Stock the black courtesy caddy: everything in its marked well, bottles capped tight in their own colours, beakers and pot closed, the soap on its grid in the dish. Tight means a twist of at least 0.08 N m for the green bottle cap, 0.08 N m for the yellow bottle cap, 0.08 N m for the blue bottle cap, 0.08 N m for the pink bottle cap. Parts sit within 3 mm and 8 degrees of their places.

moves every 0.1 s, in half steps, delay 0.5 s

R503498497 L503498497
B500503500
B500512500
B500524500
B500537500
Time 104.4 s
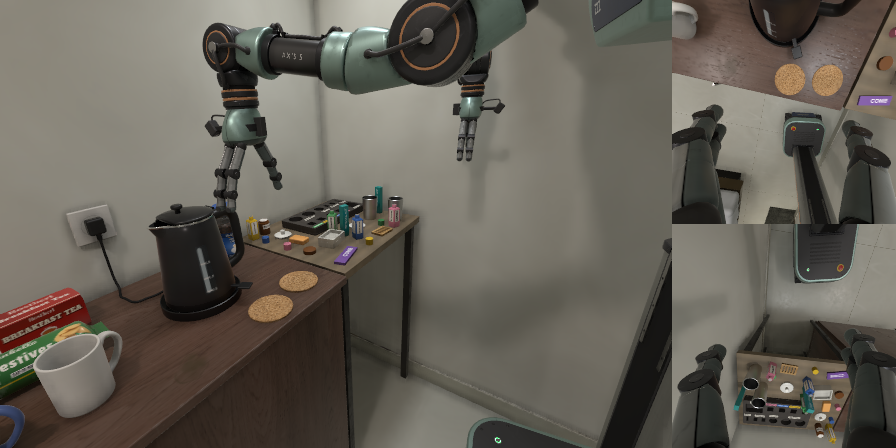C520 R591532481500600500457500410126t500425646i512574647m488574647e611399502 L458532394500600500543500590126t500575645i512426647m488426647e530480359

B500547500
B500555500
B500562500
B500565500
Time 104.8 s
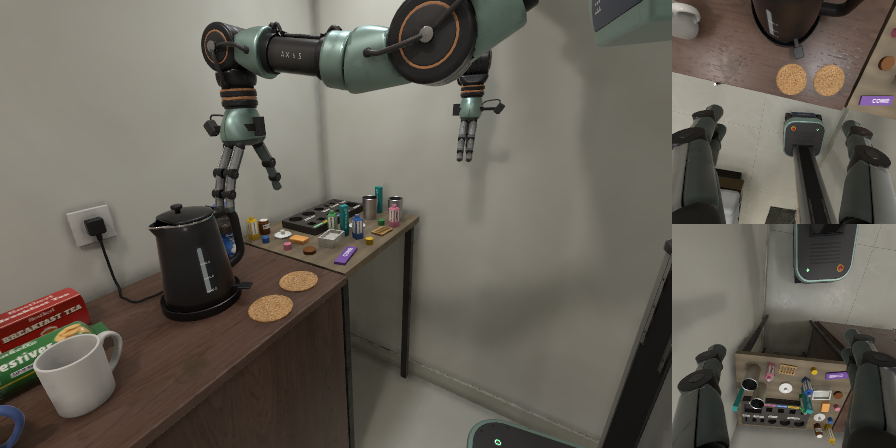C520 R591532479500600499457499410126t500425646i512574647m488574647e610399501 L458532392500600499543501590126t500575645i512426647m488426647e530480358

B500567500
B500566500
B500564500
B500559500
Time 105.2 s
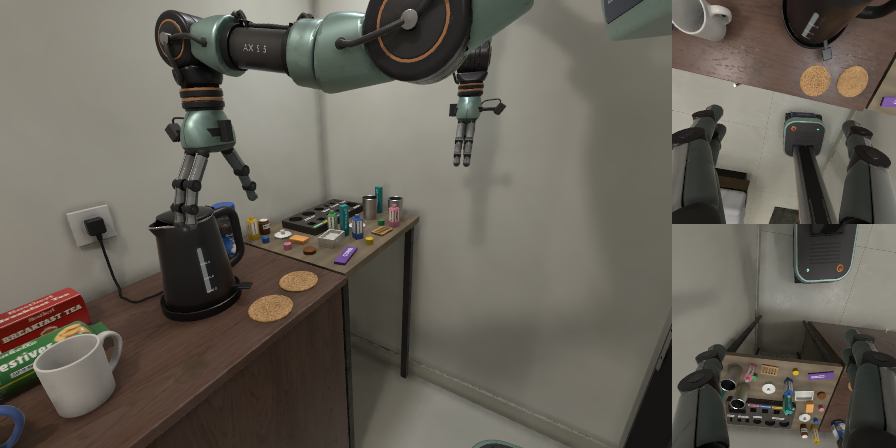C520 R581532459500600500457500410126t500425646i512574647m488574647e601399483 L448532372500600500543500590126t500575645i512426647m488426647e521480340

B500551500
B500543500
B500532500
R506502508 B500520500
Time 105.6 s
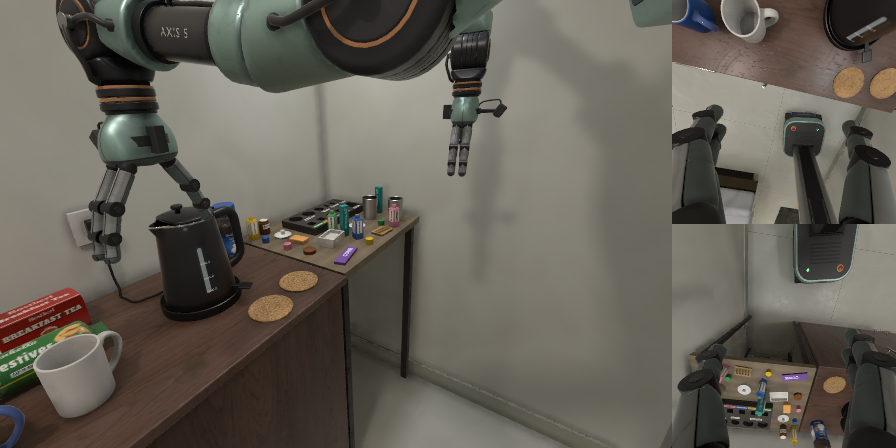C520 R569532434500600500457500410126t500425646i512574647m488574647e590399459 L436532348500600500543500590126t500575645i512426647m488426647e510480316

hold
hold
hold
hold
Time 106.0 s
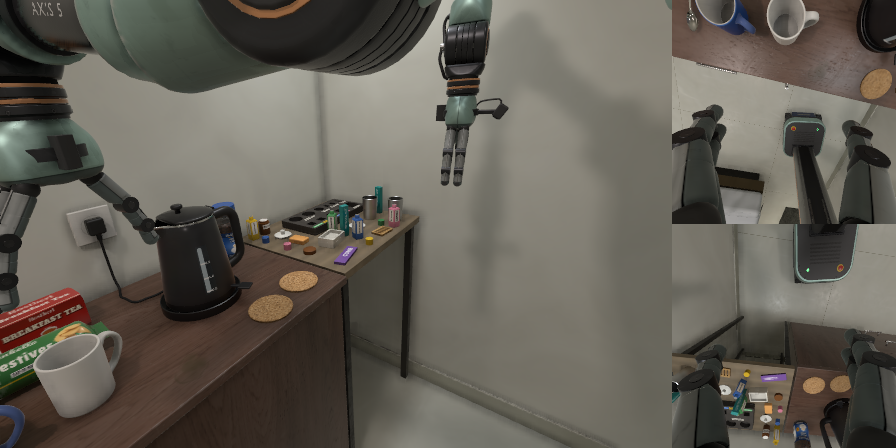C520 R560532415500600500457500410126t500425646i512574647m488574647e580399439 L427533328500600500543500590126t500575645i512426647m488426647e500480296

hold
hold
hold
R501498498
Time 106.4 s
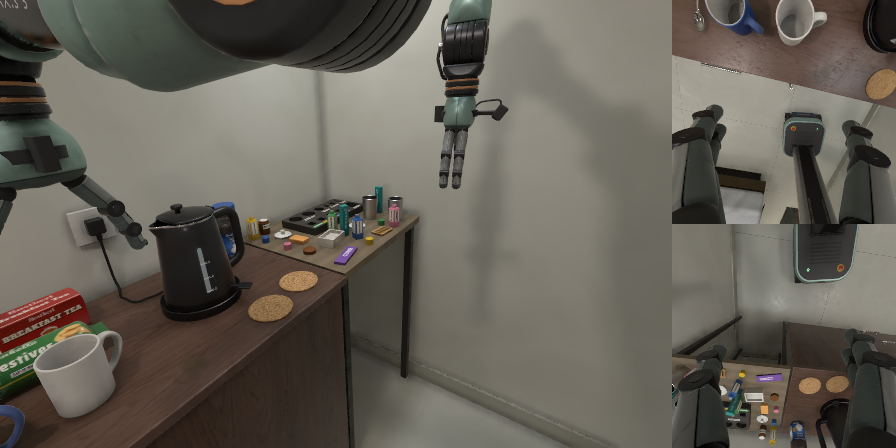C520 R559532413500600500457500410126t500425646i512574647m488574647e578399434 L426532326500600500543500590126t500575645i512426647m488426647e498480291

R500498506502500501500
R498498512502500504500
R494496516503498505500
R492494519505498507500
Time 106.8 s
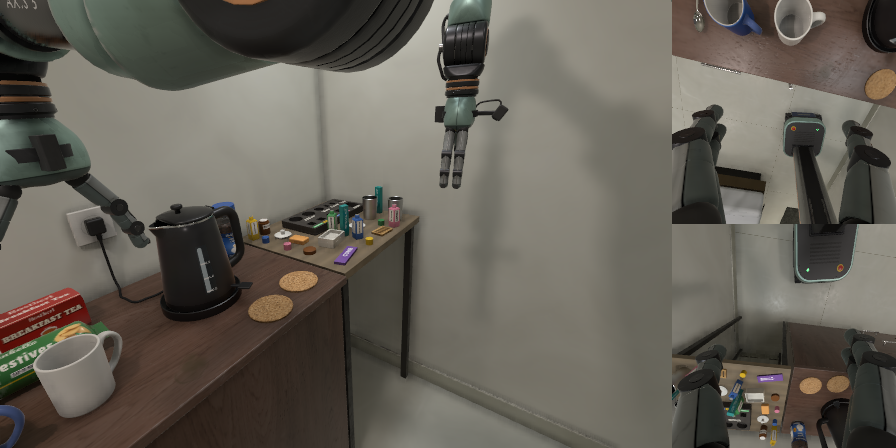C520 R559532413500600500457500410126t500425646i512574647m488574647e578399434 L426532326500600500543500590126t500575645i512426647m488426647e498480291

R491492524505498507500 L503498497
R490490528506498508500
R487488534508498509500
R486488541509498511500
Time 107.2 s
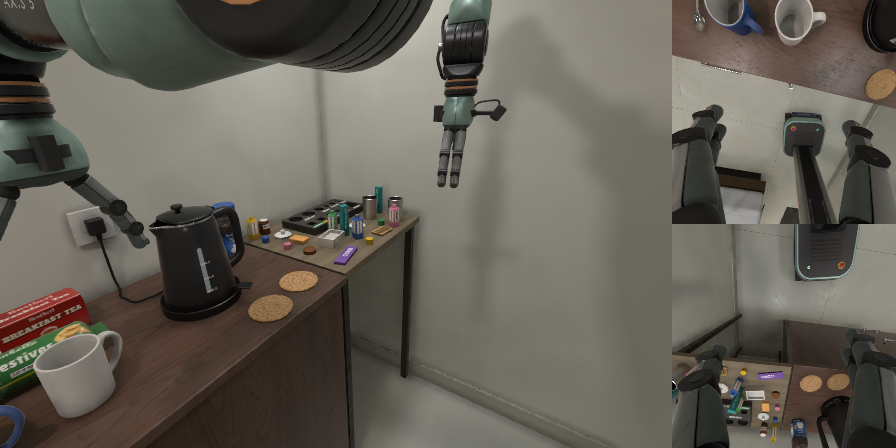C520 R558532415498600501457500410126t500425646i512574647m488574647e579399435 L426532326500600500543500590126t500575645i512426647m488426647e498480291

R487488544511498512500
R487488547511500512500
R490486549512500510500
R492486553514500512500
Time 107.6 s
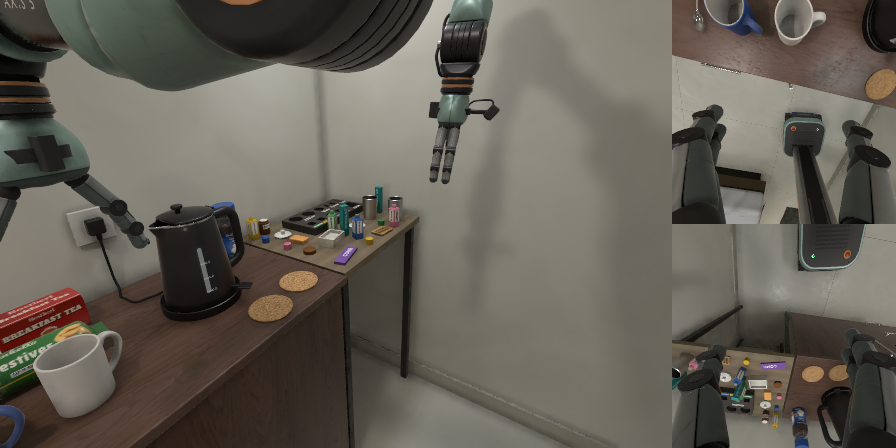C520 R555530420493600505458501409126t500425646i512574647m488574647e587401439 L426532326500600500543500590126t500575645i512426647m488426647e498480291

R493486555515500510500
R498488556515502510500
R500488555515504510500
R505490554516504509500
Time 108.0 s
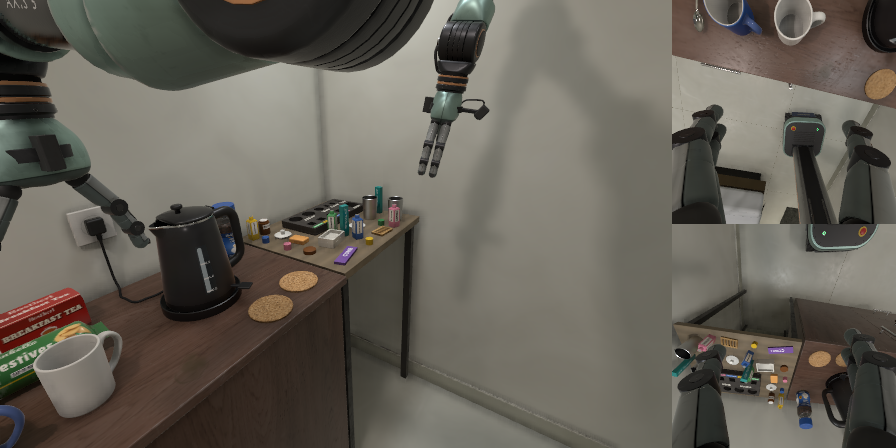C520 R552528431485598512459504409126t500425646i512574647m488574647e599404443 L426532326500600500543500590126t500575645i512426647m488426647e498480291

R509492552515504507500
R511496549513506506500
R514500546515506504500
R516502540513506503500e540562492
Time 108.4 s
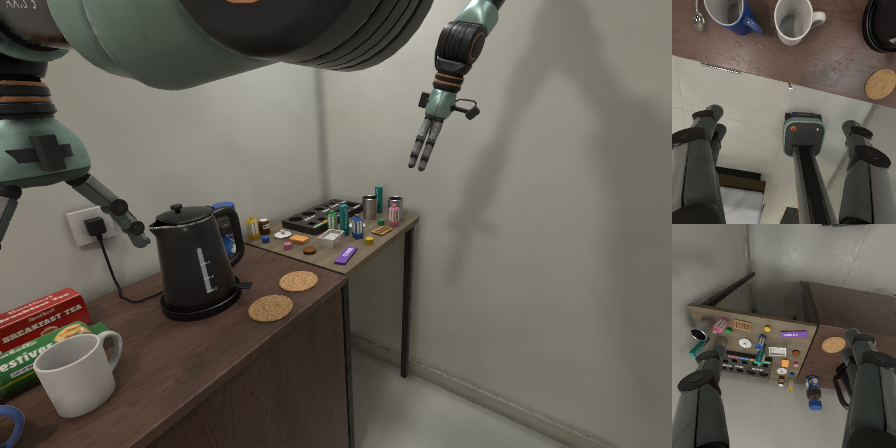C520 R550526443478595522457510410126t500425646i512574647m488574647e614412446 L426532326500600500543500590126t500575645i512426647m488426647e498480291

R516506534510508501500e543568484
R518510528508508499500e540578481
R520514522507508498500e536586476
R520516514507508498500
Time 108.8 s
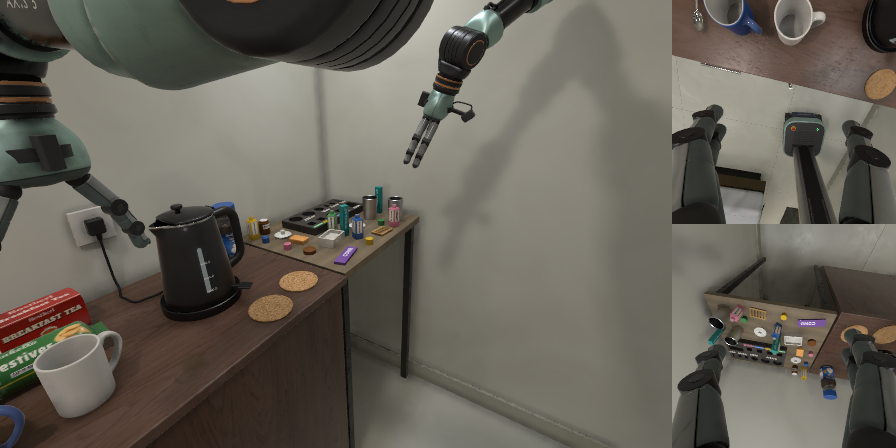C520 R551526454474591531454517413126t500425646i512574647m488574647e631427447 L426532326500600500543500590126t500575645i512426647m488426647e498480291

R519520508504508498500
R516522503503508497500
R513522498501506496500
R509524492498506496500
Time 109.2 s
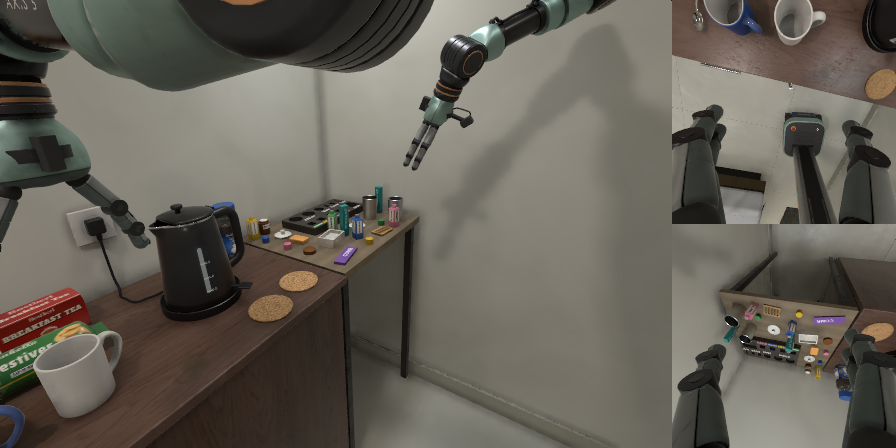C520 R553528462476589539449523417126t500425646i512574647m488574647e640442444 L426532326500600500543500590126t500575645i512426647m488426647e498480291

R507524488497506495500
R504524485497504495500
R503522481497502495500
R501520480495502496500
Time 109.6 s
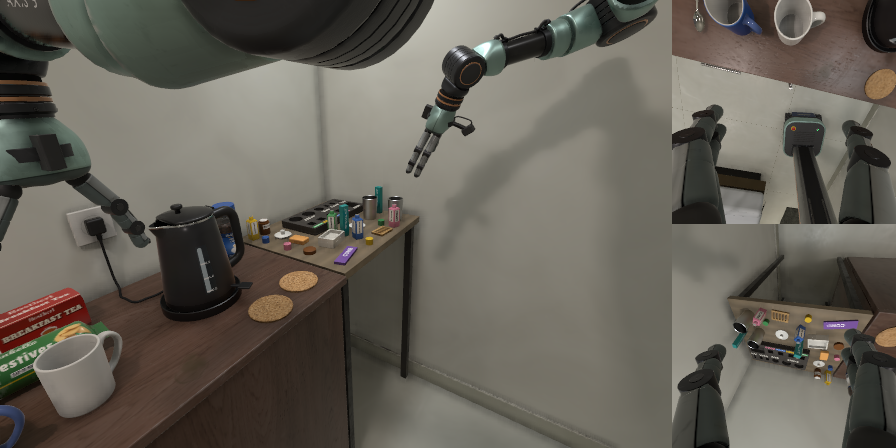C520 R557533464480589542445525420126t500425646i512574647m488574647e645459438 L426532326500600500543500590126t500575645i512426647m488426647e498480291

R500516482495502496500
R500516482495502496500
R498514480495502496500
R499510483497502497500
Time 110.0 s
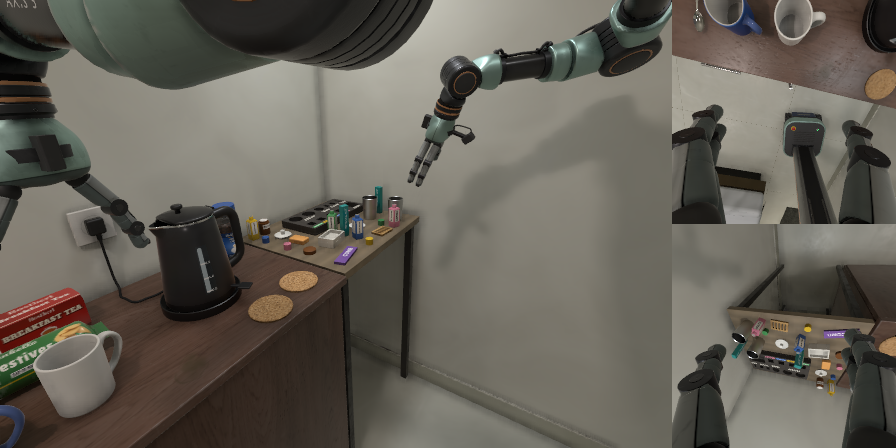C520 R558539462485590540444526421126t500425646i512574647m488574647e645474430 L426532326500600500543500590126t500575645i512426647m488426647e498480291

R499508486497500497500
R499504489
hold
R501498496
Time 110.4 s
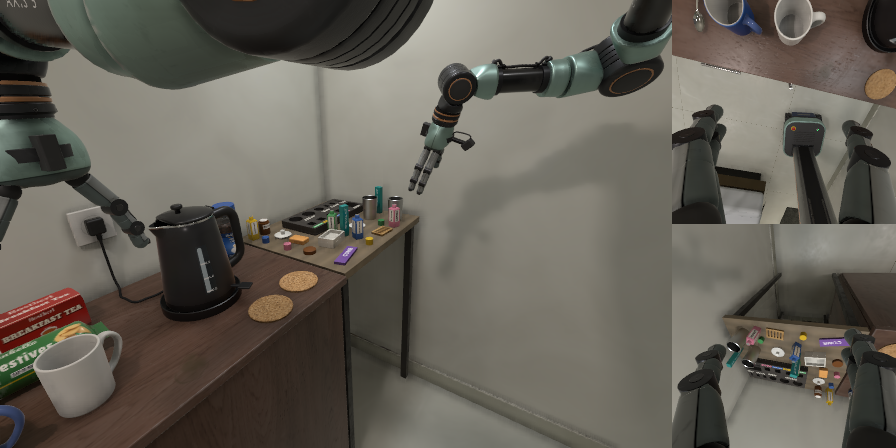C520 R557543458488592537443524421126t500425646i512574647m488574647e643484424 L426532326500600500543500590126t500575645i512426647m488426647e498480291

hold
R501498498
hold
hold
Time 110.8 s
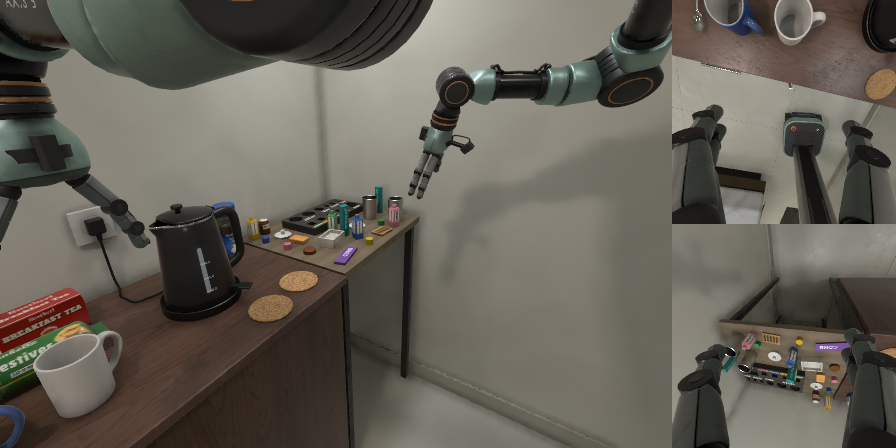C520 R557545456490593535443524421126t500425646i512574647m488574647e641489420 L426532326500600500543500590126t500575645i512426647m488426647e498480291

hold
R503496497
R505494497
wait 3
R509504474496500499500t500507500i500493500m500493500 L520508480500516500500t500492500i500508500m500508500
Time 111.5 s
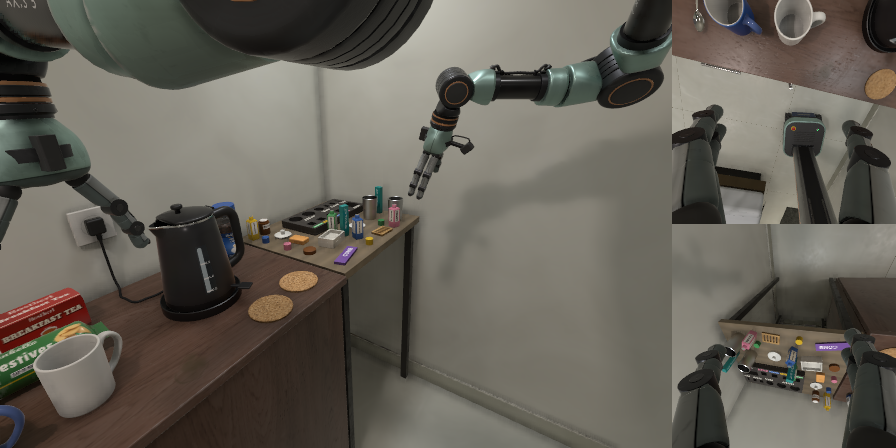C520 R557545456490593535443524421126t500425646i512574647m488574647e641489420 L426532326500600500543500590126t500575645i512426647m488426647e498480291

R519508446493498496500t500512500i500488500m500488500 L539518463500534500500t500488500i500512500m500512500
R530512418490496494500t500511500i500489500m500489500 L562532442500552500500t500489500i500511500m500511500
R538516402487494494500t500509499i500490499m500490499 L574536431500566500500t500491500i500511500m500511500
R543520390484494494500t500507500i500489500m500489500 L583544421500574500500t500493500i500509500m500509500
R543520384484494494500t500506500i500489500m500489500 L585546420501578498500t500494500i500504500m500504500
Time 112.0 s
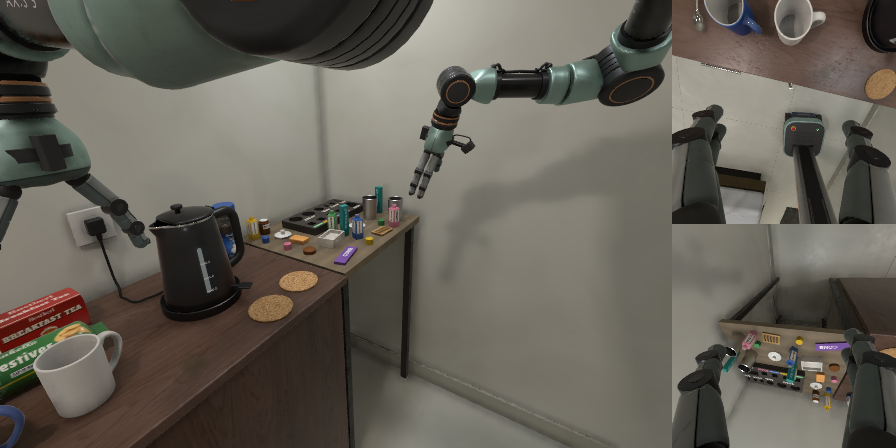C520 R557544456490593535444524421126t500425646i512574647m488574647e642488421 L426532326500600500543500590126t500575645i512426647m488426647e498480291

R540522384484494494500t500506500i500488500m500488500 L585548420500578497500t500495500i500504500m500504500
R541524383482494493500t500507500i500489500m500489500 L587548419498580499500t500498501i500506500m500506500
R543524384482494493500t500507500i500489500m500489500 L587546419498580499500t500502500i500502500m500502500
R543522384482494493500t500508500i500495500m500495500 L585546420498580499500t500499500i500502500m500502500
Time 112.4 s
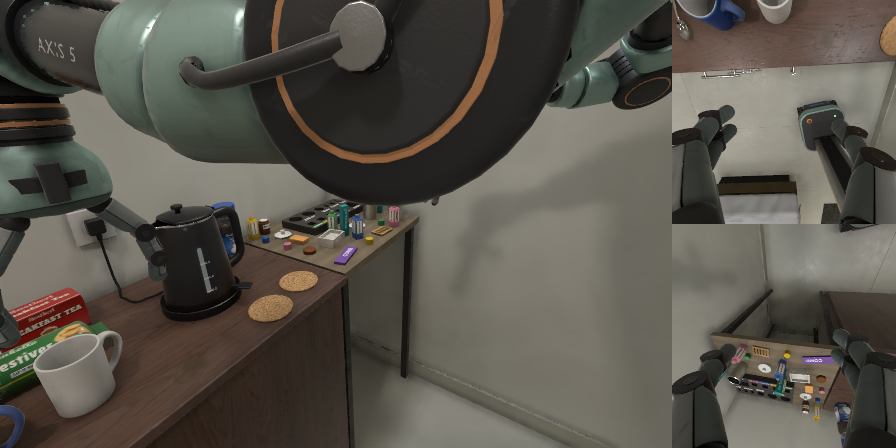C520 R562548441492596528446520418105t500438646i512560647m488560647e646490415 L437538316500600500572500570106t500562646i512439647m488439647e508495283

R540520390484494494500t500509500i500495500m500495500 L582544425501574498500t500487500i500509500m500510500
R539520394484494494500t500509500 L579544428501570498500t500498499i500499500m500499500
R532516415488496495500t500498500i500499500m500499500 L563534441500558500500
R523514436490498497500t500506499i500492499m500492499 L547526456498546499500
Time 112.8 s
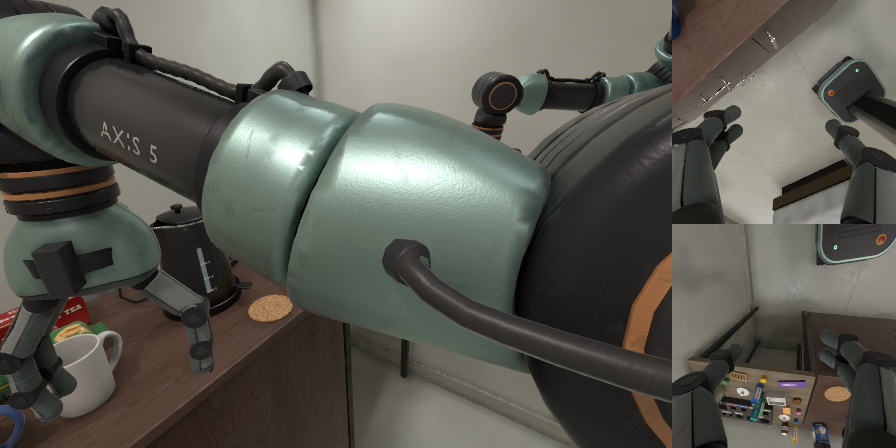C520 R571553417495599516451512414084t500446646i512546647m488546647e653497397 L455548300500600500598501520092t500556646i512446647m488446647e525508267

R513508466494498498500t500503500i500499500m500499500 L526514478498526499500
L510504495
R500500503t500502500
hold
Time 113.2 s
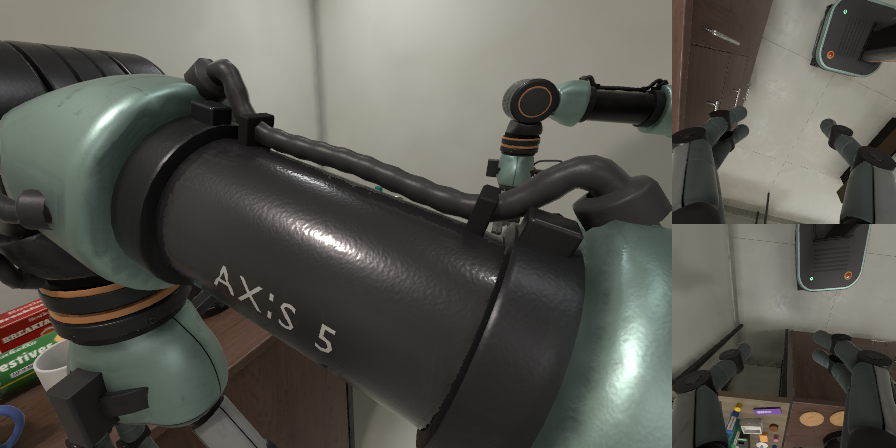C520 R580557393499600504455503411067t500456646i512540647m488540647e656501367 L472558284500600500594500466080t500549646i512452647m488453647e541512247

hold
hold
hold
R502500501 L503498500
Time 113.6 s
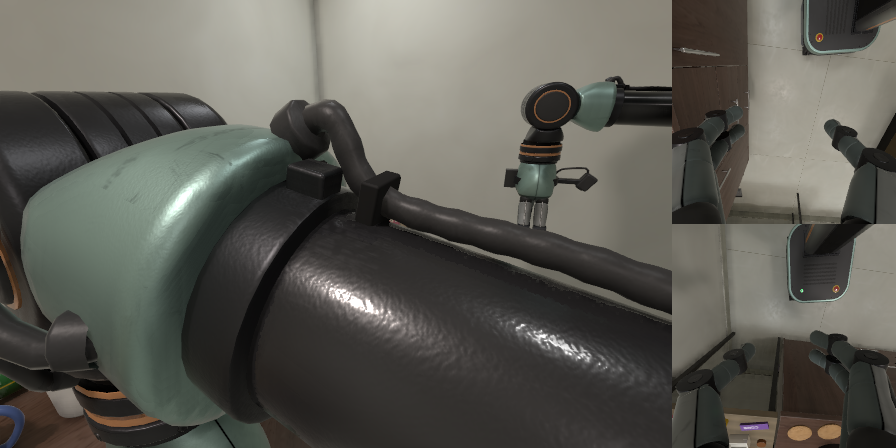C520 R583559384501600500456500410061t500459646i512537647m488537647e655499353 L479562277500600500584500446090t500554645i512447647m488447647e547511239

hold
hold
hold
R501500498
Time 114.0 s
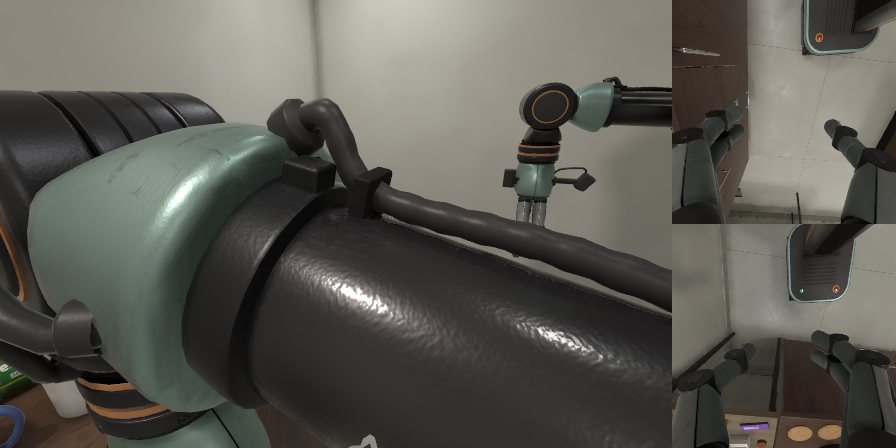C520 R583559384501600500456500410061t500460645i512538647m488538647e655499353 L478562278500600499585500447090t500554645i512447647m488447647e547511239

hold
B501499498
B504498493
B509498486
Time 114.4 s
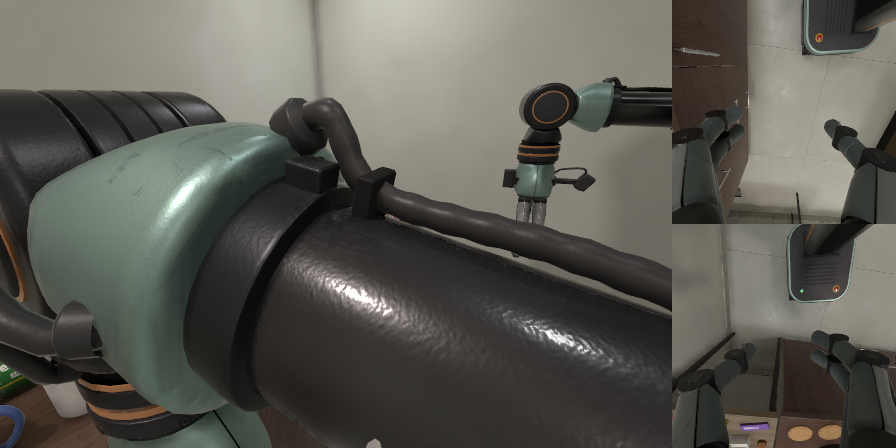C520 R583560385501600500456500410061t500460645i512538647m488538647e655499353 L479561278500600499585500447090t500554645i512447647m488447647e547511239

L500498503 B514497477
B519495470
B523494462
B527493455
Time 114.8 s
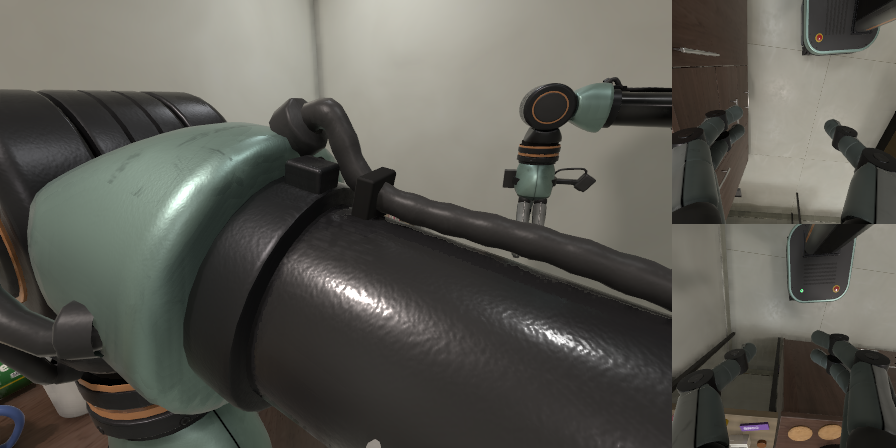C520 R583560384501600500456500410061t500460645i512538647m488538647e655499353 L479561278500600499585500447090t500554645i512447647m488447647e547511239

B531491448
B535489442
B538489437
B541488430
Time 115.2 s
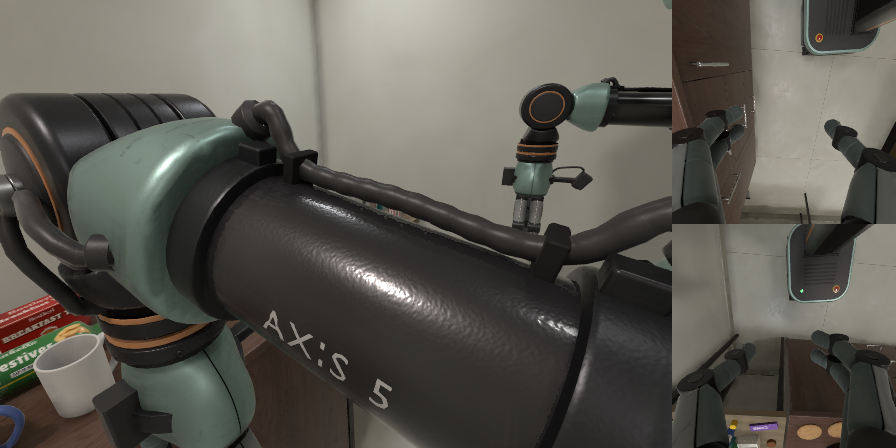C520 R584559389500600500451500413061t500460645i512538647m488538647e654499353 L473561289500600500581500442090t500554645i512447647m488447647e539511246

B543487427
B546485421
R502500504 B547485421
B549485417
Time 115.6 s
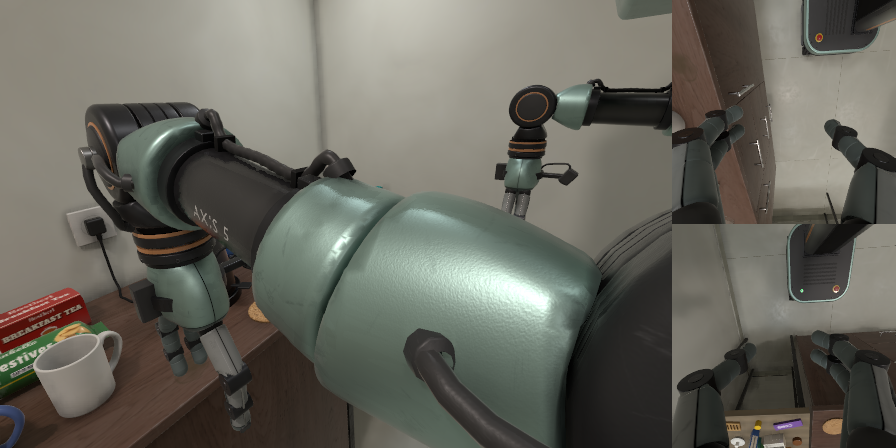C520 R586560399501600500439500421061t500460645i512538647m488538647e650499354 L462561316500600500572500430090t500555645i512447647m488447647e521511265

B551484414
B550484415
B551483414
B551484414
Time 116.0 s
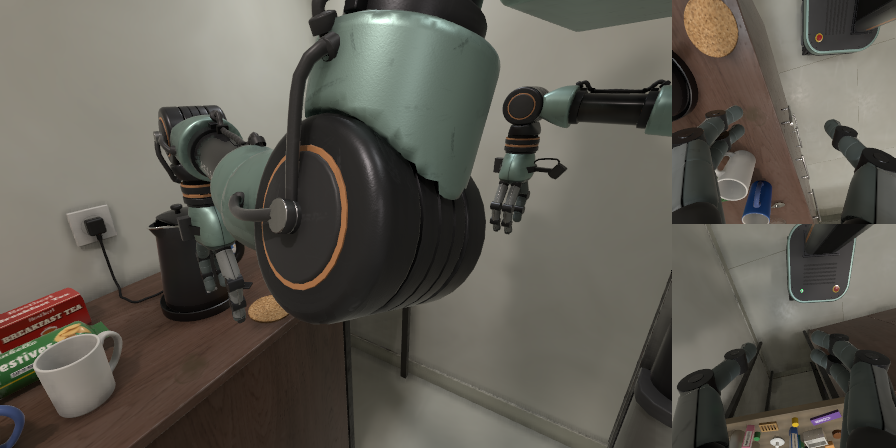C520 R592560413501600500423500436061t500460645i512538647m488538647e645499355 L453562359500600500555500417090t500555645i512447647m488447647e500511296

B551484414
B549485417
B547485421
B545486424
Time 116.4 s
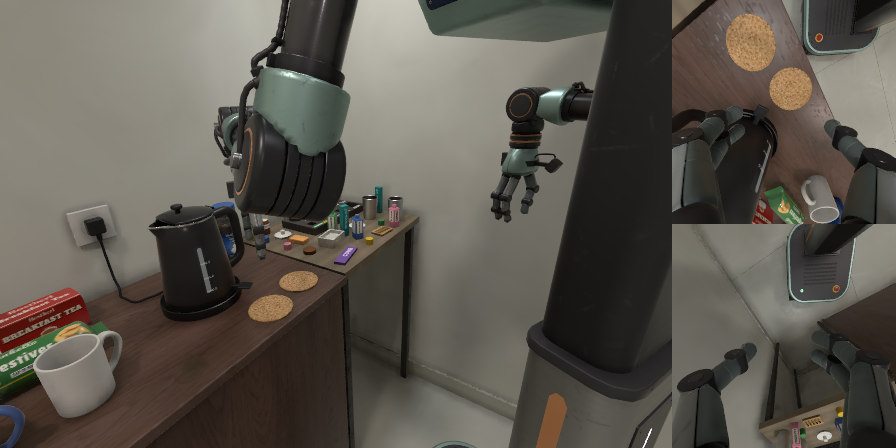C520 R602560428501600500410500457061t500460645i512538647m488538647e640499359 L455562409500600499533500406090t500555645i512447647m488447647e484511336

B543487428
B539488433
B537489438
B534490443
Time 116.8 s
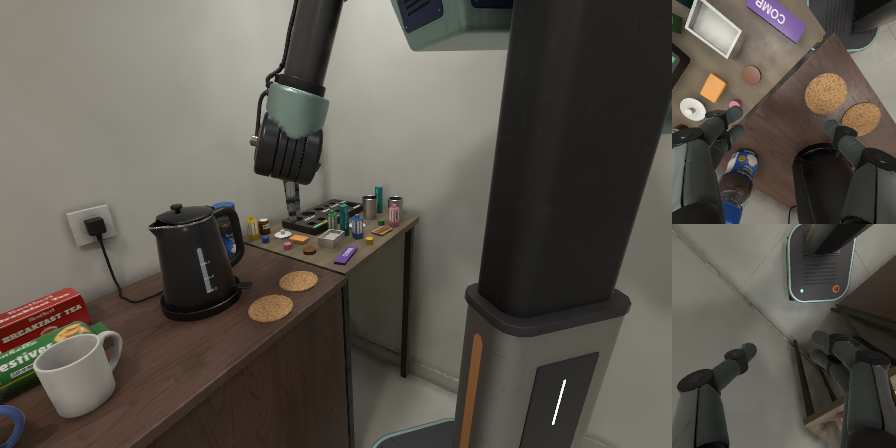C520 R617560440500600499402500481061t500460645i512538647m488538647e636499363 L469562459500600499509499400090t500555645i512447647m488447647e480511380

B531492449
B525493457
B521494464
B518495471
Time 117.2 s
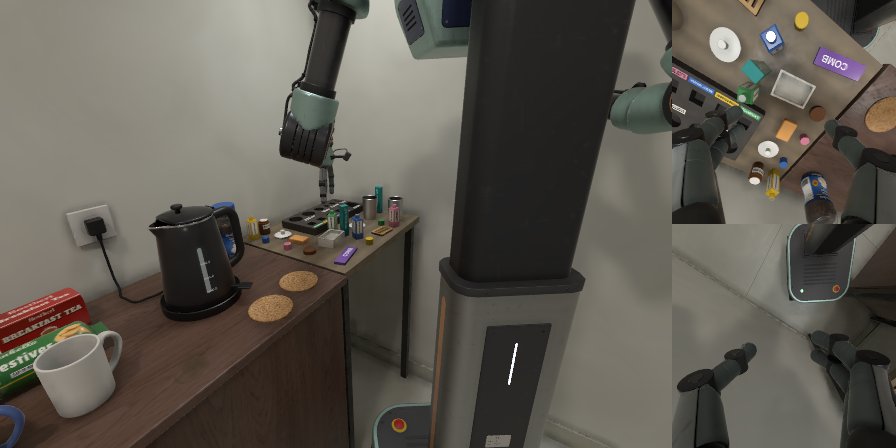C520 R631560447500600499400500502061t500460645i512538647m488538647e633499367 L491562496499600500487499401090t500555645i512447647m488447647e484511418

B513497479
B508498487
B503499494
hold
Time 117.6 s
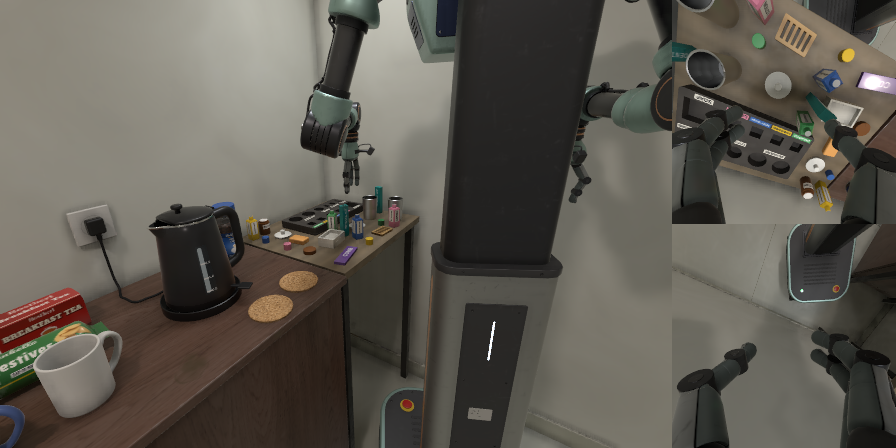C520 R642560450500600499401500517061t500460645i512538647m488538647e632499371 L511562520499600500472499404090t500555645i512447647m488447647e492511443

hold
hold
hold
hold
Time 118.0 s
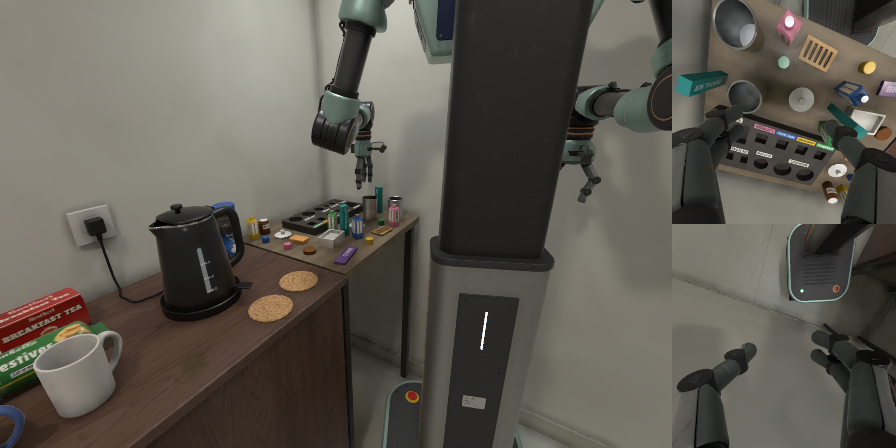C520 R647560450500600499403500524061t500460645i512538647m488538647e632499372 L521561529499600500466499406090t500555645i512447647m488447647e497511454

L487502481500520500500
L471504457500544500500
L452512433500568500500
L439520417500584500500
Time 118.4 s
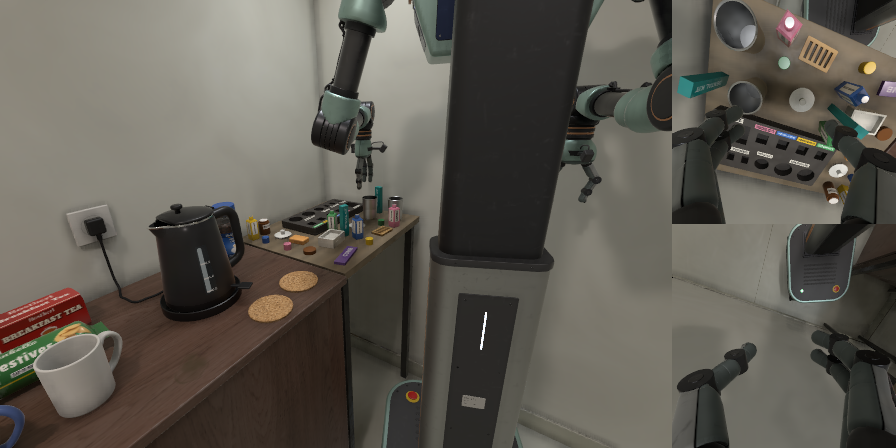C520 R647560450500600499403500524061t500460645i512538647m488538647e632499373 L521561529499600500466500406090t500555645i512447647m488447647e497511454

L434524408500596500500
L431528402500604500500
L431532402498606499500
L437538407498604499500
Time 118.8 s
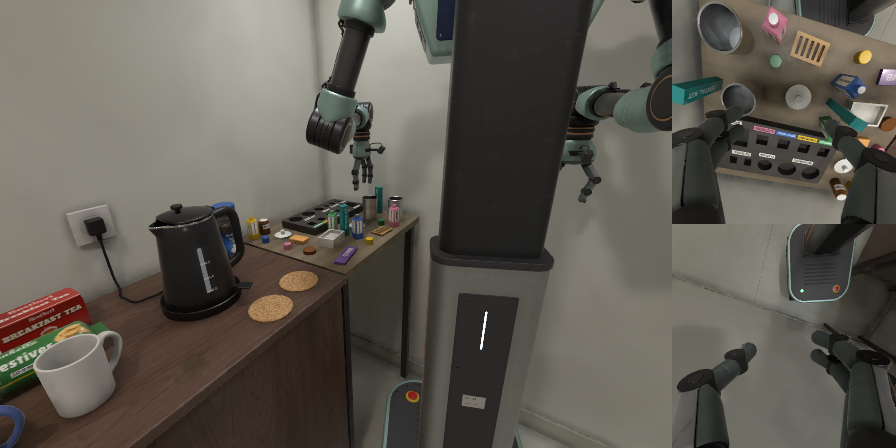C520 R647560450500600499403500524061t500460645i512538647m488538647e632499373 L518562526499600500452500412090t500555645i512447647m488447647e492510450

L443548418500598500500
L453558434500588500500
L473560461500562500500
L492556485500534500500
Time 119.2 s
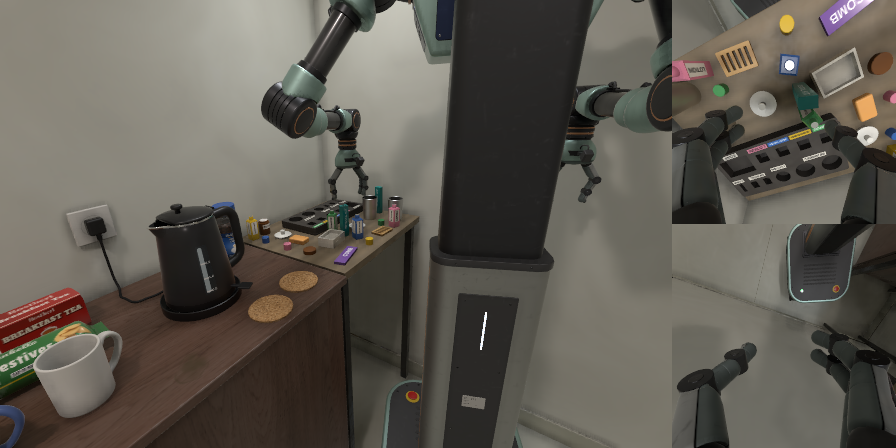C520 R647560450500600499403500524061t500460645i512538647m488538647e632499373 L504567507499600501408499462091t500555645i512447647m488447647e470495437

L501534498500516500500
hold
L502500501
hold
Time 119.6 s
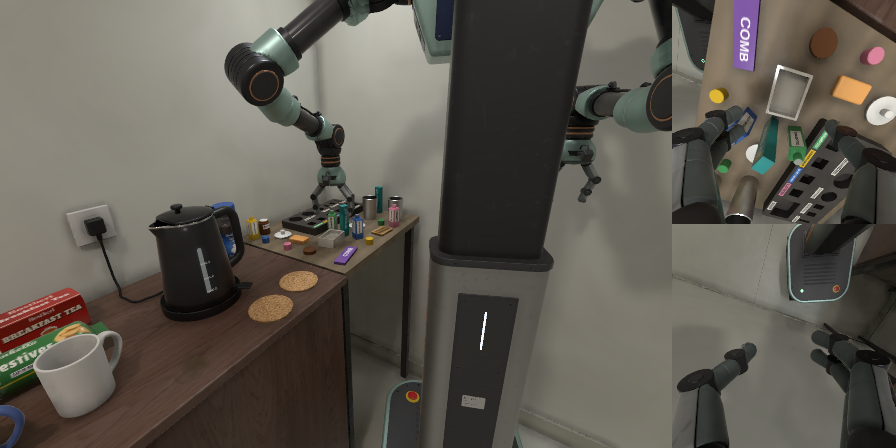C520 R647560450500600499403500524061t500460645i512538647m488538647e632499373 L492578490500600501405500532091t500555645i512447647m488447647e458479430

L500500500t500496500i500503500m500503500
L500512497t500488500i500511500m500511500
L501524496499498502500m500511500
L501530498t500491500i500511500m500511500
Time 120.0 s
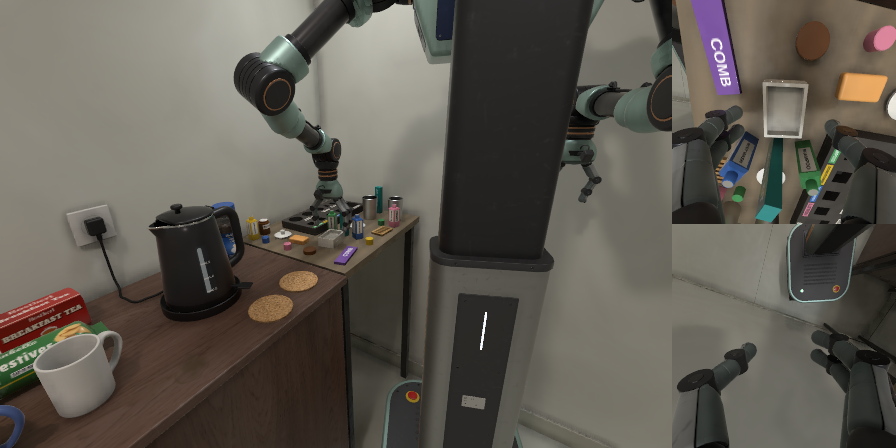C520 R647560450500600499403500524061t500460645i512538647m488538647e632499373 L491585488500600501412500547091t500555645i512447647m488447647e463485426

L502528501t500495500i500512500m500512500
L500520500t500496500i500512500m500512500
L502510501t500495500i500505500m500505500
L500504500t500494500
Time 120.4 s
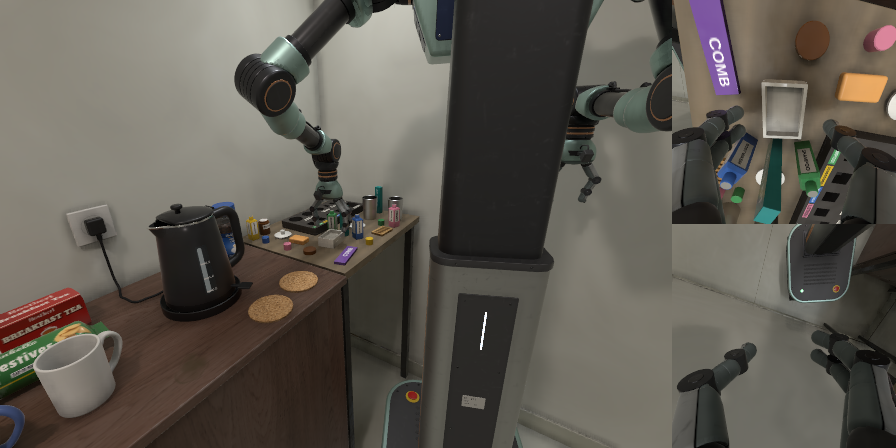C520 R647560450500600499403500524061t500460645i512538647m488538647e632499373 L490587488500600500412500547083t500550645i512450647m488450647e464486426

Lt500497500i500502499m500502499
Lt500493499i500507499m500507499
L501494498t500488498i500511498m500511498
L501474498t500487497m500511498
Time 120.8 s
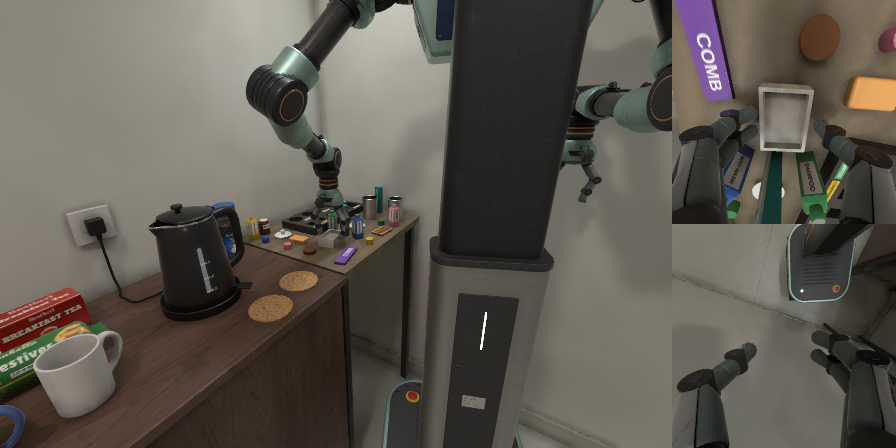C520 R647560450500600499403500524061t500460645i512538647m488538647e632499373 L490592487500600500411500546059t500541645i512465647m488465647e469491425

L502448501t500484496i500513497m500513497
L499420502500502500500
L500404503t500484497m500513497
L505410510498502499500
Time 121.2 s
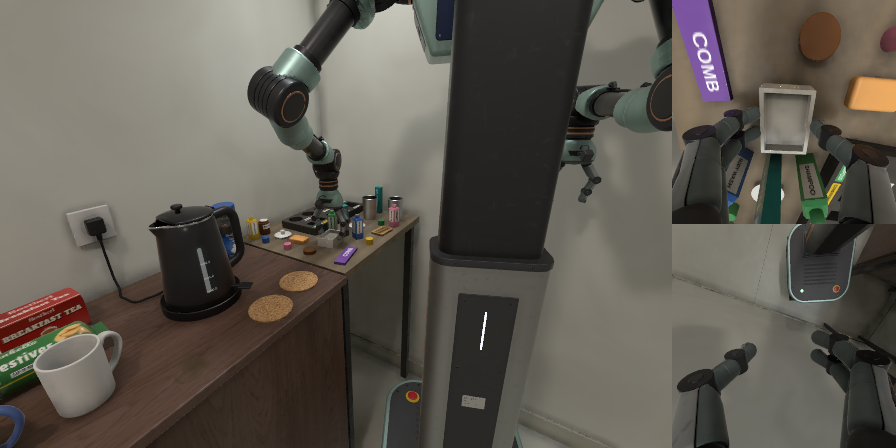C520 R647560450500600499403500524061t500460645i512538647m488538647e632499373 L490593488500600500411500546053t500537645i512467647m488467647e470491425

L509428518498504499500
L508434525
L511446546500502500500
L518460581500504500500
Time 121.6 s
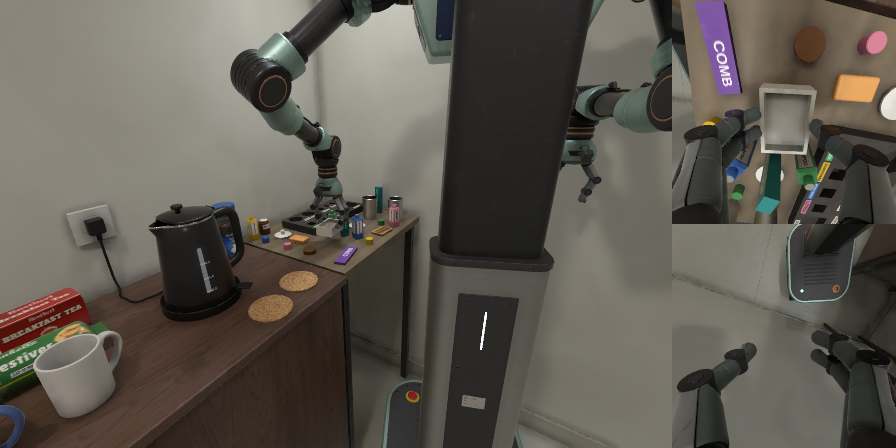C520 R647560450500600499403500524061t500460645i512538647m488538647e632499373 L490580488499600500412499547051t500536645i512468646m488468646e461483427

L525470607500504500500
L530476614500504500500
L528478613500506500500
L528480615502506501500
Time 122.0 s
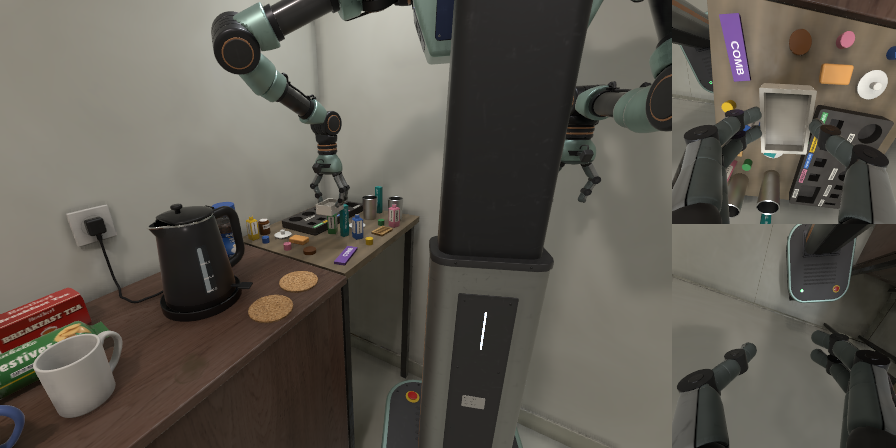C520 R647560450500600499403500524061t500460645i512538647m488538647e632499373 L491565492500600500413500549051t500536645i512468646m488468646e447462444

L530480617502504501500
L528480615502504501500
L527480617502504501500
L525480613502504501500
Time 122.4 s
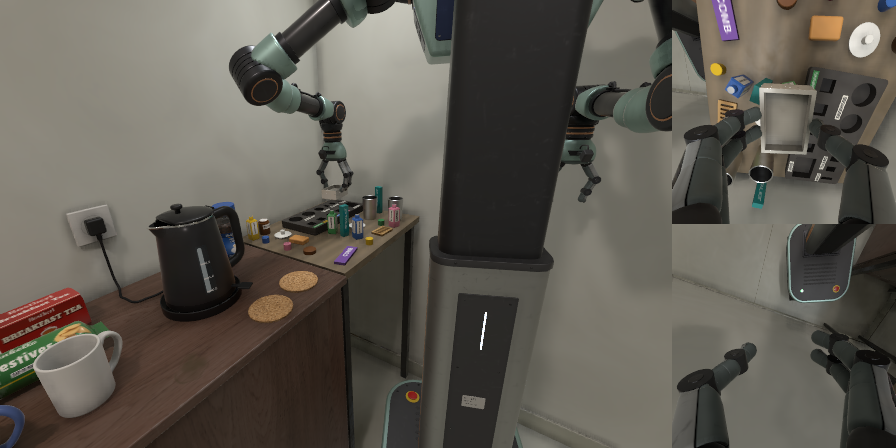C520 R647559450500600499403500524061t500460645i512538647m488538647e632499373 L496560514500600499414501551051t500536645i512468646m488468646e455479447

L525484613502504501500
L525494610502504501500
L520528588502506501500
L513574553
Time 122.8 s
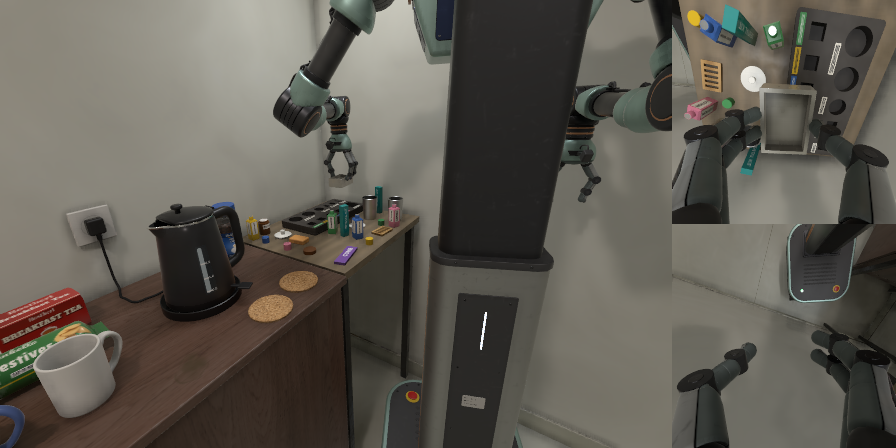C520 R647560450500600499403500524061t500460645i512538647m488538647e631499373 L501556539500600500416501554051t500536645i512468646m488468646e475499461

L506604521502504501500
L499608502
L497592497504502501500
L495576496
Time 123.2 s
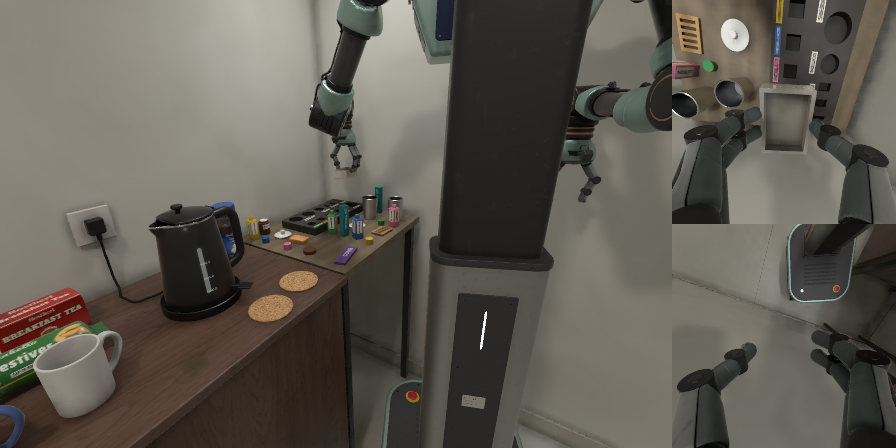C520 R647560450500600499403500524061t500460645i512538647m488538647e631499373 L507554562501600499418501557051t500536645i512468646m488468646e494502482

L497550497
L498524496
L500508497
hold
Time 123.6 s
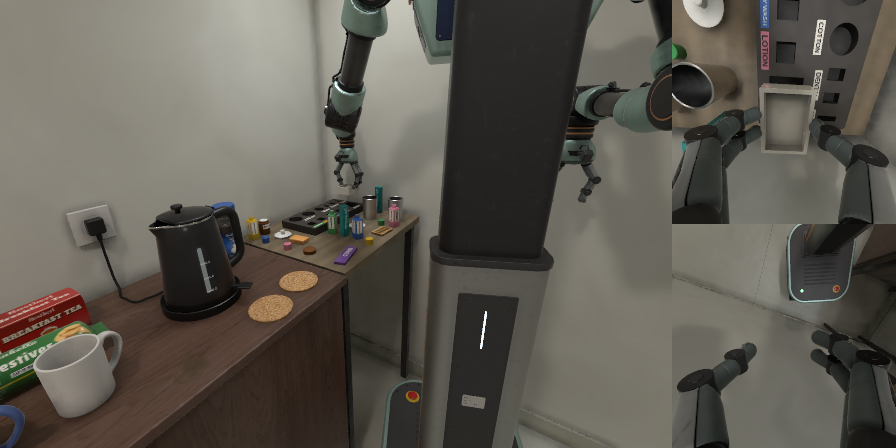C520 R647560450500600499403500524061t500460645i512538647m488538647e632499372 L508575567500600498420501559051t500536645i512468646m488468646e504502490

L500498497
hold
hold
hold
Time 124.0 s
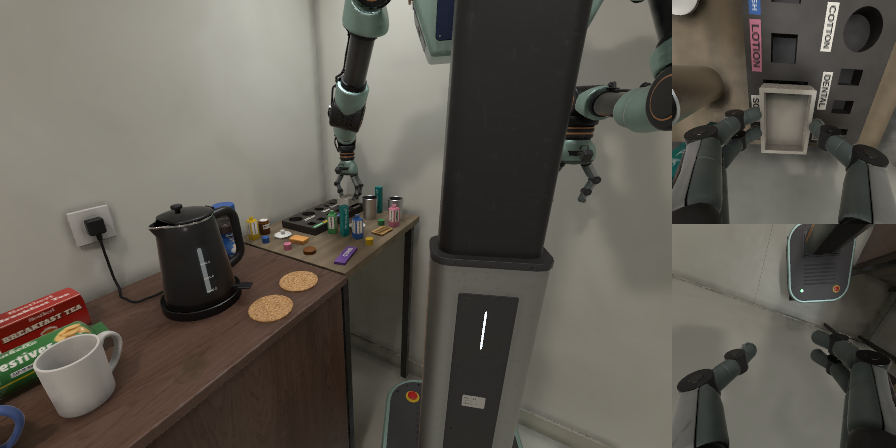C520 R647560450500600499403500524061t500460645i512538647m488538647e632499372 L508584567500600500420500560051t500536645i512468646m488468646e507501492

L502498494
L501500493
hold
L500502497
L501506498
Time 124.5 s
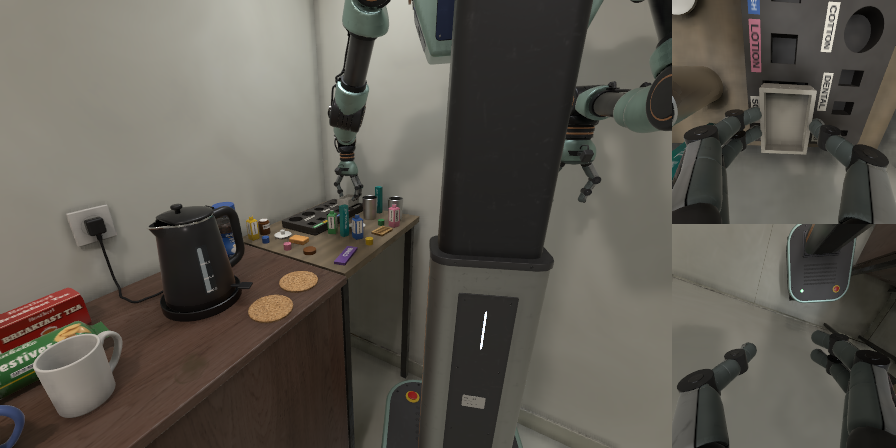C520 R647560450500600499403500524061t500460645i512538647m488538647e632499372 L508585567500600500420500560051t500536645i512468646m488468646e507501491

L501508498
L501508498
L501508498
L501508498500500500500
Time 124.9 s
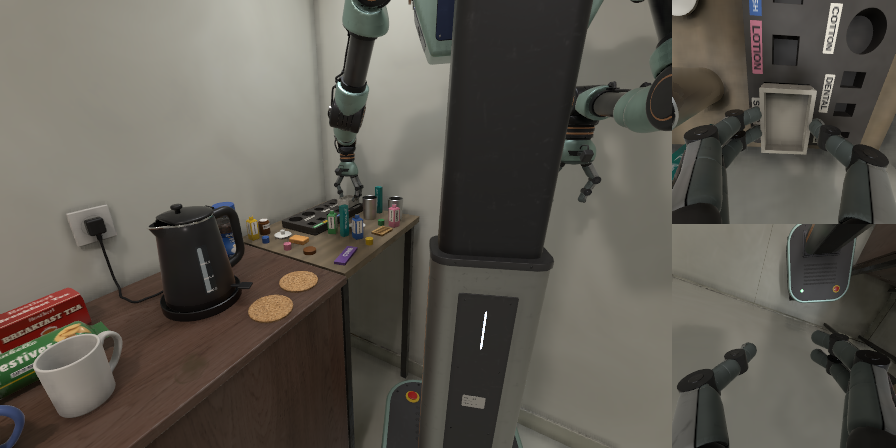C520 R647560450500600499403500524061t500460645i512538647m488538647e632499372 L508585567500600500420500560051t500536645i512468646m488468646e507502491

L500508497
L500508497
L500508497
L501506498
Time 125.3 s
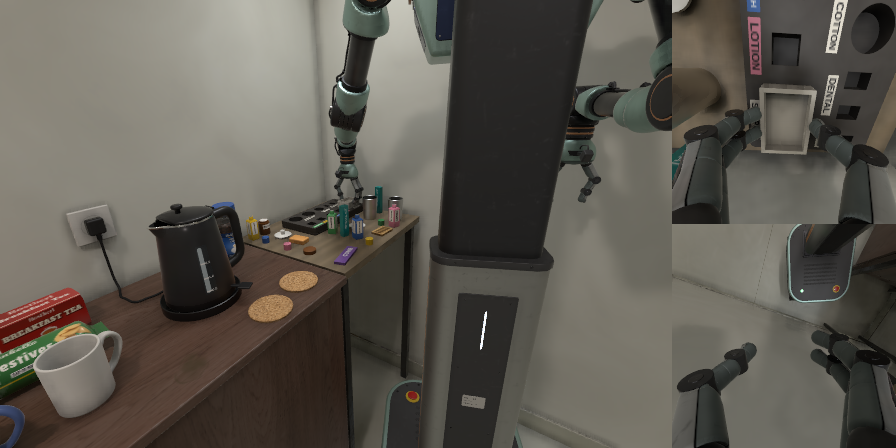C520 R647560450500600499403500524061t500460645i512538647m488538647e632499372 L508588567500600500420500560051t500536645i512468646m488468646e508501492

hold
hold
Lt500485497i500512498m500512498
Lt500493499i500506499m500506499
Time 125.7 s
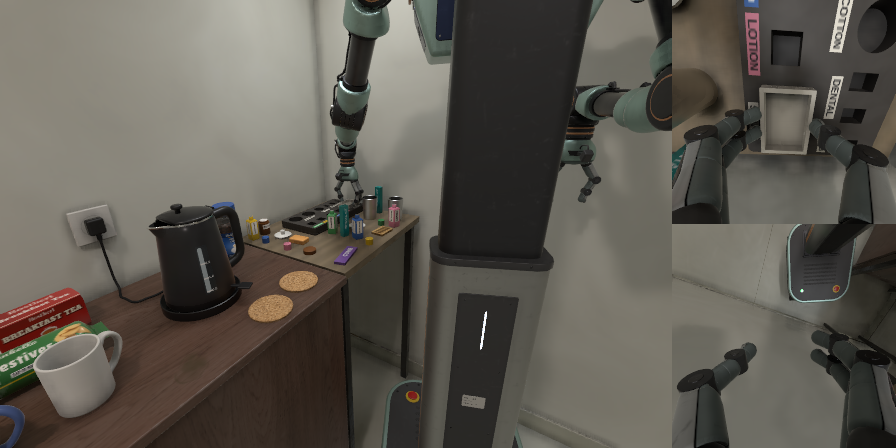C520 R647560450500600499403500524061t500460645i512538647m488538647e632499372 L508590566500600500420500560051t500536645i512468646m488468646e509501493

Lt500501500i500499500m500499500
Lt500502500i500498500m500498500
L500496497t500502500i500497500m500497500
L500484497t500503500i500496500m500496500
L498474499t500503500i500496500m500496500
L500480497i500495500m500495500
L500490497t500500501
Lt500499500
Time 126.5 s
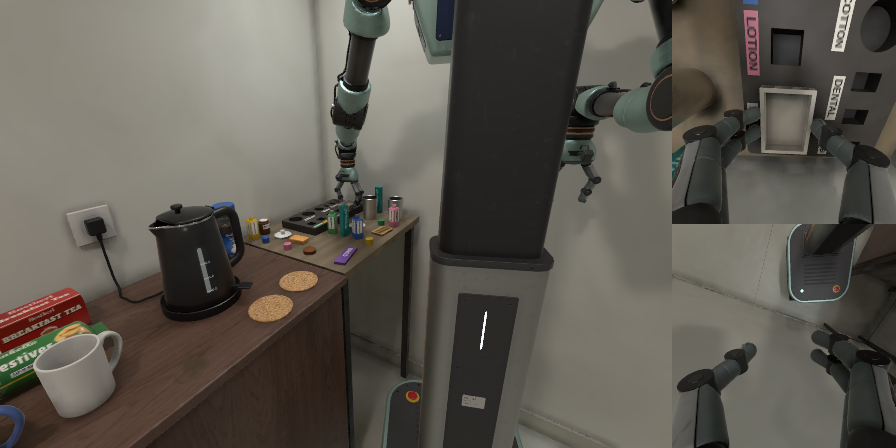C520 R647560450500600499403500524061t500460645i512538647m488538647e632499373 L508591567500600500420500560054t500538645i512467647m488467647e509500494

Lt500499500
hold
Lt500505501i500495501m500495501
Lt500517503i500484503m500484503
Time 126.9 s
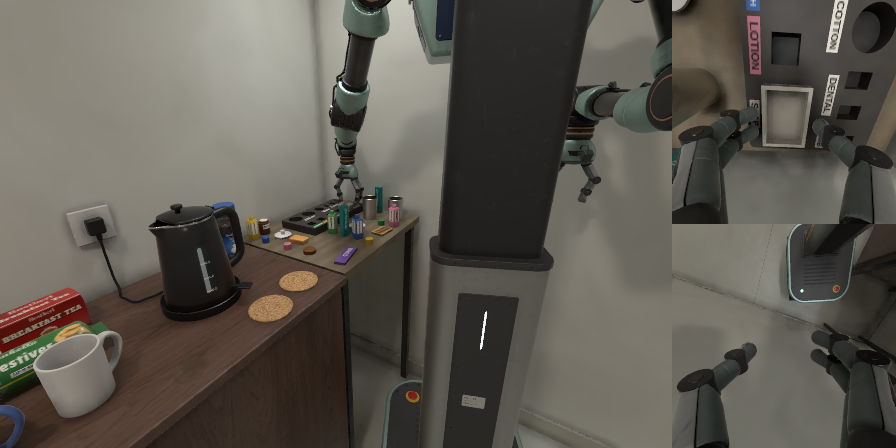C520 R647560450500600499403500524061t500460645i512538647m488538647e632499373 L508588567500600500420500560061t500541645i512463646m488463646e508501492

Lt500527502i500474502m500474502
Lt500528499i500475500m500475500
Li500481497m500481497
Lt500509497i500489497m500489497
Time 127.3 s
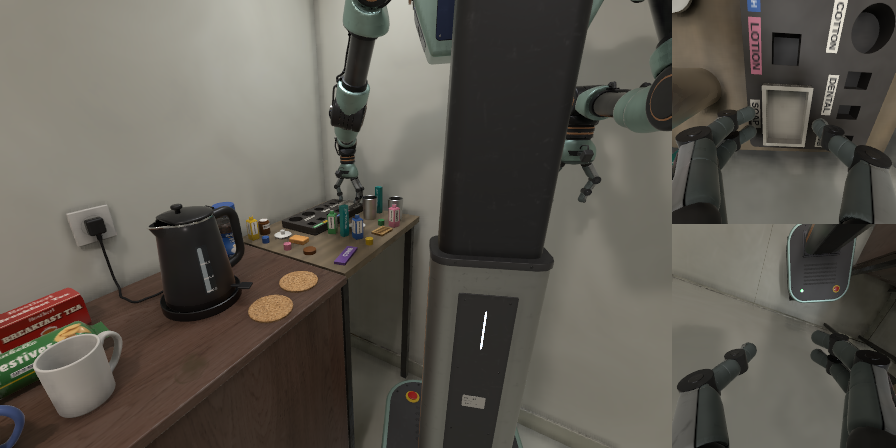C520 R647560450500600499403500524061t500460645i512538647m488538647e632499373 L508588567500600500420500560063t500541645i512461647m488461647e508501492

hold
Lt500502499
L501494498t500496500i500504500m500504500
L501472498t500486500i500512500m500512500
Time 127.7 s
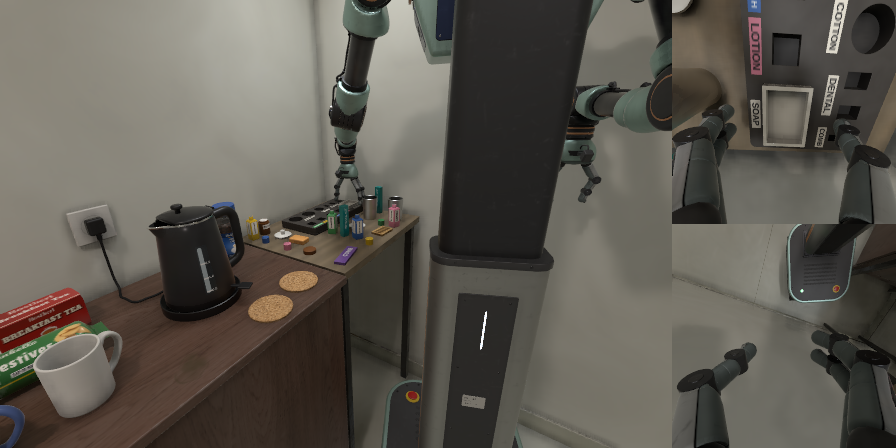C520 R647560450500600499403500524061t500460645i512538647m488538647e632499372 L508587566500600500420500560119t500570647i512434649m488434649e508501492

L500448494i500512500m500512500
L498434472500502500500t500490500i500511500m500511500
L501436443t500494500i500511500m500511500
L504456412500504500500t500495500i500511500m500511500
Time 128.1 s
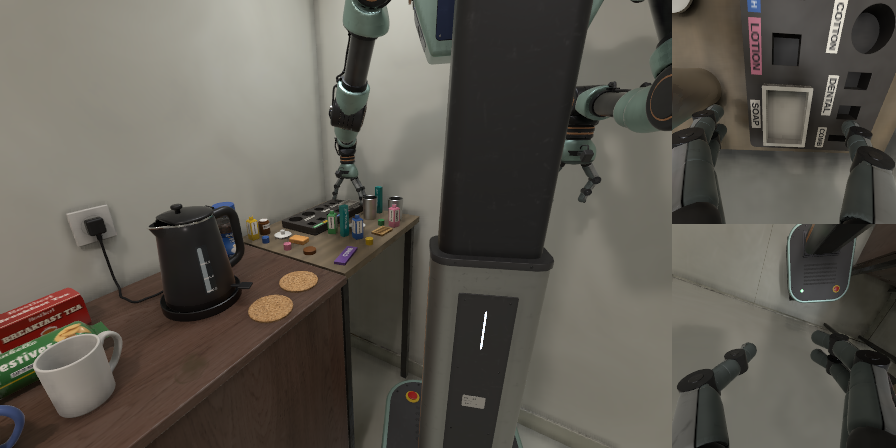C520 R647560450500600499403500524061t500460645i512538647m488538647e632499373 L508587566500600500420500560126t500575645i512427646m488427646e508501492

L510482388500504500500t500495500i500511500m500511500
L521504376500504500500t500494499i500511497m500511497
L531516377t500493500i500512493m500512493
L544522385500504500500t500492500i500511490m500511490
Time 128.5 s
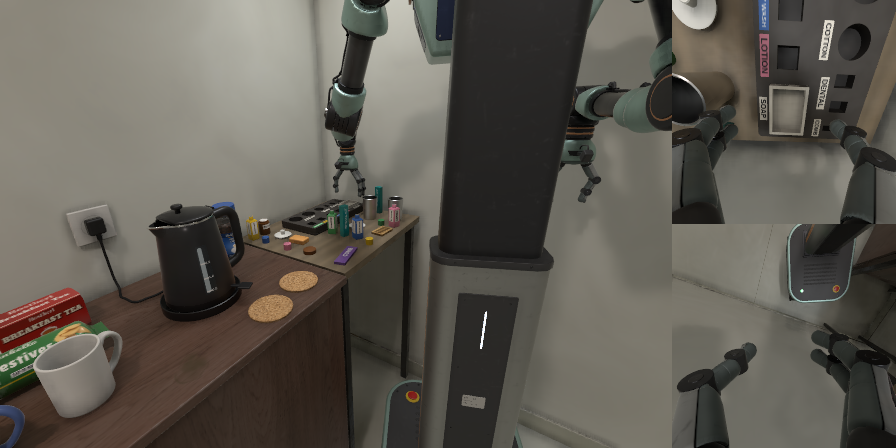C520 R647560450500600499403500524061t500460645i512538647m488538647e632499372 L508577563500600500420500560102t500560646i512441647m488441647e504504487

L554524389t500491497i500505493m500505493
L566526396499504502500t500491494i500502495m500502495
L573528404499504502500t500491491
L574536416500504500500t500495498i500502499m500502499
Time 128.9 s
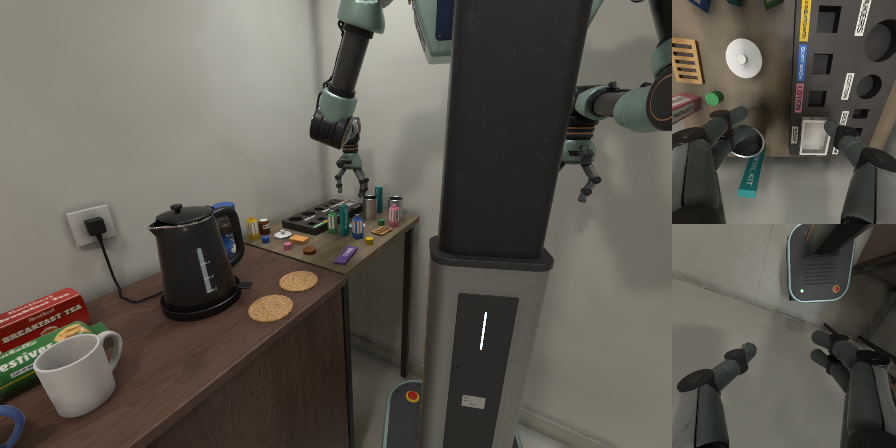C520 R647560450500600499403500524061t500460645i512538647m488538647e632499372 L511574541499600501422499562081t500553645i512455645m488455645e495509465

L566544430t500495501i500504499m500504499
L546552455500502500500t500500499i500500501m500500501
L520554483t500498497i500501500m500501500
L504540495t500501497i500498500m500498500
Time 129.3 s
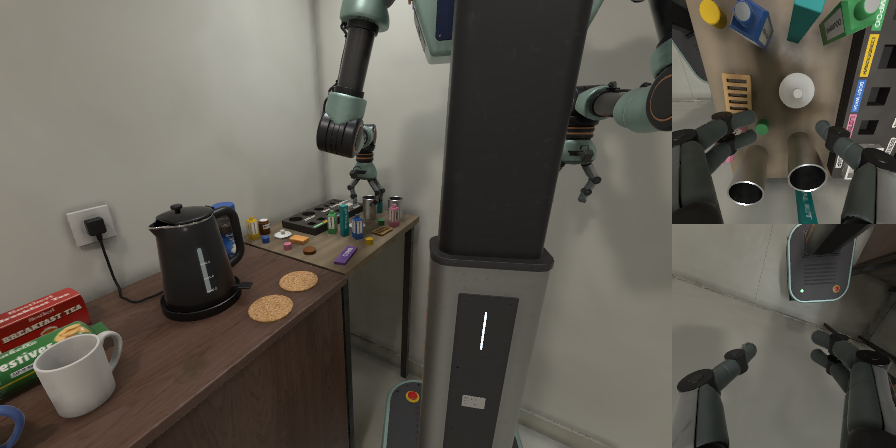C520 R647560450500600499403500524061t500460645i512538647m488538647e632499373 L523580518499600501423498564061t500542642i512464636m488464636e501512444

Lt500500497
hold
hold
L500512500t500500499
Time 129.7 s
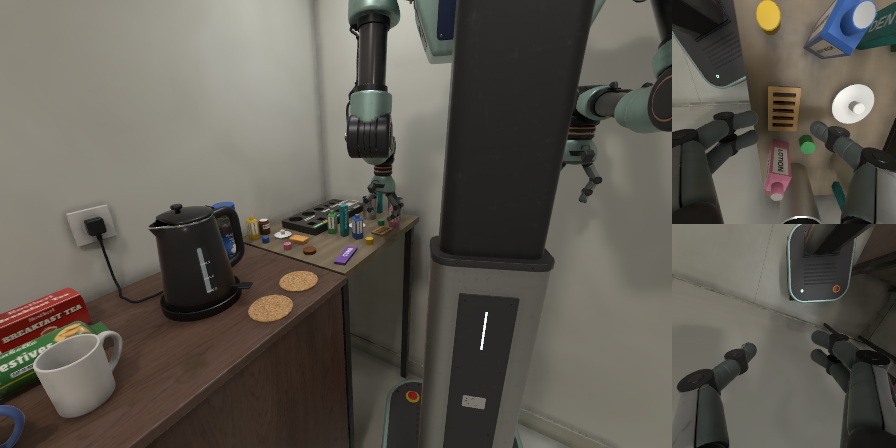C520 R647560450500600499403500524061t500460645i512538647m488538647e632499373 L535589505499600501425498566055t500537639i512466636m488466636e516513430

L500526500
L500532500
L499530502
L500522500
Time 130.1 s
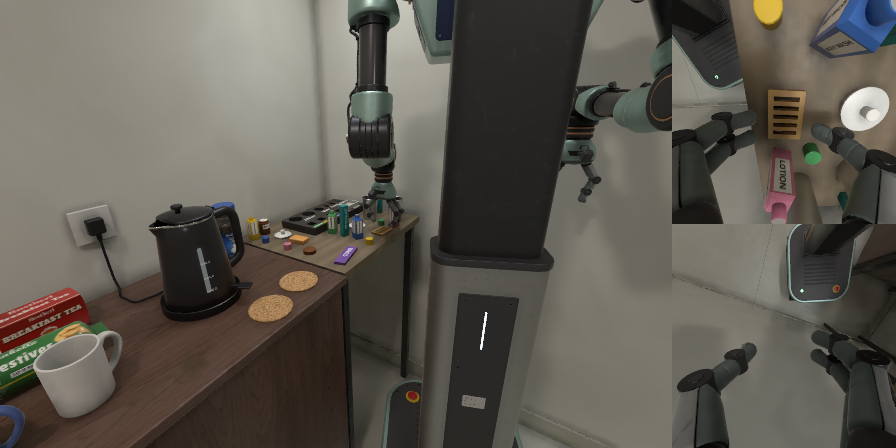C520 R647560450500600499403500524061t500460645i512538647m488538647e632499373 L535593506499600501425498566056t500537635i512464636m488464636e518513430

L500512500
hold
hold
hold
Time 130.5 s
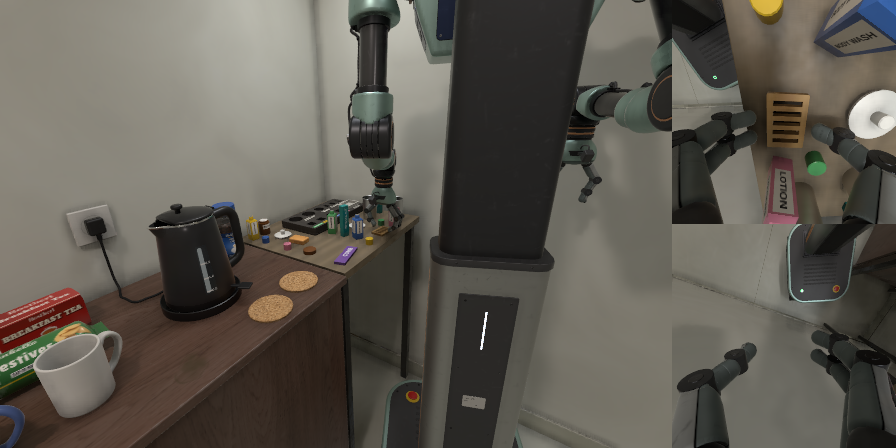C520 R647560450500600499403500524061t500460645i512538647m488538647e632499373 L535598506499600501425498566056t500537635i512464636m488464636e518514432

Lt500492495i500508495m500508495
Lt500488495i500512495m500512495
Li500511496m500511496
hold
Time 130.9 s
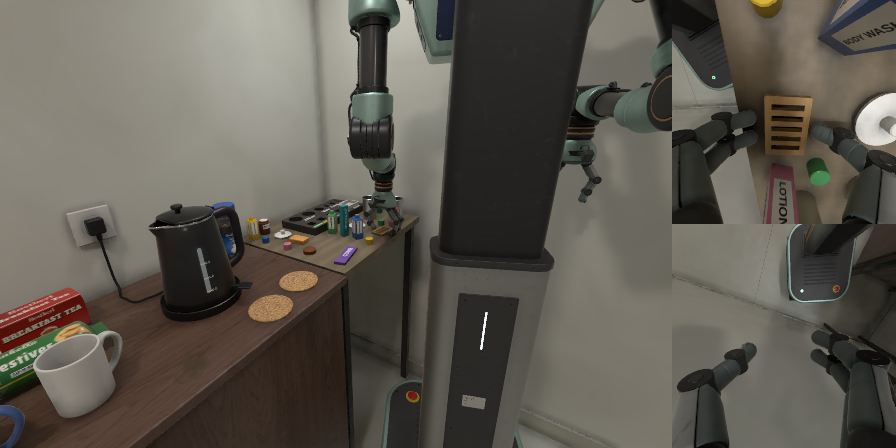C520 R647560450500600499403500524061t500460645i512538647m488538647e632499373 L535601506499600501425498566056t500537635i512464636m488464636e518514433

Lt500508503i500501499m500501499
Lt500504503i500502499m500502499
Lt500501502i500502499m500502499
Lt500498498i500504499m500504499
Lt500497497i500504499m500504499
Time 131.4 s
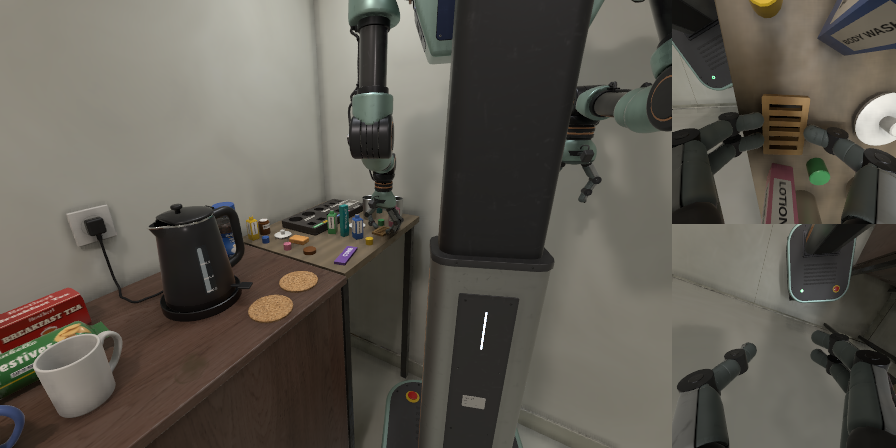C520 R647560450500600499403500524061t500460645i512538647m488538647e632499373 L535601506499600501425498566037t500528630i512473631m488473631e518514433

Lt500497497i500504499m500504499
Lt500496498i500504499m500504499
Li500505499m500504499
L500496500498502499500t500495498m500505498
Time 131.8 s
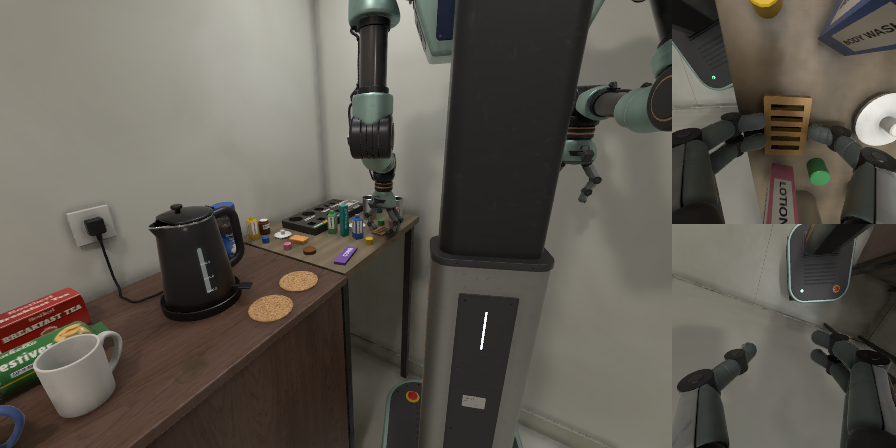C520 R647560450500600499403500524061t500460645i512538647m488538647e632499373 L535601506499600501425498566040t500532633i512475630m488475630e518514433

L500490500i500505498
L496476502500500500500
L490458502
L468450513
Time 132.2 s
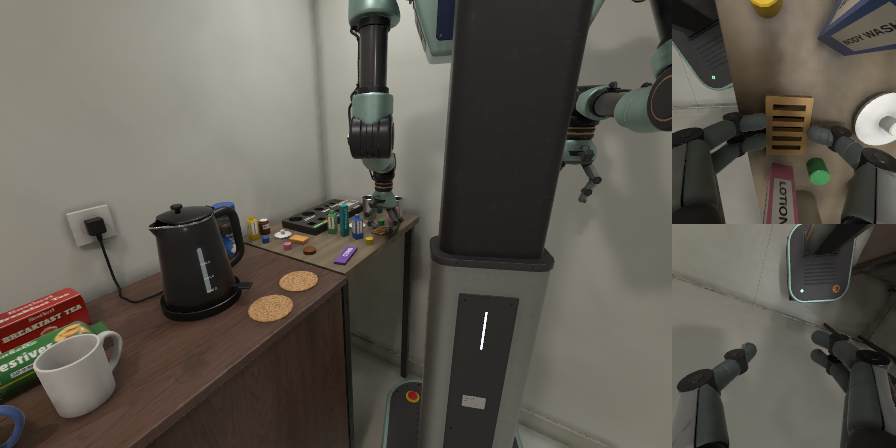C520 R647560450500600499403500524061t500460645i512538647m488538647e632499373 L535601506499600501425498566038t500532631i512476630m488476630e518514433

L436456530500498500500
L413466547
L400472563500496500500
L406476575
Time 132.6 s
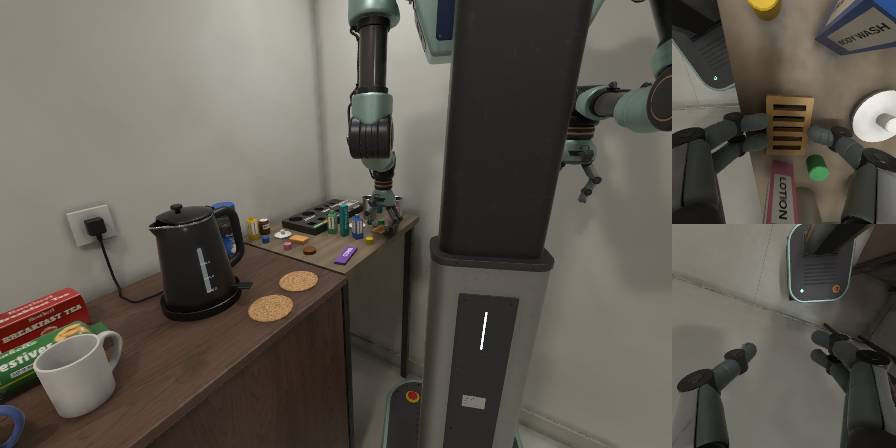C520 R647560450500600499403500524061t500460645i512538647m488538647e632499373 L535598506499600501425499566038t500532631i512477630m488477630e518514433

L418476588498496499500
L440476599
L460474610500496500500
L482476618502496501500
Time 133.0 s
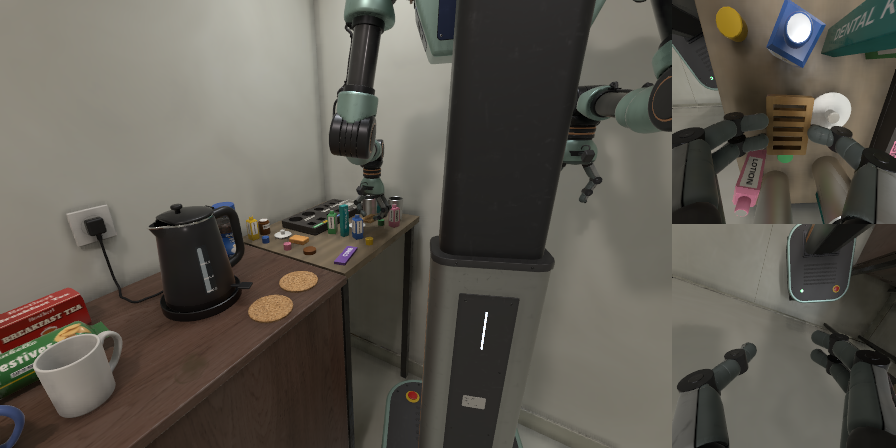C520 R647560450500600500403500524061t500460645i512538647m488538647e632499373 L523589512499600501424498565038t500532631i512477630m488477630e505513436

L503480620
L517488619502498501500
L526502606502496501500
L525520582
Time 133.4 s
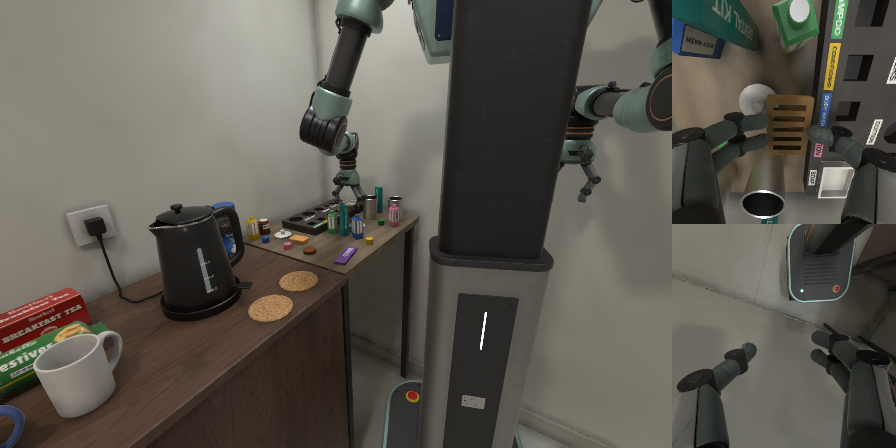C520 R647560450500600499403500524061t500460645i512538647m488538647e632499373 L506585530500600500423500563038t500532631i512477630m488477630e491509454

L516540540
L505542510
L500526497
L498510496
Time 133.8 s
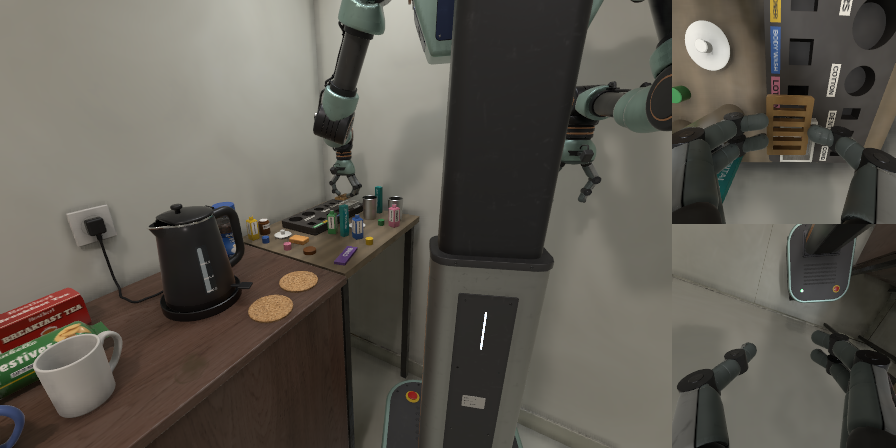C520 R647560450500600499403500524061t500460645i512538647m488538647e632499373 L505581555499600500421499562038t500532631i512477630m488477630e499507477

L500502497
hold
hold
hold
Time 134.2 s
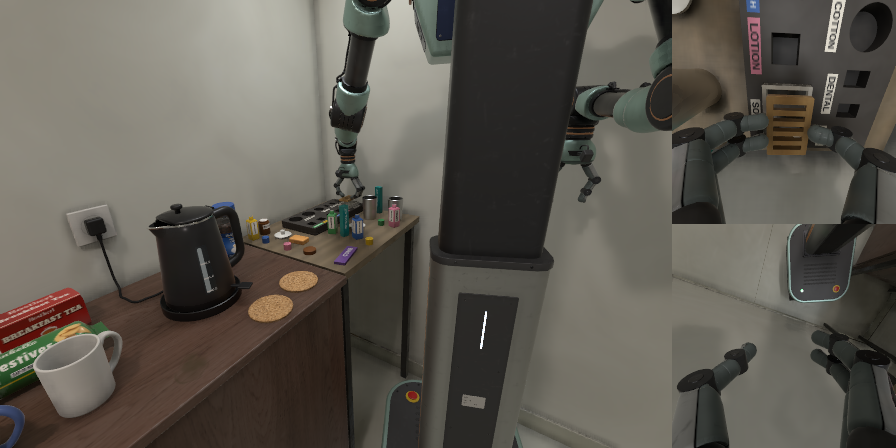C520 R647560450500600499403500524061t500460645i512538647m488538647e632499372 L508588567499600500420499561038t500532631i512477630m488477630e508502491

L503498497504498501500
L504500495509498502500
L504504493507498501500
L501508493
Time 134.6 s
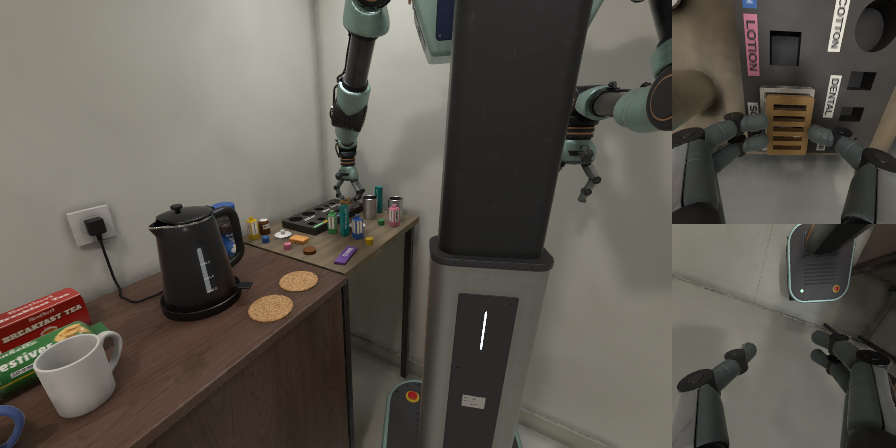C520 R647560450500600499403500524061t500460645i512538647m488538647e632499372 L508590566499600501420499561038t500532631i512477630m488477630e509501492

L500510497497500503500t500495499i500505497m500505498
L500508500493500505500
L503504500495500503500
L501500498
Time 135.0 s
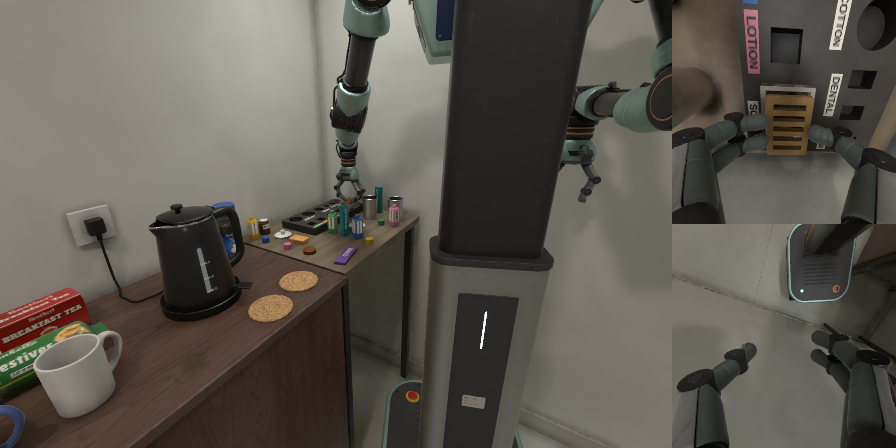C520 R647560450500600499403500524061t500460645i512538647m488538647e632499372 L508590567498600504420496560038t500532631i512477630m488477630e508503490

hold
hold
L500498497t500497499i500502499m500502499
Lt500500499i500500501m500500501
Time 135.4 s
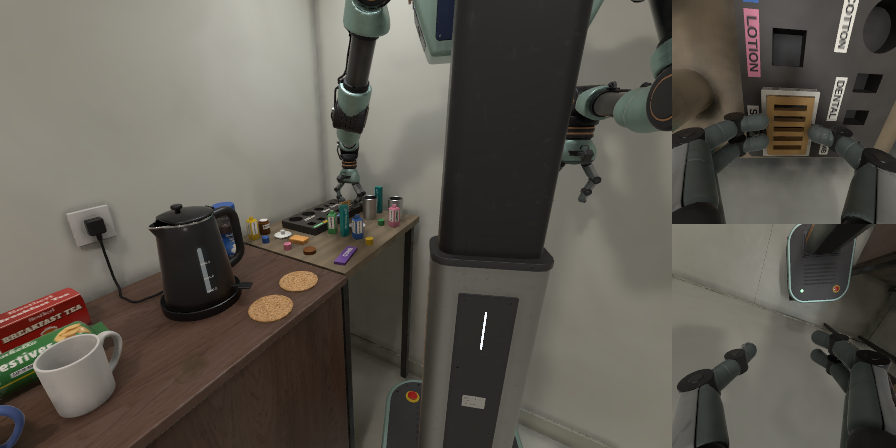C520 R647560450500600499403500524061t500460645i512538647m488538647e632499373 L508592566497600503420496559038t500533632i512478629m488478630e510502491

Lt500502502i500498500m500498500
Lt500502504i500497500m500497500
Lt500505507i500495500m500495500
hold
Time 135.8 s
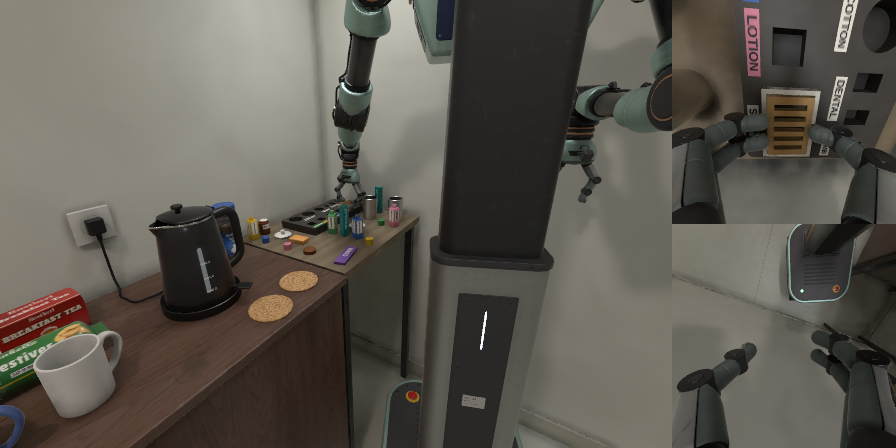C520 R647560450500600499403500524061t500460645i512538647m488538647e632499373 L509592566496600502420495560038t500533632i512478629m488478630e510502492

L498500499
L498502499t500506503
L498500499t500506502
L497494500t500507501
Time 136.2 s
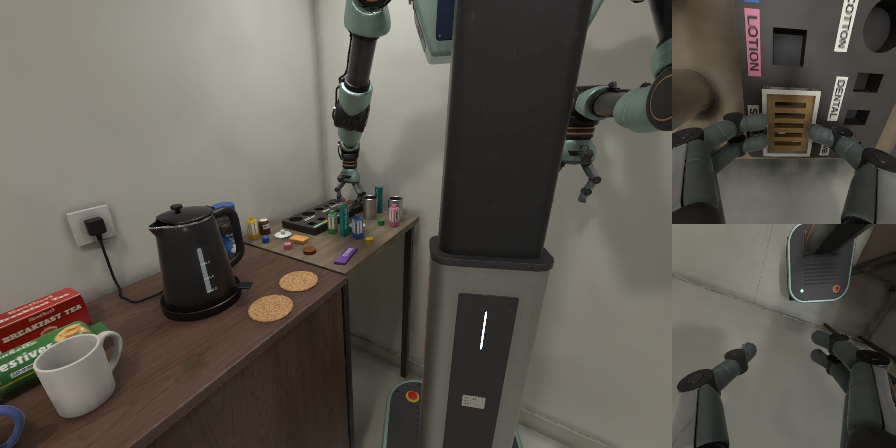C520 R647560450500600499403500524061t500460645i512538647m488538647e632499373 L509592566496600502420496560040t500533632i512476630m488476630e510502492

L497482500t500504499
L498474499t500501498i500498500m500498500
L501480496t500497497i500495502m500494502
L501490496t500496496i500495503
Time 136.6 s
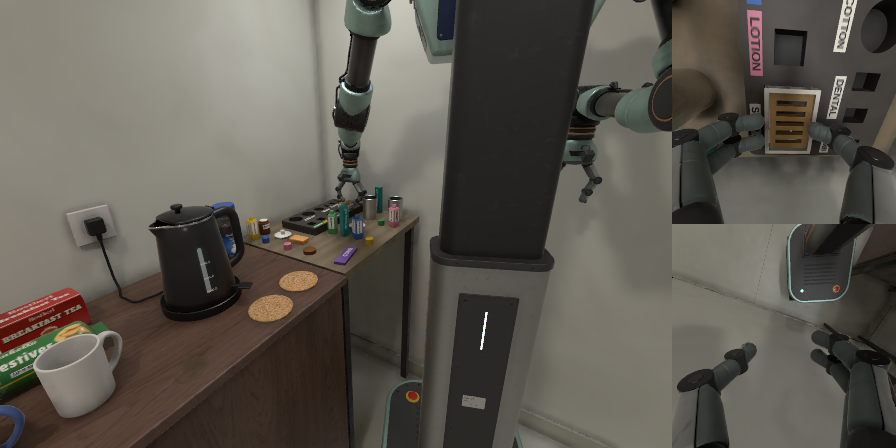C520 R647560450500600499403500524061t500460645i512538647m488538647e632499373 L509591566496600502420495559044t500534636i512473630m488473630e510502491

Li500496502m500496502
hold
L500494500
L500474500500494500500t500500499
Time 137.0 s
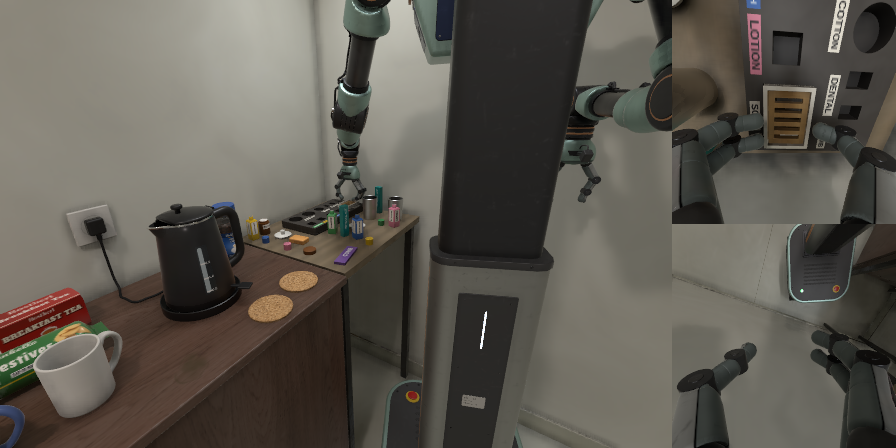C520 R647560450500600499403500524061t500460645i512538647m488538647e632499373 L509588566496600502420496560049t500538636i512472630m488472630e509503490

L500450494500484500500
L499436470501456498500
L495436444503428497500
L496452415503412497500
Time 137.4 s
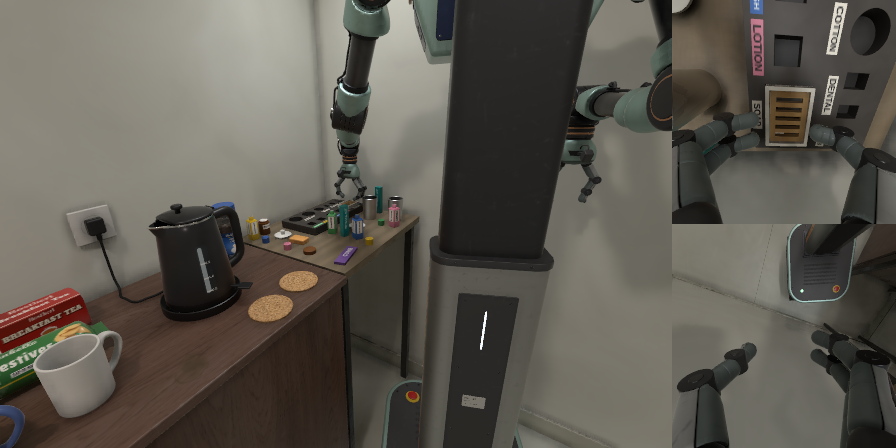C520 R647560450500600499403500524061t500460645i512538647m488538647e632499373 L509587566496600502420496560050t500534632i512467632m488467632e509503490

L496468400503406497500
L495484391501402496500
L495494388501402496500
L494500386500402497500
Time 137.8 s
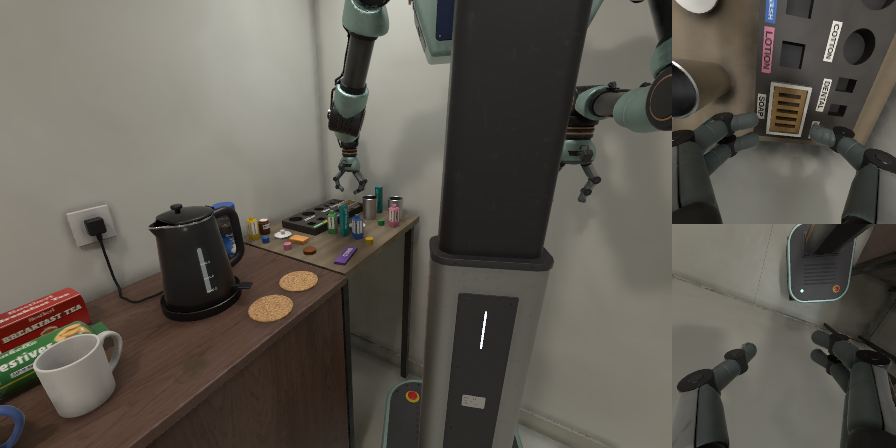C520 R647560450500600499403500524061t500460645i512538647m488538647e632499372 L509579564496600502412496547050t500534631i512467632m488467632e505505485

L495500388500404497500
L496500387500400497500
L495498388500400497500
L495498388500402497500
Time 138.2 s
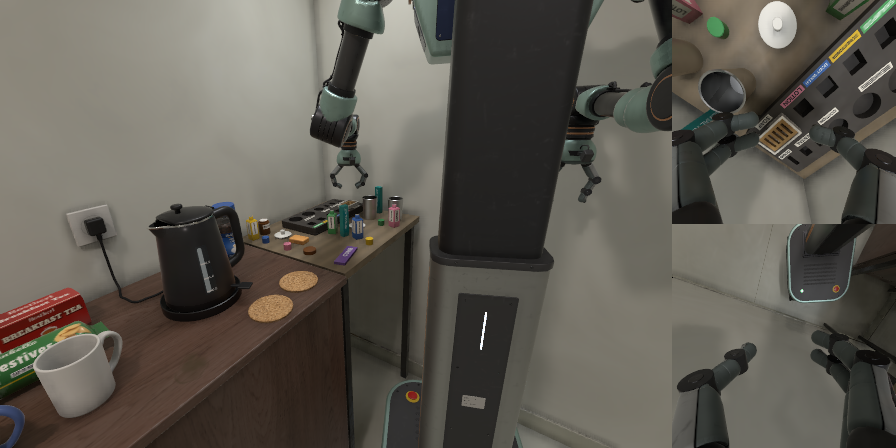C520 R647560450500600499403500524061t500460645i512538647m488538647e632499373 L508571545497600502402498482050t500534631i512467632m488467632e494508466

L496500390500404497500
L496500390500402497500
L495500391500402497500
L496502390500400497500
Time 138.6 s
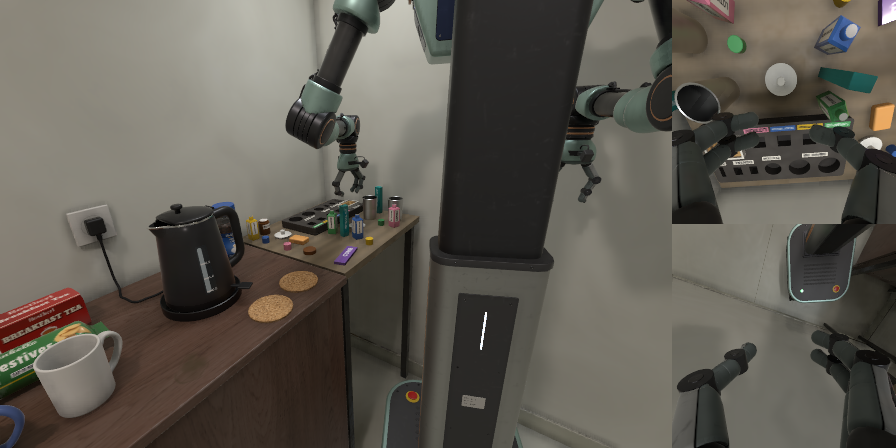C520 R647560450500600499403500524061t500460645i512538647m488538647e632499373 L506571522498600501437499422050t500534631i512467632m488467632e482505446

L496520392498398499500
L496544400497396497500
L498564425498404499500
L499572455498418499500
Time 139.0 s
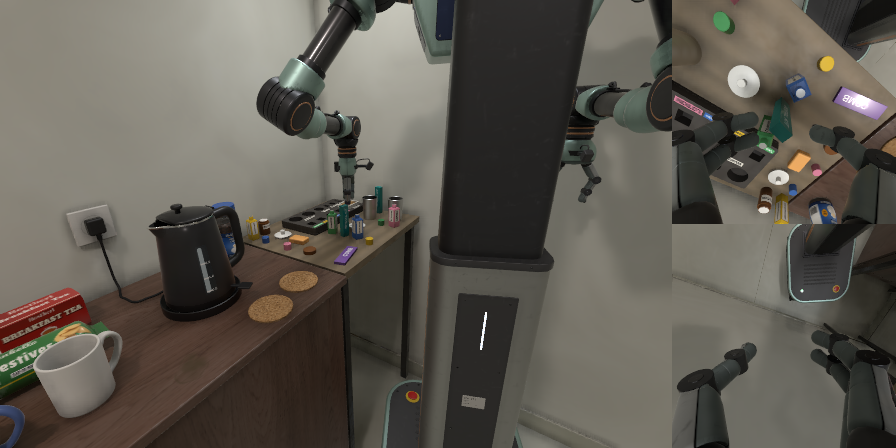C520 R647560450500600499403500524061t500460645i512538647m488538647e632499373 L505571498499600500502501400050t500534631i512467632m488467632e471494430

L501570480498448499500
L501564496498476499500
L502542501
hold
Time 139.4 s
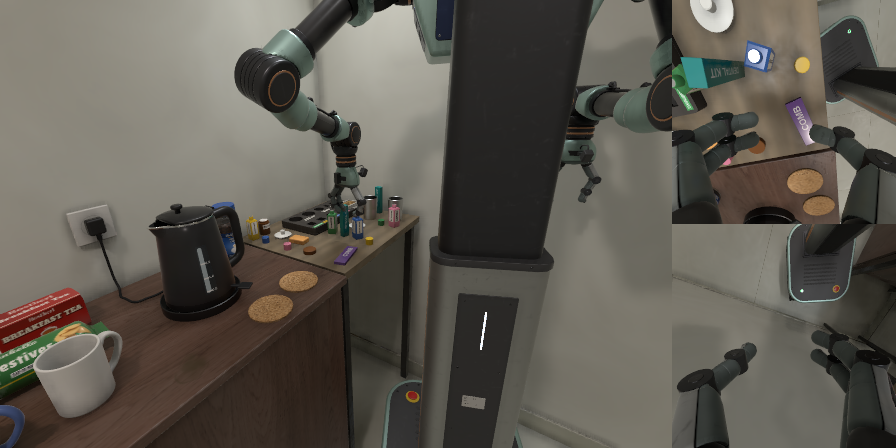C520 R647560450500600499403500524061t500460645i512538647m488538647e632499373 L504576476501600500569499428050t500534631i512467632m488467632e467483414

hold
L500498500
hold
hold
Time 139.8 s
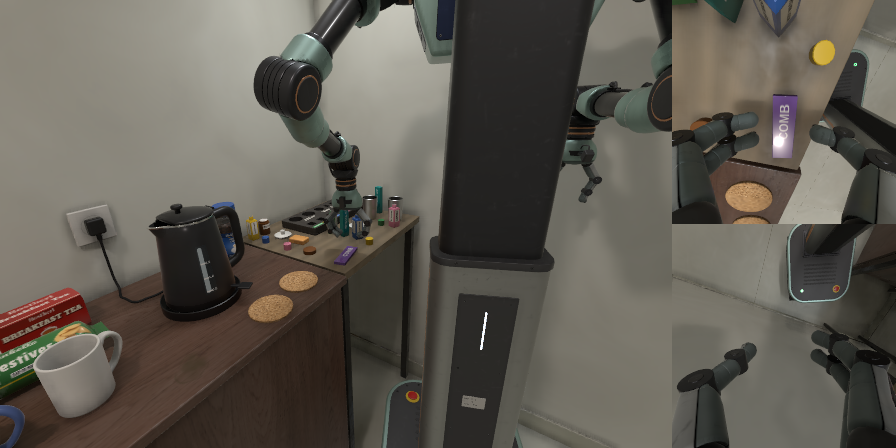C520 R647560450500600500403500524061t500460645i512538647m488538647e632499373 L504590469502600499592498462050t500534631i512467632m488467632e478489408

hold
L502500504
hold
hold
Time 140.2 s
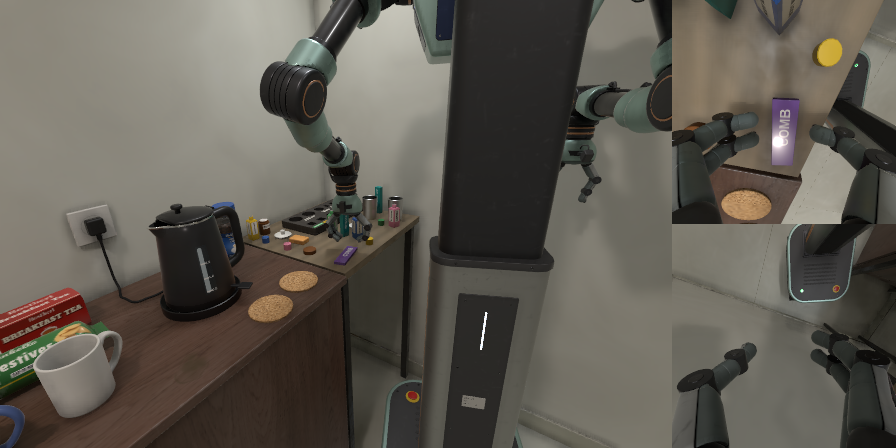C520 R647560450500600499403500524061t500460645i512538647m488538647e632499373 L504593469502600499592498462050t500534631i512467632m488467632e480490408

hold
L500498494502528501500t500499500
L496498489502560501500t500497499i500502499m500502499
L494498485502582501500t500497498i500503498m500503498
L494500482502594501500t500498500i500501500m500501500
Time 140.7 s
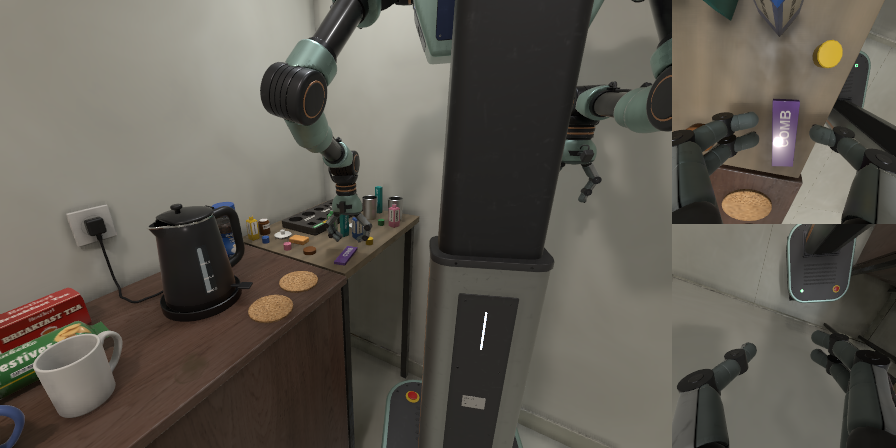C520 R647560450500600499403500524061t500460645i512538647m488538647e632499373 L504593470502600499592498461050t500534631i512467632m488467632e480490408

L494500479500602500500t500497499i500502499m500503499
L494498479500604500500t500499500i500501500m500501500
L494498482502602501500t500501501i500502499m500502499
L494500482502606501500t500501500i500501500m500500499
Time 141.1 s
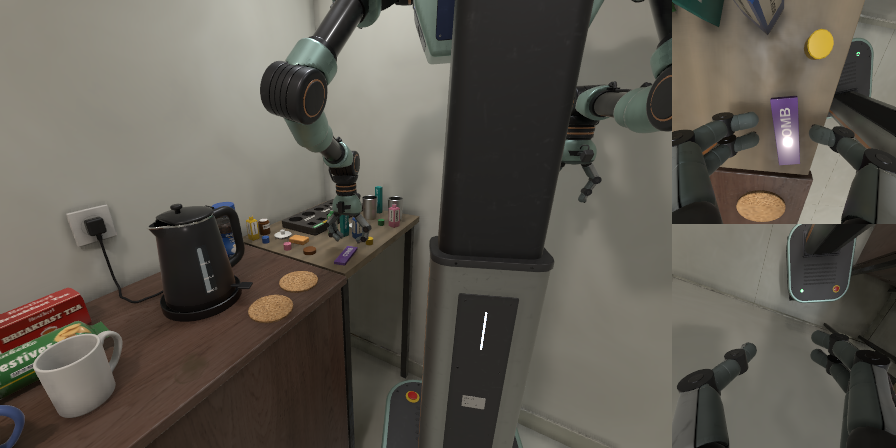C520 R647560450500600499403500524061t500460645i512538647m488538647e632499373 L504593469501600500583499444049t500534631i512467632m488467632e480490408

L494500482500602500500
L494498482500602500500
L494498482500604500500
L494500479499604502500
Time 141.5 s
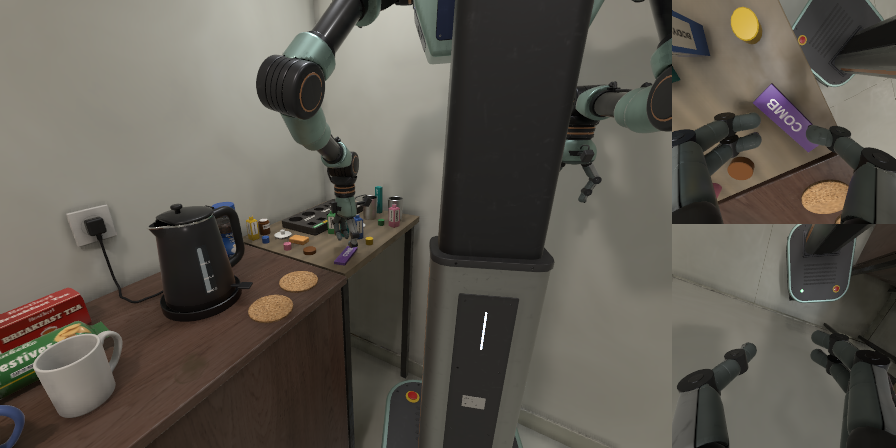C520 R647560450500600499403500524061t500460645i512538647m488538647e632499373 L502593465501600500526499404044t500530630i512470631m488470631e479487405

L494500482499602502500m500500501
L494498482500602500500
L494498482500604500500
L494500482500600503500
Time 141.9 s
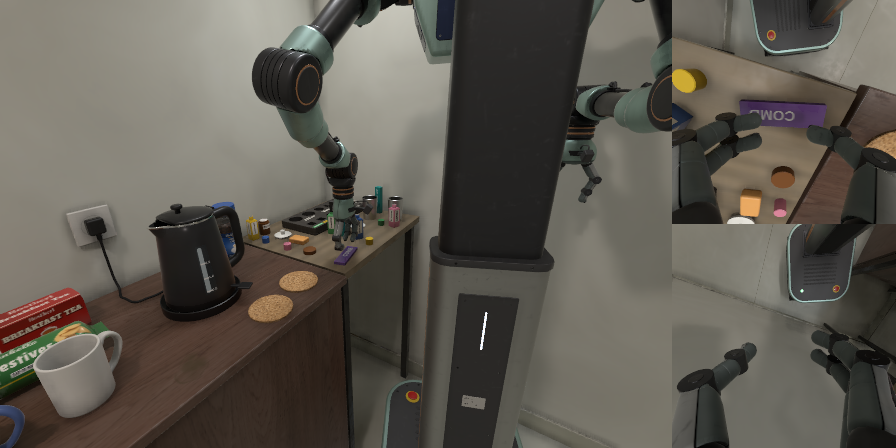C520 R647560450500600499403500524061t500460645i512538647m488538647e632499373 L501593461500600500453500412044t500531630i512470631m488470630e478485403

L496500483500588503500
L496498486499572502500
L498498493500544500500
L500500500500516500500
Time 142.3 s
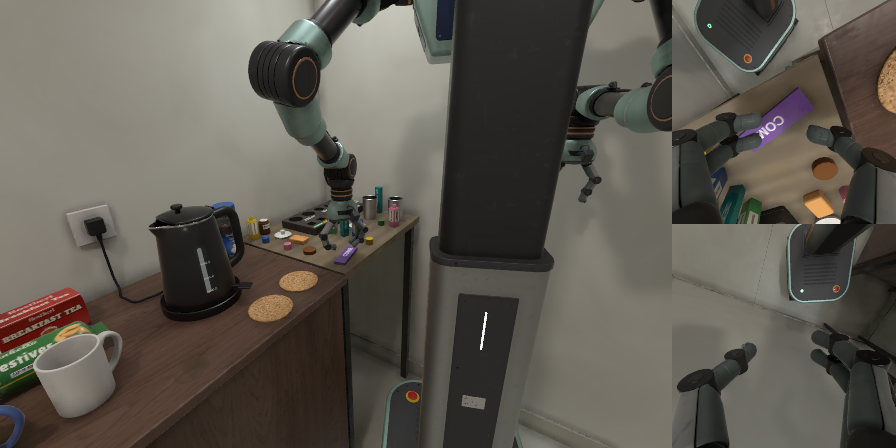C520 R647560450500600499403500524061t500460645i512538647m488538647e632499373 L500593457500600500405500468044t500531630i512471631m488470631e477482401

hold
L502498501
L502498501500494500500
L503498505500472500500
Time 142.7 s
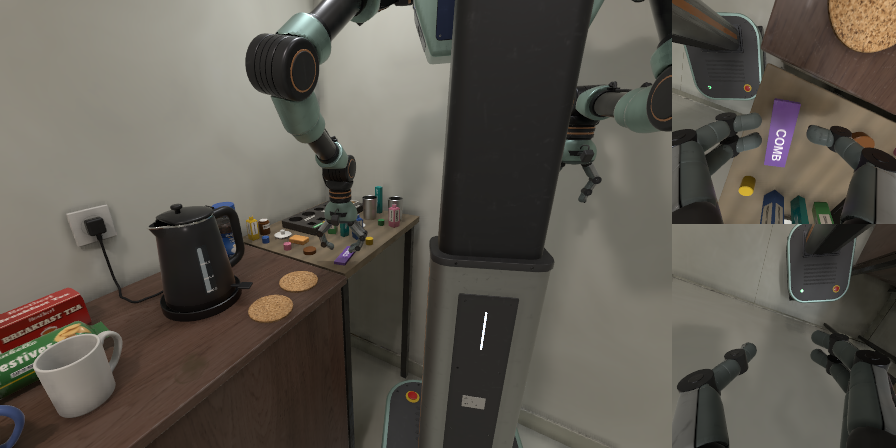C520 R647560450500600499403500524061t500460645i512538647m488538647e632499373 L498593453499600500405499531044t500531630i512471631m488470631e477480399

L505500512500444500500
L507500516501418498500
L507500519501404498500
L507498519501400498500
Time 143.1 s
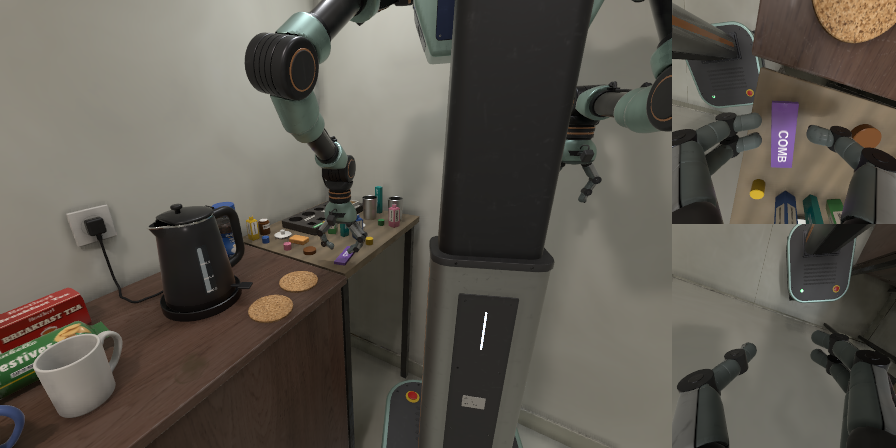C520 R647560450500600499403500524061t500460645i512538647m488538647e632499373 L498593453499600501408499538044t500531630i512471631m488470631e477480399

L509498521501396498500
L509498521500396497500
L507500519498398499500
L507500519498398499500
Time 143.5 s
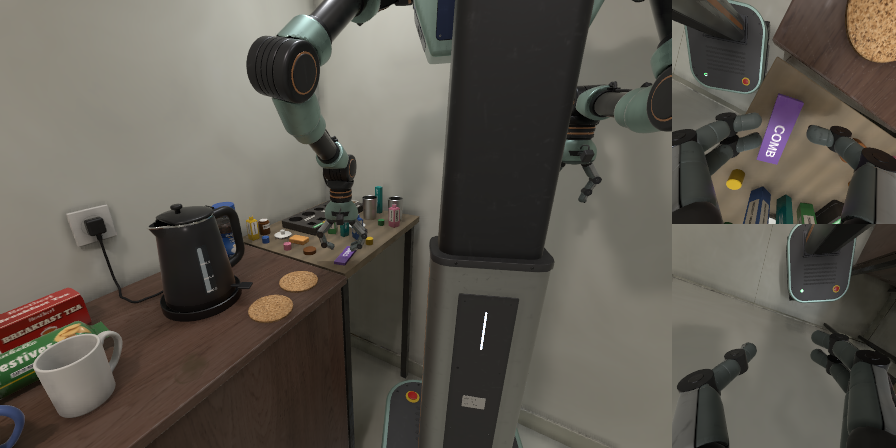C520 R647560450500600500403500524061t500460645i512538647m488538647e632499373 L499593455499600501400499502044t500531630i512471631m488470631e477481400

L509498521500396500500
L507498519500396500500
L509498521500396500500
L509500521498398499500
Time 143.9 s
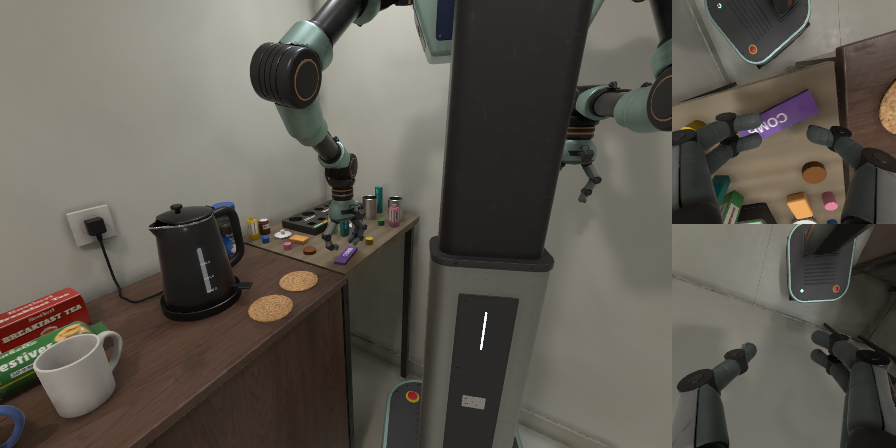C520 R647560450500600499403500524061t500460645i512538647m488538647e632499373 L501593459500600501425500434044t500531630i512471631m488470631e478483402

L509500521498396499500
L508500522498396499500
L507498519498400499500
L507498516500412500500
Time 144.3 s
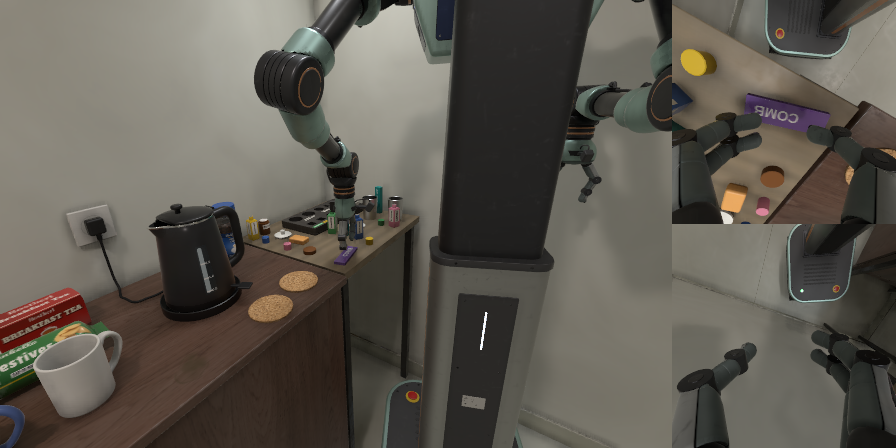C520 R647560450500600499403500524061t500460645i512538647m488538647e632499373 L502592463500600500490500401044t500531630i512471631m488470631e479486404

L507498514499426502500
L504500508499458502500
L502500504500484500500
L500498500
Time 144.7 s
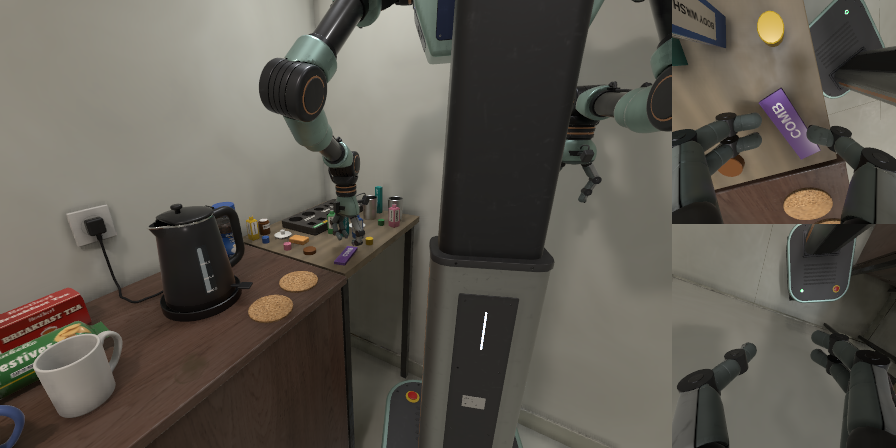C520 R647560450500600499403500524061t500460645i512538647m488538647e632499373 L504593467501600500561499421044t500531630i512471631m488470631e480489407

L500498500500500500500
hold
L500502500
L500514500
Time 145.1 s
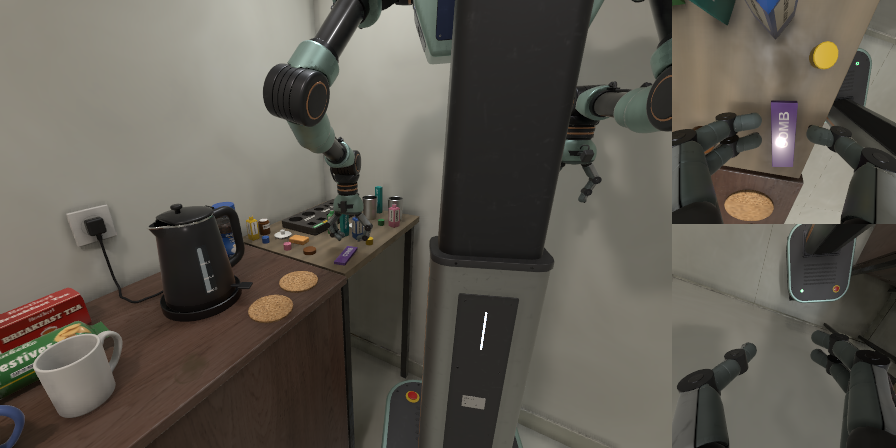C520 R647560450500600499403500524061t500460645i512538647m488538647e632499373 L505593470501600499592499461044t500531630i512471631m488470631e481491408

L502528501498500499500
L502534501
L502532501
L500522500
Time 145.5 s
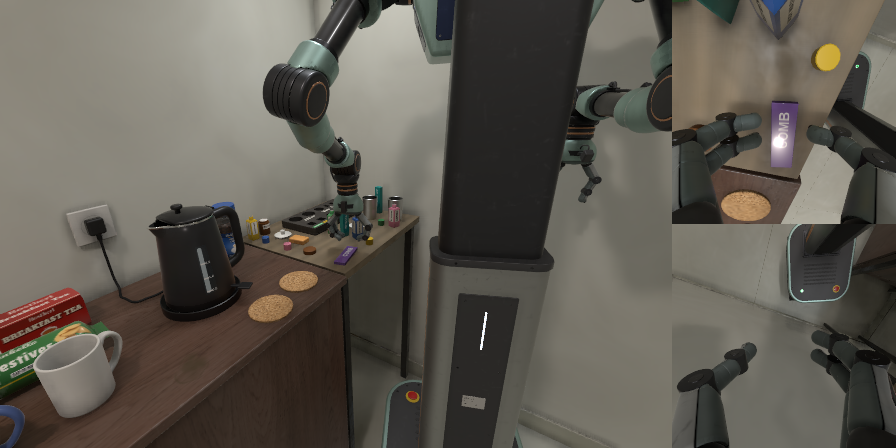C520 R647560450500600499403500524061t500460645i512538647m488538647e632499373 L505593470501600500592499462044t500531630i512471631m488470631e481491408

L500512500
hold
hold
hold
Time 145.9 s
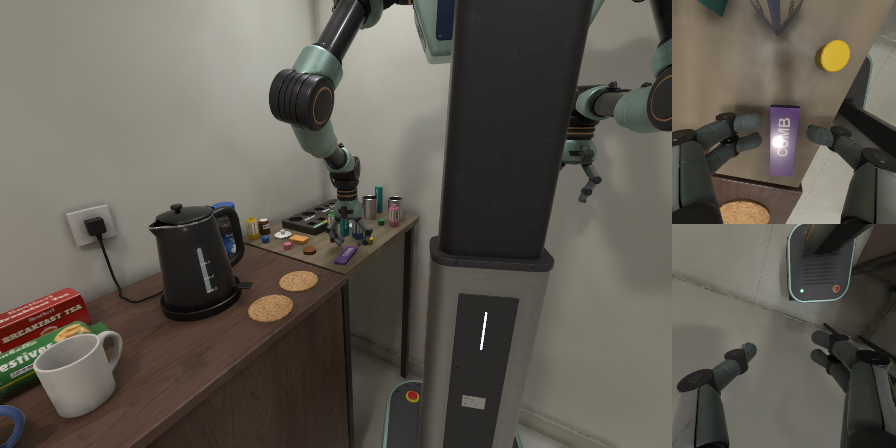C520 R647560450500600499403500524061t500460645i512538647m488538647e632499373 L505598470502600499592498462044t500531630i512471631m488470631e484494409

Lt500490500i500509500m500509500
Lt500487500i500512500m500512500
Li500512500m500513500
Lt500495500i500502500m500506500
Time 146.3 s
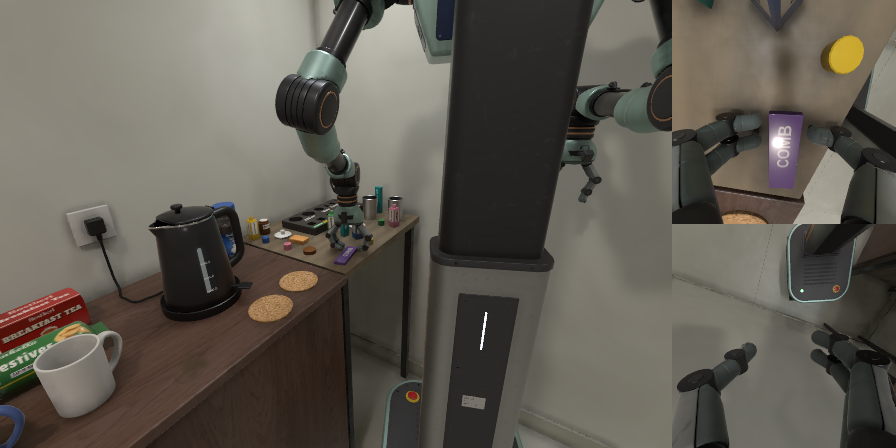C520 R647560450500600499403500524061t500460645i512538647m488538647e632499373 L505601470502600499592498462044t500531630i512471631m488470631e486495410

Lt500503498i500501498m500501498
Lt500501497i500503497m500502497
Li500502498
Lt500497499i500504500m500504499
L500496500m500503500
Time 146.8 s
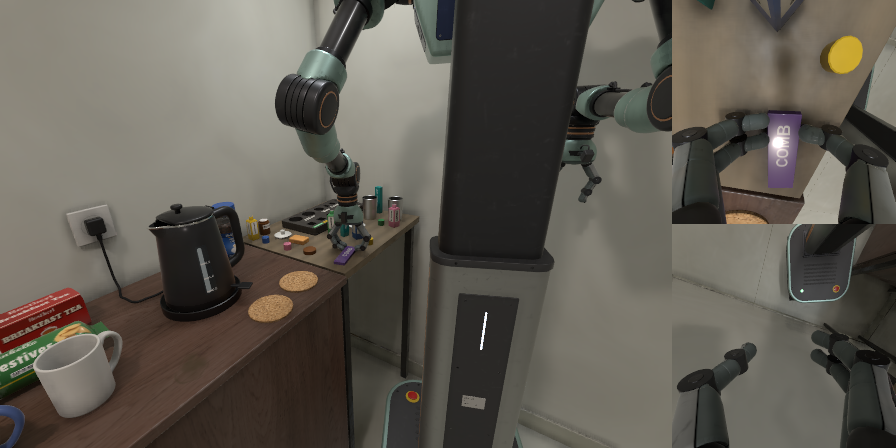C520 R647560450500600499403500524061t500460645i512538647m488538647e632499373 L505601470502600499592498462028t500523631i512478632m488478632e486495410

L500488500t500496499
L500472500501500498500t500495498i500504499m500504499
L502452501t500494498i500505498m500505499
L494434508507502495500m500505498
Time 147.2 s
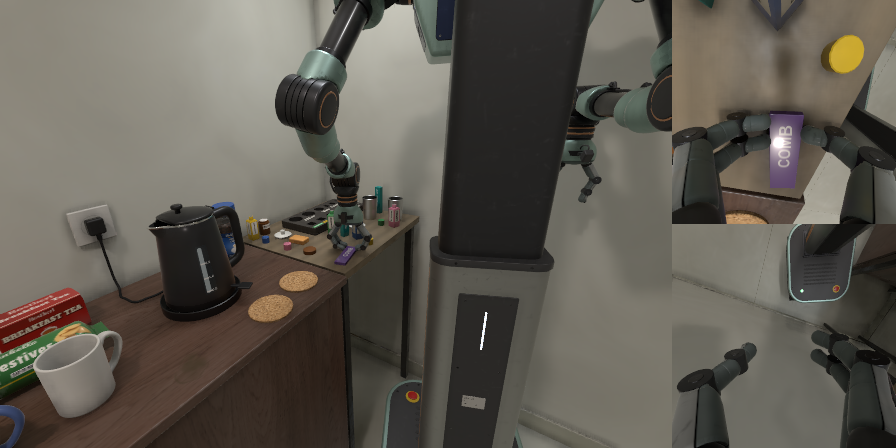C520 R647560450500600499403500524061t500460645i512538647m488538647e632499373 L505601470502600499592498462028t500525629i512480629m488480630e486495410

L479418522516502490500
L465422538520504486500
L454442558521504484500
L447462576523504482500
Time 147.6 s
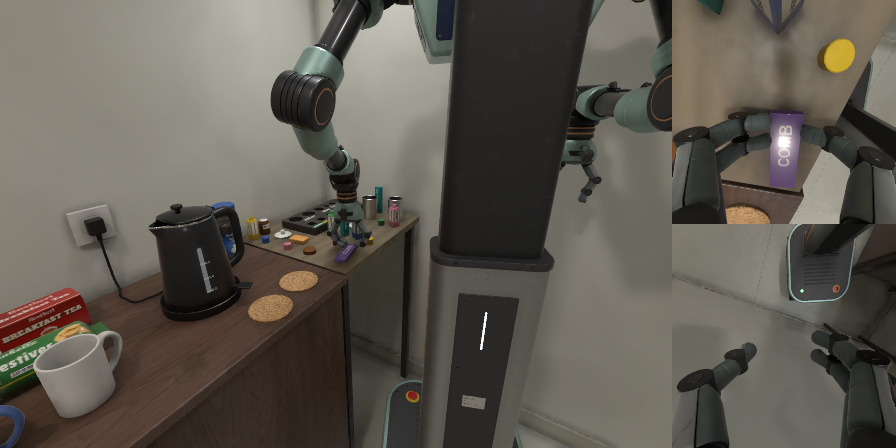C520 R647560450500600499403500524061t500460645i512538647m488538647e632499373 L505597470502600500592498462027t500525630i512480631m488480631e484494409

L443472593525504482500
L446480598525504482500
L457484595523504485500
L469486584522504487500
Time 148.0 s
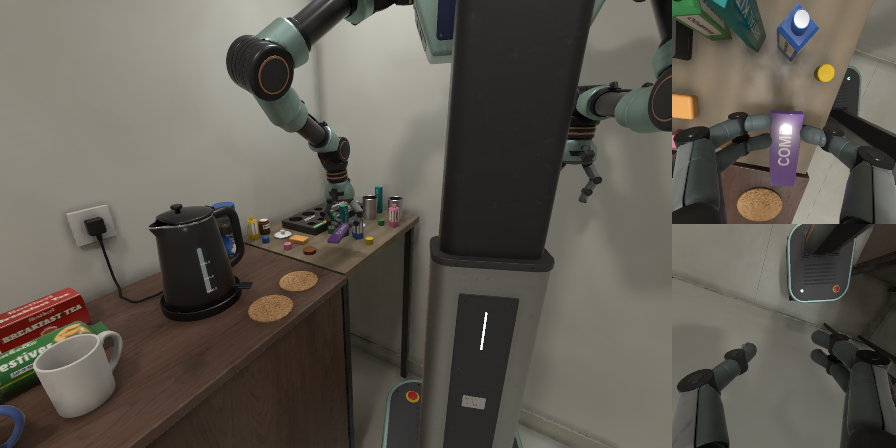C520 R647560450500600500403500524061t500460645i512538647m488538647e632499373 L500581476510599510591495459027t500525630i512480631m488480631e464478414

L477488580520502488500
L483488582522502490500
L493488583520502488500
L501488592523502485500
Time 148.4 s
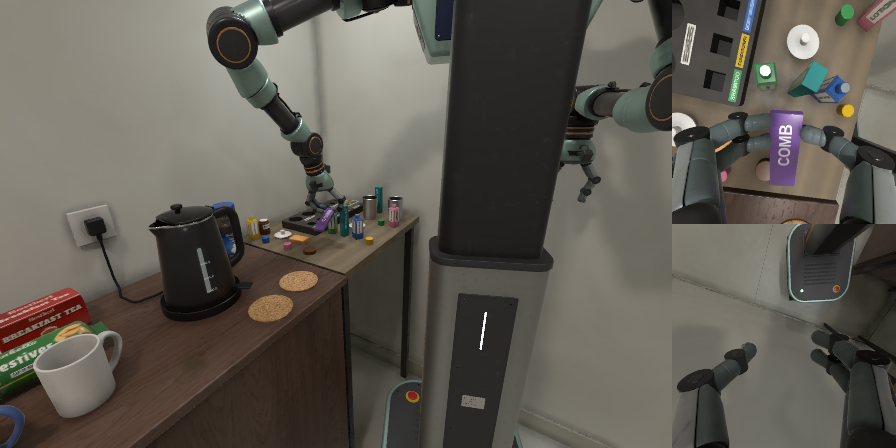C520 R647560450500600499403500524061t500460645i512538647m488538647e632499373 L488576496523594526589491455027t500525630i512480631m488481631e447461437

L513486602526502485500
L527484614529504485500
L540482614529504485500
L546480610530504483500i500506497
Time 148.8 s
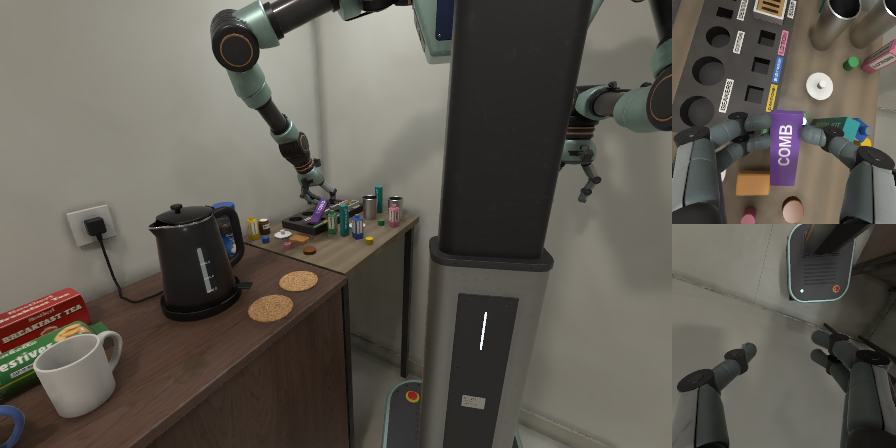C520 R647560450500600499403500524061t500460645i512538647m488538647e632499373 L484574514531587539587490452027t500525630i512480631m488480631e446461443

L549474607530502483500
L545462605529502485500
L534446602530502486500
L518434594530502486500
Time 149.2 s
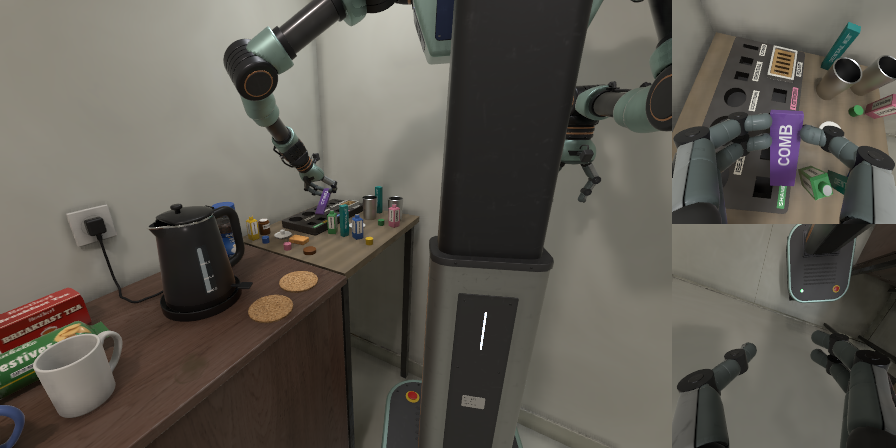C520 R647559450500600499403500524061t500460645i512538647m488538647e632499373 L487571536542574553585489449027t500525630i512480631m488480631e453476443

L506420589530502483500
L499414582529500485500
L495414577527500486500
L497428566523500488500
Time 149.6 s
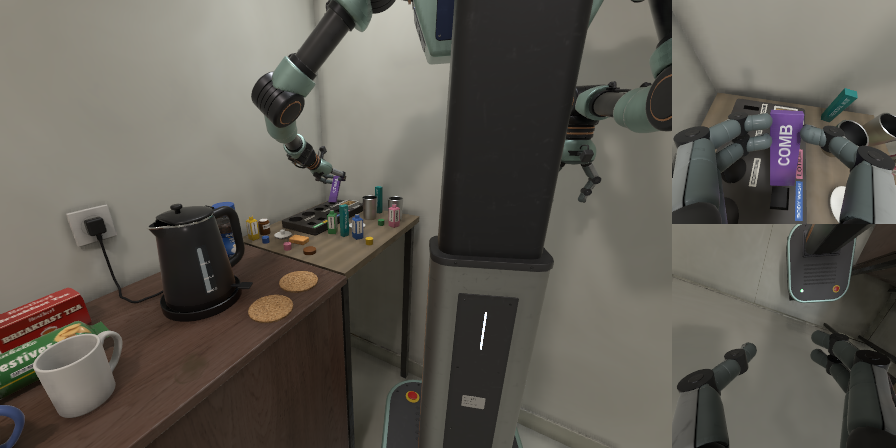C520 R647560450500600499403500524061t500460645i512538647m488538647e632499373 L497564559551556565583490445027t500525630i512481631m488481631e465492450

L499444554520500488500
L500464537515500492500
L500482516
L502494501
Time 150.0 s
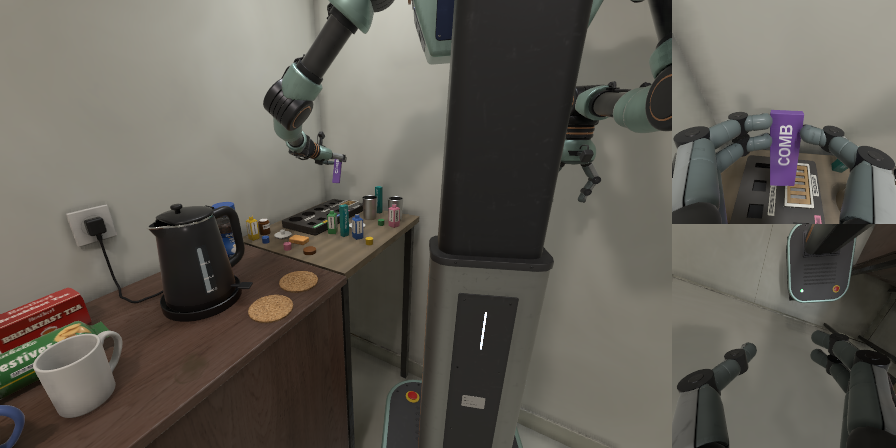C520 R647560450500600499403500524061t500460645i512538647m488538647e632499373 L498547578557535574581493442027t500525630i512481631m488481631e469494461

hold
hold
hold
hold
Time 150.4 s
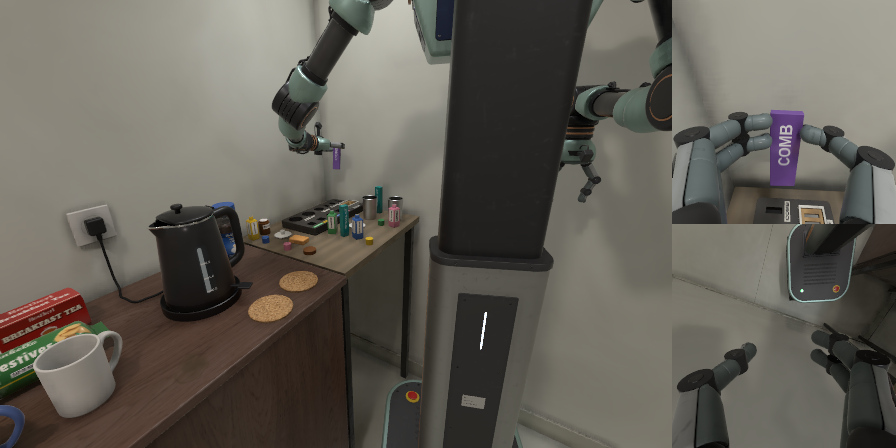C520 R647560450500600499403500524061t500460645i512538647m488538647e632499373 L497537589559522578580495441027t500525630i512481631m488481631e473495469

L503498497
L502498494
hold
hold
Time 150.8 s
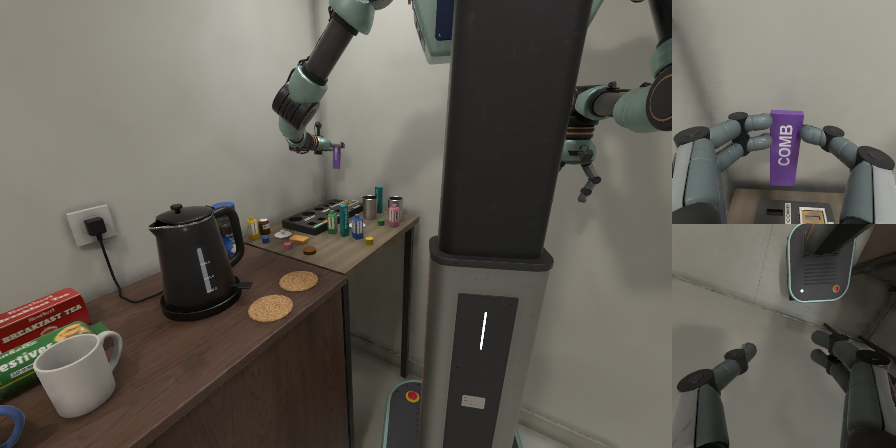C520 R647560450500600499403500524061t500460645i512538647m488538647e632499373 L497537589559522578580495441027t500525630i512481631m488481631e473495470

hold
R501502498 L501500498
R501510498e500512500 L501508498e500512500
R501524498e500526500 L501522498e500526500
R501538498e500538500 L501536498e500538500
R501550498e500542500 L501548498e506546502
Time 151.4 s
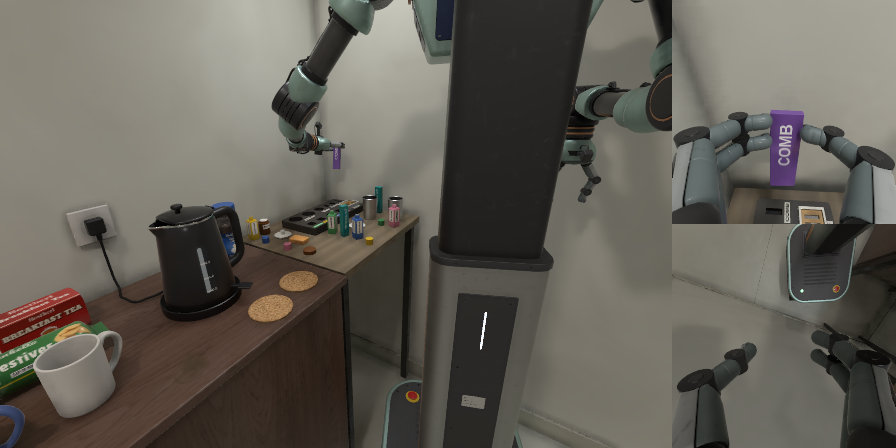C520 R647560450500600499403500524061t500460645i512538647m488538647e632499373 L497537588559522578580494441027t500525630i512481631m488481631e473495469

R501552498e500544500 L501552498e506548502
R501546498e500544500 L501544498e502546501
R501544498e500544500 L501540498t500493496m500504499e500544500
R501544498e500544500 L503542497e500544500
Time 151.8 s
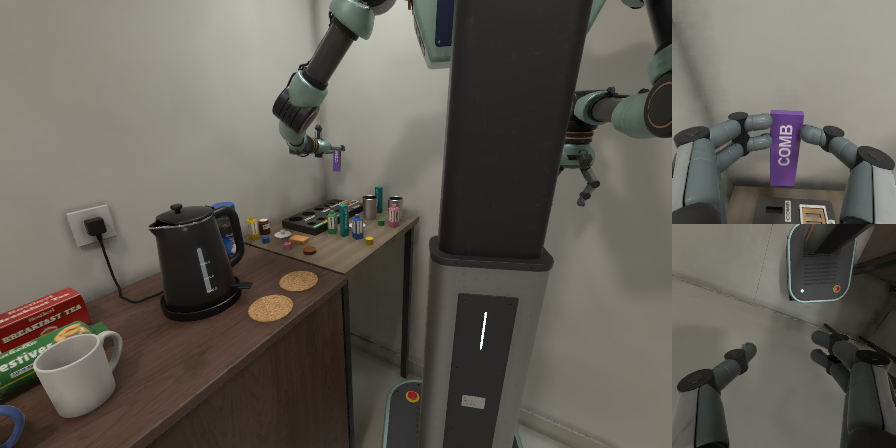C520 R647563450500600499403500524061t500460645i512538647m488538647e631502373 L497540588559522578580494441027t500525630i512481631m488481631e473497469

R501540498e500542500 L503540497e500542500
R501538498e500540500 L501538498e498540499
R500542497e500542500 L501540498e500542500
R500542497e500542500 L501538498e500542500
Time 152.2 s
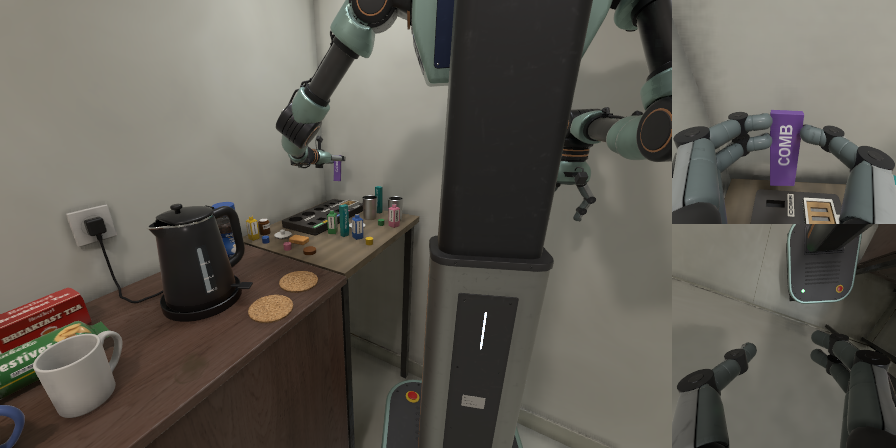C520 R647574450500600499403500524061t500460645i512538647m488538647e631511373 L497551589559522578580494441027t500525630i512481631m488481631e474507470

R501542498e500542500 L501538498e498542499
R501540498e501542498 L500538497e498542499
R501534498e501542498 L500534497e495540496
R503522497e503536500 L501520498e491532495
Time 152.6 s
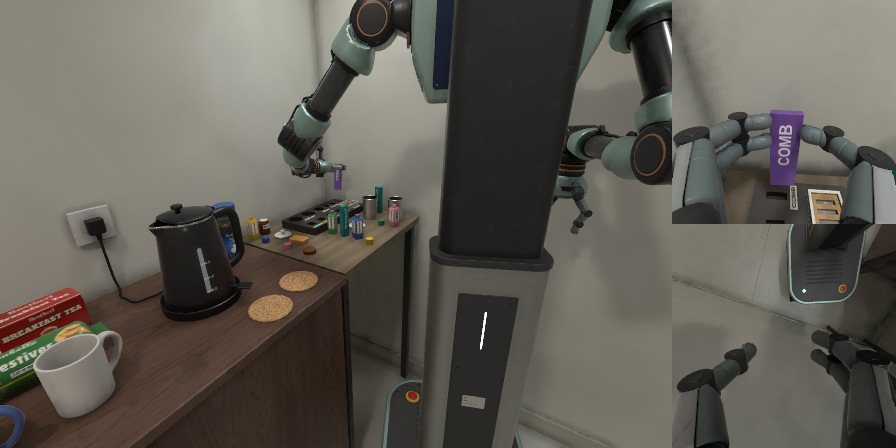C520 R647583450500600499403500524061t500460645i512538647m488538647e631520373 L498560588559522578580494441027t500525630i512480631m488480631e474516470

hold
hold
L503498497
hold
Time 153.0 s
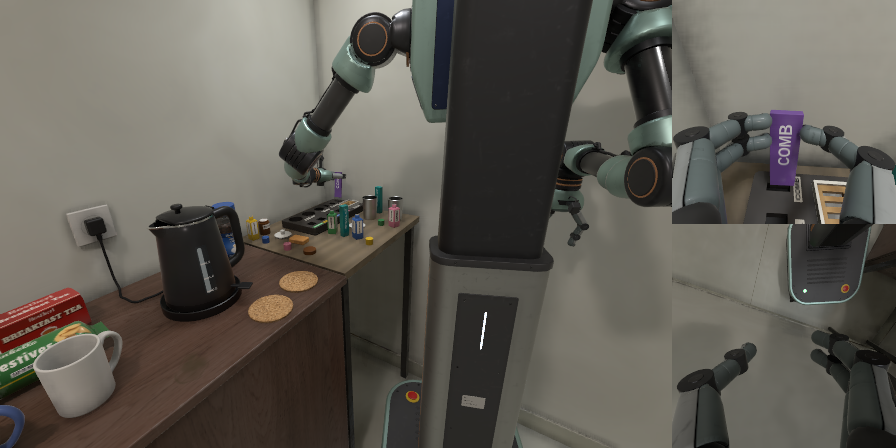C520 R647592450500600499403500524061t500460645i512538647m488538647e631529373 L497569588559522578580494441027t500525630i512480631m488480631e474525470

hold
hold
L498500499
L497504500
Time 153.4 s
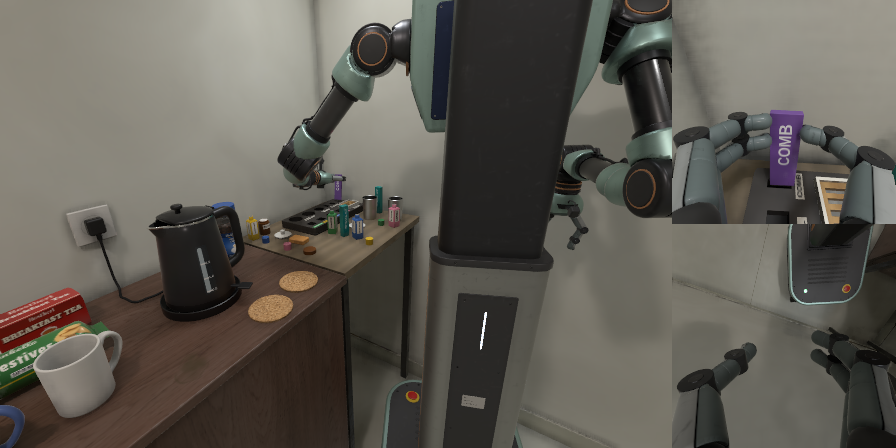C520 R647594450500600499403500524061t500460645i512538647m488538647e632534373 L497571589559522578580495441027t500525630i512480631m488480631e473529469

L497506500
L500506500
hold
L502500501
hold
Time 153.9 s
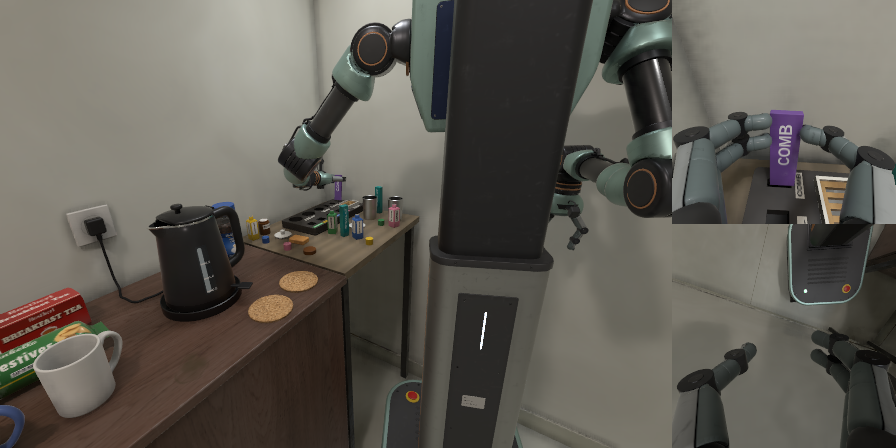C520 R647594450500600499403500524061t500460645i512538647m488538647e632533372 L497571589559522578580495441027t500525630i512480631m488480631e473529470

L499500502
L500500500
L500500497503500500500
L501502493507500498500
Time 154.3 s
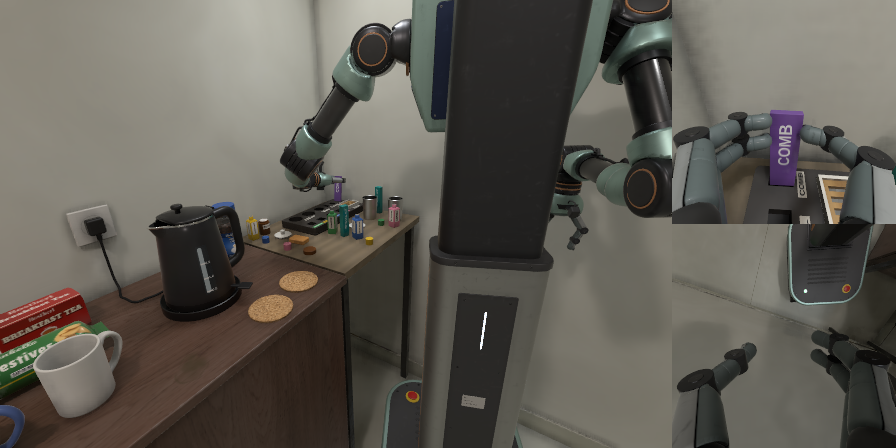C520 R647594450500600499403500524061t500460645i512538647m488538647e632533372 L497573589559522578580494441027t500525630i512480631m488480631e474530471

L498504490511500496500
L498506487512500495500
L498504487512500495500
L498504487512500495500
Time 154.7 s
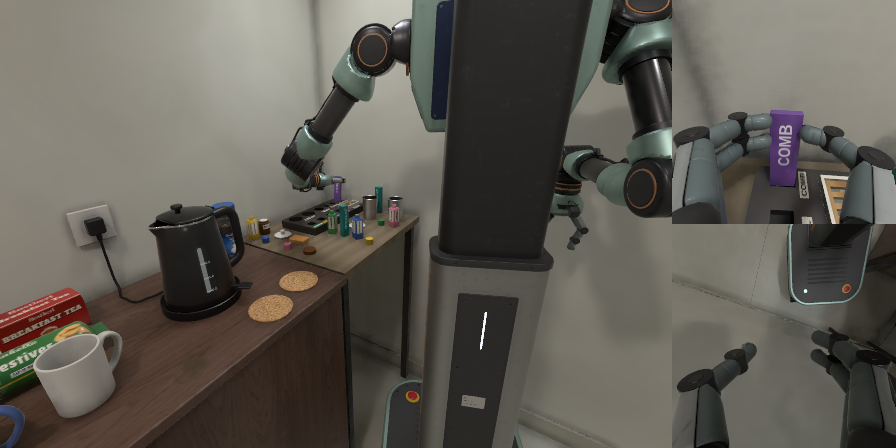C520 R647594450500600499403500524061t500460645i512538647m488538647e632533372 L497573589559522578580495441027t500525630i512480631m488480631e474530471

L498506490511500496500
L499508492510500498500
L501508493507500498500
L500508494507500498500
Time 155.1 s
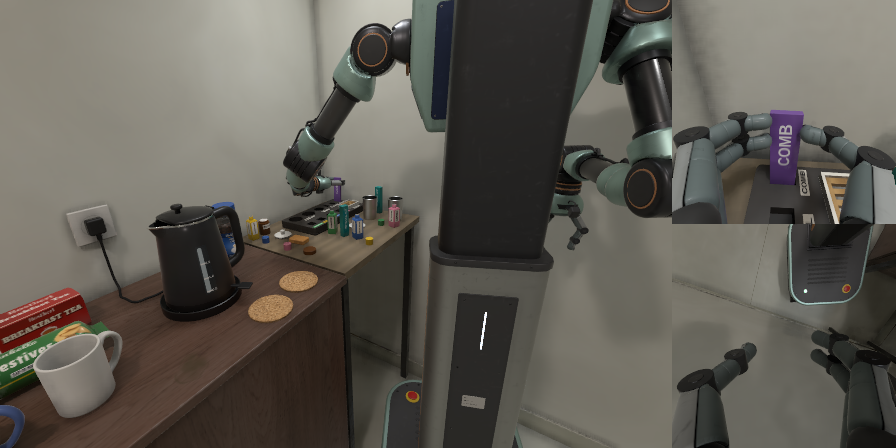C520 R647594450500600499403500524061t500460645i512538647m488538647e632533372 L496574588559514579580496440027t500525630i512480631m488480631e476531471

L498508493507500498500
hold
L501502496501500498500
hold
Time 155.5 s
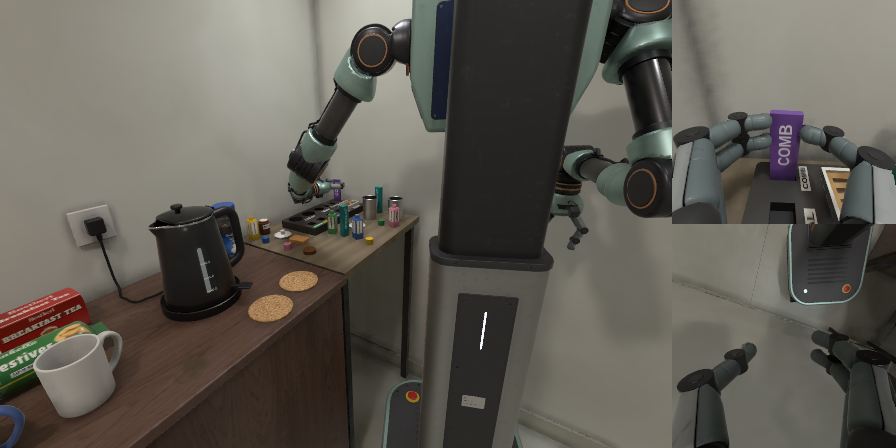C520 R647594450500600499403500524061t500460645i512538647m488538647e632533372 L496576586560507580580499440027t500525630i512480631m488480631e478532472

hold
L501498498t500494498
Lt500498499i500503499m500502500
L500496497t500501500i500499500m500499500
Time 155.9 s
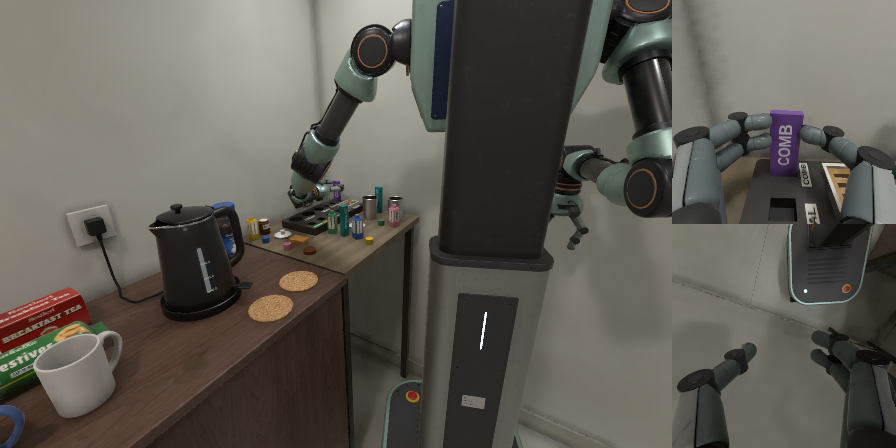C520 R647594450500600499403500524061t500460645i512538647m488538647e632533372 L495577585560503580580500440027t500525630i512480631m488480631e480533474

Lt500502500i500498500m500498500
Lt500503500i500496500m500496500
L501494498t500506500i500492500m500492500
L498482493t500503500i500494500
L492466488
L490456484m500499499
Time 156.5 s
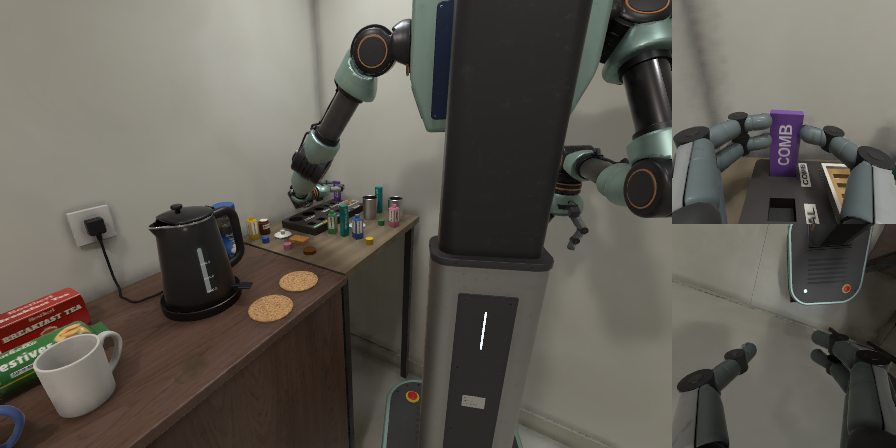C520 R647594450500600499403500524061t500460645i512538647m488538647e632533372 L495577585560503580580500440027t500525630i512480631m488480631e480533474

L490456484t500499500m500500499
L496470489
hold
hold
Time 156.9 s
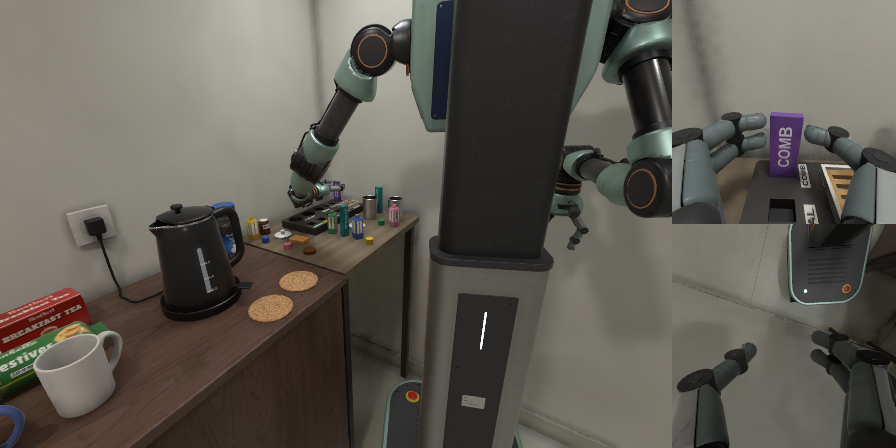C520 R647594450500600499403500524061t500460645i512538647m488538647e632533372 L495576585560503580580500440038t500529630i512474631m488474631e479533472

hold
L501498498
hold
Lt500505506i500494506m500494506
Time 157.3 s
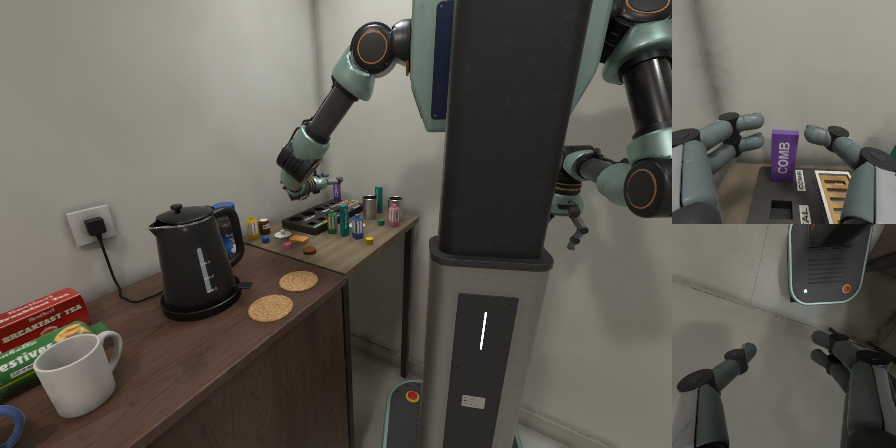C520 R647594450500600499403500524061t500460645i512538647m488538647e632533372 L493568582560503580580500440039t500529630i512473631m488473631e472530466

Lt500517513i500480514m500480514
Lt500533516i500464516m500464516
Lt500536510i500461509m500462509
Li500474502
Lt500516499i500488499m500488499
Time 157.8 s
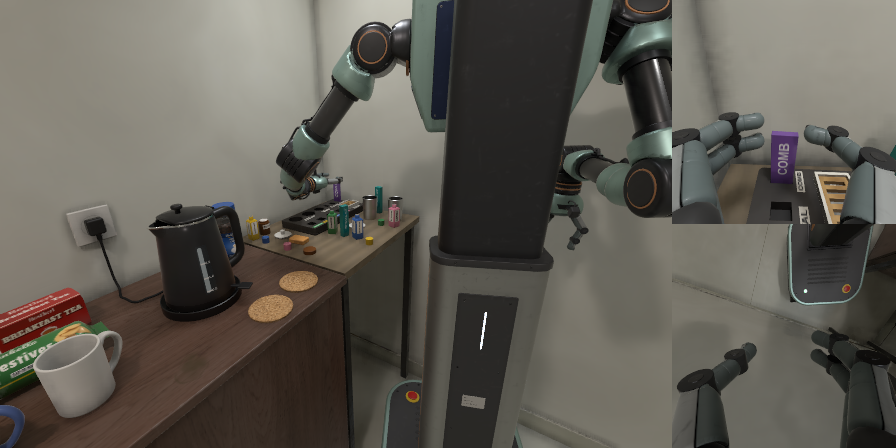C520 R647594450500600499403500524061t500460645i512538647m488538647e632533372 L493568582560503580580500440039t500529630i512473631m488473631e472530466

hold
hold
hold
R501492498e497494500 L501490498e500492497
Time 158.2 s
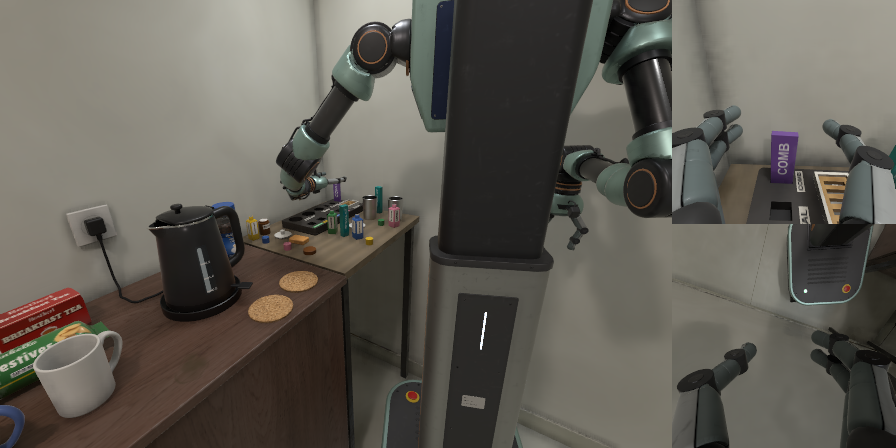C520 R647594450500600499403500524061t500460645i512538647m488538647e632533372 L493568582560503580580500440104t500559647i512438648m488438647e472530466

R501480498e497480500 L501478498e500480497
R501466498e499466502 L500464497e501466498
R501456498e500458500 L501454496e498458499
R501444498e500456500 L503442497e494450495
R501446498e500456500 L501444498e494452495
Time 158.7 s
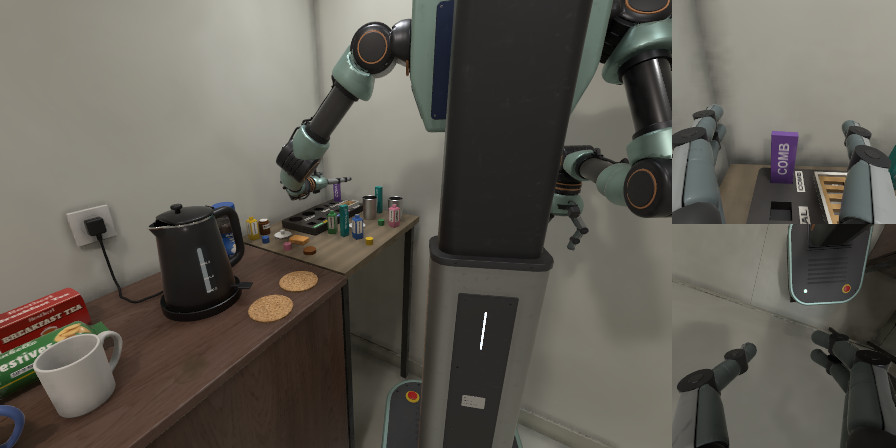C520 R647594450500600499403500524061t500460645i512538647m488538647e632533372 L493568582560503580580500440126t500575646i512426647m488426646e472530466

R501454498e500458500 L501452498e498456499
R501458498e500458500 L501458498e501460498
R501458498e500458500 L501456498e501458498
R501460498e500458500 L501458498e500460500
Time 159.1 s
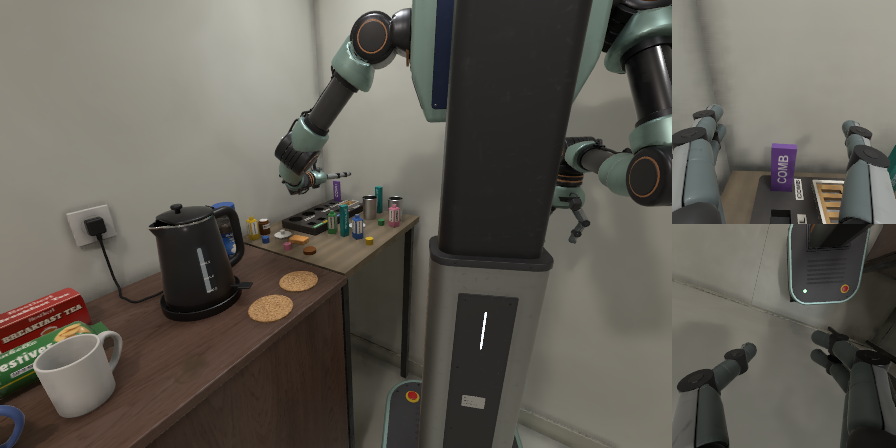C520 R647587450500600499403500524061t500460645i512538647m488538647e632527373 L493562582560503580580500440126t500575646i512426647m488426646e472523466

R501460498e500458500 L501458498e500460500
R501460498e500458500 L501458498e503460500
R501456498e500458500 L501456498e500458500
R501458498e500458500 L503456497e500458497
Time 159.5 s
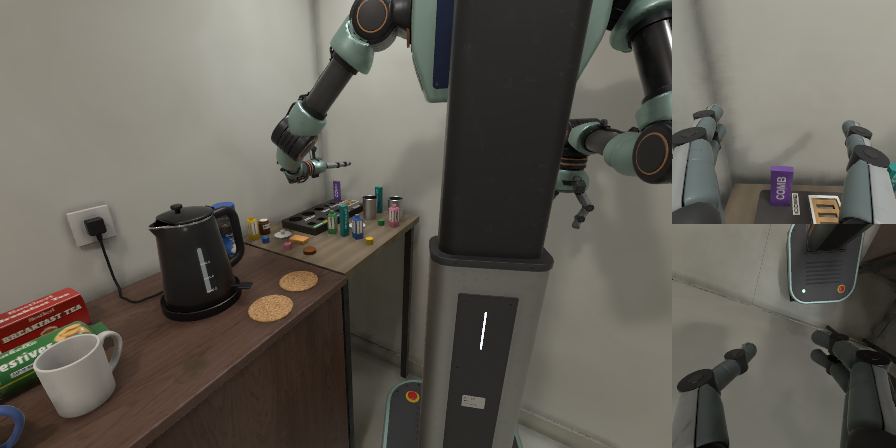C520 R647577450500600499403500524061t500460645i512538647m488538647e632518372 L493551582560503580580499440126t500575646i512426647m488426646e471514465

R501460498e500458500 L503458497e501460498
R501466498e499458502 L501464498e506462502
R501478498e497466500 L501476498e509470505
L501490498
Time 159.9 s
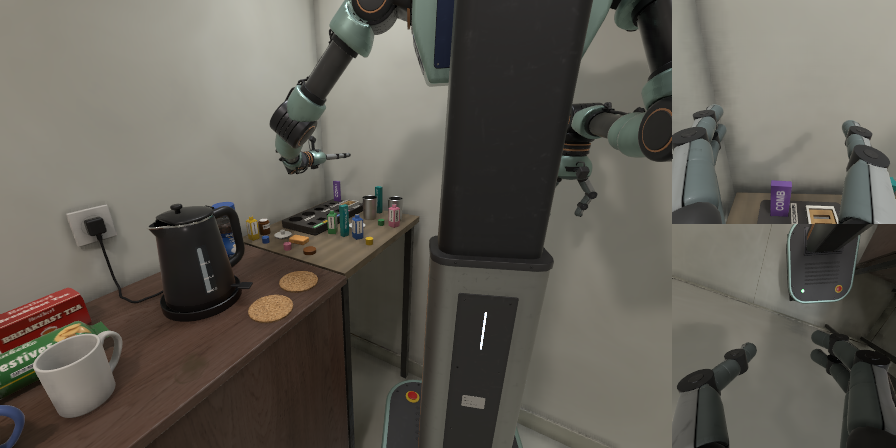C520 R647568450500600499403500524061t500460645i512538647m488538647e632510372 L493542582560503580580500440126t500575646i512426647m488426646e471505465

R501498498
hold
hold
hold
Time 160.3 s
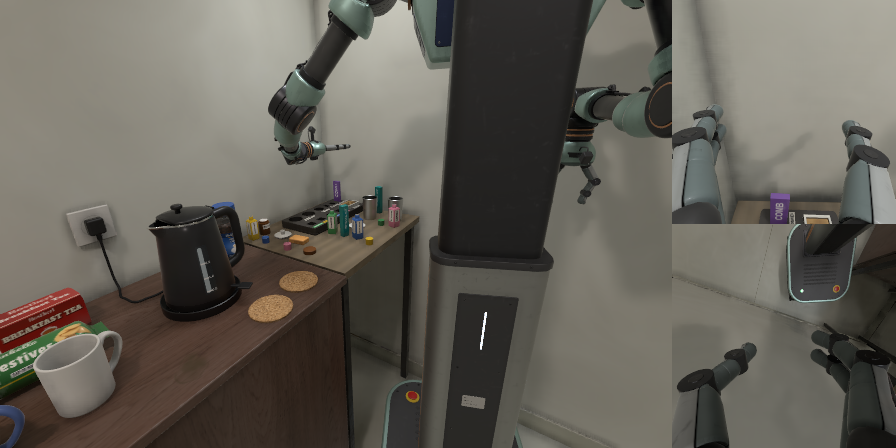C520 R647560450500600499403500524061t500460645i512538647m488538647e632501373 L493534582560503580580500440126t500575646i512426647m488426646e471496465

L493516486494498508500t500494500i500506500m500507500
L482538475483498517500t500488500i500512500m500513500
L471560466475498523500t500489500m500512500
L464574459468500528500t500491499i500510499m500511500
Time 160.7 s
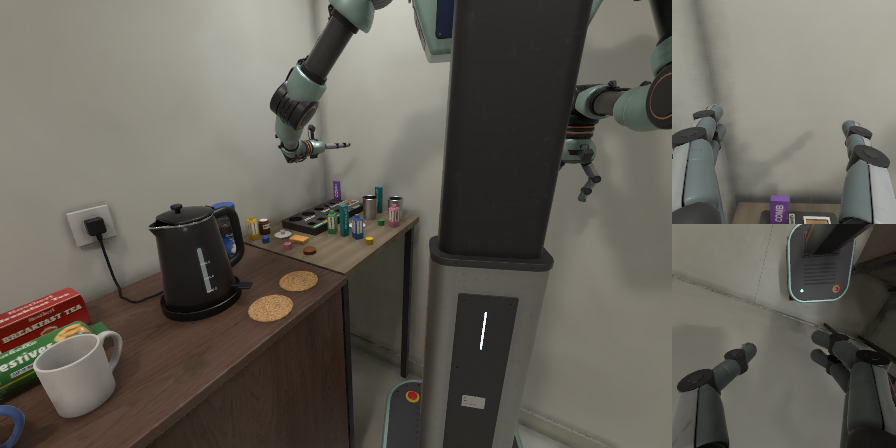C520 R647559450500600499403500524061t500460645i512538647m488538647e631499373 L493533582560503580580500440126t500575646i512426647m488426646e472495466

L461588454464500533500t500493500i500510500m500512500
L459594450461500537500t500494500i500511500m500512500
L458588444461500537500t500494500i500512500m500512500
L456582434459500536500t500493500i500511500m500512500
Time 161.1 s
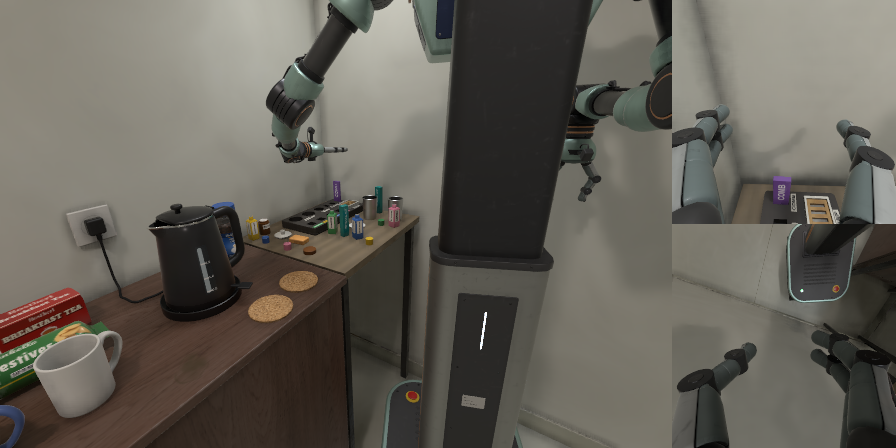C520 R647559450500600499403500524061t500460645i512538647m488538647e631499373 L490539579558514580581501441114t500566646i512435647m488436647e470494464

L452564420460500535500t500493500i500511500m500505500
L449544408460500535500t500492500i500505500m500505500
L450522398459502536500t500491500i500505500m500503500
L447508392458502535500t500491500
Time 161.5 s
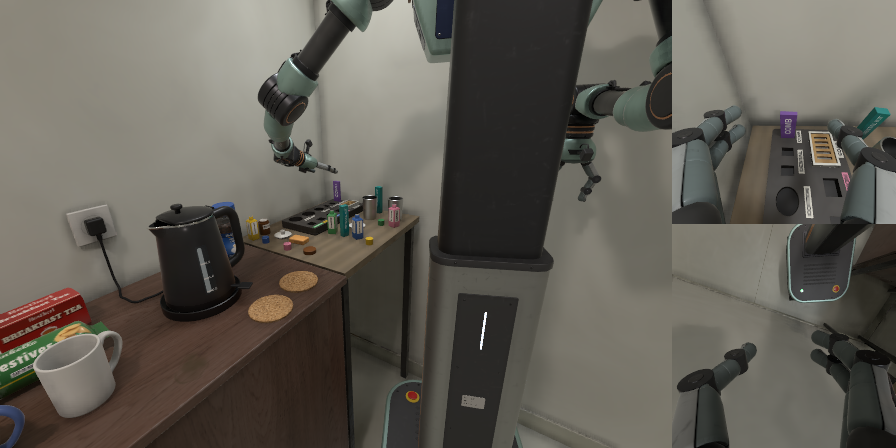C520 R647559450500600499403500524061t500460645i512538647m488538647e631499373 L481559569551547572580505440092t500558646i512447647m488450647e467491460

L441498396458502535500t500501500i500503500m500502500
L438496403459502533500t500498499i500506499m500506499
L428496408456504534500t500500499i500501500m500501500
L422498416457504532500t500495500i500502500m500502500
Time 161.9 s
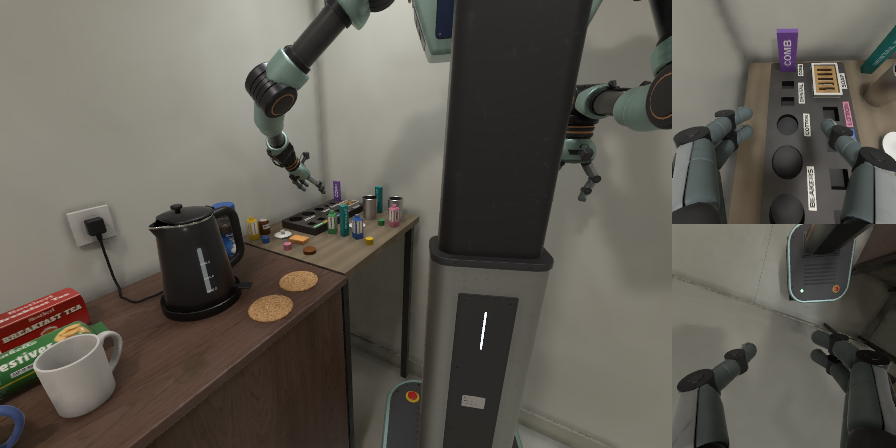C520 R647559450500600499403500524061t500460645i512538647m488538647e631499373 L471573552535576554578508438074t500549646i512458647m488458647e461486455

L411496420456502534500i500498500m500498500
L409496428457502532500
L407496437459502531500t500499500
L410500445460502529500i500499500m500499500
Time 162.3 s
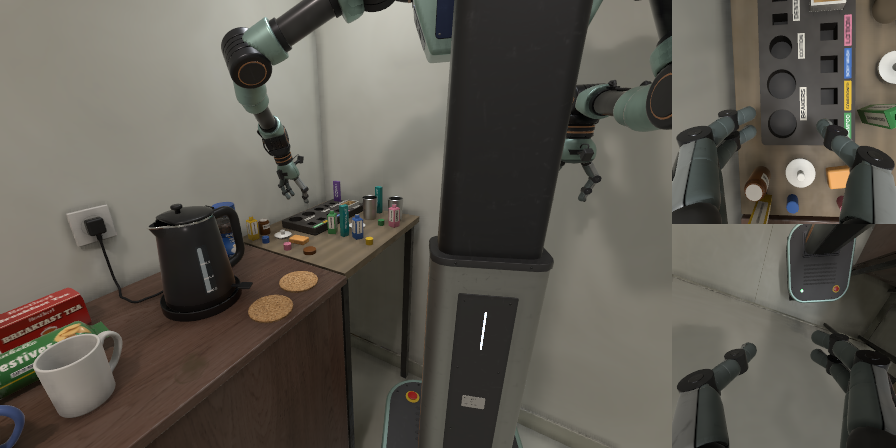C520 R647559450500600499403500524061t500460645i512538647m488538647e631499373 L457573530514595528575508434065t500544646i512463646m488462646e450469452

L425502458467502524500
L445502469475500518500
L471500481485500508500
L494500492495500503500
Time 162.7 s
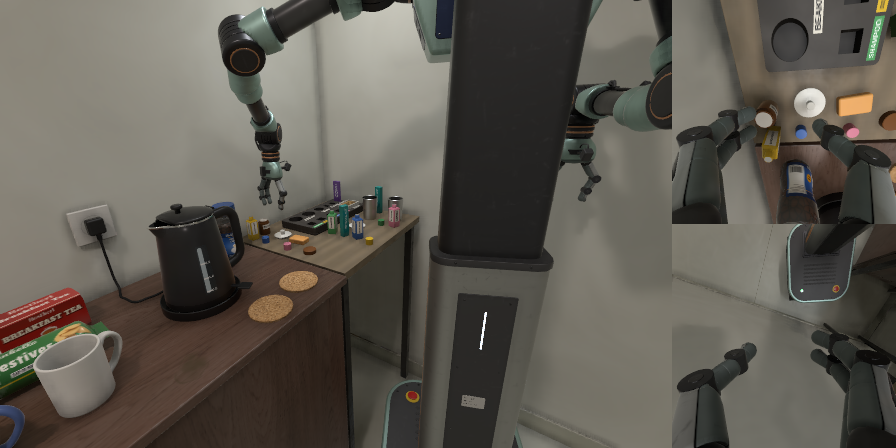C520 R647559450500600499403500524061t500460645i512538647m488538647e631499373 L438573513491600498572505431062t500541646i512461646m488461646e447462454

hold
hold
hold
hold
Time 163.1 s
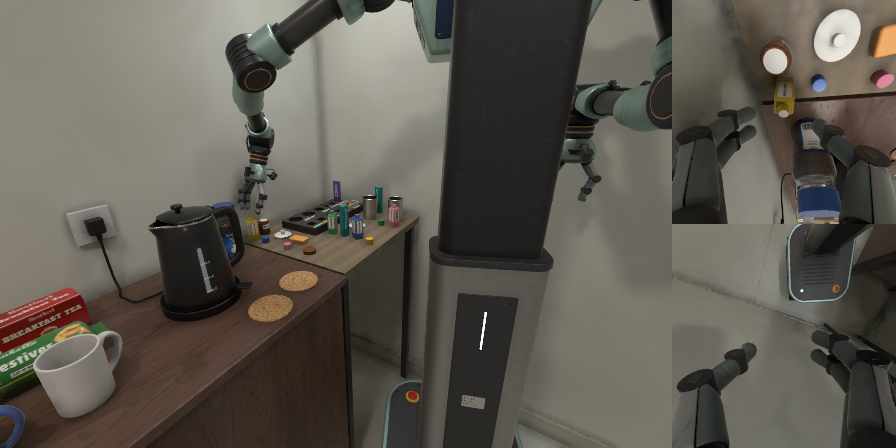C520 R647559450500600499403500524061t500460645i512538647m488538647e632499373 L423574505477594477571501430062t500540646i512461646m488461646e451471455

hold
L502498501
hold
hold
hold
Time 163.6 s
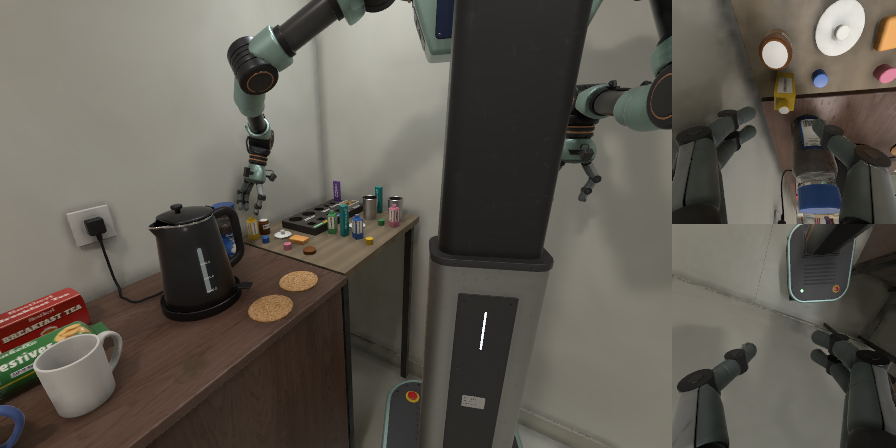C520 R647559450500600499403500524061t500460645i512538647m488538647e632499373 L422574504476594476571500430062t500540646i512461646m488461646e452473455

L501520498t500492500i500508500m500508500
L501544498t500488500i500512500m500512500
L503556500t500488500i500512500m500512500
L503550500t500488500i500512500m500512500
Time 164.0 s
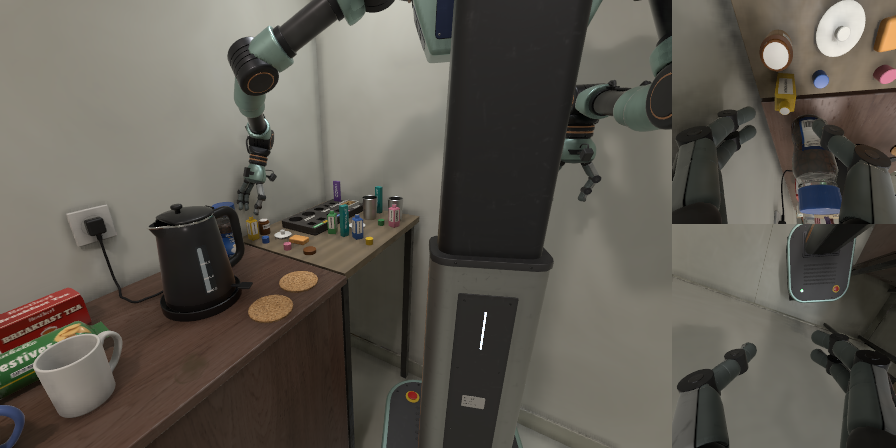C520 R647559450500600499403500524061t500460645i512538647m488538647e632499373 L422574505476594476571500430062t500540646i512461646m488461646e452473455

L503534500t500488500i500512500m500512500
L503514500t500497499i500502500m500502500
Lt500493498i500505499m500505499
L503500497500500500500t500489496i500508498m500507498
Lt500486496i500511497m500510497
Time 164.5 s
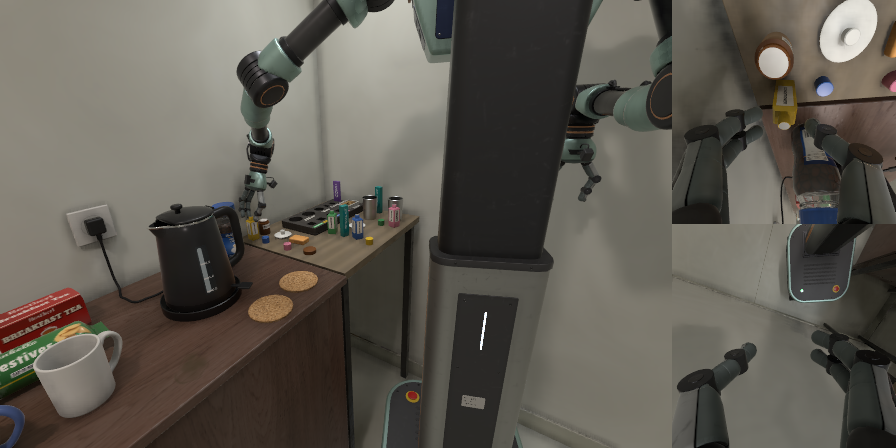C520 R647559450500600499403500524061t500460645i512538647m488538647e631499373 L422582504476594476571500430043t500530646i512470647m488470646e458482457

L501494498t500488496
L504474498m500510497
L513452498500498500500i500510497
L545444496500496500500
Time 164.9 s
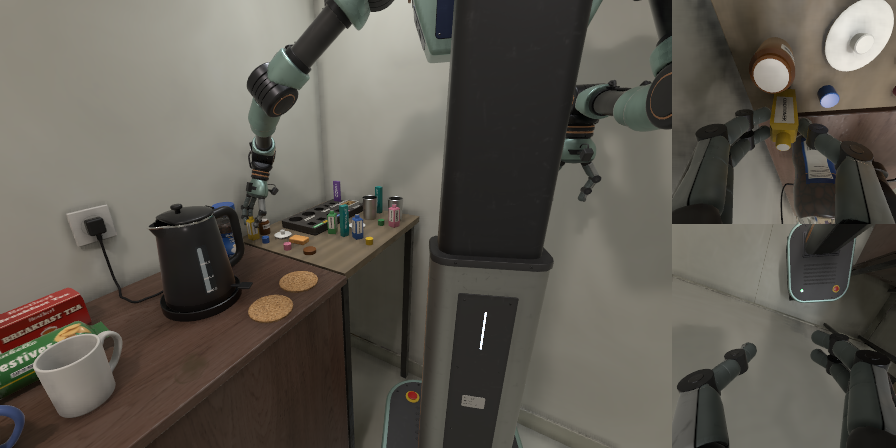C520 R647559450500600499403500524061t500460645i512538647m488538647e631499373 L423587505476594476571500429027t500522645i512478647m488478646e461486458

L580448495500494500500
L604456501500494500500
L612460516498494499500
L614464536498492499500
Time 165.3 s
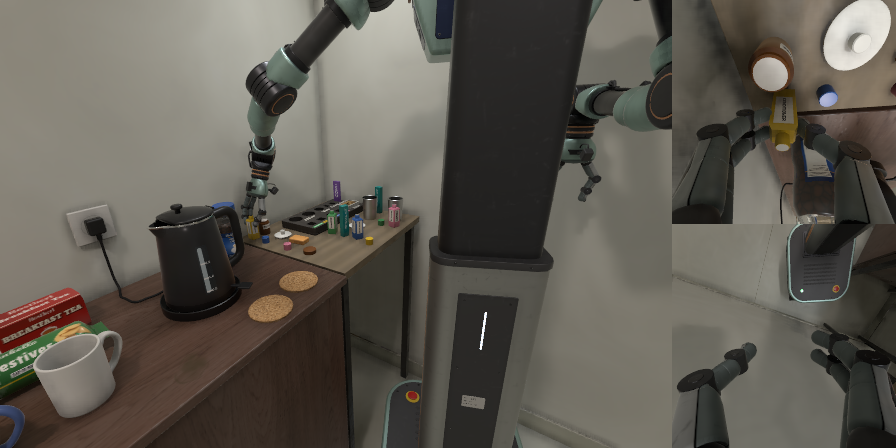C520 R647559450500600499403500524061t500460645i512538647m488538647e631499373 L423585504476594476571500430023t500520645i512479646m488479646e460484457

L604466554500492500500
L601470567500492500500
L596470573500492500500
L590474570498494499500
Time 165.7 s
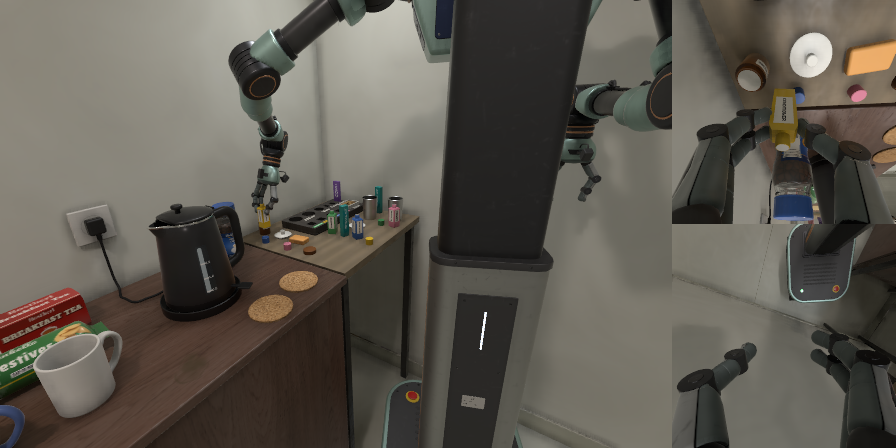C520 R647559450500600499403500524061t500460645i512538647m488538647e632499373 L437575504477594476573501432023t500520645i512479646m488480646e453475453

L585476564500494500500
L574486546
L558492528500496500500
L533498510
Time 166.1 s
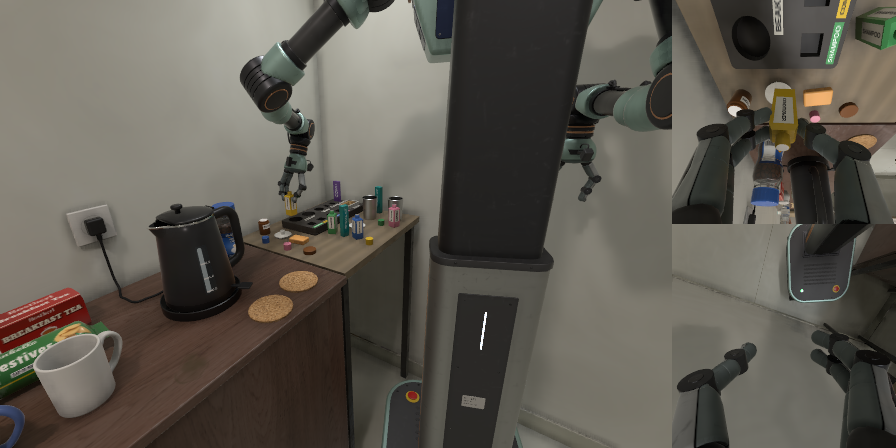C520 R647559450500600499403500524061t500460645i512538647m488538647e631499373 L459568514478594474577500436023t500520645i512479646m488480646e460485456

L512498502
hold
L500498497
hold
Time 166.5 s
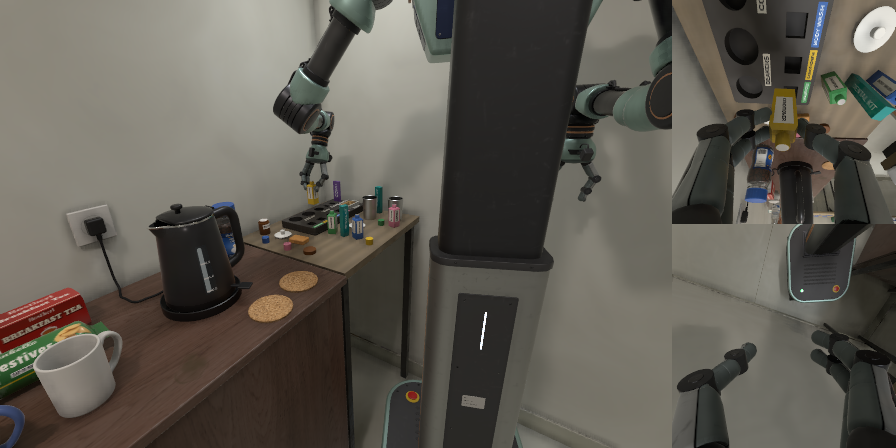C520 R647559450500600499403500524061t500460645i512538647m488538647e631499373 L477564528479594473579500439023t500520645i512479646m488480646e476498465

hold
hold
L500498497
hold
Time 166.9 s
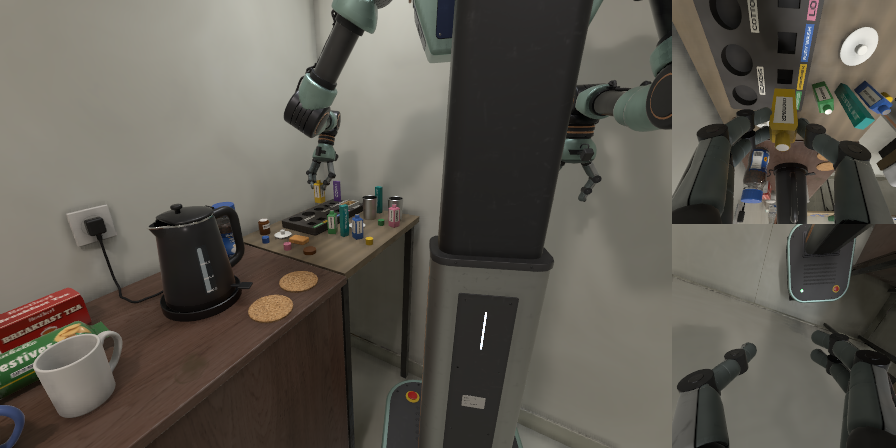C520 R647559450500600499403500524061t500460645i512538647m488538647e631499373 L481563529480594473580500440023t500520645i512479646m488480646e480500467

L500498497
hold
hold
R501504498 L501502498
R501516498e500516500 L501516498e502518501
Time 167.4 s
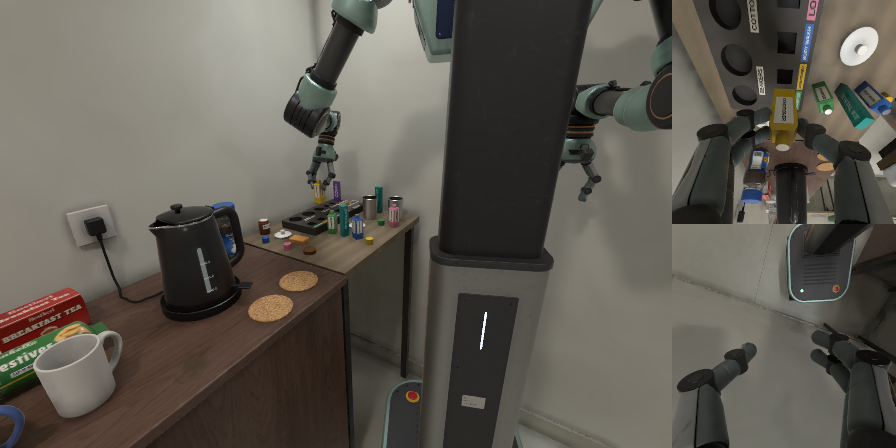C520 R647559450500600499403500524061t500460645i512538647m488538647e631499373 L481563529480594473580500440023t500520645i512479646m488480646e480500467

R501532498e501534498 L501532498e500536500
R501546498e500546500 L501546498e501548498
R501550498e500544500 L501548498e503548500
R501548498e500542500 L501546498e503544500
R501538498e500542500 L501536498e500542500
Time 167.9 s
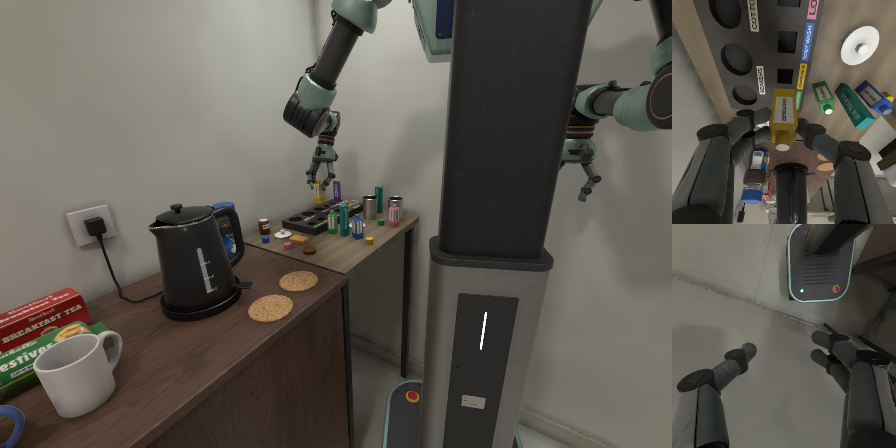C520 R647559450500600499403500524061t500460645i512538647m488538647e631499373 L481564529480594473580500440023t500520645i512479646m488480646e480500467

R501522498e501534498 L501520498e494532500
hold
hold
hold
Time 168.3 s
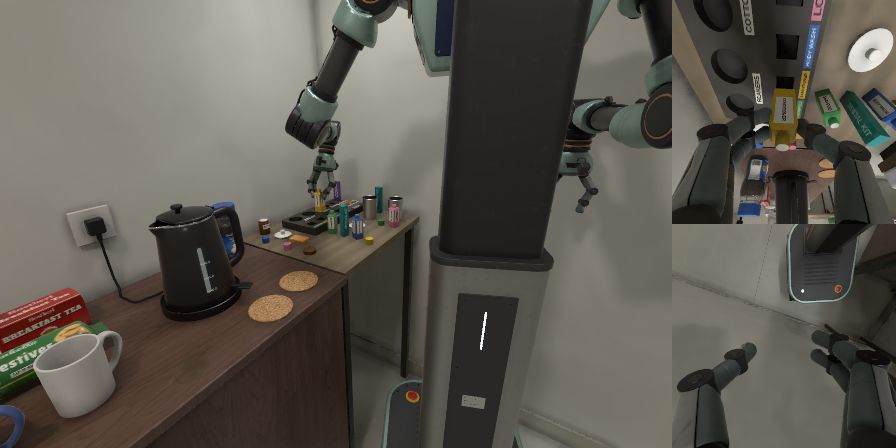C520 R647568450500600499403500524061t500460645i512538647m488538647e631507373 L481573529480594472580500440023t500520645i512479646m488480646e480509467

hold
hold
L501500498
L503502497502502501500
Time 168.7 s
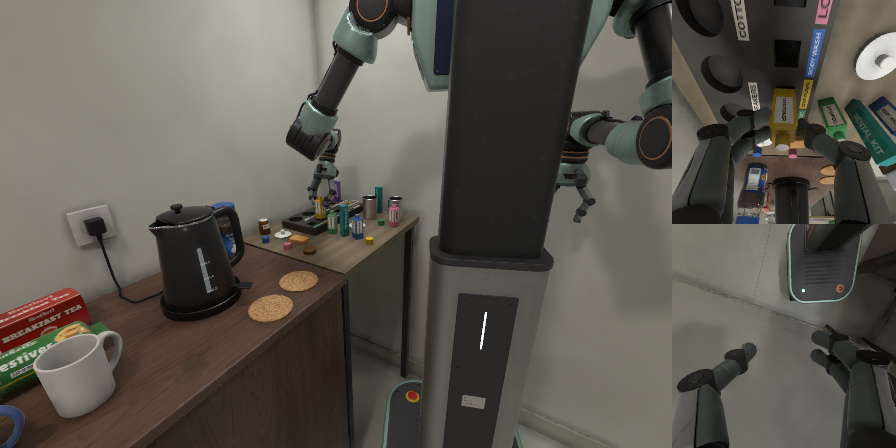C520 R647574450500600499403500524061t500460645i512538647m488538647e632514373 L481578529480594473580500440023t500520645i512479646m488480646e480515467

L503504497
L503508497
L501510498
L501510498
L501508498
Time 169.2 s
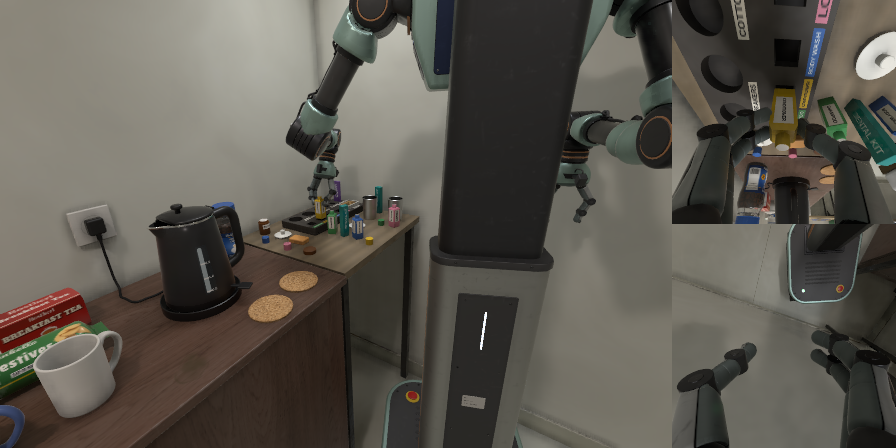C520 R647574450500600499403500524061t500460645i512538647m488538647e632513373 L481579529480594473580500440023t500520645i512479646m488480646e480515467

L501508498
L500510497
L500510497
L501510498
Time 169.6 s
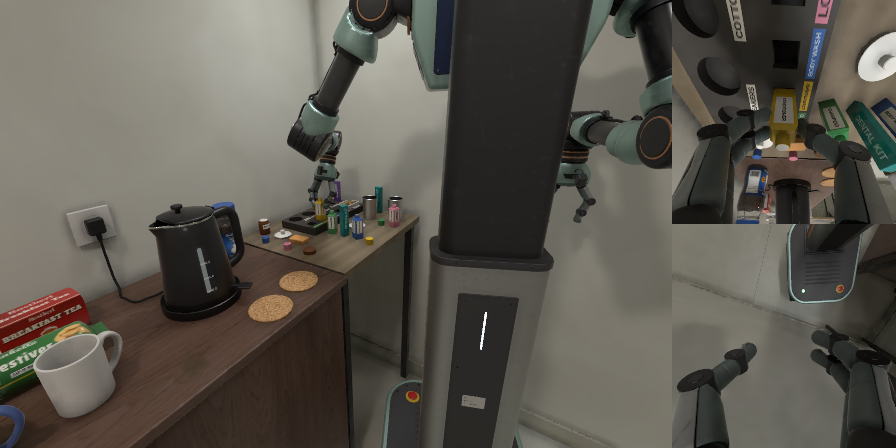C520 R647574450500600499403500524061t500460645i512538647m488538647e632513373 L481581529479594473580500439023t500520645i512479646m488480646e481516466

L501508498
L501506498
hold
hold
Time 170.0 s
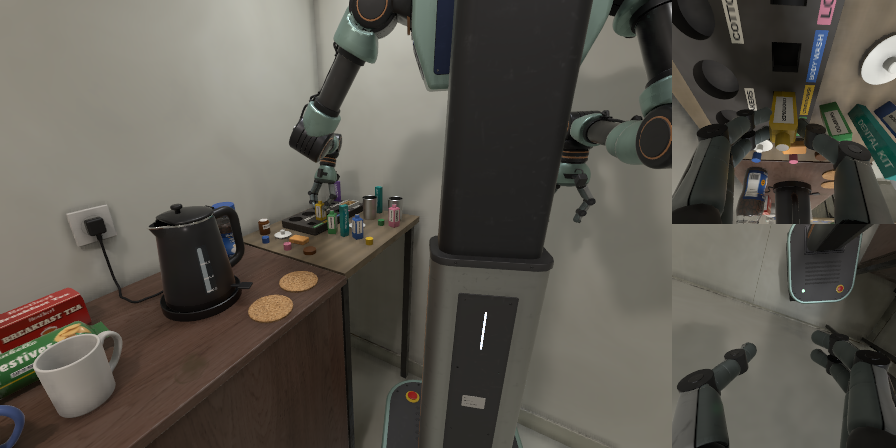C520 R647574450500600499403500524061t500460645i512538647m488538647e632513373 L481583529479594473580500439023t500520645i512479646m488480646e482517466

hold
L501500498t500494498i500505499m500505499
L501498498t500499500i500500501m500501500
Lt500502500i500498500m500498500
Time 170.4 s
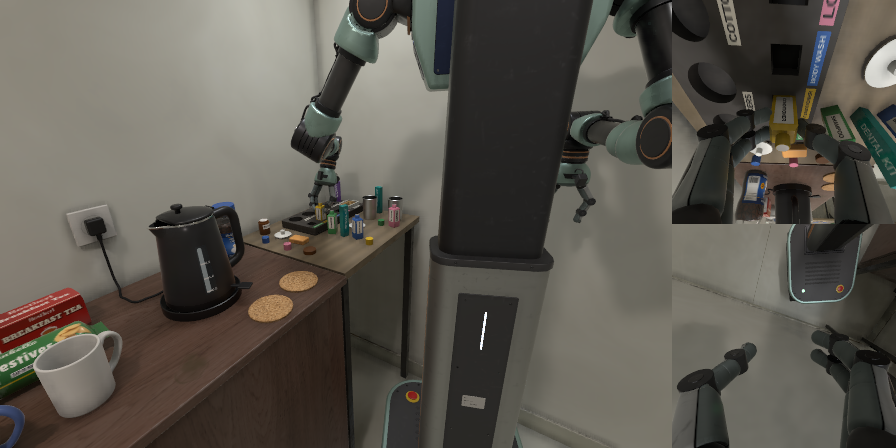C520 R647574450500600499403500524061t500460645i512538647m488538647e632513373 L481585529479594473580500439023t500520645i512480646m488480646e483517467

L500494497t500503500i500497500m500497500
L500474497502496501500t500504500i500496500m500496500
L501450496504490501500t500508500i500493500m500492500
L517432480514472502500t500516500i500485500m500485500
L533428460523452501500t500515500i500486500m500486500
L557442435526440501500
L571462421525434498500
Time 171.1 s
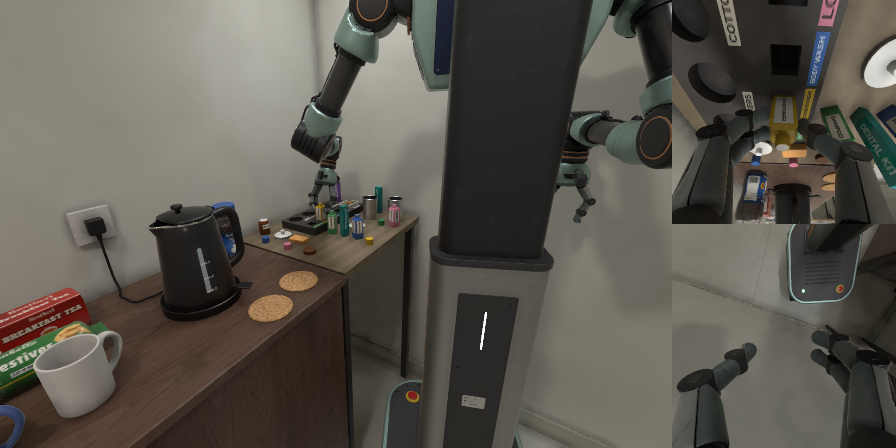C520 R647574450500600499403500524061t500460645i512538647m488538647e632513373 L481584529479594473580500439028t500522645i512477647m488477646e483517467

L580482411525430495500
L583496411522430492500
L581504414521432491500
L574510421518436491500
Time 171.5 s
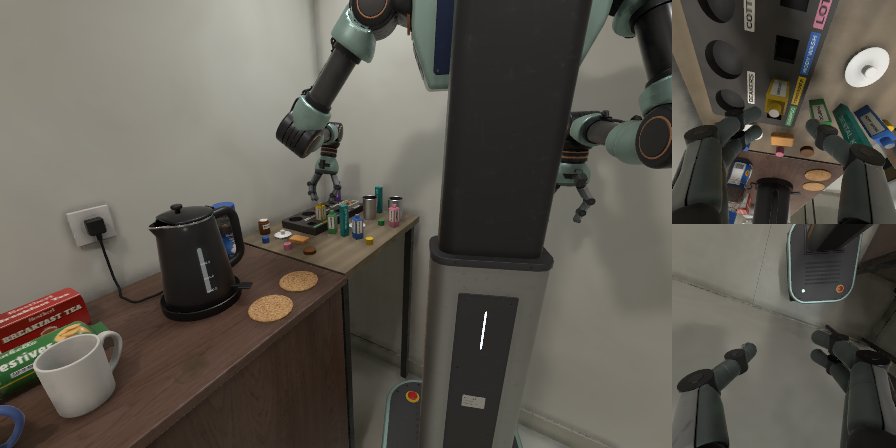C520 R647574451500600499403500524061t500460645i512538647m488538647e632513373 L484572525483596479590507457054t500536645i512465647m488465647e472511461

L552524444512452492500
L530536468508466494500
L512528486
L504512495501494498500
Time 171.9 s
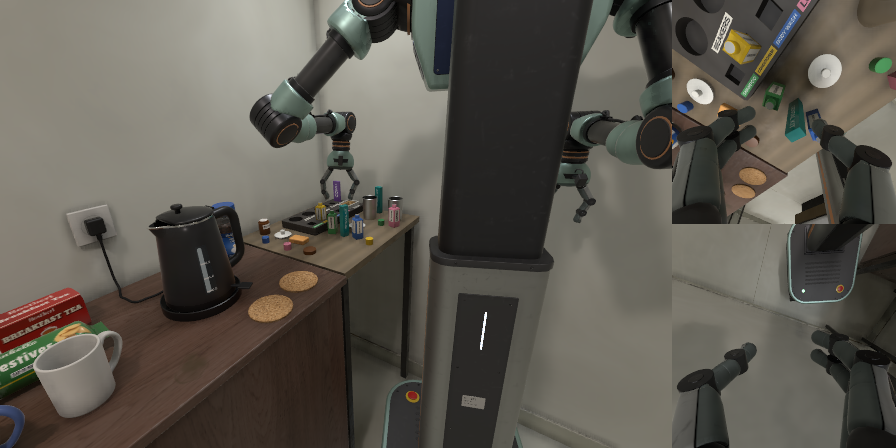C520 R647574450500600499403500524061t500460645i512538647m488538647e632513373 L500568508492599491600508505062t500540645i512461647m488461646e462503447

hold
hold
hold
hold
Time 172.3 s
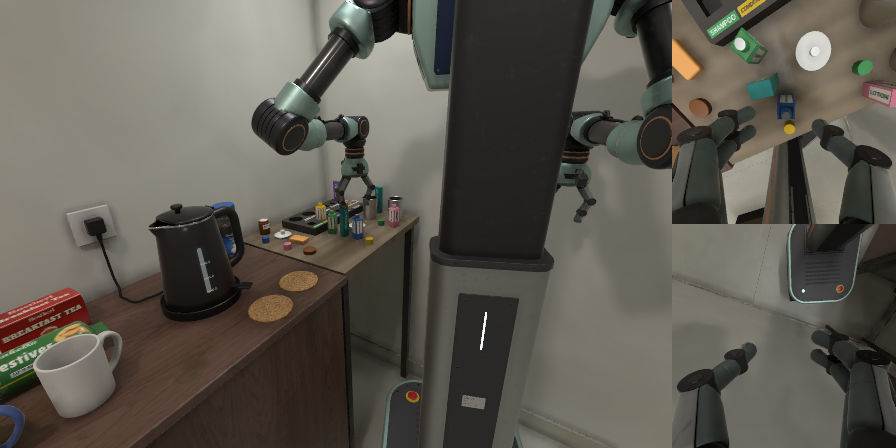C520 R647574450500600499403500524061t500460645i512538647m488538647e632513373 L512572496499600500591501541062t500540645i512461647m488461646e469506430

L502498501
L500498503
hold
hold
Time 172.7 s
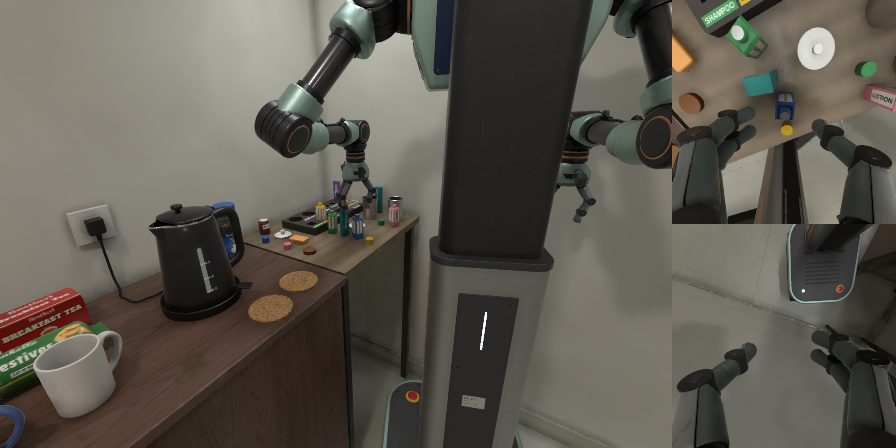C520 R647574450500600499403500524061t500460645i512538647m488538647e632513373 L512574495500600500590500543062t500540645i512461647m488461646e470507429

hold
L502522501t500492500i500508500m500508500
L502546501t500488500i500512500m500512500
L503556500t500488500i500512500m500512500
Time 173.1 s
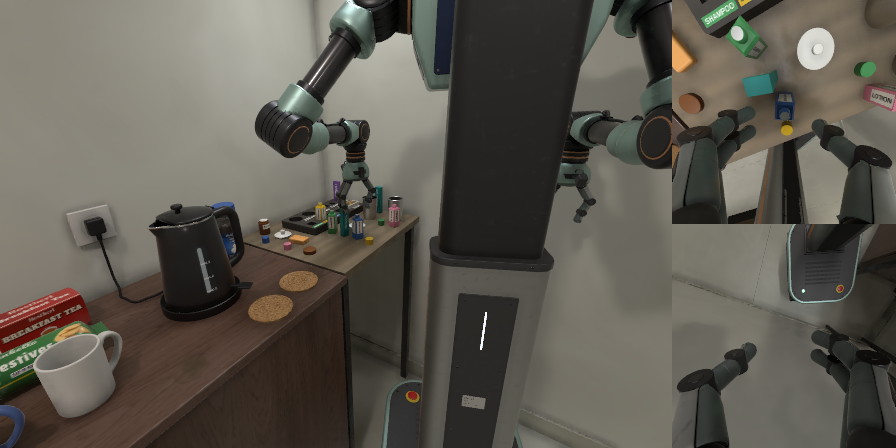C520 R647574450500600499403500524061t500460645i512538647m488538647e632513373 L512574496500600500590500543062t500540645i512461647m488461646e470507429

L501550498t500488500i500513499m500512500
L501534498t500489500i500512499m500512500
L501516498500500500500t500498499i500503499m500502499
L500504500t500494498i500506499m500505499
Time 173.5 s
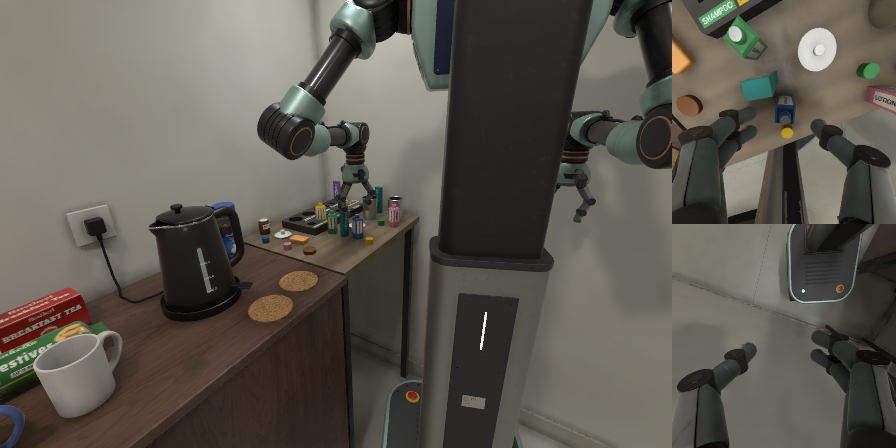C520 R647574450500600499403500524061t500460645i512538647m488538647e632513373 L512577496500600500590500543055t500536645i512464647m488464647e471508428

Lt500489497i500508498m500508498
Lt500487496i500510497m500510497
L501494498
L501476498i500510497m500509497
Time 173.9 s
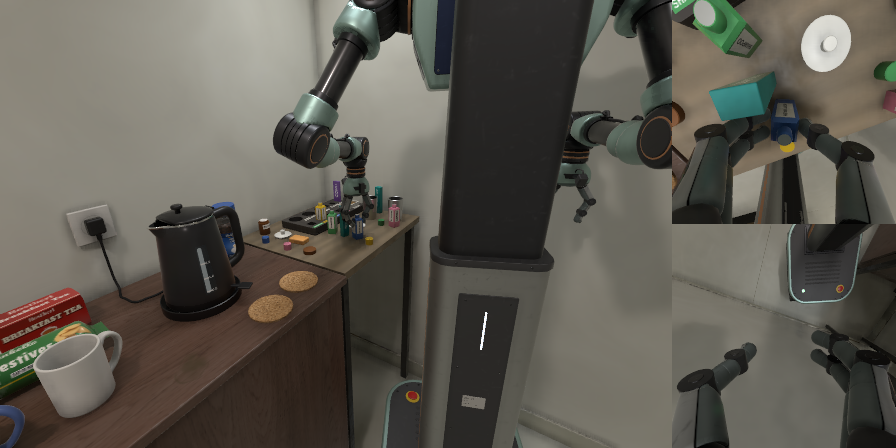C520 R647574450500600499403500524061t500460645i512538647m488538647e632513373 L512586496500600500590500543027t500522645i512479646m488478647e480513425

L502452501500504500500
L502428507500516500500
L507414516500530500500
L517422545500542500500
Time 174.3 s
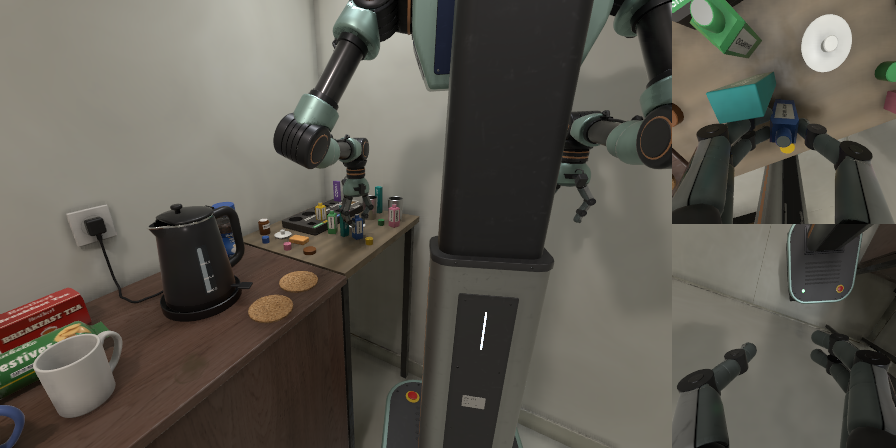C520 R647574450500600499403500524061t500460645i512538647m488538647e632513373 L512587496500600500590500543023t500520645i512480646m488480646e480513425

L525440576498548499500
L526472600498550499500
L516504608499550502500
L492520606500550500500
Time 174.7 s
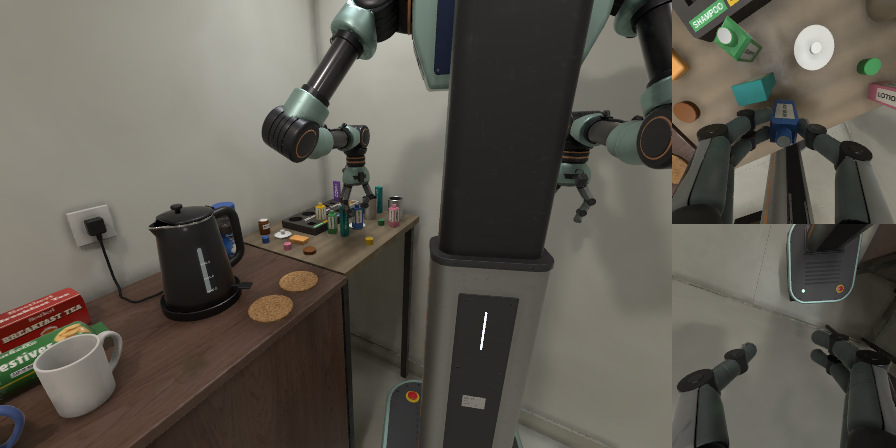C520 R647574450500600499403500524061t500460645i512538647m488538647e632513373 L512575497500600500593500536023t500520645i512480646m488480646e474510428

L465524601500552500500
L433524582502550501500
L415524567503550500500
L406522546503548500500
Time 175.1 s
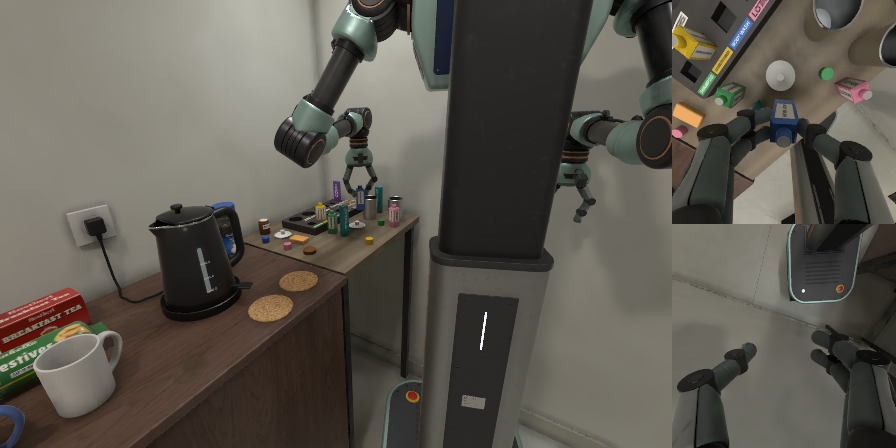C520 R647574450500600499403500524061t500460645i512538647m488538647e632513373 L517566513501600500600499503023t500520645i512480646m488480646e477515442

L410518532503542500500
L428520518502532501500
L450522510502522501500
L476516503
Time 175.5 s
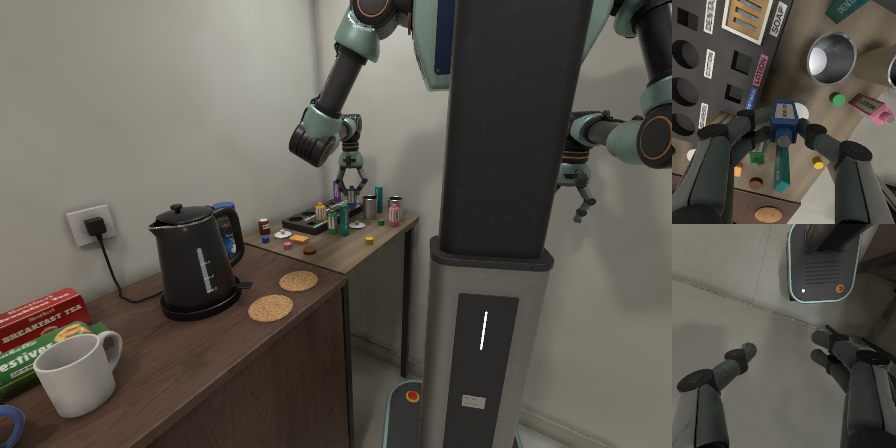C520 R647574450500600499403500524061t500460645i512538647m488538647e632513373 L508571533500600499594500466023t500520645i512480646m488480646e482518458

L493510499
hold
hold
hold
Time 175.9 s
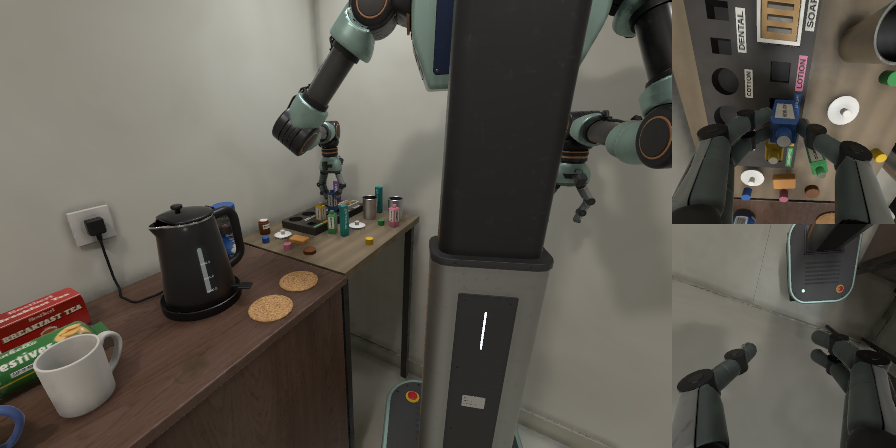C520 R647574450500600499403500524061t500460645i512538647m488538647e632513373 L490576540500600499581499442023t500520645i512480646m488480646e473511463

hold
hold
hold
hold
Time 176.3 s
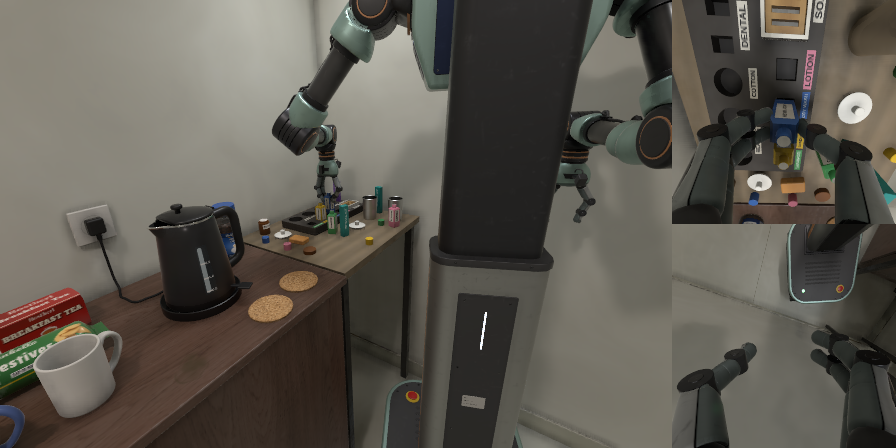C520 R647574450500600499403500524061t500460645i512538647m488538647e632513373 L489579540500600500580500440023t500520645i512480646m488480646e472511463

L501498496
L501500496500496500500
L503502497501494498500
L503506497
L501510498
L501510498
L501510498
L501510498
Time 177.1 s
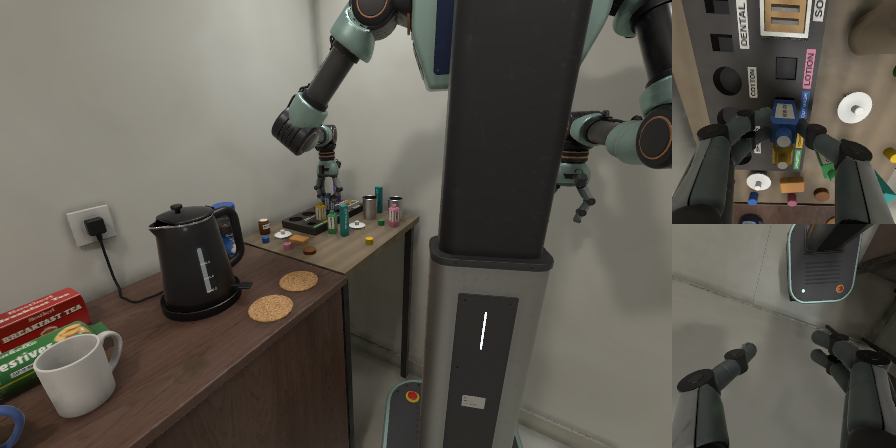C520 R647574450500600499403500524061t500460645i512538647m488538647e632513373 L489579540500600500580500441023t500520645i512480646m488480646e472511463

L501508498
L501508498
L501510498
L501508498
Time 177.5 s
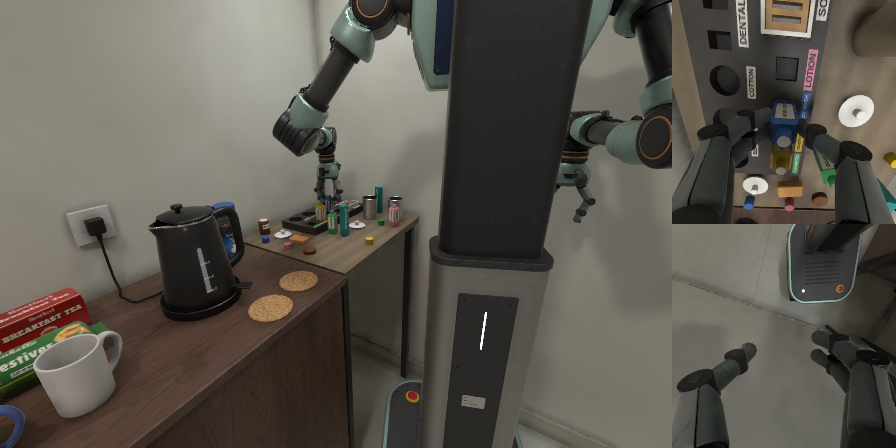C520 R647574450500600499403500524061t500460645i512538647m488538647e632513373 L489581540501600500581500442023t500520645i512480646m488480646e473511462

L501504498
hold
hold
Lt500491497i500507498m500506498
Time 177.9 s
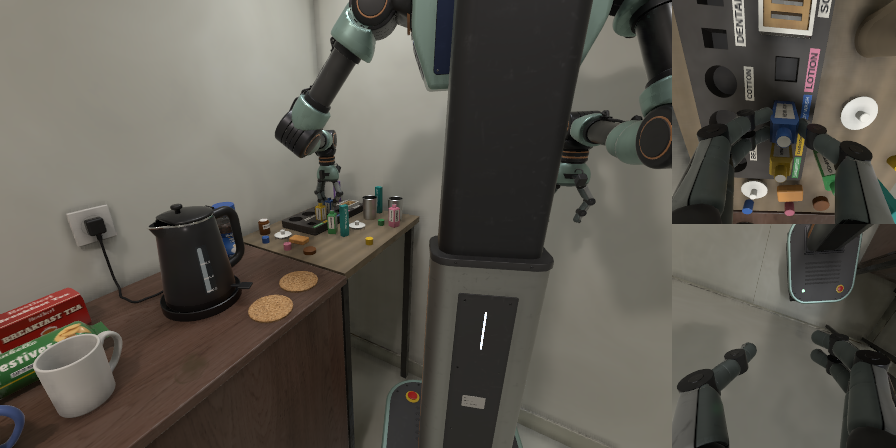C520 R647574450500600499403500524061t500460645i512538647m488538647e632513373 L489583540501600500581500442023t500520645i512480646m488480646e474512462

L501498498t500497499i500502499m500502499
Lt500501500i500499500m500499500
Lt500502500i500498500m500498500
Lt500503500i500497500m500497500
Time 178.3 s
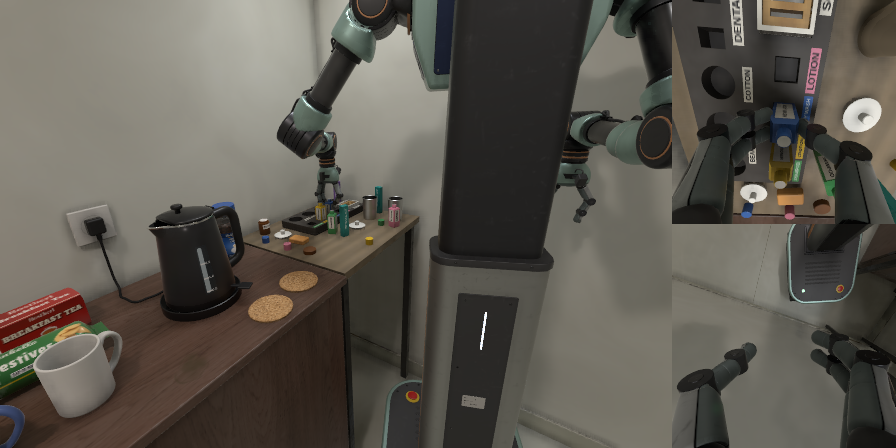C520 R647574450500600499403500524061t500460645i512538647m488538647e632513373 L489585540501600500581500442025t500521645i512479646m488479646e475513462

Lt500504500i500496500m500496500
Lt500513500i500488500m500488500
Lt500520501i500480501m500480501
Lt500526501i500474501m500474501
R500496497 L501492498t500520500i500479500m500480500
R500482497e498484499 L501480498e500484500
R501466498e500466500 L500464497e500466500
R501454498e503456500 L498452499e500456500
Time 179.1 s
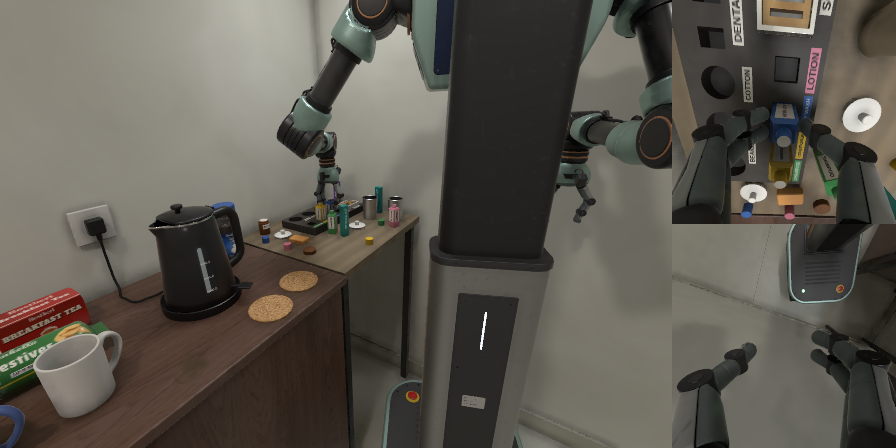C520 R647574450500600499403500524061t500460645i512538647m488538647e632513373 L489585540501600500581500442036t500527645i512474646m488474646e475513462

R501448498e503456500 L501446498m500499500e497454500
R501448498e501458498 L501448498e497456500
R501458498e500458500 L501458498e502458501
R501478498e497464500 L500476497e508470499
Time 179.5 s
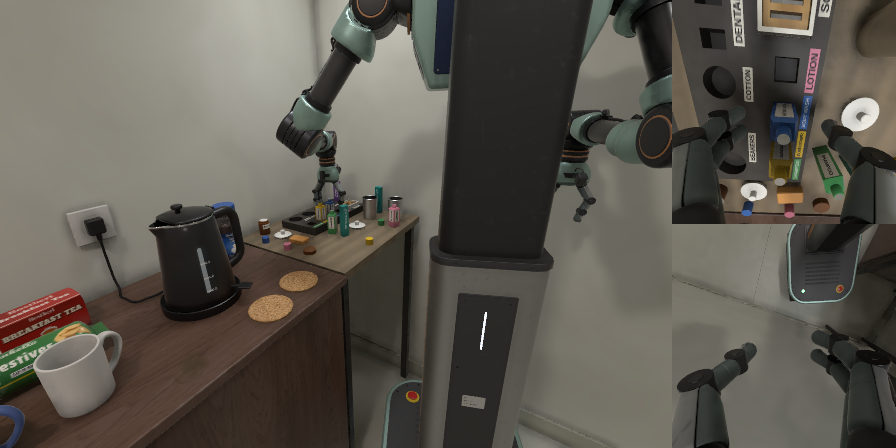C520 R647572450500600499403500524061t500460645i512538647m488538647e631512372 L489583540501600500581500442086t500552646i512449647m488449647e475512462

R501492498
hold
hold
hold
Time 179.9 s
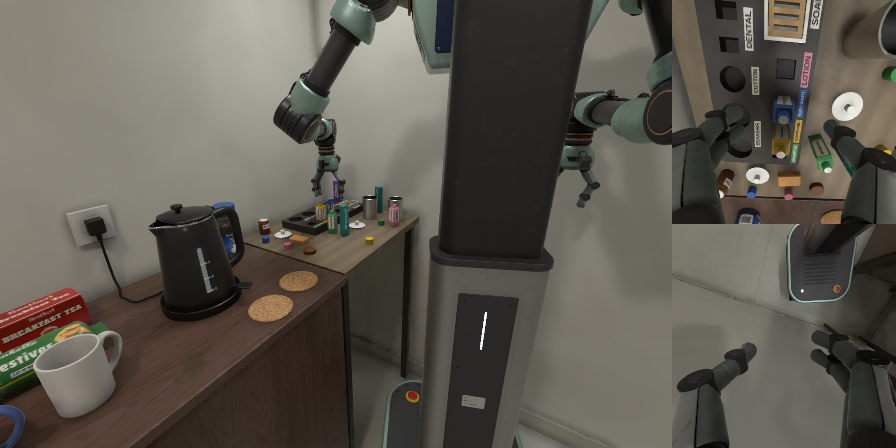C520 R647562450500600499403500524061t500460645i512538647m488538647e632503372 L489573540501600501581500442089t500553645i512447647m488447647e474502462

hold
L523498501
L546498505500502500500
L567498507
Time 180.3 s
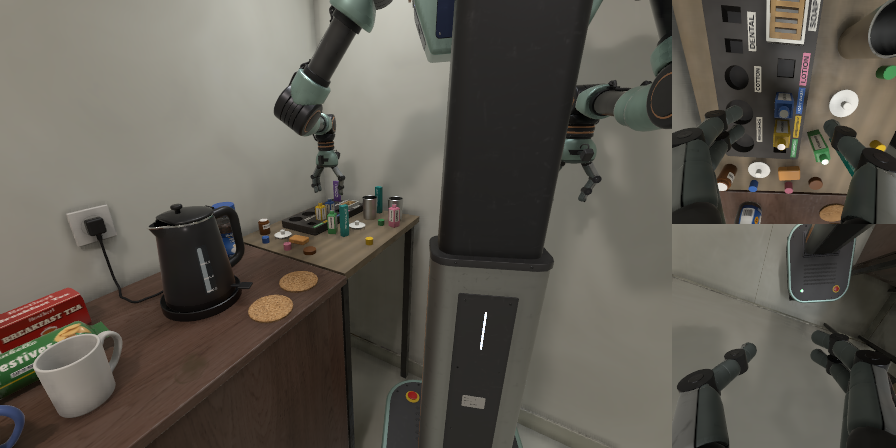C520 R647559450500600499403500524061t500460645i512538647m488538647e632499373 L489570540501600500581500442089t500554645i512447647m488447647e475498462

L583500507500502503500
L596502507
L602502510500502500500
L597502509
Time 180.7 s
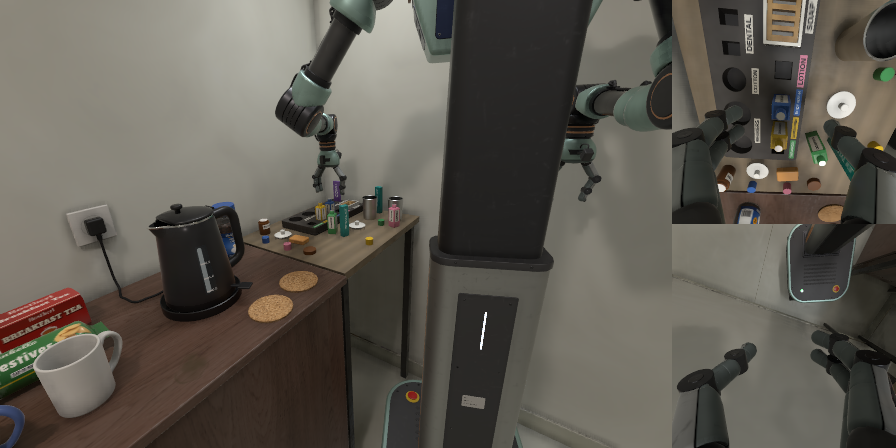C520 R647559450500600499403500524061t500460645i512538647m488538647e632499373 L492570540501600500581499442089t500554645i512447647m488447647e476499462

L589504507500502500500
L567510504
L547514503
L523510501
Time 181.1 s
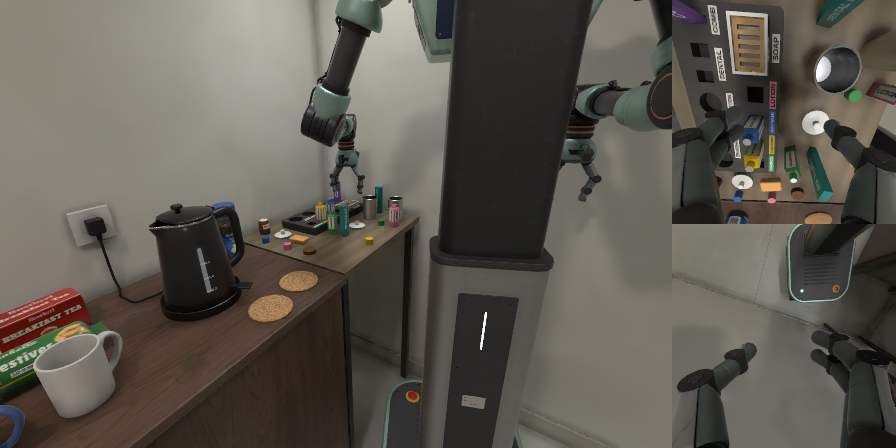C520 R647559450500600499403500524061t500460645i512538647m488538647e632499373 L509571542500600500581500441089t500554645i512447647m488447647e490507464

L506504500500500500500
hold
L498498499
hold
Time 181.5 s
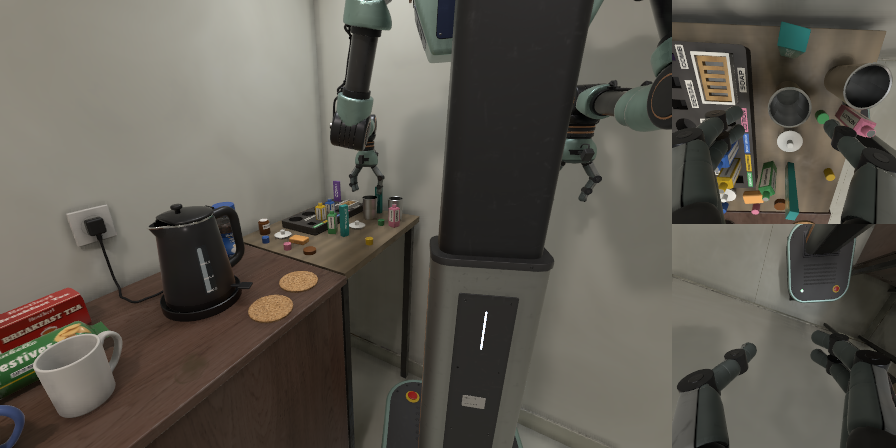C520 R647559450500600499403500524061t500460645i512538647m488538647e632499373 L526573543500600500580500440089t500554645i512447647m488447647e508512466

hold
L501514498t500491500i500508500m500509500
L501530498t500487500i500512500m500512500
L501540498t500489500i500512500m500512500
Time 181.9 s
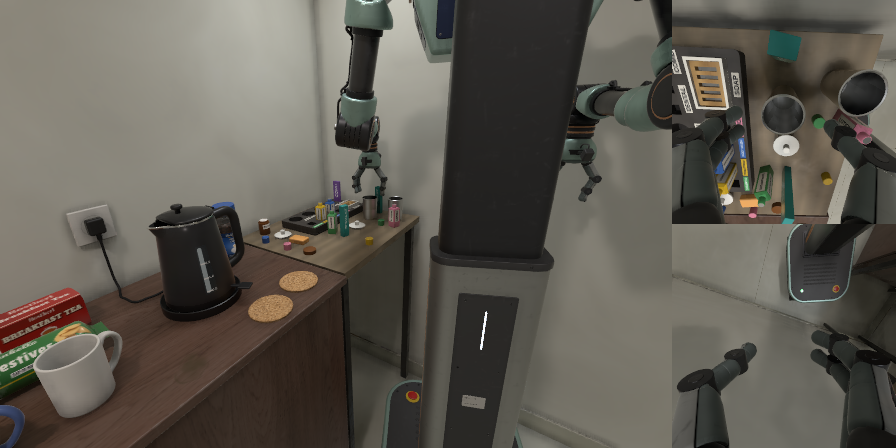C520 R647559450500600499403500524061t500460645i512538647m488538647e632499373 L528574544500600500580500440089t500554645i512447647m488447647e511512466

L498536499t500494500i500512500m500512500
L498524499t500497500i500512500m500512500
L498510499t500497500i500512500m500511500
L500502497t500490500i500505500m500505500
L500500497t500493500i500501500m500501500
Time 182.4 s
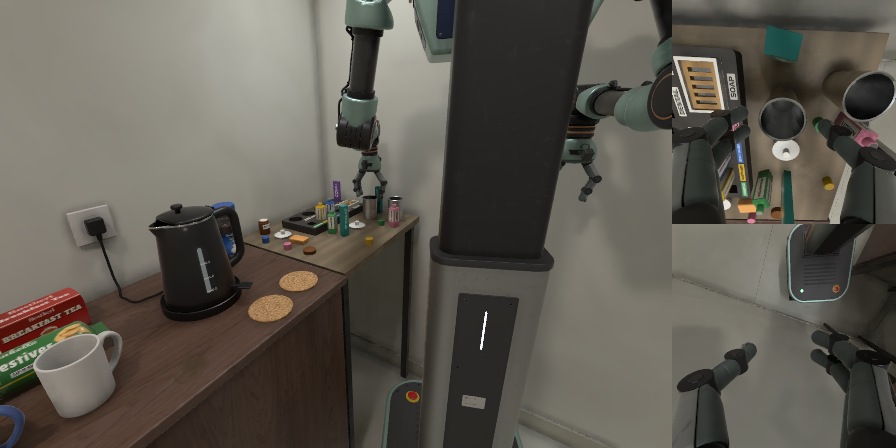C520 R647559450500600499403500524061t500460645i512538647m488538647e632499373 L528578544500600500580500440072t500544645i512455647m488456647e512512466

Lt500497499i500502499m500503499
L498494499t500493498i500509498m500509498
L498476499t500487497i500513497m500513497
L496454502500498500500
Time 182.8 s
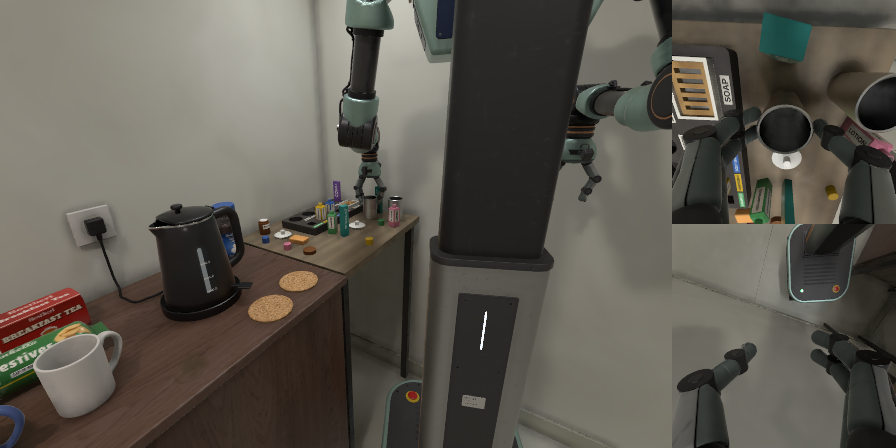C520 R647559450500600499403500524061t500460645i512538647m488538647e632499373 L528583544500600500580500440054t500540645i512468647m488468647e513512467

L479442522500496500500t500484497i500512497m500513497
L457442542500494500500i500512498m500512498
L433456561500494500500
L416474565500492500500
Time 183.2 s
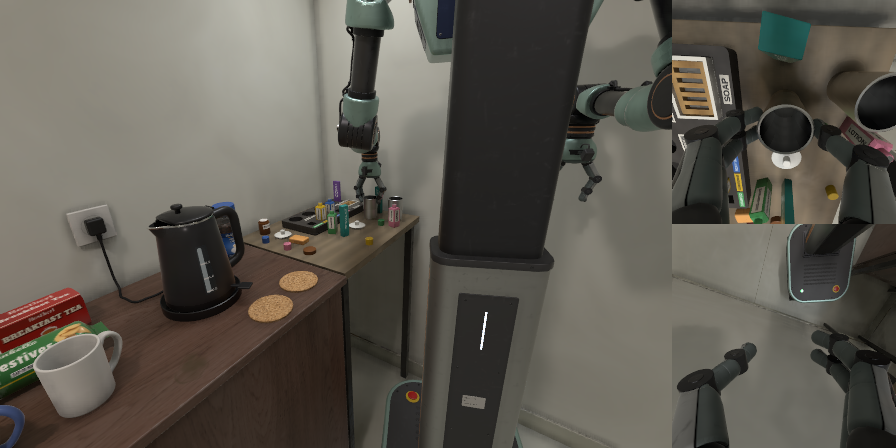C520 R647559450500600499403500524061t500460645i512538647m488538647e632499373 L528582544500600500580500440050t500537645i512470646m488470646e513512467

L400486560500492500500
L396494543500492500500
L388496521500492500500
L386496496501492498500
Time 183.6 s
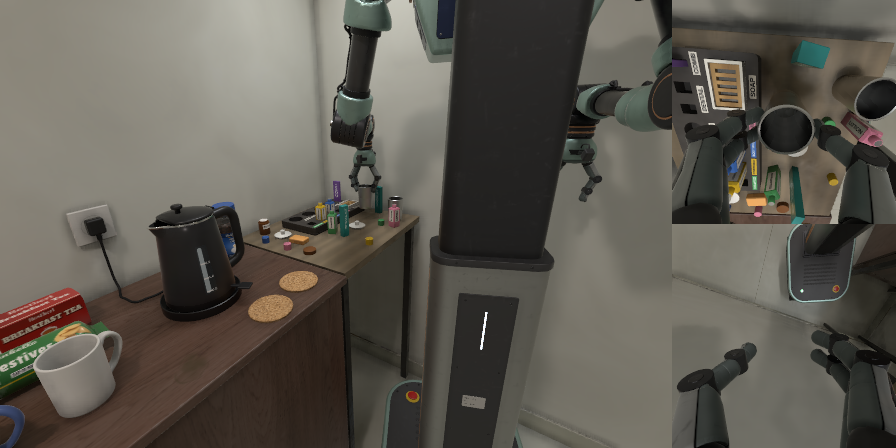C520 R647559450500600499403500524061t500460645i512538647m488538647e632499373 L522571550500600500582500442049t500536645i512471646m488470646e508511470

L390496470502492501500
L395498451502494501500
L407500440502494501500
L421504439500494500500
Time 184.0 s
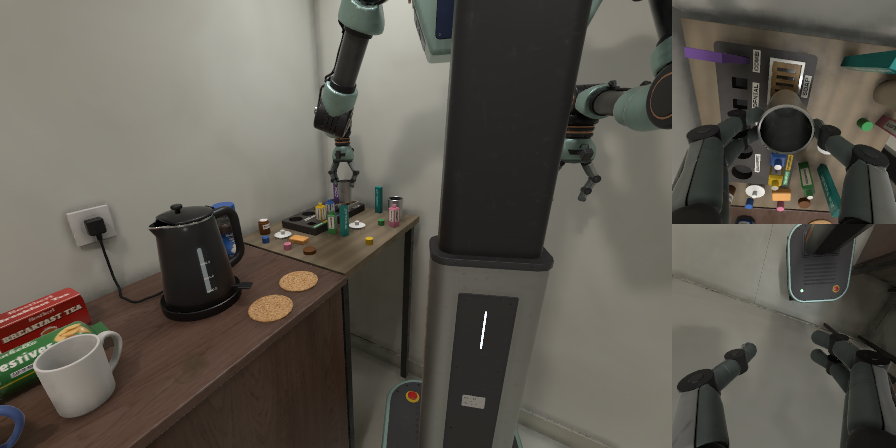C520 R647559450500600499403500524061t500460645i512538647m488538647e632499373 L501569562500600499585500447049t500536645i512471646m488470647e497503482

L446514452500494500500
L469522469
L487520484
L497512495
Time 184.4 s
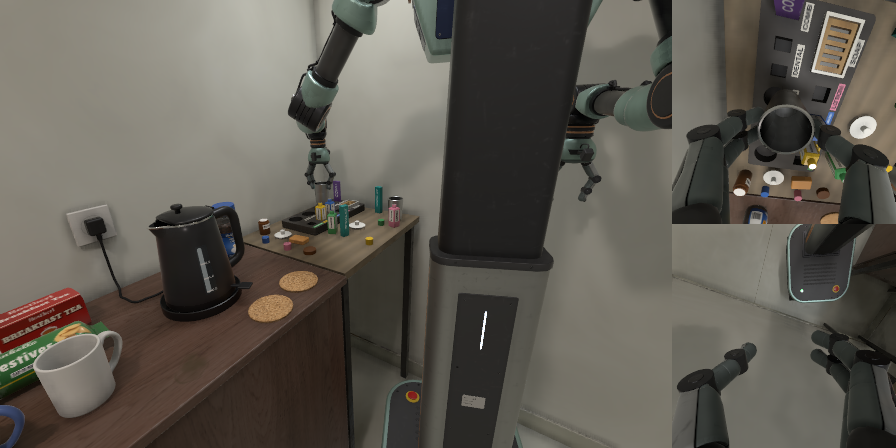C520 R647559450500600499403500524061t500460645i512538647m488538647e632498372 L478569555500600500588500452049t500536645i512471646m488470647e481497478

L501504498
hold
hold
hold
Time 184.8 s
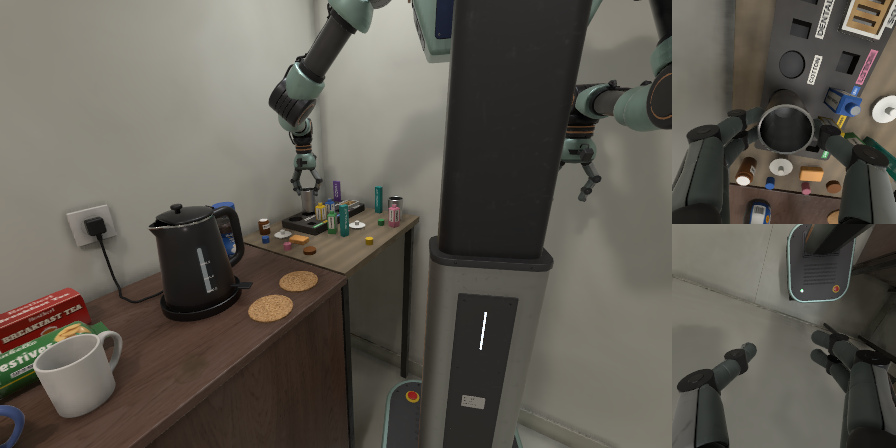C520 R647559450500600499403500524061t500460645i512538647m488538647e632499373 L467573546500600500589500455049t500536645i512471646m488470647e471493470

L501498498
L498498499
L498500499
L498500499
L501504498
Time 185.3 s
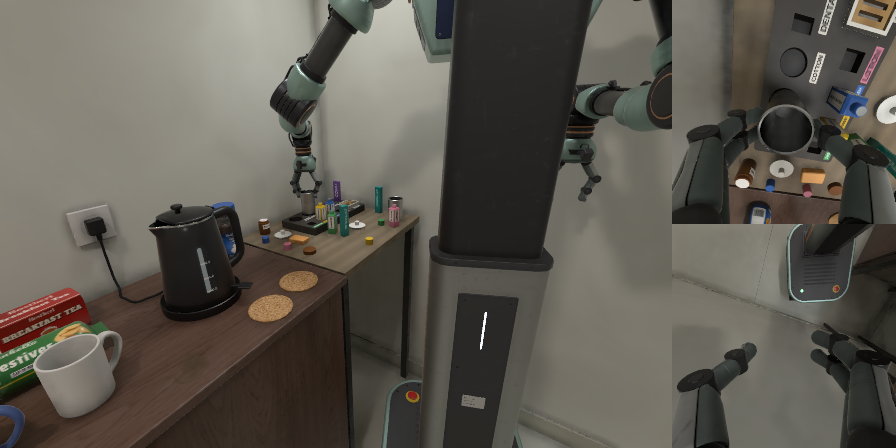C520 R647559450500600499403500524061t500460645i512538647m488538647e632499373 L467575546500600500589500455049t500536645i512471646m488470647e472493470

L501506498
L501508498
L501508498
L503510497
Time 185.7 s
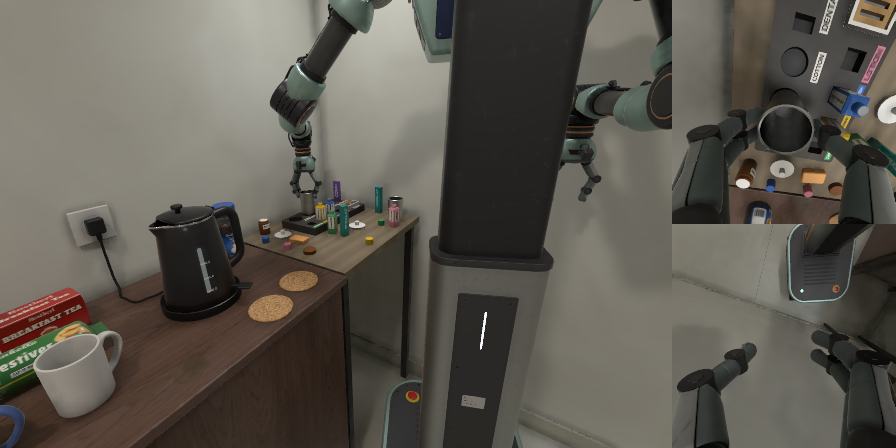C520 R647559450500600499403500524061t500460645i512538647m488538647e632499373 L466575546500600500589500455049t500536645i512471646m488470647e472493470

L503510497503500500500
L501508498
L500508497
L501508498
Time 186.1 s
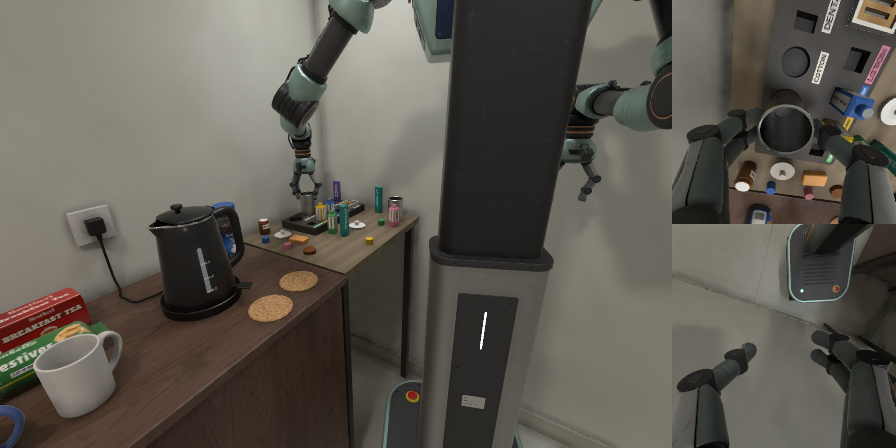C520 R647559450500600499403500524061t500460645i512538647m488538647e632499373 L466577546500600500589500455049t500536645i512471646m488470647e473494471

L501506498
hold
hold
hold
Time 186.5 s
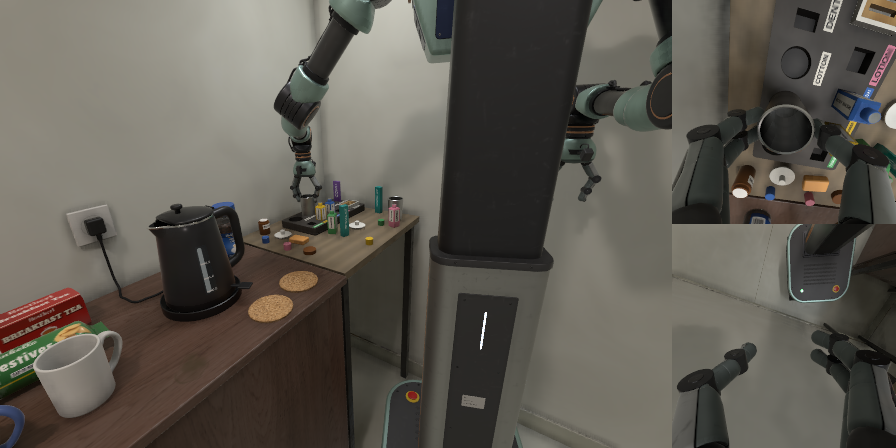C520 R647559450500600499403500524061t500460645i512538647m488538647e632499373 L466579546500600501589500455049t500536645i512471646m488470647e474495471

Lt500488498i500509498m500510498
L501498498t500496500i500503500m500503500
Lt500501500i500499500m500499500
L501494498500498500500t500502500i500498500m500498500
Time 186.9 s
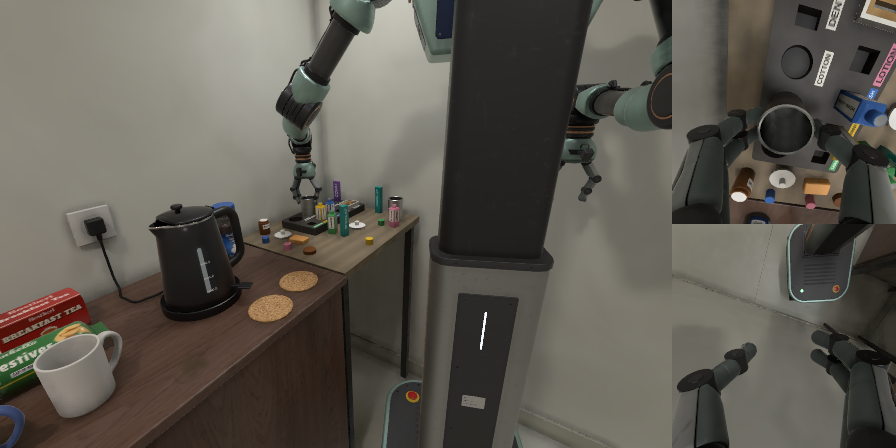C520 R647559450500600499403500524061t500460645i512538647m488538647e632499373 L466581546500600501589500455049t500536645i512471646m488470647e475495471

L500474497500490500500t500503500i500497500m500497500
L495454490500480500500t500504500i500496500m500496500
L475460461500456500500t500504500i500492500m500493500
L458478428498434499500
L442496407498418499500t500499500i500496500
L437508400498412499500
L436518399498408499500
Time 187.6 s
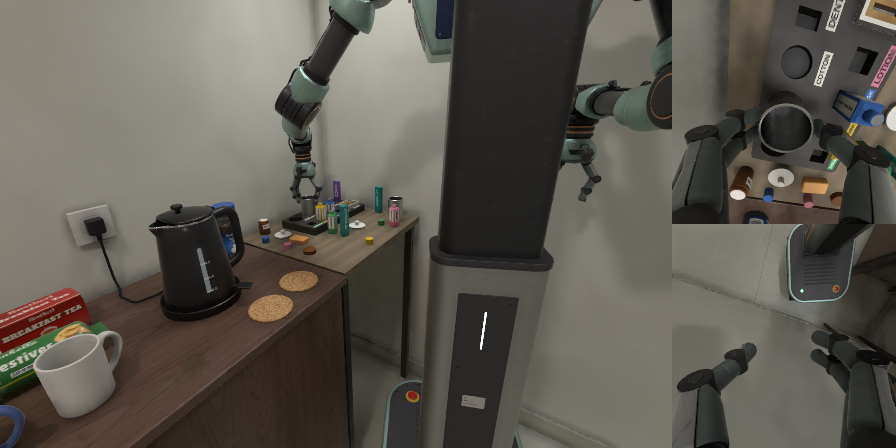C520 R647559450500600499403500524061t500460645i512538647m488538647e632499373 L466579546500600501590500457054t500539645i512468647m488468647e474495471

L439522402501408498500
L441524403500410500500
L441526403500412500500
L442528407500414500500
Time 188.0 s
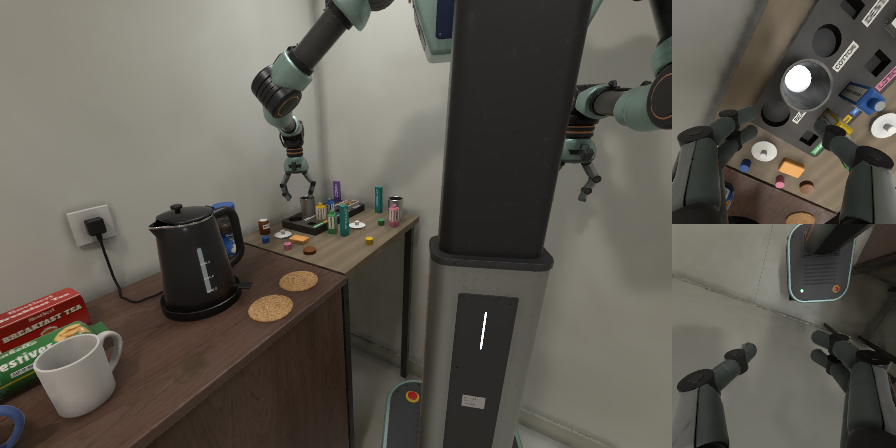C520 R647559450500600499403500524061t500460645i512538647m488538647e632499373 L458574534500600500600500498064t500542645i512461647m488462647e461485460

L449530421500422500500
L466538448500442500500
L483544470498462499500
L499528492497482500500
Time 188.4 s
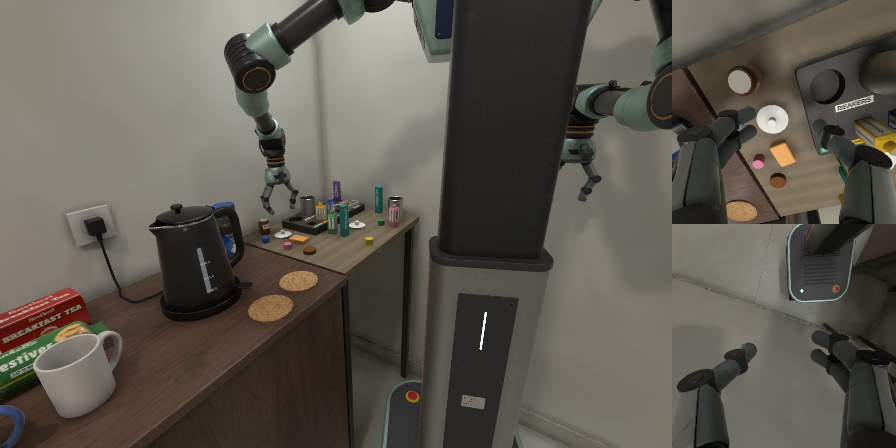C520 R647559450500600499403500524061t500460645i512538647m488538647e632499373 L445579513500600501580499560062t500541645i512461647m488461647e450470452

hold
L503498500
L501498498
L501500498t500496500i500504500m500504500
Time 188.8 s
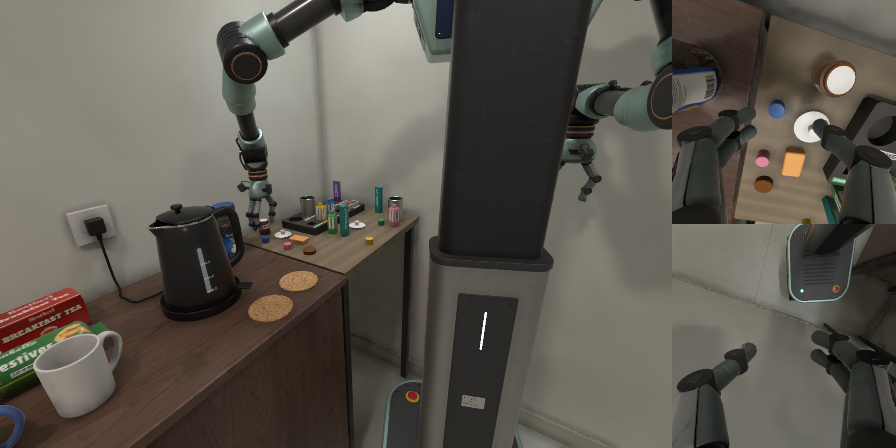C520 R647559450500600499403500524061t500460645i512538647m488538647e632499373 L434586497500600501536499593062t500541645i512461647m488461647e449468446

L504512498t500488500i500512500m500512500
L507522498502502501500t500488500i500512500m500512500
L506528500t500488500i500512500m500512500
L503526500t500488500i500513500m500513500
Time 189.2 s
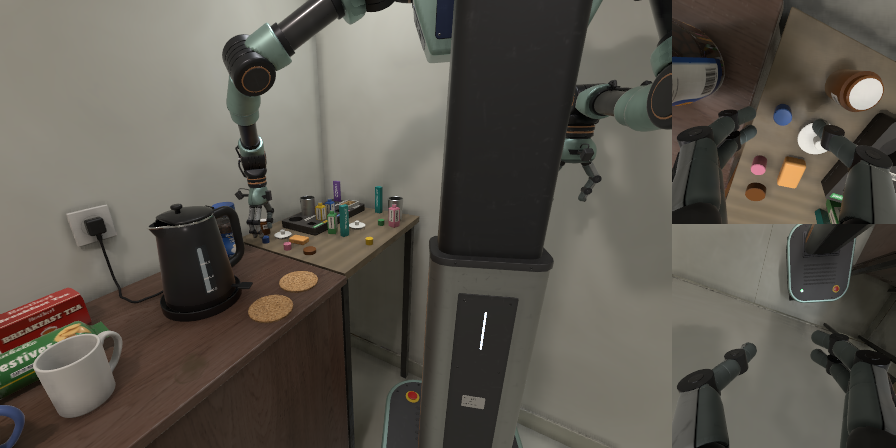C520 R647559450500600499403500524061t500460645i512538647m488538647e632499372 L434590496500600500529500596062t500541645i512461647m488461647e452473445

L501518498t500488500i500513500m500513500
L501510498i500508500m500508500
Lt500495498i500505498m500505498
Lt500489496i500509497m500509497
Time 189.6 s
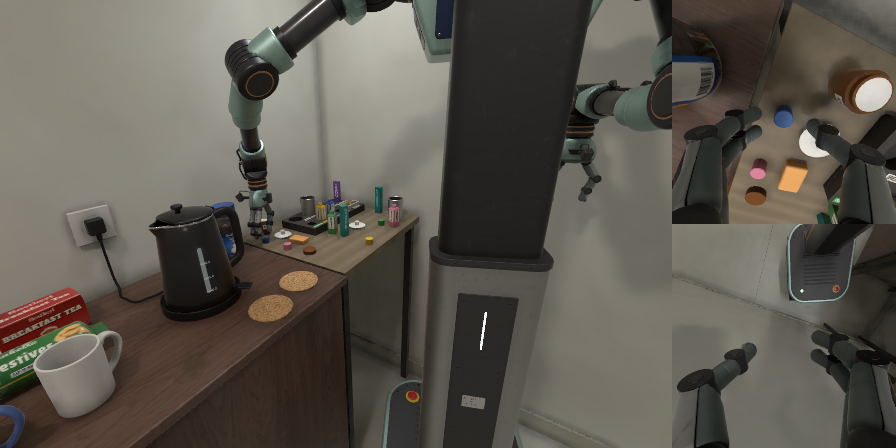C520 R647559450500600499403500524061t500460645i512538647m488538647e632499373 L434593496500600500529500596045t500532645i512470647m488470647e454477445

Lt500483493i500513495m500513495
Lt500483493i500513495m500513495
Lt500483493i500514495m500513495
L503494500
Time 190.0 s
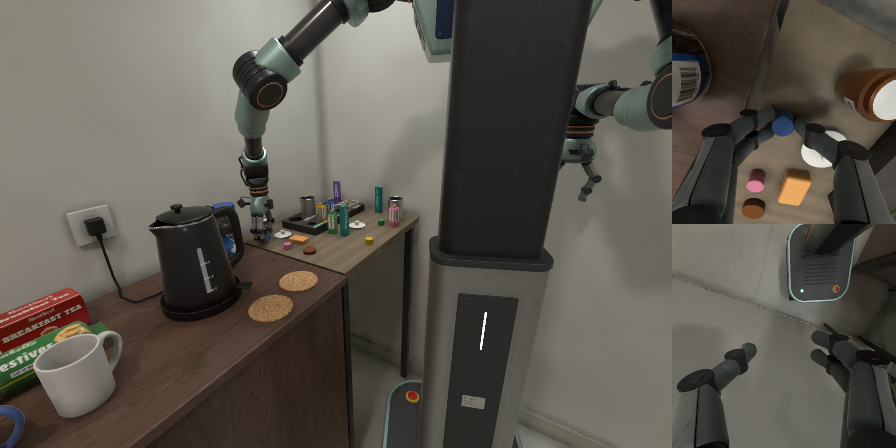C520 R647559450500600499403500524061t500460645i512538647m488538647e632499373 L434597496500600500530500596019t500519646i512483647m488483647e457482445

L502476501
L500452503
L507432514501502498500
L517424527501504498500
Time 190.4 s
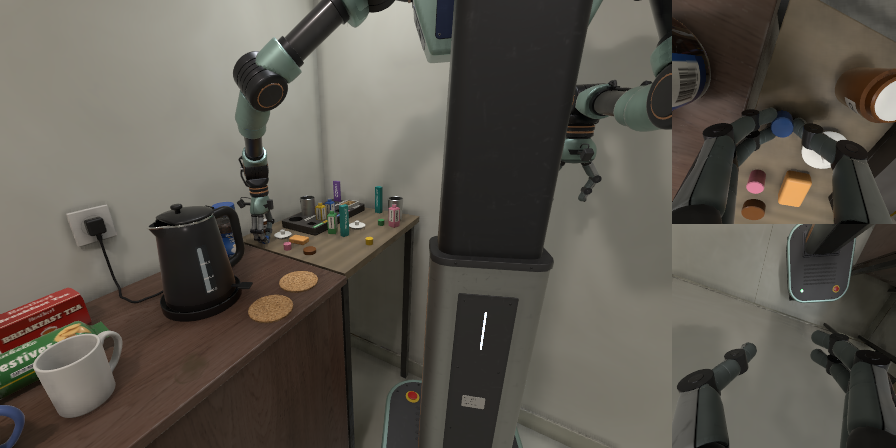C520 R647559450500600499403500524061t500460645i512538647m488538647e632499373 L434597496500600500530500596015t500517645i512484646m488484646e457482445

L534426550500506500500
L549436570498506499500
L558452583498506499500
L563468587500506500500
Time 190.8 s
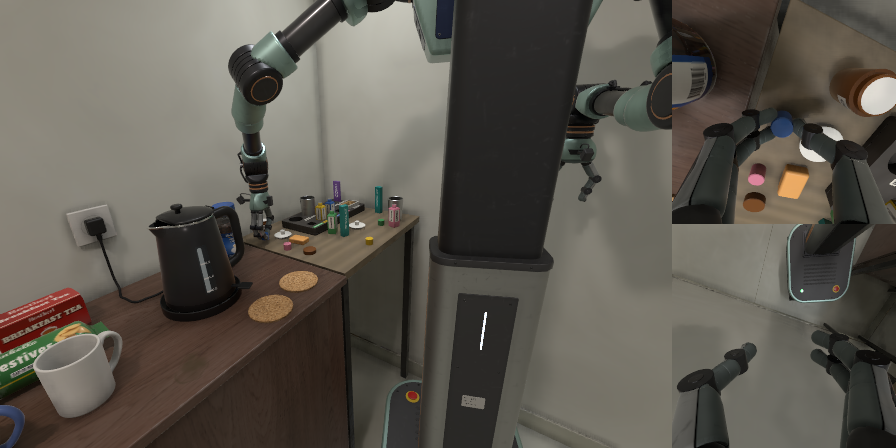C520 R647559450500600499403500524061t500460645i512538647m488538647e632499373 L434593496500600500530500596015t500516645i512485646m488484646e454476445

L573476585500508500500
L577478576500508500500
L585478569500508500500
L590480560502506501500
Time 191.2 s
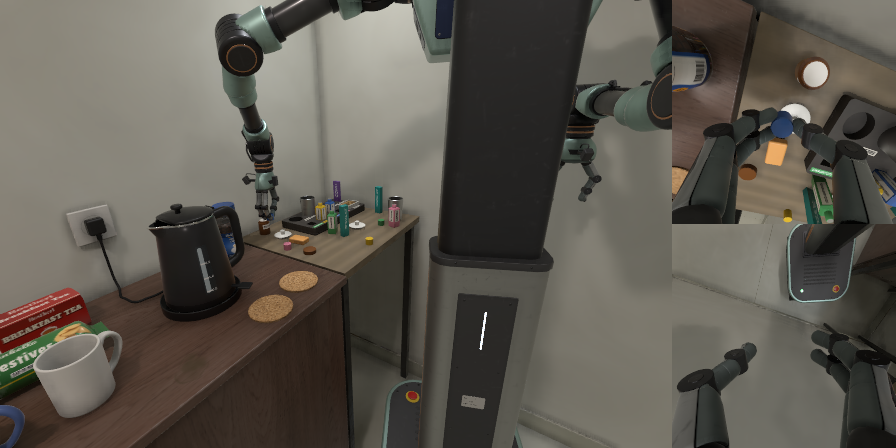C520 R647559450500600499403500524061t500460645i512538647m488538647e632499373 L440578506500600501533499594015t500516645i512485646m488484646e447462451

L598482554502506501500
L603482548500506500500
L598486538500506500500
L589492531500506500500
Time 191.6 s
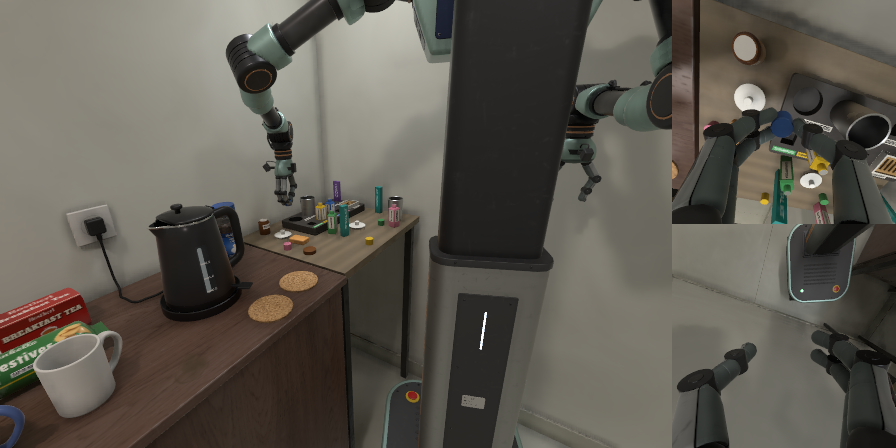C520 R647559450500600499403500524061t500460645i512538647m488538647e632499373 L455573523500600500538500592015t500516645i512485646m488484646e452474455

L564510517
L538526508501504498500
L514526502
L504514498
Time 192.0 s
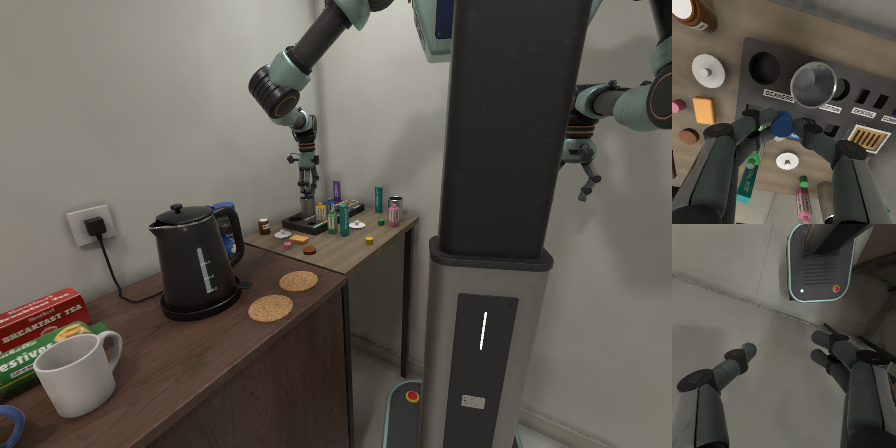C520 R647559450500600499403500524061t500460645i512538647m488538647e632499373 L474569535500600500542500591015t500516645i512485646m488484646e464489459

L500504497
L501500498
hold
hold
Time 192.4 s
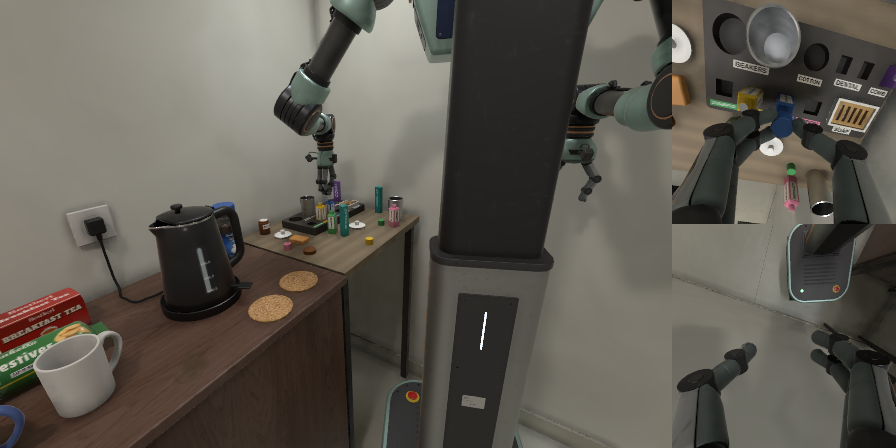C520 R647559450500600499403500524061t500460645i512538647m488538647e632499373 L488571540500600500545500589015t500516645i512485646m488484646e476498463

L501500498500500503500
L501502498499500504500
L501506498
L500508497
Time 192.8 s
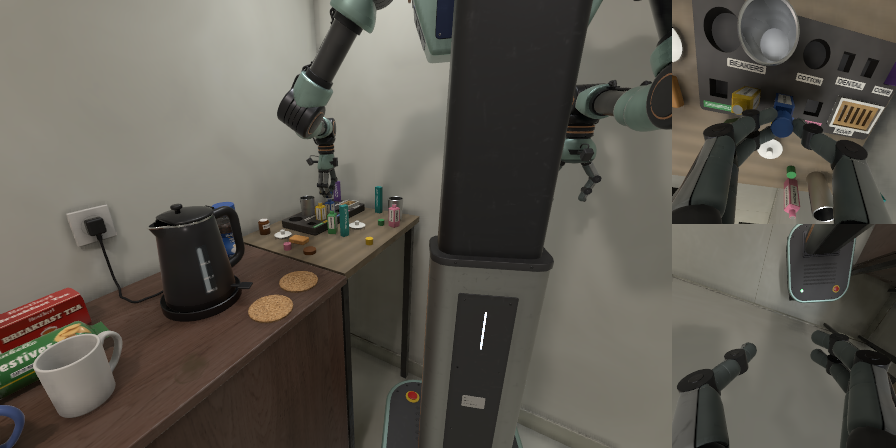C520 R647559450500600499403500524061t500460645i512538647m488538647e632499373 L489573540501600500546499589015t500516645i512485646m488484646e477499463

L500510497
L501508498
L501504498
hold
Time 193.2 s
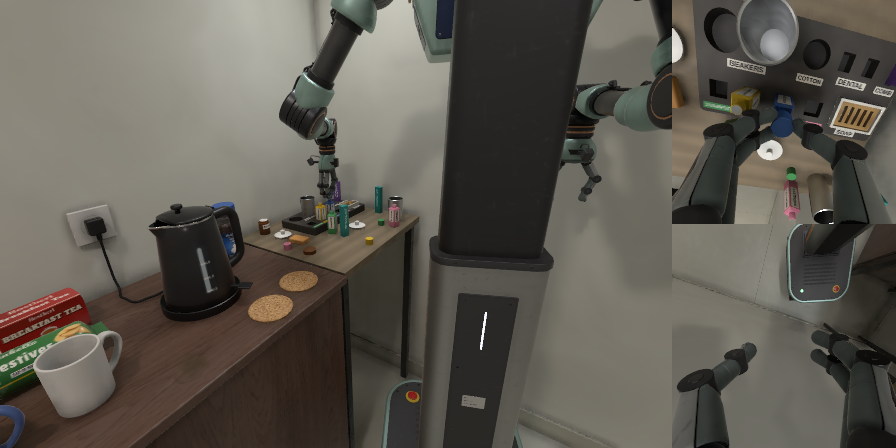C520 R647559450500600499403500524061t500460645i512538647m488538647e632499373 L489574540499600500546500589015t500516645i512485646m488484646e478500463

hold
hold
L501500498500546500500
L503500497500592500500
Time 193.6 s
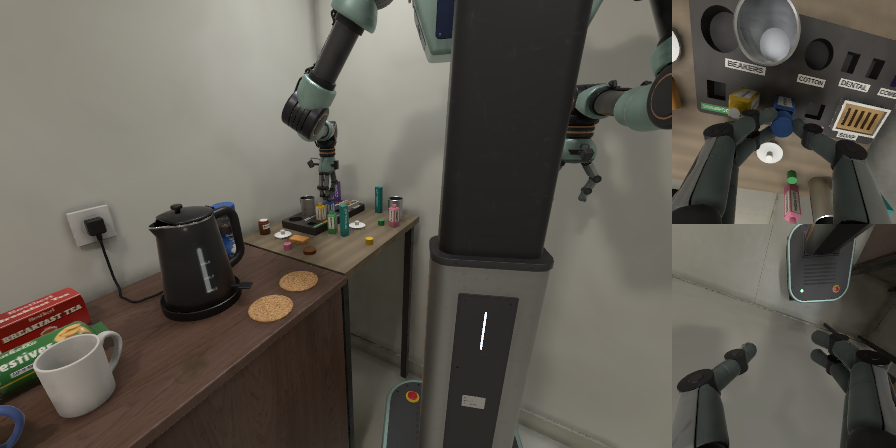C520 R647559450500600499403500524061t500460645i512538647m488538647e632499373 L489576540499600500546501589015t500516645i512485646m488484646e479501463

L503500497500612500500
L501500496502612501500
L501500496502614501500
L501498496500614500500
L501500496500612500500
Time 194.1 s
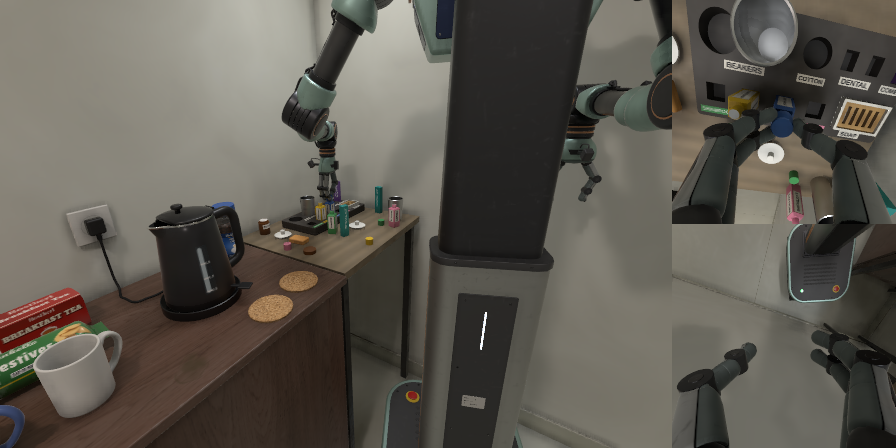C520 R647559450500600499403500524061t500460645i512538647m488538647e632499373 L489576540499600500555500583015t500516645i512485646m488484646e479501463

L500500497500614500500
L500500497500616500500
L498500496500614500500
L498500496500614500500
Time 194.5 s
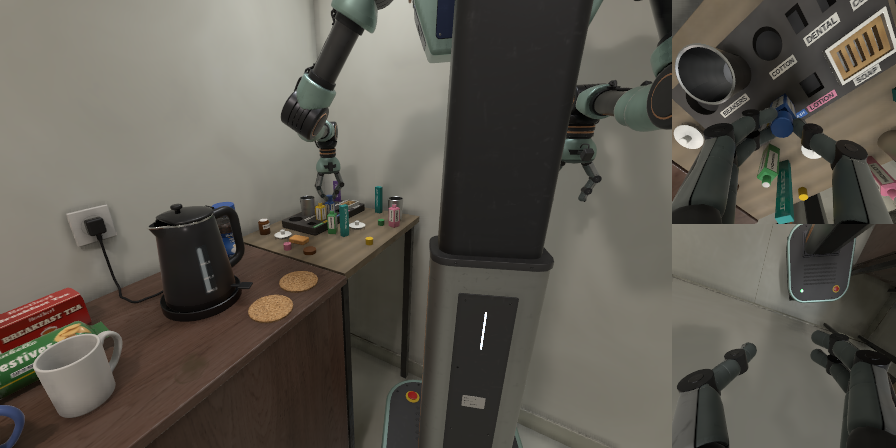C520 R647559450500600499403500524061t500460645i512538647m488538647e632499373 L489576540499600502599501515015t500516645i512485646m488485646e479501462

L500500497500614500500
L498500499500616500500
L498500499500614500500
L498500499500616500500
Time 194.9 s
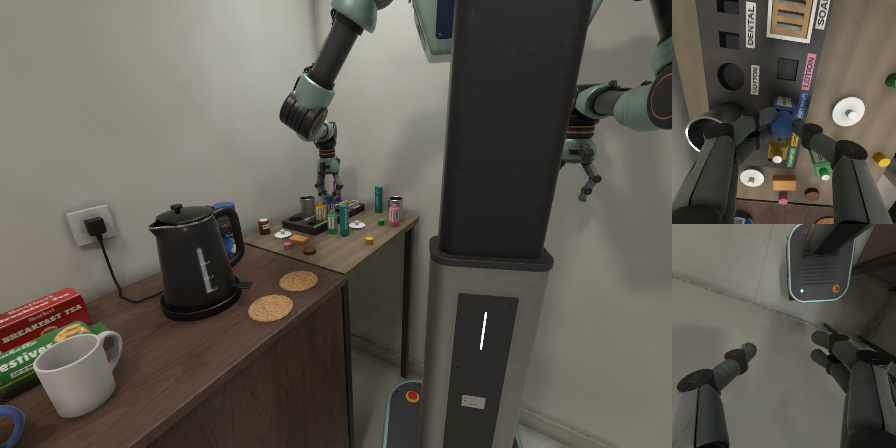C520 R647559450500600499403500524061t500460645i512538647m488538647e632499373 L489576539501600502579501438015t500516645i512485646m488485646e478500462

L498500499500614500500
L498500499500616500500
L500500500500612500500
L500500500500614500500
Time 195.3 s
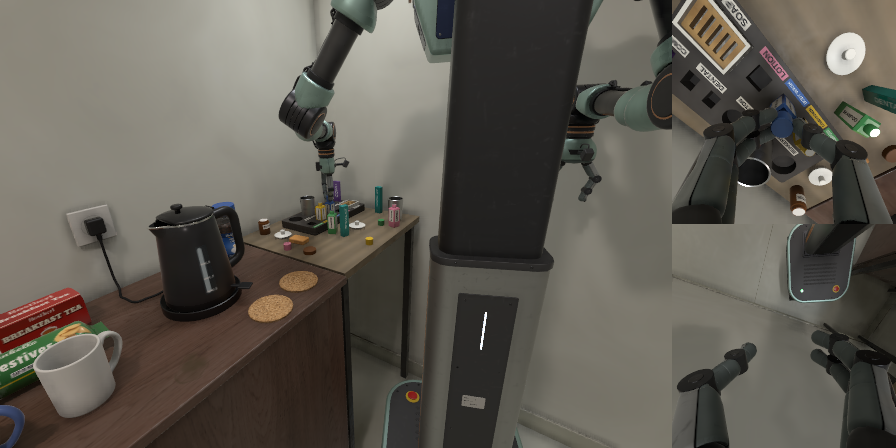C520 R647559450500600499403500524061t500460645i512538647m488538647e632499373 L489576539502600501508501400015t500516645i512485646m488484646e478500462

L500500500500614500500
L500500500500612500500
L500500500500612500500
L502500501502614501500
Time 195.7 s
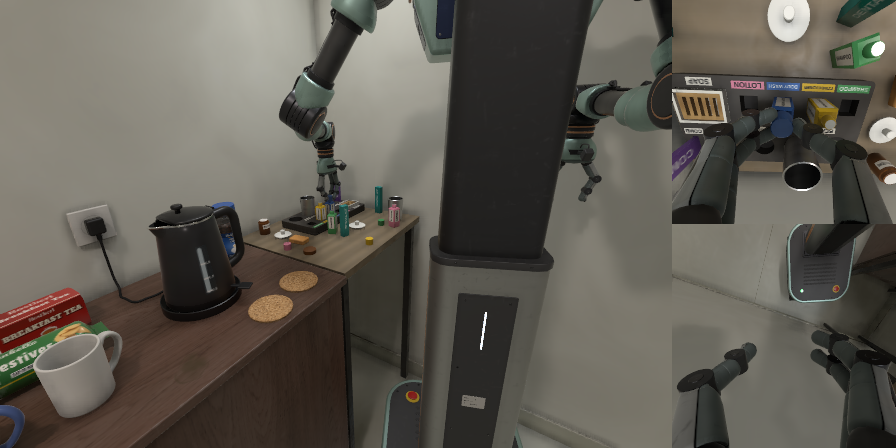C520 R647559450500600499403500524061t500460645i512538647m488538647e632499373 L488576539502600499431501427015t500516645i512485646m488484646e478500463

L502500501500616500500
L503500500500616500500
L503500500500614500500
L503500500501616498500
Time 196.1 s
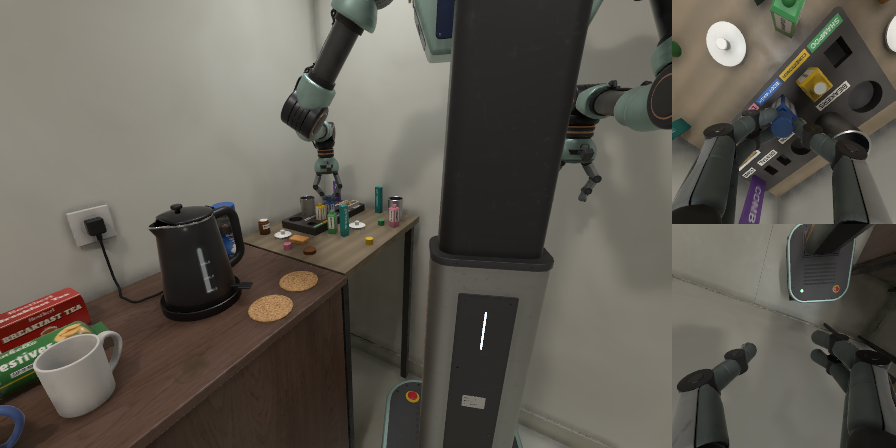C520 R647559450500600499403500524061t500460645i512538647m488538647e632499373 L488576540501600498400501502015t500516645i512485646m488484646e479500464

L503500500500606500500
L501500498500568500500
L501500498500528500500
hold
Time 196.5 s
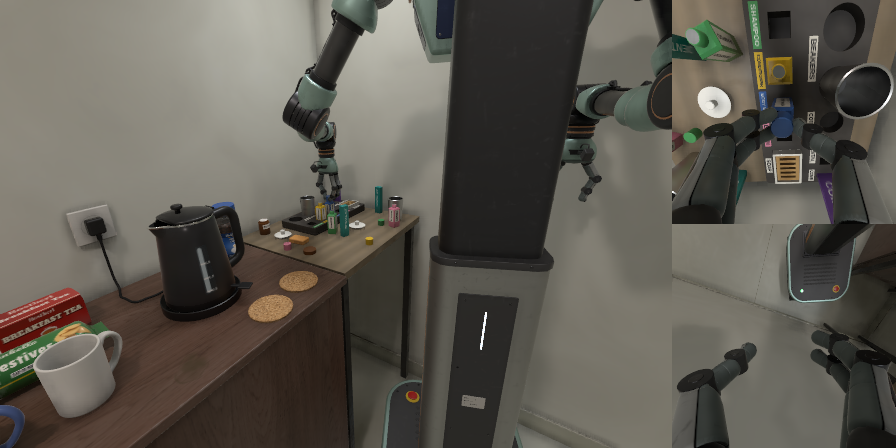C520 R647559450500600499403500524061t500460645i512538647m488538647e632499373 L488577540499600498433501574015t500516645i512485646m488484646e480501464

hold
L500498497t500488495i500510496m500510496
Lt500496499i500504499m500503499
Lt500501500i500499500m500499500
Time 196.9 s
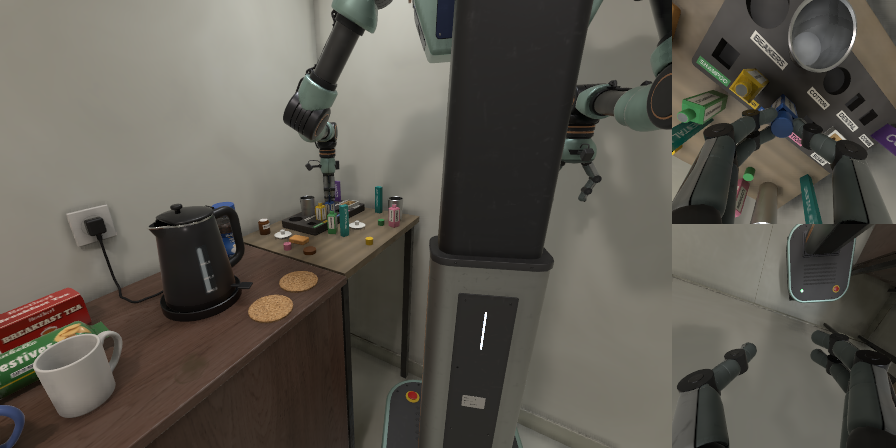C520 R647559450500600499403500524061t500460645i512538647m488538647e632499373 L489577540499600499497501600015t500516645i512485646m488485646e480501464

L501498498500492500500t500502500i500498500m500498500
L498498499500456500500t500503500i500497500m500497500
L498498499500418500500t500504500i500496500m500496500
L498498499500398500500i500496500
L500498497503392500500t500501500i500496500m500497500
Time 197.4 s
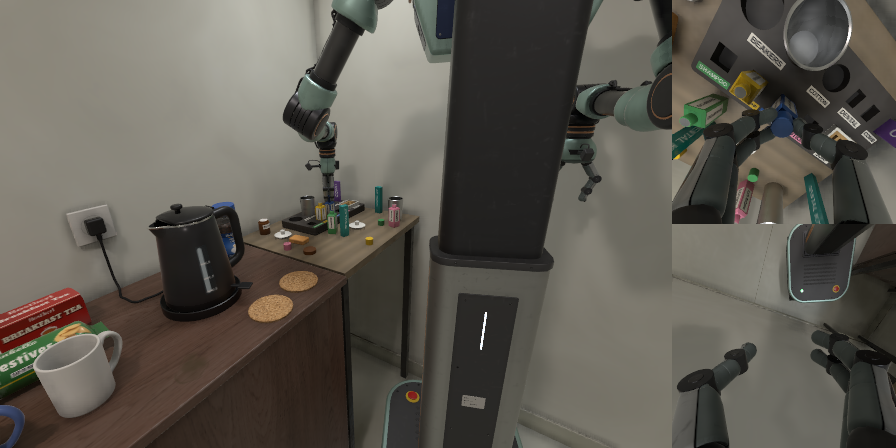C520 R647559450500600499403500524061t500460645i512538647m488538647e632499373 L489577540499600499499501600015t500517645i512485646m488484646e480501463

L500498497503392500500t500501500
L501498496500392500500
L501498496500392500500t500501500
L503498497500394500500
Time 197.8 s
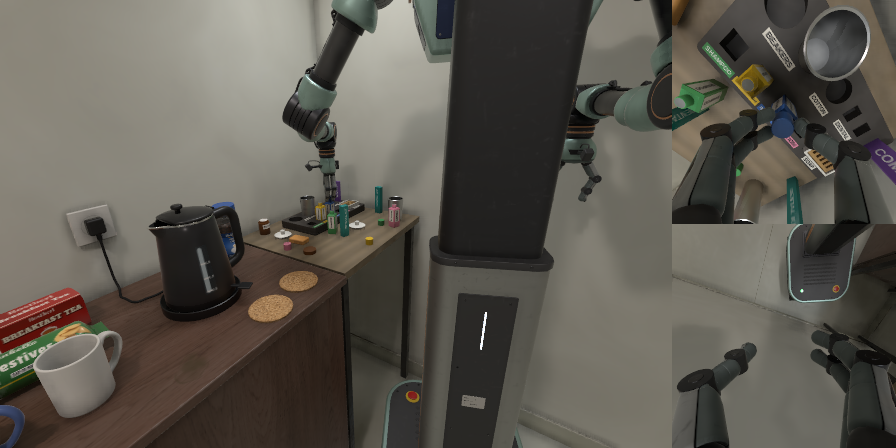C520 R647559450500600499403500524061t500460645i512538647m488538647e632499373 L488577540499600499469501595022t500521645i512482646m488481646e480501464

L500498497500392500500t500501500
L500498497502392501500
L501498496502392501500
L504498495500390500500
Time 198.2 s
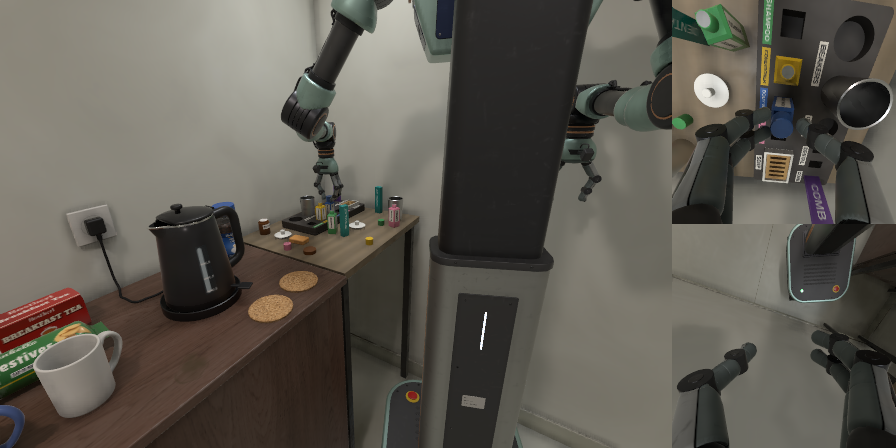C520 R647559450500600499403500524061t500460645i512538647m488538647e632499373 L488577540500600499411500545027t500522645i512478646m488478646e479501463

L503498497500392500500
L503498500500392500500
L503498500500390500500
L504498498500392500500
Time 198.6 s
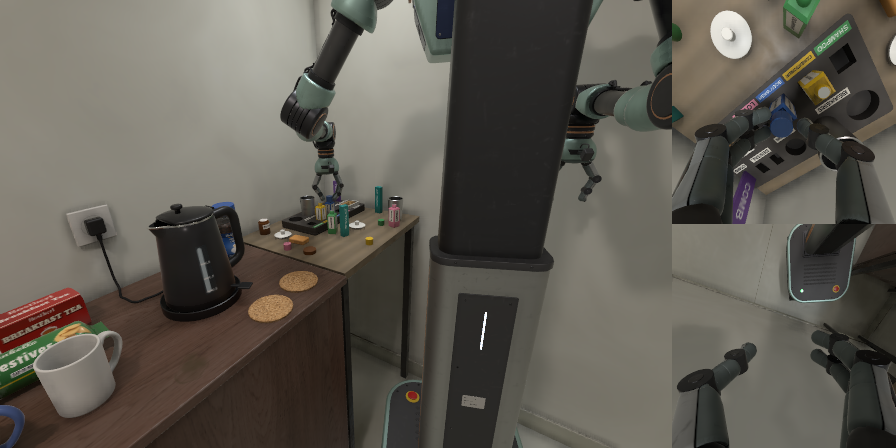C520 R647559450500600499403500524061t500460645i512538647m488538647e632499373 L488577539500600500405500470028t500523645i512478647m488478646e479501463

L503498497500390500500
L503498497500394500500
L503498500502392501500
L503498500502400501500
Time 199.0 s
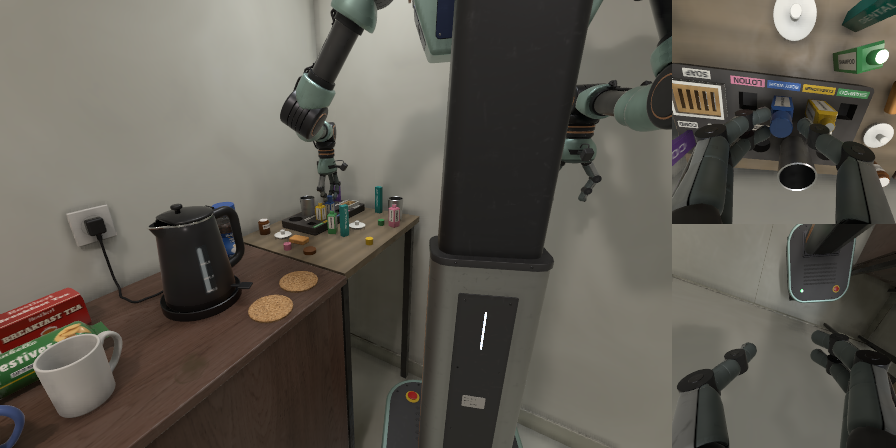C520 R647559450500600499403500524061t500460645i512538647m488538647e632499373 L488577539500600500454500411029t500524645i512478647m488478646e479501462

L503498500500436500500
L501498498500474500500
hold
hold
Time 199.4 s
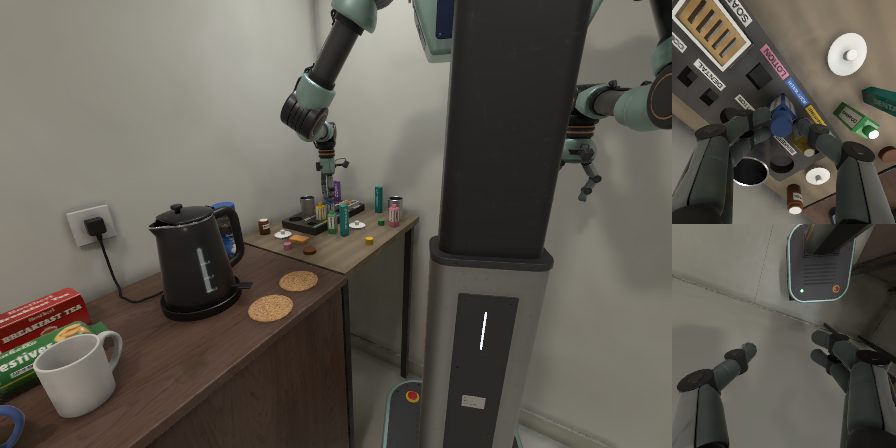C520 R647559450500600499403500524061t500460645i512538647m488538647e632499373 L489577539500600500530499405029t500524645i512478647m488478646e479501462

Lt500497500i500504500m500504500
L501500498t500491500i500505500m500505500
Lt500496500
Lt500496500i500505500m500505500
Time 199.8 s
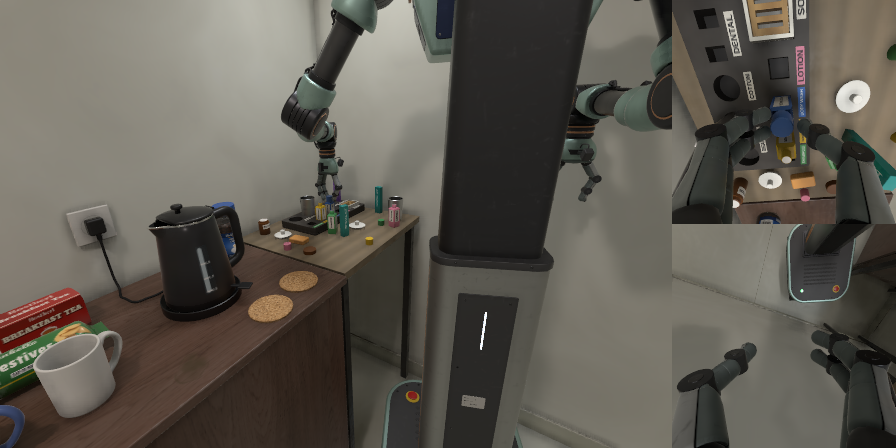C520 R647559450500600499403500524061t500460645i512538647m488538647e632499373 L489577539500600500571500430029t500524645i512478647m488478646e479501462

Lt500501500i500501500m500505500
L501498498500506500500t500497499i500502499m500502499
L500498497500542500500t500490496i500507497m500506497
L500498497500584500500t500483493i500511496m500509496
L500498497500604500500t500487495i500509497m500508497
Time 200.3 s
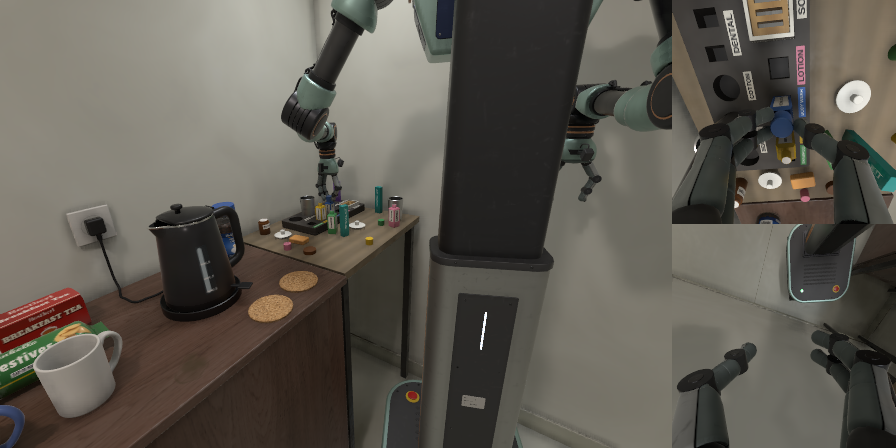C520 R647559450500600499403500524061t500460645i512538647m488538647e632499373 L489577539500600500571500430019t500518645i512481647m488482646e479501462

L498498499500606500500m500508497
L498498499500608500500t500487495i500511497m500510497
L498498499500610500500t500485494i500512496m500511496
L500498497500608500500m500512495
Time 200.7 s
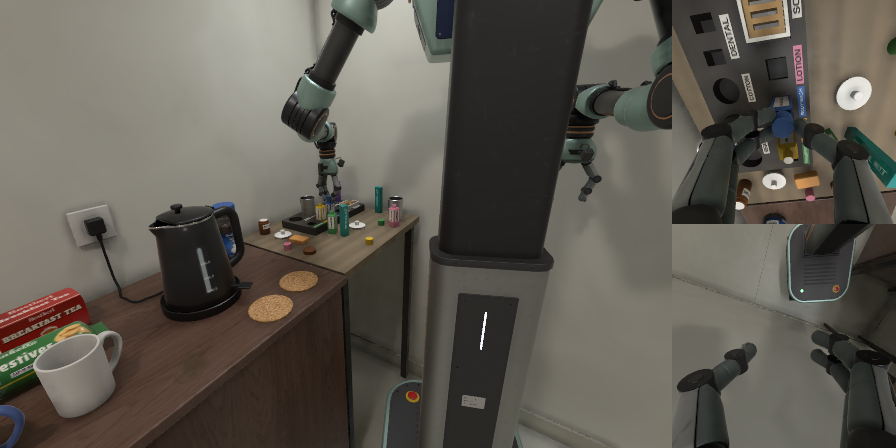C520 R647559450500600499403500524061t500460645i512538647m488538647e632499373 L489577539500600500562500421017t500518645i512483646m488484646e479501462

L498498499500608500500t500484493i500513495m500513495
L498498499500608500500
L500498500500608500500
L500498500500610500500
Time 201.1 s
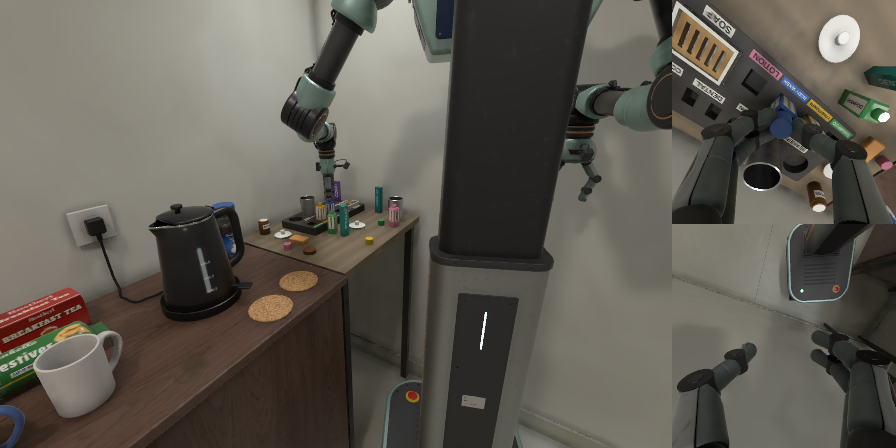C520 R647559450500600499403500524061t500460645i512538647m488538647e632499373 L489577539500600500490500401015t500516644i512484646m488484646e479501462

L500498500500606500500
L500498500500606500500
L500498500502608501500
L500498500502610501500
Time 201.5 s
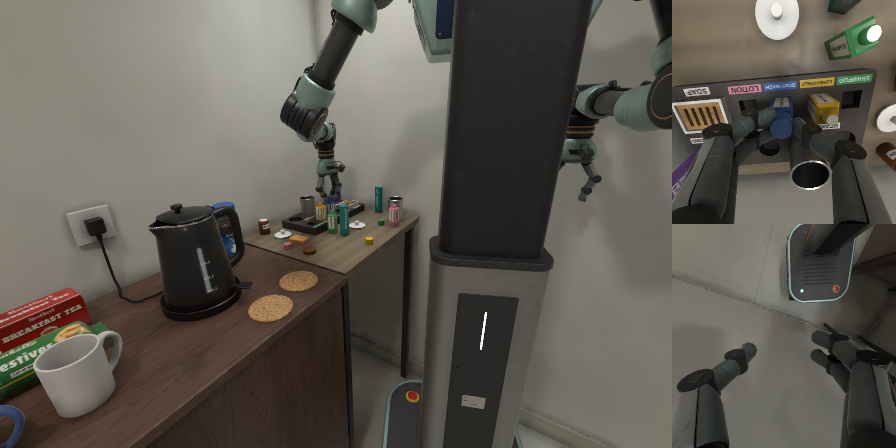C520 R647559450500600499403500524061t500460645i512538647m488538647e632499373 L488577539500600500423500436014t500515644i512484646m488485646e479501462

L501498498500610500500
L503498500500608500500
L503498500502608501500
L503498500502608501500
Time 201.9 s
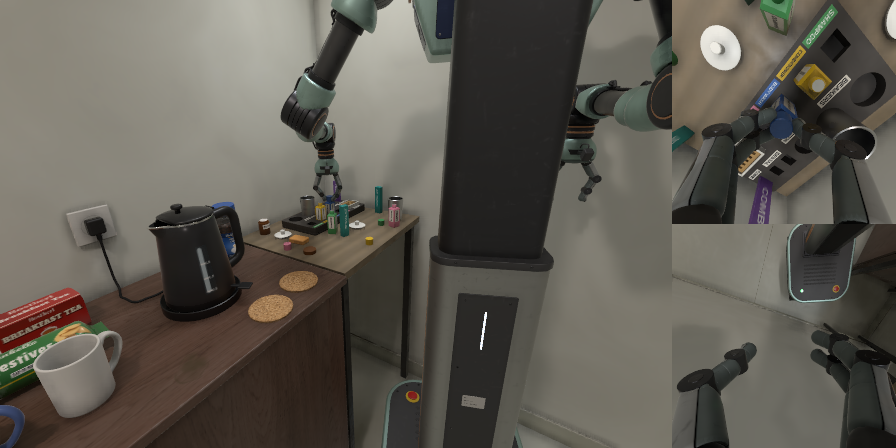C520 R647559450500600499403500524061t500460645i512538647m488538647e632499373 L488577540501600500400501509014t500515644i512484646m488485646e479501463

L503498500500602500500
L503498500500566500500
L501498498500526500500
Lt500487494i500511496m500511496
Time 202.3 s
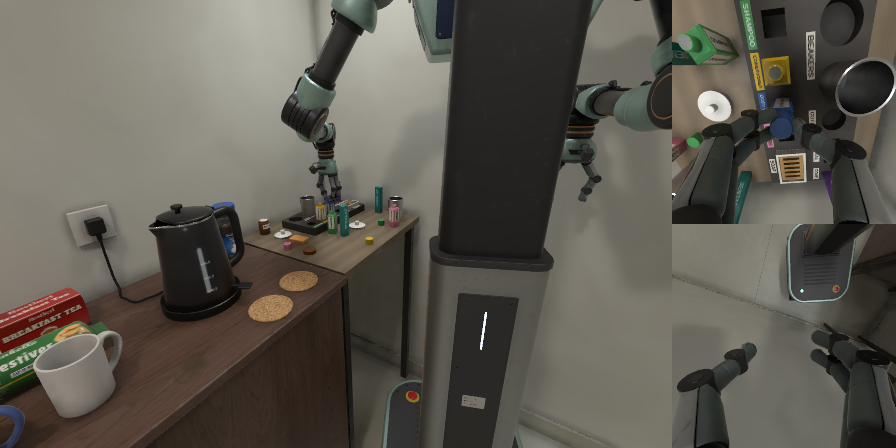C520 R647559450500600499403500524061t500460645i512538647m488538647e632499373 L488577540500600500437500578014t500515644i512484646m488485646e479501463

Lt500490496i500509497m500508497
Lt500492497i500507498m500506498
L501496498t500497499i500502499m500502499
Lt500501500i500499500m500499500
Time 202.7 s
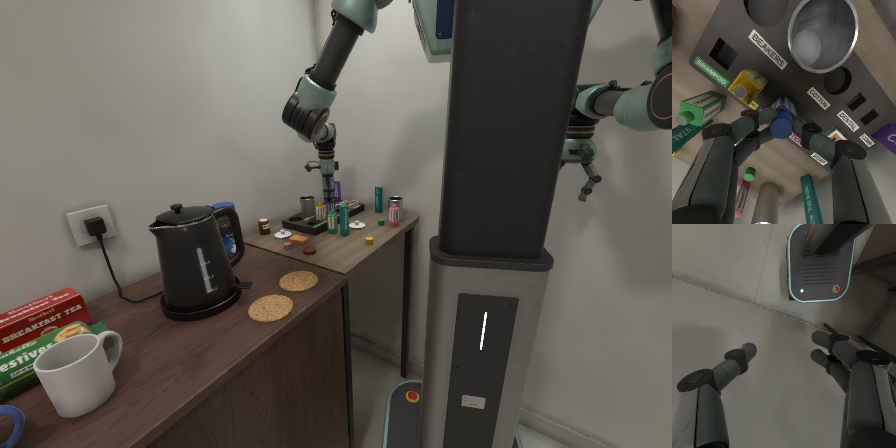C520 R647559450500600499403500524061t500460645i512538647m488538647e632499373 L488577540500600500498500600014t500515644i512484646m488485646e480501463

L501496498t500502500i500498500m500498500
L501496498500492500500t500503500i500497500m500497500
L500498497500456500500t500503500i500497500m500497500
L500498497500418500500i500497500m500497500
L500498497500396500500
L500498497500394500500t500502500
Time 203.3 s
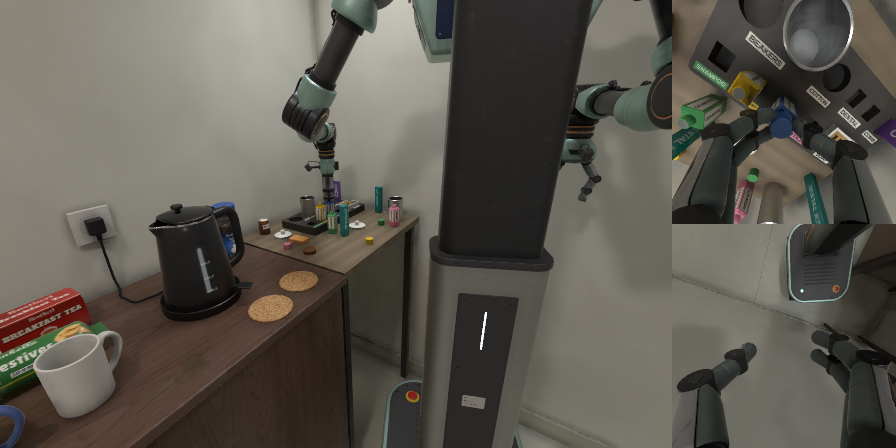C520 R647559450500600499403500524061t500460645i512538647m488538647e632499373 L488577540500600500500500600018t500517645i512483646m488483646e479501463

L500498497500392500500t500502500i500499500m500499500
L500498497500392500500t500502500
L500498497499392502500i500499500m500499500
L501498496499392502500t500501500
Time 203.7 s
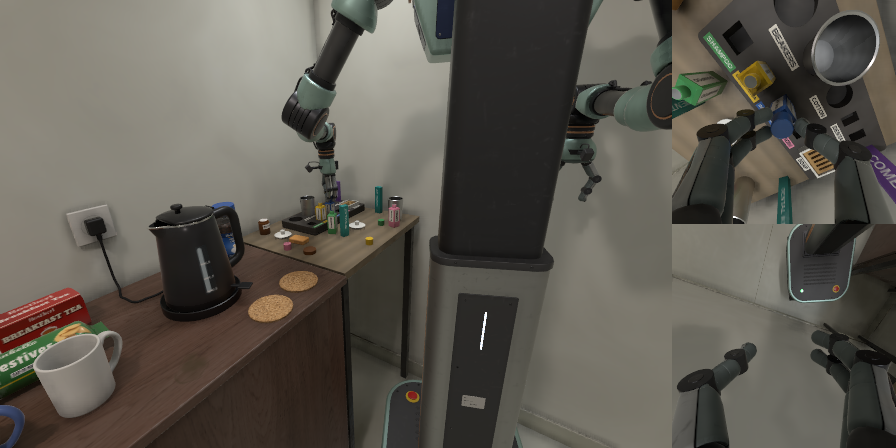C520 R647559450500600499403500524061t500460645i512538647m488538647e632499373 L488577540500600500461500592024t500520645i512479646m488480646e479501463

L501498496500394500500
L501498496500394500500
L501498496500390500500
L503498497502392501500
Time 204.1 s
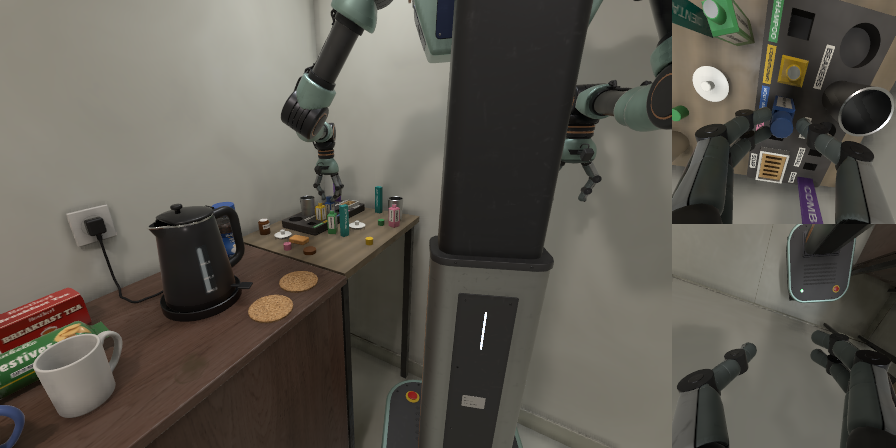C520 R647559450500600499403500524061t500460645i512538647m488538647e632499373 L488577540500600500407500537027t500522645i512478646m488479646e479501463

L503498497502392501500
L504498498500392500500
L504498498500390500500
L503498500500392500500
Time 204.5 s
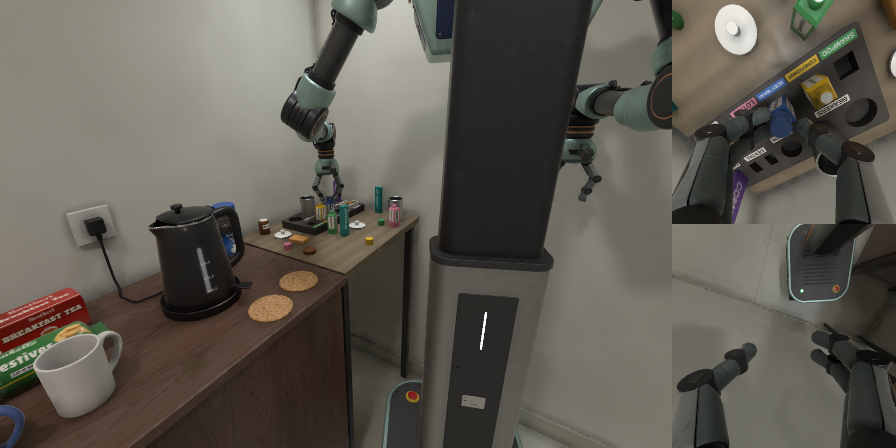C520 R647559450500600499403500524061t500460645i512538647m488538647e632499373 L488577539500600499408500462028t500523645i512478646m488478646e479501463

L503498500500390500500
L503498500500392500500
L501498498500392500500
L501498498500398500500
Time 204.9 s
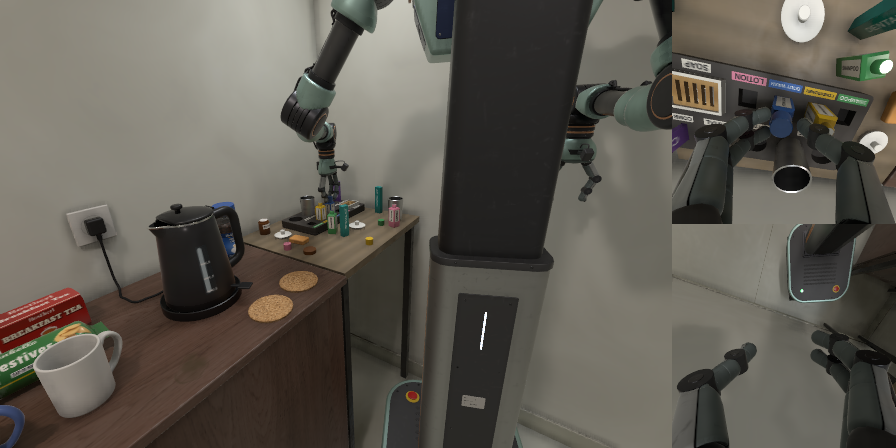C520 R647559450500600499403500524061t500460645i512538647m488538647e632499373 L489577539500600500461500408028t500523645i512478646m488478646e479501462

L501498498500434500500
L501498498500476500500
L501498498
hold
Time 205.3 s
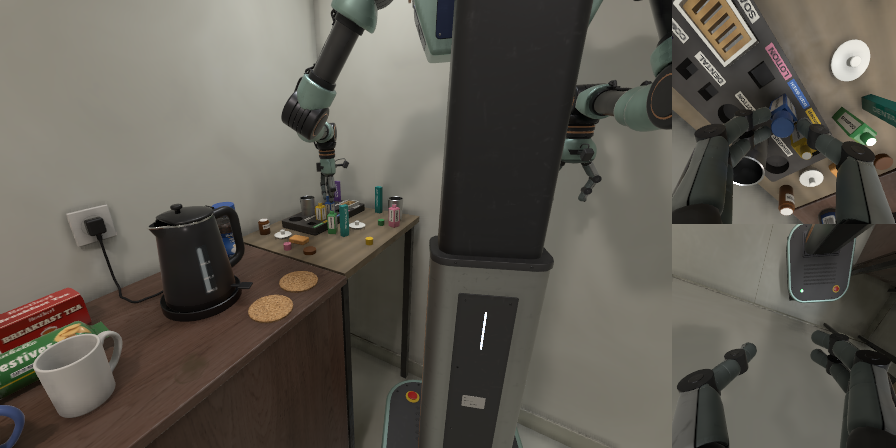C520 R647559450500600499403500524061t500460645i512538647m488538647e632499373 L489577539500600499538499407028t500523645i512478646m488478646e479501463

Lt500497500i500504500m500503500
Lt500491500m500504500
L501500498t500496500i500504500
Lt500496500i500504500m500504500
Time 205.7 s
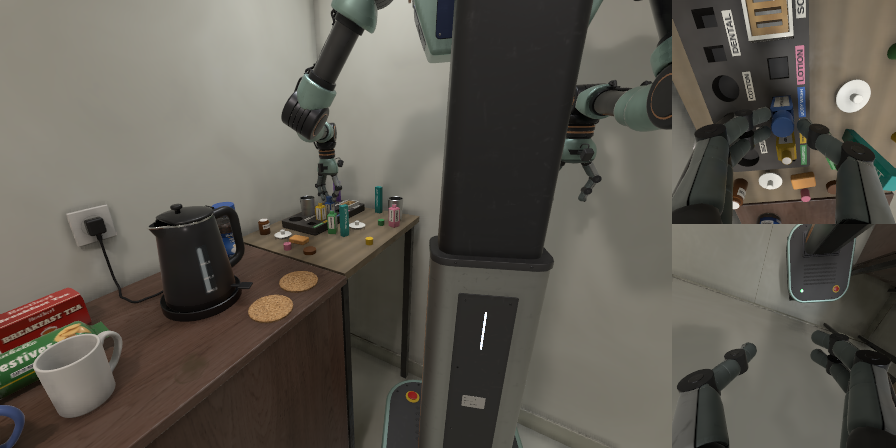C520 R647559450500600499403500524061t500460645i512538647m488538647e632499373 L489577539500600499571499429028t500523645i512478646m488478646e479501463

Lt500501500i500504500m500504500
Li500501500m500504500
L501498498502508501500t500497499i500502499m500501499
L500500497502546501500t500489496i500506498m500505498
L500500497500588500500t500483493i500511496m500510496
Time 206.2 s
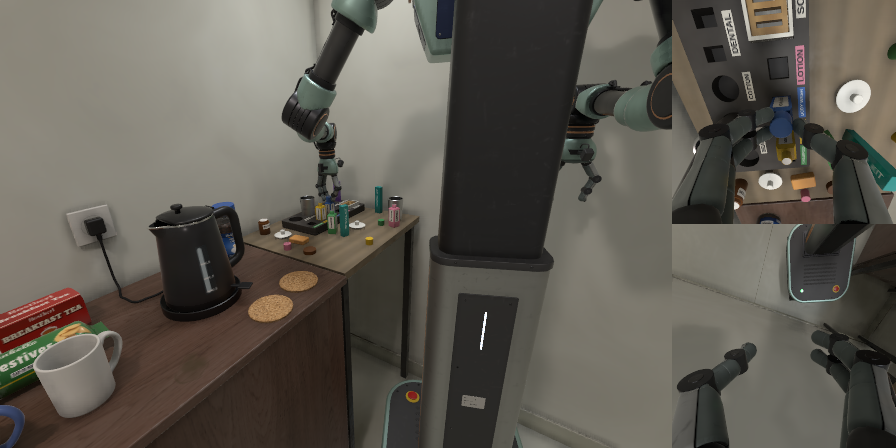C520 R647559450500600499403500524061t500460645i512538647m488538647e632499373 L489577539500600499570499429020t500518645i512481646m488481646e479501463

L500498497500608500500t500488495i500509497m500508497
L500498497500614500500t500488496i500510497m500509497
L498498499500614500500t500487495i500512496m500510497
L498498499500612500500t500485494i500513495m500512496
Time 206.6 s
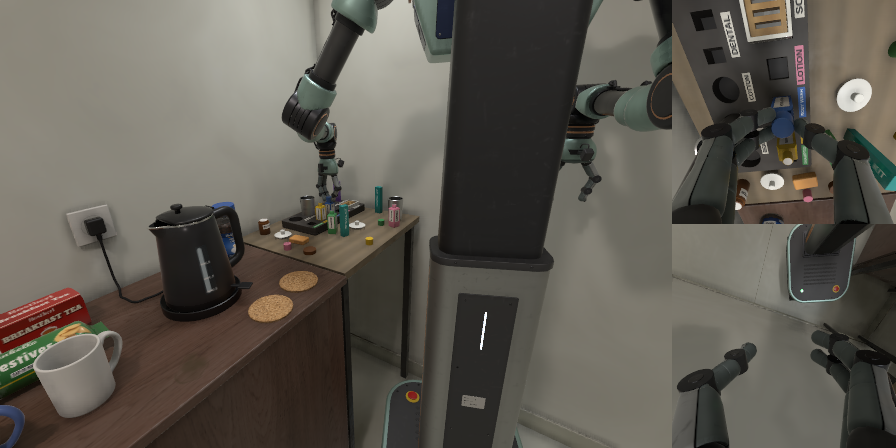C520 R647559450500600499403500524061t500460645i512538647m488538647e632499373 L489577539500600500566500425018t500518645i512483646m488483646e479501463

L498498499500614500500i500514495
L498498499500614500500t500484493m500512496
L500498500500614500500
L500498500500614500500
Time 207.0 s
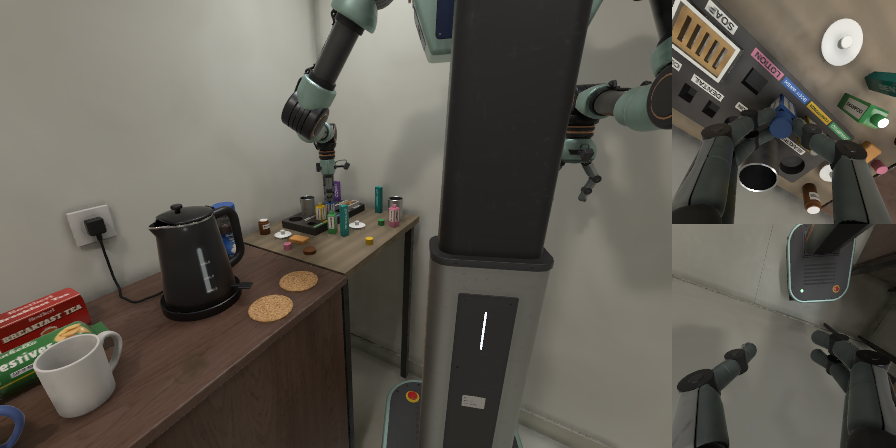C520 R647559450500600499403500524061t500460645i512538647m488538647e632499373 L489578539500600500495500400015t500516645i512483646m488484646e479501462

L500498500500614500500
L500498500500614500500
L500498500500614500500
L501498498500612500500
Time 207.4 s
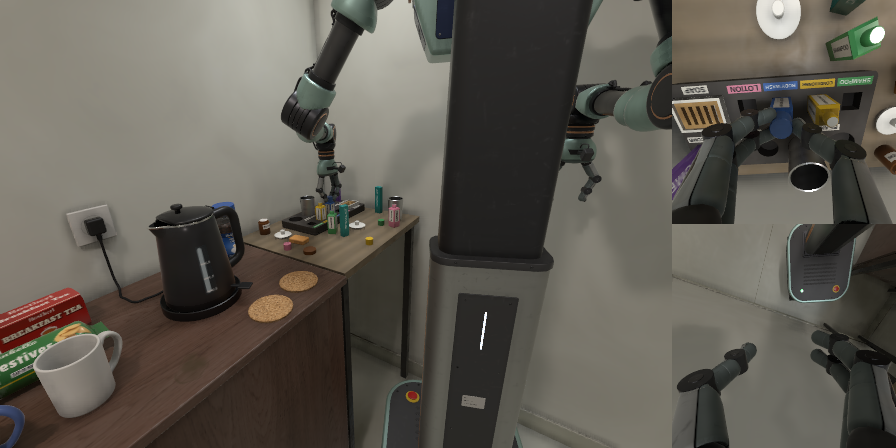C520 R647559450500600499403500524061t500460645i512538647m488538647e632499373 L488578539500600500424500436014t500515645i512484646m488484646e479501462

L503498500502614501500
L503498500502610501500t500487495i500512496m500510497
L501498498500592500500t500489495i500510496m500508497
L501498498499568502500t500487495i500512496m500509497
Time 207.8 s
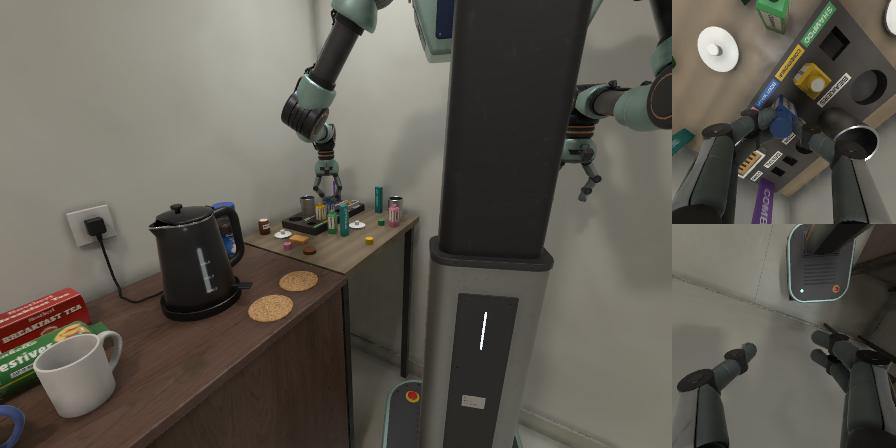C520 R647559450500600499403500524061t500460645i512538647m488538647e632499373 L488578540500600500401500512014t500515645i512484646m488485646e479501463

L500498497499538502500t500485493i500514495m500510496
L500498497500516500500t500484493i500516494m500508497
Lt500483493i500517494
Lm500506498
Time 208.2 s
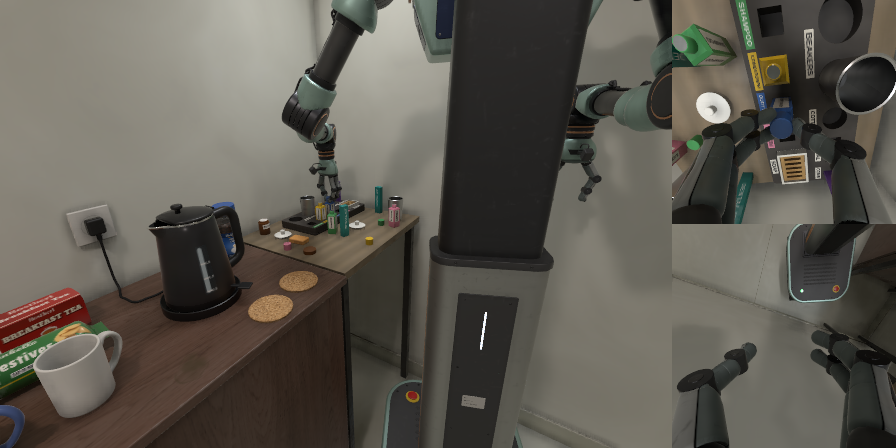C520 R647559450500600499403500524061t500460645i512538647m488538647e632499373 L488578540500600500438500579014t500515645i512484646m488485646e479501463

L500498497500504500500
L500498497500526500500
L501498498502544501500
L501498498502536501500
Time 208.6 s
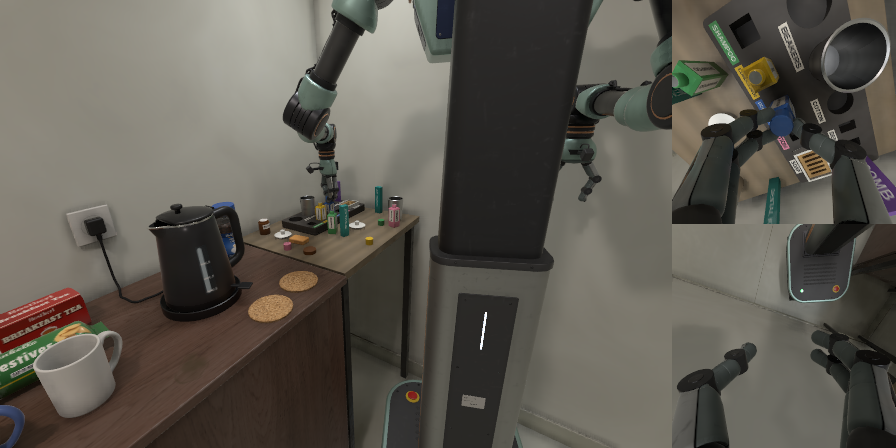C520 R647559450500600499403500524061t500460645i512538647m488538647e632499373 L488578540500600500459500591013t500515645i512483646m488488645e480501463

Li500519493m500503499
L498498499
hold
Lt500488495i500515495m500502500
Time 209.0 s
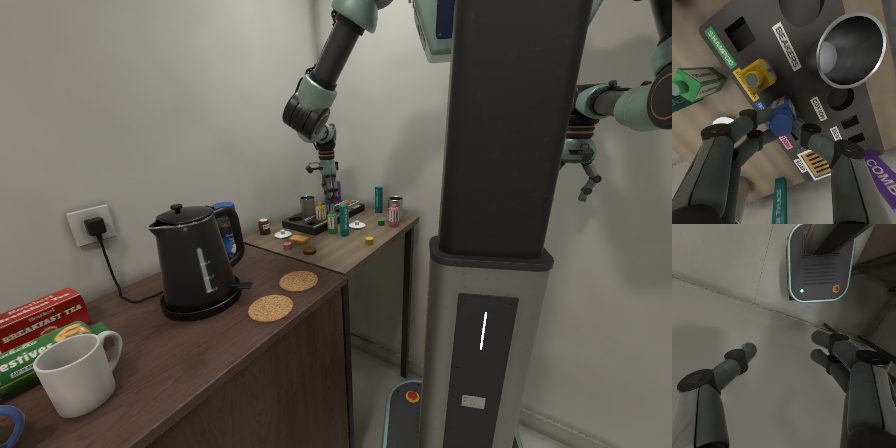C520 R647559450500600499403500524061t500460645i512538647m488538647e632499373 L489578540500600500469500595012t500515645i512482647m488489645e480501463

Lt500496499i500505499m500501500
L498496499t500501500i500499500m500499500
Lt500502500i500498500m500498500
L500494497500500500500t500503500i500497500m500496500
L503474497500492500500t500504500i500497500m500495500
L507450488500482500500t500512500i500490499m500483501
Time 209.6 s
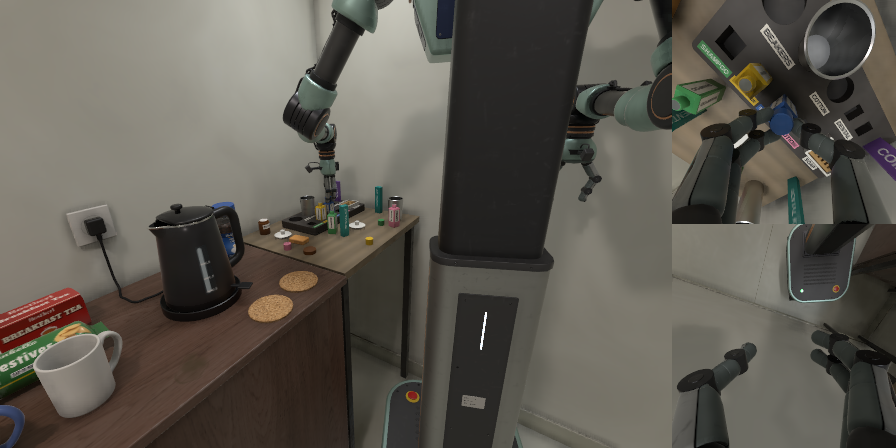C520 R647559450500600499403500524061t500460645i512538647m488538647e632499373 L489578540500600500479500598012t500515645i512481647m488490644e480501463

L523448457500460500500t500518500i500484499m500477501
L540458424500440500500i500488499m500481501
L554474402500426500500i500493500m500489501
L560486391500422500500t500504500
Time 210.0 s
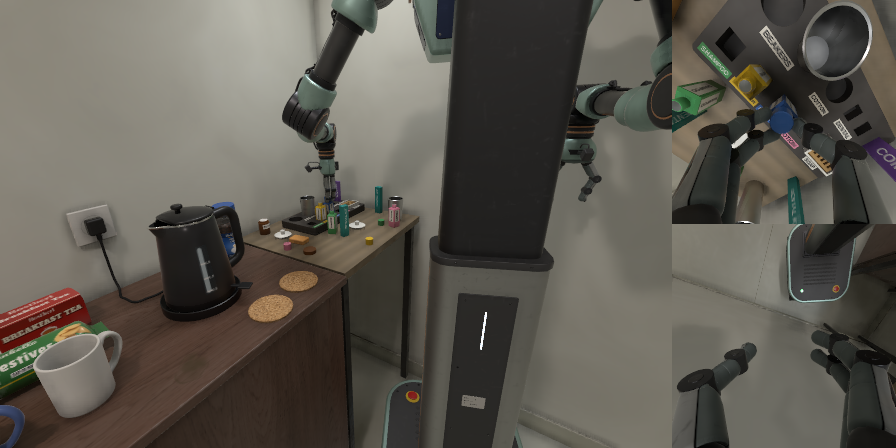C520 R647559450500600499403500524061t500460645i512538647m488538647e632499373 L488577540500600500480500598017t500517645i512479647m488489645e479501463

L561494387500418497500
L560498391500420497500m500499500
L563500388498418499500
L561504390498418499500
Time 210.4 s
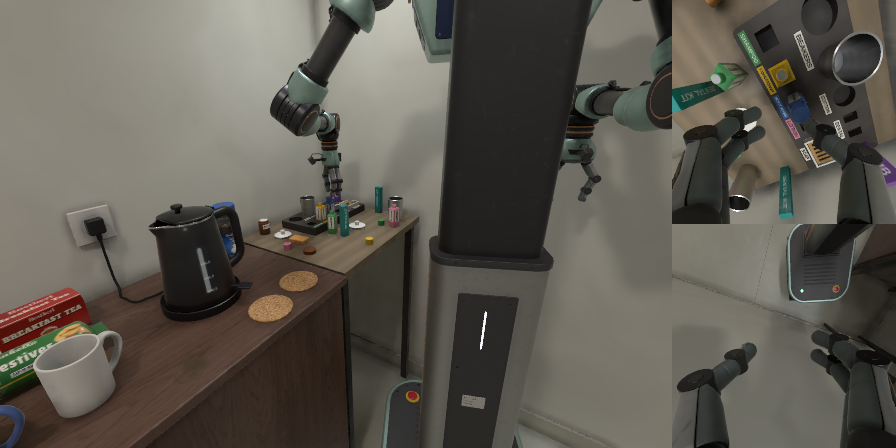C520 R647559450500600499403500524061t500460645i512538647m488538647e632499373 L493568532499600500454499589049t500533645i512466647m488469646e473497456

L556522396500418500500
L550544406500420500500
L538572430498422499500
L522586461498436499500
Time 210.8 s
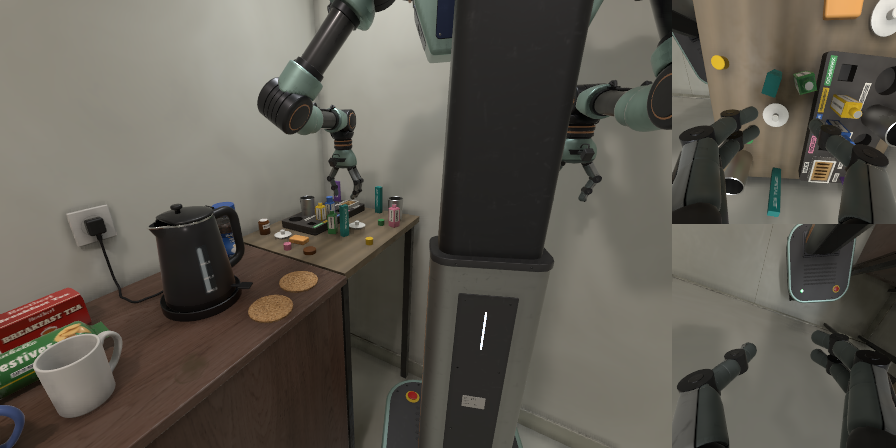C520 R647559450500600499403500524061t500460645i512538647m488538647e632499373 L505567509500600501413499550056t500537645i512464647m488465647e471496439

L510584485500460500500
L503566497
L499538502500498500500
L499512502
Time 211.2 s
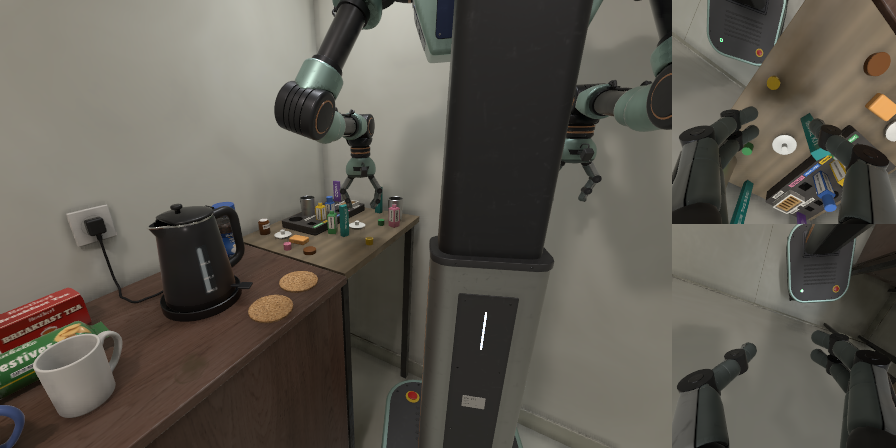C520 R647559450500600499403500524061t500460645i512538647m488538647e632499373 L517572487500600500400500492056t500537645i512464647m488464646e486498415

L500500500500500500500
hold
Lt500496500i500504500m500504500
L503502503t500489500i500512500m500511500
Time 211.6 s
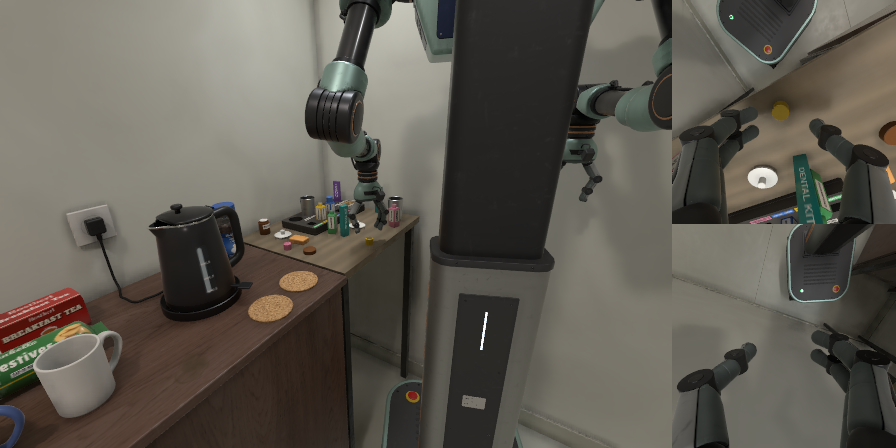C520 R647559450500600499403500524061t500460645i512538647m488538647e632499373 L520588482500600500408500461056t500537645i512464647m488464646e499501411

L505508504t500495499i500504499m500504499
L503514503500498500500t500498500i500502500m500502500
L503518500t500499500i500501500m500501500
L503524500t500491498i500507499m500507499
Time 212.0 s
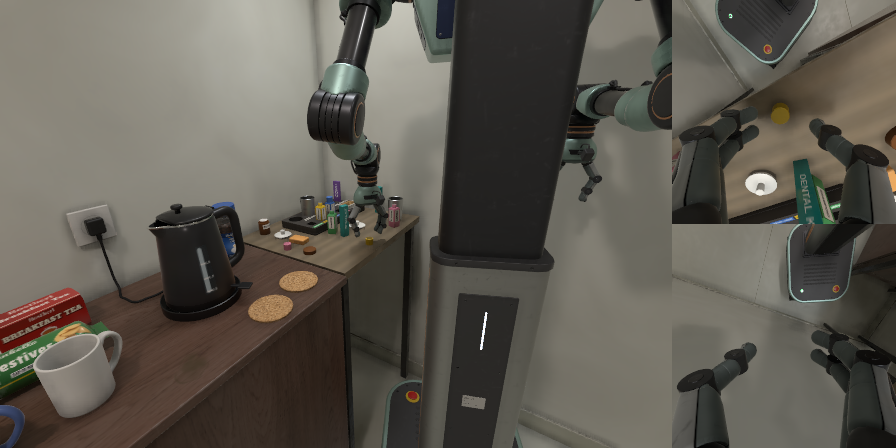C520 R647559450500600499403500524061t500460645i512538647m488538647e632499373 L520590482500600500408500461056t500537645i512464647m488464646e499502411

L502528501t500497500i500503500m500503500
L500520500t500498500i500502500
L500510500t500493499i500506499m500506499
L500504500t500499500i500502500m500501500
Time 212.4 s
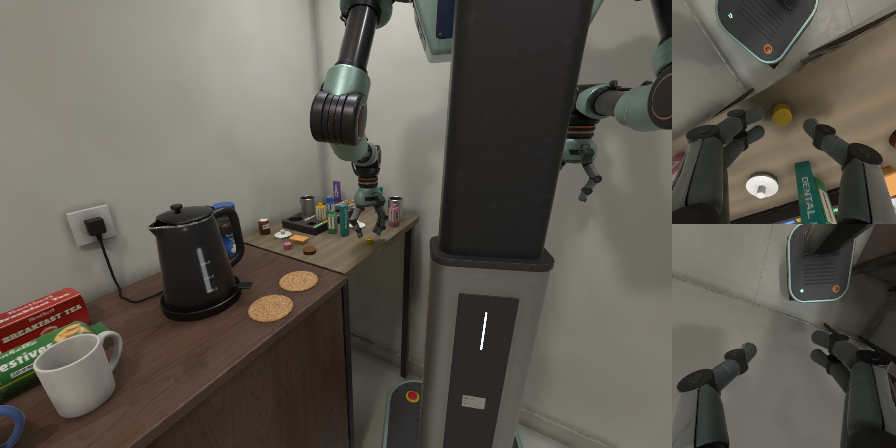C520 R647559450500600499403500524061t500460645i512538647m488538647e632499373 L520592482500600500408500461044t500531645i512470646m488470646e500503412

Lt500492498i500507499m500506499
Lt500504501i500498501m500499501
hold
Li500497501
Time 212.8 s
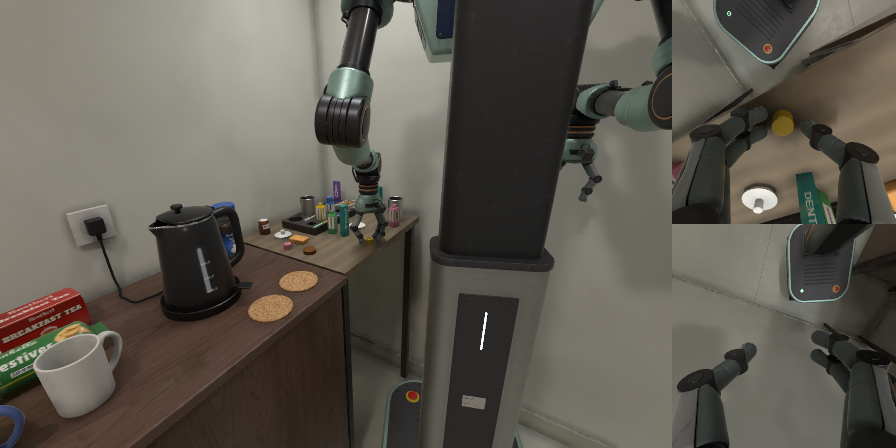C520 R647559450500600499403500524061t500460645i512538647m488538647e632499373 L521597482500600500408500460036t500526645i512474646m488474646e502504413

Lt500502501
L499500502m500499500
hold
hold
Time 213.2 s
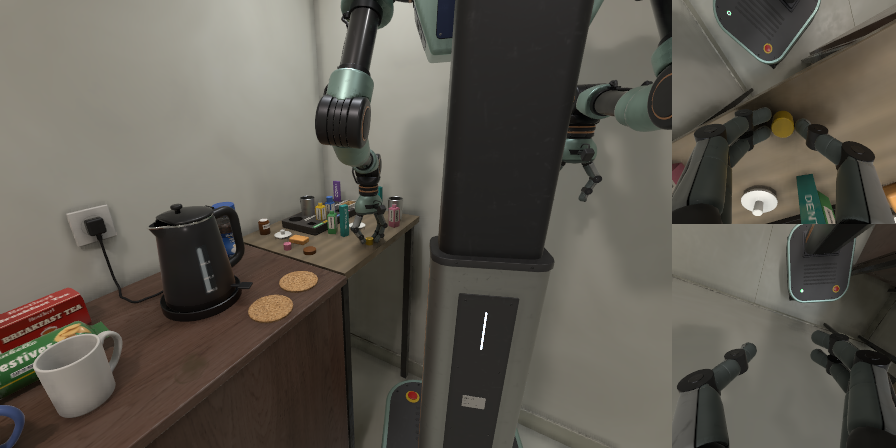C520 R647559450500600499403500524061t500460645i512538647m488538647e632499373 L521597482500600500408500460026t500521644i512478646m488478646e502504413

hold
Lt500491500i500509500m500508500
Lt500498500i500502500m500501500
Lt500492497i500507498m500506498
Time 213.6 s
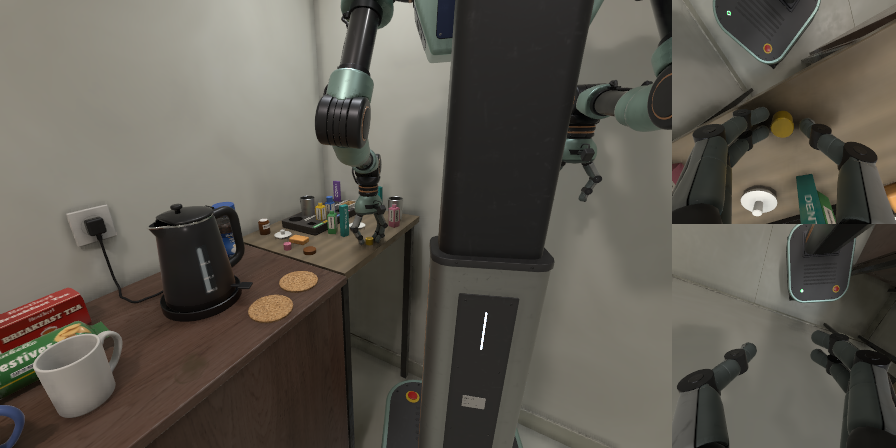C520 R647559450500600499403500524061t500460645i512538647m488538647e632499373 L520597482500600500408500460033t500526646i512476647m488476646e502504414

Lt500494500i500506500m500505500
Lt500496500i500505500m500504500
Lt500503501i500498500m500503501
Lt500497499i500503499m500501500
Lt500489496i500508497m500506498
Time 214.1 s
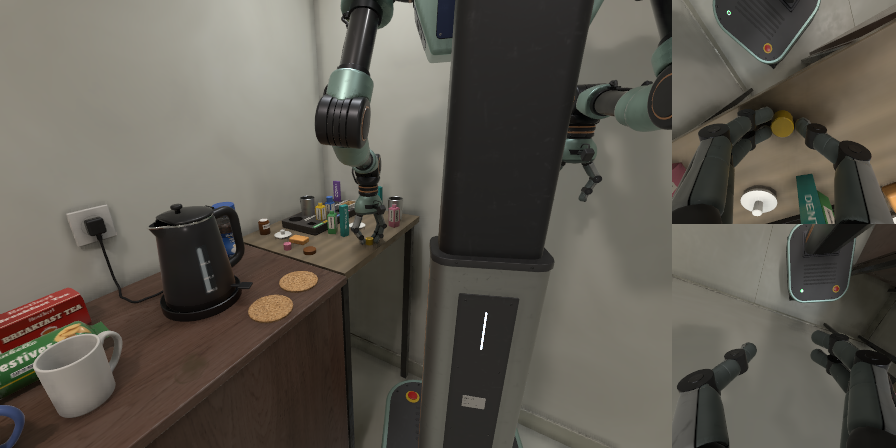C520 R647559450500600499403500524061t500460645i512538647m488538647e632499373 L520597483500600500408500460025t500522646i512480647m488479646e502504414

L499492507500496500500t500486495i500510497m500508497
L500480518500486500500t500489496m500509497
L503472534500462500500t500489496i500510497m500510497
L504472551500432500500
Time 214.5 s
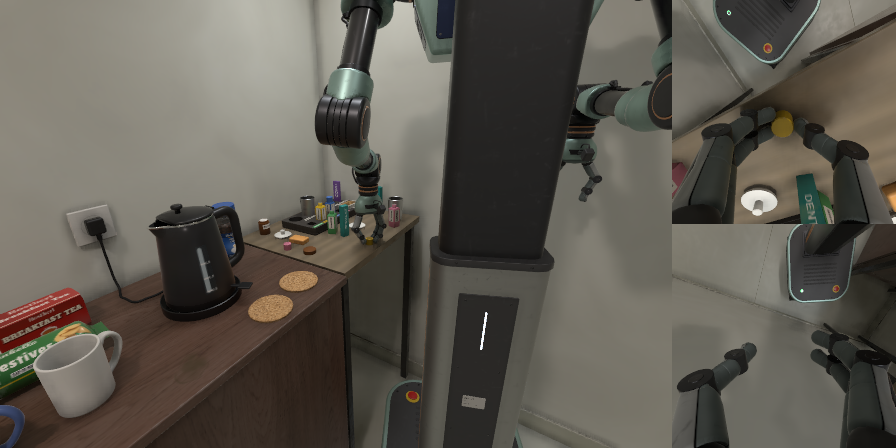C520 R647559450500600499403500524061t500460645i512538647m488538647e632499373 L520597483500600500408500460020t500520645i512482646m488482647e502504414

L503476562500410500500
L499476570500398500500t500488495i500510496m500510496
L493476570500394500500t500486495i500512496m500511496
L490476568500394500500t500484493i500513495m500512495
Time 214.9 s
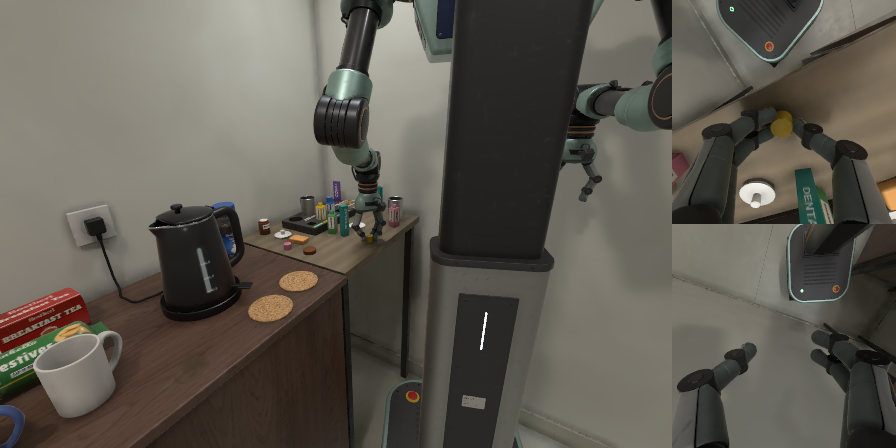C520 R647559450500600499403500524061t500460645i512538647m488538647e632499373 L520595485500600500411500453016t500516645i512484646m488483646e501504414

L485474568501392498500m500513495
L477472564501392498500i500513495
L470472561500392500500t500484493
L462472557500394500500
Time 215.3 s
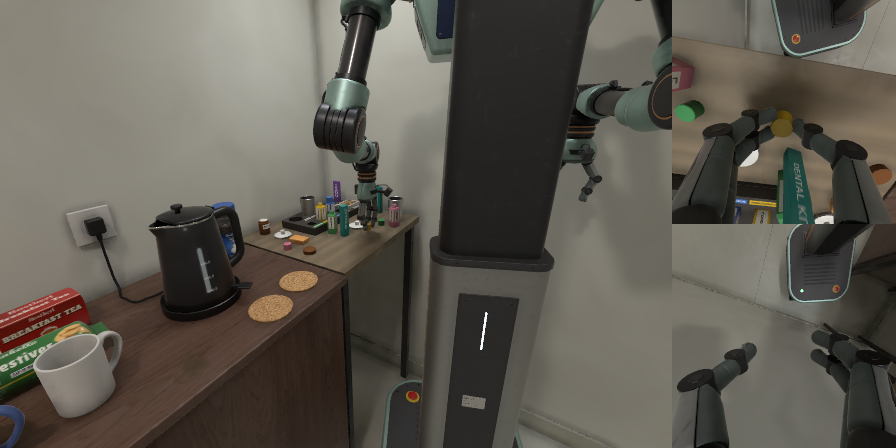C520 R647559450500600499403500524061t500460645i512538647m488538647e632499373 L521590498500600500458500409016t500517645i512484646m488484646e500508424

L453472552500392500500
L449470546500392500500
L442472538500390500500
L439474529500392500500
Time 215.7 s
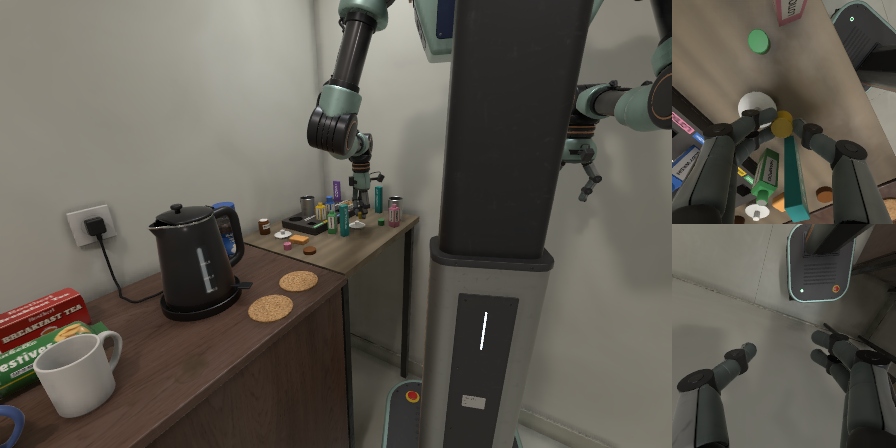C520 R647559450500600499403500524061t500460645i512538647m488538647e632499373 L517584512500600500534500406015t500516645i512485646m488484646e496509436

L435474521502394501500
L433474517502394501500
L433478514500396500500
L434480510500400500500
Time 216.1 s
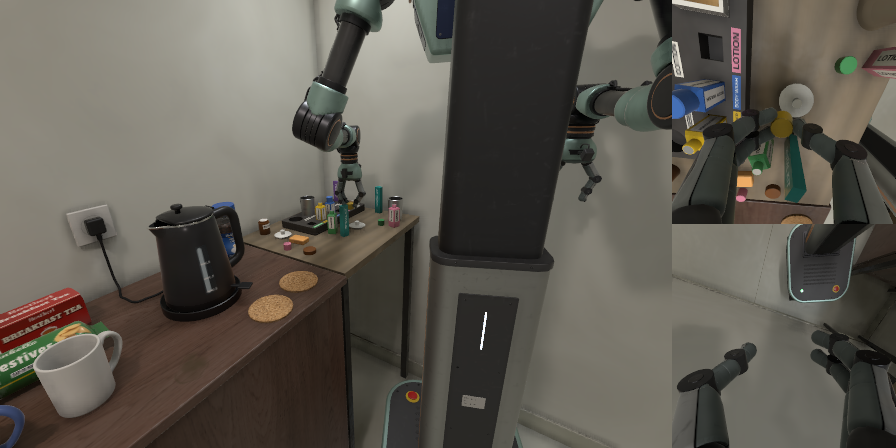C520 R647559450500600499403500524061t500460645i512538647m488538647e632499373 L507579523500600500591500457015t500516645i512485646m488484646e487507446

L441486505500414500500
L455496501500440500500
L470504501500464500500
L487506500500484500500t500486495i500512496m500511496
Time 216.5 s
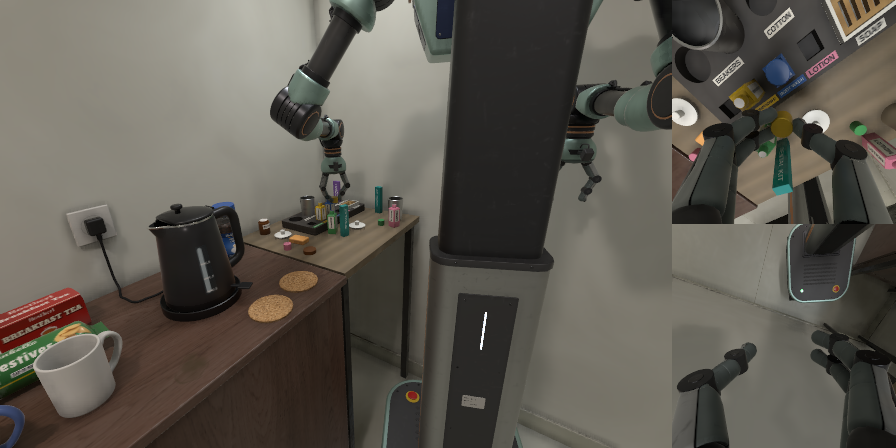C520 R647559450500600499403500524061t500460645i512538647m488538647e632499373 L493574528500600500594500533015t500516645i512485646m488484646e475499452

L498506499t500489496i500509497m500508497
hold
hold
hold
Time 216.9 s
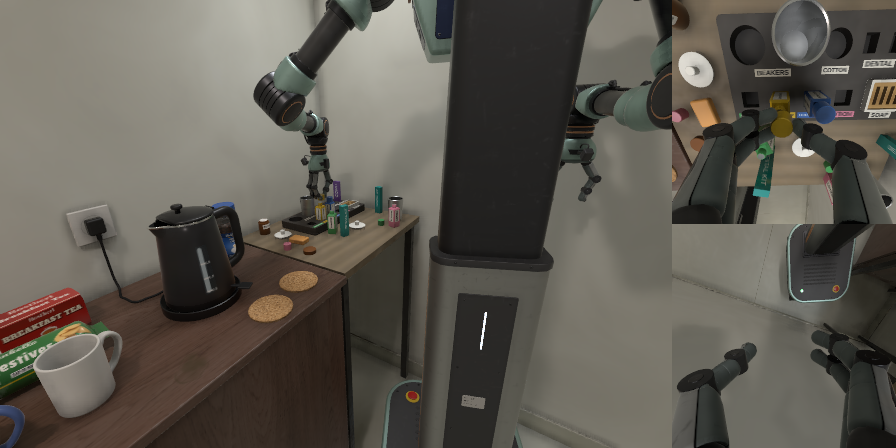C520 R647559450500600499403500524061t500460645i512538647m488538647e632499373 L481572529500600500563500577015t500516645i512485646m488484646e465491455

hold
hold
L504496498
hold
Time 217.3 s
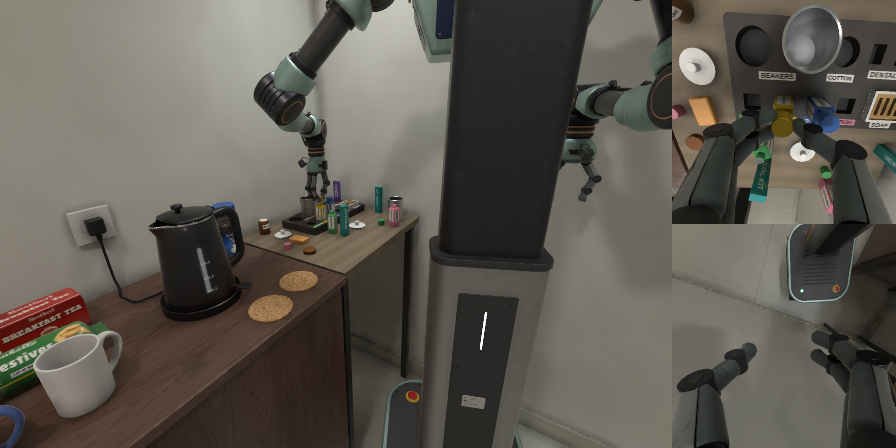C520 R647559450500600499403500524061t500460645i512538647m488538647e632499373 L480573529500600500560500580016t500517645i512485646m488483646e465491455

L501498498
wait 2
L501500498497500500500
L503502500494500500500
L503506500
L501510498
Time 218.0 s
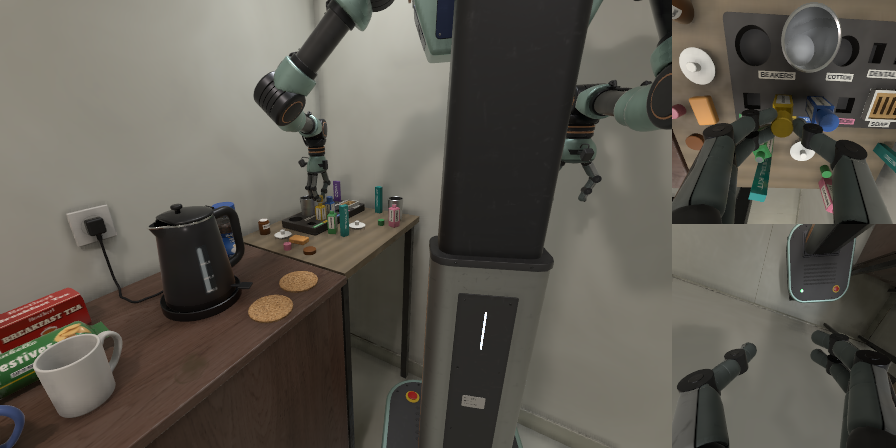C520 R647559450500600499403500524061t500460645i512538647m488538647e632499373 L480573529500600500560500580016t500517645i512485646m488483646e465491455

L501510498
L501508498
L501504498
hold
Lt500487495i500511496m500510497
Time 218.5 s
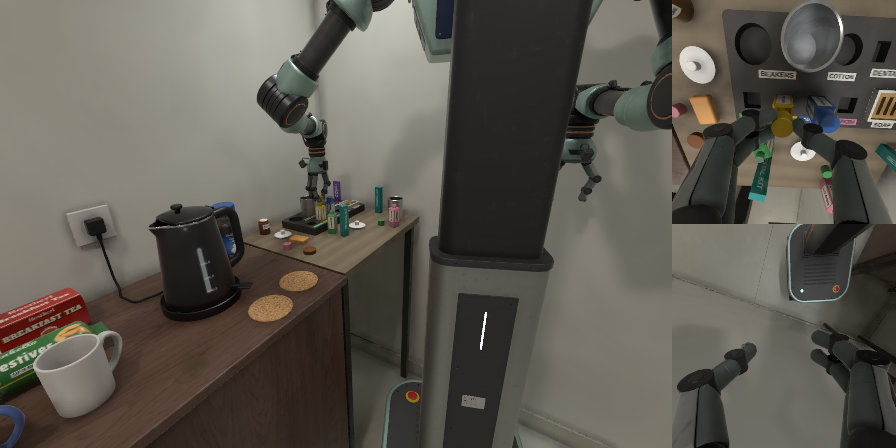C520 R647559450500600499403500524061t500460645i512538647m488538647e632499373 L480574529500600497560502580016t500517645i512485646m488483646e467493456

Lt500489496i500510497m500509497
L501500498499508502500
L501500498499544502500t500487495i500511496m500510497
L503500497500586500500t500485494i500512495m500511496
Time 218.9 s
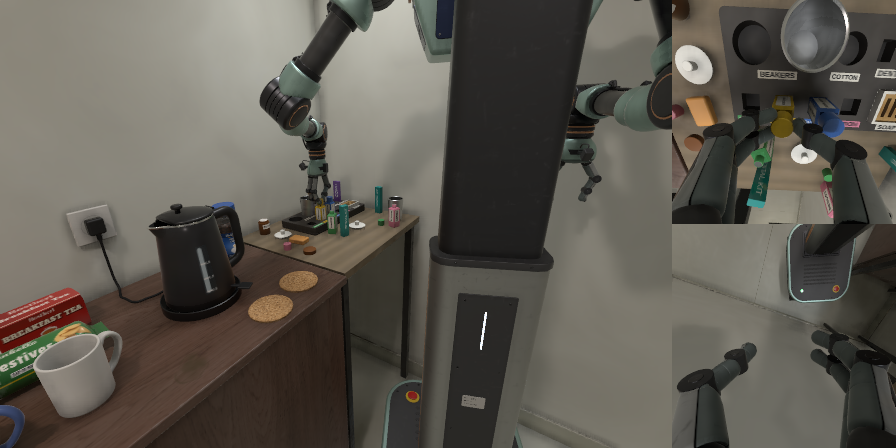C520 R647559450500600499403500524061t500460645i512538647m488538647e632499373 L481576529500600497560502580016t500517645i512485646m488483646e468494456

L503500497500608500500t500484493i500514494m500513495
L503500497500610500500
L503500497500614500500
L503500497500612500500
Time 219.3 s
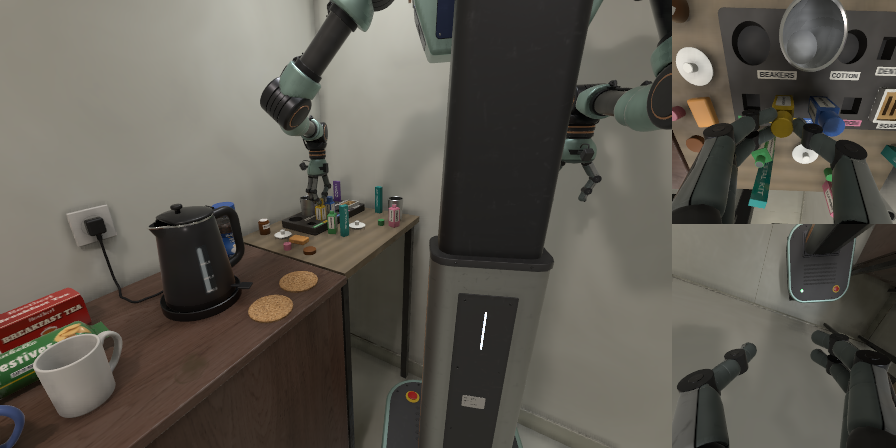C520 R647559450500600499403500524061t500460645i512538647m488538647e632499373 L481576529499600497564503577016t500517645i512485646m488483646e469494456

L501500496500614500500
L501500496500612500500
L500500494500612500500
L500500494500612500500
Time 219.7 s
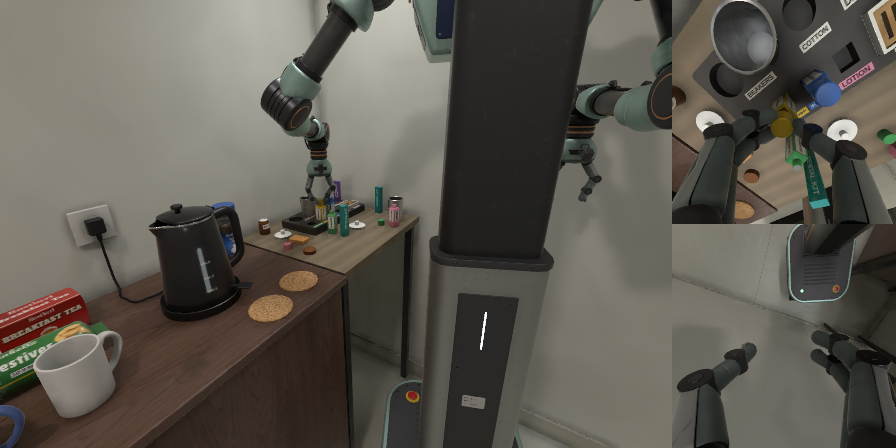C520 R647559450500600499403500524061t500460645i512538647m488538647e632499373 L481576529497600498599503512015t500516645i512485646m488484646e469494455

L498500496500612500500
L500500497500614500500
L498500499500612500500
L498500499500612500500
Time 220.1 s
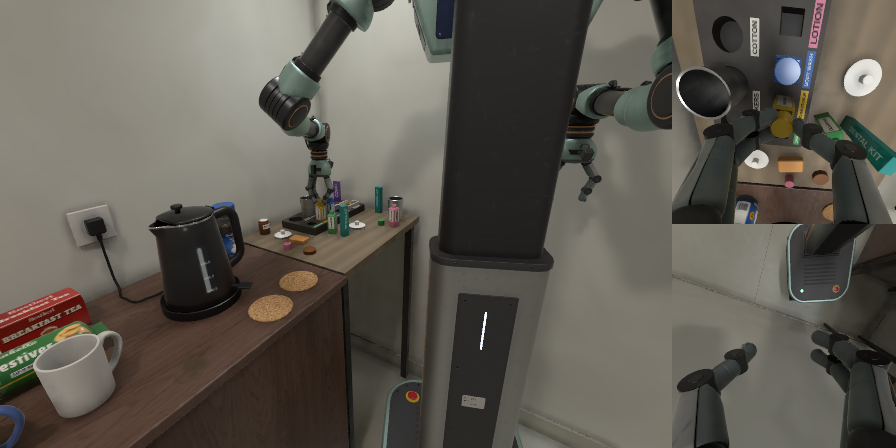C520 R647559450500600499403500524061t500460645i512538647m488538647e632499373 L481576528497600501576503435015t500516645i512485646m488484646e468494454

L498500499500612500500
L498500499500612500500
L498500499500612500500
L497500500500610500500
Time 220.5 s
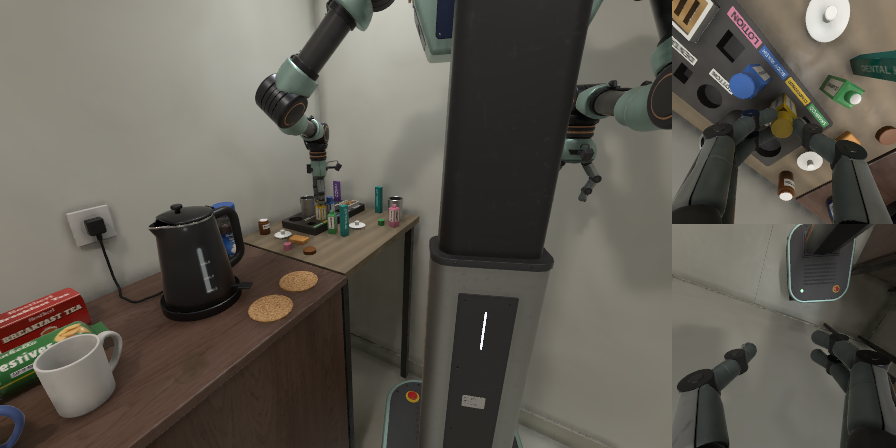C520 R647559450500600499403500524061t500460645i512538647m488538647e632499373 L481576528498600503506503400015t500516645i512485646m488484646e467492452

L497500500500612500500
L499500502500614500500
L502500501500612500500
L502500501500610500500
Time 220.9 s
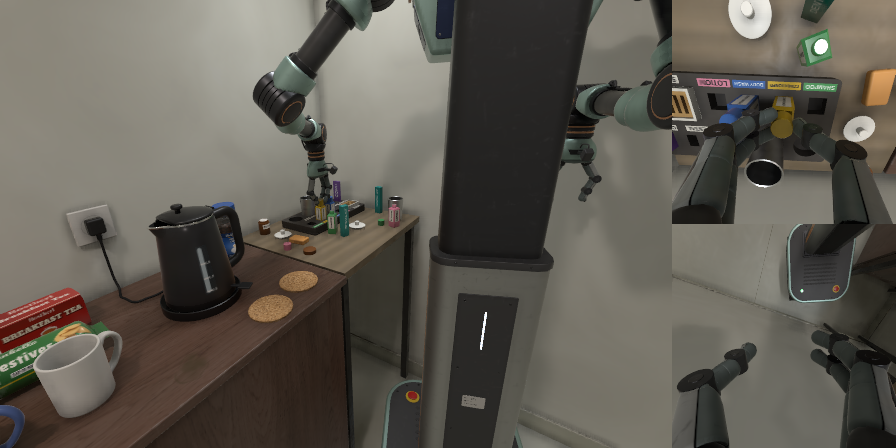C520 R647559450500600499403500524061t500460645i512538647m488538647e632499373 L480576528501600503431503427015t500516645i512485646m488484646e465491452

L502500501500610500500
L502500501502612501500
L502500501502612501500
L503500500500614500500
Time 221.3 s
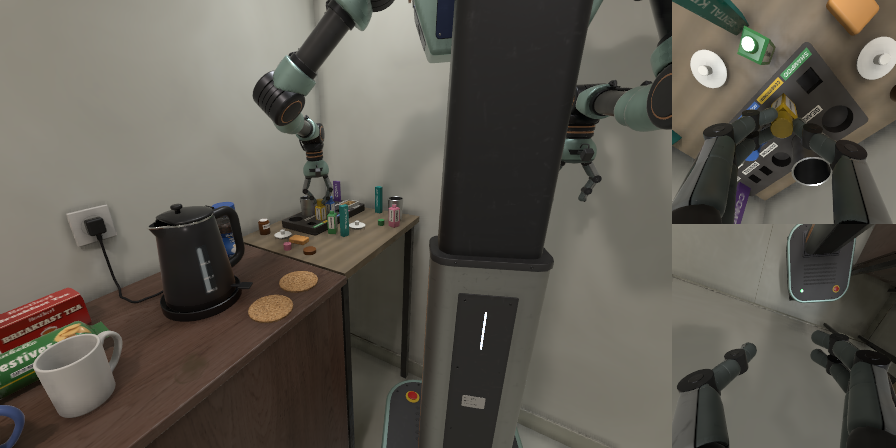C520 R647559450500600499403500524061t500460645i512538647m488538647e632499373 L480576528503600501400503500015t500516645i512485646m488484646e465491453

L503500500500614500500
L503500500500604500500
L503500500500568500500
hold
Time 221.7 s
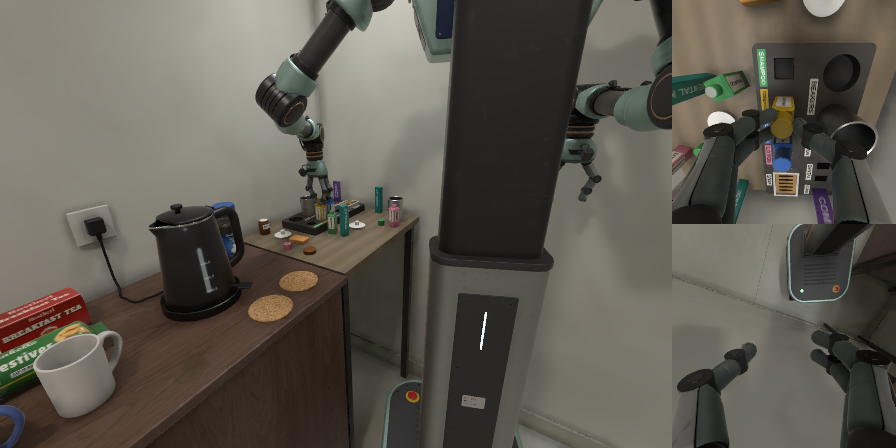C520 R647559450500600499403500524061t500460645i512538647m488538647e632499373 L480577529503600499430503571015t500516645i512485646m488484646e466492455

hold
hold
Lt500492497i500507498m500506498
L500498497t500501500i500501500m500501500
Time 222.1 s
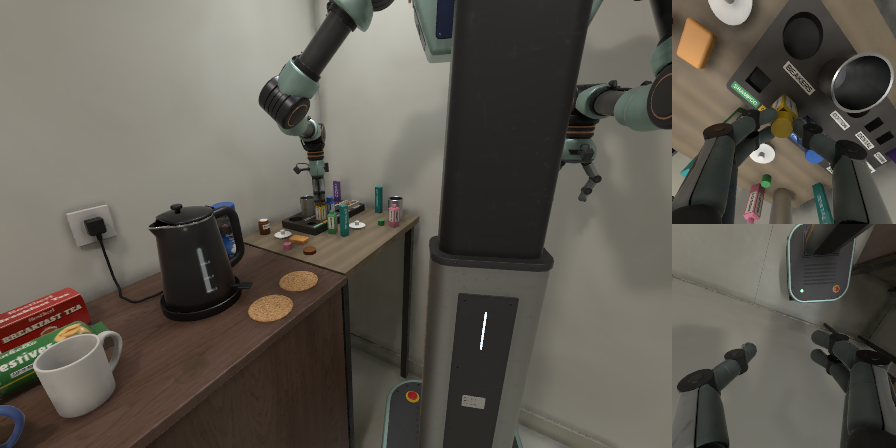C520 R647559450500600499403500524061t500460645i512538647m488538647e632499373 L480577529502600497499503600015t500516645i512485646m488484646e468493456

Lt500501500i500499500m500498500
L501498498500494500500t500502500i500497500m500497500
L501498498502456501500t500503500i500496500m500496500
L500498497502416501500t500503500i500496500m500496500
L500498497502394501500m500498500
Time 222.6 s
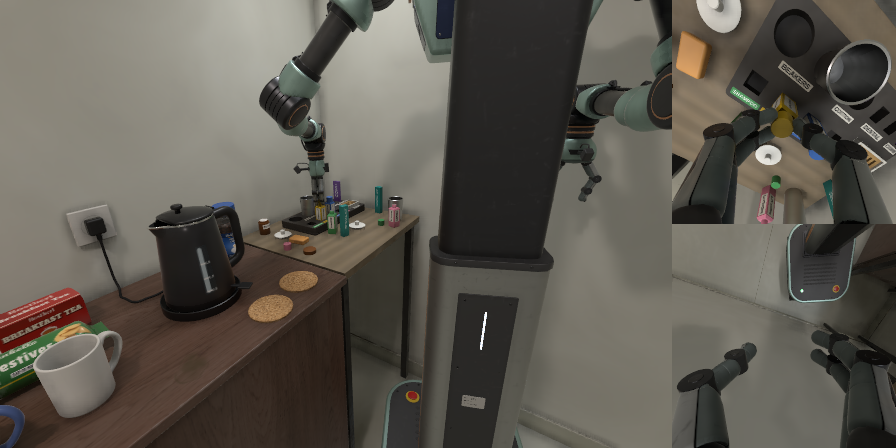C520 R647559450500600499403500524061t500460645i512538647m488538647e632499373 L480577529502600497504503600016t500517645i512485646m488484646e468494456

L500498497502388501500t500502500i500497500m500499500
L500498497500388503500m500499500
L500498497499388502500i500498500
L503498497499390502500t500501500
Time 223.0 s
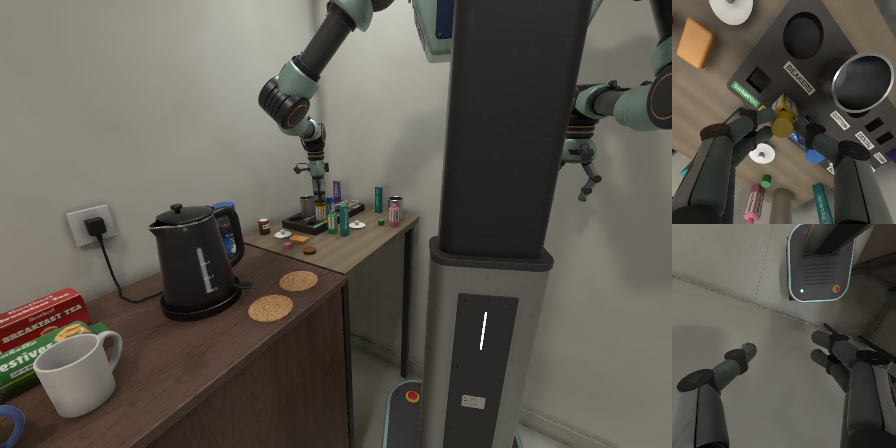C520 R647559450500600499403500524061t500460645i512538647m488538647e632499373 L480577529502600498483502599022t500520645i512482646m488480646e468493455

L503498497500390503500
L503498497500388503500
L503498497500388500500
L503498497500390500500
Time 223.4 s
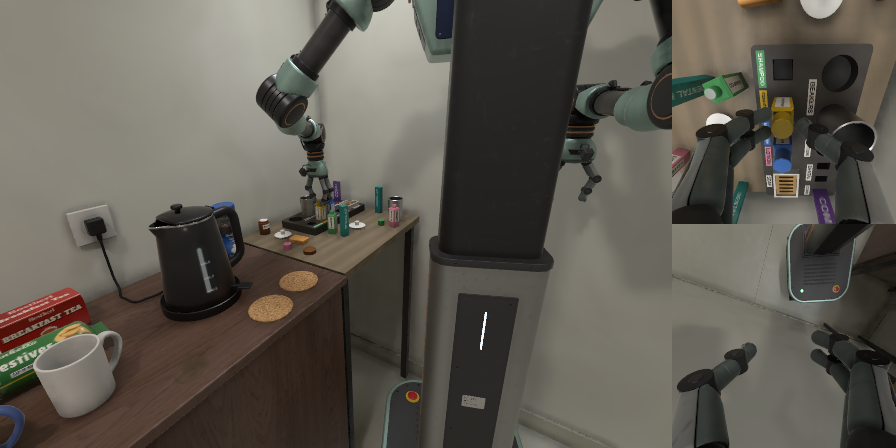C520 R647559450500600499403500524061t500460645i512538647m488538647e632499373 L480577528501600500418501557027t500523645i512479646m488478646e467492454

L503498497500390500500
L504498498500390500500
L504498498500390500500
L504498498500390500500
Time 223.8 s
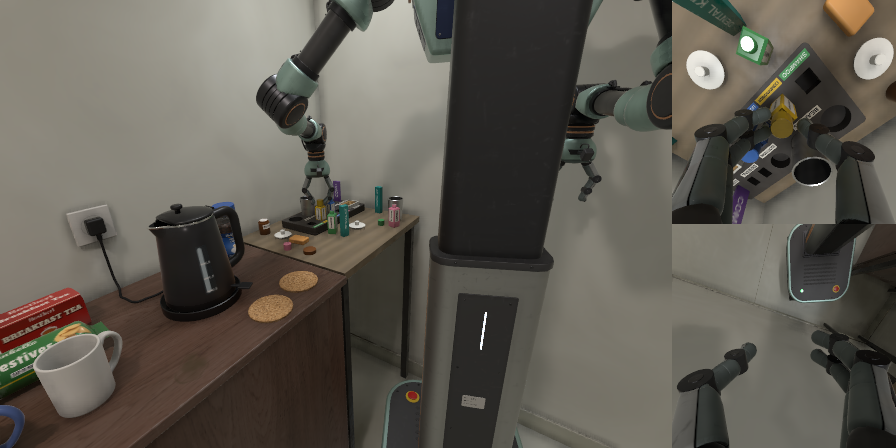C520 R647559450500600499403500524061t500460645i512538647m488538647e632499373 L480577528500600500402500481028t500523645i512478646m488478646e467493454

L504498498500388500500
L503498500500390500500
L503498500500392500500
L503498500500390500500
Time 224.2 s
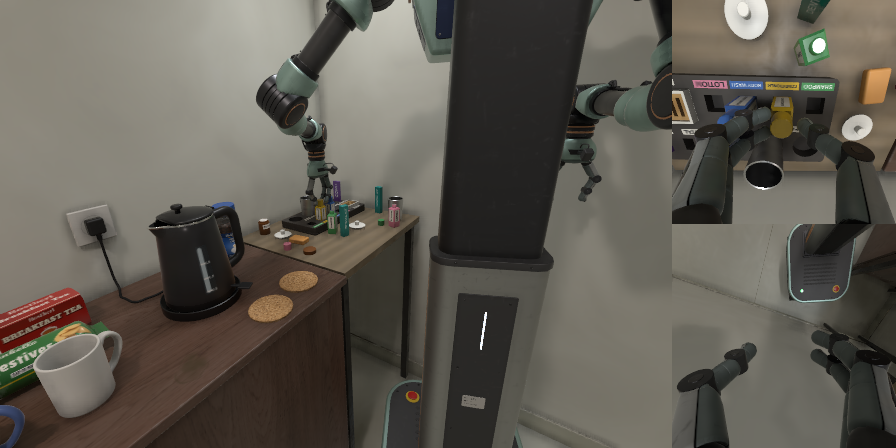C520 R647559450500600499403500524061t500460645i512538647m488538647e632499373 L480577528500600500445500416028t500523645i512478646m488478646e467493454

L503498500500396500500
L502498501500436500500
L500498500500476500500
L501498498
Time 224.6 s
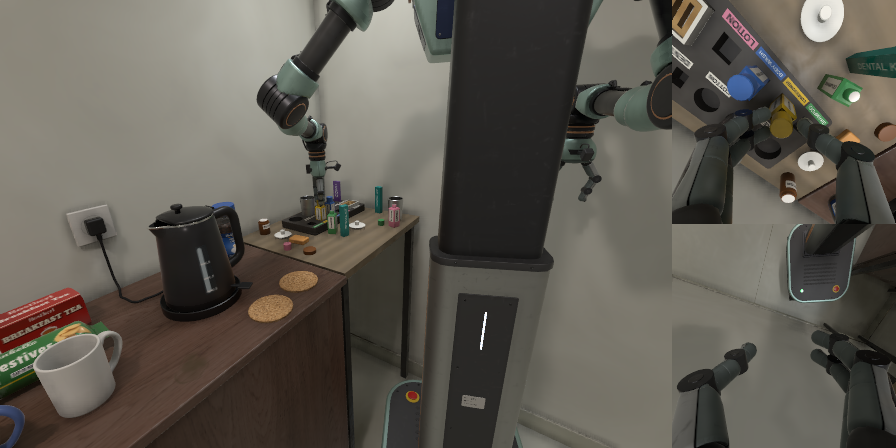C520 R647559450500600499403500524061t500460645i512538647m488538647e632499373 L481577528500600500522500402028t500523645i512478646m488478646e467493454

hold
Lt500496500i500504500m500504500
hold
L501500498t500496500i500504500m500504500
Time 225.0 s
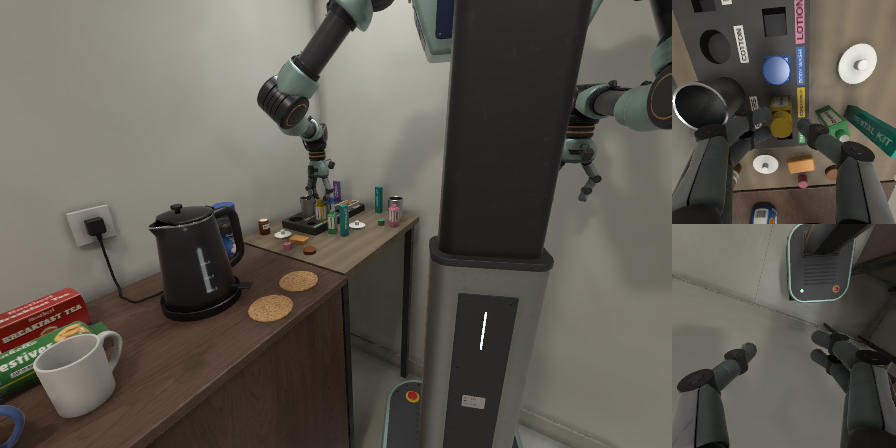C520 R647559450500600499403500524061t500460645i512538647m488538647e632499373 L481577528500600500573499431028t500523645i512478646m488478646e467493454

Lt500496500i500505500m500504500
Lt500496500m500504500
Lt500501500i500505500m500501500
L501498498502506501500t500497499i500502499m500503499
L501498498502544501500t500489496i500507497m500508497
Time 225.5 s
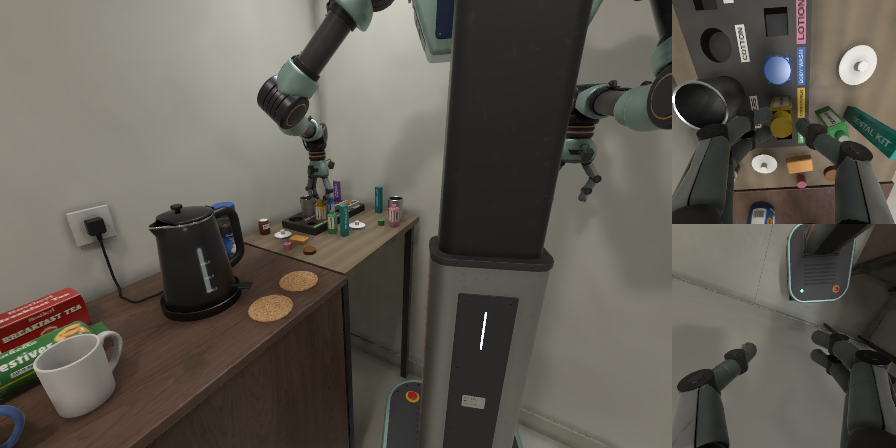C520 R647559450500600499403500524061t500460645i512538647m488538647e632499373 L481577528500600500573499432023t500521645i512480646m488480646e467493454

L500500497500586500500t500483493i500510496m500511496
L500500497500608500500t500488495i500508497m500508497
L500498497500608500500t500487495i500510497m500510497
L500498497500608500500t500486494i500511496m500512496
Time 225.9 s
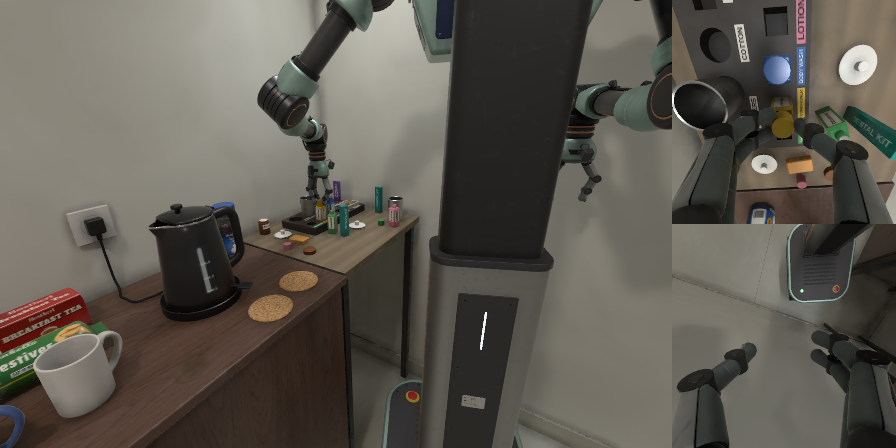C520 R647559450500600499403500524061t500460645i512538647m488538647e632499373 L481577528500600500573499431019t500519646i512484647m488483647e468493454

L498498499500610500500t500484493i500512495m500513495
L498498499500610500500
L498498499500612500500
L500498500500610500500
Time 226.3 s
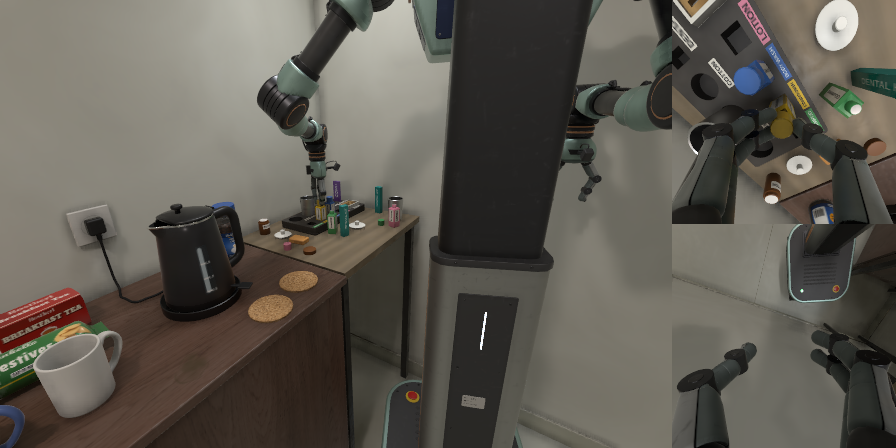C520 R647559450500600499403500524061t500460645i512538647m488538647e632499373 L481577528500600500521500402016t500516645i512484646m488483646e467493454

L500498500500610500500
L500498500500612500500
L500498500500612500500
L500498500500610500500
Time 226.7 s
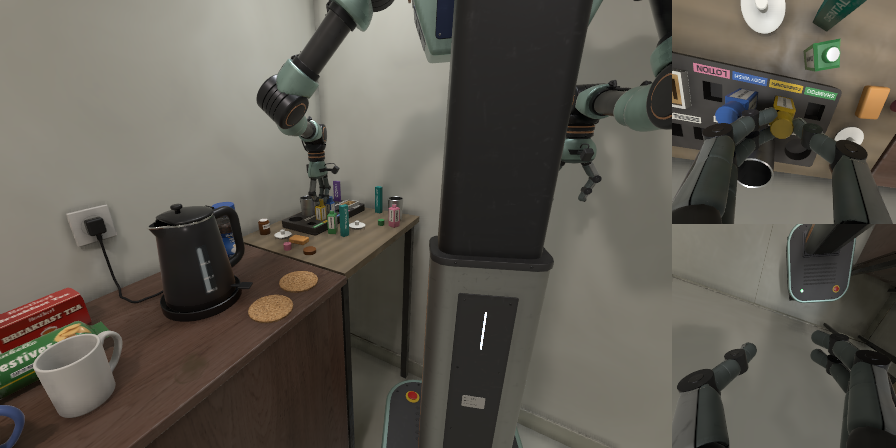C520 R647559450500600499403500524061t500460645i512538647m488538647e632499373 L480577528500600500444500417015t500516645i512485646m488484646e467493454

L501498498502610501500
L503498500502610501500
L502498501500610500500
L502498501499610502500
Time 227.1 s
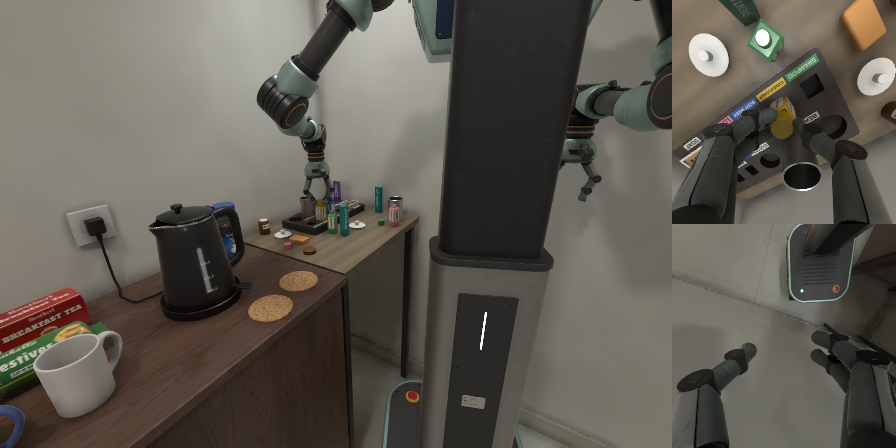C520 R647559450500600499403500524061t500460645i512538647m488538647e632499373 L480577528500600500402500483015t500516645i512485646m488484646e467493454

L503498500500610500500
L503498500500612500500
L501498498500604500500
L501498498502564501500
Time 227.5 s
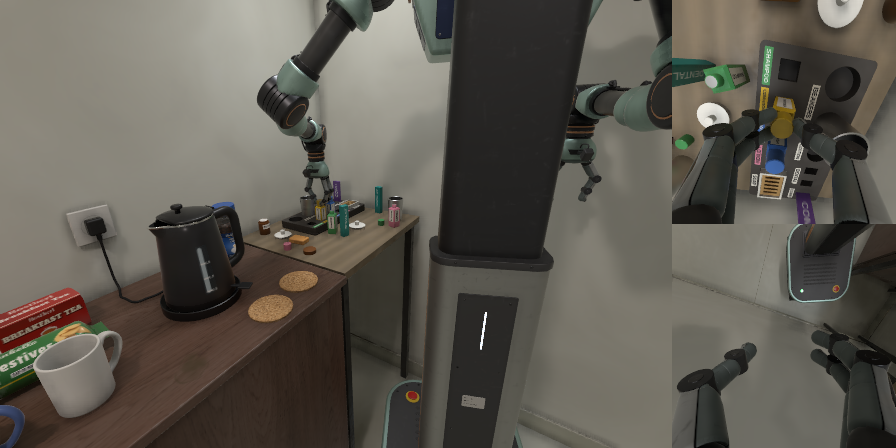C520 R647559450500600499403500524061t500460645i512538647m488538647e632499373 L480577528500600500419500559015t500516645i512485646m488484646e467493454

L501498498502526501500
hold
hold
L501498498500500500500t500488496i500509497m500510497
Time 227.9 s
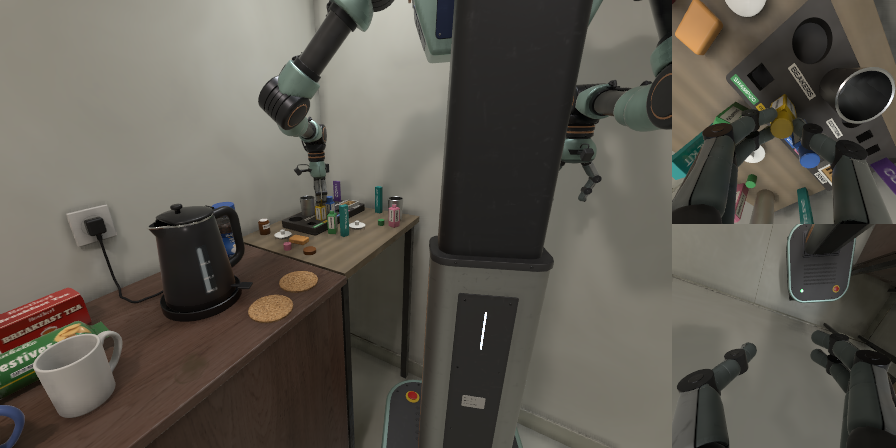C520 R647559450500600499403500524061t500460645i512538647m488538647e632499373 L480577529500600500485500599015t500516645i512485646m488484646e468493454

L501496498t500496499i500503499m500503499
Lt500501500i500499500m500499500
L501496498500492500500t500502500i500498500m500498500
L500498497500456500500t500503500i500497500m500497500
L500498497500418500500t500503500i500497500m500497500
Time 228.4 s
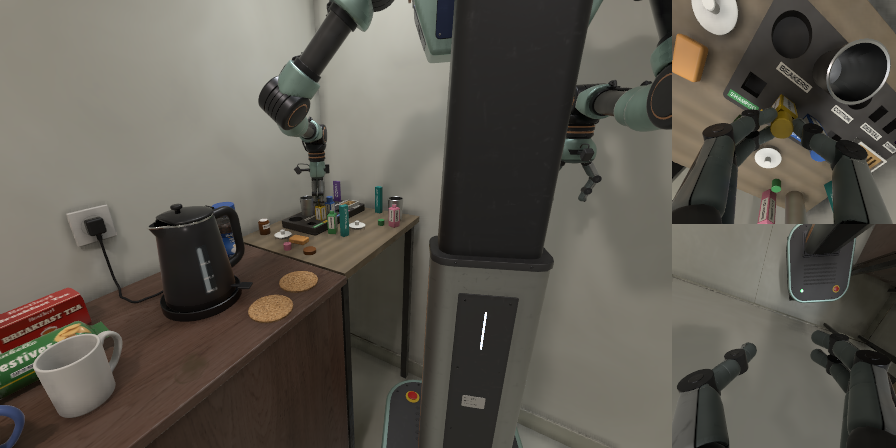C520 R647559450500600499403500524061t500460645i512538647m488538647e632499373 L480577529500600500505500600015t500516645i512485646m488484646e468494454

L500498497500394500500i500497500
L500498497500390500500
L500498497500392500500t500501500i500498500m500499500
L500498497500390500500t500502500m500499500
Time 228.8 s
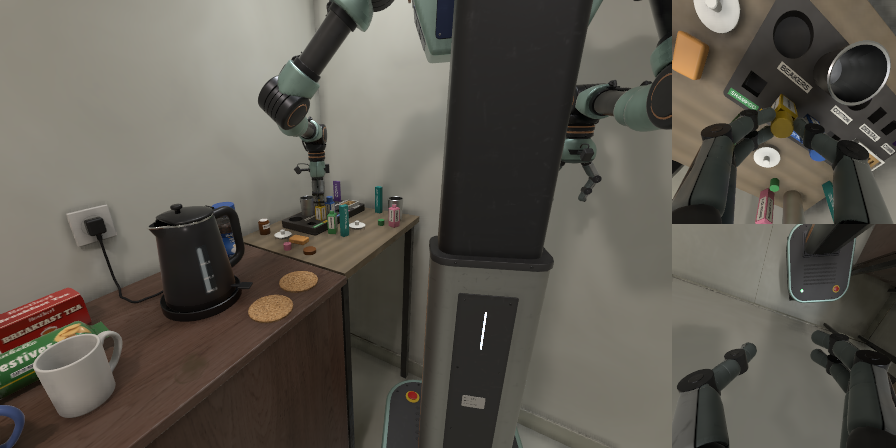C520 R647559450500600499403500524061t500460645i512538647m488538647e632499373 L480577529500600500500500600020t500519645i512483646m488482646e468493454

L501498498500390500500i500498500m500499500
L503498497500392500500m500499500
L503498497500390500500t500501500m500499500
L503498497500392500500
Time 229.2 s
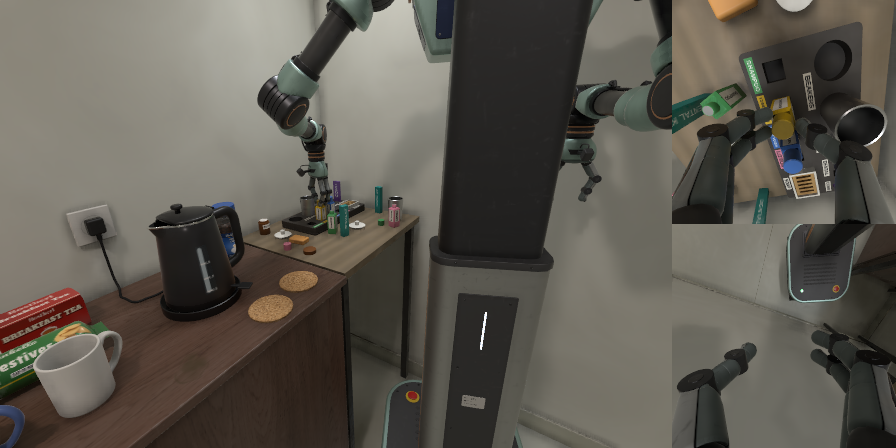C520 R647559450500600499403500524061t500460645i512538647m488538647e632499373 L480577528500600500433500574025t500521645i512480646m488479646e468493454

L503498497501392498500
L503498497501394498500
L503498497500392500500
L504498498500392500500
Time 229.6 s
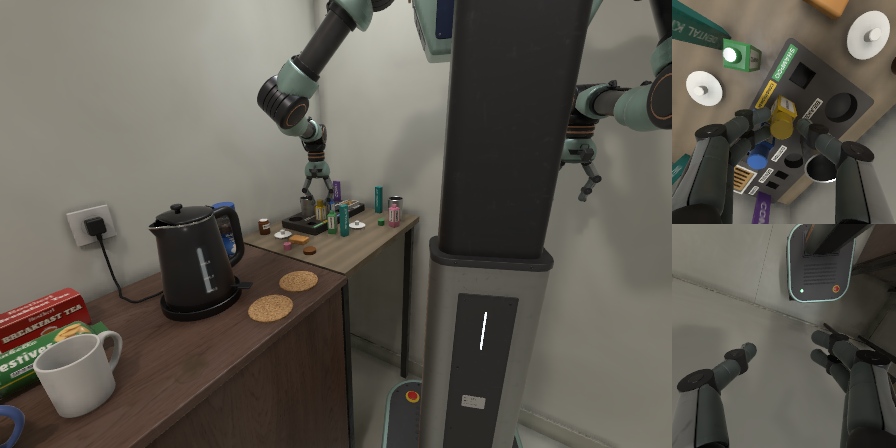C520 R647559450500600499403500524061t500460645i512538647m488538647e632499373 L480577528500600500400500504028t500523645i512478646m488478647e467493454

L504498498500390500500
L504498498500392500500
L503498500500390500500
L503498500500392500500
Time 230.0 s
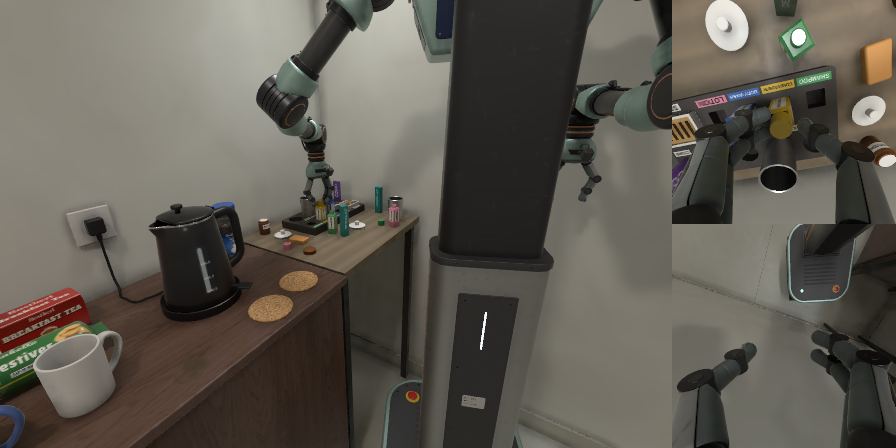C520 R647559450500600499403500524061t500460645i512538647m488538647e632499373 L480577528500600500427500432029t500523645i512477646m488478647e467493454

L503498500500390500500
L503498500500396500500
L502496501500436500500
L502498501500474500500
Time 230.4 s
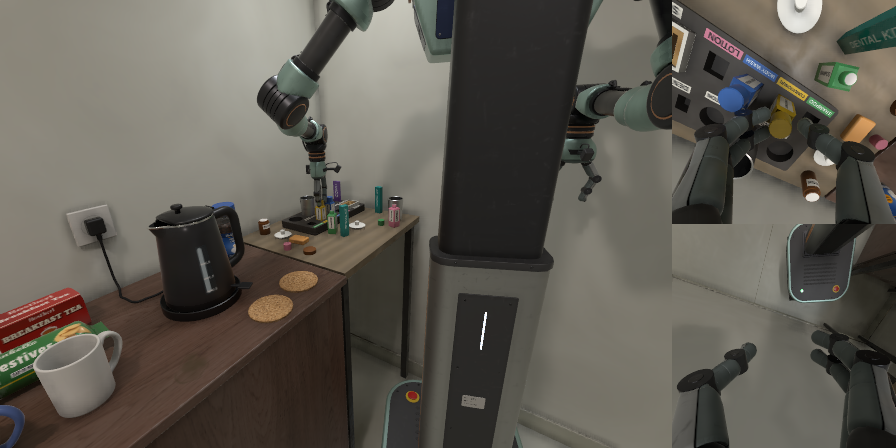C520 R647559450500600499403500524061t500460645i512538647m488538647e632499373 L481577528500600500497500400029t500523645i512477646m488478647e467493453

hold
L501498498
Lt500496500i500504500m500504500
Li500505500m500505500
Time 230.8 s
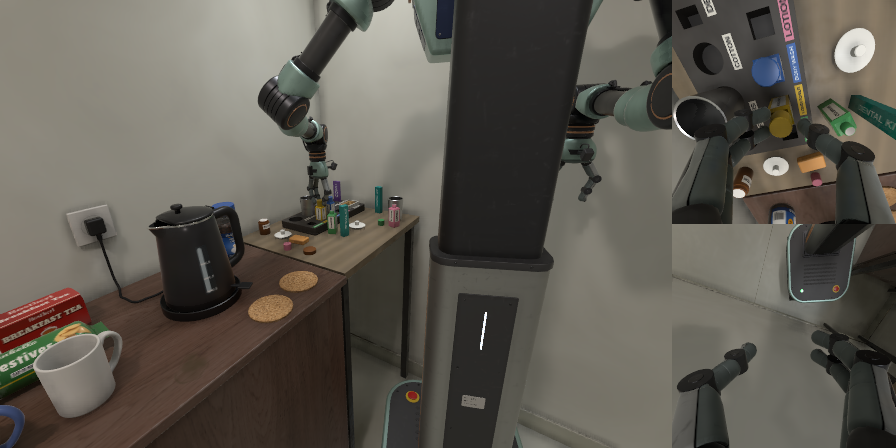C520 R647559450500600499403500524061t500460645i512538647m488538647e632499373 L481577528500600500565500424029t500523645i512477646m488478647e468493454

L501500498t500496500m500505500
Lt500496500i500505500m500505500
L501500498t500496500i500505500m500505500
Lt500501500i500502500m500501500
L501498498500508500500t500494497i500504498m500505498
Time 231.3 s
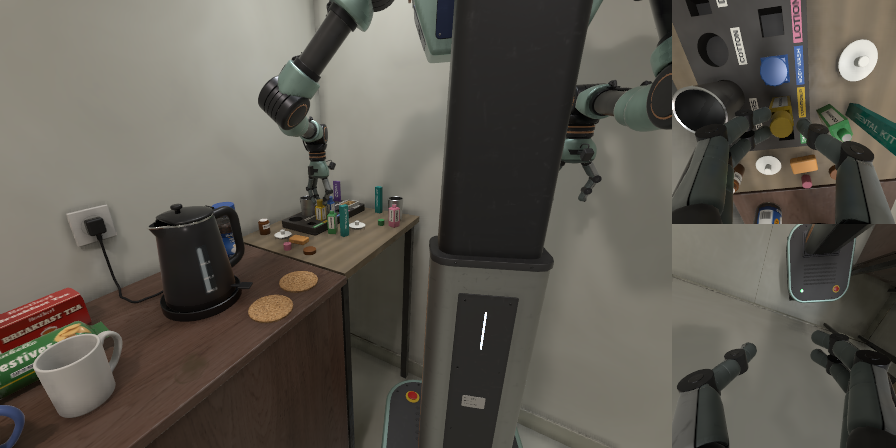C520 R647559450500600499403500524061t500460645i512538647m488538647e632499373 L481577528500600500569500428026t500522645i512479646m488479647e468494454

L501500498500546500500t500487494i500509496m500510496
L500500497500588500500t500481492i500512495m500513495
L500498497500610500500t500483493
L500498497500614500500m500513495
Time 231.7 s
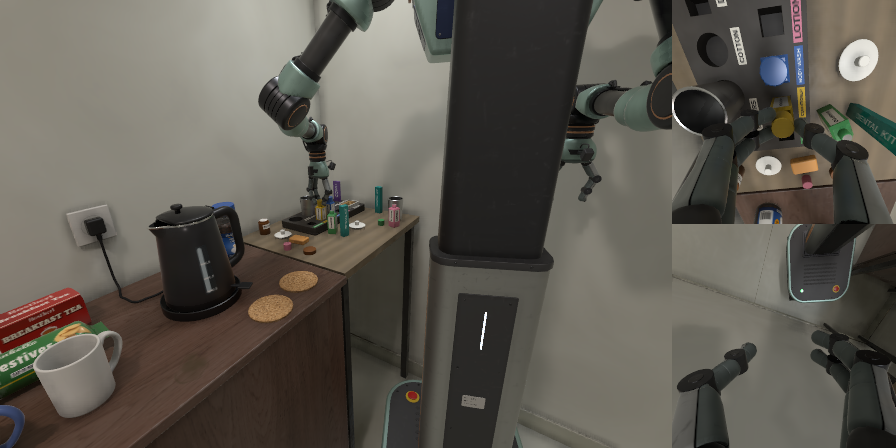C520 R647559450500600499403500524061t500460645i512538647m488538647e632499373 L481577528500600500569500427018t500519646i512483647m488483647e468494454

L500498497500614500500i500512495
L500498497500614500500
L498498499500614500500
L498498499500616500500
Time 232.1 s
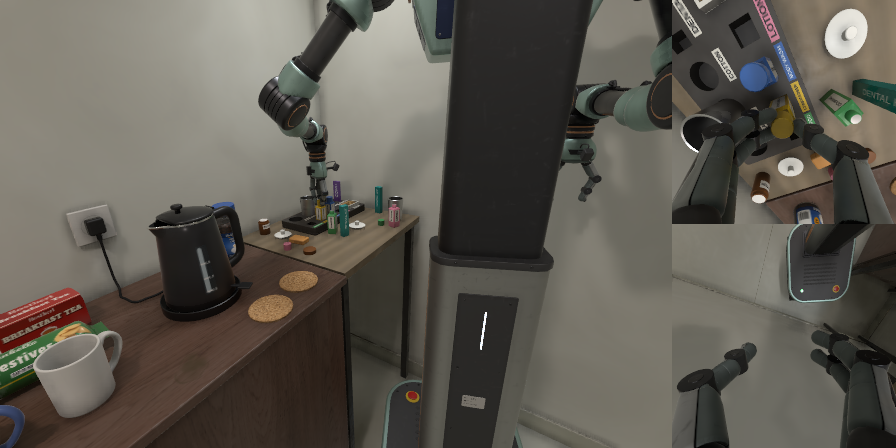C520 R647559450500600499403500524061t500460645i512538647m488538647e632499373 L481578528500600500533500406015t500517644i512484646m488484646e468494454

L500498500500614500500
L500498500500614500500
L500498500500616500500
L500498500500616500500
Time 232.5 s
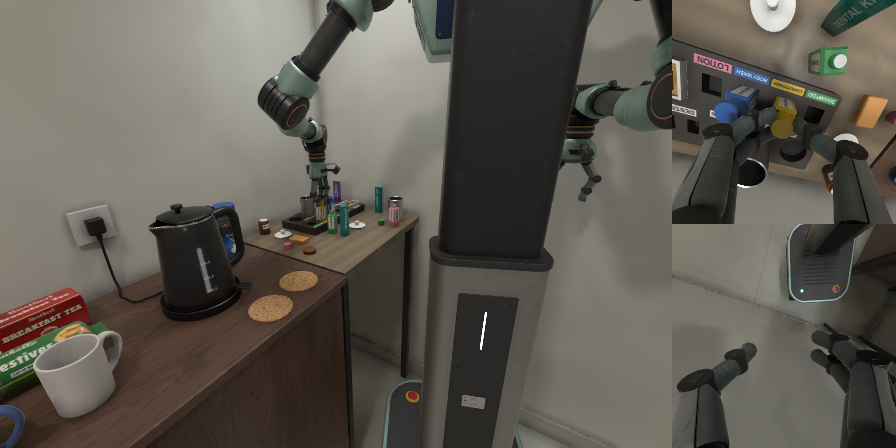C520 R647559450500600499403500524061t500460645i512538647m488538647e632499373 L480578528500600500452500412015t500517644i512484646m488485646e468493454

L500498500500614500500
L502498501500616500500
L502498501500616500500
L503500500500612500500
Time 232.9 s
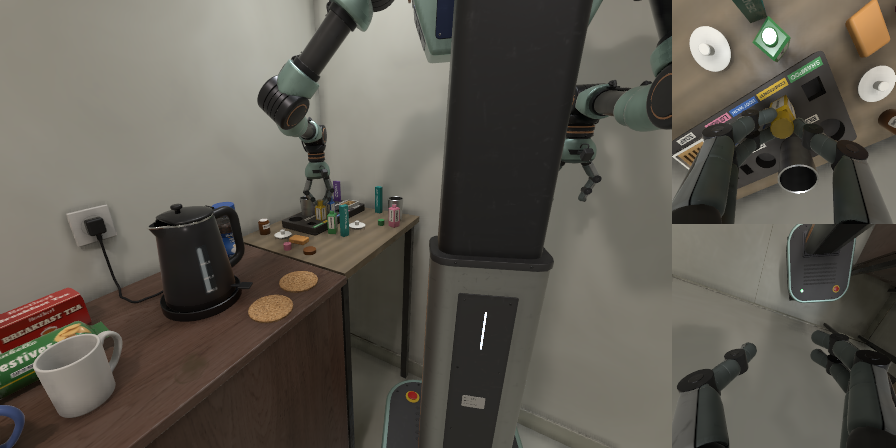C520 R647559450500600499403500524061t500460645i512538647m488538647e632499373 L480578528500600500403500477015t500517644i512485646m488485646e468493454

L501498498500592500500
L501498498500566500500
L500498500500538500500
Li500514495m500508497
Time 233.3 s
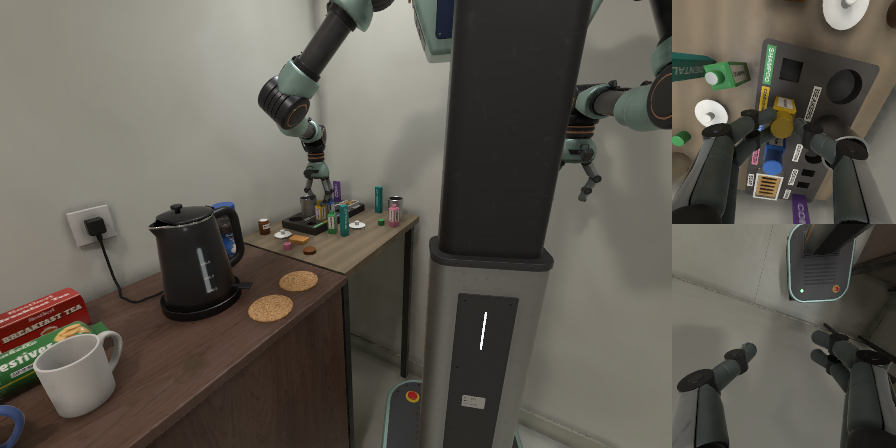C520 R647559450500600499403500524061t500460645i512538647m488538647e632499373 L480578529501600500417500556015t500517644i512484646m488485646e468493454

L501498498502504501500
hold
hold
L500496497t500489495i500511496m500505498
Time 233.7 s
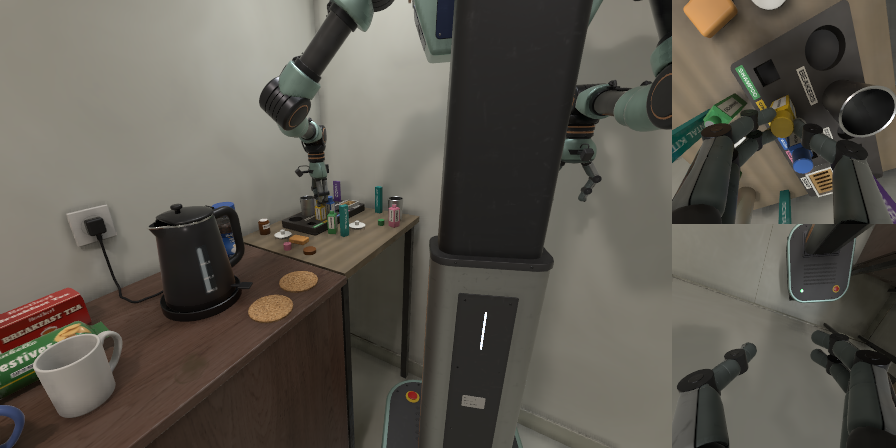C520 R647559450500600499403500524061t500460645i512538647m488538647e632499373 L480578529501600499462501592013t500516644i512484646m488488645e468494455

Lt500496499i500504499m500502500
Lt500501500i500499500m500499500
L501492498500500500500t500502500i500498500m500498500
L501480498500490500500t500503500i500497500m500496500
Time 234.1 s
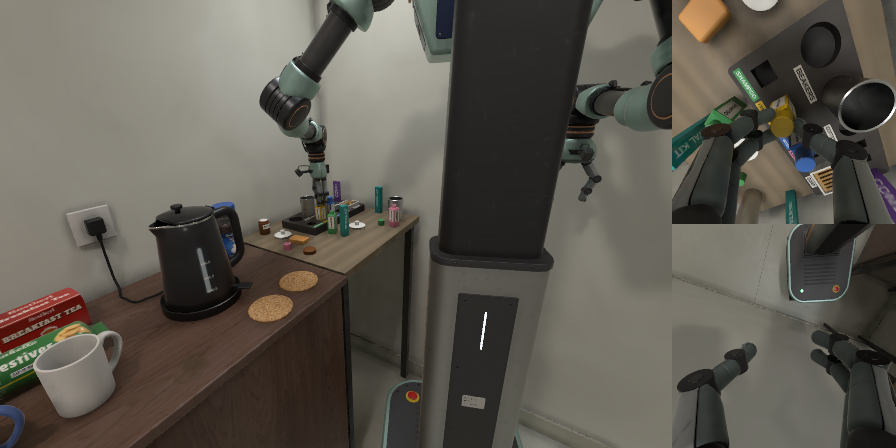C520 R647559450500600499403500524061t500460645i512538647m488538647e632499373 L480578529500600500464500593013t500516644i512483646m488488645e468494455

L501466498500476500500t500504500i500497500m500495500
L504464493500448500500t500513500i500487500m500483501
L507468488500422500500t500520500i500480500m500476501
L514476478500404500500i500484500
L517484470500400500500t500510500
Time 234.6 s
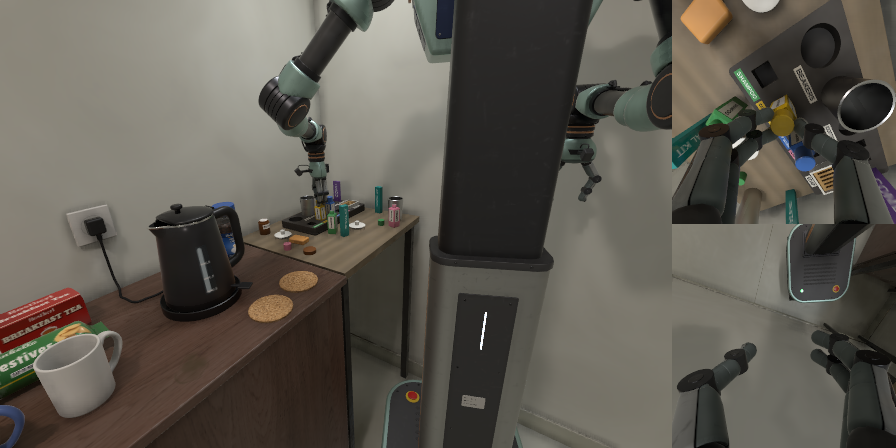C520 R647559450500600499403500524061t500460645i512538647m488538647e632499373 L480577529500600500464500593017t500518645i512481646m488487645e468494454

L520490467500400500500
L520492467500398500500
L520492467500398500500i500499500
L520494467500398500500
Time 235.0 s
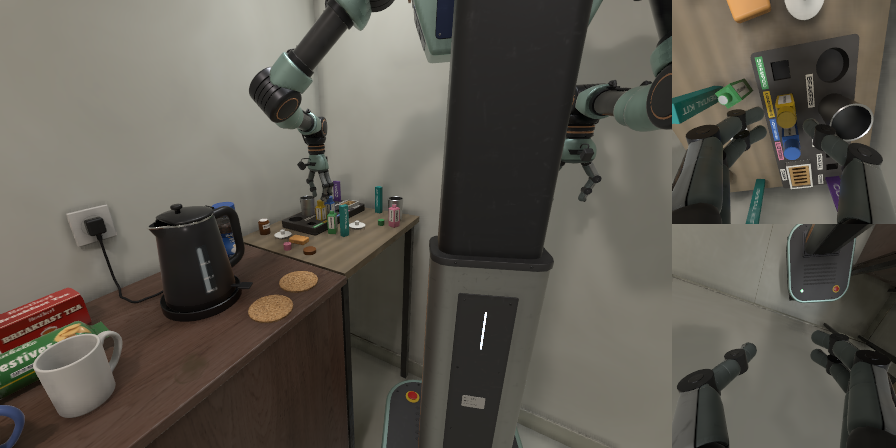C520 R647559450500600499403500524061t500460645i512538647m488538647e632499373 L481571527500600500428500569049t500534645i512467647m488469646e463489454

L521496466498396499500
L521500466498396499500
L521506466500396500500
L520510467500396500500
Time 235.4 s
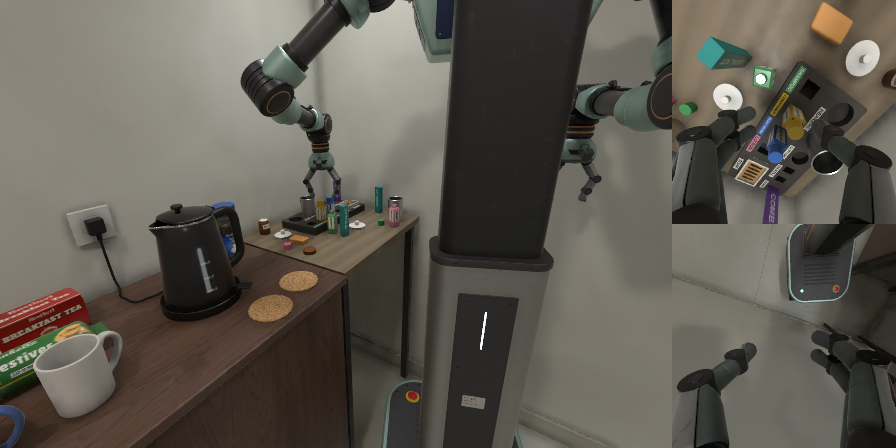C520 R647559450500600499403500524061t500460645i512538647m488538647e632499373 L485569520500600500400500503061t500540645i512461646m488461646e460485450

L514518478500418500500
L507526488500440500500
L503522497500468500500
L500510500500488500500
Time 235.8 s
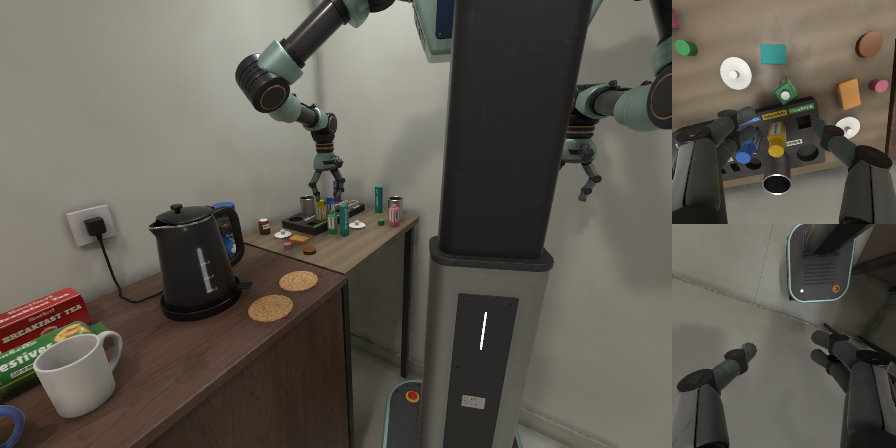C520 R647559450500600499403500524061t500460645i512538647m488538647e632499373 L489569513500600500426500433062t500540645i512461646m488461646e458483446

hold
hold
L502520501t500498500i500502500m500502500
L503544503t500490500i500510500m500510500
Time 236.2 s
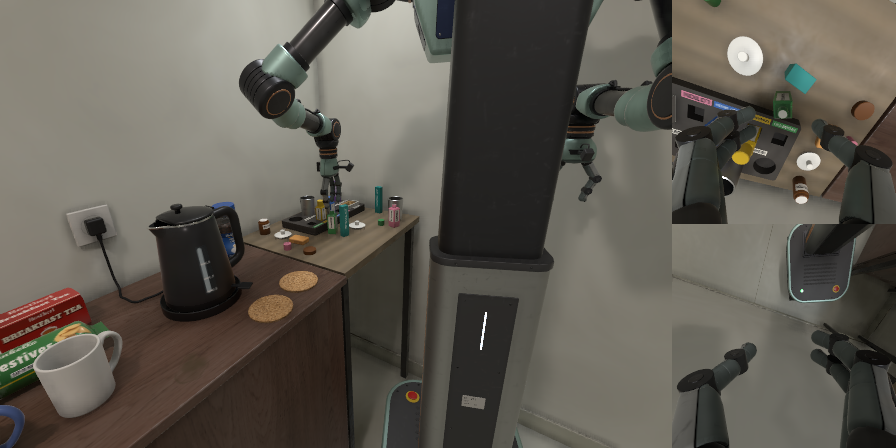C520 R647559450500600499403500524061t500460645i512538647m488538647e632499373 L491573509500600500470500405062t500540645i512461646m488461646e461486442

L504556501t500488500i500512500m500512500
L503552500503500500500t500488500i500512500m500512500
L501536498t500489500i500512500m500512500
L501516498i500508500m500508500
L501504498t500497499i500503499m500503499
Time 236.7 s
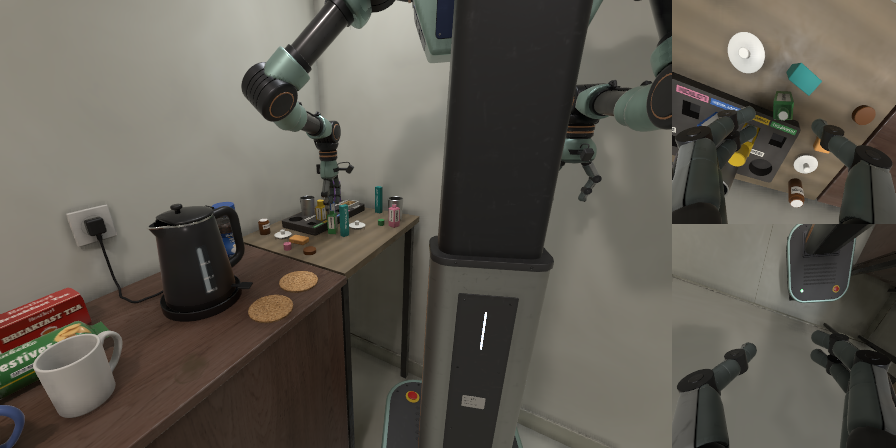C520 R647559450500600499403500524061t500460645i512538647m488538647e632499373 L491575510500600500472500404061t500540645i512461646m488461646e463489441

Lt500498500i500502500m500502500
Lt500498500i500502500
L500494500500498500500t500493498i500506499m500506499
L500478500500494500500t500488496i500509497m500509497
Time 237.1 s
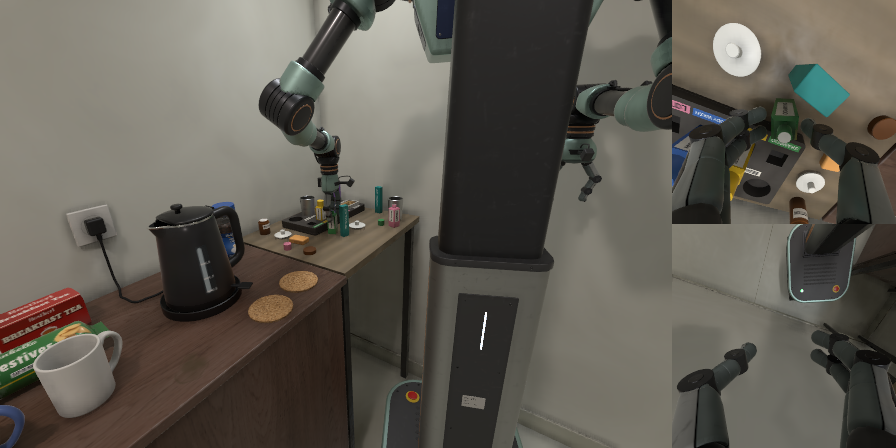C520 R647559450500600499403500524061t500460645i512538647m488538647e632499373 L491586510501600501472501404034t500526645i512475646m488475646e472496439

L499460502500484500500t500488496i500509497m500509497
L489452504500458500500t500488496i500509497m500509497
L474454507499430502500
L454462514498412499500
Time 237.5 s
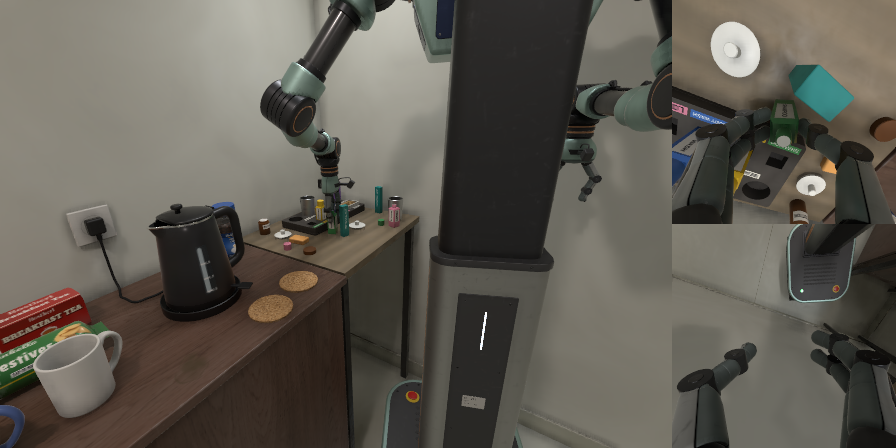C520 R647559450500600499403500524061t500460645i512538647m488538647e632499373 L491587510501600501473501404026t500522645i512479646m488479646e472497439

L439470522498400499500
L435484524500402500500
L438496527500406500500
L456510518500430500500
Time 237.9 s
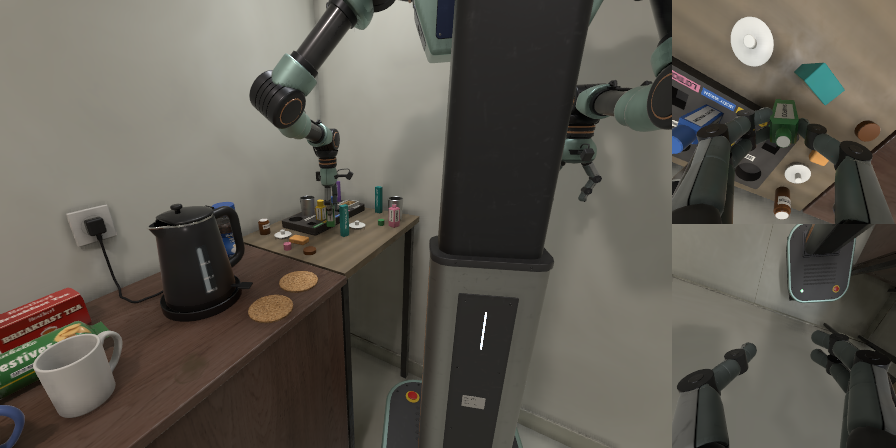C520 R647559450500600499403500524061t500460645i512538647m488538647e632499373 L489579510500600501494501400023t500520645i512480646m488480646e467492440

L473520511502454501500
L490520502502478501500
L499510502
hold
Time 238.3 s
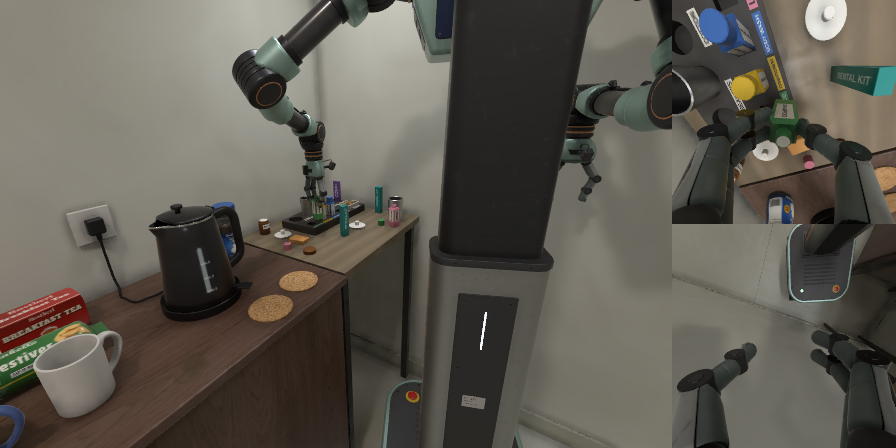C520 R647559450500600499403500524061t500460645i512538647m488538647e632499373 L477574515500600500559500419023t500520645i512480646m488480646e456481447

L501500498
hold
hold
hold
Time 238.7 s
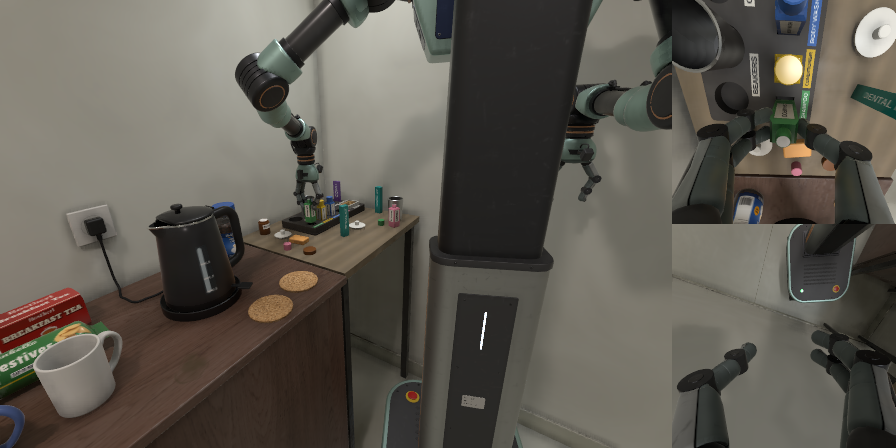C520 R647559450500600499403500524061t500460645i512538647m488538647e632499373 L472578517500600501580500440023t500520645i512480646m488480646e457482448

L503500497
L504504498500498503500
L503508500
L503508500
L501508498
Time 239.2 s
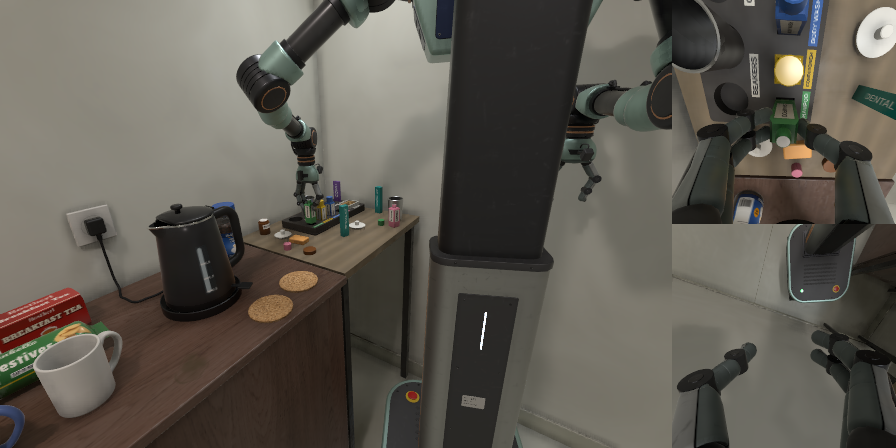C520 R647559450500600499403500524061t500460645i512538647m488538647e632499373 L472579517500600501580501440023t500520645i512480646m488480646e458483448

L501510498
L501510498
L501510498
L501508498
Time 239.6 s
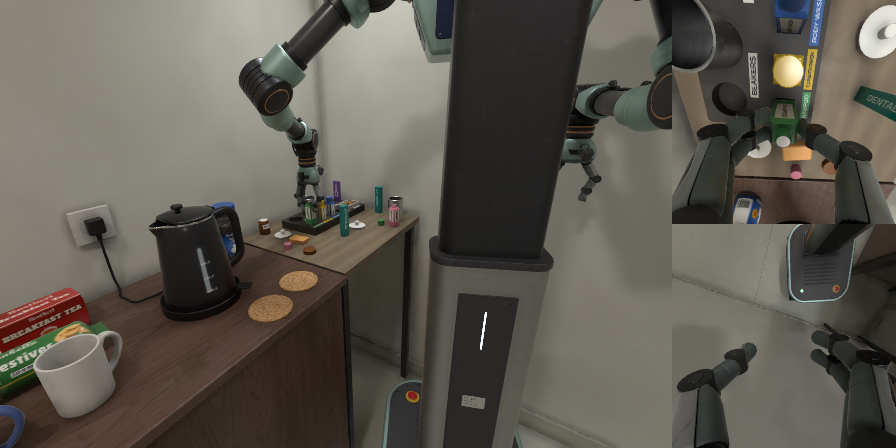C520 R647559450500600499403500524061t500460645i512538647m488538647e632499373 L472580517499600501580502440023t500520645i512480646m488480646e459485448

L501510498
L501510498
L503506500
hold
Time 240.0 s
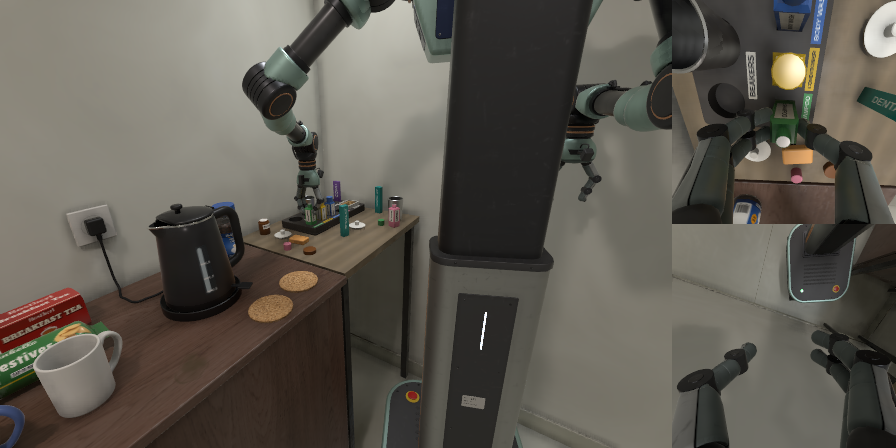C520 R647559450500600499403500524061t500460645i512538647m488538647e632499373 L472582517499600501580501440023t500520645i512480646m488480646e461487447

L501500498
hold
hold
Lt500494498i500505499m500505499
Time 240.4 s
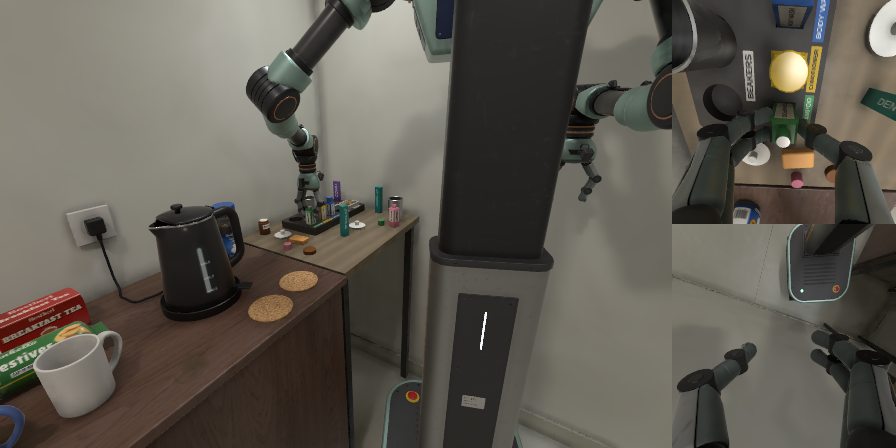C520 R647559450500600499403500524061t500460645i512538647m488538647e632499373 L472585517499600501580502440023t500520645i512480646m488480646e463489447

L501498498t500501500i500501500m500501500
Lt500502500i500498500m500498500
L501494498t500502500i500497500m500497500
L500476500t500503500i500496500m500496500
L500456497500508500500t500508500i500492500m500492500
L498444490500532500500t500508500i500492500m500492500
L494448476498560499500t500507500
L483464452498582499500
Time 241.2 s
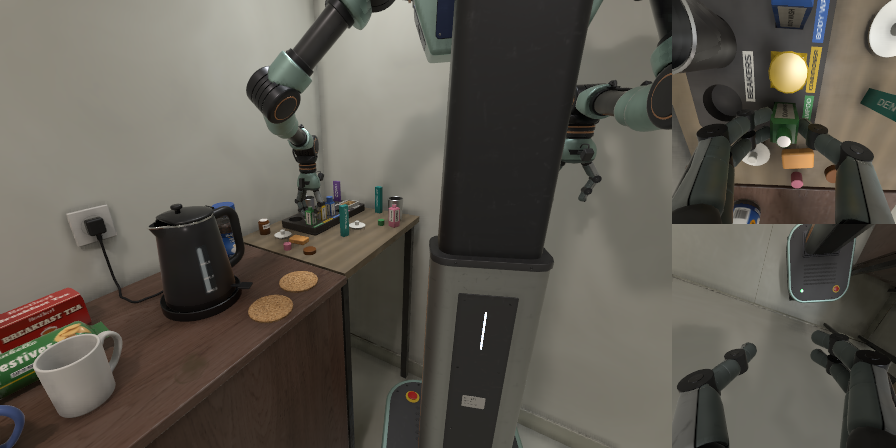C520 R647559450500600499403500524061t500460645i512538647m488538647e632499373 L472585517499600501580502440026t500522645i512479646m488479646e463489447

L474486428498596499500i500498500m500498500
L472516419498602499500
L475540421498604499500
L477552431498598499500
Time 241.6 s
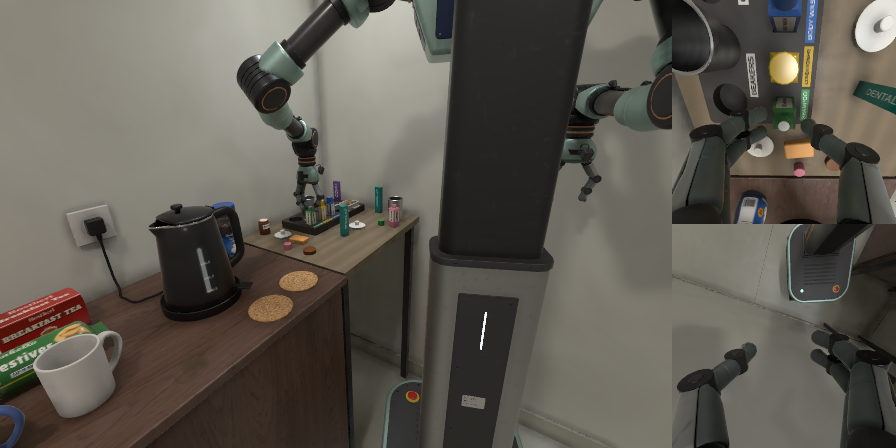C520 R647559450500600499403500524061t500460645i512538647m488538647e632499373 L472577516498600501574502433040t500529645i512472646m488472646e457481448

L480552446497586500500
L489552470499562502500
L499548489500536500500
L504530498500516500500
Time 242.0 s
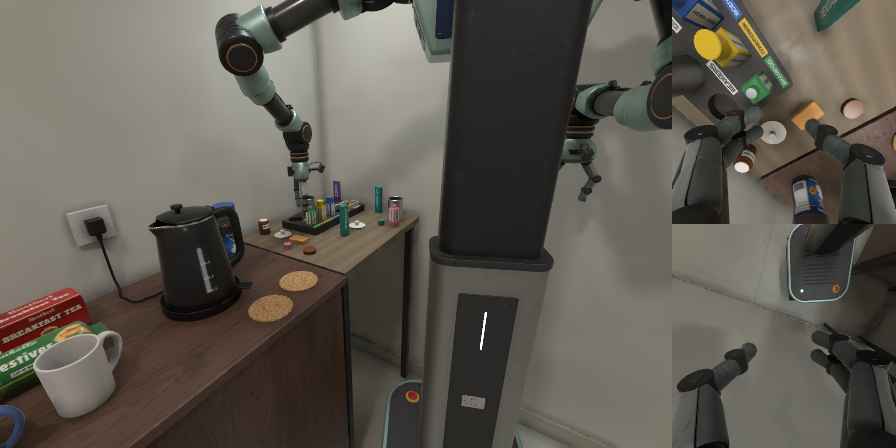C520 R647559450500600499403500524061t500460645i512538647m488538647e632499373 L467575504500600501518501402046t500532645i512469646m488469646e447462449

hold
hold
hold
L501510498500502500500
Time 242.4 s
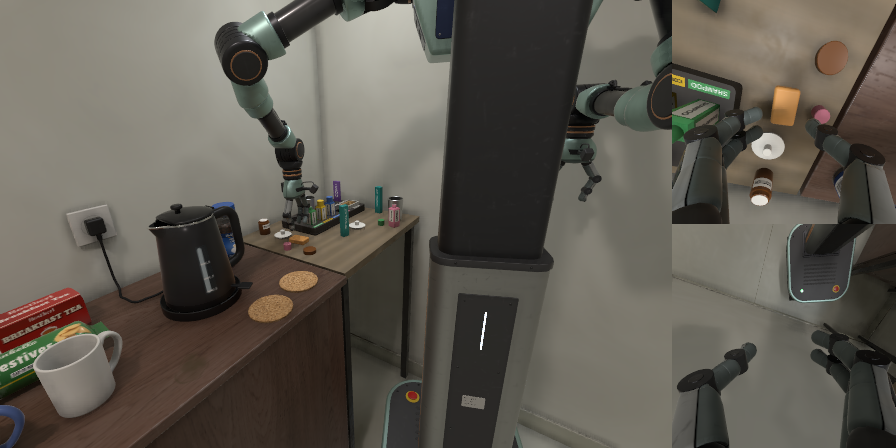C520 R647559450500600499403500524061t500460645i512538647m488538647e632499373 L462586492500600500458500409047t500532645i512469646m488469646e451470439

L501522498
L503528500
L503528500
L502520501
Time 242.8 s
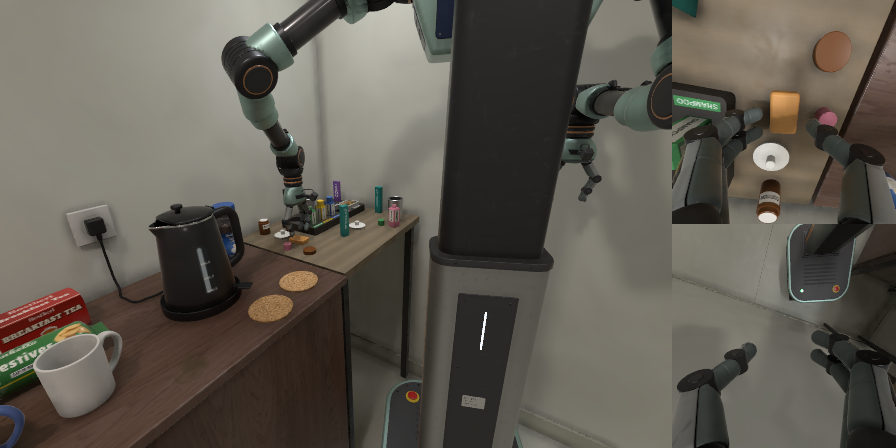C520 R647559450500600499403500524061t500460645i512538647m488538647e632499373 L463590492500600500451500413047t500532645i512469646m488469646e454475437

L502508501
L500502500
hold
hold
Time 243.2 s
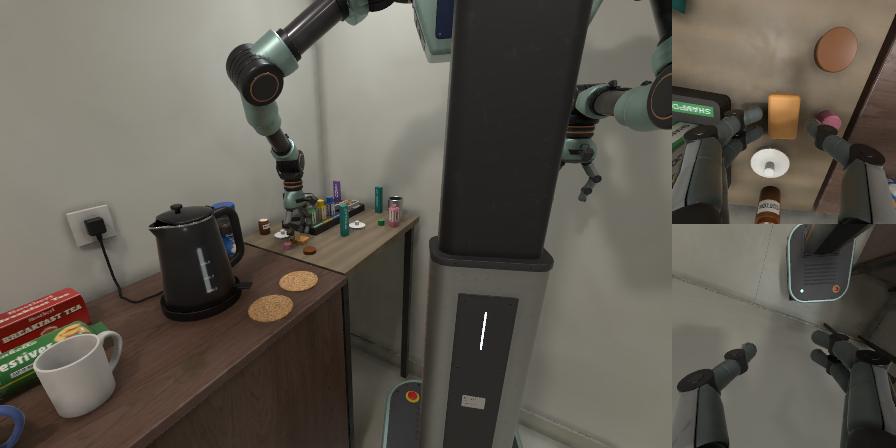C520 R647559450500600499403500524061t500460645i512538647m488538647e632499373 L463594492500600500450500413047t500532645i512469646m488469646e457480436

hold
Lt500496500i500505500m500504500
hold
Lm500504500
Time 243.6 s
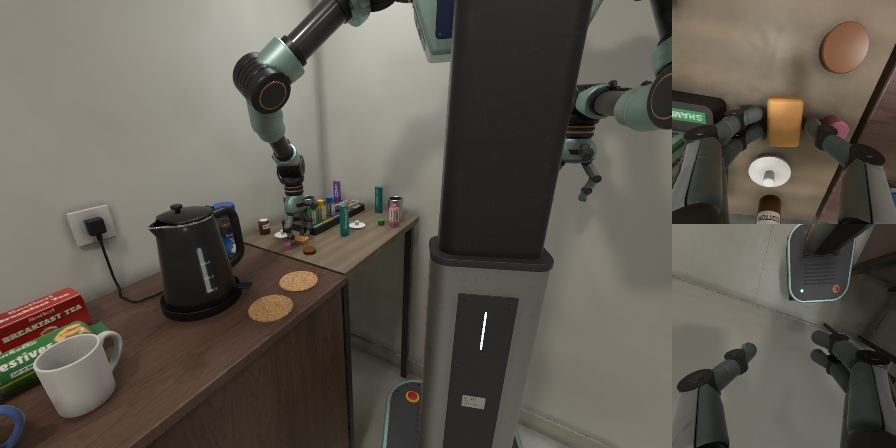C520 R647559450500600499403500524061t500460645i512538647m488538647e632499373 L463597492500600500451500413047t500532645i512469646m488469646e460483435

Lt500496500i500504500m500504500
Lt500496500i500504500m500504500
Lt500496500i500504500m500504500
Lt500499500i500501500m500501500
Lt500495499i500504499m500503499
Lt500491497i500507498m500506498
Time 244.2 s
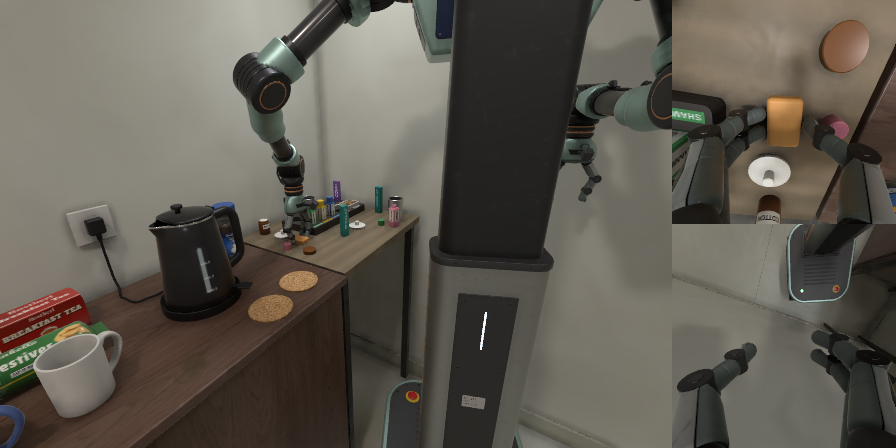C520 R647559450500600499403500524061t500460645i512538647m488538647e632499373 L463597492500600500451500413040t500529645i512473646m488472646e460483435

Lt500490497i500508498m500507498
Lt500489497i500509498m500508498
L503498500
L503486500503500503500
L501462498505500507500
L501436498510508516500
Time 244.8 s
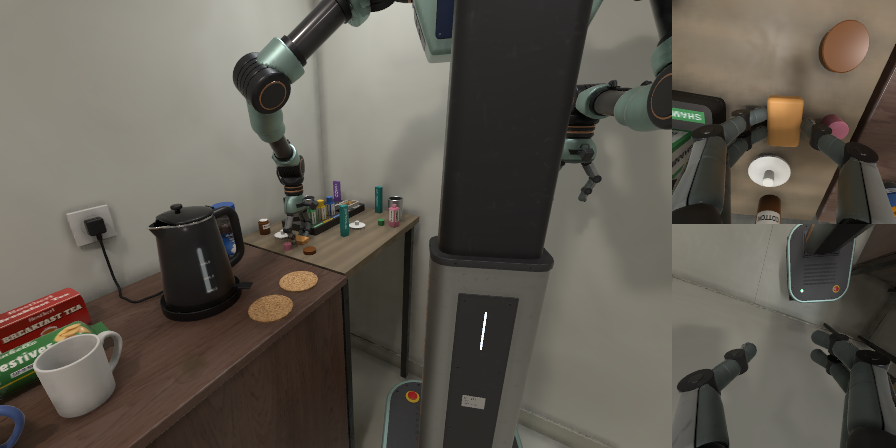C520 R647559450500600499403500524061t500460645i512538647m488538647e632499373 L463597492500600500451500413034t500526645i512475646m488475646e460483435

L506412500517522527500
L522404511517536527500
L544406529513546519500
L562428550505552512500
L575456566500554506500
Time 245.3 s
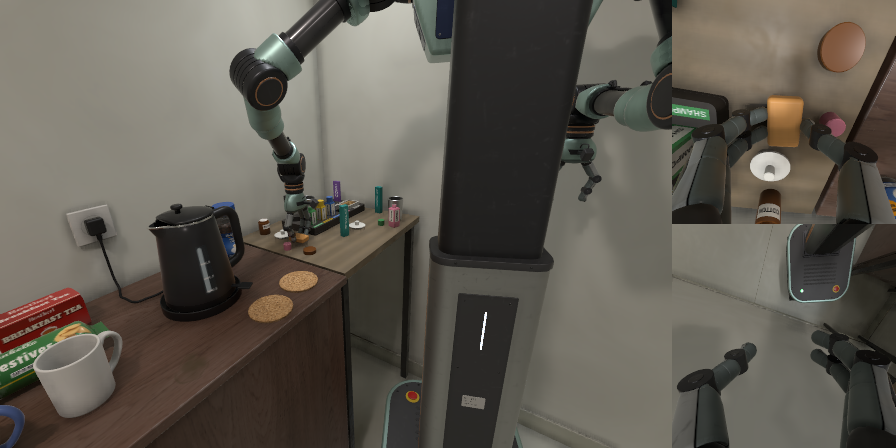C520 R647559450500600499403500524061t500460645i512538647m488538647e632499373 L463594492498600501451500413033t500526645i512475646m488475646e457480435

L579480577499552502500
L579490583499552502500
L580496588500554503500
L572498592499554504500
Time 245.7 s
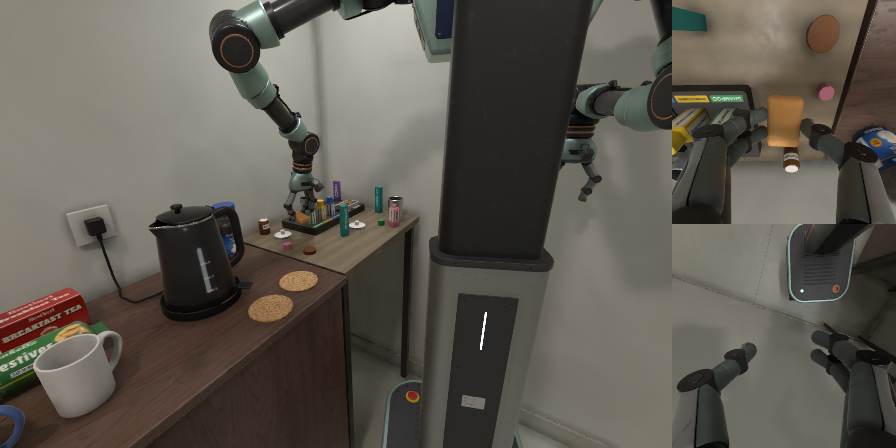C520 R647559450500600500403500524061t500460645i512538647m488538647e632499373 L466575495484598515432500427033t500526645i512475646m488475646e446460442

L567500598499554504500
L558500601499552504500
L553498605499554507500
L546498610498554509500
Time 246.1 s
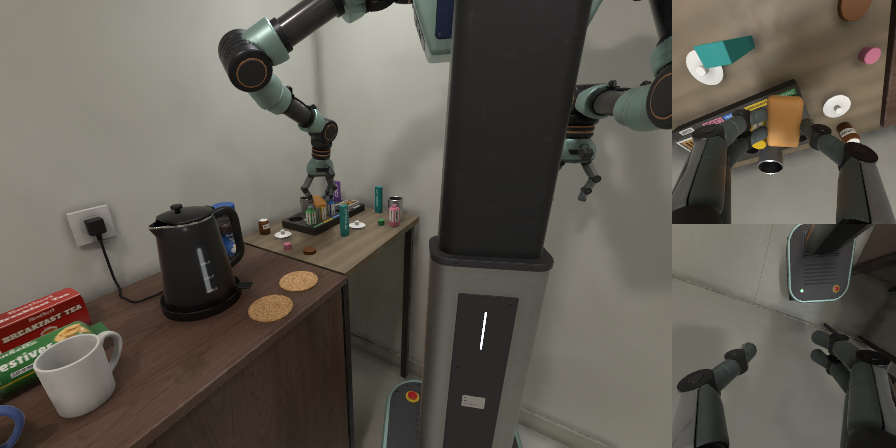C520 R647559450500600499403500524061t500460645i512538647m488538647e632499373 L482569511488597520409497458033t500526645i512475646m488475646e454475439

L539504609496554507500
L534512609494554508500
L525522594489548507500
L518532572481540505500
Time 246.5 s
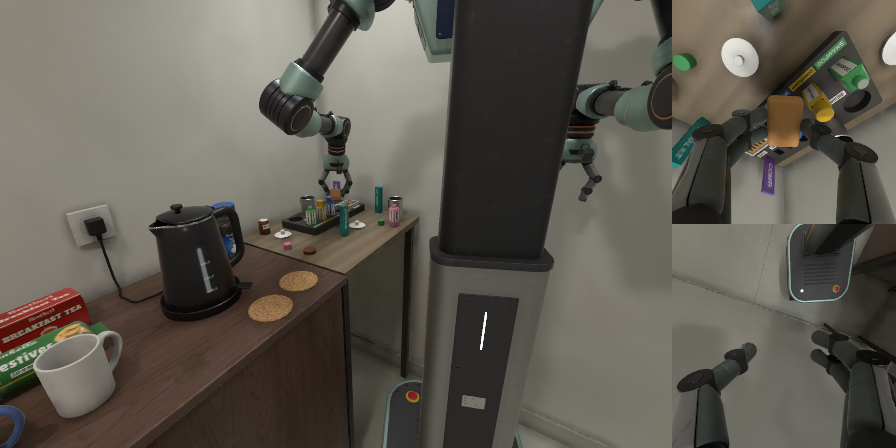C520 R647559450500600499403500524061t500460645i512538647m488538647e632499373 L496570531493597523400494495033t500526645i512475646m488475646e473498445

L510540550476534501500
L506544534477526499500
L503550515480516499500
L500542500487506500500
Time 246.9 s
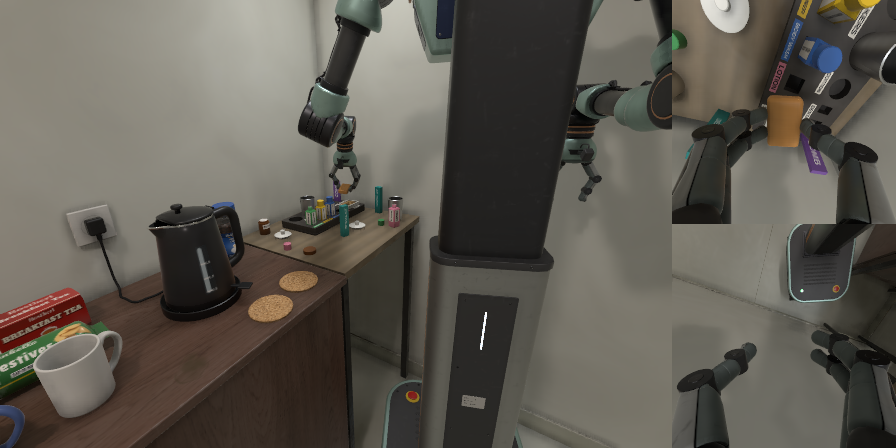C520 R647559450500600499403500524061t500460645i512538647m488538647e632499373 L505571554497598521406490534033t500526645i512475646m488475646e491507464

L500524494
L500508494
hold
hold
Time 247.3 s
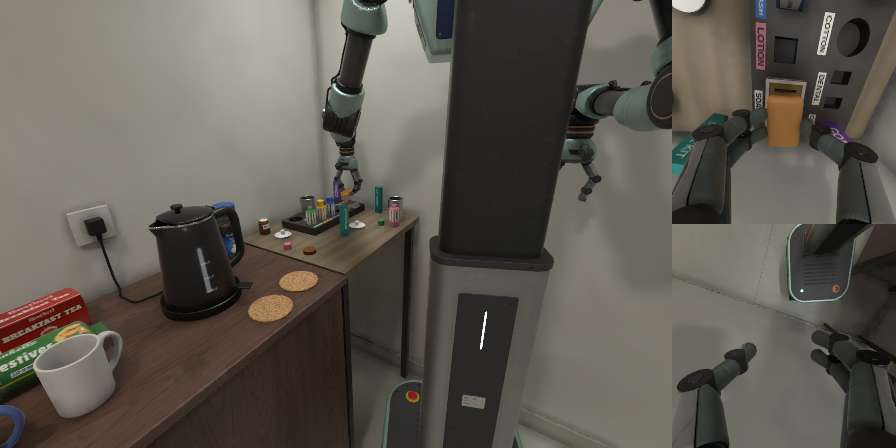C520 R647559450500600499403500524061t500460645i512538647m488538647e632499373 L508580567500600506418497558033t500526645i512475646m488475646e504503486

hold
hold
L500500500499500502500
L500502500497500500500
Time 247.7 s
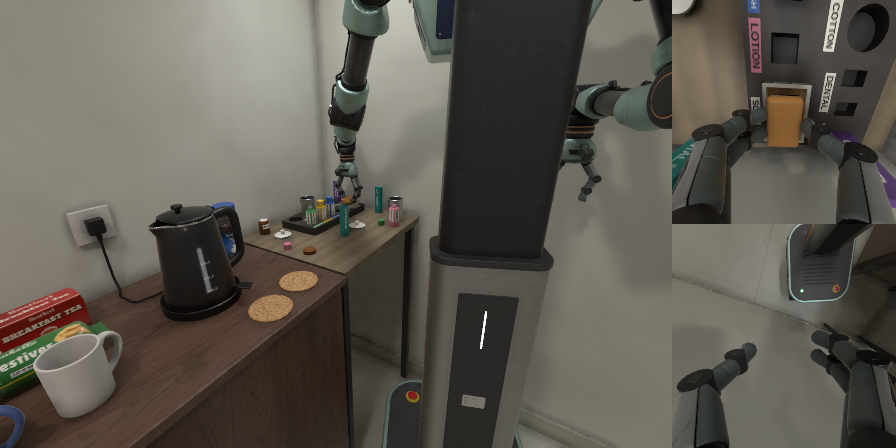C520 R647559450500600499403500524061t500460645i512538647m488538647e632498372 L508586567501600500420500560033t500526645i512475646m488475646e507501492

L500506500
L500508497
L500506497
L501502498
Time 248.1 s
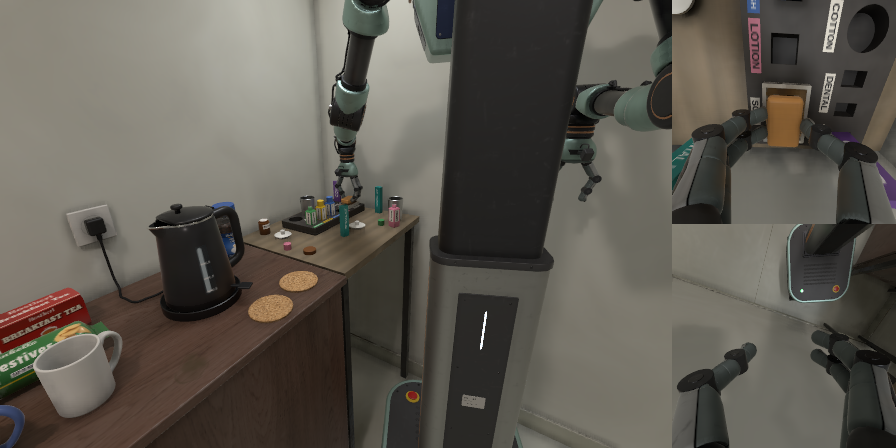C520 R647559450500600499403500524061t500460645i512538647m488538647e632499372 L508586567500600500420500560033t500526645i512475646m488475646e507501492

L501500498
hold
hold
L500498497t500495499i500505499m500504499
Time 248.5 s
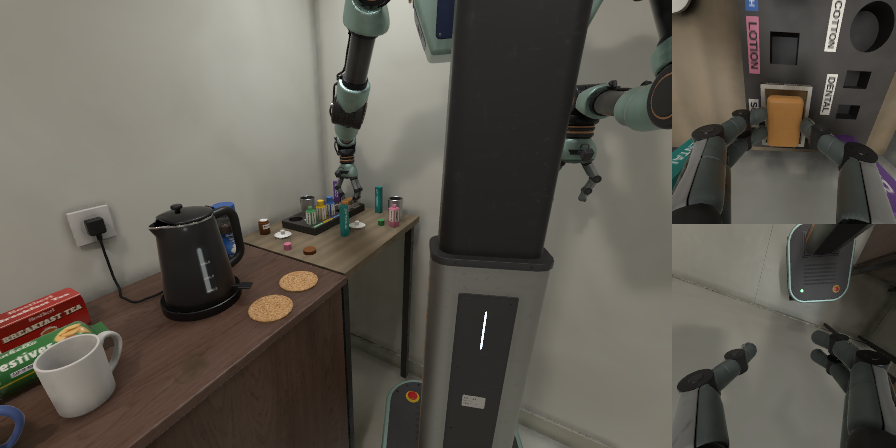C520 R647559450500600499403500524061t500460645i512538647m488538647e632499372 L508588567500600499420501560033t500526645i512475646m488475646e509500494

Lt500499500i500500501m500500501
Lt500501500i500498500m500498500
L500494497t500503500i500497500m500497500
L505480491500502500500t500504500i500496500m500496500
L515464482500504500500t500508500i500492500m500492500
L533462457500508500500t500511500i500488500m500489500
L551466433500512500500
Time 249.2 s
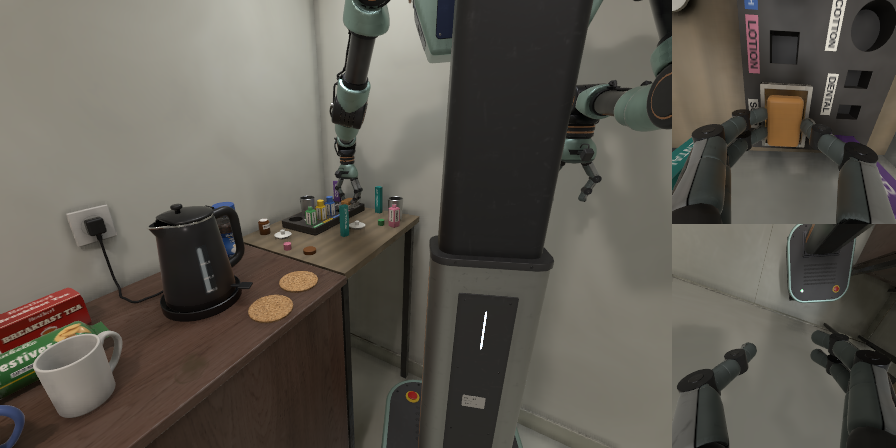C520 R647559450500600499403500524061t500460645i512538647m488538647e632499372 L508588567500600499420501560035t500527645i512474647m488474647e509499494

L564470418500514500500t500506500m500494500
L572472411500516500500
L573474410500516500500
L574476408500516500500
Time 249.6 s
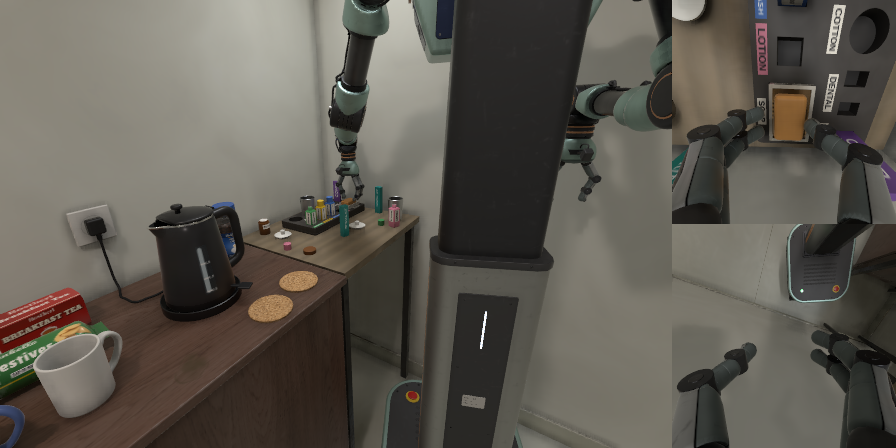C520 R647559450500600499403500524061t500460645i512538647m488538647e632499372 L510583565500600499421501561047t500533645i512469647m488469647e507502490

L572478411500516500500
L571480413500516500500
L568480416498516499500
L560484422498514499500
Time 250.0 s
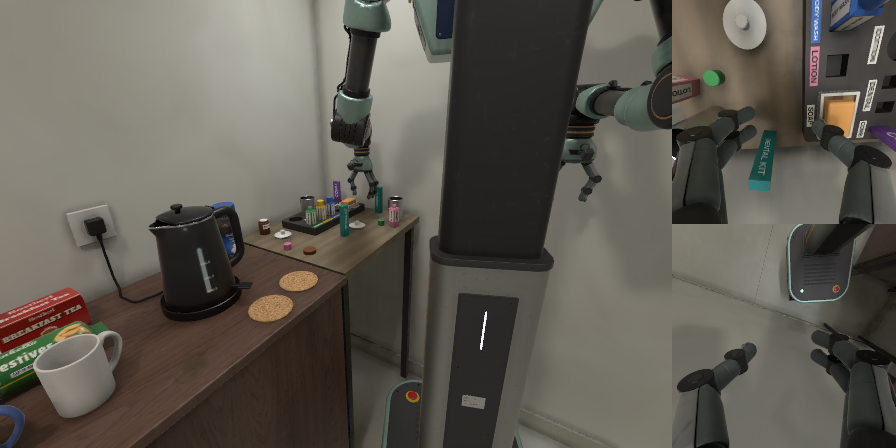C520 R647559450500600499403500524061t500460645i512538647m488538647e632499372 L523577548500600499428500570062t500540645i512461647m488461647e508510473

L546500442500512500500
L528514464500508500500
L514512483
hold
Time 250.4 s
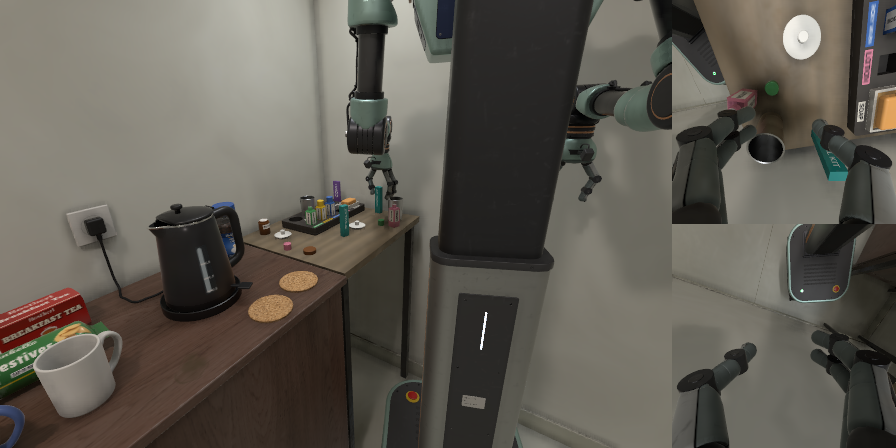C520 R647559450500600499403500524061t500460645i512538647m488538647e632499373 L538573530500600500437500577062t500540645i512461647m488461647e518515455

hold
L498500499
L498504499t500496500i500504500m500504500
L498524499t500488500i500512500m500512500
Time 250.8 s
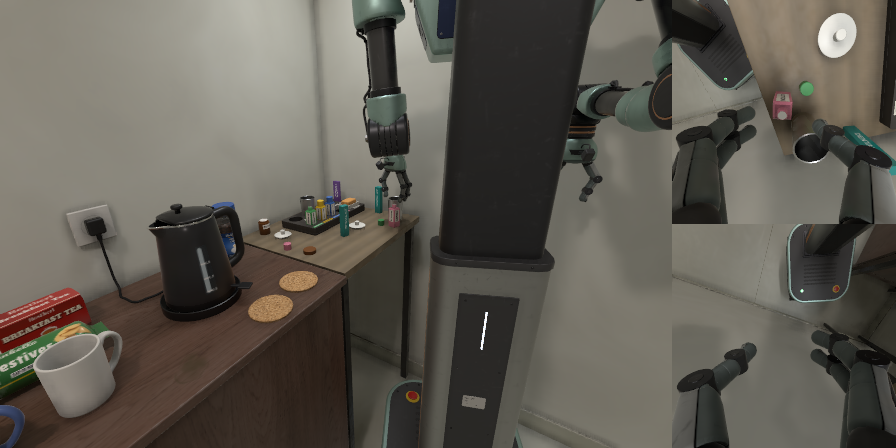C520 R647559450500600499403500524061t500460645i512538647m488538647e632499373 L547573519500600500443500582063t500540645i512461647m488461647e529514442

L497544500t500488500i500512500m500512500
L497554500t500488500i500512500m500512500
L497554500t500488500i500513500m500512500
L500536500t500498500i500502500m500502500
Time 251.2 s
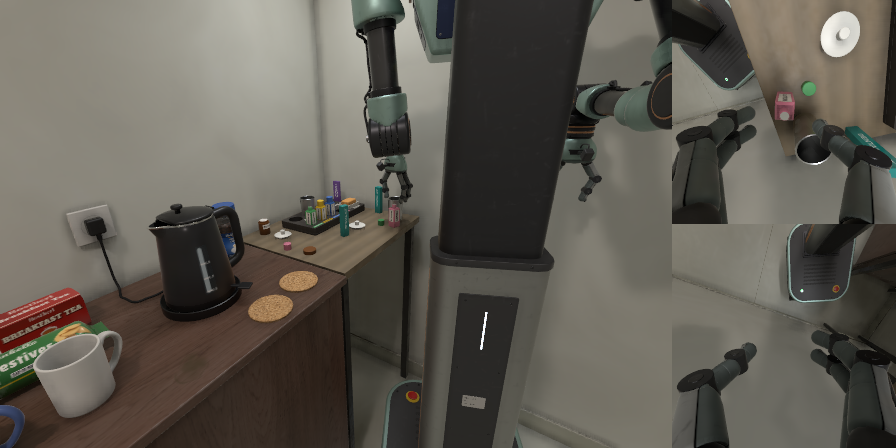C520 R647559450500600499403500524061t500460645i512538647m488538647e632499373 L547574519500600500443500582062t500540645i512461647m488461647e530514441

L501516498t500494499i500505499m500505499
Lt500498500i500502500m500502500
Lt500494499i500506499m500505499
Lt500491497i500508498m500507498
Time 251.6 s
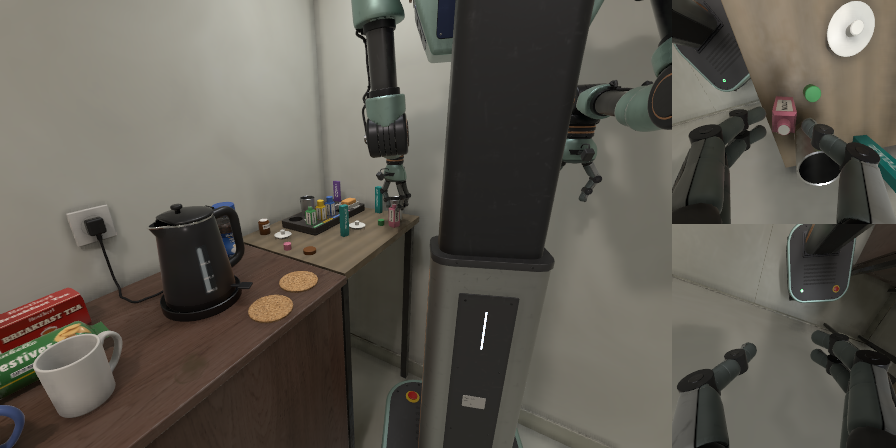C520 R647559450500600499403500524061t500460645i512538647m488538647e632499373 L547583519500600500443500582036t500527645i512474647m488474647e528514442

L498496499500498500500t500487495i500510497m500510497
L498476499
L493456502500496500500i500510497m500510497
L469454518500492500500
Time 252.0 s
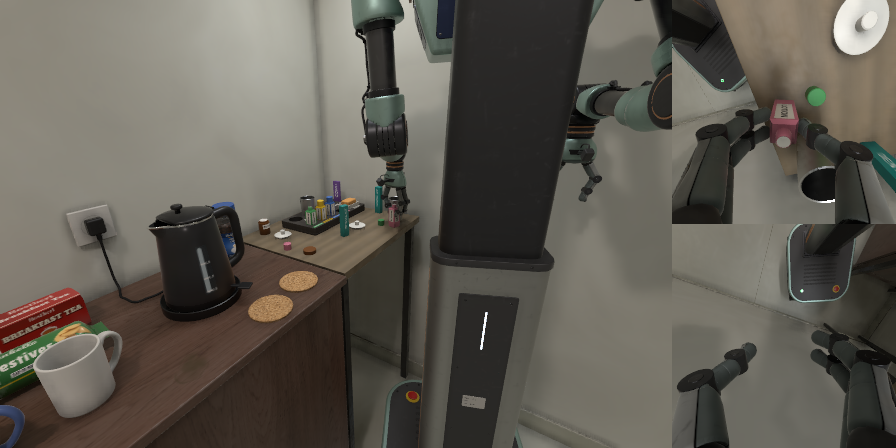C520 R647559450500600499403500524061t500460645i512538647m488538647e632499373 L547587519500600500443500582026t500522645i512479647m488479647e528514443

L441464536500488500500
L418472554500486500500
L407480560500484500500
L406490559500484500500
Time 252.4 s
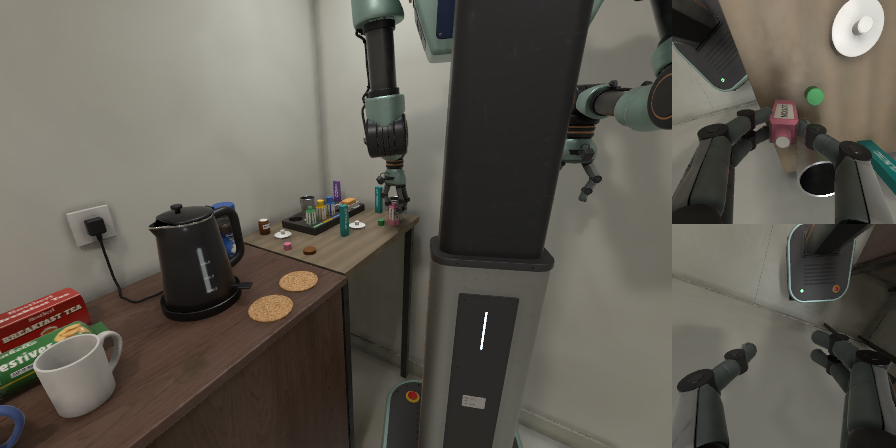C520 R647559450500600499403500524061t500460645i512538647m488538647e632499373 L547584519500600500442500581023t500520645i512480647m488480646e528514443

L404494561500484500500
L404496561501484498500
L407496558501484498500
L411496553500484500500
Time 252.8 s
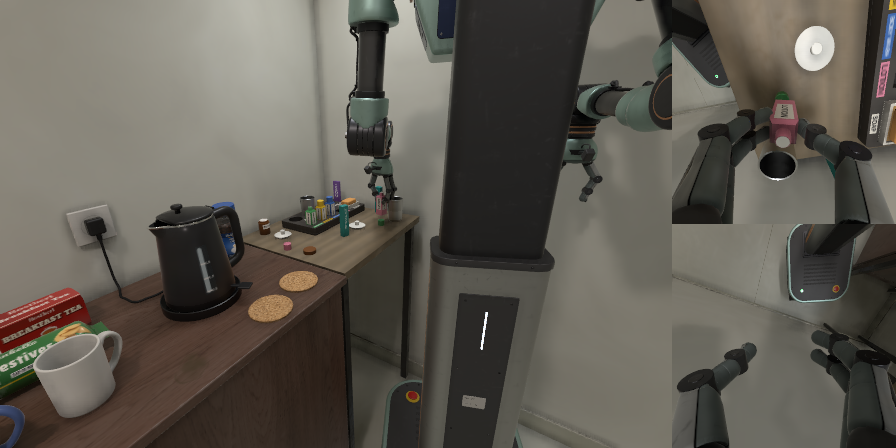C520 R647559450500600499403500524061t500460645i512538647m488538647e632499373 L534577527500600500435500576023t500520645i512480647m488480646e517515449

L419498550502486501500
L438504539502490501500
L457510526
L478510513500498500500
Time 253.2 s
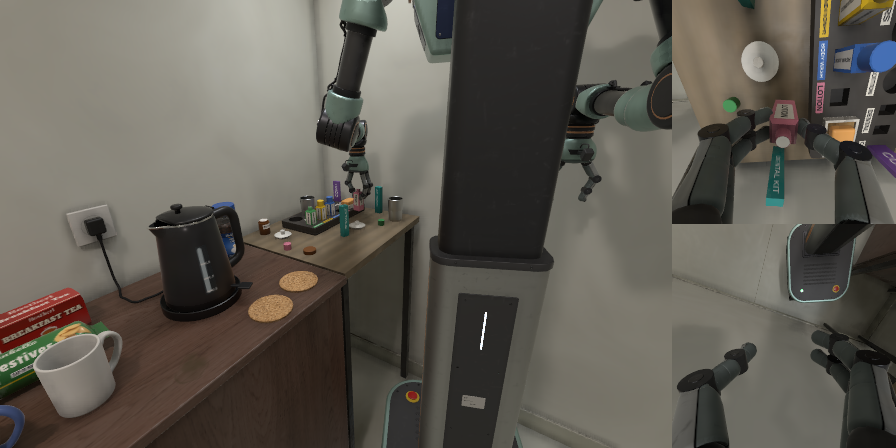C520 R647559450500600499403500524061t500460645i512538647m488538647e632499372 L514576540501600500426501568023t500520645i512480647m488480646e500511461

L496508502
hold
L501500496502500501500
hold
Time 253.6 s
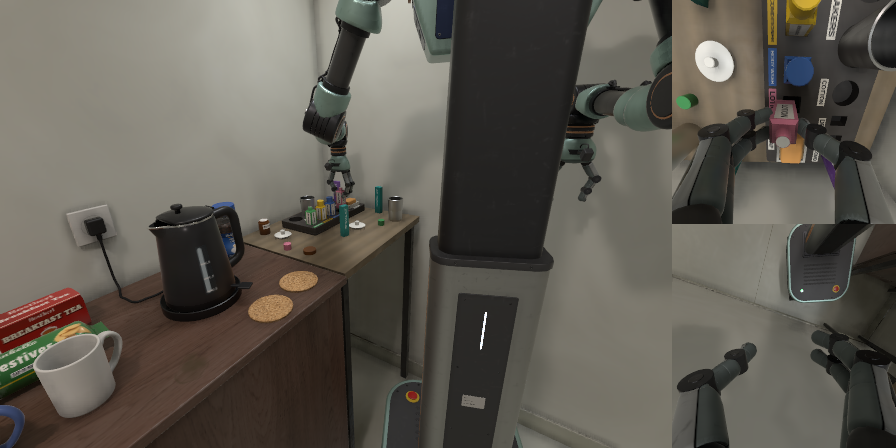C520 R647559450500600499403500524061t500460645i512538647m488538647e632499372 L498577550501600500420501561023t500520645i512480647m488480646e491505471

hold
hold
L504498498498500499500
L504498498497500497500
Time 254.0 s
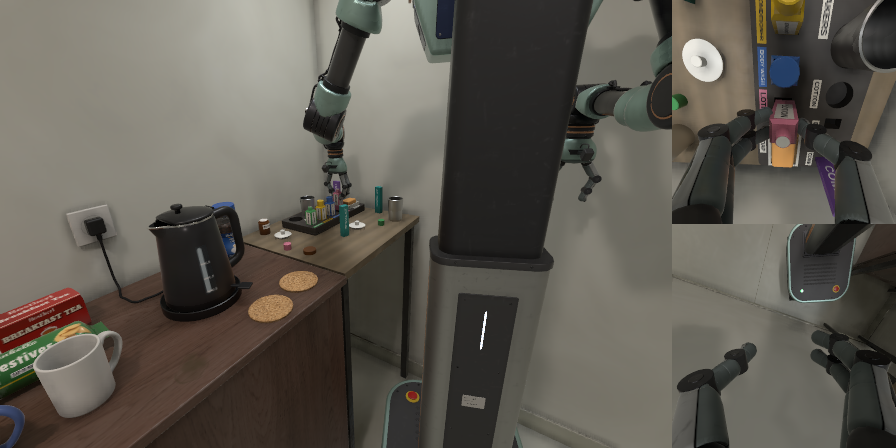C520 R647559450500600499403500524061t500460645i512538647m488538647e632499373 L497579551501600500420501560023t500520645i512480647m488480646e491504473

L501500498496500499500
L500502497
L501504498
L501506498
L501508498
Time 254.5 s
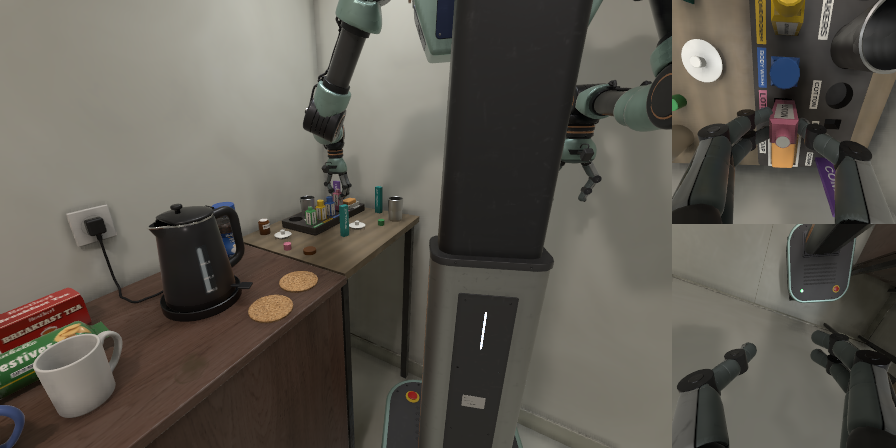C520 R647559450500600499403500524061t500460645i512538647m488538647e632499373 L497579551501600500420501560023t500520645i512480647m488480646e491504473

L500510497
L500510497
L501508498
L501508498
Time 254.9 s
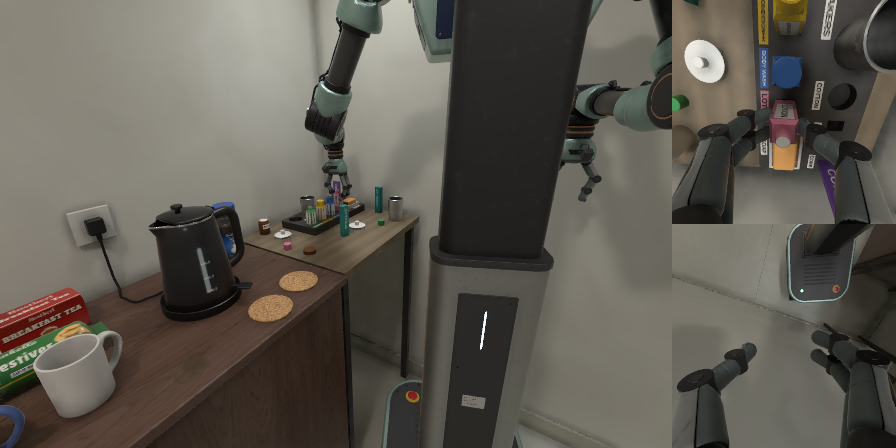C520 R647559450500600499403500524061t500460645i512538647m488538647e632499373 L497580551501600498420502560023t500520645i512480647m488480646e492504475

L500510497
L500510497
L501506498
hold
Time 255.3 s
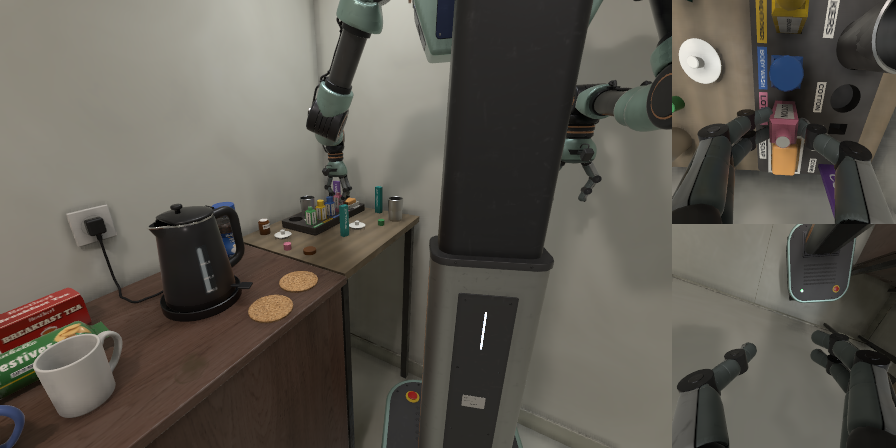C520 R647559450500600499403500524061t500460645i512538647m488538647e632499373 L497582551501600498420502560023t500520645i512480647m488480646e493505475

hold
Lt500491497i500508497m500507498
Lt500497499i500503499m500503499
Lt500501500i500499500m500499500
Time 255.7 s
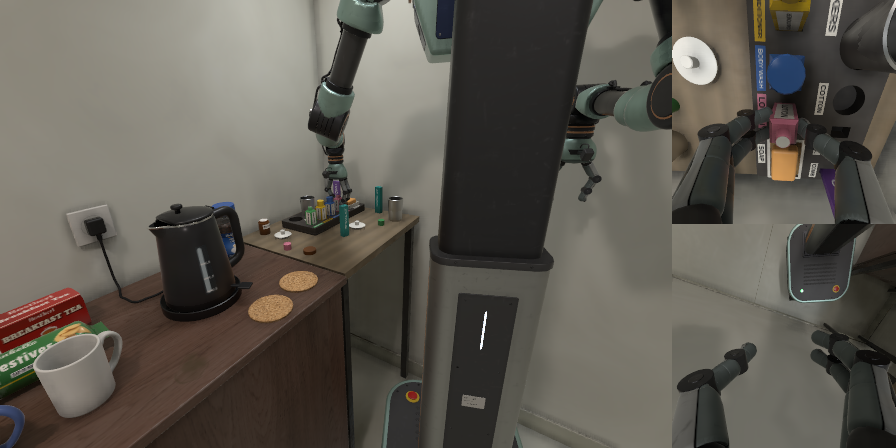C520 R647559450500600499403500524061t500460645i512538647m488538647e632499373 L497585551501600498420502560023t500520645i512480647m488480646e494505476

L500494497t500502500i500498500m500498500
L500476497500496500500t500503500i500497500m500497500
L501458498500486500500t500504500i500496500m500496500
L509444492502462501500t500512500i500488500m500488500
L523444482502434501500t500513500i500487500m500487500
L544464466502414501500
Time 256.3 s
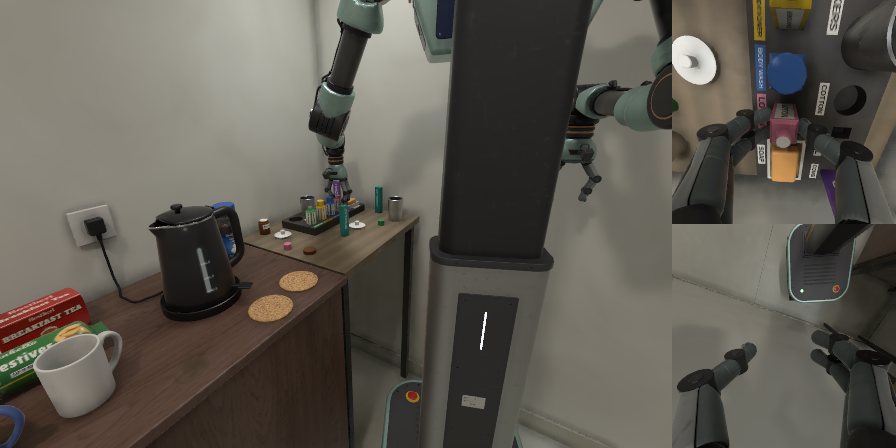C520 R647559450500600499403500524061t500460645i512538647m488538647e632499373 L497585551501600498420502560026t500522645i512479647m488479646e494505476

L561488455499404502500
L572508448499398502500
L575516448500396503500t500501501
L572520448502398501500
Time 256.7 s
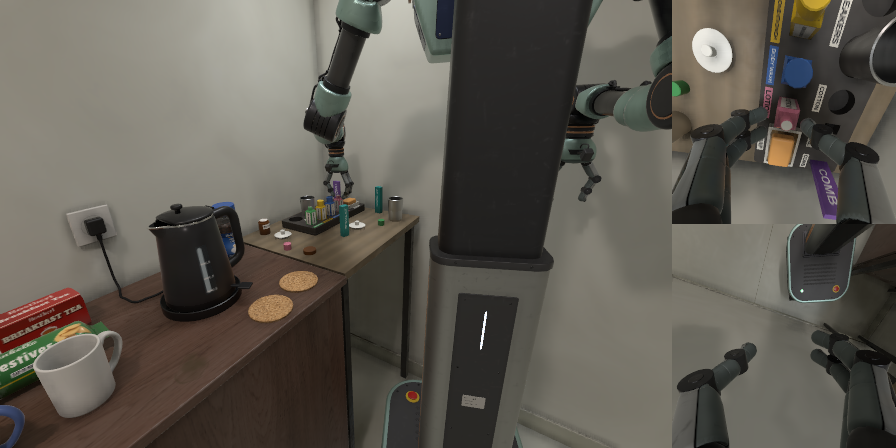C520 R647559450500600499403500524061t500460645i512538647m488538647e632499373 L498576550501600499410501544041t500530645i512471647m488471646e491504473

L571522450500398500500
L569522449500398500500
L568522450502398501500
L566530453502400501500
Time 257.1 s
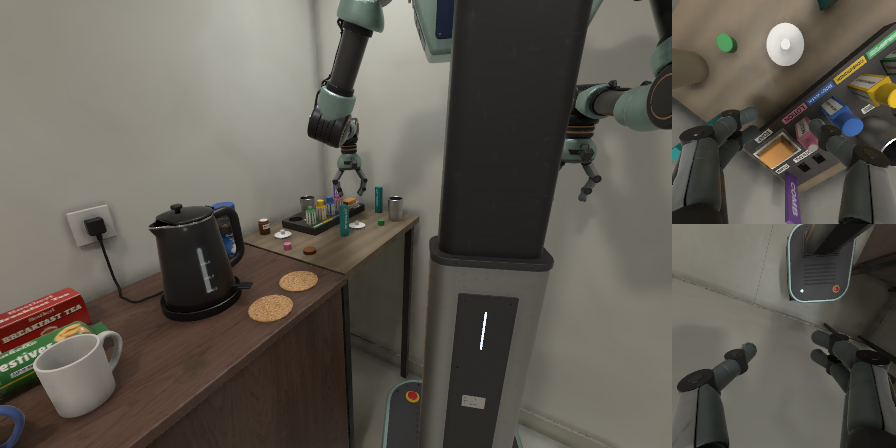C520 R647559450500600499403500524061t500460645i512538647m488538647e632499373 L511575541500600499403500475056t500537645i512464647m488464646e494508465

L558536460500408500500
L536542473500432500500
L516542487500458500500
L504528495500478500500
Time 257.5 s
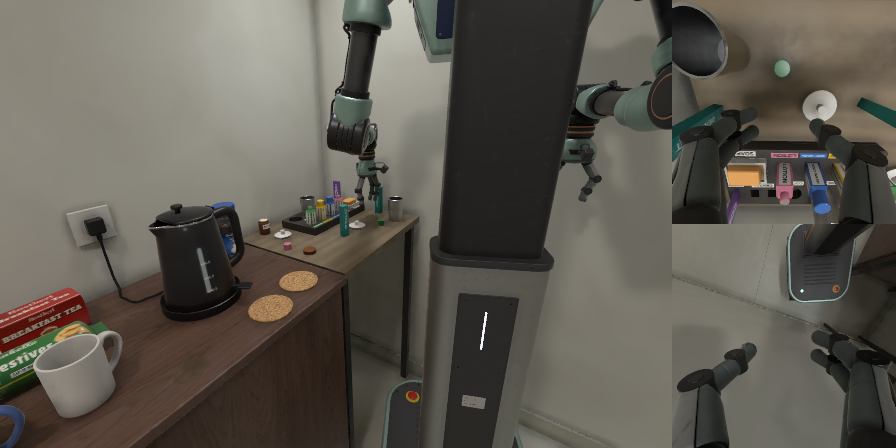C520 R647559450500600499403500524061t500460645i512538647m488538647e632499373 L526580530500600500445500416056t500537646i512464647m488464646e506513455

hold
hold
hold
L498512499501502498500t500495500i500504500m500504500
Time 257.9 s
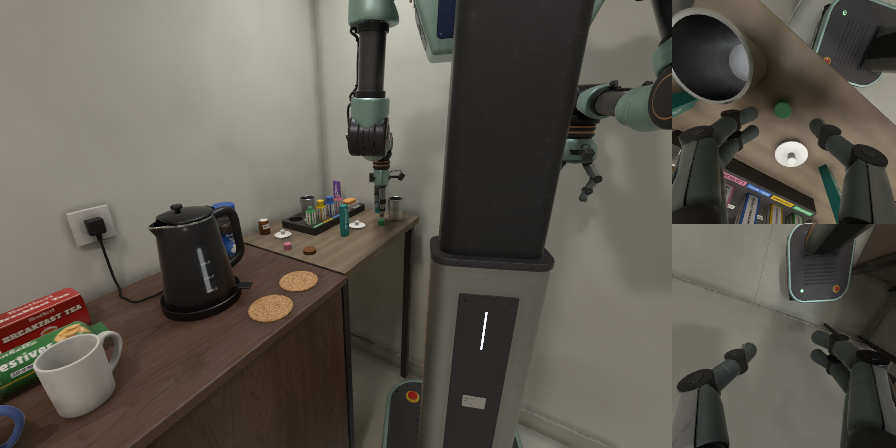C520 R647559450500600499403500524061t500460645i512538647m488538647e632499373 L536588523499600500500500400056t500537646i512464647m488464646e518515448

L497524500t500488500i500512500m500512500
L497530503501502498500t500488500i500512500
L499528502t500487500i500512500m500512500
L500520500t500487500i500512500m500512500
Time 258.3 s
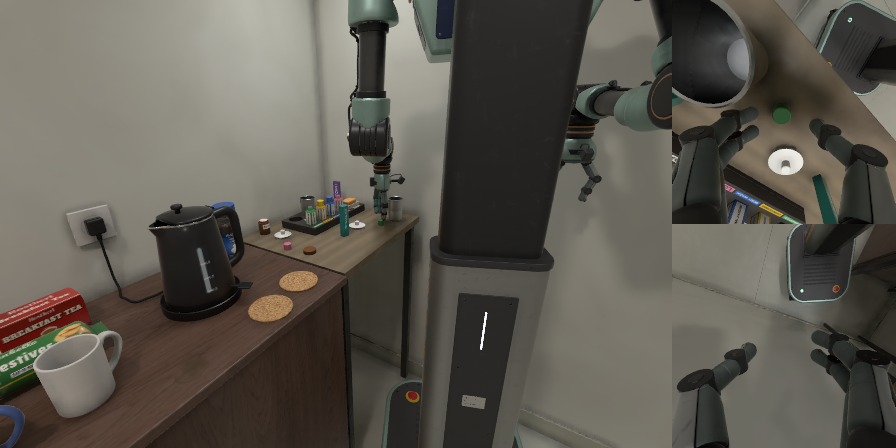C520 R647559450500600499403500524061t500460645i512538647m488538647e632499373 L536590523499600500506500400056t500537646i512464647m488464646e519515448

L500510500t500494500i500511500m500512500
Lt500494500i500505500m500505500
Lt500498499i500501500m500500499
Lt500490496i500504498m500503498
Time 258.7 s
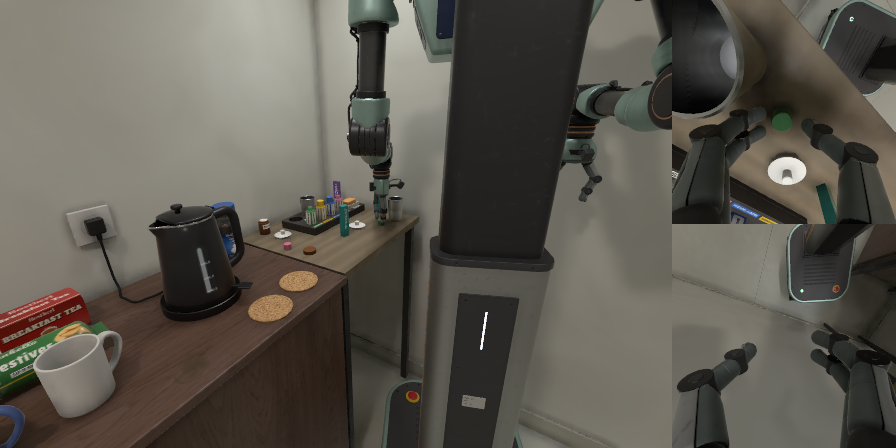C520 R647559450500600499403500524061t500460645i512538647m488538647e632499373 L536595524500600500505500400035t500526646i512474647m488474646e518515449

L498496499500498500500t500484493i500510496m500510496
L498478499500490500500t500481491i500515494m500514495
L494458498500478500500t500483492
L470450495500450500500t500484493m500514495
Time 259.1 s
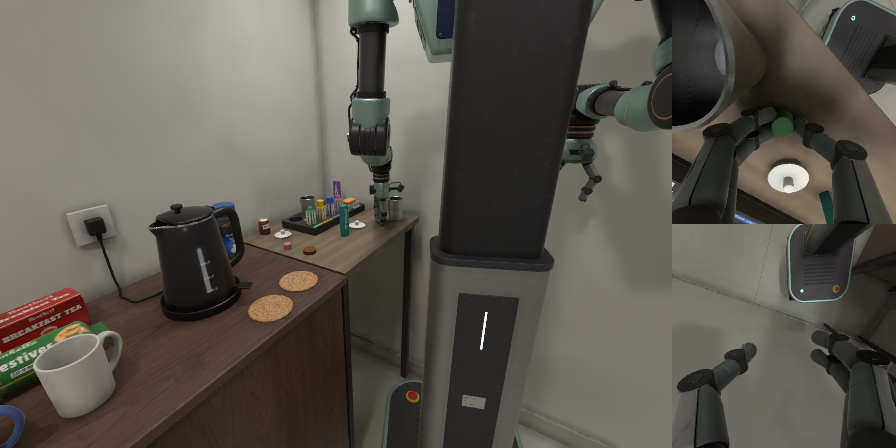C520 R647559450500600499403500524061t500460645i512538647m488538647e632499373 L536597524500600501505501400018t500518646i512483647m488483647e519515450

L440448494500422500500
L417452490500404500500
L408458491500398500500
L404466490498396499500
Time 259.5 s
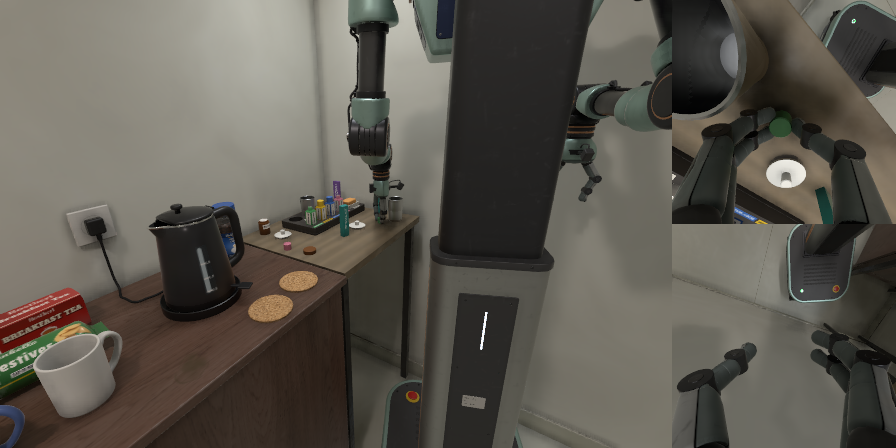C520 R647559450500600499403500524061t500460645i512538647m488538647e632499373 L536594524500600501510500400015t500515645i512483647m488483646e518515449

L400470489498392499500
L400472489500394500500
L401470490500394500500
L401472490500394500500
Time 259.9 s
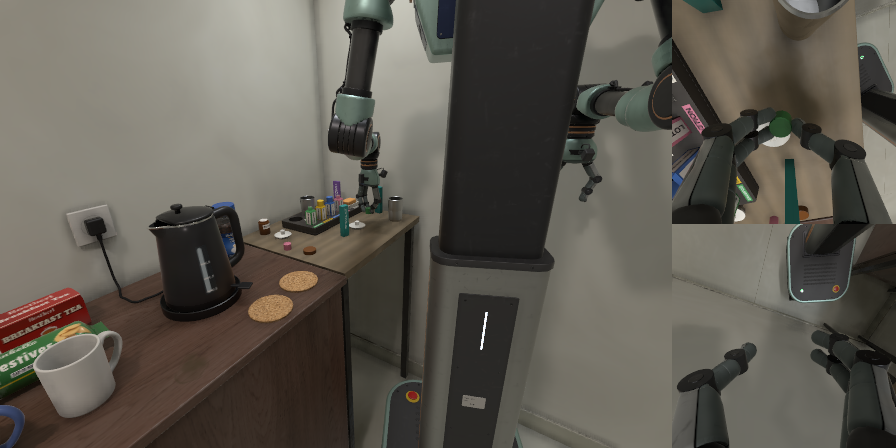C520 R647559450500600499403500524061t500460645i512538647m488538647e632499373 L523584522500600501562501421015t500515645i512483647m488483646e507513446

L401472490500394500500
L404474490500396500500
L411476491500404500500
L428486492500428500500
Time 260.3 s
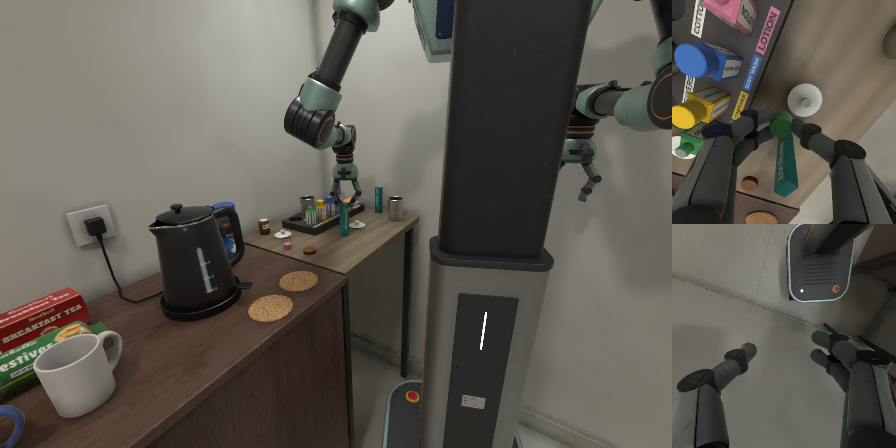C520 R647559450500600499403500524061t500460645i512538647m488538647e632499373 L502578520500600500599500486015t500515645i512483647m488483646e483505446

L450498494500452500500
L477506496500476500500
L493506496
L501504498
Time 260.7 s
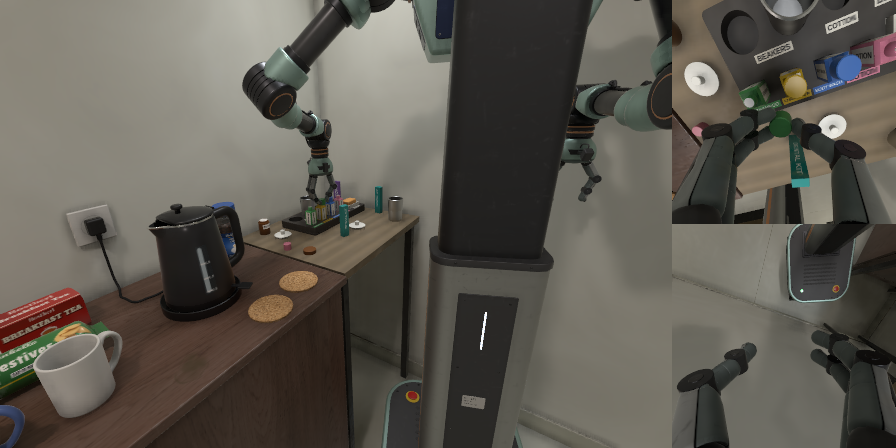C520 R647559450500600499403500524061t500460645i512538647m488538647e632499373 L481573518500600500582500558015t500515645i512483647m488483646e461487448

hold
hold
hold
L504498501495500503500
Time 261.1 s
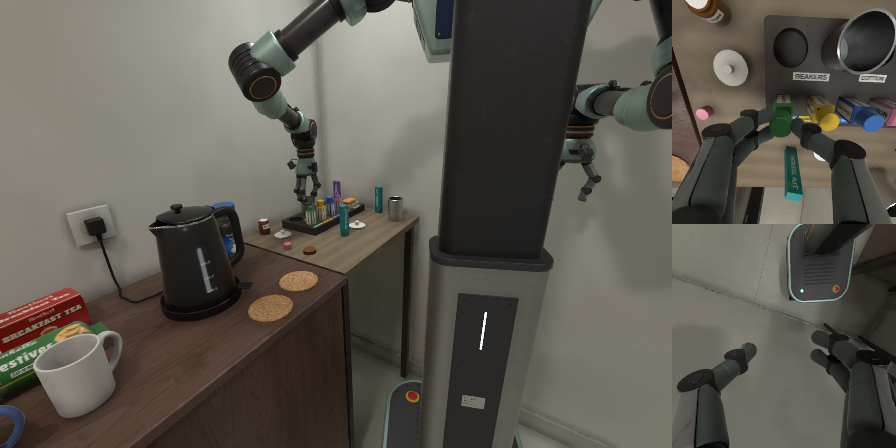C520 R647559450500600499403500524061t500460645i512538647m488538647e632499373 L472573518500600500560500580015t500515645i512483647m488483646e454476450

L506500502493500505500
L506502502495500503500
L503502500
L503504500
L501508498
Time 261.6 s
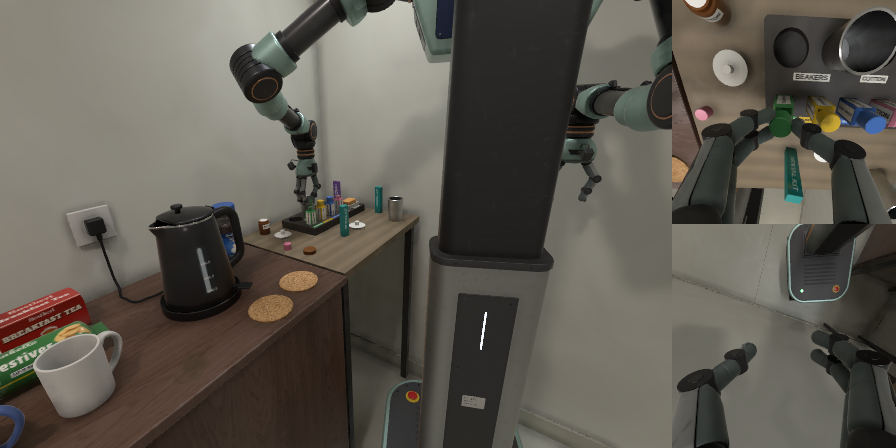C520 R647559450500600499403500524061t500460645i512538647m488538647e632499373 L472573518500600500560500580015t500515645i512483647m488483646e454477450

L501510498
L501508498
L501504498
hold
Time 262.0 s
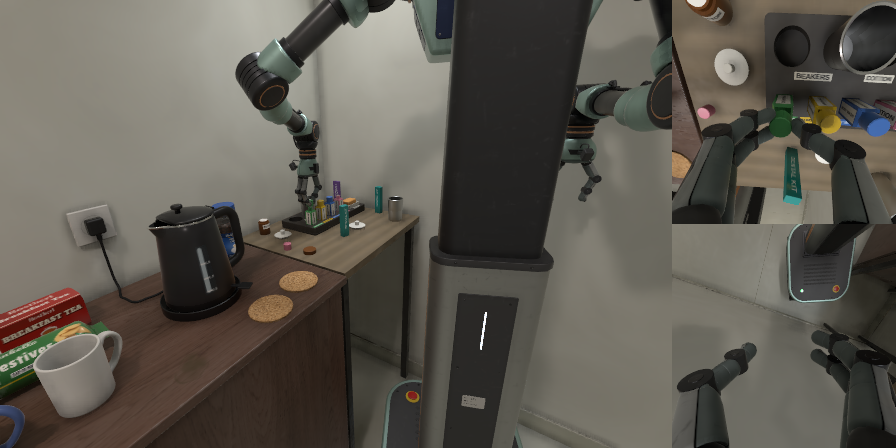C520 R647559450500600499403500524061t500460645i512538647m488538647e632499373 L472574518498600496560504580015t500515645i512483647m488483646e457482450

hold
L501500498500534500500
L503500497500570500500
L504500495500588500500t500485494i500515494m500514495
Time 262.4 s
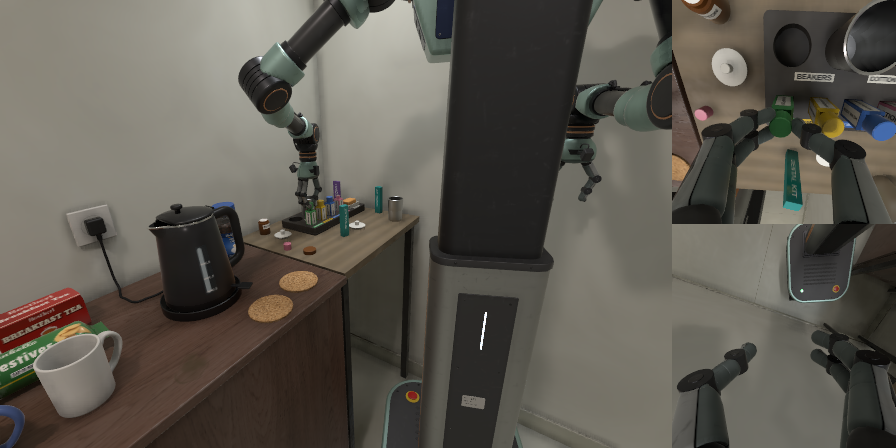C520 R647559450500600499403500524061t500460645i512538647m488538647e632499373 L472576518498600496560505580015t500515645i512483647m488483646e459484450

L504500495500586500500
L504500495500586500500
L503500497500586500500
L501500496500586500500
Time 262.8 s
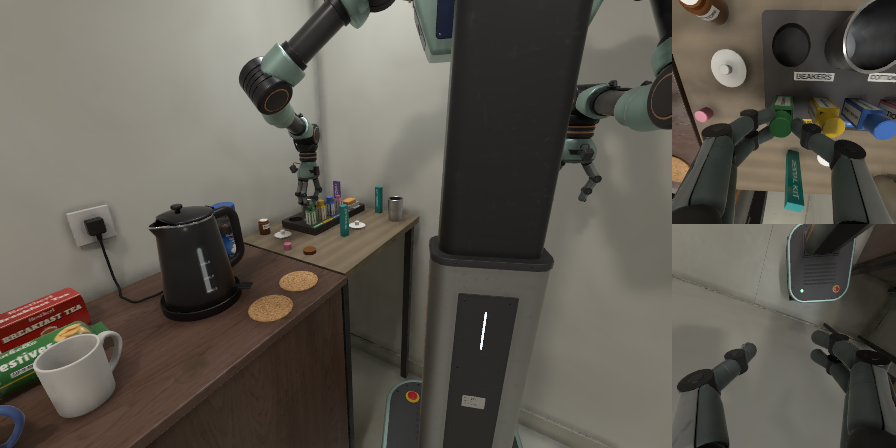C520 R647559450500600499403500524061t500460645i512538647m488538647e632499373 L472576518497600496567505574015t500515645i512483646m488483646e459484450

L501500496500588500500
L501500496500588500500
L500500497500586500500
L498500496500586500500
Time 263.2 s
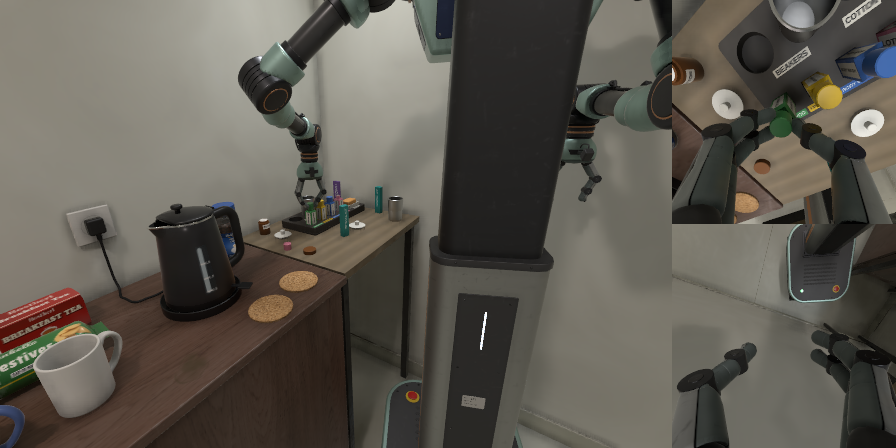C520 R647559450500600499403500524061t500460645i512538647m488538647e632499373 L473576517496600498598505521015t500515645i512483646m488483646e459484448

L498500496500588500500
L498500496500586500500
L500500497500586500500
L497500497500584500500
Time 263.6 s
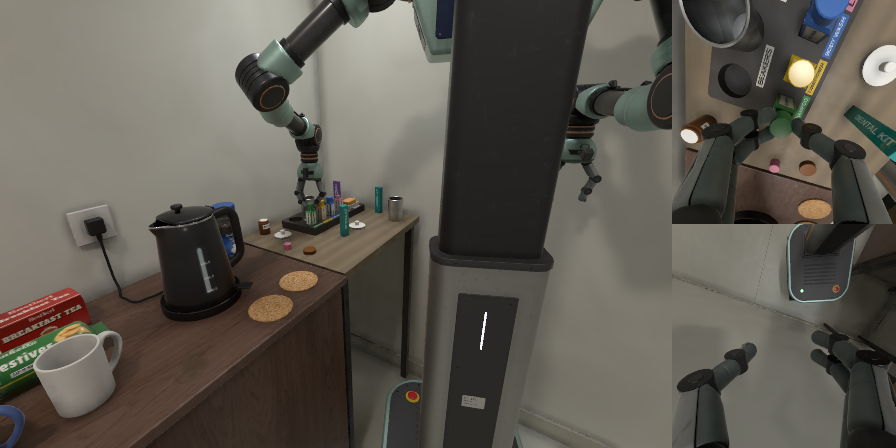C520 R647559450500600499403500524061t500460645i512538647m488538647e632499373 L473576517496600501591505459015t500515645i512483646m488483646e457482447

L497500497500586500500
L497500497500586500500
L498500499500586500500
L497500500500588500500
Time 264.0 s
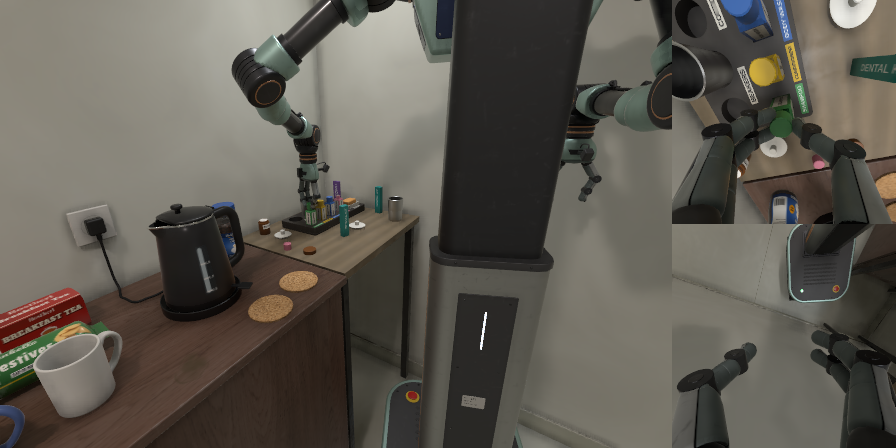C520 R647559450500600499403500524061t500460645i512538647m488538647e632499373 L472576516497600504549505413015t500515645i512483646m488484646e456480447

L497500500500588500500
L497500500500584500500
L499500502500586500500
L499500502500588500500
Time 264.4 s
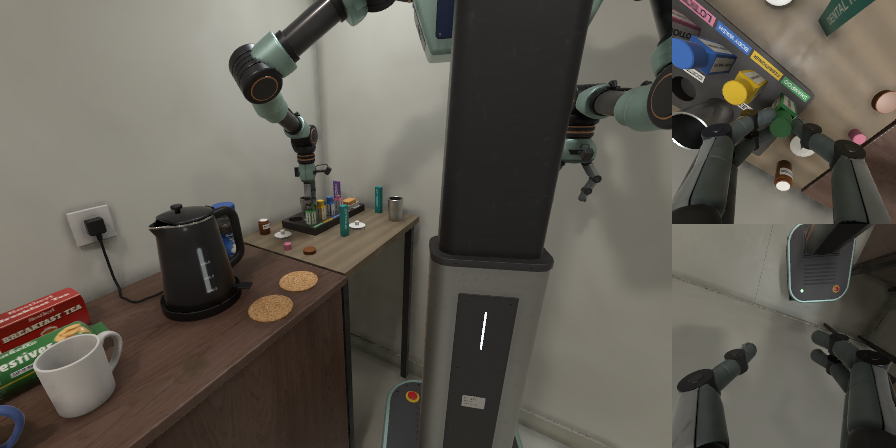C520 R647559450500600499403500524061t500460645i512538647m488538647e632499373 L472576516500600505490505401015t500516645i512483646m488484646e454478447

L499500502499586502500
L500500503499586502500
L502500501500588500500
L502500501500586500500
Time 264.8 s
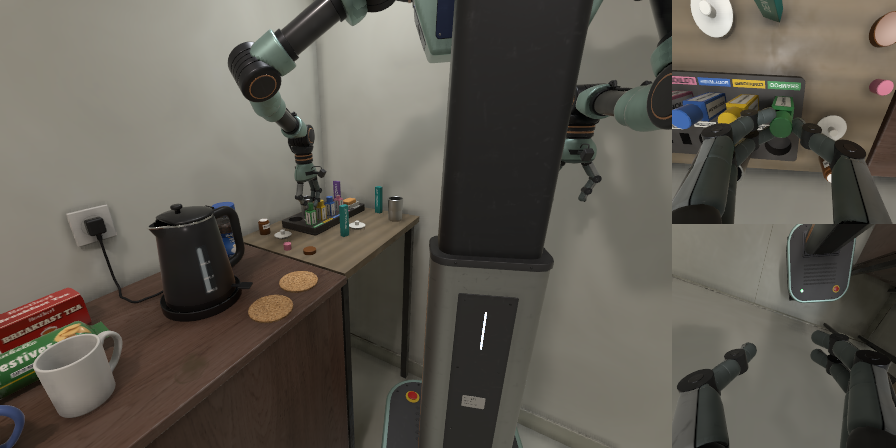C520 R647559450500600499403500524061t500460645i512538647m488538647e632499373 L471576516503600504434505425015t500516645i512483646m488484646e454477448

L502500501500586500500
L500500503500586500500
L503500503500588500500
L503502503500584500500
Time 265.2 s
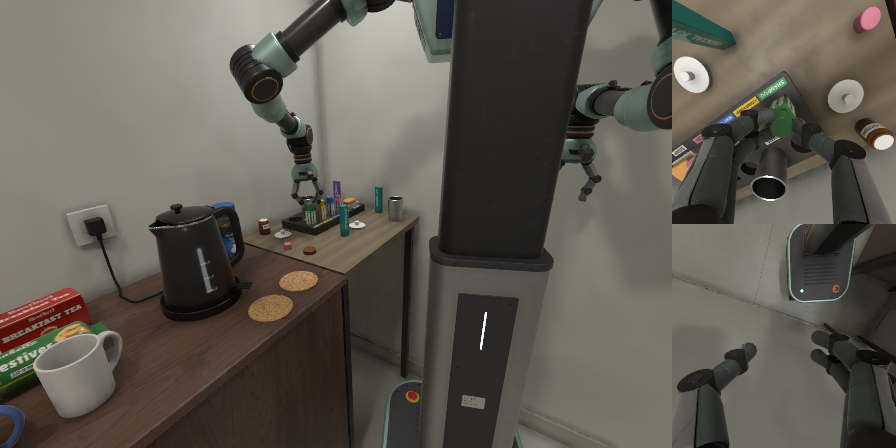C520 R647559450500600499403500524061t500460645i512538647m488538647e632499373 L471576517504600501402504479015t500516645i512483646m488484646e455478449

L502500501500586500500
L502500501500588500500
L504500501500588500500
L506500500500586500500
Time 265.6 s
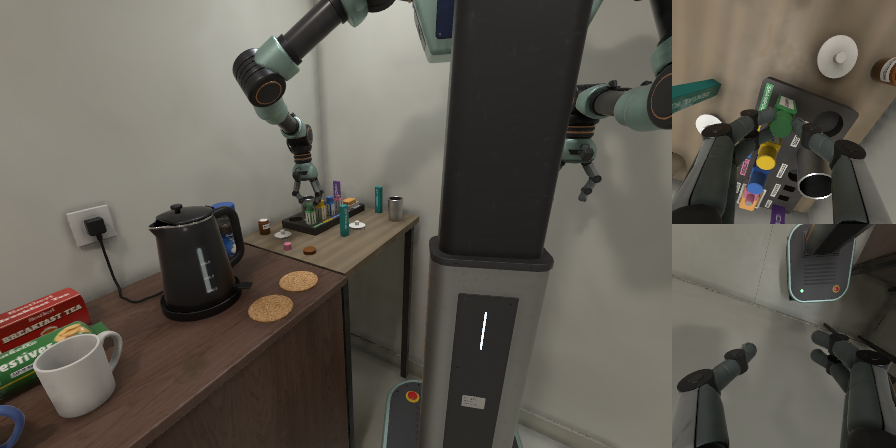C520 R647559450500600499403500524061t500460645i512538647m488538647e632499373 L471577517505600498409505541015t500516645i512483646m488484646e456480450

L503500500502580501500
L503500500500552500500
hold
hold
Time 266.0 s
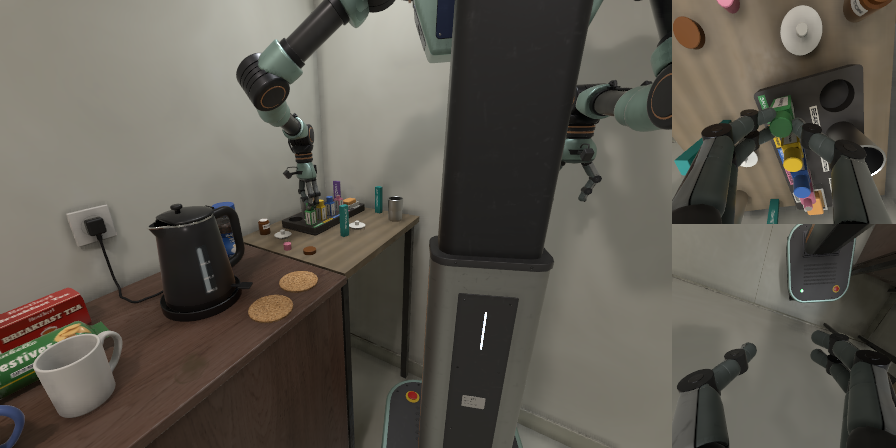C520 R647559450500600499403500524061t500460645i512538647m488538647e632499373 L471577518503600496450505586015t500516645i512483646m488484646e458482451

hold
Lt500492497i500508497m500507498
L500498497t500500501i500501500m500501500
Lt500502500i500499500m500499500
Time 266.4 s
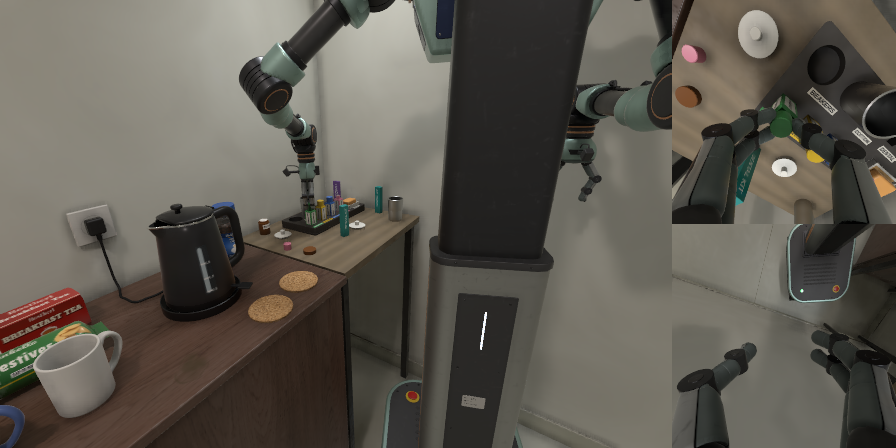C520 R647559450500600499403500524061t500460645i512538647m488538647e632499373 L472577518500600495501505600015t500516645i512483646m488484646e459484450

L500498500500492500500t500502500i500497500m500497500
L500498500502456501500t500503499i500496500m500496500
L498498499502418501500t500503500i500496500m500496500
L498498496503398500500t500503500
L498498496503392503500t500503500
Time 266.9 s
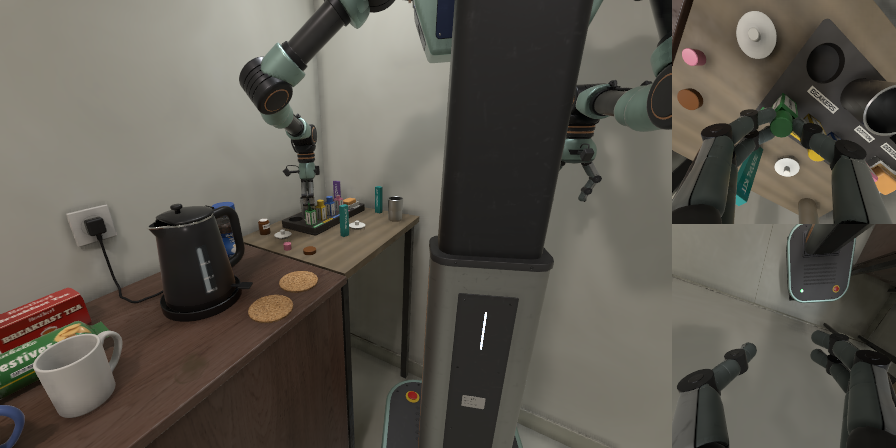C520 R647559450500600499403500524061t500460645i512538647m488538647e632499373 L472577518500600495502505600017t500517646i512483646m488483646e459484450

L498498496503390503500
L500498497502392501500
L501498496500392503500t500501500m500499500
L501498496500394503500
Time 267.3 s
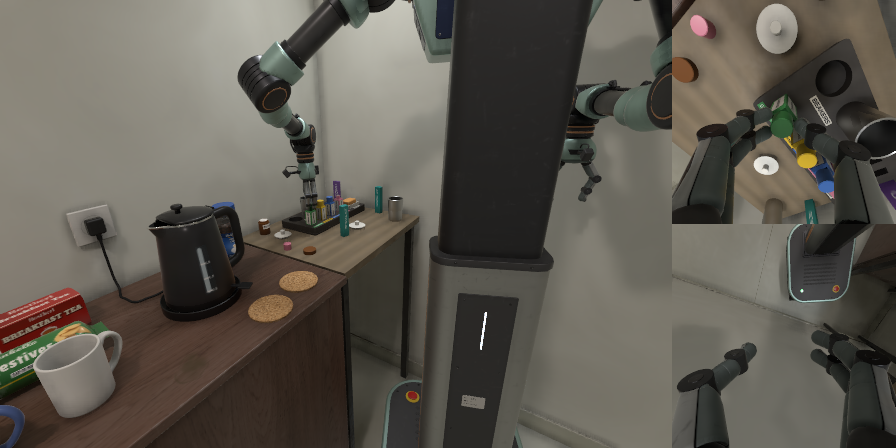C520 R647559450500600499403500524061t500460645i512538647m488538647e632499373 L471577518502600496464504593024t500520645i512479647m488479646e458483450

L502498494500390503500
L503498497500392503500
L504498495499392502500
L505498497500392500500
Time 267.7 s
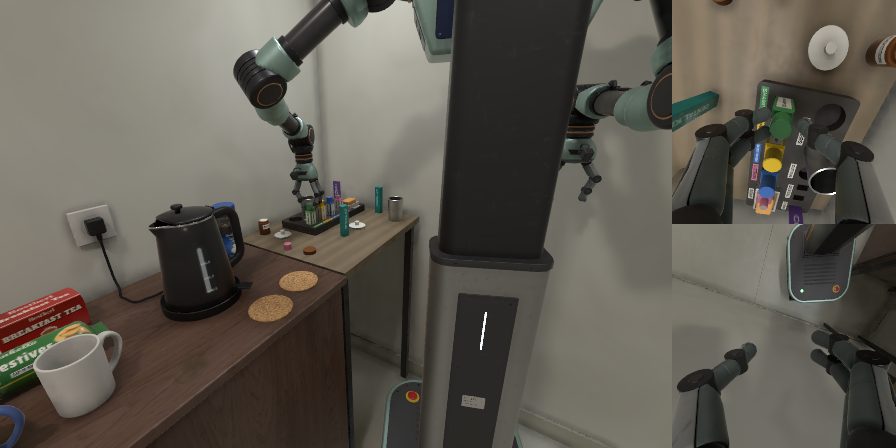C520 R647559450500600499403500524061t500460645i512538647m488538647e632499373 L471577517502600499409502540028t500523645i512478647m488478646e456480449

L504498498500394500500
L504498498500392500500
L504498498500392500500
L505498497500392500500
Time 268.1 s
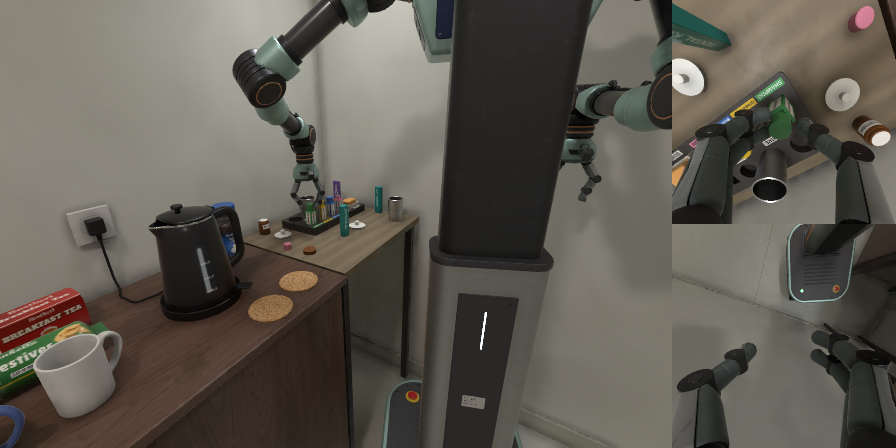C520 R647559450500600499403500524061t500460645i512538647m488538647e632499373 L471577517500600500407500463029t500523645i512478647m488477646e456480449

L504498498500392500500
L504498498500392500500
L504498501500392500500
L504498501500400500500
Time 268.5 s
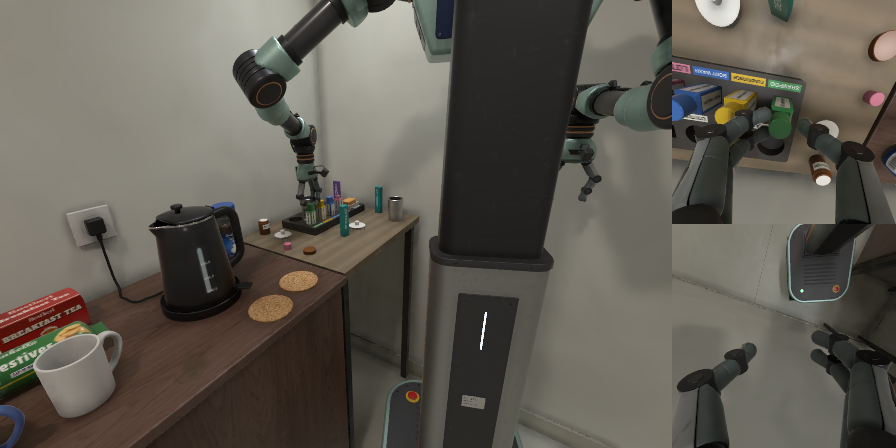C520 R647559450500600499403500524061t500460645i512538647m488538647e632499373 L472577516500600500459500409029t500523645i512478647m488477646e456480448

L503498500500434500500
hold
hold
hold
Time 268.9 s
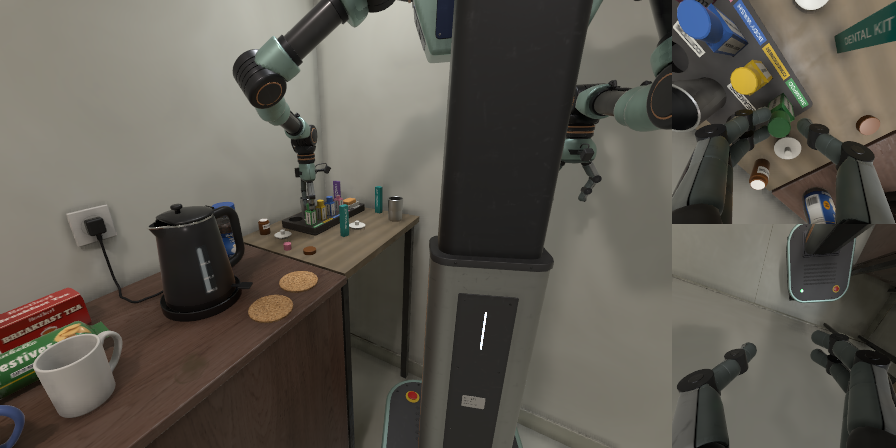C520 R647559450500600499403500524061t500460645i512538647m488538647e632499373 L472577516500600500535500406029t500523645i512478647m488477646e456480448

Lt500495500i500505500m500505500
L503500500
Li500505500
L501500498t500495500i500505500m500505500
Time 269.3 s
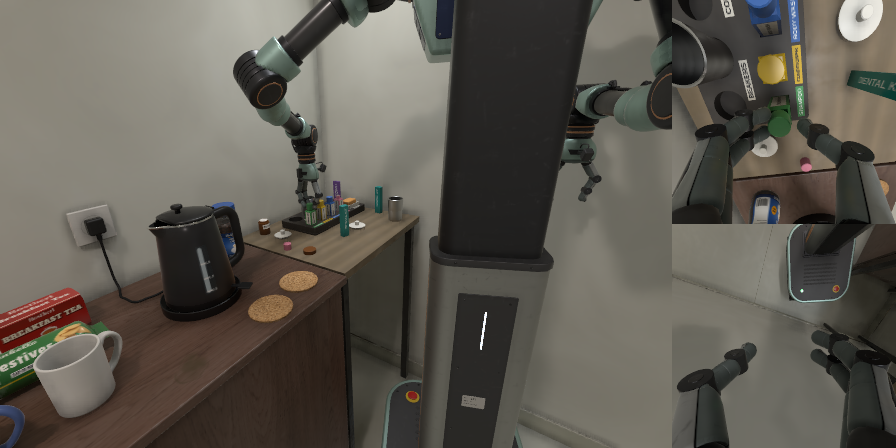C520 R647559450500600499403500524061t500460645i512538647m488538647e632499373 L473577516500600500568500427029t500523645i512478647m488477646e456481448

Li500501500m500505500
L501498498500506500500t500499500m500502500
L501498498500544500500t500494497i500506497m500504498
L500500497500584500500t500488495i500511496m500508497
L497500497502608501500i500511496m500508497
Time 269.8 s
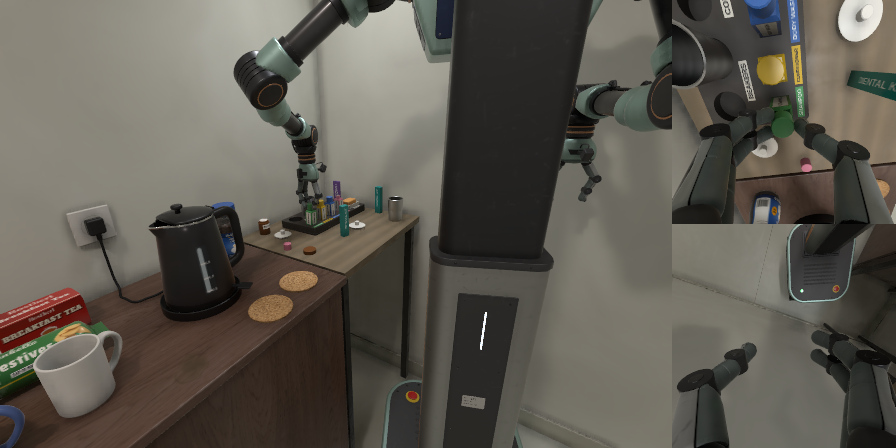C520 R647559450500600499403500524061t500460645i512538647m488538647e632499373 L473577516500600500568500426020t500519645i512482647m488482646e457481448

L497498497502610501500t500487494i500512496m500509496
L498498499500610500500t500486494i500514495m500510496
L498498499500610500500t500484493i500515495m500511496
L498498499500610500500m500511496
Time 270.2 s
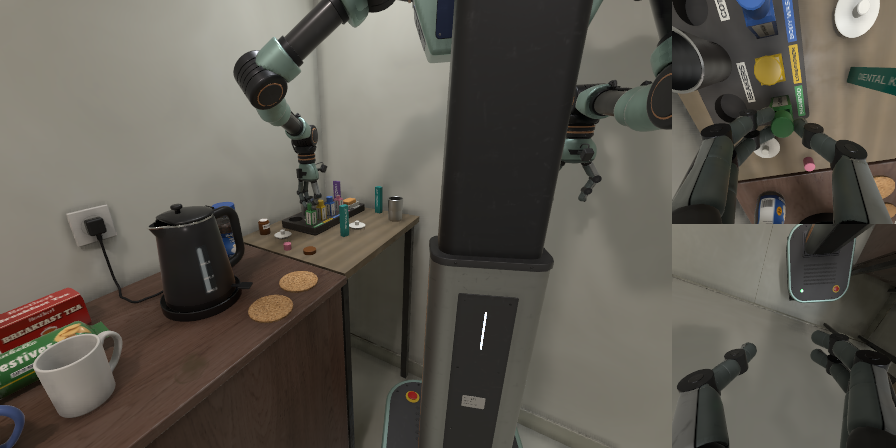C520 R647559450500600499403500524061t500460645i512538647m488538647e632499373 L473577516500600500559500419018t500518646i512482647m488484647e457481448

L497498500499612502500
L499498502499612502500
L499498502500612500500
L500498503500612500500
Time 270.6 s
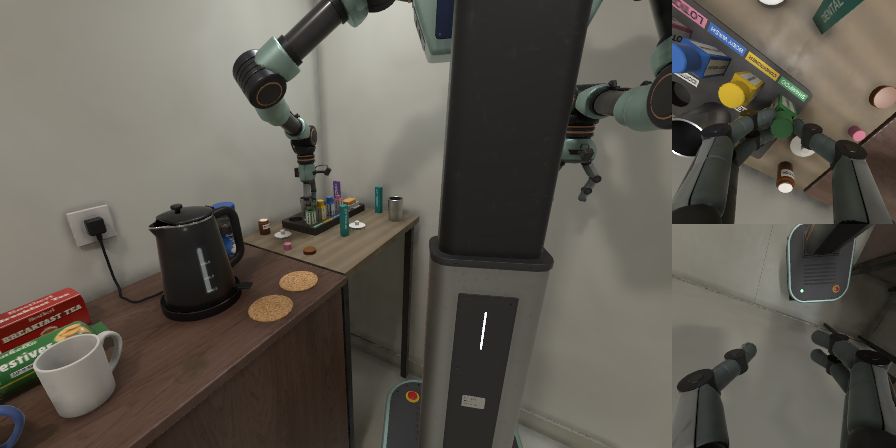C520 R647559450500600499403500524061t500460645i512538647m488538647e632499373 L472577516500600500484501401015t500516645i512483646m488485646e456481448

L500498503502612501500
L502498501500612500500
L502498501500610500500
L503498503500610500500
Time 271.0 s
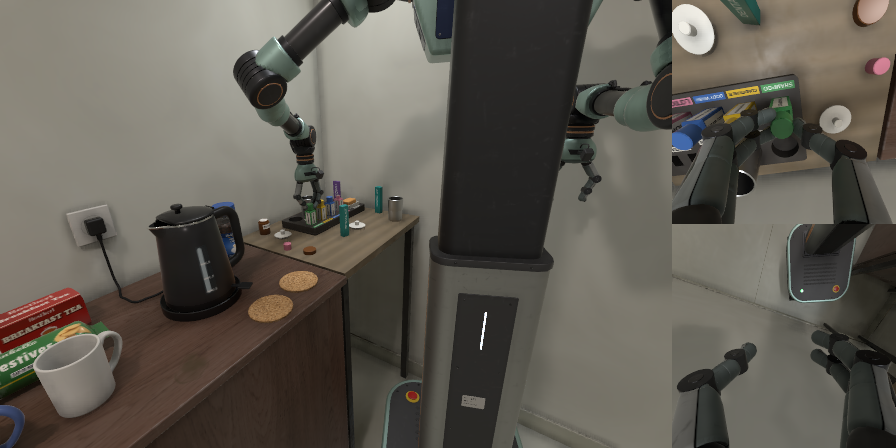C520 R647559450500600499403500524061t500460645i512538647m488538647e632499373 L471577516500600500418500442015t500516645i512483646m488485646e456481448

L503498503502612501500
L504498501502612501500
L504498501500610500500
L504498501500610500500
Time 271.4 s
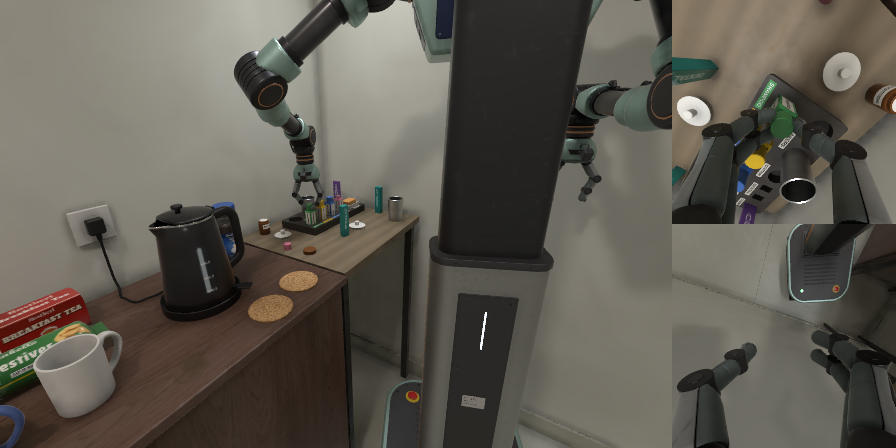C520 R647559450500600499403500524061t500460645i512538647m488538647e632499373 L471577517500600500402500520015t500516645i512483646m488485646e457481449

L504500501500600500500
L503498500500564500500
L503498500500526500500
hold
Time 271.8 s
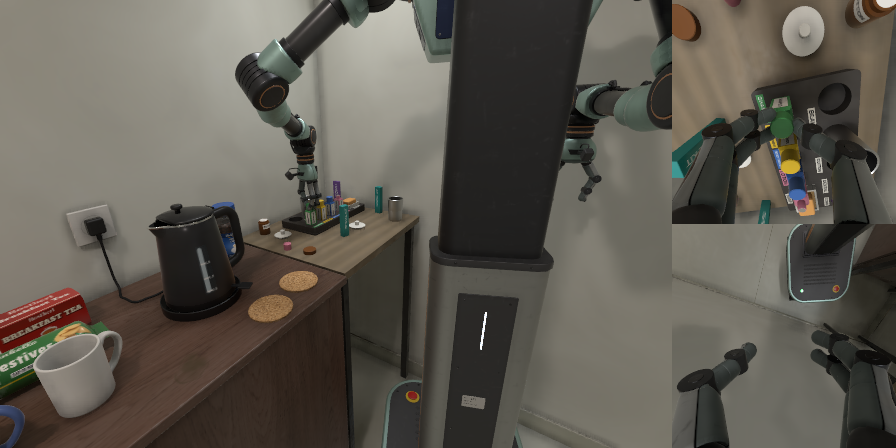C520 R647559450500600499403500524061t500460645i512538647m488538647e632499373 L471577518500600500446500584015t500516645i512483646m488485646e457482449

hold
L501496498t500488495i500511496m500508497
Lt500496499i500504499m500503499
L501496498t500501500i500499500m500499500
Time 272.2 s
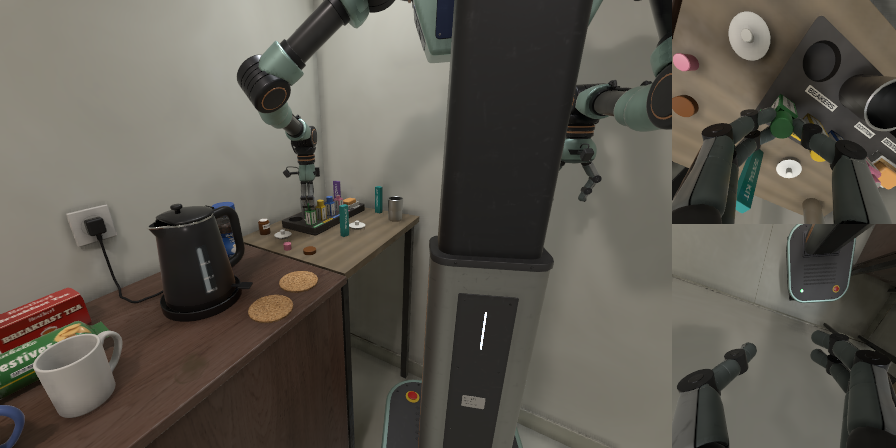C520 R647559450500600499403500524061t500460645i512538647m488538647e632499373 L472578518500600499510501600014t500516645i512483646m488485646e458483449

L501496498500494500500t500502500i500498500m500498500
L500496500500456500500t500503500i500497500m500497500
L498498499502416501500t500504500i500496500m500496500
L498498499502394501500
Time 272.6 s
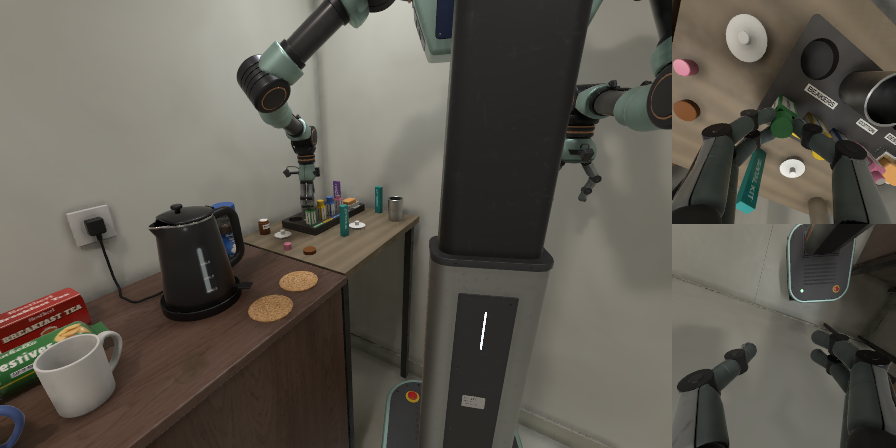C520 R647559450500600499403500524061t500460645i512538647m488538647e632499373 L472578518500600499512501599015t500516645i512483646m488485646e458483449

L498498496500392500500i500498500
L498498496500390500500
L500498494500392500500
L501498496500392500500
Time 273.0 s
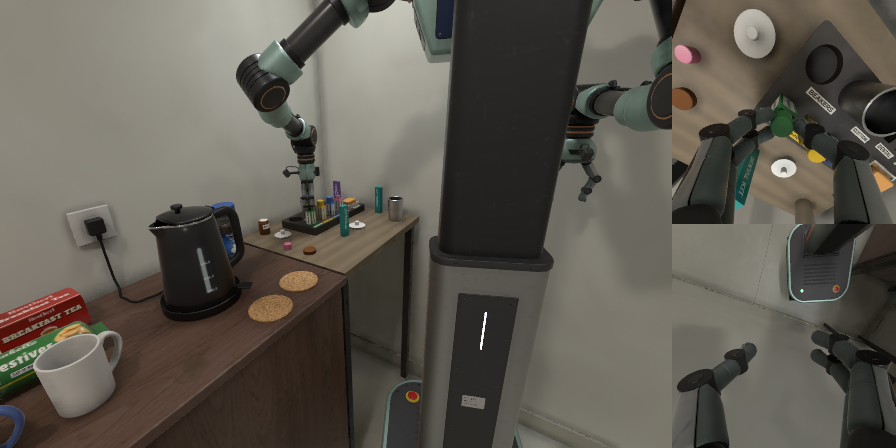C520 R647559450500600499403500524061t500460645i512538647m488538647e632499373 L472577518500600500490500600021t500519645i512480647m488482646e458482449

L501498496500390500500
L501498496500388500500
L501498496500390500500
L503498497500390500500
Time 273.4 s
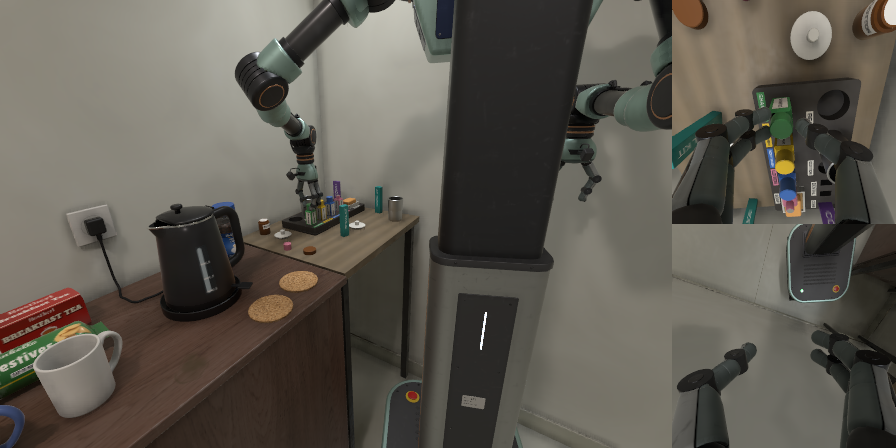C520 R647559450500600499403500524061t500460645i512538647m488538647e632499373 L471577518500600500422500563026t500522645i512478647m488480646e457482449

L504498495500390500500
L505498497500388500500
L504498498500390500500
L504498498500390500500
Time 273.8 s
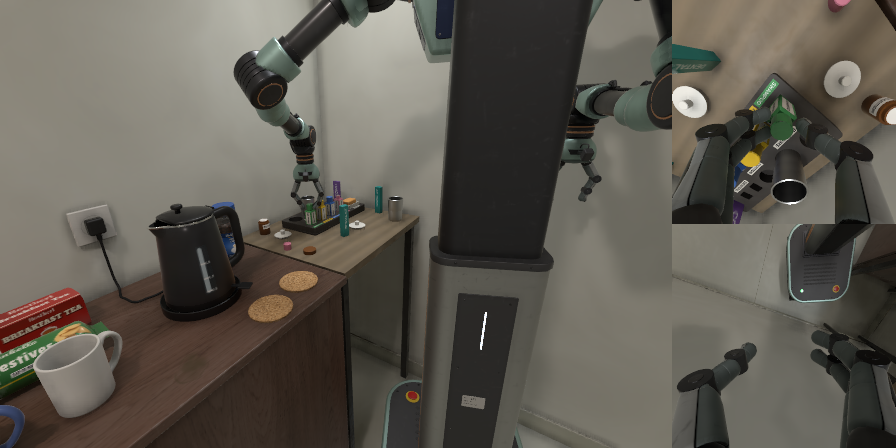C520 R647559450500600499403500524061t500460645i512538647m488538647e632499373 L471577517500600500401500488026t500522645i512478647m488479646e457481449

L504498498500390500500m500499500
L506498500500388500500t500501500
L506498500500390500500
L506498500500390500500
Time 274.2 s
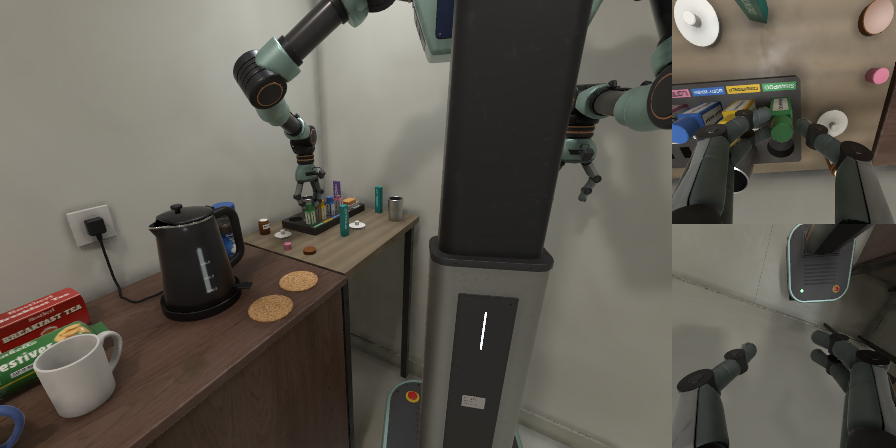C520 R647559450500600499403500524061t500460645i512538647m488538647e632499373 L471577516500600500439500421026t500522645i512478647m488479646e456481448

L506498500500396500500t500501500
L503498500500432500500
Lm500499500
hold
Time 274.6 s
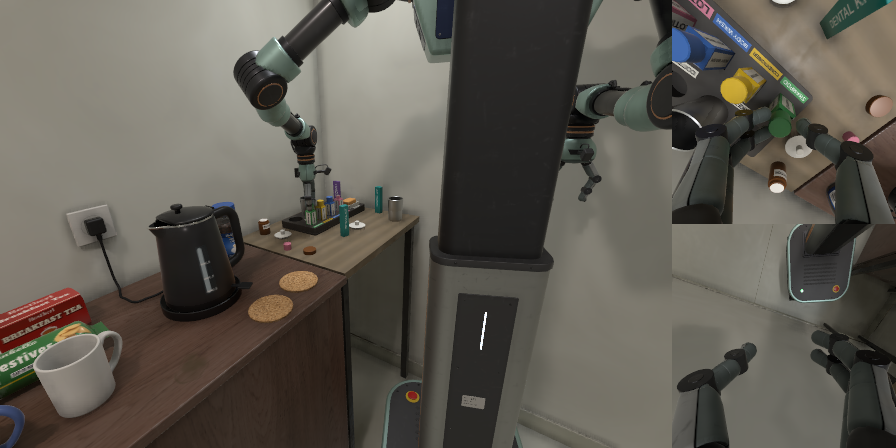C520 R647559450500600499403500524061t500460645i512538647m488538647e632499373 L472577516500600500513500401027t500522645i512478647m488478646e457481448

hold
L503500500t500496500i500505500m500504500
Lm500509500
L501500498t500496500i500505500m500504500
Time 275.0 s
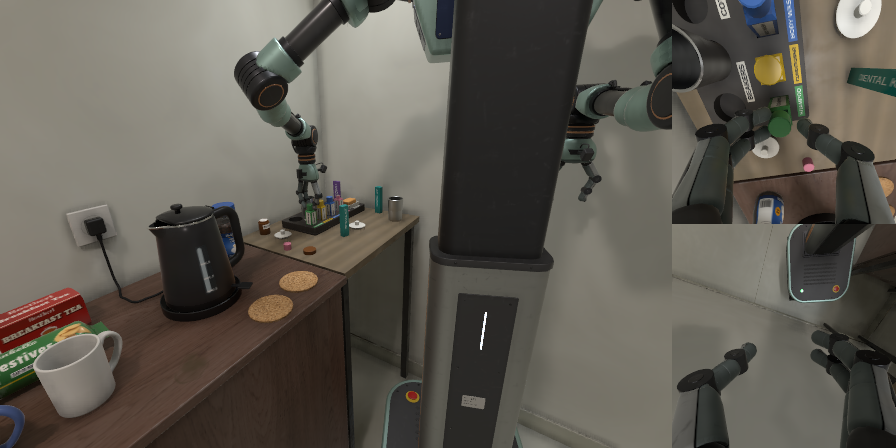C520 R647559450500600499403500524061t500460645i512538647m488538647e632499373 L473577516500600500567500425028t500523645i512478647m488478646e457481448

Lt500496500i500506500m500505500
Lt500496500m500504500
L501498498500506500500t500499500i500501499m500501500
L501498498500540500500t500493497i500506497m500504498
L500500497500578500500t500487494i500511495m500509496
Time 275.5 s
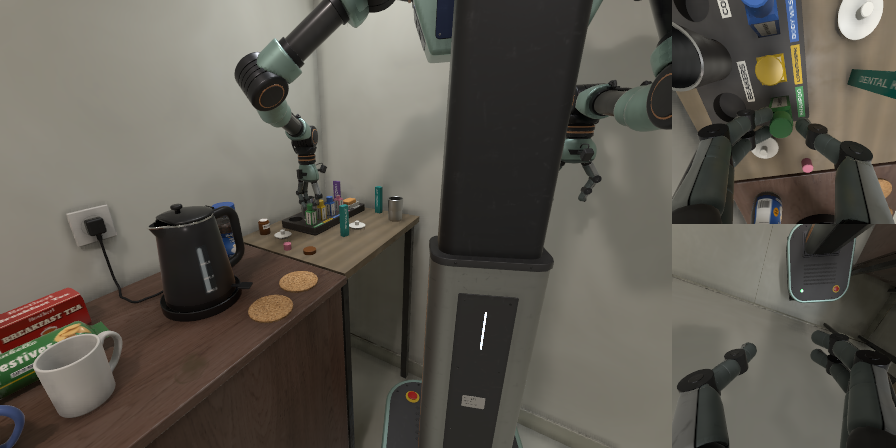C520 R647559450500600499403500524061t500460645i512538647m488538647e632499373 L473577516500600500567500425023t500521645i512481647m488481646e457482448

L500500497500598500500t500488495i500511496
L500498497500602500500
L498498499500602500500t500487495i500512496m500509497
L498498499500604500500t500485494i500513495m500511496
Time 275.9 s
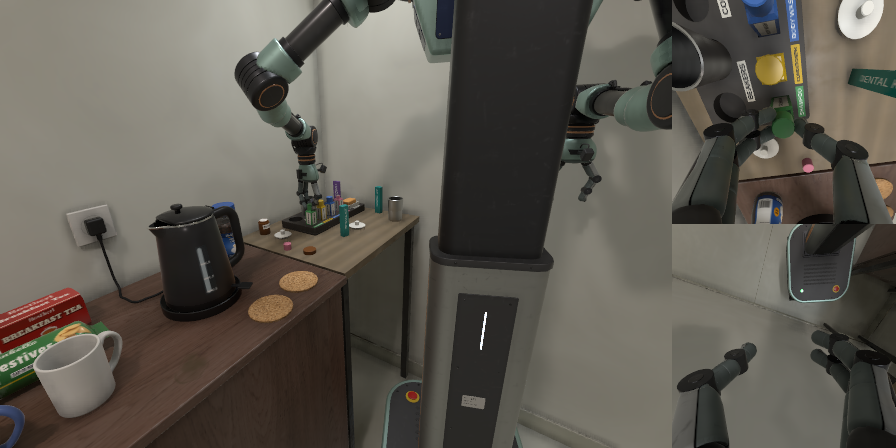C520 R647559450500600499403500524061t500460645i512538647m488538647e632499373 L472577516500600500565500424018t500519646i512483647m488484647e457482448

L498498499500604500500
L498498499500602500500i500513495
L497498500500602500500
L499498502500602500500
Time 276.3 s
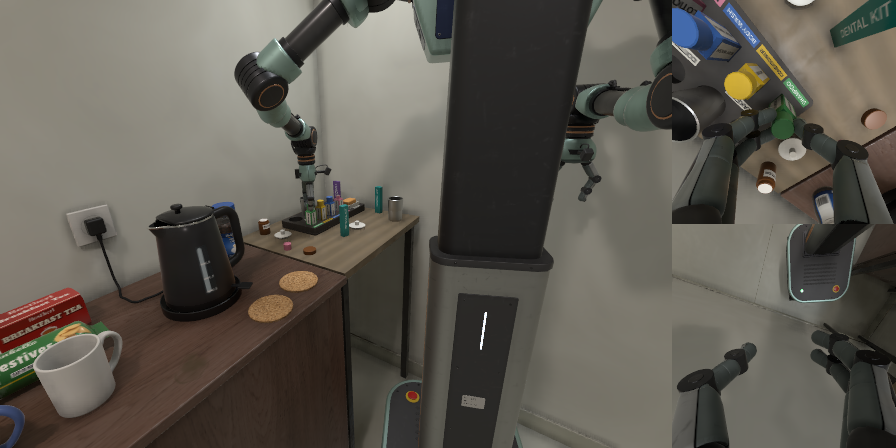C520 R647559450500600499403500524061t500460645i512538647m488538647e632499373 L472578516500600500508500400015t500517645i512484646m488486646e457482448

L499498502500604500500
L499498502500604500500
L500498503502602501500
L502498501502604501500
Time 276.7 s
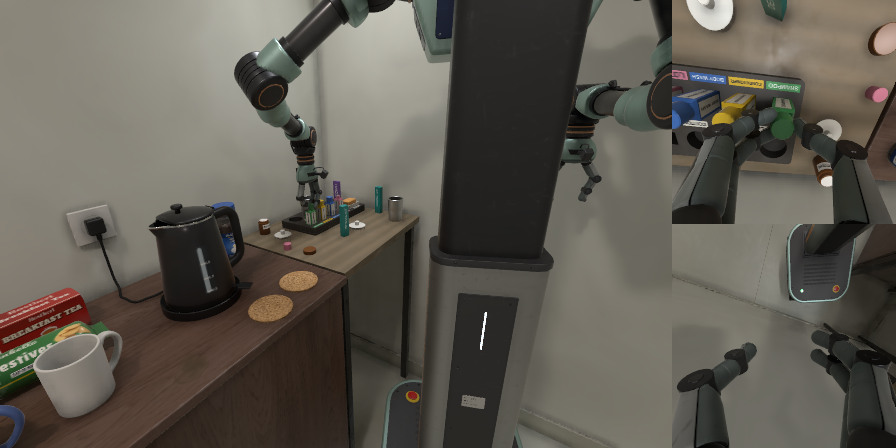C520 R647559450500600499403500524061t500460645i512538647m488538647e632499373 L471578516500600500438500422014t500516644i512484646m488486646e457481448

L502498501500604500500
L502498501500602500500
L503498503500602500500t500490496i500509497m500507497
L504498501500600503500m500507498
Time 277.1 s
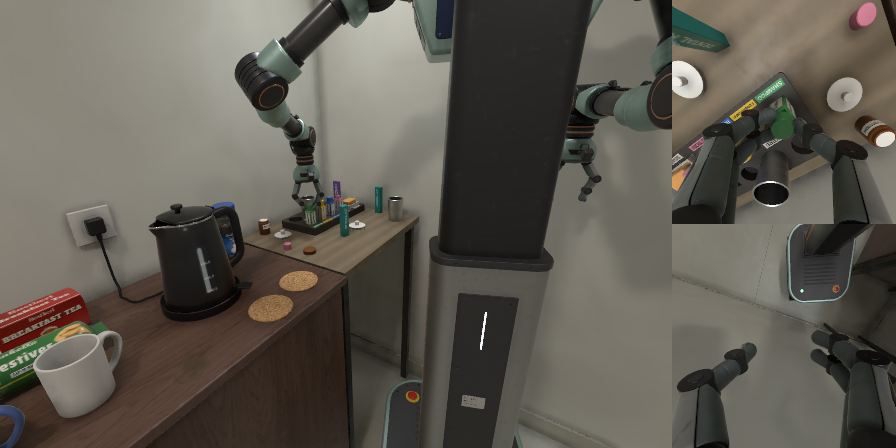C520 R647559450500600499403500524061t500460645i512538647m488538647e632499373 L471578517501600500401501484014t500516644i512484646m488486646e457482448

L503498500502586501500i500510497m500508497
L503498500500564500500t500488495i500513496m500508497
L500498500500536500500t500486494i500516494m500508497
Lt500485493m500509496
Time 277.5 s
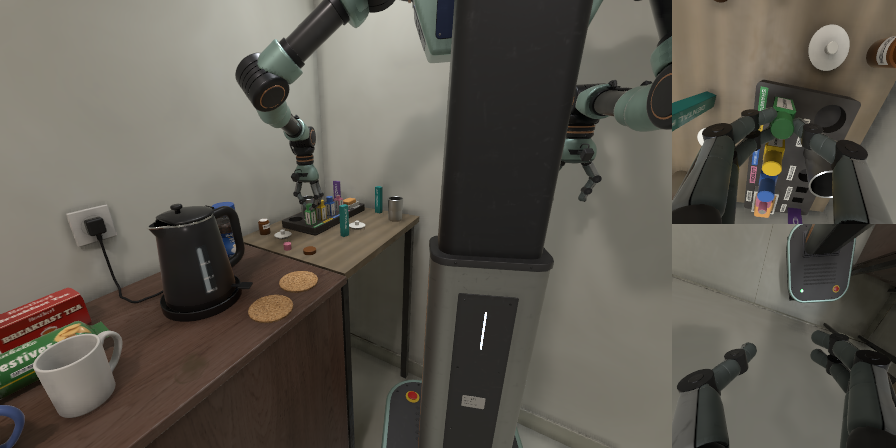C520 R647559450500600499403500524061t500460645i512538647m488538647e632499373 L471578517501600500417501556014t500516644i512484646m488486646e457482449

L501498498502504501500
hold
hold
L500496500t500489496i500511496m500506498
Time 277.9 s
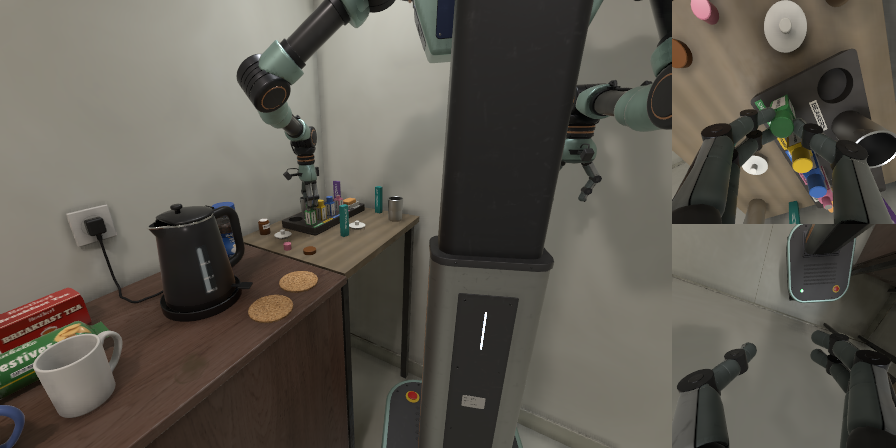C520 R647559450500600499403500524061t500460645i512538647m488538647e632499373 L472578518500600500464500593014t500516644i512484646m488487645e458483449

Lt500496499i500504499m500502499
Lt500501500i500499500m500499500
L501492498500500500500t500502500i500498500m500498500
L501478498502490501500t500503500i500497500m500497500
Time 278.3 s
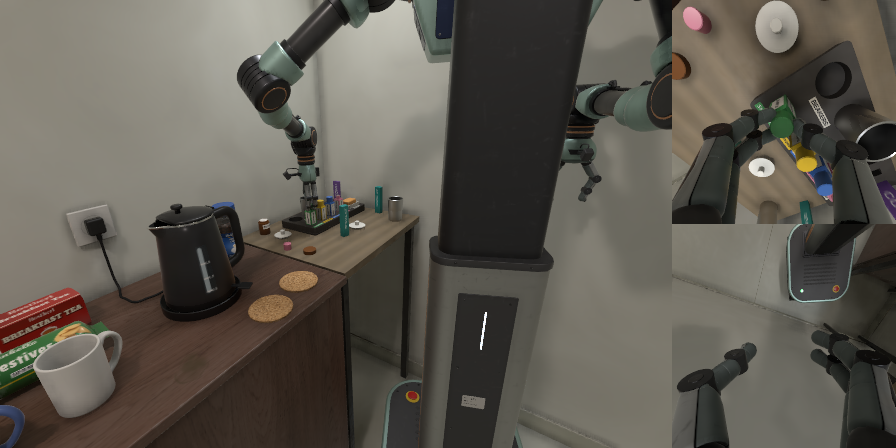C520 R647559450500600499403500524061t500460645i512538647m488538647e632499373 L472578518500600500469500595013t500516644i512484646m488487645e458483449

L501464496506476502500t500504500i500496500m500495500
L499466489510454503500t500513500i500487499m500484500
L497474482513436506500t500517501i500484500m500480501
L493482474516426506500
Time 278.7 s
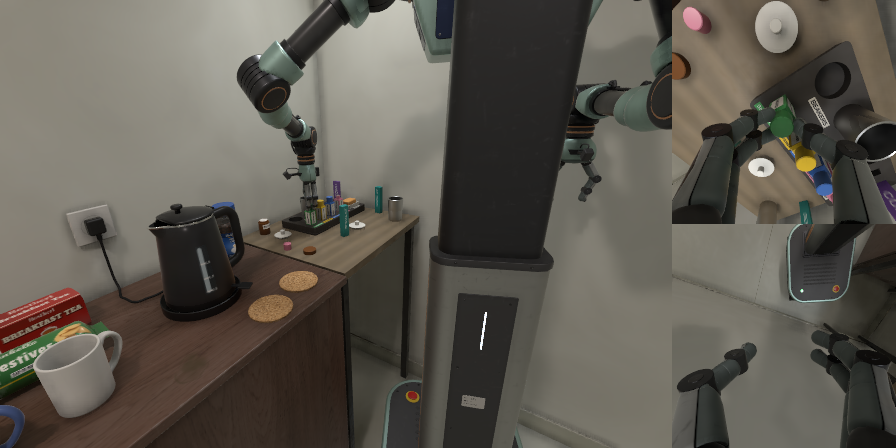C520 R647559450500600499403500524061t500460645i512538647m488538647e632499373 L472578518500600500469500595015t500517645i512482647m488487646e458483449

L492490469516424503500t500508500
L490498465517422501500
L489500467516422500500
L487500463517418499500
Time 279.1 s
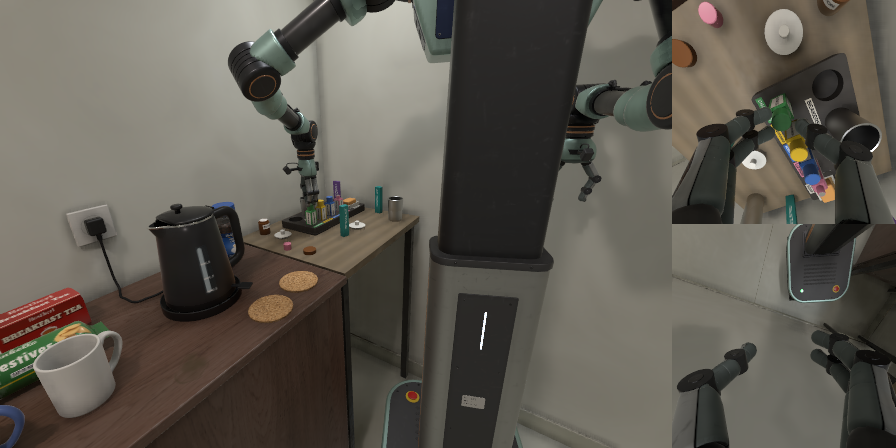C520 R647559450500600499403500524061t500460645i512538647m488538647e632499373 L471573517498600504453496588027t500523645i512477647m488480646e453475449

L487500463517418496500
L488504461516414493500
L485508462518408491500
L484510457516402490500
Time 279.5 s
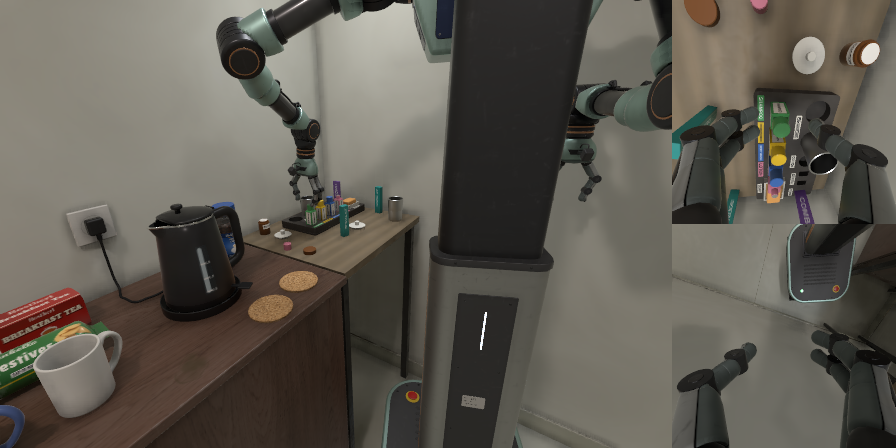C520 R647559450500600499403500524061t500460645i512538647m488538647e632499373 L469571512490599512415485550055t500537645i512464647m488465647e447463449

L483512455516398487500
L482512456517394486500
L482516456516392484500
L484518457514392483500
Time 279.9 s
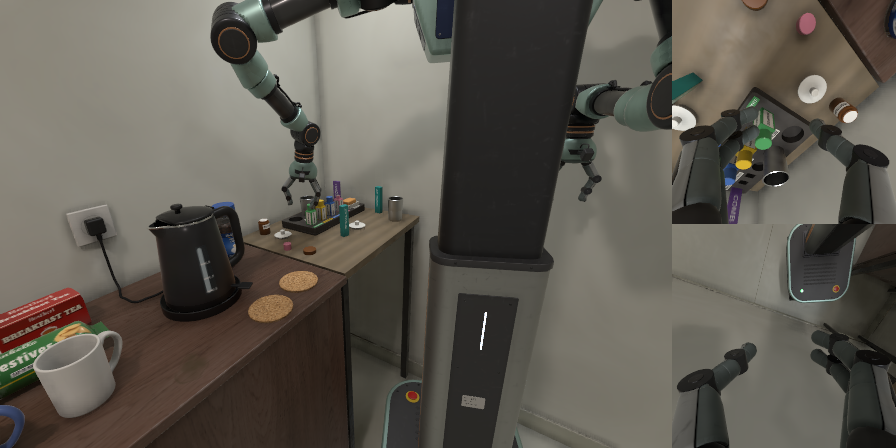C520 R647559450500600499403500524061t500460645i512538647m488538647e632499373 L466571504484597516401485492056t500537645i512464647m488464647e445456450

L484522457513390482500
L482522459508392481500
L482522459505390478500
L484524463502392476500
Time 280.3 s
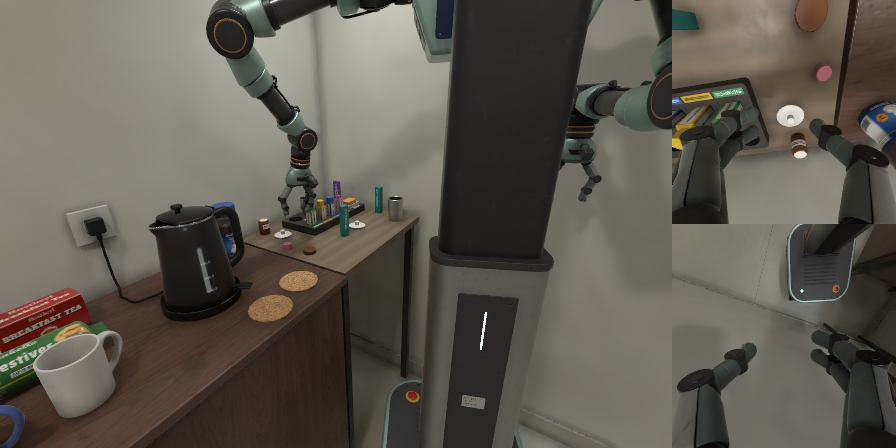C520 R647559450500600499403500524061t500460645i512538647m488538647e632499373 L462574495481597515432498426056t500537645i512464647m488464647e444454448

L488530471499396476500
L490534484497416482500
L495538493496442486500
L501532498496470492500
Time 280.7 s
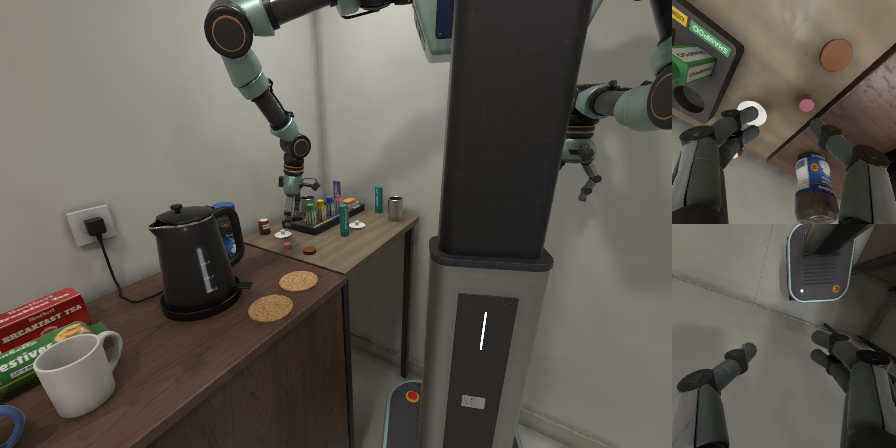C520 R647559450500600499403500524061t500460645i512538647m488538647e632499373 L458579486484598510505510401056t500537645i512464647m488464647e445455444

L504516498498490496500
hold
hold
L502510501t500496500i500504500m500504500
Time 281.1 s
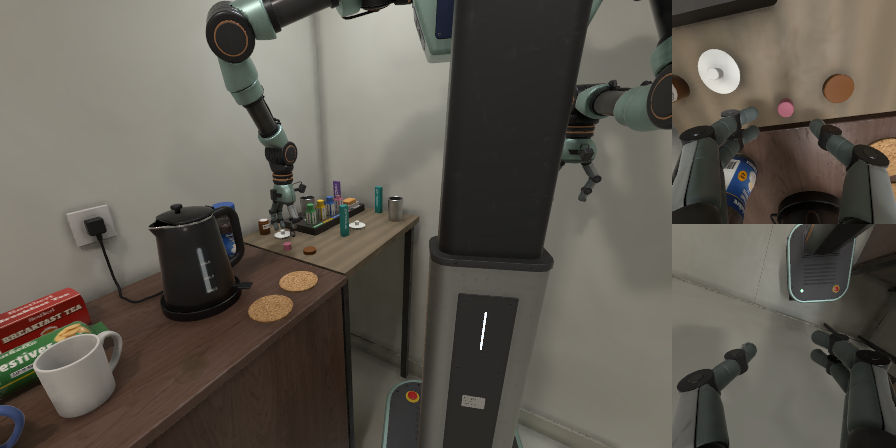C520 R647559450500600499403500524061t500460645i512538647m488538647e632499373 L455585480496600502571504430056t500537645i512464647m488464647e446459439

L502524501t500488500i500512500m500512500
L503530500t500488500i500512500m500512500
L503528500t500488500i500513500m500512500
L503520500t500488500i500513500m500512500
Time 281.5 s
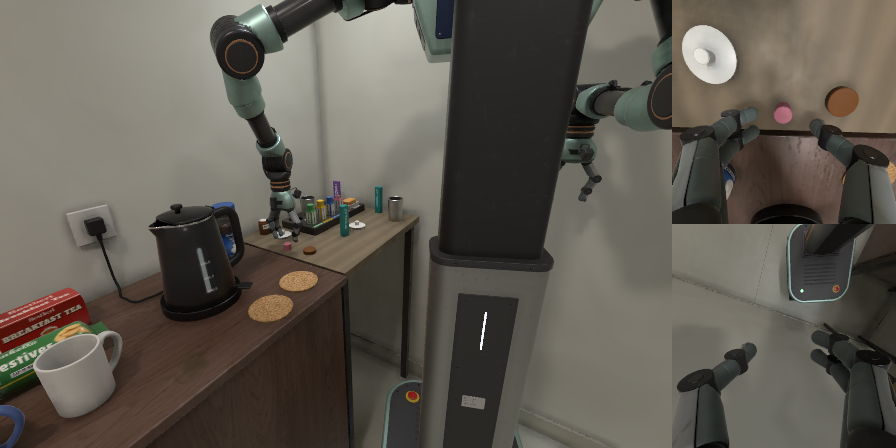C520 R647559450500600499403500524061t500460645i512538647m488538647e632499373 L455590480500600500580500440056t500537645i512464647m488464647e449466435

L503510500i500508500m500508500
Lt500495499i500504499m500504499
Lt500489496i500509497m500508497
Lt500483493i500514495m500513495
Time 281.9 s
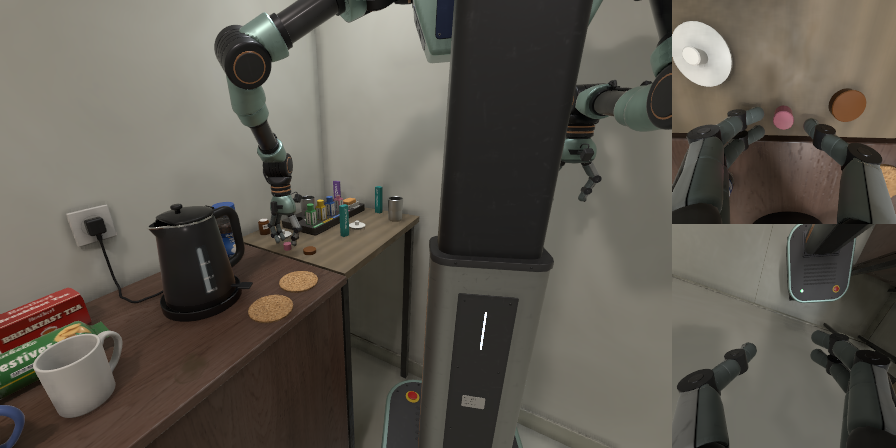C520 R647559450500600499403500524061t500460645i512538647m488538647e632499373 L455594480500600500580500440039t500528645i512473647m488473647e453472433

L500494500502500501500t500483493i500514495m500513495
L500472500502498507500i500514495m500514496
L503448500505494512500t500484493
L513442506510484516500
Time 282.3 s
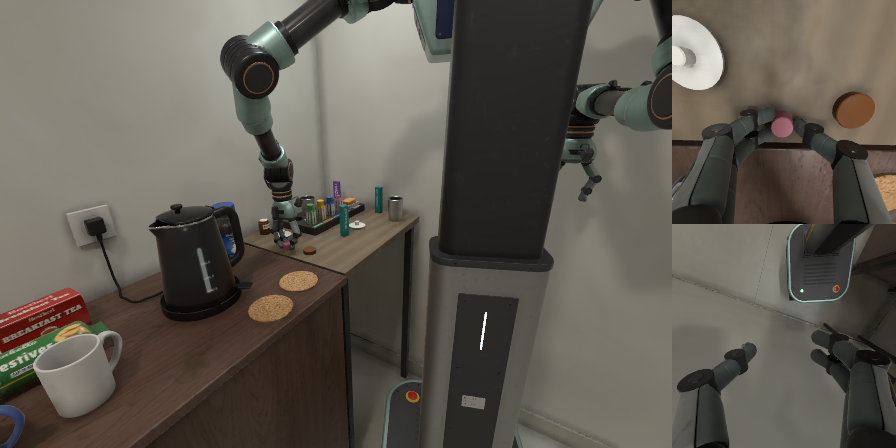C520 R647559450500600499403500524061t500460645i512538647m488538647e632499373 L455597480500600500580500440019t500518646i512482647m488482647e455476431

L525448513514474517500m500513495
L529450519517468517500
L538450529518460513500
L560450550521448502500
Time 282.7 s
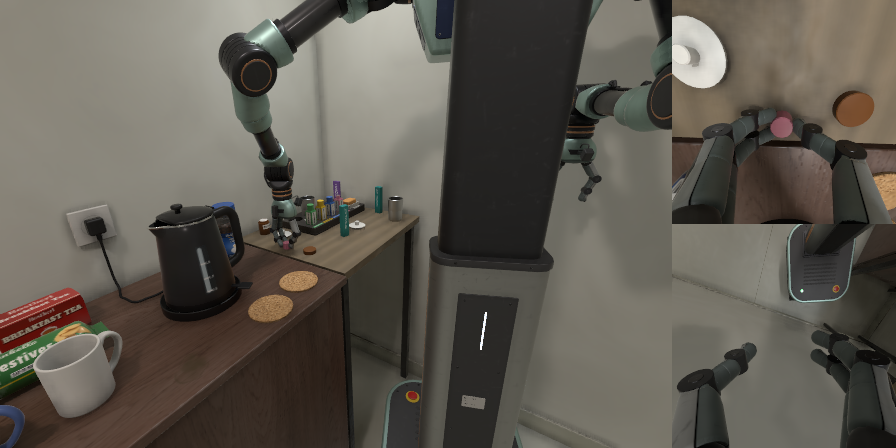C520 R647559450500600499403500524061t500460645i512538647m488538647e632499373 L455595480498600501580502440015t500516645i512484646m488484646e454473432

L577456573524440494500
L584468584522436487500
L582476590518436481500
L576480596518438479500
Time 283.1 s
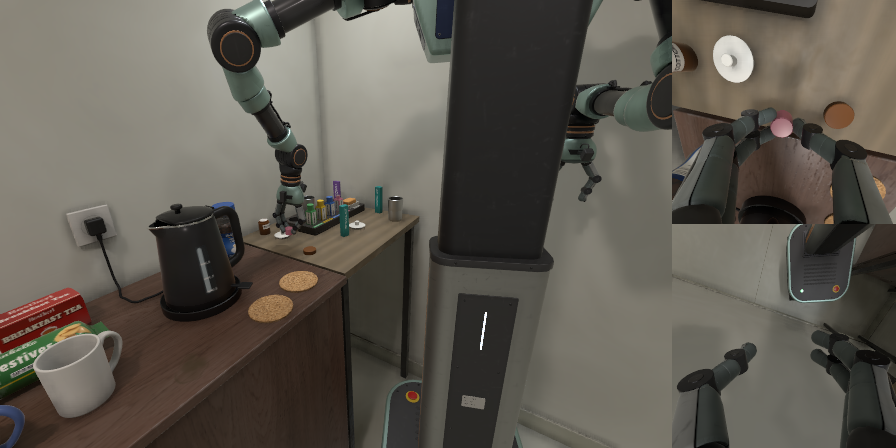C520 R647559450500600499403500524061t500460645i512538647m488538647e632499373 L458584482485599509587517454015t500516645i512484646m488484646e448462435

L569480605517436477500
L559482607514438478500
L554480613511438478500
L544480615505438478500
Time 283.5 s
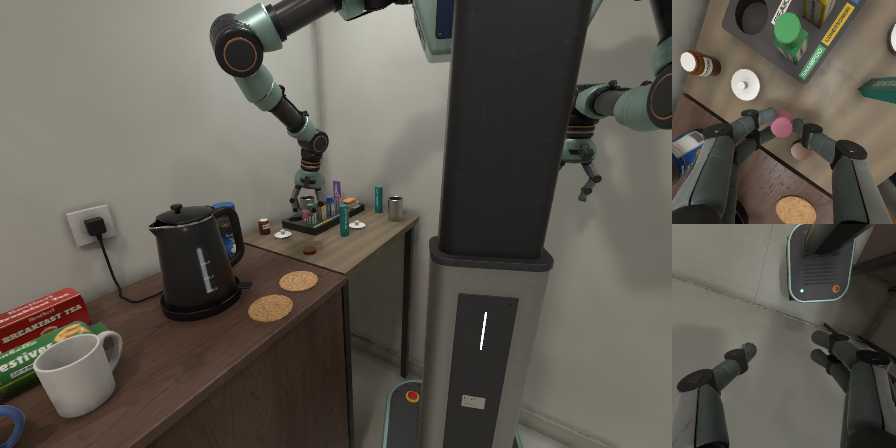C520 R647559450500600499403500524061t500460645i512538647m488538647e632499373 L473575496483597517598518496015t500516645i512484646m488484646e450467436

L534484615495438481500
L526490608483442483500
L522498595474450484500
L516512568476464488500
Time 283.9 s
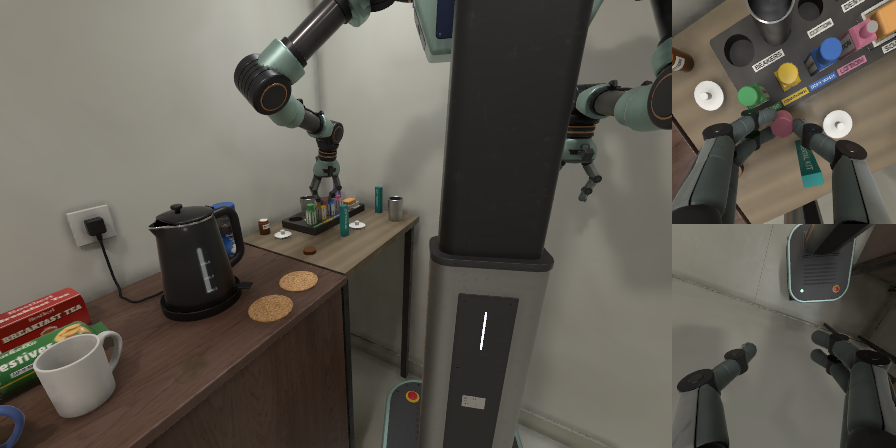C520 R647559450500600499403500524061t500460645i512538647m488538647e632499373 L487571518489597521591501542015t500516645i512484646m488484646e462486438

L509524539482476493500
L504520514491488498500
L502510501
hold
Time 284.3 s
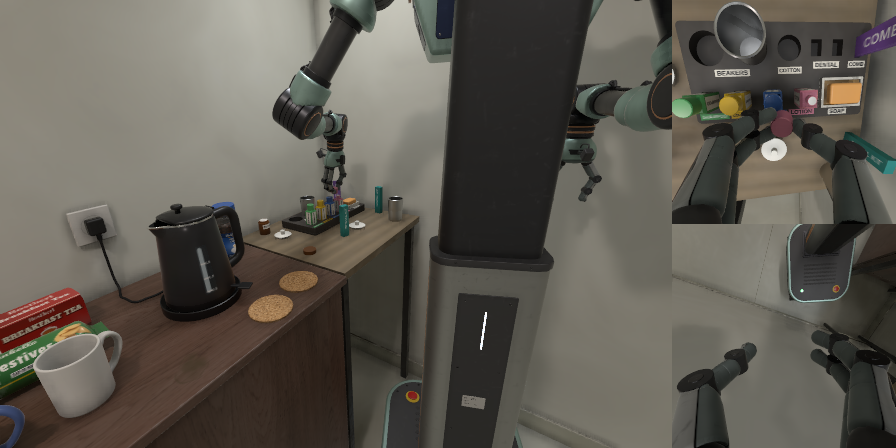C520 R647559450500600499403500524061t500460645i512538647m488538647e632499373 L495568541495599514562492578015t500516645i512484646m488484646e478501457

hold
hold
hold
L500500500497500497500
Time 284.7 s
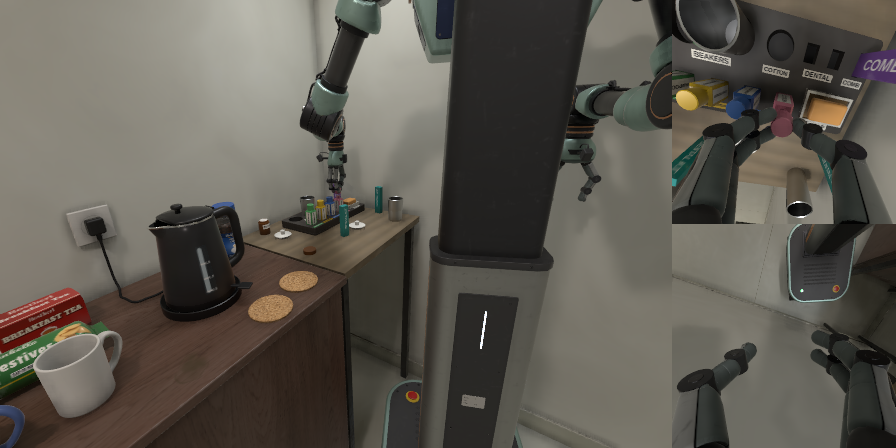C520 R647559451500600499403500524061t500460645i512538647m488538647e632499373 L497573552500600499545501589015t500516645i512484646m488484646e489504473

L500502500493500496500
L499506502
L500510500
L500510497
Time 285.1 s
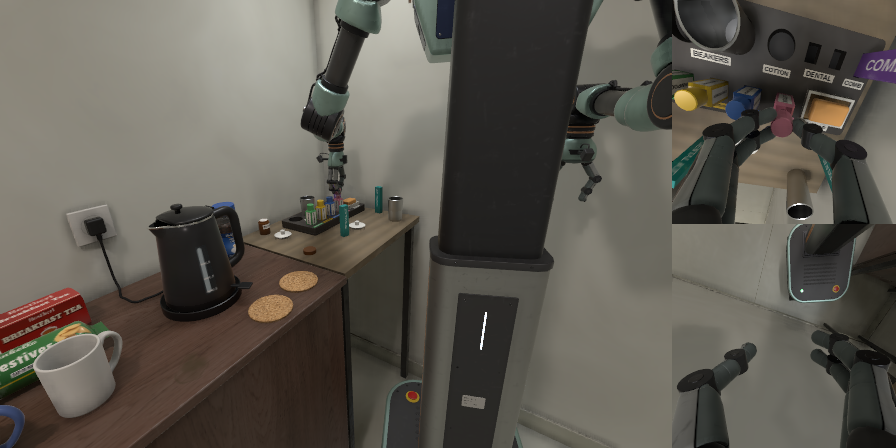C520 R647559450500600499403500524061t500460645i512538647m488538647e632499372 L497573551500600500545500589015t500516645i512484646m488484646e490504473

L501508496
hold
hold
hold
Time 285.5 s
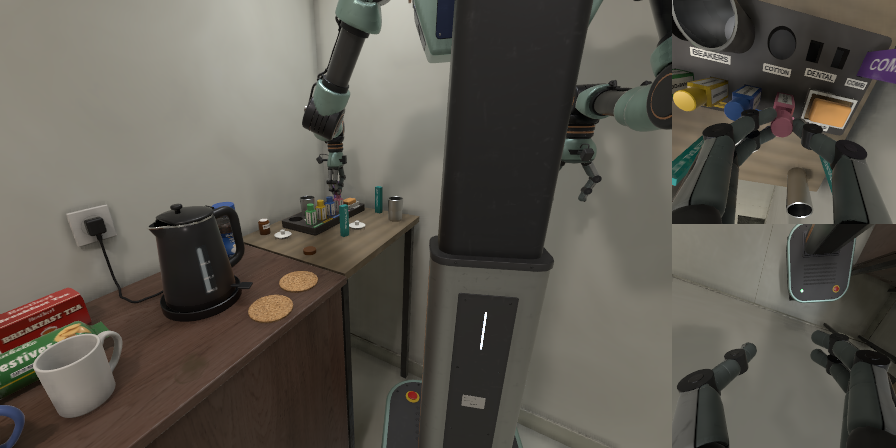C520 R647559450500600499403500524061t500460645i512538647m488538647e632499373 L497574552501600496546503589015t500516645i512484646m488484646e490503475

L501500498500534500500
L503500497500570500500
L503500497498586499500
L503500497500586500500
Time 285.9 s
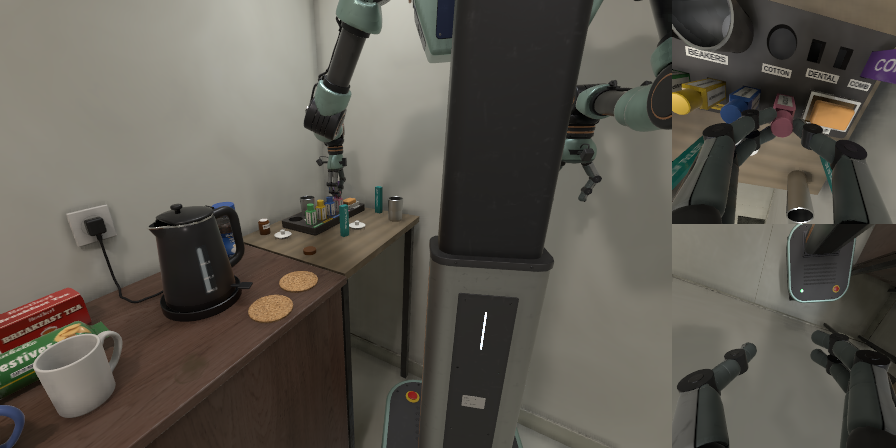C520 R647559450500600499403500524061t500460645i512538647m488538647e632499373 L497576552501600496545503589015t500516645i512484646m488485646e491504476

L501500498500586500500
L501500496500586500500
L501500496500588500500
L501500496500588500500
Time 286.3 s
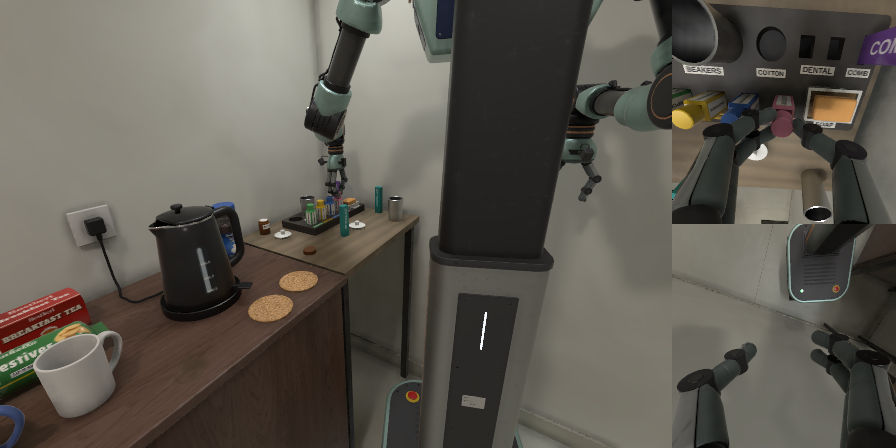C520 R647559450500600499403500524061t500460645i512538647m488538647e632499373 L497576552500600496565502576015t500516645i512484646m488485646e492504476

L500500497500586500500
L500500497500586500500
L500500497500586500500
L500500497500588500500
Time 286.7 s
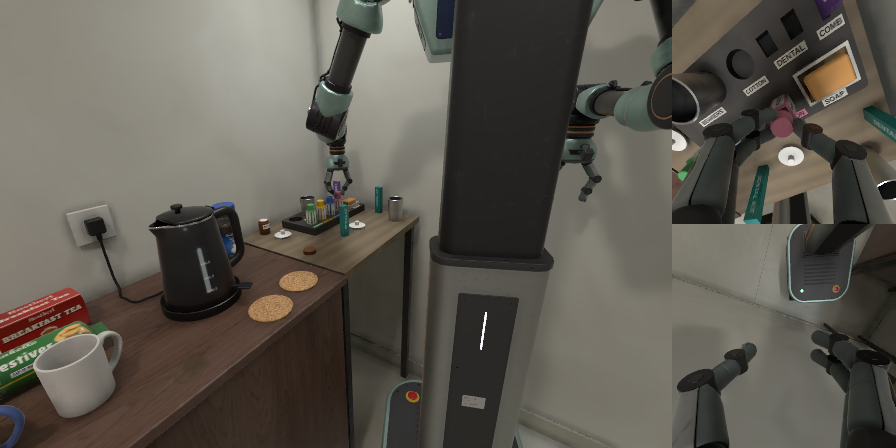C520 R647559450500600499403500524061t500460645i512538647m488538647e632499373 L498576551498600496597502523015t500516645i512484646m488485646e493504475

L498500496500588500500
L498500496500588500500
L500500497500584500500
L498500499500586500500
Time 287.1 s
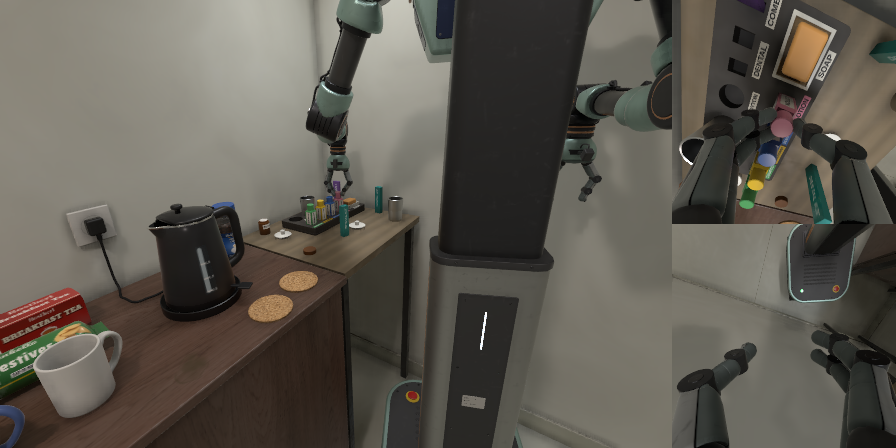C520 R647559450500600499403500524061t500460645i512538647m488538647e632499373 L498576551496600498592503462015t500516645i512484646m488485646e492505474

L498500499500588500500
L497500497500586500500
L497500497500584500500
L498500499500586500500
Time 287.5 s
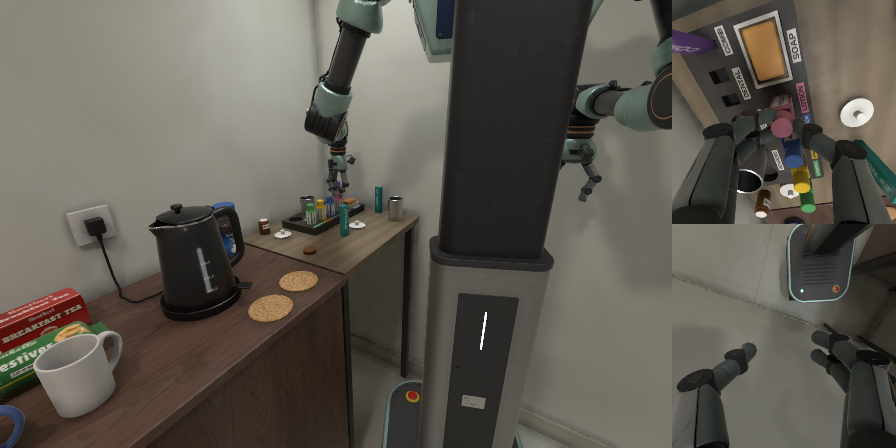C520 R647559450500600499403500524061t500460645i512538647m488538647e632499373 L497576551496600501551503414015t500516645i512484646m488485646e492505472

L498500499500588500500
L498500499500586500500
L498500499500586500500
L500500500500586500500
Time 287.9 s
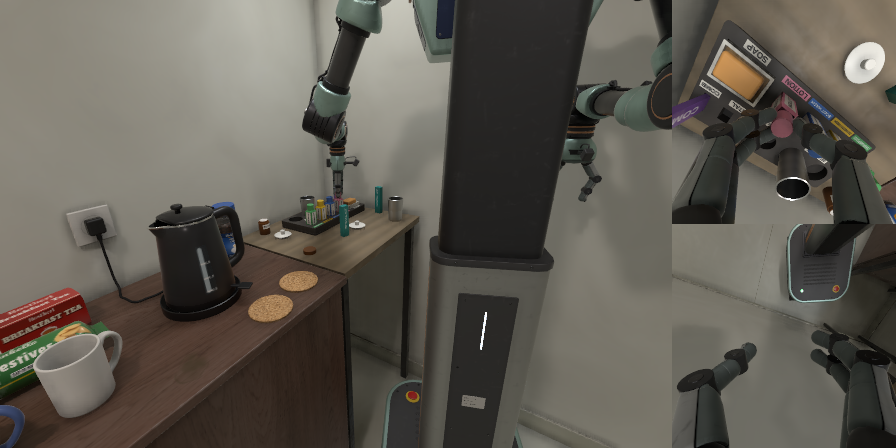C520 R647559450500600499403500524061t500460645i512538647m488538647e632499373 L497576550497600503491502400015t500516645i512484646m488485646e490505471

L499500502502586501500
L499500502502588501500
L500500500500586500500
L500500500500586500500
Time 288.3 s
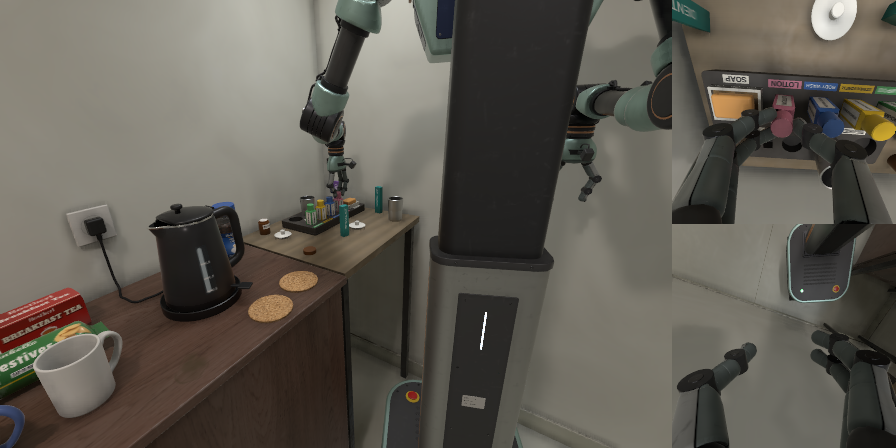C520 R647559450500600499403500524061t500460645i512538647m488538647e632499373 L497576550499600504435502424015t500516645i512484646m488485646e489504470

L499500502500586500500
L500500500500588500500
L500500500500588500500
L502500501500586500500
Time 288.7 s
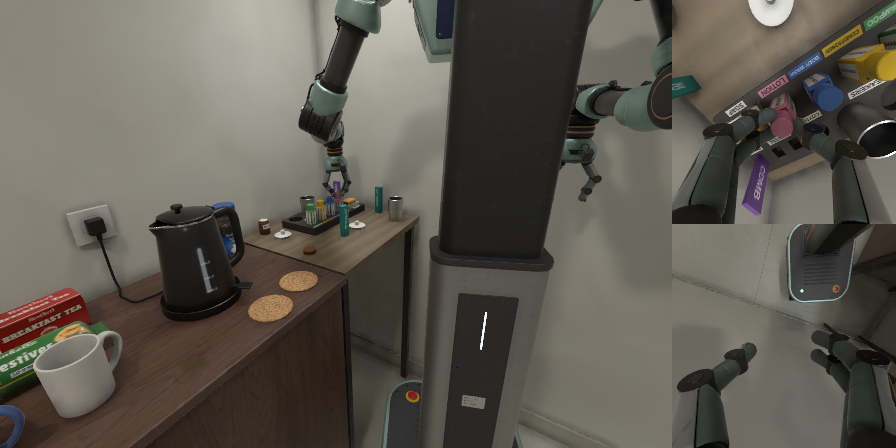C520 R647559450500600499403500524061t500460645i512538647m488538647e632499373 L496576551501600504403502477015t500516645i512484646m488485646e488504471

L502500501500586500500
L503500500500588500500
L501500498500586500500
L503500500500582500500
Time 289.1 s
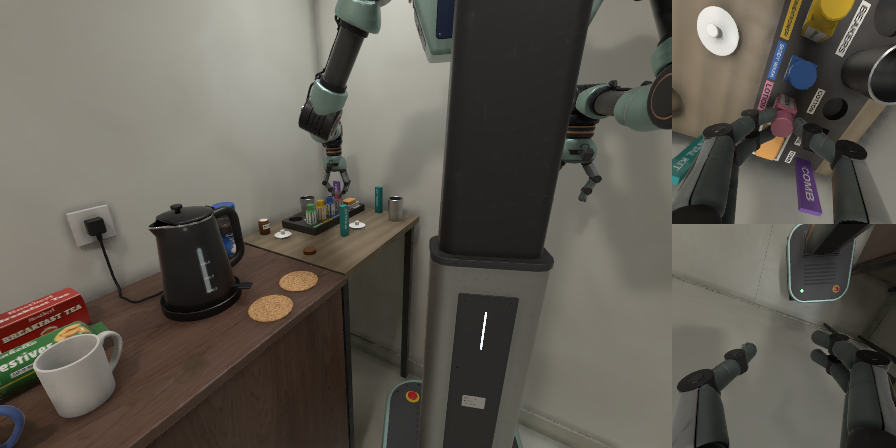C520 R647559450500600499403500524061t500460645i512538647m488538647e632499373 L496576551503600502408502539015t500516645i512484646m488485646e488503472

L500500500500552500500
hold
L500500497500504500500
hold
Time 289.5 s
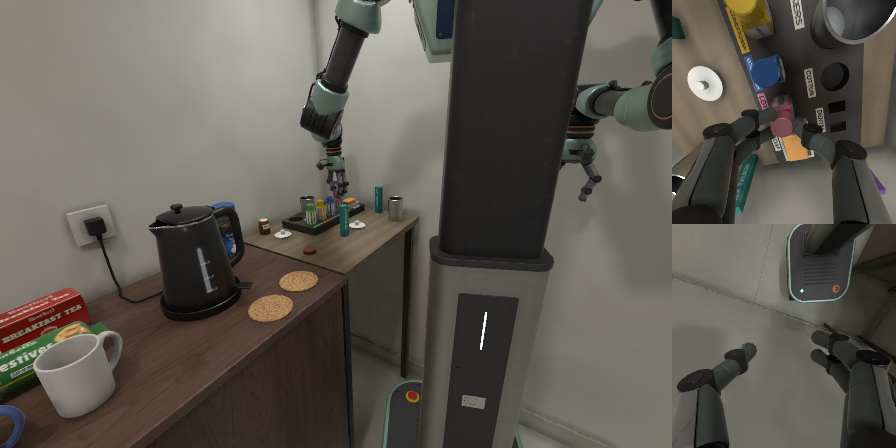C520 R647559450500600499403500524061t500460645i512538647m488538647e632499373 L497577551504600499448503585015t500516645i512484646m488485646e489503474

hold
L500498500t500488495i500510497m500510496
Lt500496499i500503499m500504499
Lt500501500i500499500m500499500
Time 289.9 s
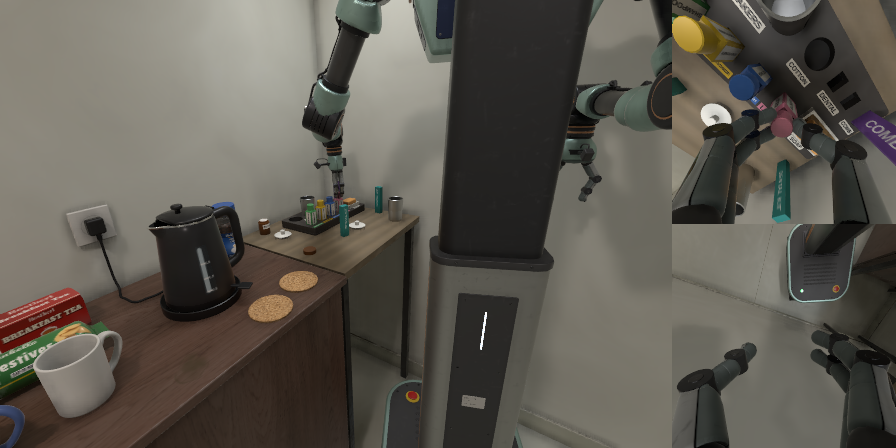C520 R647559450500600499403500524061t500460645i512538647m488538647e632499373 L497577552503600498484503599015t500516645i512484646m488485646e490503475

L500498497500492500500t500502500i500498500m500498500
L500498497502456501500t500503500i500497500m500497500
L500498497502416501500t500504500i500496500m500496500
L498498496502396501500
L498498496500394503500m500497500
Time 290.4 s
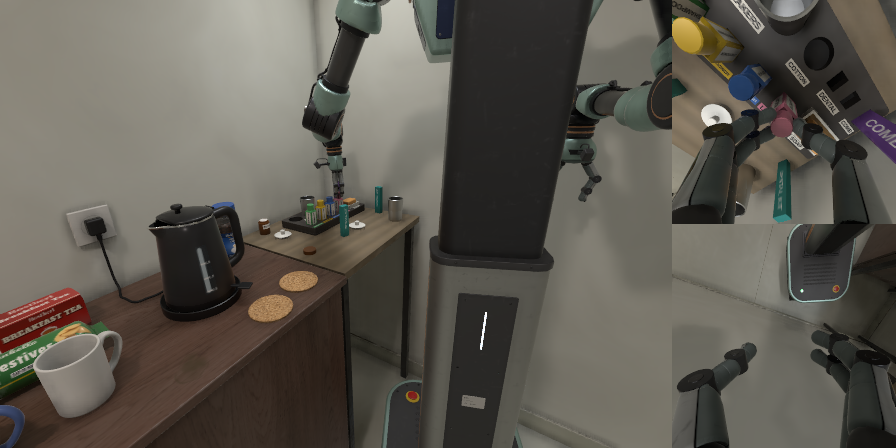C520 R647559450500600499403500524061t500460645i512538647m488538647e632499373 L497577552503600497485503599016t500517645i512483647m488484647e490503475

L498498496500392503500t500502500i500498500
L503498497500394503500i500499500
L503498497499392502500m500499500
L503498497499392502500
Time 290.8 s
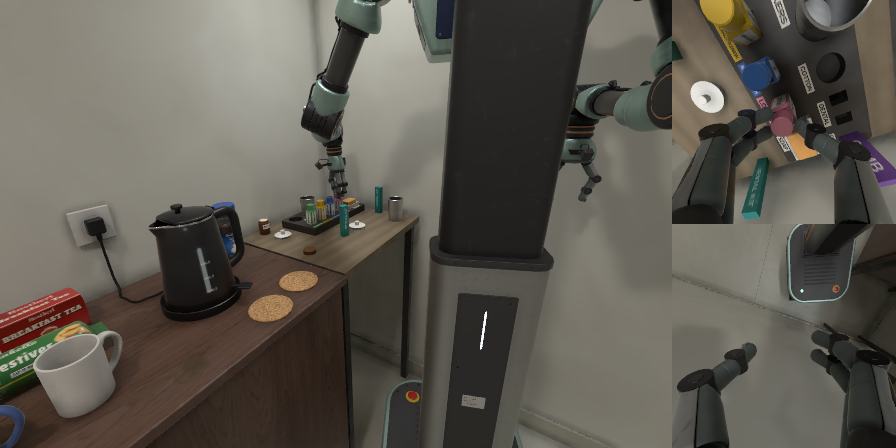C520 R647559450500600499403500524061t500460645i512538647m488538647e632499373 L497577552503600499448502585024t500521645i512480647m488480647e490503474

L500498497499392502500
L501498496499392502500
L503498497500390500500
L503496497500392500500
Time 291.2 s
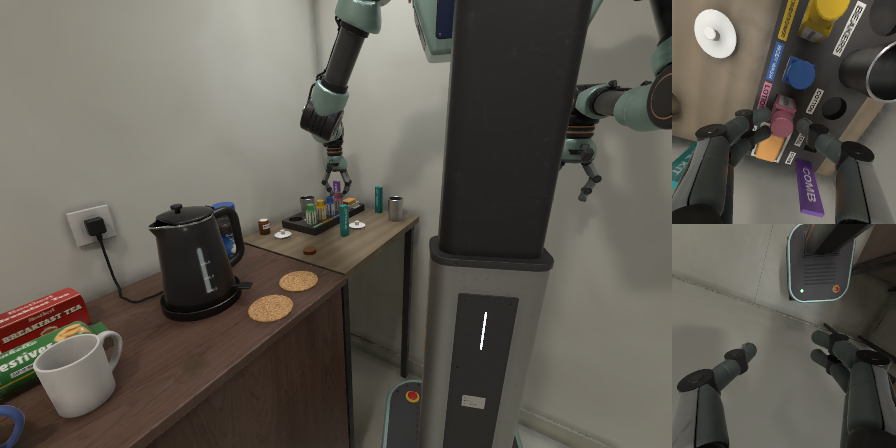C520 R647559450500600499403500524061t500460645i512538647m488538647e632499373 L497577551501600501403501524028t500523645i512478647m488478647e489504472

L503498497500394500500
L503498497500396500500
L503498497500394500500
L504498498500394500500
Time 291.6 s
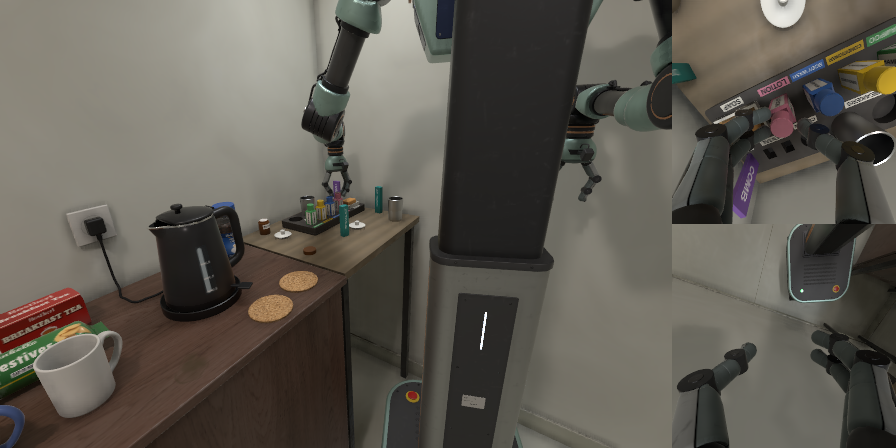C520 R647559450500600499403500524061t500460645i512538647m488538647e632499373 L496577551499600500414500448029t500523645i512478647m488478647e490504473

L503498500500390500500
L501498498500394500500
L501498498502394501500
L501498498502400501500
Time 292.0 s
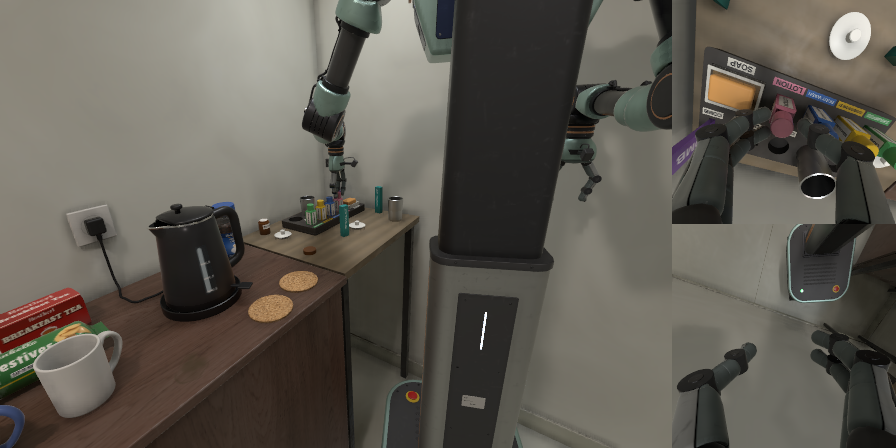C520 R647559450500600499403500524061t500460645i512538647m488538647e632499373 L497577550499600500475500403029t500523645i512478647m488478647e490504473

L501498498500438500500
L501498498500476500500
hold
hold
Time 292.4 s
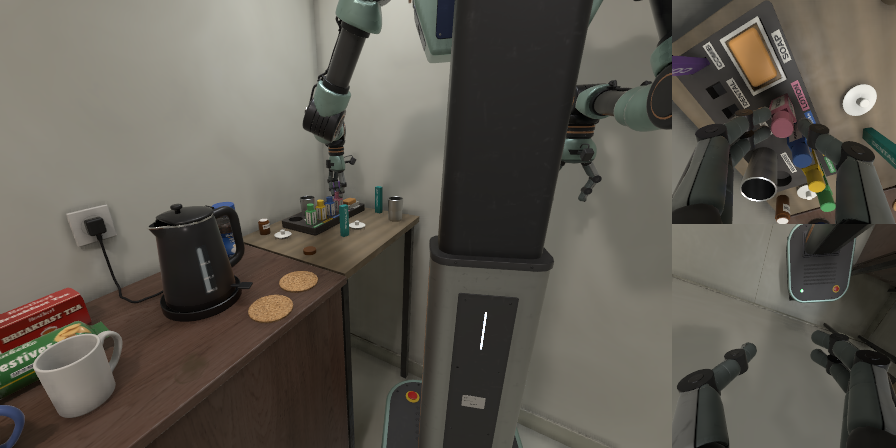C520 R647559450500600499403500524061t500460645i512538647m488538647e632499373 L497577551500600499551499414029t500523645i512478647m488478647e491504473

Lt500496500i500505500m500504500
L501500498m500505500
Lt500496500i500505500m500505500
Lt500496500i500505500m500505500
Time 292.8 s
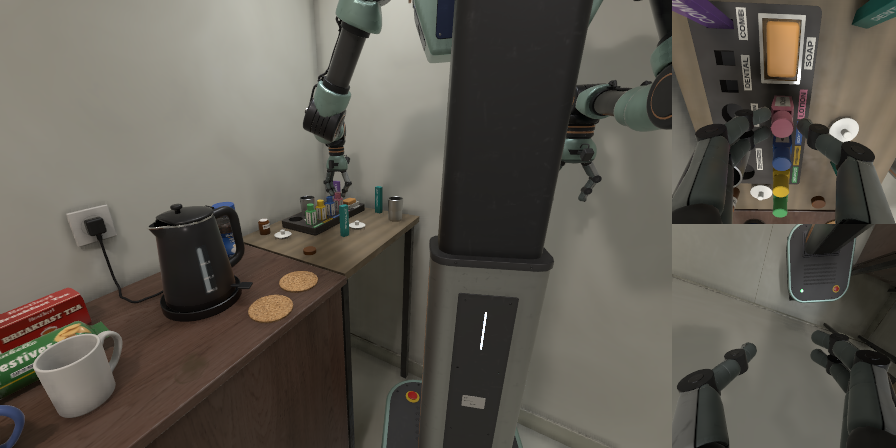C520 R647559450500600499403500524061t500460645i512538647m488538647e632499373 L497577551500600499579500439029t500523645i512478647m488478647e491504473

Lt500496500i500505500m500505500
L500498497500506500500t500499500i500501500m500501500
L500498497500544500500t500493498i500505498m500505498
L498498496500584500500t500487494i500510495m500510495
L498498496500606500500t500482492i500513494m500514494
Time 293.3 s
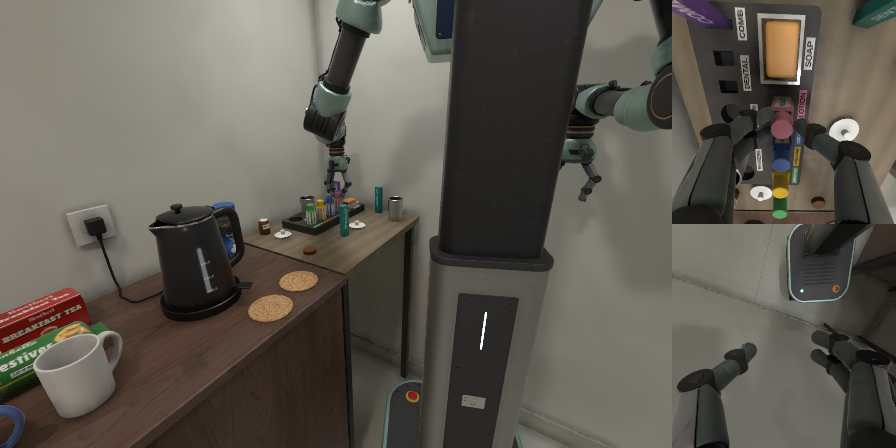C520 R647559450500600499403500524061t500460645i512538647m488538647e632499373 L498577551500600499579500439021t500520645i512482647m488482647e491504473

L498498499501608498500t500484493
L498498499501610498500t500484493i500512496m500514495
L500498497500612500500
L500498497500608500500
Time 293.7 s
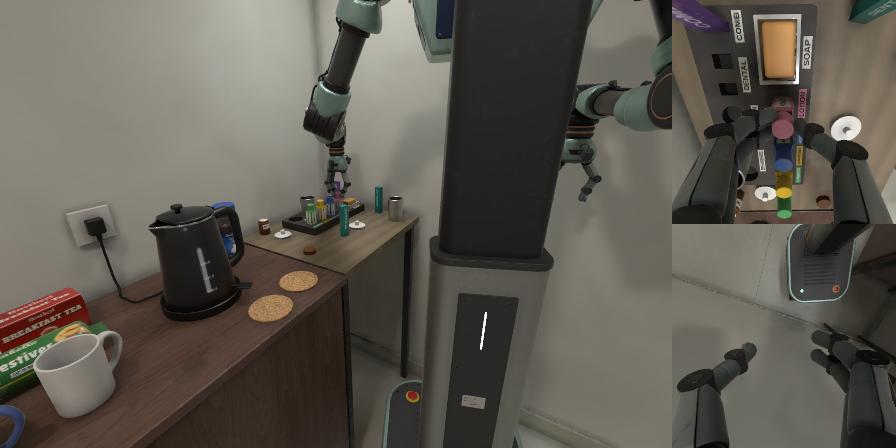C520 R647559450500600499403500524061t500460645i512538647m488538647e632499373 L497577551500600499571500430017t500518646i512484647m488483647e491504473

L498498499500610500500
L498498499500610500500
L498498499500610500500
L500498500500610500500
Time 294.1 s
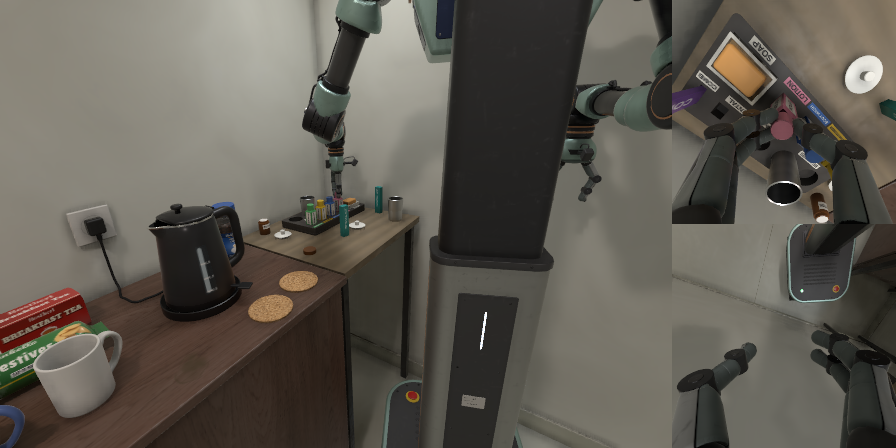C520 R647559450500600499403500524061t500460645i512538647m488538647e632499373 L497577551500600500500500400014t500516645i512486646m488485646e490504473

L500498500500610500500
L500498500500612500500
L500498500502610501500
L500498500502610501500
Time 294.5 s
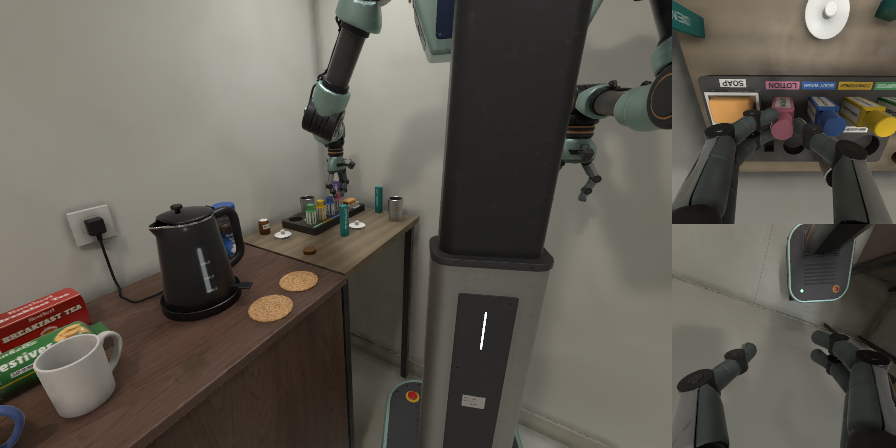C520 R647559450500600499403500524061t500460645i512538647m488538647e632499373 L497577551500600500429500429014t500516645i512486646m488485646e490504473

L500498500500608500500
L502498501500612500500
L502498501500612500500
L503498500500612500500
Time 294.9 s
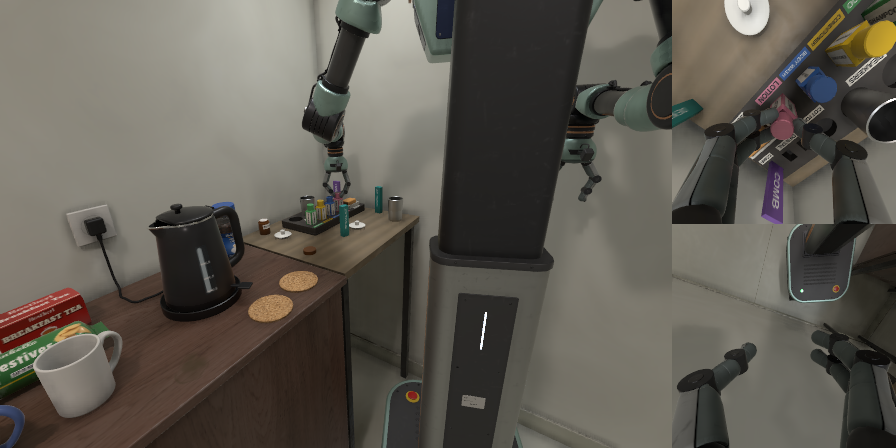C520 R647559450500600499403500524061t500460645i512538647m488538647e632499373 L497577551500600500400500502014t500516645i512486646m488485646e490504473

L504498498500602500500
L503498497500566500500
hold
L501498498502504501500
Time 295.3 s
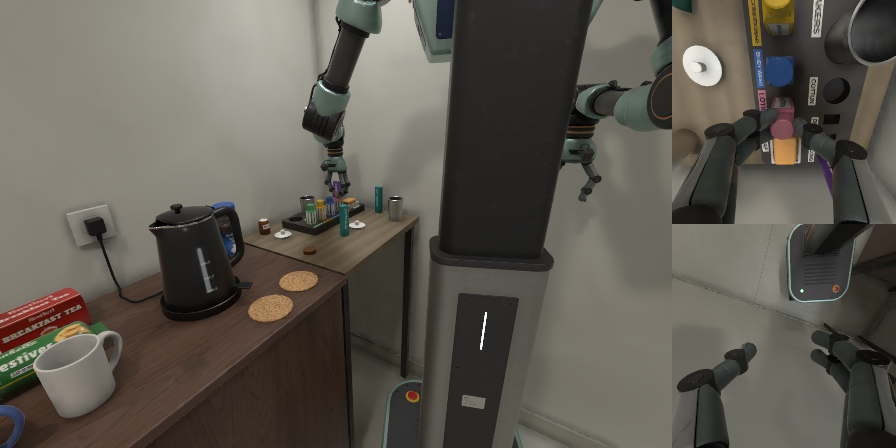C520 R647559450500600499403500524061t500460645i512538647m488538647e632499373 L496577551500600500431500572014t500516645i512486646m488485646e490504473

hold
hold
L498496499t500487495i500509497m500510497
L498494499t500496499i500503499m500504499
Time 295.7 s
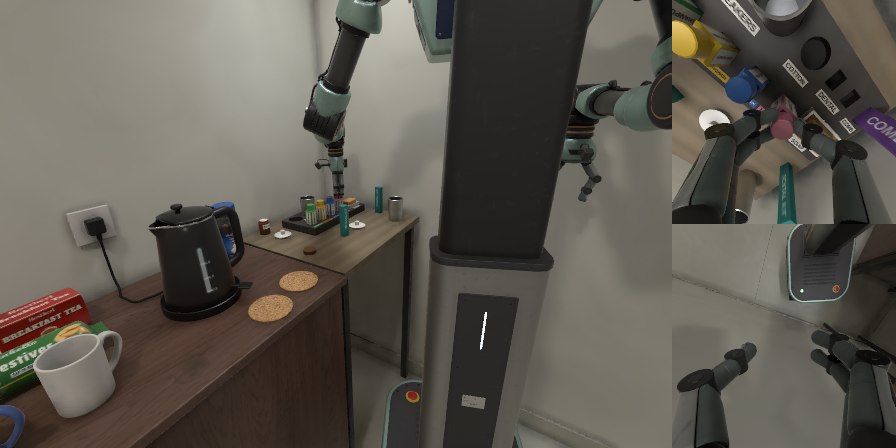C520 R647559450500600499403500524061t500460645i512538647m488538647e632499373 L497578552501600499492501600014t500516645i512486646m488485646e491504474

Lt500501500i500499500m500499500
L501496498500492500500t500502500i500498500m500498500
L500498497500456500500t500503500i500497500m500497500
L500498497500416500500t500504500i500496500m500496500
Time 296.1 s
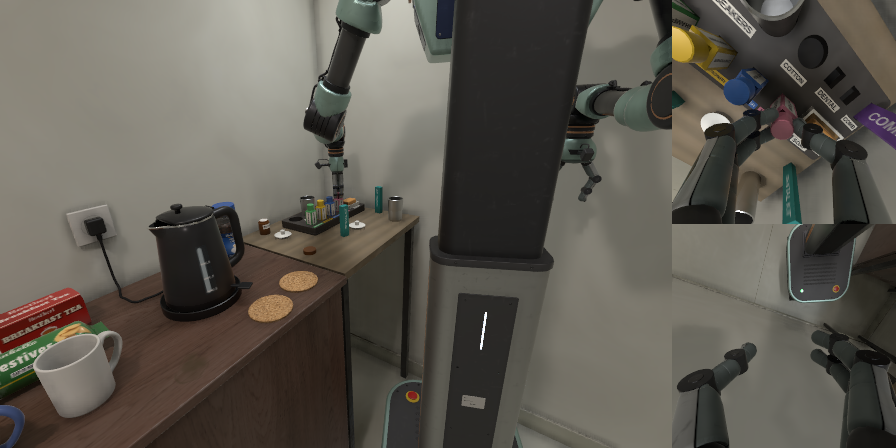C520 R647559450500600499403500524061t500460645i512538647m488538647e632499373 L497578552500600500494500600014t500516645i512486646m488485646e491504474

L498498496500396500500i500496500
L500498497500390500500t500501500
L500498497500392500500i500499500
L501498496500390500500i500498500m500499500
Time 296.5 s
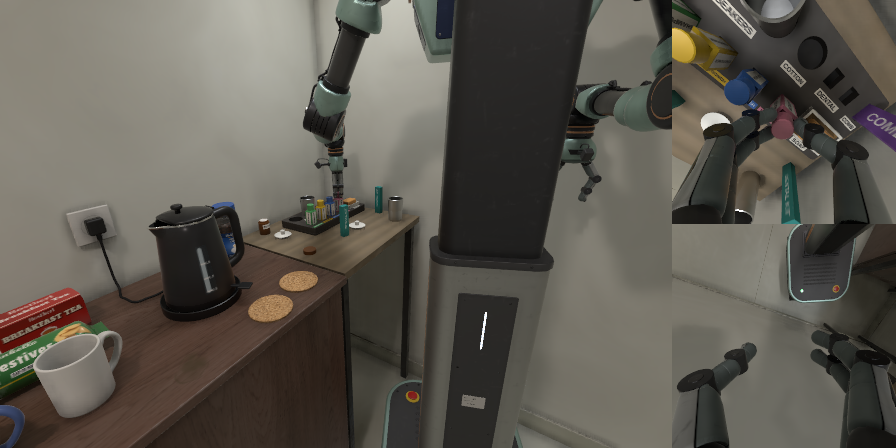C520 R647559450500600499403500524061t500460645i512538647m488538647e632499373 L497577552500600500492500600018t500519645i512484646m488483647e491504474

L500498494500390500500
L501498496500388500500t500501500
L501498496502390501500i500499500m500499500
L503498497502392501500i500499500
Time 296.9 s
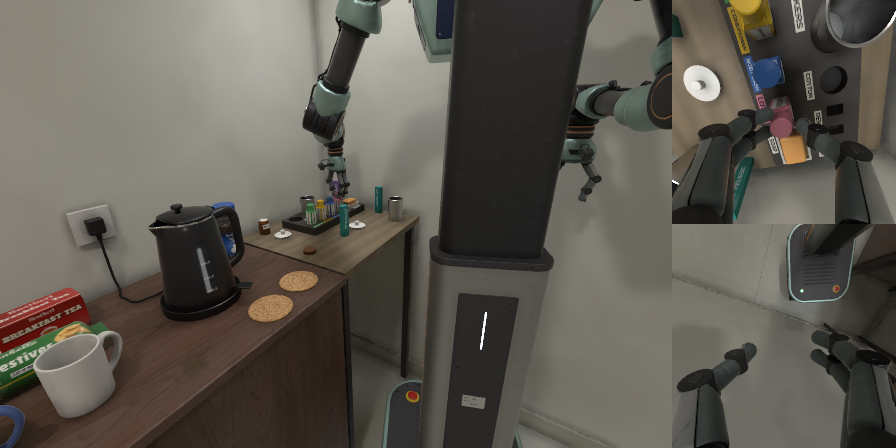C520 R647559450500600499403500524061t500460645i512538647m488538647e632499373 L496577551500600500431500573025t500522645i512480646m488479647e491504474

L503498497500392500500t500501500
L503496497500390500500
L503498497500388500500
L503498497500390500500
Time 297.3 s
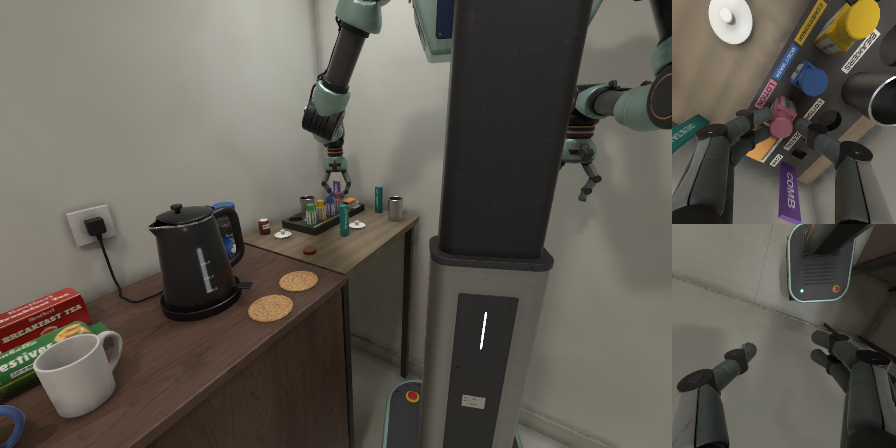C520 R647559450500600499403500524061t500460645i512538647m488538647e632499373 L496577551500600500400500500026t500522645i512479646m488479647e490504473

L501498498500390500500
L503496500500390500500
L503498500500388500500
L504498498502390501500
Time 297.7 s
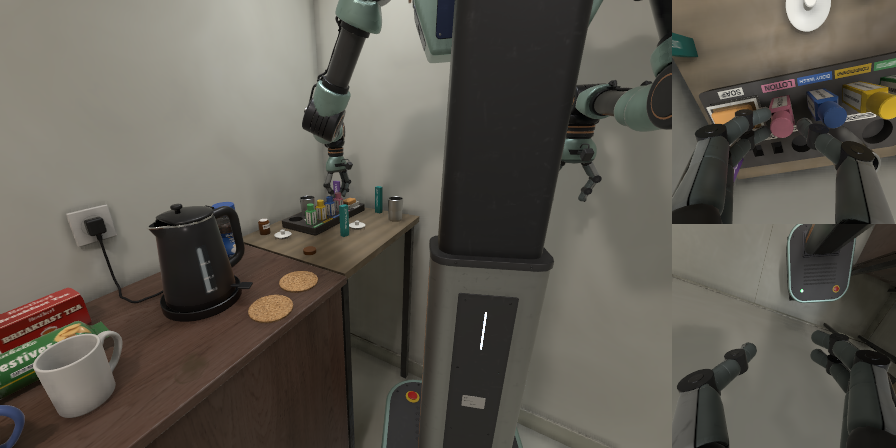C520 R647559450500600499403500524061t500460645i512538647m488538647e632499373 L497577551500600500429500430028t500523645i512478646m488478647e490504473

L503498497502388501500
L501498498500396500500
L500498500500436500500
hold
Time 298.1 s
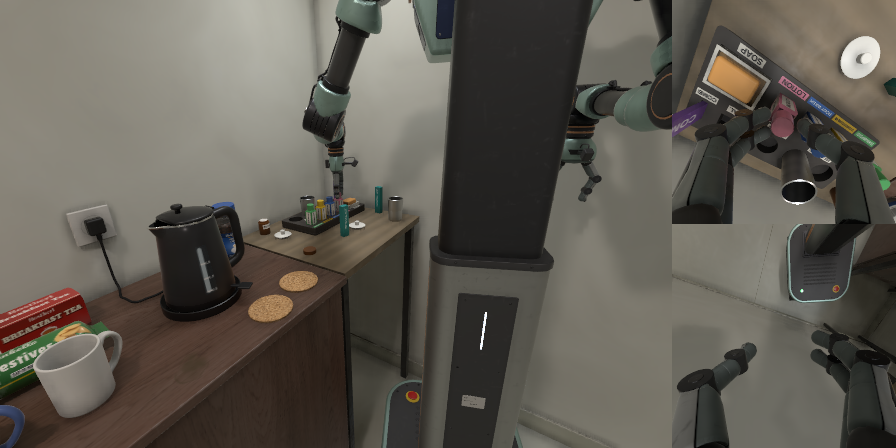C520 R647559450500600499403500524061t500460645i512538647m488538647e632499373 L497577551500600499501499400028t500523645i512478646m488478647e491504473

hold
hold
Lt500495500i500505500m500505500
L500500497
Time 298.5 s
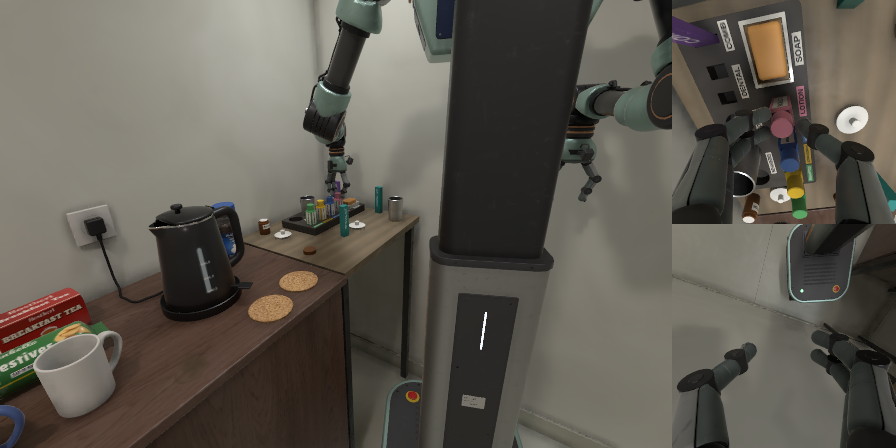C520 R647559450500600499403500524061t500460645i512538647m488538647e632499373 L497577551500600499571500430028t500523645i512478646m488478647e491504473

Li500505500m500505500
Lt500495500i500505500m500505500
Li500505500m500505500
L501498498500506500500t500494498i500504498m500505498
L500498497500540500500t500488495i500508497m500509496
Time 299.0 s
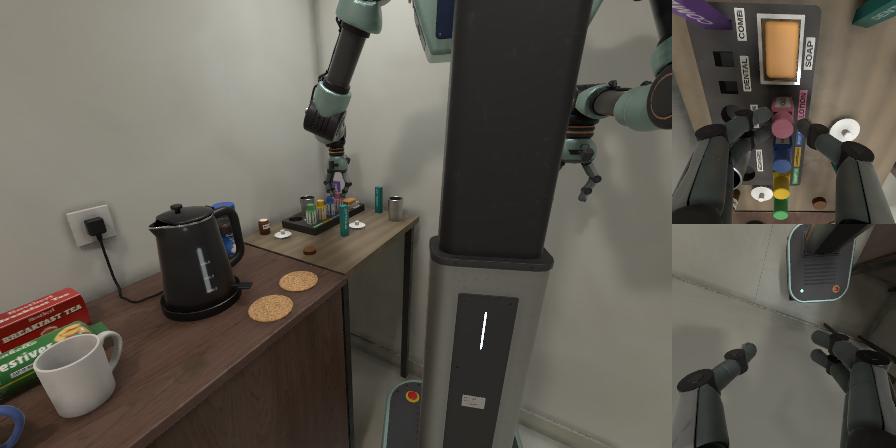C520 R647559450500600499403500524061t500460645i512538647m488538647e632499373 L497577551500600499578500438027t500522645i512479646m488479647e491504473

L500498497500578500500t500482491i500512494m500513494
L500498497500598500500t500483492i500512495
L500498497501602498500t500483493i500513496m500514495
L500498497501602498500i500513496
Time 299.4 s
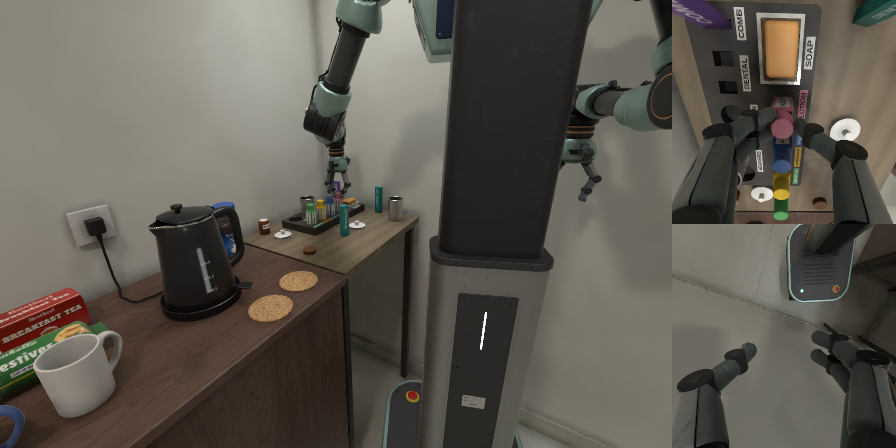C520 R647559450500600499403500524061t500460645i512538647m488538647e632499373 L497577551500600499578500438017t500518646i512484647m488483647e491504473

L497498497500604500500
L498498499500604500500
L498498499500602500500
L498498499500602500500
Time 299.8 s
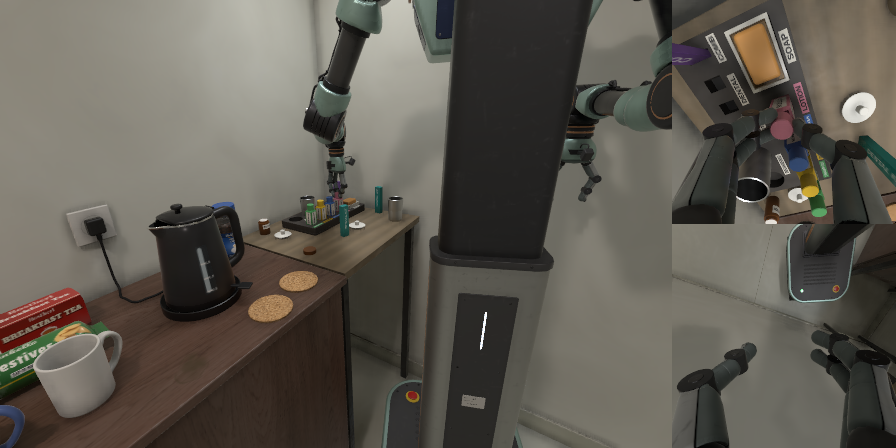C520 R647559450500600499403500524061t500460645i512538647m488538647e632499373 L497578551500600499542500409014t500516644i512485646m488485646e491505473

L500498497500604500500
L498498499500604500500
L498498499500602500500
L500498500500602500500
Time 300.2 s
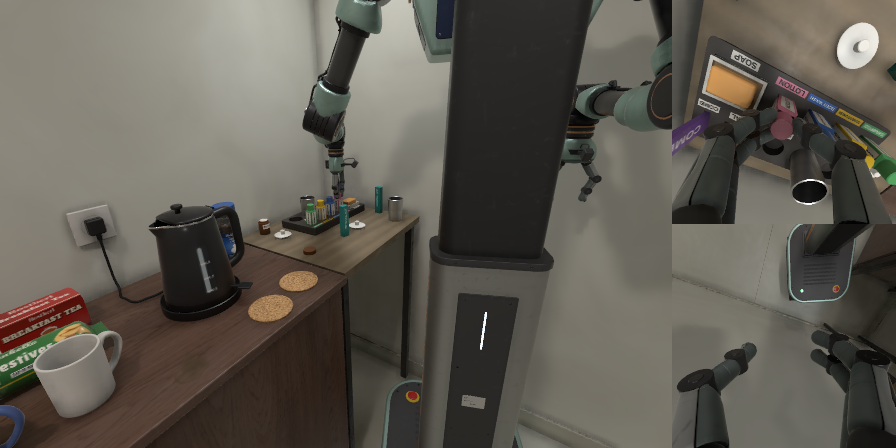C520 R647559450500600499403500524061t500460645i512538647m488538647e632499373 L497578551500600500469500405014t500516645i512485646m488485646e491504473

L500498500502602501500
L500498500502604501500
L500498500500602500500
L502498501500602500500
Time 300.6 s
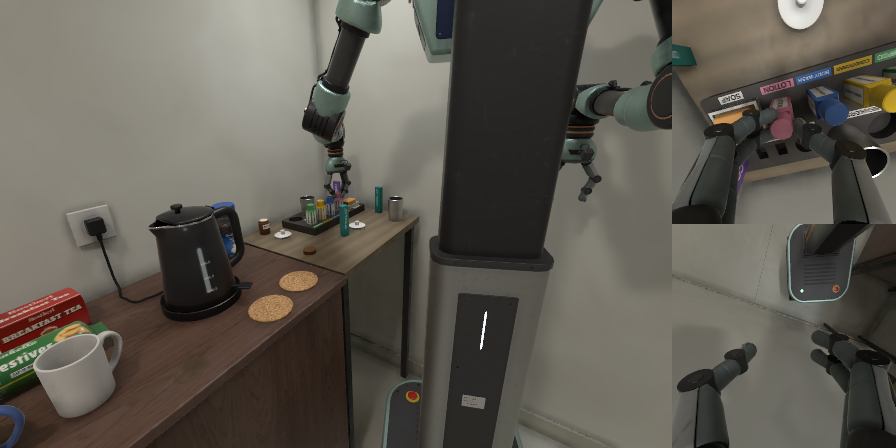C520 R647559450500600499403500524061t500460645i512538647m488538647e632499373 L497578551500600500413500451014t500516645i512485646m488485646e490504473

L503498500502600501500
L501498498502586501500
L501498498500566500500
L500498500500538500500
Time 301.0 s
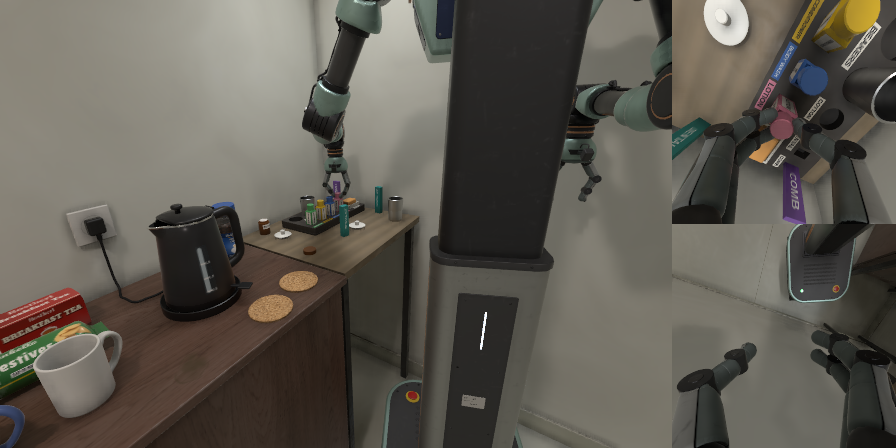C520 R647559450500600499403500524061t500460645i512538647m488538647e632499373 L496578551500600500403500524014t500516645i512485646m488485646e490504473

hold
L500498497500498500500i500515494m500511496
hold
hold
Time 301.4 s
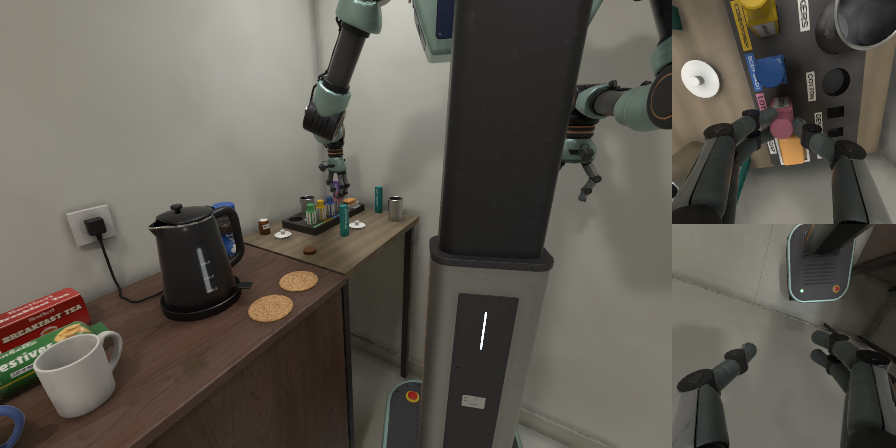C520 R647559450500600499403500524061t500460645i512538647m488538647e632499373 L497578551500600500440500580014t500516645i512485646m488486646e491504473

hold
hold
Lt500488495i500511496m500508497
L500496497t500496499i500503499m500502499
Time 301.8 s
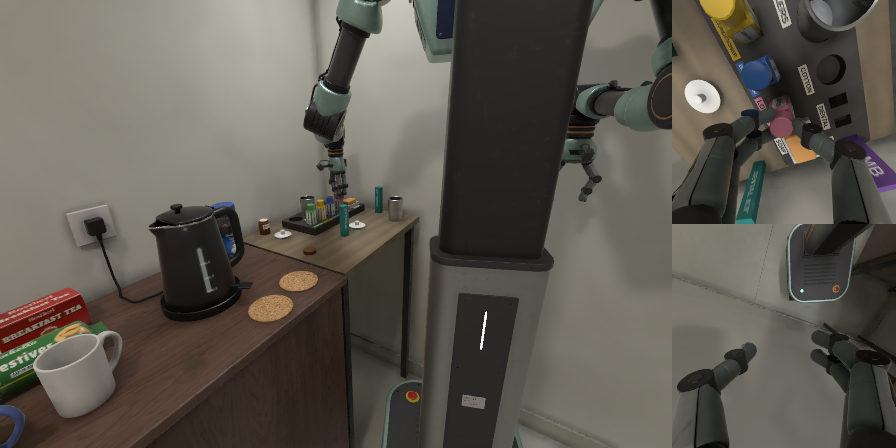C520 R647559450500600499403500524061t500460645i512538647m488538647e632499373 L497578552501600500452500588014t500516645i512484647m488487646e491504474

Lt500501500i500499500m500499500
L501492498t500502500i500498500m500498500
L510476495t500503500i500497500m500496500
L523462491t500504500i500496500m500494500
L557466482500504500500t500513500i500487500m500484500
L590478474500506500500t500520500i500481499m500479500
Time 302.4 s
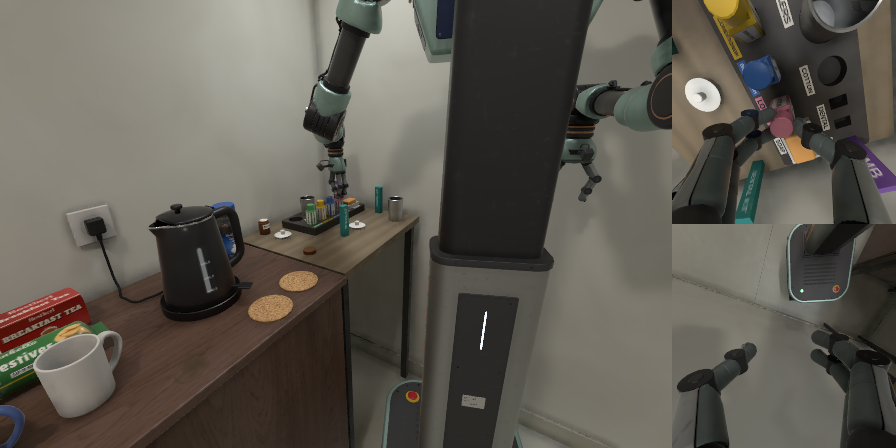C520 R647559450500600499403500524061t500460645i512538647m488538647e632499373 L497578552501600500452501588015t500517645i512483647m488486646e491504474

L609490466500506500500t500525500i500476499m500474500
L615494466500506500500t500524500i500476500m500475500
L618498466500506500500m500483500
L615500466500506500500i500491500
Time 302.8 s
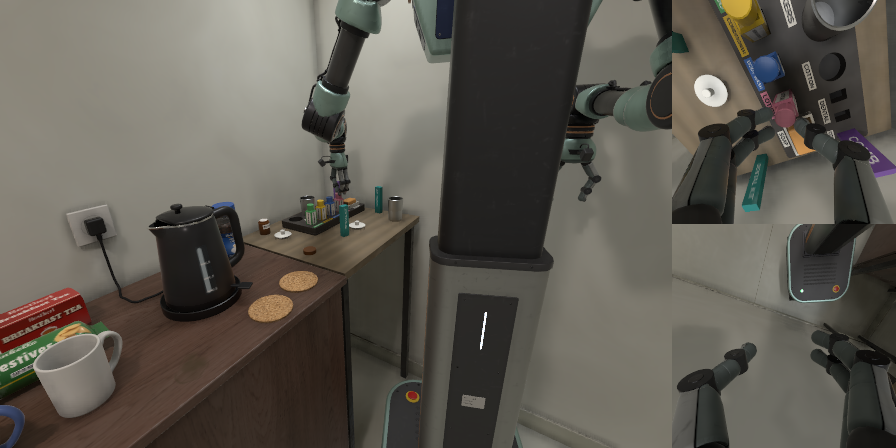C520 R647559450500600499403500524061t500460645i512538647m488538647e632499373 L500573551501600500452500588024t500521645i512479647m488481646e490504473

L612500466500506500500
L602502468500506500500
L580508476
L557514482500502500500
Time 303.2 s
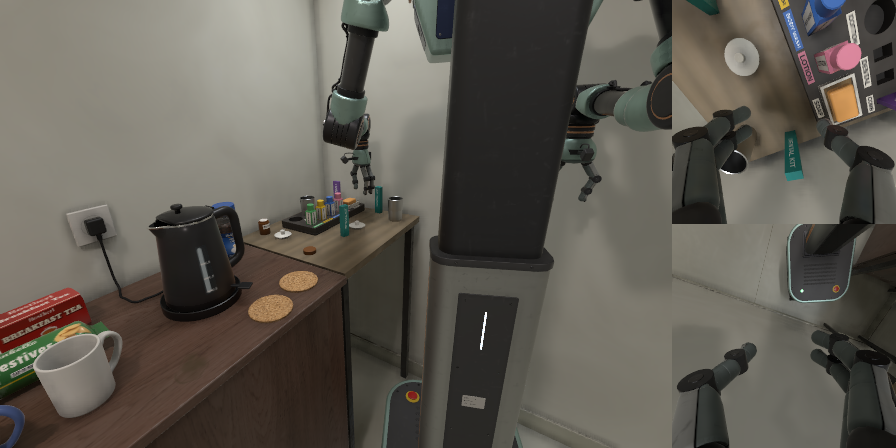C520 R647559450500600499403500524061t500460645i512538647m488538647e632499373 L523571544501600500457500590079t500549646i512452647m488453647e503510467

L526510491500502500500
hold
L498498499
L498498499
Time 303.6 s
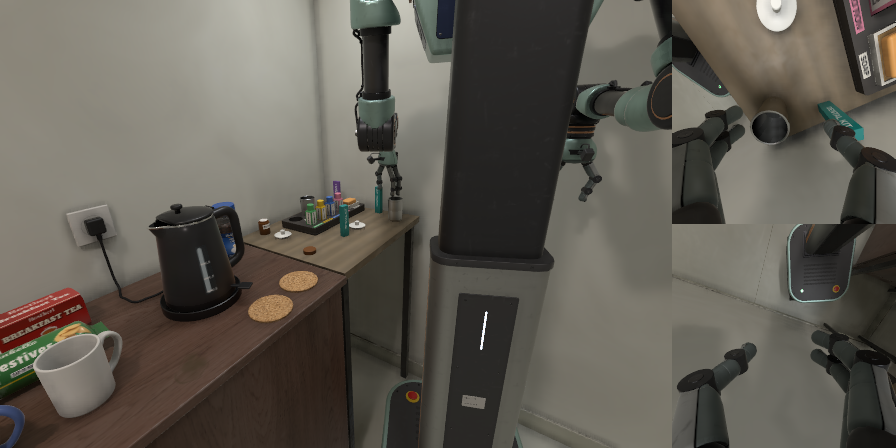C520 R647559450500600499403500524061t500460645i512538647m488538647e632499373 L546572537501600500460500592089t500554646i512447647m488448647e524514461

hold
hold
hold
L497500500
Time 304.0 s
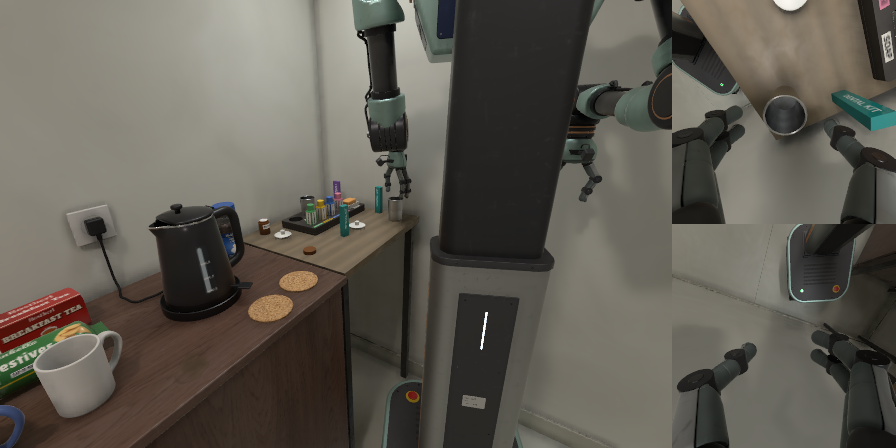C520 R647559450500600499403500524061t500460645i512538647m488538647e632499373 L551574536500600500461500592090t500554646i512447647m488447647e532514459

hold
hold
hold
L498514499t500490500i500508500m500508500
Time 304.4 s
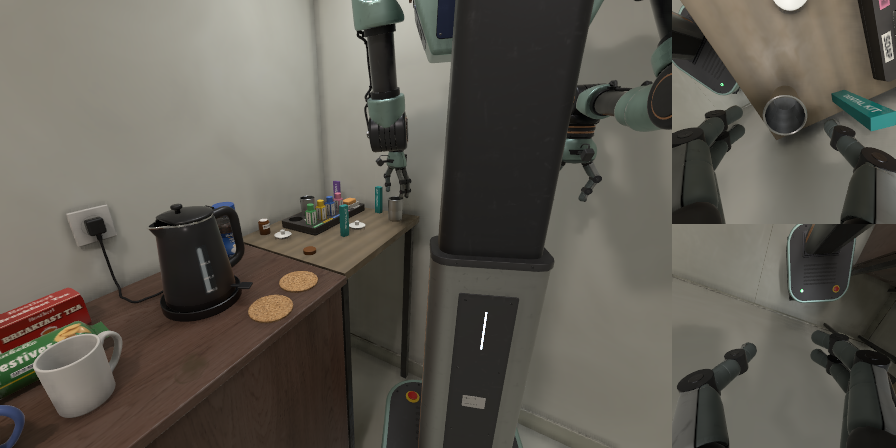C520 R647559450500600499403500524061t500460645i512538647m488538647e632499373 L551574536501600500461500592090t500554646i512447647m488447647e532514459

L500530500502500501500t500486500i500511500m500512500
L500538500i500511500m500512500
L500536500i500512500m500512500
L498524499i500512500m500512500
L500512497t500498500i500512500m500511500
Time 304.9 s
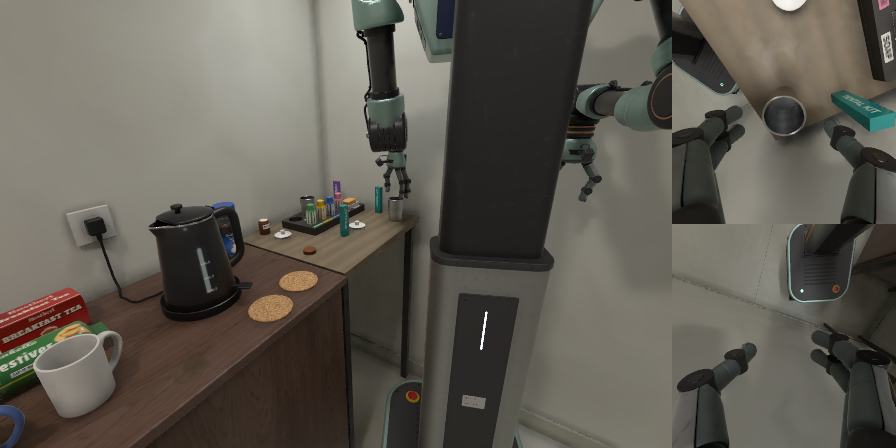C520 R647559450500600499403500524061t500460645i512538647m488538647e632499373 L551574536501600500461500592090t500554646i512447647m488447647e531514459

Lt500491500i500505500m500505500
L500500497t500490500i500505500m500498500
Lt500497499i500502499m500503499
L498496499t500494498i500508498m500510498
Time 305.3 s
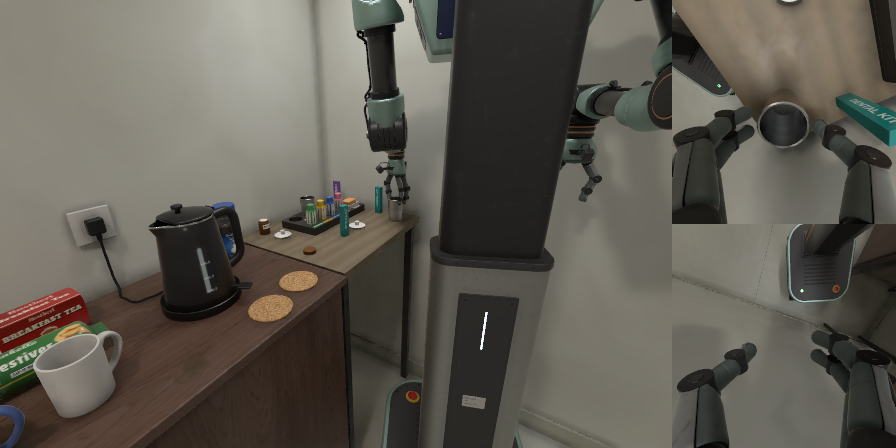C520 R647559450500600499403500524061t500460645i512538647m488538647e632499373 L551581536500600500461500592064t500541646i512459647m488460647e531514460

L498474499t500488497i500513497m500516497
L498446499500498500500i500511497m500513497
L498418499500496500500t500484497i500512498m500514498
L494400500500494500500
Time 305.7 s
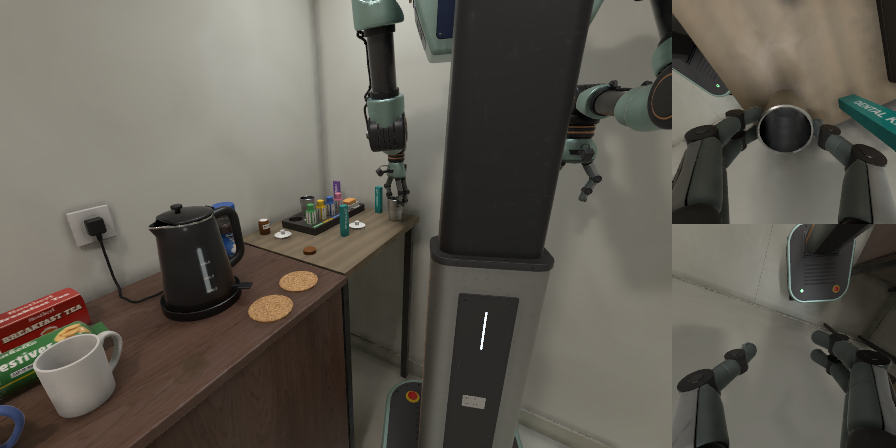C520 R647559450500600499403500524061t500460645i512538647m488538647e632499373 L551583536500600500461500592051t500536646i512468647m488467647e531514460

L476394506500492500500m500513497
L451400511500492500500
L421430517500492500500
L394456523498490499500
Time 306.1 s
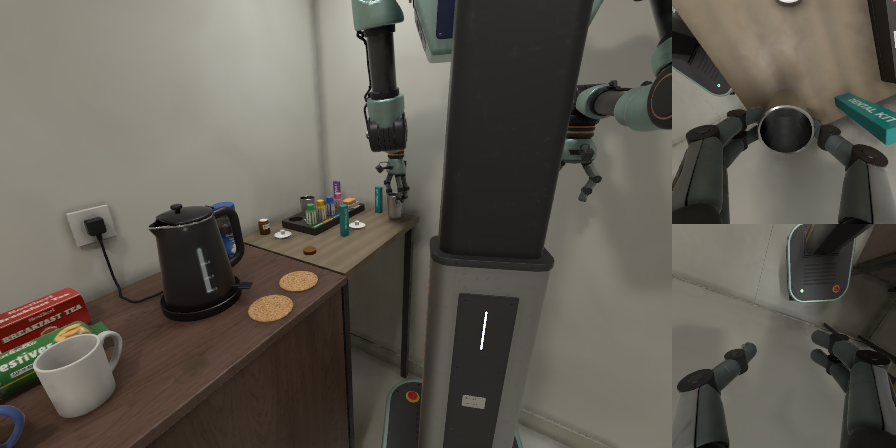C520 R647559450500600499403500524061t500460645i512538647m488538647e632499373 L551578536500600500461500592049t500536645i512471646m488470646e531514459

L379480523498488499500
L379494516500490500500
L377498509500490500500
L382498503500490500500
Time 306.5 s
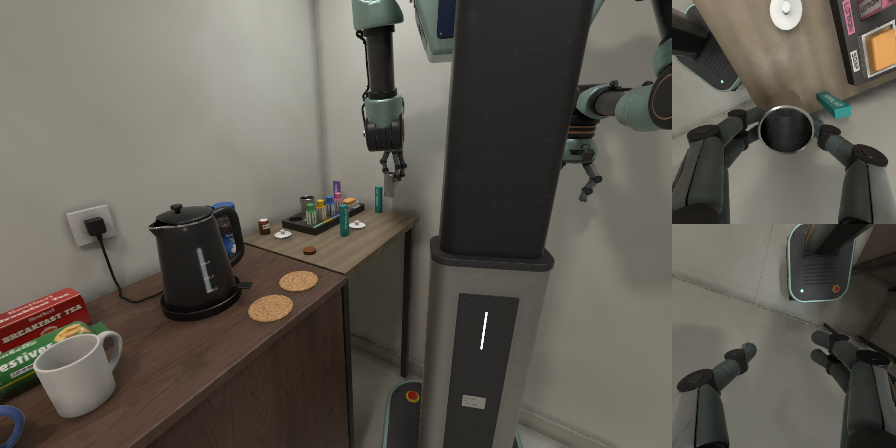C520 R647559450500600499403500524061t500460645i512538647m488538647e632499373 L546557538500600501456499590049t500536645i512471647m488470647e528514461

L382496497500490500500
L379498492500490500500
L378498484500490500500
L380498478500490500500
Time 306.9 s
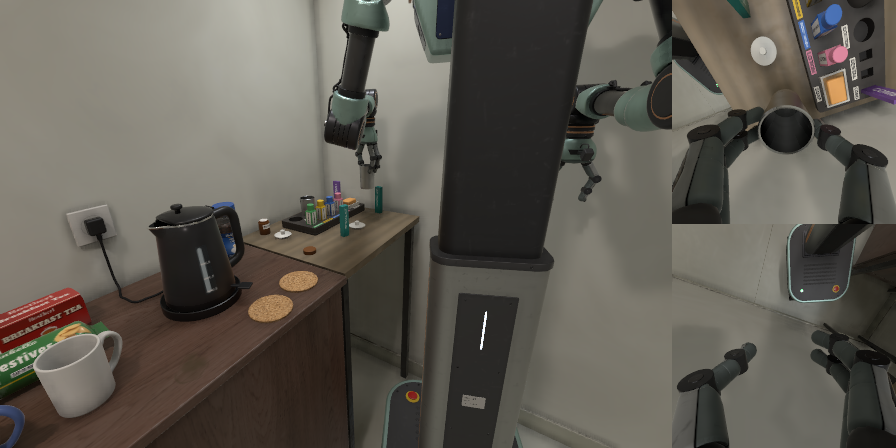C520 R647559450500600499403500524061t500460645i512538647m488538647e632499373 L522552542500600501450500586049t500536645i512471647m488470647e501510467

L383496472502490501500
L385500466502490501500
L396516465500490500500
L402538464500490500500
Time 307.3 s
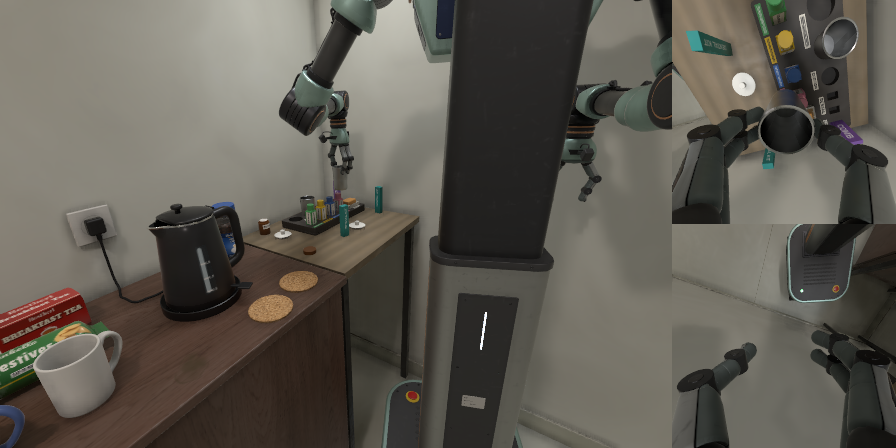C520 R647559450500600499403500524061t500460645i512538647m488538647e632499373 L497552543500600500443500582049t500536645i512471647m488470647e474496466

L428564474500490500500
L456580484500492500500
L484578491
L498564496
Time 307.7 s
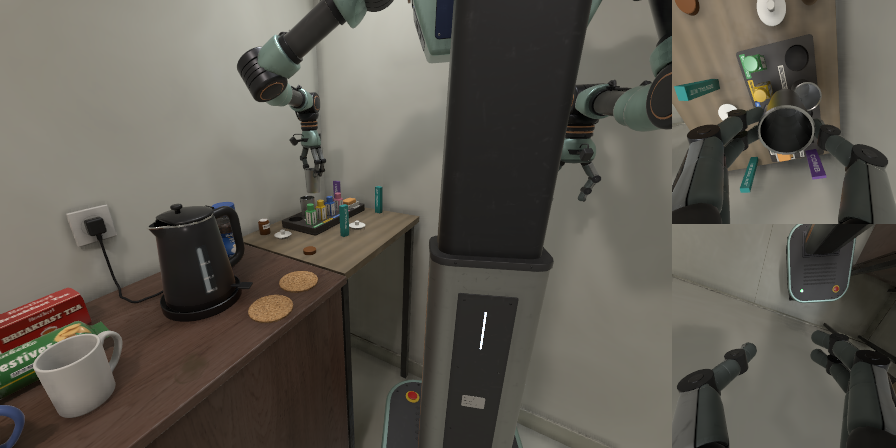C520 R647559450500600499403500524061t500460645i512538647m488538647e632499373 L472552537500600500437500578049t500536645i512471647m488470647e453473462

L506536500
L507518498
hold
hold
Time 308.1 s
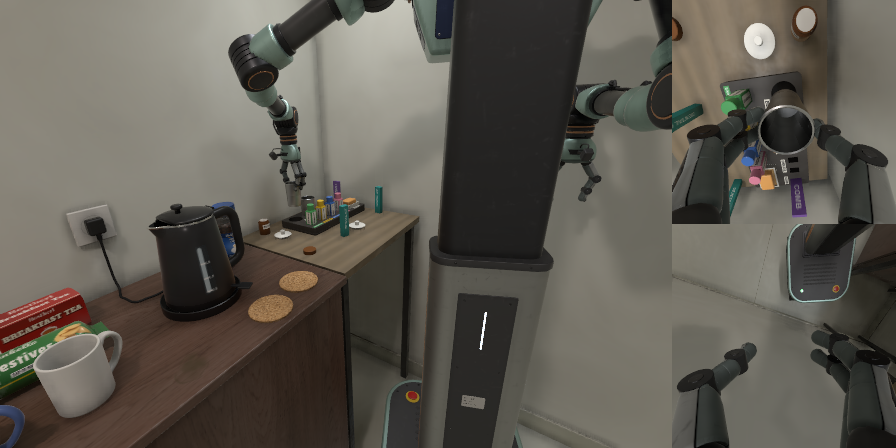C520 R647559450500600499403500524061t500460645i512538647m488538647e632499372 L456565532501600500432500573049t500536645i512471647m488470647e453473460

hold
hold
hold
hold
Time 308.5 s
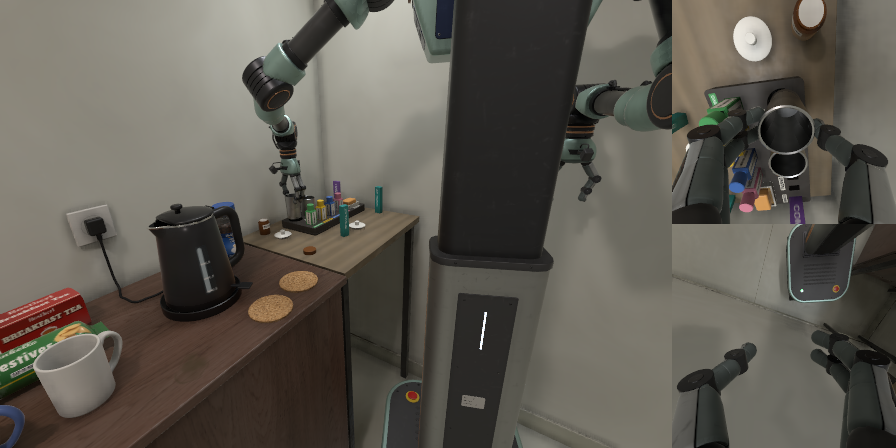C520 R647559450500600499403500524061t500460645i512538647m488538647e632499372 L455574532501600500432500573049t500536645i512471647m488470647e459483459

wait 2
L505496497
L510496495
L508498494501500498500
L505500497
L501502498
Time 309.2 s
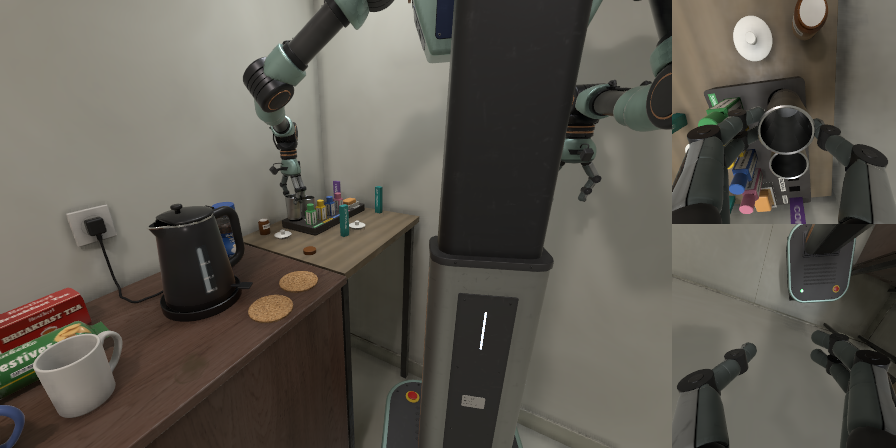C520 R647559450500600499403500524061t500460645i512538647m488538647e632499373 L455575532500600500432500573049t500536645i512471647m488470647e459483459

L503506500
L503508500
L501508498
L501508498
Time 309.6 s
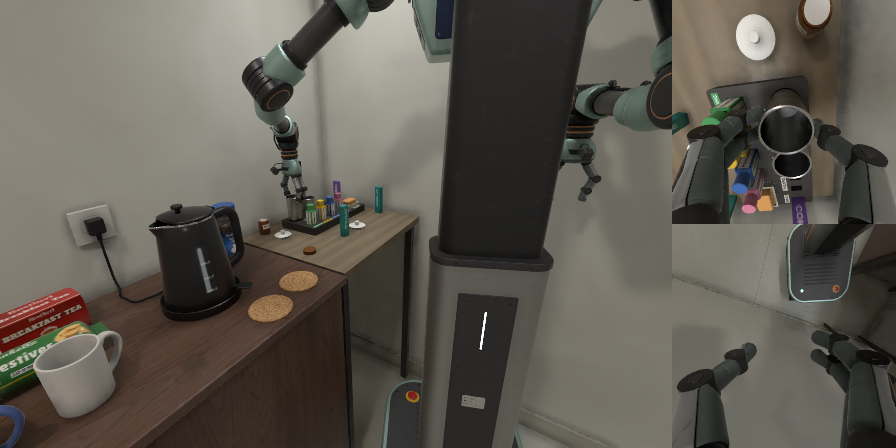C520 R647559450500600499403500524061t500460645i512538647m488538647e632499373 L456575531501600501432500573049t500536645i512471647m488470647e459483459

L503510497
L503510497
L501508498
L503508500
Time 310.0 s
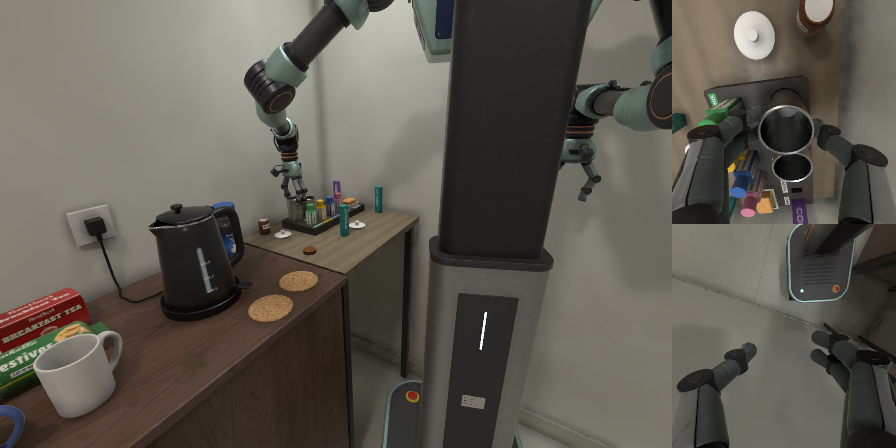C520 R647559450500600499403500524061t500460645i512538647m488538647e632499373 L456577531501600501432500573049t500536645i512471647m488470647e460484459

L503508500
hold
hold
hold
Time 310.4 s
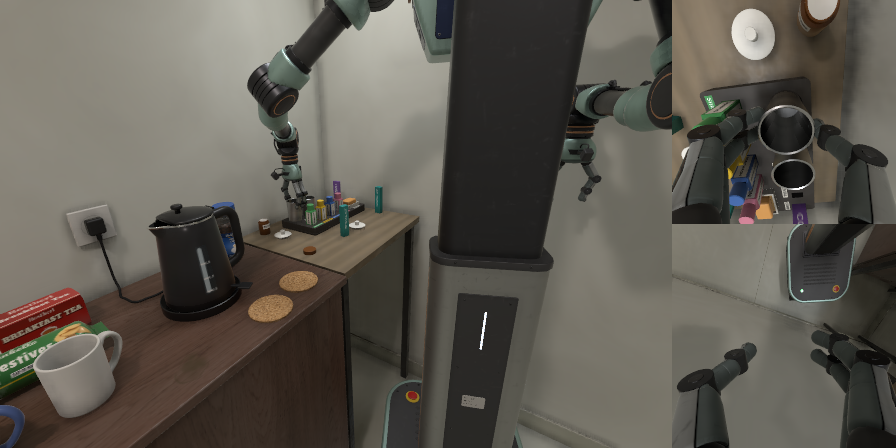C520 R647559450500600499403500524061t500460645i512538647m488538647e632499373 L456579531501600501432500573049t500536645i512471647m488470647e461486459

Lt500487498i500508498m500510498
Lt500496499i500503499m500503499
L501496498t500501500i500499500m500499500
L501494498t500502500i500498500m500498500
L501484498t500503500i500497500m500497500
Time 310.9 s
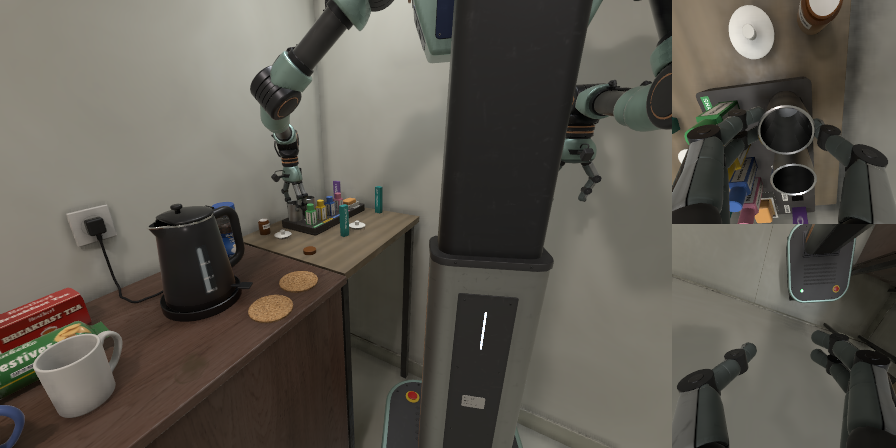C520 R647559450500600499403500524061t500460645i512538647m488538647e632499373 L456581531501600501432500573050t500537645i512471647m488470647e463487459

L501472498t500504500i500496500m500496500
L501464498t500505500i500492500m500493500
L503464497t500502500
L503476497t500498500
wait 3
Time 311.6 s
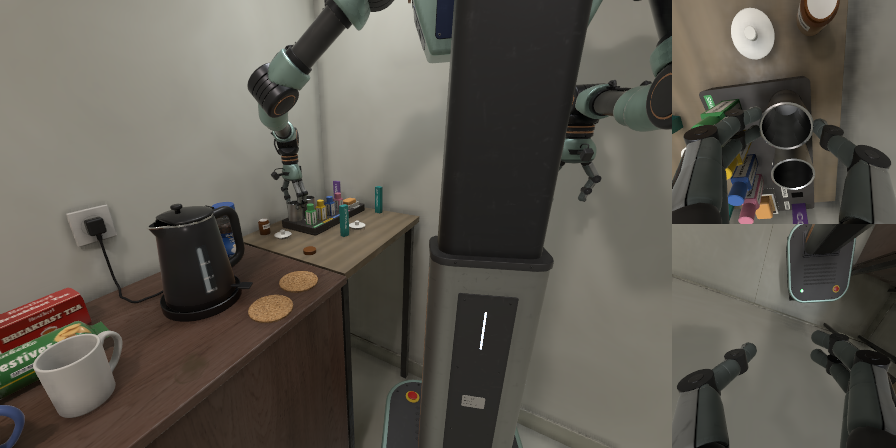C520 R647559450500600499403500524061t500460645i512538647m488538647e632499373 L456578531501600501432500573056t500540645i512468647m488467647e461485459

L493490481500498500500t500496500i500504500m500504500
L485486459500494500500t500488500i500512500m500512500
L473496430502488501500t500488500i500512500m500512500
L467516409500484500500t500488500i500512500m500512500
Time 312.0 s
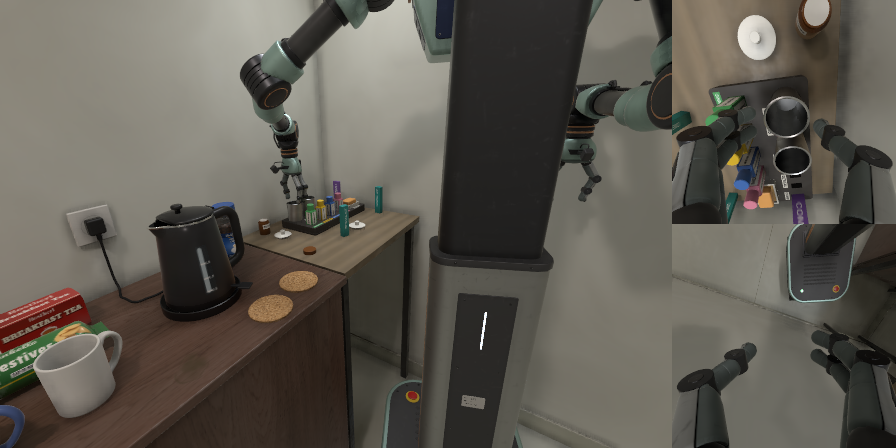C520 R647559450500600499403500524061t500460645i512538647m488538647e632499373 L457573531501600501432500573063t500541646i512461647m488461647e458481458

L463536404499482502500t500488500i500512500m500512500
L467552415499482502500t500496499i500503499m500503499
L480558449500488500500t500497500i500502500m500503500
L493556481500492500500t500497499i500502499m500502499
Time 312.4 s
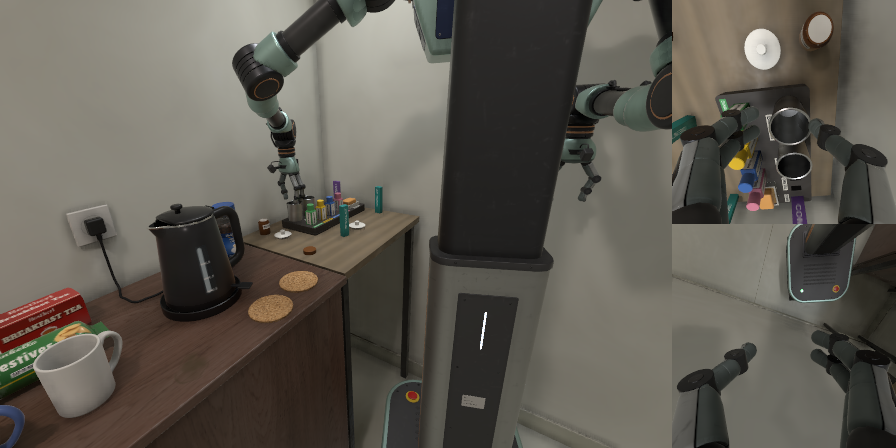C520 R647559450500600499403500524061t500460645i512538647m488538647e632499373 L454572526501600501430500571049t500534646i512467647m488468647e454476456

L503536500t500491498i500507499m500507499
L504512501t500499500i500501500m500501500
Lt500495499i500504499m500504499
Lt500502501i500500501m500500501
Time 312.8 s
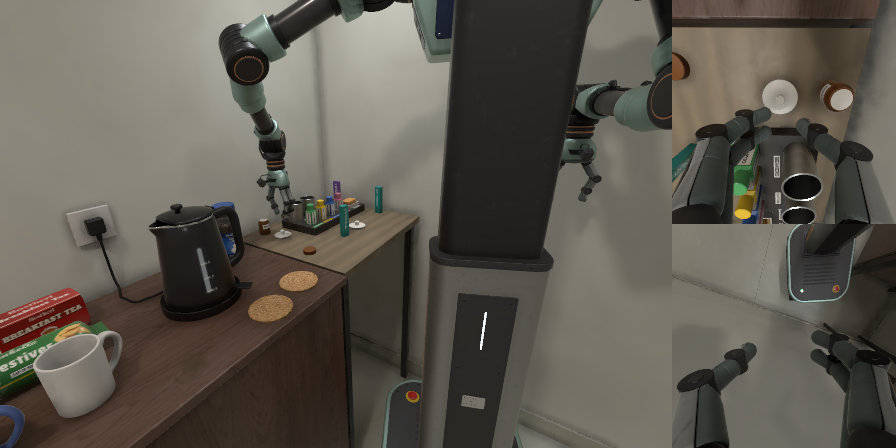C520 R647559450500600499403500524061t500460645i512538647m488538647e632499373 L447581507500600500421500562028t500523645i512478646m488478646e449467450

L501500498t500497500i500502500m500503500
L501510498t500492498i500506499m500506499
L501522498498502499500t500502501i500500501m500499501
L504528498
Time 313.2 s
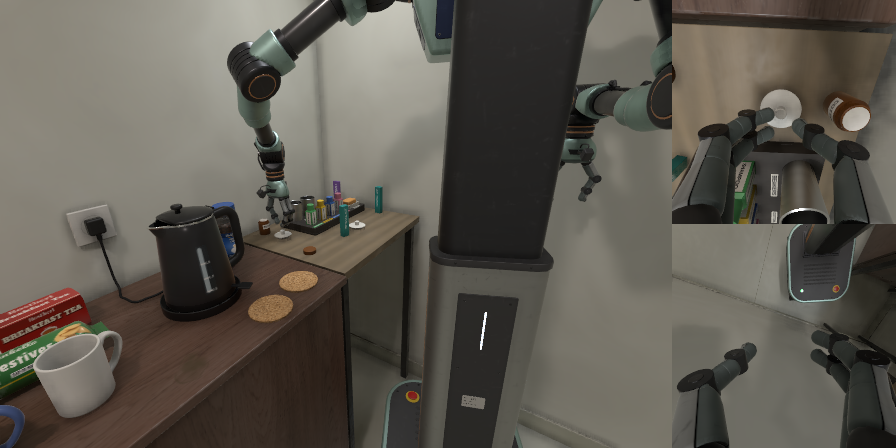C520 R647559450500600499403500524061t500460645i512538647m488538647e632499373 L446588507500600501420500560020t500518644i512481646m488482646e454477447

L504528498i500497501m500496501
L501520498
L500510500
hold
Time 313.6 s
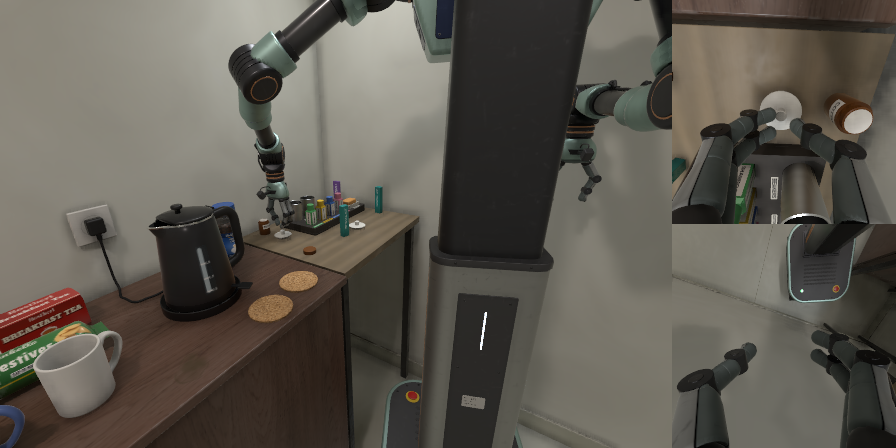C520 R647559450500600499403500524061t500460645i512538647m488538647e632499373 L446589506500600500420500560011t500513644i512485646m488485646e455478447

hold
hold
Lt500495500i500505500m500505500
hold
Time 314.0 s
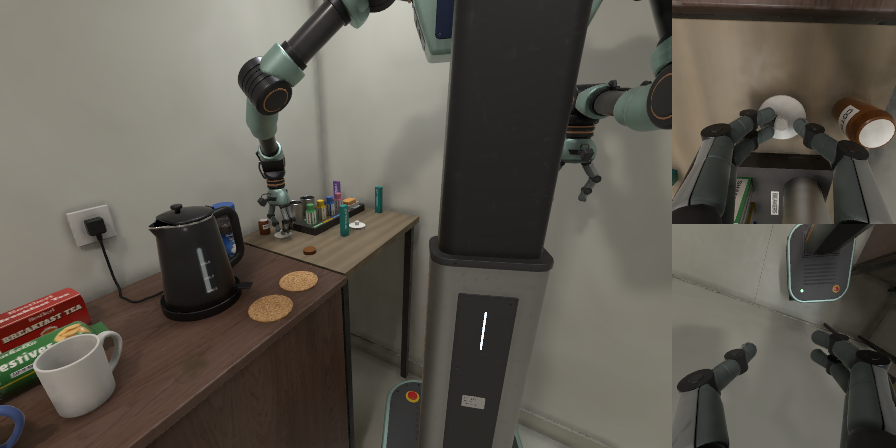C520 R647559450500600499403500524061t500460645i512538647m488538647e632499373 L447595506501600500420501561020t500519646i512482647m488482647e459484447

Lt500495500i500505500m500505500
Lt500495500i500505500m500506500
Lt500495500i500505500m500506500
Lt500497500i500505500m500506500
Lt500498499i500502499m500502499
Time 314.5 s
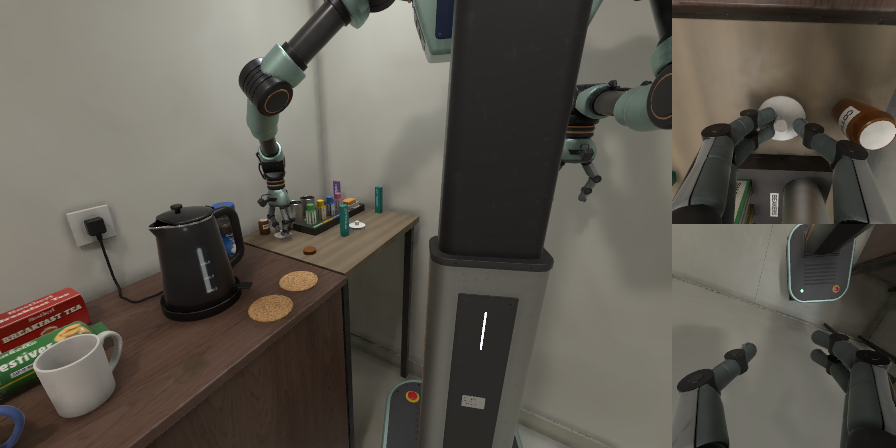C520 R647559450500600499403500524061t500460645i512538647m488538647e632499373 L446595506500600500420501561016t500517646i512484647m488483647e459485447

Lt500494497i500503498m500504497
L501486498t500492496i500504497m500505497
L500460500
L492434506500502500500i500505498m500506498
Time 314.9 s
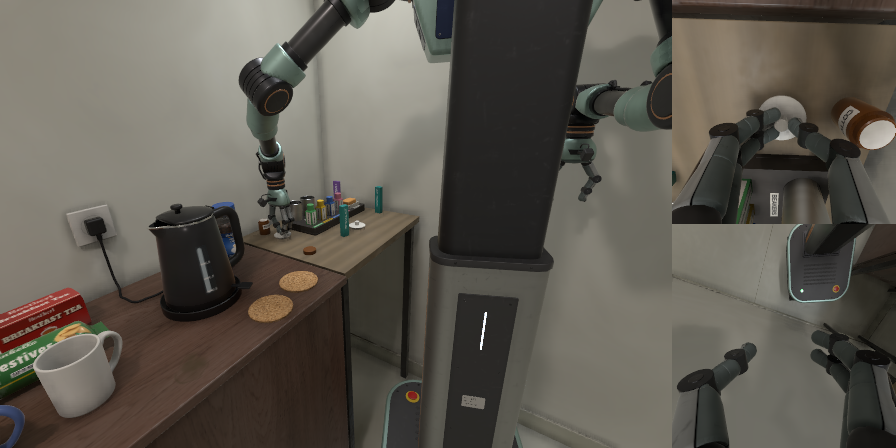C520 R647559450500600499403500524061t500460645i512538647m488538647e632499373 L446595506500600500420500561007t500513646i512489647m488488648e459485447

L482420519500506500500
L469416540500510500500t500494498
L459424565500510500500
L472436583500510500500
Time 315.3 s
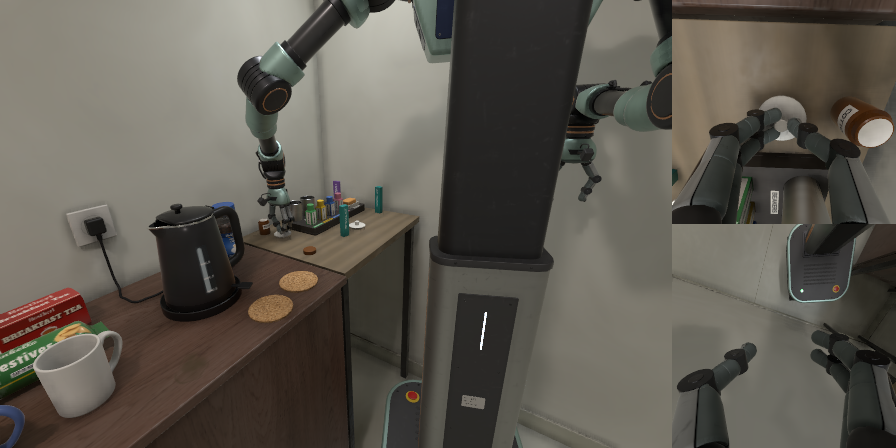C520 R647559450500600499403500524061t500460645i512538647m488538647e632499373 L446593506500600500420500560006t500512645i512489646m488489647e459484447

L506446592500512500500
L546456578500512500500
L581468553499510502500t500494498i500503499
L583490526499508502500t500495498m500505498
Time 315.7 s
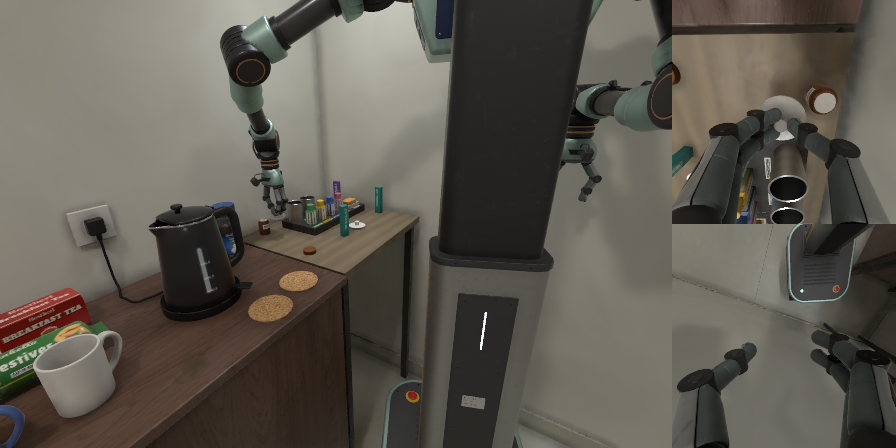C520 R647559450500600499403500524061t500460645i512538647m488538647e632499373 L441577512500600500424500565005t500511645i512490646m488489647e449468451

L562514510502506501500
L531526503
L513520500
L503510500
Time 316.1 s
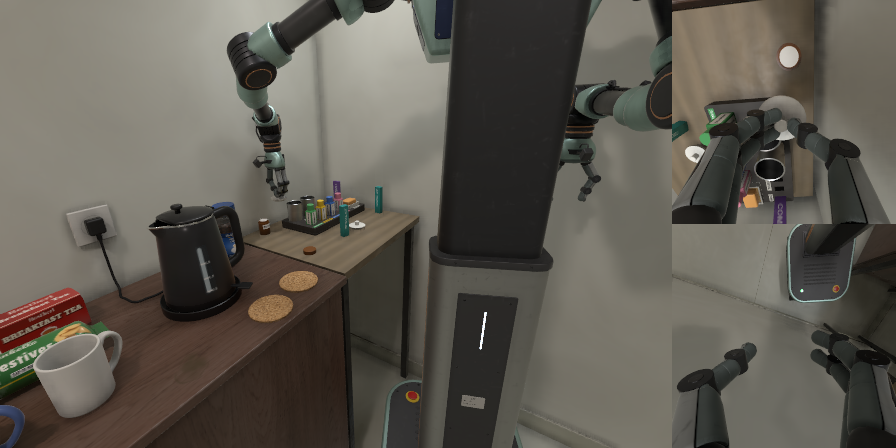C520 R647559450500600499403500524061t500460645i512538647m488538647e632499372 L444567530500600500429500570005t500512645i512490646m488489647e451470459

hold
hold
hold
L504498498500500497500
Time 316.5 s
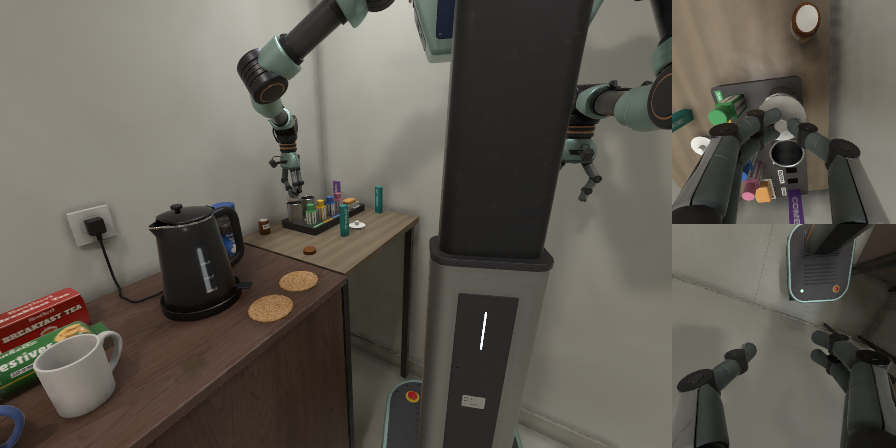C520 R647559450500600499403500524061t500460645i512538647m488538647e632499373 L456570532500600500431500573006t500512645i512490646m488489647e456478459

hold
L503500497500500497500
L503502497
L503506497
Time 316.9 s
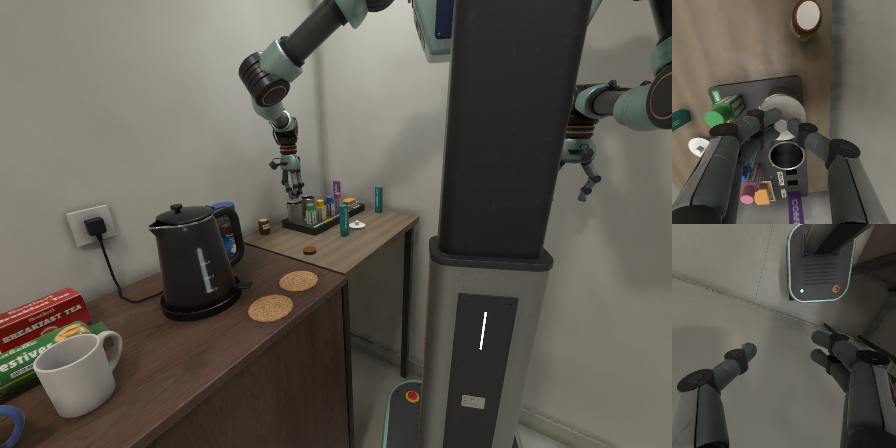C520 R647559450500600499403500524061t500460645i512538647m488538647e632499373 L455571532500600500431500573006t500512645i512490646m488489647e457480460

L501510498
L501510498
L503508500
L503506500
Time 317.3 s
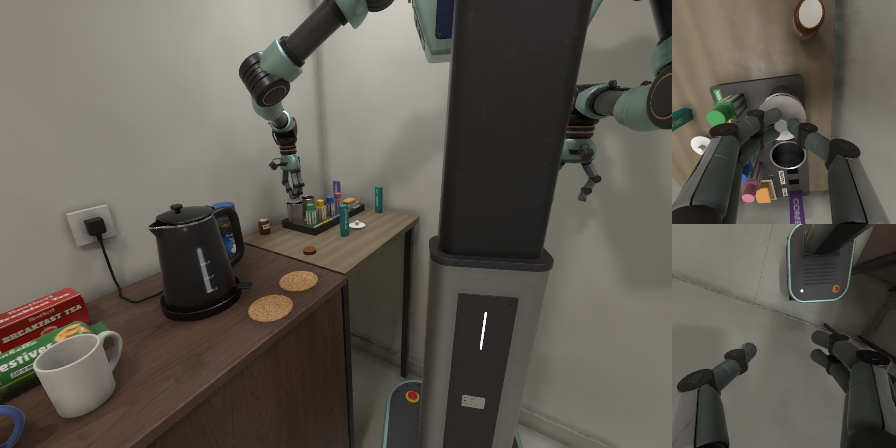C520 R647559450500600499403500524061t500460645i512538647m488538647e632499373 L456571532502600500431501573006t500512645i512490646m488489647e457480460

hold
hold
L501498498
Lt500498499i500501499m500502499
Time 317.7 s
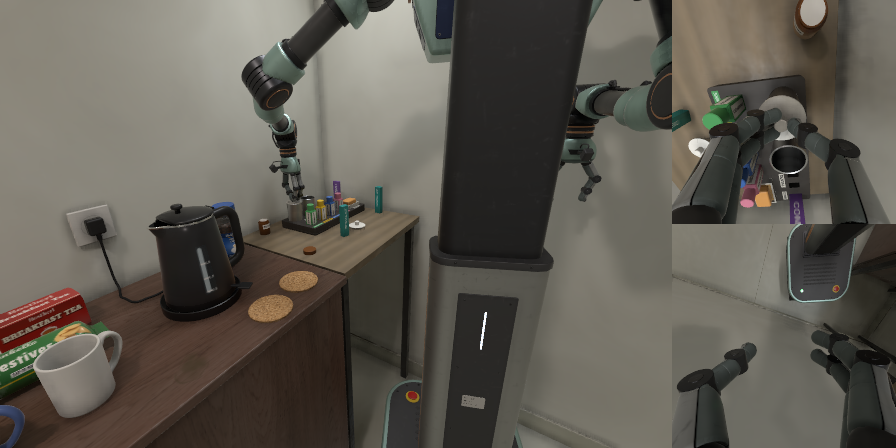C520 R647559450500600499403500524061t500460645i512538647m488538647e632499373 L456573532502600500431501573006t500512645i512490646m488489647e458482460

Lt500501500i500499500m500499500
Lt500502500i500498500m500498500
Lt500503500i500497500m500497500
L501494498t500504500i500496500m500496500
L501474498500492500500t500511500i500488500m500489500
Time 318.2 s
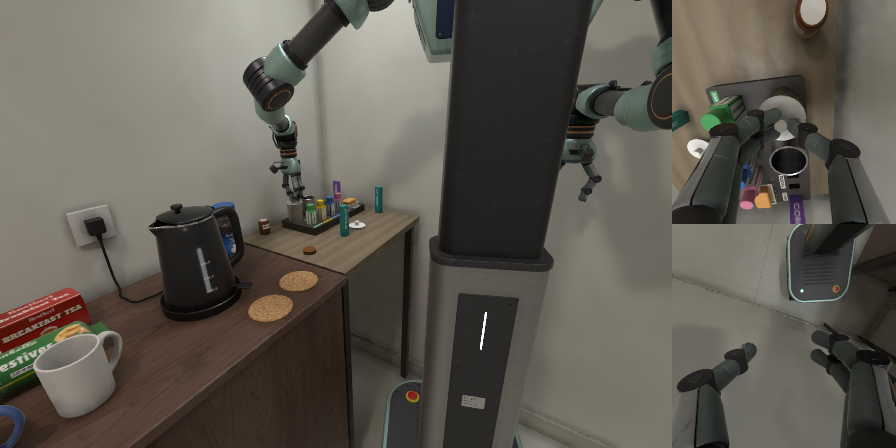C520 R647559450500600499403500524061t500460645i512538647m488538647e632499373 L456574532502600500431501573005t500512645i512489646m488489647e459482460

L495456496500480500500t500518500i500482500m500483500
L470462480500454500500t500524500i500476500m500477500
L441482461500428500500t500522500i500478500m500478500
L422508450500408500500i500485500
L413528445500400500500
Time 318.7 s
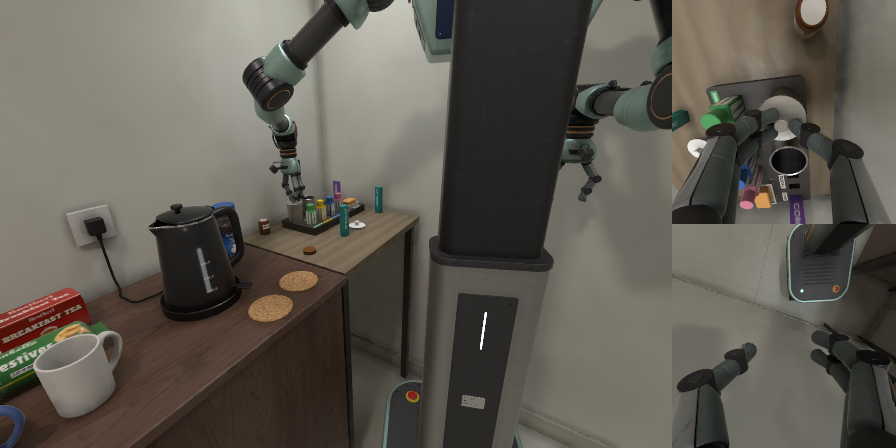C520 R647559450500600499403500524061t500460645i512538647m488538647e632499373 L456574532502600500431501573012t500515645i512486646m488486647e458482460

L416540448499402502500
L425544453499410502500
L455548470500432500500
L480546486502458501500
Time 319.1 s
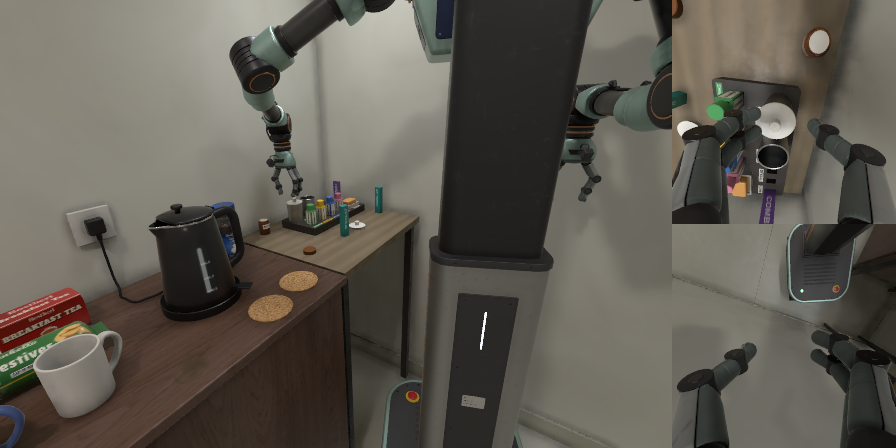C520 R647559450500600499403500524061t500460645i512538647m488538647e632499373 L449567528501600500412501548058t500538646i512464646m488464647e451470459

L497528495500480503500
L501508498
hold
hold
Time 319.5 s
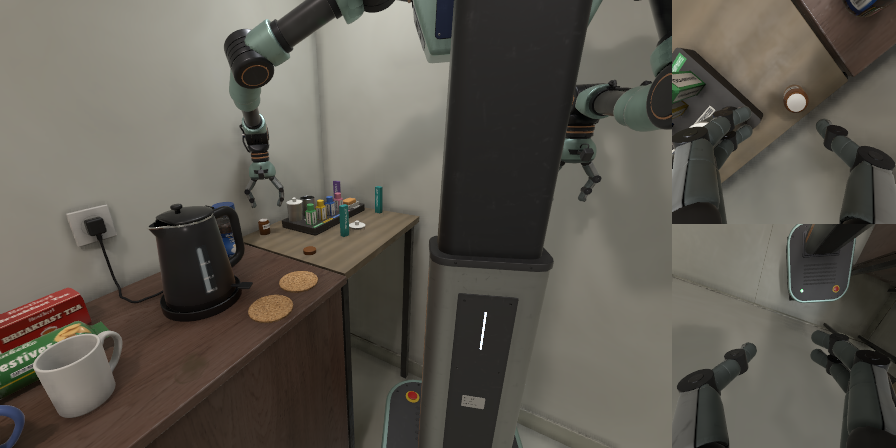C520 R647559450500600499403500524061t500460645i512538647m488538647e632499372 L432575518501600500402501480072t500545646i512456646m488456647e450470456

L501516498t500496500i500504500m500504500
L501534498498502499500t500488500i500512500m500512500
L503540500t500488500i500512500m500512500
L503536500t500488500i500512500m500512500
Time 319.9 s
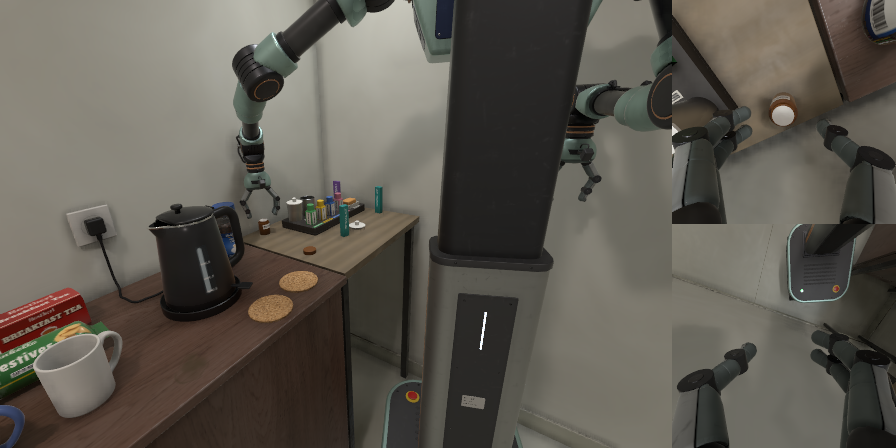C520 R647559450500600499403500524061t500460645i512538647m488538647e632499372 L429582516500600501408501461072t500545646i512456646m488456647e454477456

L503526500t500488500i500512500m500512500
L503512500t500498500i500501500m500501500
L501502498t500495499i500504499m500504499
Lt500496500i500503500m500504500
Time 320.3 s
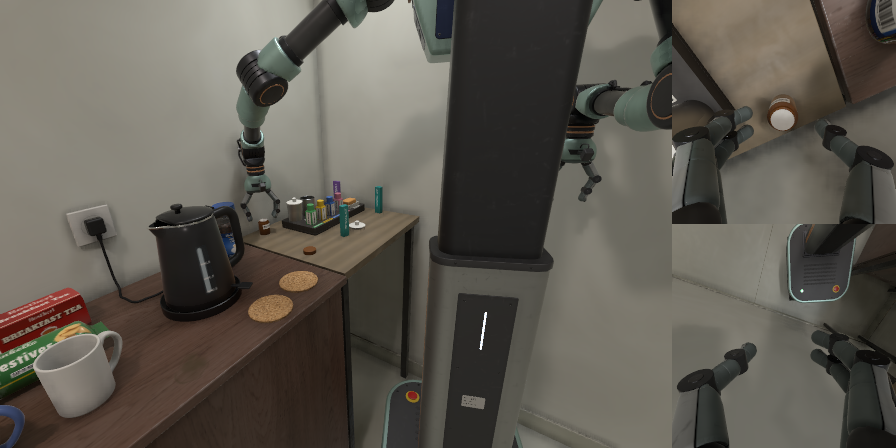C520 R647559450500600499403500524061t500460645i512538647m488538647e632499373 L429586516501600500408501461064t500541646i512460646m488460647e457481458

Lt500495500
L501494498t500499500i500504500m500505500
L500474500503500505500t500497499i500501500m500502499
L502450501508500512500t500492497i500505498m500506498
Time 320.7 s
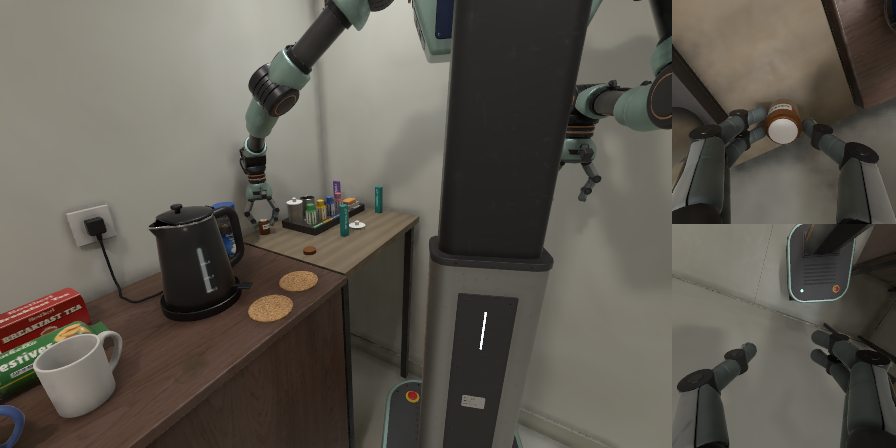C520 R647559450500600499403500524061t500460645i512538647m488538647e632499373 L429591516501600500408501462038t500528646i512473647m488473647e462486461

L508430512514504520500t500486496i500508498m500508498
L518422525519508524500t500486496i500509498m500510498
L534426550517512520500i500509498m500510497
L549438572512514510500i500510497m500511497
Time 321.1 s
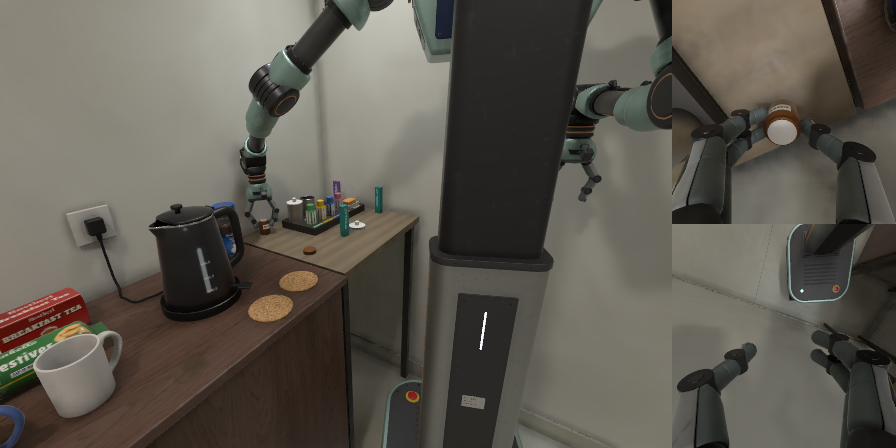C520 R647559450500600499403500524061t500460645i512538647m488538647e632499373 L429591516501600500408501462034t500526646i512475647m488475647e462486461

L557450590509514505500
L562466594504514501500
L573474590503514497500
L584476581503516497500
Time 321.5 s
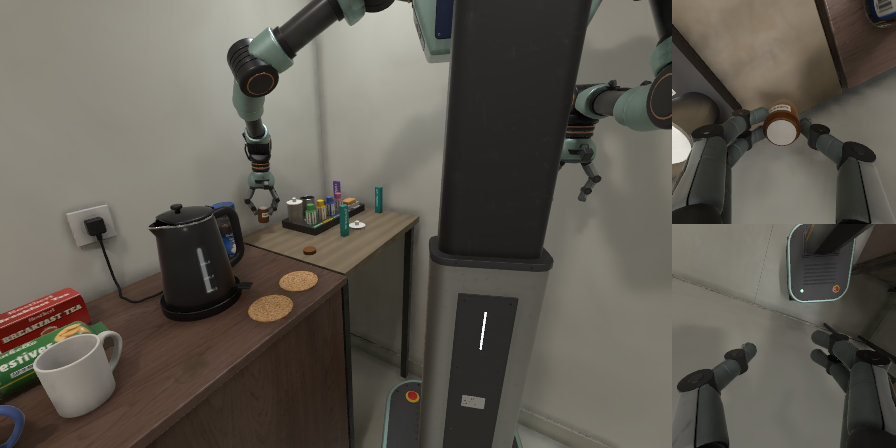C520 R647559450500600499403500524061t500460645i512538647m488538647e632499373 L430579519487599510407492464032t500524645i512475646m488475647e451471453

L591476569503516497500
L597478558501514498500
L599494550500514497500
L602516544497514495500
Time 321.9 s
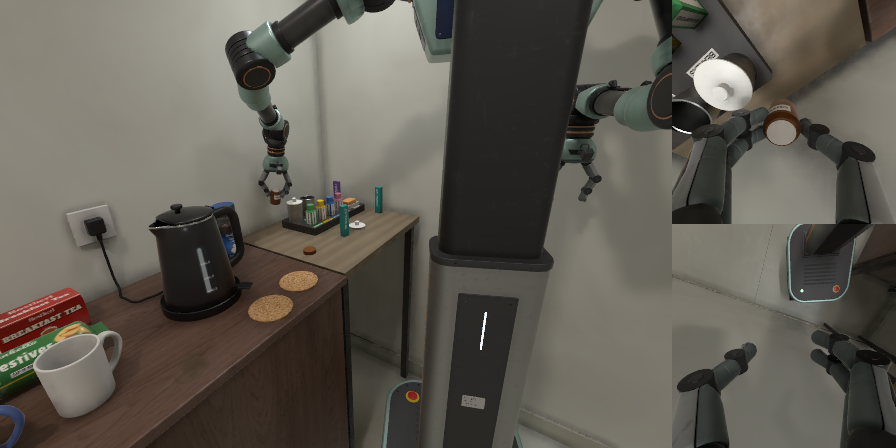C520 R647559450500600499403500524061t500460645i512538647m488538647e632499373 L441568536484597518404489473032t500524645i512475646m488475647e451472457

L576546530486512491500
L549568520473512488500
L524572509472508490500
L512564505478504492500
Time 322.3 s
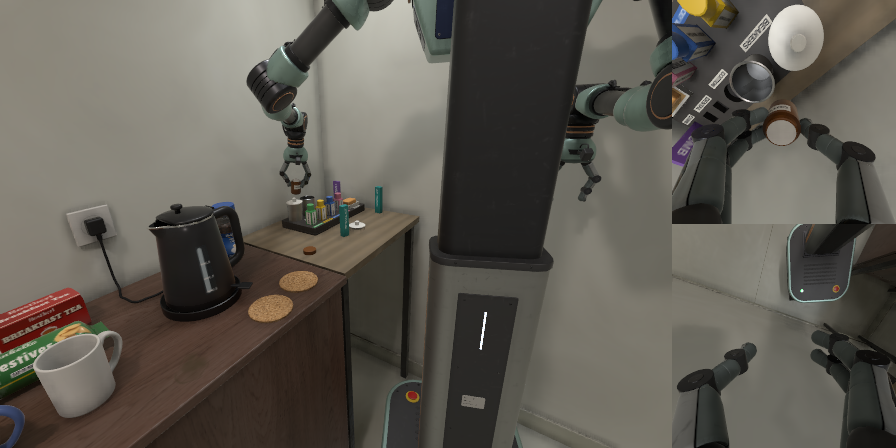C520 R647559450500600499403500524061t500460645i512538647m488538647e632499373 L459564552488597520402491483032t500524645i512475646m488475647e462485464

L501544498488500495500
L501520496
L500504494500500500500
hold
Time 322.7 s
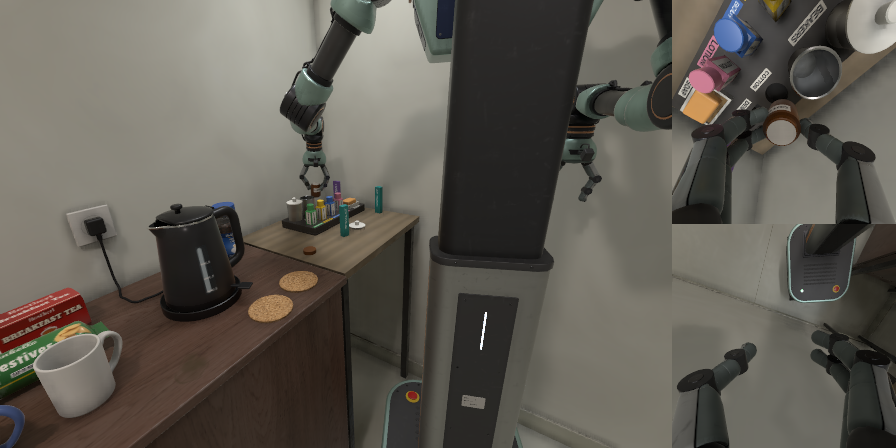C520 R647559450500600499403500524061t500460645i512538647m488538647e632499373 L475573559496599511400496493032t500524645i512475646m488475647e479497475

L500498497
hold
hold
hold
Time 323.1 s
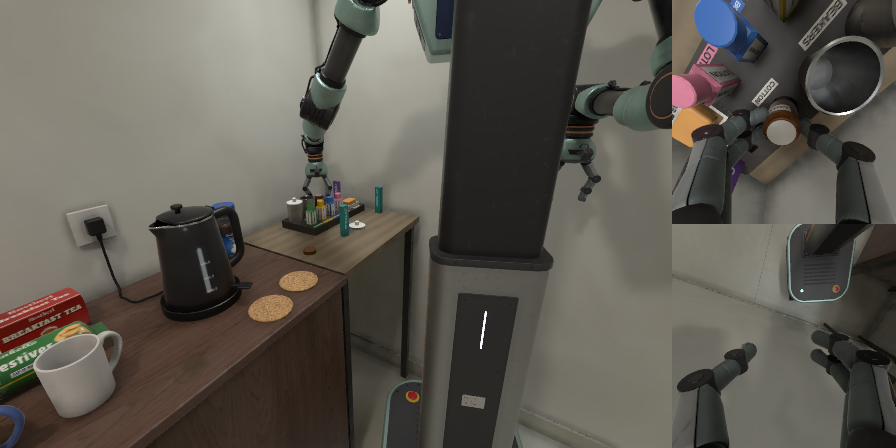C520 R647559451500600499403500524061t500460645i512538647m488538647e632499372 L477583560501600500400501495032t500524645i512475646m488475647e488497485

hold
hold
hold
L498498499
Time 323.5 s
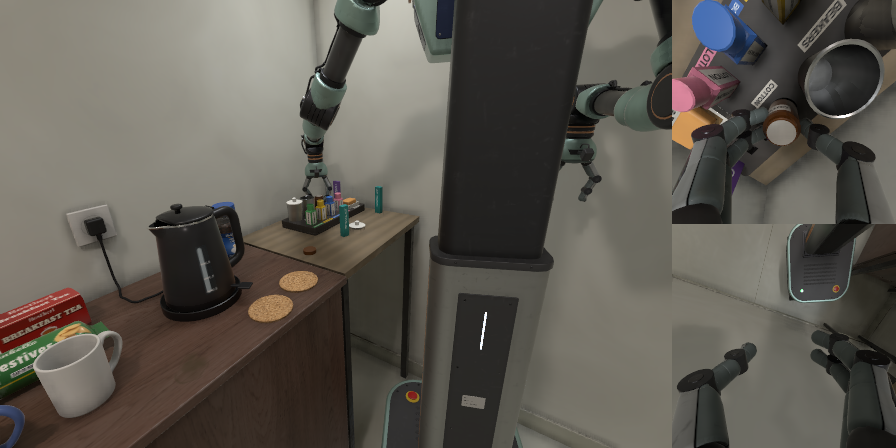C520 R647559450500600499403500524061t500460645i512538647m488538647e632499372 L477583559500600500400500495032t500524645i512475646m488475647e488497485

L497500497500500497500
L497502497
L497504497
L498508499
L501510498
L503510497
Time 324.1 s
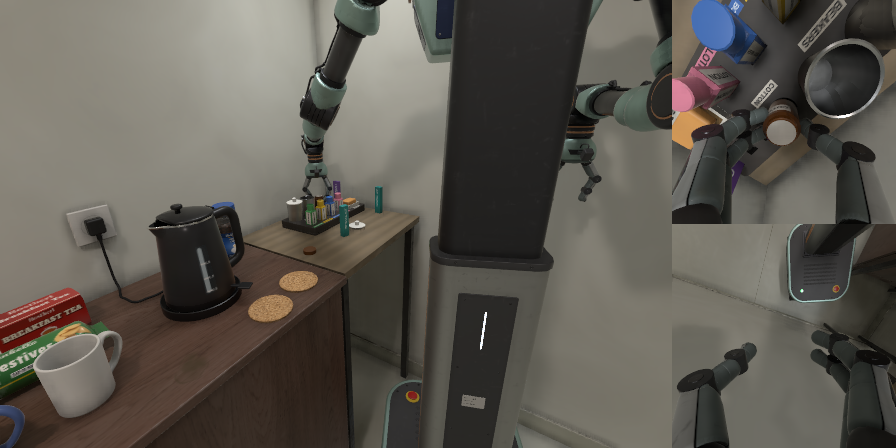C520 R647559450500600499403500524061t500460645i512538647m488538647e632499373 L477584559500600500400500495032t500524645i512475646m488475647e488497485

L500510497
L501508498
L501508498
L500510497
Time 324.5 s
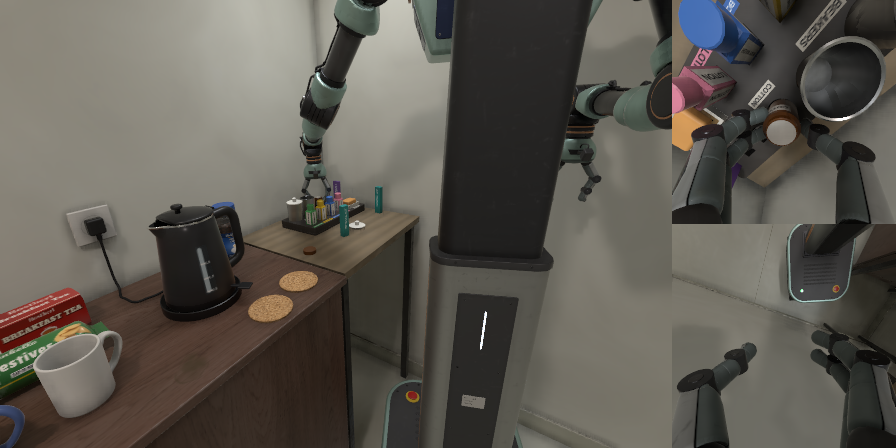C520 R647559450500600499403500524061t500460645i512538647m488538647e632499373 L476585559502600500400502495032t500524645i512475646m488475647e488497487

L500510497
hold
L501500498
hold
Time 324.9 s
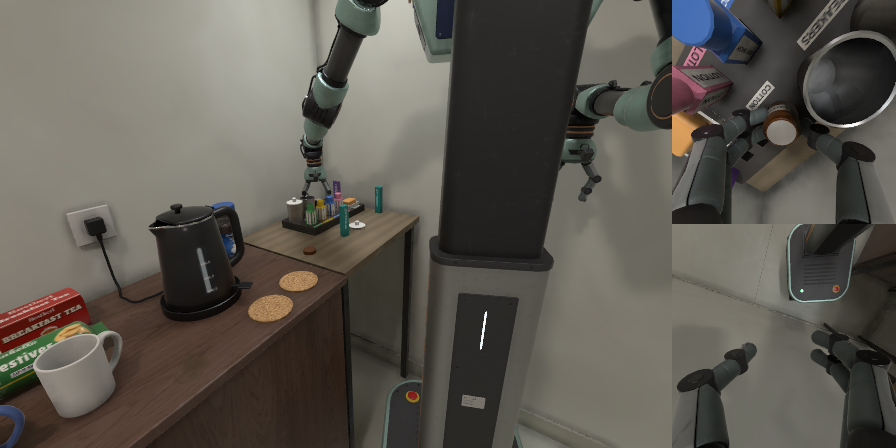C520 R647559450500600499403500524061t500460645i512538647m488538647e632499373 L476588559502600500400502495032t500524645i512475646m488475647e490497488

hold
L500498497t500492498i500506499m500507498
Lt500498500i500502500m500502500
L500496497t500501500i500499500m500499500
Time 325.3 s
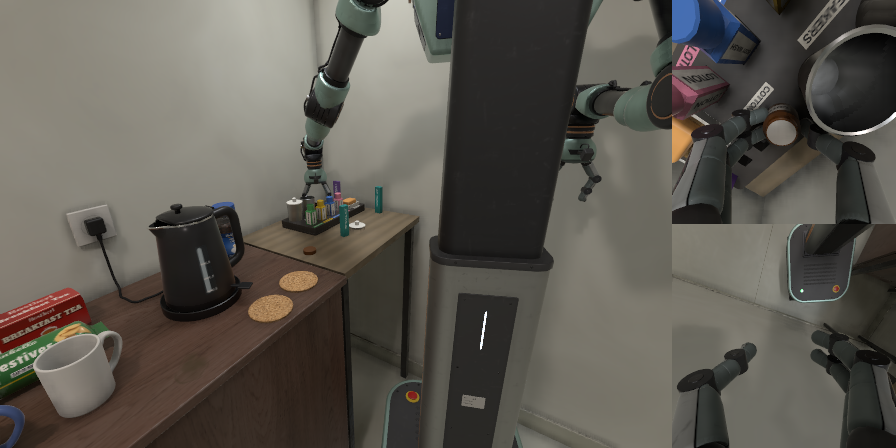C520 R647559450500600499403500524061t500460645i512538647m488538647e632499373 L476590559502600500400502495032t500524645i512475646m488475647e491496489

L500494497t500502500i500498500m500498500
L501474498t500503500i500497500m500497500
L503450497t500504500i500496500m500496500
L508426491501506498500t500504500
L519416477500512500500i500499500
L540422455500514500500t500502500
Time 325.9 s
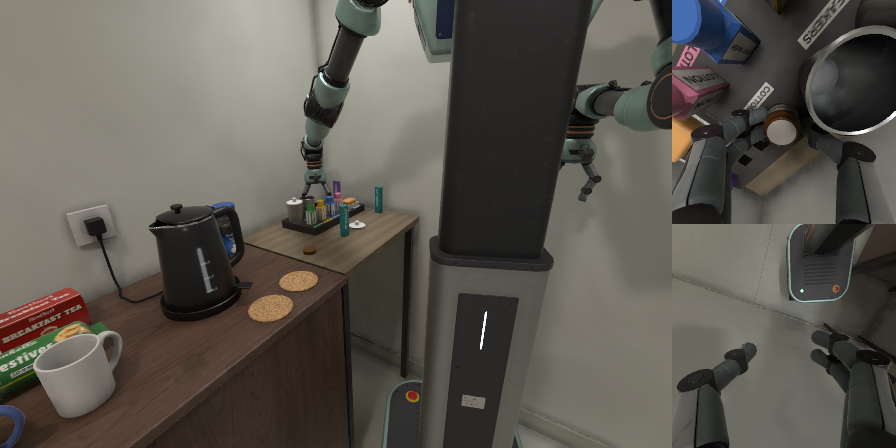C520 R647559450500600499403500524061t500460645i512538647m488538647e632499373 L476589559502600500400502495035t500525646i512474647m488474647e491496489

L561440434500516500500i500499500
L574466418498516499500
L581486414498516499500
L582498412498516499500
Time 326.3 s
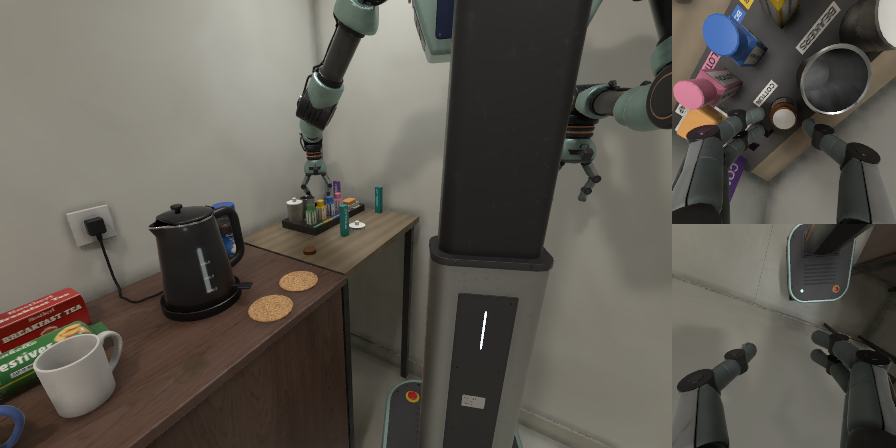C520 R647559450500600499403500524061t500460645i512538647m488538647e632499372 L477578558502600500400502498043t500530646i512470647m488470647e486497483

L582504412500516500500
L577518418500516500500
L573534423500516500500
L555558441498516499500
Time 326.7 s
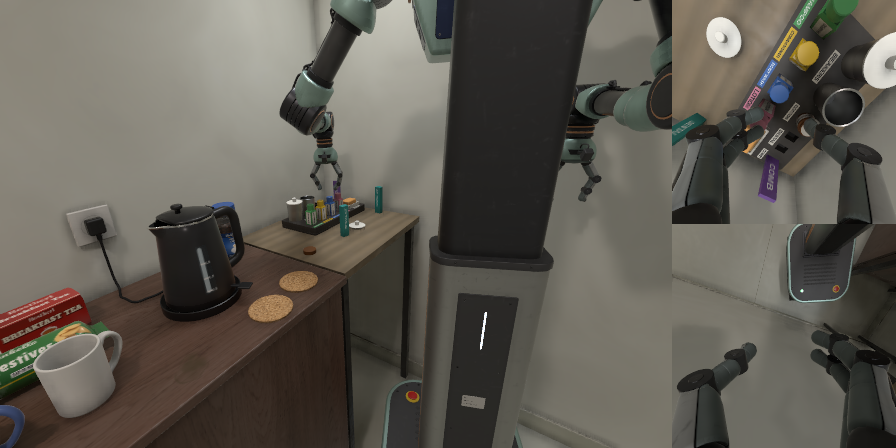C520 R647559450500600499403500524061t500460645i512538647m488538647e632499373 L489568544501600500400501509044t500531646i512470647m488470647e478498468

L534572463500514500500
L518574481500510500500
L505560494
L500534500
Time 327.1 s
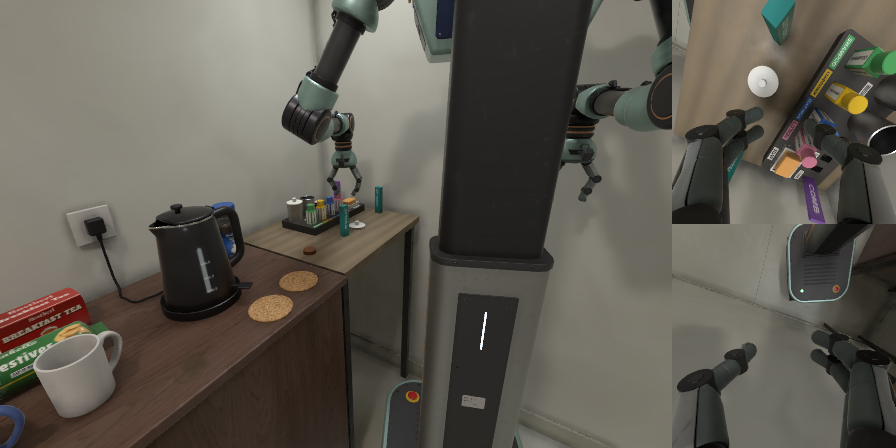C520 R647559450500600499403500524061t500460645i512538647m488538647e632499373 L506570527501600500402501521044t500531646i512469647m488470647e481503453

hold
hold
hold
hold
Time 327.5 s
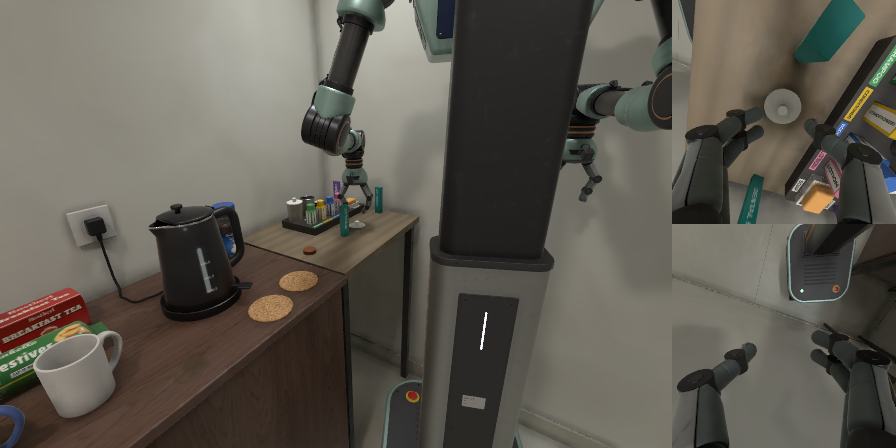C520 R647559450500600499403500524061t500460645i512538647m488538647e632499373 L513585520501600500404501529044t500531646i512469647m488470647e492509444

hold
L499500502
hold
hold
hold
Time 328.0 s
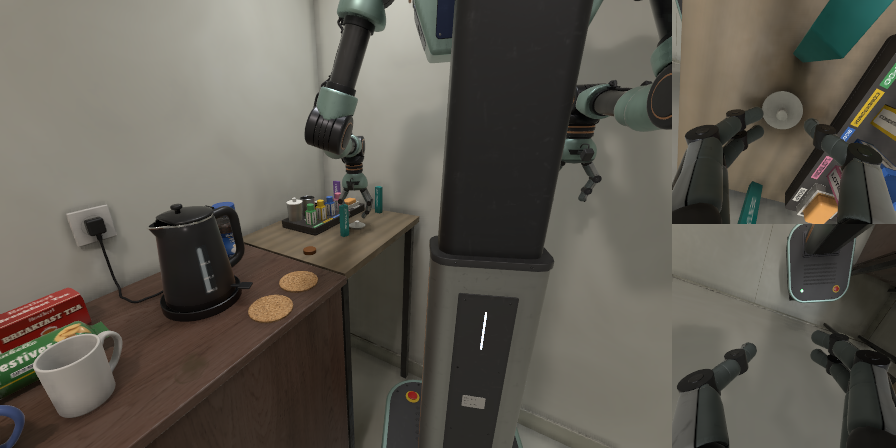C520 R647559450500600499403500524061t500460645i512538647m488538647e632499373 L513588520501600500404501529044t500531646i512469647m488470647e494510445

L502500501499500502500t500491500i500508500m500509500
L502504501t500488500i500512500m500512500
L502512501t500498500i500501500m500501500
L501520498t500495499i500504499m500505499
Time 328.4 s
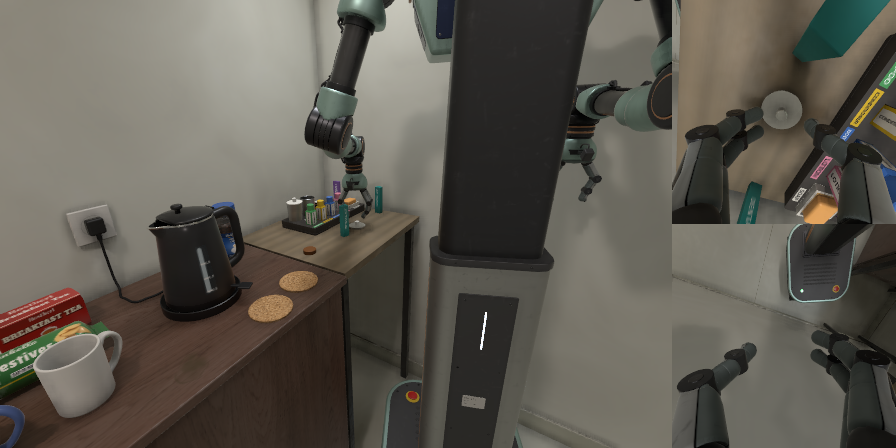C520 R647559450500600499403500524061t500460645i512538647m488538647e632499373 L512588520501600500404501529044t500531646i512469647m488470647e494510445

L501524498t500497500i500504500m500504500
L501526498t500495499i500504499m500505499
L501520498t500492497i500506498m500507498
L501512498t500499500i500502500m500501500
L500502500t500498500m500502500
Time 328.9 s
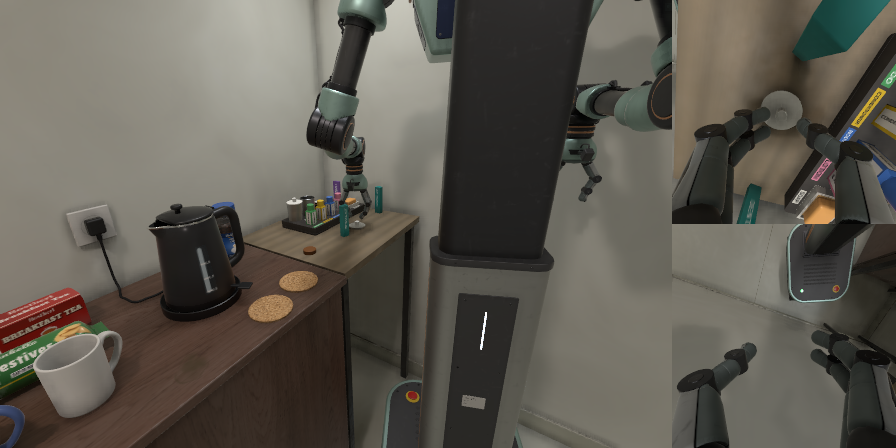C520 R647559450500600499403500524061t500460645i512538647m488538647e632499373 L512589520500600500404500529028t500522646i512477647m488478647e495510446

Lt500495499i500504500m500504499
Lt500502501i500500501m500499501
Lm500498501
Lt500499502i500502501m500502501
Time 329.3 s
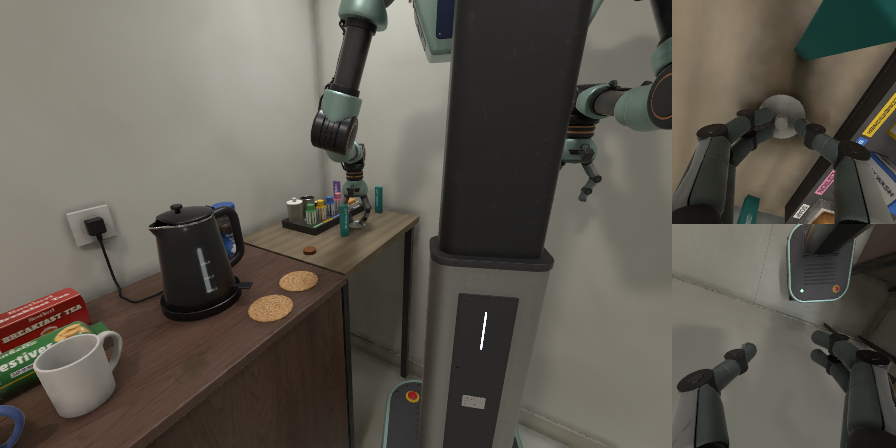C520 R647559450500600499403500524061t500460645i512538647m488538647e632499373 L513594520500600499404501529020t500518644i512481646m488482646e498511447

Li500505500m500505500
Lt500495500
Lt500494500i500506500m500505500
Lt500494500i500505500m500505500
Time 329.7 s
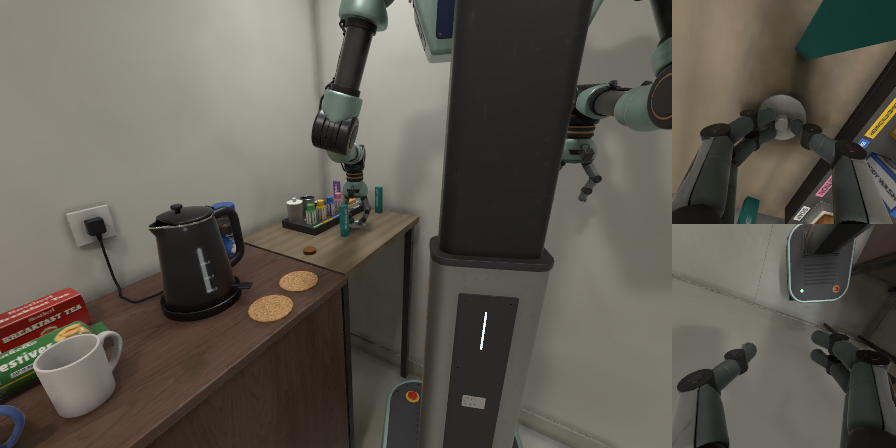C520 R647559450500600499403500524061t500460645i512538647m488538647e632499373 L513595520500600500404501529014t500515644i512483646m488485646e498511447

Lt500499500i500502500m500505500
Lt500497498i500502499m500502499
Lt500493496i500505497m500504497
Lt500492496
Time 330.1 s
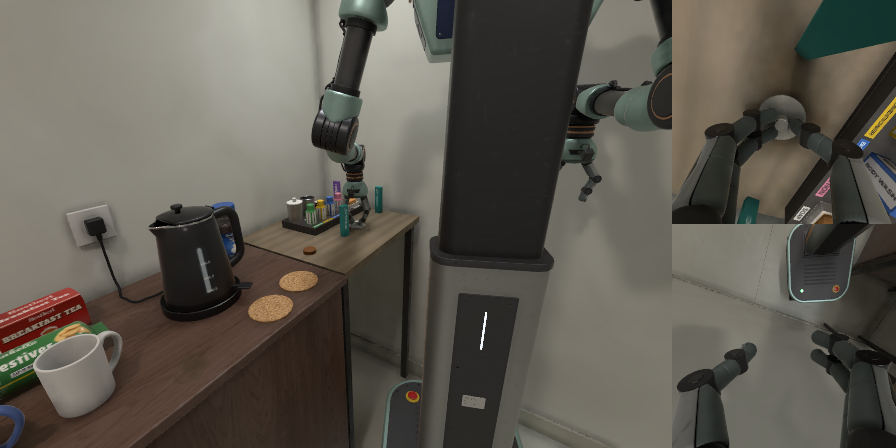C520 R647559450500600499403500524061t500460645i512538647m488538647e632499373 L513595520500600500404500529011t500514646i512486647m488487647e498511447

Lt500492497i500506498m500505498
L500496500
L501476498
L500452500500498500500t500494498m500506498
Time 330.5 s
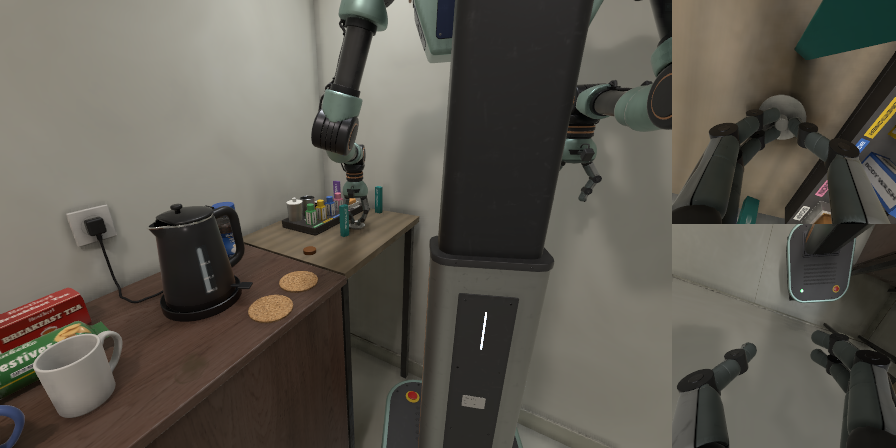C520 R647559450500600499403500524061t500460645i512538647m488538647e632499373 L513595520500600500404500529007t500513646i512488647m488489647e498511447

L500428500
L498414499500496500500
L485404506500494500500
L469402515500492500500
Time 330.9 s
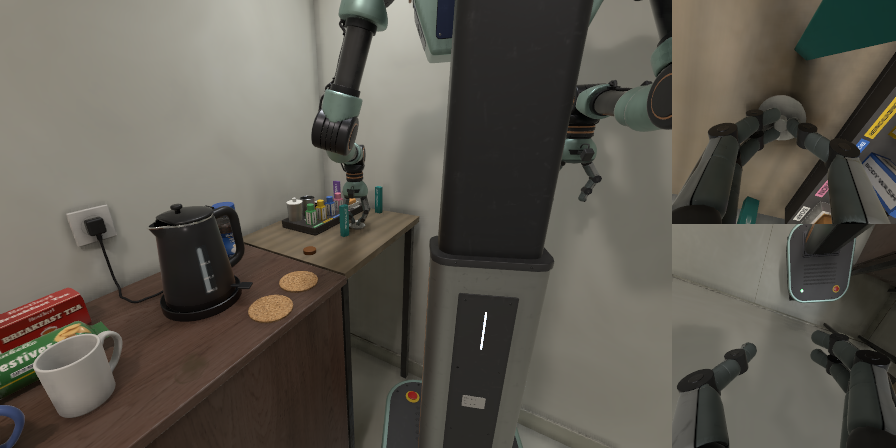C520 R647559450500600499403500524061t500460645i512538647m488538647e632499373 L513595520500600499404501529005t500511645i512488647m488489646e498511447

L443424530500492500500
L421454544500492500500
L408482553498492499500
L401498555498492499500
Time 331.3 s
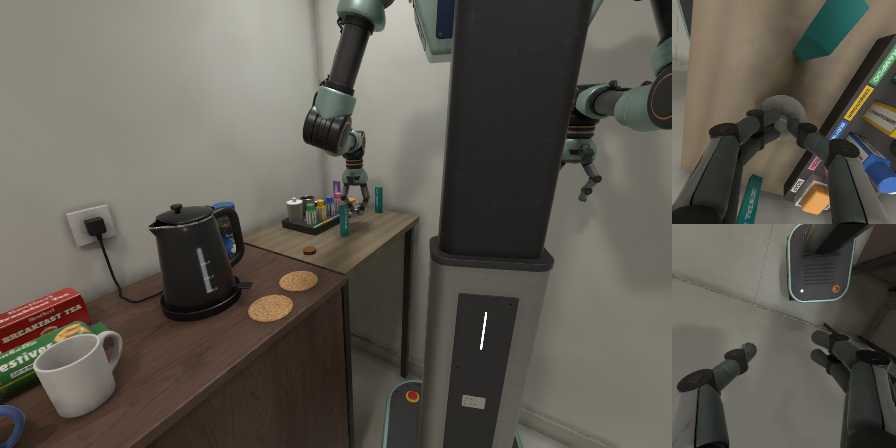C520 R647559450500600499403500524061t500460645i512538647m488538647e632499373 L512581520500600500404500528005t500511646i512489647m488489646e492509445

L402504554500492500500
L407506552502490501500
L412506549502492501500
L419506544502492501500
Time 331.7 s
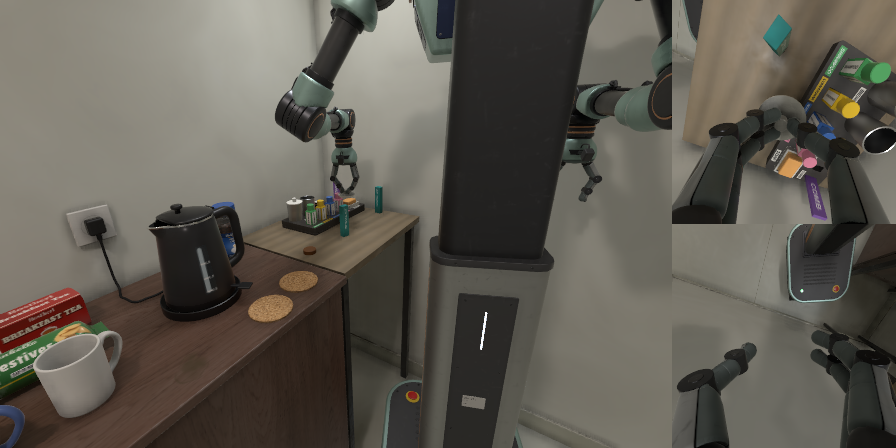C520 R647559450500600499403500524061t500460645i512538647m488538647e632499373 L502566526500600500402500522005t500511646i512489647m488489646e475500452

L436510532
L457516524
L480514512502498501500
L495508503
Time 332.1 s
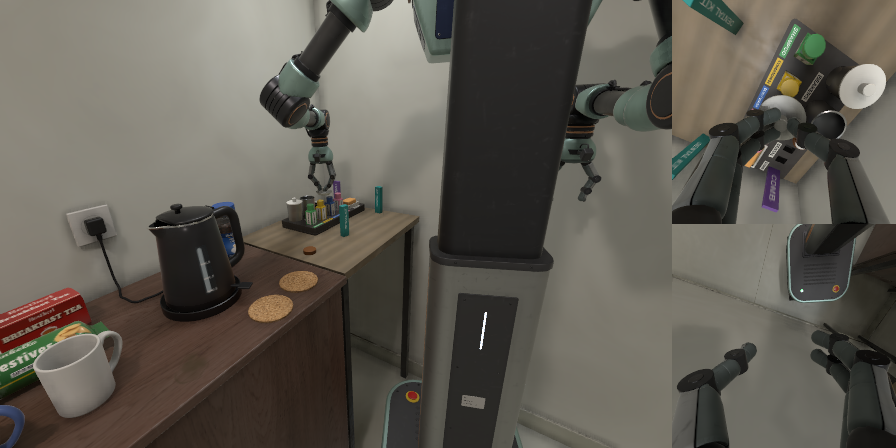C520 R647559450500600499403500524061t500460645i512538647m488538647e632499372 L481566538501600499401501516005t500511646i512489647m488489646e467492461

L503502497
hold
L501498496
hold
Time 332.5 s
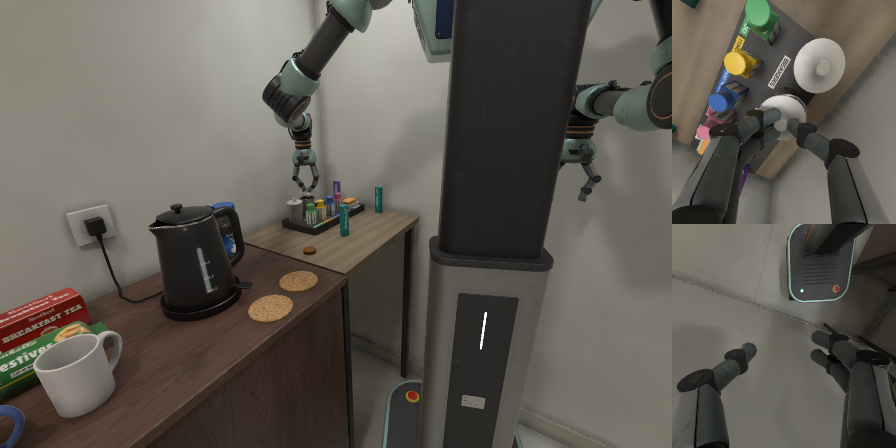C520 R647559450500600499403500524061t500460645i512538647m488538647e632499372 L467569546501600500401501512005t500511646i512489647m488489646e468490469

hold
L501498498
hold
L504498498
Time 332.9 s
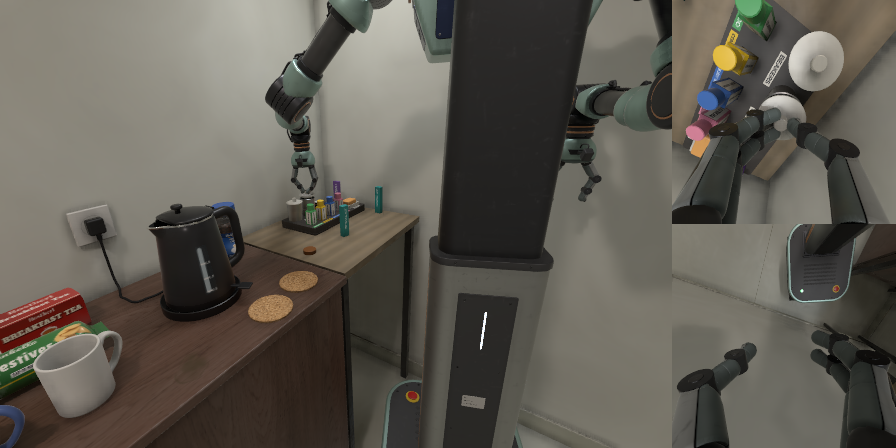C520 R647559450500600499403500524061t500460645i512538647m488538647e632499373 L466570546500600500401500511005t500511646i512489647m488489646e469491470

hold
hold
hold
L500498497498500499500
L500502497497500497500
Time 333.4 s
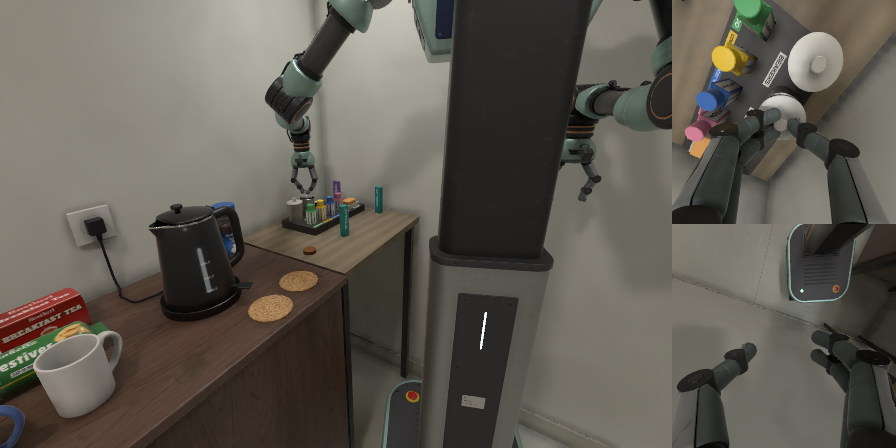C520 R647559450500600499403500524061t500460645i512538647m488538647e632499373 L466571546500600500401500511005t500511646i512489647m488489646e469491469

L500506497497500497500
L501510498
L501510498
L503510500
hold
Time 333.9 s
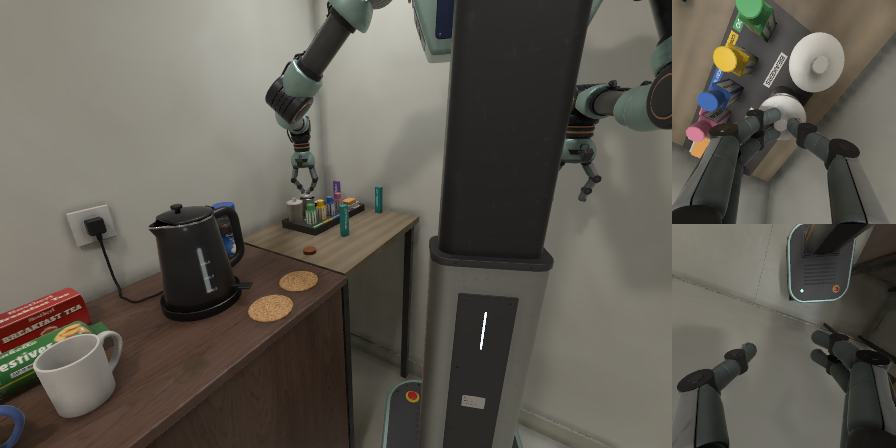C520 R647559450500600499403500524061t500460645i512538647m488538647e632499373 L466571546501600499401501511005t500511646i512489647m488489646e469491470

hold
hold
hold
Lt500497499i500503499m500502499
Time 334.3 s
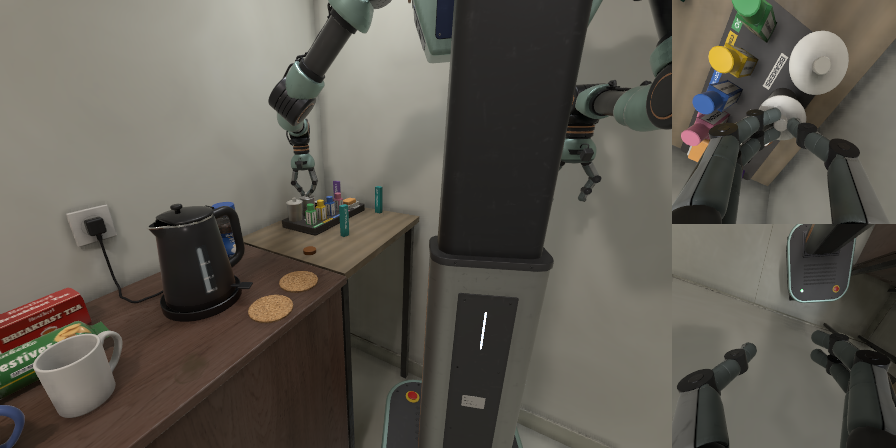C520 R647559450500600499403500524061t500460645i512538647m488538647e632499373 L466573546502600498401502512005t500511646i512489647m488489646e471492471

L501498496t500501500i500501500m500500501
Lt500502500i500498500m500498500
Lt500503500i500497500m500497500
Lt500503500i500496500m500496500
L501494498t500508500i500491500m500491500
L501476496505502504500t500519500i500484500m500484500
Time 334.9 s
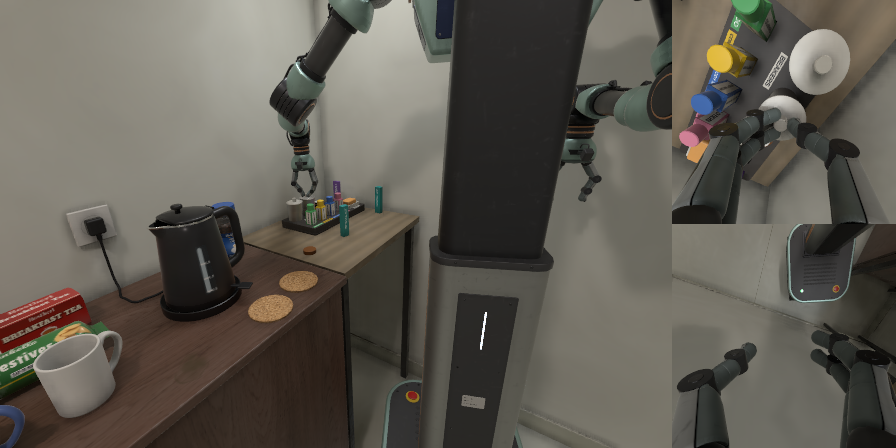C520 R647559450500600499403500524061t500460645i512538647m488538647e632499373 L466574546502600499401502512006t500512646i512489647m488489646e471492471

L501458490510504506500t500524500i500478500m500478500
L503464466517506511500t500525500i500476500m500475500
L507480438521506515500t500516500m500483500
L510492417521508515500
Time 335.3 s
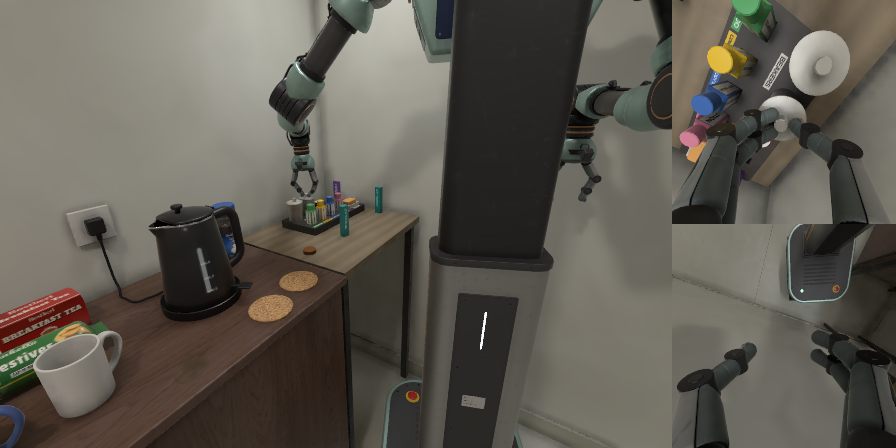C520 R647559450500600499403500524061t500460645i512538647m488538647e632499373 L466574546502600498401502511012t500515646i512485647m488486647e471492471

L513500401517512514500
L516508391509514511500
L516514388502514507500m500499500
L514518387496514507500
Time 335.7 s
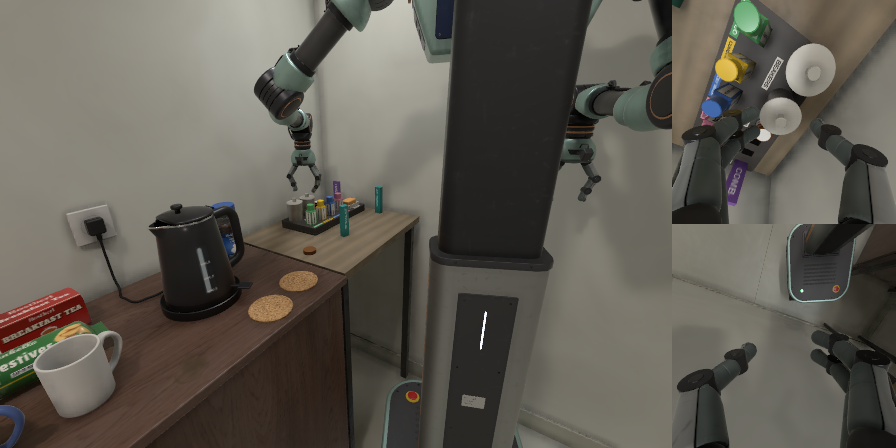C520 R647559450500600499403500524061t500460645i512538647m488538647e632499373 L466568542495600507401494514062t500541646i512462647m488462647e464488464

L513518388494512508500
L513516388492512506500
L511516391492512506500
L511522391490512505500
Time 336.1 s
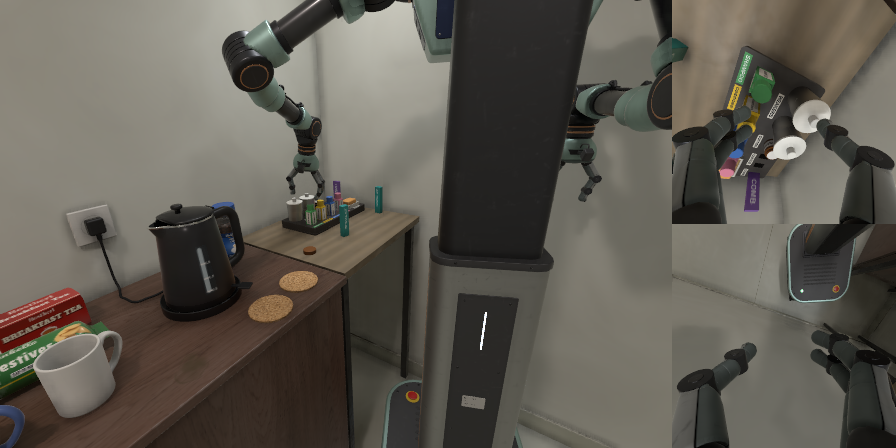C520 R647559450500600499403500524061t500460645i512538647m488538647e632499373 L468568521487597519404483521073t500546646i512456647m488456647e451471450

L511532391487512502500
L510542404484512494500
L506552421480512480500
L503558447481510476500
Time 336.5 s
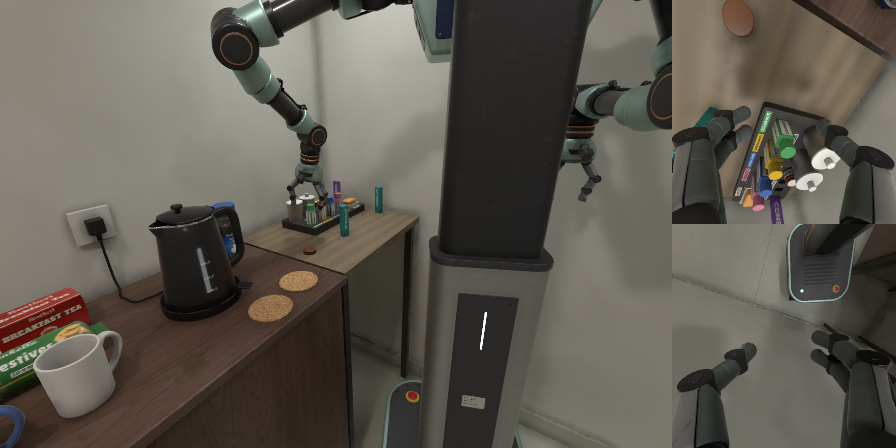C520 R647559450500600499403500524061t500460645i512538647m488538647e632499373 L471572498483597516407479531073t500546646i512456647m488456647e446460444

L500558479487506478500
L501544498492502485500
L500520503
L502504501
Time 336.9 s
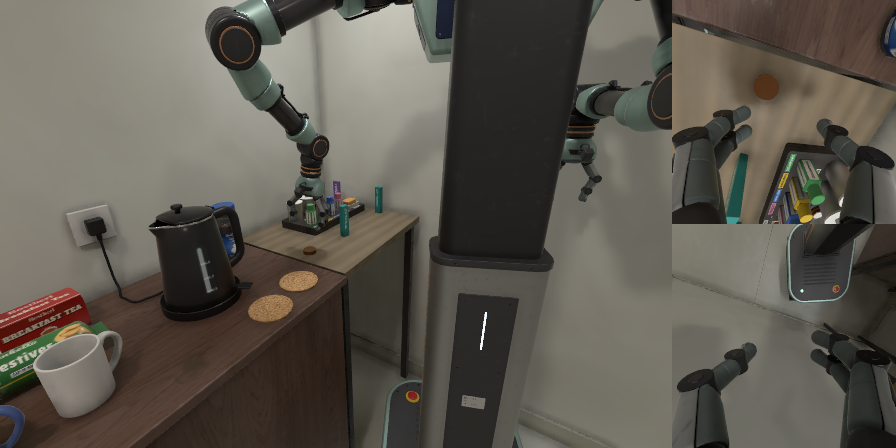C520 R647559450500600499403500524061t500460645i512538647m488538647e632499373 L473580476486599508410484541073t500546646i512456647m488456647e449463430

L501498498500500500500
hold
hold
L503512503t500493500i500507500m500507500
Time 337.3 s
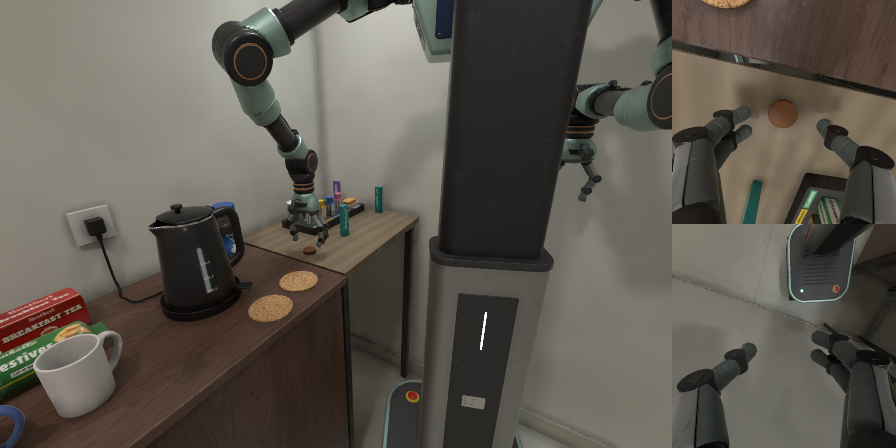C520 R647559450500600499403500524061t500460645i512538647m488538647e632499373 L473591472500600500411500545073t500546646i512456647m488456647e454470425

L503524503t500489500i500512500m500512500
L503528503t500489500i500512500m500512500
L502526501t500488500i500512500m500512500
L502520501t500488500i500512500m500512500
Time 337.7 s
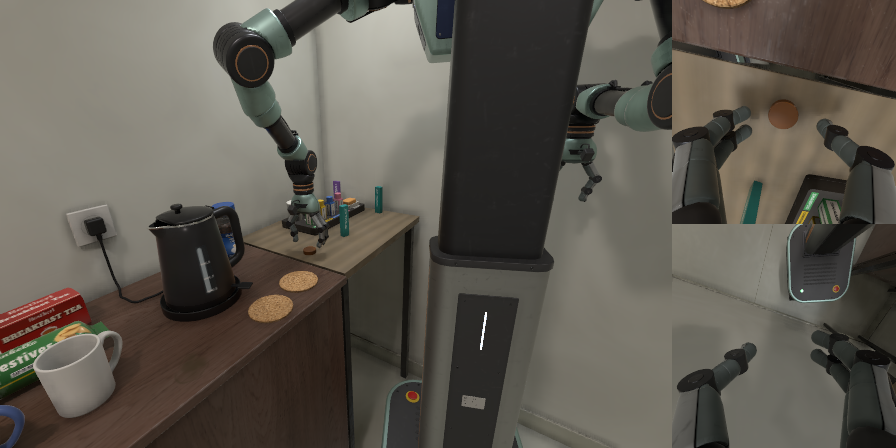C520 R647559450500600499403500524061t500460645i512538647m488538647e632499373 L473591471500600500411500545073t500546646i512456647m488456647e455471424

L502510501t500494500i500504500m500504500
Lt500494498i500505499m500505499
Lt500489497i500509498m500509498
Lt500484495i500513497m500513497
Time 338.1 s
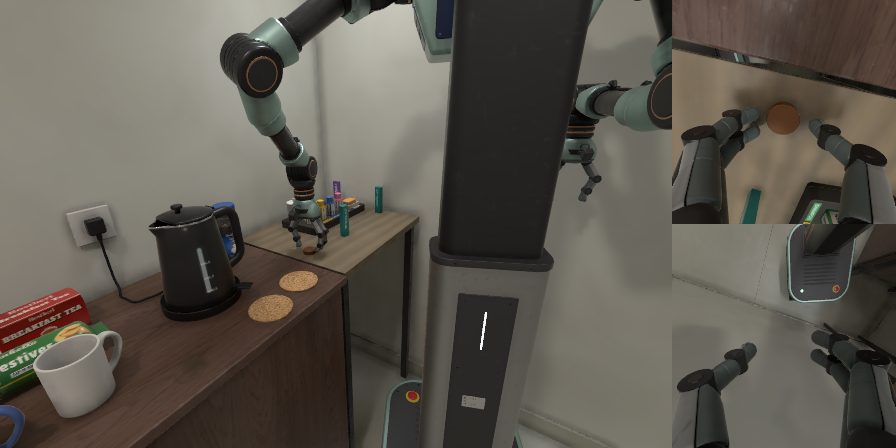C520 R647559450500600499403500524061t500460645i512538647m488538647e632499373 L473596472500600500411500545052t500535646i512467647m488467647e459476423

hold
Lt500485495i500512497m500512497
L501496498
L500476500
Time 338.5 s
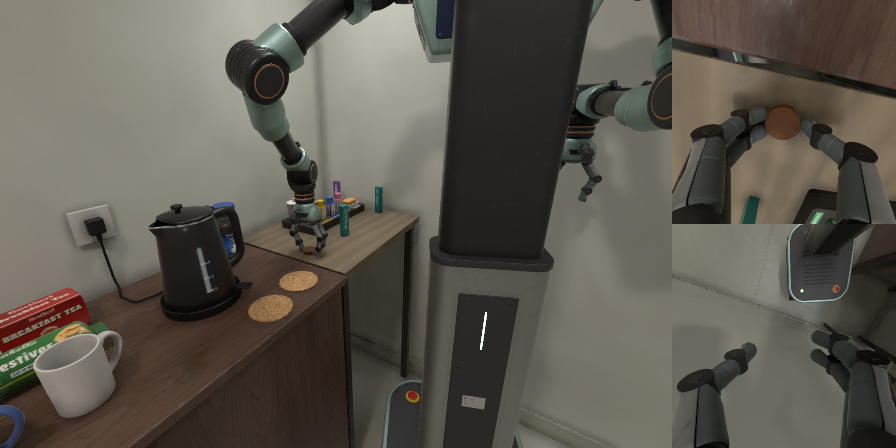C520 R647559450500600499403500524061t500460645i512538647m488538647e632499373 L473598472500600500411500545035t500526645i512474647m488474647e461479422

L500452503
L502428510500496500500
L509414521500490500500
L521416546500486500500
L530428573500484500500
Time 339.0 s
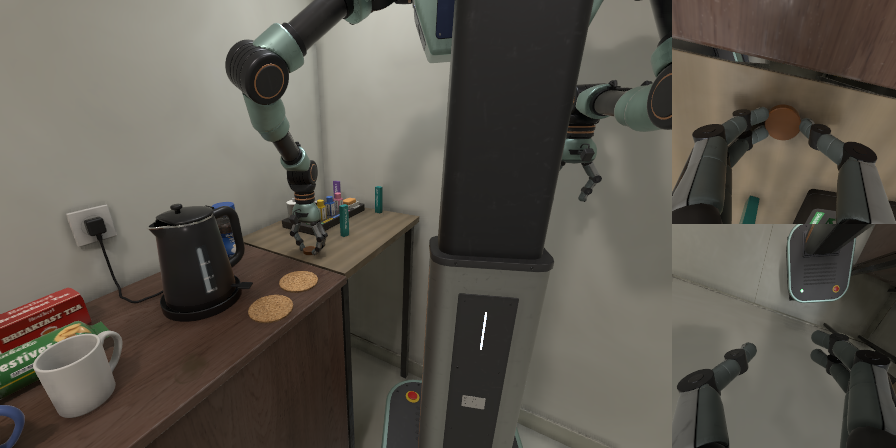C520 R647559450500600499403500524061t500460645i512538647m488538647e632499373 L473598472500600500411500545032t500525645i512476647m488476647e461479422

L535448592500484500500
L533468604500484500500
L530478607500482500500
L525480607500482500500
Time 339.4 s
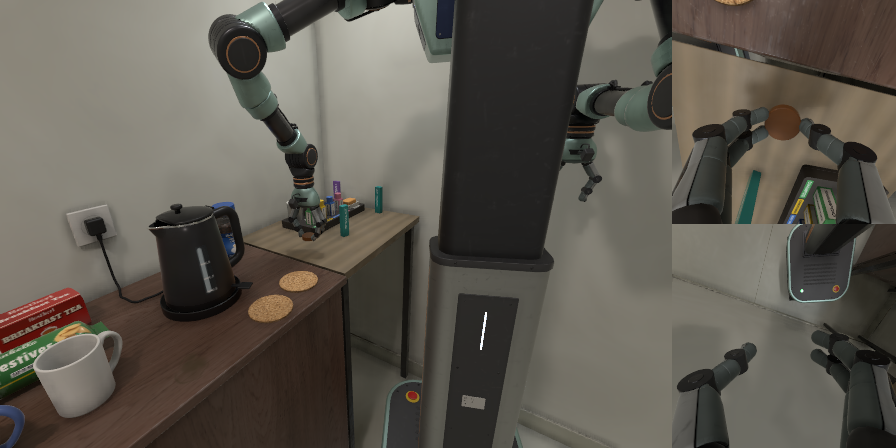C520 R647559450500600500403500524061t500460645i512538647m488538647e632499373 L473584474500600500409500542032t500525645i512476647m488476647e450464431

L519482610500484500500
L511484614500484500500
L506484617500484500500
L497482615502484501500
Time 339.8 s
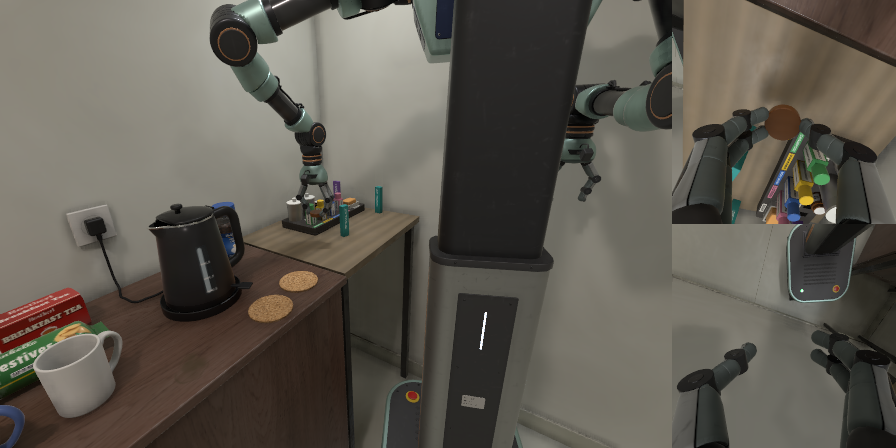C520 R647559450500600499403500524061t500460645i512538647m488538647e632499373 L480573492500600500405500531032t500525645i512476647m488476647e446461445

L491482613502484501500
L483484614502484501500
L478494610502484501500
L474508606502484501500
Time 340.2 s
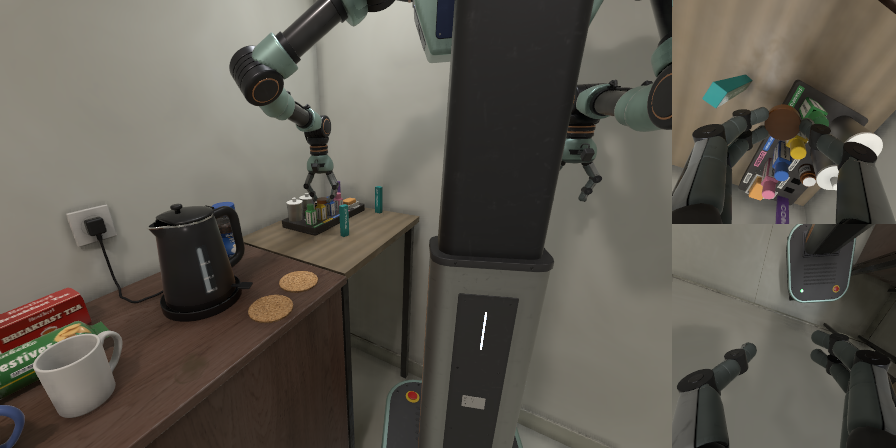C520 R647559450500600500403500524061t500460645i512538647m488538647e632499372 L484570516500600500402500519032t500525645i512476647m488476647e457481448

L477534583502484501500
L484556560502486501500
L491562529503492503500
L496554507
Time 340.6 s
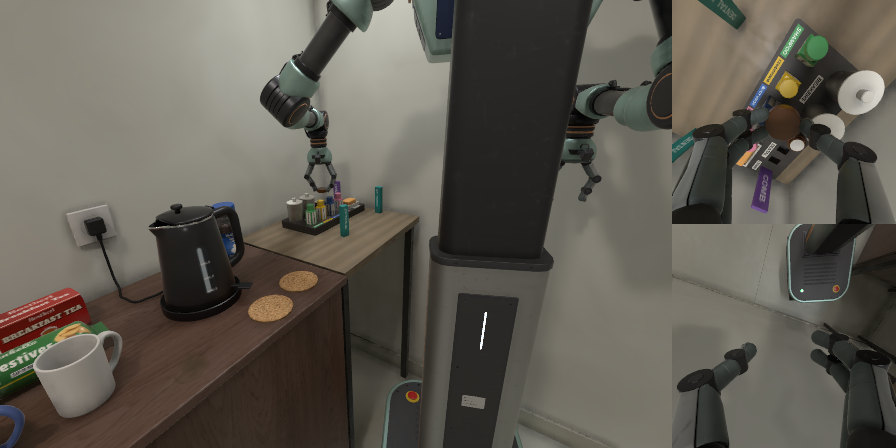C520 R647559450500600499403500524061t500460645i512538647m488538647e632499373 L482567540501600499400501508032t500525645i512476647m488476647e469493463

L498536496
L498518496
L500504497
hold
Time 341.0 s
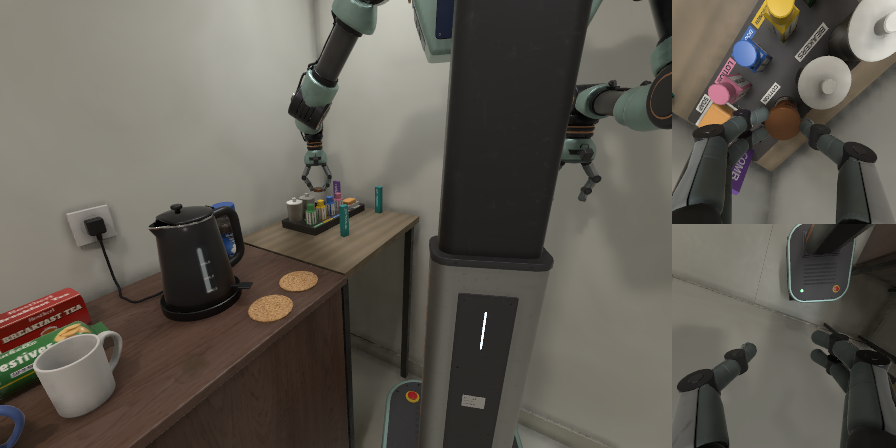C520 R647559450500600499403500524061t500460645i512538647m488538647e632499372 L477573558501600499400501496032t500525645i512476647m488476647e483496481

hold
hold
hold
hold
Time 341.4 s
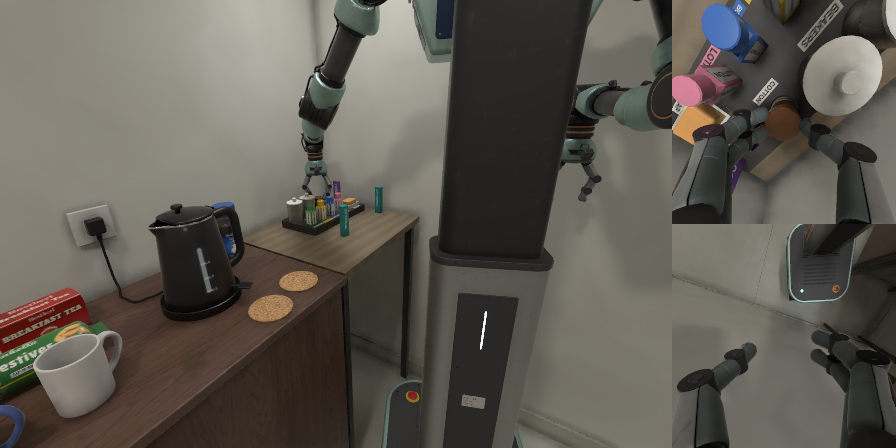C520 R647559450500600499403500524061t500460645i512538647m488538647e632498372 L477582559500600500400500495032t500525645i512476647m488476647e487497485

hold
L500496497
hold
L500498497
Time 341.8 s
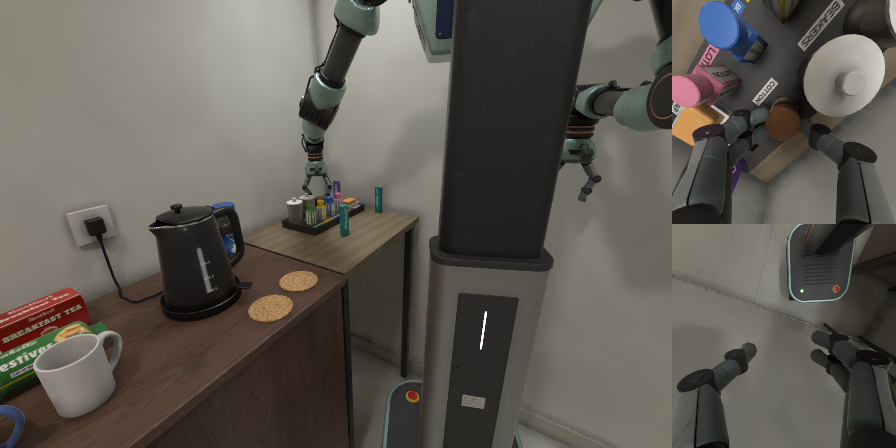C520 R647559450500600499403500524061t500460645i512538647m488538647e632499373 L477582559500600500400500495032t500525645i512476647m488476647e488497485

L500498497
hold
L498498499498498499500
L498500499497498495500
L500500500497500495500
L500500500
L501504498498500499500
L500508497
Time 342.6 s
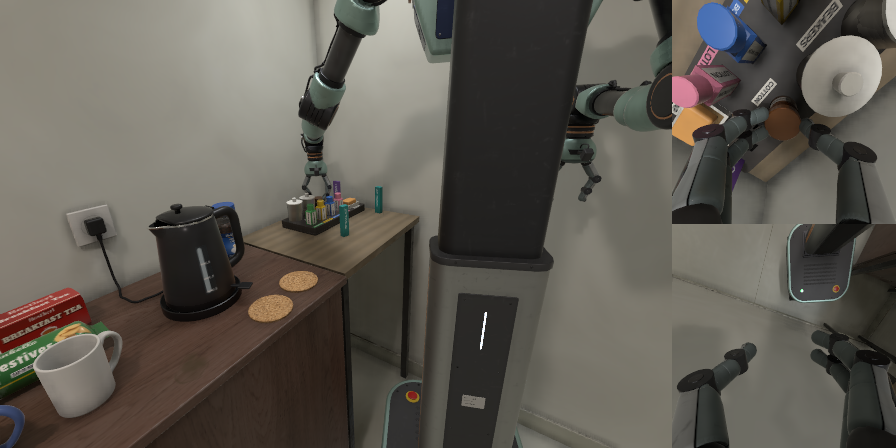C520 R647559450500600499403500524061t500460645i512538647m488538647e632499373 L476582559500600500400500495032t500525645i512476647m488476647e487497485

L501512498
L501518496
L501514498t500486496i500513496m500513496
L501510496
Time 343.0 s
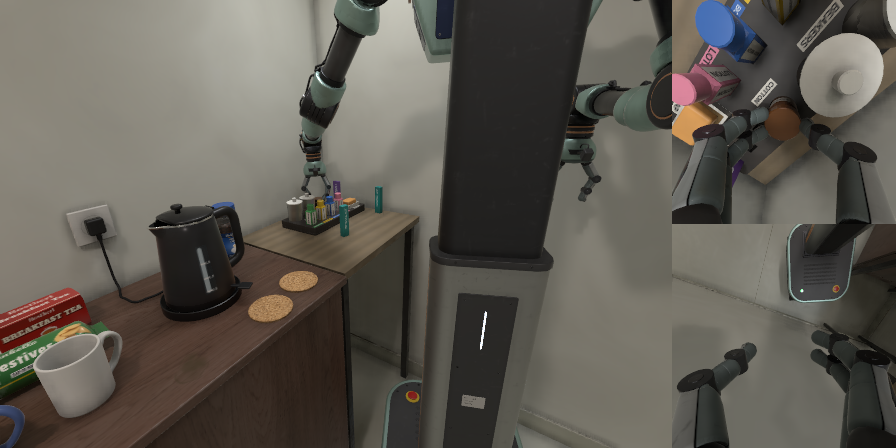C520 R647559450500600499403500524061t500460645i512538647m488538647e632499373 L476583559503600498400503495032t500525645i512476647m488476647e488496487

L500510497
hold
L500508497
Lt500493498i500506498m500506498
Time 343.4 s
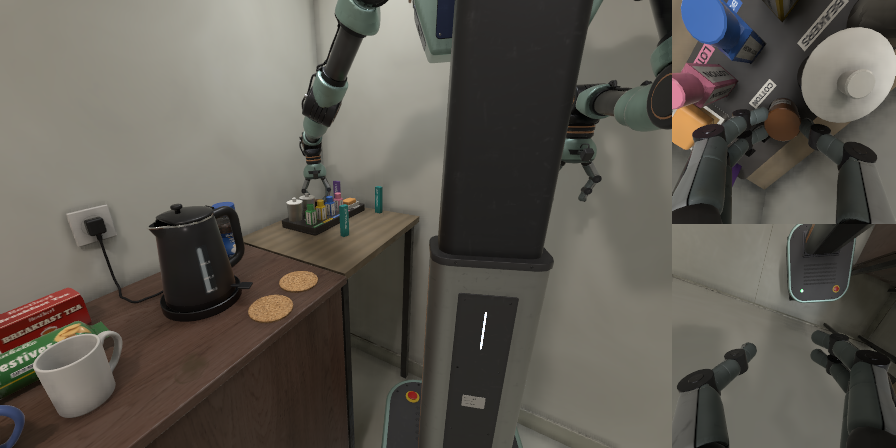C520 R647559450500600499403500524061t500460645i512538647m488538647e632499373 L476585560503600498400503495032t500525645i512476646m488476647e489496489

L500506497t500499500i500501500m500500501
Lt500501500i500499500m500499500
Lt500503500i500498500m500498500
L500492497t500504500i500497500m500497500
L501466498t500508500i500492500m500492500
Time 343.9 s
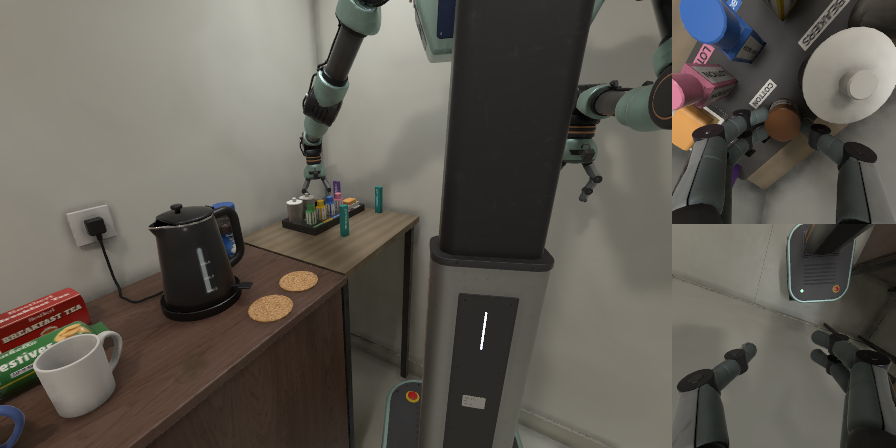C520 R647559450500600499403500524061t500460645i512538647m488538647e632499373 L476585560503600498400503495032t500525645i512476646m488476646e490495490

L504440493502494501500t500510500i500489500m500489500
L507424482502486501500t500509500
L515426460500478500500m500494500
L526434438500472500500
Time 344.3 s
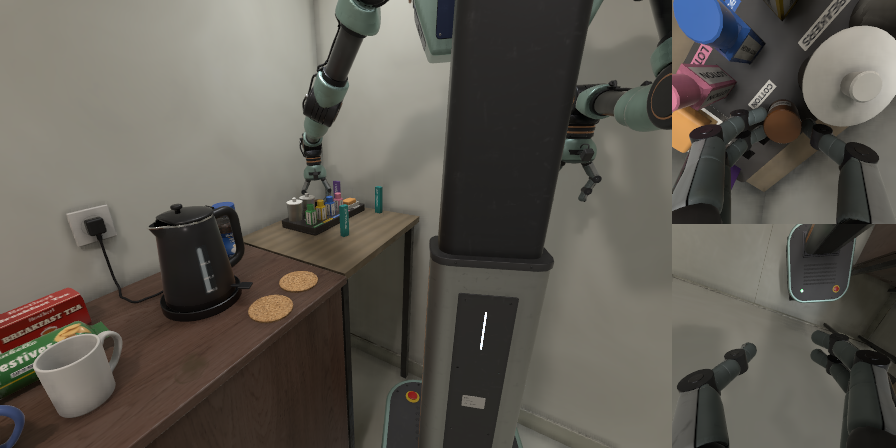C520 R647559450500600499403500524061t500460645i512538647m488538647e632499373 L476586559503600498400503495037t500528645i512473646m488474646e490496490

L537450419499470502500
L546474405499470502500
L548490397500470500500
L549496395500468500500
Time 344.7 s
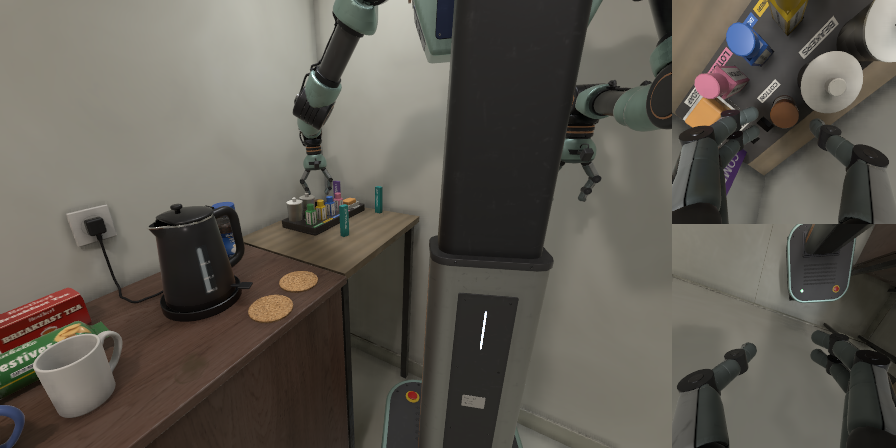C520 R647559450500600499403500524061t500460645i512538647m488538647e632499372 L477574558502600499401502488057t500538645i512463646m488464646e484496483

L549498395500468500500
L548500397498468499500
L545502400498470499500
L543502408500472500500
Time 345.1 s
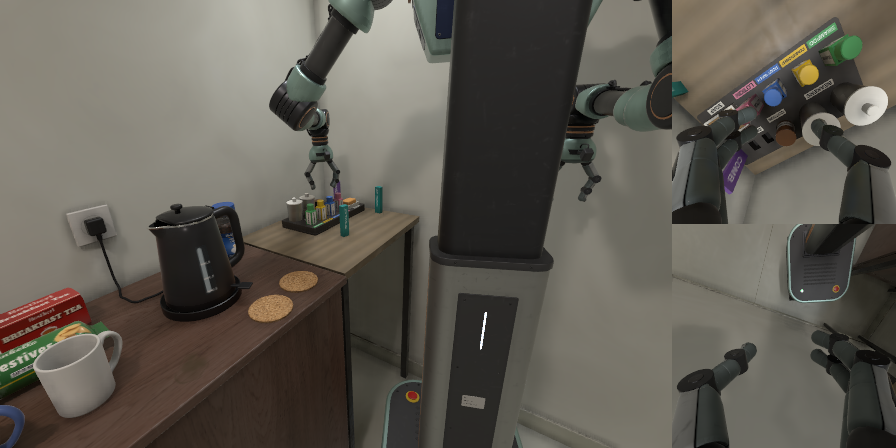C520 R647559450500600499403500524061t500460645i512538647m488538647e632499373 L485566541501600499405501467060t500539645i512462646m488462647e472495466

L540504421500476500500
L529510441500484500500
L517512464500492500500
L509506484
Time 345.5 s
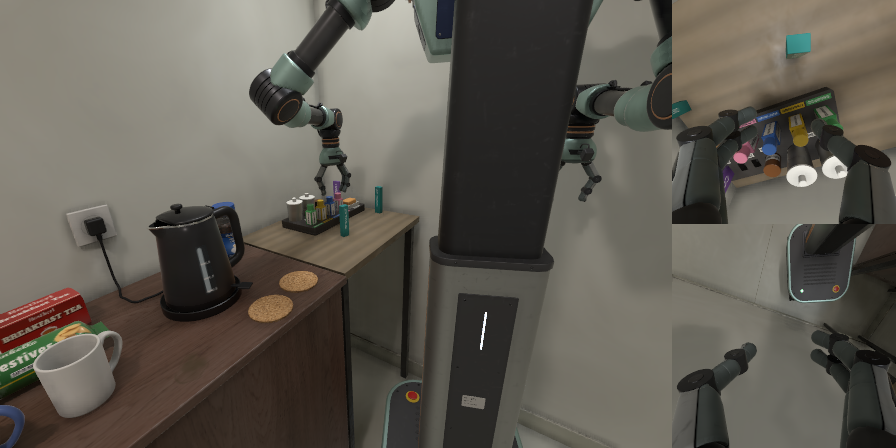C520 R647559450500600499403500524061t500460645i512538647m488538647e632499373 L494565519501600500415501447060t500539645i512462646m488462647e464490449

hold
hold
hold
hold
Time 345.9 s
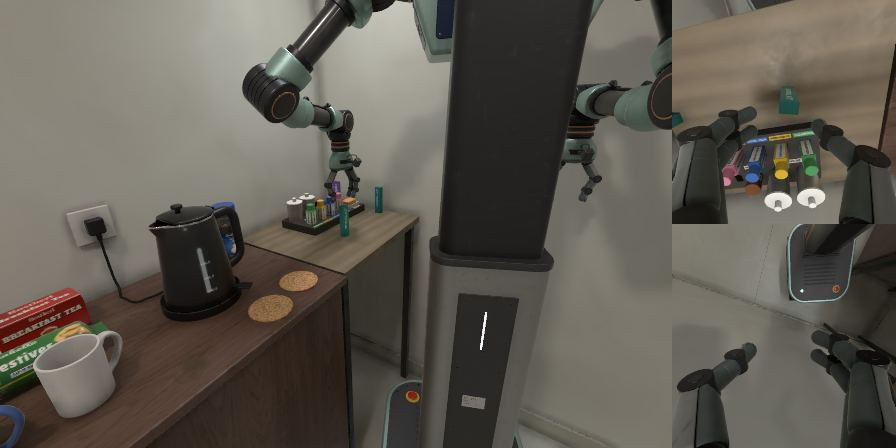C520 R647559450500600499403500524061t500460645i512538647m488538647e632499373 L501567504500600501424501435060t500539645i512462646m488462647e464489438

L503500500
L502502501
hold
hold
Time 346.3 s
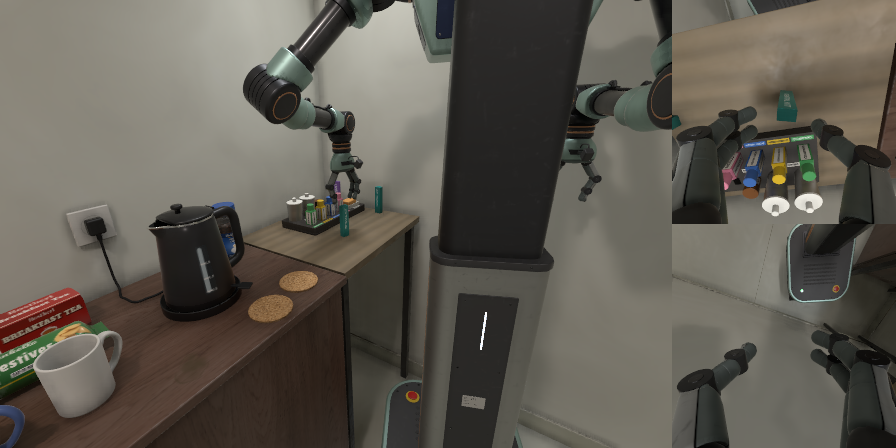C520 R647559450500600499403500524061t500460645i512538647m488538647e632499373 L502568503500600501425501434060t500539645i512462646m488462647e465489435

hold
L500502494500502500500t500492500i500507500m500508500
L499506492500506500500t500498500i500501500m500501500
L499514492t500493500i500505500m500505500
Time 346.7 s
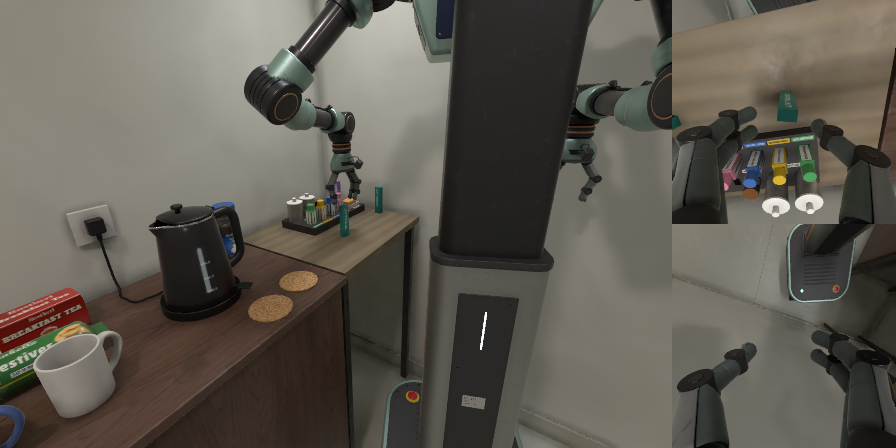C520 R647559450500600499403500524061t500460645i512538647m488538647e632499373 L502568503500600500425501434060t500539645i512462646m488462647e465490436

L501520496t500495500i500505500m500505500
L501526498i500505500m500505500
L502528501t500495500i500505500m500505500
L502520501i500505500m500504500
L500510500t500495499m500504499
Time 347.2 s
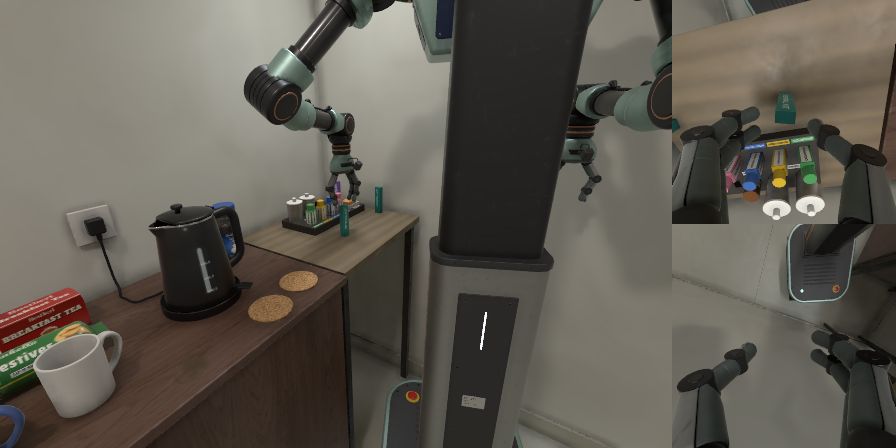C520 R647559450500600499403500524061t500460645i512538647m488538647e632499373 L502569502501600500423501436053t500535645i512465646m488466647e465489435

Lt500499500m500502500
L501500498t500495499i500503499m500504499
Lt500501500i500500501m500500501
hold
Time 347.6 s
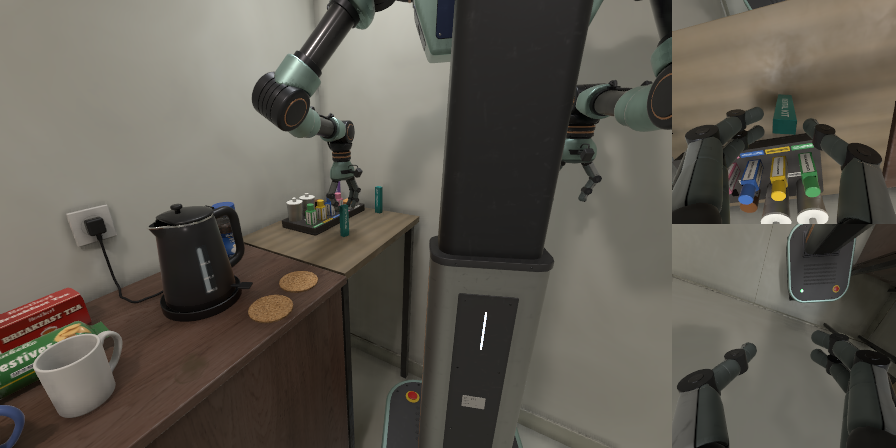C520 R647559450500600499403500524061t500460645i512538647m488538647e632499373 L502575502501600500423501436042t500529645i512471646m488471647e469493433

Lt500498501i500503501m500503501
Li500506500m500506500
Lt500496500i500506499
Lt500495500i500506500m500506500
Lt500495500i500505500m500505500
Lt500498500i500501500m500501500
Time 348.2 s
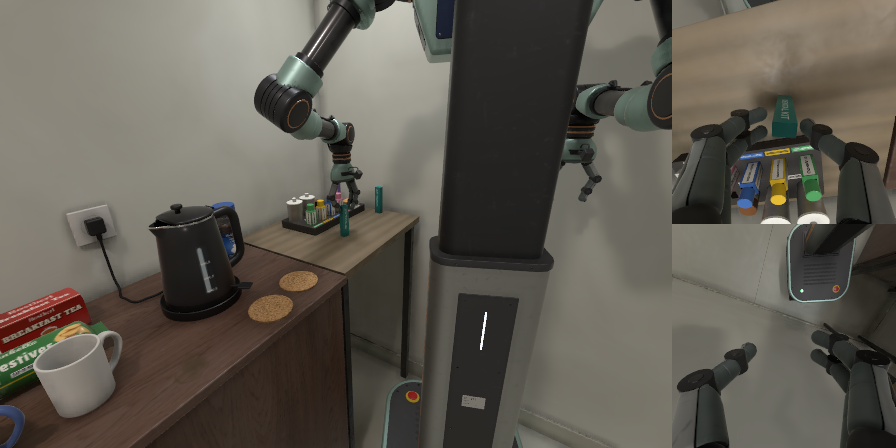C520 R647559450500600499403500524061t500460645i512538647m488538647e632499373 L502576502501600500423501436036t500527645i512473647m488474647e471494432

Lt500497499i500502499m500503499
Lt500494498i500504498m500505498
Lt500492497i500506498m500507497
hold
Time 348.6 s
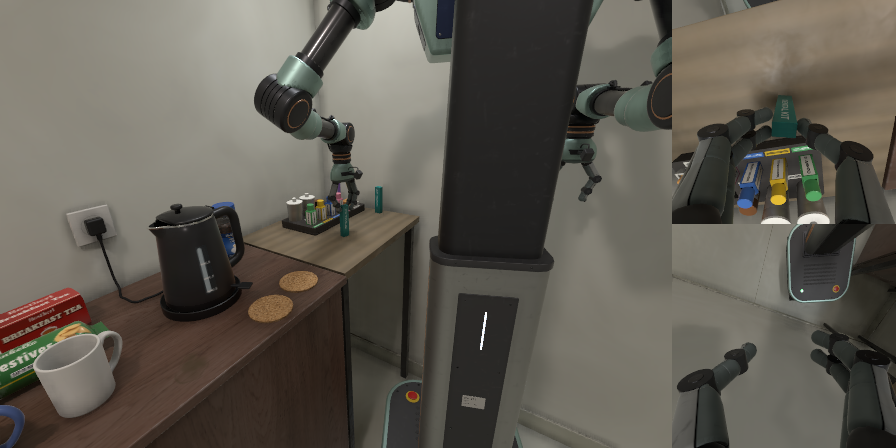C520 R647559450500600499403500524061t500460645i512538647m488538647e632499373 L502576502501600500423501436024t500522645i512480647m488480647e471494432

L500494500t500491497i500507498m500508498
L500474500498496499500
L503448503498490499500
L513430522500472497500i500506498
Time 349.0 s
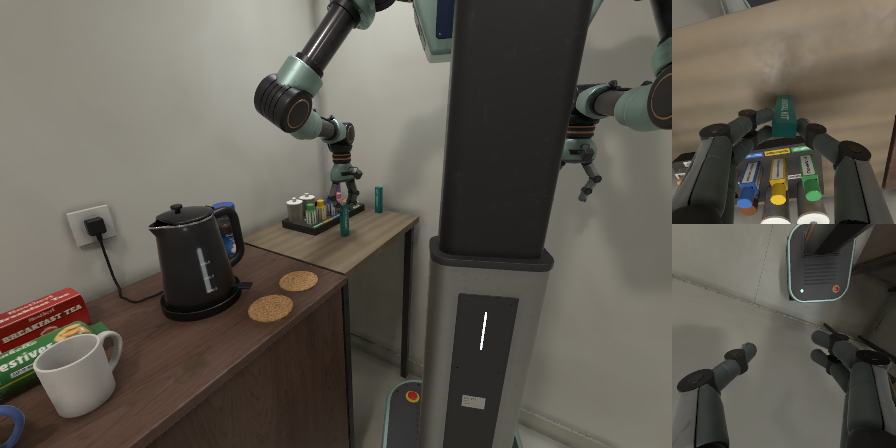C520 R647559450500600499403500524061t500460645i512538647m488538647e632499373 L502576502500600500423501436022t500521645i512481646m488481647e471494432

L524426546501452496500
L535444579500438494500
L541466603500432494500
L540486614498432493500
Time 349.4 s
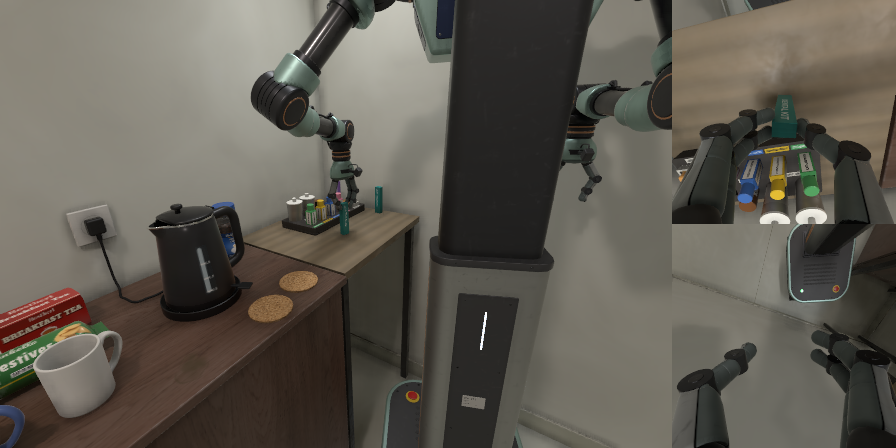C520 R647559450500600499403500524061t500460645i512538647m488538647e632499373 L502572502501600500424501435021t500520645i512482646m488482647e469493433

L532494621498432493500
L512498620498432493500
L492498619498432493500
L469498615498432493500
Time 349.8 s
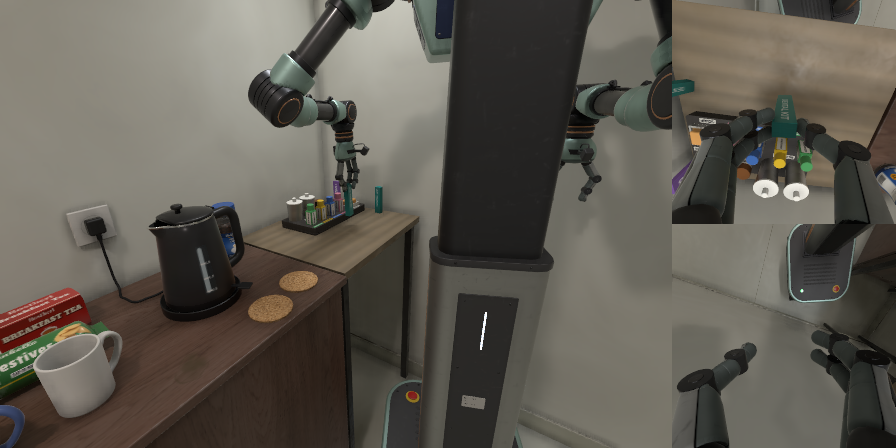C520 R647559450500600499403500524061t500460645i512538647m488538647e632499373 L507560514504600501452503412021t500520645i512482646m488482647e466491442

L451498608496432492500
L432498602496432492500
L421500593496432492500
L418506582495436493500
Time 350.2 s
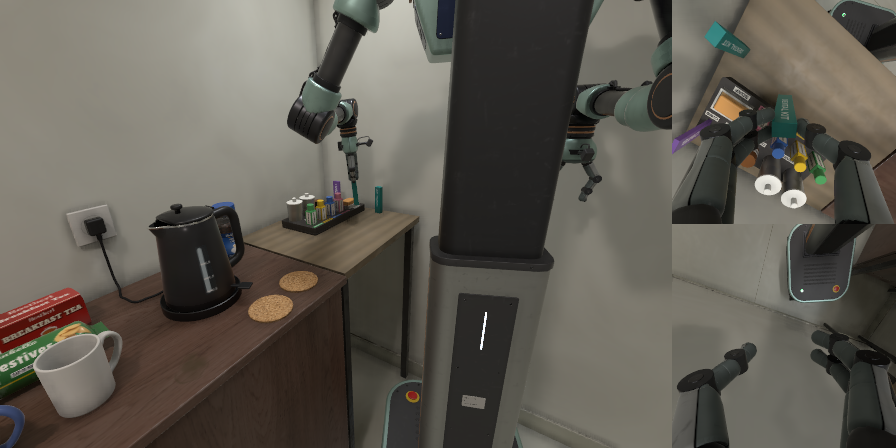C520 R647559450500600499403500524061t500460645i512538647m488538647e632499373 L512559540509600502501502400021t500520645i512482646m488482647e483504460

L423514566495442493500
L444528545498456496500
L468540523500470497500
L488534505500484500500
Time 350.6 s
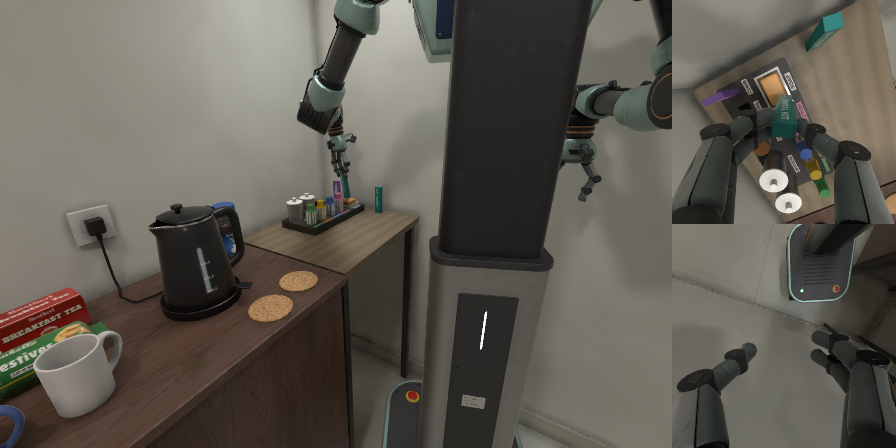C520 R647559450500600499403500524061t500460645i512538647m488538647e632499372 L501559563514599503548496412021t500520645i512482646m488482647e487500479

L497518497
hold
hold
hold
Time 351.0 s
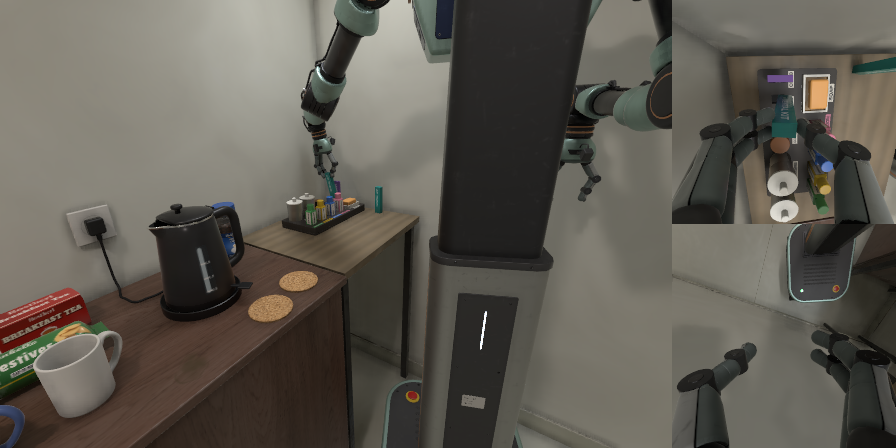C520 R647559450500600499403500524061t500460645i512538647m488538647e632499372 L487564575517598505576490436021t500520645i512482646m488482647e488492494

hold
hold
L500496497
hold
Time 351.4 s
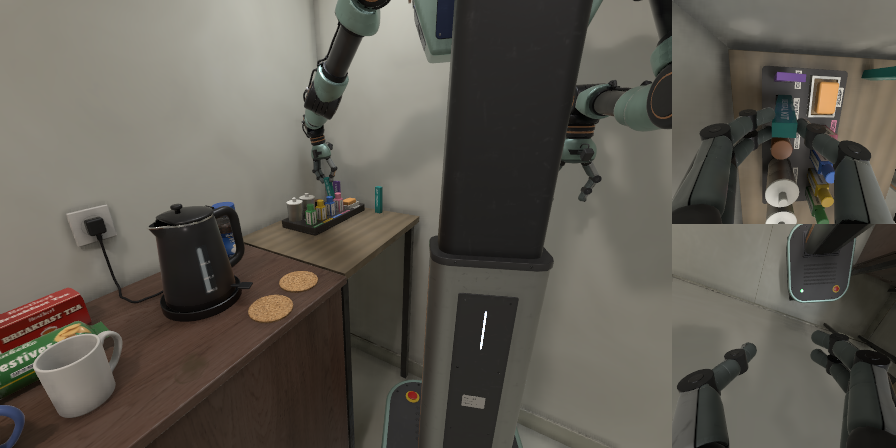C520 R647559450500600499403500524061t500460645i512538647m488538647e632498372 L486567576517598506579490440021t500520645i512482646m488482647e490491496

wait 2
L500498497
L500502497500502500500
L500504497
L500504497
L500502497
L500500497
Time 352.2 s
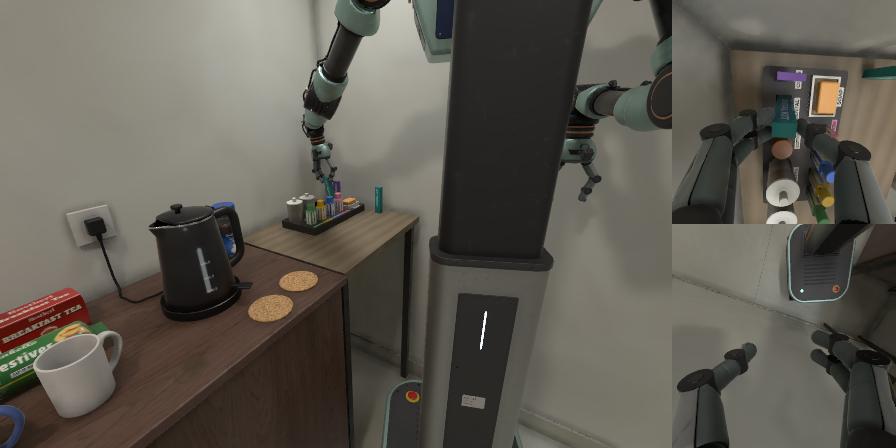C520 R647559450500600499403500524061t500460645i512538647m488538647e632499372 L486567576517598506579490440021t500520645i512482646m488482647e490491496

L497498497
L497498497
L497498497
L500500497500500503500
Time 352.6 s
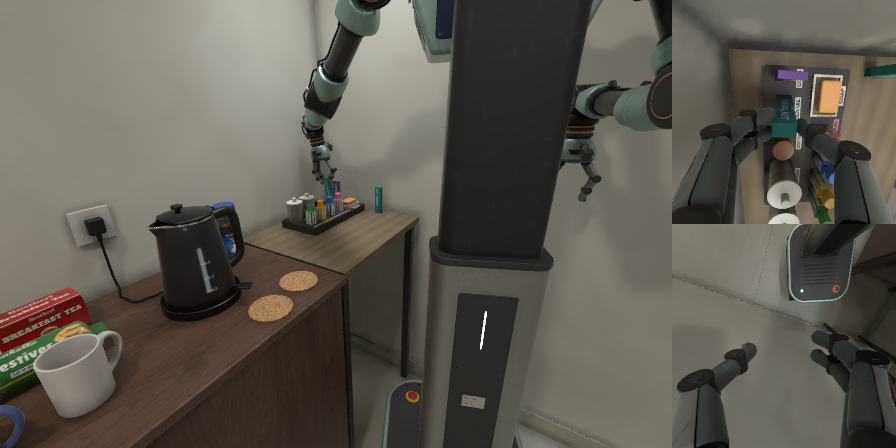C520 R647559450500600499403500524061t500460645i512538647m488538647e632499372 L486569576517598506579490439021t500520645i512482646m488482647e490491497

L504502498499500504500
L510504501498500506500
L512502502497500510500
L513502500497500510500
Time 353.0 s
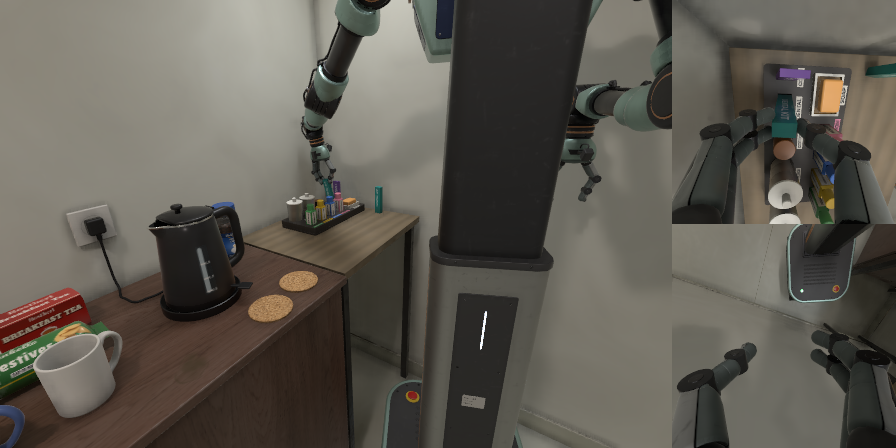C520 R647559450500600499403500524061t500460645i512538647m488538647e632499372 L485569576517598506579490439021t500520645i512482646m488482647e490490497

L514502502497500510500
L512502502497500510500
L512504502497500510500
L508506499498500509500
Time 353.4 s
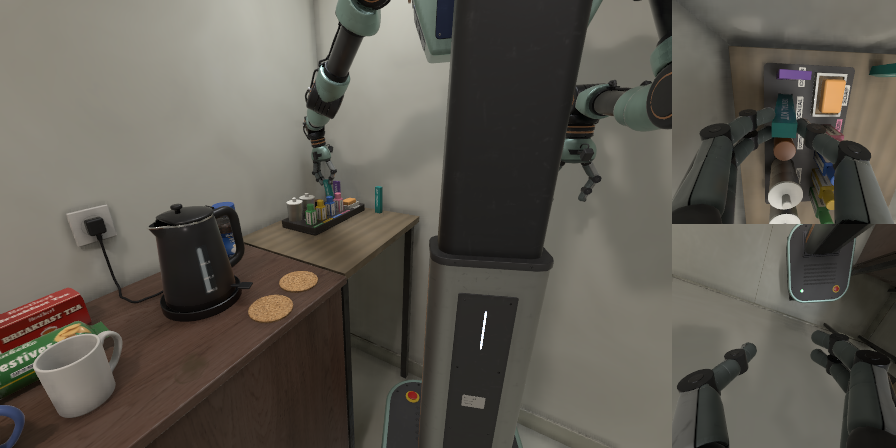C520 R647559450500600499403500524061t500460645i512538647m488538647e632499372 L486570576514599504579492439021t500520645i512482646m488482647e492490498

L508506499499500507500
L508508499498500506500
L507506501498500506500
L507506501498500506500
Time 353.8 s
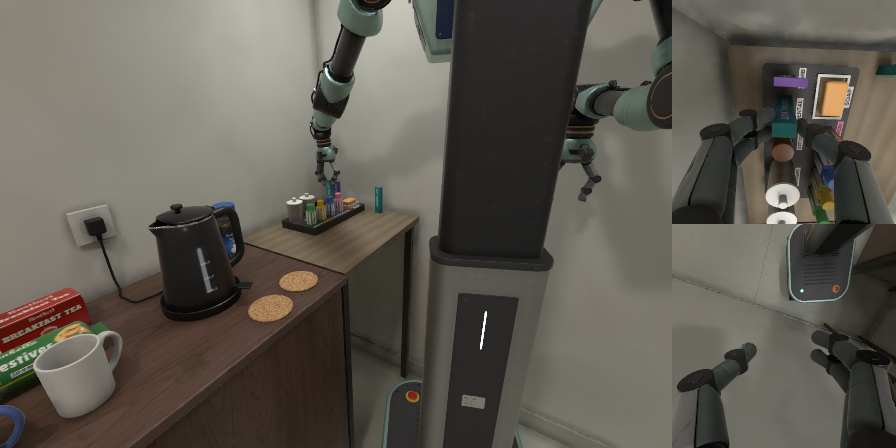C520 R647559450500600499403500524061t500460645i512538647m488538647e632499372 L488571577506600502580496439021t500520645i512482646m488482647e496491500

Li500505499
hold
hold
hold
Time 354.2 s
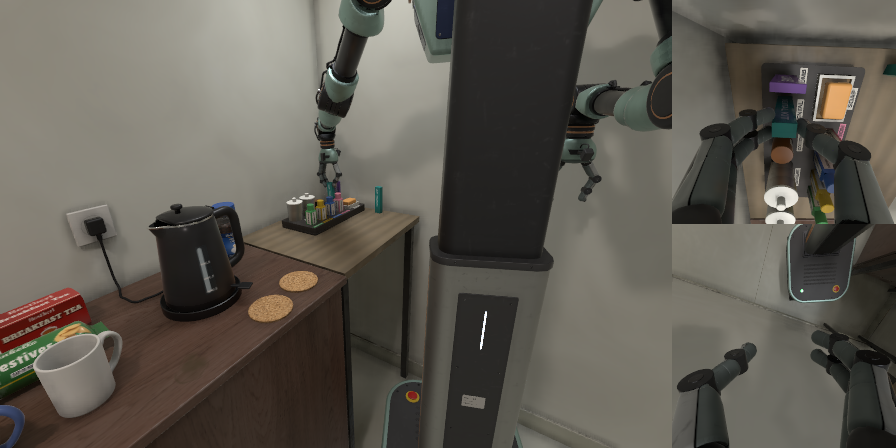C520 R647559450500600499403500524061t500460645i512538647m488538647e632499372 L489573577501600500580499440021t500520645i512482646m488482647e499491501

L500498497
hold
hold
hold
L500496497t500496499i500503500m500504499
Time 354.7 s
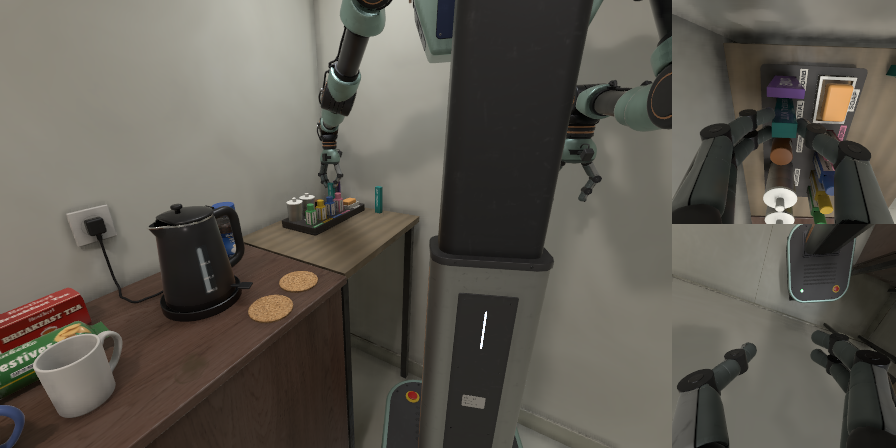C520 R647559450500600499403500524061t500460645i512538647m488538647e632498372 L490574577499600499580500440021t500520645i512482646m488482647e501490503

Lt500499500i500501500m500501500
Lt500502500i500499500m500499500
L501494498501502498500t500503500i500497500m500497500
L503478497501510498500t500504500i500496500m500496500
L504462495501524498500t500507500i500491500m500491500
L515460492501552498500t500515500i500484500m500484500
L530466486501580498500i500485500m500485500
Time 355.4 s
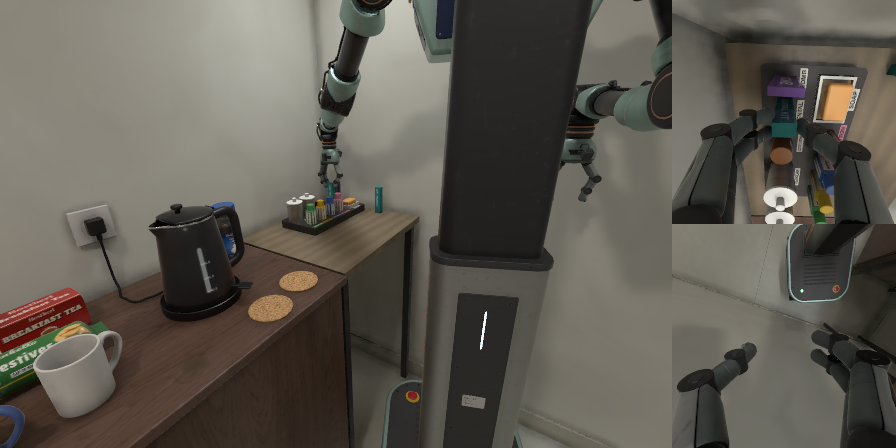C520 R647559450500600499403500524061t500460645i512538647m488538647e632499372 L490574577499600499580500440022t500521646i512482647m488481647e501490503

L545476481503598497500
L552484478503606497500t500504500
L556490477504608498500
L558492478504608498500
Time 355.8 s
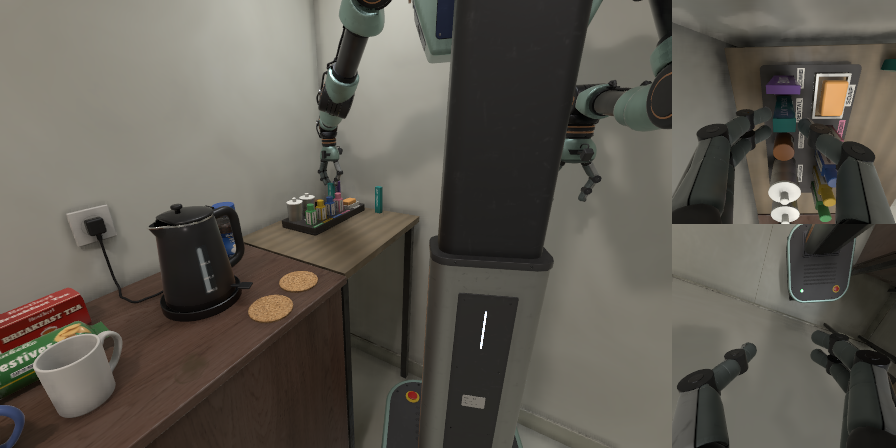C520 R647559450500600499403500524061t500460645i512538647m488538647e632498372 L490570577500600500574500433031t500525646i512477647m488477647e499492500

L556496477506608500500
L556498477506608500500
L555500475507608501500
L556500477507606501500
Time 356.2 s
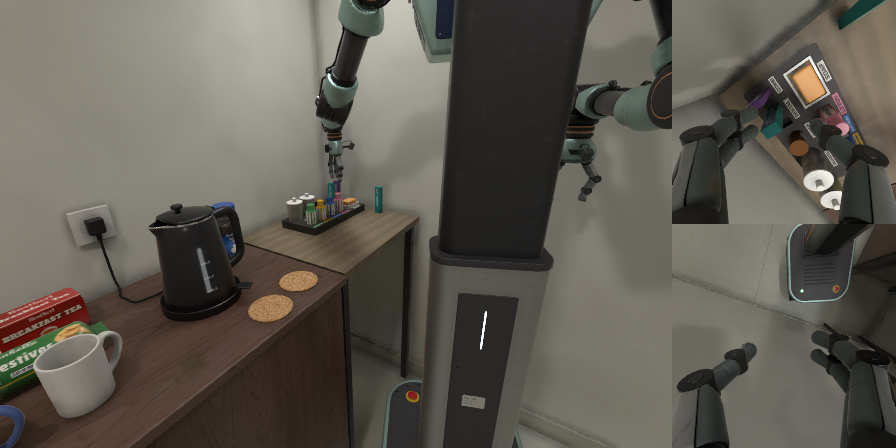C520 R647559450500600499403500524061t500460645i512538647m488538647e632499372 L498565574502600501518501402058t500538646i512463647m488463647e499496494

L556500477507606501500
L556500477509606502500
L556502477507606504500
L556502477509608505500
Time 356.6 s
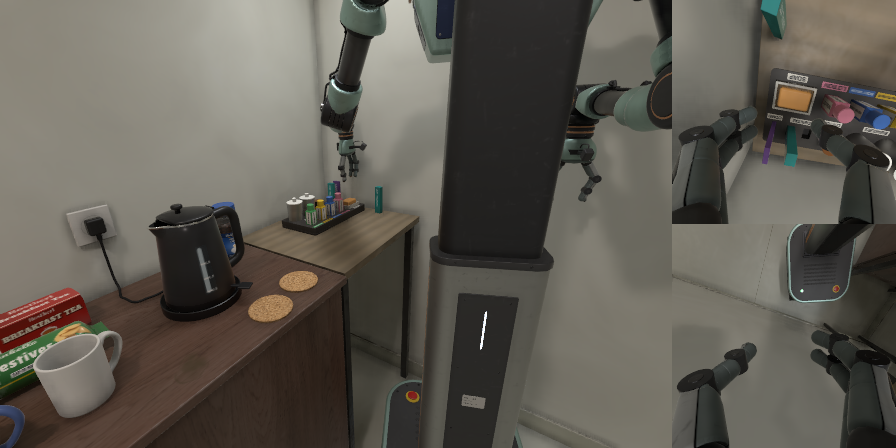C520 R647559450500600499403500524061t500460645i512538647m488538647e632499372 L510564570504600503443505418059t500539646i512463647m488462647e502501488

L556502477510606503500
L551504477510596503500
L542508481509576502500
L530512486506548502500
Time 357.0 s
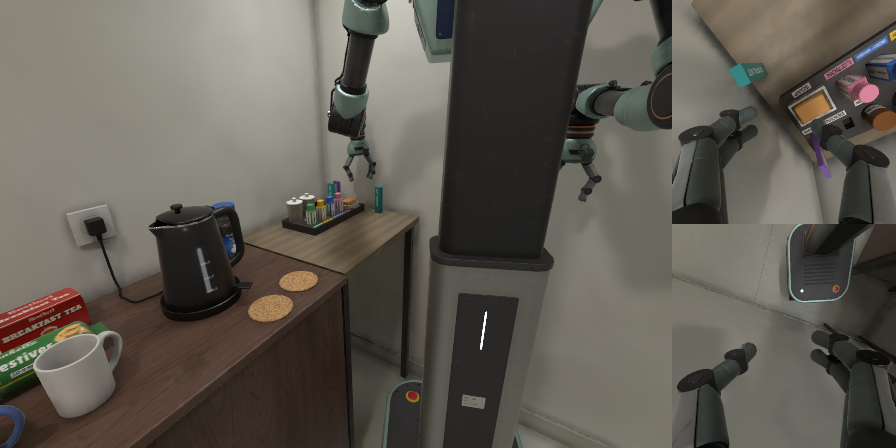C520 R647559450500600499403500524061t500460645i512538647m488538647e632499373 L522565565506600505402507481059t500539646i512463647m488462647e507505483

L516510493503526503500
L505502497
hold
hold
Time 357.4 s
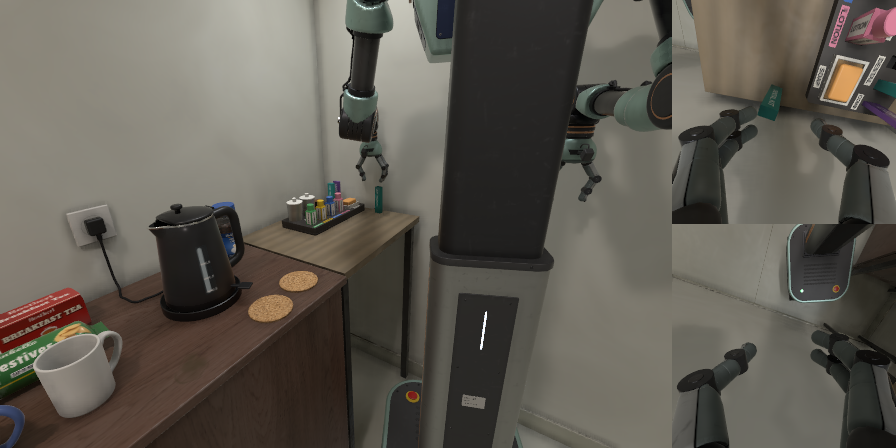C520 R647559450500600499403500524061t500460645i512538647m488538647e632499373 L534566561508599507416503554059t500539646i512463647m488462647e514509479

hold
L500498497
L500506497501500498500t500491500i500509500m500509500
L500520497503498497500t500488500i500512500m500512500
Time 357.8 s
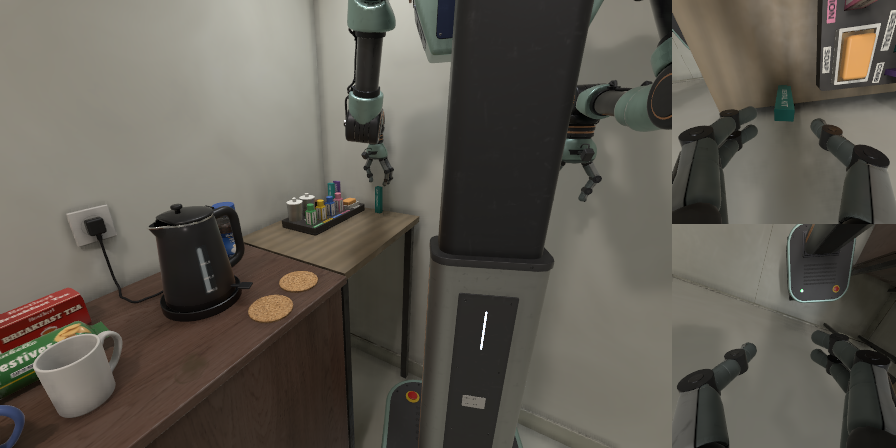C520 R647559450500600499403500524061t500460645i512538647m488538647e632499373 L538568559508599508431500573059t500539646i512463647m488462647e517510477

L500532497t500488500i500513500m500513500
L500536497501500498500t500487499i500513499m500513499
L501528498t500497499i500502499m500503499
L500516497t500494499i500504499m500505499
Lt500496500i500505500m500505500
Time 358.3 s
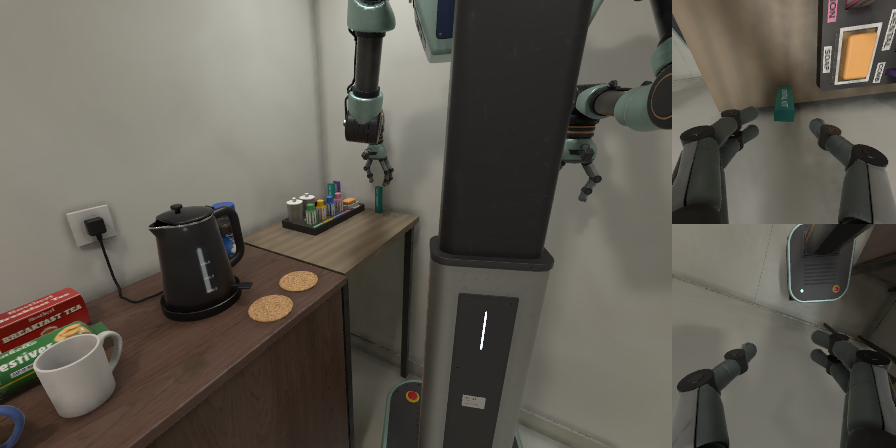C520 R647559450500600499403500524061t500460645i512538647m488538647e632499373 L538569559508599508431500572052t500535646i512466647m488466647e517510477

L500500497i500504500m500505500
Lt500500501i500504500m500501500
Lt500498499i500500499m500501499
L498486499t500494498i500502499m500504499
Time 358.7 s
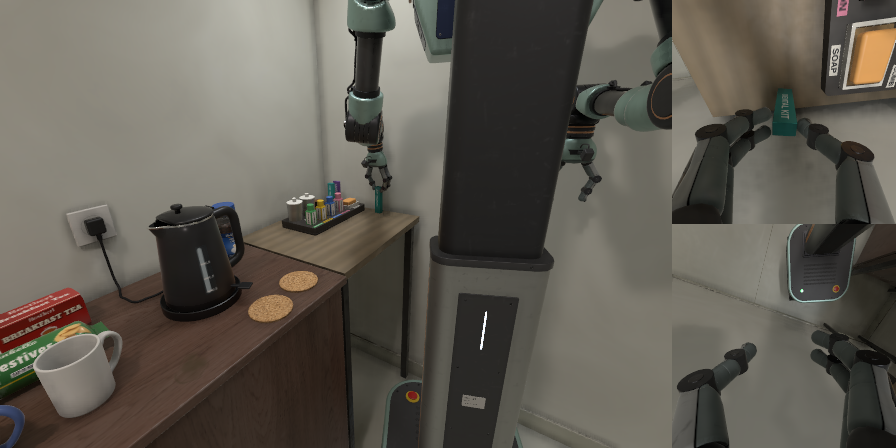C520 R647559450500600499403500524061t500460645i512538647m488538647e632499373 L538575559509599509431500572029t500523645i512477646m488478647e517510476

L498462499t500491497i500504499m500506498
L494436498500498497500i500505499
L485416496501496496500i500506499m500507498
L460418492502494494500
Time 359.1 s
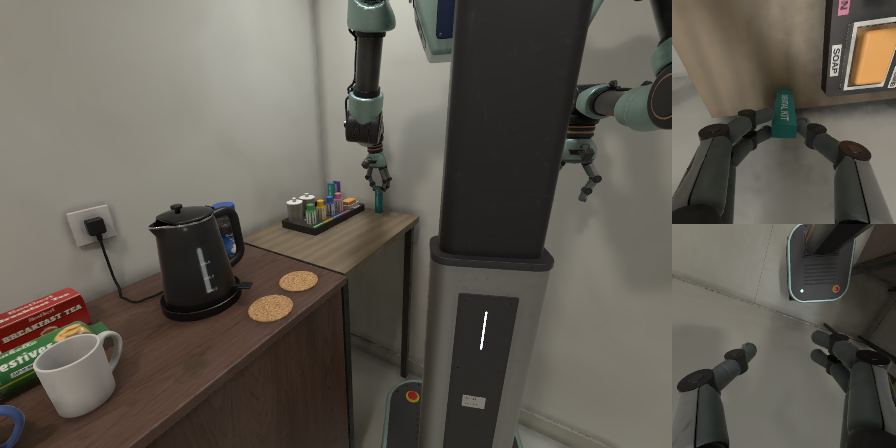C520 R647559450500600499403500524061t500460645i512538647m488538647e632499373 L538576559509599509431500572024t500521646i512481646m488480647e518510476

L425434489501494493500t500492497i500506498
L397464492501492493500m500507498
L382492497502492491500
L378504505502492491500
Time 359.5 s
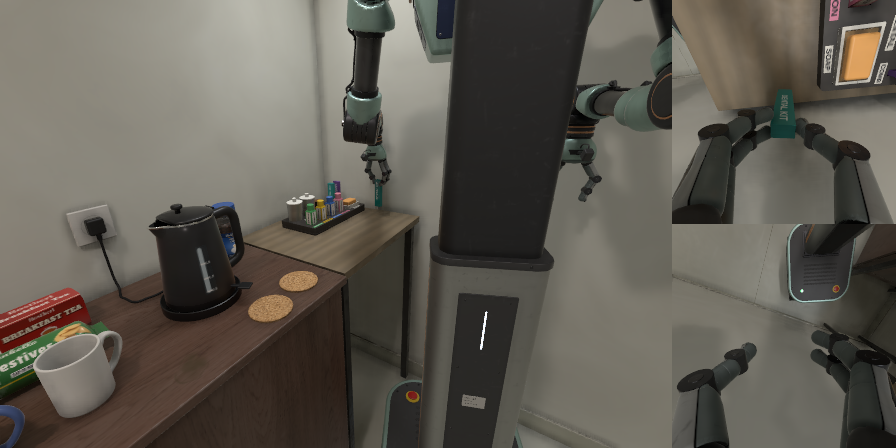C520 R647559450500600499403500524061t500460645i512538647m488538647e632499373 L537567559510599509430501571021t500519645i512481646m488481646e516510476

L379500513502492491500
L387494522502492491500
L386492530502492491500
L399504530502494491500
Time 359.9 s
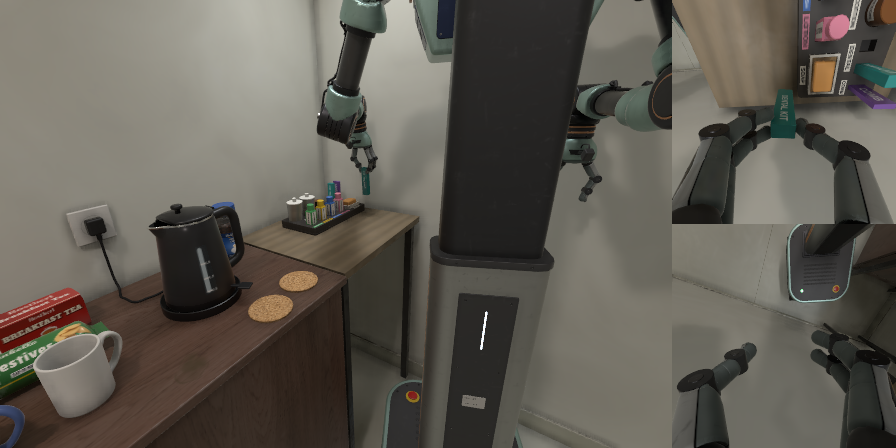C520 R647559450500600499403500524061t500460645i512538647m488538647e632499372 L521556558514598511426503568021t500519645i512481646m488481646e499507474

L410522529502494494500
L437540522501494496500
L473550511
L497546500501498498500i500502500m500508498
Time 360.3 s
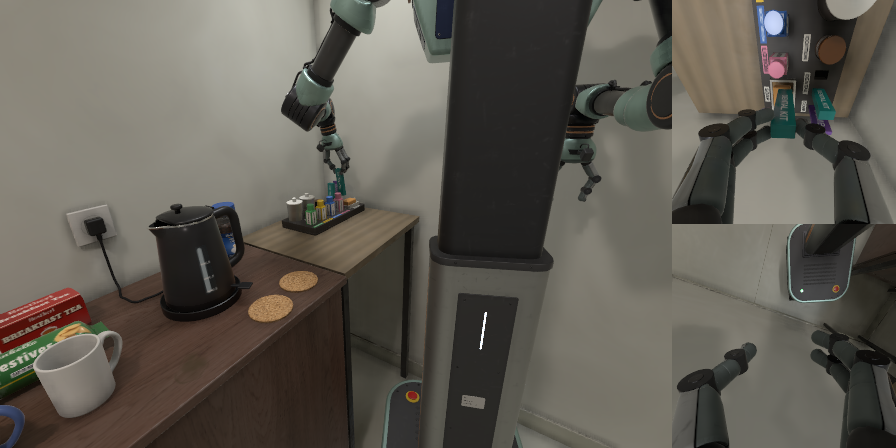C520 R647559450500600499403500524061t500460645i512538647m488538647e632499373 L496556562520597513423507563021t500519645i512481646m488481646e478496474

L504526495
L503508497502500501500t500495499i500500501
L503500497t500496499m500507498
hold
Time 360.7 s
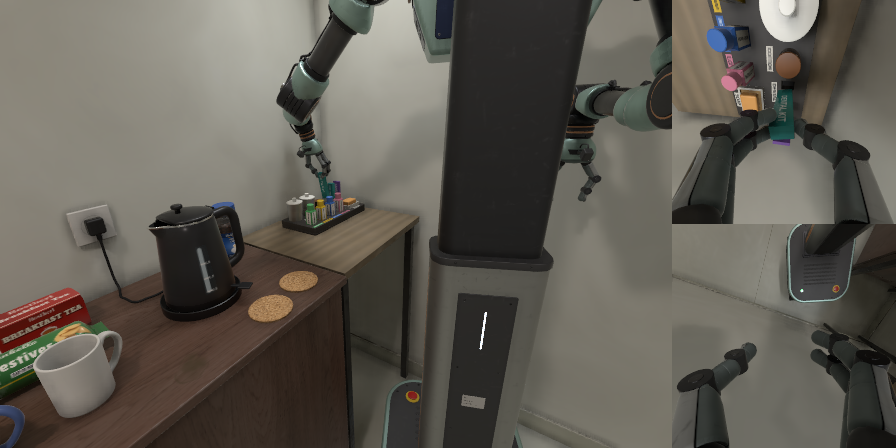C520 R647559450500600499403500524061t500460645i512538647m488538647e632499372 L479562568525596515421511560019t500518644i512484645m488481647e474491481

hold
L500498497500506500500
L501498496500512500500
L501498496500516500500
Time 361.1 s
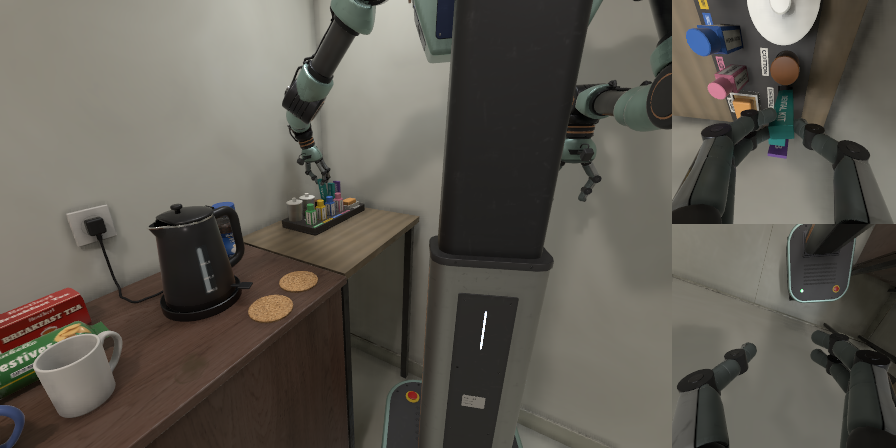C520 R647559450500600499403500524061t500460645i512538647m488538647e632499373 L480567568525596515421511560019t500518645i512484646m488481647e477492482

L501498496500514500500
L500498497501510498500
hold
L500498497500502500500
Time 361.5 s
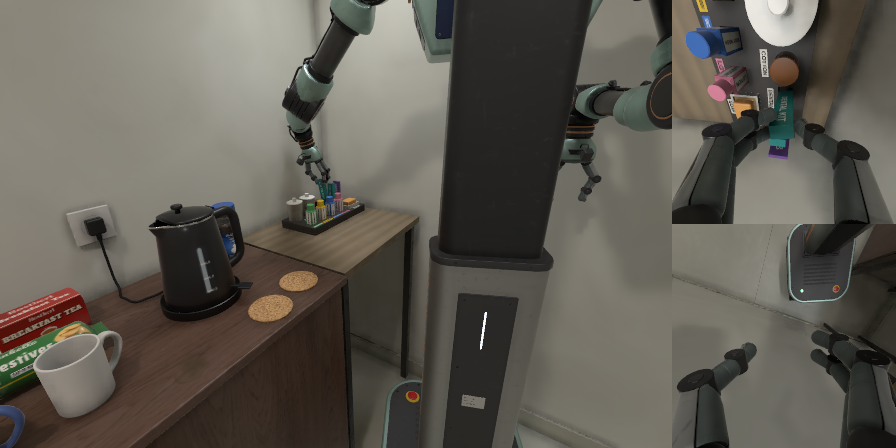C520 R647559450500600499403500524061t500460645i512538647m488538647e632499373 L479568567525596515422511562019t500518645i512484646m488481647e478492482

hold
hold
hold
L501498496500502500500
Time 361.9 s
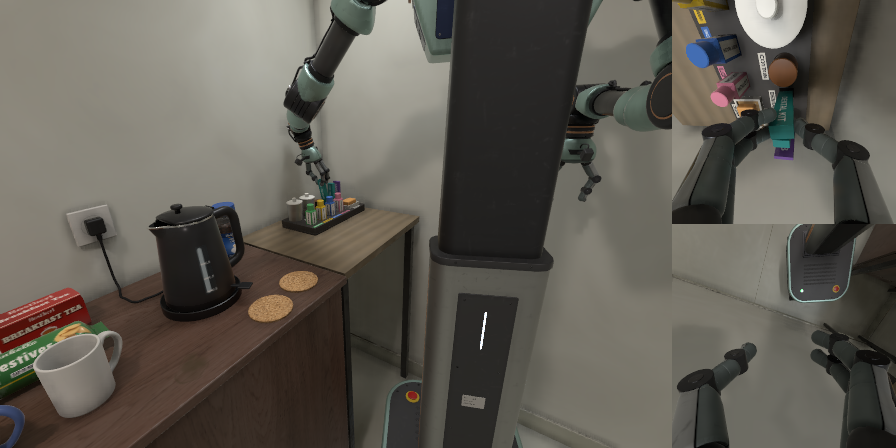C520 R647559450500600499403500524061t500460645i512538647m488538647e632499373 L479568567527595513428511569019t500518645i512484646m488481647e478492484

L501500496500504500500
L501502496
L500504497
hold
L498498499
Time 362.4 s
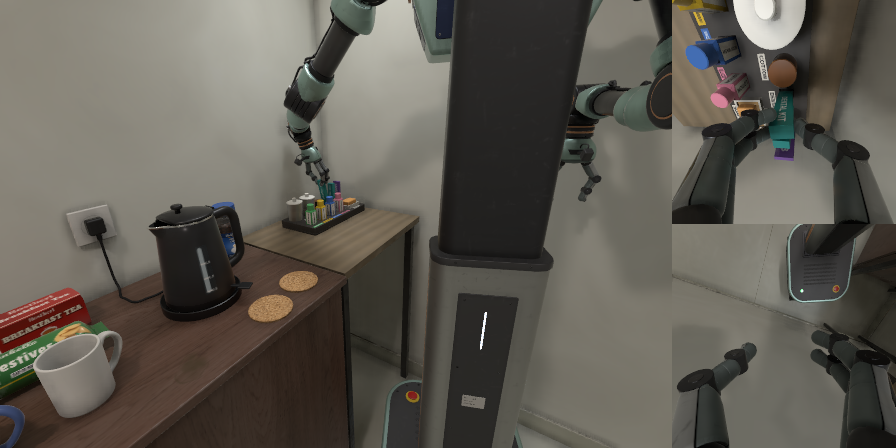C520 R647559450500600499403500524061t500460645i512538647m488538647e632499373 L479568567527596512429511569019t500518645i512484646m488481647e478492484

L497496497
L495498496
L498500496
L503502497499500502500
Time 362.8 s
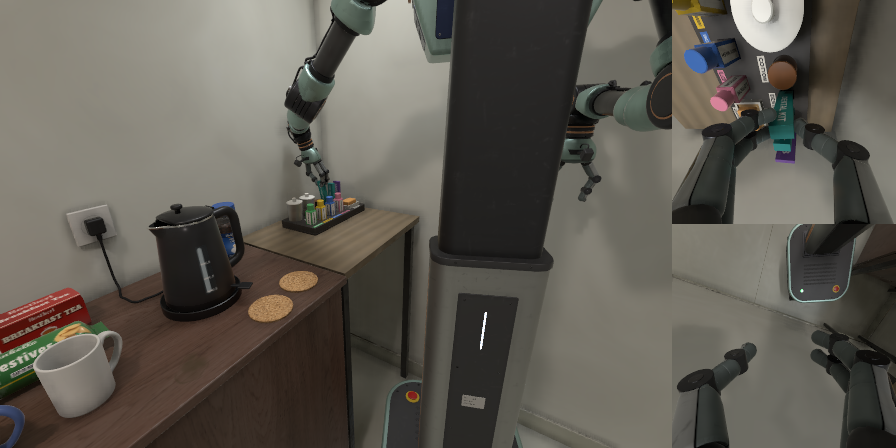C520 R647559450500600499403500524061t500460645i512538647m488538647e632499373 L479569567527596512430511570019t500518645i512484646m488481647e479492484

L507502501496500505500
L512502502495500509500
L513500503495500512500
L513502503495500512500
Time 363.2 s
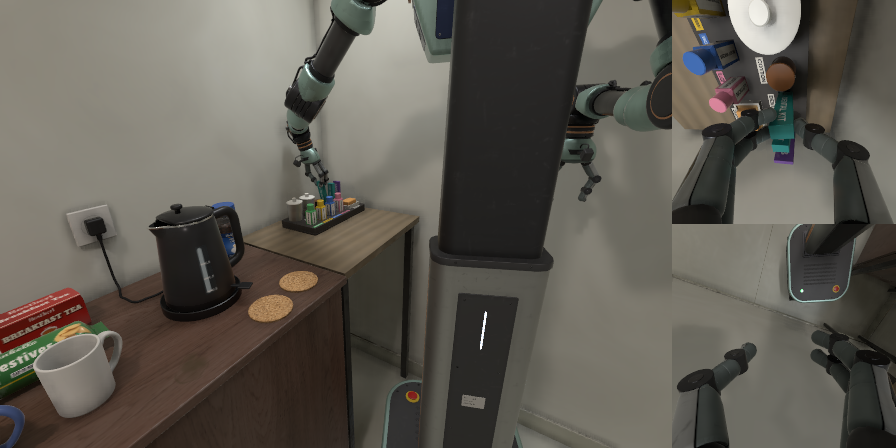C520 R647559450500600499403500524061t500460645i512538647m488538647e632499373 L478569567527596512430511570019t500518645i512484646m488481647e479492485

L512502505497500510500
L510502503496500507500
L509504502496500507500
L507506501496500507500
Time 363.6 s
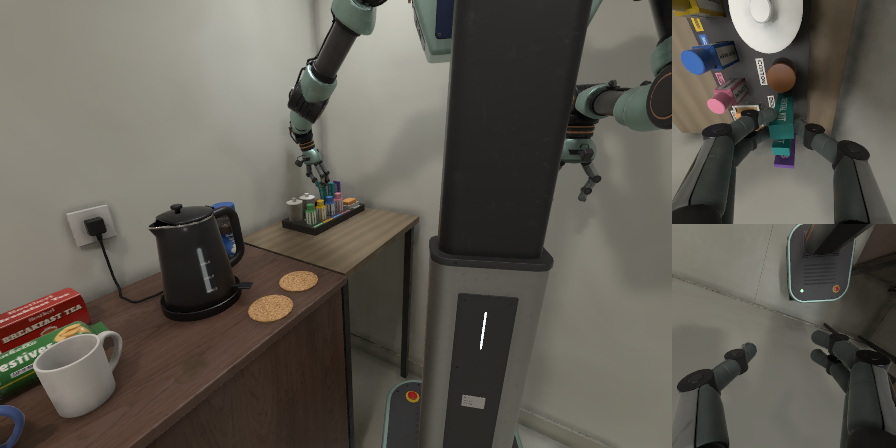C520 R647559450500600499403500524061t500460645i512538647m488538647e632499373 L480570567523597509429510570019t500518645i512484646m488481647e481492486

L508508499496500507500
L510506501498500506500
L507506501498500506500
L506502500
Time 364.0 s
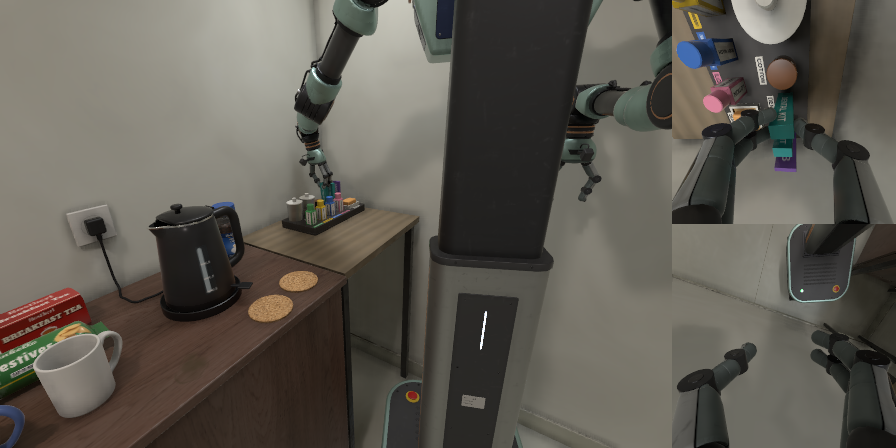C520 R647559450500600499403500524061t500460645i512538647m488538647e632499373 L482571568517598506429508570019t500518645i512484646m488481647e484493488

hold
hold
L500498497
Lt500497499m500506498
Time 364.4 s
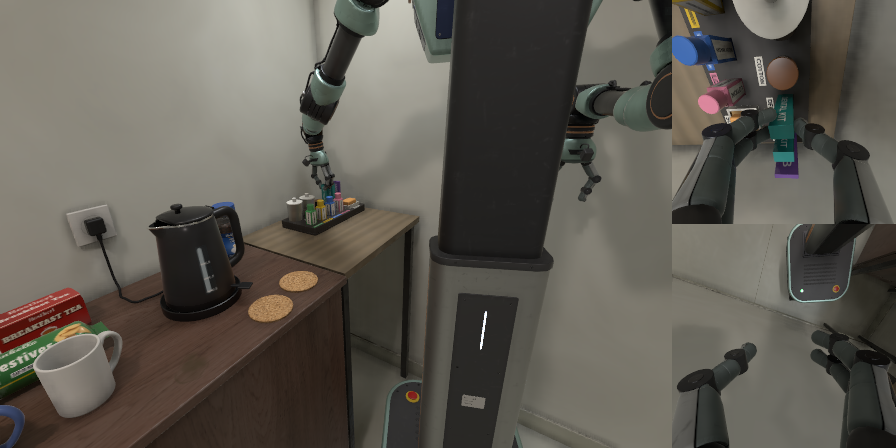C520 R647559450500600499403500524061t500460645i512538647m488538647e632499373 L483573569512599504428506570019t500518645i512484646m488481647e488494490

L501496498t500499500m500502500
Lt500501500i500499500m500499500
Lt500502500i500498500m500498500
L500494497t500503500i500496500m500497500
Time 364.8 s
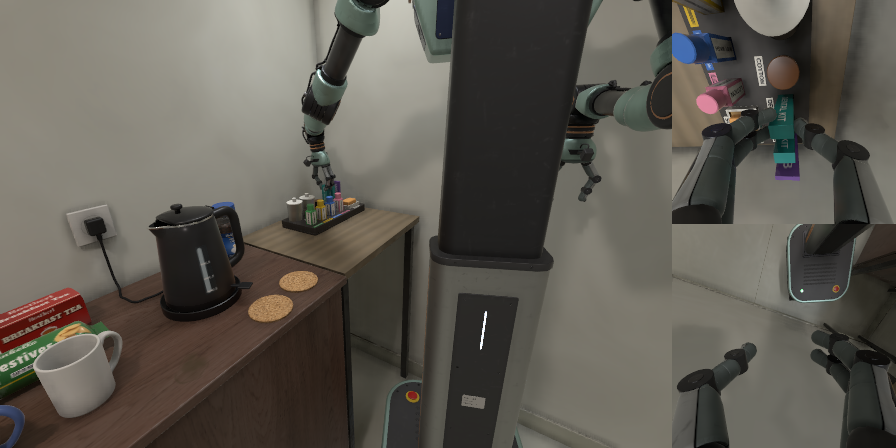C520 R647559450500600499403500524061t500460645i512538647m488538647e632499372 L483574569511599503428506570019t500518645i512484646m488481647e489494491

L501476496500498500500t500504500i500495500m500496500
L502456491499496502500i500495500m500497500
L516452466499492502500i500496500
L531458435499488502500t500502500
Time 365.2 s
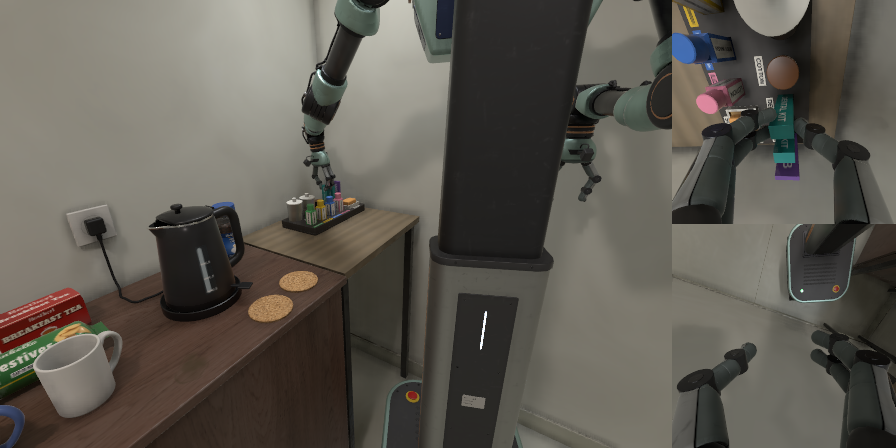C520 R647559450500600499403500524061t500460645i512538647m488538647e632499373 L483574569511599503428506570021t500519645i512483646m488479647e489494491

L545472410497486503500
L551480396497484503500i500499500
L553490393496482502500
L555496392496482502500
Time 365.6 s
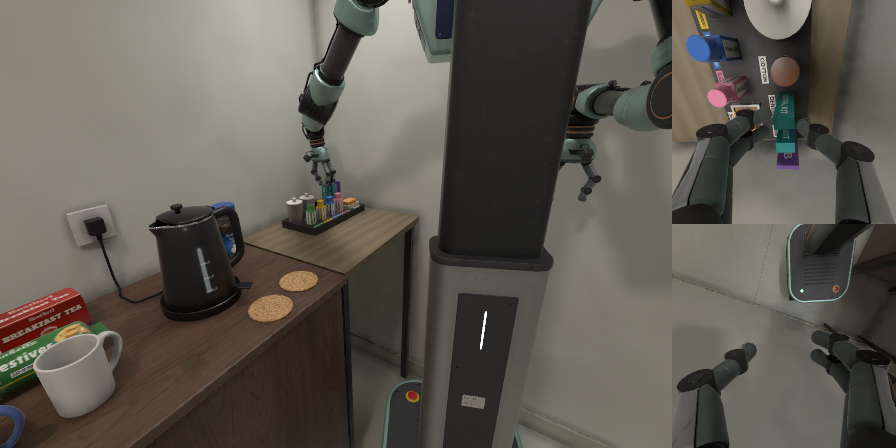C520 R647559450500600499403500524061t500460645i512538647m488538647e632499372 L484568568510599503427505568029t500523645i512478646m488476647e487494489

L555500392496482502500
L552500395497484500500
L552500395497484500500
L553498390496482502500
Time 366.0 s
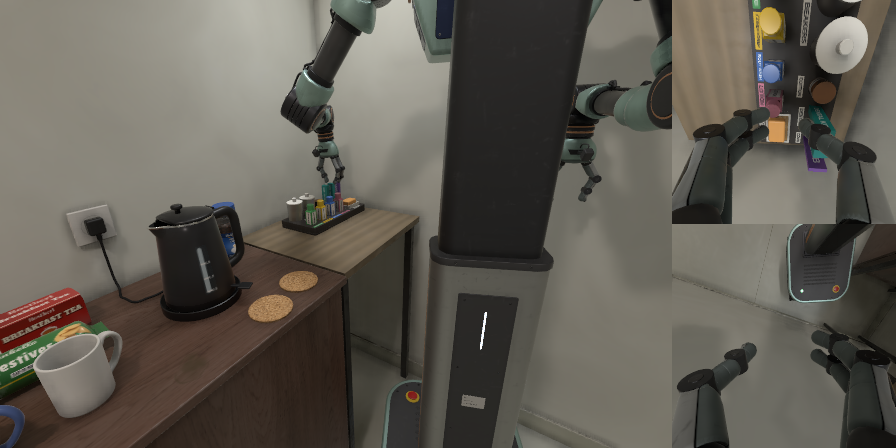C520 R647559450500600499403500524061t500460645i512538647m488538647e632499372 L493563549507600503420504560032t500525645i512476646m488476647e478497472

L555498392497482503500
L552496395497484503500
L553494393497484503500
L552490398497484503500
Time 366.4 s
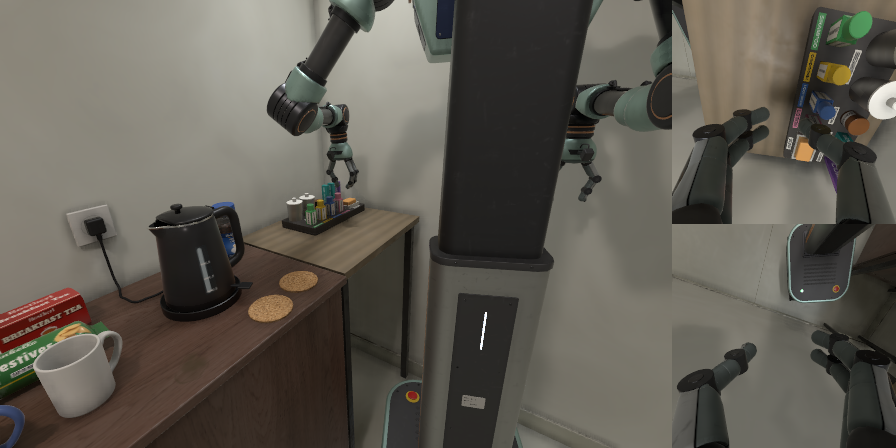C520 R647559450500600499403500524061t500460645i512538647m488538647e632499373 L504563527505600502413504549032t500525645i512476646m488476647e472497454

L550488403497484503500
L546486408497484503500
L539488423499486502500
L529490441499490502500
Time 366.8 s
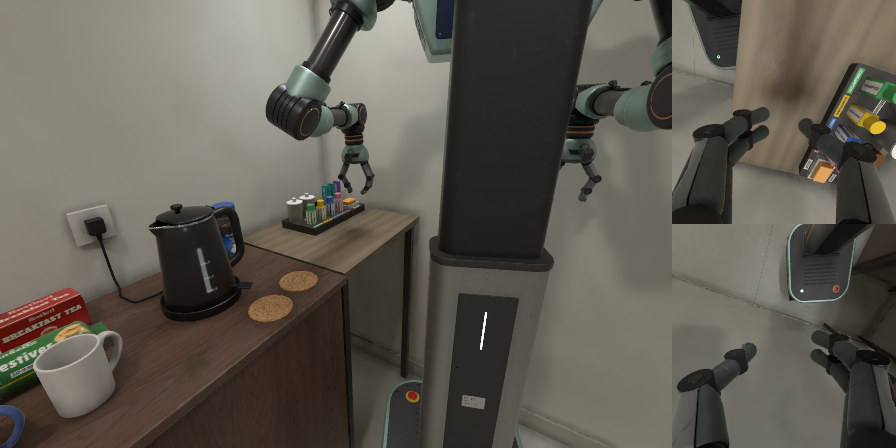C520 R647559450500600499403500524061t500460645i512538647m488538647e632499373 L515562504503600501407502538032t500525645i512476646m488476647e476499436

L517494467
L506498490499498502500
hold
hold
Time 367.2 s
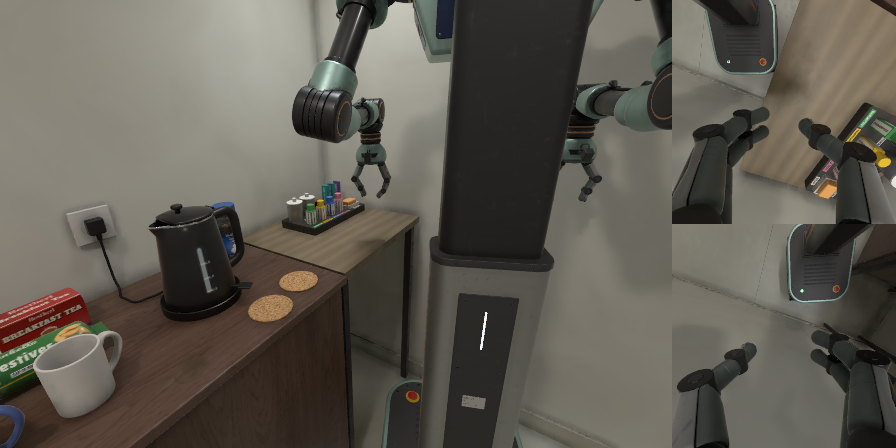C520 R647559450500600499403500524061t500460645i512538647m488538647e632499373 L524560484501600500404501527032t500525645i512476646m488476647e492500413

hold
hold
hold
L500500500
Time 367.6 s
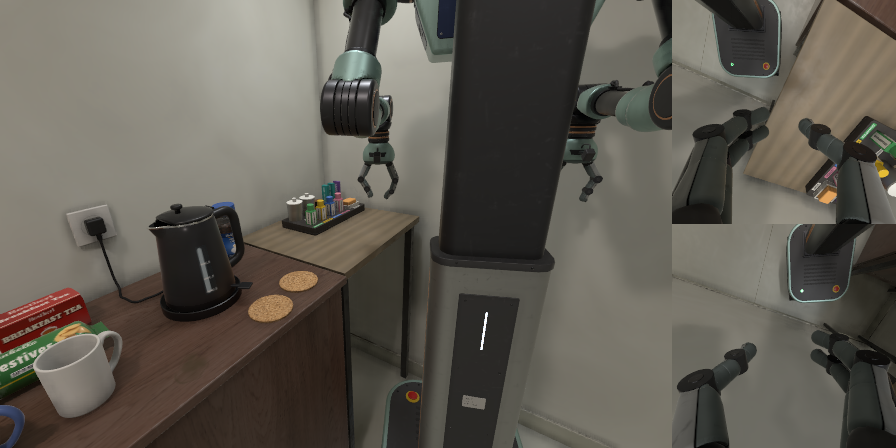C520 R647559450500600500403500524061t500460645i512538647m488538647e632499373 L528559478500600500403500523032t500525645i512476646m488476647e505498402

hold
hold
hold
hold
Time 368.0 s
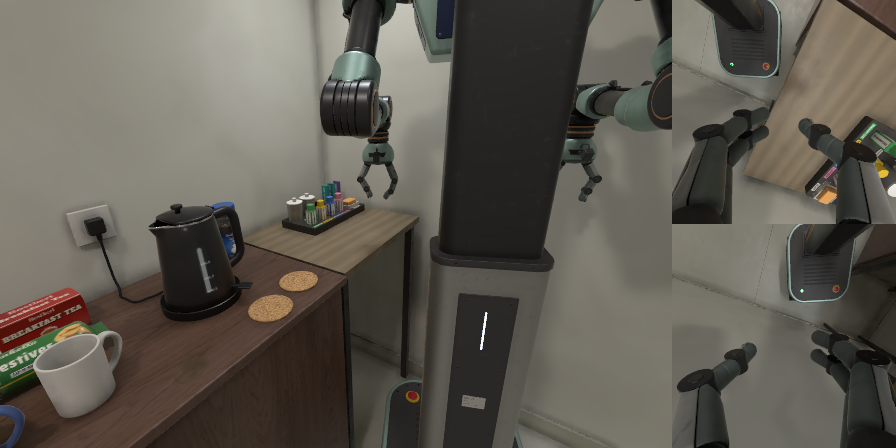C520 R647559450500600499403500524061t500460645i512538647m488538647e632499373 L527559478500600500403500523032t500525645i512476646m488476647e505498402

hold
hold
hold
hold
hold
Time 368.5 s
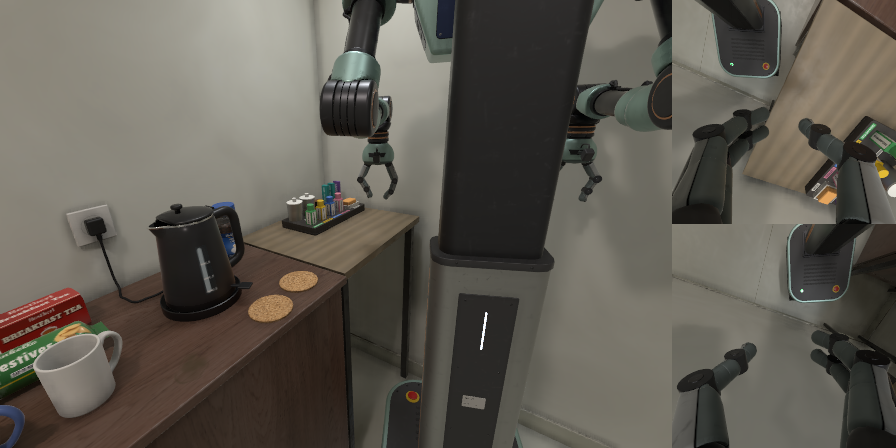C520 R647559450500600499403500524061t500460645i512538647m488538647e632499373 L527559479500600500403500523032t500525645i512476646m488476647e505498403

hold
hold
hold
hold
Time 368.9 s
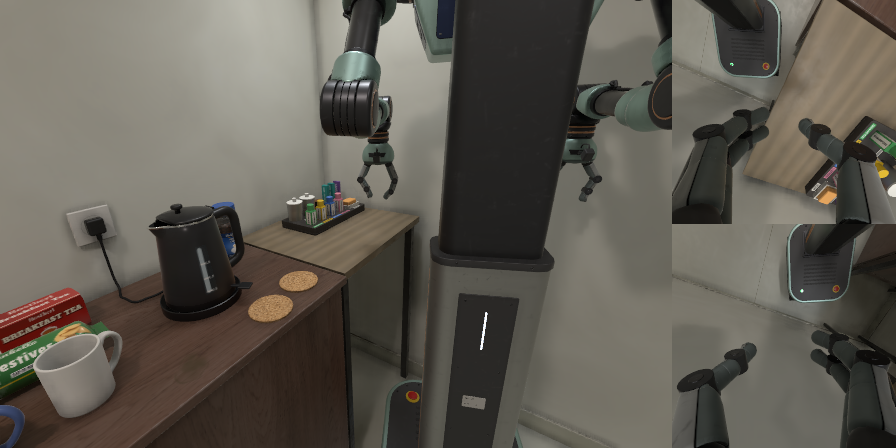C520 R647559450500600499403500524061t500460645i512538647m488538647e632499373 L527559478500600500403500523032t500525645i512476646m488476647e505498403

hold
hold
hold
hold
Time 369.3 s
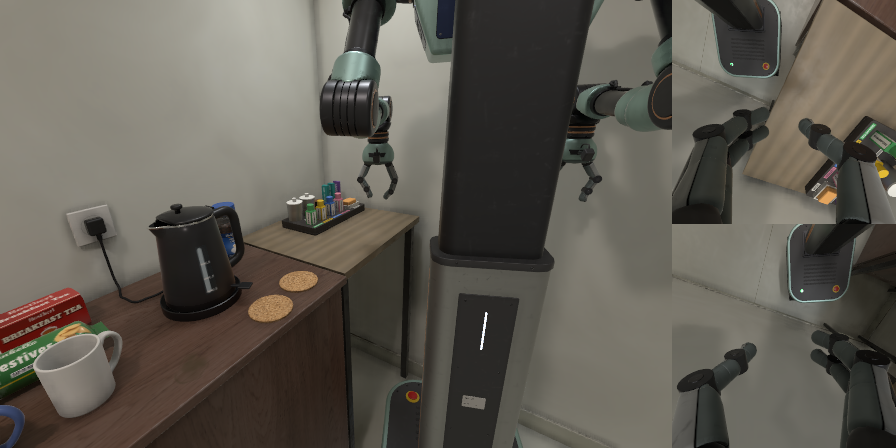C520 R647559450500600499403500524061t500460645i512538647m488538647e632499373 L527559479500600500403500523032t500525645i512476646m488476647e505498403

done
